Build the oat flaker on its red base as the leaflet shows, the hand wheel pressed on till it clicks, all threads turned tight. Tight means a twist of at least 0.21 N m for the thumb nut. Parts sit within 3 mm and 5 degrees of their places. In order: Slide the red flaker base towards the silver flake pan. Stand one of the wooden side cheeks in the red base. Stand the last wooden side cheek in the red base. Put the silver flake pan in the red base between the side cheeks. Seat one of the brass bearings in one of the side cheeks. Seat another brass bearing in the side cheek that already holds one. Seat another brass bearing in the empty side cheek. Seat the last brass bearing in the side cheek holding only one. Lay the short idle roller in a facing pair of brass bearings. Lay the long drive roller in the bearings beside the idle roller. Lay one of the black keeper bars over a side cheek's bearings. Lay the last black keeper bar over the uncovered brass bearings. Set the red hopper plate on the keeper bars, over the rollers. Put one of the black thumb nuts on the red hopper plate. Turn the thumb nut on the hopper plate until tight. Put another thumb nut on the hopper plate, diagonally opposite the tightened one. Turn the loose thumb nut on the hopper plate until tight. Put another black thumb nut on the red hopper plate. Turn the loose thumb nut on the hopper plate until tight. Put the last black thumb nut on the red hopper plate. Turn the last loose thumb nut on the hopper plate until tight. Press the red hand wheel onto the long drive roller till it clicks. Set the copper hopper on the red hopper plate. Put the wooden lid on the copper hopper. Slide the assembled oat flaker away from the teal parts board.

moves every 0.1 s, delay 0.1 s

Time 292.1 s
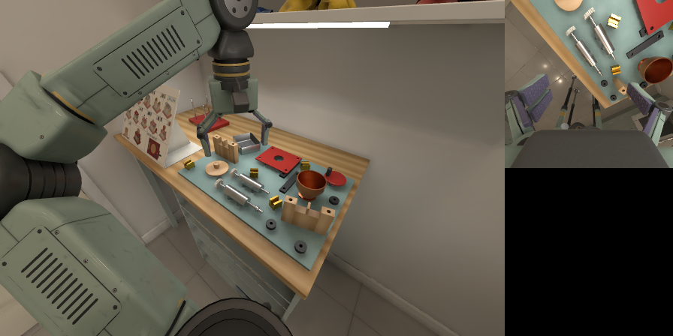C541 R492555332500600500597500524120e429537283

hold
R497500499501498501500
R492500498502495503500
R485498497504492505500
R478496497507489506500
R471492498514488503500e485500467
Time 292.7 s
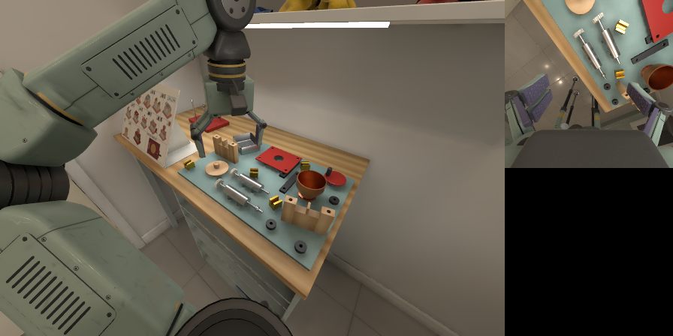C541 R486554331494600506594504535120e427535278

R466488501522489498500e476512458
R465484504528492492500e471524453
R469482507529496488500e472530448
R471480509531500487500e473540452
R473478509531502486500e475553464
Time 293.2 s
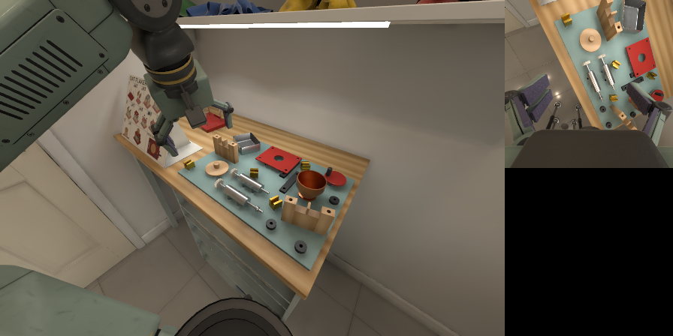C541 R470546333504587550587472540120e413548254

R475477510532504486500
R478477510531504486500
R478476510532504486500
R478475510533504486500
R477475510533504487500
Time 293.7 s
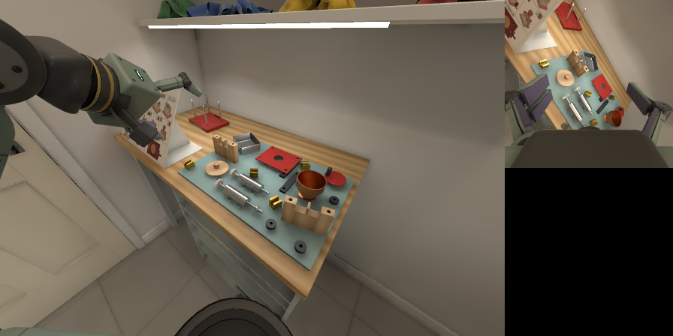C541 R457534338526542587577437507120e406582247

R478474510532503488500
R479474510532502488500
R478472510532502487500
R477472509531502487500
R476470508531501488500
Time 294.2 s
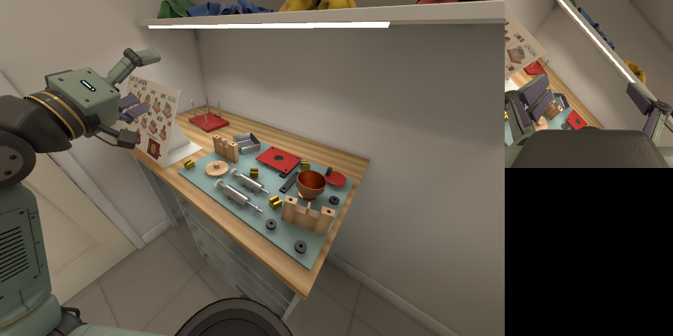C541 R445519342533482592561429464120e413615255

R475469508530499488500
R472468507529499487500
R469466506527499486500
R466465504525499486500
R463462501520499486500
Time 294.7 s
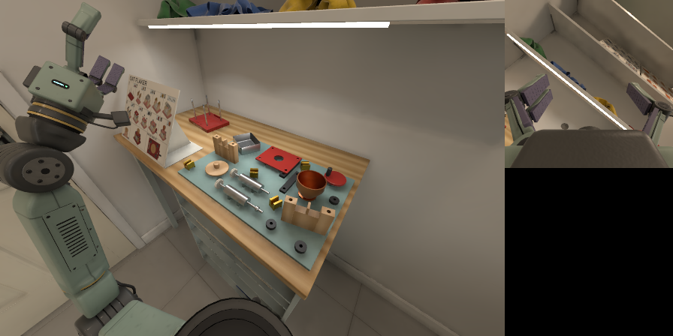C541 R430502345522434571547443433120e423628270

R460461498515499486500
R457460495509500485500
R454461491504500484500
R452462487501500483500
R454465485499500483500e493471513
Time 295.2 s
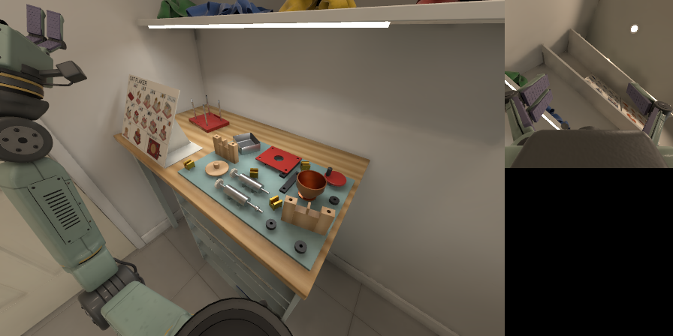C541 R406482341501421561534443425120e420616277

R454468483499499481500e498472520
R454470480500499479500
R455473478504499479500e506475528
R456475476509500479500e511476533
R458479476513501480500e514480533
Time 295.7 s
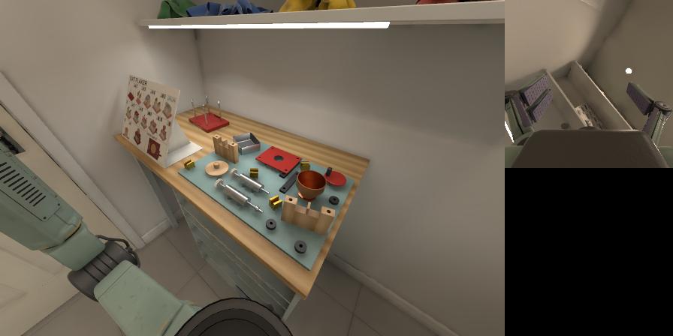C541 R383468330474422557514439422120e420604288

R458480474517503481500e515479532
R461483474521506484500e515482528
R464485474523509487500e514482524
R474490480518508491500
R488495491509504496500
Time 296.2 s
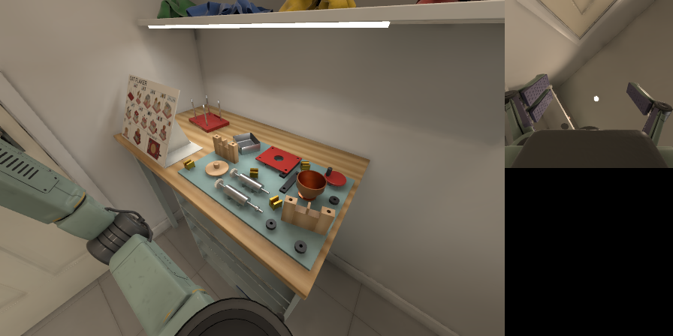C541 R363461316458416533492467406120e426595299

hold
hold
hold
R501499500
hold
R501498500
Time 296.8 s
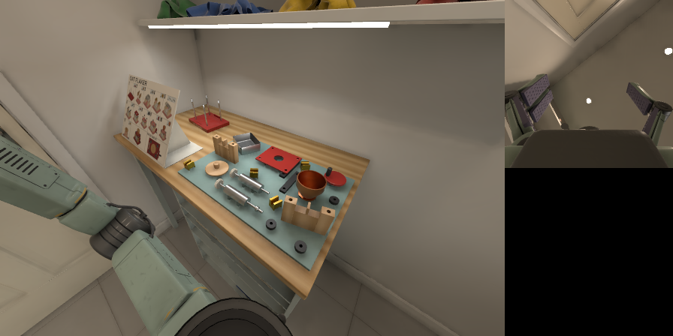C541 R362460315457415532491469405120e426594300

hold
hold
hold
R487499488510507496500
R474497477520513492500
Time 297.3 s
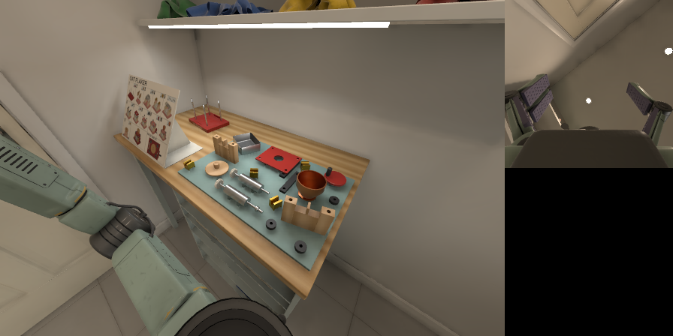C541 R362459315457415531490470405120e427593300

R469499472524517488500
R473503473524517486500
R476508474526514483500
R477513476528511481500e553455545
R481520480529506482500e560450541
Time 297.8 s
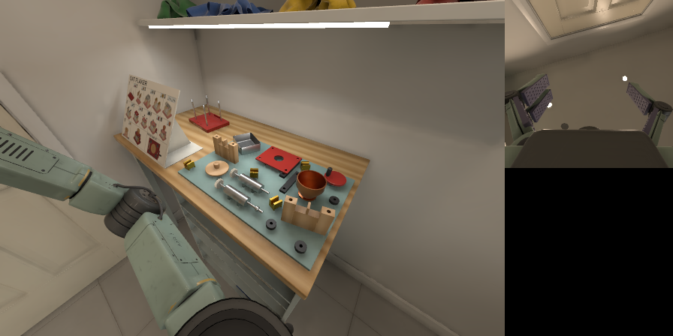C541 R348461301443418507463518409120e441579315

R484525482531501483500e553455530
R488528487530496487500
R491529489528491491500e501510502
R494533493526488494500e482527493
R496536498525487495500
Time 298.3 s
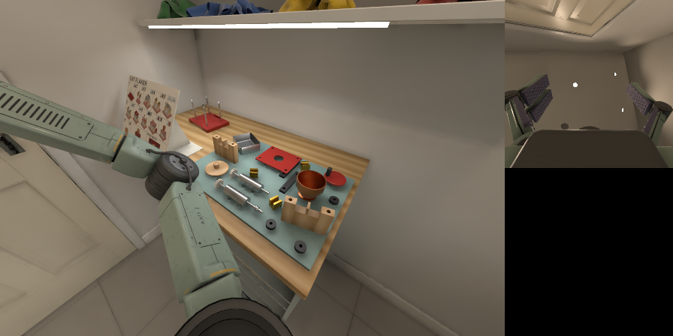C541 R341474293428439467474568431120e450574321

R500538505526487494500
R503539509527489492500
R505537514528495488500
R505534517529500485500
R508531521529505483500
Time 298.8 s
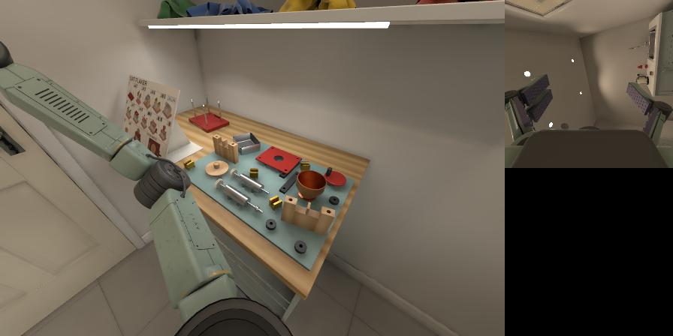C541 R342493297429474434496595468120e450568320

R511531523529507482500e525458502
R514532525528509483500e528460503
R516531525527510483500
R518532525526510484500
R521533524524509485500
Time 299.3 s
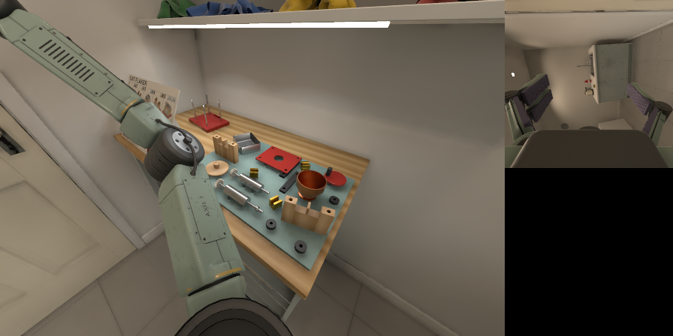C541 R348509310421528446524596515120e463550322

R524535526523509485500
R526535526522508485500
R528535526521506485500
R531537526519505485500e522495504
R532537526517503485500e520500505
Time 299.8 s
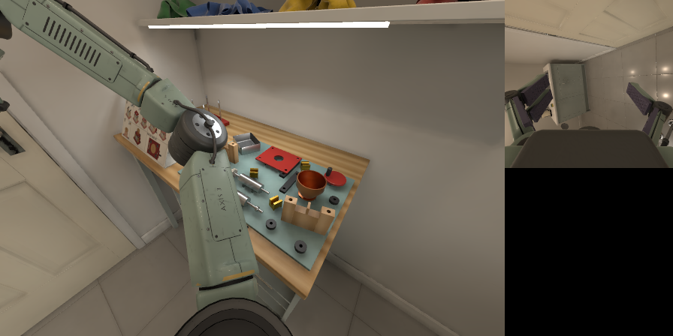C541 R362528323427564475550574544120e477545324

R534539526516501485500e520500505
R536539525515499484500
R536538524513498484500
R538539524511497483500
R538540523509496482500e515502502
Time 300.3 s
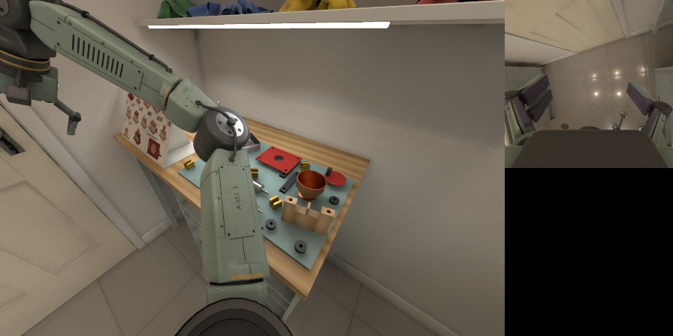C541 R380548337448585496567544560120e487546326

R538538522506494482500e513502502
R539538522505493482500e513503502
R539538521503493482500e511504502
R537537519502492482500e509502501
R532532516500493485500e506502501
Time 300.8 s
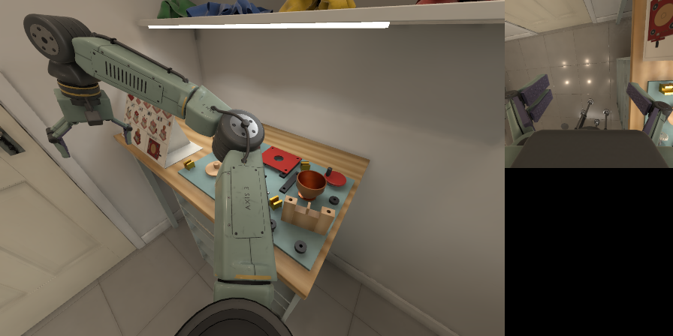C541 R400568348477597500568516571120e494548328

R528526514499494487500
R520519510499495490500
R514513507500496493500
R507506503
R502502501500500499500
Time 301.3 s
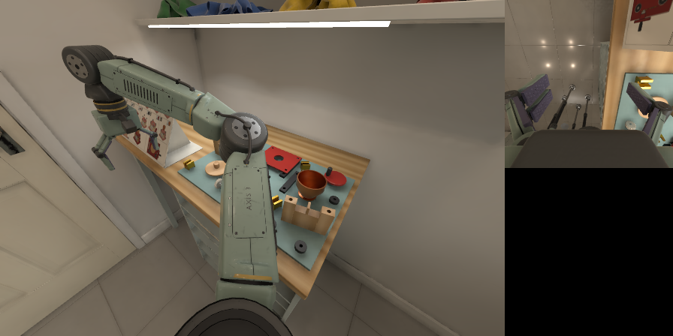C541 R412579353495600499563504578120e496550328

hold
hold
R500500500
hold
hold
R499501500
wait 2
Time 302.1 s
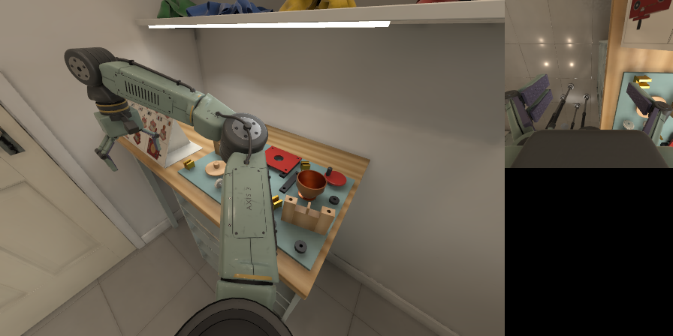C541 R412579354495600498563504577120e495550328

hold
R501497496499501500460
R502494490499503500460
R503489479498507500460
R504484469497510501460e510489496
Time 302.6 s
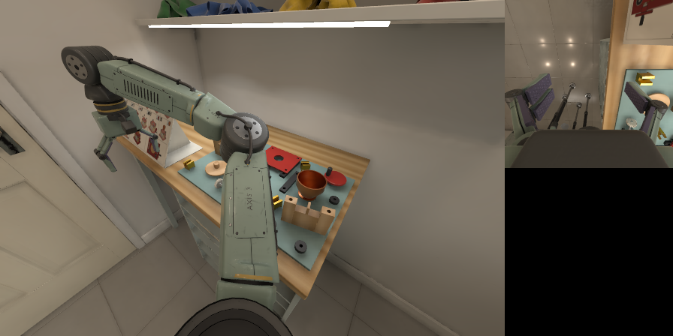C541 R412577349495600497567506574107e496549328

R505478460496512501460e512485494
R506474453496514500460e512482492
R506474450495515500460e510482491
R507473448494516500460e510481490
R507473449494516500462e509481489
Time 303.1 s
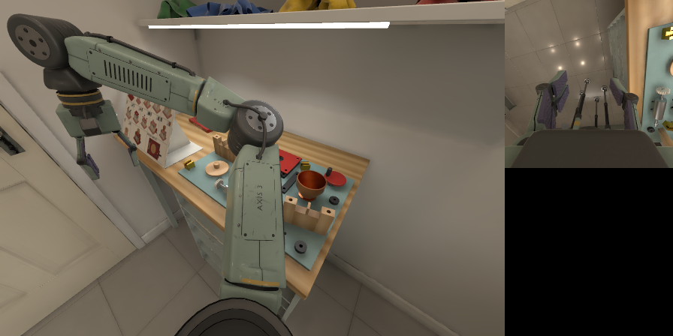C541 R415565326492599492583511555062e503540324

R506472448494516499500
R506473448493516499500e501490494
R506473449493515499500e495498499
R506477456494513499500e493501501
R505481463495511499500e495496498
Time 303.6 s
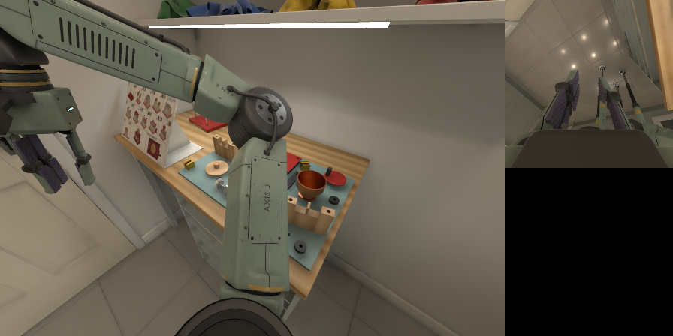C541 R419551300490598485595514529034e503535321

R503486474496508499500e497496498
R502491484497505500500e496499500
Re496502501
R500499498
hold
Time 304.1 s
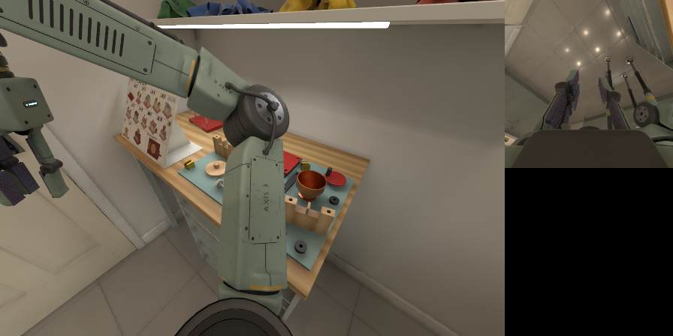C541 R420547293489598482597515521034e502534320

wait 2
R500495500e499495500
R500486500e499486500
R500479500e499479500
R500477500e499477500
R500480500e500479500
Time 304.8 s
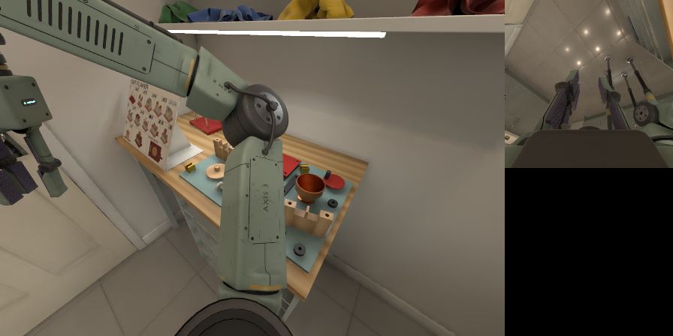C541 R420547293489598482597515521034e501533320

R500487500e500485500
hold
hold
hold
hold
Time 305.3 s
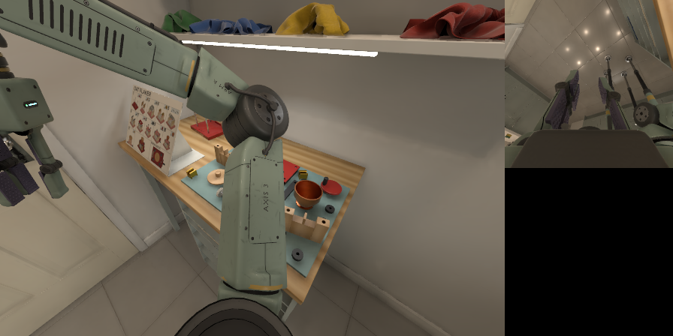C541 R420547293489598482597515521034e502534320

hold
B500501499
B501503498
B503506496
B504509494
B505511492
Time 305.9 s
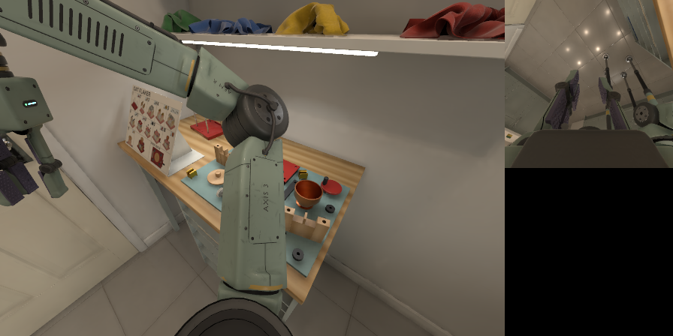C541 R420547293489598482597515521034e501534321

B506514490
B507516488
B508518486
B510521484
B511524483
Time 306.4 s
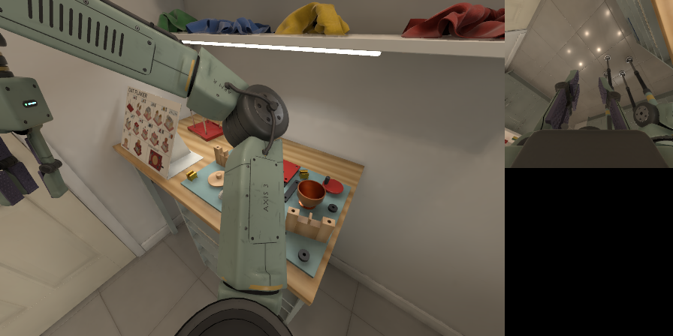C541 R420547293489598482597515521033e501534321

B511526482
B512527480
B513529478
B515532477
B516535475
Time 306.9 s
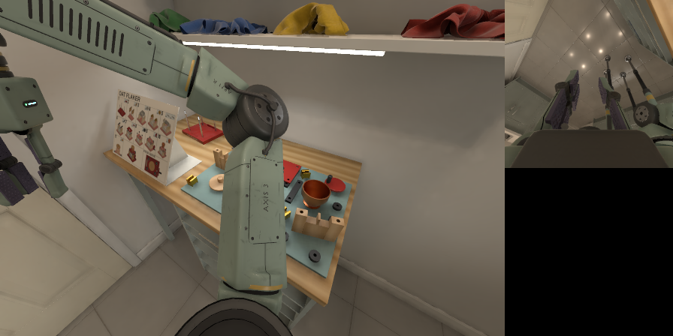C541 R420547293489598482597515521034e501534321

B516536474
B516536473
B518538472
B519540471
B520542469
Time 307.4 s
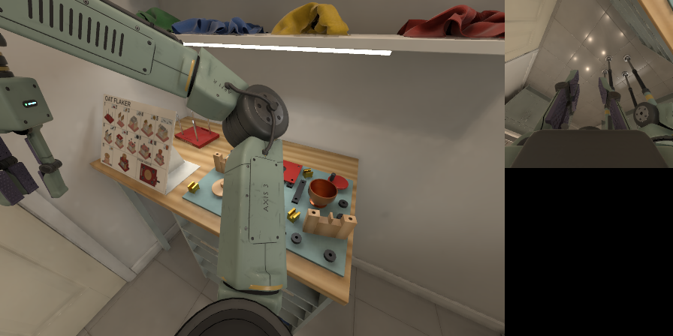C541 R420547293489598482597515521034e500534321

B520543468
B520543468
B520545467
B520545467
B521546466
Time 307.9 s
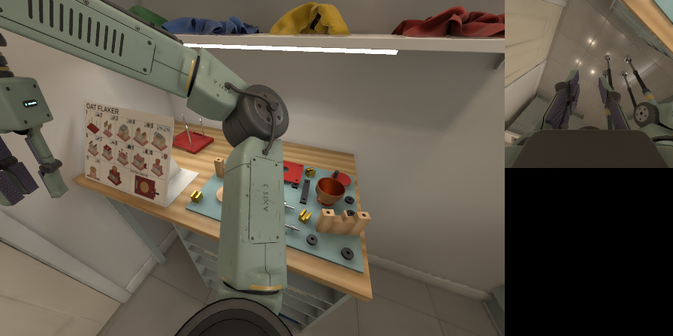C541 R420547293489598482597515521034e501534321

B522547466
B523548465
B523548465
B522548465
B522548464
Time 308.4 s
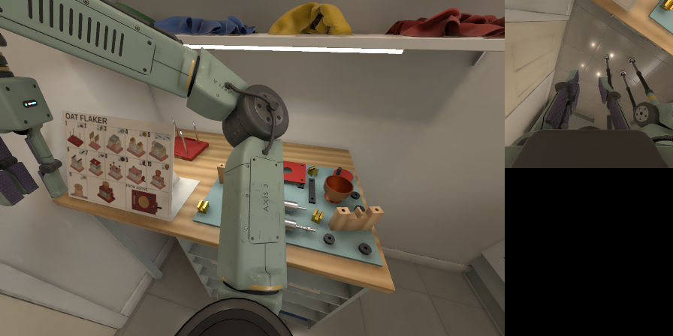C541 R420547293489598482597515521034e501534321

B522547465
B522547465
B522546466
B522547466
B521545467
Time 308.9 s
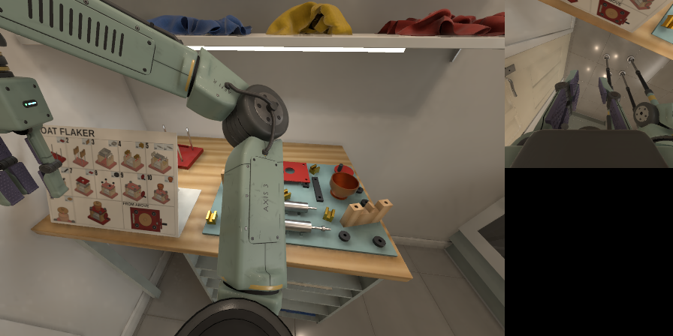C541 R420547293489598482597515521033e501534321

B520545467
B520544468
B520543469
B519541470
B518539471
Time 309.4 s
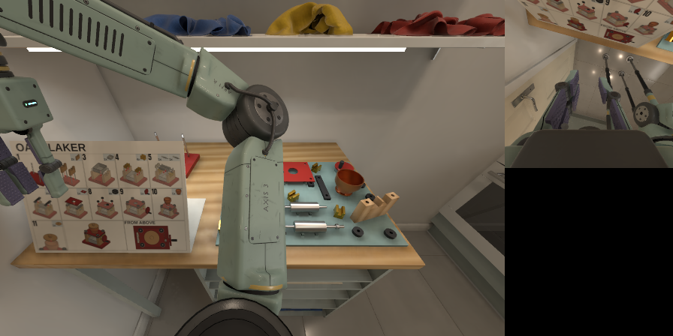C541 R420547293489598482597515521034e501534321

B518538472
B517537472
B516535474
B515533476
B514532477
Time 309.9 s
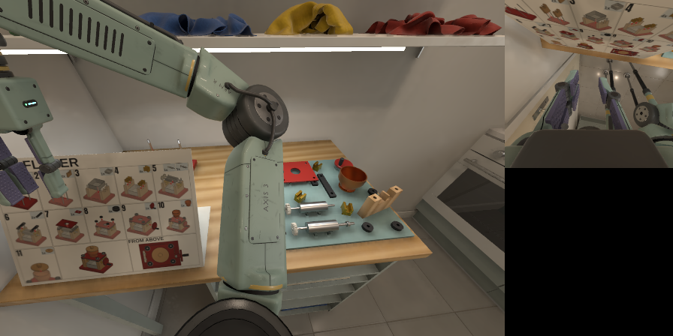C541 R420547293489598482597515521034e501534321

B513530478
B512527480
B512524482
B511523483
B509520486
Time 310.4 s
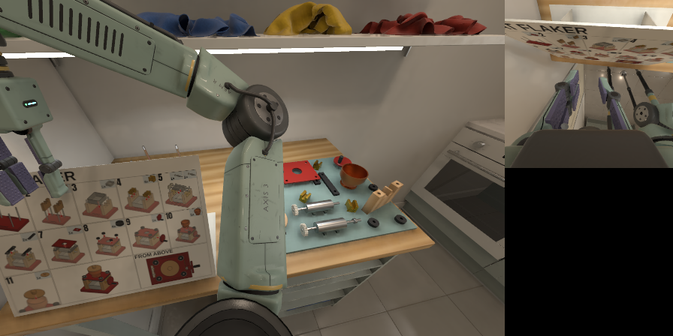C541 R420547293489598482597515521034e501534321

B508519487
B507516488
B506513490
B504510492
B503508494
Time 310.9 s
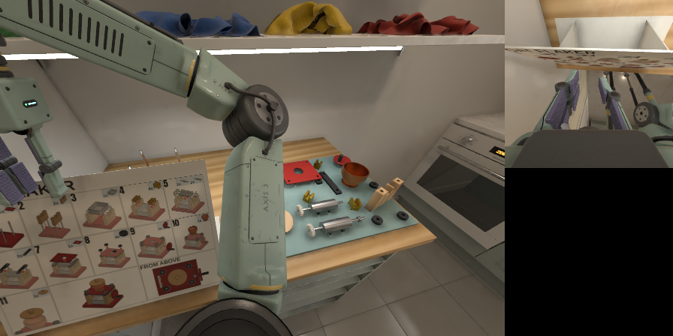C541 R420547293489598482597515521034e502534320

B502506496
hold
hold
hold
R500498505501501501500
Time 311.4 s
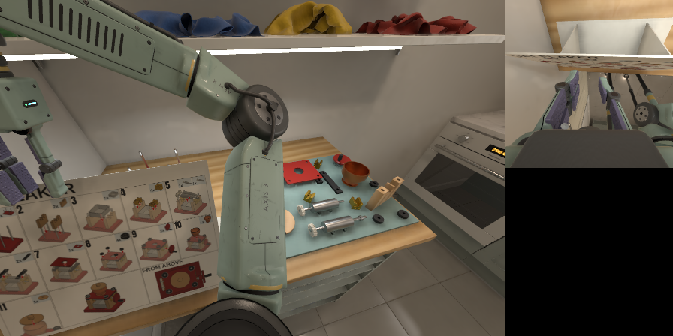C541 R420547293489598482597515521034e502534320

R500496511502503501500
R500493521503506502500
R501492530505509504500
R501497537506512506500
R502505538506514507500
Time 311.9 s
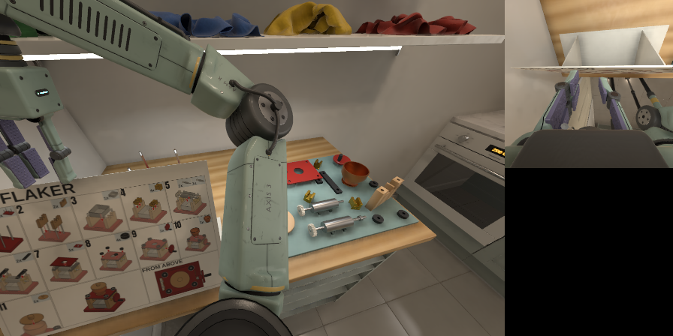C541 R420544302483598488598518512034e506534320

R504518537506516509500
R506528535505517510500e538519503
R507537531504517511500e541524502
R507542529502517511500e541530502
R507546528500516511500e539536503
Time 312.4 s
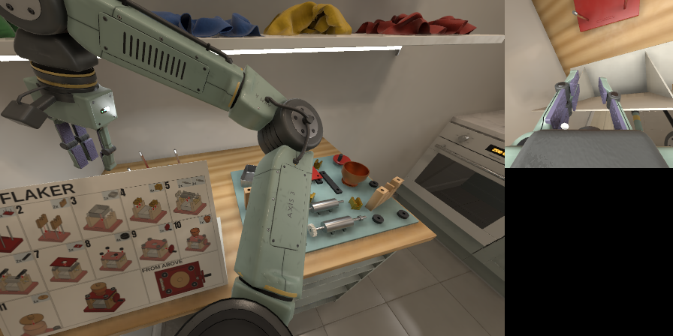C541 R422557321466594504593534486033e524545321

R508545528497515510500e534537502
R508546530494513507500e526537502
R508545531490510503500e515535504
R508539533486505496500e499526508
R509534535483502490500e485515511
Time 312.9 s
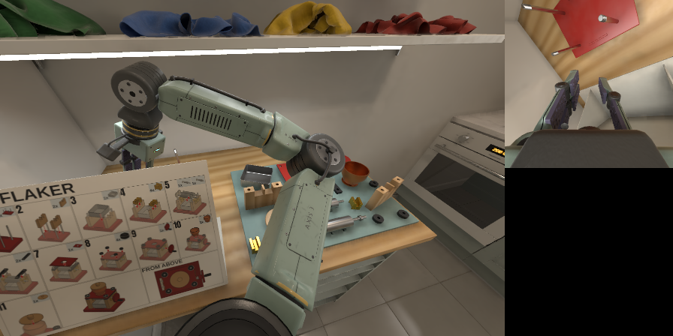C541 R426581336457590503583541461033e534562324

R512525535482499486500e472504513
R514515533482498485500e468498512
R515510529484497486500e468496510
R514509523487497489500e475493506
R510509516491497493500e483492503
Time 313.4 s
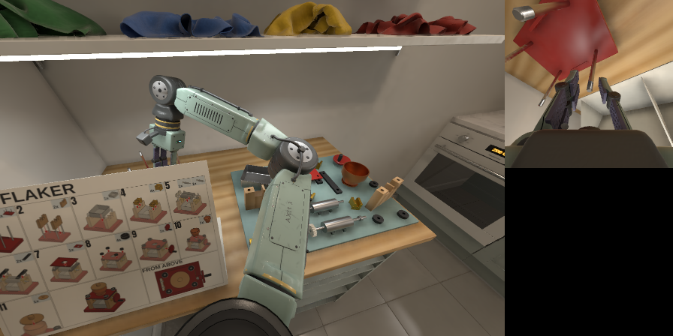C541 R433591353478594473589508456034e520563329

R505507509495498496500e490493501
R501504504e495496500
R500501501
hold
hold
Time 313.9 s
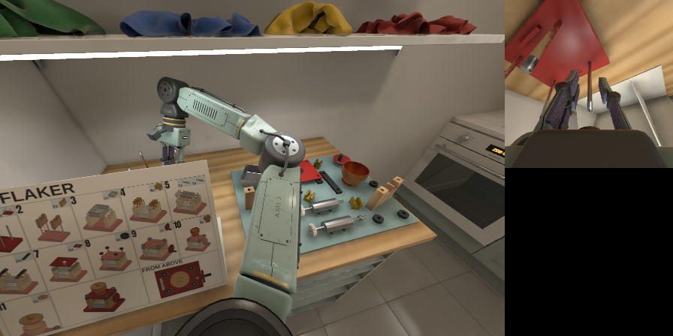C541 R435594356484593466591500458034e518561329

R500505498
R499510496500499500500
R498517494
R497520493
R498518493
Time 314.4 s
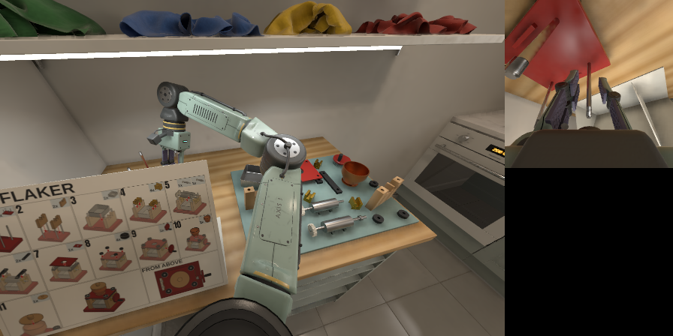C541 R434599354484593466591500458034e519564330

R498513495
R499506498
hold
R500500500
R500500500500500500466
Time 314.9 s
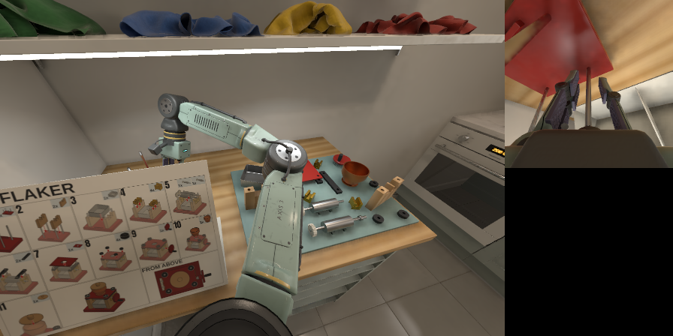C541 R434603353484593466591500458034e520566330

hold
hold
hold
hold
hold
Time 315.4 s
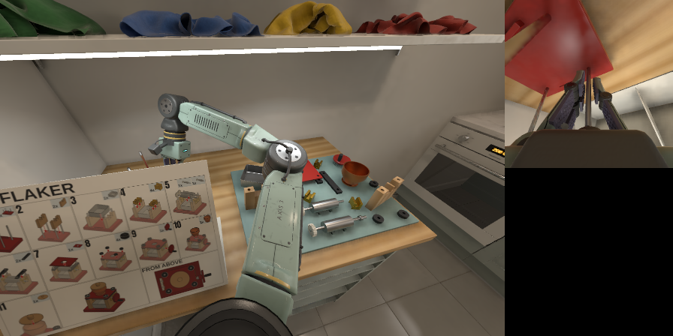C541 R434603353484593466591500458008e520566330

hold
hold
hold
hold
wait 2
R506500498500499499500
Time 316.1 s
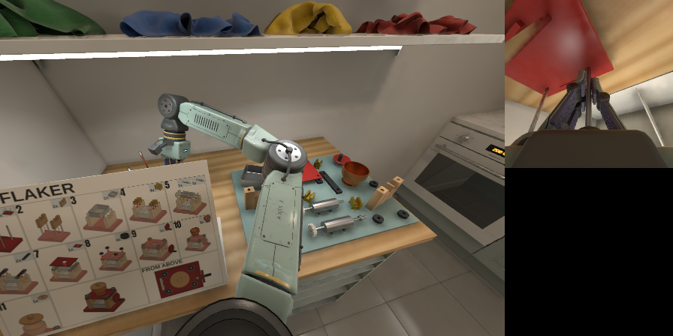C541 R434603353484593466591500458008e520566330

R512500496500498499500e511497496
R521500493500496499500
R531500490499495498500
R538499490499494498500
R541498491499494498500e525500491
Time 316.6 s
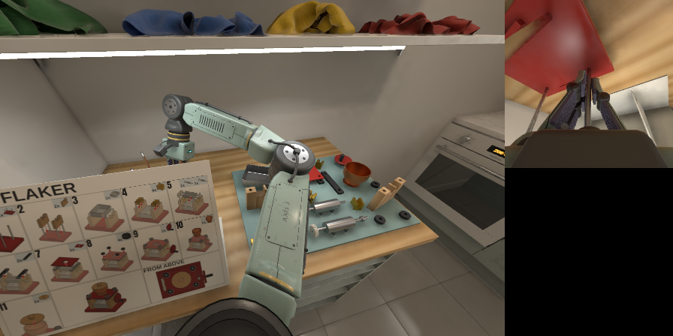C541 R440604351485593466593502464008e527567328

R540497493499494498500e524491489
R538497495499494498500e523484487
R538496497499493498500e521487488
R539496499499493497500e520487487
R538495501499493498500e518485487
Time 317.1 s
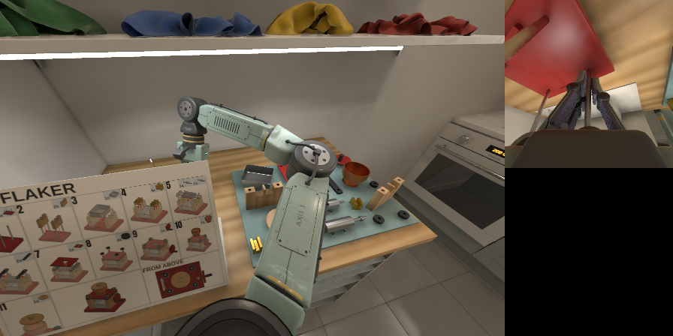C541 R453605349489593464597502475008e536563323

R538495502500493498500e516487488
R538495503500493497500
R537495504500493497500
R533495504500493497500e510495493
R527495504500495498500e507490493
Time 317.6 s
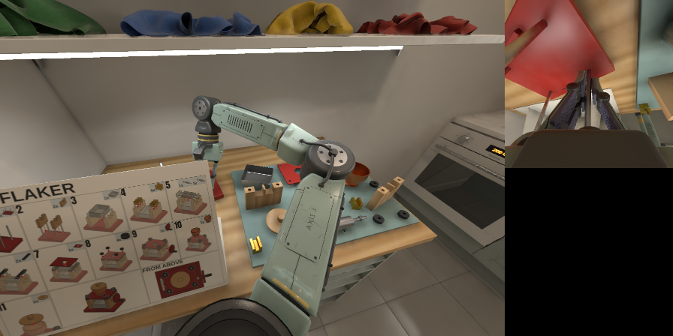C541 R465605350494593464599502487008e542560319

R520495503
hold
hold
R511495501
R509496501
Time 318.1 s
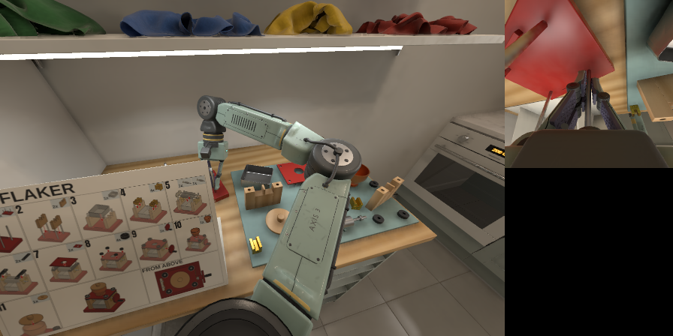C541 R468605351495593463599502489008e543559318

R504497501500500499500
R499499500500500500526
R498500500
hold
hold
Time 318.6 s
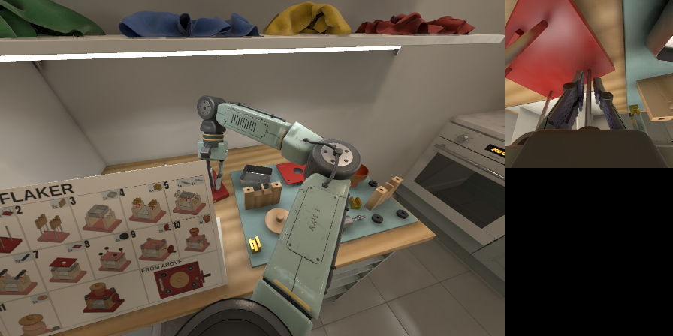C541 R468605351494593463599502489024e542559319

hold
hold
R500499501500500500506
R500495503501501500500
R500491507501503499500
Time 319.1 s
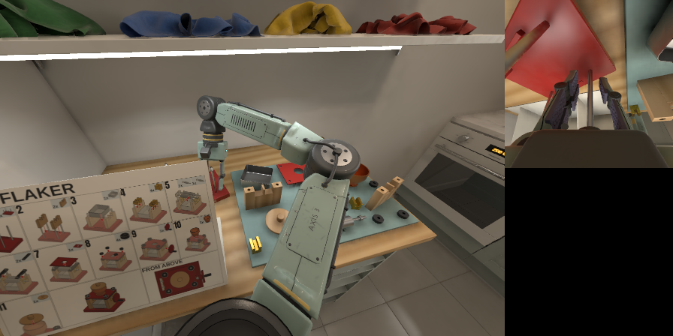C541 R468604351494593464599502489040e542559319

R503487514503507496500
R507486520505511493500
R516487520506513492500e497480495
R526489517506512491500e504481490
R541489511507512490500e514481483
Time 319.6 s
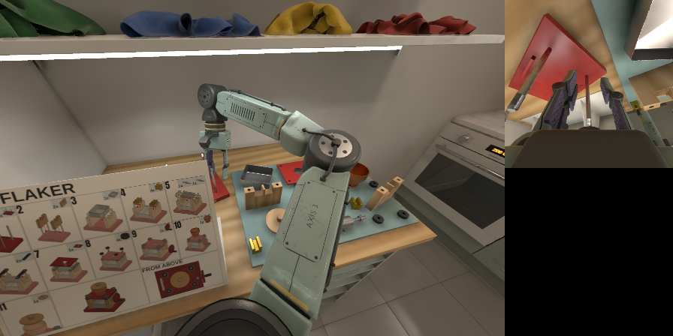C541 R474598360500596472595492471040e541551317

R551490504507511489500e522482477
R560490497507510489500e529482469
R560491492507509490500e531484465
R561492489508509491500e532486462
R561493488508508492500e531487459
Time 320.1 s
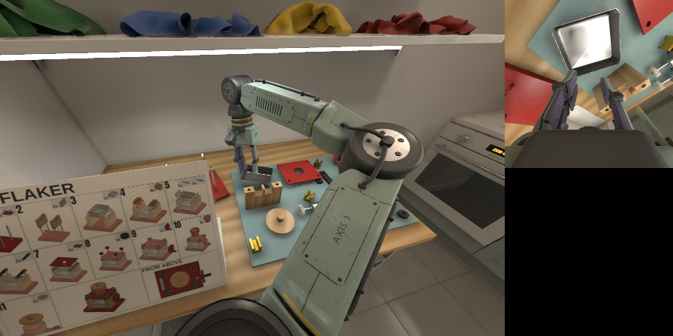C541 R504593358513598484586481452040e555543301

R561494488508508492500e530496460
R562494487509508492500e532507461
R560494486509508493500e531513462
R562494485509508494500e529511458
R562494485509508494500
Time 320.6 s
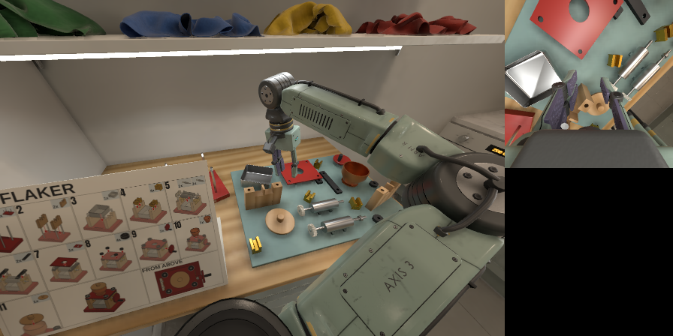C541 R535590351523597497575480437040e571545279

R562494485510508494500
R561494486510508494500e516503453
R560494486510508495500e512503454
R562494485510508495500e510506455
R562494485510508495500e509509456
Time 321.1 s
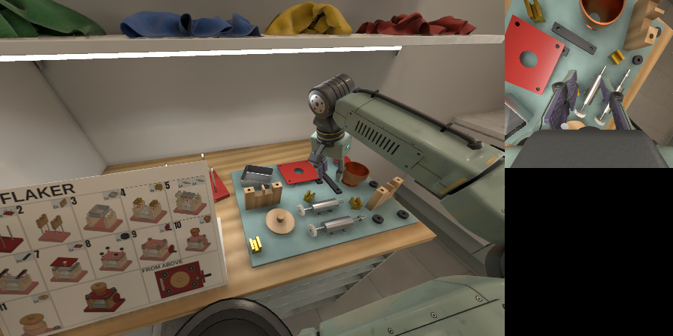C541 R567587344532594511564487424040e580548255

R561493485510508495500e507510459
R558495486510507495500e505511462
R552499488510507495500e504513468
R544502492510506496500e503513474
R530504496507504497500
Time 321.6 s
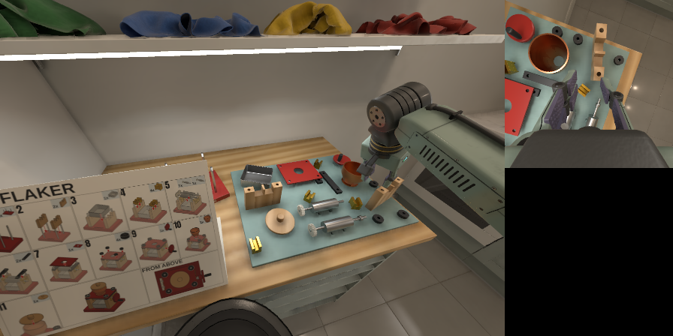C541 R596585337541588522553497415040e582554237

R518505498505503498500
R508504500
hold
hold
hold
hold
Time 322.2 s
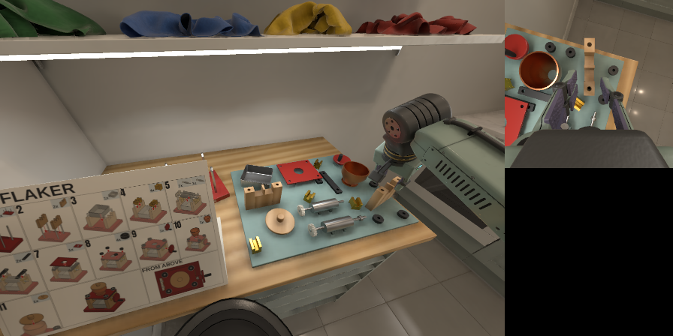C541 R600586337544586525550500414040e583557234

R502505501
R506511503
R510521506
R513528508
R515530508e504514504
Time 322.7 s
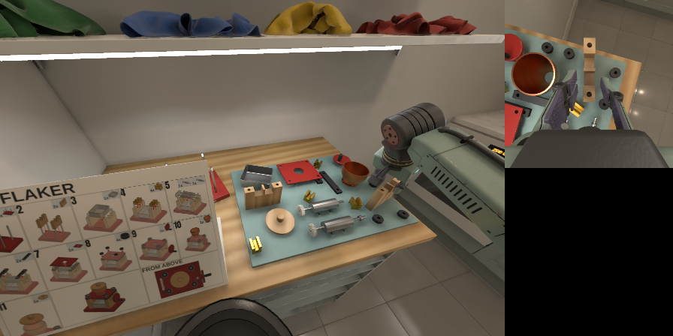C541 R604594339543587525550500414040e584561236

R514528508e503511504
R510521506
R507514504
R504507502
hold
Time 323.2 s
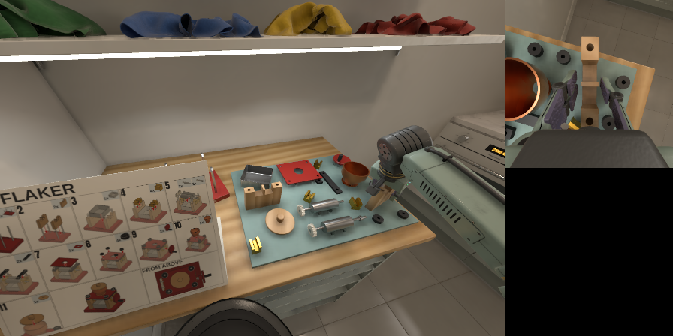C541 R609604342543586525550500414040e585566237

hold
R500500499500500500460
hold
R500500500
hold
hold
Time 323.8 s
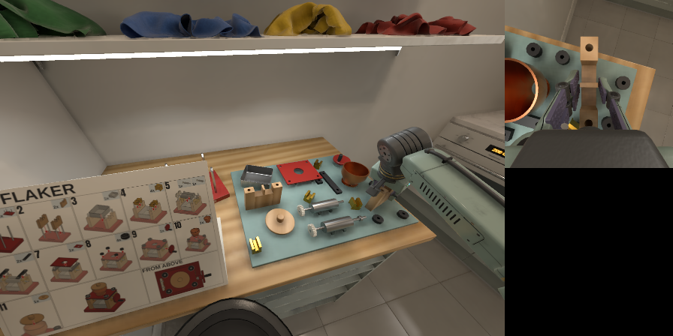C541 R609604342544586525550500414025e585566237

hold
hold
hold
R500499500
R500493500
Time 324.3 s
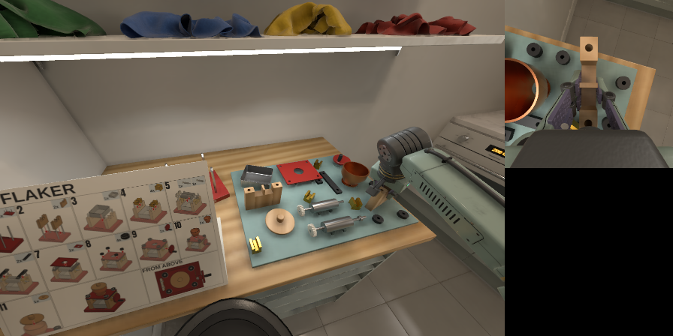C541 R609604342544586525550500414021e585566237

R500487500
R500484500
R499485500
R499491500
R500496500
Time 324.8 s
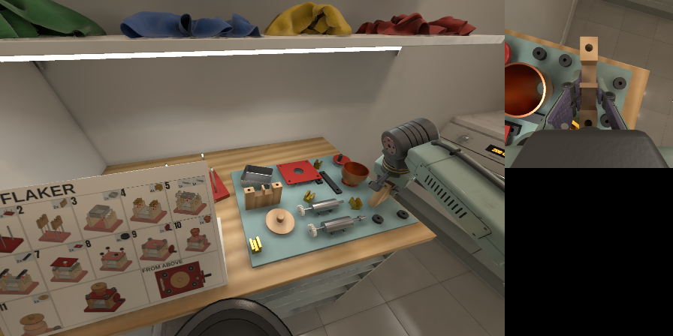C541 R609598342543586525550500414021e585564238

hold
hold
R498494500
R495488499499498501500e498491500
R485483497497494502500e497488500
R473480495495491502500e497488500
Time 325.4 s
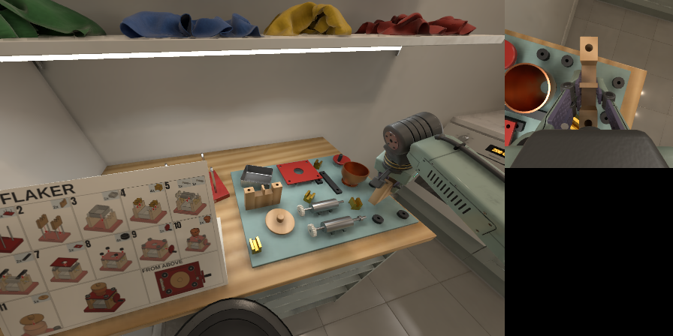C541 R608595341542587525552499415021e584561238

R459480495494488503500e496486501
R449482495494486504500e496486502
R443485497494484504500e497489505
R441487500495484504500e498491509
R441488504496483504500e499494513
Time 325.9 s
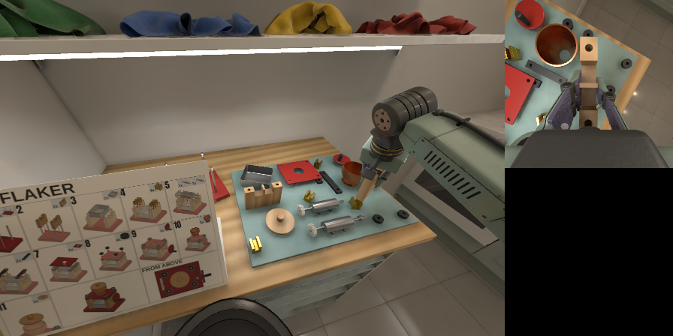C541 R584586339532591525571495430021e583554239

R441488506497483504500e499495517
R441490509498483504500e499495520
R441491510499483504500e498495522
R442491510500482503500e497496524
R441490510500482503500e496496527
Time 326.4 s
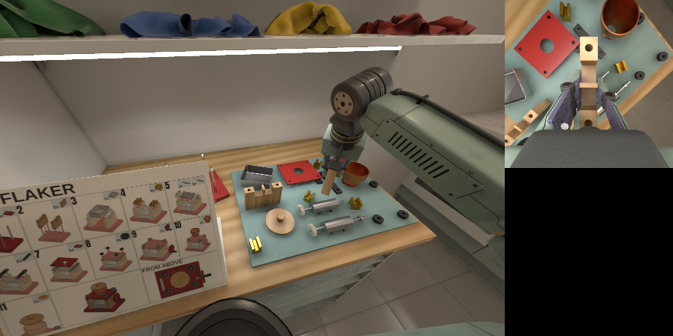C541 R554580343518594529589498454021e581552250

R443490510501483503500e495495528
R442490511501483503500e494495530
R443491511502482503500e493496531
R442491511502482503500e491497533
R443491511503483503500e489496533
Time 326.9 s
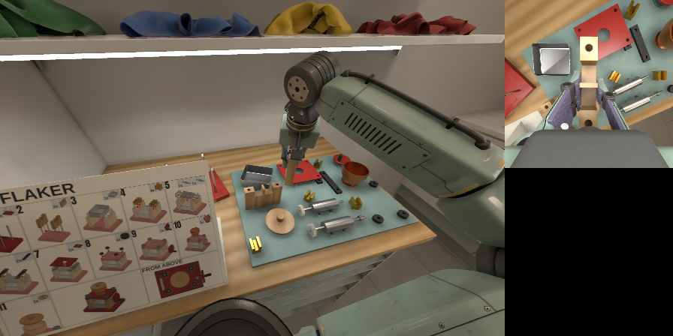C541 R524575349504594535599502485021e578549266

R443491511504483502500e487496533
R442490511504482502500e485495534
R443491511504483502500e483495534
R443491511505483502500e482498535
R443492511506483502500e479509543
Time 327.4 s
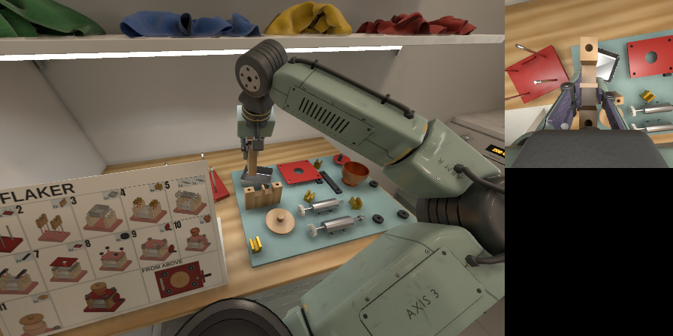C541 R494571354489591539599505515021e569546284

R443492511506483501500e478511543
R446494510506484501500e476504536
R454499508506485500500e480501526
R464504506505487500500e484503520
R478508504503490499500e491505512
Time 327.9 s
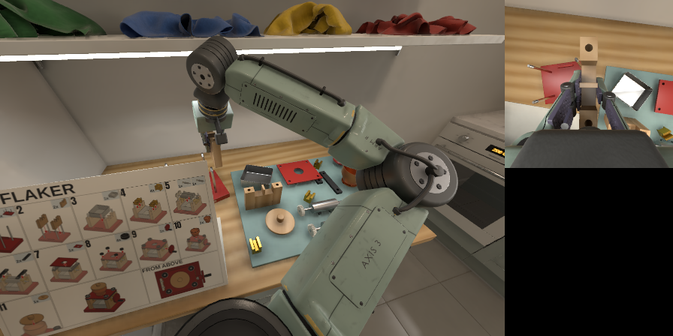C541 R467569359477587543590503544021e558549301

R488508502502493499500
R495505500
hold
hold
hold
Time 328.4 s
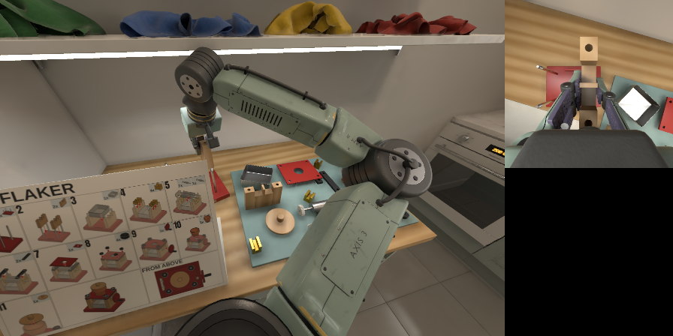C541 R462571360474586543586501551021e557550303

R502499500
R503500500500499500500
R503501500
hold
R500502500
R500503499
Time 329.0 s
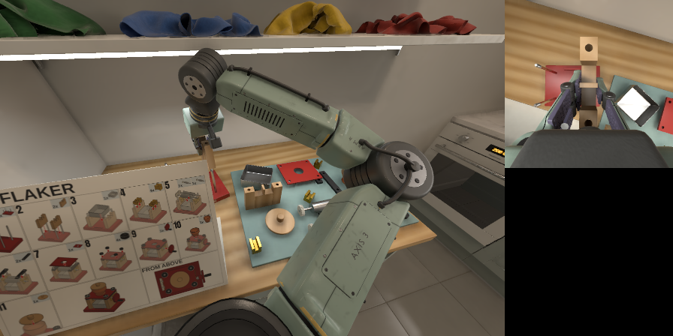C541 R463572360474586543586501551021e558551303

R500503500
R500502500
R500503500
R500504500
R500505500
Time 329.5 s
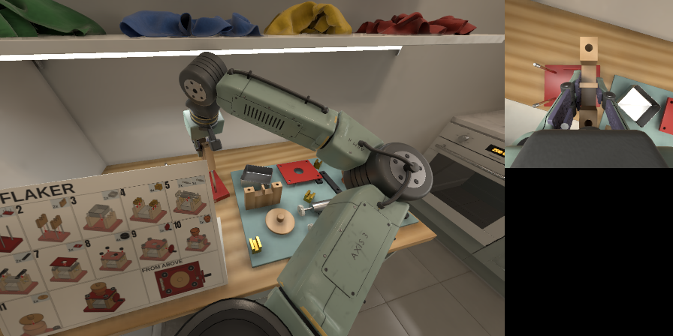C541 R463573360474587543586501551021e558552303

R500505500
R500505500
R500504500
R500504499
R500505499
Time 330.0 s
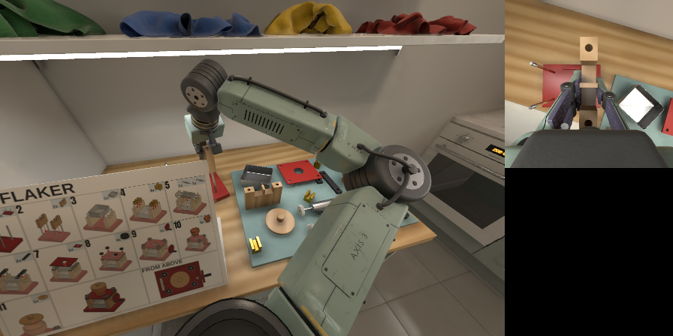C541 R463576360474586543586501551021e559553303

R501504500
hold
hold
hold
R500505500
R500512500e503504499
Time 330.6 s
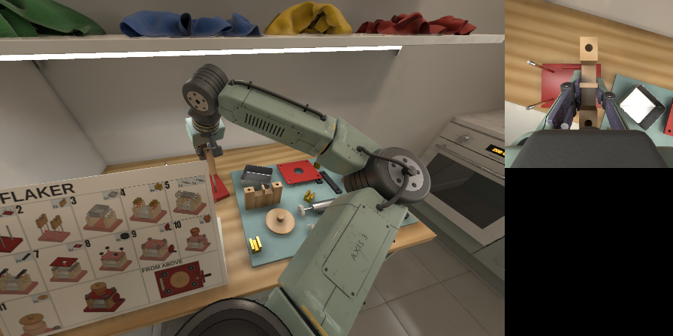C541 R463577360474586543586501551021e559554303

R501522500e505508498
R501530500e506513499
R501535500e506516500
R500536500e507517500
R500530500e505514500
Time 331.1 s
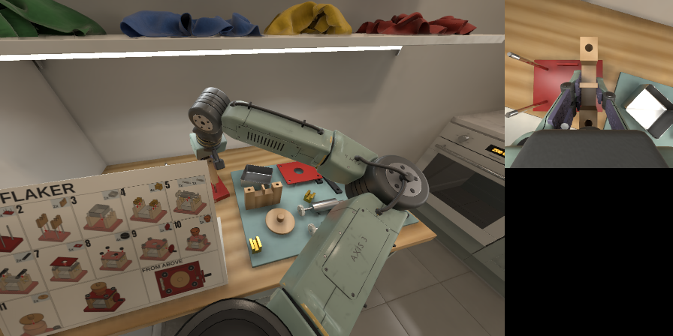C541 R463591360474586543586501551021e562561303

R501523500e503511500
R501515500e502508500
R501511500499500500510e502505500
hold
R500501500500500500500
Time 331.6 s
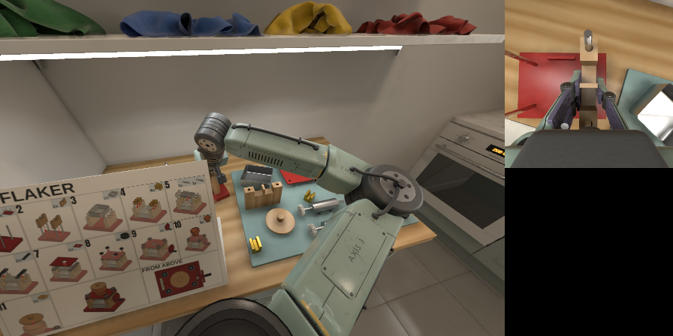C541 R463601360474587542586501551026e563565303

hold
R500499499500500500512
R501495497
R503489495
R506480490
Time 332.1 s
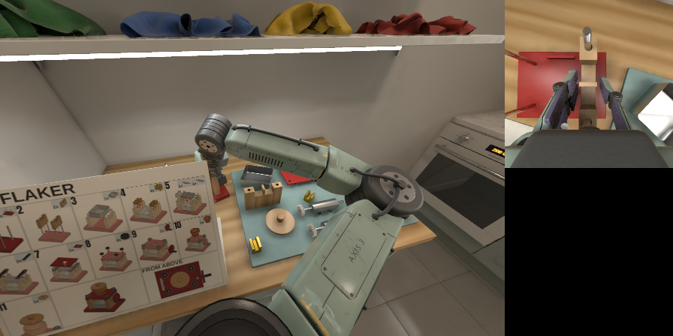C541 R463600359474587542586501551044e563564302

R508473487
R509470485
R509470485e506486487
R509474486501496499500
R508478487502491497500
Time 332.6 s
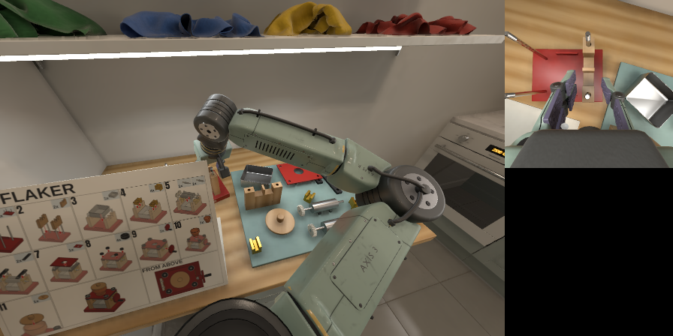C541 R468586352473586543586501552043e566558297

R510482487504484493500
R513486488506477490500
R519491489509472487500e511510488
R524496490511470485500e514513484
R526499491512470483500e515515483
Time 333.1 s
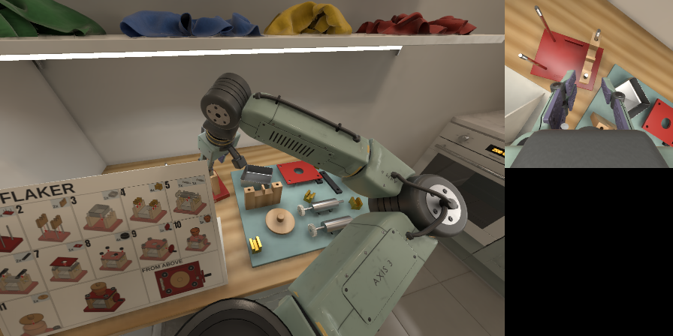C541 R475578346472586542560481578044e571562291

R526501491512470483500e514519484
R526503491513470483500e513520482
R526503491513471482500
R526503491513471482500
R526503491513471481500
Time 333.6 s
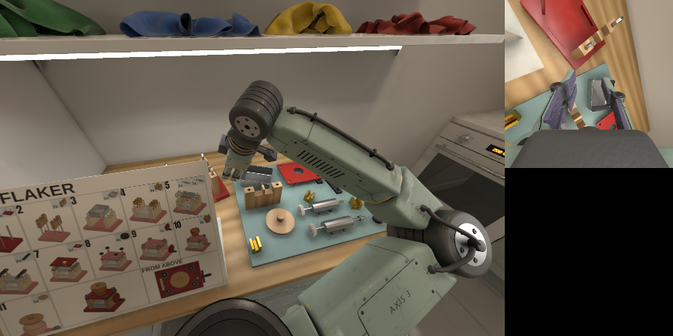C541 R489579341474584548503451587043e578573281

R526504491513471480500e511522479
R526504491513471480500e510520476
R526504491513472479500
R526504491512472479500
R526504491512472478500
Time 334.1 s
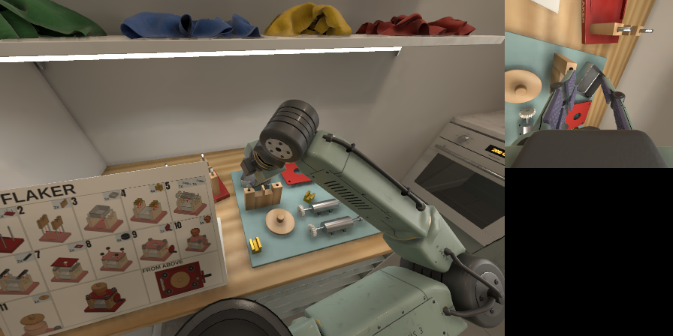C541 R502581336477580555445443561043e583586270

R526505491512472478500
R526504491512473478500
R526504491512474477500e502523475
R525504492511474477500e503513468
R523506493511475476500e503511464
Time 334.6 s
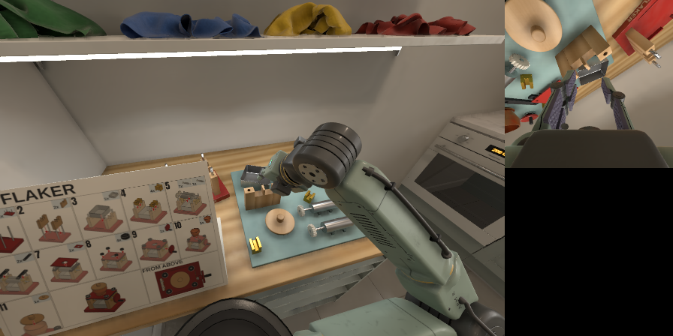C541 R516583332480576561407465513043e585598256

R518507496511478478500e499514473
R512509500509481481500e498518483
R506507503506487487500
R503505502504492492500
R501502501502497496500
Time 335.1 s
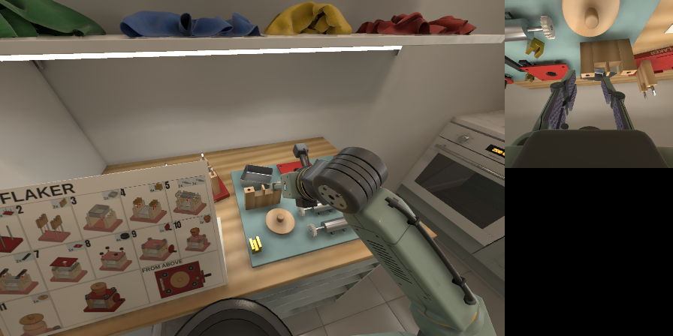C541 R523587331483572567403497478044e584605248

hold
hold
R500500500500500500500
R500501501
R499505504
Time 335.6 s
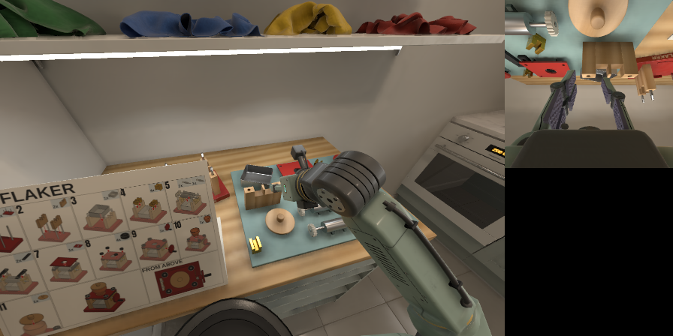C541 R523587331483572567403500476043e584605248

R498510509
R497517516
R495522520
R495520517
R497513512
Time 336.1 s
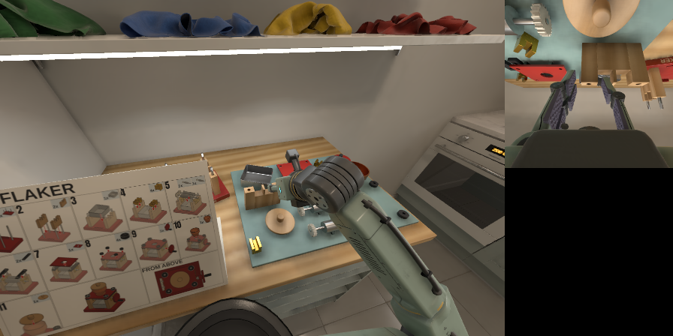C541 R521596339483572567403500476044e582611252

R499506506
hold
hold
R500500500500500500460
R500500500500500500460
R500500500500500500460
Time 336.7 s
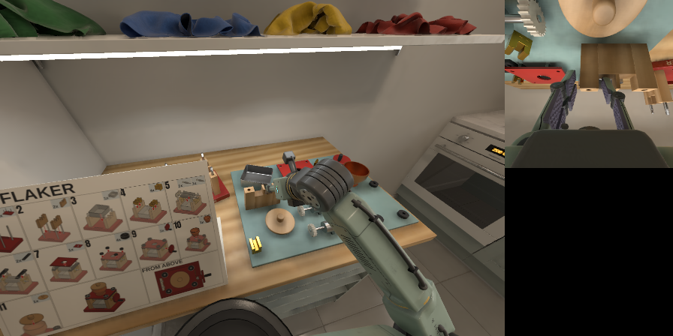C541 R521597340483572567403500476042e581612253

R500499500500500500460
hold
R500500500
hold
hold
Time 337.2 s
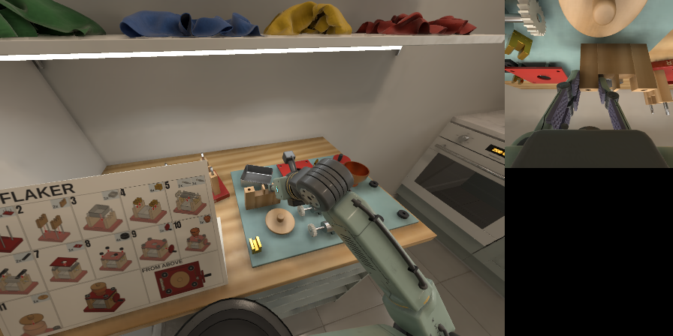C541 R521597340483572567403500476029e581612253

R500499500
R500494500
R500488500
R500485500
R500485500
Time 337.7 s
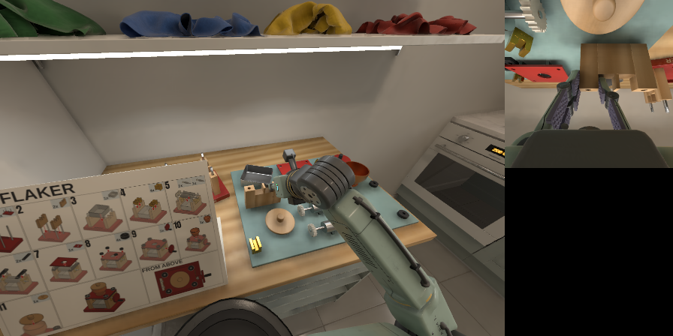C541 R521594340483572567403500476029e582609254

R500490500
hold
hold
hold
R500495500499501502500e502495500
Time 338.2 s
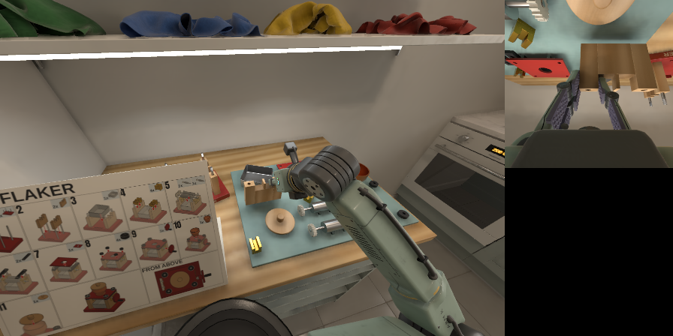C541 R521591340483572567403500476029e583607255

R499490500498502505500e502490503
R496487500495506511500e502486507
R493485501491511517500
R489485502488516522500
R485486504485519526500
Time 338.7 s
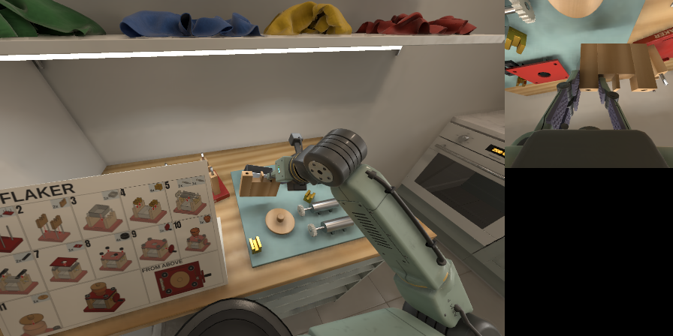C541 R518584341476575561403476492029e584600260

R483487504483520527500
R482488504482520527500e498484517
R481488504480521526500e499483515
R481489504479521525500e497484516
R480489504479521524500e496486516
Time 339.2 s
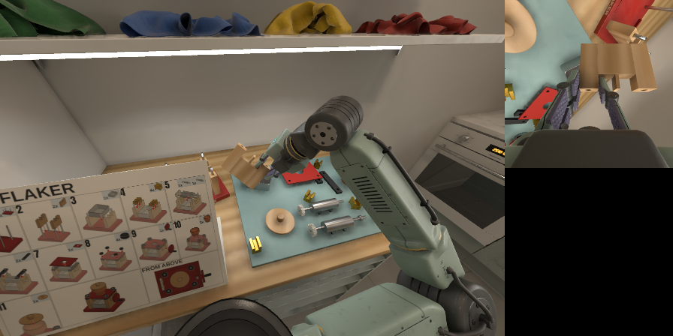C541 R508578343460579547430441540029e583591270

R481489504478521523500e496489515
R481489504477521522500e496488514
R481489505476520522500e496487512
R481489504475520521500
R481489504474520520500
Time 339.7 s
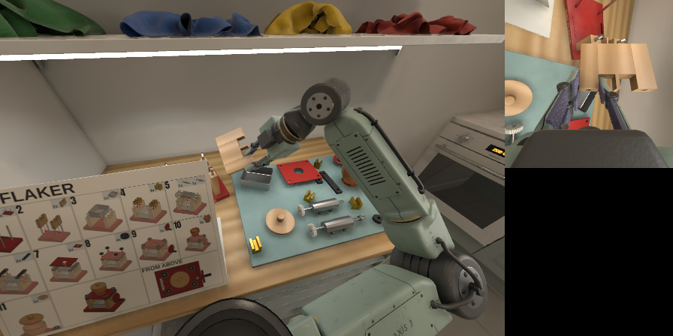C541 R498573345444577531476449582029e581585277

R481489504473520518500
R481489505472520517500
R481490504471519516500
R480489504470519516500e496488508
R480489504470518514500e496485507
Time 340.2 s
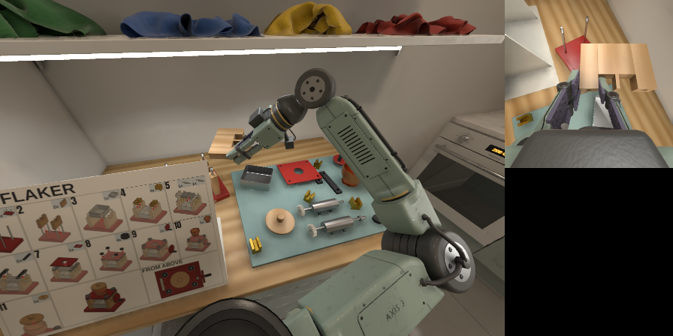C541 R488567347430570515518496598029e578579283

R480489505469518513500e495485508
R481490505469516512500e494490510
R481490505468516512500e494492510
R480489504466515510500e493490511
R480490504465515509500e493489510
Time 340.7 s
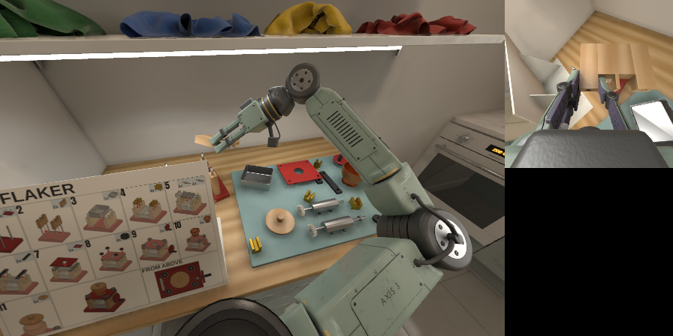C541 R478562350419558500539555573029e575573288

R480490505466513507500e490494515
R479490506466513506500e486510524
R477492506465511503500e481519531
R477493507465510502500e480515529
R477495507466509500500e479511527
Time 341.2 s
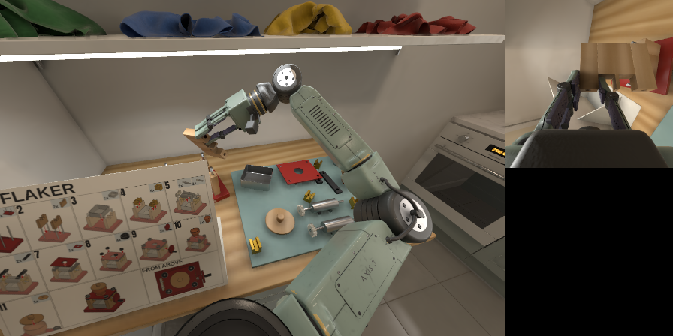C541 R466557353413547484544588517029e567575300

R478496506468508497500e477509527
R477498505467508494500e476504526
R477500505466508491500e476500523
R476502503467508488500e475497522
R475502503467509486500e473495522
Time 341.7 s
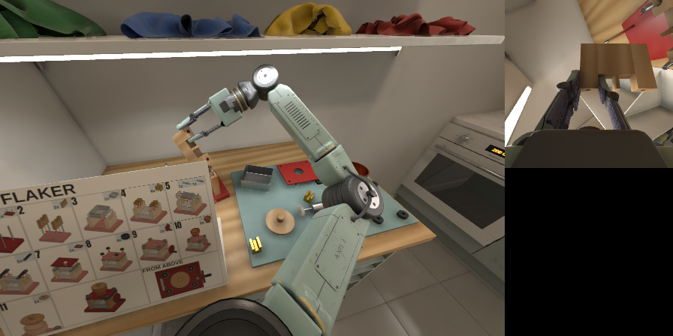C541 R455557355416544470553574459029e554577313

R474502502469509484500e472491521
R473503502470509482500e472486518
R473504501473510480500e472483516
R473507501476511478500e473484513
R477511501482511479500
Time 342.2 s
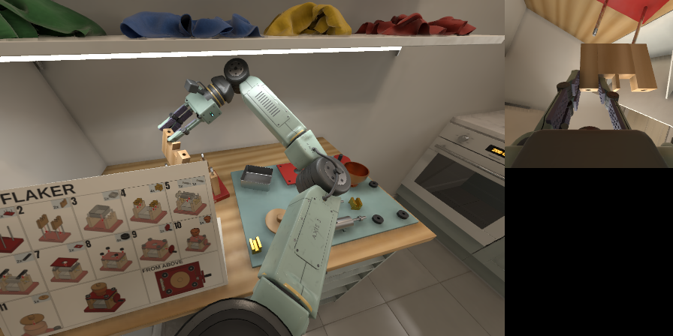C541 R441559356426553459559523423029e539570323

R481514501487510482500
R488513501493508487500
R493509500497505492500
R497505500499503495500
hold
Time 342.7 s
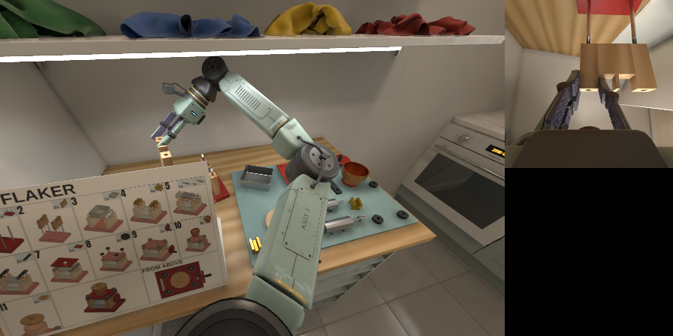C541 R435565357433563460552500414029e535564324

hold
hold
R500500500
R499502500500500499500
R498503500501500498500
R498504500501500498500
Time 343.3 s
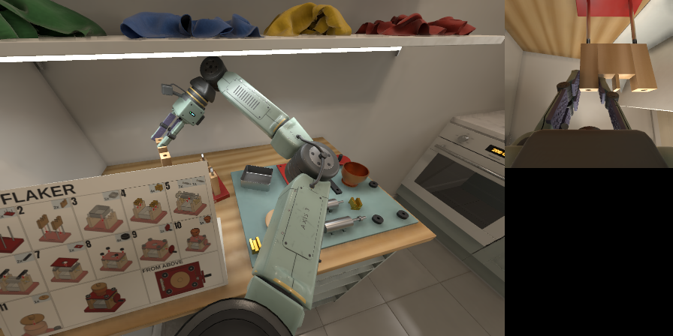C541 R434566357434564460551500414029e534564324

R499503499501500498500
R499503499501500498500
R499503499501500498500
R498504499501500498500
R498505499501500497500
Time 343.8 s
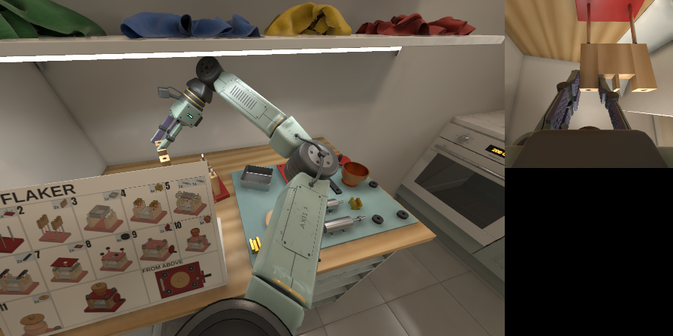C541 R433568356436567462551500414029e534563324

R498505499502500497500
R498505499502500497500
R499506499502500497500
R499505499
hold
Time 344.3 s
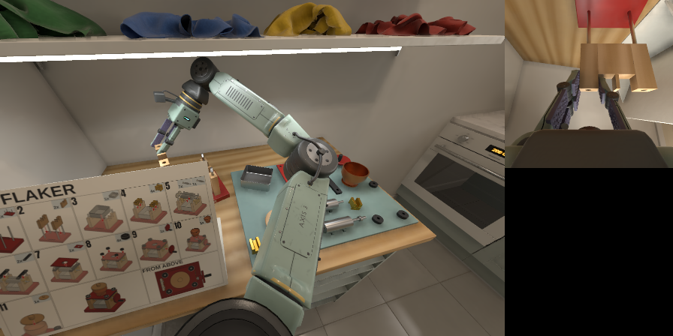C541 R432571356440571464551500414029e533562324

hold
hold
R500505500
R500512500
R501523500e505511500
R501530500e509514498
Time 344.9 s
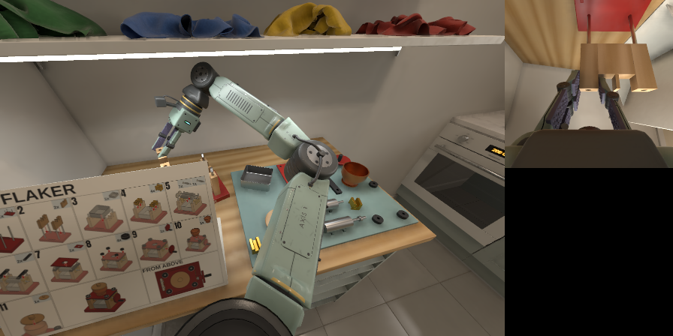C541 R432576356440571464551500414029e534564324

R500535500e508516499
R500535500
R500530500
R500522500
R501516500
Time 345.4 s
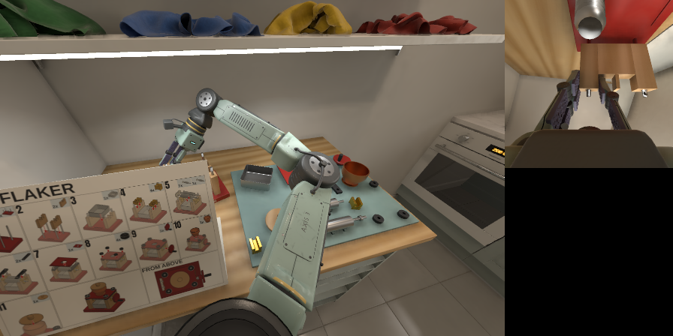C541 R432591356440571464551500414029e538572324

R501511500500500500510
R500505500
R500501500
hold
R501499500
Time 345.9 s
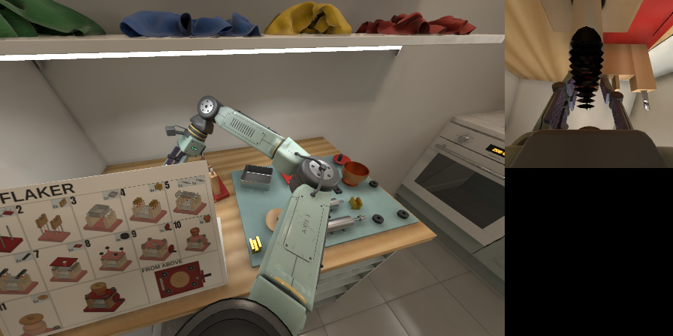C541 R433594356440571464551500414039e538574324

R504496502
R508491505
R514484509500499500500
R520478512502498500500
R528478517508496499500e505484495
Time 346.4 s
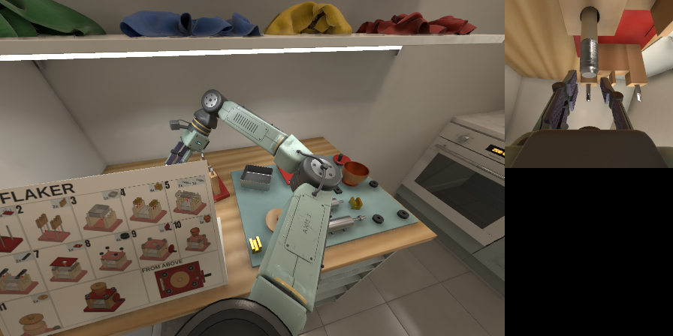C541 R438588359440571464552501415039e539572323

R536480522514493499540e507482494
R542485524516490498540e507484493
R546490524518488497540e509488492
R549498519518487495540e512491491
R550505513517487493540e516493489
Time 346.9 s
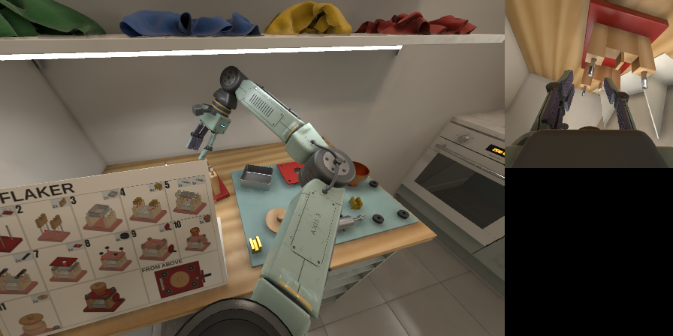C541 R460582370448582476567521429061e544565319

R551512506515486490540e519495486
R551516500514486488540e521496484
R550519496513486486540e522496482
R549519494512485485533e522488478
R548520493511485484500e521483476
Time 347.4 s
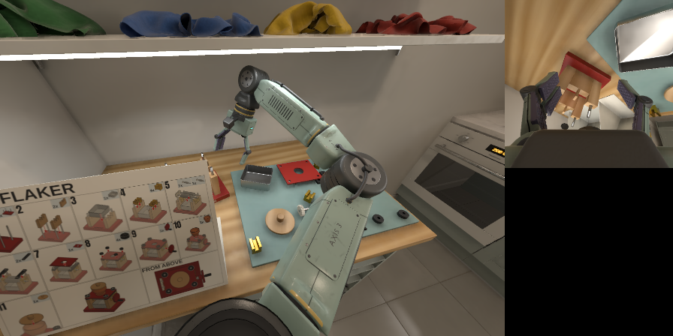C541 R486590371472595488587520454104e555562310

R547520493510485484500e520486476
R540521494509486485500e516492481
R530519495506489487500
R519516497504492490500
R510510499503495493500
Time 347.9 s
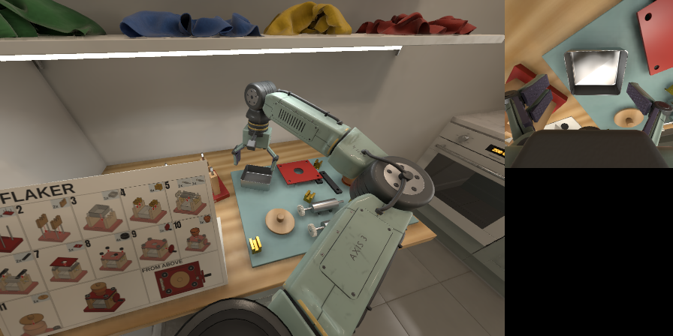C541 R505600368497600498597502476120e563559301

R504505500
hold
hold
hold
R499505500
R499512500
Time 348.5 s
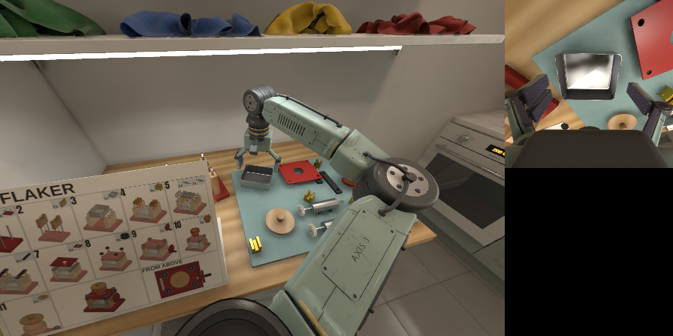C541 R506602368500600500598500478120e563559301

R499520500
R499524499
R499522499
R500515500
R500507500e501500499
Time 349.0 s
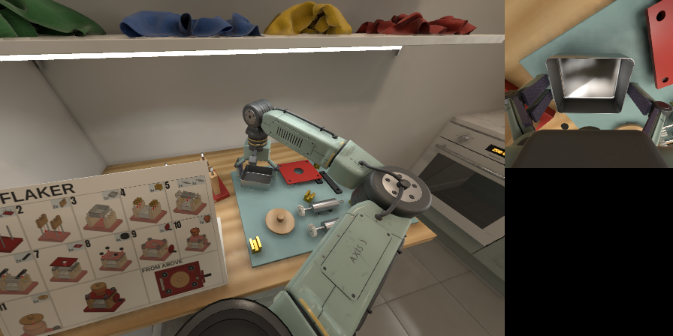C541 R505612368500600500598500478120e564564301

hold
hold
R500500500500501500460
R500500500500501500460
R500500500500500500460
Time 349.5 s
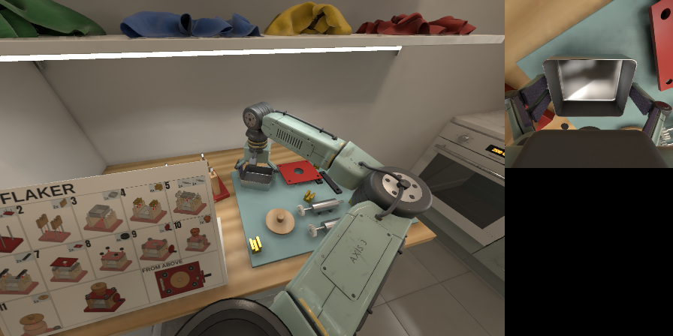C541 R505612368500600500597500477115e564564301

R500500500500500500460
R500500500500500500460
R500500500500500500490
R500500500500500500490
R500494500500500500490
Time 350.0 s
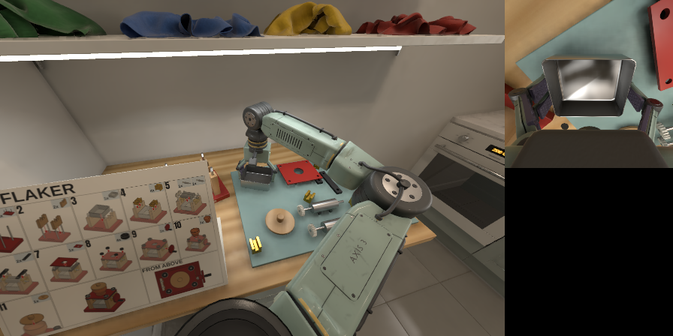C541 R505612368500600500597500477109e564564301

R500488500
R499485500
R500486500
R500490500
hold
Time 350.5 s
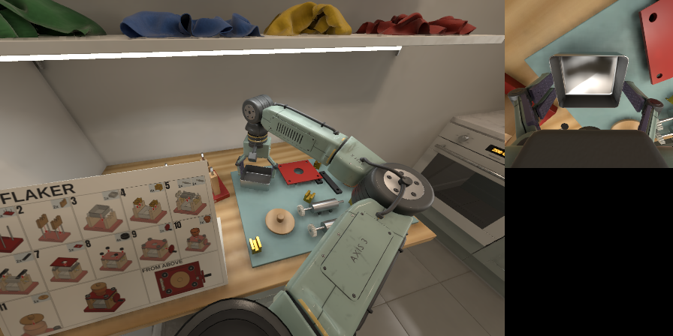C541 R505606367500600500597500477110e564561301

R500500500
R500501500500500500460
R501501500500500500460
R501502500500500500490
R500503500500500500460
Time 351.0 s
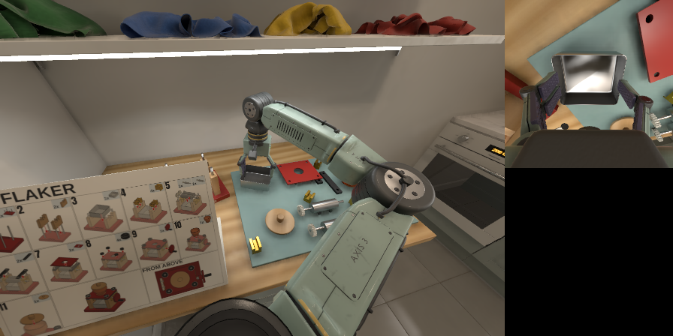C541 R505605368500600500597500477091e564561301

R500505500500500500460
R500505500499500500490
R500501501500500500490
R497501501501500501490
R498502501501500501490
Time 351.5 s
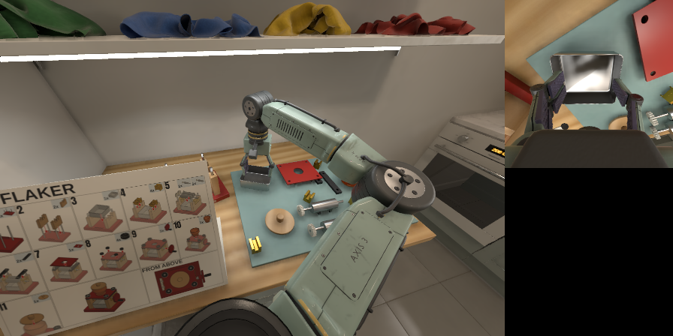C541 R505605368501600500597499477072e563561301

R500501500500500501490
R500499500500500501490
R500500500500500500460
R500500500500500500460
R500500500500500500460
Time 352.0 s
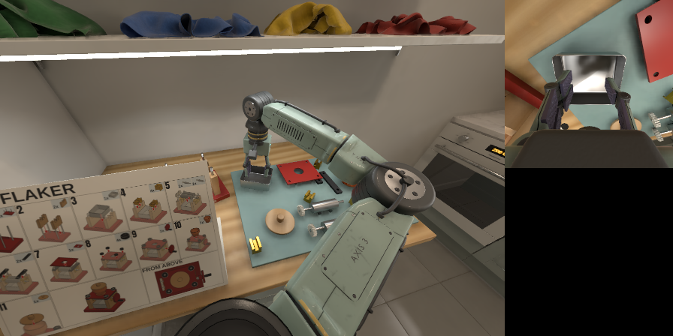C541 R505605368500600500597500477048e564561301

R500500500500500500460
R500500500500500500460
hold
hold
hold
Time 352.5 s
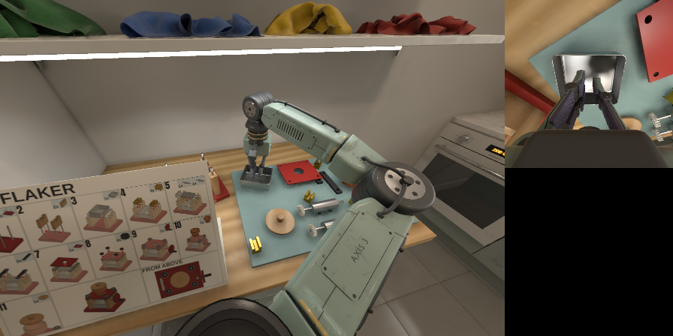C541 R505605368500600500597500477004e564561301

R500496500500499500540
R501492499500499500540
R501490499499499500540
R501492500499500500540
R500496501500500500540
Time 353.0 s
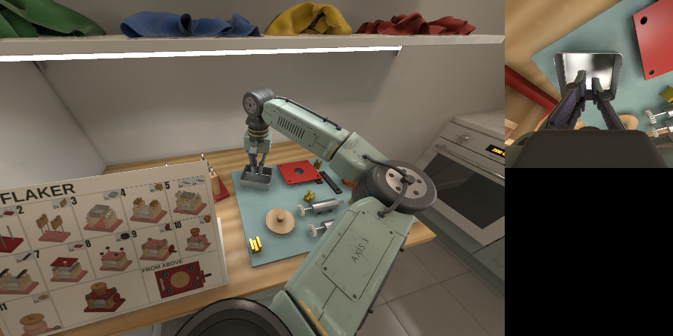C541 R505602367500600499598500478017e563560301

R500499500501500500540
R500500500500500500540
R500500500500500500540
R500500500500500500540
R500500500500500500540
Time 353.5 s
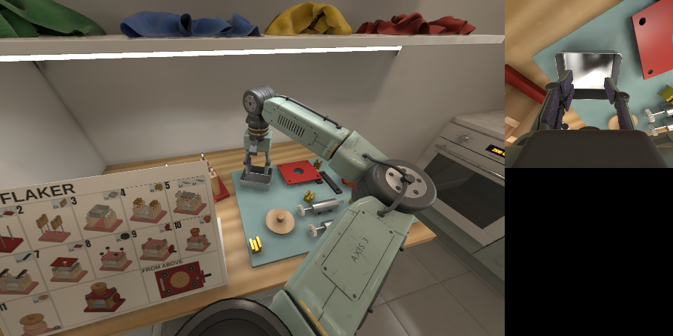C541 R505601367500600500598500478062e563560301

R500500500500500500540
R500500500500500500540
R500500500500500500540
hold
hold
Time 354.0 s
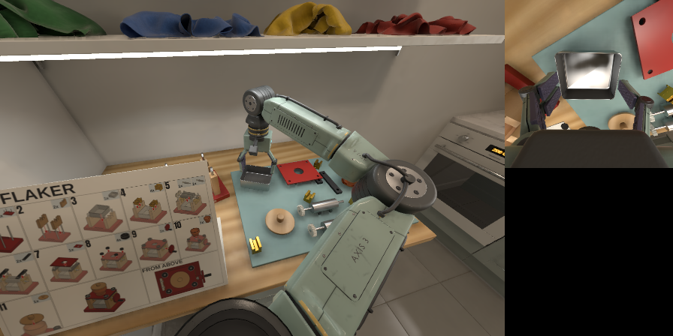C541 R505601367500600500598500478106e563560301

hold
hold
R500505500
R500511500
R500520500
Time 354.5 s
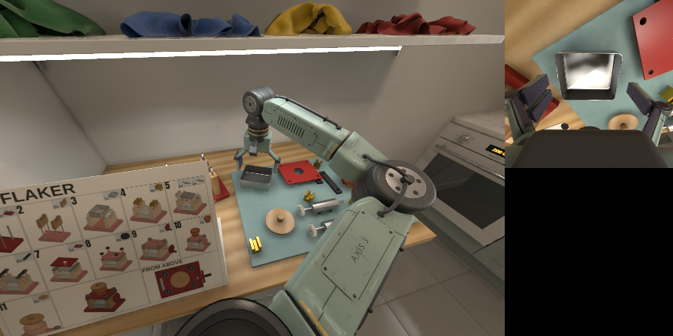C541 R505603367500600500598500478120e564561301

R499524500e503507499
R500521500e502507500
R500515500e502507500
R500508500
hold
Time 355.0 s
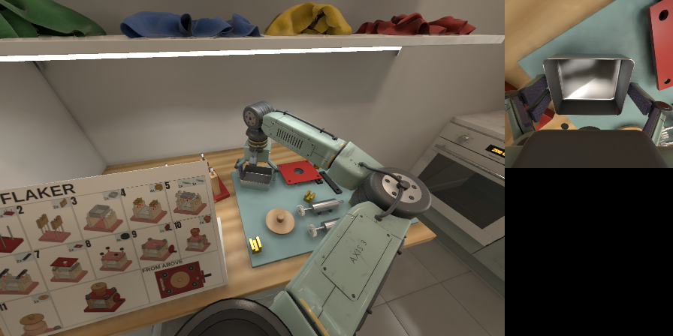C541 R505612367500600500598500478120e565565301

hold
R500500500500500500460
R500500500500500500460
R500500500500500500460
R500500500500500500460
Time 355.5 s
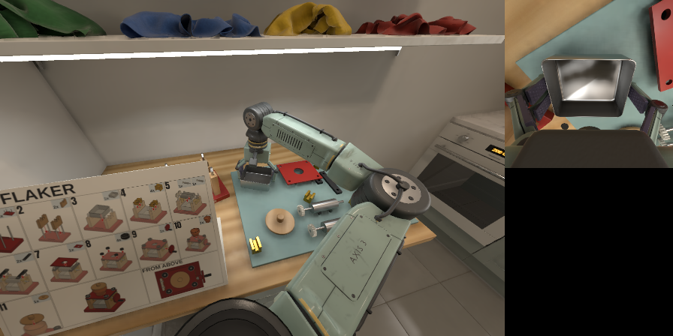C541 R505613368500600500598500478110e565565301

R500500500500500499460
R500500500500500499490
R500499500500500500490
R500494500500500500490
R500488500
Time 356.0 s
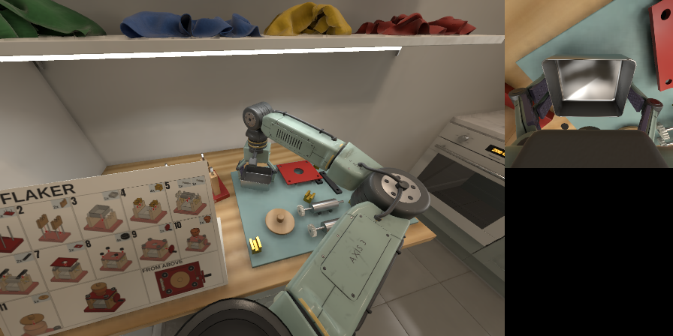C541 R505612367500600500598500478109e564565301

R500484500
R500485500
R500490500
hold
hold
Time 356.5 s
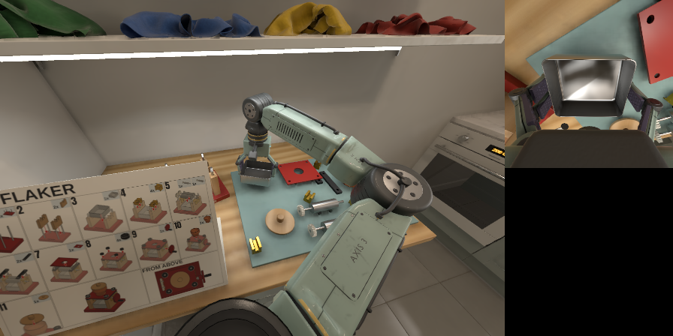C541 R505606367500600500598499478109e564562301

hold
R500495499
R498488497501502501500
R494479491503505503500e504489491
R489472484504508505500e507487486
R482468474504511507500e509486482
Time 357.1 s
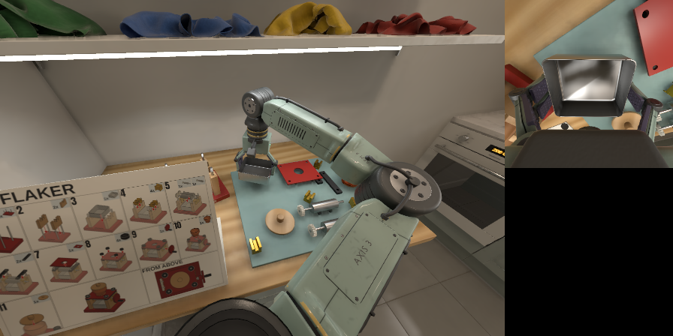C541 R503599364497600503596504472109e565558298

R476466467504513508500
R472465465503514508500
R468465466502515508500
R463469470501516507500e494477494
R458475475500517505500e486474502
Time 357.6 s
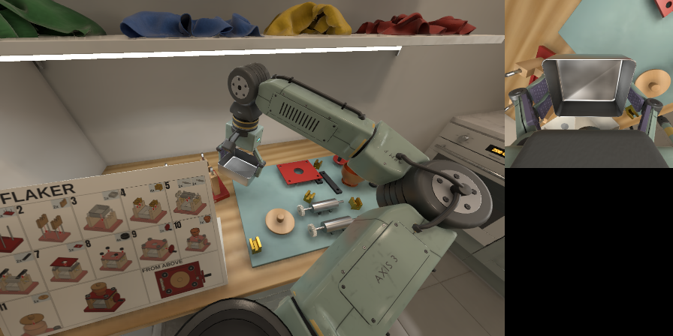C541 R488581347486598512584518449109e567549291

R451483480500517503500e479483517
R448490483500517502500e473492529
R449496488500517502500e469495532
R456500493500516501500e469497530
R465507502499513500500e472504529
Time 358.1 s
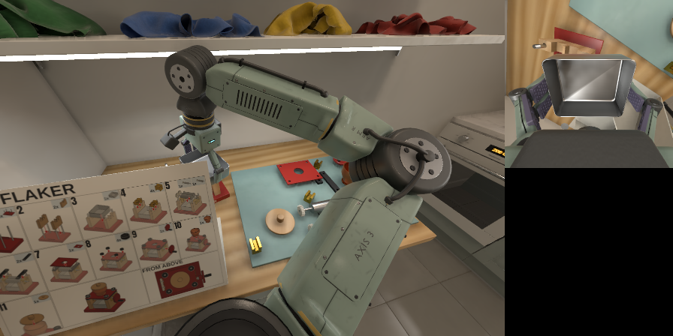C541 R463576339488598516564520426109e553543303

R473513510499510500500e476504523
R480518519497509499500
R483519523495508497500
R486516522492505495500
R488513519491503494500
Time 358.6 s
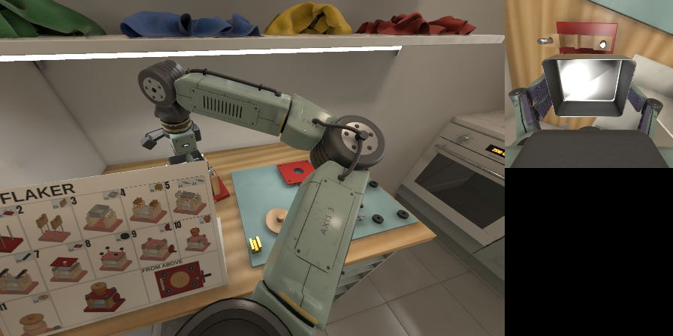C541 R452585348494599510553511416109e539544314

R492508514491502495500
R495504509494501497500
R498501505497501499500
hold
hold
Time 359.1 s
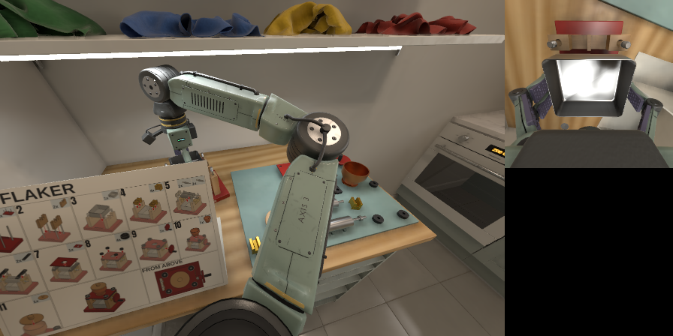C541 R449587353500600500551500414109e531545319

hold
R501500500
hold
R501501499
R500501499500500499500
R500502500
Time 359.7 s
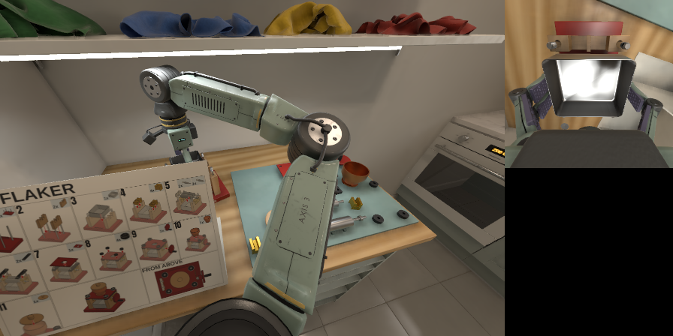C541 R450588352500600500551500414109e532546319

R500502500
R500503500
R500503500
R500504500
R500504500
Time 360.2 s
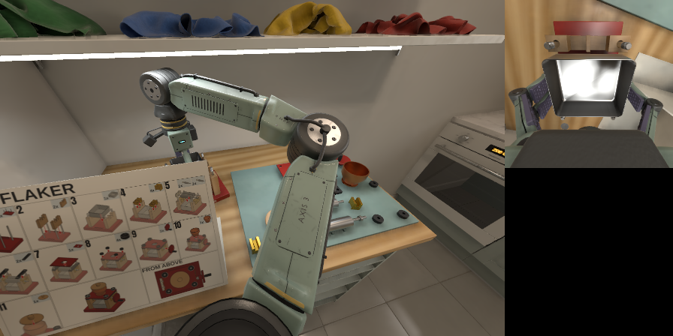C541 R450589352500600500551500414109e531546319

R500503500
hold
hold
hold
R500504500
R500510500e502501500
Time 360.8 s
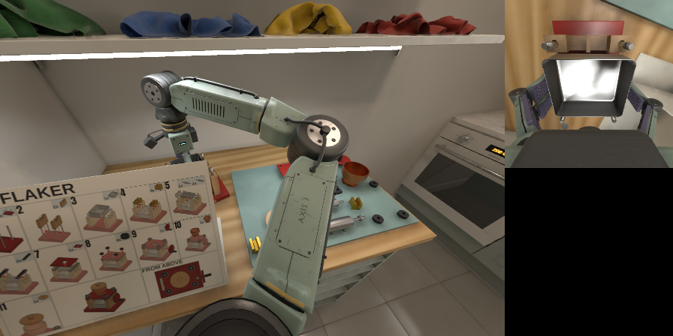C541 R450590352500600500551500414109e532547320

R501519500
R501525500
R500529500
R500528500
R500522499
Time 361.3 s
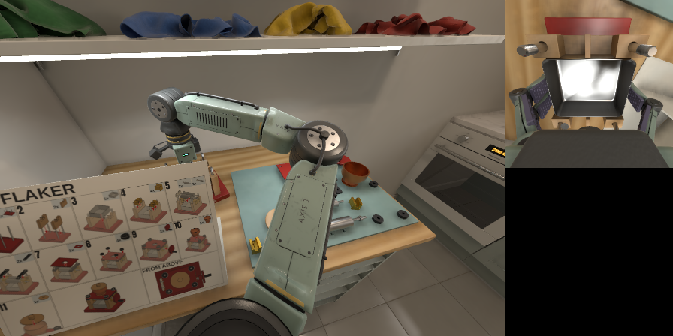C541 R450602352501600500551500414109e534552321

R500514500
R500506500
hold
hold
hold
R500500500e499496499
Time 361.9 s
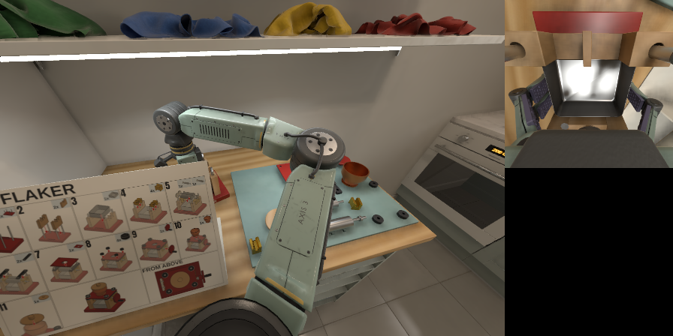C541 R450607352500600500551500414109e534555321

R500502500
R500503500
R500503500
R500504500
R500504500
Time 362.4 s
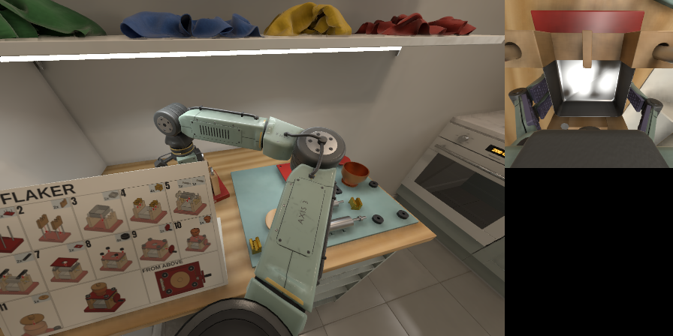C541 R450609352500600500551500414109e534554321

R500504500
hold
R500500500500500500500
R500500500501500500500
hold
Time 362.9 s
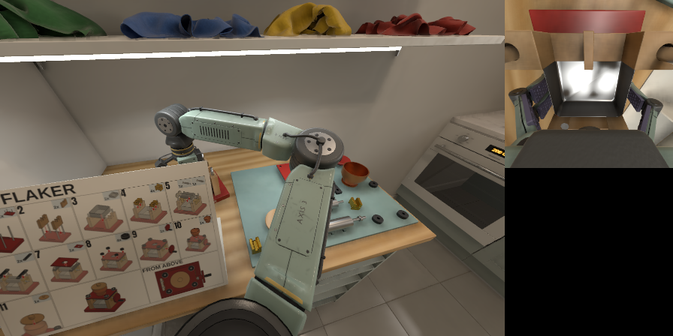C541 R450609352501600499551498414109e534555322

hold
hold
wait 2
R500501501501500501500
R499501501
R499502502502500501500
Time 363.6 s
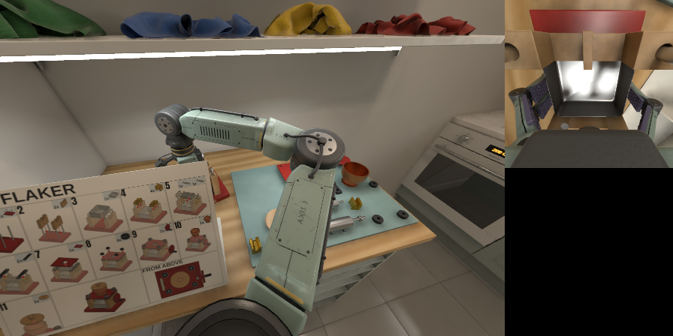C541 R450609353500600500551500414109e534555322

hold
R500500499
R501499498
hold
R501500499
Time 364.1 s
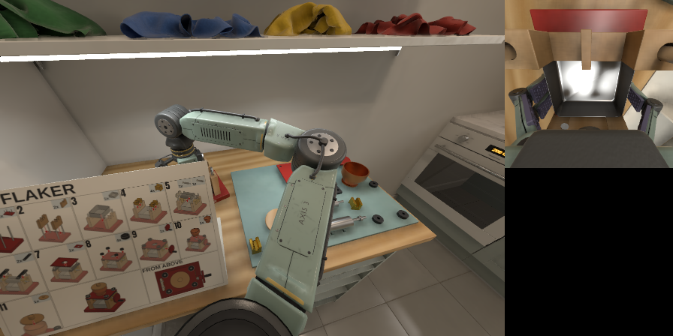C541 R450609352499600501551501414109e535555321

R500500500
hold
R499501501
R499502500
hold
R500502500
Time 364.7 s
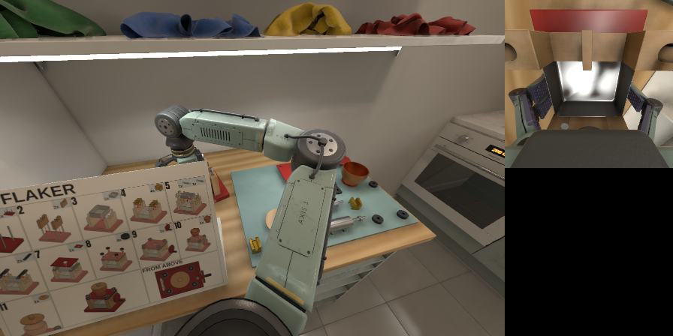C541 R450610353500600501551501414109e534555322

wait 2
R500501500501500501511
R500500500
R500494500
R500487500
R500482500
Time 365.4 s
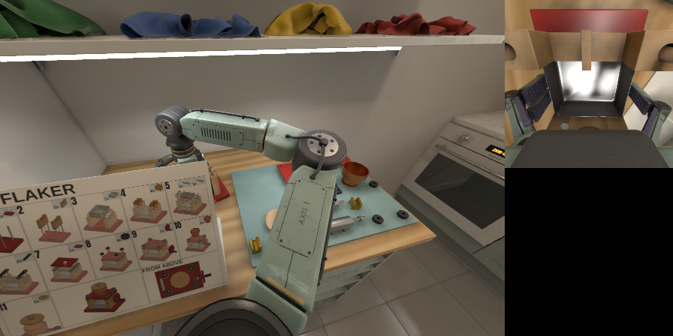C541 R450608352499600501551502414120e535554321

R501479499501501499500
R503474497505502499500
R507470494510503499460
R515468492513506499460e516485485
R523468492514508499460e522489482
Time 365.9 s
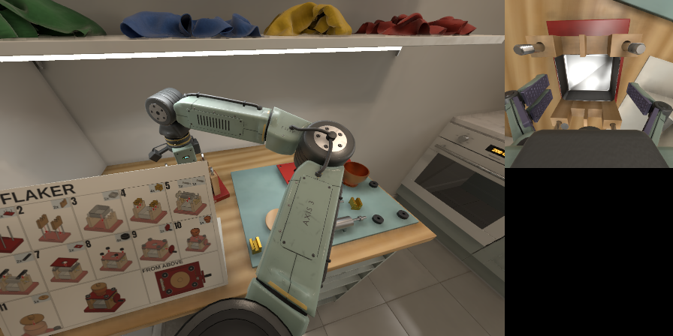C541 R452595351500599511548510413118e538547316

R533472495513509499460
R541480499510510499460
R550488504506511498460
R555495507502510497460
R559501505499509497462e532505471
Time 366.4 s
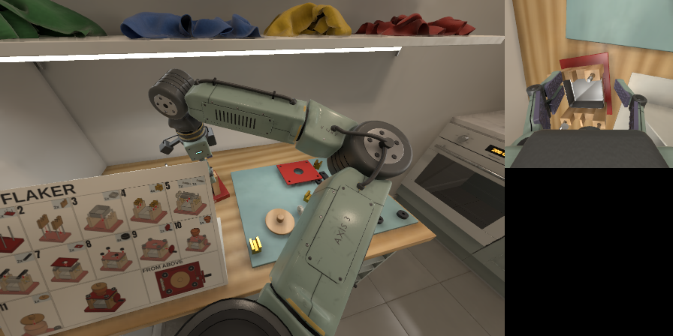C541 R472584350506596529533525409077e554545303

R563504500497509496500e532505468
R564506496496509496500e530500462
R564507494496509495500e527500462
R563507492496508495500e524503464
R563508491495508495500e522507467
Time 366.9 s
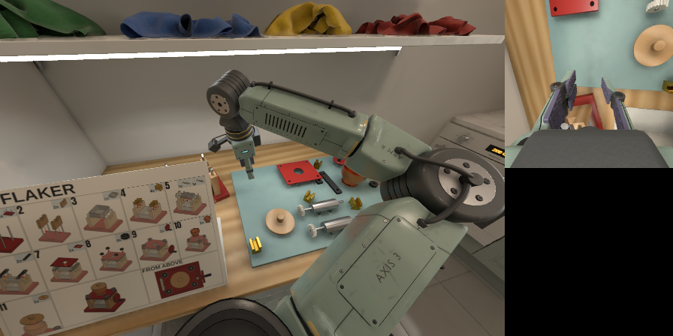C541 R505587349516596522519519404044e570547285

R562508492495508495500e518507469
R562508492496508494500e516507469
R564508491496508494500e514507469
R564508491496508494500e512506471
R563509491496507494500e510505473
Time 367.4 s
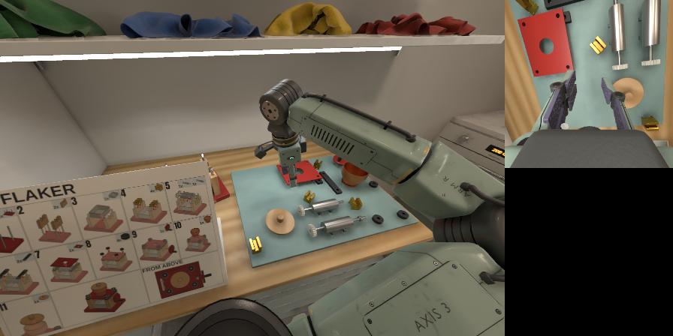C541 R538591345527596511507510401044e578551268

R562509491496507494500e506499474
R562509491496508494500e503495475
R560508492496508493500e502495479
R554510492497507494500e502499485
R544512494498505494500
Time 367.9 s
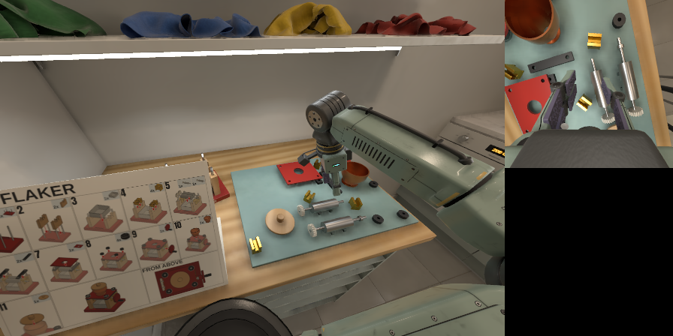C541 R569595340537593500494503400044e581551256

R529511496498504496500
R517508498499503497500
R507504500
hold
hold
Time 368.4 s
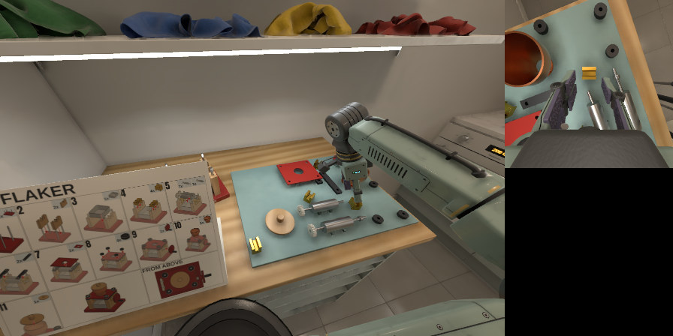C541 R581600338542591496488501401044e581552255

hold
hold
R502505500
R505510500499500499500
R508517499
R510521499
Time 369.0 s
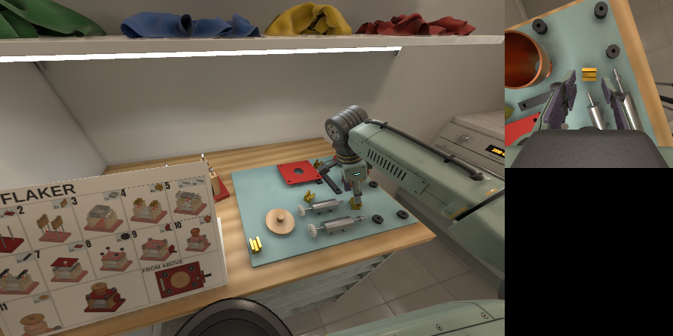C541 R582602338542590495488500401044e582554255

R509520498
R506513499e501503498
R503507500e500500499
hold
hold
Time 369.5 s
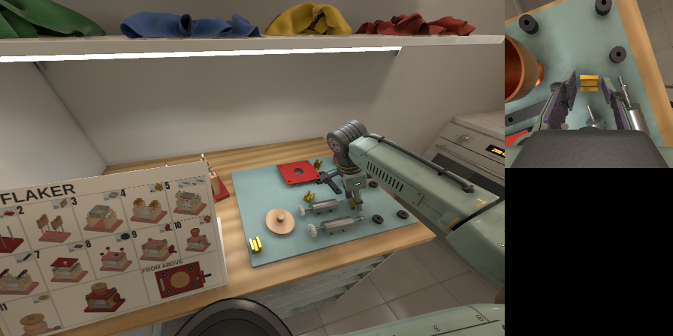C541 R585610338543590495488500401044e583557254

R500500500500500500460
R500500500500500500460
R500500500500500500460
R500500500500500500462
hold
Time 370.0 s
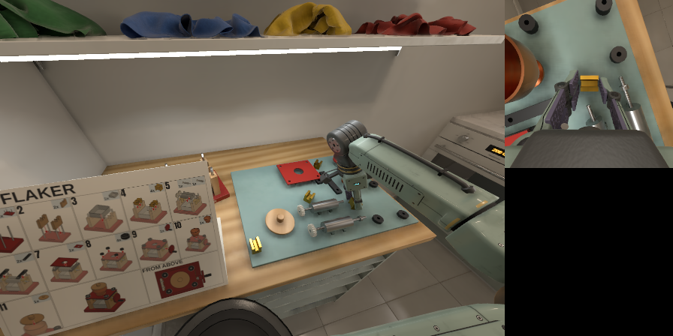C541 R585610338543590495488500401029e583557254

hold
hold
hold
R500499500
R500494500
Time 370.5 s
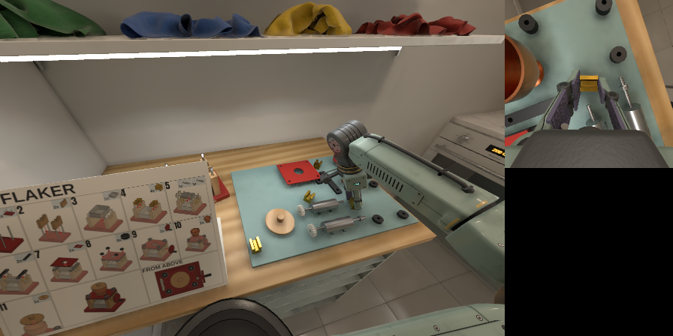C541 R585610338542590495488500401029e583557254

R500487500
R500484500
R500485499
R500491500
R500496500
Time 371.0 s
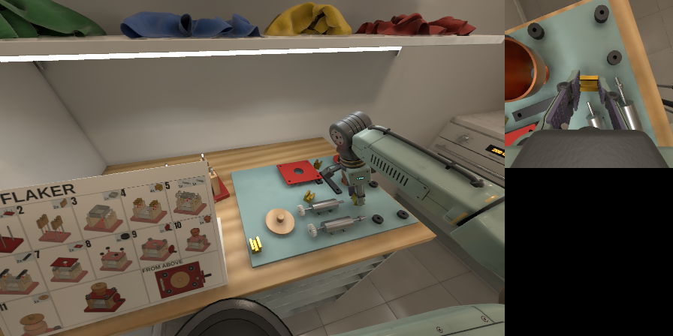C541 R585603338542590495488500401029e582555253

hold
hold
R499495500499499500500
R496489501499497501500
R488485503498492503500
R479484505498486505500e498494501
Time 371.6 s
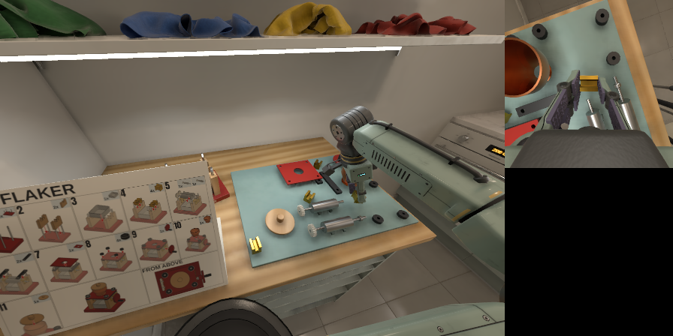C541 R583600338541591496494498400029e582553254

R467486508497481507500e497493505
R458488509497478507500
R452491510497476507500
R451492511498476507500
R451493511498476507500e498502517
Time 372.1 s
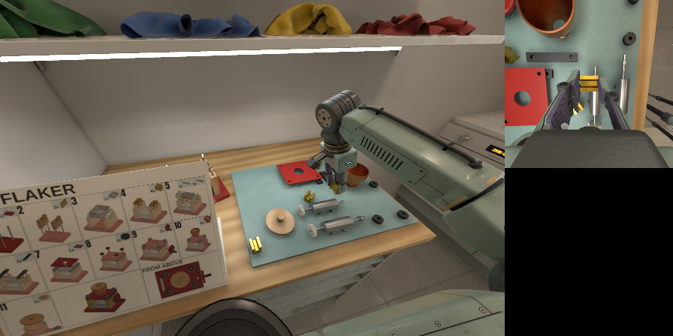C541 R562594343530595505532495405029e581553259

R451492511499477506500e497501518
R451492511500477505500e496501519
R452493510500476505500e496504520
R451494511501475505500e495504522
R451494511502476504500e494504523
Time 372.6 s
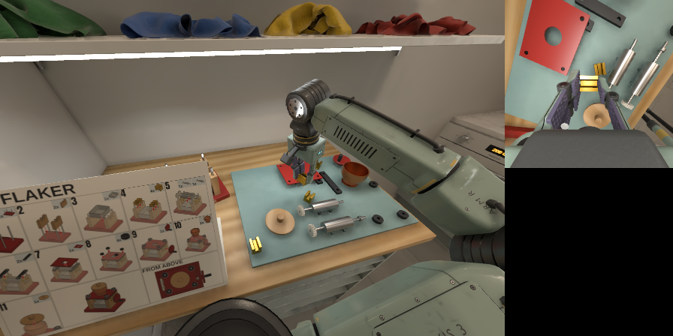C541 R537590348517598515569499428029e579554269

R452493510502477503500e493504524
R451493510503476503500e492504525
R450493511504476503500e491504525
R451493511504476503500e489502525
R452493511505476502500
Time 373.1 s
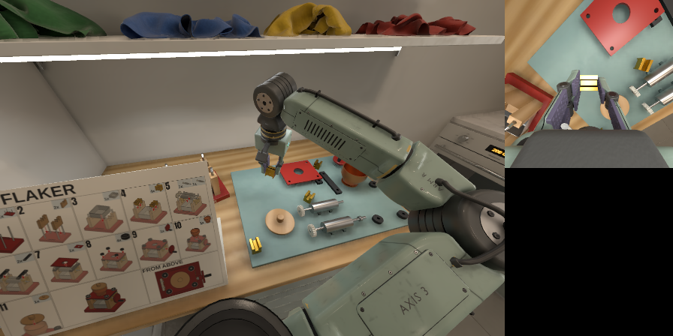C541 R511587354503597524593506464029e574555282

R452493510506476501500
R451494510506476501500
R451494510507477500500e484502526
R452493510507477500500e483500524
R451493509508476499500e481500525
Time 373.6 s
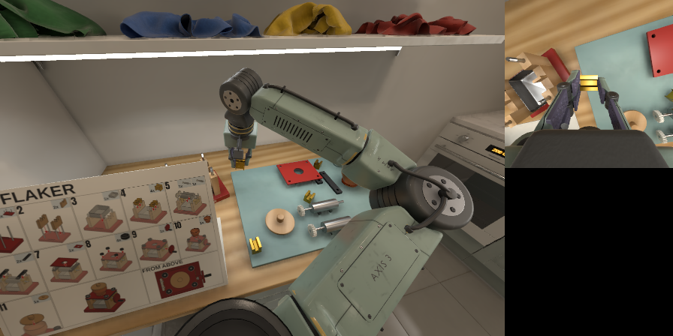C541 R486584359491594534599508506029e566556296

R452494507508477499500e481501524
R454496506507478498500e480501523
R460500504505479498500e481502520
R470504504504482497500
R481506503502487498500
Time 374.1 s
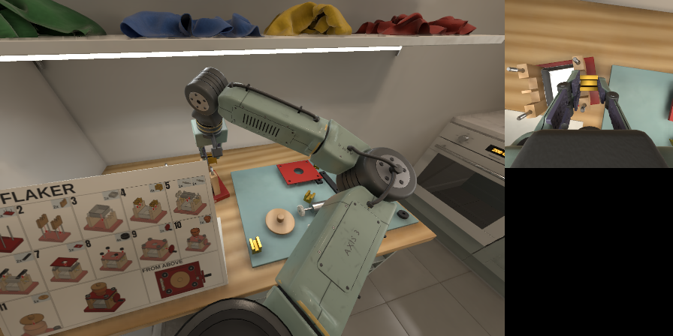C541 R464583362480591538590501544029e556556308

R490505502501492499500
R496502501
hold
R500500500500500500500
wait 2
R501500499501499500500
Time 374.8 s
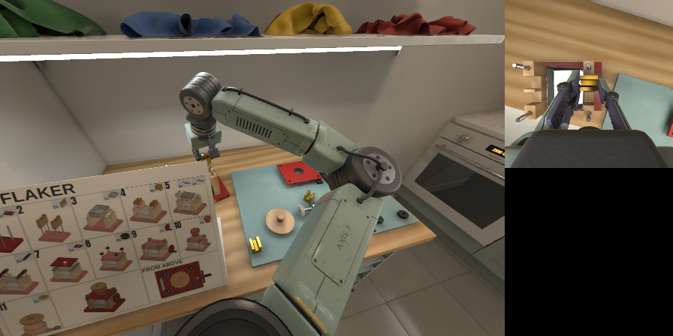C541 R461584363479591537586500550029e554558309

R501500498502499500500
R501501499
R500502499
R500503500
R500504500
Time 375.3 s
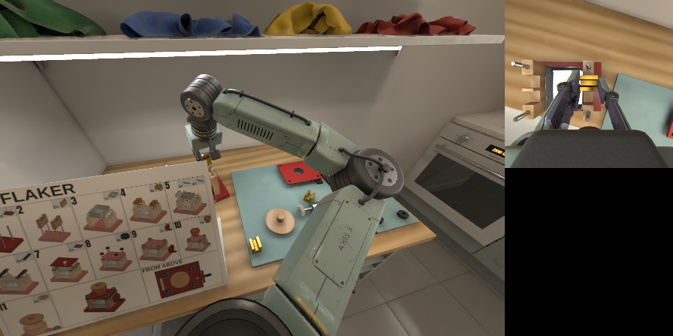C541 R461585363478590538586499551029e555559309

R500506500
R500508500
R500500500
hold
hold
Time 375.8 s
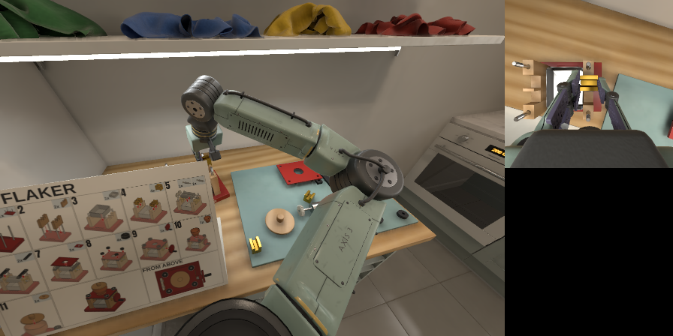C541 R461585362478590538586499551029e555559309

hold
hold
hold
R500500500500500501500
R500501499
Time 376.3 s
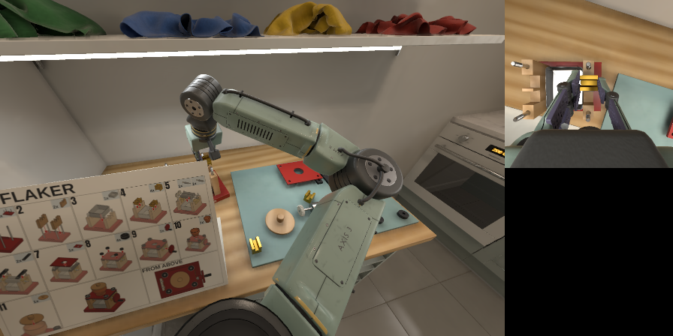C541 R461585362478590538586499551029e555559309

R501501498500500501500
hold
R500499500
R499499502
R498500502
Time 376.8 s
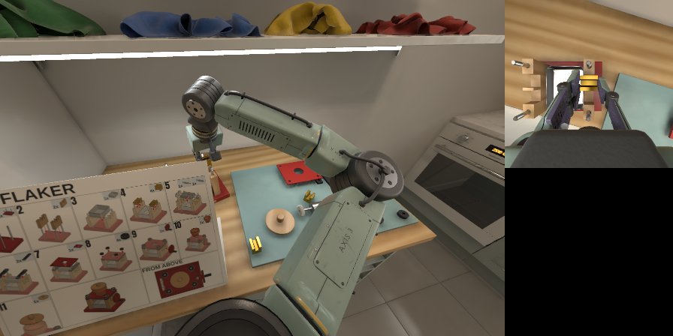C541 R461585362477590538586500551029e555560309

R499500502
R500500500
hold
R501500499
R501501499
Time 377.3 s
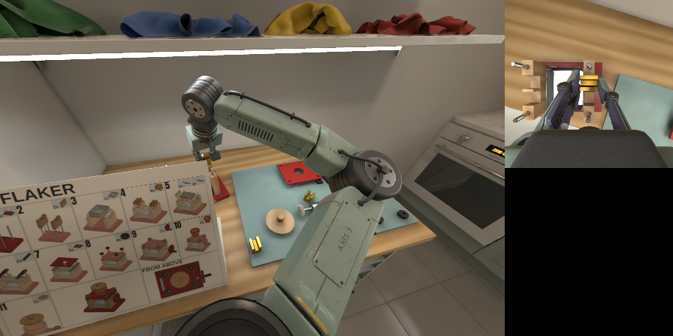C541 R461585363477590538586500551029e555560309

R500503499
R500504500
R500505500
R500506500
R500508500
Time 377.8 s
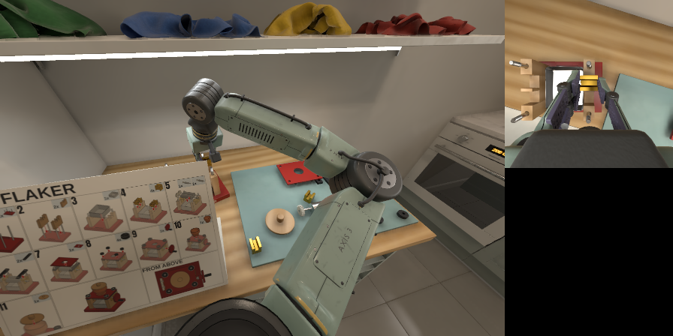C541 R461586363477589539586500551029e556561309

R500500501500500500500
R500500501499500500500
hold
R500500499
hold
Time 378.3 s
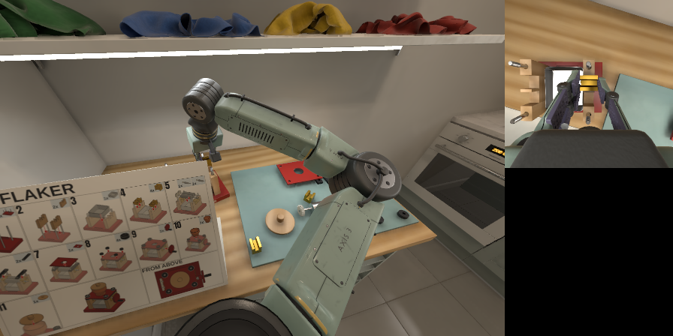C541 R461586362477590538586500551029e555561309

hold
hold
R500500501
hold
R500501501500500499500
hold
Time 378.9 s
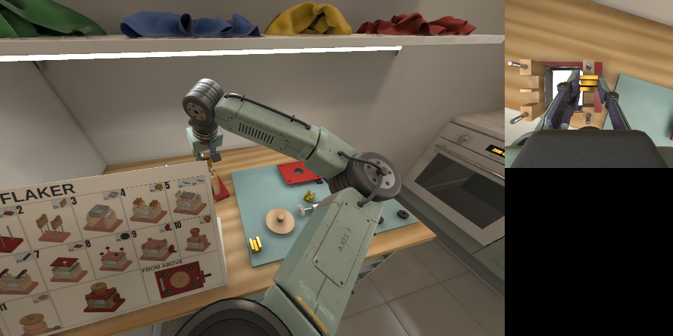C541 R461587363477590538586500551029e555561309

R500500499
R501499498
R501499498
hold
hold
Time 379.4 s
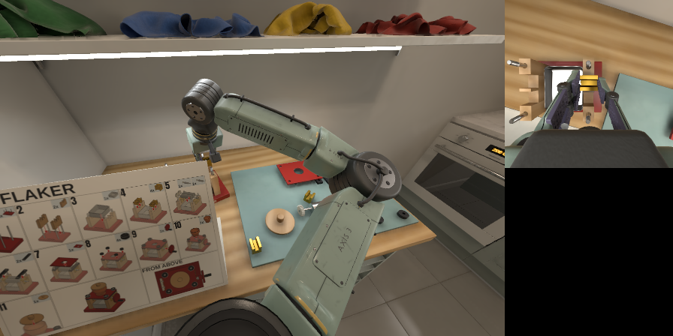C541 R461587362478590538586499551029e555561309

R500500500
R500502500
R500503500
R500504500
R500504500
R500505500
R500506500
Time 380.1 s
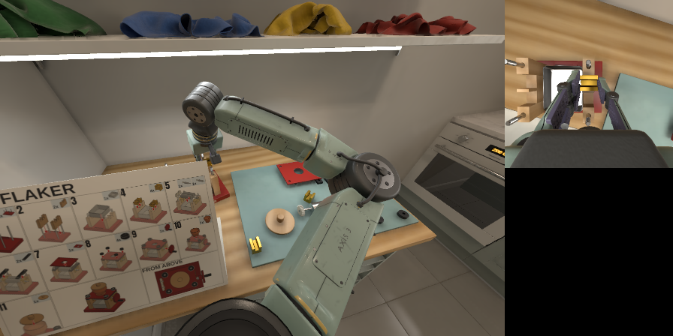C541 R461588362478590538586499551029e556562309

R500506500
R500505500
R500505500
R500505500
R500503500
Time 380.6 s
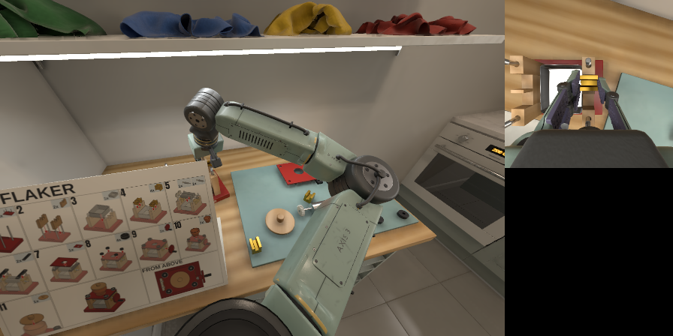C541 R461592362478590538586499551029e556564309

hold
hold
R500500500500500500511
R500499500500500500515
R501494498
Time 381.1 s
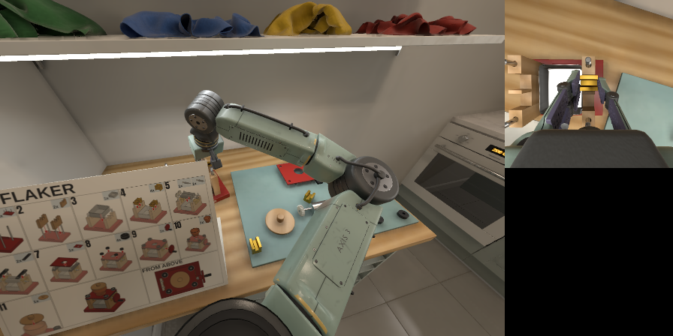C541 R461592363478590538586499551033e556564309

R503488495
R505483493499502500500e502489495
R507480493498505501500e503486493
R510483495496512504500
R515487498494519506500
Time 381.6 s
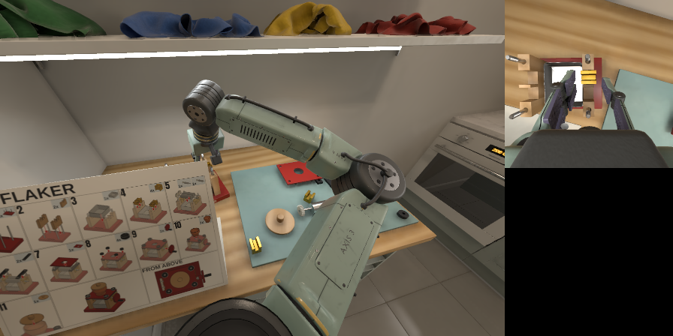C541 R464585360478590538588501547044e557559307

R522494501492526508500
R528498502491530509500e511497487
R532502502490532508500e513495484
R533504500489532507500e513496484
R535506497489532506500e513497483
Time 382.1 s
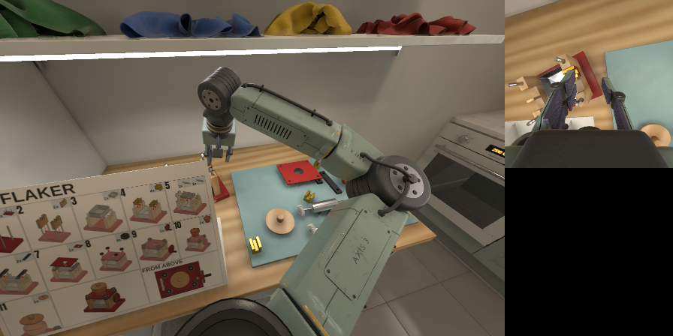C541 R477583360483593533598519497044e563557300

R535507495489531505500e512496483
R536507494489532503500
R537507494488532502500
R536507494489532501500
R536507495490532500500e507491484
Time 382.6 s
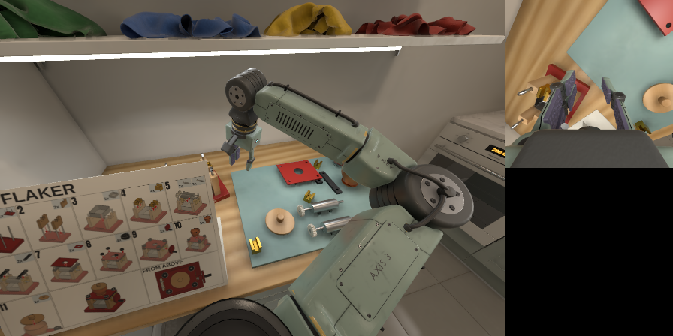C541 R496587357492597521578519441044e569556292

R537507494491532499500e506488483
R538506493491533498500e505488484
R536506493492532497500e504489485
R537507494493533496500
R537507494494533495500
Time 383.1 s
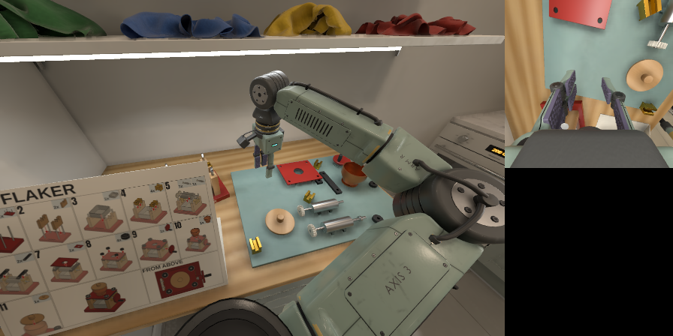C541 R515590354503600507532505405044e571550283

R536507494494532494500
R537507493495533493500e500488489
R536507493495532493500
R535507494496532492500e501496494
R534508494497532491500e501499497
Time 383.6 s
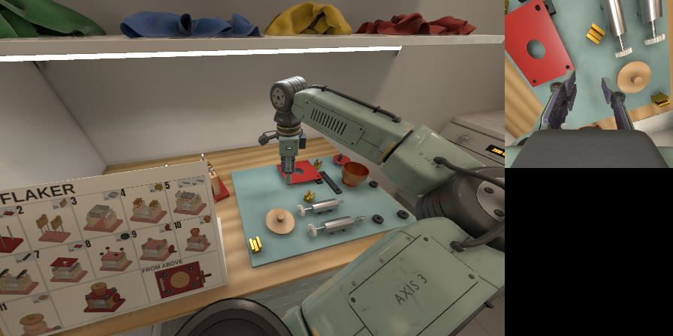C541 R534594351513599492474496404044e572546279

R529510494498528491500e502503499
R523511494499524491500e501502500
R514510496499516494500
R508507498499510495500
R503504499500504498500
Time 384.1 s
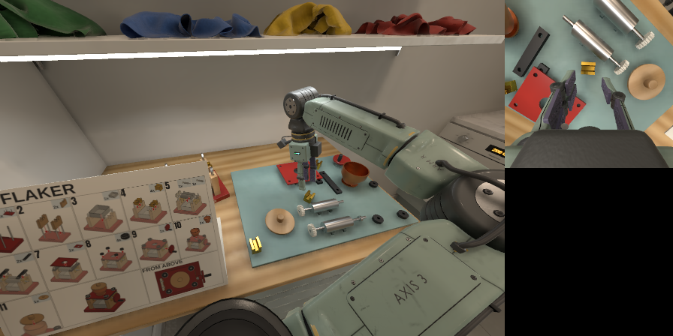C541 R546599348521596482436499423044e572547279

hold
R500500500500500500500
hold
R500501500
R501505499
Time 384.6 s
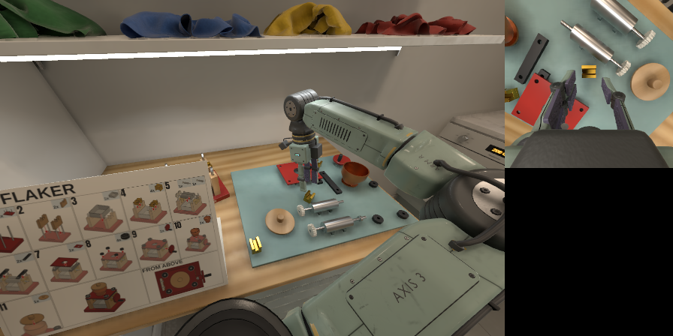C541 R546599348522596481434500424044e572547279

R503510498
R505518496
R506523495500499500500
R505521496
R504514497
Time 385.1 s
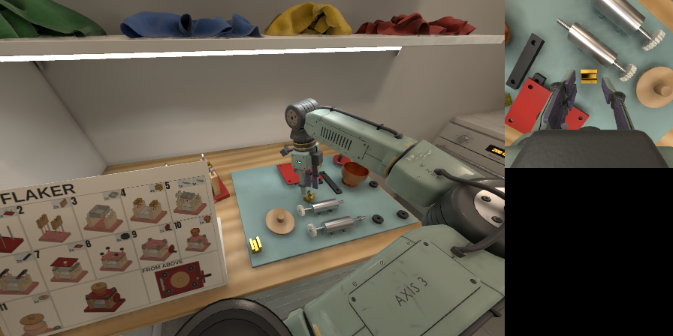C541 R548607346522596481435500424044e575551277

R502507498
hold
hold
R500500501500500500460
R500500501500500500460
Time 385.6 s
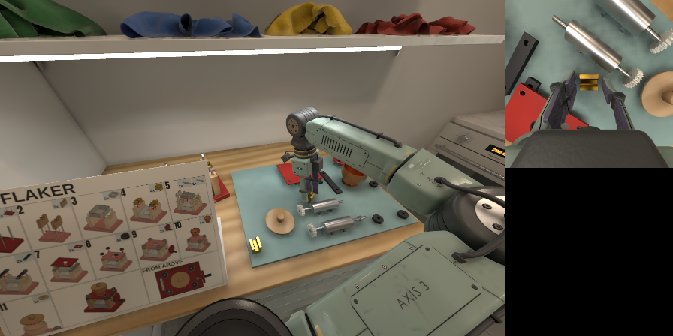C541 R549610346522596481435500424044e575552276

R500500500500500500460
R500500500500500500461
hold
R500500500
hold
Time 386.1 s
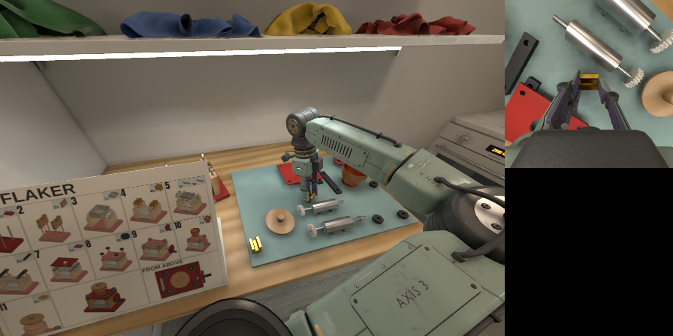C541 R549610346522596481435500424029e575552277

hold
R500499500
R500494500
R500488500e496490500
R500484500e496489499
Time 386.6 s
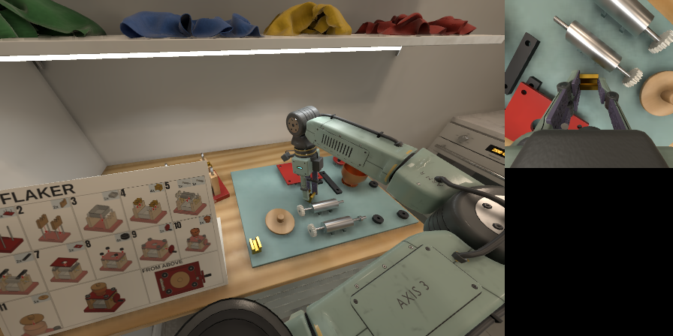C541 R549608346522596481435500424029e575551276

R500484500
R500490500
hold
hold
R499495500500498500500
R497489501500495501500
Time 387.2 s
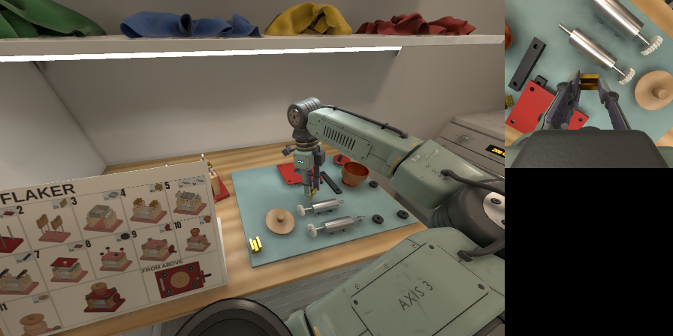C541 R549604346522596481435500424029e574548276

R491485502501489504500
R484484504503481508500
R474486505503475509500
R466488507503471509500e500505505
R461490508504469508500e498505509
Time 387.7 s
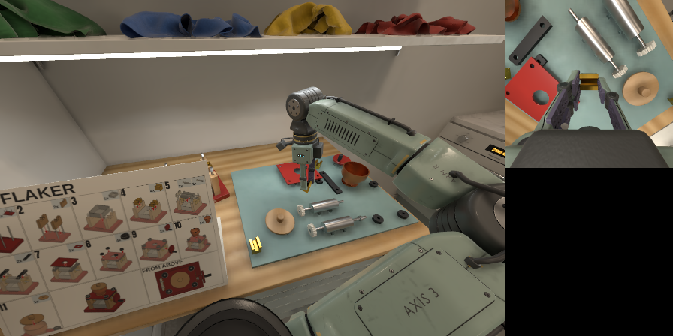C541 R540596348516598491462498408029e574550276

R461491508504469507500e499509511
R460491508505468506500e498509513
R460491509505468506500e497508514
R460491508506468505500
R461491508507469504500
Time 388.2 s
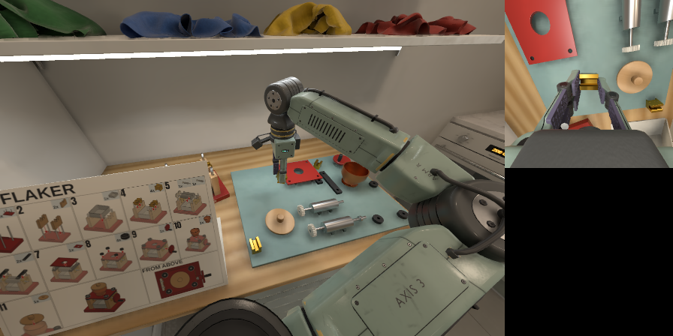C541 R520592352506600505518504402029e573554283

R460492508507468503500
R461492508508469502500
R461492508509469501500e491505517
R461492507509469500500e490503517
R461492507509469499500e489504518
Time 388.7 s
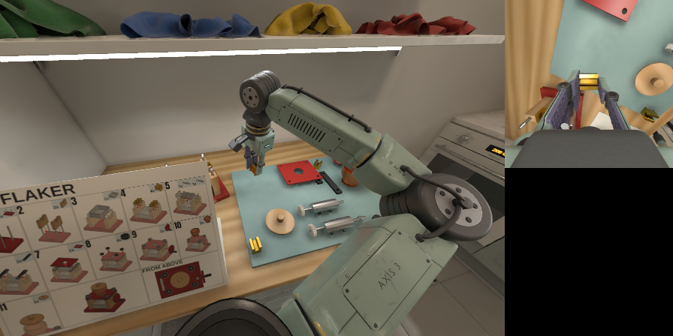C541 R499588356495598520568518429029e569557292

R460492507510469498500e488505519
R461492507511469497500e487504519
R462492506511469496500e486503519
R463492504510468495500e485501518
R464493501509467493500e484501518
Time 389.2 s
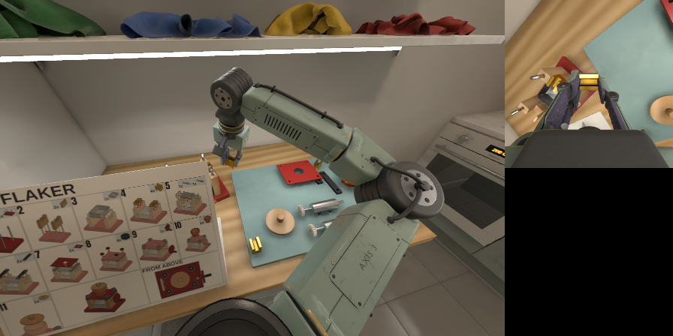C541 R479584359486594532595521479029e562559302

R469495496507466491500e484499516
R476498492504467490500e486498513
R484502491501469489500
R492506492499473490500
R497507494498481493500
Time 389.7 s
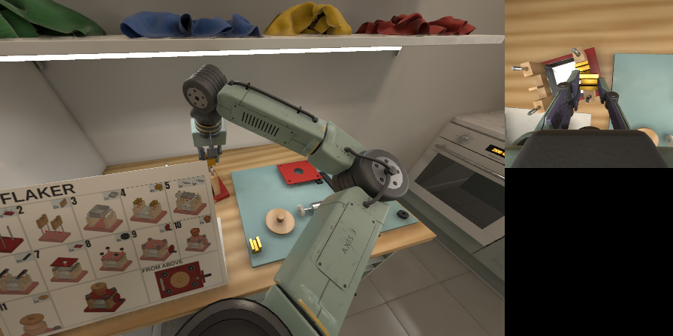C541 R466583357483594530593505537029e555559309

R499505496498488495500
R500502498499494497500
R501501499500498499500
hold
hold
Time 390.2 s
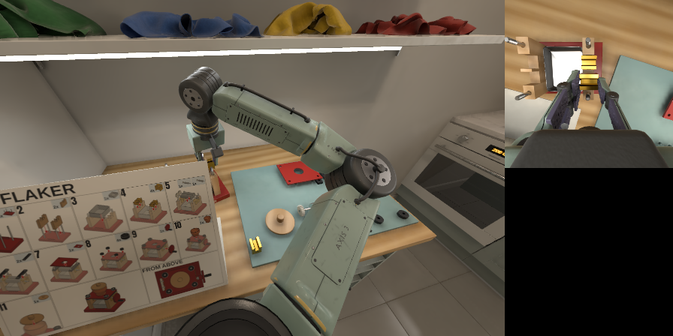C541 R466585355485595526586500551029e554560310

hold
R499500500
R499500499
R499501499
R500502500
R500503500
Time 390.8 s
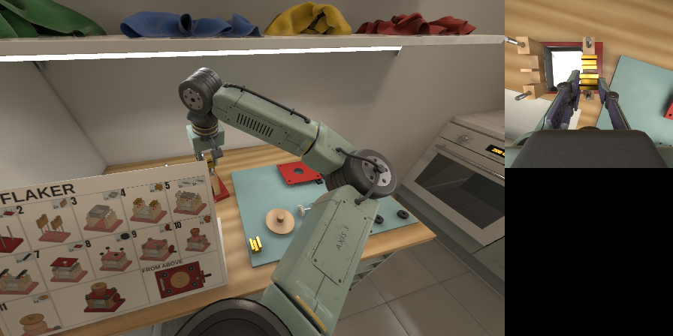C541 R466585355485595526586500551029e554560310

R500503500
R500504500
R500505500
R500505500
R500505500
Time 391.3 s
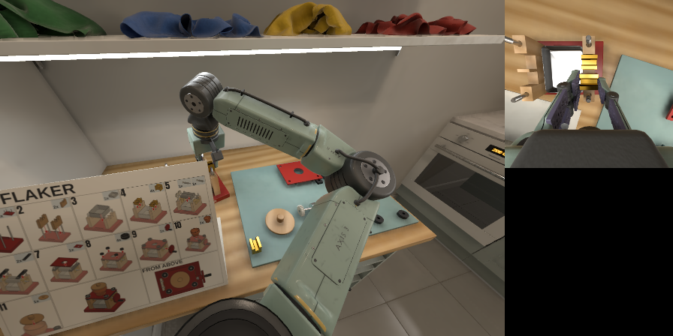C541 R466587355485595526586500551029e554562311

R500506500
R500506500
R500506500
R500505500e502499498
R500505500
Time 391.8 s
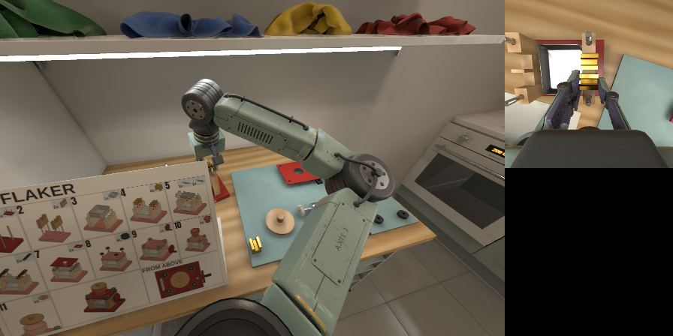C541 R466591355485595526586500551029e555563310

R501505500
R501506500
R500505500
R500503499
hold
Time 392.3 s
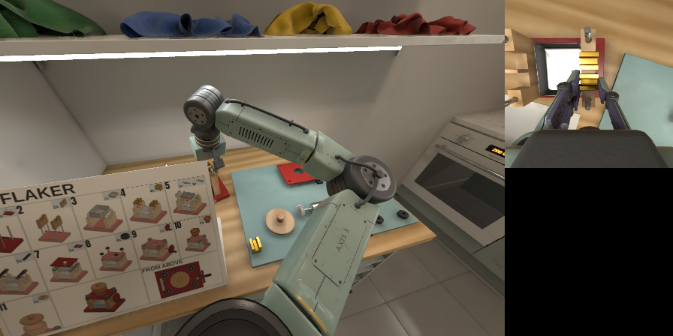C541 R466593355485595526586500551029e555564310

R500501500
hold
R500501500500500500511
hold
R500499500500500500515
R501493499
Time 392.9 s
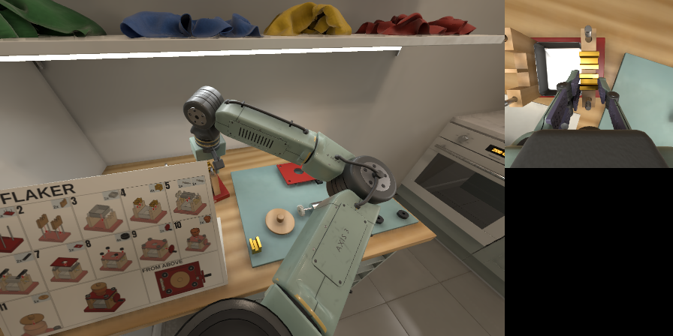C541 R466593355485595526586500551036e555564310

R502487496
R503482494500499500500
R505479491500496500500
R509483486499491499500
R514490479498485498500e512503490
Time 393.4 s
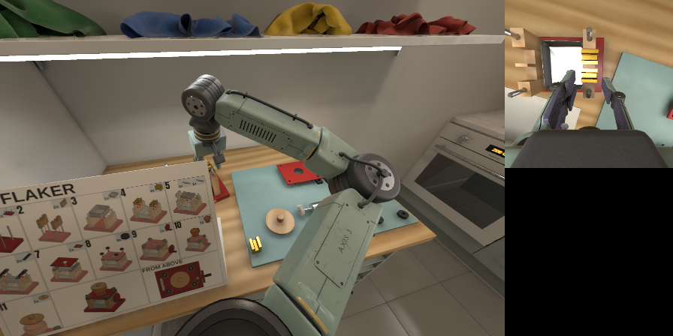C541 R468585352484595525584500554044e557561308

R520499472498479498500e521504480
R527505466498474497500e528505471
R531508463498473498500e531506464
R531509463498473498500e530509463
R532511463498472499500e529513461
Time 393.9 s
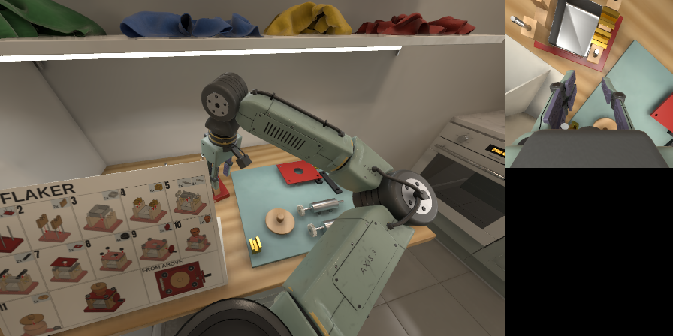C541 R480586336479597515555499583044e570565293

R531511463498472500500e525516462
R532512462498472500500e524517459
R531512463499473501500e521516456
R531512464499473502500e519511450
R530511465499473502500e516507449
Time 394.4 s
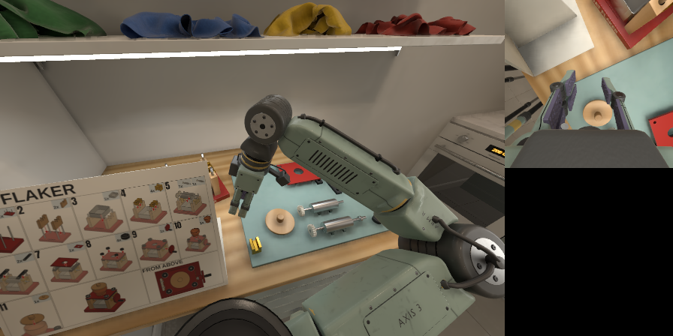C541 R496592316474597502509500600044e583573270

R524512469500476502500e510508458
R518514475500479502500e507506464
R511514484499484502500e504506477
R506509492499491501500e501508493
R502505496499496500500e501507499
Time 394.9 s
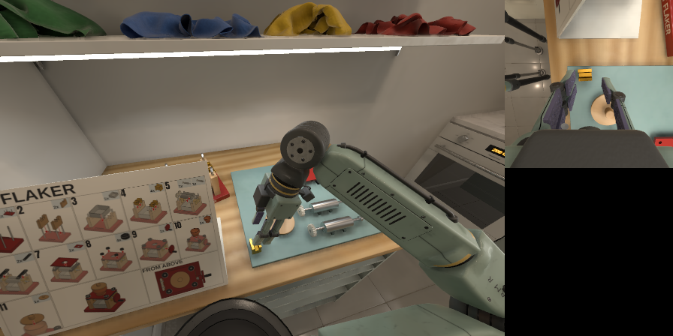C541 R506598304471595493473499596044e586577255

hold
hold
R500500501500500500500
hold
R498505500
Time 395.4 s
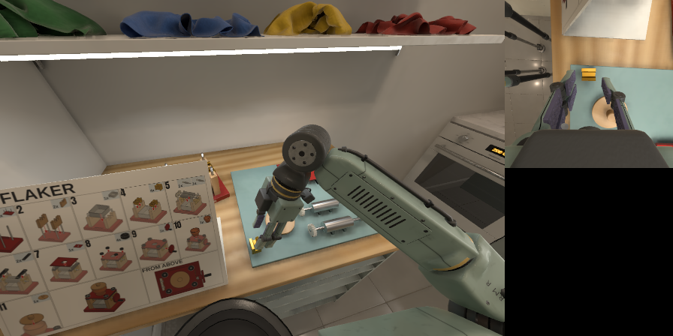C541 R506599303472596491471500596044e586578255

R497510498
R495518498
R494524498
R494522498500499499500e500511501
R496515498e500504499
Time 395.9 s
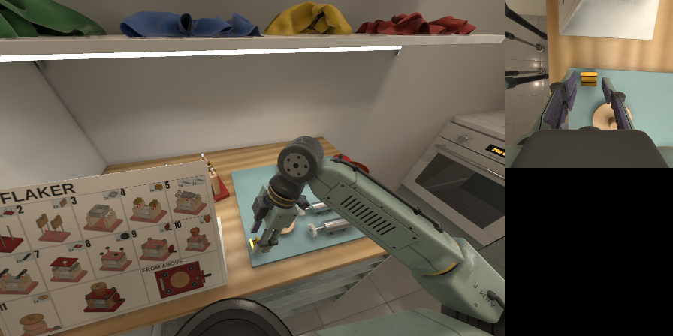C541 R504607303472595491471500596044e586583255

R498506499500500500500
hold
hold
R500500500500500500460
R500500500500500500460
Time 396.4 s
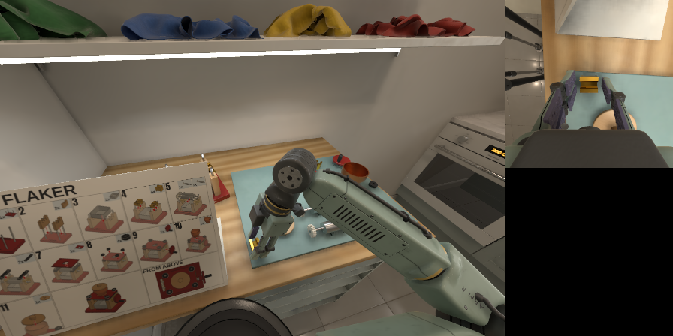C541 R503611302472596491470500596044e586585255

R500500500500500500460
R500500500500500500463
hold
hold
R500499500
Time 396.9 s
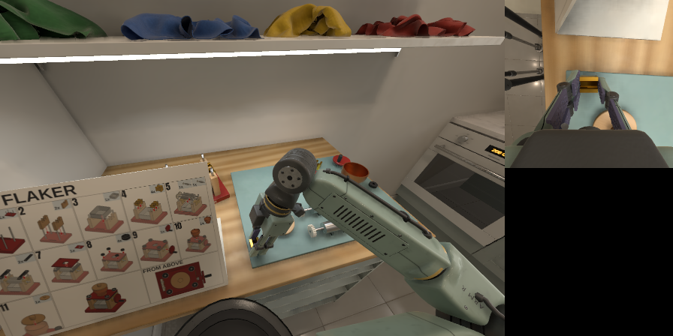C541 R503611302472596491470500596029e586585255

R500494500
R500488500
R500485500
R500485500
R500490501
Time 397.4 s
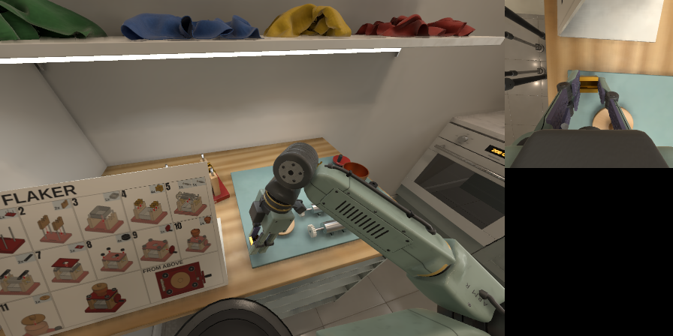C541 R503606302472596491470500596029e586581256

hold
R500500500
hold
R500499500
R500493500
R500485500e499487501
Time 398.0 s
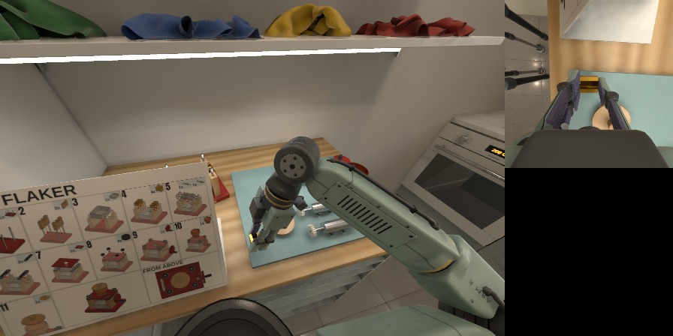C541 R503604302472596491470500596029e586580256

R500474500e498480503
R500467500e497477505
R500470500e497480505
R500479500
R500490500
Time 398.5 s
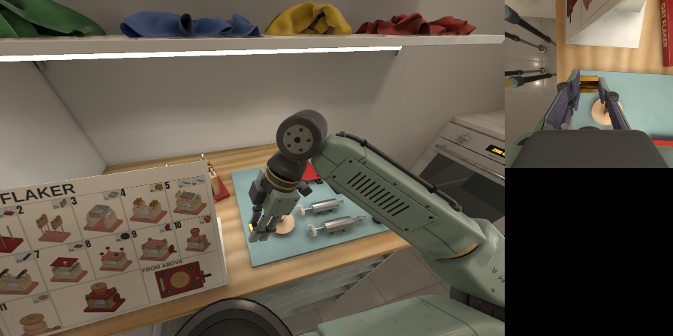C541 R503590302472596491470500596029e585570258

R500497500
hold
hold
B501498496
B503492483
B507484464
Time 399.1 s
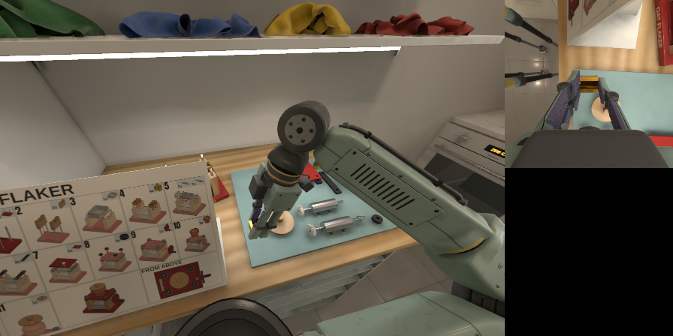C541 R504589302472596491470500596029e586570259

B510477448
B511472439
B511472440
B510475446
B508481457
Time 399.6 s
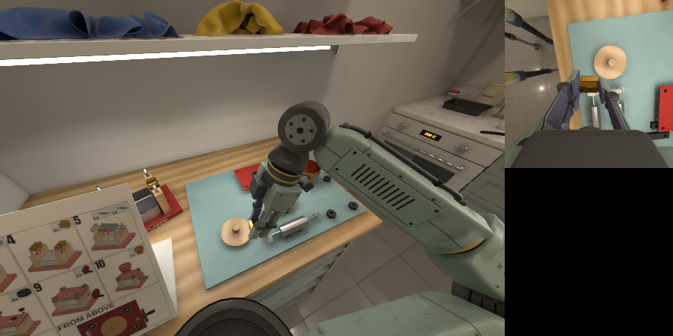C541 R503589302472595491470500596029e585570258

B504489475
hold
hold
hold
hold
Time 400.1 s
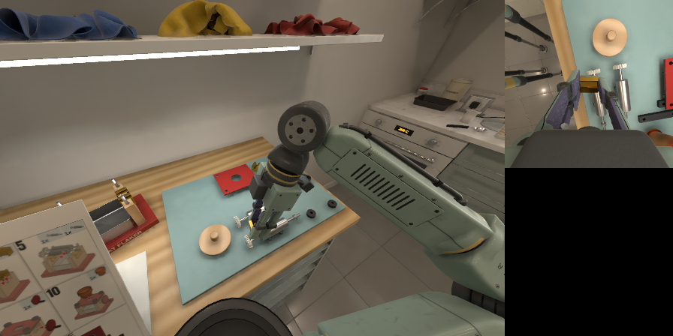C541 R503589302472596491470500596029e585570258

hold
hold
R494499500500501500500
R487499501500503500500
R474499502499505500500
R462499503498507500500e491473521
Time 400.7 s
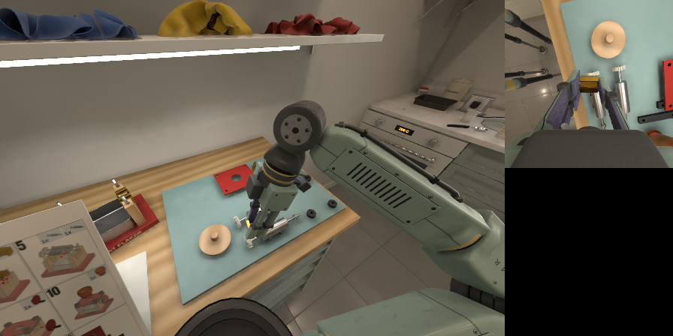C541 R500588303472596492473500596029e584567262

R450498504498510500500e484462529
R442497504499512500500e478458534
R438497504499513501500e472468546
R437497504498513501500e467481557
R437497505498513502500e460495566
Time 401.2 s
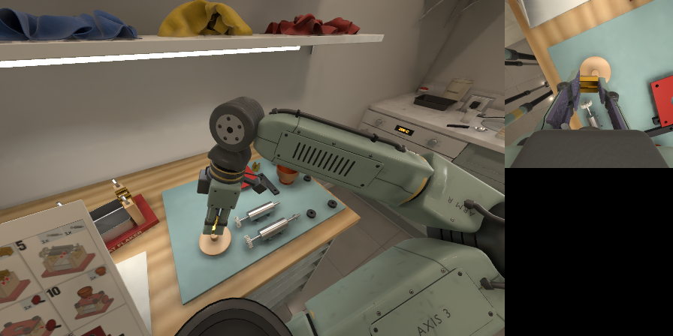C541 R472588305472596494492504600029e571549283

R436497505498513501500e453499567
R436497505498513501500e446503565
R437496505498513501500e442503557
R437496505499513502500e439502548
R436497505500514502500e436502541
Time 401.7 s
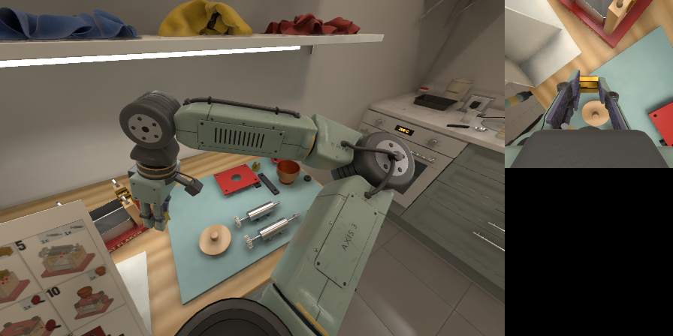C541 R440586307470595497515508599029e543549314

R436496505500514501500e433502535
R438496507501515501500e434501527
R440495510503516501500e435500520
R442494511504517501500e435500514
R446494506504518500500e436500508
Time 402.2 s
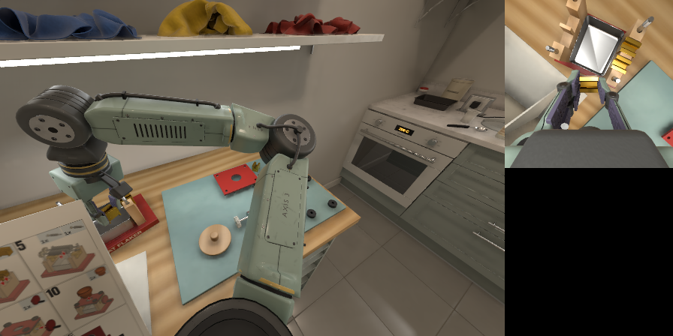C541 R408584311470595507540506592029e508549327

R449494501504519500500e437498502
R457497497503519499500e445496497
R467501496502517498500e453501496
R480504497501513498500e468504497
R488505498500509499500
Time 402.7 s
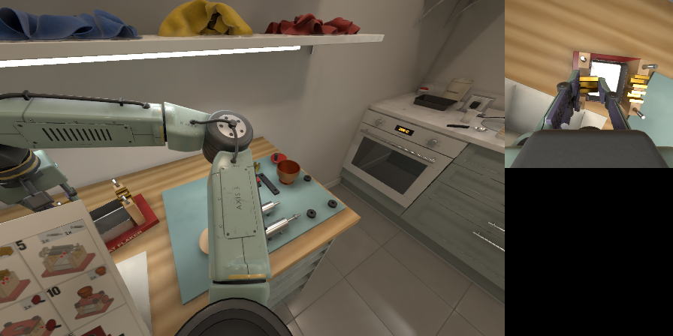C541 R386583310477595519566501575029e482548327

R495503500
R498501500500501500500
hold
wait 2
R500501500
R500502500
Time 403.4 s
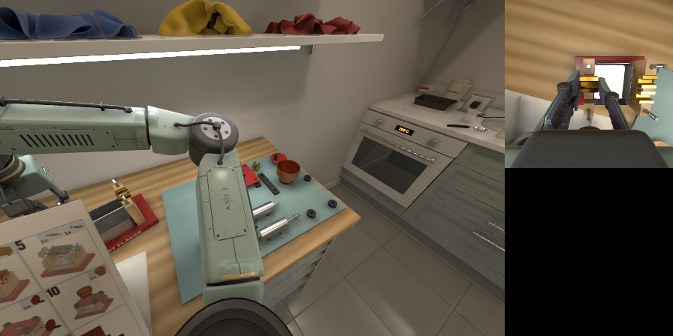C541 R384585310479596521570500571029e480549326

R500503500
R500504500
R500505500
R501505500
R501505500
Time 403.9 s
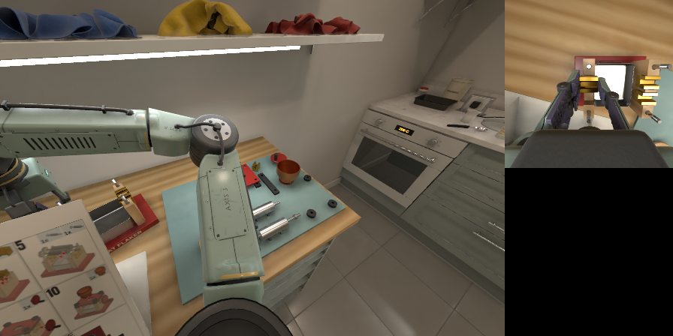C541 R384587310479596521570500571029e480550327

R500505500
R500505500
R500505500
R500506500
R500506500
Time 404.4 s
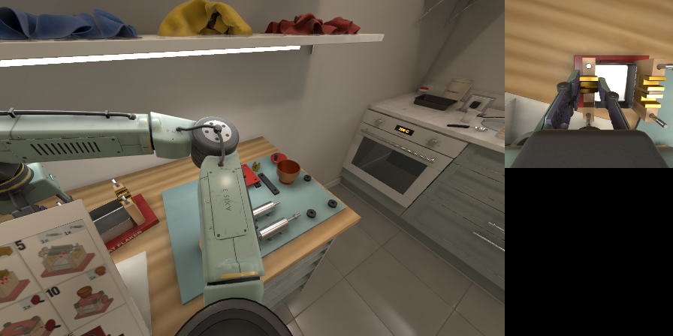C541 R384590310479596520570500571029e480551327

R500505500
R500505500
R500505500
R500505500
R500503500
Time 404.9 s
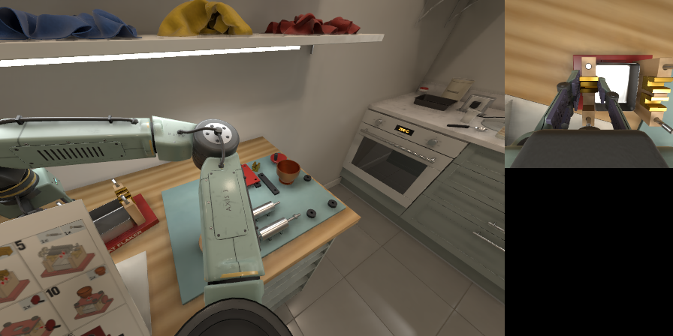C541 R384593310479596521570500571029e480553328

hold
hold
R500501500500500500511
R501499500
R502494499
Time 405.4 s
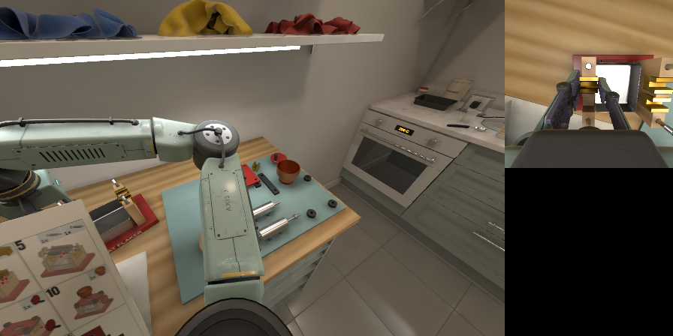C541 R384593310479596521570500571036e480553328

R503487498
R504482497500501500500e503487496
R506480497500503501500
R511483501501507503500
R517488508501511505500
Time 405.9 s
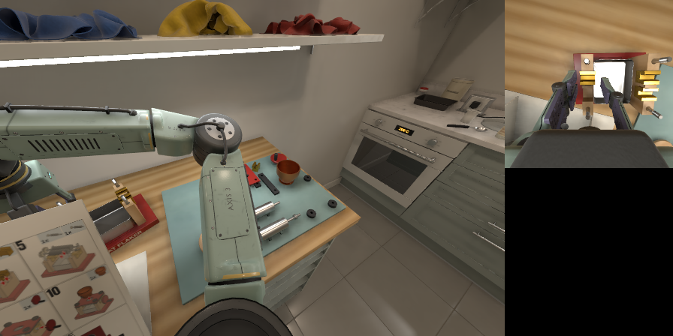C541 R387585309478595522574501568040e483548327

R525493518499516507497
R532497526498519508500
R537500531497521508500e547506503
R539501532496522508500e548508501
R540502532495523507500e547510499
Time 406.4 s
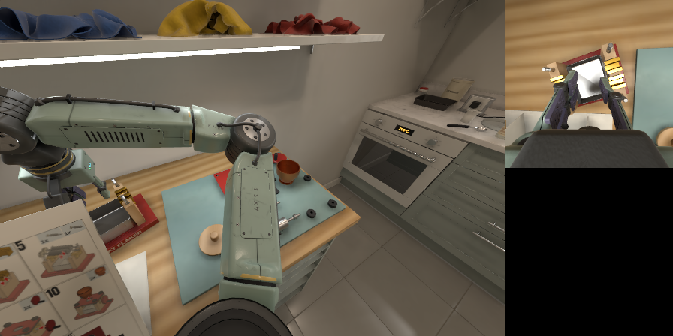C541 R404583323473592527591515539037e504551328

R540503530494523507500e544511497
R542504528492524506500e544512495
R542504525492524506500e541512493
R543505525491524506500e540514491
R543506525491525505500e539513489
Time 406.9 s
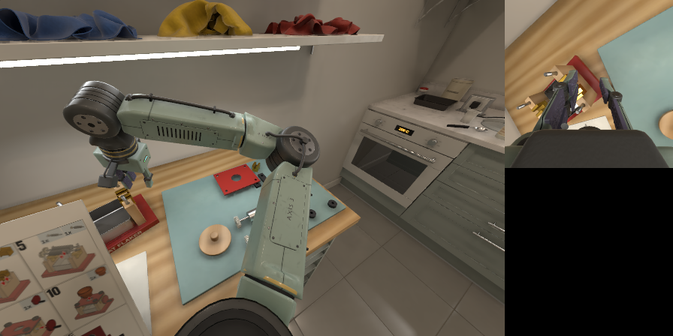C541 R425585337473593526596529495037e527558326

R542506524491524504500e535511488
R542505525491524504500e533511487
R543505525491524504500e531510486
R543505525491525504500e530510485
R543505525491525504500e527509485
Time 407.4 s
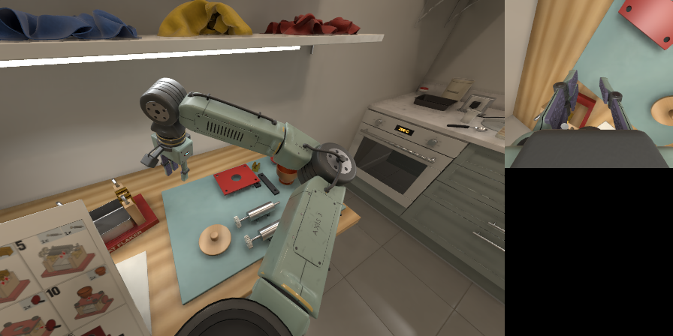C541 R447588350476595522581532451037e544564319

R543505524491525504500e524508485
R543506524491525503500e522506485
R544506524491525503500
R543505524491525503500
R542505524492525502500
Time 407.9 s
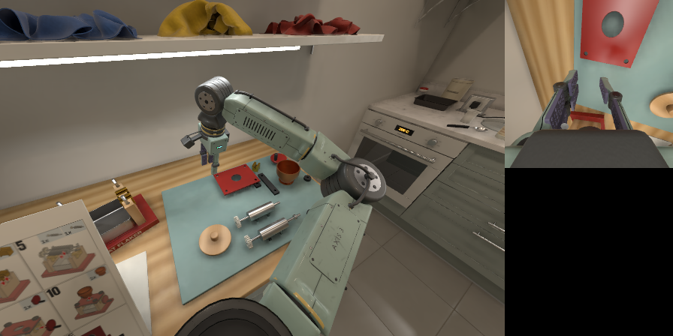C541 R470591362478596516548525416037e555568311

R543506525492526501500e512500489
R541506524492525501500e510498490
R542505524492525502500e508499492
R542505524493525502500e507499493
R543506524493526501500e504498496
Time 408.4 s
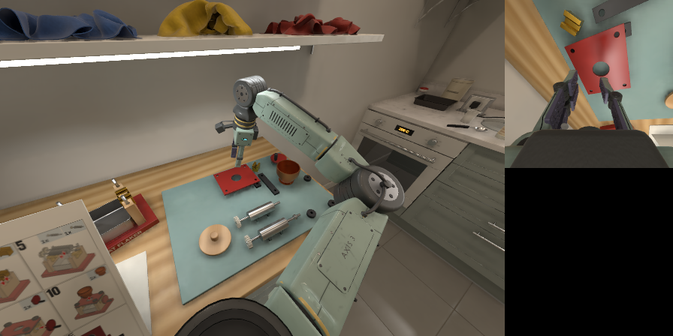C541 R492594375481598511504512401037e560568306

R540506522493525500500e502497497
R532509519493523500500e500499499
R524512515494521500500e499500501
R514511510496515500500
R507507505498509500500
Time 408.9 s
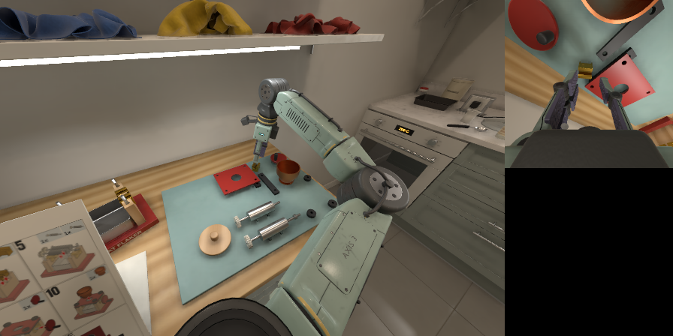C541 R507598384483598506466500406037e561568306

R503504502
R501502500500502499500
R500500500
hold
R499501500
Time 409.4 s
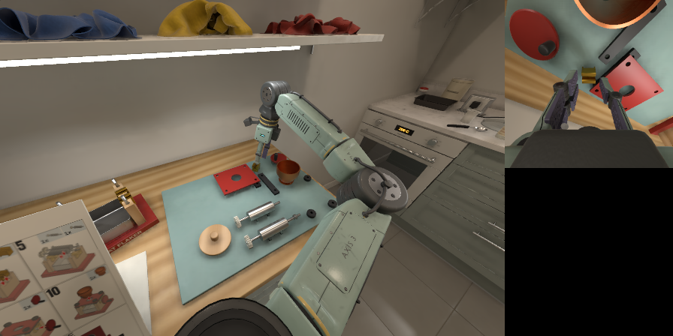C541 R508599384484599506462500407037e561568306

R499505500
R498511501
R497519502
R496524502500499500500
R496521502
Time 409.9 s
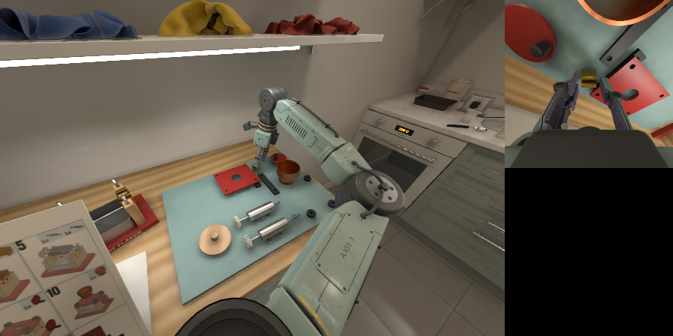C541 R507606385484599506463500407037e561572307

R497514501
R498507500
hold
hold
R501500500500500500463
hold
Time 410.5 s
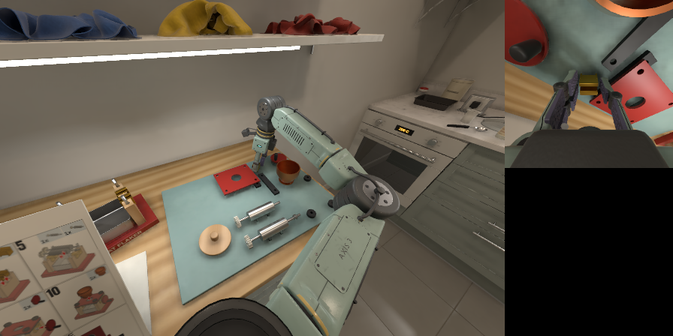C541 R506610385484599506463500407037e561574307

hold
hold
hold
hold
R500499500
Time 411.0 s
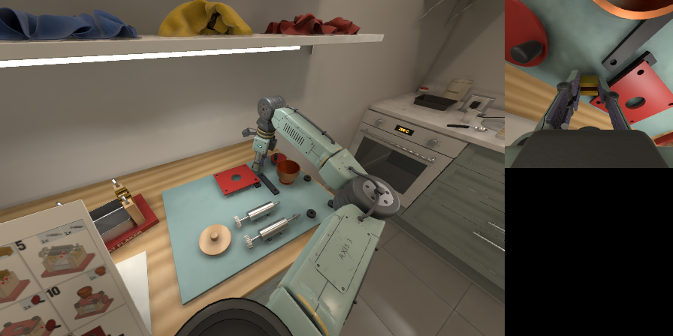C541 R506610385484599506463500407029e561574307

R500494500e500493499
R500488500
R500484500
R499484500
R499490500
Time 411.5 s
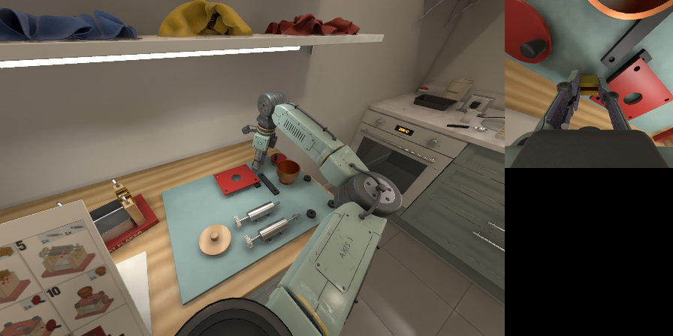C541 R506606385484599506463500407029e560571307

hold
hold
R500495500501498500500
R499491499502494500500
R497488497504486499500
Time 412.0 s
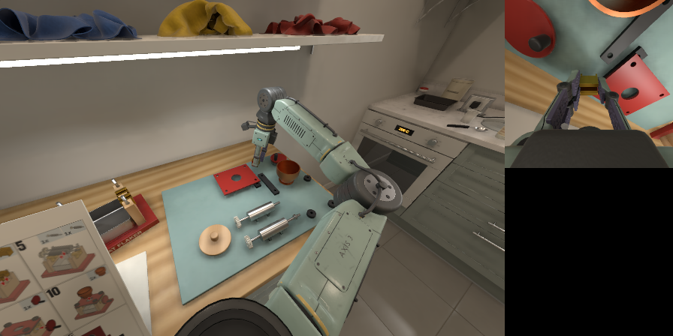C541 R506603385484598507467501406029e560570307

R493487494505478497500
R488487491507471496500e499494500
R483488487508467496500e501495498
R481490484507465496500e501497498
R478492482507465495500e500500500
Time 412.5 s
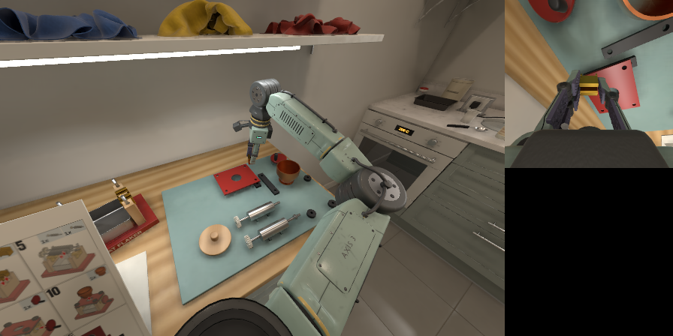C541 R499596380486598511518514403029e560568306

R476493481507466495500e499500501
R475493480507465495500e499499501
R477493481507465494500e498500502
R477493481507465494500e497496502
R476494481506465494500e498484498
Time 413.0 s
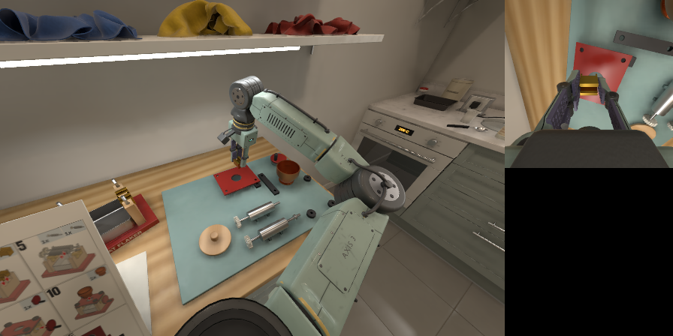C541 R487593370488598516573520435029e559567307

R477493481506466494500e497482498
R477493481507465493500e495490502
R476493481507465493500e493498506
R476493481506466492500e491497508
R476493481506466492500e490496508
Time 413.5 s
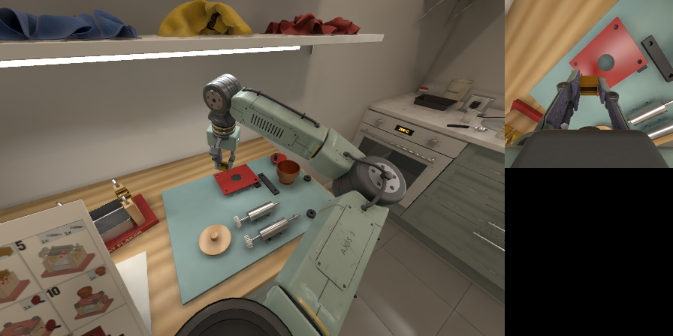C541 R475590360489597520599513492029e556562309

R475493480506465492500e488495509
R475493481506465492500e487497510
R475493481506466492500e486492509
R475493481505466491500e488480503
R475493481505466491500e487478502
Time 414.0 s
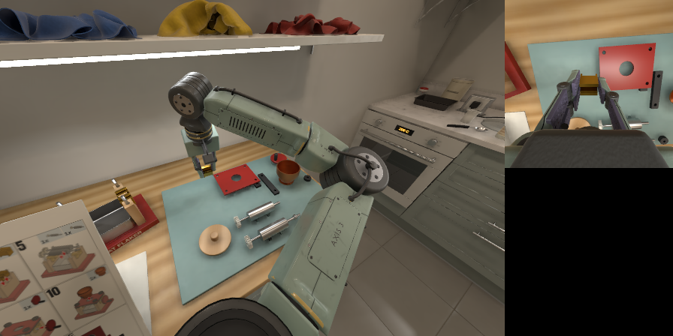C541 R461586350490596524585495552029e550557312

R475493481505466491500e484486506
R474493480505466491500e482493510
R474492480506466491500e479494512
R474492481505467491500e478494512
R474492481505466490500e476494512
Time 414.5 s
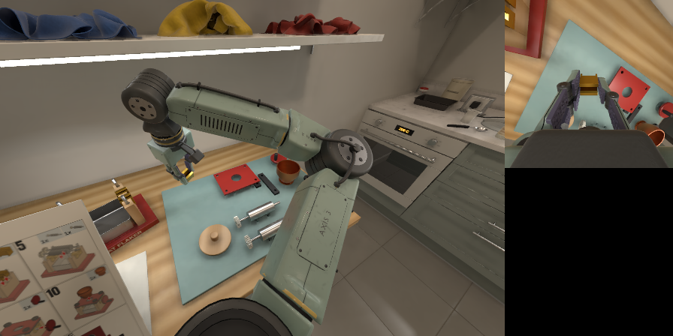C541 R448583340490596528538478590029e540552317

R474492481505466490500e475494511
R474492481505466490500e474493510
R474492482504467491500e473493509
R473492482504467491500
R473492482504467490500
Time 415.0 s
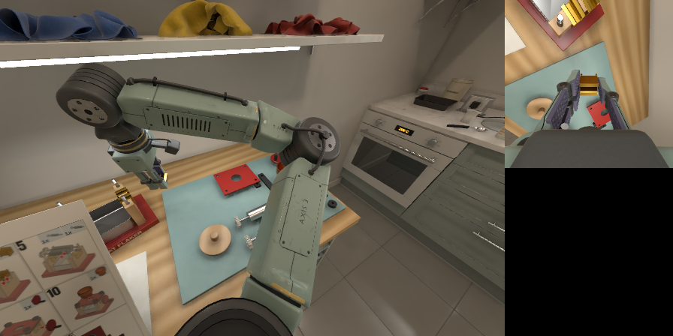C541 R434579330490595530475469592029e526548323

R473492482504467490500
R472492482504467490500e468492505
R472493482504466490500
R472494483504467491500
R472496483503467491500
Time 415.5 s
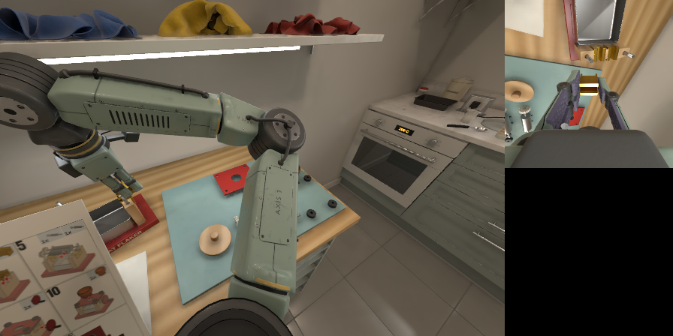C541 R420575321489595530423473558029e509546326

R472499483503466491500e469499503
R473502484503466491500e471500502
R472504484503466492500e471503502
R471506484503466492500e470506502
R471507485502466492500e470507501
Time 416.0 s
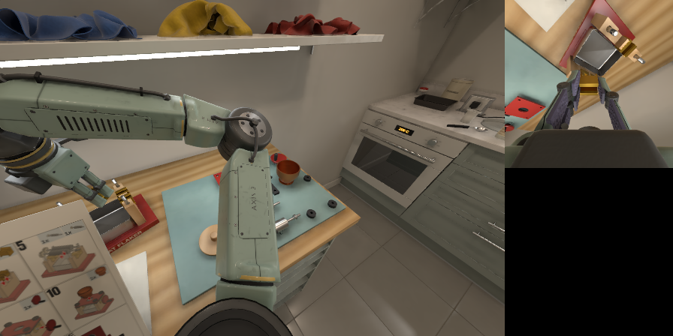C541 R405576312487595528401486501029e493547327

R472508486501466492500e471508501
R474511487500465492500e473511501
R477513488499466493500e476514502
R483514490498470494500e481515502
R487513492497473494500e489508501
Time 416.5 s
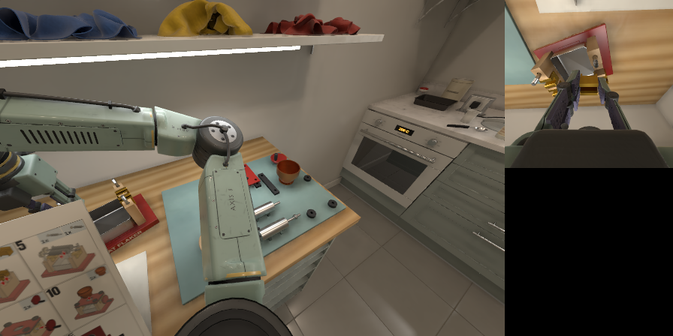C541 R393582305486597519417499445029e479553328

R493510495497481496500e497500499
R497506497497488498500e500495498
R499502499
hold
R500500500500500500500
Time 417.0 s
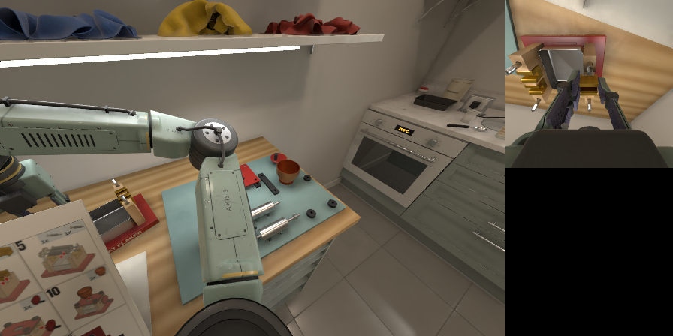C541 R390585304487598512430500429029e479552327

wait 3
R500500499500500499500
R500501499
R500502499
R500503500
R500503500
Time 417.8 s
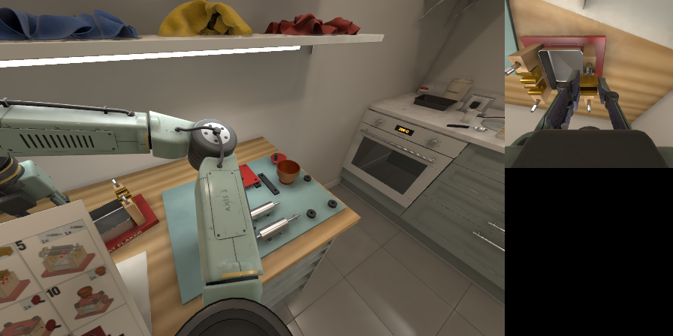C541 R390586304488599512430500429029e478553327

R500504500
R500505500
R500506500
R500505500
R500505500
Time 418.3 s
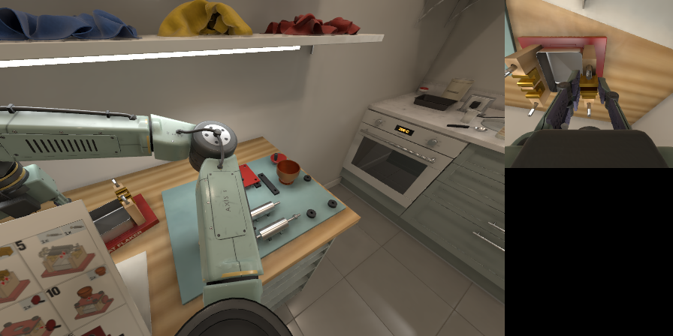C541 R390589304488599512430500429029e478554328

R500505500
R500506500
R500506500
R500505500
R500505500
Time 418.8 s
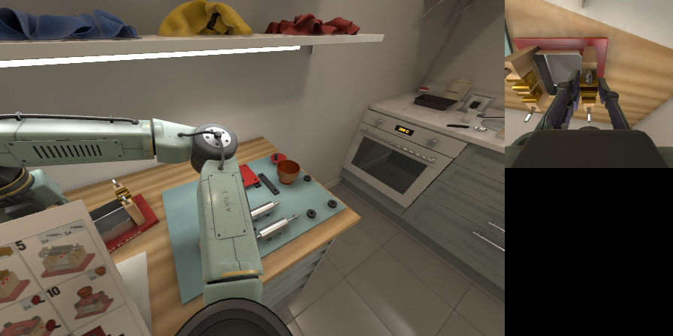C541 R390592304488599512430500429029e479556329

R500506500
R500505500e502499500
R500503500
hold
hold
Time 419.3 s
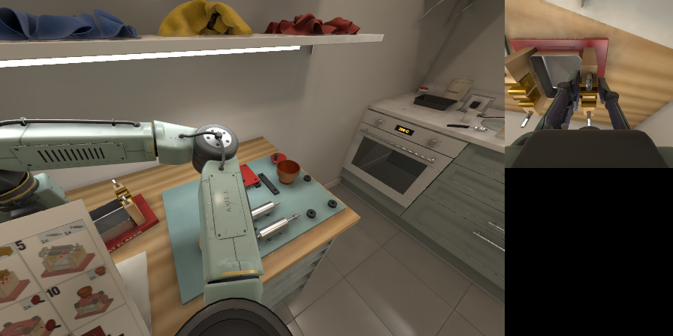C541 R390594304488599512430500429029e479556329

R500501500500500500511
R501500500500500500517
R501495499
R502487499
R503479498501501500500
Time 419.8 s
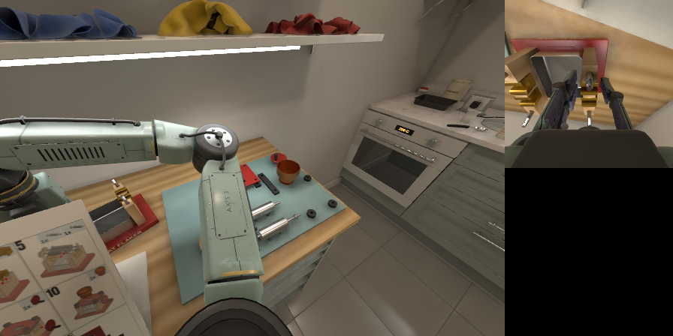C541 R391591304488599512430500429046e479555328

R504475498501503501500
R506475501503509505500
R511478506504516508500e521484498
R521483511502520509500e532488500
R531487515499522508500e540494502
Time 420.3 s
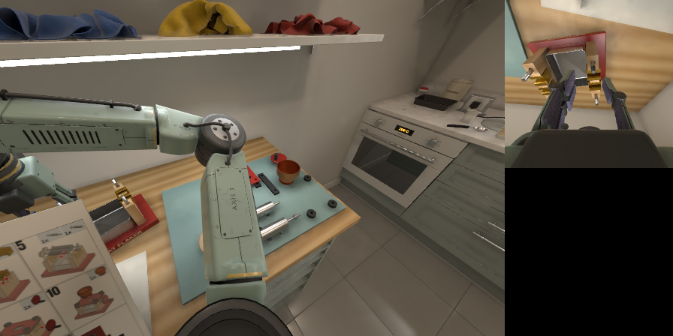C541 R396580306482596519417495445046e487548327

R540494515496522506500e544502503
R547499514495523504500e548505502
R552503513494522502500e550509500
R553506511493521501500e550510497
R553508511493521500500e551511494
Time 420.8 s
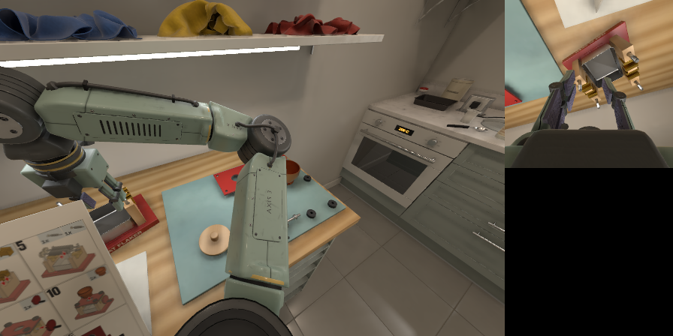C541 R420579312482597518403485482046e512551328

R553508511493520500500e555503486
R554509510493520500500e559499479
R554509510494520499500e555502477
R554510510494521499500e550510478
R554510511494520499500e552505470
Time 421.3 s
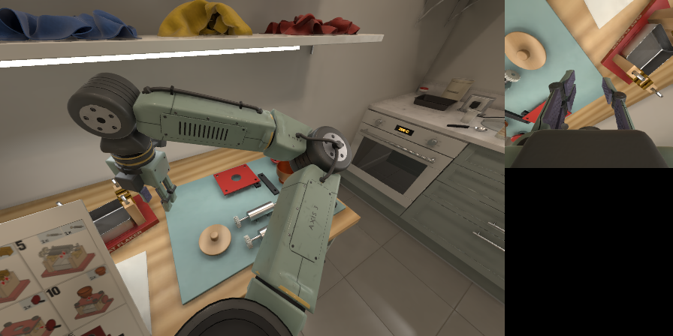C541 R448584318487598513403484520046e541554318

R553510510494520499500e550498463
R554509510494520498500e544501463
R553509510494520498500e539506465
R553511511495521498500e537497457
R553510510495521497500e533495456
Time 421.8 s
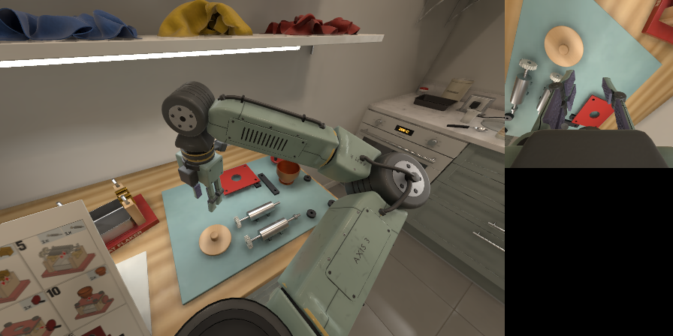C541 R475589323492599507417490554046e564556298

R554509510496521497500e529501459
R553510511496520498500e524508465
R550511510496519497500e519497463
R544512508496519497500e513488464
R533513506498516497500e508491474
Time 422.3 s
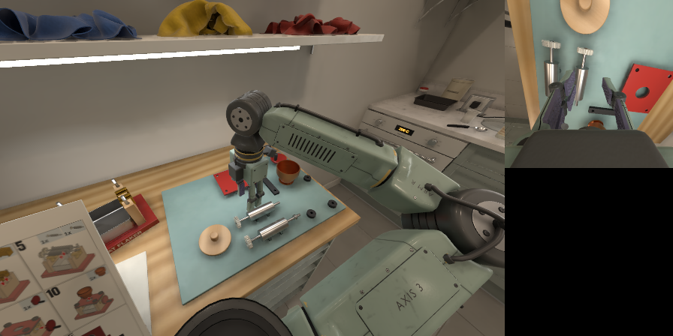C541 R501595328498600501441498581046e576555278

R521512504499512498500e504497486
R511509502499508498500
R505505501
hold
hold
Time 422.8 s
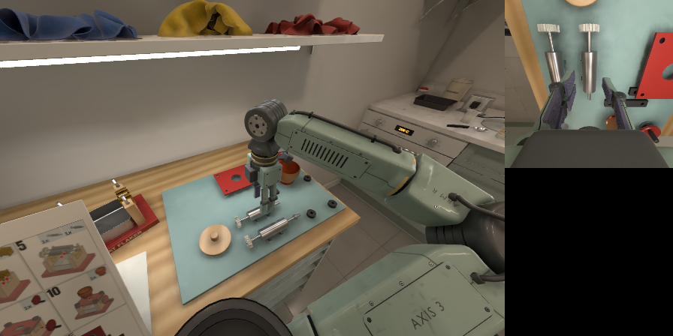C541 R508599329500600499452500588046e577554274

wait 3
R499500500
hold
R499500500
hold
hold
R500505500
R500512499
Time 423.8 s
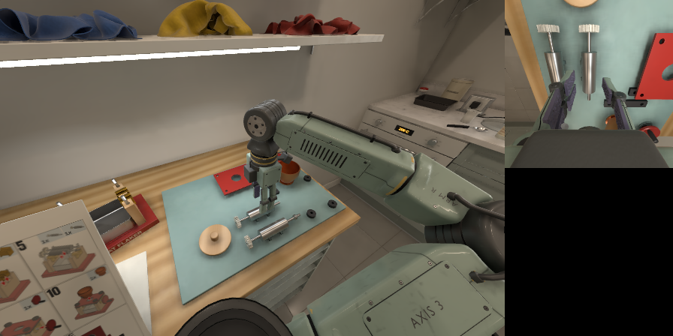C541 R507599329500600500452500588046e577554274

R499520499
R499524500e503509500
R499522500e503508499
R500516500e502505499
Re502504499
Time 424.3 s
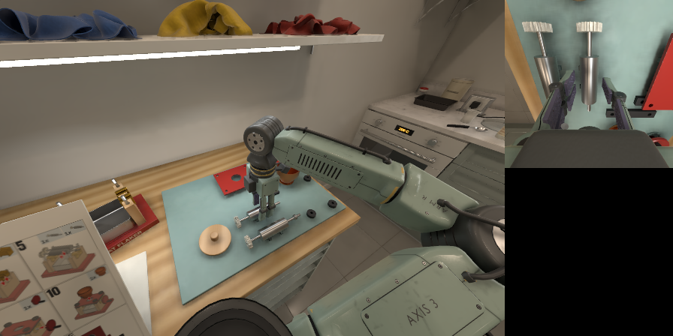C541 R507609329500600499452501588046e578559275

R500502500
hold
R500500500500500500460
R500500500500500500460
R500500500500500500460
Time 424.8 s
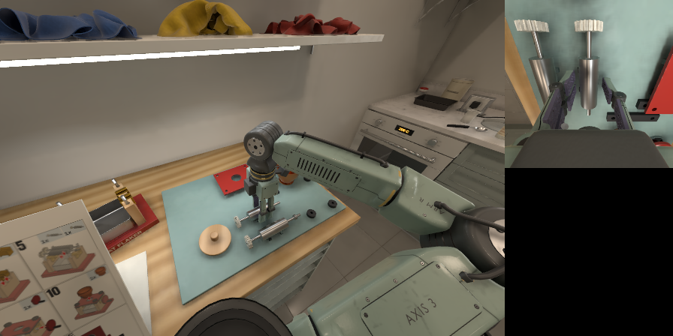C541 R507610329500600500452500588042e578559275

R500500500500500500460
R500500500500500500465
hold
hold
hold
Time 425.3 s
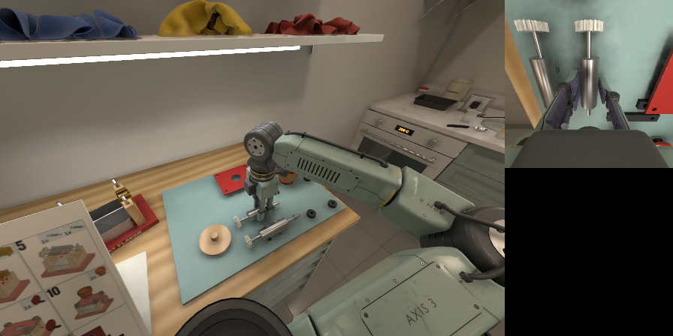C541 R507610329500600500452500588031e578559275

R500499500
R500494500
R500488500
R500483500
R500484500
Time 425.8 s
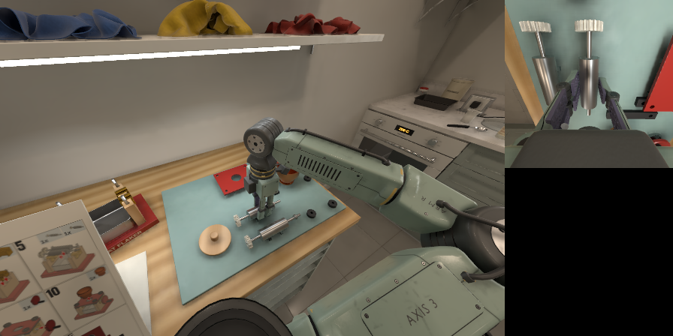C541 R507607329500600500452501588031e578558275

R500488500
R500493500
hold
hold
R498493500501500501500
R494486499501499502500e498493499
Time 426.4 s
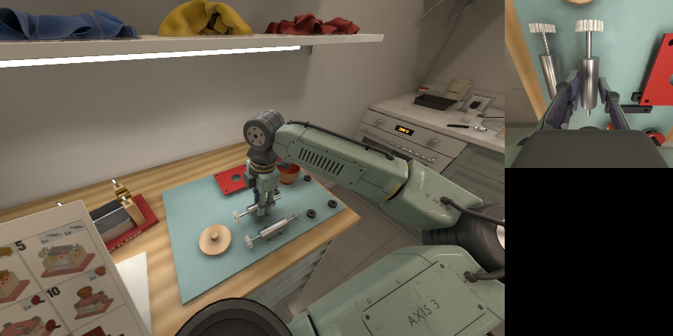C541 R507604329500600500452500588031e578557274

R481479498502498503500e494489506
R466476497503497504500e491488514
R451477495505496505500e485485522
R441478494505496506500e479482528
R437479494505496506500e475487536
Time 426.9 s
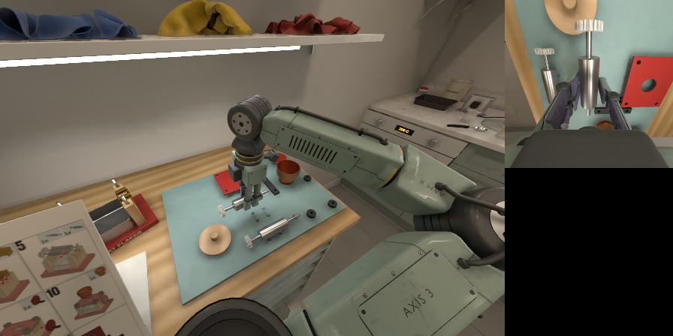C541 R491594327494600505448492585031e571549283

R435479494505495507500e471496544
R436481494505495507500e467499545
R435481494505496506500e461500547
R434481494506496506500e455498545
R435481494506496506500e451498542
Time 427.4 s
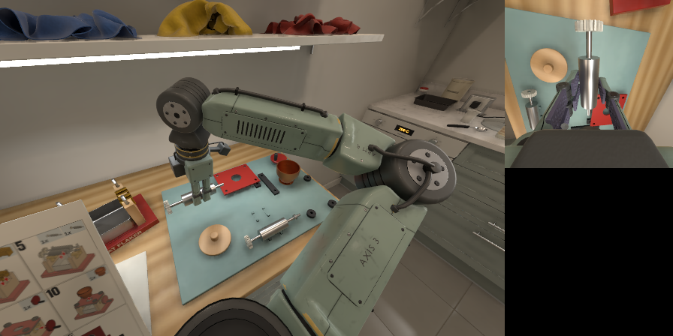C541 R458584324483598514443479580031e552547306

R435481494506496506500e446503541
R434482494506496506500e443500535
R433484494506495506500e441502531
R435487495505496506500e441500524
R436495496504496506500
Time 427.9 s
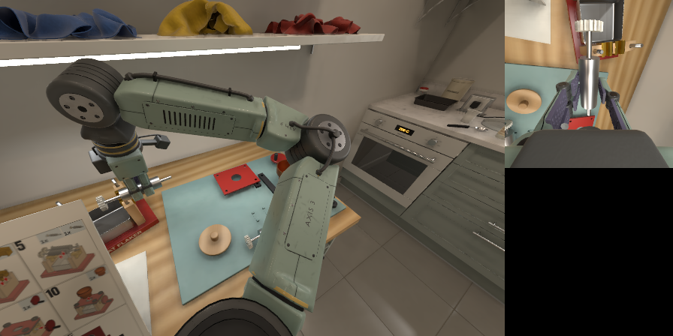C541 R424576321473594521440466572031e522547323

R440504498503496505500e446511517
R449514500500496503500e452518515
R460521501497497500500
R475520502497498499500
R487514502497498499500
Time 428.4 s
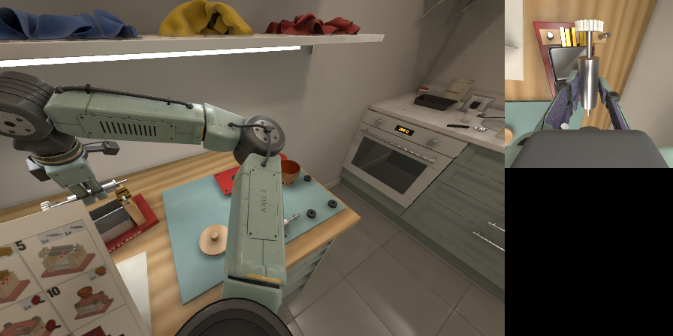C541 R397582320468593519437464568031e500552329

R496506502
hold
hold
hold
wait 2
R501497500
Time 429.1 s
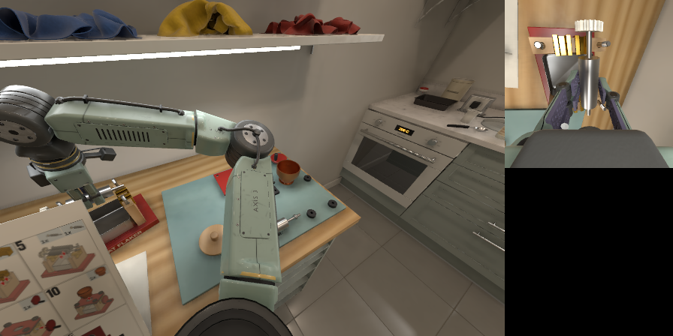C541 R395585321469593517436466568031e499554330

hold
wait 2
R500499500
R500500500
R500501500499500500500
R500501500
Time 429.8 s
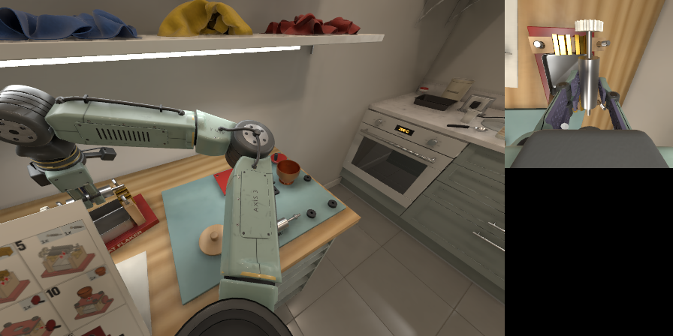C541 R395585321469593517436466568031e499554330

R501501500
R501501499
R501502499
R500502500
R501501500
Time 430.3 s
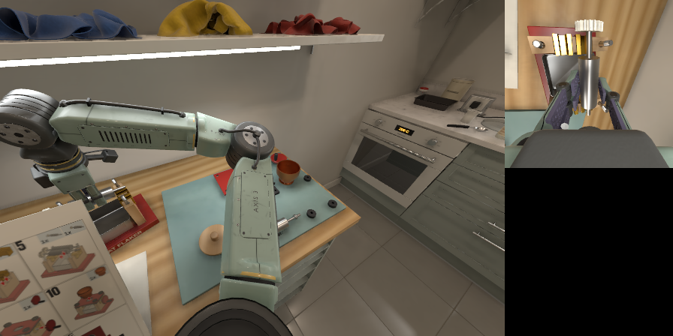C541 R395587321469594517435466569031e499555330

R501501500
R501502500
R500503500
R500503499502500499500
R500503498504500497500
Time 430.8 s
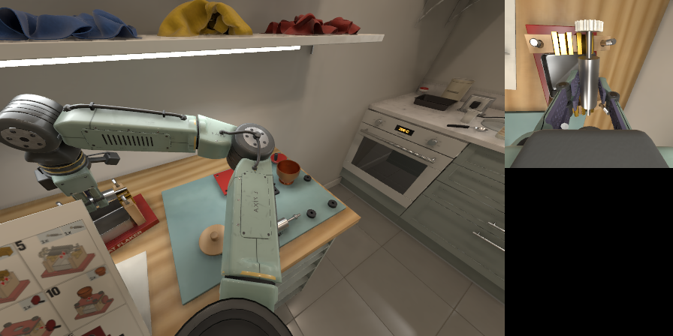C541 R395589321469594517435466569031e499556330

R499503498505500496500
R499503499505500496500
R499504499504500497500
R500504499502500498500e497495498
R500504499e500497499
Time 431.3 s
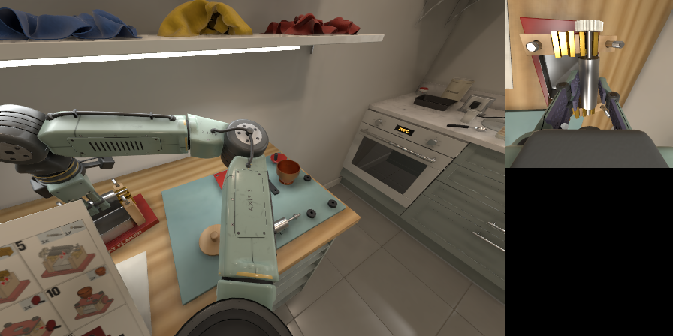C541 R395592321475594524433465566031e495553330

R501503500
R501502500
hold
hold
R500501500499500500510
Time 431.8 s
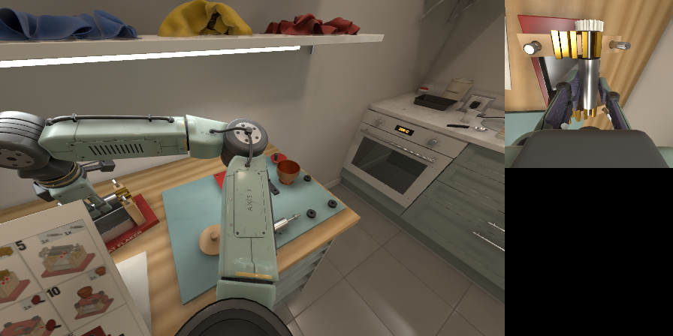C541 R395593321475594524433465566031e495553330

R501499500499500500515
R502494499
R504487497
R508481494500501500500
R515477492500502500500
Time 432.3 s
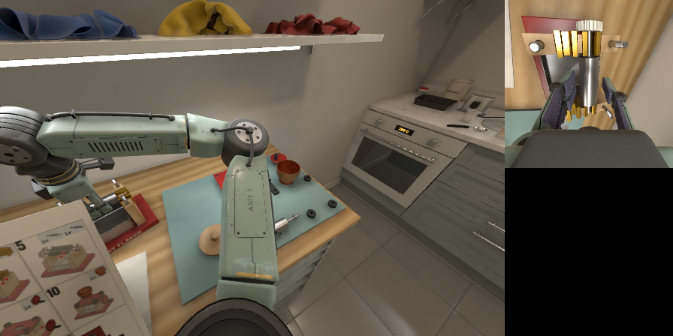C541 R396590320475594524433466566046e496551329

R529478490498503500500
R543481489497504500500e536494495
R556485490496505499500e548498494
R562491492496505498500e553503492
R565499495496504497500e555512491
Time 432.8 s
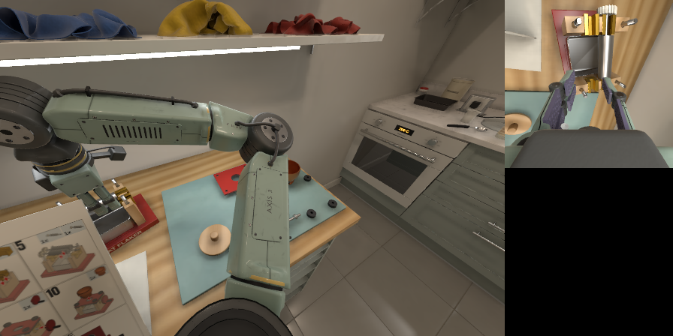C541 R416580315477595522438468572046e516550326

R567505498495504496500e558515487
R568508499495504496500e565508476
R568510500495504496500e566508469
R566511500495504496500e564506461
R566512500494504496500e563504452
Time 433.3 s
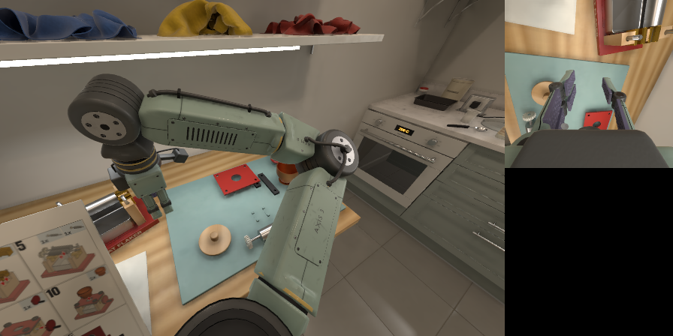C541 R450583314483597516442477578046e548555313

R566512500495504496500e558505447
R567512500495504495500e553504441
R566513500495503495500e546499434
R566513500495504495500e540502433
R566512500495504495500e531500434
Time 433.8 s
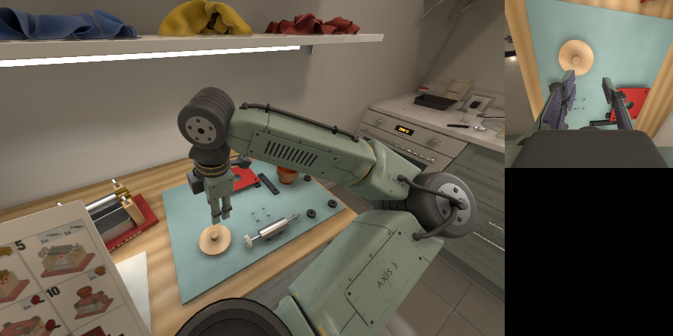C541 R484589314490599509446487583046e575557282

R565512500495504495500e523495433
R556514500496504495500e515497445
R545516500496503495500e509498460
R531515501497502496500e503494473
R518511500498502497500e500490482
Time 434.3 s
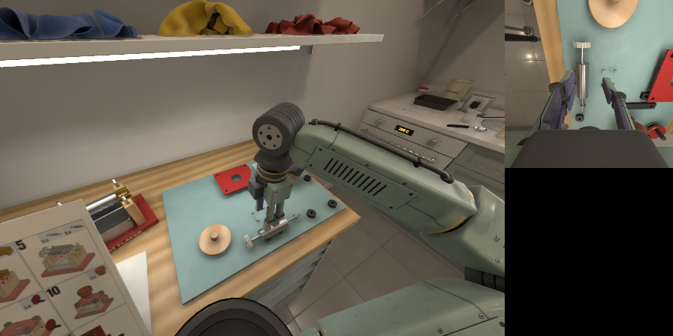C541 R513596314497600501451498587046e582557256

R508506500499501498500e499493492
hold
hold
hold
R500505500
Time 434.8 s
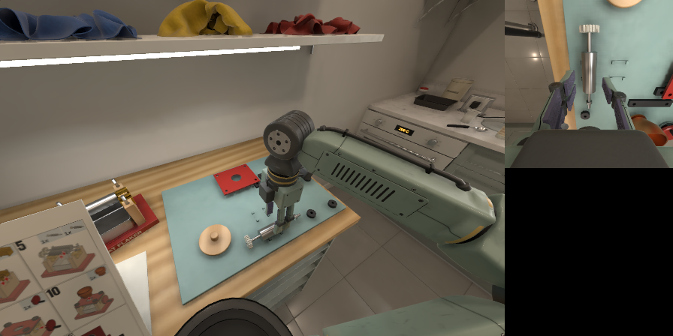C541 R516599314499600500452500588046e582555254

R500511500
R499520500500500499500
R498525500e502508502
R499521500e502507500
R500514500e502505499
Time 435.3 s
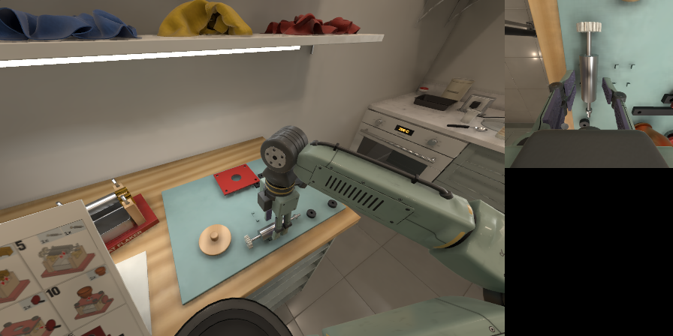C541 R516608314500600500452501588046e583558255

R500507500
R500503500
hold
R500500500500500500460
R500500500500499500460
R500500500500499500460
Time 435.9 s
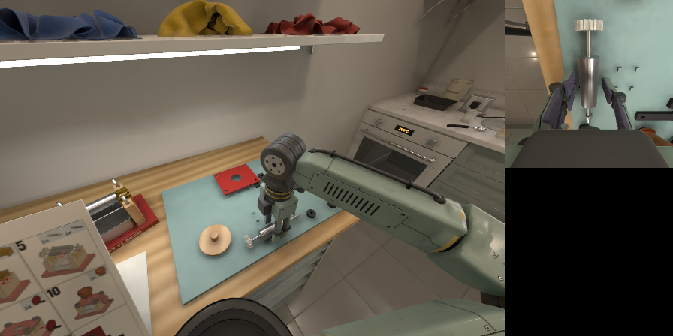C541 R516610314500600500452500588045e583559255

R500500500500500500460
R500500500500501500465
hold
hold
hold
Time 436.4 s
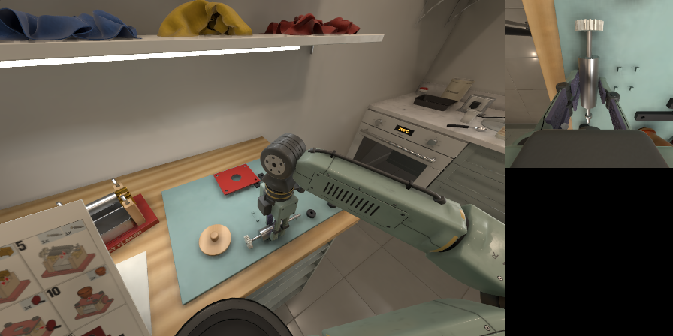C541 R516610314500600500452500588031e583560255

R500499500
R500494500
R500488500
R500483500
R500482500
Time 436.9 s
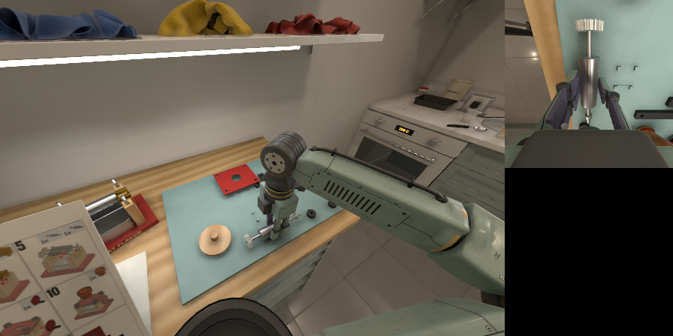C541 R516607314500600500452500588031e583558255

R500487500
hold
hold
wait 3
R500499500
hold
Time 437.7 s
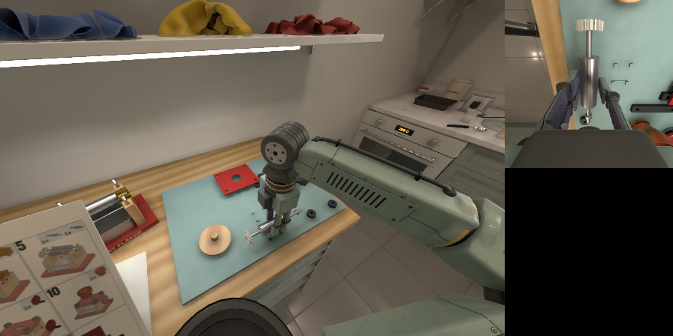C541 R516604314500600500452500588031e583557255

hold
hold
R498492499500499500500e499495499
R494486499501498501500e497492501
R482479498501497503500e496490508
R468476497501496505500e494488517
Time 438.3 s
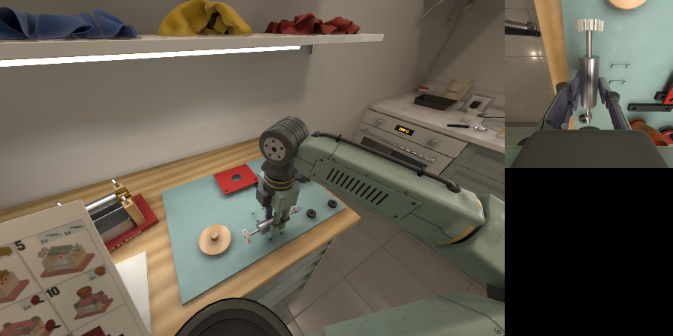C541 R512599313499600501450499586031e582555256

R453476496501494506500e489483527
R443478495502494506500e484479534
R437479494502494506500e482483543
R435479493503493507500e478492553
R437480494503493507500e475502560
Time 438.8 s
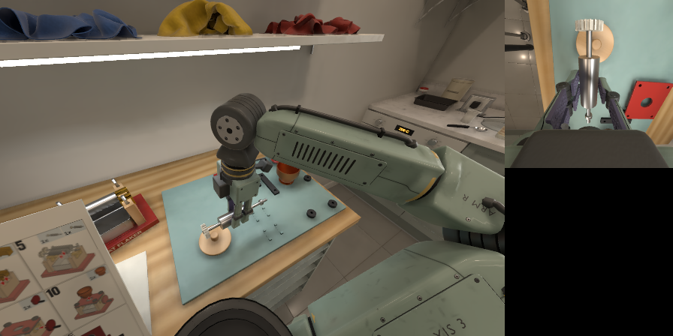C541 R484588311489599504441490580031e573546276

R435480495503493508500e467500561
R436481496503494507500e461500559
R434481497504494508500e454500557
R436482498505495508500e451499549
R436483500505495508500e447501546
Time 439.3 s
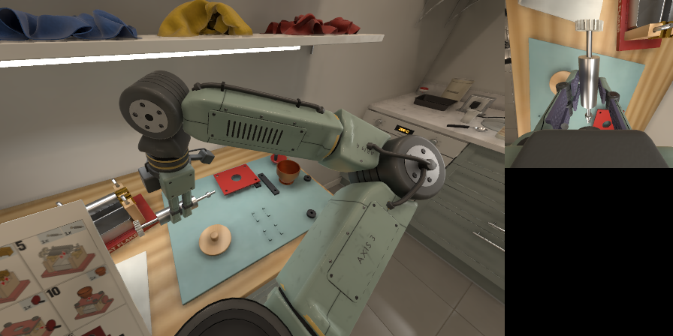C541 R451579309476597508435478572031e552546305

R435484502506496507500e440507547
R435486503506497507500e441503537
R435490504507498508500e442504530
R436494506508499508500e444503523
R444501508507500506500e448510521
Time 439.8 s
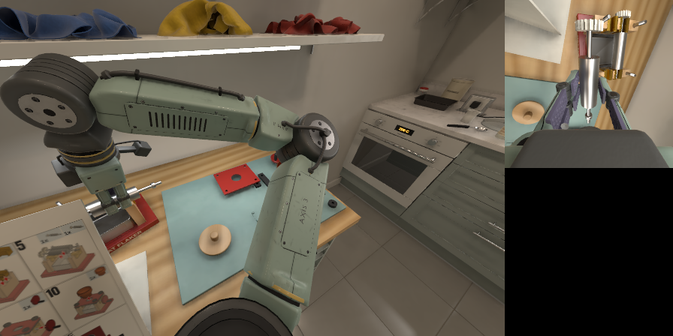C541 R417574310464592517435462566031e521547324

R454509509505501504500e457511515
R468516509503502502500
R479520509502502501500
R490519507501502500500
R497515505501502499500
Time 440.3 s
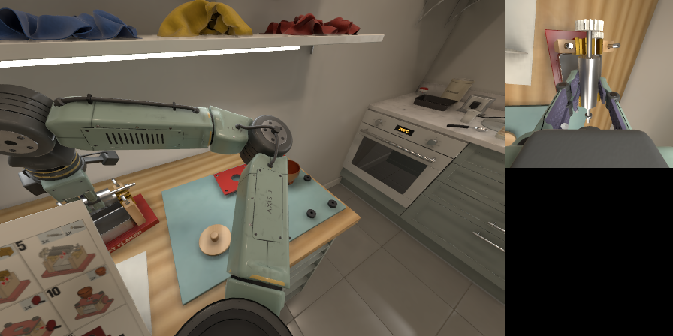C541 R401582314462590522437457565031e507551328

R501508504
R501502502500501500500
hold
hold
hold
R500500500
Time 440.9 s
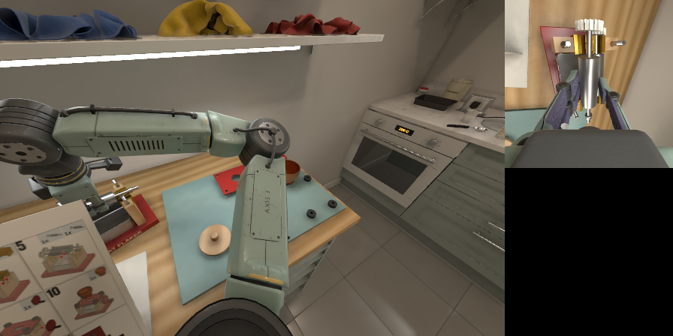C541 R401585315464590523438458566031e507552329

R500501499
R501502499
R501502499
R501502500
R500502500
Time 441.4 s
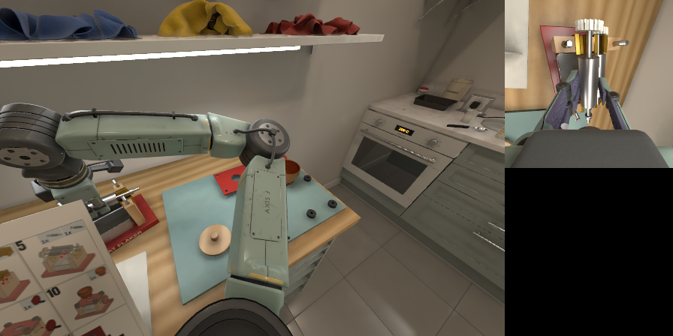C541 R401587315464590523438458566031e507553329

R500502500
R501502500
R501501500
R500501500
R500502499502500499500
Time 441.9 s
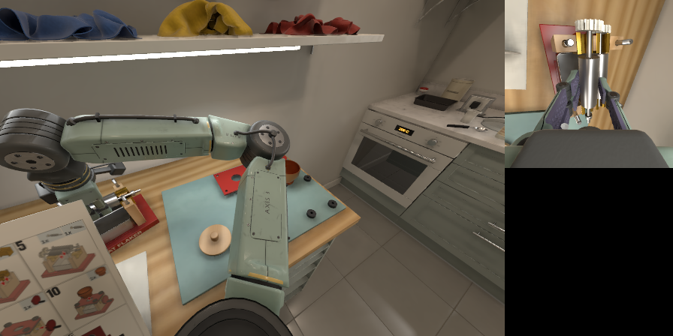C541 R401589315464590523438458566031e507554329

R500503498504500497500
R499504498505500495500e491486496
R499504498505500495500
R499501499503500497500
R500499499
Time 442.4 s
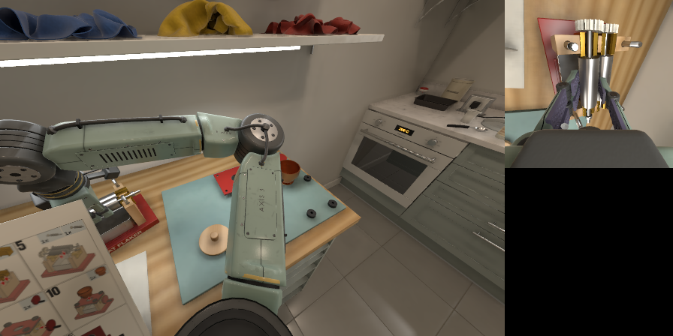C541 R401591314470591530435458563031e503549328

hold
hold
R500498500500500500510
R500499500500500500508
R502494498
R505489496
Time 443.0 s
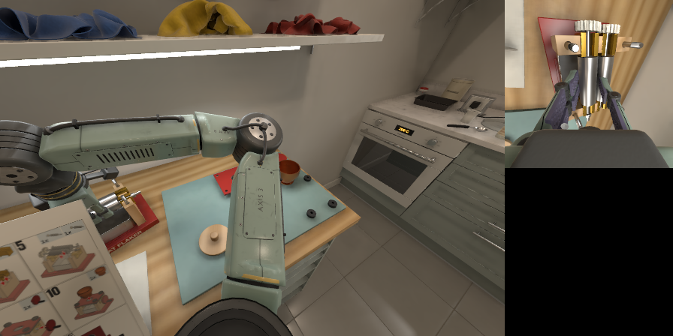C541 R401591314470591530435458563040e503549328

R510483496499503501500
R516481499498507502500e509502500
R528481505497513503500e518511502
R538485511495518504497e531512500
R547491516494520505500e544510495
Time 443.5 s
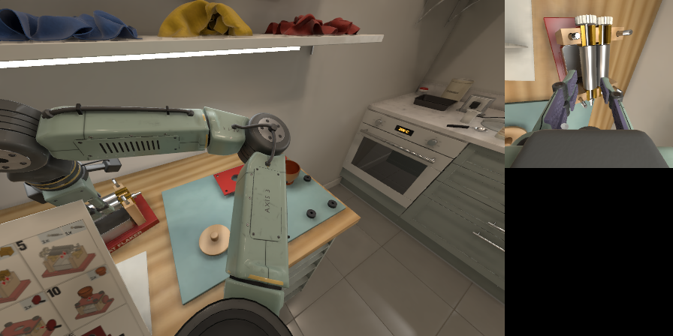C541 R410582315471591531446458572038e511551328

R552496518493521505500e551512492
R554502518493521504500e553516489
R555506518493521504500e553518485
R555508517493521504500e552519481
R555509516493521504500e553512473
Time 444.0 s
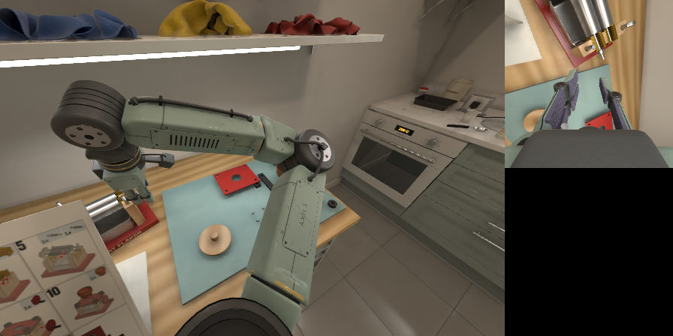C541 R437581323473592530480464591036e538560321

R554510516493521503500e553505466
R555510516493521503500e552508463
R554509515493521503500e543516467
R554510515493521504500e537520467
R554510516494521503500e534521467
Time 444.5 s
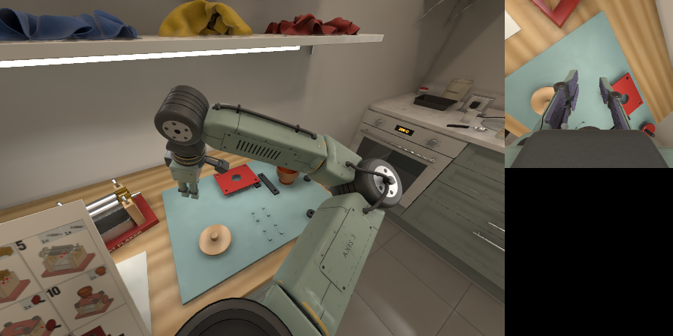C541 R465586331478593528518476595036e563567303

R555510516494521503500e531517464
R554510515494521503500e530502456
R555510516494522503500e527498455
R554510516495522502500e521503462
R553510515495521502500e515509470
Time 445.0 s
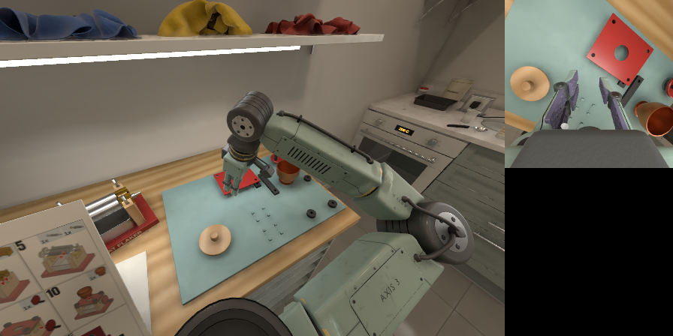C541 R494592340481595525554488583036e578572283

R554511516495522502500e513512473
R552510515496521503500e510509475
R544512514496520502500
R534514512497518502500
R521513509497514501500
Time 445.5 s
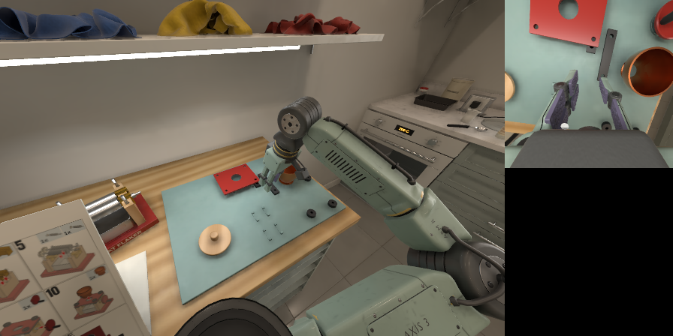C541 R519597347486596523581498558036e583577271

R511509505498509500500
R504504502
hold
hold
hold
hold
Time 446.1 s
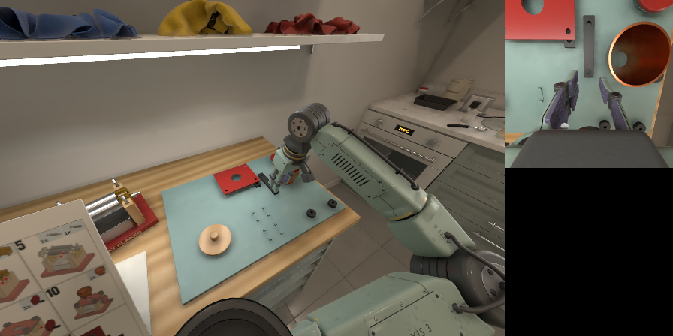C541 R524601349488597522587500549036e583577270

R499505502
R498511503
R496519505
R495523506501501501500e500512501
R497521506e501509501
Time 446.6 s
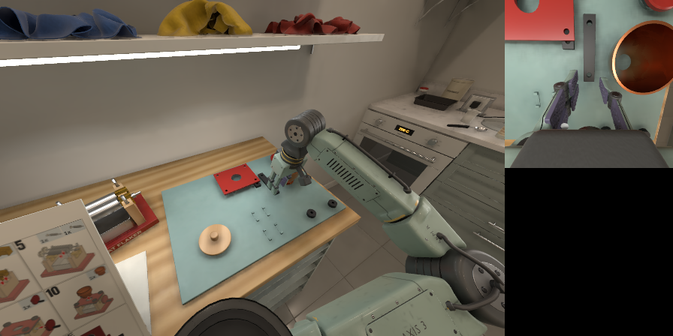C541 R522607351487597523587500548036e583581271

R499515504
R499508501
hold
hold
R500499500500500500464
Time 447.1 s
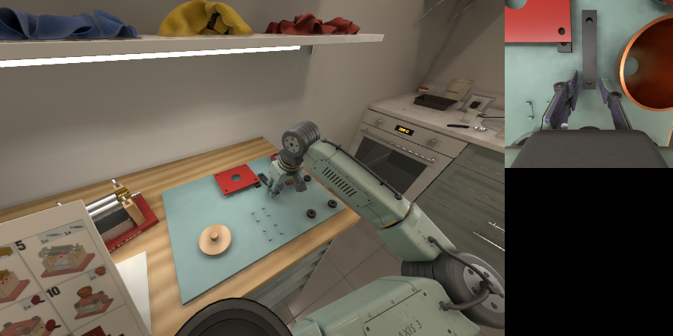C541 R522612352487596523588500548036e583583271

hold
hold
hold
hold
hold
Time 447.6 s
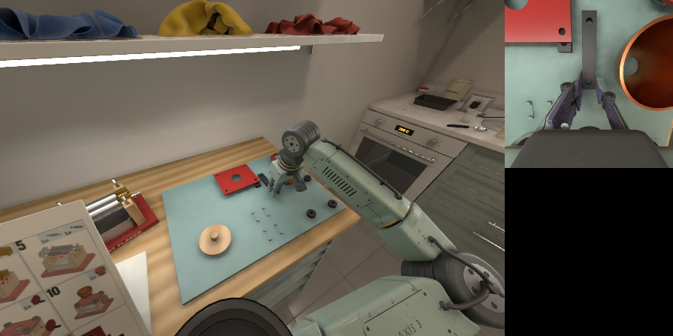C541 R522612352487596523588500548021e583583271

hold
hold
R500499500
R500494500
R500488500
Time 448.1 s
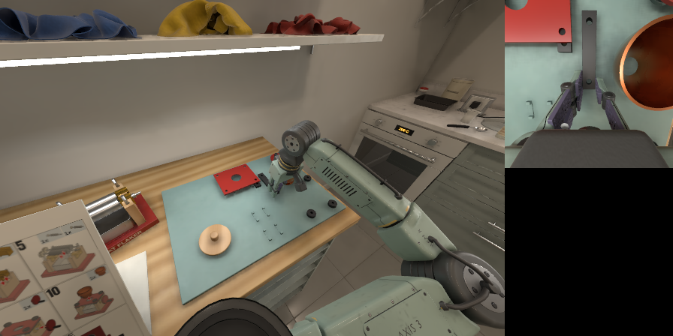C541 R522611352487596523588500548021e583583271

R500485500
R500486500
R500491500
hold
hold
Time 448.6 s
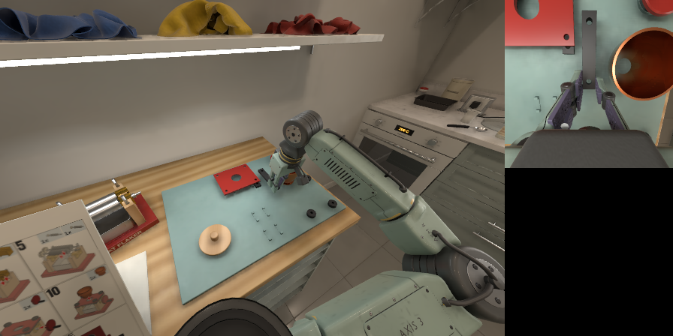C541 R522605352487596523588500548021e582580272

hold
R499495500500499500500
R495489499
R485483496500498500500e497486507
R473481492500497500500e495482511
R457480487500496500500e491480519
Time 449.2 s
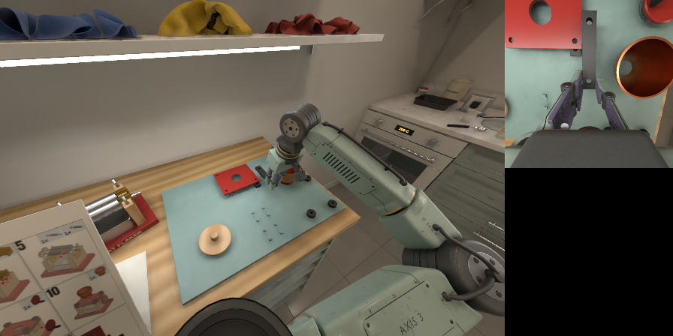C541 R516599350487596523586500551021e581575275

R446481484500496500500e487479526
R441484483500496500500e483479531
R438484482500495501500e479477533
R437484481500495502500e474475534
R438484482500495502500e471475534
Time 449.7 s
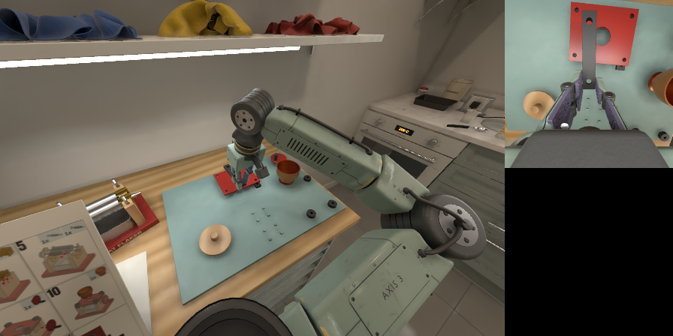C541 R486591341485596522582500557021e571563291

R437484482500495501500e467474535
R437485482500495501500e462473534
R439485482501495501500e459473531
R438485482501495502500e455474529
R438486482500495502500e449486534
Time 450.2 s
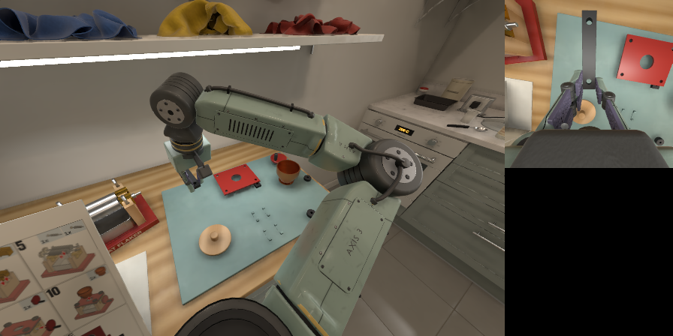C541 R454583332482596522577500564021e551548308

R438486482500496501500e444491534
R440487483501496501500e442493530
R443488483501495501500e442496525
R451493485500496501500e449497518
R463501488499497500500
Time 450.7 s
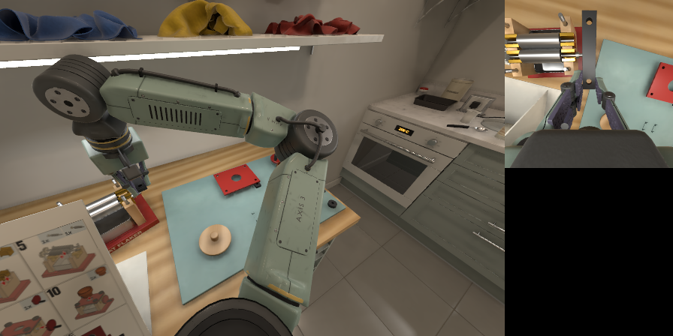C541 R423577323481596520572500570021e521544323

R476505492499497499500
R486507495
R494505498
hold
hold
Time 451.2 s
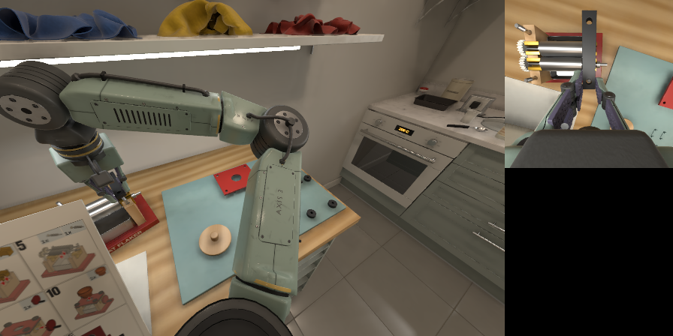C541 R416579320481596519570500572021e514544324

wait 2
R500501500
R500502500
R500503500
R501503500
R501503500
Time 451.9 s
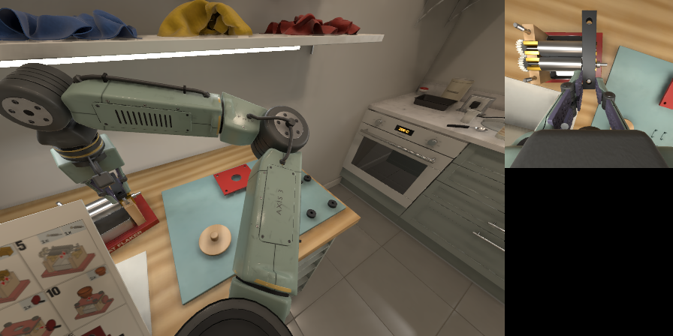C541 R416580320481596519570500572021e514545324

R500503500
R499504500
R500505500500499500500
R500505500
R500506500
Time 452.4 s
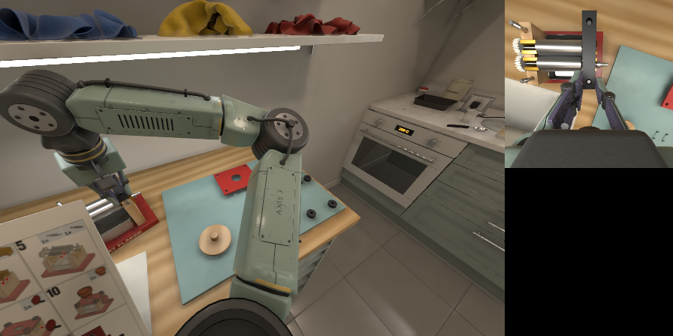C541 R416582320481596519569500572021e514546325

R500506500
R500506500
R500505500
R500506500
R500506500
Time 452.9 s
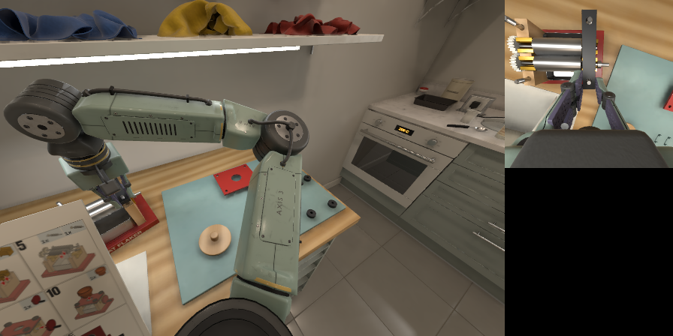C541 R416585320480596519569500572021e515547326

R500506500
R500507500
R500507500
R500504500e501498499
hold
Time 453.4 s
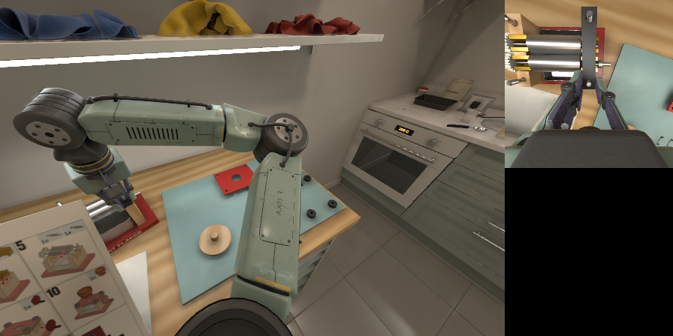C541 R416587320481596519569500572021e515548326

hold
hold
R500502500500500499500
R500501500499500498500
R499501501497500498500
R499501501497500498500
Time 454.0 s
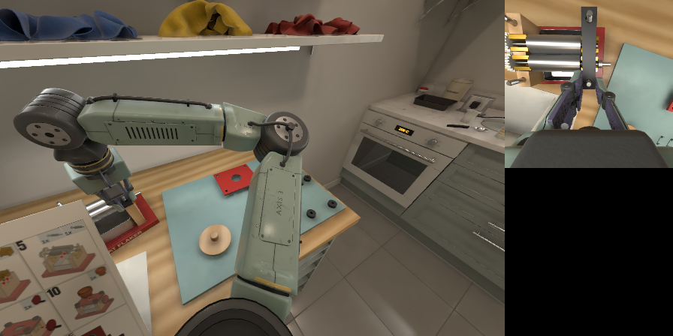C541 R416587320482597517569500572021e514548326

R499502501497500498500
R499502501498500498500
R499502500498500498500
hold
hold
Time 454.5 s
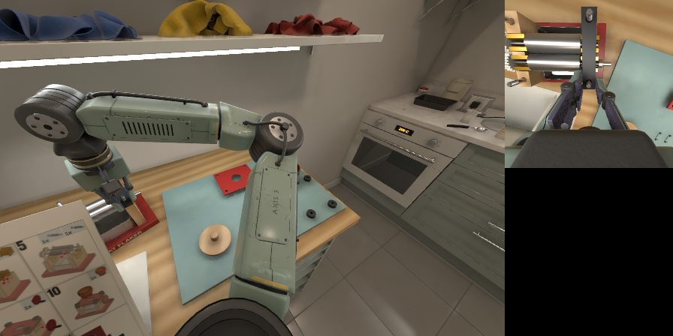C541 R416588321486598513569501572021e512548326

R500501500500500500510
R500499500500500500521
R501494499
R502488499500499500500
R505483498502494501500
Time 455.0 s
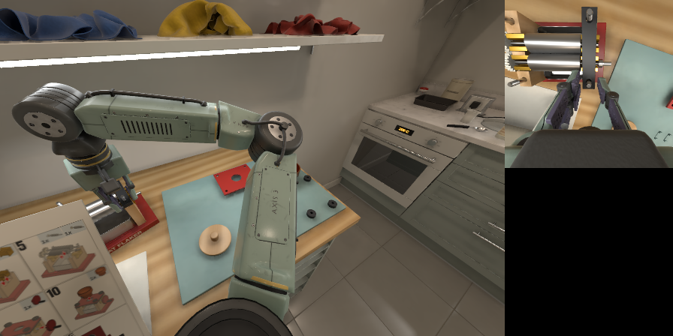C541 R416586320486598513569501572038e512547326

R508482497504489501500
R515486498505481500500
R522490502506475499500e521509498
R530497508506471497500e527516499
R535502513505470495500e529521499
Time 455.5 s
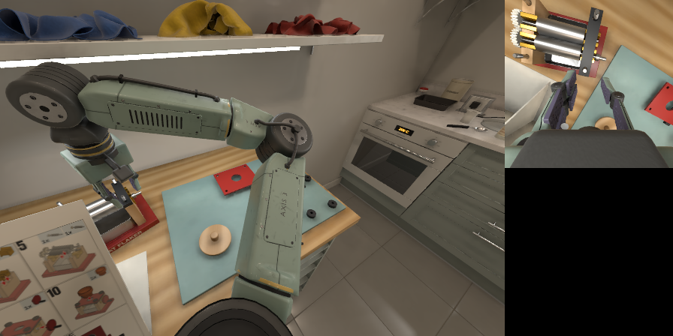C541 R424579320481597515545494589042e521550325

R539506516504468493500e533518495
R539508518504468493500e536508488
R539508518504468493500e538499482
R538509518504469493500e534504484
R539509518503468493500e533503482
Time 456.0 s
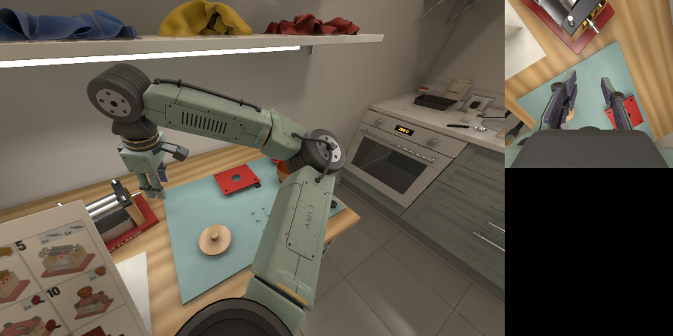C541 R444582329484598513489485598042e539556319

R538509518502469494500e531500480
R538509519503469494500e528500480
R538509519503469494500e525503482
R537509519502469494500e522502482
R538509519501468494500e522497479
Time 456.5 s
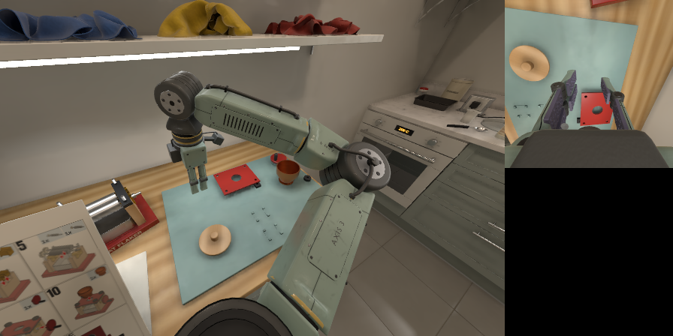C541 R463587338488599509437485576042e554557309

R539510518501468494500e520500481
R538509518501469495500e517498482
R538510519501468495500e515502485
R538509519501468495500e513498484
R537509518500468496500e511503488
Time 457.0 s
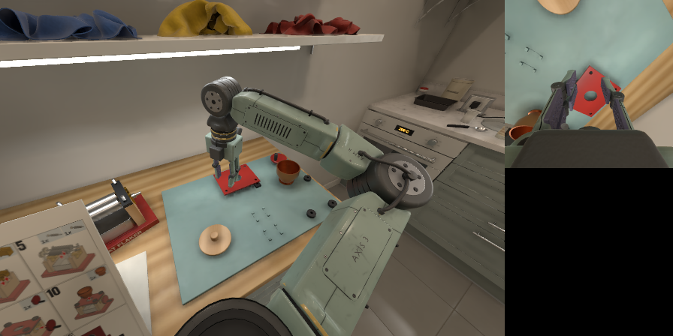C541 R484592348493600505405492529042e563557300

R537509518500469496500e510501488
R538510519500468496500e509500489
R536511518500469496500e507504493
R530513514499471497500e505511498
R522514511499475497500
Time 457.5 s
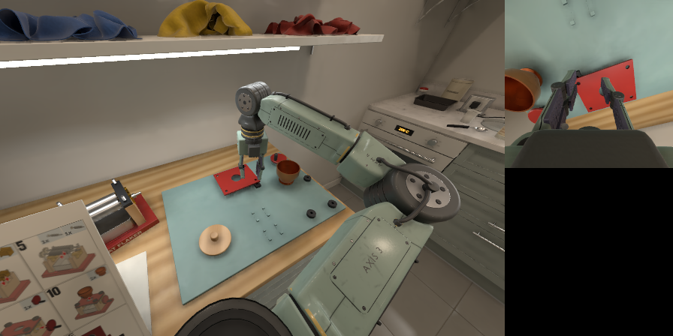C541 R503597358497600501403498474042e567560296

R513512506499482498500
R507508503500489498500
R503504501500494499500
hold
hold
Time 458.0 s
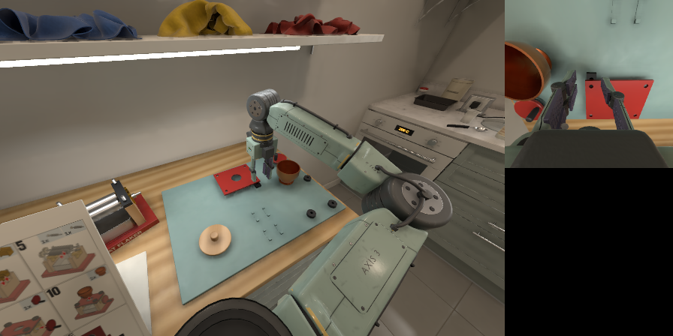C541 R508602360500600500412500452042e568564296

hold
hold
R500506500
R500513500500501500500
R500520500e503507498
R500523501
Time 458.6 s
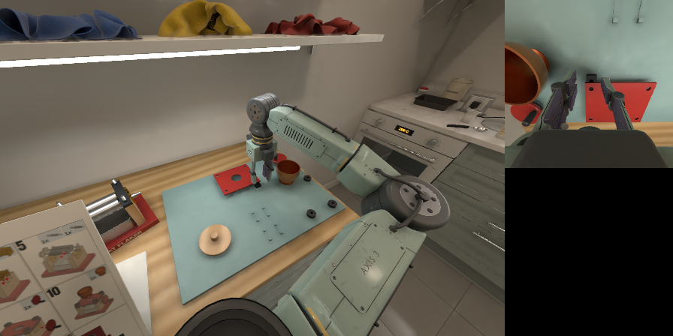C541 R508606360500600500412500452042e569566296

R501520500
R500515500
R500508500
hold
hold
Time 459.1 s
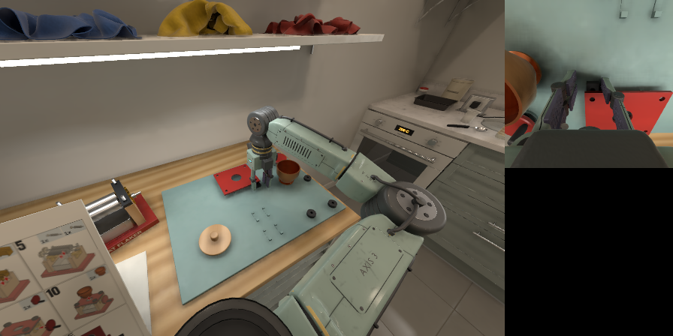C541 R508613360500600500412500452042e569569296

R500500500500500500460
R500500500500500500460
R500500500500500500460
R500499500500500500464
hold
R500500500
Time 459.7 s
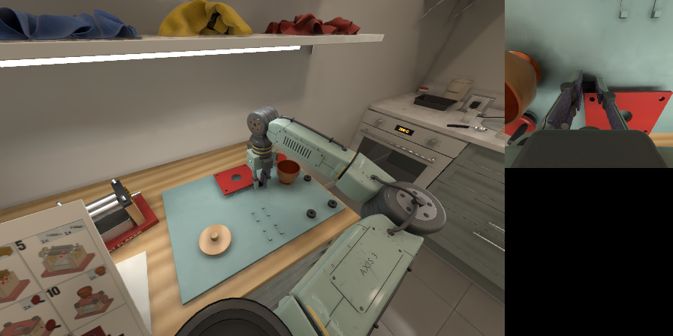C541 R508613360500600500412500452021e569569296

hold
hold
hold
hold
R502499495
R506499490
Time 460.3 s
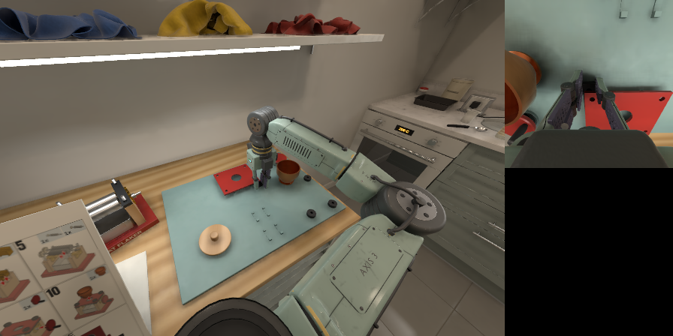C541 R508613360500600500412500452021e570569295

R510499482
R514500476e514501478
R515500473e515499474
R516499473e515499472
R516499473
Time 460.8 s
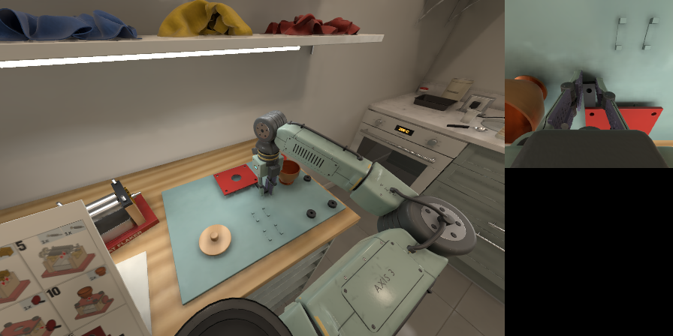C541 R514613349500600500412500452021e577570284

R515500473
R514501474
R514500476
R511498481e507499479
R508496486
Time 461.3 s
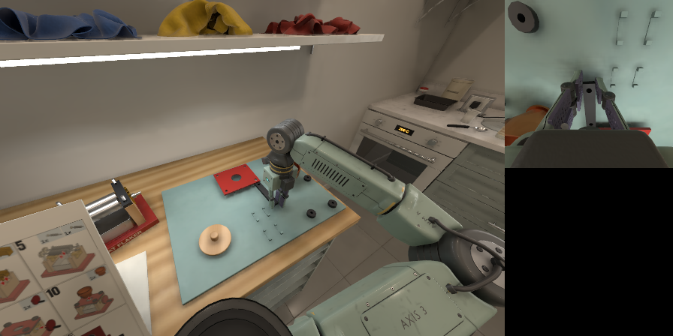C541 R522612336500600500412500452021e582572271

R506492490
R504489492
R503488495
R501489498
R501493500
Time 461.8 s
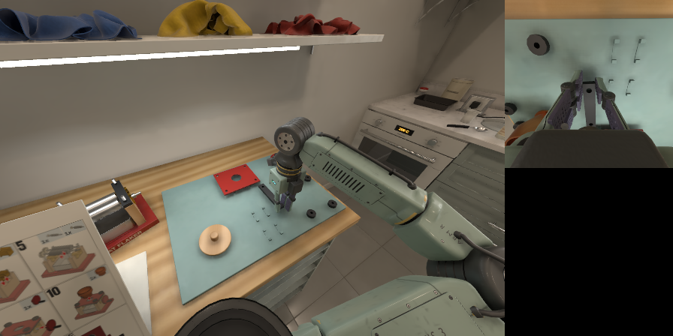C541 R524608332500600500412500452021e583570267

R500497500
hold
hold
R498495500e499490498
R495489499e497479497
R484482496501499500500e494471500
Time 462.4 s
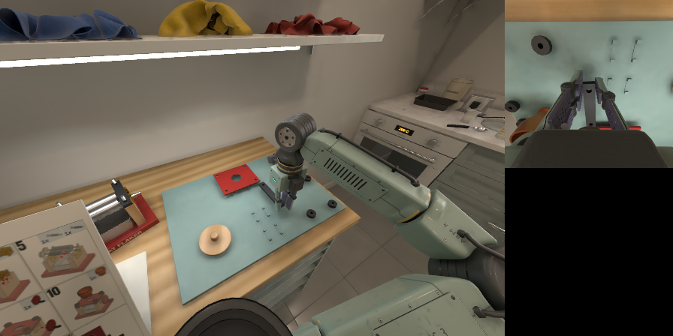C541 R524605331500600500412500452021e582565267

R472480493501498501500e492476508
R457480490501497501500e489478518
R447482488500497502500e485480527
R440483486500496502500e481482535
R441484486500496502500
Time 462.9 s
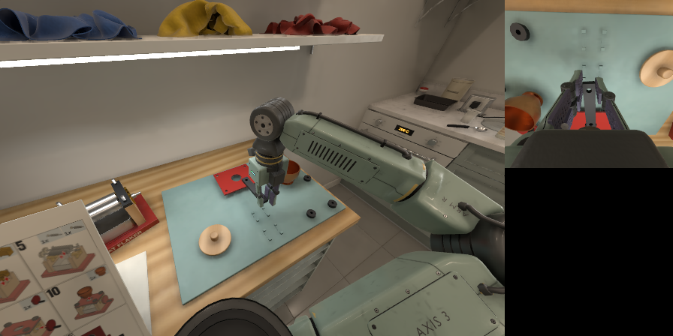C541 R504596327499600501414500449021e576553277

R441485486500497502500
R441485486500497502500e468476535
R439485486501496502500e464478537
R440485486501496502500e459491545
R440486486500497502500e455496547
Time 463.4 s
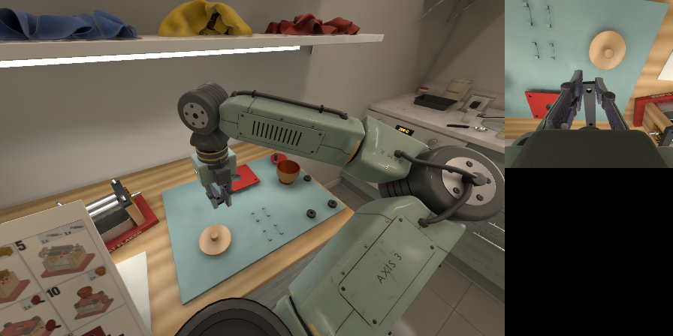C541 R473588319497600502418499443021e559544298

R439486486500497502500e448496546
R440486486501497501500e445495540
R440487485501497502500e440501538
R439488485501497502500e438497531
R440490485501497501500e435500527
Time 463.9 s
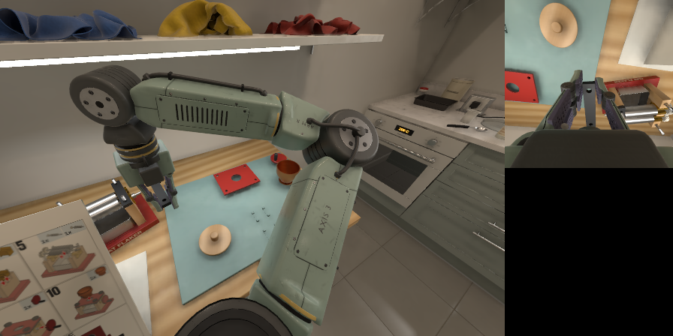C541 R442580312495600503421498439021e528542318

R441493483501497501500
R440495482501497501500
R443496482502497501500e437500508
R447498481502497501500
R454502483501498500500
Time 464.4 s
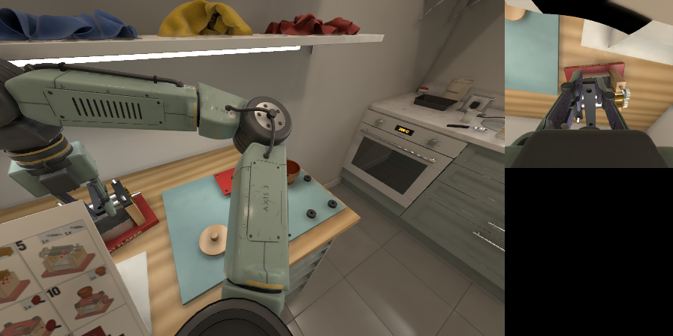C541 R411577302495600504425499434021e494541325

R465505488500498499500
R477507492
R486508496499499499500e486500498
R494505498
hold
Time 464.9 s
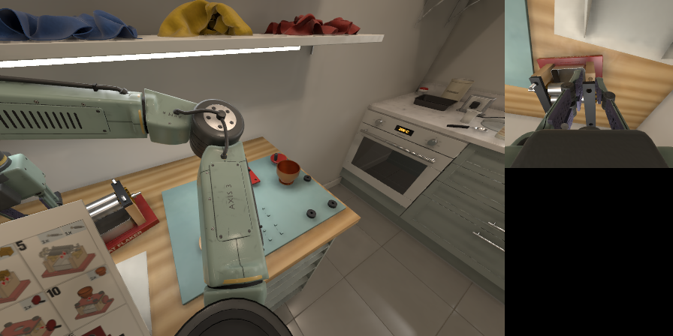C541 R397580297497600503426500433021e482541323

hold
hold
hold
R501501501500500501500
hold
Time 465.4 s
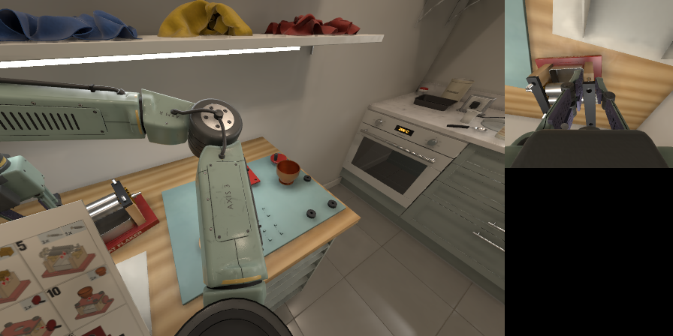C541 R397580297497600503426500433021e482541323

R500502501
R500502501
R500503500
R500503500500499499500
R500502500499499498500
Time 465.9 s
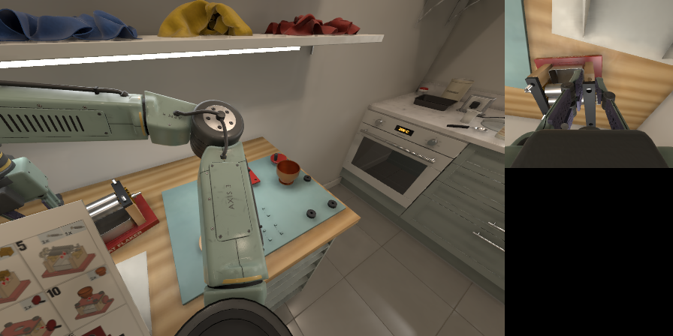C541 R397582297497600503427500432021e482542324

R500502501498500498500
R500502500
R500503500499500499500
R500503500499500498500
R499502501498500498500
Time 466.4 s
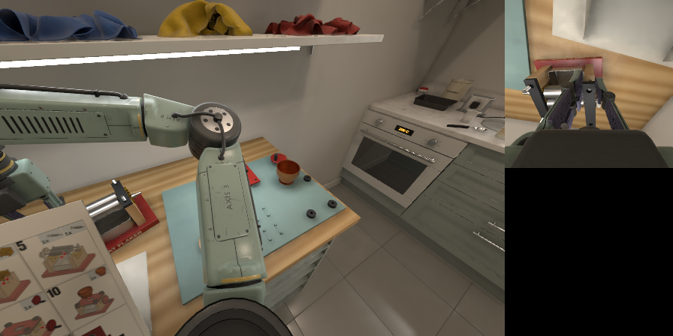C541 R397583298500600501427500432021e481543324

R499503501
R500505500
R500506500
R500506500
R500505500
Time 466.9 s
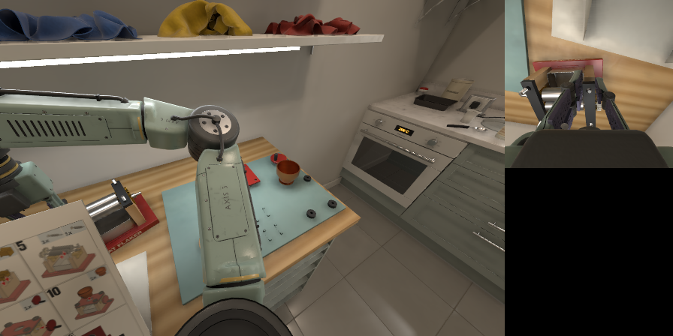C541 R397585298500600499427500432021e480544325

R500507500
R500500500
hold
hold
hold
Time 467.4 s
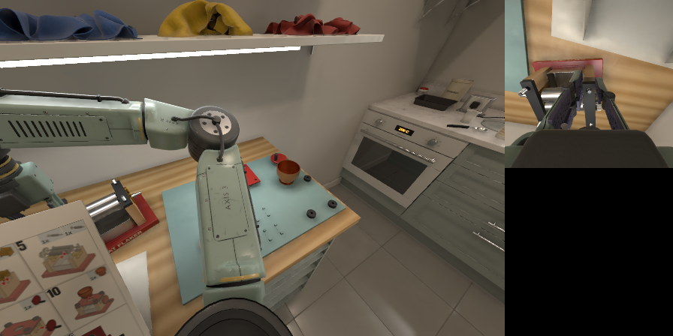C541 R397585298501600499427500432021e480545325

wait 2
R500500499
R500501499
R500502499
R500502499
R500503499
R500504500
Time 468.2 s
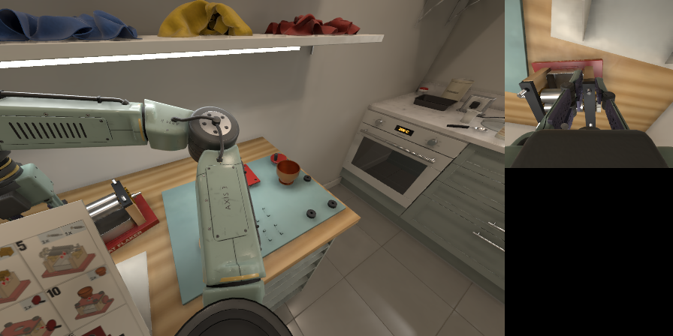C541 R397586297501600499427500432021e480545325

R500506500
R501506500
R500506500
R500505500
R500505500
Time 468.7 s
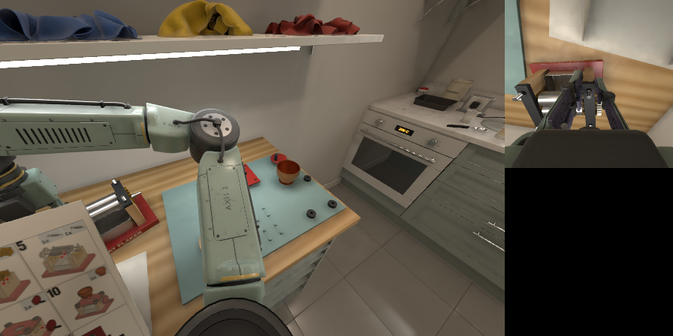C541 R397589297500600499427500432021e480547326

hold
hold
R500501500500500500510
R500499500500500500509
R500494500
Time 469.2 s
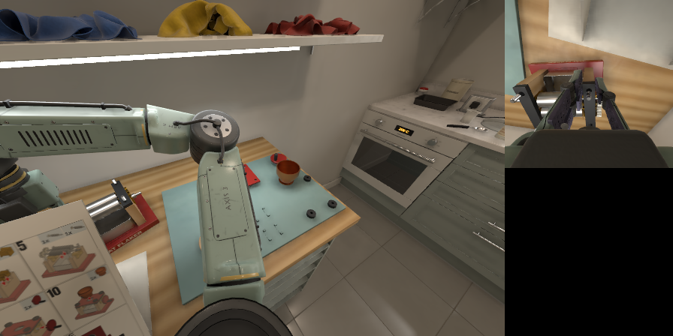C541 R397589297500600500427500432027e480547326

R500488499500501500500e500491496
R500483499501504501500e502488495
R501481500502508503500e507486495
R504482502503515506500e513491498
R507485504503523508524e517499502
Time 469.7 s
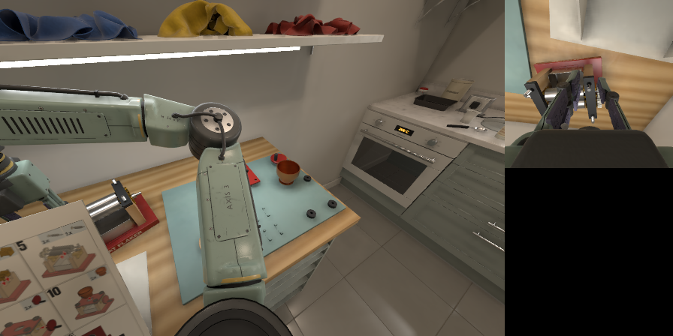C541 R397581297496600502419498441030e483542324

R511490509502529509500e524501504
R515494514501533510500e531500503
R518498518499534509500e531509506
R520501521498535509500e531513506
R519504522496534508500e533508503
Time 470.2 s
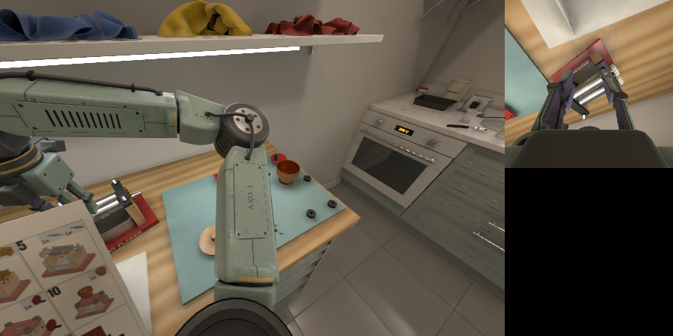C541 R405578305483598509402483494054e498545326

R520505522496535508500e536503499
R520506522495533508500e535503497
R519506523494533508500e535504496
R520506523493533508500e534505495
R521507522492533508500e534505494
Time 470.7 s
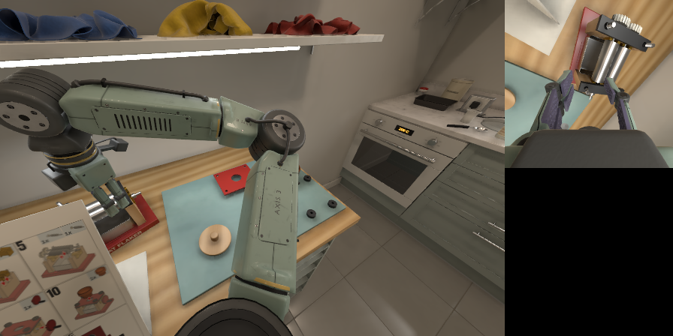C541 R416581316475596513420472554054e516547325

R521507522492532507500
R521507522491532506500
R522507521490532506500e529506491
R524507521489533506500e529505489
R524507521489532505500e527504489
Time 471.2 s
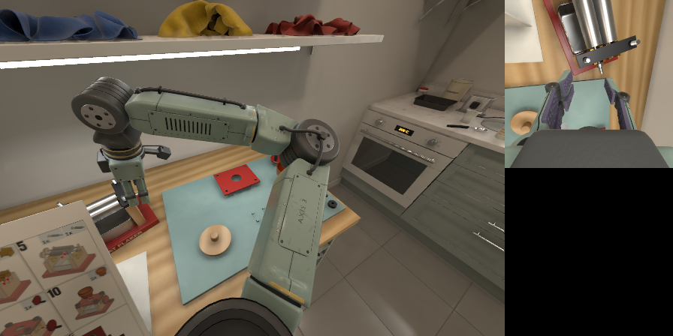C541 R427585328471595512468478592054e532550321

R524506521488532505500e524504489
R524506522488532504500e522503489
R525506522487532504500e520503489
R524506521487532503500e518501489
R524505521488532502500e516499489
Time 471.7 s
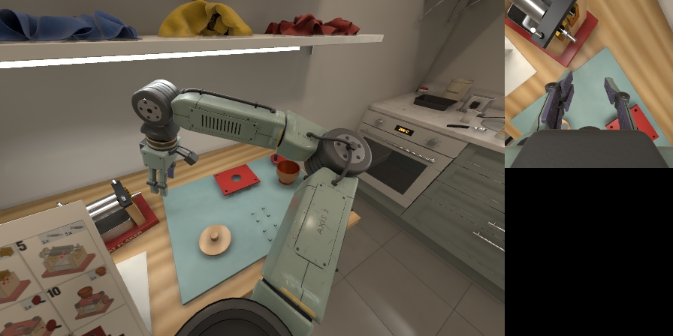C541 R440588339470595508526500597054e544552315

R523505520488531501500e513498490
R524504521487532502500e512498490
R524504521487532501500e511497490
R524504521488531501500e509496491
R524504522487532500500e507495492
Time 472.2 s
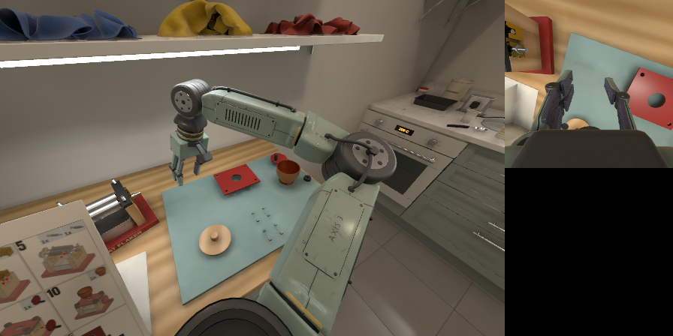C541 R452590350471596503573520565054e550551310

R524504522487532500500e506497494
R524504522487532499500e504507500
R524505521488531498500e503509502
R523505521488532498500e502502499
R524505521488532498500e501495497
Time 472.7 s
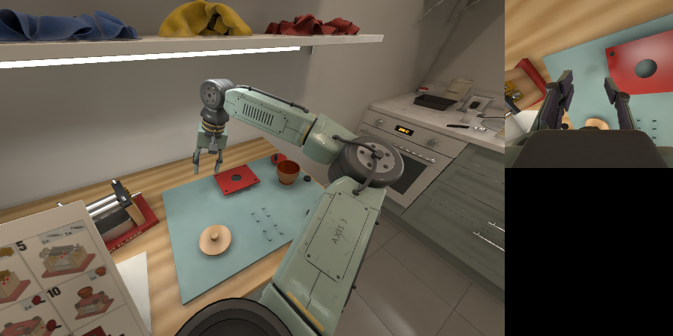C541 R465593361472596497596528509054e552553309

R524504521488532498500e499492497
R524504521488532497500e498496500
R524504521488532497500e498507505
R523504521488531497500e497508506
R522506520488532496500e495502505
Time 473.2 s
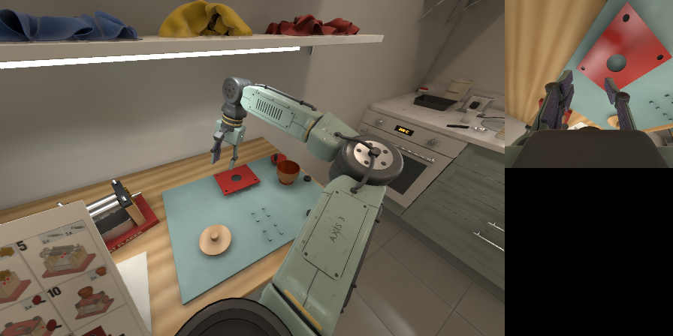C541 R477595372473596492584519450054e551553310

R520507518488533495500e493496504
R514509513489529496500e494496503
R510510510491525496500
R505509505494517497500
R502506503496511498500
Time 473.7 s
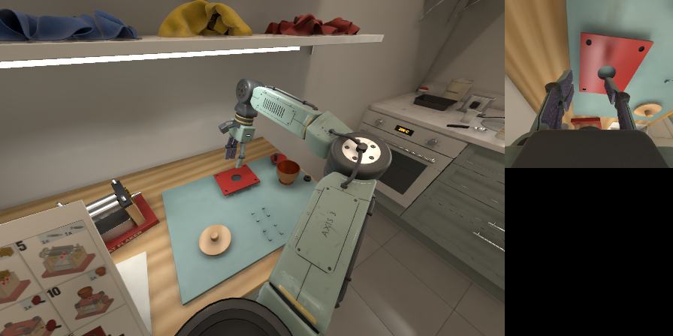C541 R484599378475596486552502415054e548552312

R501503501
hold
hold
hold
R498505499
R497511499
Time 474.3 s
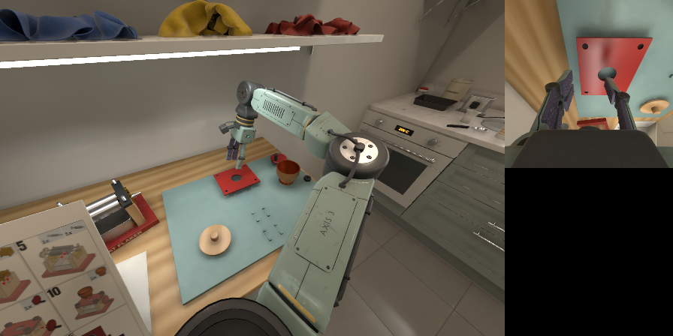C541 R484600379475596486549500413054e548552312

R495519498
R494523497
R494521497e502506501
R496514498
R498507499
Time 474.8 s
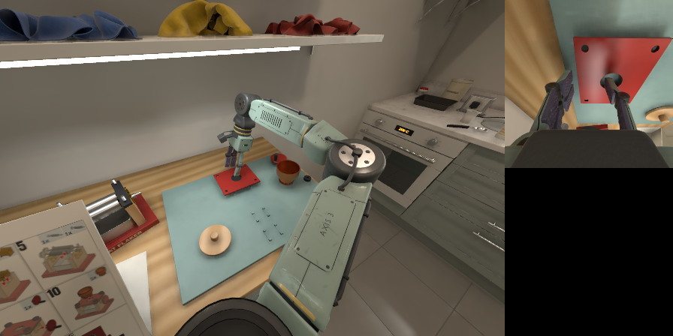C541 R482610377475596486549500413054e549556312

hold
hold
R500499499500501500460
R500499499500501500460
R500500500500500500460
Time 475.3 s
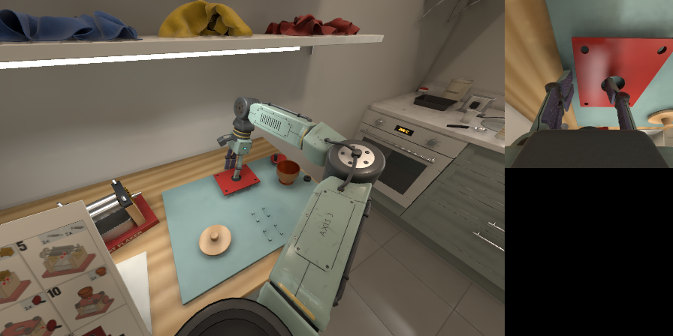C541 R481611377475596486548500412051e550556312

R500500500500499500460
R500500500500500500460
hold
hold
hold
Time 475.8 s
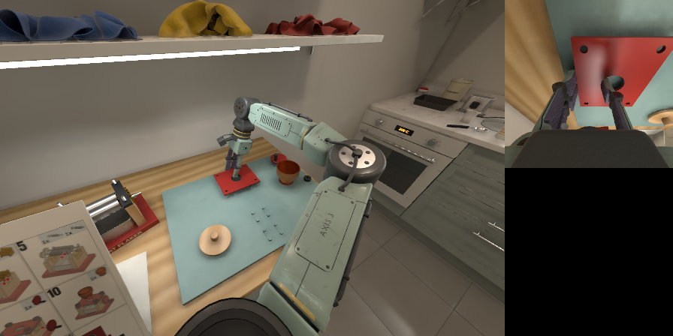C541 R481611377475596486548500412039e550556312

hold
R500495500
R500491500
R500487500
R500487500
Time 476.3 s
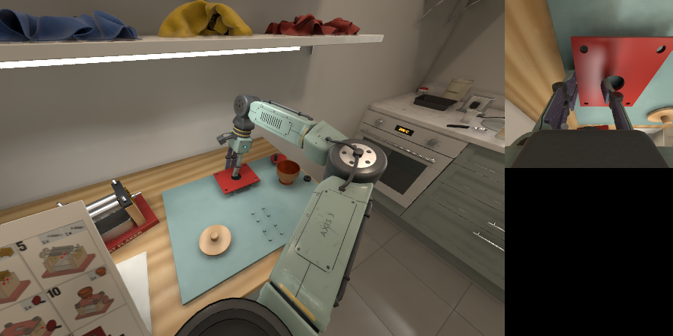C541 R481608377475596486548500412039e550555312

R499491500
hold
R500499500
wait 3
R499494499499499500500
R496487498
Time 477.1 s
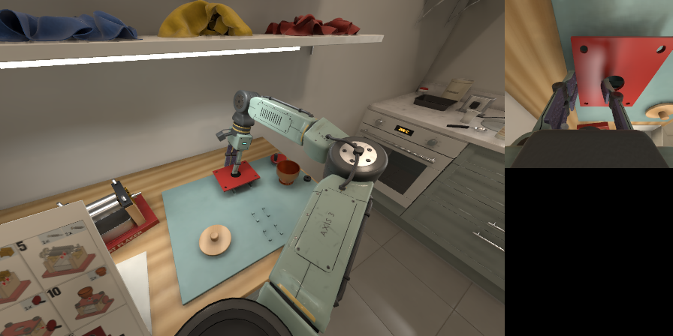C541 R481606377475596486548500412039e549554312

R485481493498498501500
R473478486497497503500e489491504
R459478479496496504500e486491506
R450480475495496504500e483502512
R446482472495496504500e481508515
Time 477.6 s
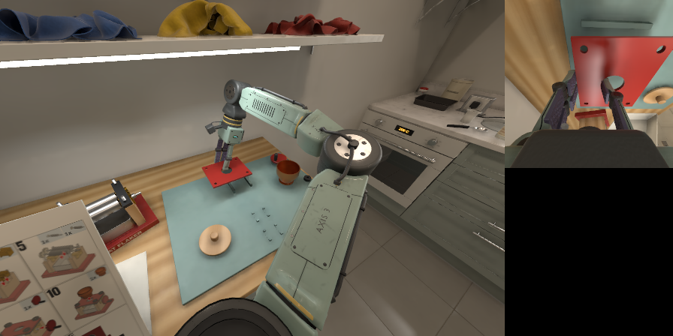C541 R468596371471594481552499415039e543552315

R444483472495496505500e478505515
R445482472496496505500e477498512
R444482472496495505500e474497512
R444483472496495505500e471503514
R444484473495496505500e469510516
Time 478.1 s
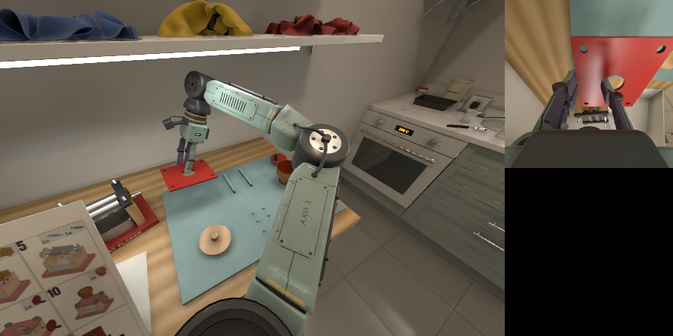C541 R439587356466590472559497419039e530552323

R443484472495496505500
R445484473496496504500
R444484472498496503500
R446485472499496502500
R451489472500496500500e458501506
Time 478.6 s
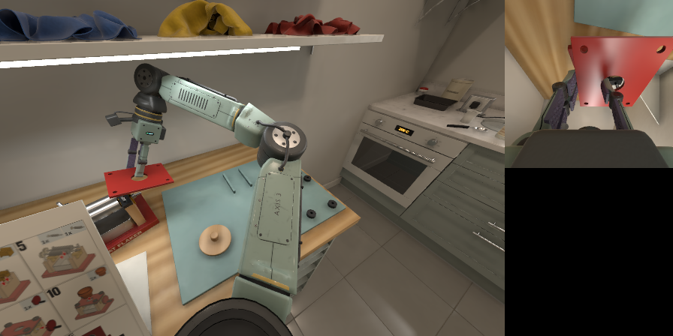C541 R410579342463585464565496424039e510553329

R458494473502497499500
R468501476505497497500
R478504480507497494500
R486506484509497492500
R491507489509498492500e481490496
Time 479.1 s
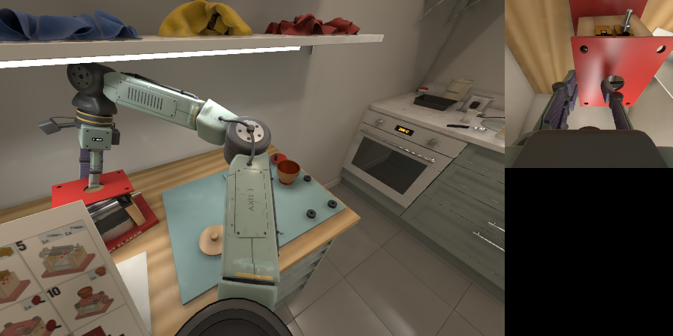C541 R392578329470590468570498428039e493549328

R496506494508498493500e485497498
R498504496507498494500e488500499
R500502498
hold
hold
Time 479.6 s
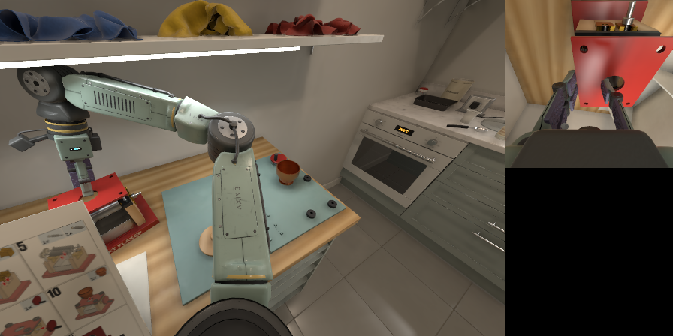C541 R391581326480596479571499430039e489549328

hold
hold
R499501500
R499502500500501500500
R500503500
R501503500
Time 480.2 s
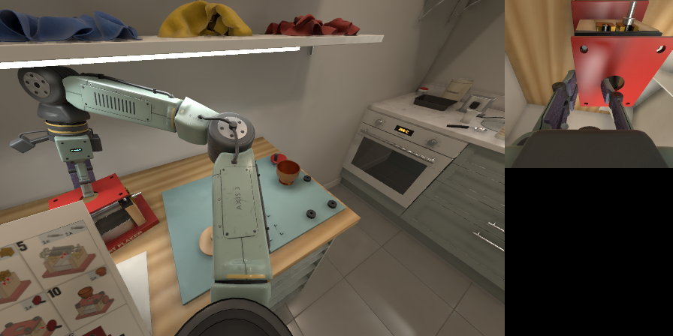C541 R390582326480596479571500429039e489549328

R500503500
R500503500
R500504500
R500505500
R500505500
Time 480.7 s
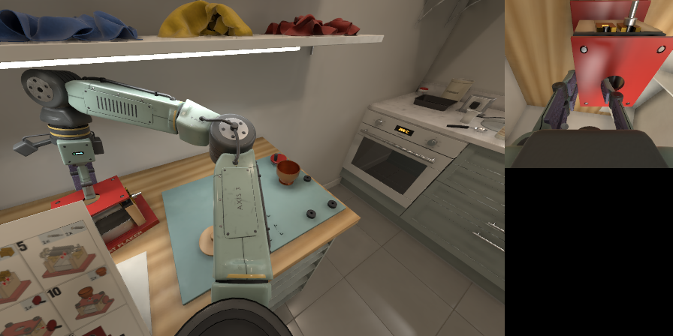C541 R390584326480596479571500429039e489550328

R500505500
R500505500
R500505500
hold
hold
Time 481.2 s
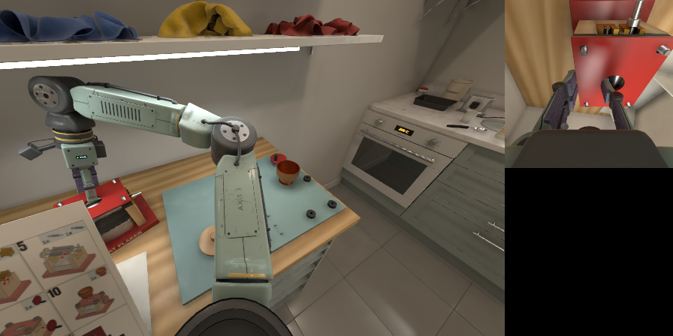C541 R390587326479595478571500429039e490552329

R500499500
hold
hold
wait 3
R501500500
R502501501
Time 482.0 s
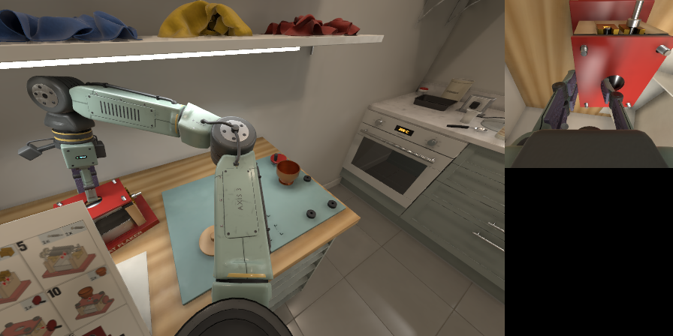C541 R390587326479596479571500429039e490552329

hold
hold
R500499502500500499500
R499499501
hold
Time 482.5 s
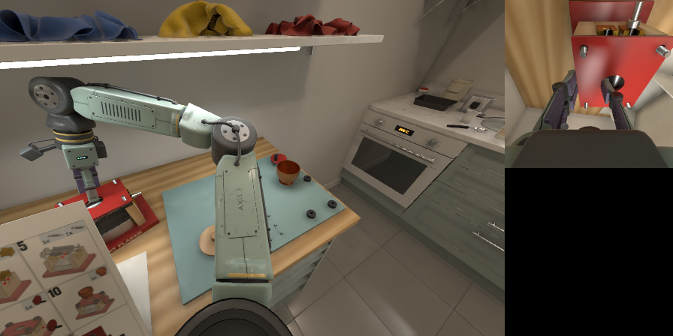C541 R391587327480596479571499430039e489552329

R499499499
R500499499
R501499499
hold
R502499500
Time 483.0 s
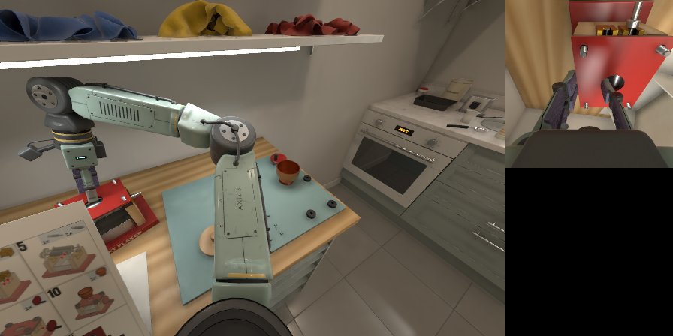C541 R391587326480596479571499429039e490551329

hold
R500500501500500500500
R500501501
hold
R500501500
hold
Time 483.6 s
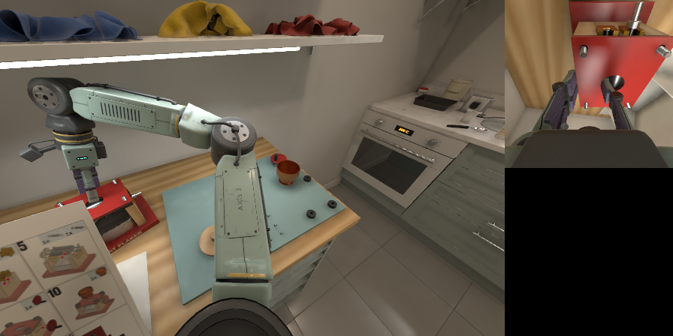C541 R391587326480596480571500430039e490552329

hold
R500501500500500500510
R501499500500500500508
R501494501
R502489502
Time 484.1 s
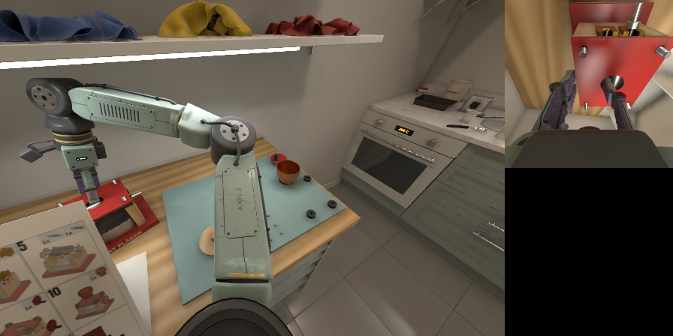C541 R391587327480596480571500430047e490551329

R504487502499500500500
R506488500498501501500
R511490498495502503500
R516492496492503505500
R524493494489505507500e535511504
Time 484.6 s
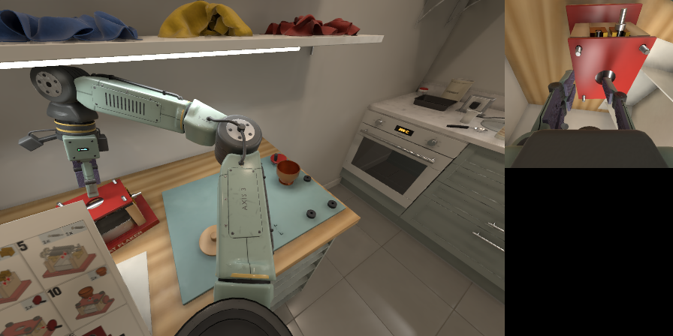C541 R395581326476594474569498428048e495552329

R531493494487506507494
R536496496488507505500
R541499497489508503500
R547502498492509502500
R552504500494510500500e556511487
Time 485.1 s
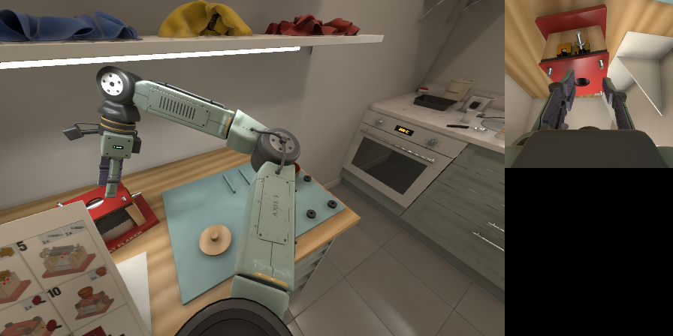C541 R415579324463585462559490420042e519560329

R557506501496511498500e558508481
R562507502498512497500e559506475
R562507503500512496500e556506471
R563507503501512495500e554504466
R562508503501512495500e550505463
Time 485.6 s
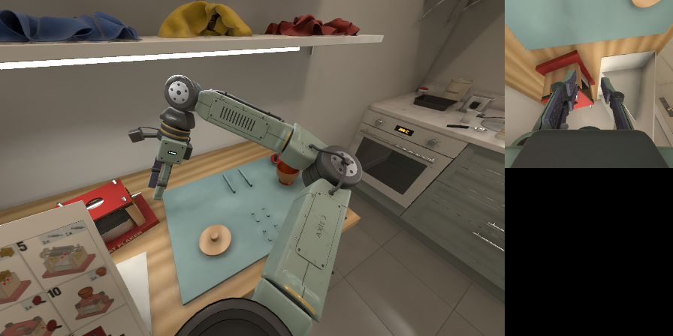C541 R446583325459586469540486409042e549564315

R562508504501512495500e546506461
R563508504501513496500e544508457
R562507504502512496500
R562507504503513496500
R563508504502513496500
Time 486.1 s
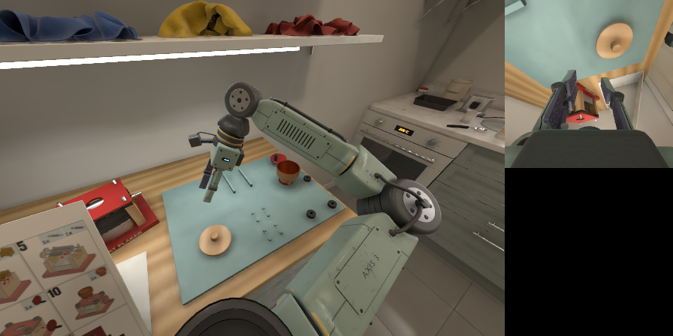C541 R478586327458589481517487402042e572569292

R562508504502513496500e528508451
R561508504502513497500e523495446
R561507504503513497500e520494444
R562507503503513498500e515503450
R563507504503513498500e512511455
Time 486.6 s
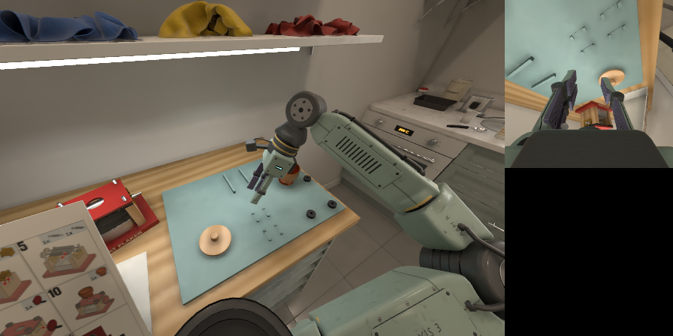C541 R510590329459591495493492401042e584571265

R562508504502513498500e508511462
R562507504502514499500e506512464
R562508504503514500500e504513466
R562508505503514500500e503512470
R561508505503513500500e501510475
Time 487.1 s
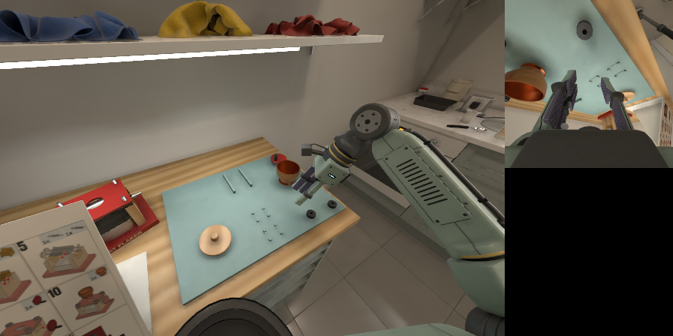C541 R542595331460591509469496405042e587578246

R562507504503513500500
R559508504503513501500
R552509505503513501500
R540512505502512501500e499508490
R525512505502509501500e499505493
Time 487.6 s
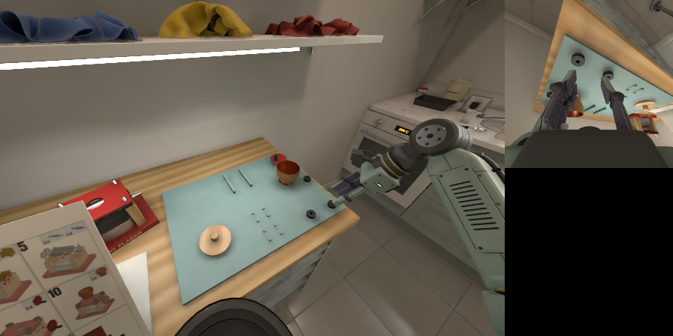C541 R570599333461589523448499415042e587584238

R514510504501506501500
R505506503501503500500
hold
hold
hold
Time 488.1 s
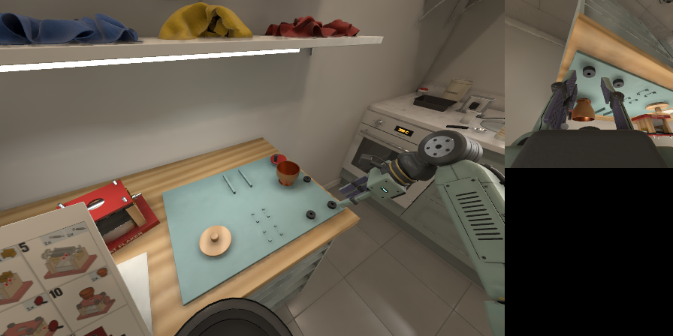C541 R574602334462589526443500418042e587586236

R498504502
R496510503
R493517505
R491521506500501501500
R491519506
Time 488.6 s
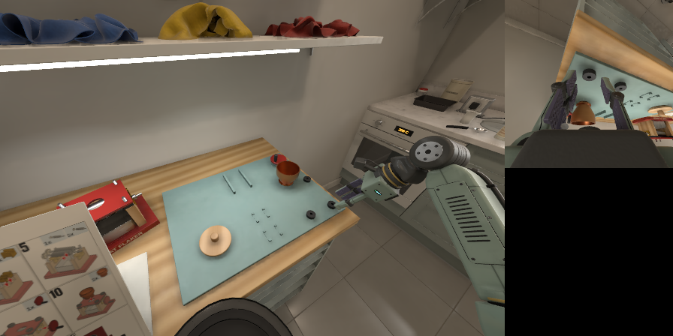C541 R571608336462589526443500418042e586589237

R494514504
R497507502
hold
hold
R500500500500500500460
R500500500500500500460
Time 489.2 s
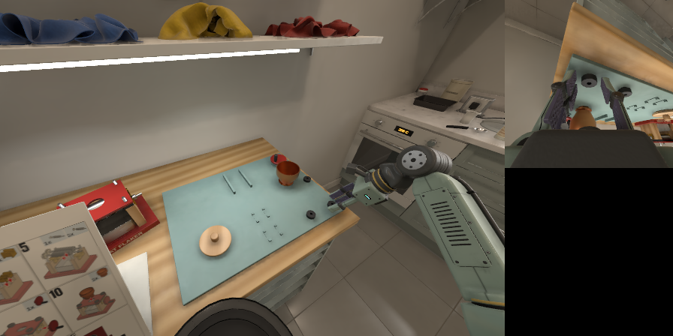C541 R570612337461588527443500418042e586592237

R500500500500500500460
hold
hold
hold
hold
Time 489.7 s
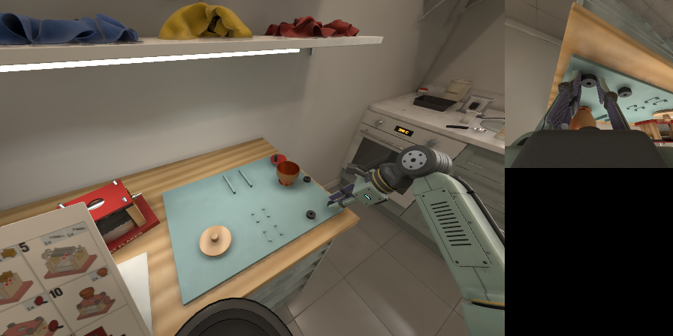C541 R570612337461588527443500418026e586592237

hold
R500499500
R500494500
R500488500
R500485500
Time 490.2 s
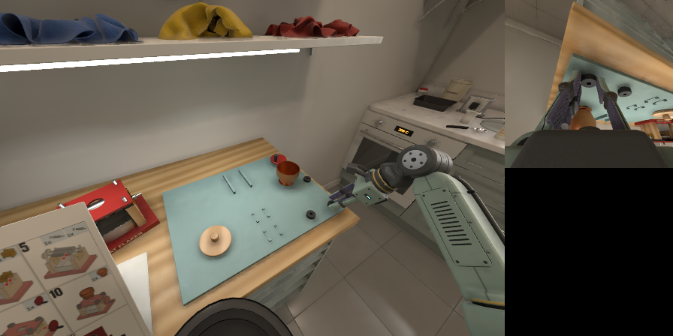C541 R570611337461588526443500418026e586591237

R500485500e501490500
R500491500e501491501
hold
hold
hold
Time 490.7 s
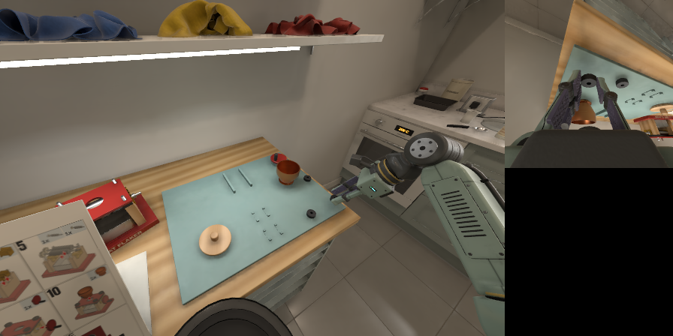C541 R570605337461588526443499418026e587586238

R498495500500499500500
R494489500500497499500
R482484500499493498500
R468483500499490498500
R453485501499488498500e500486518
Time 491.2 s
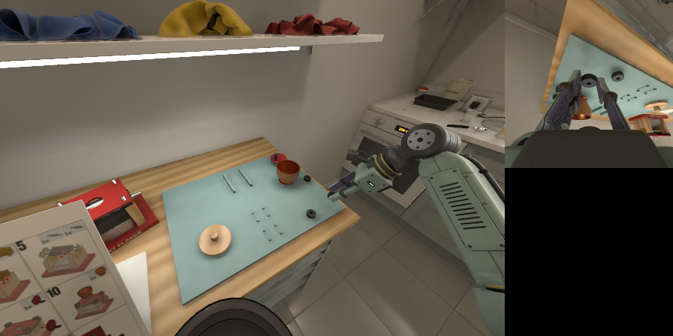C541 R563599337461589522450500413026e587583241

R443488501498486498500e500487521
R438490501498485499500e499488527
R438491501498485500500e498490530
R438491501499485500500e496489534
R437492501499485500500e494488537
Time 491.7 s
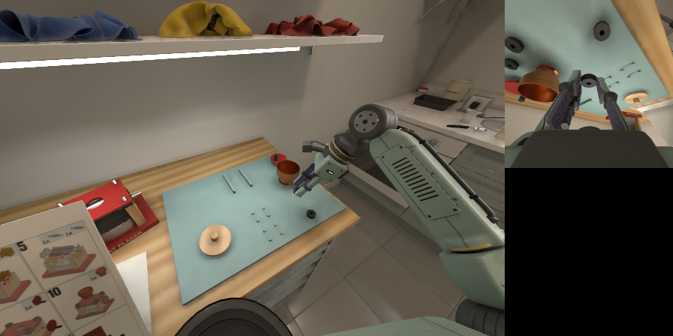C541 R532594337460591509474498403026e586577255

R437492501499486501500
R438492501499486501500
R438492501499486502500
R436492501499485502500e482488547
R437493501499486502500e479488546
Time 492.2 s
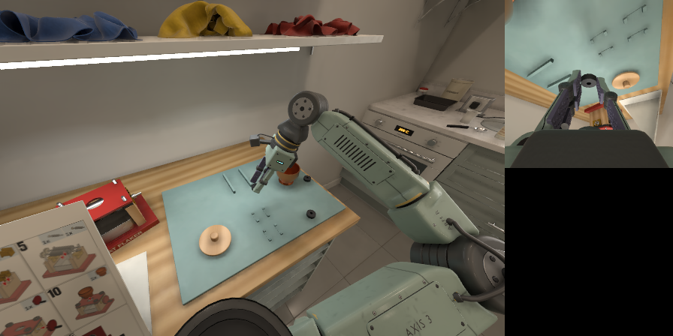C541 R499590338458591497500496400026e580571278

R438493501499486502500e475487546
R437492501499486503500
R438492501499486503500
R437492501499486504500
R437492501499486504500
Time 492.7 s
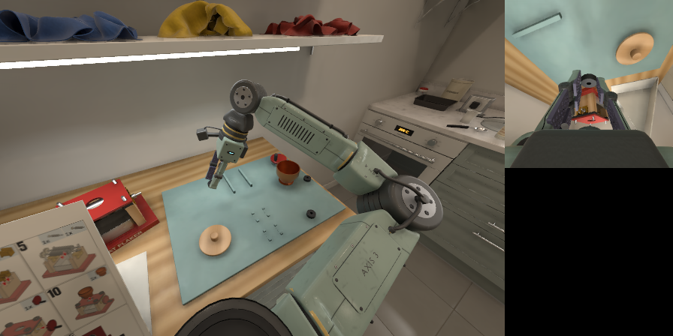C541 R466586338457589484525494403026e563565303

R437492501499486504500e456492540
R437492501500486505500
R438492501500487505500
R439491501500487504500
R439490501501487504500e445493526
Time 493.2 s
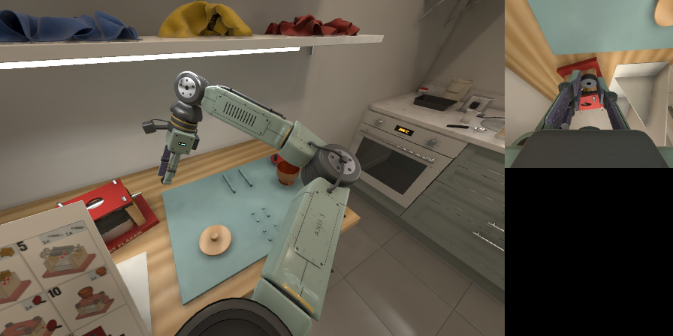C541 R433581338457586471550495413026e537562323

R442489501502488504500
R445489501502489503500
R449490501503489501500
R460495502504491499500
R472500501504492498500
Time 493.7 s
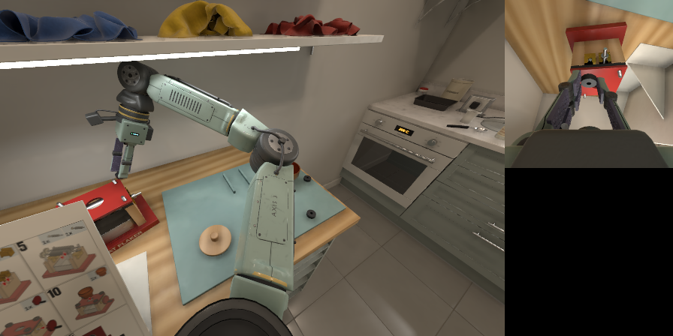C541 R406577338462586465567500426026e508558330

R482504501503494498500e477493500
R489505501503496498500e484495500
R495503501502498498500e491498500
Re497499500
R500501500
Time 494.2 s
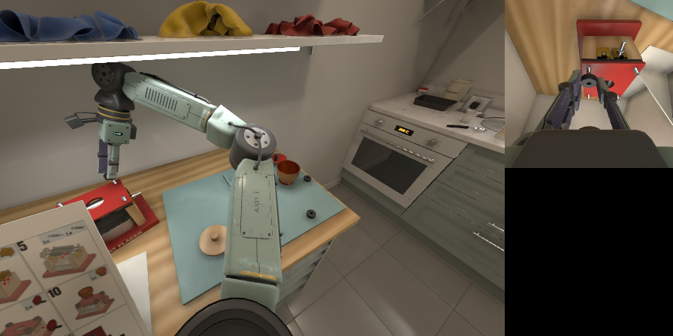C541 R401578339467588466572500430026e500556331

hold
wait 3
R500502501
R499503501
R499504501
R500503500
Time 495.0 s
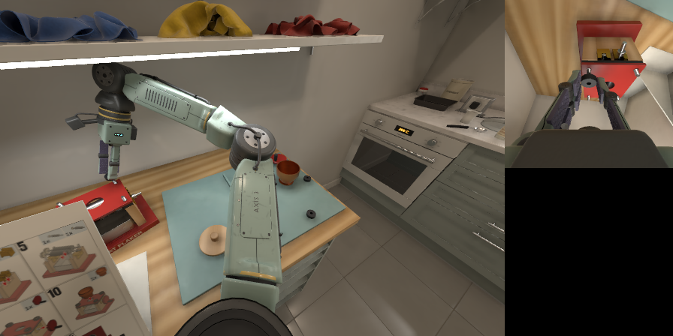C541 R400579339467588466572500430026e500557331

R500503500
R500504500
R500505500
R500505500
R500505500
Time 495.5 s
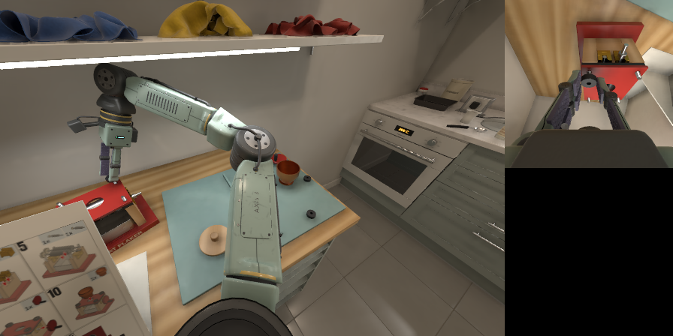C541 R400581339467588466572500430026e501558331

hold
R500501501
hold
hold
R499502500505490497510
R498502500509480493509
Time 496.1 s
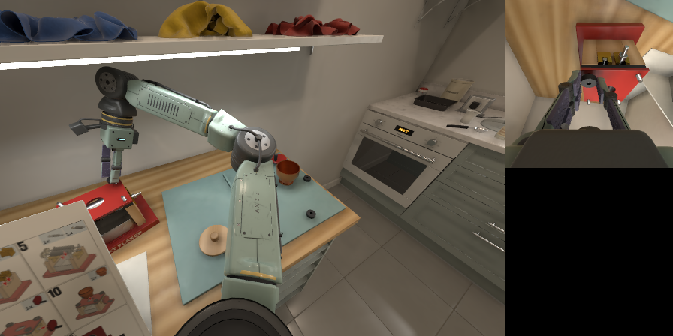C541 R400582339468588466572500431026e499558331

R497503499512474491500e467486495
R497502498513474492500
R499502498514474494500
R499503499514475495500
R499503499514475496500e490490495
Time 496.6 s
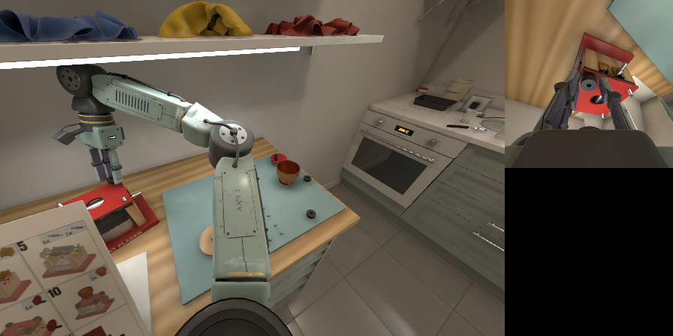C541 R399584338493597478595500469035e486553329

R499503498514474498500
R500502498513471500500
R500502498511467501500e502497499
R500501499506457501500
R500500500502448500500e498507502
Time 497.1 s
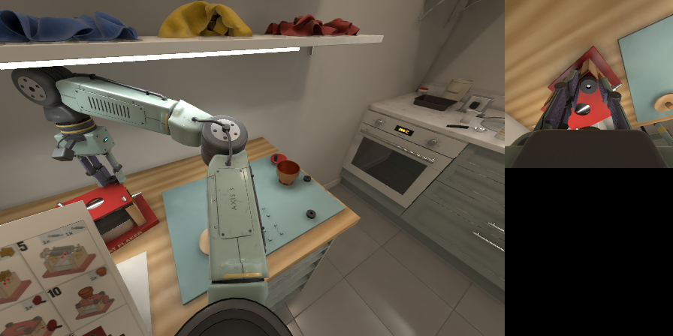C541 R399585337500600499597500523035e485551328

R500500500500444500500
R500500500500442500500e500502501
R500501500500441500500e501497499
R500500500500441500500
R500500500500441500500e499503501
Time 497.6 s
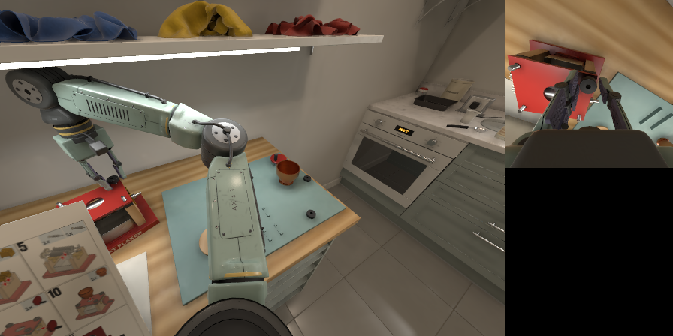C541 R399585338500600500532500595035e484553329

R500500500500442500500e501496499
R500499500500443500500e501497499
R500500500500442500500
R499501500500442500500e501498499
R500501500500442500500e502495498
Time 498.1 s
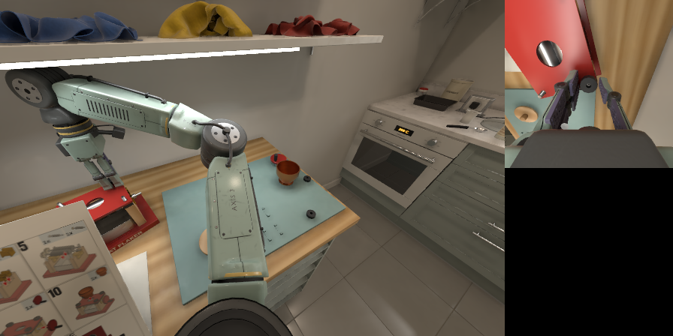C541 R399585338500600500435500576035e484553329

R500499500500441500500
R500500500500442500500e500500500
R500501500500442500500e502495499
R500499500500442500500
R500499500500441500500e499504501
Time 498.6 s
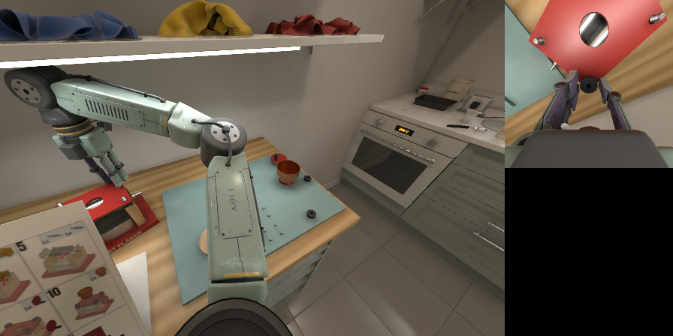C541 R399585337501600500402501482035e484553329

R500501500500441500500e502497499
R500500500500442500500e502497499
R500499499500446500480
R500500500500465500500
R500501500500488500500
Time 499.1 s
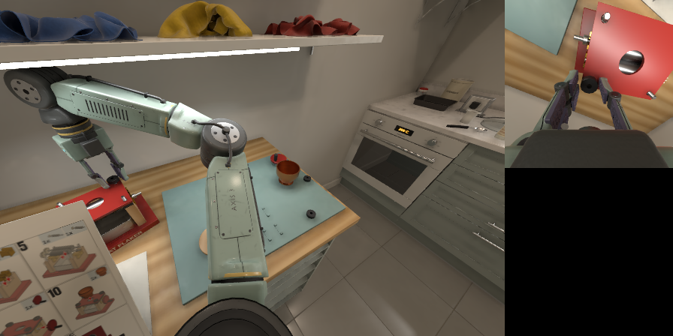C541 R399585337500600500462500408033e484554329

R500500500
hold
hold
hold
hold
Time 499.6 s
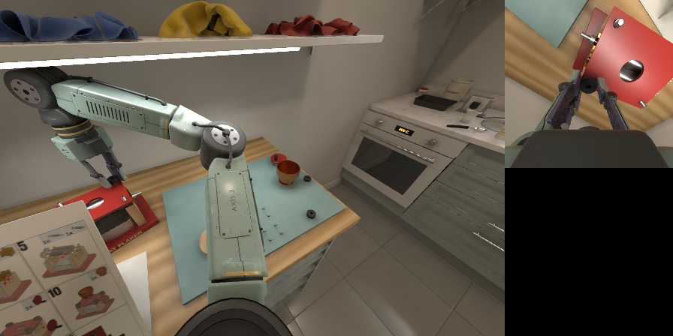C541 R399585337500600500465500406026e484554329

R501500501500524500500e503493498
R501500501500548500500
R501500501500559500500e504488496
R501500501500561500500
R501500501500562500500e504488496
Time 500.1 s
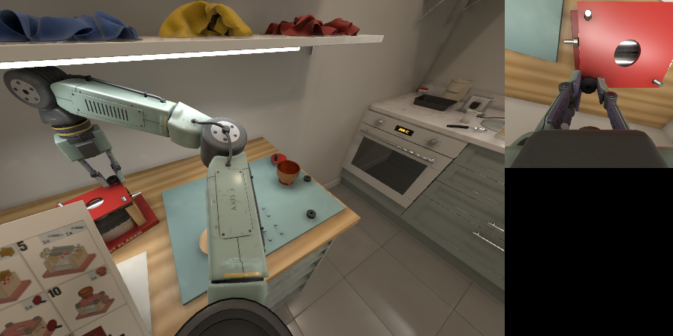C541 R399585337500600500417500444026e485550328

R501500501500564500500e504485495
R501500501500562500500
R501500500500562500500e504486494
R501500500500562500500
R501500500500562500500e502496498
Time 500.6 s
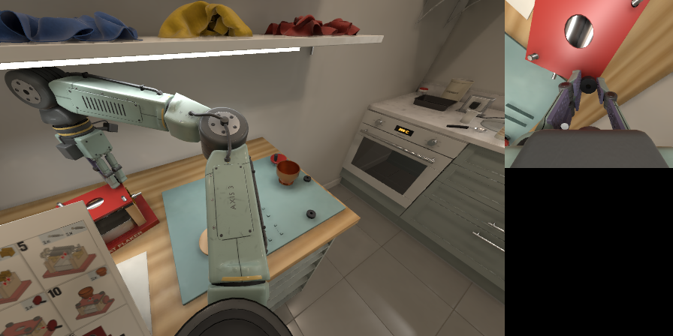C541 R399585337500600500413500549026e486543325

R501500500500562500500
R501500500500562500500e501501501
R500500500500562500500
R500500500500561500500e500501501
R500500500500561500500
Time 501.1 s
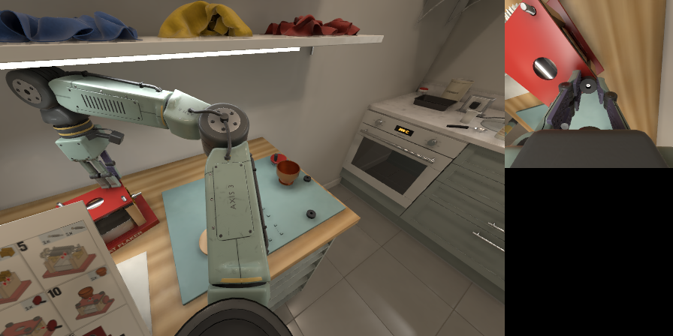C541 R399585337500600500504500600026e487543325

R500500500500562500500e500499499
R500500500500562500500e500502501
R500500500500561500500
R499500500500561500500e499502501
R499500500500562500500
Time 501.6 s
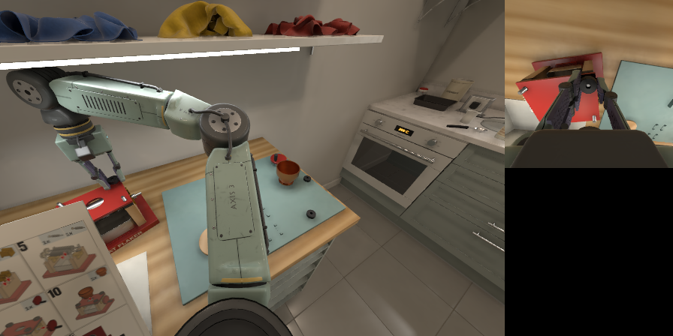C541 R399585337500600500591500542026e487543325

R499500501500561500500e499501500
R499500501500562500500
R499500501500561500500e499497499
R499500501500561500500e499502501
R500500501500561500500
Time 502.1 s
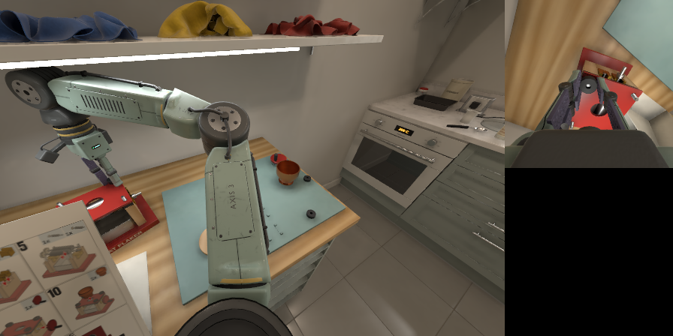C541 R399585337500600500579500438025e487543325

R500500501500558500500
R500500501500538500500
R500500502500515500500
hold
hold
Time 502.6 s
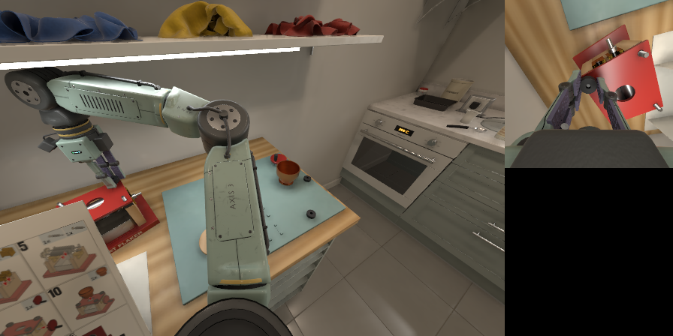C541 R399585337500600500524500403025e487542324

R500500500
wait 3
R500500501500476500510
R500499502500451500509e498511505
R500499502500440500500
R500499502500439500500
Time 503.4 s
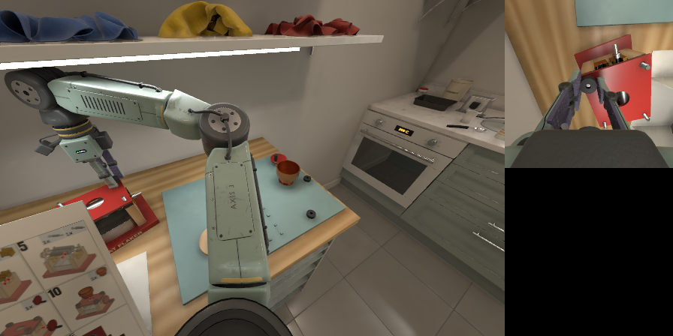C541 R399585337500600500563500422025e486545326

R500499502500439500500e496513505
R500499501500438500500
R500500499500437500500e496511504
R499500500500439500500
R500500500500438500500e496509503
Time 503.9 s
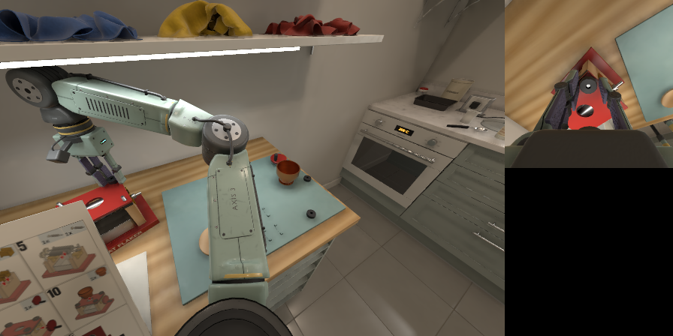C541 R399585337499600500598501521035e485552328

R500500500500439500500e499499500
R500500500501439500500e501496499
R500500500501438500500
R500501500500439500500e499503501
R500501500500438500500e501496499
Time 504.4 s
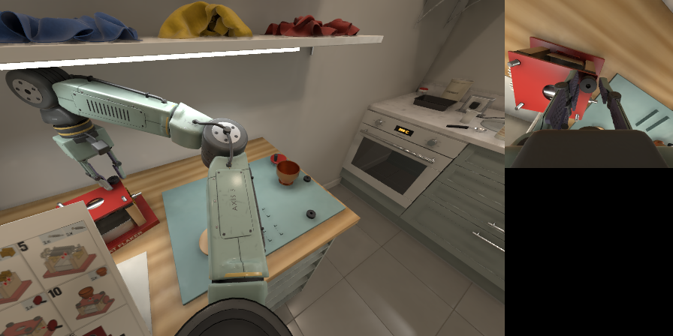C541 R399585337500600500527500596035e484554329

R500499500500439500500
R500499499500440500500e499502500
R500501500500438500500e500497499
R500500500501438500500e501497499
R500499500500438500500e498503501
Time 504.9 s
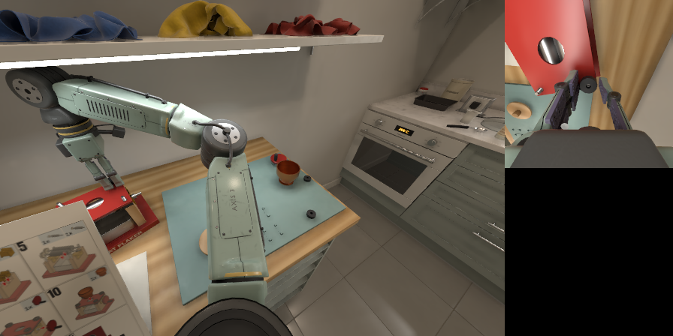C541 R399585337500600500426500568035e484552328

R500500500500439500500e501498499
R500501501500438500500e501498499
R501500500500439500500e500503501
R500500500500439500500e501498500
R500500500500439500500e501497499
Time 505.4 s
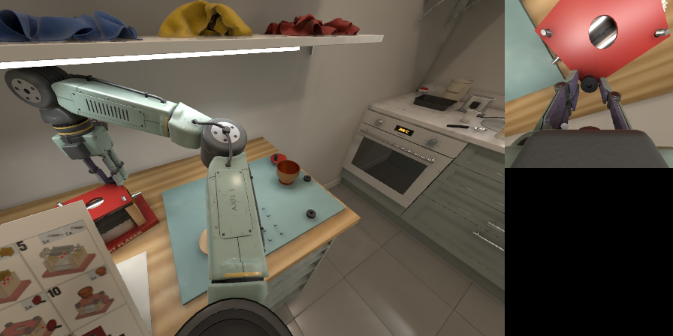C541 R399585338500600500406500466035e484553329

R500499500500439500500
R500500500500443500480e496510503
R500501500500464500500
R500500499500490500500
R500500500500522500500e501496499
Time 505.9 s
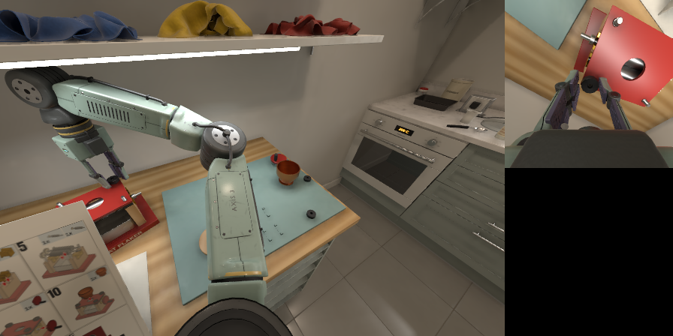C541 R399585337500600500465500406028e484555329

R500500501500546500500e503490497
R500500501500559500500
R500500501500561500500e504488496
R501500501500562500500
R501500501500562500500e504488496
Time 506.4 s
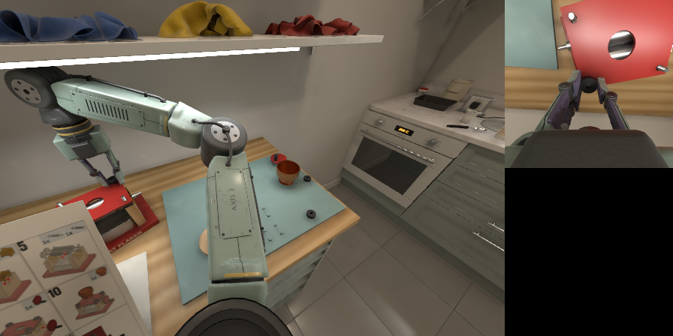C541 R399585337500600500407500464026e485550328

R501500501500563500500e504486495
R501500501500562500500
R501500501500561500500e503485494
R501500501500561500500
R501500501500562500500e501496498
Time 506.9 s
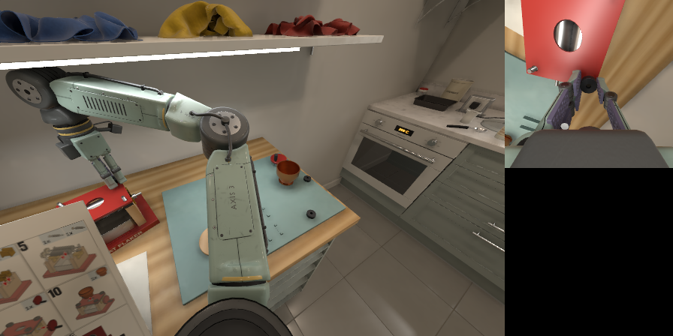C541 R399585337500600500426500567026e487543325

R501500501500562499500
R501500500500563499500e499503501
R500500500500563500500
R500500500500562500500e500502501
R500500500500561500500
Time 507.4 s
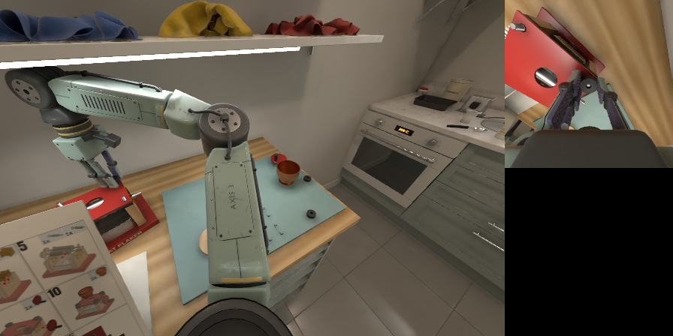C541 R399585337500600500527500596026e487543325

R500500500500561500500e501500500
R500500501500561500500e500501501
R500500501500561500500
R500500501500562500500e500500500
R500500501500561500500
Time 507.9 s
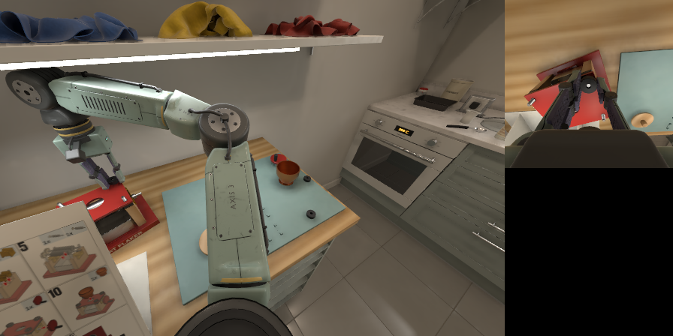C541 R399585337500600500598500522026e487543325

R500500501500562500500e500501500
R500500501500561500500
R500500501500562500500
R500500501500561500500
R500500501500557500500
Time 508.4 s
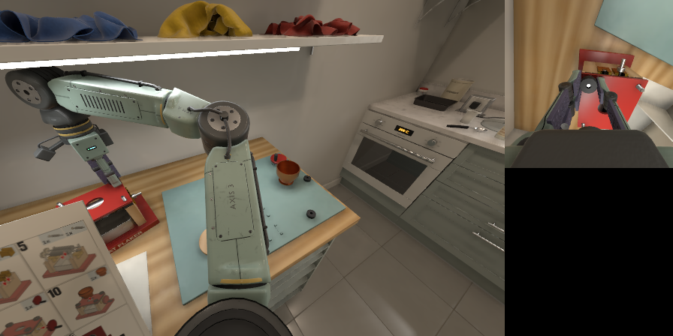C541 R399585337500600500564500423026e487541324

R500500501500538500500e500498499
hold
hold
hold
R500500501500476500510
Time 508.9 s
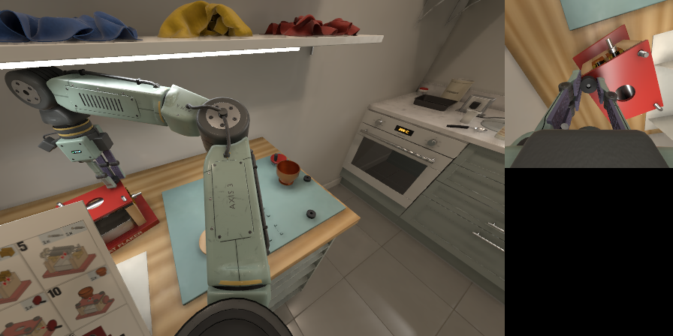C541 R399585337500600500524500403026e487540324

R500500501500451500509e498512506
R500499501500440500500
R500499500500439500500e497513506
R500500500500438500500
R500500500500438500500e498511504
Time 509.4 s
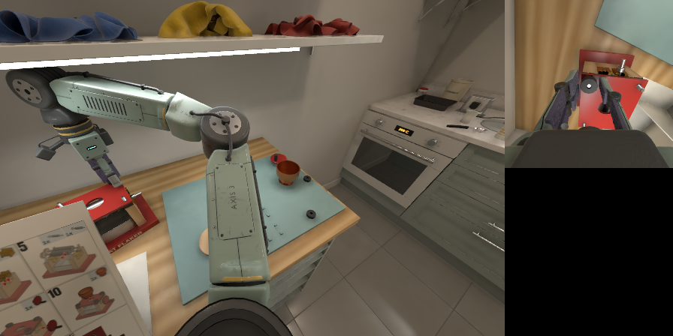C541 R399585338500600500590500457035e486548327

R500500500500440500500
R500500499501439500500
R499500500500439500500e496510503
R500500500500439500500
R500500500500440500500e500498499
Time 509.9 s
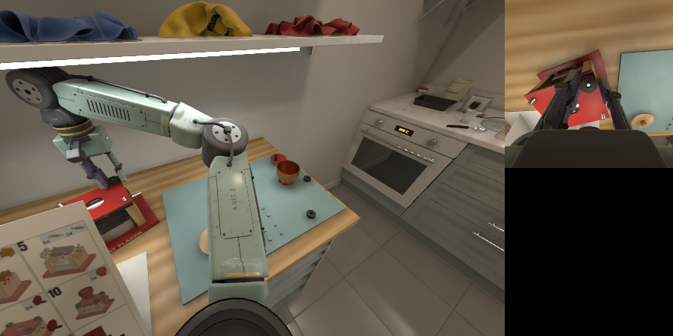C541 R399585338500600500579500561035e484553329

R500501500501440500500e501497499
R500500500501438500500
R500500500500439500500e500499500
R500501500500439500500e501495499
R501499500500438500500
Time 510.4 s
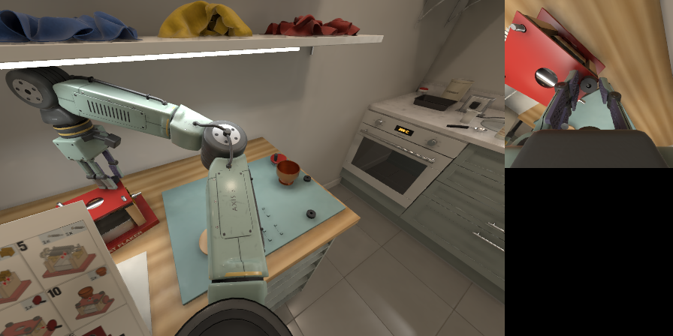C541 R399585337500600500483500599035e485552328

R500500500500439500500e500500500
R500501501500438500500e500496499
R500499500501439500500
R500500499500439500500e500501500
R500501500500439500500e502495498
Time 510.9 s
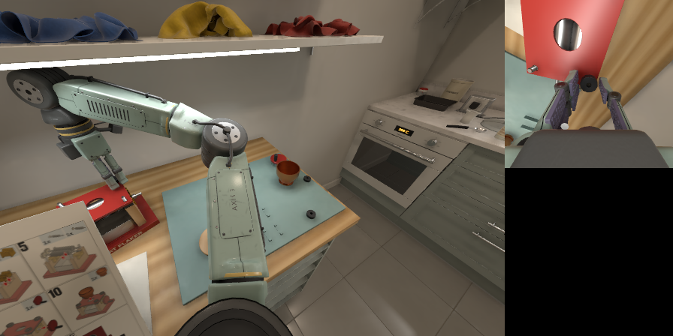C541 R399585337500600500405500531035e484553329

R500499501500438500500
R500499500500439500500e498506502
R500501500500439500500e501499500
R500500500500439500500e501497499
R500499500500444500480
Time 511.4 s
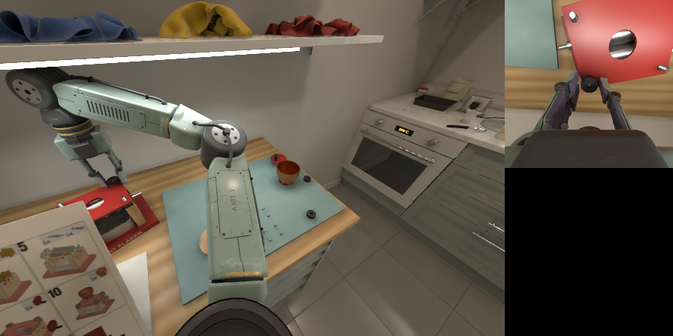C541 R399585338500600500430500429035e484553328

R500500500500464500500
R500501500500491500500e501500500
R500500499500523500500
R500500501500546500500e503490497
R500500501500558500500
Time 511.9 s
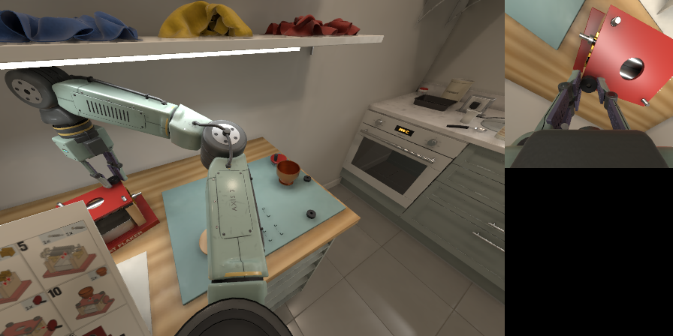C541 R399585337500600500446500416026e484552329

R500500501500561500500e504488496
R500500501500562500500
R501500501500562500500e503486495
R500500501500561500500
R500500500500562499500e503484493
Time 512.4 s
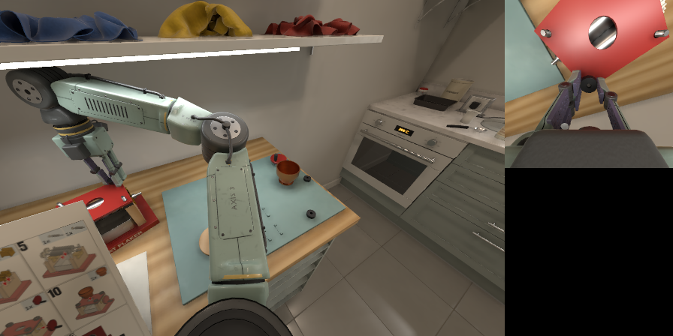C541 R399585337500600500400500508026e486546326

R500500500500561499500
R500500501500561500500e500495498
R500500501500561500500
R500500501500562500500e500500500
R500500501500561500500
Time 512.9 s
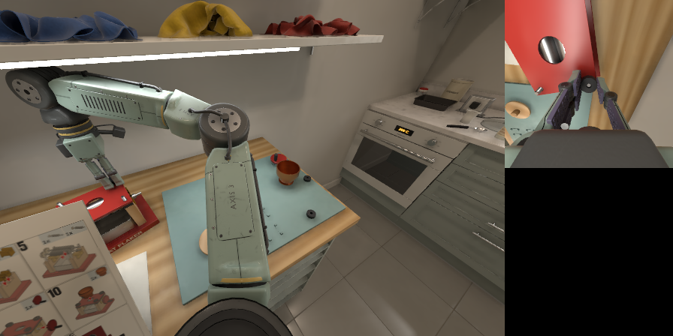C541 R399585337500600500462500593026e487543325

R500500501500560500500e500499500
R500500501500562500500e499502501
R500500501500561500500
R500500501500562500500e499502501
R500500501500562500500
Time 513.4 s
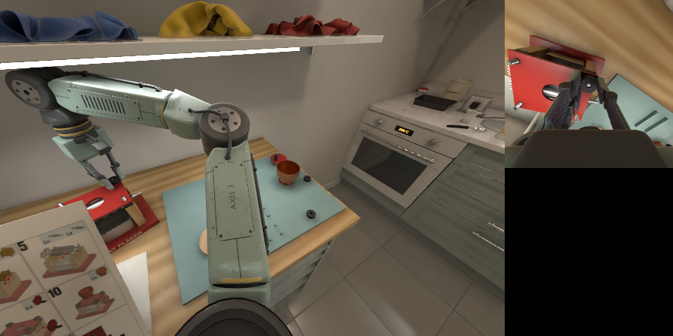C541 R399585337500600500565500576026e487543325

R500500501500561500500e500502501
R500500501500562500500
R500500501500562500500e500500500
R500500501500561500500e500502501
R500500501500562500500
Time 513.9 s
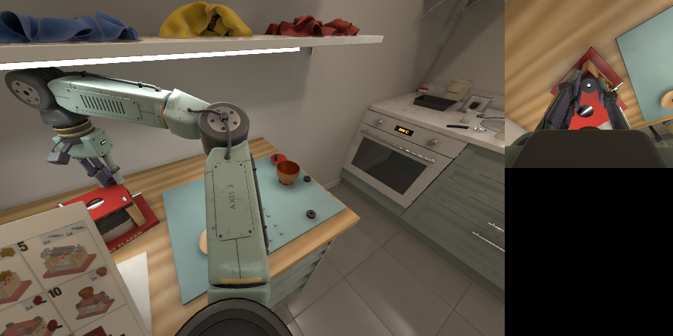C541 R399585337500600500597500478026e487543325

R500500501500561500500e500501500
R501500501500561500500
R501500501500557500500
R501500501500537500500
R500500501500516500500
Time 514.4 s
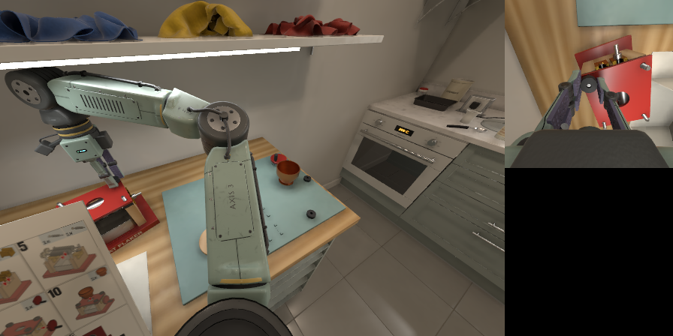C541 R399585337500600500530500405026e487542324

hold
hold
R501500501500478500510
R501499501500456500509e499509504
R500499501500446500500
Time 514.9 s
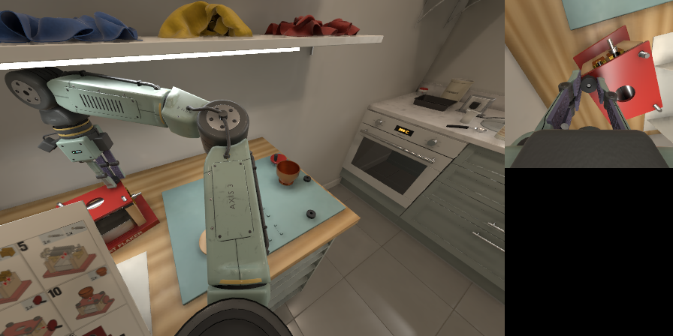C541 R399585337500600500542500409029e487543325

R500499499500445500500
R499500499500444500500e498512505
R500500500500445500500
R500500500500445500500e497510504
R500501500500445500500
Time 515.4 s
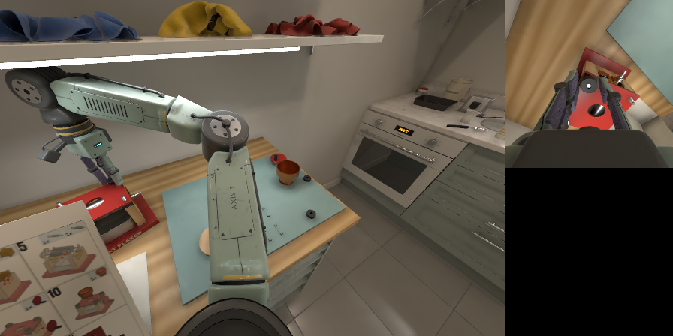C541 R399585337500600500599500485035e485550328

R500500500500445500500e497509503
R500500500500445500500
R500500500500444500500e499504501
R500501500500446500500e500496499
R500499500501446500500
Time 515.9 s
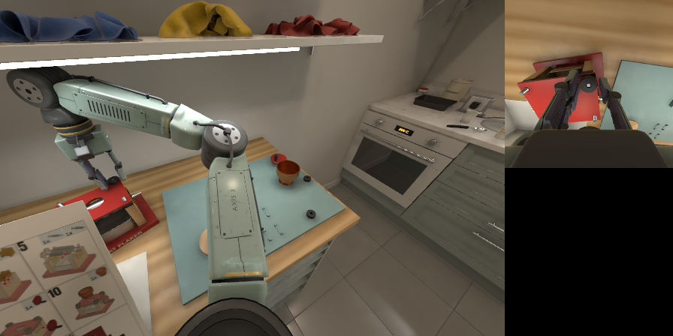C541 R399585337500600500567501574035e485552329

R500499500501444500500e498504501
R500501500500446500500e499500500
R500500500500450500480e501494498
R500499500500467500500
R500500500500491500500
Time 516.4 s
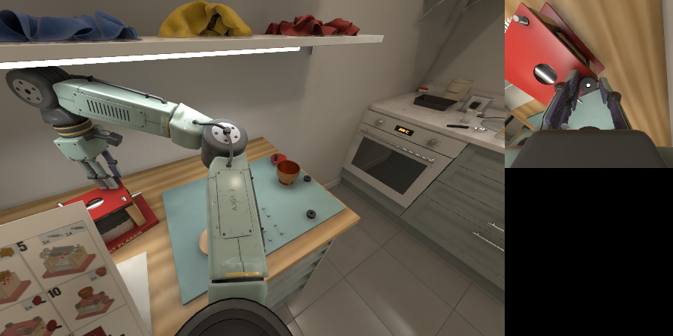C541 R399585337500600500481500598032e484552328

R500501500500520500500e502495499
R500501501500542500500
R500501501500552500500e503488496
R500501501500555500500
R500501501500556500500
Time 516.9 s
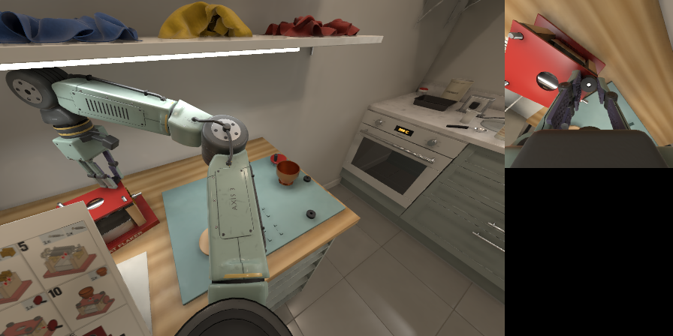C541 R399585337500600500533500594027e486548327

R500501501500555500500e502487495
R500501501500543500500
R500501501500531500500
R500501501500526500500
R500501501500525500500
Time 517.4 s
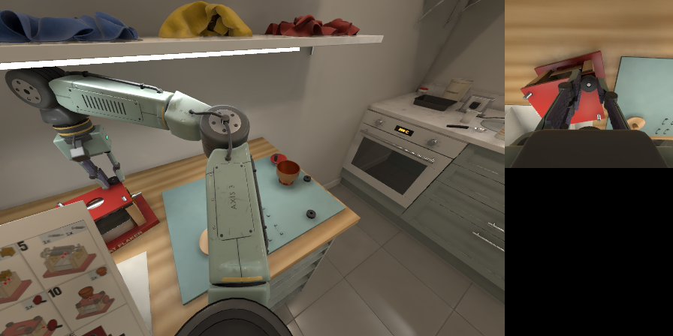C541 R399585337500600500590500544026e487544325

R500501501500524500500e501493497
R500501501500523500500e499499500
R500501501500523500500e499506503
R500501501500524500500
R500501501500525500500
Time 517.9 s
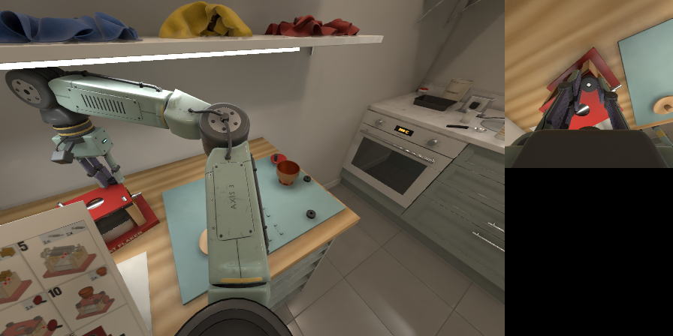C541 R399585337500600500600500503026e487544325

R500501501500525500500
R500501501500524500500
R500501501500524500500e500500500
R500501501500524500500e499505502
R500501501500524500500
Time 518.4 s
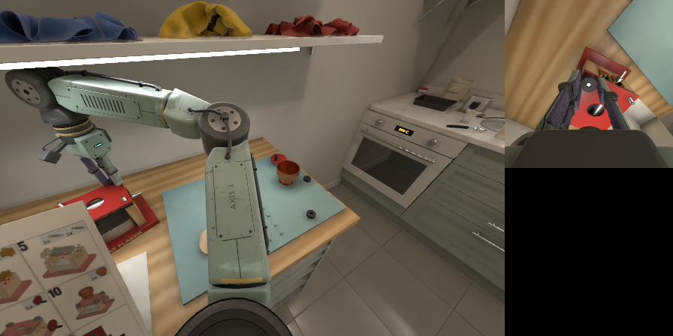C541 R399585337500600500592500460026e487544325

R500501501500524500500
R500501501500524499500
R501501501500524499500
R501501501500526500500
R501501501500537500500e501489495
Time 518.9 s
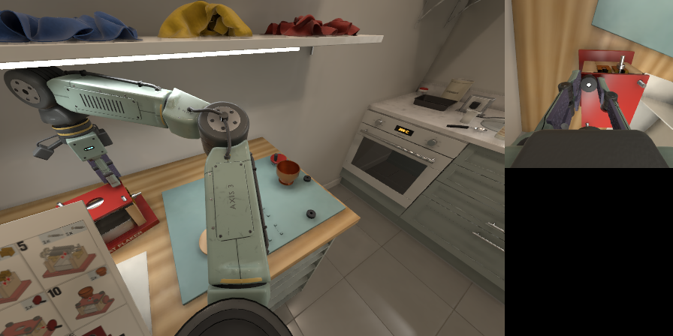C541 R399585337500600500567500426026e487542325

R500501501500545500500e500497499
R500500500500491500500e500504502
hold
hold
hold
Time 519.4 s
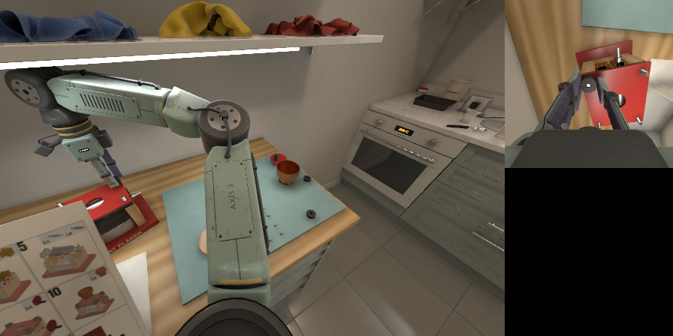C541 R399585337500600500558500418026e487542324

hold
R499500501500506500500
R498501501500512500500
R498501501500510500500
hold
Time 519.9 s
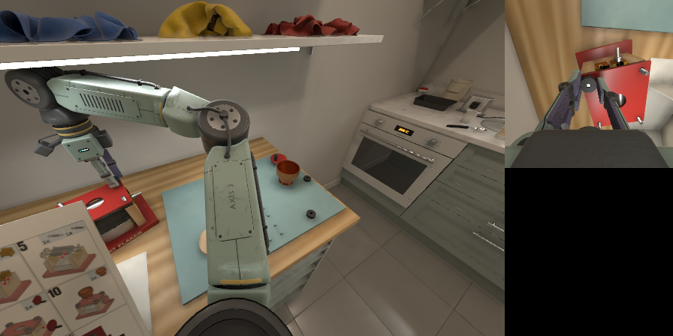C541 R399585337500600500550500413026e487541324

hold
R500501500500500500500
hold
hold
hold
R500500500
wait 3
R500500500500500500512
R499500501
R499500501500500500515
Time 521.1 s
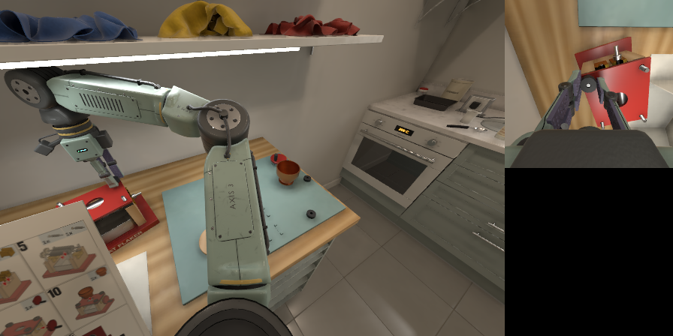C541 R399585337500600500549500413028e487541324

R500498501
R501497501500501500500
R504497503
R508499506500502500500
R515500512500503501500
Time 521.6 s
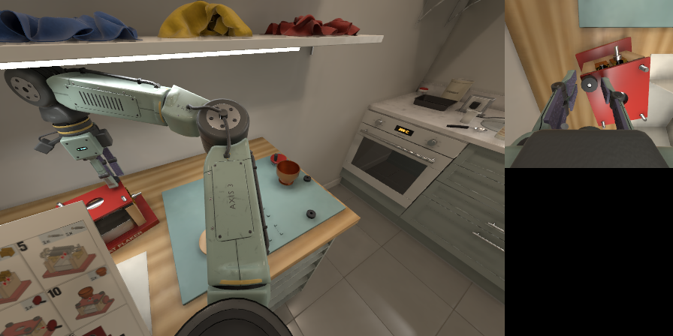C541 R400584338500600500548500412041e488541324

R523501516500505501500
R532503517500506501500
R539505516500508502500e540499499
R546507514501509503500
R552509512502510503500
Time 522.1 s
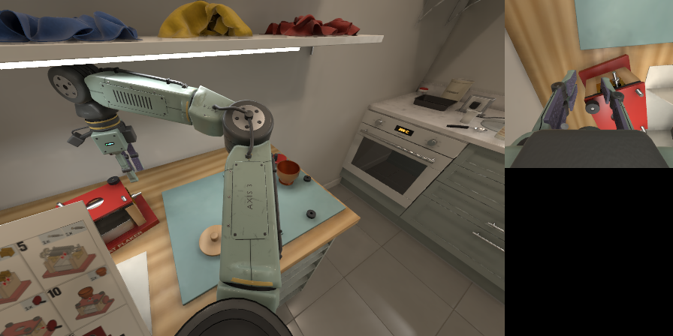C541 R415585346497600501538502407041e506542324

R555508510502510503500e557517496
R558507509502511504500e560520492
R559506508502511504500e559516485
R561504507502512504500e559511477
R562503507501512504500e557510472
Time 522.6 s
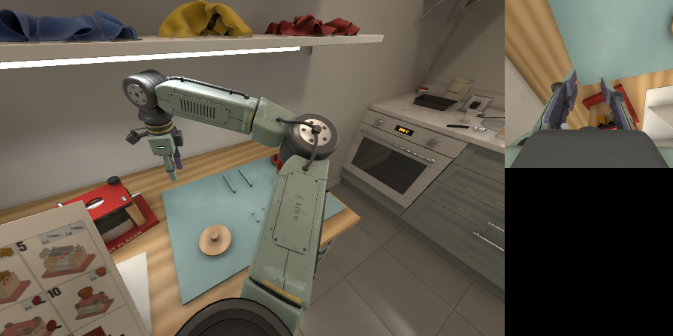C541 R445589351490599506519508402041e537549318

R562502507501511505500
R562501507501511505500e551508463
R562500506501511505500e546507460
R561498505501512504500e541509460
R562499506501512505500e538515460
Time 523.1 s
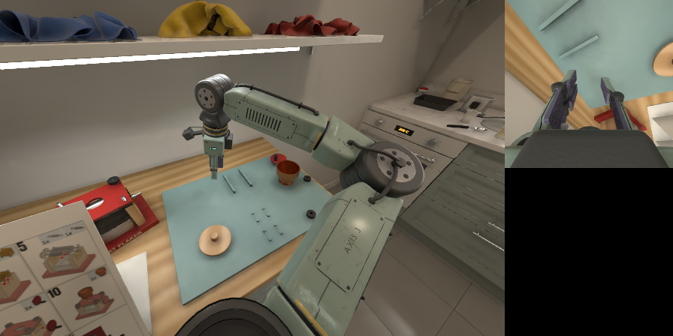C541 R477590354483598512498512401041e563554298

R562499507501511505500e533516461
R562499507501511505500e528517463
R561499506501511505500e524518465
R562500506501512506500e521517465
R562501506500512506500e517516468
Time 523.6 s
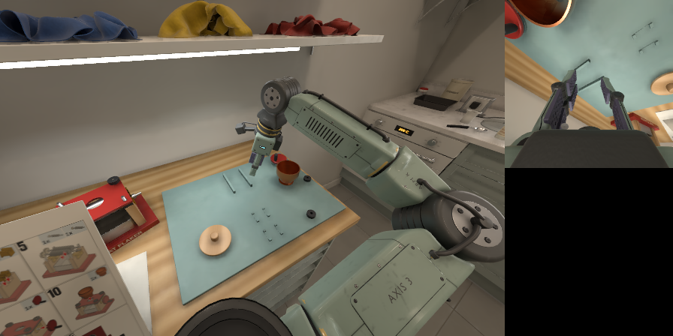C541 R509589358476595518476512404041e578564279

R560502507500511506500e513515473
R560504507500511506500e511517476
R561507507500511506500e509516479
R559511508499511507500e507517482
R558515509499511507500e505516487
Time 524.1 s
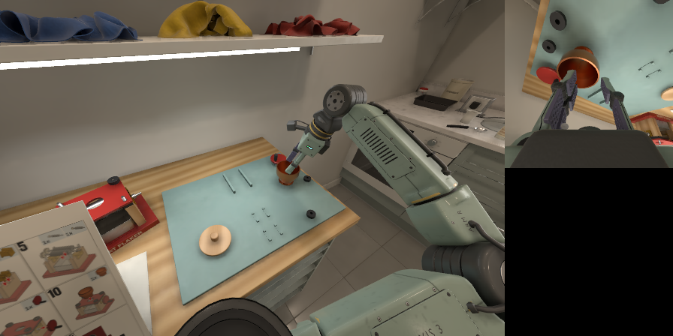C541 R541591361469592524456508411041e584573267

R547520509499511507500e504516492
R536521508499510506500
R521519507499507505500
R510514505499504503500
R503507503500502501500
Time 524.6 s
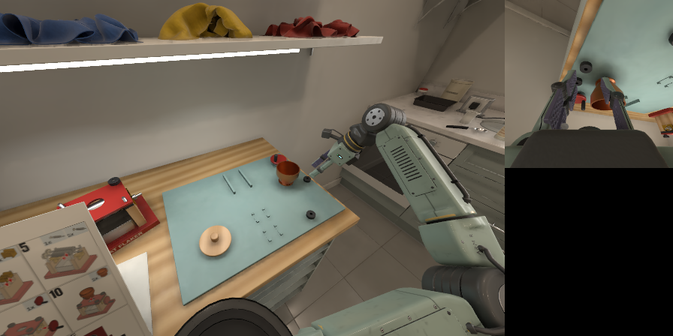C541 R560601365462588527442500419041e585581264

hold
hold
hold
hold
R498504501
R496510503
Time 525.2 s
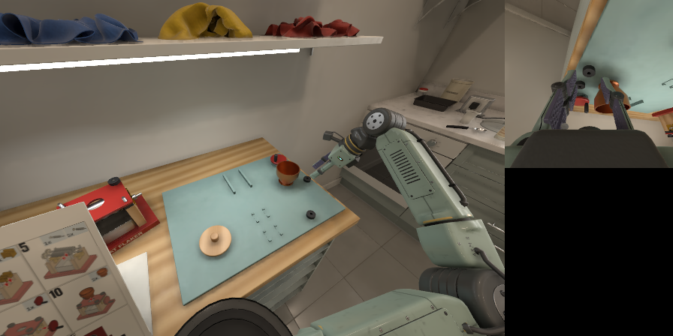C541 R560602365462588528441500419041e585582264

R493517505
R491521506500500499500
R492519505
R494514504
R497507502
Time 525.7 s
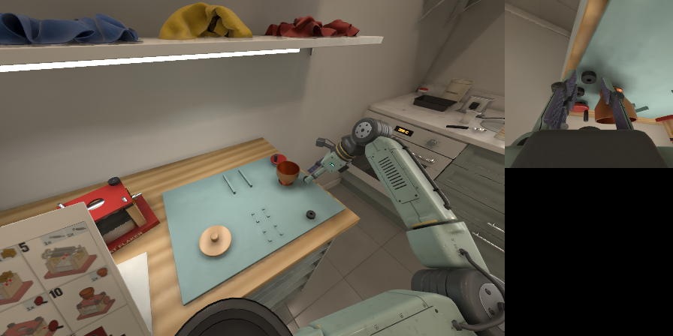C541 R557611368463588528441500419041e584586265

Re500497500
hold
R500499500500500500460
R500500500500500500460
R500500500500500500460
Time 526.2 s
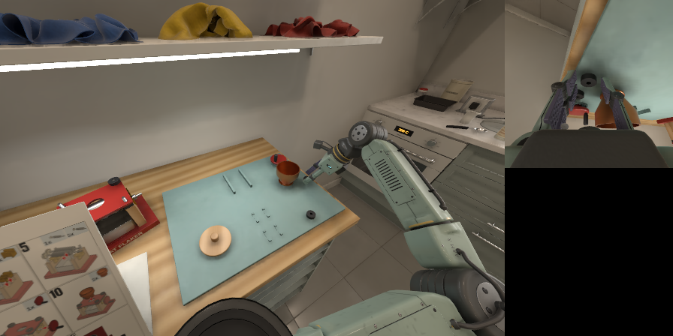C541 R556612368463588528441500419039e584586265

hold
hold
hold
hold
hold
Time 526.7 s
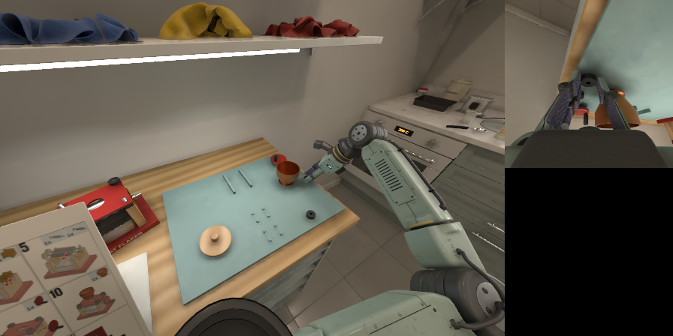C541 R556612368463589528441500419026e584586265

R500499500
R500494500
R500488500
R500485500
R500486500
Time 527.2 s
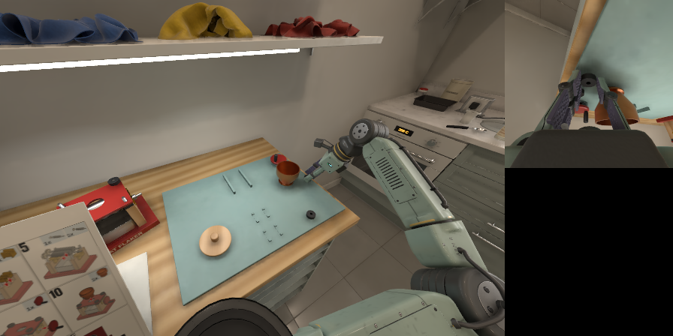C541 R556609368463589528441500419026e584584266

R500491500
hold
hold
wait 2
R500494499
R499486498499498499500
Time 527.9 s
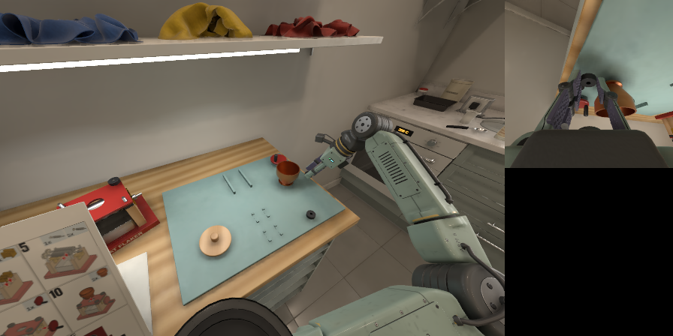C541 R556606368463589528441500419026e584582266

R496476493498494498500
R490469488497491497500e497476506
R481466483497489498500e497476504
R471468481497487498500e496480506
R458474481497486500500e496486508
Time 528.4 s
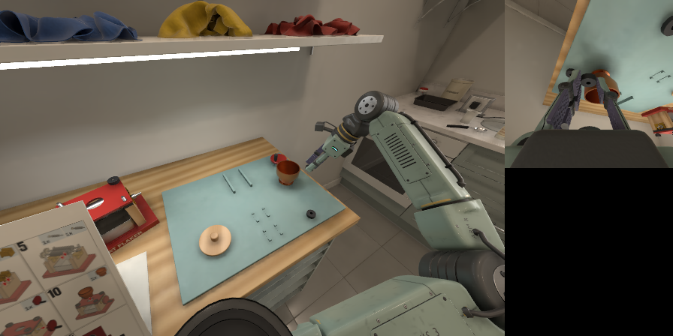C541 R551591363463591519452499412026e583572269

R448481481497486501500e495489512
R442489483497486502500e495495513
R439494485498486502500e493498519
R437496486498486503500e492499521
R438496487498487503500e490498524
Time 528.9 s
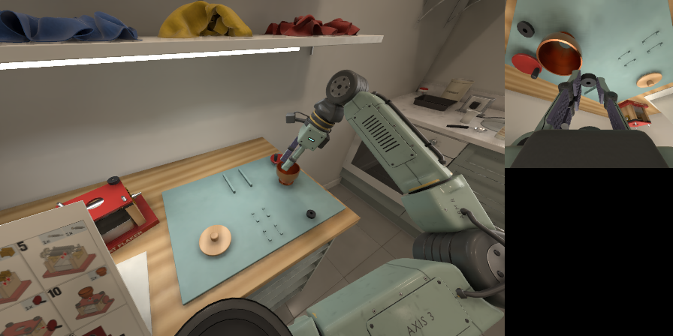C541 R523584354459591506475495403026e580568277

R437497487498487503500e488497526
R438497487498487504500e486498528
R437498487498487505500
R438498487499488505500
R438498488499488505500
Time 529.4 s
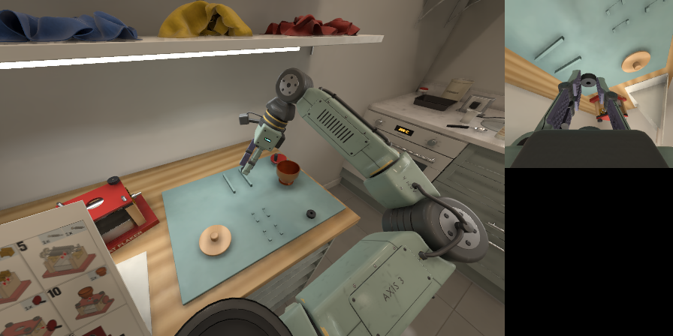C541 R490582347454588492499491400026e572567292

R438498488499488505500e476498533
R437498487499488505500e473497533
R437498487499488505500e470497533
R438498487499488506500
R439497488500489506500
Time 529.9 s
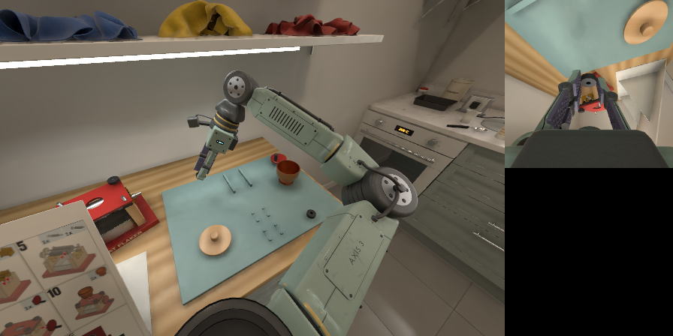C541 R458581340450584480522490403026e557566310

R439497487500489506500
R438496487500489505500e458497529
R438495486501489504500e454494527
R439495485501489504500e452493524
R440495483502489503500
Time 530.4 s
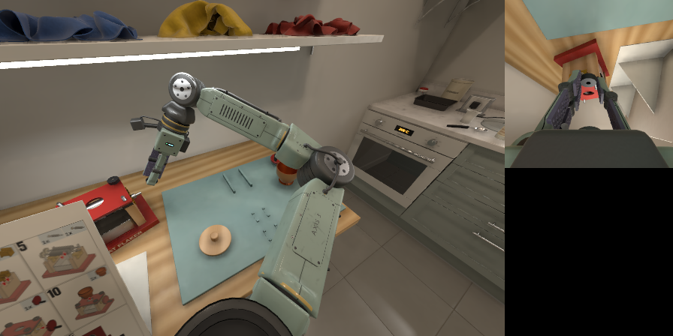C541 R426579333449580470542492410026e534564324

R441496482502489502500
R444495482503489501500
R445495482503489500500
R448495483505490499500e445484504
R453496484506491498500
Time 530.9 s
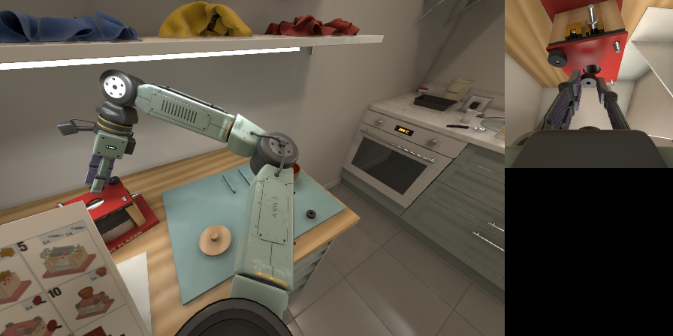C541 R397577323455581462560496420026e504559331

R462500486506492496500
R470504489506492495500
R479507493506494496500
R488506496505495497500
hold
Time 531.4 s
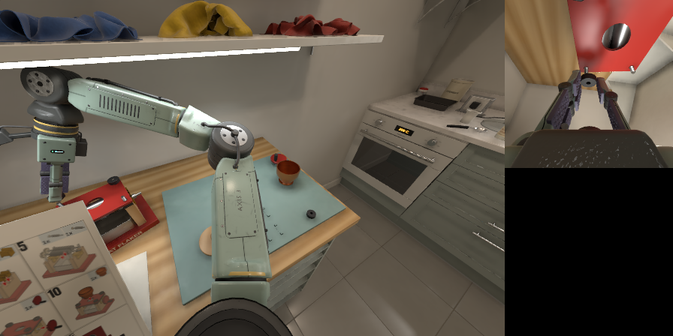C541 R380578317466588466570499429026e485554329

R499501500
hold
hold
hold
R500502501501500500500
R499503501
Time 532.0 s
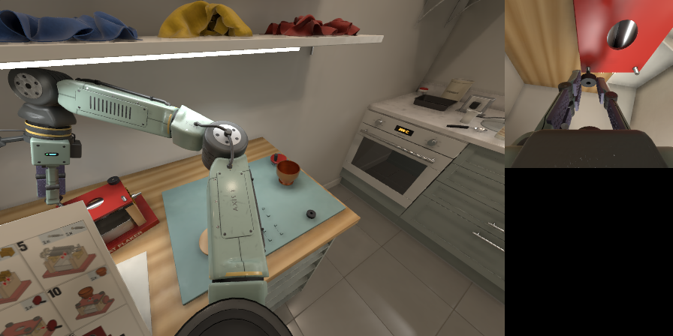C541 R380579317467588467571500430026e485554329

R499503500
R500503500
R501504500
R500504500
R500506500
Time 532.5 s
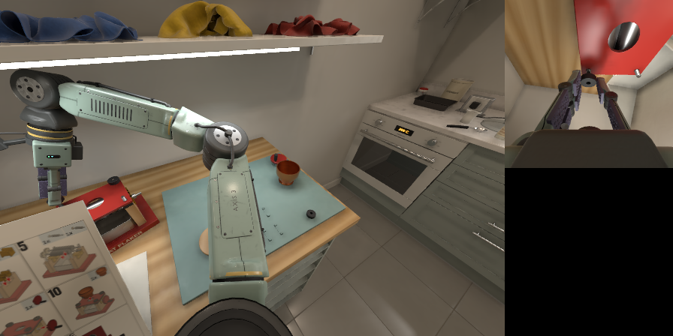C541 R379580317467588467571500430026e485555330

R500505500
R500505500
hold
R500502501
hold
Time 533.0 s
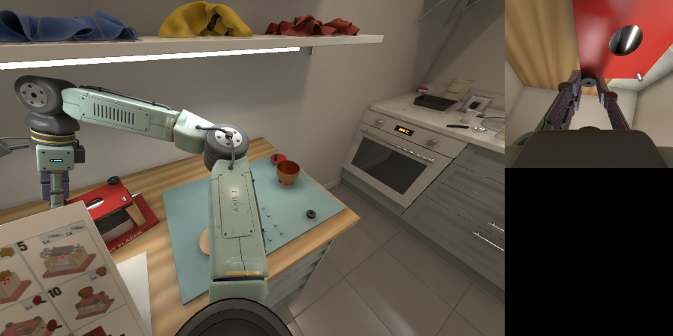C541 R379582317467588467571500430026e485556330

hold
R499502501505490496510e485492495
R498502501509479493509
R497503501511473491500
R497504499511473491500
R498502498511474493500
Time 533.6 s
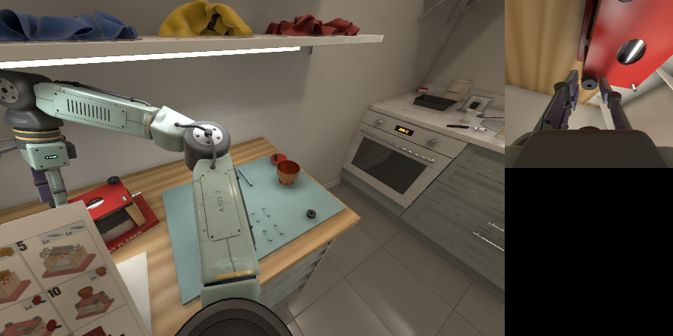C541 R379583317488595472590499457035e472552326

R498502498511473494500e474489487
R499503499511474496500
R499502498510473497500
R499502498509468500500
R499501499506461502500
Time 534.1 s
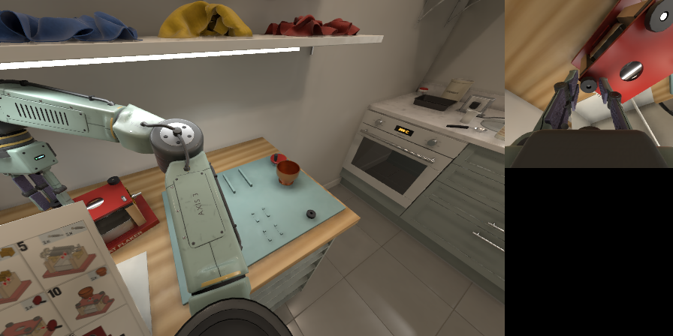C541 R378584316504599488600497506035e462550321

R500501500502452504500e498503500
R501501500499446505500
R500500500498440506500
R500500500497440505500e499504501
R500500500497439505500e500497499
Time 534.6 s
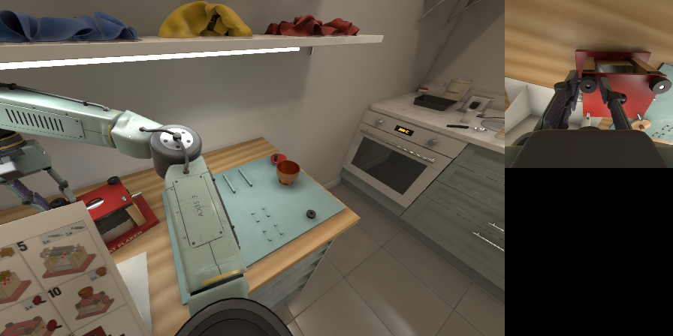C541 R378585316504600492551505586035e461553322

R500499500497441505500
R500500500497440505500e499502500
R499501500497440505500e501497499
R500500500498440505500
R500499499497441505500e500500500
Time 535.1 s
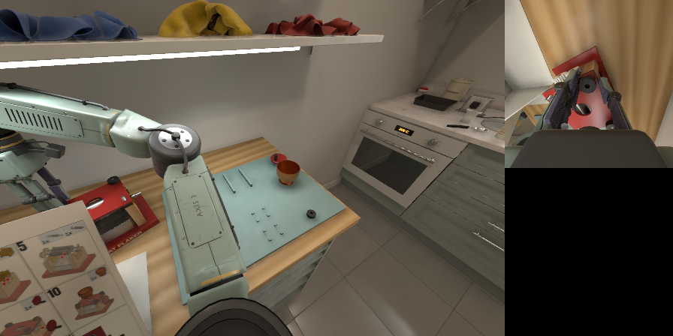C541 R378584316505600491449510586035e461553322

R500500500497440505500e501496499
R500500500497440506500
R500500500497440505500e500503500
R500501500497439505500e500498499
R500500500498440505500
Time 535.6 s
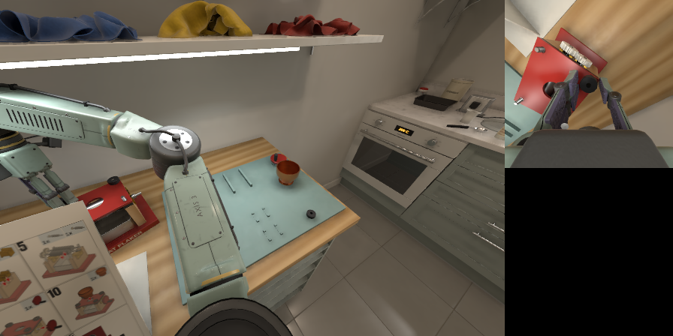C541 R378585316505599491400505496035e461552321

R500500500497440506500e501499500
R500500500497440505500e501496499
R500499500498441505500
R500500499497440505500e497508502
R500501500497445505479
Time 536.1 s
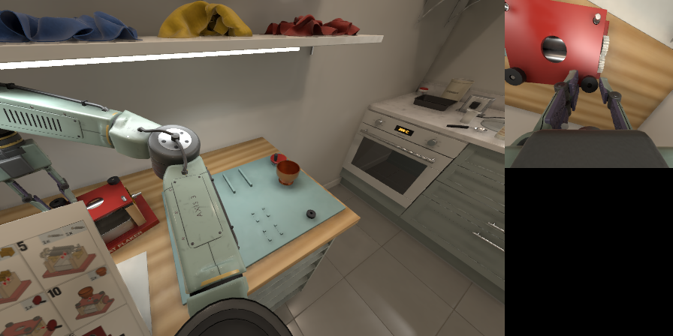C541 R378585316505600492456495410035e460554322

R500500501498465503500
R500500500
hold
hold
hold
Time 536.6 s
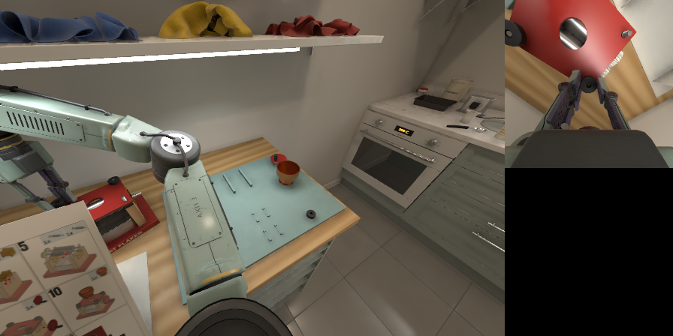C541 R378585316505599491486492401026e459556322

hold
R500500502501523498500e503494499
R500500502502545496500
R500500502503557495500e505489498
R500500501504558495500
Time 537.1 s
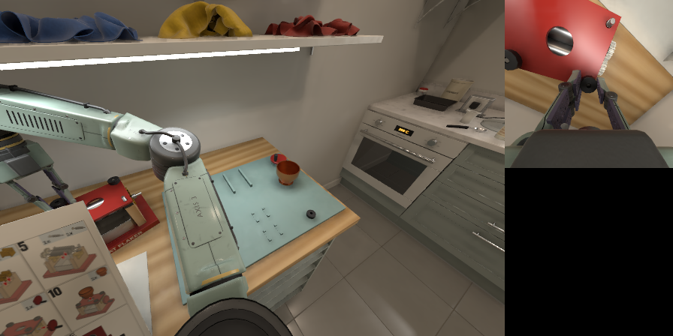C541 R378585316505599491441495420026e460554322

R501500501504559495500e504487497
R501500501503558494500
R501499501503559494500e503488496
R501499501503559494500e502486495
R501499500503558494500
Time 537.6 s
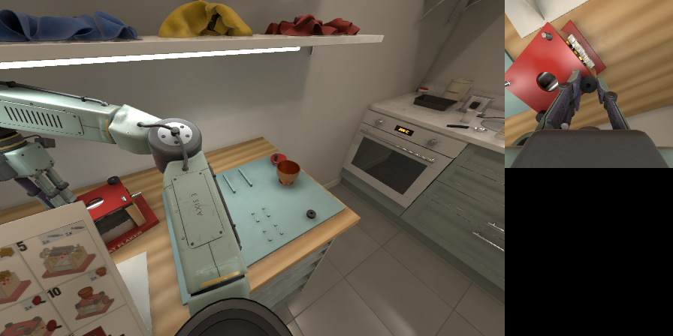C541 R378585316503600491401504511026e463548321

R500499500502557493500e499486493
R500499500502558493500
R500499500502557493500e498486492
R500499500502558494500e497494496
R499499500501558494500
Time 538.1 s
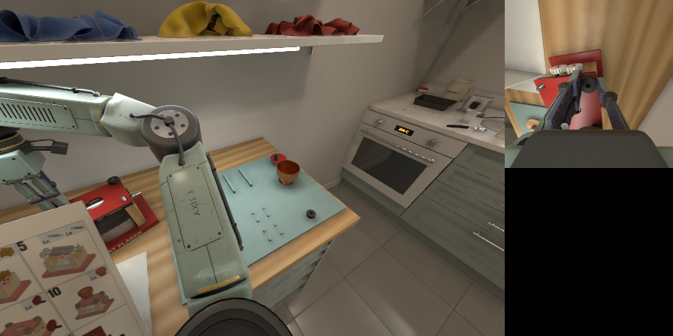C541 R378585316504600493459508591026e464542318

R499499500501557495500e497504501
R499499500502558495500
R499499500502558495500e498501500
R499499501502558495500
R499499501503557496500e499498499
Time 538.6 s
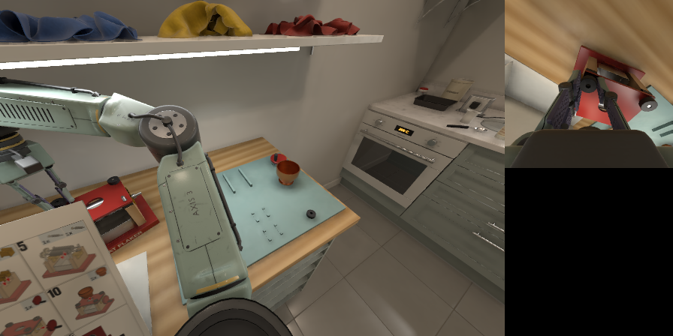C541 R378585316505599491557505582026e464542318

R499499501503558495500e499501500
R499499501503558495500
R499499501503557495500e497501500
R499500502504558494500
R499500502503557494500e496502499
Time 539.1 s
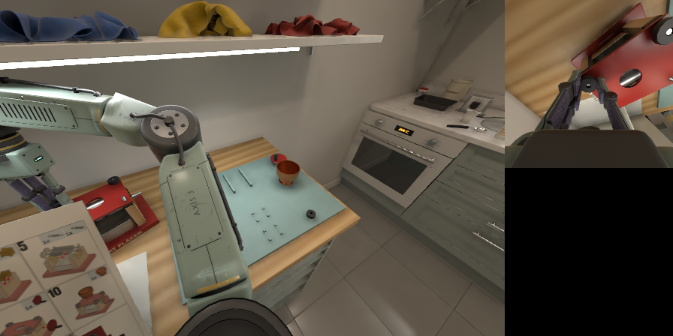C541 R378585316503600491600496492026e464542319

R499500502503557494500
R499500502503558494500
R500500502503558493500
R500499502502555494500e498488493
R500499502501535496500
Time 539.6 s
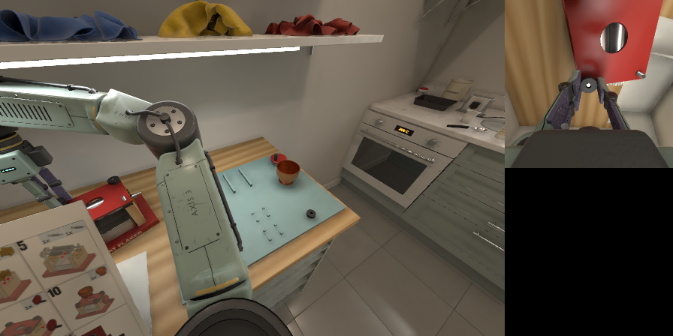C541 R378585316504600492546491411026e465539317

R500499502500514498500
hold
hold
R500500500500500500500
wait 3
R500499501498477501510
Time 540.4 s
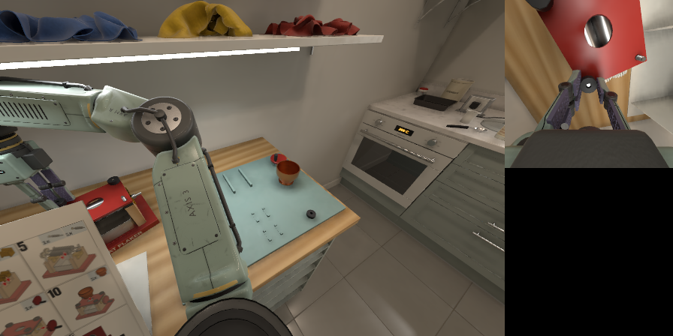C541 R378585316504600492534491406026e465538316

R500499502497454503509e496512505
R500499502497443504500
R500499501497442505500e498512506
R500500500497442505500
R500500500497442505500
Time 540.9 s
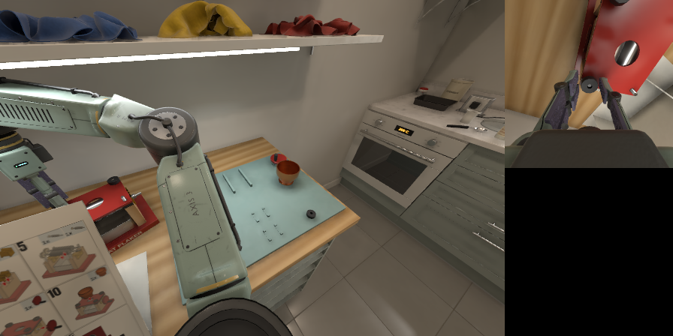C541 R378585316504600492596493473035e463545319

R500501500498443505500e497511504
R500500500498443505500
R500499500498442505500e497510503
R500500500497442504500
R500500500497442504500e496510502
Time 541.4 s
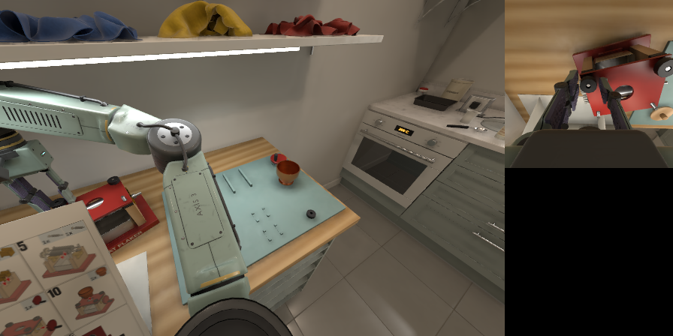C541 R378584316504600492574502568035e462550321

R500501500497442505500
R500500499498443505500e498505501
R500500499498442505500e500497499
R500500500498441505500e500496499
R500500501497443505500e499502501
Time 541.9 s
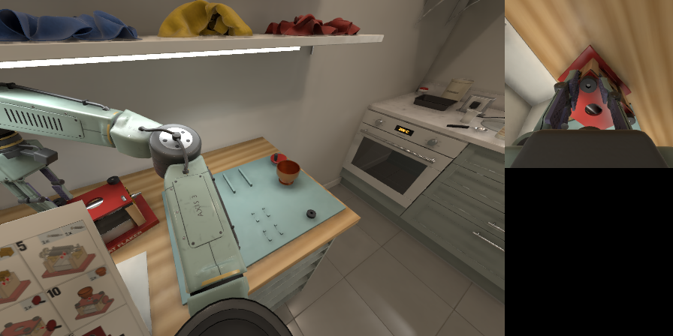C541 R378584316504600492478509597035e461552322

R500500500497444504500e500498499
R500500500497443505500
R500499499498442505500e499501500
R500500500497441505500e501497499
R500500500498441505500
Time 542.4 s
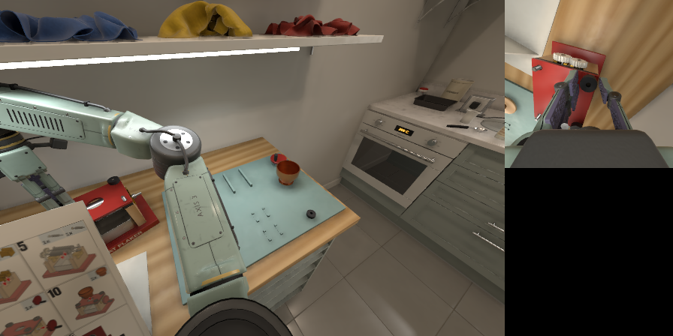C541 R378585316505599491405507531035e461552321

R500500500497442505500e498505501
R499501500497442505500e500498499
R500500500498444505500e501495499
R500499500498443505500
R500500500497443505500e497508502
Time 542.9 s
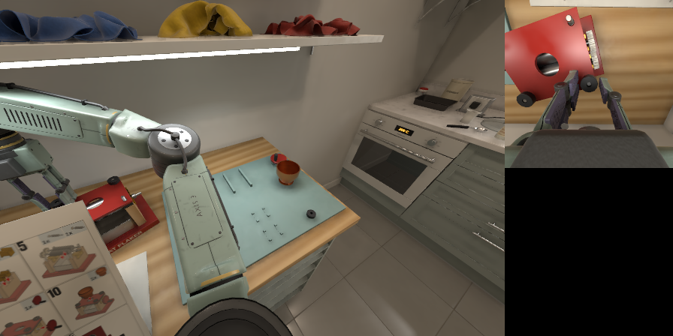C541 R378584316505600492425498434035e460553322

R500501500497443505500e499504501
R501500500498447504480e502496499
R500499500499466503500
R500500500499491501500
R500501500501521498500e502495499
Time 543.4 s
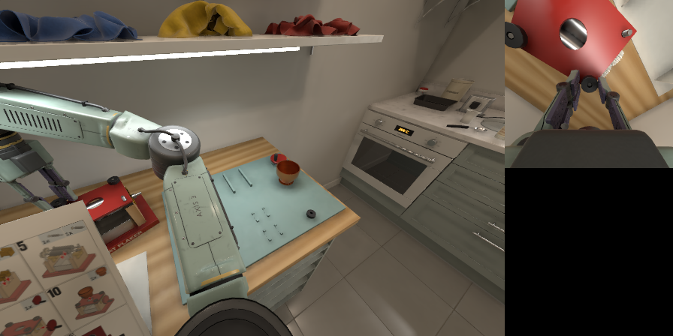C541 R378584316505600492484492402027e460553322

R500501502502543496500
R500501501503555495500e504488497
R500501501503558495500
R501500501503559495500e504488497
R501500501503558494500
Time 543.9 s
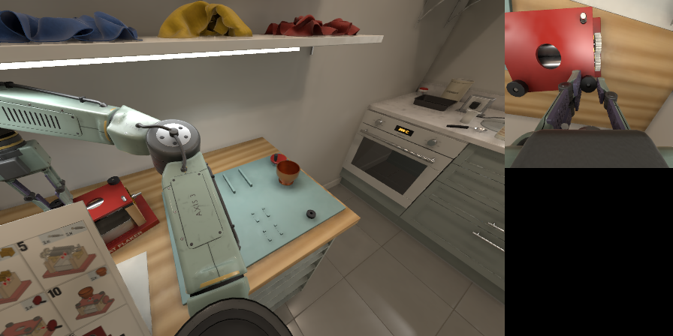C541 R378585316504600491413499451026e462549321

R501500501503558494500e502487495
R501500501503558494500
R501500501503558493500e501485493
R500500501502557493500
R500499500502558493500e497494496
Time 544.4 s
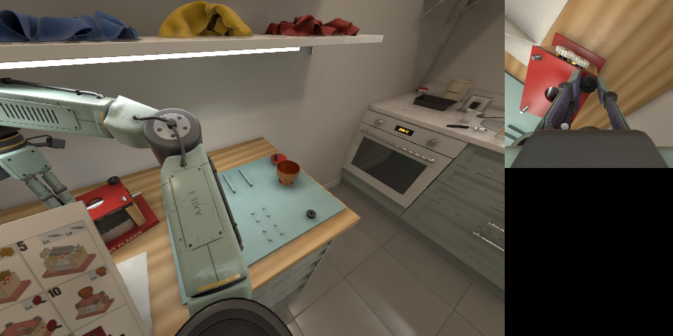C541 R378585316503600492414507550026e465542319

R500499500502557493500
R500499500501558494500e496503500
R500499500501558494500
R500499500501559495500
R500499500502559495500e498499499
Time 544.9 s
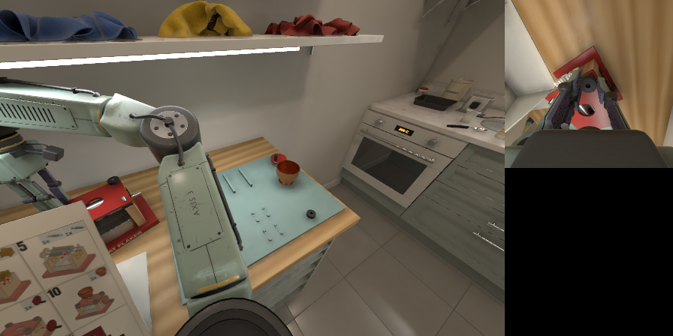C541 R378585316504600492498508600026e464542318

R500499500502559495500
R499499500502557495500e498501500
R499499500503557495500
R499499501503558494500e497502500
R499500501503558494500
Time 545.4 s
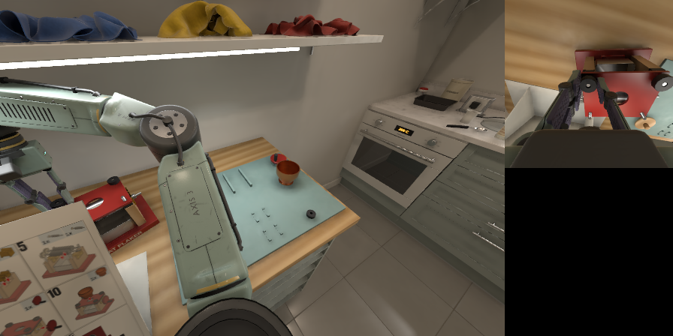C541 R378585316504600491585501553026e464542318

R499500501503559494500e498502500
R499500501504558494500
R499499501503555494500e498498497
R499499501502542495500e497502499
R499499501502529496500
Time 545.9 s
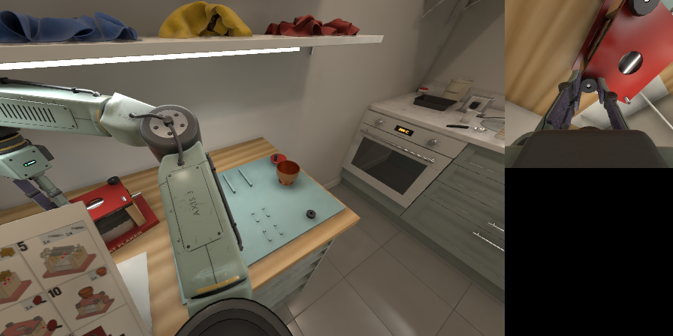C541 R378585316504600492592493460026e464542319

R499499501501521497500
R499499501501519497500
R499499501501519497500
R499499501501521497500
R499499501501534496500
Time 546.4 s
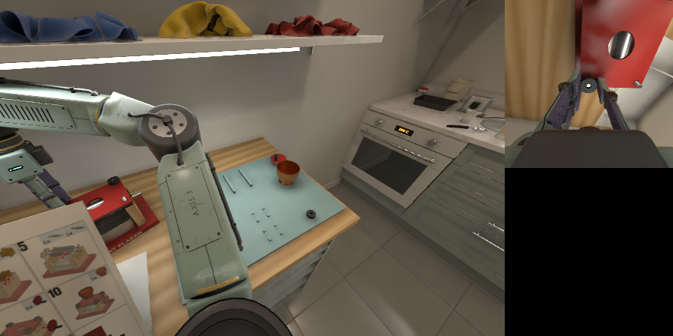C541 R378585316504600493571492430026e464541318

R499499501501544496500e499489493
R499499501501533497500
R499499502500514498500
hold
hold
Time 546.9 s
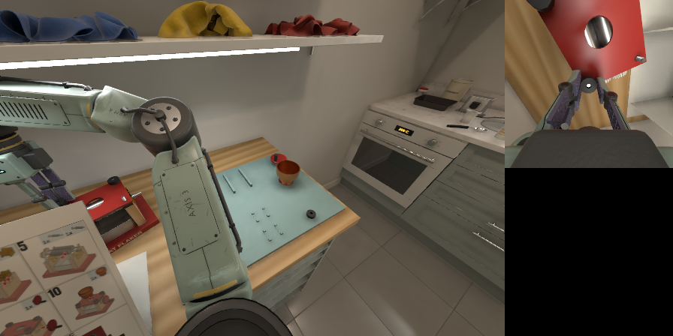C541 R378585316505600492534491406026e464538316

R500500500500500500500
hold
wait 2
R500500501498477502510
R499499502497454504509e498512506
R499499502497443505500
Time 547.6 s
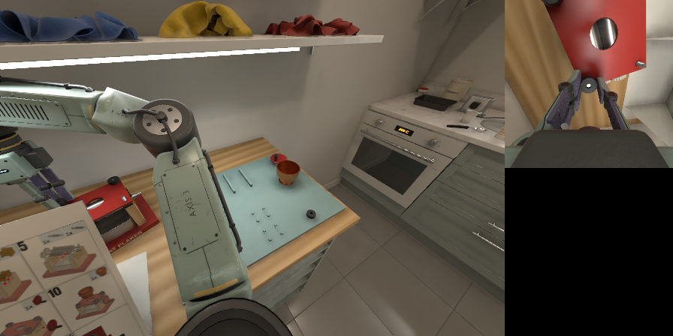C541 R378585316505600492561491421031e464540317

R500499500497442505500e497512505
R500500499497443504500
R500500500498443504500
R500500500498441505500e497512505
R500500500497442505500
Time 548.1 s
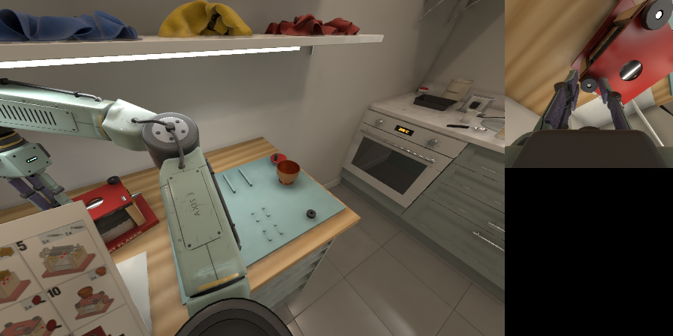C541 R378584316505600492599497513035e462547320

R500500500497442505500e498508503
R500501500497443505500
R500500500498443505500
R500500500498442505500e496511503
R500500500498443504500e497506501
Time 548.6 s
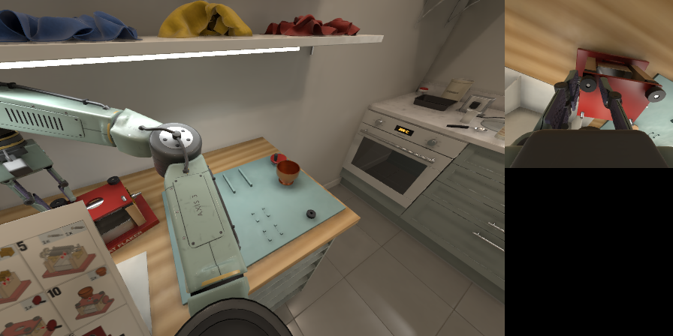C541 R378585316504600492540506592035e461553322

R500500500497442504500e500498499
R500500500497443505500e500497499
R500500500497442505500e500500500
R500500500498443505500e500497499
R500500500498443505500
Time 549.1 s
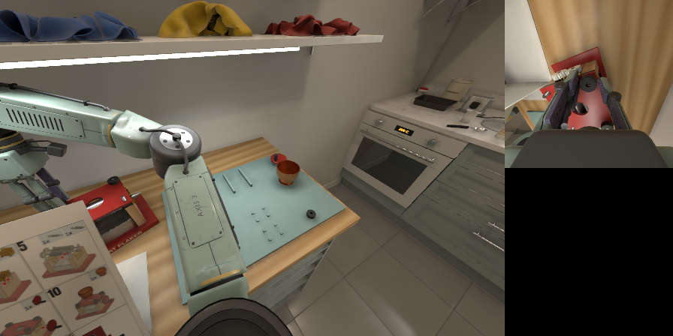C541 R378585316504600491442510581035e461552322

R500500500497441505500e499502500
R500500500497442505500e500496499
R500500500498442505500
R500499499498442505500e498505501
R500500500497442505500e499499500
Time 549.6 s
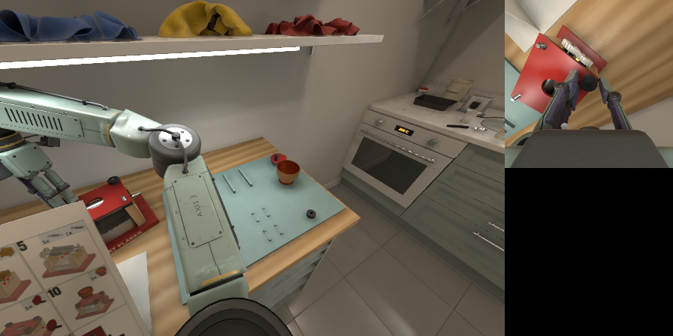C541 R378584316505600492401504490035e460553322

R500500500497442505500e501496499
R500500500497442505500
R500500500497443505500e497509502
R499501500498442505500e498504501
R500500500498445505480e501495499
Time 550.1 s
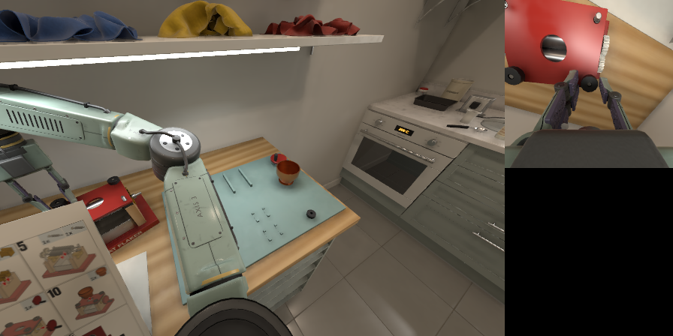C541 R378585316505600491457494410035e460555322

R500500500499466503500
R501500501499491501500
R500500500501521498500e502495499
R500500501502543496500
R500500501503554495500e503489497
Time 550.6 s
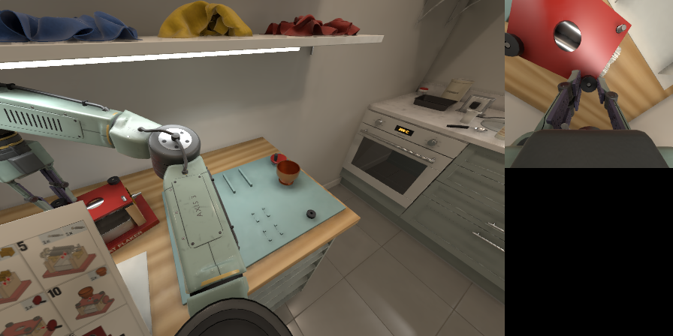C541 R378585316505600491458494410027e461552321

R500500501503558495500
R500500501503560495500e504486496
R500499501503559494500
R500499501503558494500e501486494
R500499501503558493500
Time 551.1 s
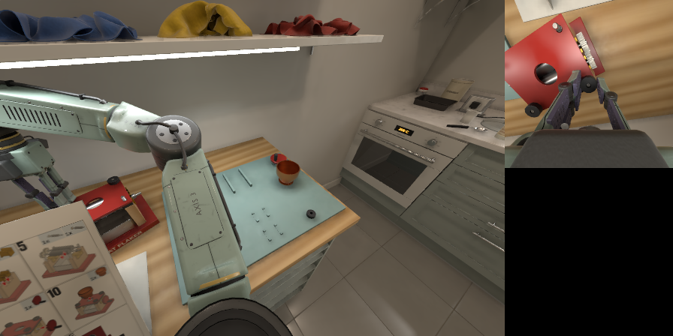C541 R378585316503600491401502489026e463546320

R500499501503559493500e500486493
R500499501502559493500
R500499501502559493500
R500499501502558494500e498496497
R500499501502559494500e497504501
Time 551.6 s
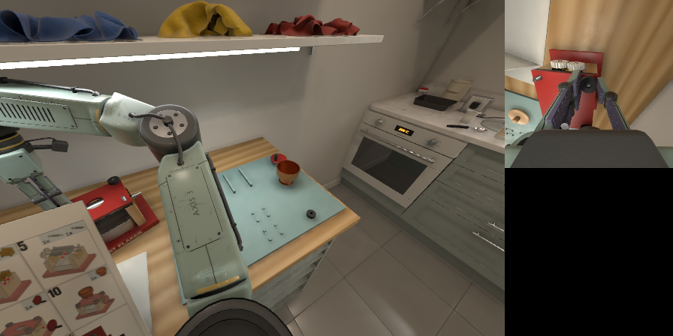C541 R378585316504600492441509580026e464541318

R500499501502558494500
R500499501502558494500e498501499
R500499501502557495500
R500499501503558495500
R500499500503559495500e499500500
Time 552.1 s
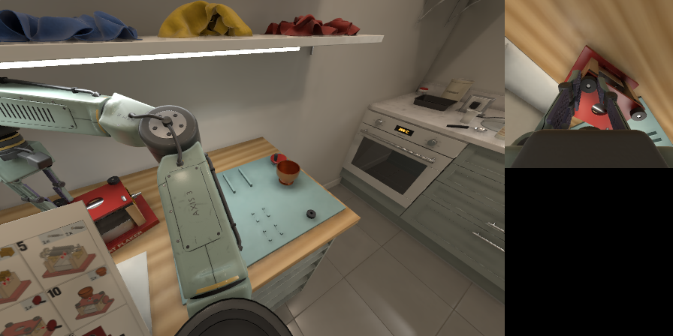C541 R378585316504600491538507592026e464541318

R500499500503559494500
R500499500503558494500e497503500
R500499500503558494500
R500499500503555494500e497502500
R500499500502543495500
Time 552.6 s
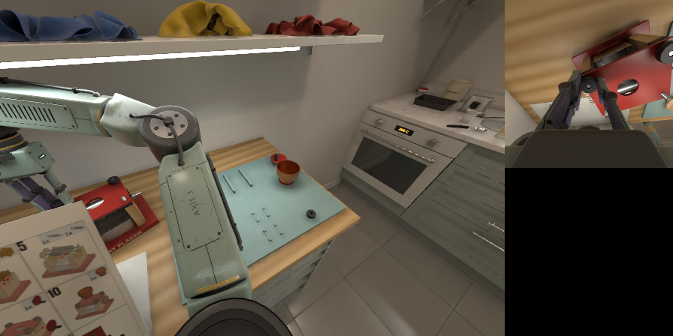C541 R378585316503600492599498514026e464543319

R500499500502528496500
R500498500501521497500
R499498500501519497500
R499499500501519497500
R499499500501522496500e494502498
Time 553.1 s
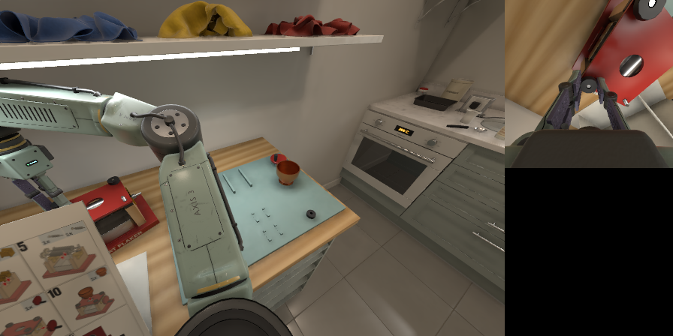C541 R378585316503600493596495472026e465541318

R499499500501534495500
R499499500501548495500
R499499500501556495500
R499499500501554495500
R499499501501536496500
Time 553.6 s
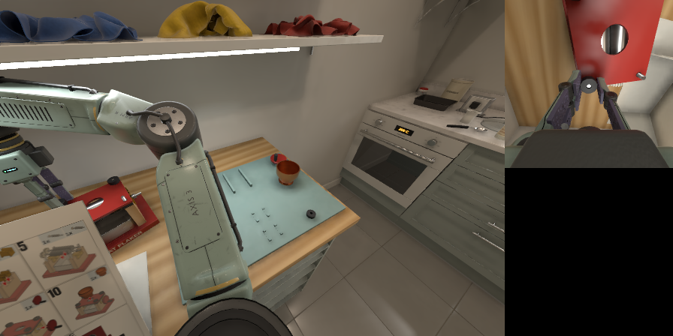C541 R378585316504600493547492412026e465539317

R499499501499515498500
hold
R499499501499500500500
R500500500500500500500
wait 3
R499499501498475502510
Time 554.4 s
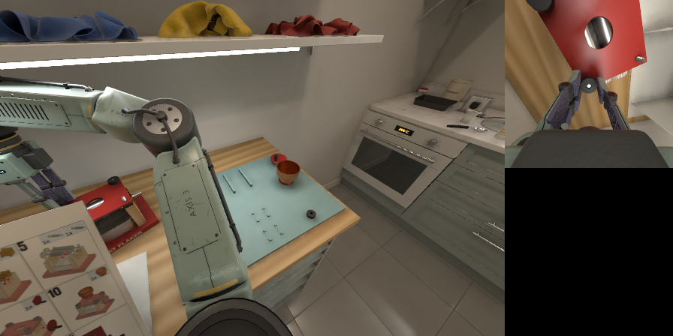C541 R378585316505600493534491406026e464539316

R499499501497451504509e497513506
R499499501496440505500
R500499500497438505500e497513506
R500499500497437505500
R500500499497437505500e497512504
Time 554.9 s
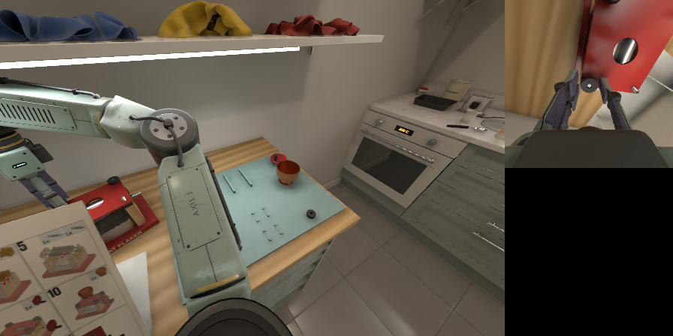C541 R378585316504600492594493467035e463546320

R500501500497439505500
R500500500497439505500e497510503
R500500500497439505500
R500500500497437505500
R500501500497439505500e497511503
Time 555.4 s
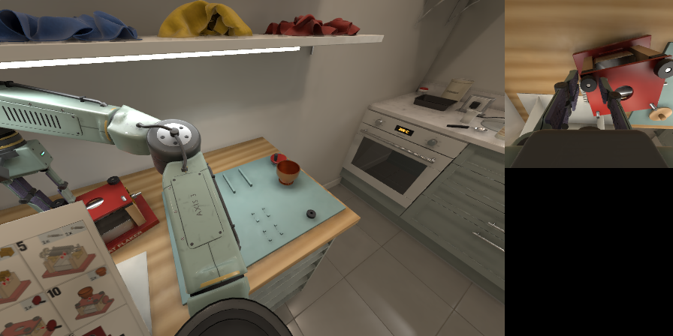C541 R378584316504600492572503570035e461552322

R500500500497438505500e500501500
R500499500498437506500e501496499
R500499500498438506500
R500500500497439505500e500499500
R500501500497442504480e500496499
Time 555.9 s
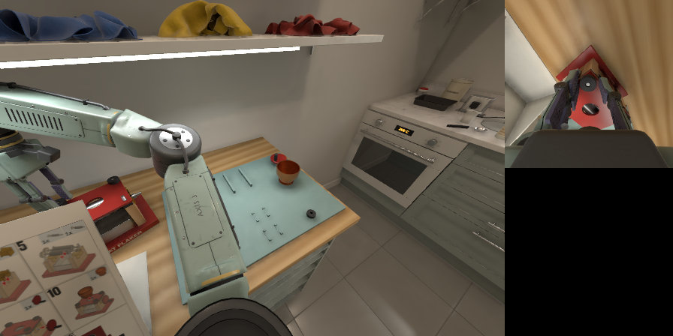C541 R378584316504600492470509595035e461553322

R500500500498463503500
R500500499500491501500
R500500500501520499500
R500500500502541497500e503492498
R500500500502551495500
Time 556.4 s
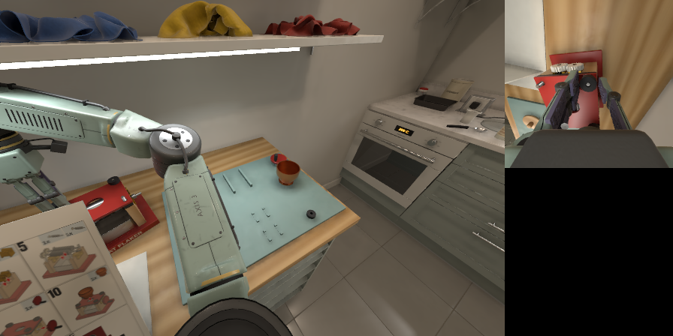C541 R378585316504600491449510585028e462551321

R499500501502554495500e503488496
R499500501503556495500
R500500501503556495500e504487496
R500500501503556495500
R500500501503553496500e503489496
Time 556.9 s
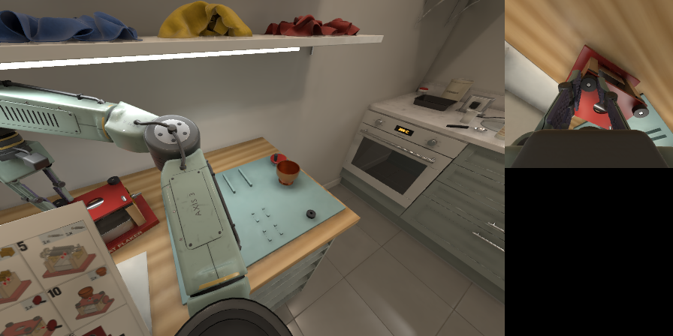C541 R378585316504600491543506590026e463546320

R500500501503542496500
R500500501502532497500e501490495
R500500501502526497500
R500500501502523498500
R500500501502517498500
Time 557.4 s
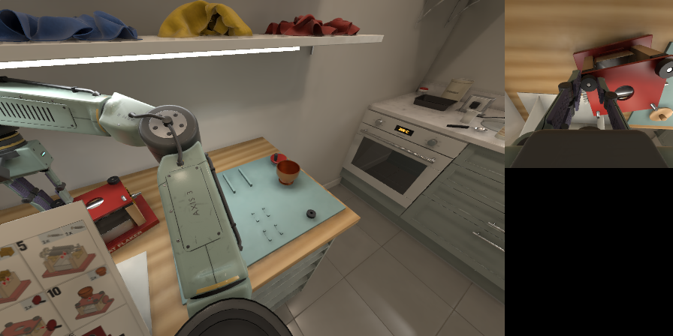C541 R378584316504600491589500546026e464541318

R500500501501512498500e497502500
R500500500500498500500e500500500
hold
hold
hold
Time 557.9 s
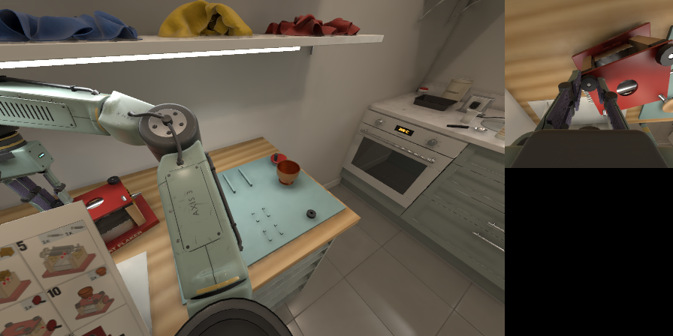C541 R378584316504600491592500539026e464541318

hold
R500500501500506499500e498505502
R500500501501512498500e496508503
R500500501501510498500
hold
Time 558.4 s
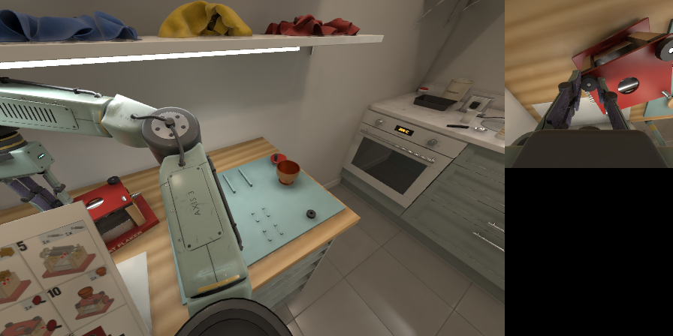C541 R378585316504600491596499529026e464544319

hold
R500500501500500500512
R500500500499499501516
R500499500497500503500
R500497501495501505500
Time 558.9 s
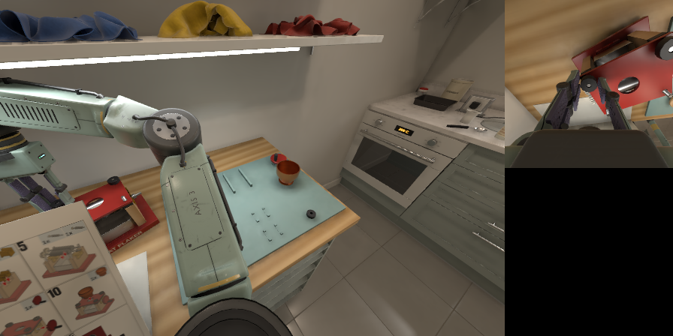C541 R378585316502599489596502530038e465544320

R501495503492502508500
R503494503490502511500
R506493505488503513500
R508492507487504513500
R515492510486505512500
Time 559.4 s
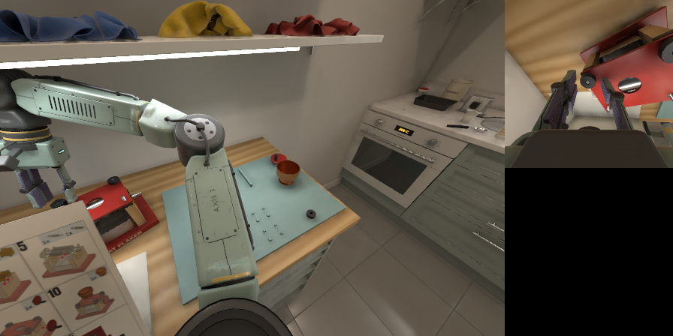C541 R380581318482594472594524523042e477550326

R523492513486506511500e542518513
R535494517488507508500e549515510
R546495520490508505500
R555498523491509502500
R558502524493509499500e555513499
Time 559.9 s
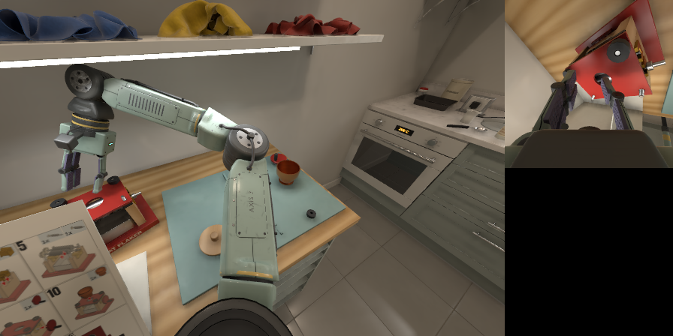C541 R400578327465584458592540503042e502559331

R558504524495509497500e550508495
R559505524496509496500e547506492
R560506524496509495500e544505490
R559507525497508494500e540504488
R559508525497508493500e536502487
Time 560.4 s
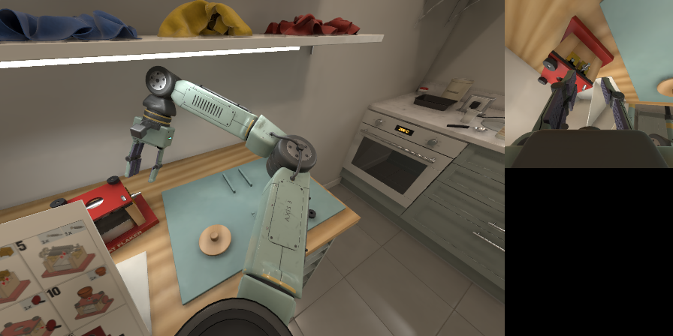C541 R430581340463583458593534485042e527563327

R559508525497509493500e533501486
R558508524498509494500e532502485
R559508525499509494500e530502484
R559508524499510494500e528499483
R559508524499510494500e526499483
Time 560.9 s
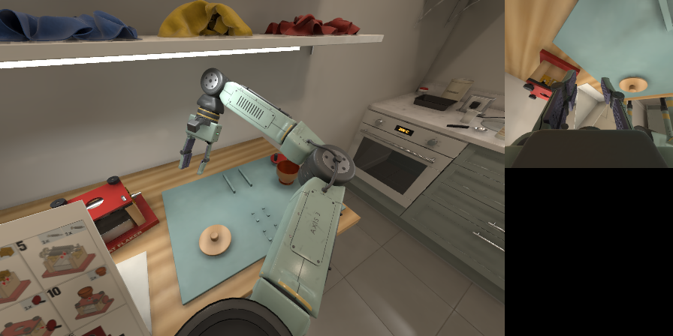C541 R461584353464585461592524468042e544564319

R560507523500510494500e525489480
R560506523501510494500e522484479
R559504522501510494500e518488481
R559504522501510495500e515495485
R559504523502510495500e513496487
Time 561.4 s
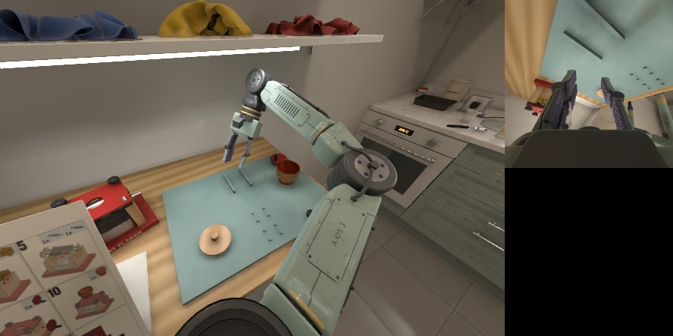C541 R492587364466588468586516452042e555560309

R560504523502511495500e510487486
R560502523502511495500e507485486
R559502523503511495500e504490492
R560503523503511494500e501494498
R559505522502511494500e498498502
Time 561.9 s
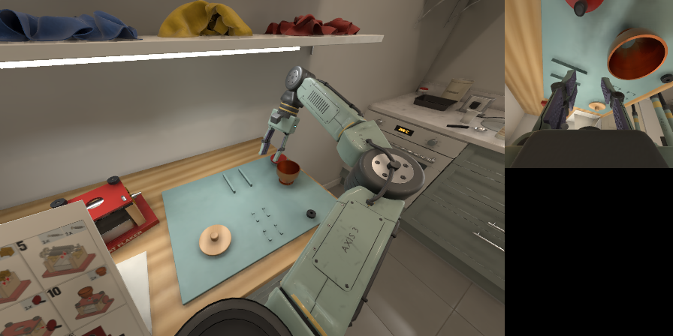C541 R523589376468592478576511436042e559555304

R557509521502511494500e497502504
R554515520501510495500e494505508
R545521517499509495500
R534524512497508496500
R520522507496507497500
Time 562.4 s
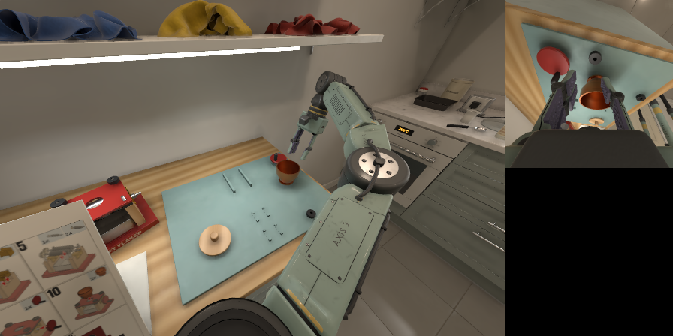C541 R549597385471594482564505423042e555559308

R509515504496504497500
R502507502
R500502501499500499500
R500500500
hold
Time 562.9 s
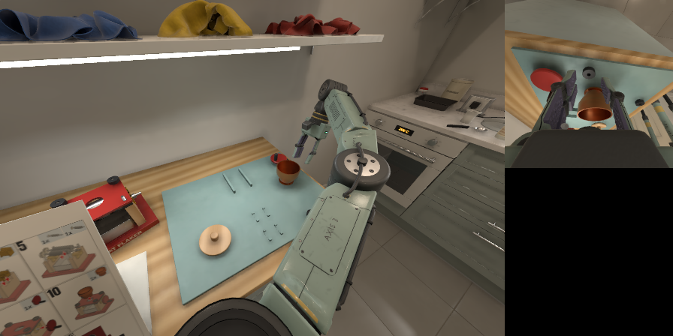C541 R551601386473594479561500421042e553561311

R499501500
R498505499
R497511498500501500500
R495518496
R493523495
R493520495
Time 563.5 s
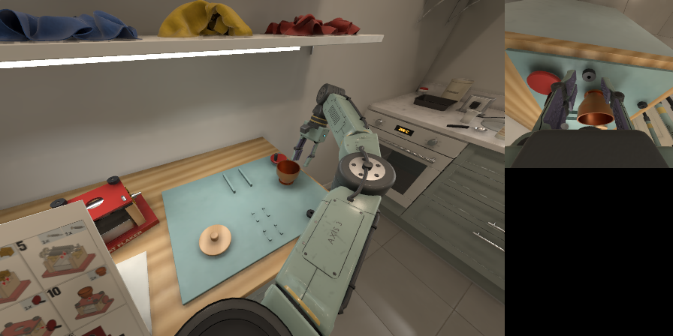C541 R550606385473594479561500421042e558564308

R495515497e507503494
Re503501496
R500502499
hold
R500500500500500500460
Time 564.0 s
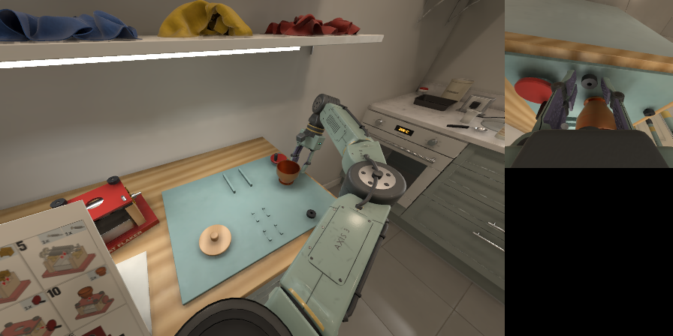C541 R548612384473594480561500421042e560565307

R500500500500500500460
R500500500500500500460
R500500500500500500463
hold
hold
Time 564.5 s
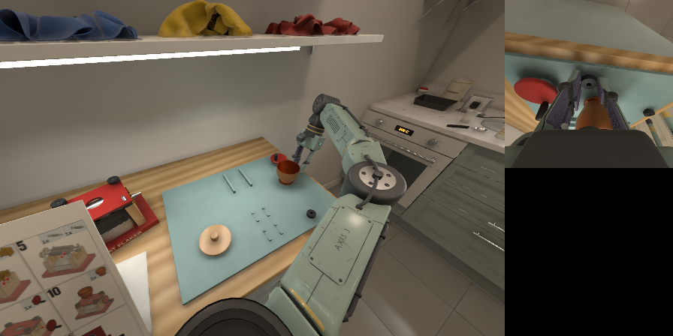C541 R548612384473594480561500420027e560565307

hold
hold
R500499500
R500494500
R500488500
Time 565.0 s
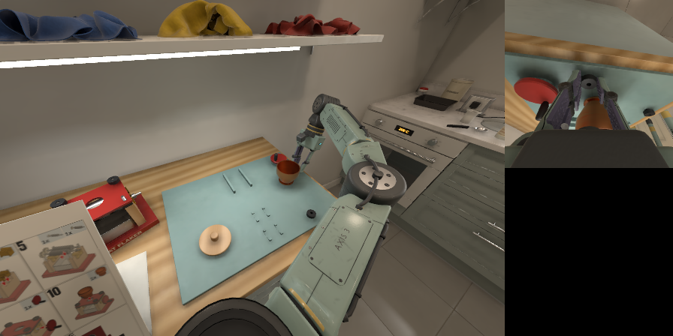C541 R548611384473594480561500420026e559565307

R500485500
R500486500
R500491500
hold
hold
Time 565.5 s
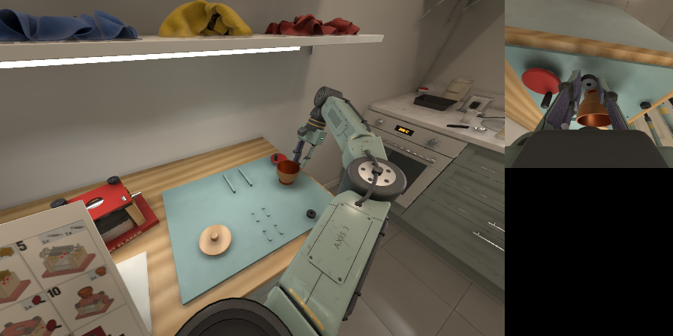C541 R548605384473594480561500420026e558563307

hold
hold
R499495501501498500500
R498490501503495500500
R494485502506489502500
R490483503510482503500e502490495
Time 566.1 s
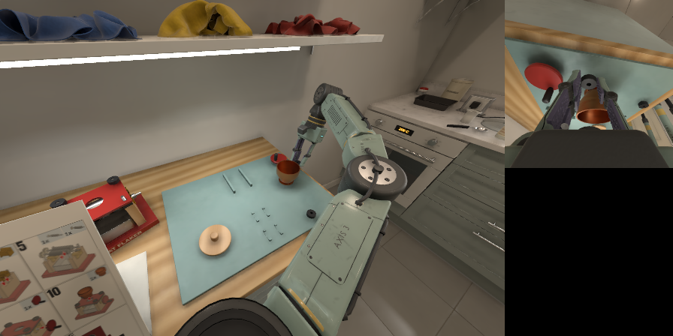C541 R547602384473595481567504426026e558561307

R482481505513475504500e502489494
R475480504515471503500
R469482502515469503500
R467485499515469503500
R466488494514469503500e508498490
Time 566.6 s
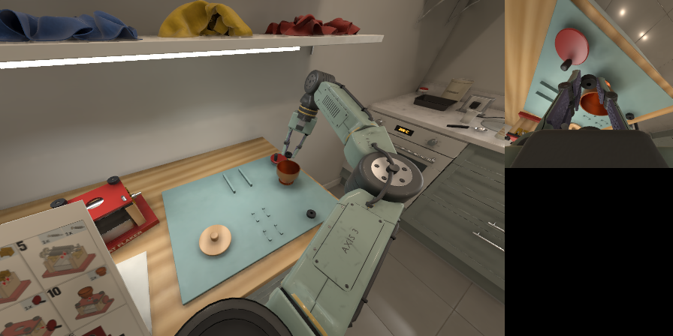C541 R534593385475597493593522471026e560558303

R466490489513470502500
R465492485513469501500
R464494483512470501500
R465495481512470500500e508503492
R465495480511470499500e506502493
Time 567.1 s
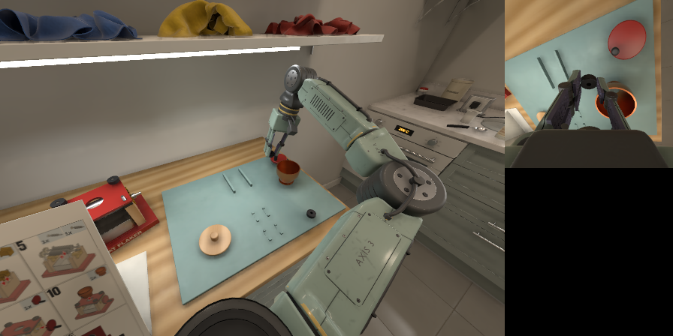C541 R516589378475597502593523529026e565558298

R465495480511471499500e504502496
R464496480511471499500e503504498
R464496479511470498500
R463495478511470497500
R465495479510471497500
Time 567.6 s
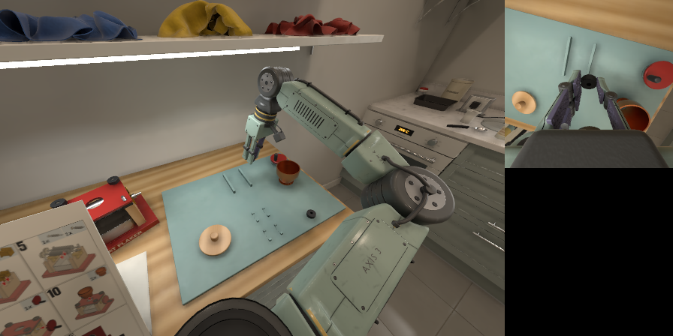C541 R497587367477597509565508576026e566560297

R463495479511470496500e495500506
R464496479511471496500e494497506
R464495478510471495500
R465495479510471495500
R464495478510471494500
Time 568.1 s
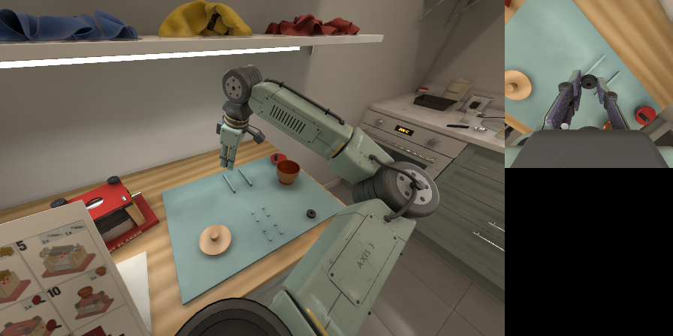C541 R478584355478596516516487598026e562560302

R464495479510471494500e486494513
R464495479509471494500e483491514
R464495479509471493500e482492515
R464494479509471493500e477491517
R463494478509471492500e474489517
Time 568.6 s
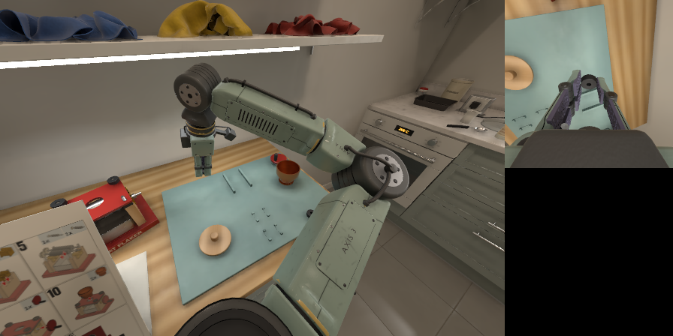C541 R459581344480596522463472588026e553556310

R464494479509471491500e472488517
R464495480509471491500e470488517
R463494479508470491500e467487516
R464495479508471491500e465487514
R465494479507471490500e463487513
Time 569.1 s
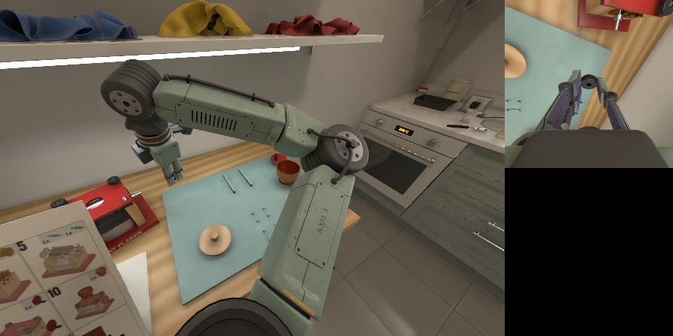C541 R441578334483595527420471552026e537549318

R463494479507471489500e459485512
R463494480507471489500e458485510
R464495481507471489500e458487508
R467497482506472489500e460490506
R472502485505473489500e464494505
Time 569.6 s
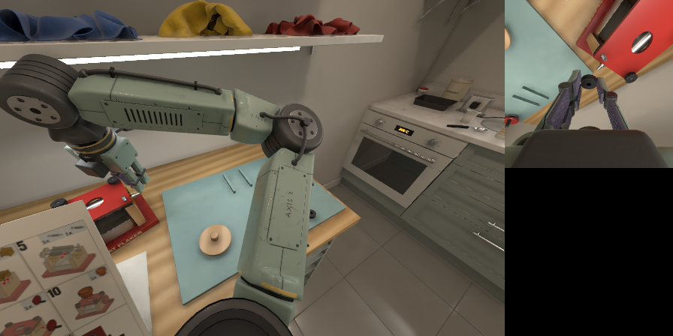C541 R422576323488594531401487501026e514541323

R480507490504477490500e474498504
R488508494503483493500
R494506497502489496500
R498503499501495498500
R500501499500498499500
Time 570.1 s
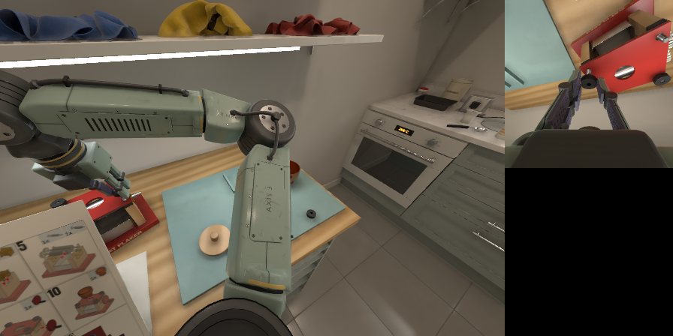C541 R416579320490594533404499474026e506542324

R500500500
R500500500
hold
R500502499
R501503499
R501503500500500499500
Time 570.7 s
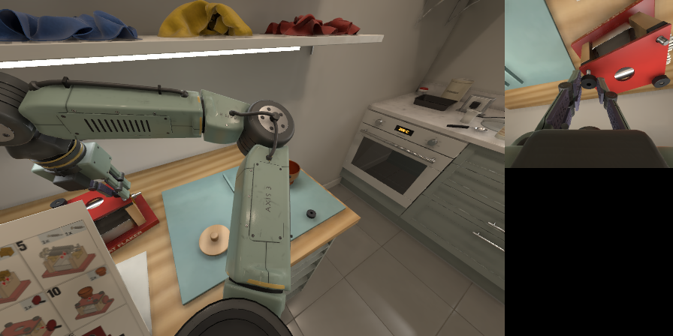C541 R416579320490594532404499473026e506542324

R500503500
R500503500
R500503500
R500504500
R500505500
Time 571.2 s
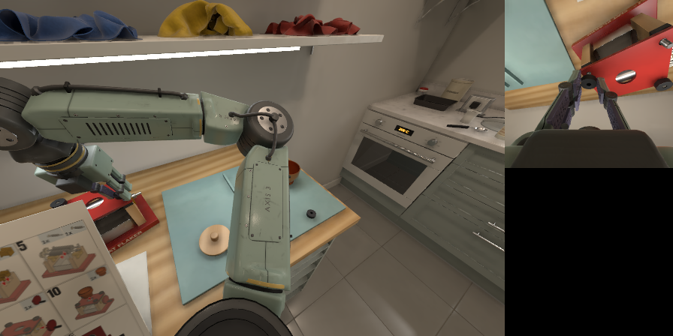C541 R416581320491594533404500473026e506542325

R500505500
R500504500
R500503499
hold
hold
R500501500500516500500e492489495
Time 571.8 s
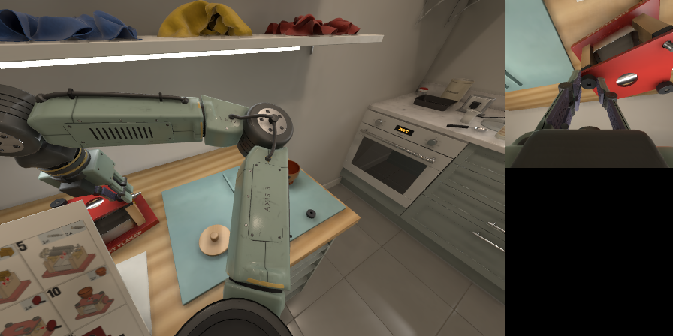C541 R416582320491594533404500473026e506543325

R499500500500531500500
R498500500500539500500e475487495
R498500500500538500500e473496499
R499500501500537500500
R499500501500538500500
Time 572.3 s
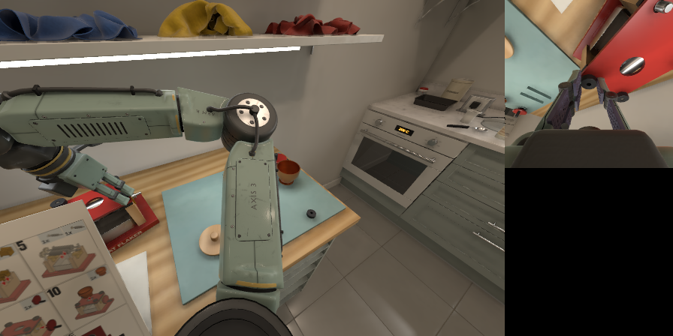C541 R415582320510594533404500528026e494538323

R499500501500538500500
R499500501500535500500e484491494
R500500501500522500500
R500500500500509500500
hold
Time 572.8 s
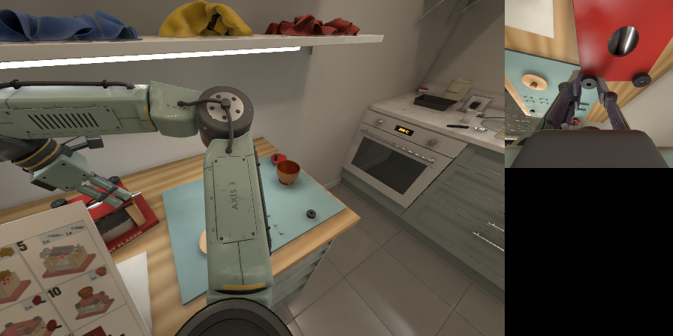C541 R415583320525594523432500573026e488535321

hold
R501501500500484500510
R502501499500468500509e515507505
R502501499500460500500
R502501499500459500500e522512508
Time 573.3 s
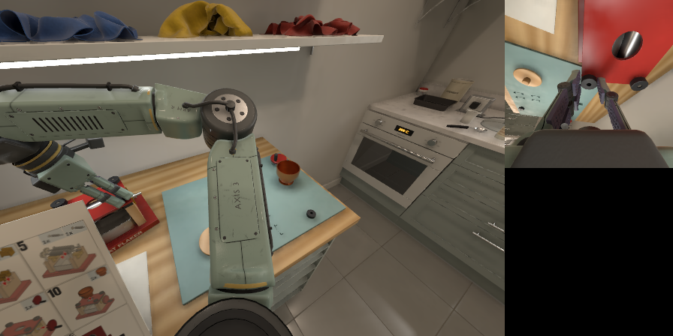C541 R415583320518594529414500552034e493537322

R502501500500459500500
R502501500500459500500
R501501500500459500500e524522509
R501500500500459500500
R502500501500459500500e525526508
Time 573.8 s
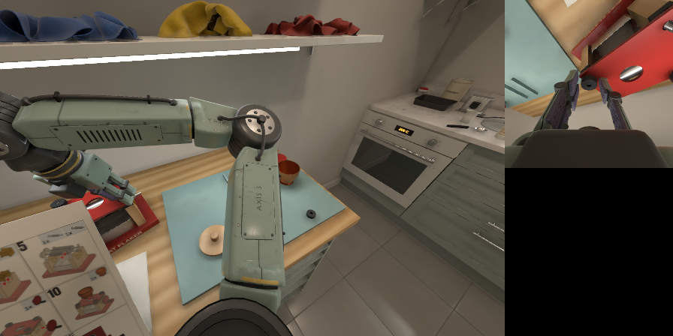C541 R416583320493594534402500481035e505547327

R502500502500459500500
R502500501500460500500
R501500501500460500500e515530506
R501500502500459499500
R501500502500459499500e508529505
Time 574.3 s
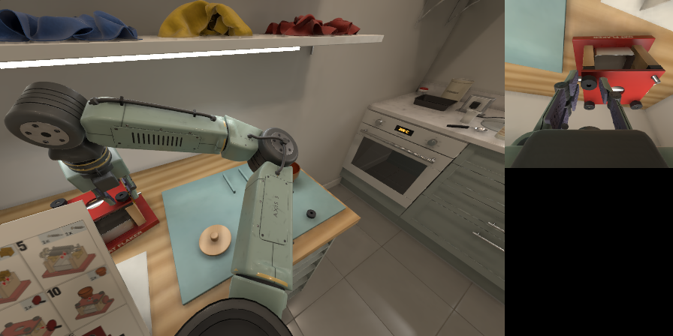C541 R417583320473594521440500420035e514563331

R501501502500458500500
R500501502500462500480e501522503
R500501501500477500500
R500500500500495500500
R500499499500515500500
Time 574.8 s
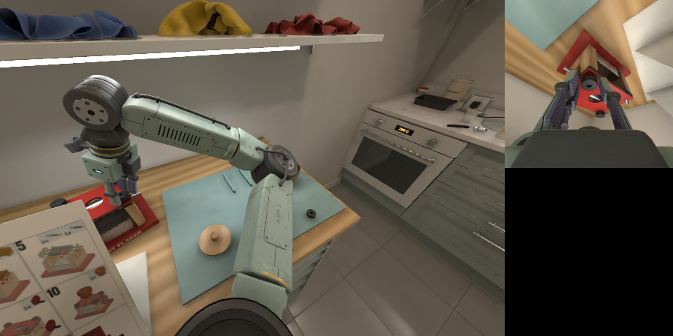C541 R417583321466594502493500400029e515572332

R500500498500530500500
R499500498500538500500
R499500498500540499500e495468495
R499500498500541499500
R499500499500541500500
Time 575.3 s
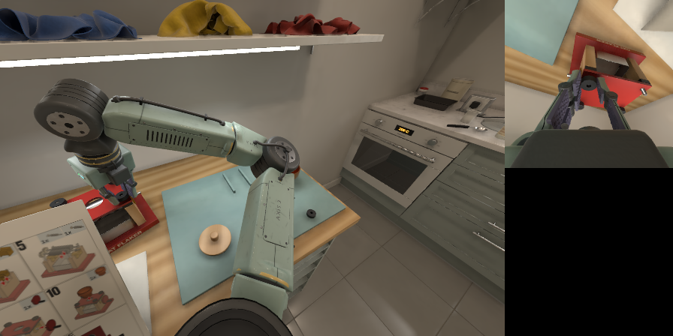C541 R417583320473594520440500420026e513559330

R499500499500541501500e484470493
R499500499500542500500
R498500500500541500500
R498500500500540501500e478475491
R499500500500541501500
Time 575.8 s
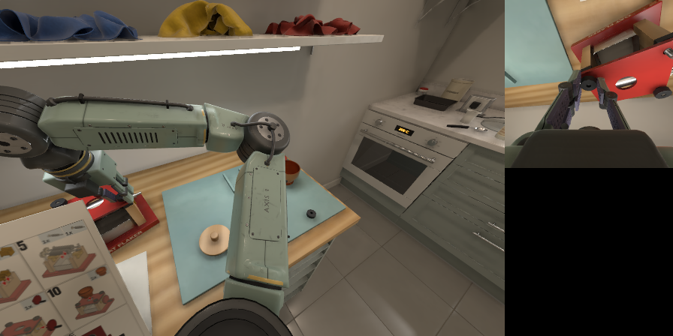C541 R416583320494594533402501481026e502545326

R499500500500540500500
R499500501500540500500e478482491
R499500501500541500500
R499500501500541500500
R499500501501539500500e483491493
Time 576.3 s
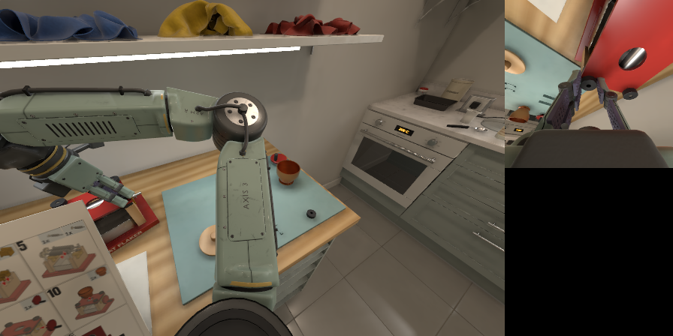C541 R415583320518594529414501551026e490537322

R500500501501524500500
hold
hold
hold
R502500499500484500510
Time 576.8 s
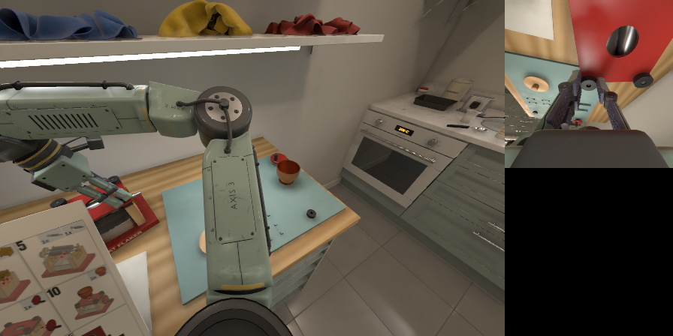C541 R414583320525594523433500574026e488535321

R502500499500468500509e516506505
R502500499500459501500
R502499499500458501500e523512508
R502500500500459500500
R502500500501458500500e524517508
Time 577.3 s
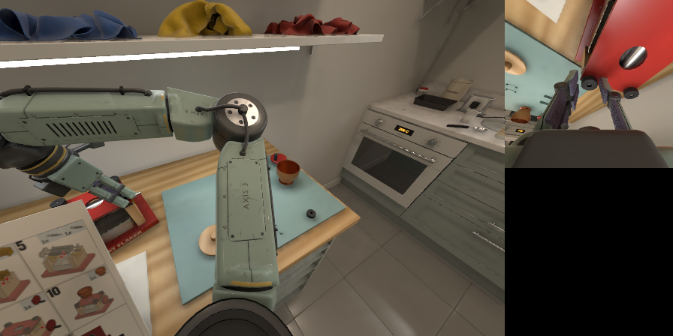C541 R415583320508594533403500525035e497540324

R501500500500459500500
R502500500500459500500
R502500501500459500500e525527509
R502500501500459500500
R501500501500459500500
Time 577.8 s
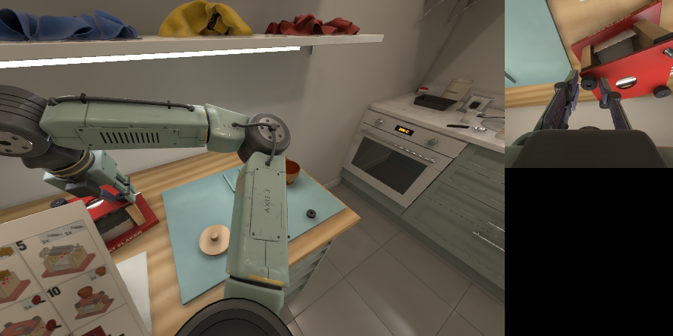C541 R416583320484594530412500453035e510553329

R501501501500459500500e516530506
R501500502500459500500
R501500502500459499500
R500500502500460500500e501526504
R500501502500462500480
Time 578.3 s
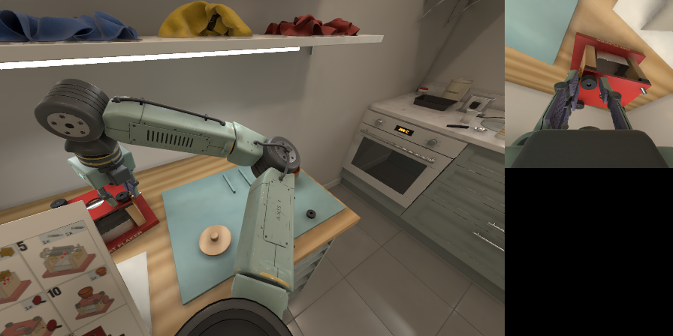C541 R417583321468594512466500406035e514569332

R501500501500476500500
R500500500500494500500
R500500499500515500500
R500500499501530500500e503478496
R499500499501539499500
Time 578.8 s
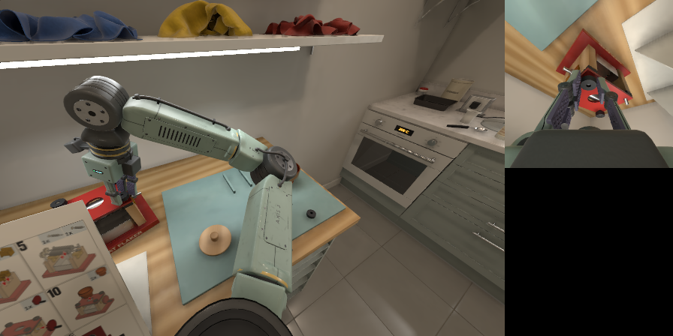C541 R417583321466594507479500402027e515569332

R499500499500540500500
R499500499500540500500e491468494
R499500499500541500500
R499500499500542500500
R499500499500540500500e481471493
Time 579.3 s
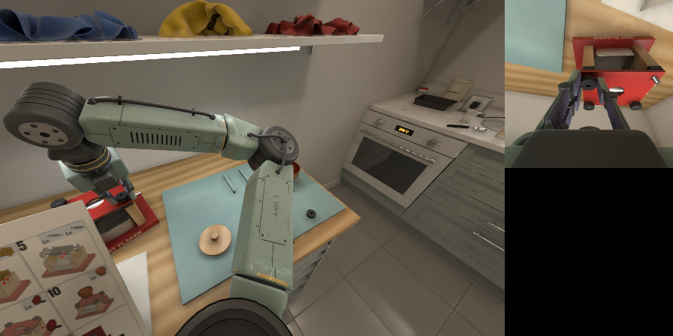C541 R416583320480594527420500440026e509553329

R499500500500541500500
R499500500500541500500
R499500500500541500500e477477490
R499500500500542500500
R499500501500541500500e478482491
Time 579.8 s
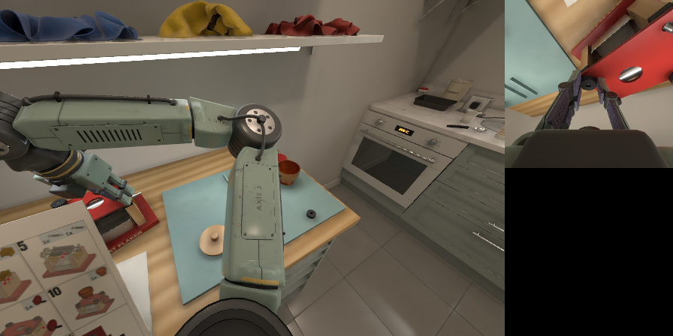C541 R415583320503594534400500509026e497540324

R499500501500541500500
R499500501500541500500e480487492
R500500501500538500500
R500500500500525500500
hold
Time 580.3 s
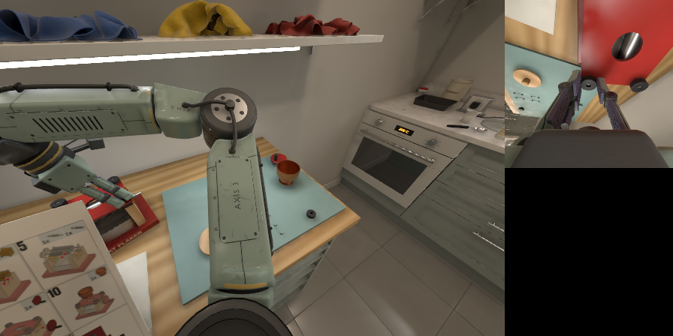C541 R415583320524594524430500571026e488535321

hold
R501500500500500500500
R501500500500497500510
R502500499500484500509
R502500499500469500500e515505504
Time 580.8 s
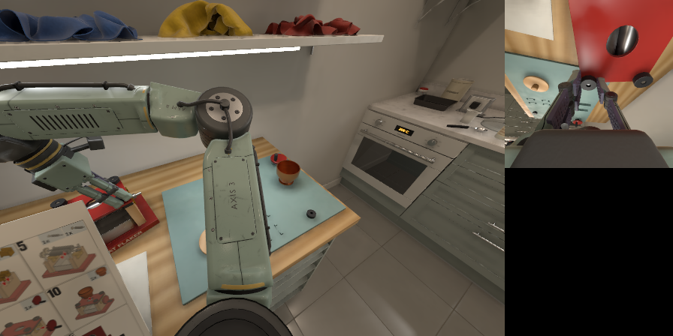C541 R415583320524594524430500572030e489536321

R501500499500460500500
R501500499500459500500e521511507
R502500499500459500500
R502500500500460500500
R502500500500460500500e524521509
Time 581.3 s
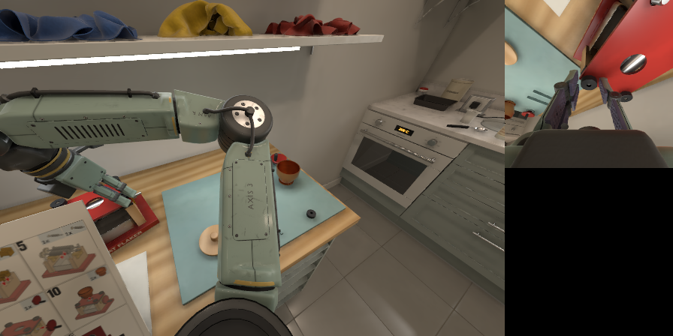C541 R416583320503594534400500509035e500543325

R502500501500459500500
R502500501500460500500e524525508
R501500501500460500500
R501500501500460500500
R501500501500459500500e516531506
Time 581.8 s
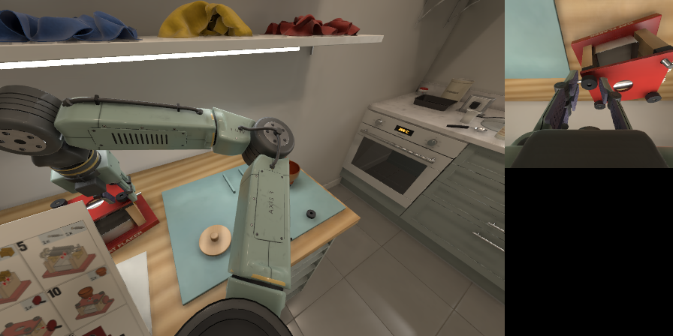C541 R416583320480594528419500441035e511557330

R502500502500458500500
R501500502500459499500
R500501502500460499500e504525504
R500501502500462500480
R501500501500476500500
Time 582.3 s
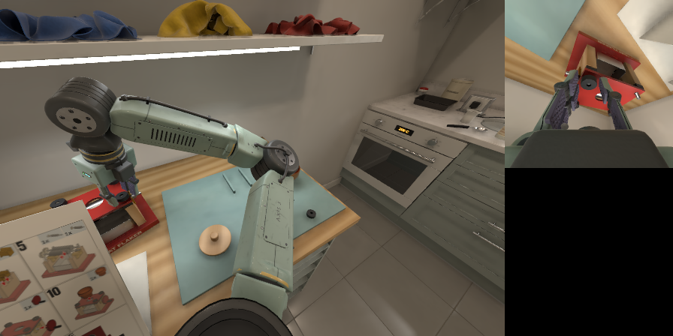C541 R417583321467594507480500402035e515571332

R500500500500494500500
R499500499500515500500
R499500499500531500500
R499500499500539500500e500471495
R499500499500541500500
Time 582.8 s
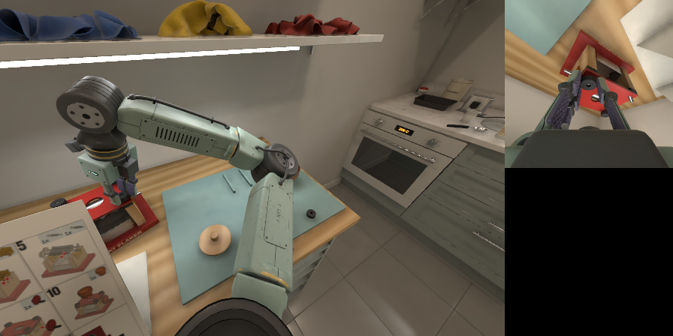C541 R417583321468594511466500406026e514566331

R499500499500541500500
R499500499500541500500e486467493
R499500499500541500500
R499500500500541500500
R499500500500541500500e477472492
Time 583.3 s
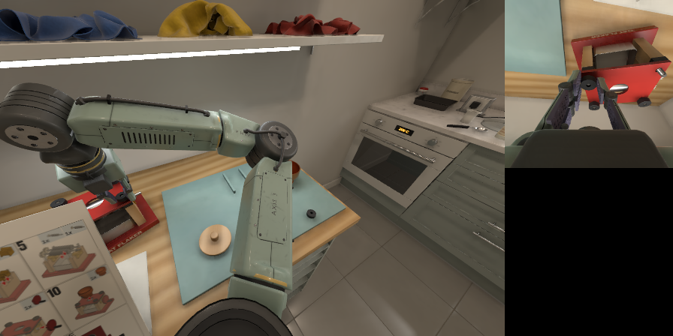C541 R416583320484594530412500453026e508550328

R498500500500541499500
R499500500500541499500e475475490
R499500501500541500500
R499500501500541500500
R499500501500541499500e477484491
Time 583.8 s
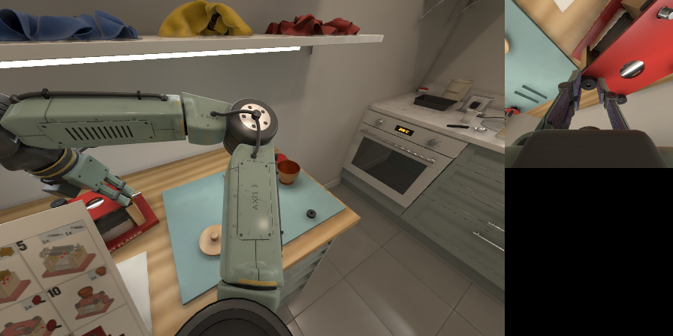C541 R415583320508594533403500524026e495539324

R499500501500541499500
R500500501500537499500
R500500501500524500500
R501500500
hold
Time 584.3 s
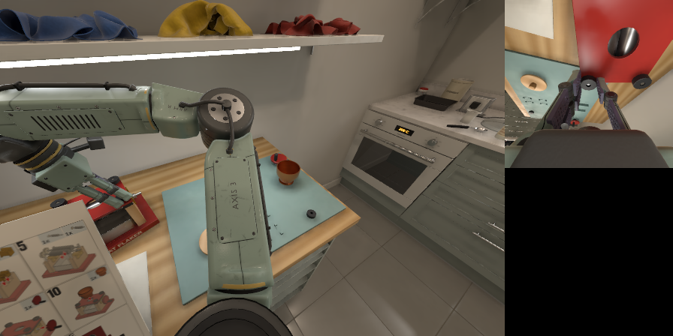C541 R414583320525594523432500574026e488536321

R501500500500500499500
hold
hold
R502500499500484500510e508499500
R503500499500468500509
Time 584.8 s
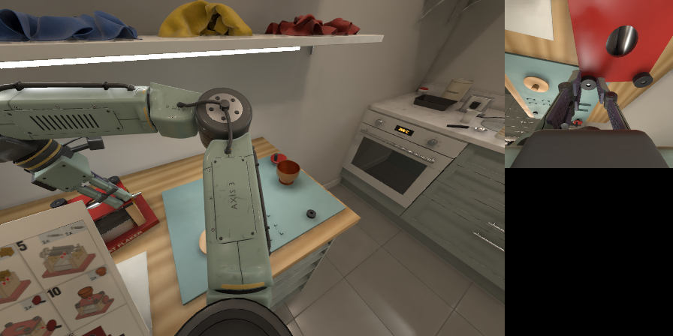C541 R414583320525594523432500573026e489535321

R503500499500459500500
R501500499500459500500e521512508
R501500499500459500500
R502499500500459500500
R502500501500460500500e524520508
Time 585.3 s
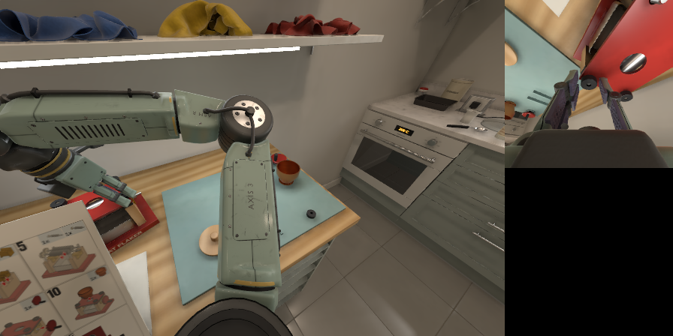C541 R415583320503594534401500510035e500543325

R502500501500459500500
R502500500500459499500
R501500501500459500500e521529508
R501501501500459500500
R501500501500460500500
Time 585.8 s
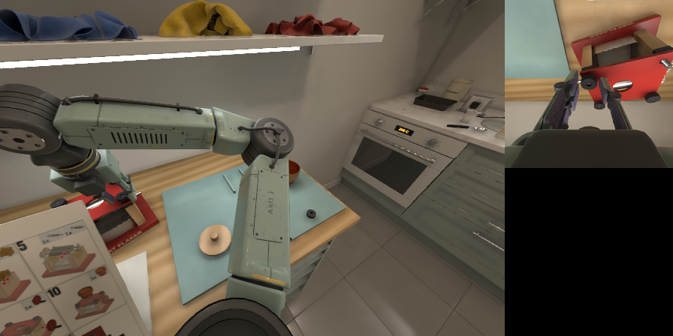C541 R416583320480594527419500441035e511556329

R501500501500458500500e512529505
R501500502500459500500
R501500502500460500500
R501501502500463500480
R500501501500476500500
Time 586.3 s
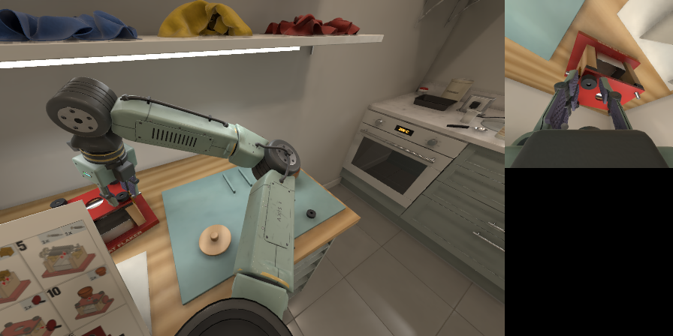C541 R417583321466594507479500402035e514571332

R500500500501494500500
R500499499501515499500e503486498
R500500499500530499500
R499500499500538500500
R499500499500541500500e496468494
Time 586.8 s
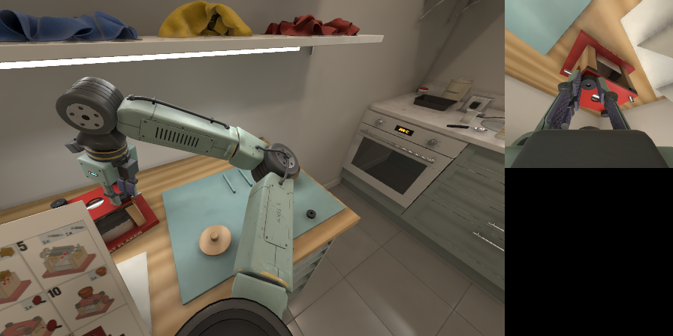C541 R417584321468594511466500406027e514566331

R499500499500541500500
R499500499500542500500
R499500499500541500500
R499500499500541500500e480469492
R499500500500540499500
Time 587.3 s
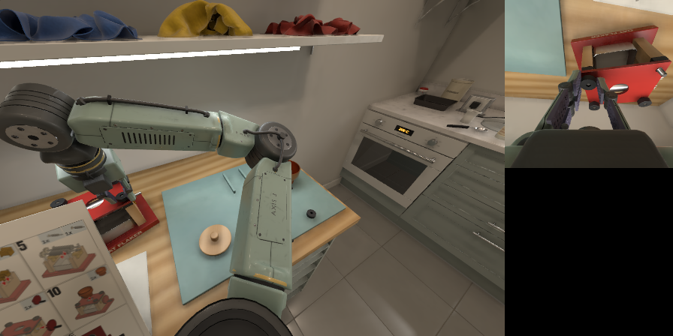C541 R416583320484594530412499453026e508550328

R499500500500541499500e477472490
R499500500501541499500
R499500500501540499500
R499500500500540499500e476482491
R499500501500541500500
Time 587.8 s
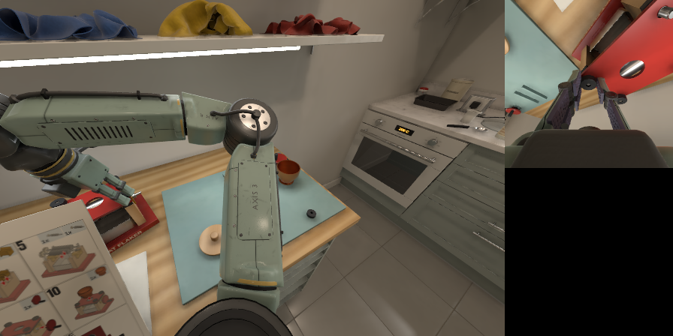C541 R415583320508594533403500524026e495538323

R499500501500541500500e479487492
R500500501500539499500
R500500500500525499500
hold
R501500499500501500500
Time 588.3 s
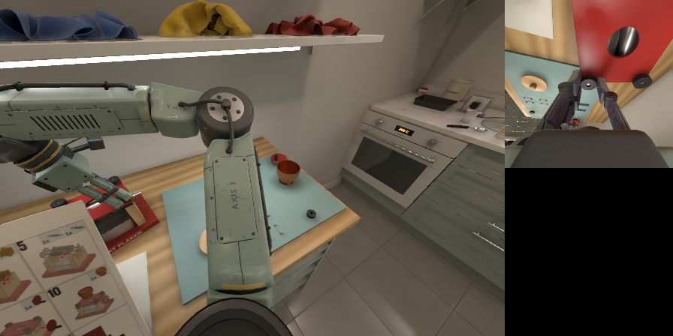C541 R414583320525594523433500574026e488535321

hold
hold
R502499499500484500510e508501501
R502499499500468500508
R502500499500460500500e520509507
R502501499500458500500
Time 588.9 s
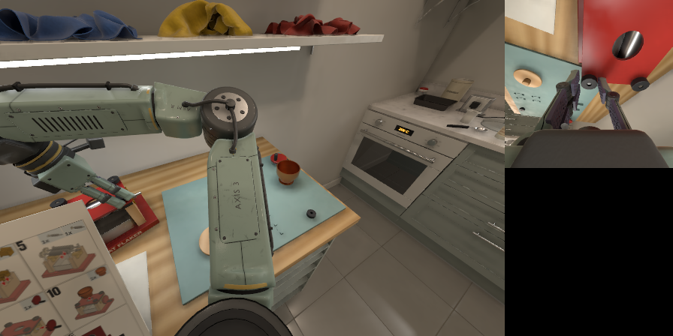C541 R415583320517594529415500552034e493537322

R501500499500459500500
R502500500500459500500e524518508
R501500500500459500500
R502500500500459500500
R502500501500459500500e524527509
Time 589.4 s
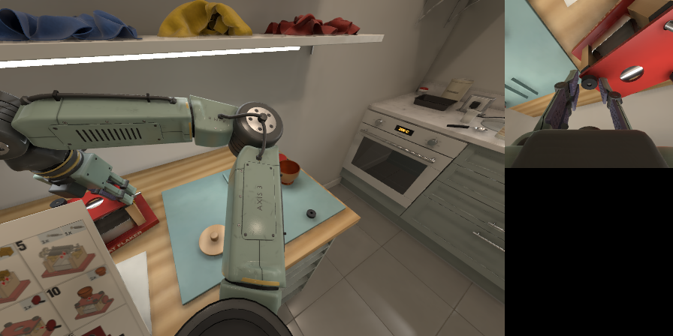C541 R416583320493594534402500481034e505547327

R502500502500460500500
R502500501500459499500
R501500501500459499500e515529506
R501500502500459500500
R501500502500459500500
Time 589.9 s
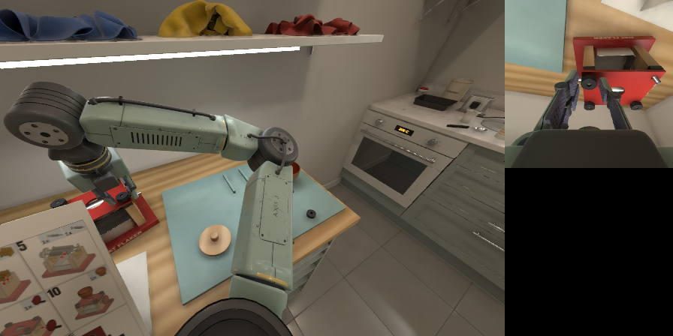C541 R417583320473594521440500420034e514563331

R500501502500460500500e504526504
R500501501500462500480
R500500501500476500500
R500500500500495500500
R500500499500515499500
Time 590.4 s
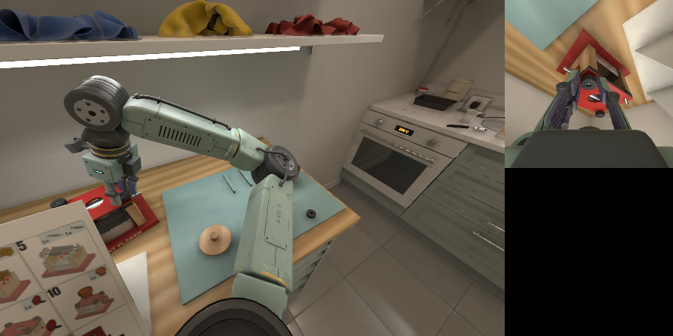C541 R417583321466594502493500400027e514572332

R500500499500530500500
R499500499500539500500e500471495
R499500499501541500500
R499500499500541499500
R499500499500540499500
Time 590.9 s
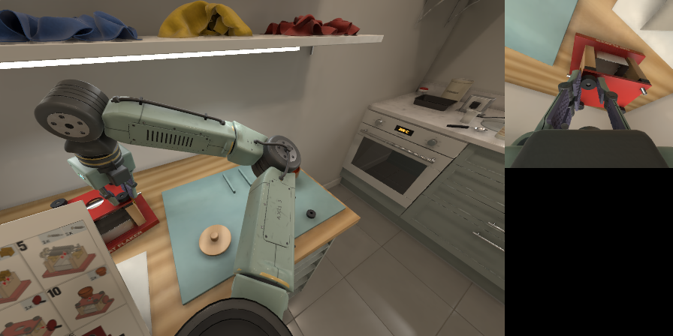C541 R417583320472594520440500420026e513560330

R499500499500542500500e483466492
R499500499501541500500
R499500500501541500500
R499500500500541499500e476473491
R499500500500541499500
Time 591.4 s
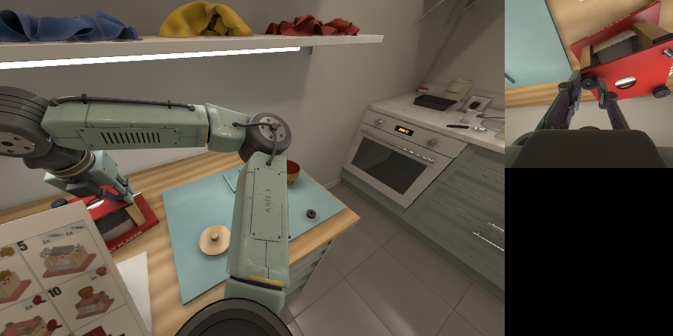C541 R416583320493594533402499480026e503545326

R499500500500541499500
R499500500500541499500e476482490
R499500501500541499500
R499500501500540499500e479487491
R500500501500538499500
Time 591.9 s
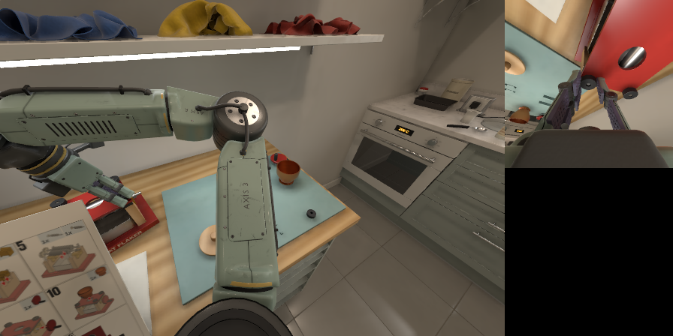C541 R415583320517594529414500551026e491536321

R500500500500524500500
R501500500500510500500
hold
hold
R502500499500484500510
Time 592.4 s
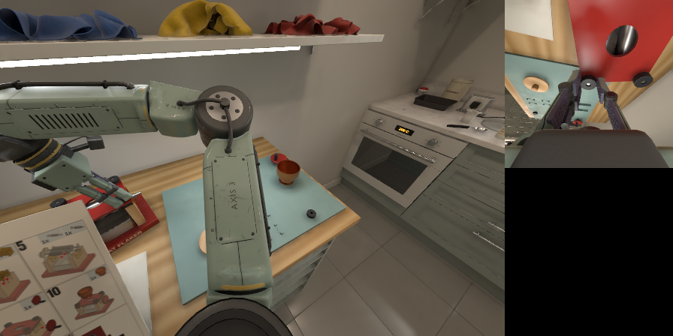C541 R414583320525594523433500574026e488535320

R502500498500468500508e514505505
R503500498500459500500
R502499499500458500500e522511507
R501500500500458500500
R502500500500459500500
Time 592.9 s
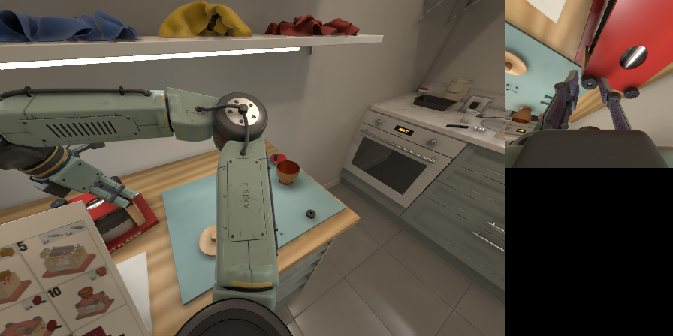C541 R415583320508594533403500525034e498540324

R502500500500459500500e524521509
R502500501500459500500
R501500501500459500500
R501500501500459500500e521529508
R502500501500458499500
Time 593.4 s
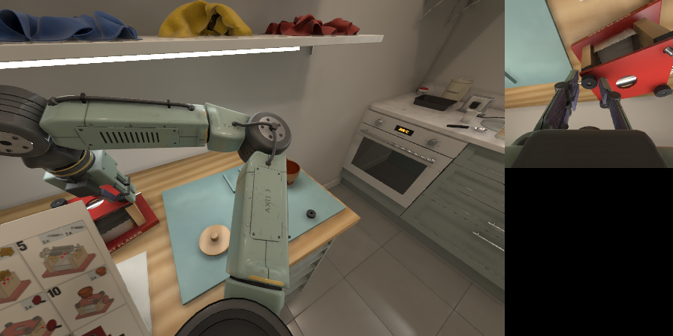C541 R416583320484594530411500454034e509553329

R502500501500458500500e517531506
R501501501500459500500
R501501502500459500500
R500500502500459500500e504526504
R500500502500462500480
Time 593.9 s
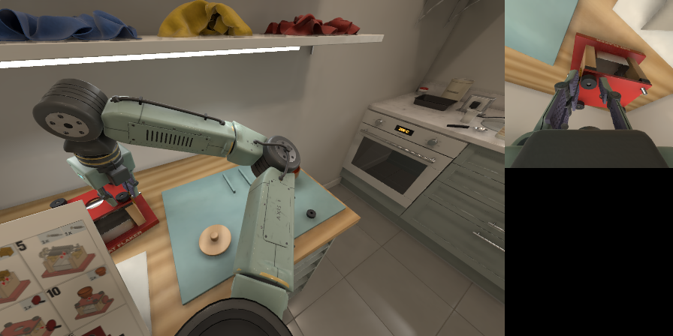C541 R417583321468594511466500406034e515569331

R500500501500476500500
R500500500500494500500
R500500499501515499500
R500500499501531499500e502479497
R500500499500539500500
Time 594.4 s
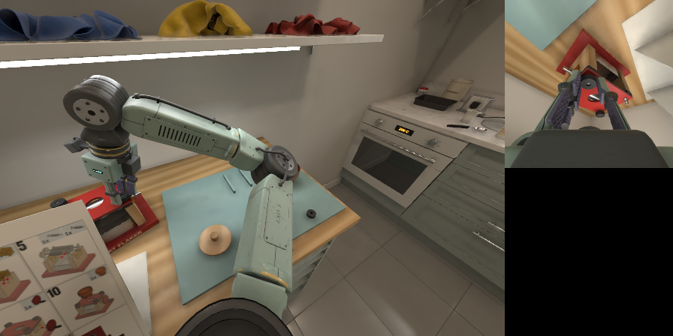C541 R417583321467594507479500402027e515568332

R500500499500540500500e497471495
R499500499500541500500
R499500499500541500500e487467493
R499500499500541500500
R499500499500542500500
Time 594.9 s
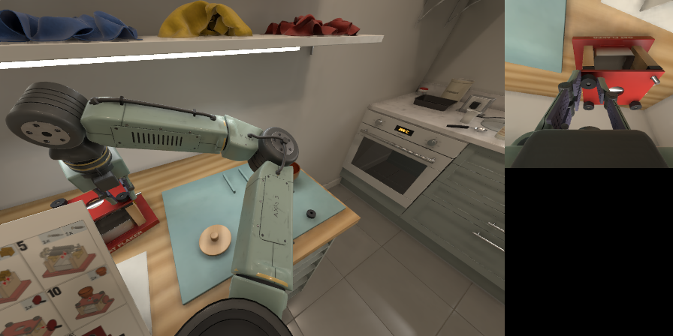C541 R416583320479594527420500441026e510553329

R499500499500541499500e478470491
R499500500500540499500
R499500500500541500500
R499500500500541500500e476479490
R499500500500541500500
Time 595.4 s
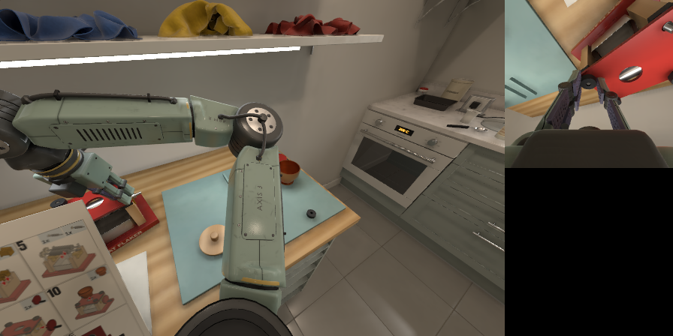C541 R415583320503594534400500509026e498540324

R499500500500541500500
R499500501500541500500e479487492
R499500501500539499500
R500500500500524499500
R501500500500509500500
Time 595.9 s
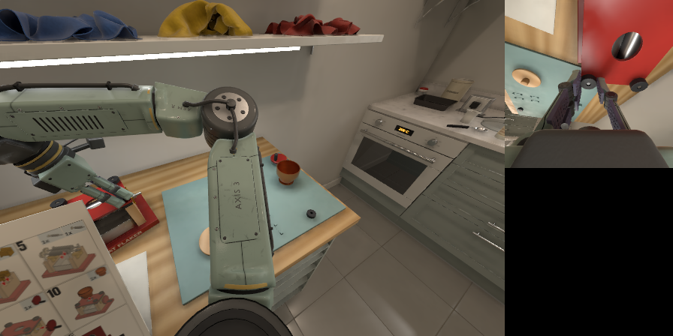C541 R414583320524594524430500572026e488535321

R501500499500501500500
hold
R501500499500497500510
R501500499500484500508e508501502
R502500498500469500500
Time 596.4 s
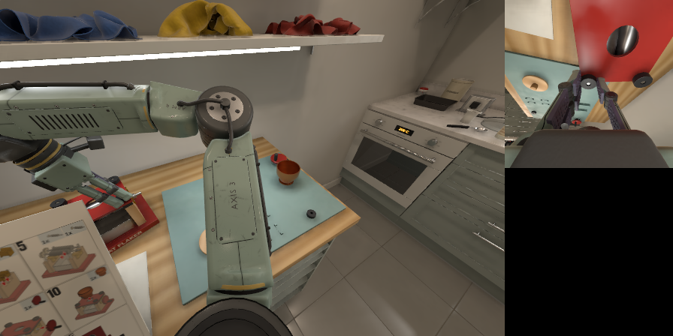C541 R415583320523594525427500568031e489535321

R502500499500461500500e519509506
R502500500500460500500
R501500500500459500500e523515508
R502500499500459500500
R502500500500458500500
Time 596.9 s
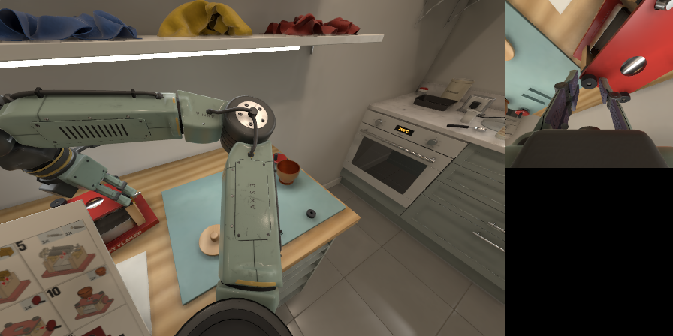C541 R416583320501594534400500503035e500542325

R502500501500459500500e524524509
R501501501500459500500
R501500501500459500500
R502500501500459500500e519528506
R502500501500459500500
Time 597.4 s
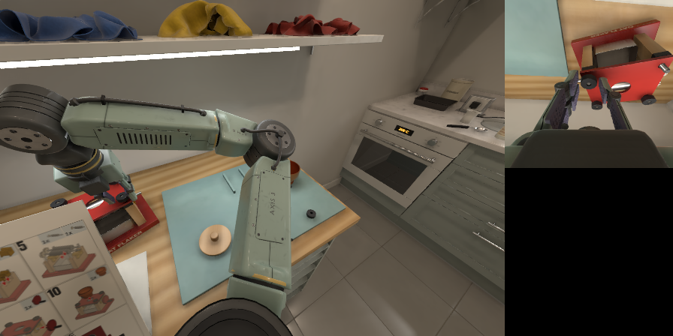C541 R416583320477594526425500434035e512556329

R501500501500460499500
R500501502500460499500
R500501502500459500500e504527504
R501500502500462500480
R501500501500476500500
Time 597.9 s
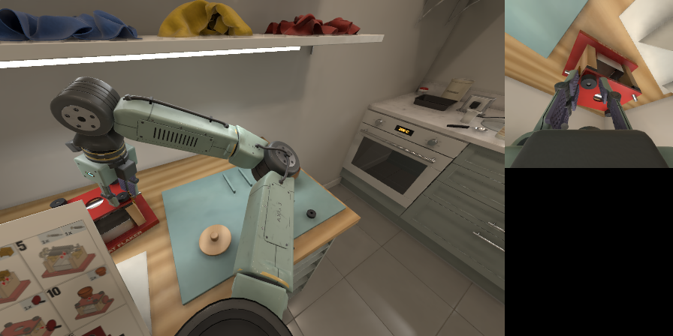C541 R417583321466594505486500401034e515570332

R500500500500494500500
R500500499500515500500
R499500499500531500500e502480497
R499500499500539500500
R499500499500541500500e496467494
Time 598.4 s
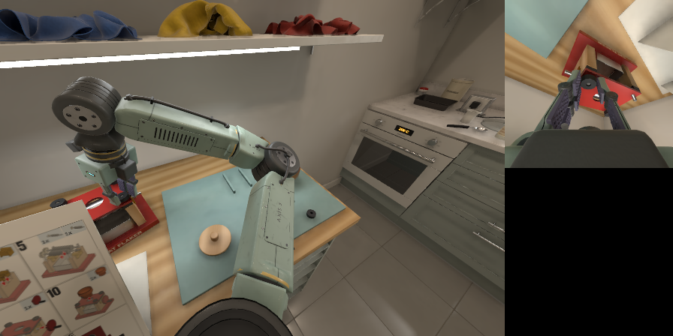C541 R417584321469594513459500409027e515566331

R499500499500541499500
R499500499500541499500
R499500499500541500500
R499500499501541500500e481469492
R499500500500541500500
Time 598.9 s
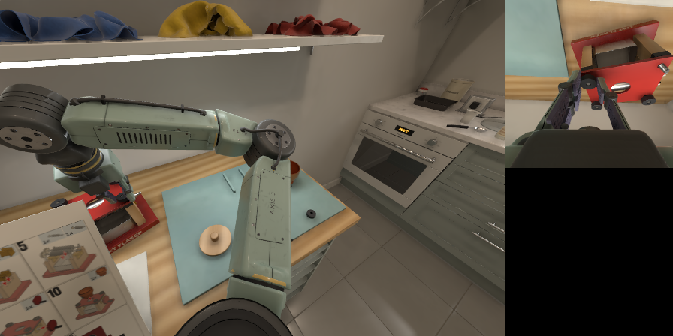C541 R416583320486594531408500460026e507550328

R499500500500540500500e477473490
R499500500500540500500
R499500500500541500500
R499500500500541499500e476481490
R499500501500541499500
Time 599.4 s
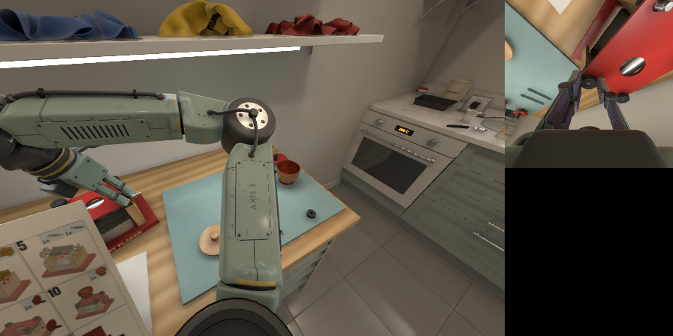C541 R415583320510594532405500531026e495538323

R499500501500541500500
R500500501500538500500e482491493
R500500500500525500500
hold
hold
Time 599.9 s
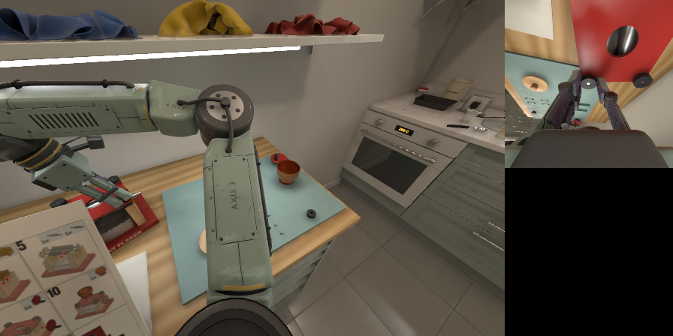C541 R414583320525594523433500574026e488534320

hold
R502500499500484500510
R502500499500468500508e515506505
R502500498500460500500
R502500499500458500500
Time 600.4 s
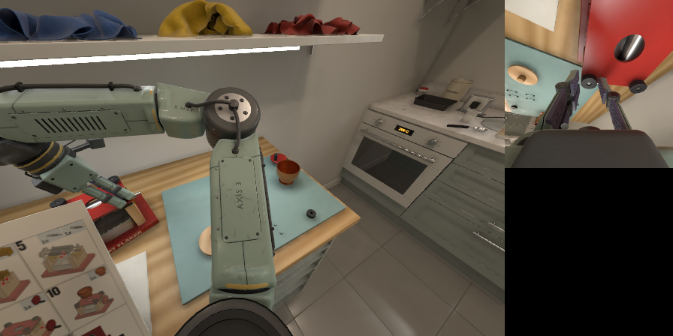C541 R415583320515594530411500545035e493536322

R502501499500459500500e523515509
R502501500500459500500
R501500500500460500500
R501500500500459500500e524524509
R502500501500459500500
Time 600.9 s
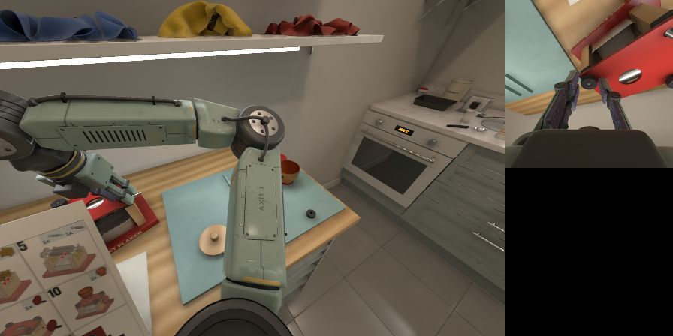C541 R416584320491594533403500474035e505547327

R502500501500458500500
R502500501500460500500e519529506
R501500502500459500500
R501500502500460499500
R501500502500459499500e507528505
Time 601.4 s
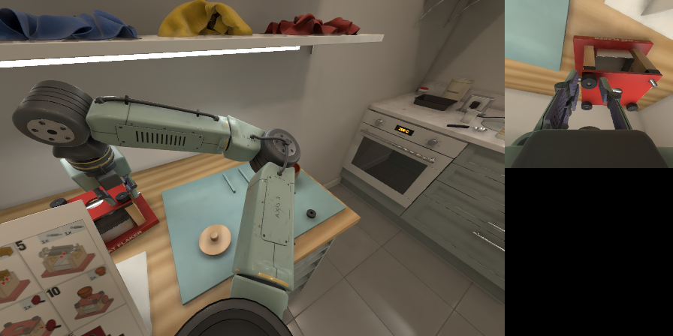C541 R417583321471594518446500416035e514563331

R500501502500459500500
R500500502500461500480
R500500500500477500500
R500500500500495500500
R500500499500516500500e504488498
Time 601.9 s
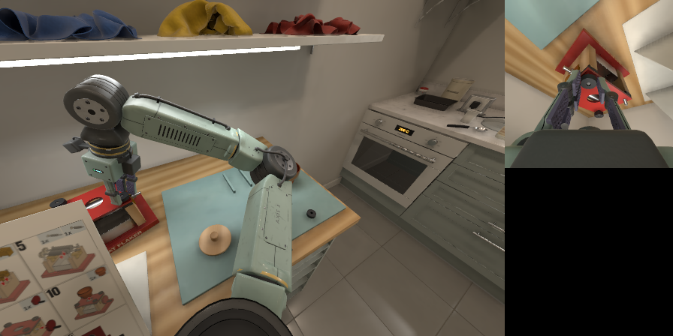C541 R417583321466594502492500400027e514572332

R500500499500531500500
R500500498501540500500
R500500498501543499500e495467494
R499500499500542499500
R499500499500542499500e486466493
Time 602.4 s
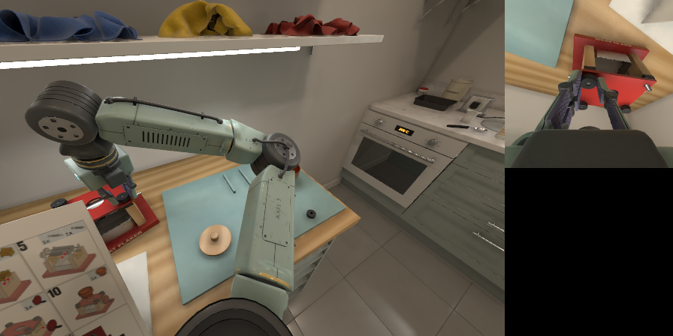C541 R416583320475594523432500426026e513558330

R499500499500542500500
R499500499500542500500e480468491
R499500499500537500500
R499500499500531500500
R500500500500527500500
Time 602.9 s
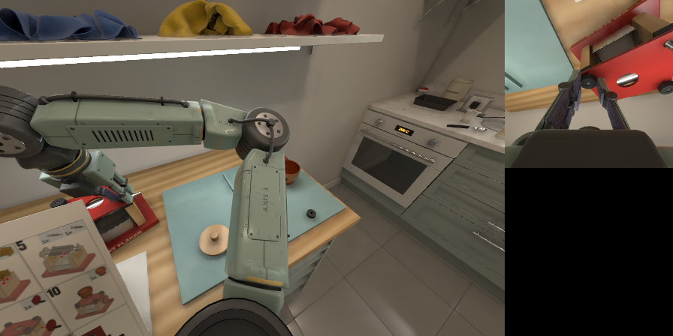C541 R416583320495594534401500485026e503544326

R500500500500525500500e485485494
R500500500500526500500
R500500500500526500500
R500500500500526500500e485489494
R500500500500526500500
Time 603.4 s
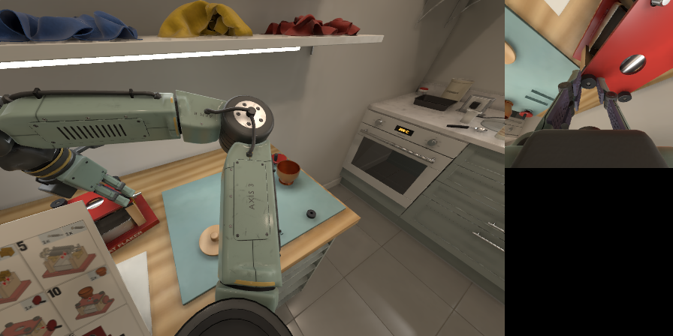C541 R415583320510594533405499531026e496538323

R500500500500526499500
R500500500500496500500e502501501
hold
R500500499
hold
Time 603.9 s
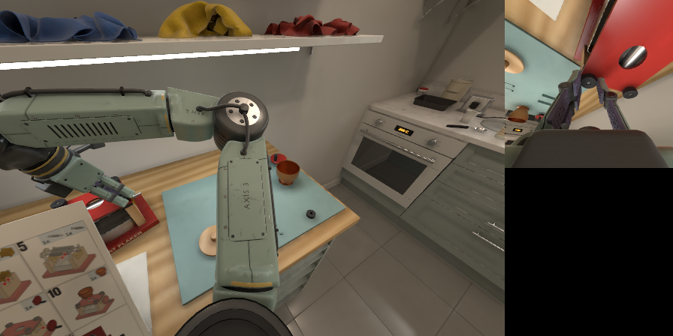C541 R415584320512594532407499537026e494538323

hold
R500500498499506500500
R499500497499512500500
R499500497499510499500
hold
hold
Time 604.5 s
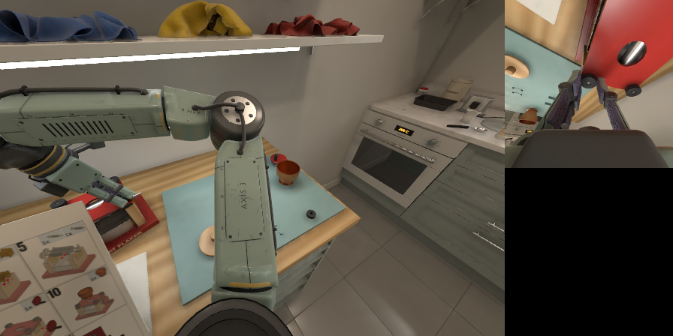C541 R415584320516594531411500546026e492537322

R500500498500500500512
R500499499500499500500
R499495497
R499491497
R501489498
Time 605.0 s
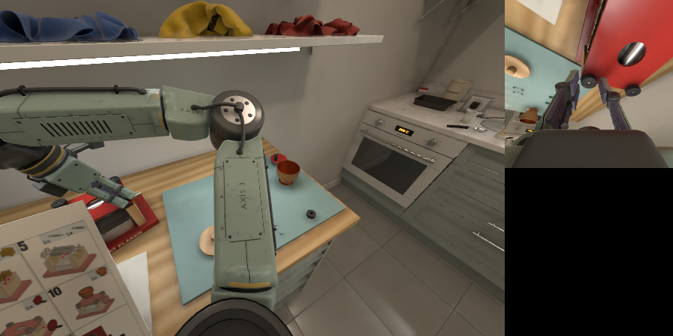C541 R415582320516594531411500546038e492536322

R505490499500500501504
R515491500501501501500e517494497
R527492501501502501500e528495497
R542496502500503501500e543500498
R555502503500503501500e555507498
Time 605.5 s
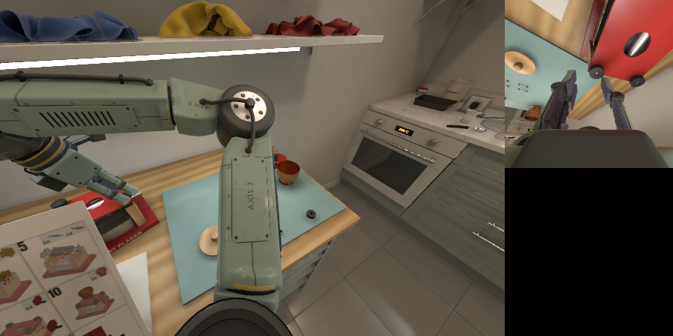C541 R423577319514594532412498547042e504535321

R563507503500503500500e562513495
R567510502500504499500e564517491
R568511502499504499500e566519486
R568511502499504499500e569511473
R569512502499503499500e569511464
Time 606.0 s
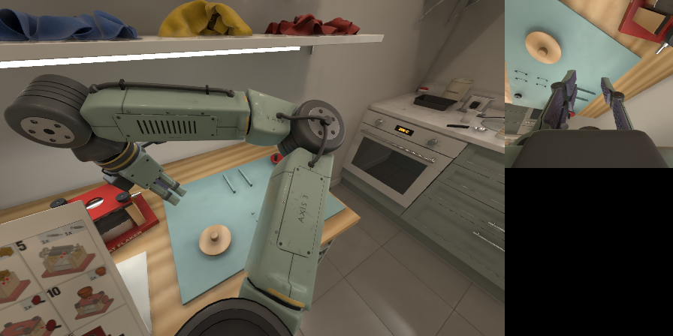C541 R456581321515594531415497552042e538542314

R568513501499503499500e568509453
R567513501499503499500e563510446
R567512502499504499500e558508437
R567512502499504499500e551508430
R568512502499504499500e544510425
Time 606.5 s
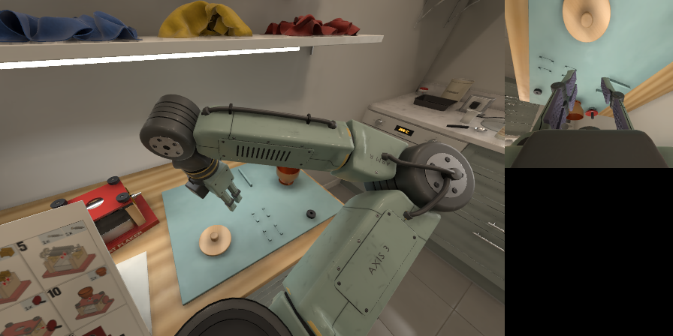C541 R491588322518594529418498557042e570548284

R566512501500503499500e535515427
R567513502500503499500e525512426
R568513502500504499500e519517432
R566512501500504499500e511515438
R558514502500503499500e505511449
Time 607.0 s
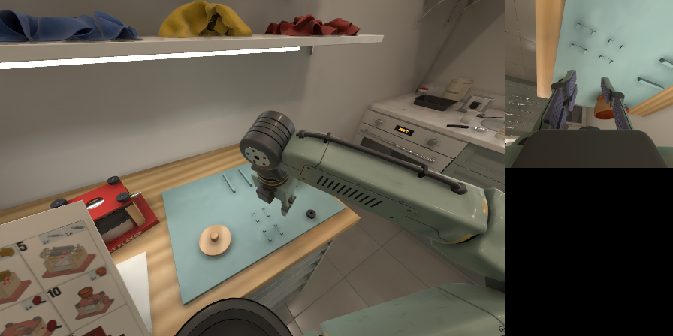C541 R526595322520594527422499562042e583556247

R547514503500503499500e502510465
R532513504e502512481
R519511503500501499500e501509492
R508506502
hold
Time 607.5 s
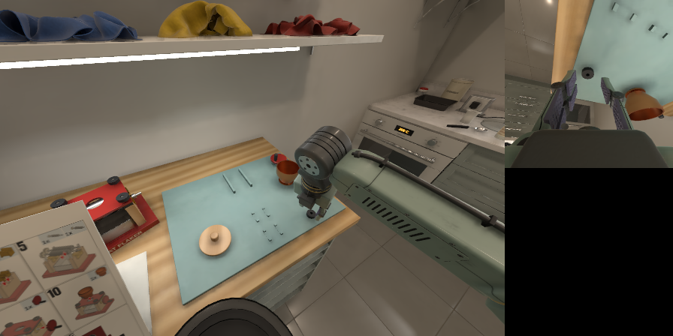C541 R544601324522594526424500565042e584561236

hold
hold
hold
R501505502500501500500
R502511503
R504519506500501500500
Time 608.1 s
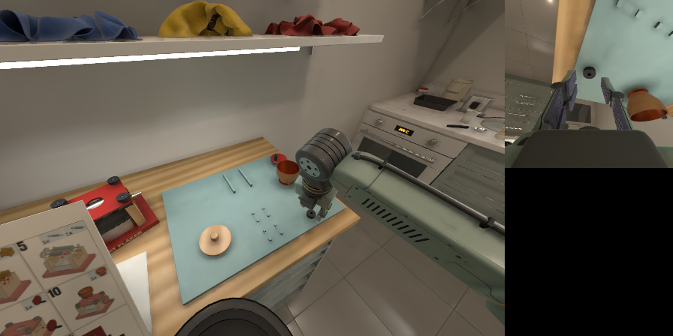C541 R545602324522594526424500565042e584562237

R505523507
R504520506
R503514504e500503501
R502507502e500500499
hold
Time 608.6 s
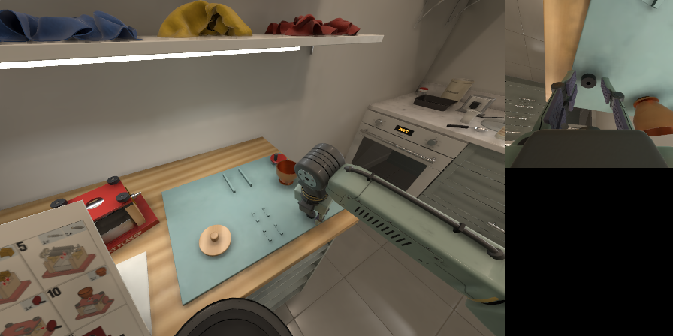C541 R547612327522594526425500566042e585565238

hold
R500500500500500500460
R500500500500500500460
R500500500500500500460
R500500500500500500464
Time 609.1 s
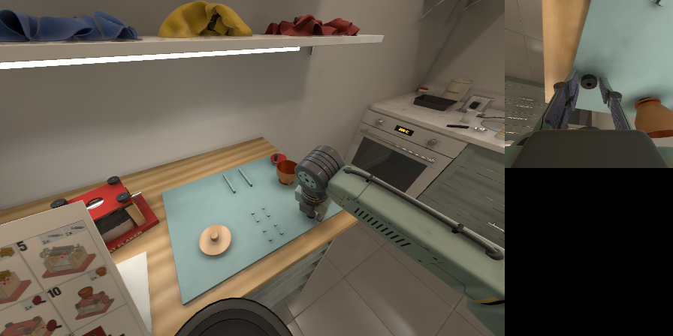C541 R547612327522594526425500566029e585565238

hold
hold
hold
hold
R500499500
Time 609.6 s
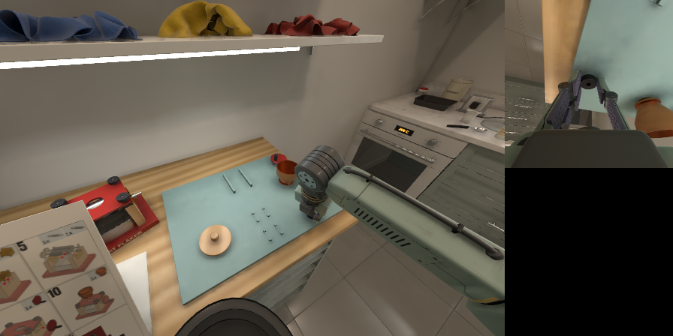C541 R547612327522594526425500566027e585565238

R500494500
R500488500
R500485500
R500486500
R500491500
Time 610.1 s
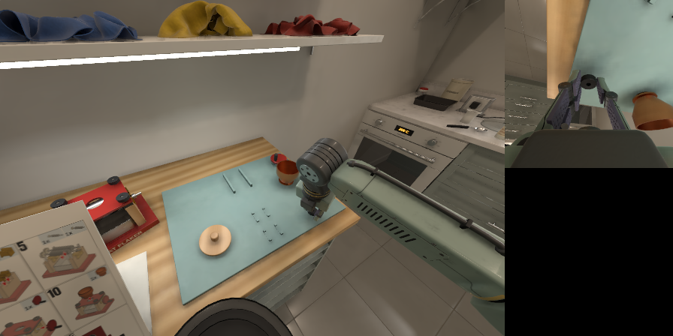C541 R547606327522594526425500566026e585563238

hold
hold
hold
R498495500499499500500
R495489499499497500500
R486484498497492500500
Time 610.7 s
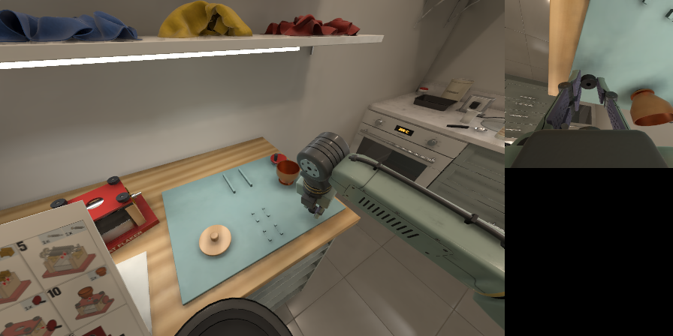C541 R546603327522594525423501564026e585562239

R476484496495487500500e498488512
R462485495494483500500e497485521
R452486493494481501500e495485528
R446488492494480501500e494486534
R446489492495480501500e492486536
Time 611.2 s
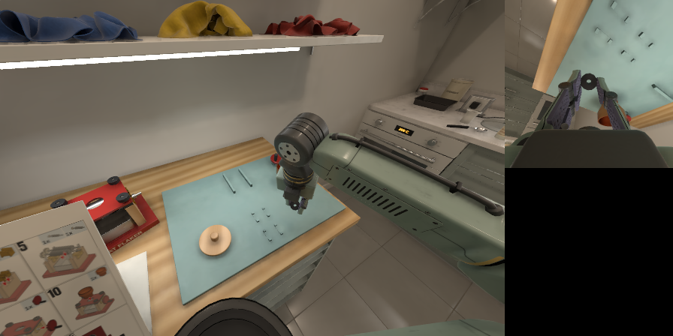C541 R526595324515596522408505539026e582554251

R445490492495480502500e490487539
R445490492495480502500e487487541
R444491492495480502500e484486543
R445491493496480503500e481487542
R445490493497480503500e478487542
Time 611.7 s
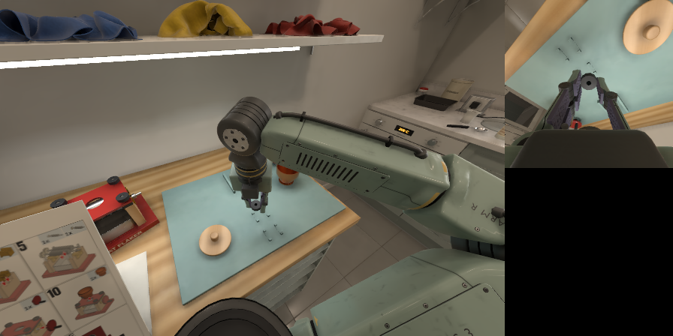C541 R497590320506598517400505503026e575547272

R445490492497480503500e475488542
R444490492497480503500e472491545
R444491492498480503500e468503553
R445491492498480503500e464504552
R446491493499480503500e462499543
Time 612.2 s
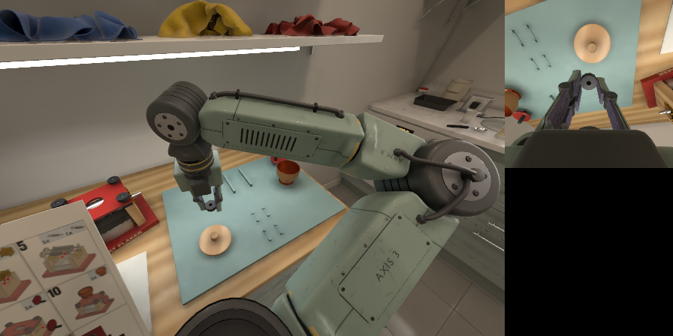C541 R468585315496599513406501467026e559543297

R445490492499480504500e458502542
R445490492500480504500e454508543
R445491492500480504500e453505537
R446491491500480504500e454498527
R446491490501480505500e455497521
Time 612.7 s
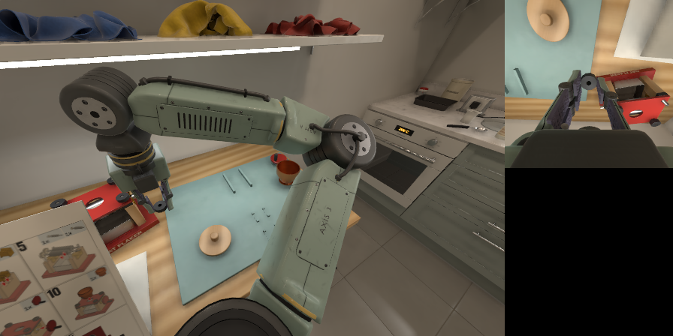C541 R440580311487599509424495436026e534544317

R446492490502481505500e451506523
R446493489503481505500e447513524
R446493488504480505500e449509518
R446493485505480506500e453501510
R449494484506481506500e457498505
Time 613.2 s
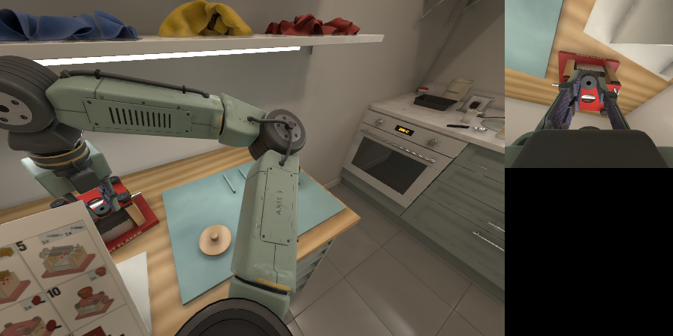C541 R412576304476597507451494413026e508546326

R457500486506483506500e465500503
R467506489506485505500e476504503
R479508493505489504500e486505502
R489507497503493502500e494505502
R496504499e499502501
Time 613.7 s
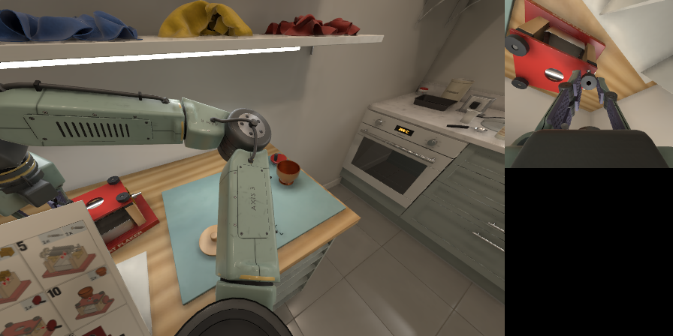C541 R396578299468594509474500404026e495547327

R499502500
hold
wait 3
R501500501
hold
hold
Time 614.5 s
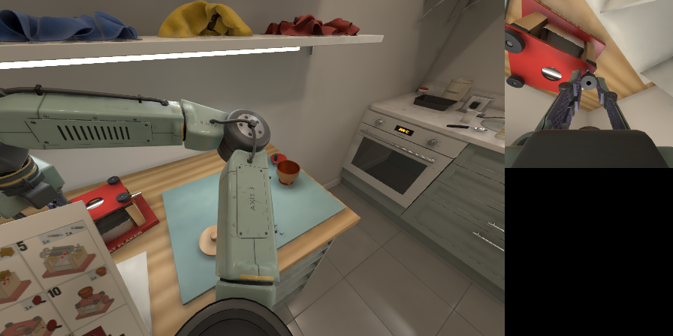C541 R396579299467594509474500403026e496547327

hold
R500500500500499501500
R500500501
R500500501499499502500
R499501501
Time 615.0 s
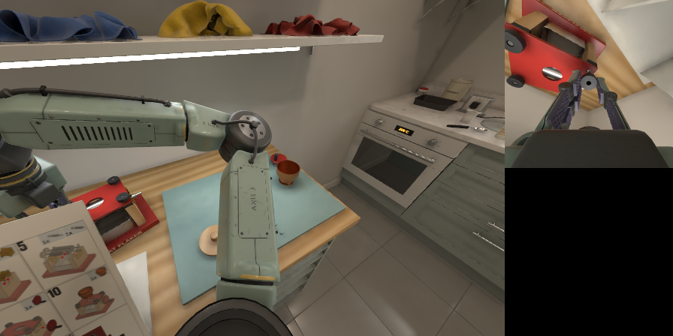C541 R396579299466594508475499403026e496548328

R499503501
R500503500
R500503499
R500503500
R500505500
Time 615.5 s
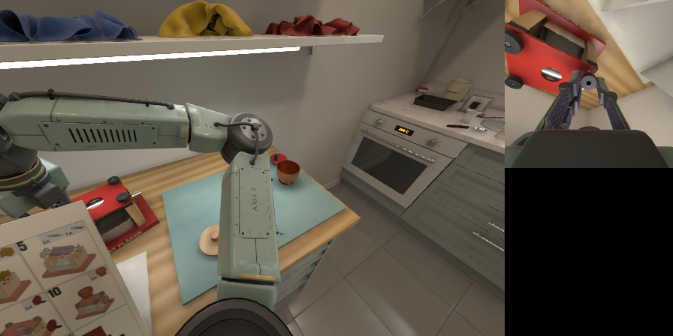C541 R396580300465593508476499403026e497549328

R500507500
R500500500
hold
R499500500
hold
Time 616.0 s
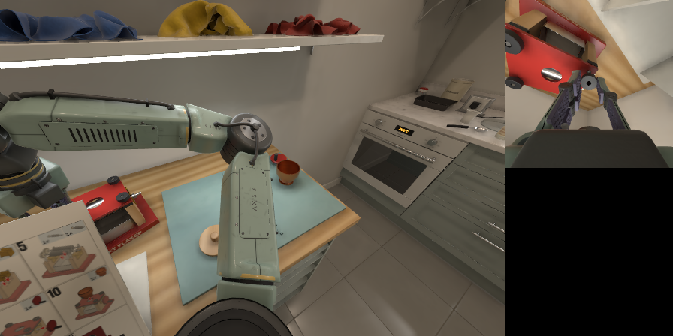C541 R396580300465594508476499403026e496550328

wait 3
R499501499
R498502499500501499500
R499502499
R500502499500500500500
R501502499
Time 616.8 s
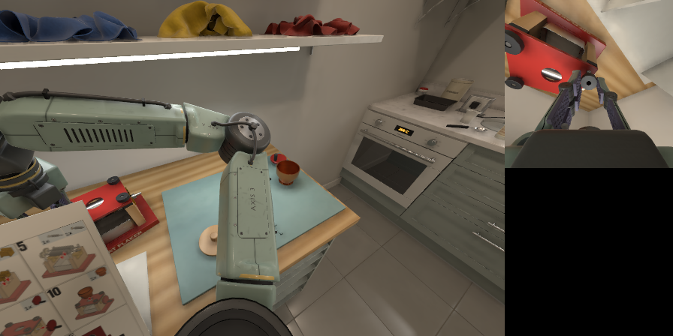C541 R396580299466594508475499403026e496549328

R501502500
R500502501
R500502502
R499502502
R498502502
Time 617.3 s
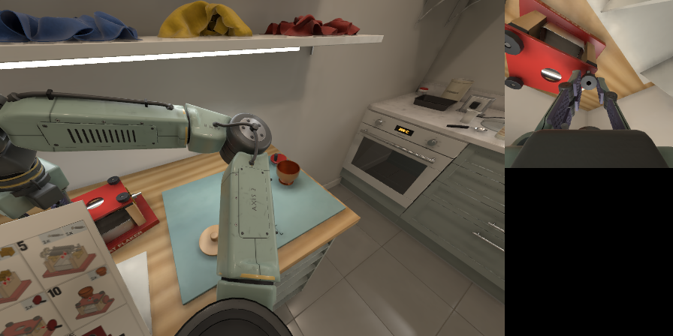C541 R396580300466594508475499403026e496550329

R498502501
hold
R499502500
hold
R499504501
R499506501
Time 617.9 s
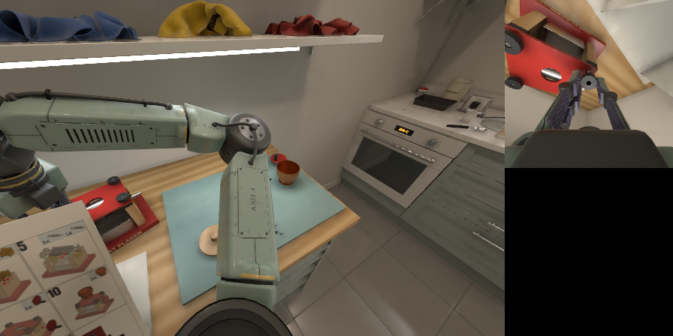C541 R396580299466594508475499403026e496549328

R499508501
R499501501
hold
hold
R500501500
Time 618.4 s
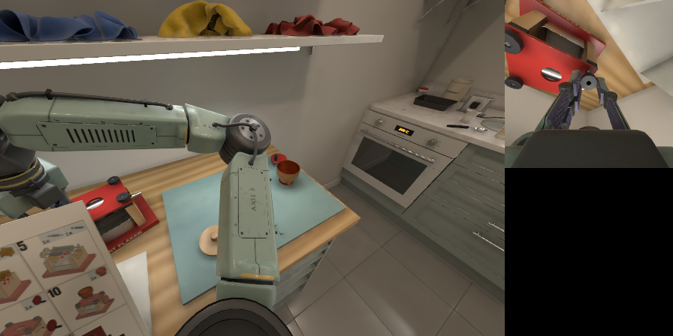C541 R396580300466594508475499403026e496550328

hold
hold
R500499500
R500497500
hold
hold
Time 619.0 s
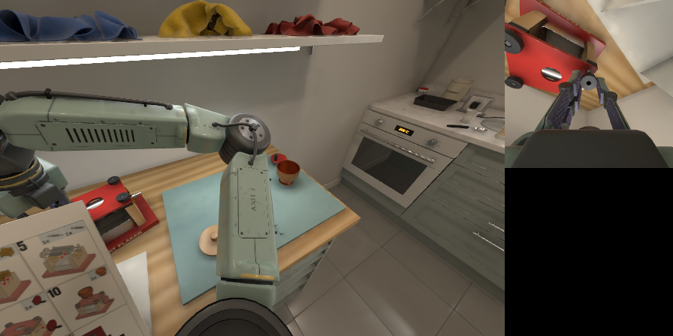C541 R396579299466594508475499403026e496549328

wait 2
R500501500
R500503500
R500504500
R500504500
R500504500
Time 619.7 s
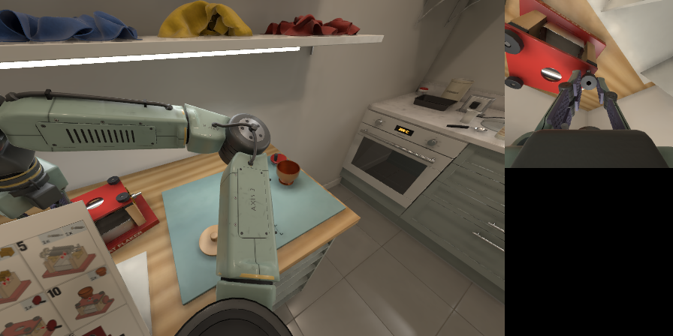C541 R396580299466594508475499403026e496550329

R500505501
R500500500500500500500
hold
hold
hold
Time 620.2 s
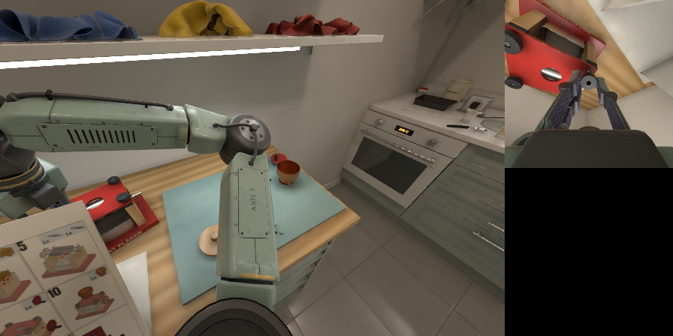C541 R396580299465593508475499403026e496550329

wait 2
R500500501
R499501502500500499500
R499502503
R498502502
R498502500500500500500
R498502499
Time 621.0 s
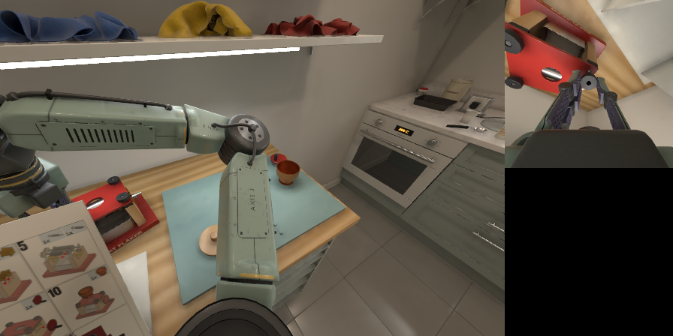C541 R395580300467594508475499403026e495550329

R499502498
R500502498
R501502499
R502502500
R502502501
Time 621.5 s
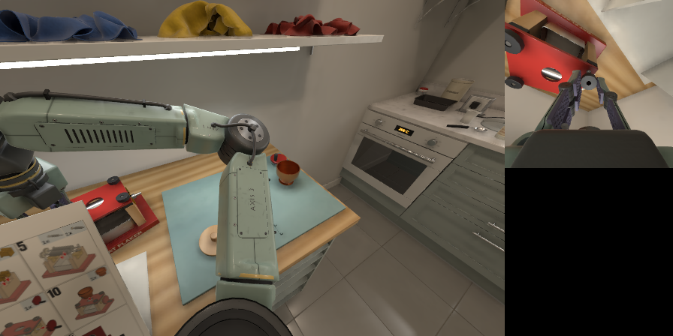C541 R396580300466594508475499403026e496550329

R500502502
R498501502
R498501502500500500500
R498501500
R498502500
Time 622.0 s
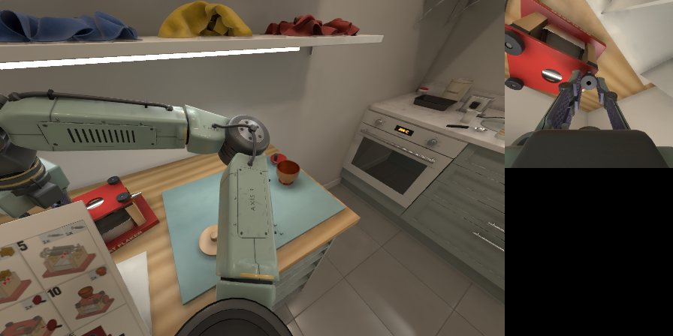C541 R396580300467594507476499403026e495551329

R498504500
R498506500
R498508500
R499501501
hold
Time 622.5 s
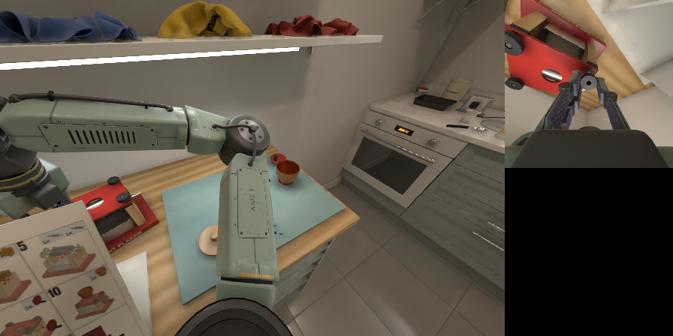C541 R396580300466594508475499403026e495551329

hold
hold
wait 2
R498498500
R498496500
hold
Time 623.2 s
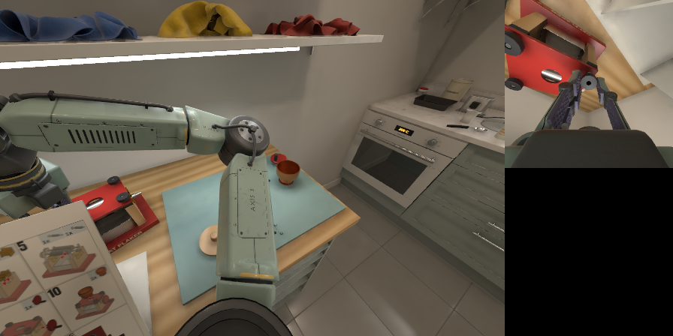C541 R396580300467594507475499403026e495551329

R499498500
hold
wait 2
R499500499
R499501499500500501500
R500502499
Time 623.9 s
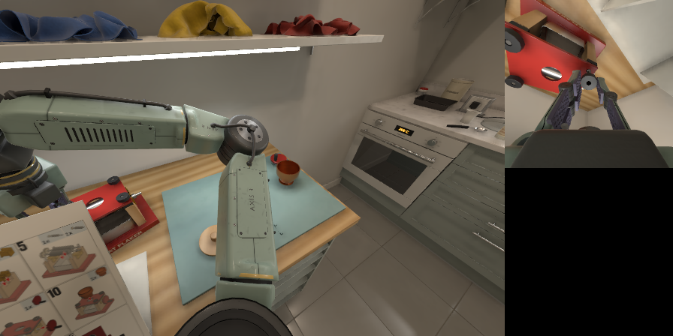C541 R395579299466594508475499403026e495551329

R500503500
R500503500
R500504500
R500505500
R500500500
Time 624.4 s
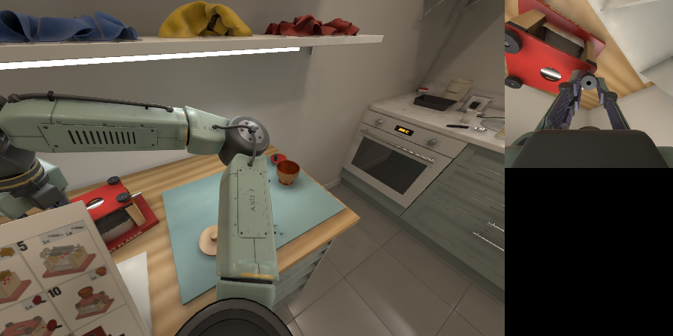C541 R395580299465593508475499403026e495551329

hold
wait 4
R500500501
R500501502
R501502502
R500502502
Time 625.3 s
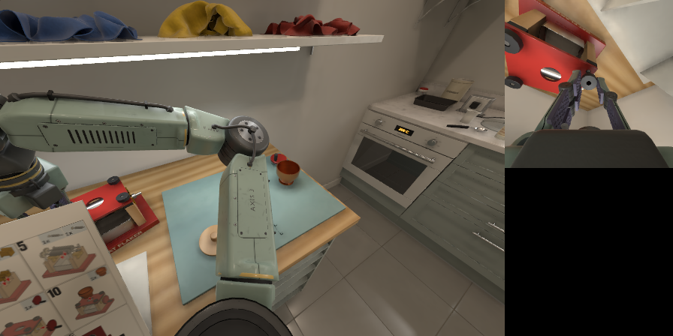C541 R395580300465594507476499403026e495552329

R499502501
hold
R499502500
hold
R500502499
hold
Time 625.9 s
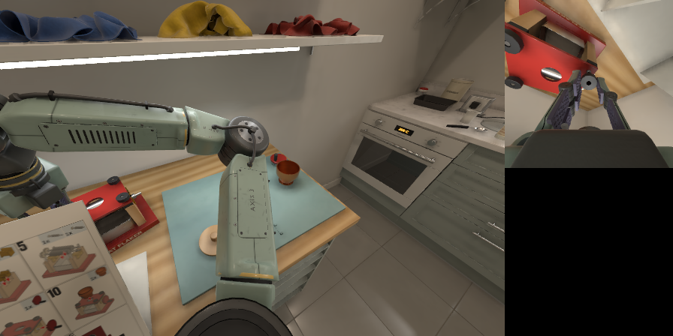C541 R395580300466594508475499403026e495552329

R501502500
R501502501
hold
R500502501
R499502500
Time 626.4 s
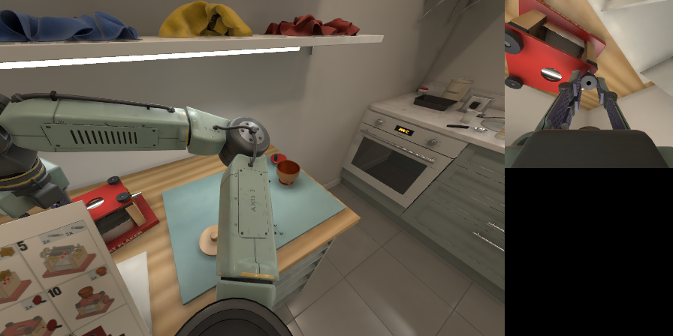C541 R396580300465593507475499403026e495552329

R499503500
R499505500
R499507500
R499509500
R499501500
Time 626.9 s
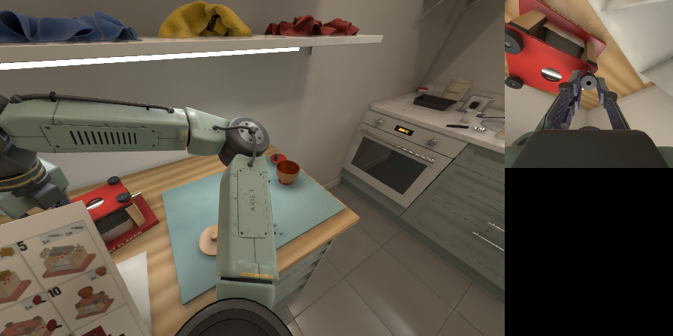C541 R395580300465593508475499403026e495552330

hold
hold
R500501500
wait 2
R500499500
R500497500
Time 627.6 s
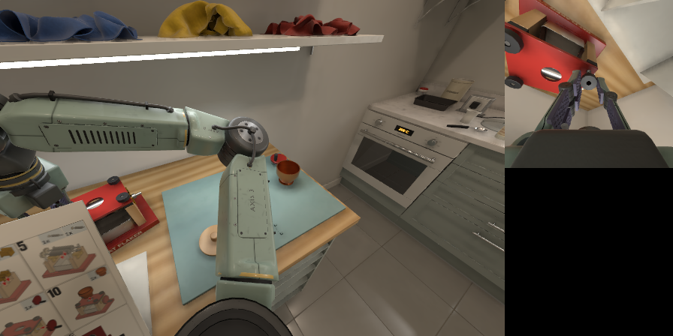C541 R396580300466594508475499403026e495552329

hold
hold
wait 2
R501501500500501499500
R501503500
R501504500
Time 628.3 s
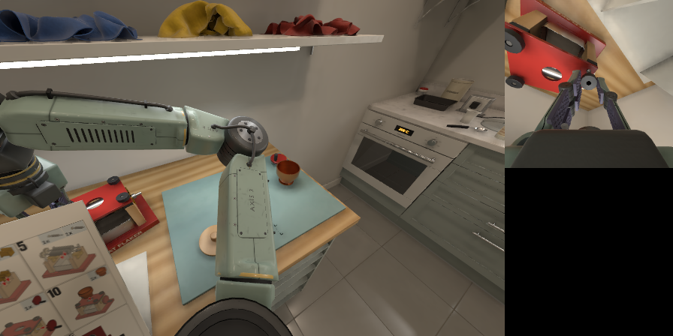C541 R396579300466594508474499403026e495551329

R500504501
R500503501
R500505501
R500507501
R500500500
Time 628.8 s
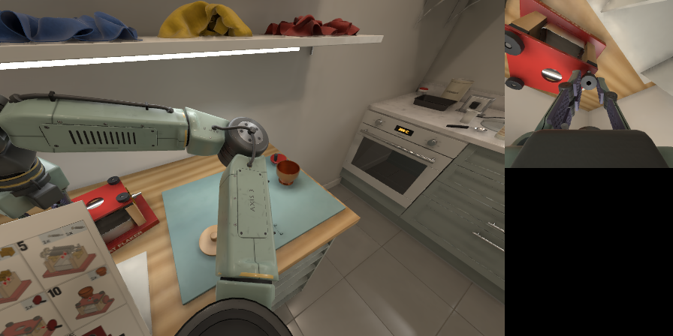C541 R396580300466594508475499403026e495552330

hold
R499500500
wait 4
R499501500
R498502500500499501500
R498502499
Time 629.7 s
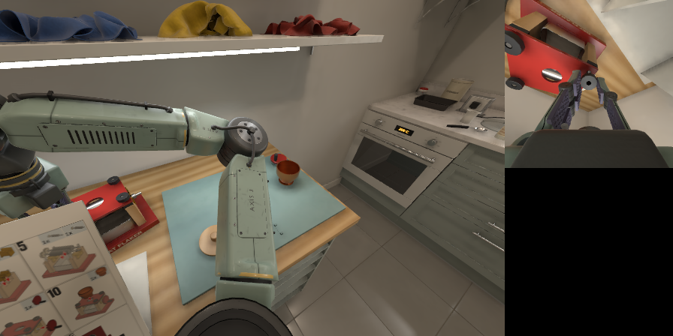C541 R396580300466594508475499403026e494552329

R499502499
R500502499
R500502500
R500502501
hold
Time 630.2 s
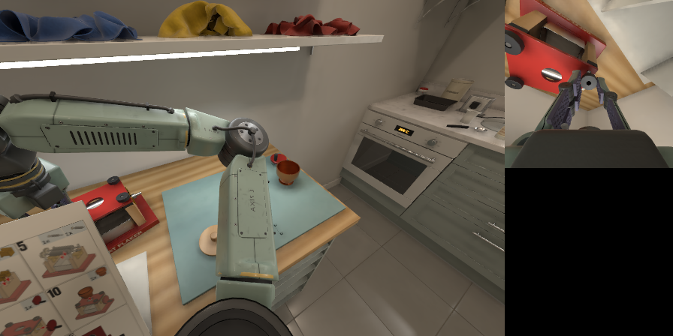C541 R396580300465593508475499403026e495553330

R499502501
R498502501
hold
R497502500
R498502500
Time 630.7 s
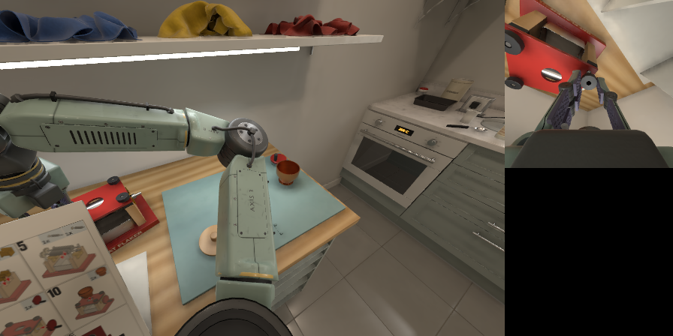C541 R396580300466594508475499403026e494553330

R499503500
R499504500
R499505500
R499507500
R499509500
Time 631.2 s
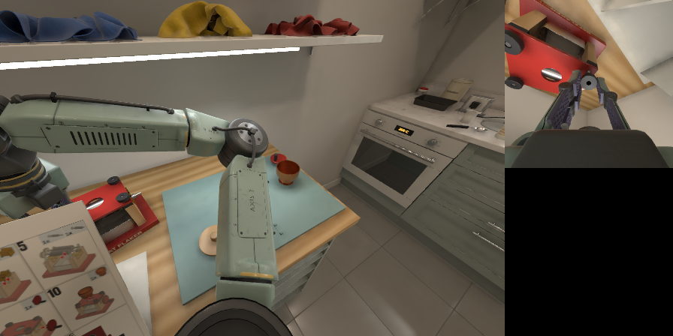C541 R396580300465593508475499403026e495553330

R499501500
hold
hold
hold
hold
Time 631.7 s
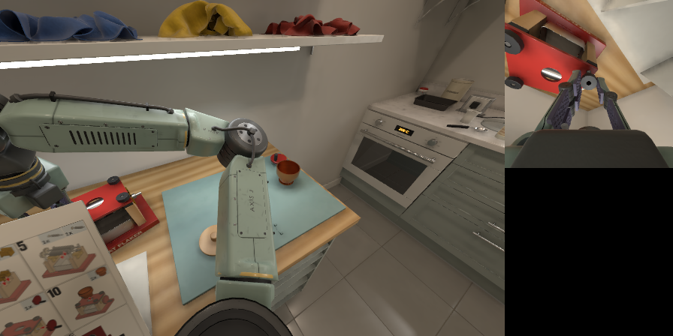C541 R396580300466594508475499403026e494553330

hold
R499499500
R499497500
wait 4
R501500500
hold
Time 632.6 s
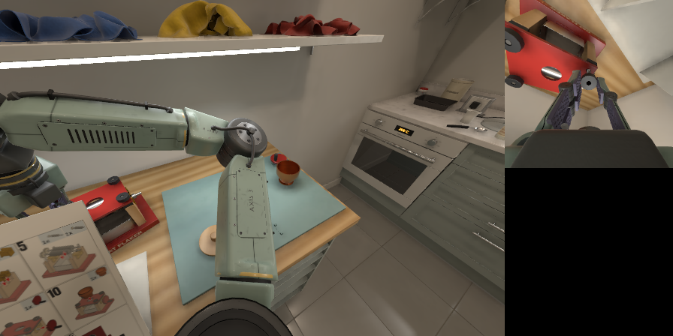C541 R395579300466594508475499403026e494553329

R501501500
R500503500
R500503500
R500503500
R500503500
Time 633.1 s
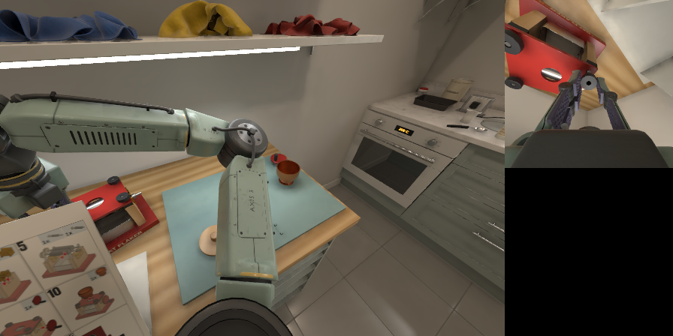C541 R396580299465594508475499403026e495553330

R500505500500500499500
R500507500
R500500500500500500500
hold
hold
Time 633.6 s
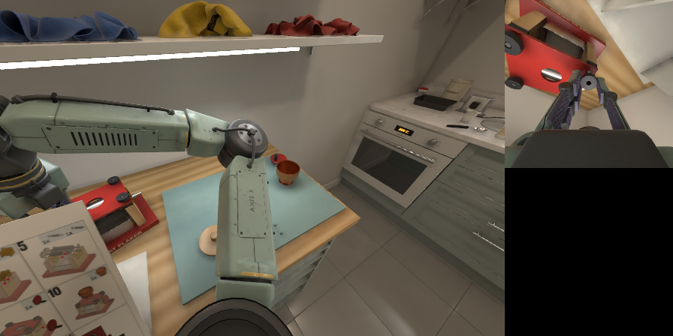C541 R396580299465593508475499403026e495553330

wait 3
R500500500500500499500
R499501500
R498502500
hold
hold
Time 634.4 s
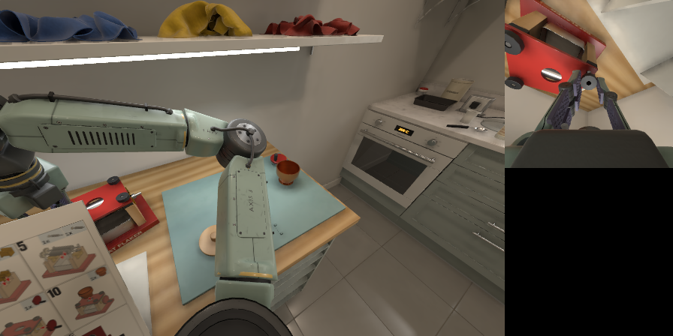C541 R396580299466594508475499403026e494553330

R499502499
R500502499
R500502500
R500502501
hold
R499502502
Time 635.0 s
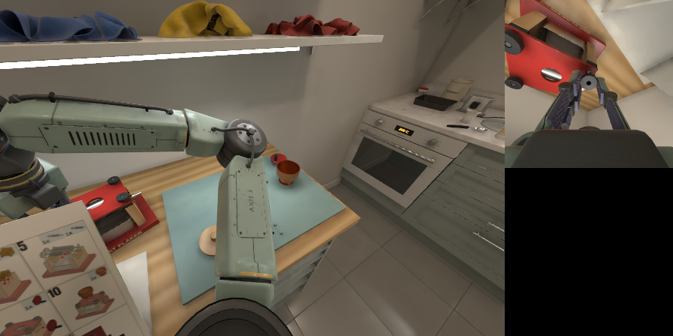C541 R396580300466594508475499403026e494553330

hold
R498502501
hold
R499503500
hold
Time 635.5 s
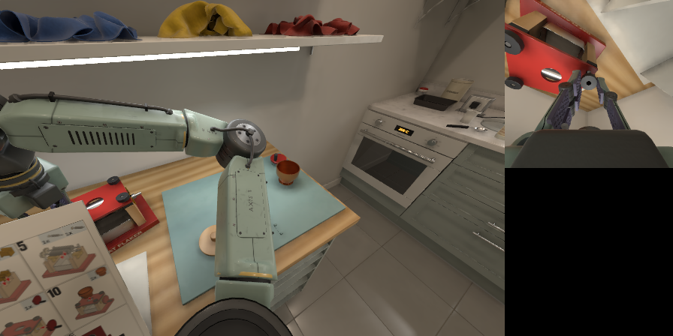C541 R396580300466594508475499403026e494553330

R499505500
R499507501
R499509501
R499500500
hold
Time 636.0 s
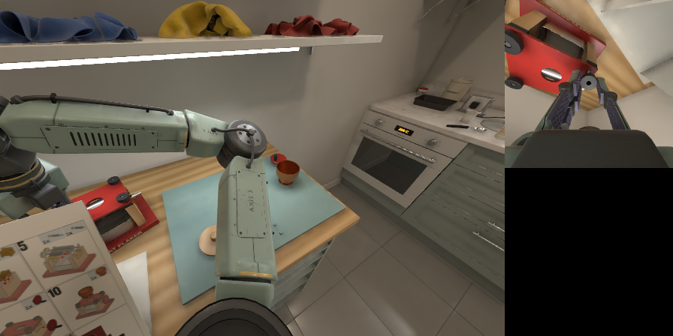C541 R396580300465593508475499403026e494554330

hold
R500501500
hold
hold
R500499501
R500497501
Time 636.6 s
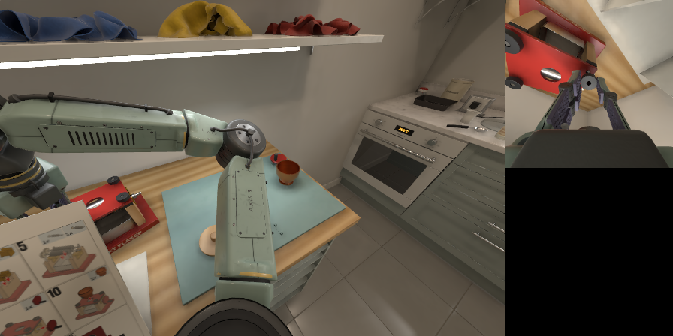C541 R396580299466594508475499403026e494554330

hold
hold
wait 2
R500501500
R500503500
R500504500
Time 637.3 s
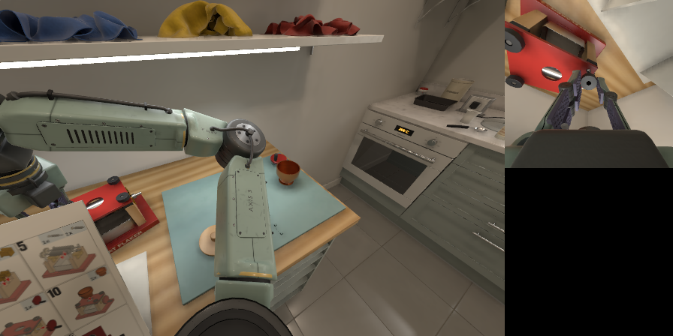C541 R396579300466594508475499403026e493554330

R500503500
R500504501
R500505501
R500500500
hold
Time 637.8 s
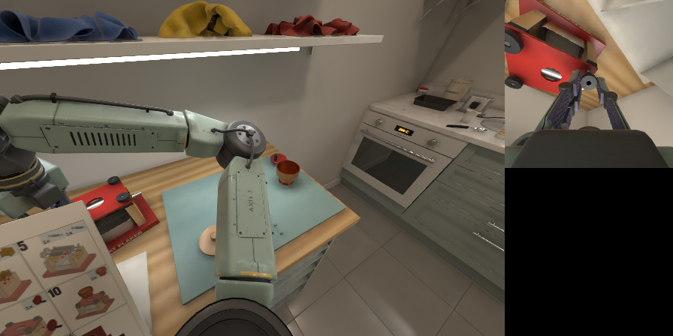C541 R395580300466594508475499403026e493554330

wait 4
R500500501
R500501501
R500501502500501500500
hold
R499502501
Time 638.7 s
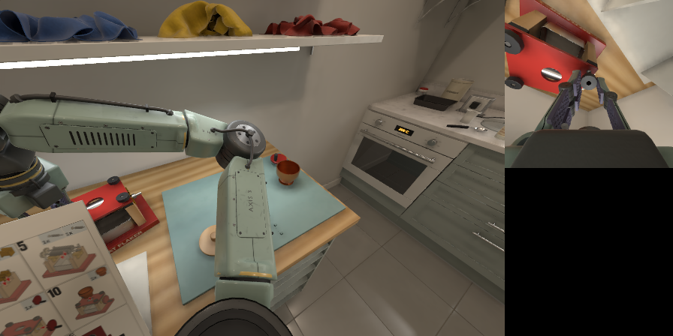C541 R395580300466594508474499403026e493554330

hold
R498502499
R499502499
hold
R500502499
R501502499
R501502500
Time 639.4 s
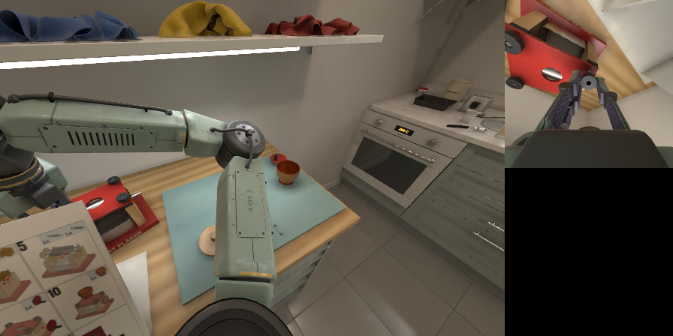C541 R396580300466594508474499403026e493554330

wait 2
R499502500
R499503500
R499504500
R499506500
R499508500
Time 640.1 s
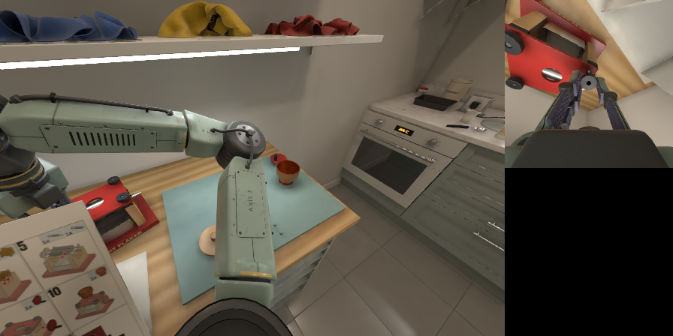C541 R396580300466594508474499403026e493554330

R499501500
hold
hold
hold
hold
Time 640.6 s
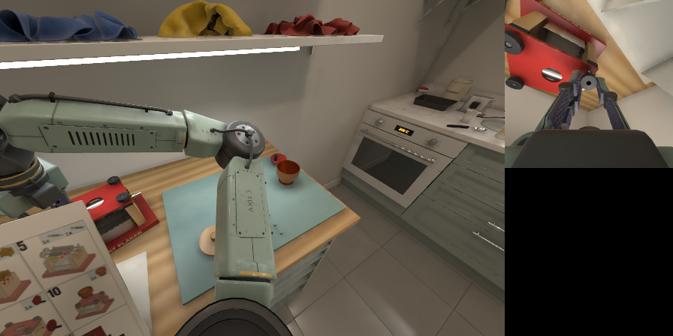C541 R396580300466594508474499403026e493554330

hold
R499499500
R499498500500501500500
R499498500499507499500
R500499500498514497500
R499500500497518496500
R499500499496519495500e490484493
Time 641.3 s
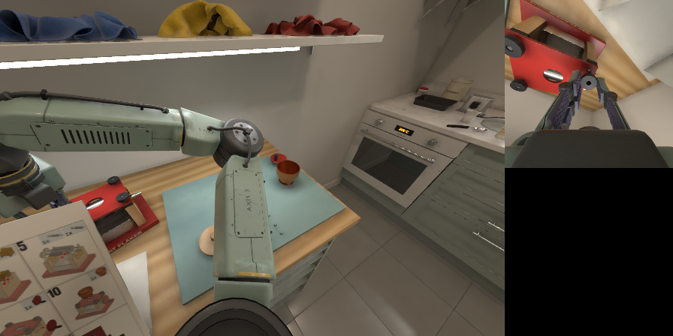C541 R395579300470595510462498407026e491551329

R499500500496518495500
R499500500497518495500
R499500500497518496500
R499500500497518496500e491487493
R499500500497518496500
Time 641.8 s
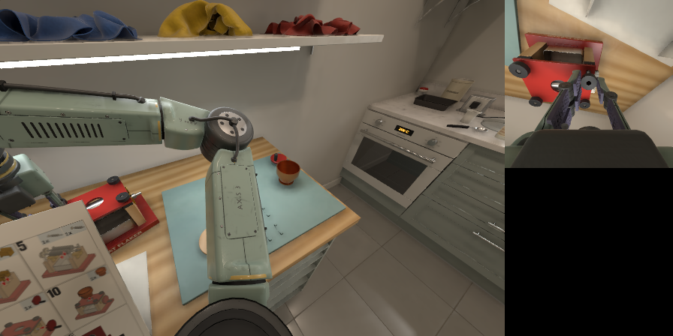C541 R395579300482598512434497425026e486544325

R499499500497518495500
R499500500497517495500
R499500501497516496500
R500500501498510498500
hold
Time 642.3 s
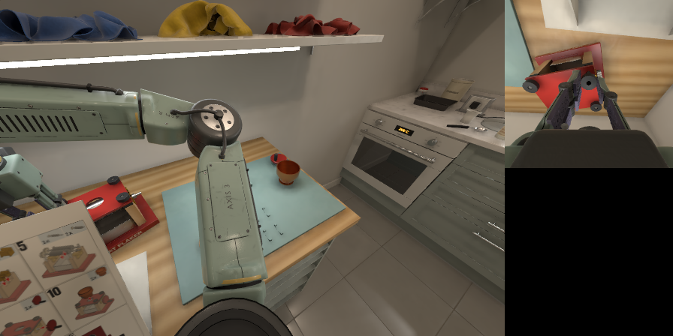C541 R394579300493599511414500449026e481541323

hold
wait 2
R500501499
R500502499
R500502499
R500503500499500499500
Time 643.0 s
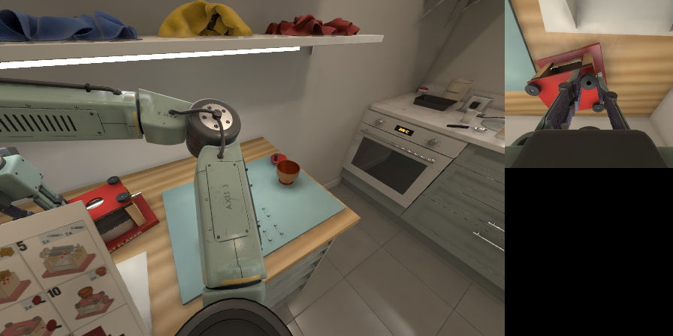C541 R394580300493599511414500449026e481541323

R500503500e499499500
R500504501498500499500e499500500
R500503501498500498500
R500504501497500498500
R499504500
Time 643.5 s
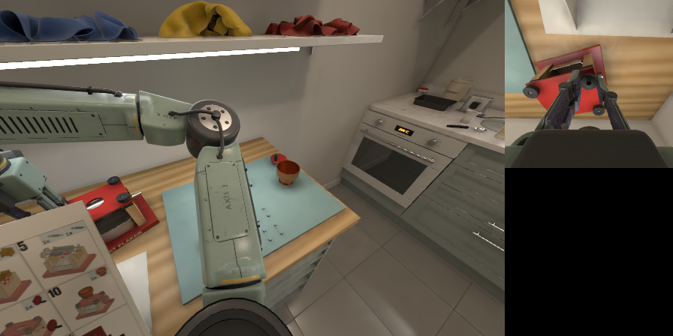C541 R394581300496600508414500449026e480542323

R500504500
R500503500
R500503500
hold
hold
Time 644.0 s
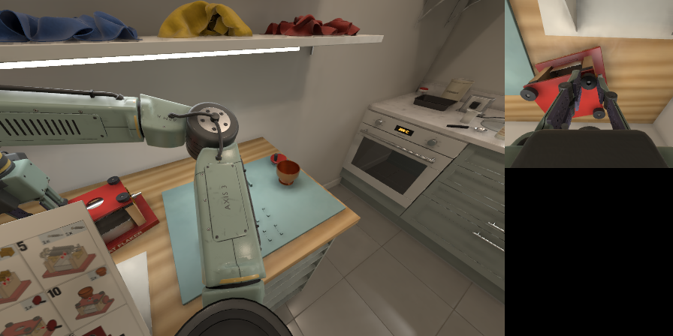C541 R394583300496600506414500449026e480543324

R500503499499485499510
R501505499498470498509e497515506
R501506499497462497500e496517507
R500503500498460498500e494515505
R500502500498461498500
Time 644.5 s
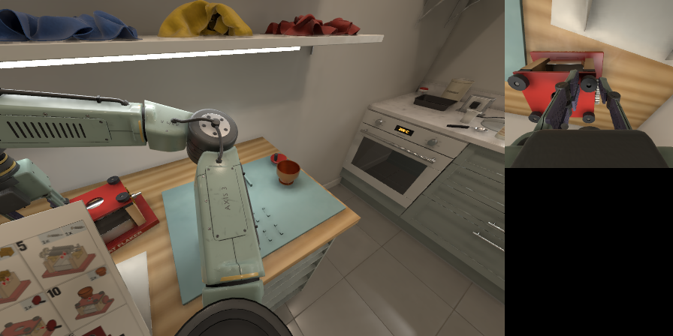C541 R395584300497600502441500419035e478549326

R500502500499460497500e491514503
R500501500500456498500
R500500500500455499480e492512502
R500500500500469499500
R500500500500489500500
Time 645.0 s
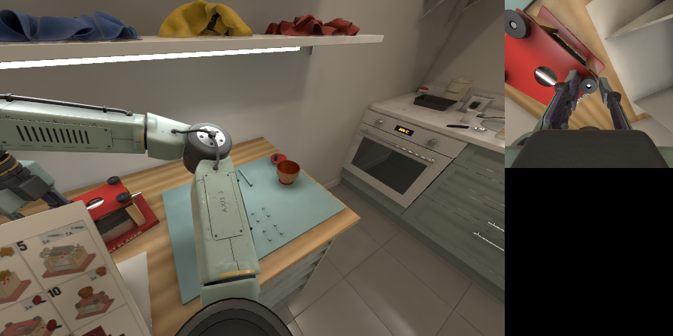C541 R395585300500600500511500401031e474555327

hold
hold
R500500501500522500500
R500500501500544500500e505486497
R500500501500555500500
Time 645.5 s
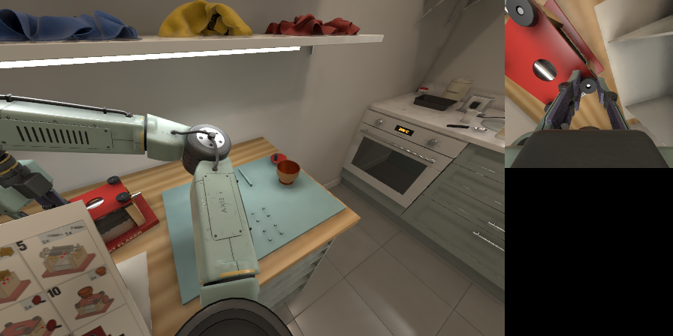C541 R395585300500600500496500400026e476553327

R500500501500557500500e507480494
R500500501500557499500
R500500501500558500500e508479493
R500500501500558500500
R500500500500558500500e504489496
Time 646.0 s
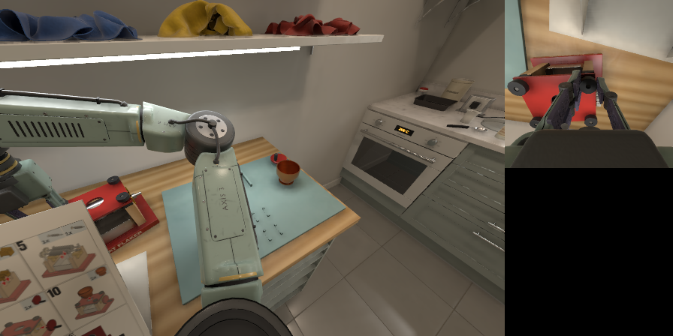C541 R394585300500600500413500450026e479544324

R501500500500557500500
R501500500500557500500e500500500
R501500500500556500500e499502501
R501500500500556500500e499504502
R501500500500556500500
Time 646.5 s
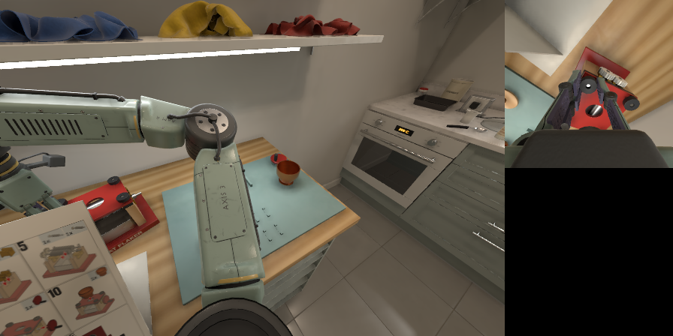C541 R394585300500600500412500548026e479543324

R501500500500556500500e500501500
R501500499500556500500
R500500499500558500500e499502501
R500500499500557500500
R500500499500556500500e500502501
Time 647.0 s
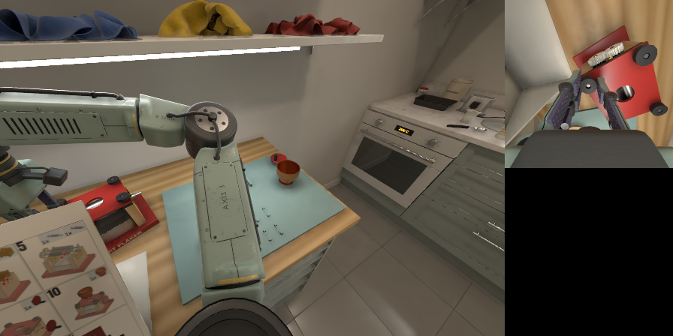C541 R394585300500600500494500600026e480543324

R500500499500557500500e501500500
R500500499500552500500e499504501
R500500499500534500500
R500500499500514500500
hold
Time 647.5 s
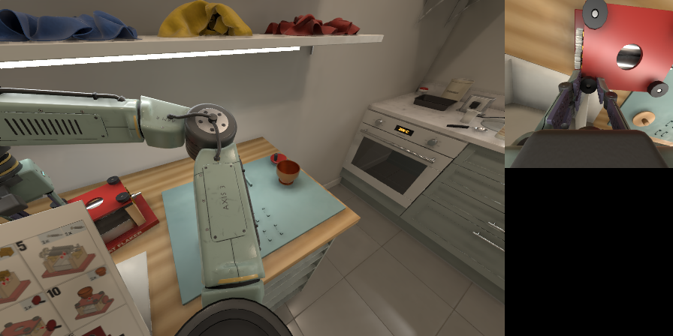C541 R395585300500600500568500574026e480543324

hold
R499500499500477500510
R499499499500455500509
R499500500500443500500e492520507
R500500500500443500500
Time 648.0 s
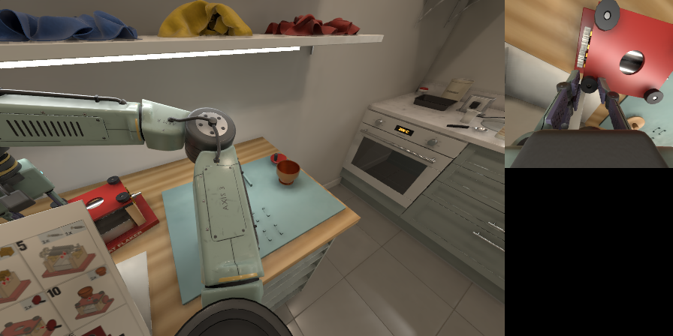C541 R394585300500600500535500594035e477549326

R501500500500444500500e497508503
R500500500500444500500e499502501
R500500500500442500500e499501500
R500500500500443500500e500500500
R500500500500444500500e498504501
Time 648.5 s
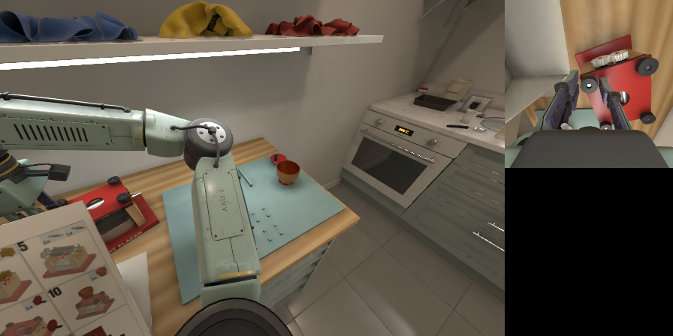C541 R394585300500600500438500579035e476551327

R500499500500444500500e500498499
R500500500500444500500e500501500
R500500500500443500500e501499500
R500501500500444500500e500500500
R500500500500443500500e501496499
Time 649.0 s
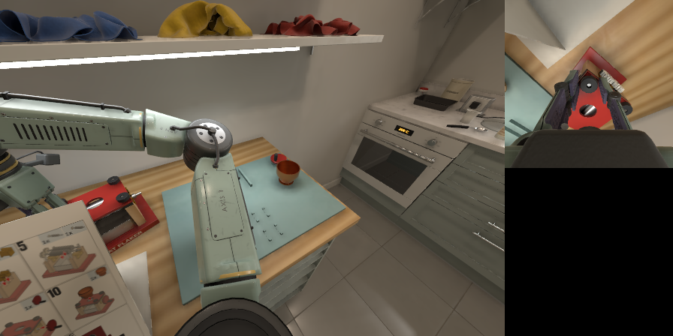C541 R395585300500600500401500490035e476552327

R500500500500443500500e501499500
R500500500500443500500e499503501
R500500500500442500500e501500500
R500500500500444500500e499503501
R500499500500444500500e497511503
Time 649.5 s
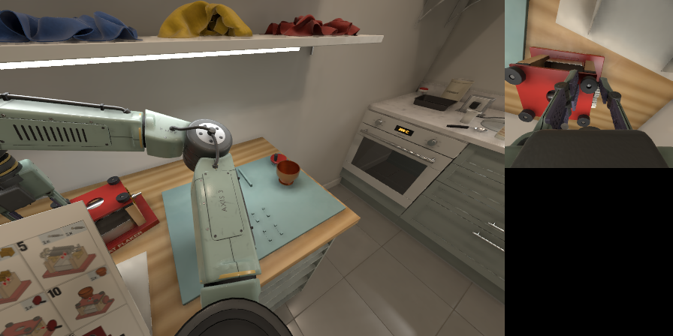C541 R395585300500600500457500410035e476552327

R499500500500448500480e496509502
R500501500500467500500
R500500500500491500500e503498500
R500500500500521500500
R500500501500542500500e507485496
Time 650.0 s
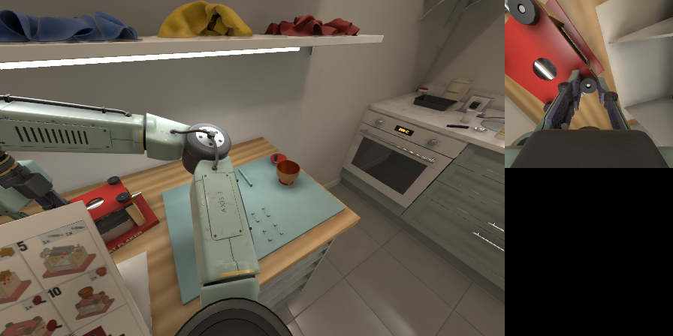C541 R394585300500600500510500401026e475553327

R500500501500554500500
R500500500500557500500e508480494
R500500500500557500500
R500500500500557500500e508479492
R501500500500555500500e503490496
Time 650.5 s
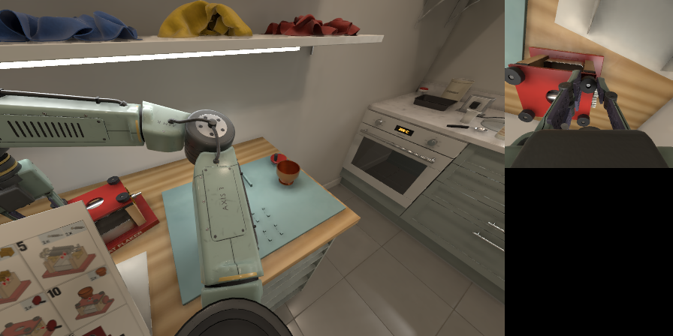C541 R394585300500600500424500435026e479544324

R501500500500555500500
R501500500500557500500e500502501
R501500500500557500500
R501500500500556500500e499502501
R501500500500556500500e499502501
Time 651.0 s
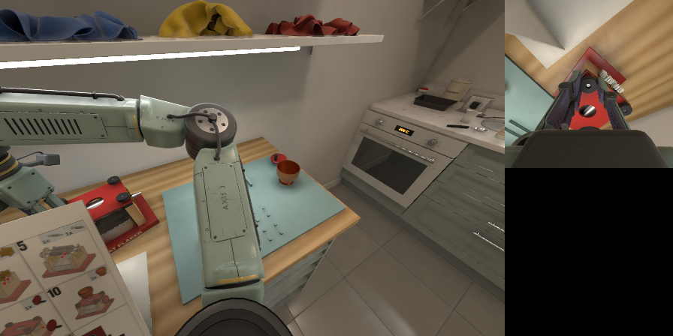C541 R394585300500600500404500529026e480542323

R500500499500556500500e499505502
R500500499500557500500
R500500499500557500500e500501501
R500500499500557500500
R500500499500556500500e500503501
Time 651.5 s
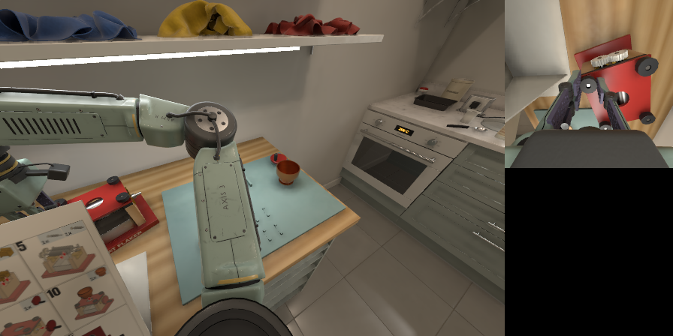C541 R394585300500600500474500596026e480543324

R500500499500557500500
R500500499500556500500e499503501
R500500499500552500500
R499500499500535500500
hold
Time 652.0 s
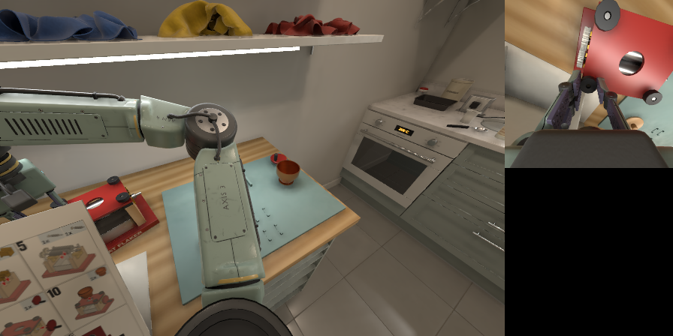C541 R395585300500600500564500576026e480542323

hold
hold
R500500500500500500500
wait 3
R499500499500477500510
R499499499500455500509e495517507
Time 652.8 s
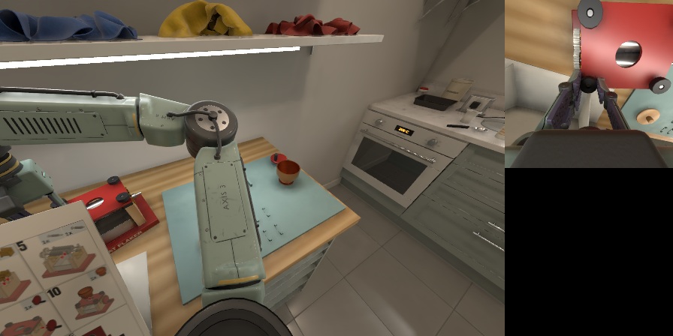C541 R395585300500600500567500574026e480543324

R499499499500444500500
R500500500500443500500e493518506
R500500500500443500500
R500500500500443500500e497507502
R500500500500443500500e498501500
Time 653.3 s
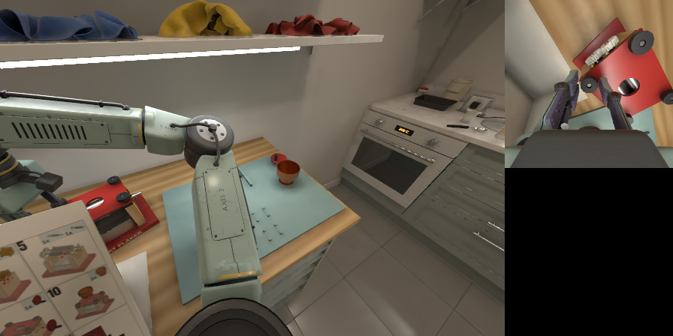C541 R394585300500600500474500597035e476551327

R500500500500444500500e499503501
R500500500500442500500e500500500
R500500500500444500500e500500500
R500499500500444500500e502496499
R500500500500443500500e500503501
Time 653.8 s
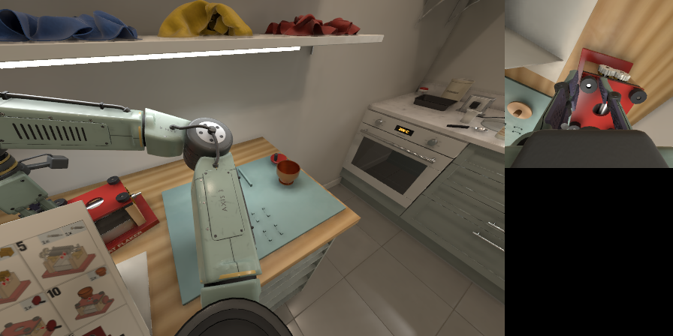C541 R395585300500600500404500529035e476551327

R500500500500444500500e501497499
R500501500500444500500e500503501
R500500500500443500500e501499500
R500500500500443500500e500501500
R500499500500443500500e500503501
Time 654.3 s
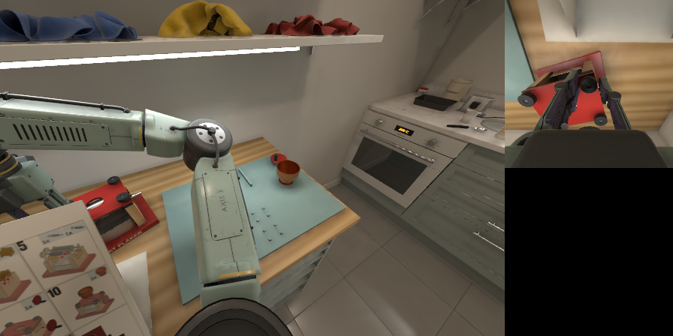C541 R395585300501600500425500434035e476551326

R500500500500444500500e501500500
R500500500500444500500e499503501
R500500500500447500480e497508502
R499500500500466500500
R500501501500491500500
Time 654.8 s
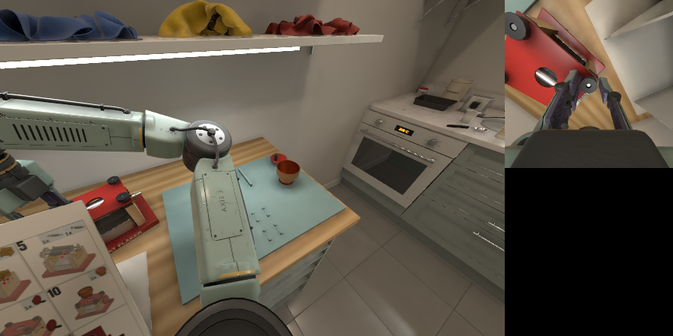C541 R394585300500600500511500401033e475554327

R500500500500520500500
R500500501500542500500e506487497
R500500500500554500500
R500500500500557500500e510481495
R500500500500558500500
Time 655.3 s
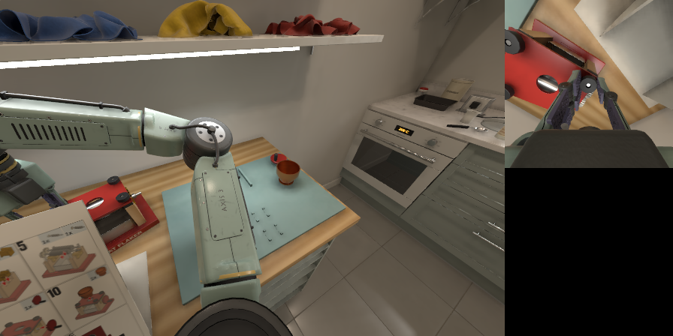C541 R394585300500600500458500409026e477548326

R501500500500557500500e508478492
R501500500500557500500e505487495
R501500500500557500500
R501500500500557500500e500500500
R501500500500557500500
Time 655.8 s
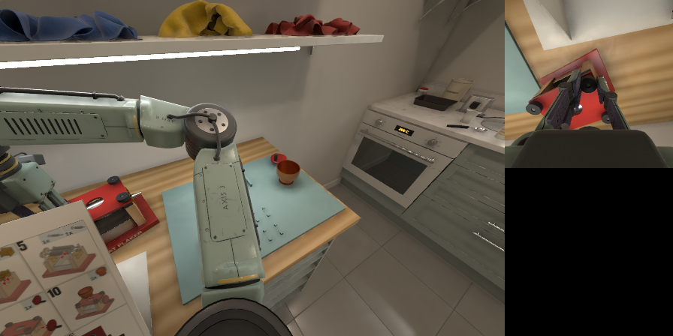C541 R394585300500600500401500490026e480542323

R501500500500555500500e499502501
R501500499500556500500e499502501
R500500499500557500500e498506502
R500500499500557500500
R500500499500557500500e499502501
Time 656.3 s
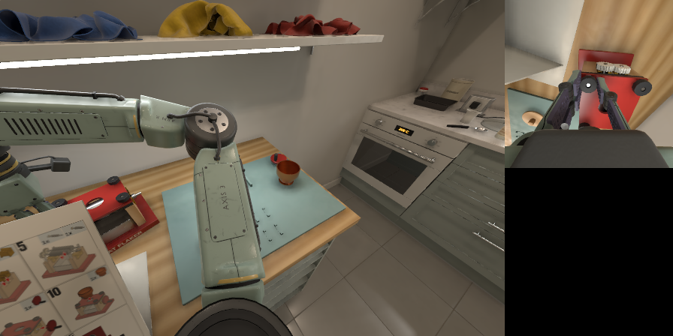C541 R394585300500600500438500578026e479543323

R500500499500557500500
R500500499500556500500e499503501
R500500499500557500500
R500500499500556500500e499502501
R500500499500553500500
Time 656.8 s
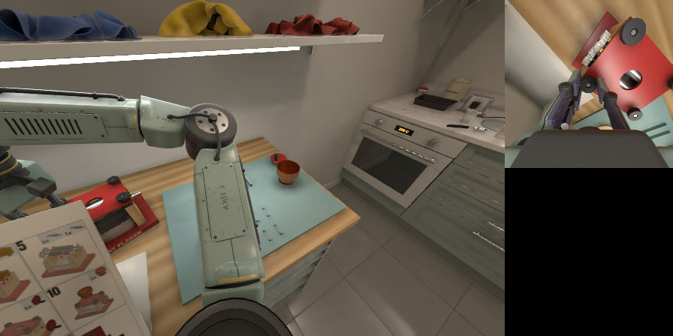C541 R395585300500600500533500594026e480542323

R499500499500535500500
hold
hold
hold
R499500499500477500510
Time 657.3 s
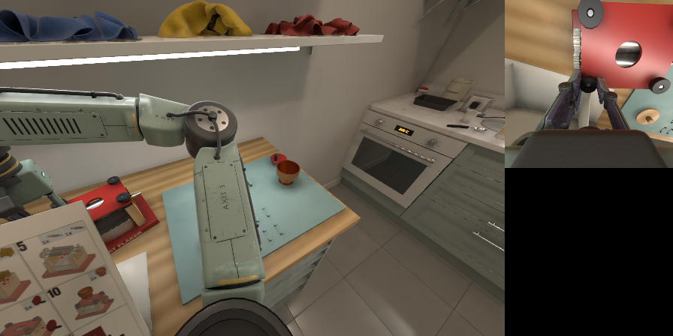C541 R395585300500600500568500573026e480542323

R499500499500455500509
R499500499500443500500e492522508
R500500500500443500500
R500499501500443500500e493517505
R500500501500443500500e498504501
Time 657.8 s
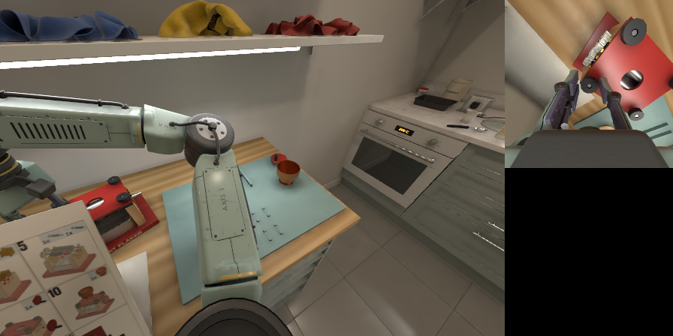C541 R395585300500600500494500600035e476552327

R500500500500443500500e499501500
R500500499500443500500e500498499
R500500500500444500500e500500500
R500500500500444500500e499503501
R500500500500444500500e500500500
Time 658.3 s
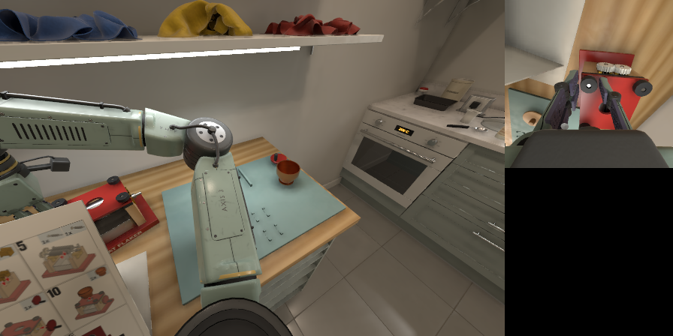C541 R395585300500600500412500548035e476552327

R500500500500443500500e500500500
R500499500500443500500e502496499
R500500500500443500500e500503501
R500500500500444500500e501497499
R500501500500444500500e500501500
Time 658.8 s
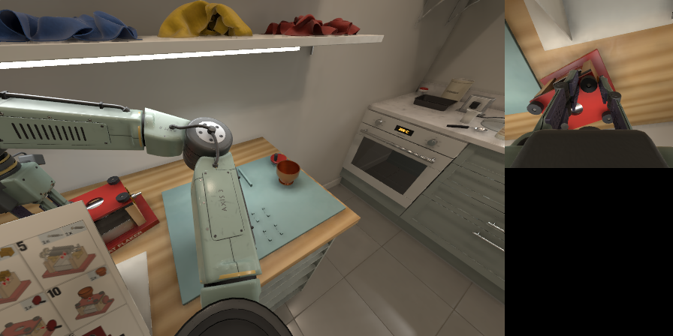C541 R395585300500600500413500450035e476551327

R500500500500444501500e501499500
R500500500500443500500e501502501
R500499500500444500500e497507502
R500500500500448500480
R500501500500467500500e496509502
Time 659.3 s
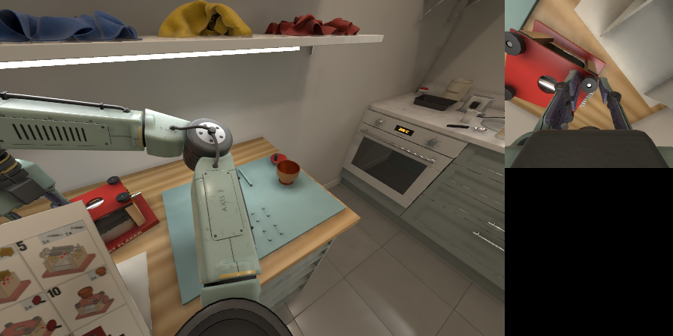C541 R394585300500600500496500400035e475555327

R500501500500493500500
R500499500500521500500
R500499501500542500500e506487497
R500499501500553500500
R500499500500556500500e508480494
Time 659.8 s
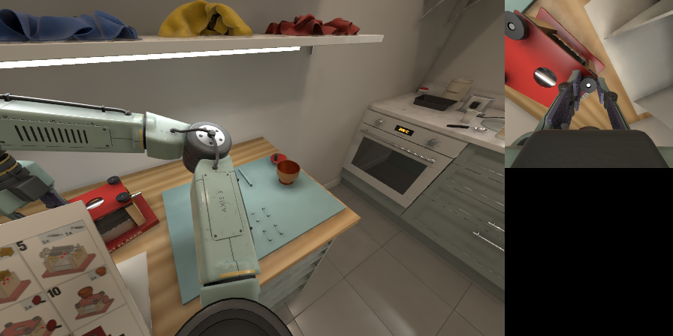C541 R394585300500600500476500403026e476551326

R500499500500557500500
R501499500500557500500e508478492
R501499500500558500500
R501499500500556500500e502493497
R501499500500557500500
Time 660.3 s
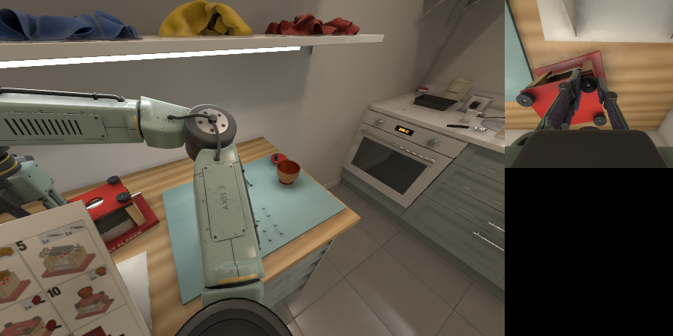C541 R394585300500600500405500470026e480543324

R501499500500555500500e499501501
R501499500500557500500e498504502
R501499499500557500500e499503501
R501499499500557500500e500501500
R500499499500557500500e501499500
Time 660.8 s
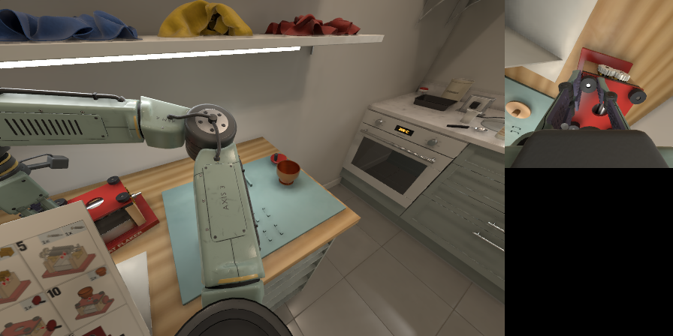C541 R394585300500600500423500564026e479543324

R500499499500556500500e500501501
R500499499500557500500
R500499499500558500500e500500500
R500499499500556500500
R500499499500557500500e500502501
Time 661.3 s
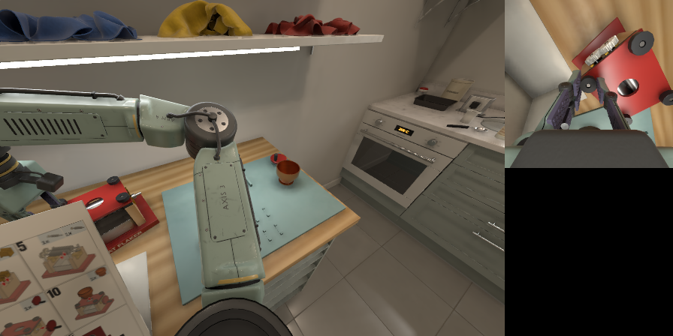C541 R395585300500600500514500599026e480543324

R500499499500553500500e500502501
R499499499500534500500
R499499499500514500500
hold
hold
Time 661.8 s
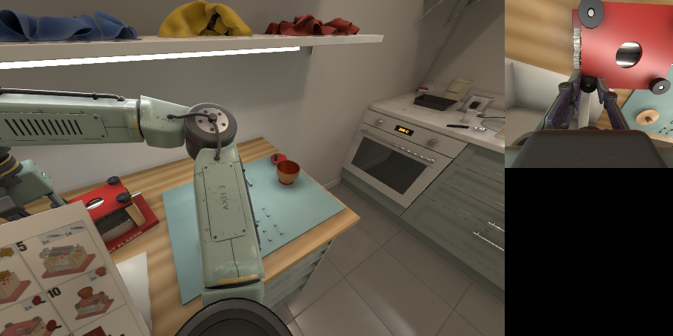C541 R395585300500600500568500573026e480543324

R500500500500500500500
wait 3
R499499499500477500510
R499499499500455500509e494516506
R499499499500445500500
R500500500500443500500e493518506
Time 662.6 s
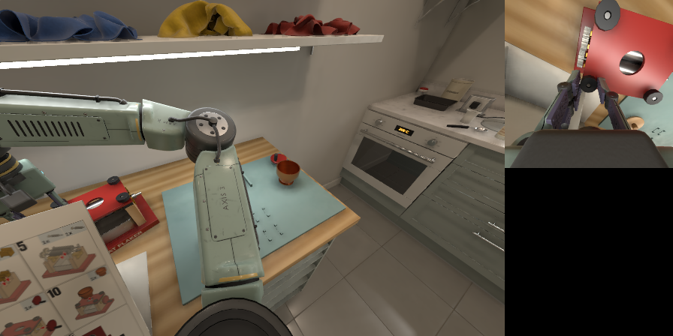C541 R395585300500600500534500594034e477548326

R500500501500443500500e495514504
R500500501500444500500e499503501
R500500500500443500500e498504501
R500500499500444500500e500497499
R500500500500443500500e499501500
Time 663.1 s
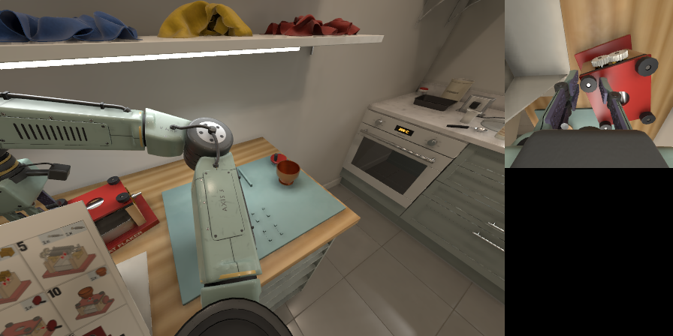C541 R394585300500600500438500579035e476552327

R500499500500444500500e500500500
R500500500500444500500e500501500
R500500500500444500500e500503501
R500500500500444500500e501499500
R500500500500442500500e501499500
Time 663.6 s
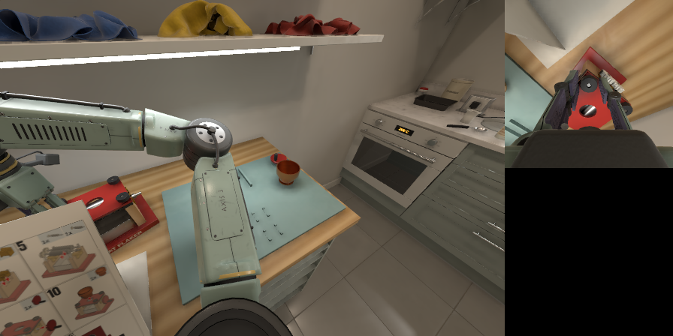C541 R395585300500600500401500489035e476552327

R500500500500444500500e502496499
R500500500500444500500e499503501
R500500500500444500500e501499500
R500501499500443500500e499501500
R500500500500444500500
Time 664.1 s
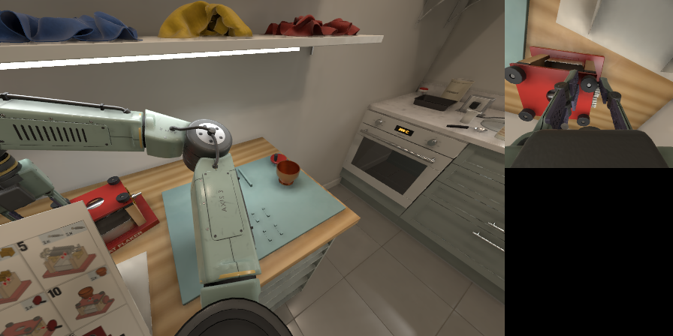C541 R395585300500600500457500410035e476551326

R500500500499448500480e494514503
R500500501500467500500
R500500500500491500500
R500499499500521500500
R500500501500542500500e506486497
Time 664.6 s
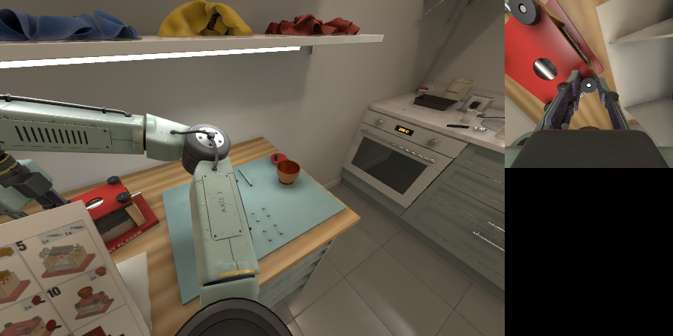C541 R394585300500600500510500401027e474555327

R500500501500553500500
R500500501500557500500e508481495
R500500501500557500500
R500500500500557500500e508479493
R500500500500557500500
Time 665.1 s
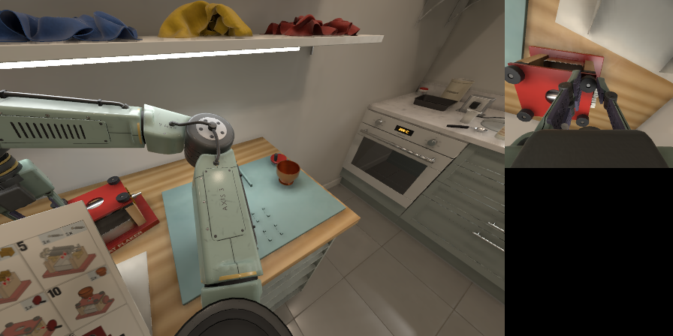C541 R394585300500600500425500434026e479546325

R500500500500557500500e503490496
R501500500500558500500
R501500500500556499500e500500500
R501500500500556499500e499502501
R501500500500554500500e498505502
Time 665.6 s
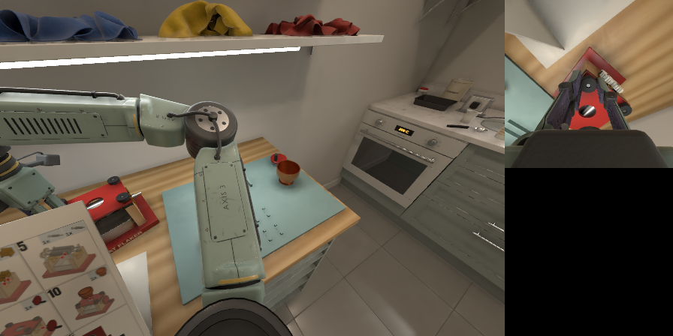C541 R394585300500600500404500528026e480543324

R501500500500544500500
R501500500500531500500
R501500499500526500500
R501500499500524500500e498505502
R501500499500524500500
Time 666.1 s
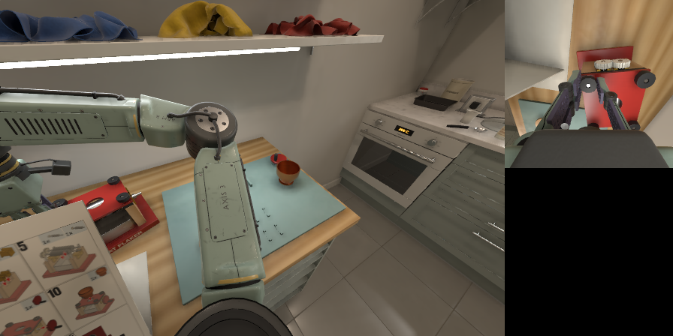C541 R394585300500600500442500582026e480543324

R500500499500524500500
R500500499500524500500
R500500499500524500500e500500500
R500500499499524500500e498506502
R500500499499524500500
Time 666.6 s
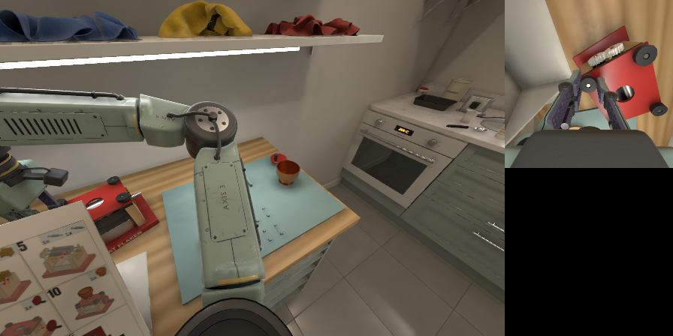C541 R394585300500600500483500599026e480543324

R500500499500524500500
R500500499500524500500e500499500
R500500500500496500500e500501500
hold
hold
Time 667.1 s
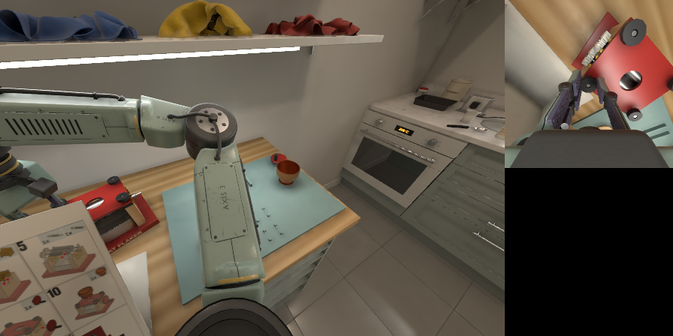C541 R394585300500600500502500600026e480542323

hold
hold
R500499499500506500500
R500499499500512500500
R500499499500510500500
R500499499500505500500
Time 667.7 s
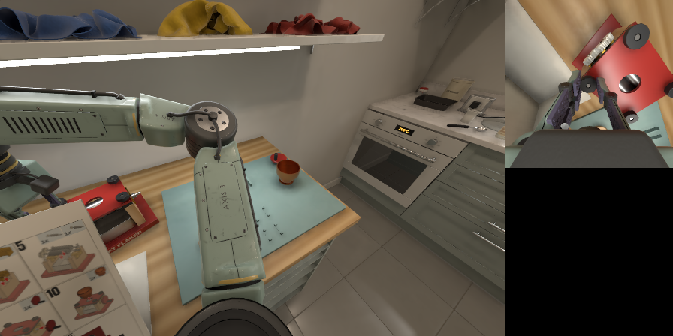C541 R394585300500600500510500600026e480542323

hold
hold
R500499499500500500512
R499499499
R501496498501500501500
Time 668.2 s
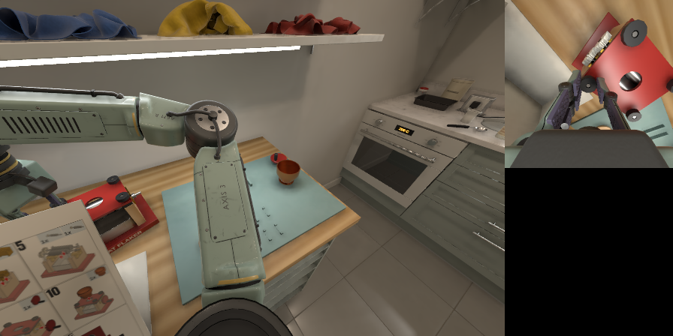C541 R394585300500600500510500599029e480542323

R505492497501502501500e504502502
R510488497502503502500e505505504
R513487498502504502540e510502503
R517488501503506502540
R522489506503508501540
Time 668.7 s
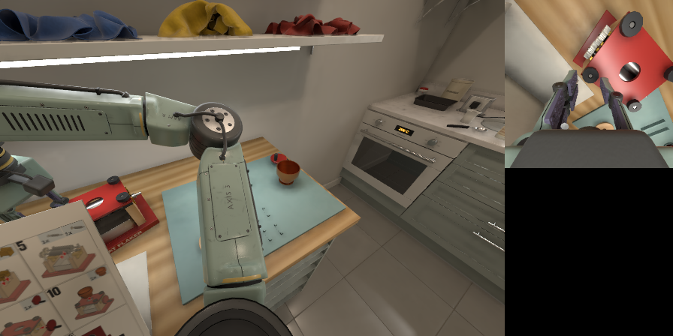C541 R399580298497600503515497599044e485542324

R529493515504510500540
R535497523504512499534
R540500528505514499500e543496499
R544502530505516499500e546496496
R546503532506518499500e548498494
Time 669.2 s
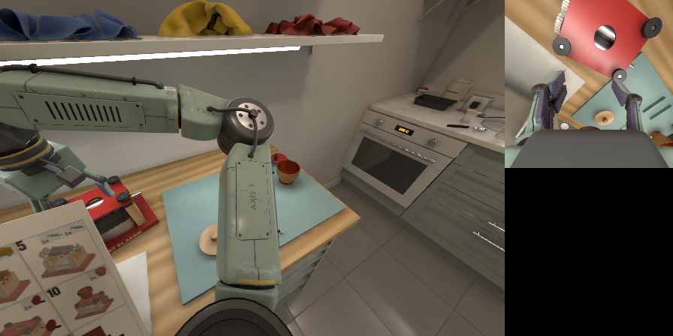C541 R416578309498599512536490593087e504540323

R546505533506518499500e546501492
R546505533505519500500e545502490
R547506533506519500500e545503488
R547506533506519500500e543504487
R547506533506519500500e541504485
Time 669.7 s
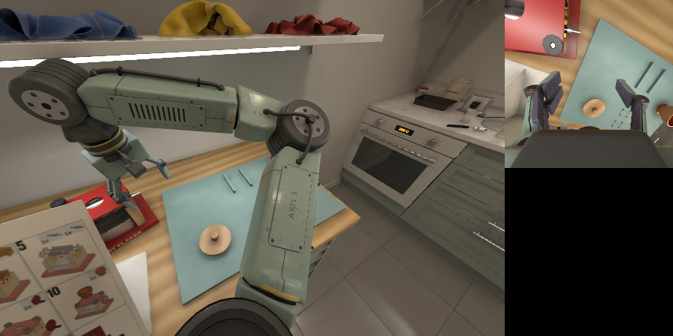C541 R440580326503598522564481575090e528541318

R547506533506519501500e539505483
R547506533507519501500e538506482
R547506532508519502500e535507481
R546506532508519502500e533507480
R546506532508519503500e531508479
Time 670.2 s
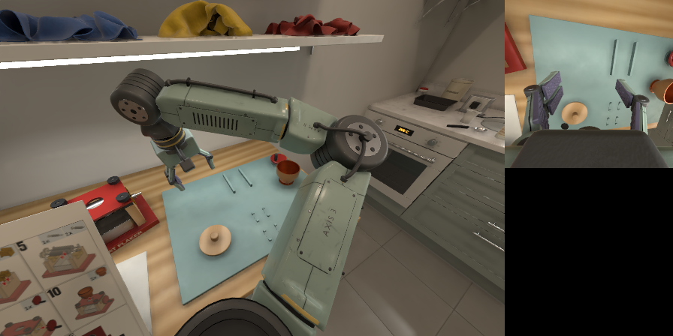C541 R464583343509595531586477546090e548545309

R547506533508519503500e529510480
R547506533508518503500e527510480
R546506532508518503500e524510481
R545506532509518504500e522511482
R546506532509518505500e521512482
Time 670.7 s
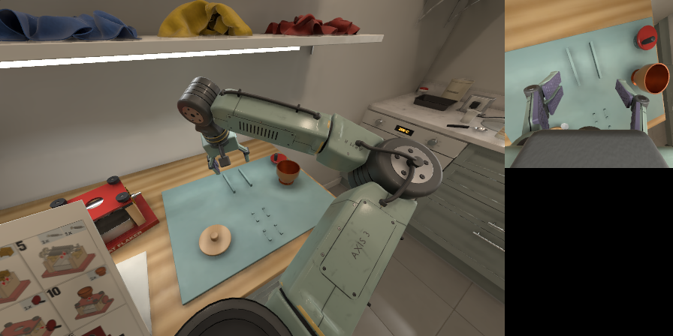C541 R489586360515591540597478512090e561551299

R546506532509517505500e519513483
R546506532510517505500e516513485
R546507533510517505500e515514486
R543507532510516506500e513514488
R537509528509515506500
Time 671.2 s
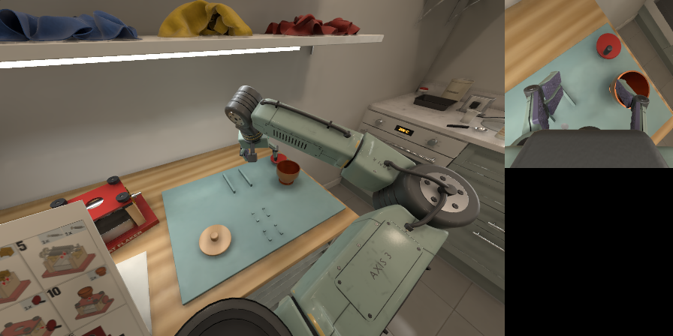C541 R513590376521585548597489478090e570558291

R529510524508513505500
R517509516506509503500
R509506510505506502500
R504503505
hold
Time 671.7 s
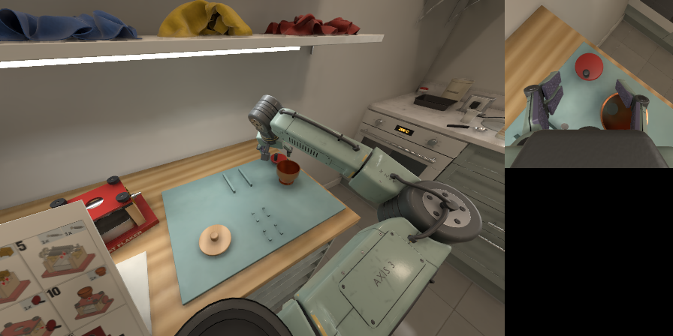C541 R524594386524581554592499460090e572563290

hold
hold
hold
R501505503
R503511507
R505520513500500501500e500508503
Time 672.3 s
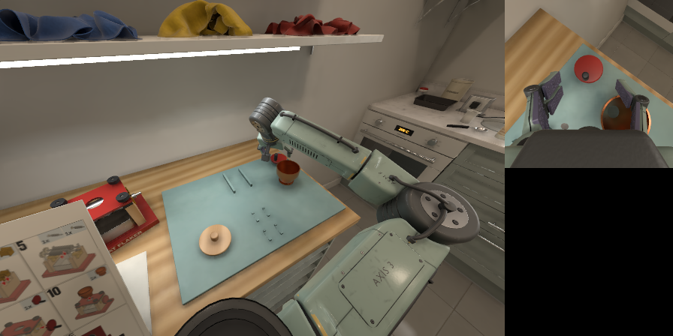C541 R525596387524581554592499460090e572564291

R507526518
R508529519
R507528518
R506521514
R504513509
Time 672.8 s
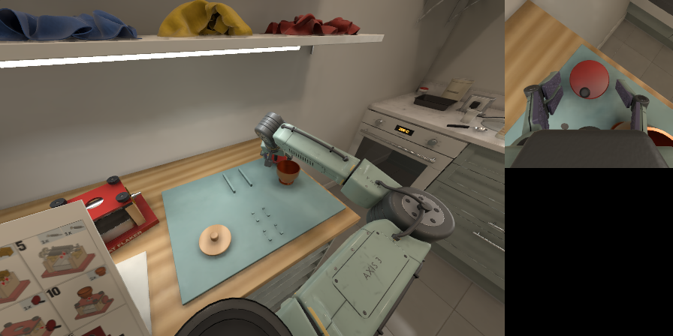C541 R528609396523581554592500460090e571571294

R502507504
hold
hold
R500499500500501500460
R500500500500501500460
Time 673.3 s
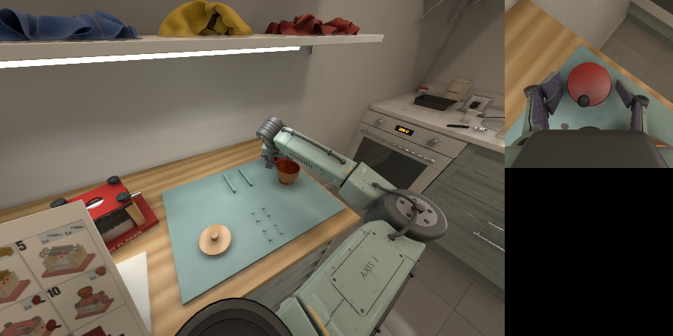C541 R529611397524581554592500460090e571572294

R500500500500500500460
R500500500500499500460
R500500500500500500460
R500500500500500500460
R500500500500500500490
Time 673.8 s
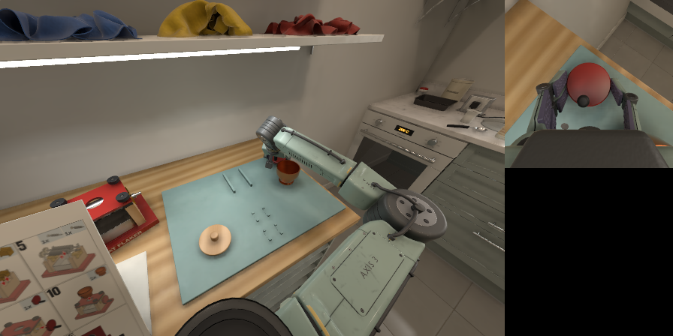C541 R529611397524581554592500460070e571573294

R500500500500500500490
R500499500500500500490
R500494500e499493500
R500488500
R500484500
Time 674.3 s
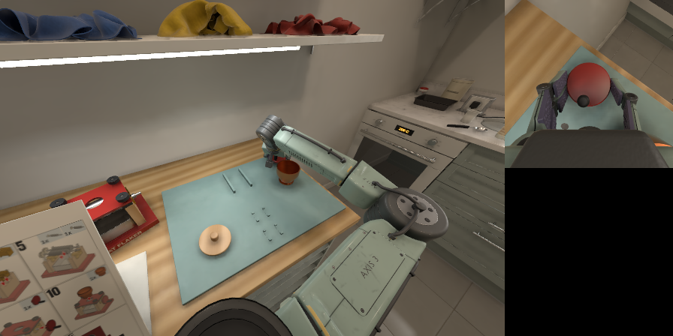C541 R529609397524581554592500460070e571571294

R499485500
R500491500
R500496500
hold
hold
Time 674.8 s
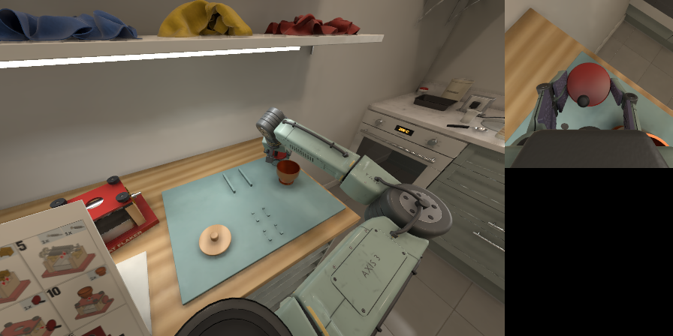C541 R529605397524581554592500460070e570569294

R499495499499501501500
R496490497498501502500
R487486493494503505500
R477486488490505508500e487488514
R465489482487506510500e483486518
R456493477485507510500
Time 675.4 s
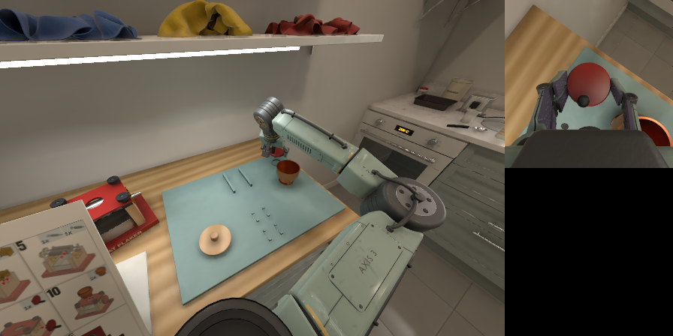C541 R522599393519588544589503455070e566564299

R451495475484508510500
R449497474483508510500e476495524
R451498474483508510500e477483517
R451497474483509509500e477483515
R450497474483509509500e475491518
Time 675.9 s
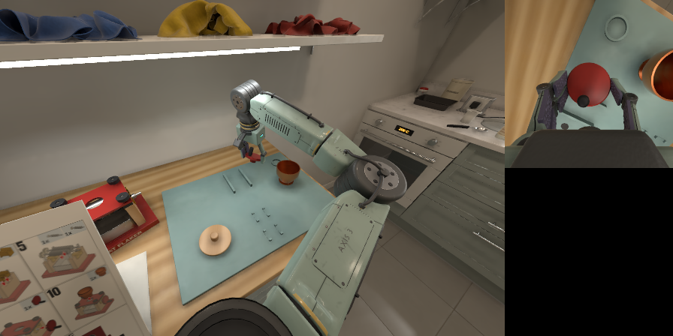C541 R497598380506599515581504442070e554559310

R449498473483509509500e475489516
R451499474483508508500e476492515
R452497474483508507500e475498517
R451498474482508507500e474504518
R449498474482509506500
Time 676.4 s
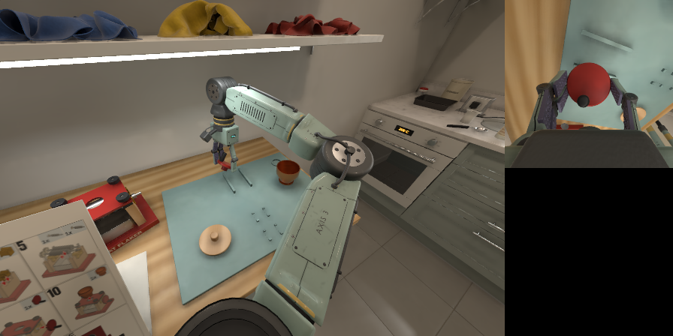C541 R472596367493599485571495430070e541557319

R450498474482509505500
R451497474482508505500
R451497474481508505500e472512516
R450496475480507504500e470511514
R451496475480507502500e467511514
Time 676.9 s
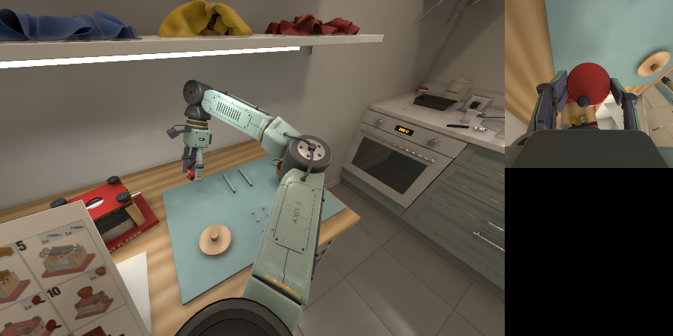C541 R446595353480587455562476425070e526562327

R454497476481506501500e469514512
R460497477483506501500e475517510
R468498481485505501500e478519509
R478498486489503500500
R487499491493501500500
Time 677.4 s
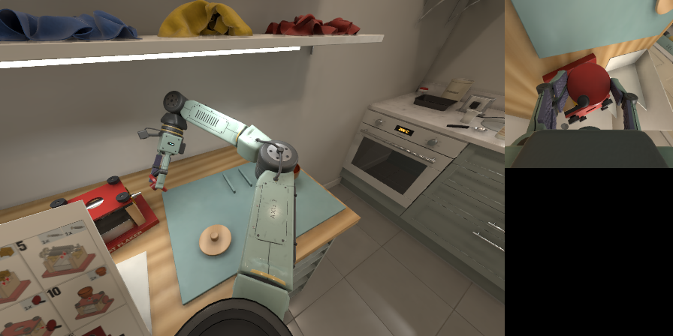C541 R425593342474569433555454430070e512570332

R495499495497501500500
hold
R500500500
hold
hold
hold
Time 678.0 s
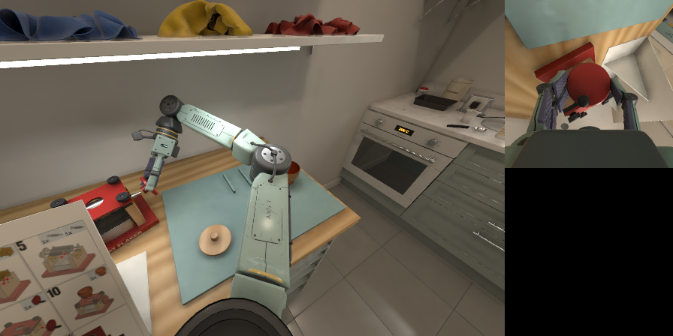C541 R422593340473567430554451432070e512571332

R499500499
R498500498500499501500
R496501497
R496500496
R497500496
R498500498
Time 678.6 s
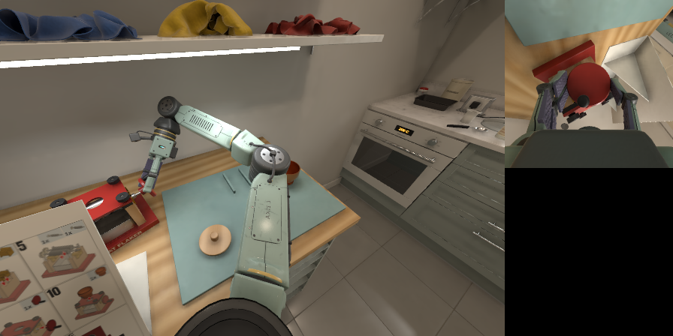C541 R421593338473567430555451432070e511571332

R499501499
hold
R499502499
hold
hold
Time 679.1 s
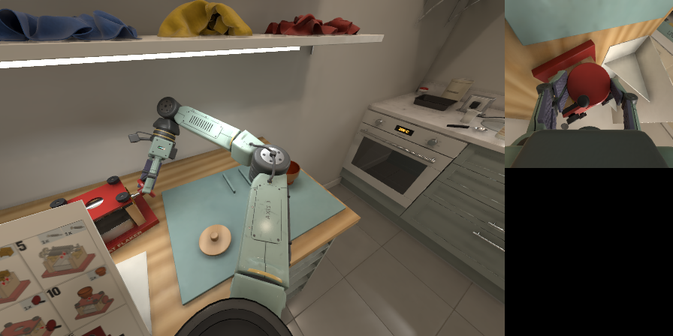C541 R421594338473566430555451432070e511572333

R500501500
R500502500
R500502500498500502500
R500503500497500503500
R499503500496500504500
R499502499496500504500
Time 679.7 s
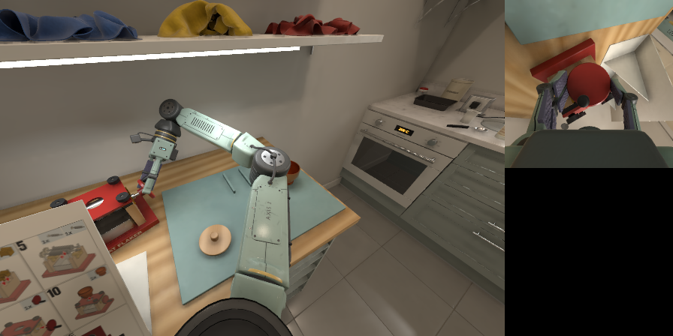C541 R420594338471563428557451434070e512575333

R499502499495500505500
R498502498494500506500
R498502498494500506500
R498501498495500505500
R497501498
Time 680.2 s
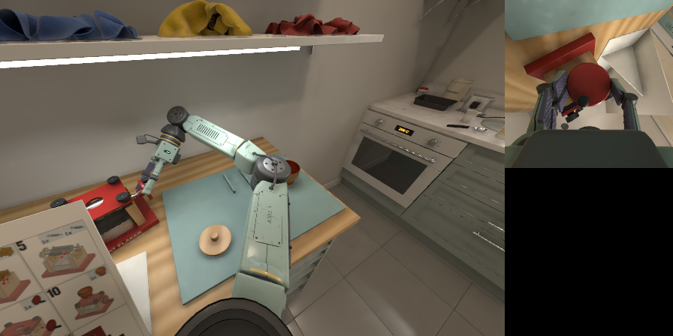C541 R420595337466553422562450439070e513581333

R497500497
R497500496
R497500496
R497500497
R497500497
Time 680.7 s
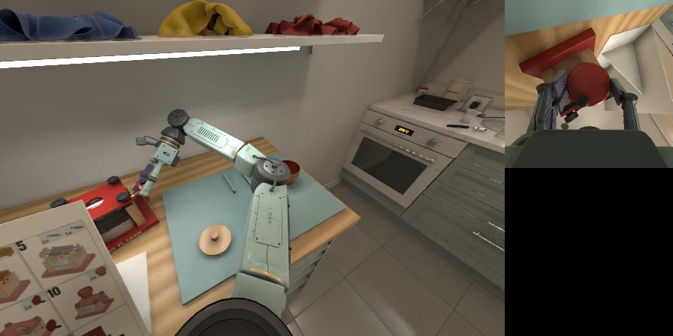C541 R418595336465551422562450439070e513582333

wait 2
R499500499
R501500501e501497500
R502500502
R503500503
R504500503
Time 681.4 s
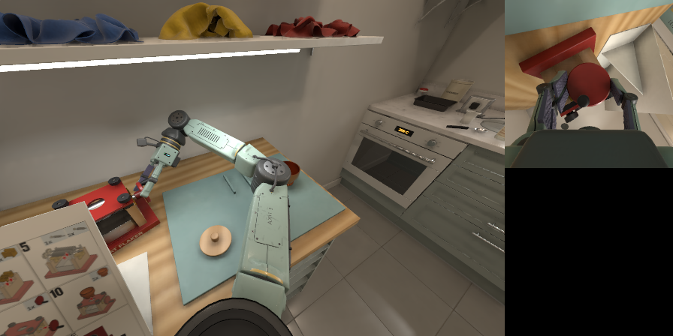C541 R419596336465551422562450440070e513582333

R503500503
hold
hold
R499500500
R498500498
hold
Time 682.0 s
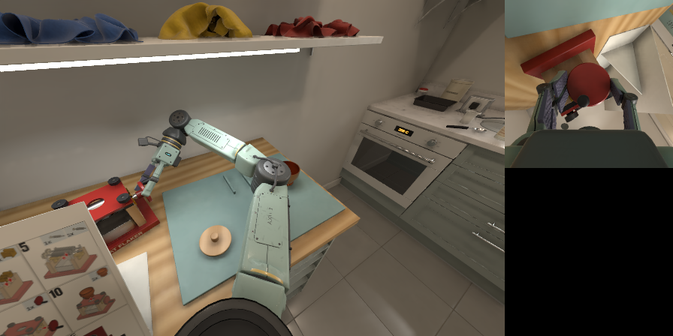C541 R419596337465551422562450440070e513582333

hold
hold
R500500500500500500512
R501500501500500500534
R503497505
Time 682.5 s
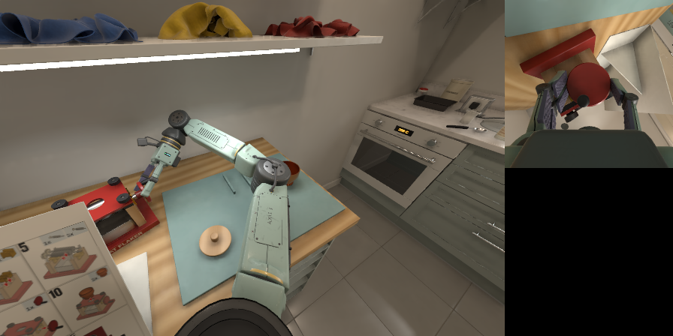C541 R419596336465551422562450440077e513582333

R505493511
R509490516502499500500
R514489520505499500500
R524490520511498500500
R535494517517497500500e524479493
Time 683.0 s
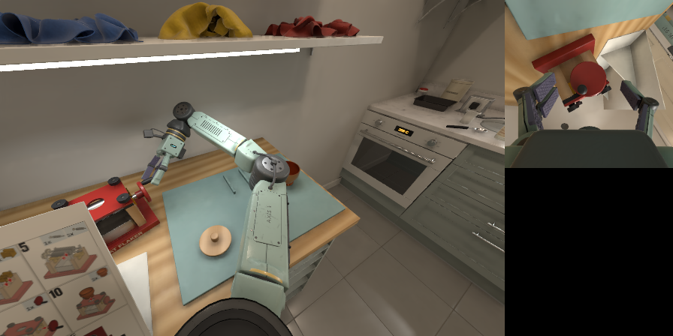C541 R425592345466557425563455437104e513578333

R545498513522496499500e536478489
R551501510523496499500e544483485
R554502508523495498500e546484482
R556503508522494497500e543482480
R554502507521493495500e541472474
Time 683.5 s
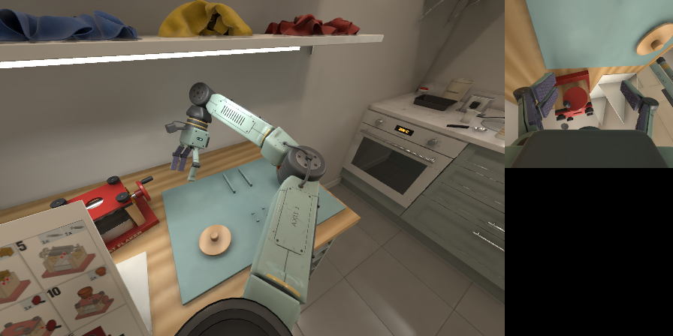C541 R451591350472583451568481429104e534567325

R555502507522492494500e540472471
R556501506521492494500e539480470
R555501507520492494500e537489470
R556501508520492492500
R556499508521491491500
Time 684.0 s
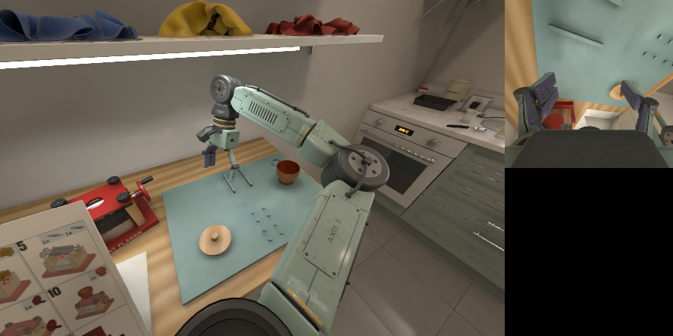C541 R480592354487598482577499436104e555558309

R556498507520491491500
R554497507519492491500e530497464
R554497508519492489500e528496462
R554497508518492488500e526498461
R555496508518492488500e525503460
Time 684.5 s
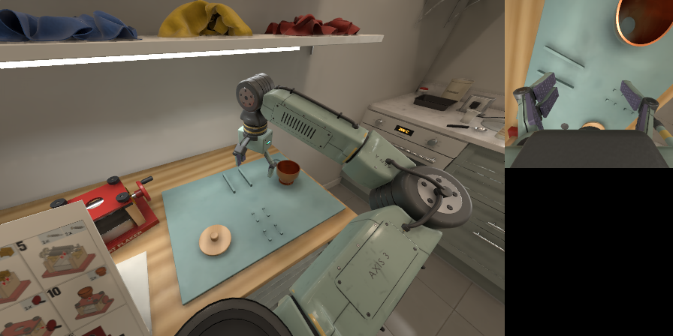C541 R509591358505598517586505449104e571557290

R553497508518492489500e524508459
R546499508517493489500e520510463
R536503508514494490500e515510470
R524506507510495492500
R513505505506497495500
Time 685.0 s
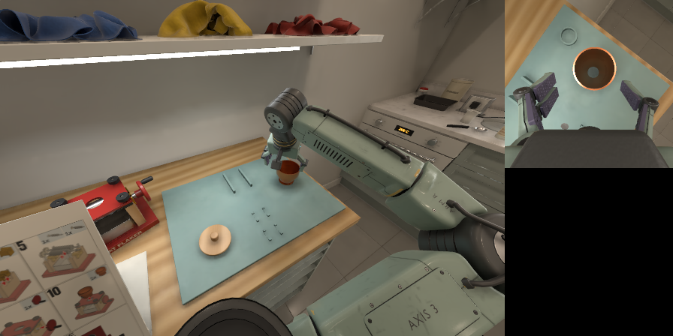C541 R530591362517588544592501461104e580562272

R505503503503499497500
hold
hold
hold
R501505502
R502510505
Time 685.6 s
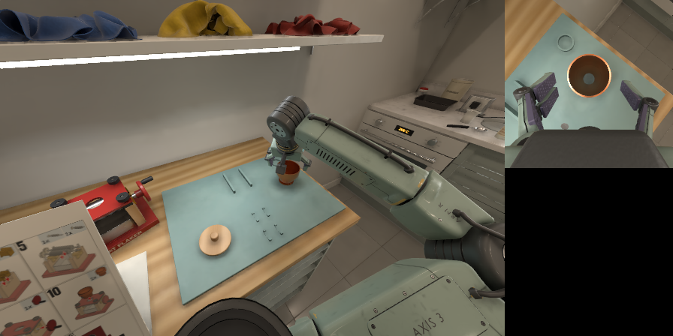C541 R531592362519587546592500462104e580563272

R504517509
R504520511
R504519509
R503513506
R501507503
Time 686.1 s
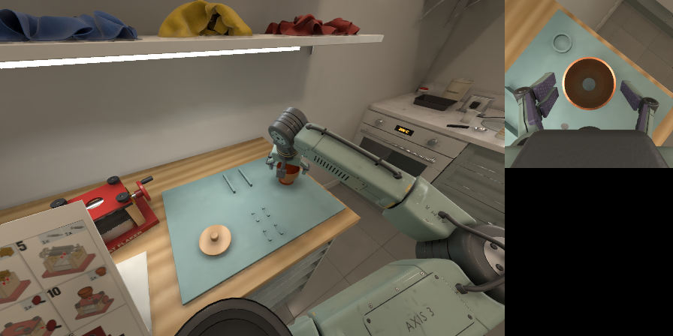C541 R533601367519587546592500462104e581568273

hold
hold
R500500500500501500460
R500500500500501500460
R500500500500500500460
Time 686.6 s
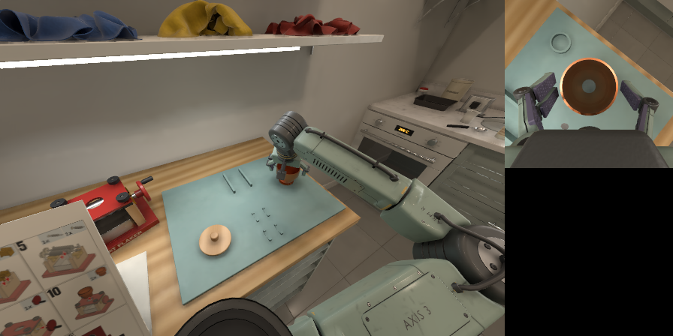C541 R534602367520587546592500461101e581568274

R500500500500500500460
R500500500500500501460
R500500500500500501460e500497498
R500500500500500500490
R500500500500500500490
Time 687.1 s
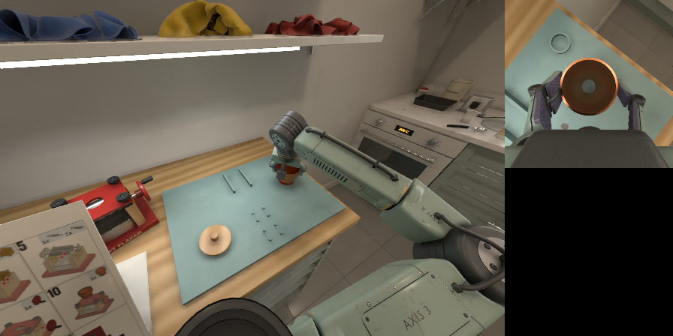C541 R534601367519587546592500461084e581567273

R500499500500500500490
R500494500
R500488500
R500484500
R500484500
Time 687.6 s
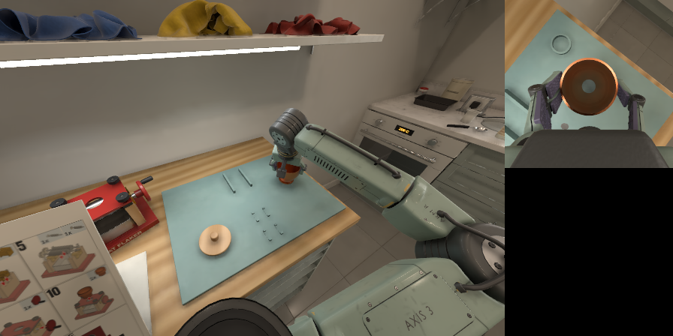C541 R534598367519587546592500461084e580566274

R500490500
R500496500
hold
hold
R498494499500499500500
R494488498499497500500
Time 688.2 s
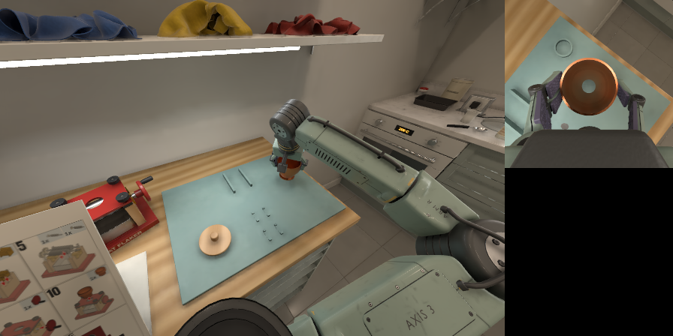C541 R534595367519587546592500461084e580564274

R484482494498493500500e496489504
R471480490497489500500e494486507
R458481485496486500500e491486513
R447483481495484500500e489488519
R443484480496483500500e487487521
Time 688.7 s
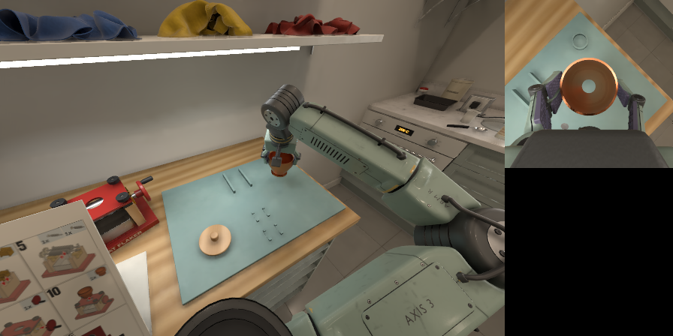C541 R520586362512589544597498478084e576558279

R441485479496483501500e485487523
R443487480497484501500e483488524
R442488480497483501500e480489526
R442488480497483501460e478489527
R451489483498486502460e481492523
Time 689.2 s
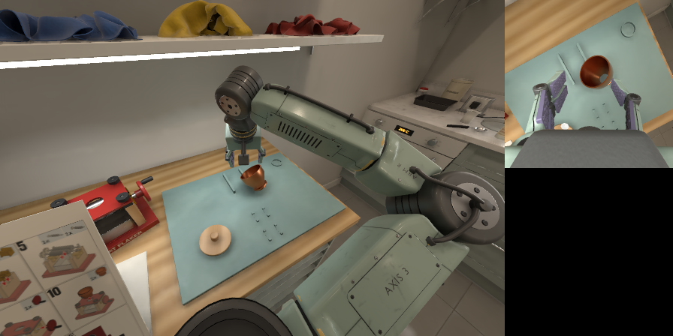C541 R490579352498591541600498508074e567551292

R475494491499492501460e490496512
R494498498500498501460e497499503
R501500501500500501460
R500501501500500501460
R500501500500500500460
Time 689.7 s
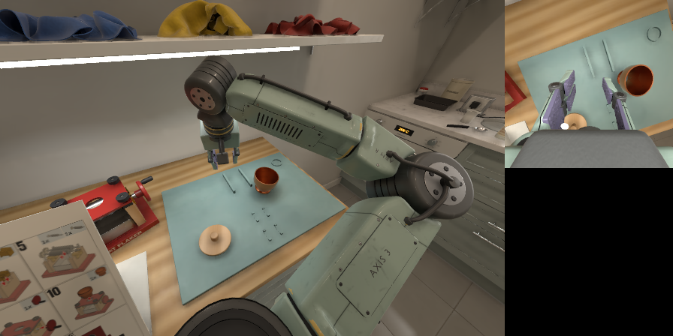C541 R480577348493592539598500517038e564551295

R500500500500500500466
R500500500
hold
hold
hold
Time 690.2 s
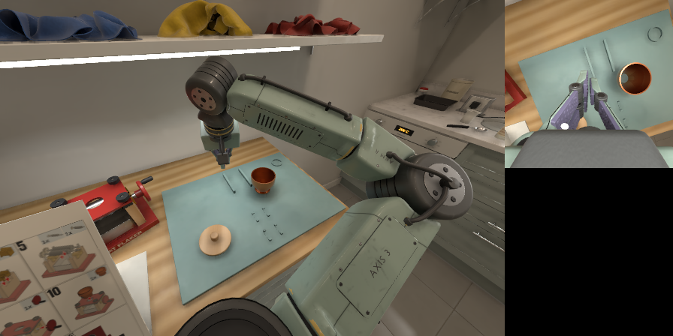C541 R480577348493592539598500517000e564551295

R505502500500500500540
R512505500501501500540
R523509501502501500540
R534513501504501501540
R545518501505502501540e528528466
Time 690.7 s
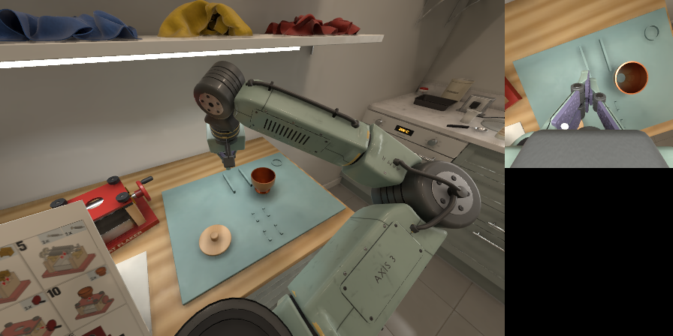C541 R487579349493591541599500517000e571557289

R551521502505503501540e530533459
R547521503504502500540e525532462
R537518503504501500540e517527469
R524515503503501500540e510520480
R512512503502501500540
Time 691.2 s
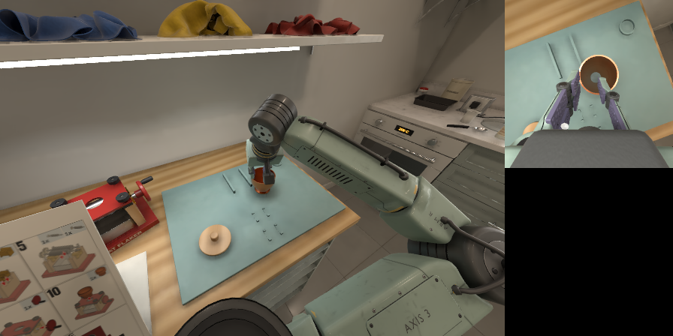C541 R509589350493587549599500514040e582572272

R504507502501501500540
R501502501500501500540
R500500500500500500540
R500500500500500500533
hold
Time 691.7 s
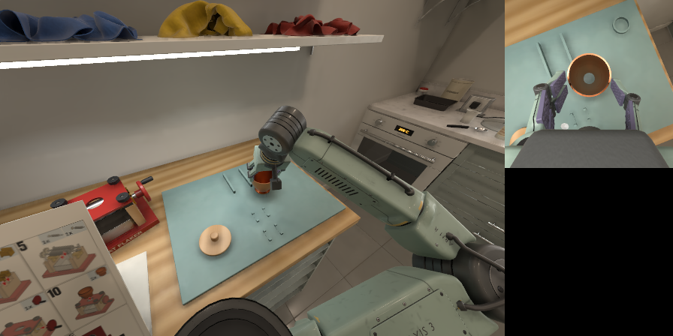C541 R511592351493586550599500513084e582574271

hold
hold
R500504503
R499509506
R498517510
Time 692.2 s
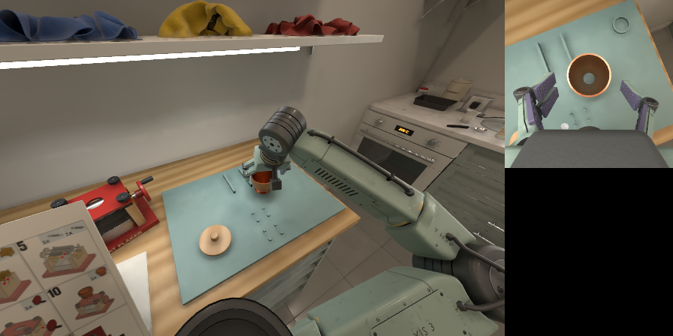C541 R511593351494586550599500513104e582575272

R498521512
R499519511
R499513508500500499500
R499506503
hold
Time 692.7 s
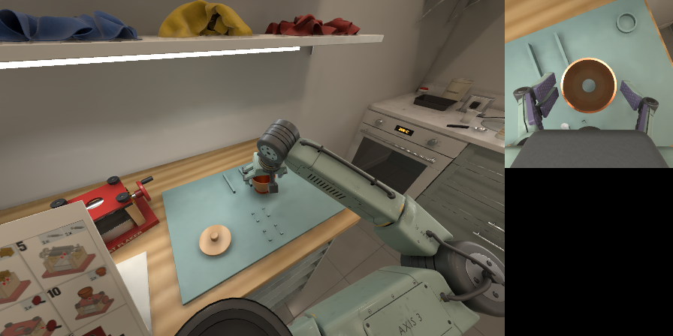C541 R510601356494587550599499513104e581579275

R500500500
R501500500500500500460
R500500500500500500460
R500500500500500500460e500497499
Re501497498
hold
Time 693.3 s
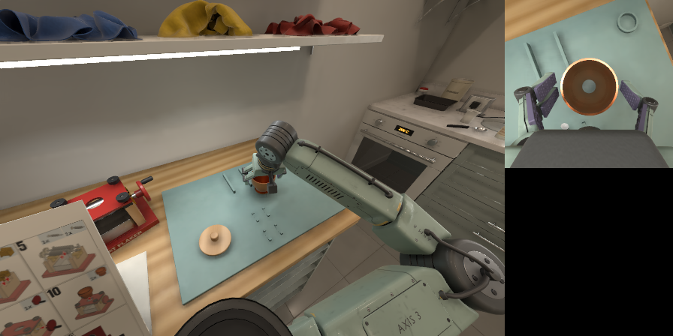C541 R510601356494587550599499513098e582578274

R500500500500500500460
R500500500500500500460
R500500500500500500490
R500500500500500500490
R500500500500500500490
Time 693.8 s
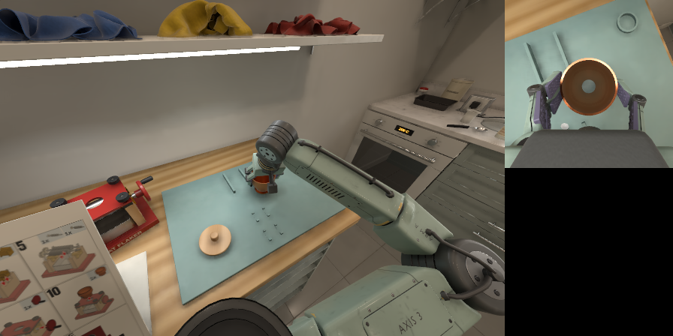C541 R510601356494587550599499513085e582578274

R500499500
R500494500
R500488500
R500484500
R500485500
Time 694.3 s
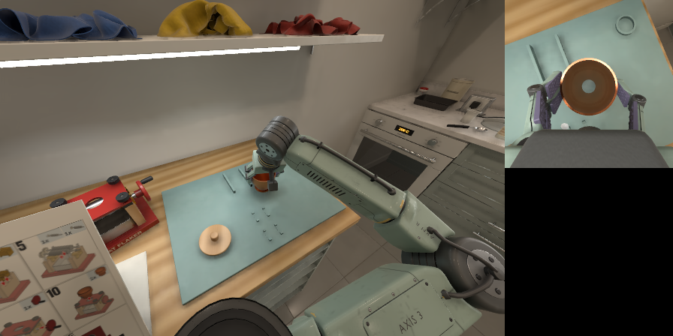C541 R510597356494587550599499513085e581576275

R500490500
hold
hold
hold
R498494499500499500500
R495488498499498500500
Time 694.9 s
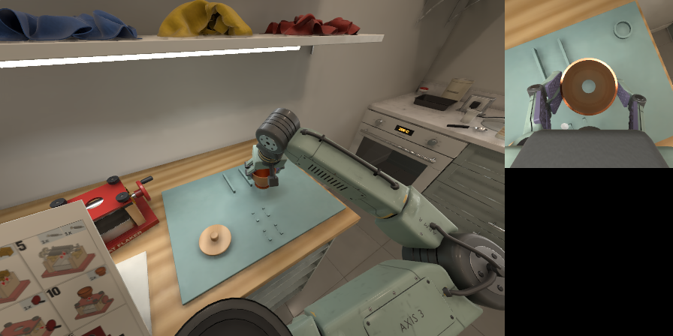C541 R510594356494587550599499513085e581574275

R484481495499495500500e494485510
R472478491498492500500e492482515
R458478486498489500500e487479522
R448480483498488500500e481477529
R443481482499487500500e477477532
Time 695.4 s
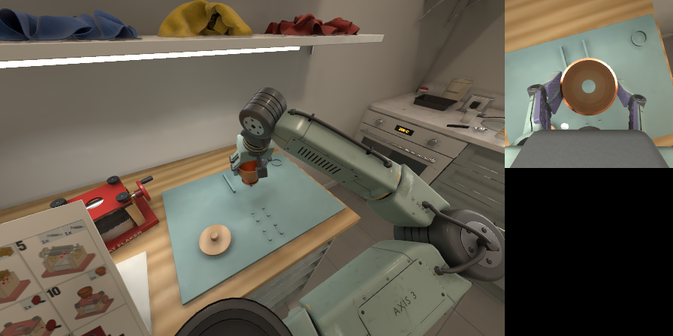C541 R493584351487588545596500528085e575565285

R443481482499487500500e474478533
R443482481499487500500e472478532
R442482481499487501500e469478531
R442483481499487501500e467479530
R441483481499487501500e463480530
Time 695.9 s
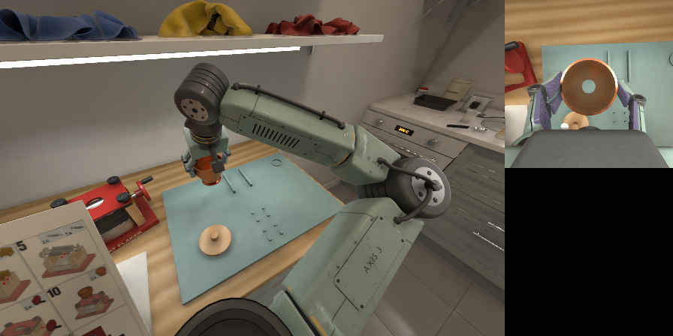C541 R463575341477589539587500549085e560553302

R442483481500487501500e461480527
R442484481500487501500e459481524
R443485481501487502500e454494530
R440486480501486502500e449499532
R441489480501487502500e449496526
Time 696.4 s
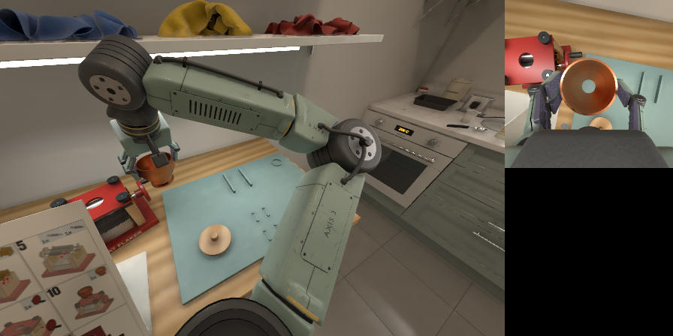C541 R432567331468589533573501568085e536546317

R442493480501487501500e445502525
R442498480502487501500e445506522
R444505481502487502500e451504515
R453510483502488502500e463502509
R464513486502490502500e473504506
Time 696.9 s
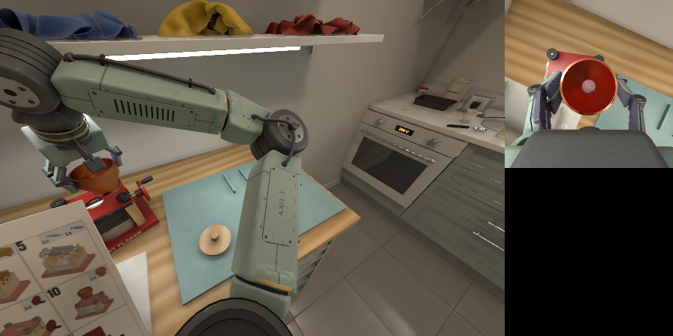C541 R404567321460587527556500583085e510546326

R478513493501493501500
R487511496501495501500
R495506499
hold
hold
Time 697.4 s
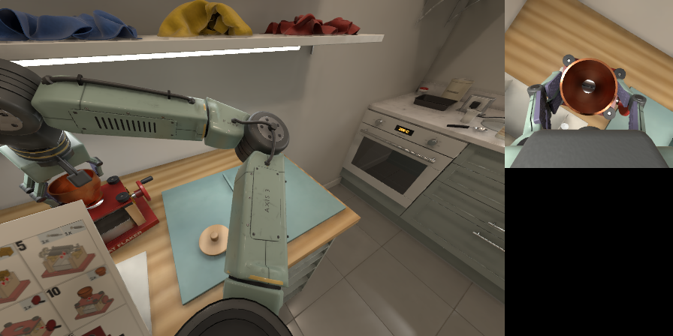C541 R397572318456586525549499587085e505548327

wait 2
R501500501499499500500
R501501501
R501503501
R500504500
R500505500
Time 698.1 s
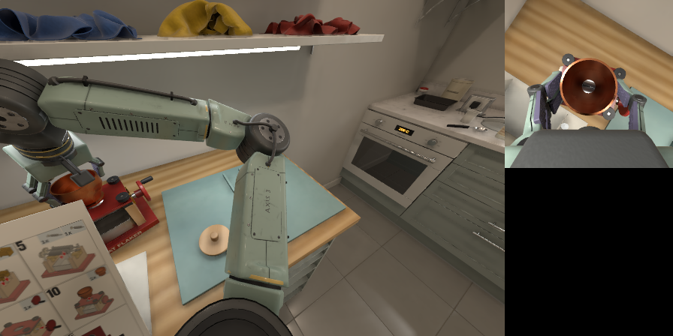C541 R397573319456587524549500587085e506550328

R500506500
R501506500
R500504500
hold
R500501500
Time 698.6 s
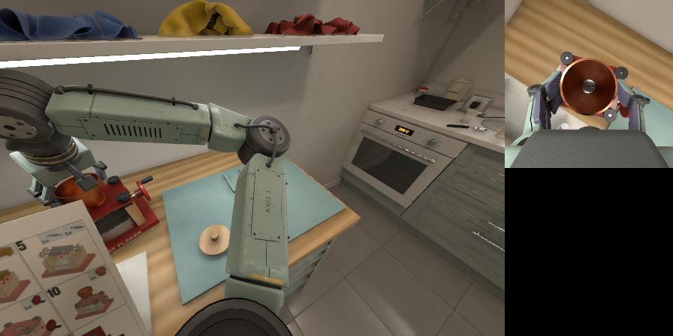C541 R397575319456586524549500587085e506551328

hold
hold
R500501500500500500511
R501499500
R503494499
R505489497
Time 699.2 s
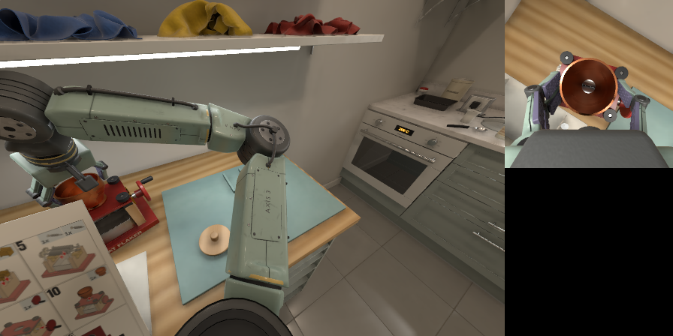C541 R397575319456587524549500587096e506550328

R508483496
R511479494499499500500e508491496
R515479493498497500500e511494496
R518482493497494500460
R523492496496491500460
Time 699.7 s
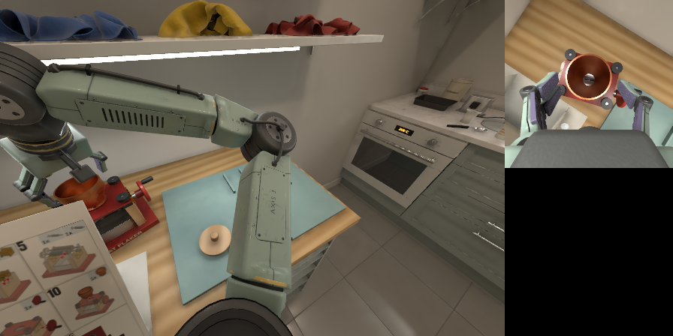C541 R403566316455587522546501589096e511548327

R528502500497489499460
R534515504499486499460
R540524506500483500460e538542501
R543530508500481500461e542549498
R543531508500481500500
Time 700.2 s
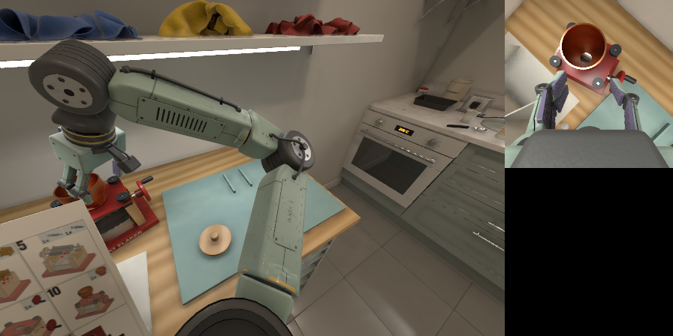C541 R420571317452587508523504597064e528566327

R543533508501481501500
R542533508501482502500
R537530507501484502500
R530524506500487501500e520536485
R520516504500491500500e513521489
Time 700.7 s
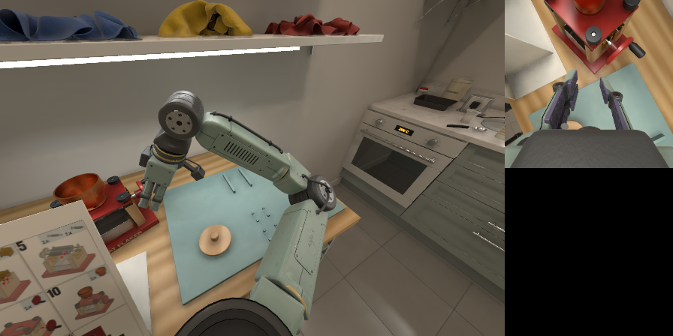C541 R441587321448585493492502600038e543594320

R513510502500495500500e510514492
R506505501501497500500
hold
R500500500500500499500
hold
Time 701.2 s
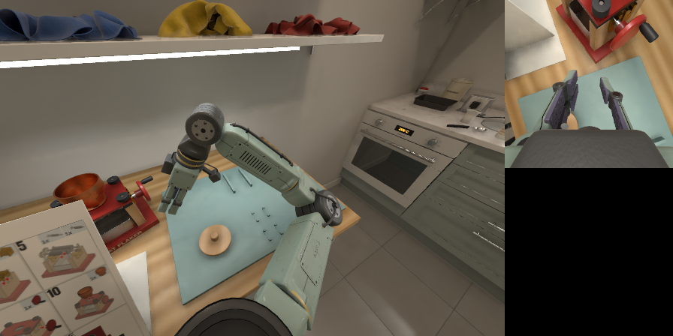C541 R446591322448585490484502599038e546597318

hold
B499499500
B494494500
B485486500
B476476500
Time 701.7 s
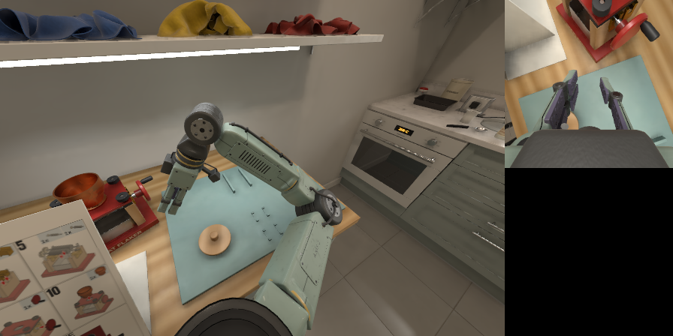C541 R446591321449585490484502599038e547597317

B470469500
B468468500
B471472500
B479479500
B490490500
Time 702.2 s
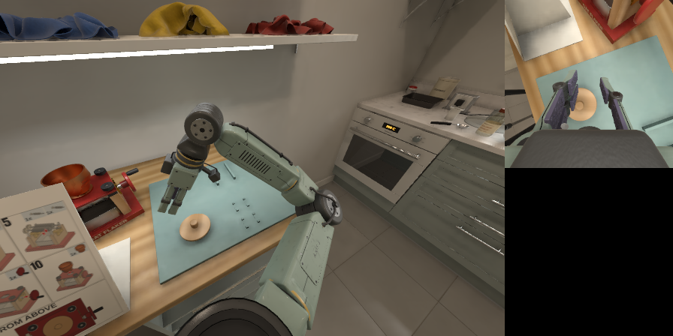C541 R446591322449585490484502599038e547597318

hold
hold
hold
R501499500
hold
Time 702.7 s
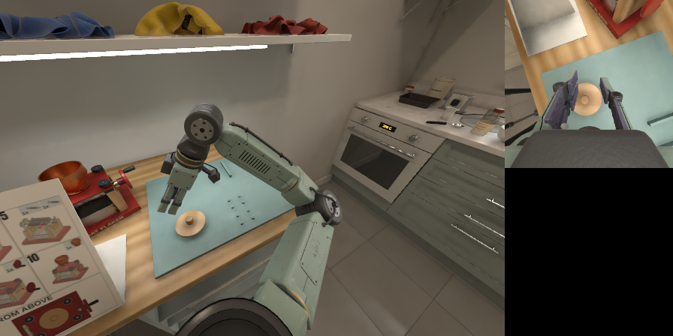C541 R446591321449585490484502599038e545597319

hold
hold
R504501500500499500500
R510503501500497501500
R520507502500493502500e514513487
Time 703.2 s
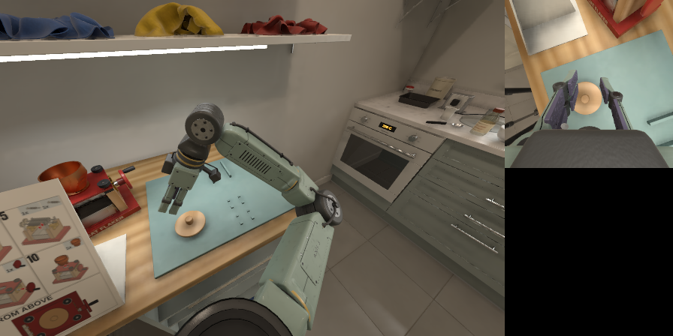C541 R448591322449585489483502598038e547598318

R527510503500491503500e525511479
R530512503500490503500e529509475
R528512502500490503500e526506476
R519512501500492503500e518507481
R509510500500494502500
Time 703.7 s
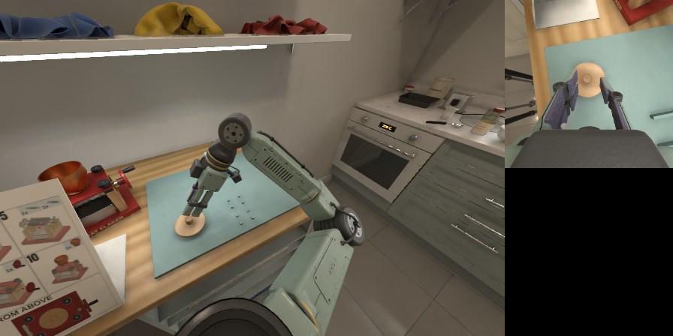C541 R461597323446582481467500594038e558603306

hold
R500502500
hold
R500500500
R500501500
R498504499
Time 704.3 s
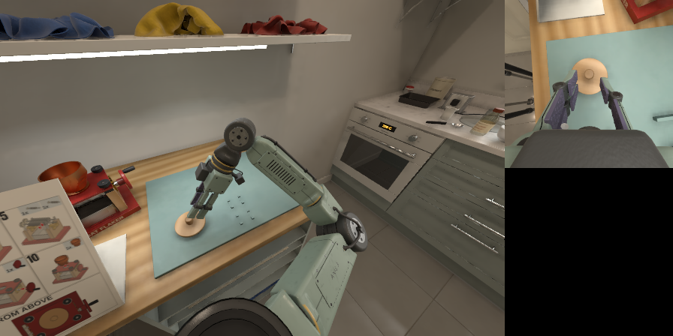C541 R461599323446582479464500593038e558605306

R494509498
R490516496
R487520495
R488517496
R491512497501500500500
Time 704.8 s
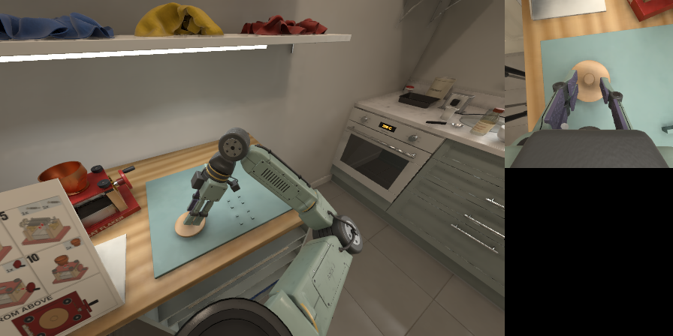C541 R456606321446582479464500593038e556610306

R496506498
hold
hold
R501500501500500500462
hold
R500500500
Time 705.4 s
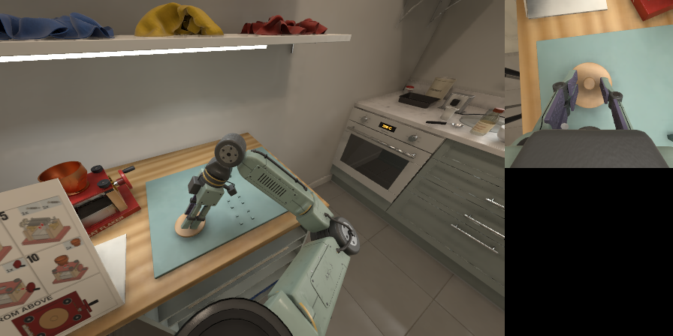C541 R455608321446582480464499593036e556611306

hold
hold
hold
hold
hold
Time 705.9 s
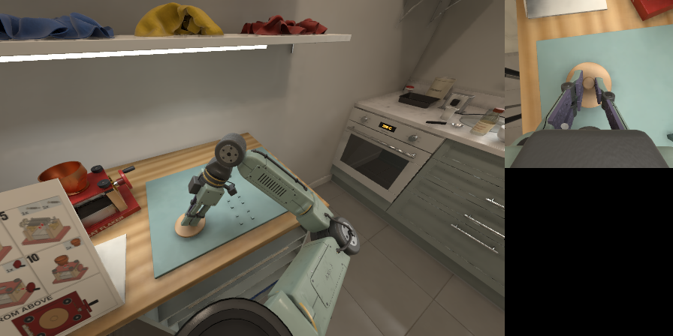C541 R455608321446582480464499593020e556611306

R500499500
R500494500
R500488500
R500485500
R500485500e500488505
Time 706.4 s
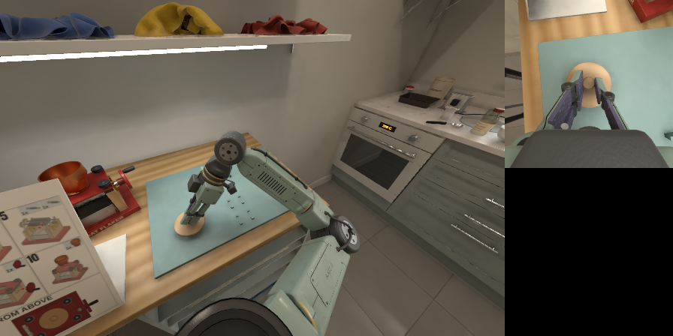C541 R455605320447582480464499593019e556608307

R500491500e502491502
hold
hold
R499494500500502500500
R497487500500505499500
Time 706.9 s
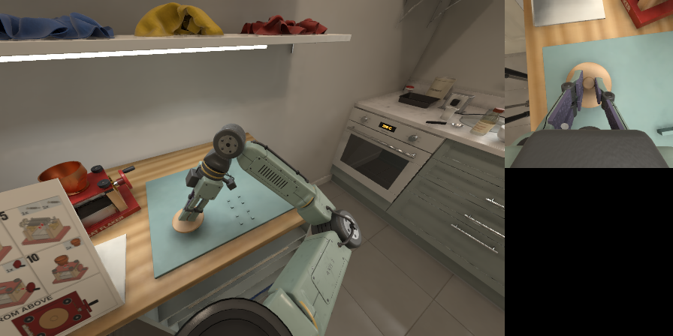C541 R455602320446582480464500593019e556605308

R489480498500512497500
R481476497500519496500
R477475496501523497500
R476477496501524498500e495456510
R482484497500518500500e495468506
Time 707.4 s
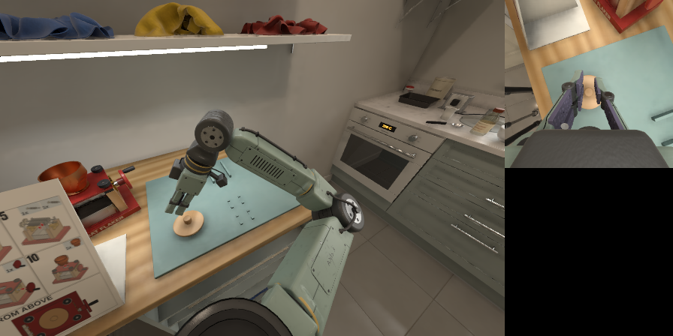C541 R447590319448585496492500600012e554587314

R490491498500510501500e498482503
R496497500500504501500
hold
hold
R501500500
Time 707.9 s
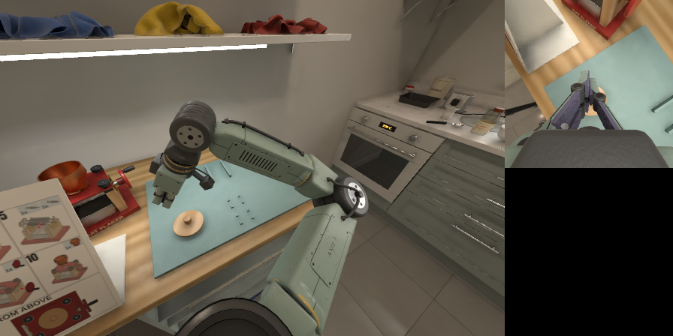C541 R443587319447585503506500600000e553581315

R502501500500500500538
R505503500500501499500
R511507500500502497500
R520512500499502496500
R527516501499503495500
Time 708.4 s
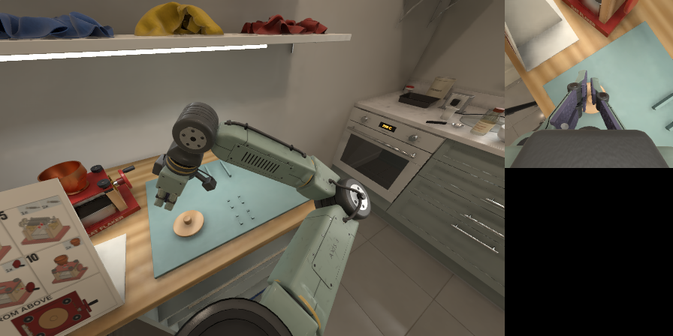C541 R447589319450586504508500600014e556583312

R530518501499504494500
R525517501500503494500e517506484
R515514500500502496500e510502489
R506510500500502497500
R502505500
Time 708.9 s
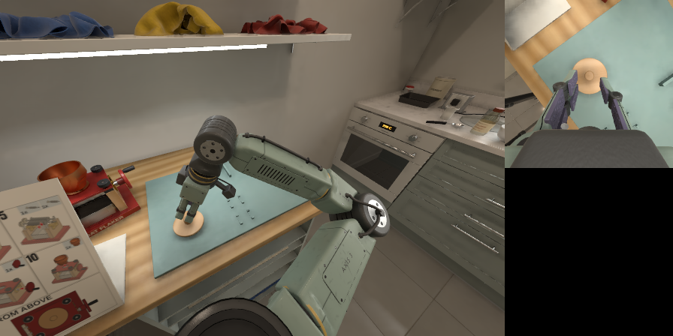C541 R458597319457590506513500599038e563586305

hold
hold
hold
R497505501
R495510501499499500500
R491518501
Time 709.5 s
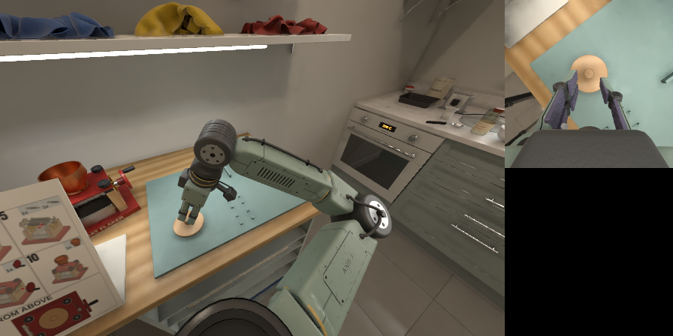C541 R458599319458591506514500599038e562588306

R489522501
R490520501
R494513501
R497506501
hold
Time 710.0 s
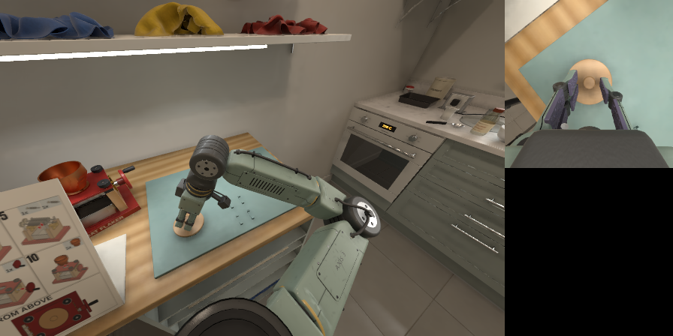C541 R454608320458591505513501599038e560592307

R500500500
R500500500500500500462
hold
hold
hold
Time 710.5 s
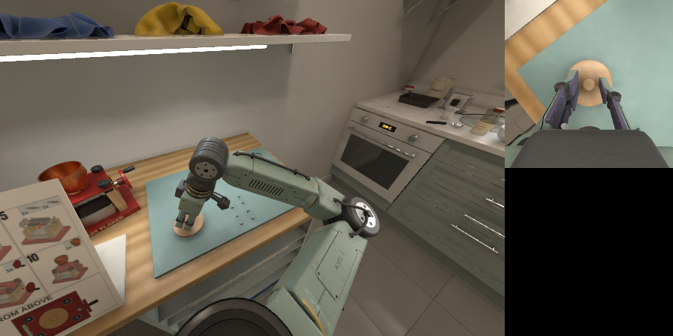C541 R453608320458591505513500599028e560592308

hold
hold
hold
hold
R501499500
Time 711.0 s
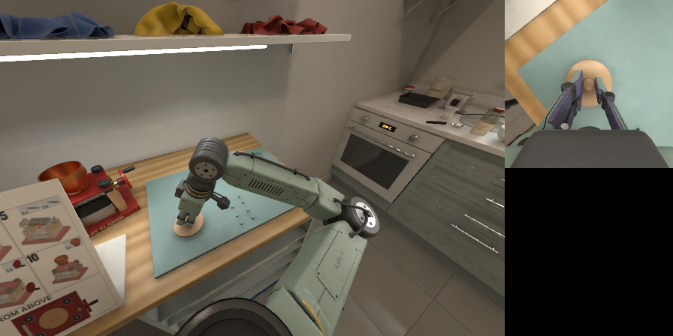C541 R453608320458591505513501599020e560592308

R501494500
R500488500
R499485500
R500486500e499487502
R500491500
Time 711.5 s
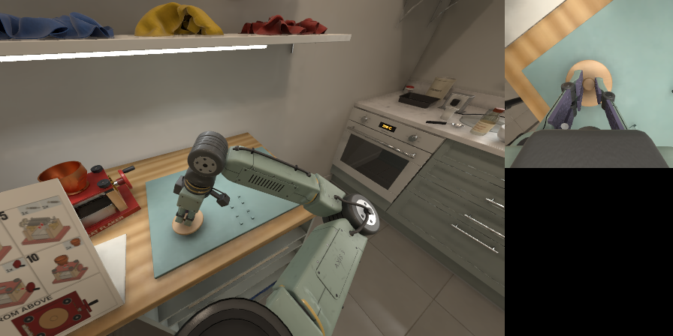C541 R454603320458591505513500599020e560588309

hold
hold
hold
R499494500500501500500
R496488500500503499500
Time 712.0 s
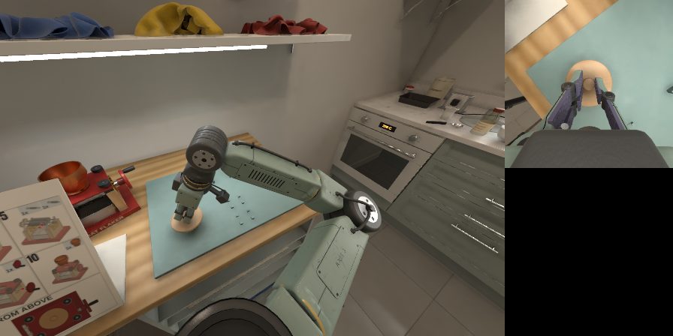C541 R453601320458591505513501599020e559587309

R489479502500506499500
R480473503500510499500
R468468504499513500500
R459464506499515500500e461448521
R454463507500516500500e457446518
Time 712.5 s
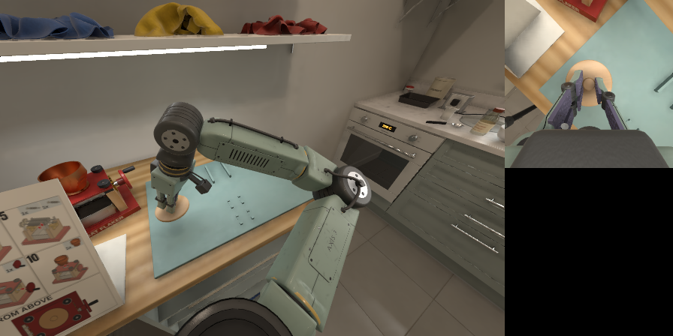C541 R441587322461592511532501595020e547568318

R454465506500516500500e455449513
R453466506500516501500e453453508
R453466507501516502500e448465509
R451466507501516502500e442477511
R451469507501516502500e437486511
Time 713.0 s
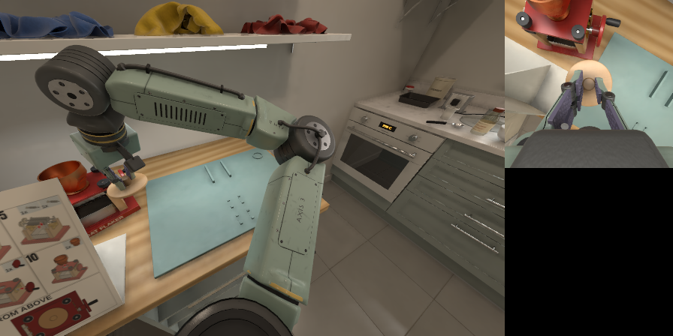C541 R416568325466591522557502582020e520546324

R450474507501516501500e439483504
R448478508501516501500e438484500
R446484508501516501500e436489497
R445492508501515500500e438491492
R450502507501514500500e446492489
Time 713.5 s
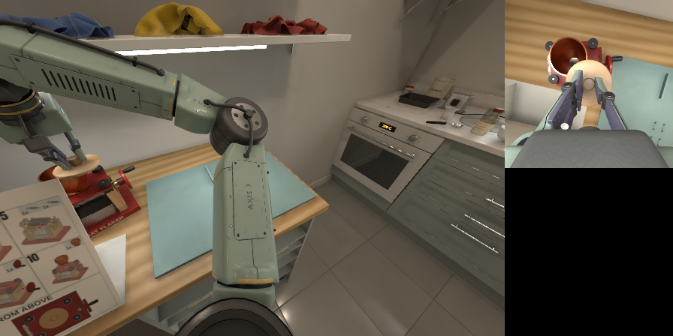C541 R389558329473591531578502562020e487539323

R461508506502512500500e459495489
R475510505501508500500
R486510503501505500500
R494507502500503500500
hold
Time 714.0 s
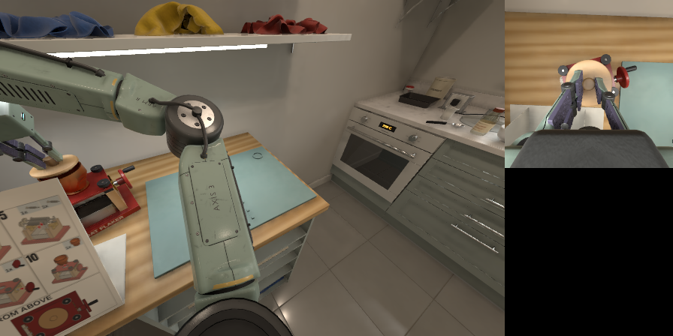C541 R376562330478591536586501551020e473538319

hold
hold
R501501501
R500503501501499500500
R500505501
R500506500
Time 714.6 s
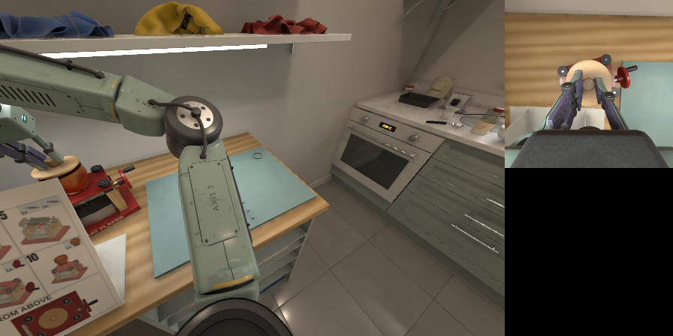C541 R376563331478591536586500551020e473539320

R500505500
R500505500
R500504500
hold
hold
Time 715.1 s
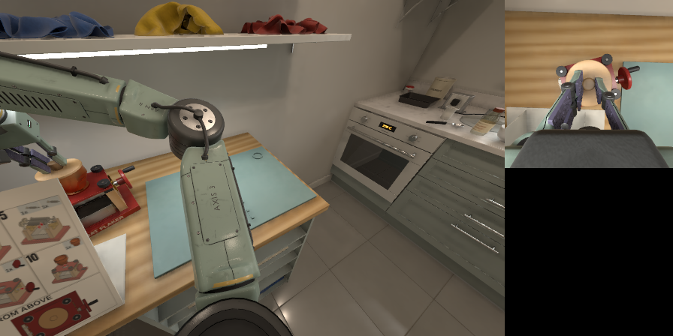C541 R376565331478590536586500551020e474540321

R501501500500500500511
R501500500
R501495498
R502489495e497500499
R506479490e496500499
R509473486500500500540
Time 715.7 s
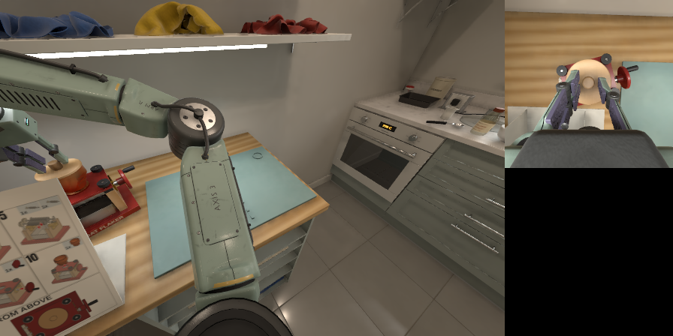C541 R377562329478590536586500551031e473540321

R512470482501500500540
R512472479501500500540
R510479483500500500539
R506486489
R503495496499500499500
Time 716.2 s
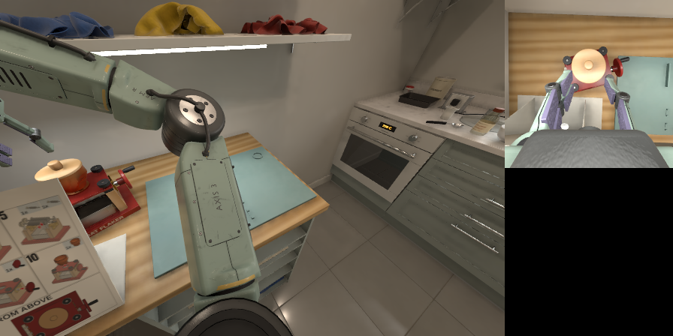C541 R382548321477590537586500551063e474534318

hold
hold
hold
R503504501500498499467
R507509502499495498500
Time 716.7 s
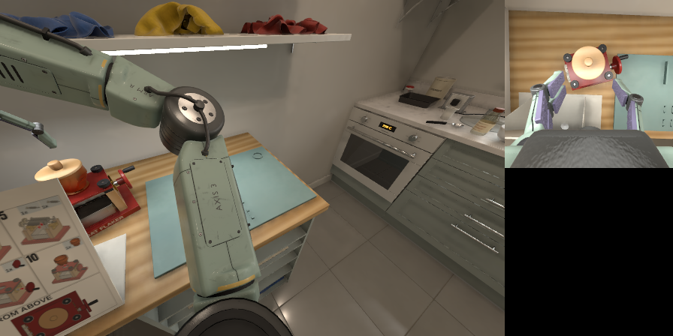C541 R383548320478591536585500552080e474535318

R514518504498490497500
R519527505497486496500e524518516
R525536507497482496500
R528542508497480495500
R528546510496479495500
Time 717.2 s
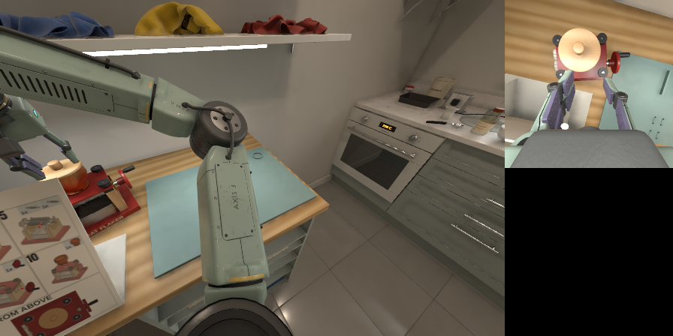C541 R394563323476593527569497573047e487546326

R525548511496478496500e536533515
R523550511497478497500e540525509
R522551511498479497500e536531508
R521552512498480498500e530538507
R519551513498480498500
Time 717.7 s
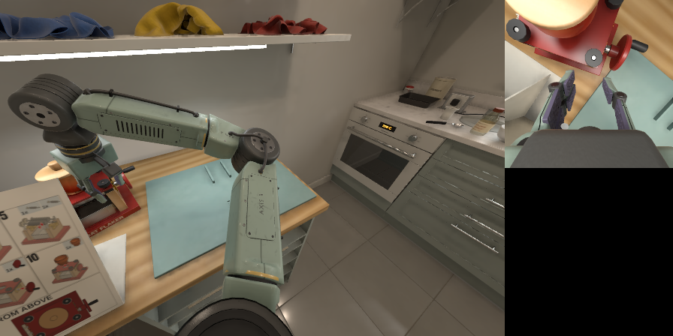C541 R406589329474596513536498593047e505564332

R516546511498482499500
R510537508499485500500
R505528506499489500500
R502517504500494500500
R500508501500498499500
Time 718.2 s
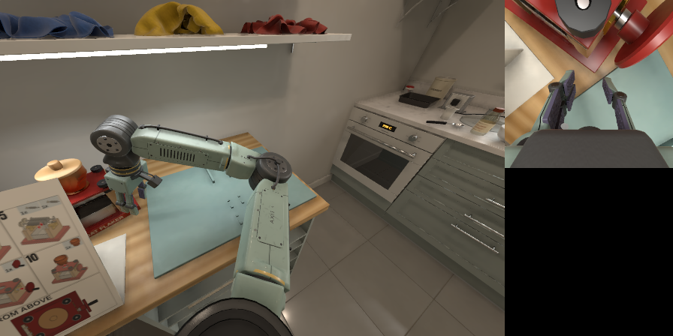C541 R411607333472596504513500599047e513579333

R500503500500499499500
R500500500
hold
hold
hold
R493505500
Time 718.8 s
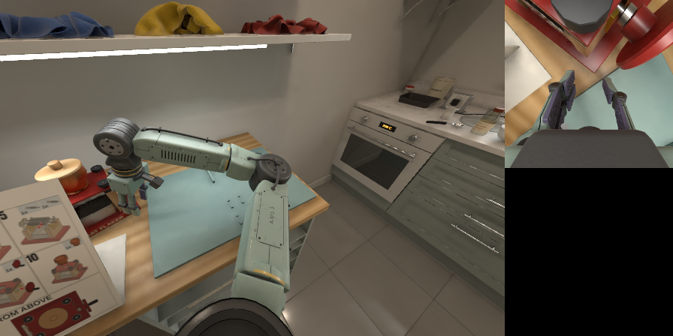C541 R411607333473596504512499599047e512579333

R487510500499501501500
R488513500e494502501
R494512501e497503501
R497508500e498503500
R497506500
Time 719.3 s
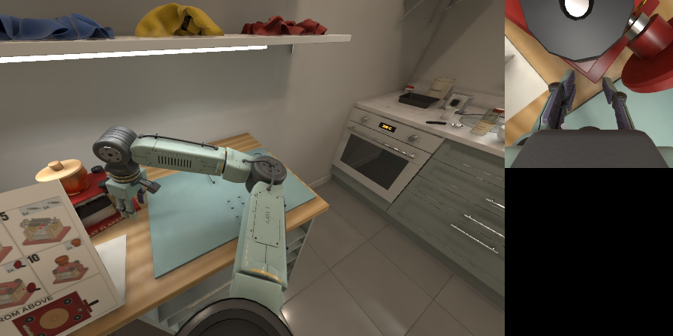C541 R406613333472596503513501599047e509582334

R496504500
R494501500
R491500500
R487500501
R482500501501500501497
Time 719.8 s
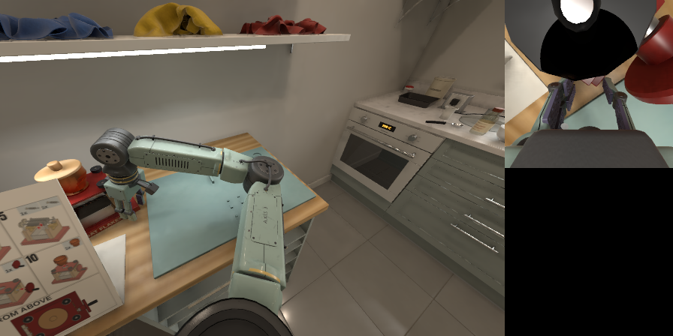C541 R405614333474597503513501599049e506581334

R477500501
R472501501
R469501501
R473501500
R477501500
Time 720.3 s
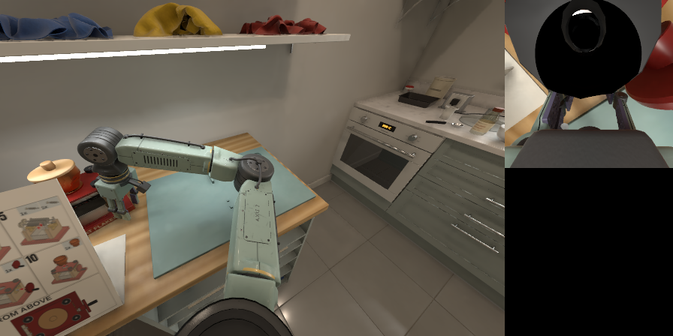C541 R398613334476597503512500599049e499580334

R482501499
hold
hold
R483501498500502504500
R479501498
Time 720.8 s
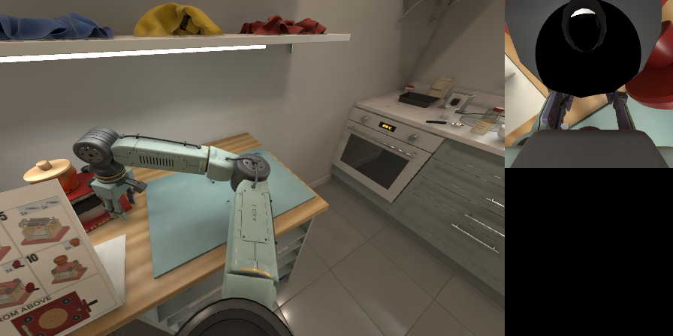C541 R397613334476597503512500599049e498580334

R473501497500503504500e486499500
R468501497500504505500e482497500
R468501497500504505500
R468501497500504505500
R468501496500504505500
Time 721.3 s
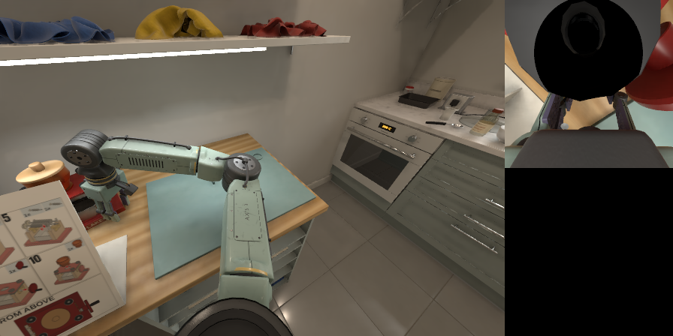C541 R389615333476597504516500599049e490579334

R467501497500504504500
R467501497500504504500
R467501497
R467501496500503504500
R468501496500503504500
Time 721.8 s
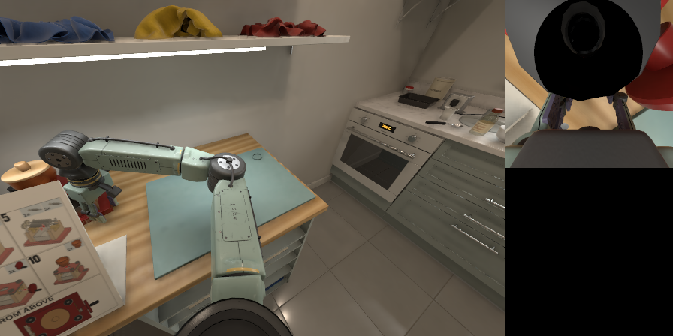C541 R379615332477597505521500598049e480578333

R469501496501503505500e482497496
R472501497501503505500
R475501497
R477501498
R480501498500501504500
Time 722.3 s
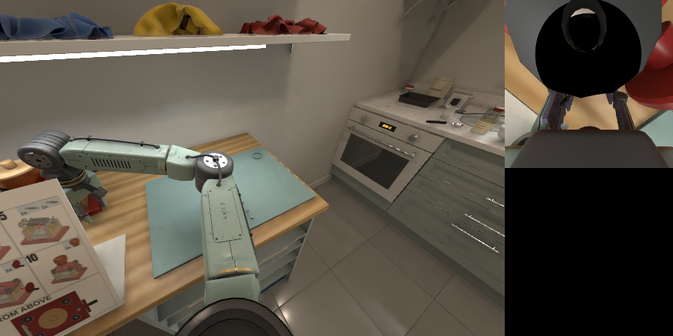C541 R372613331476597506525500597049e474575331

hold
hold
hold
R495501500
R501501500
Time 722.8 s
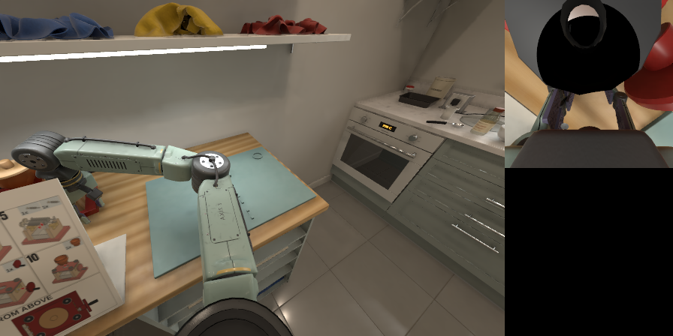C541 R371613331475597507526500597049e473575331

R508499499
R515496499500500501507
R524489499
R530481500500500500519e528492504
R534472502e530486503
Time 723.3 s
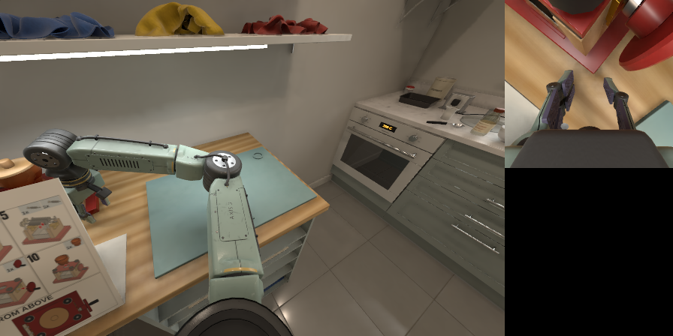C541 R380609330473596507525500597059e484575333

R535466504499500500516e528484501
R535465505
R533467506500500499512
R529472506500500499500
R523480505
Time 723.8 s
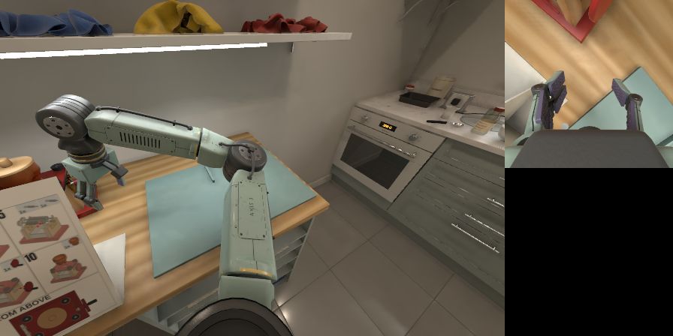C541 R397592333473596507525500597080e497568333

R514489503
hold
hold
hold
hold
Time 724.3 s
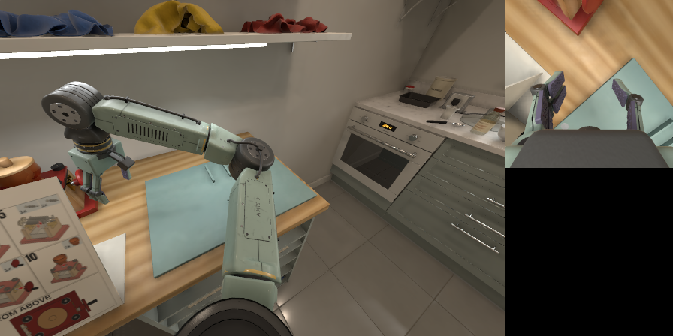C541 R401589333473596507525500597080e500567333

hold
hold
hold
hold
hold
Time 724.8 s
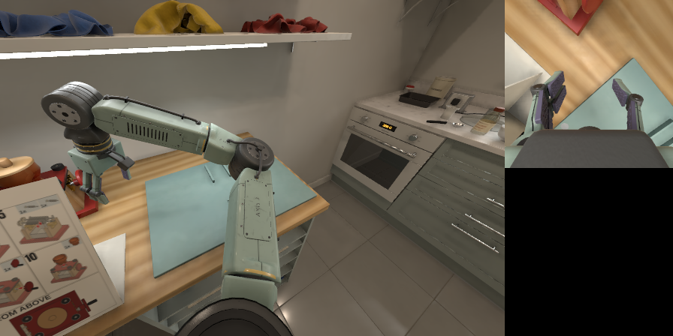C541 R401589333473596507525500597080e500567333

hold
hold
hold
hold
hold
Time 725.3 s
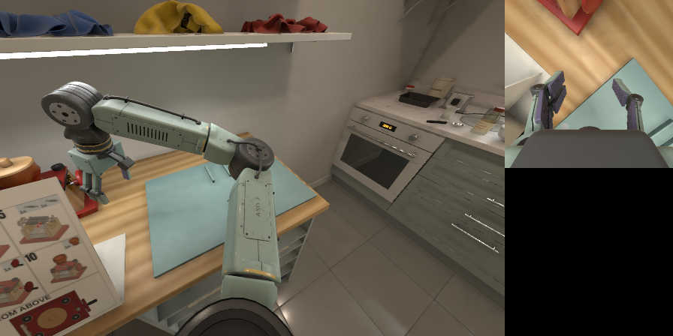C541 R401589333473596507525500597080e500567333

done
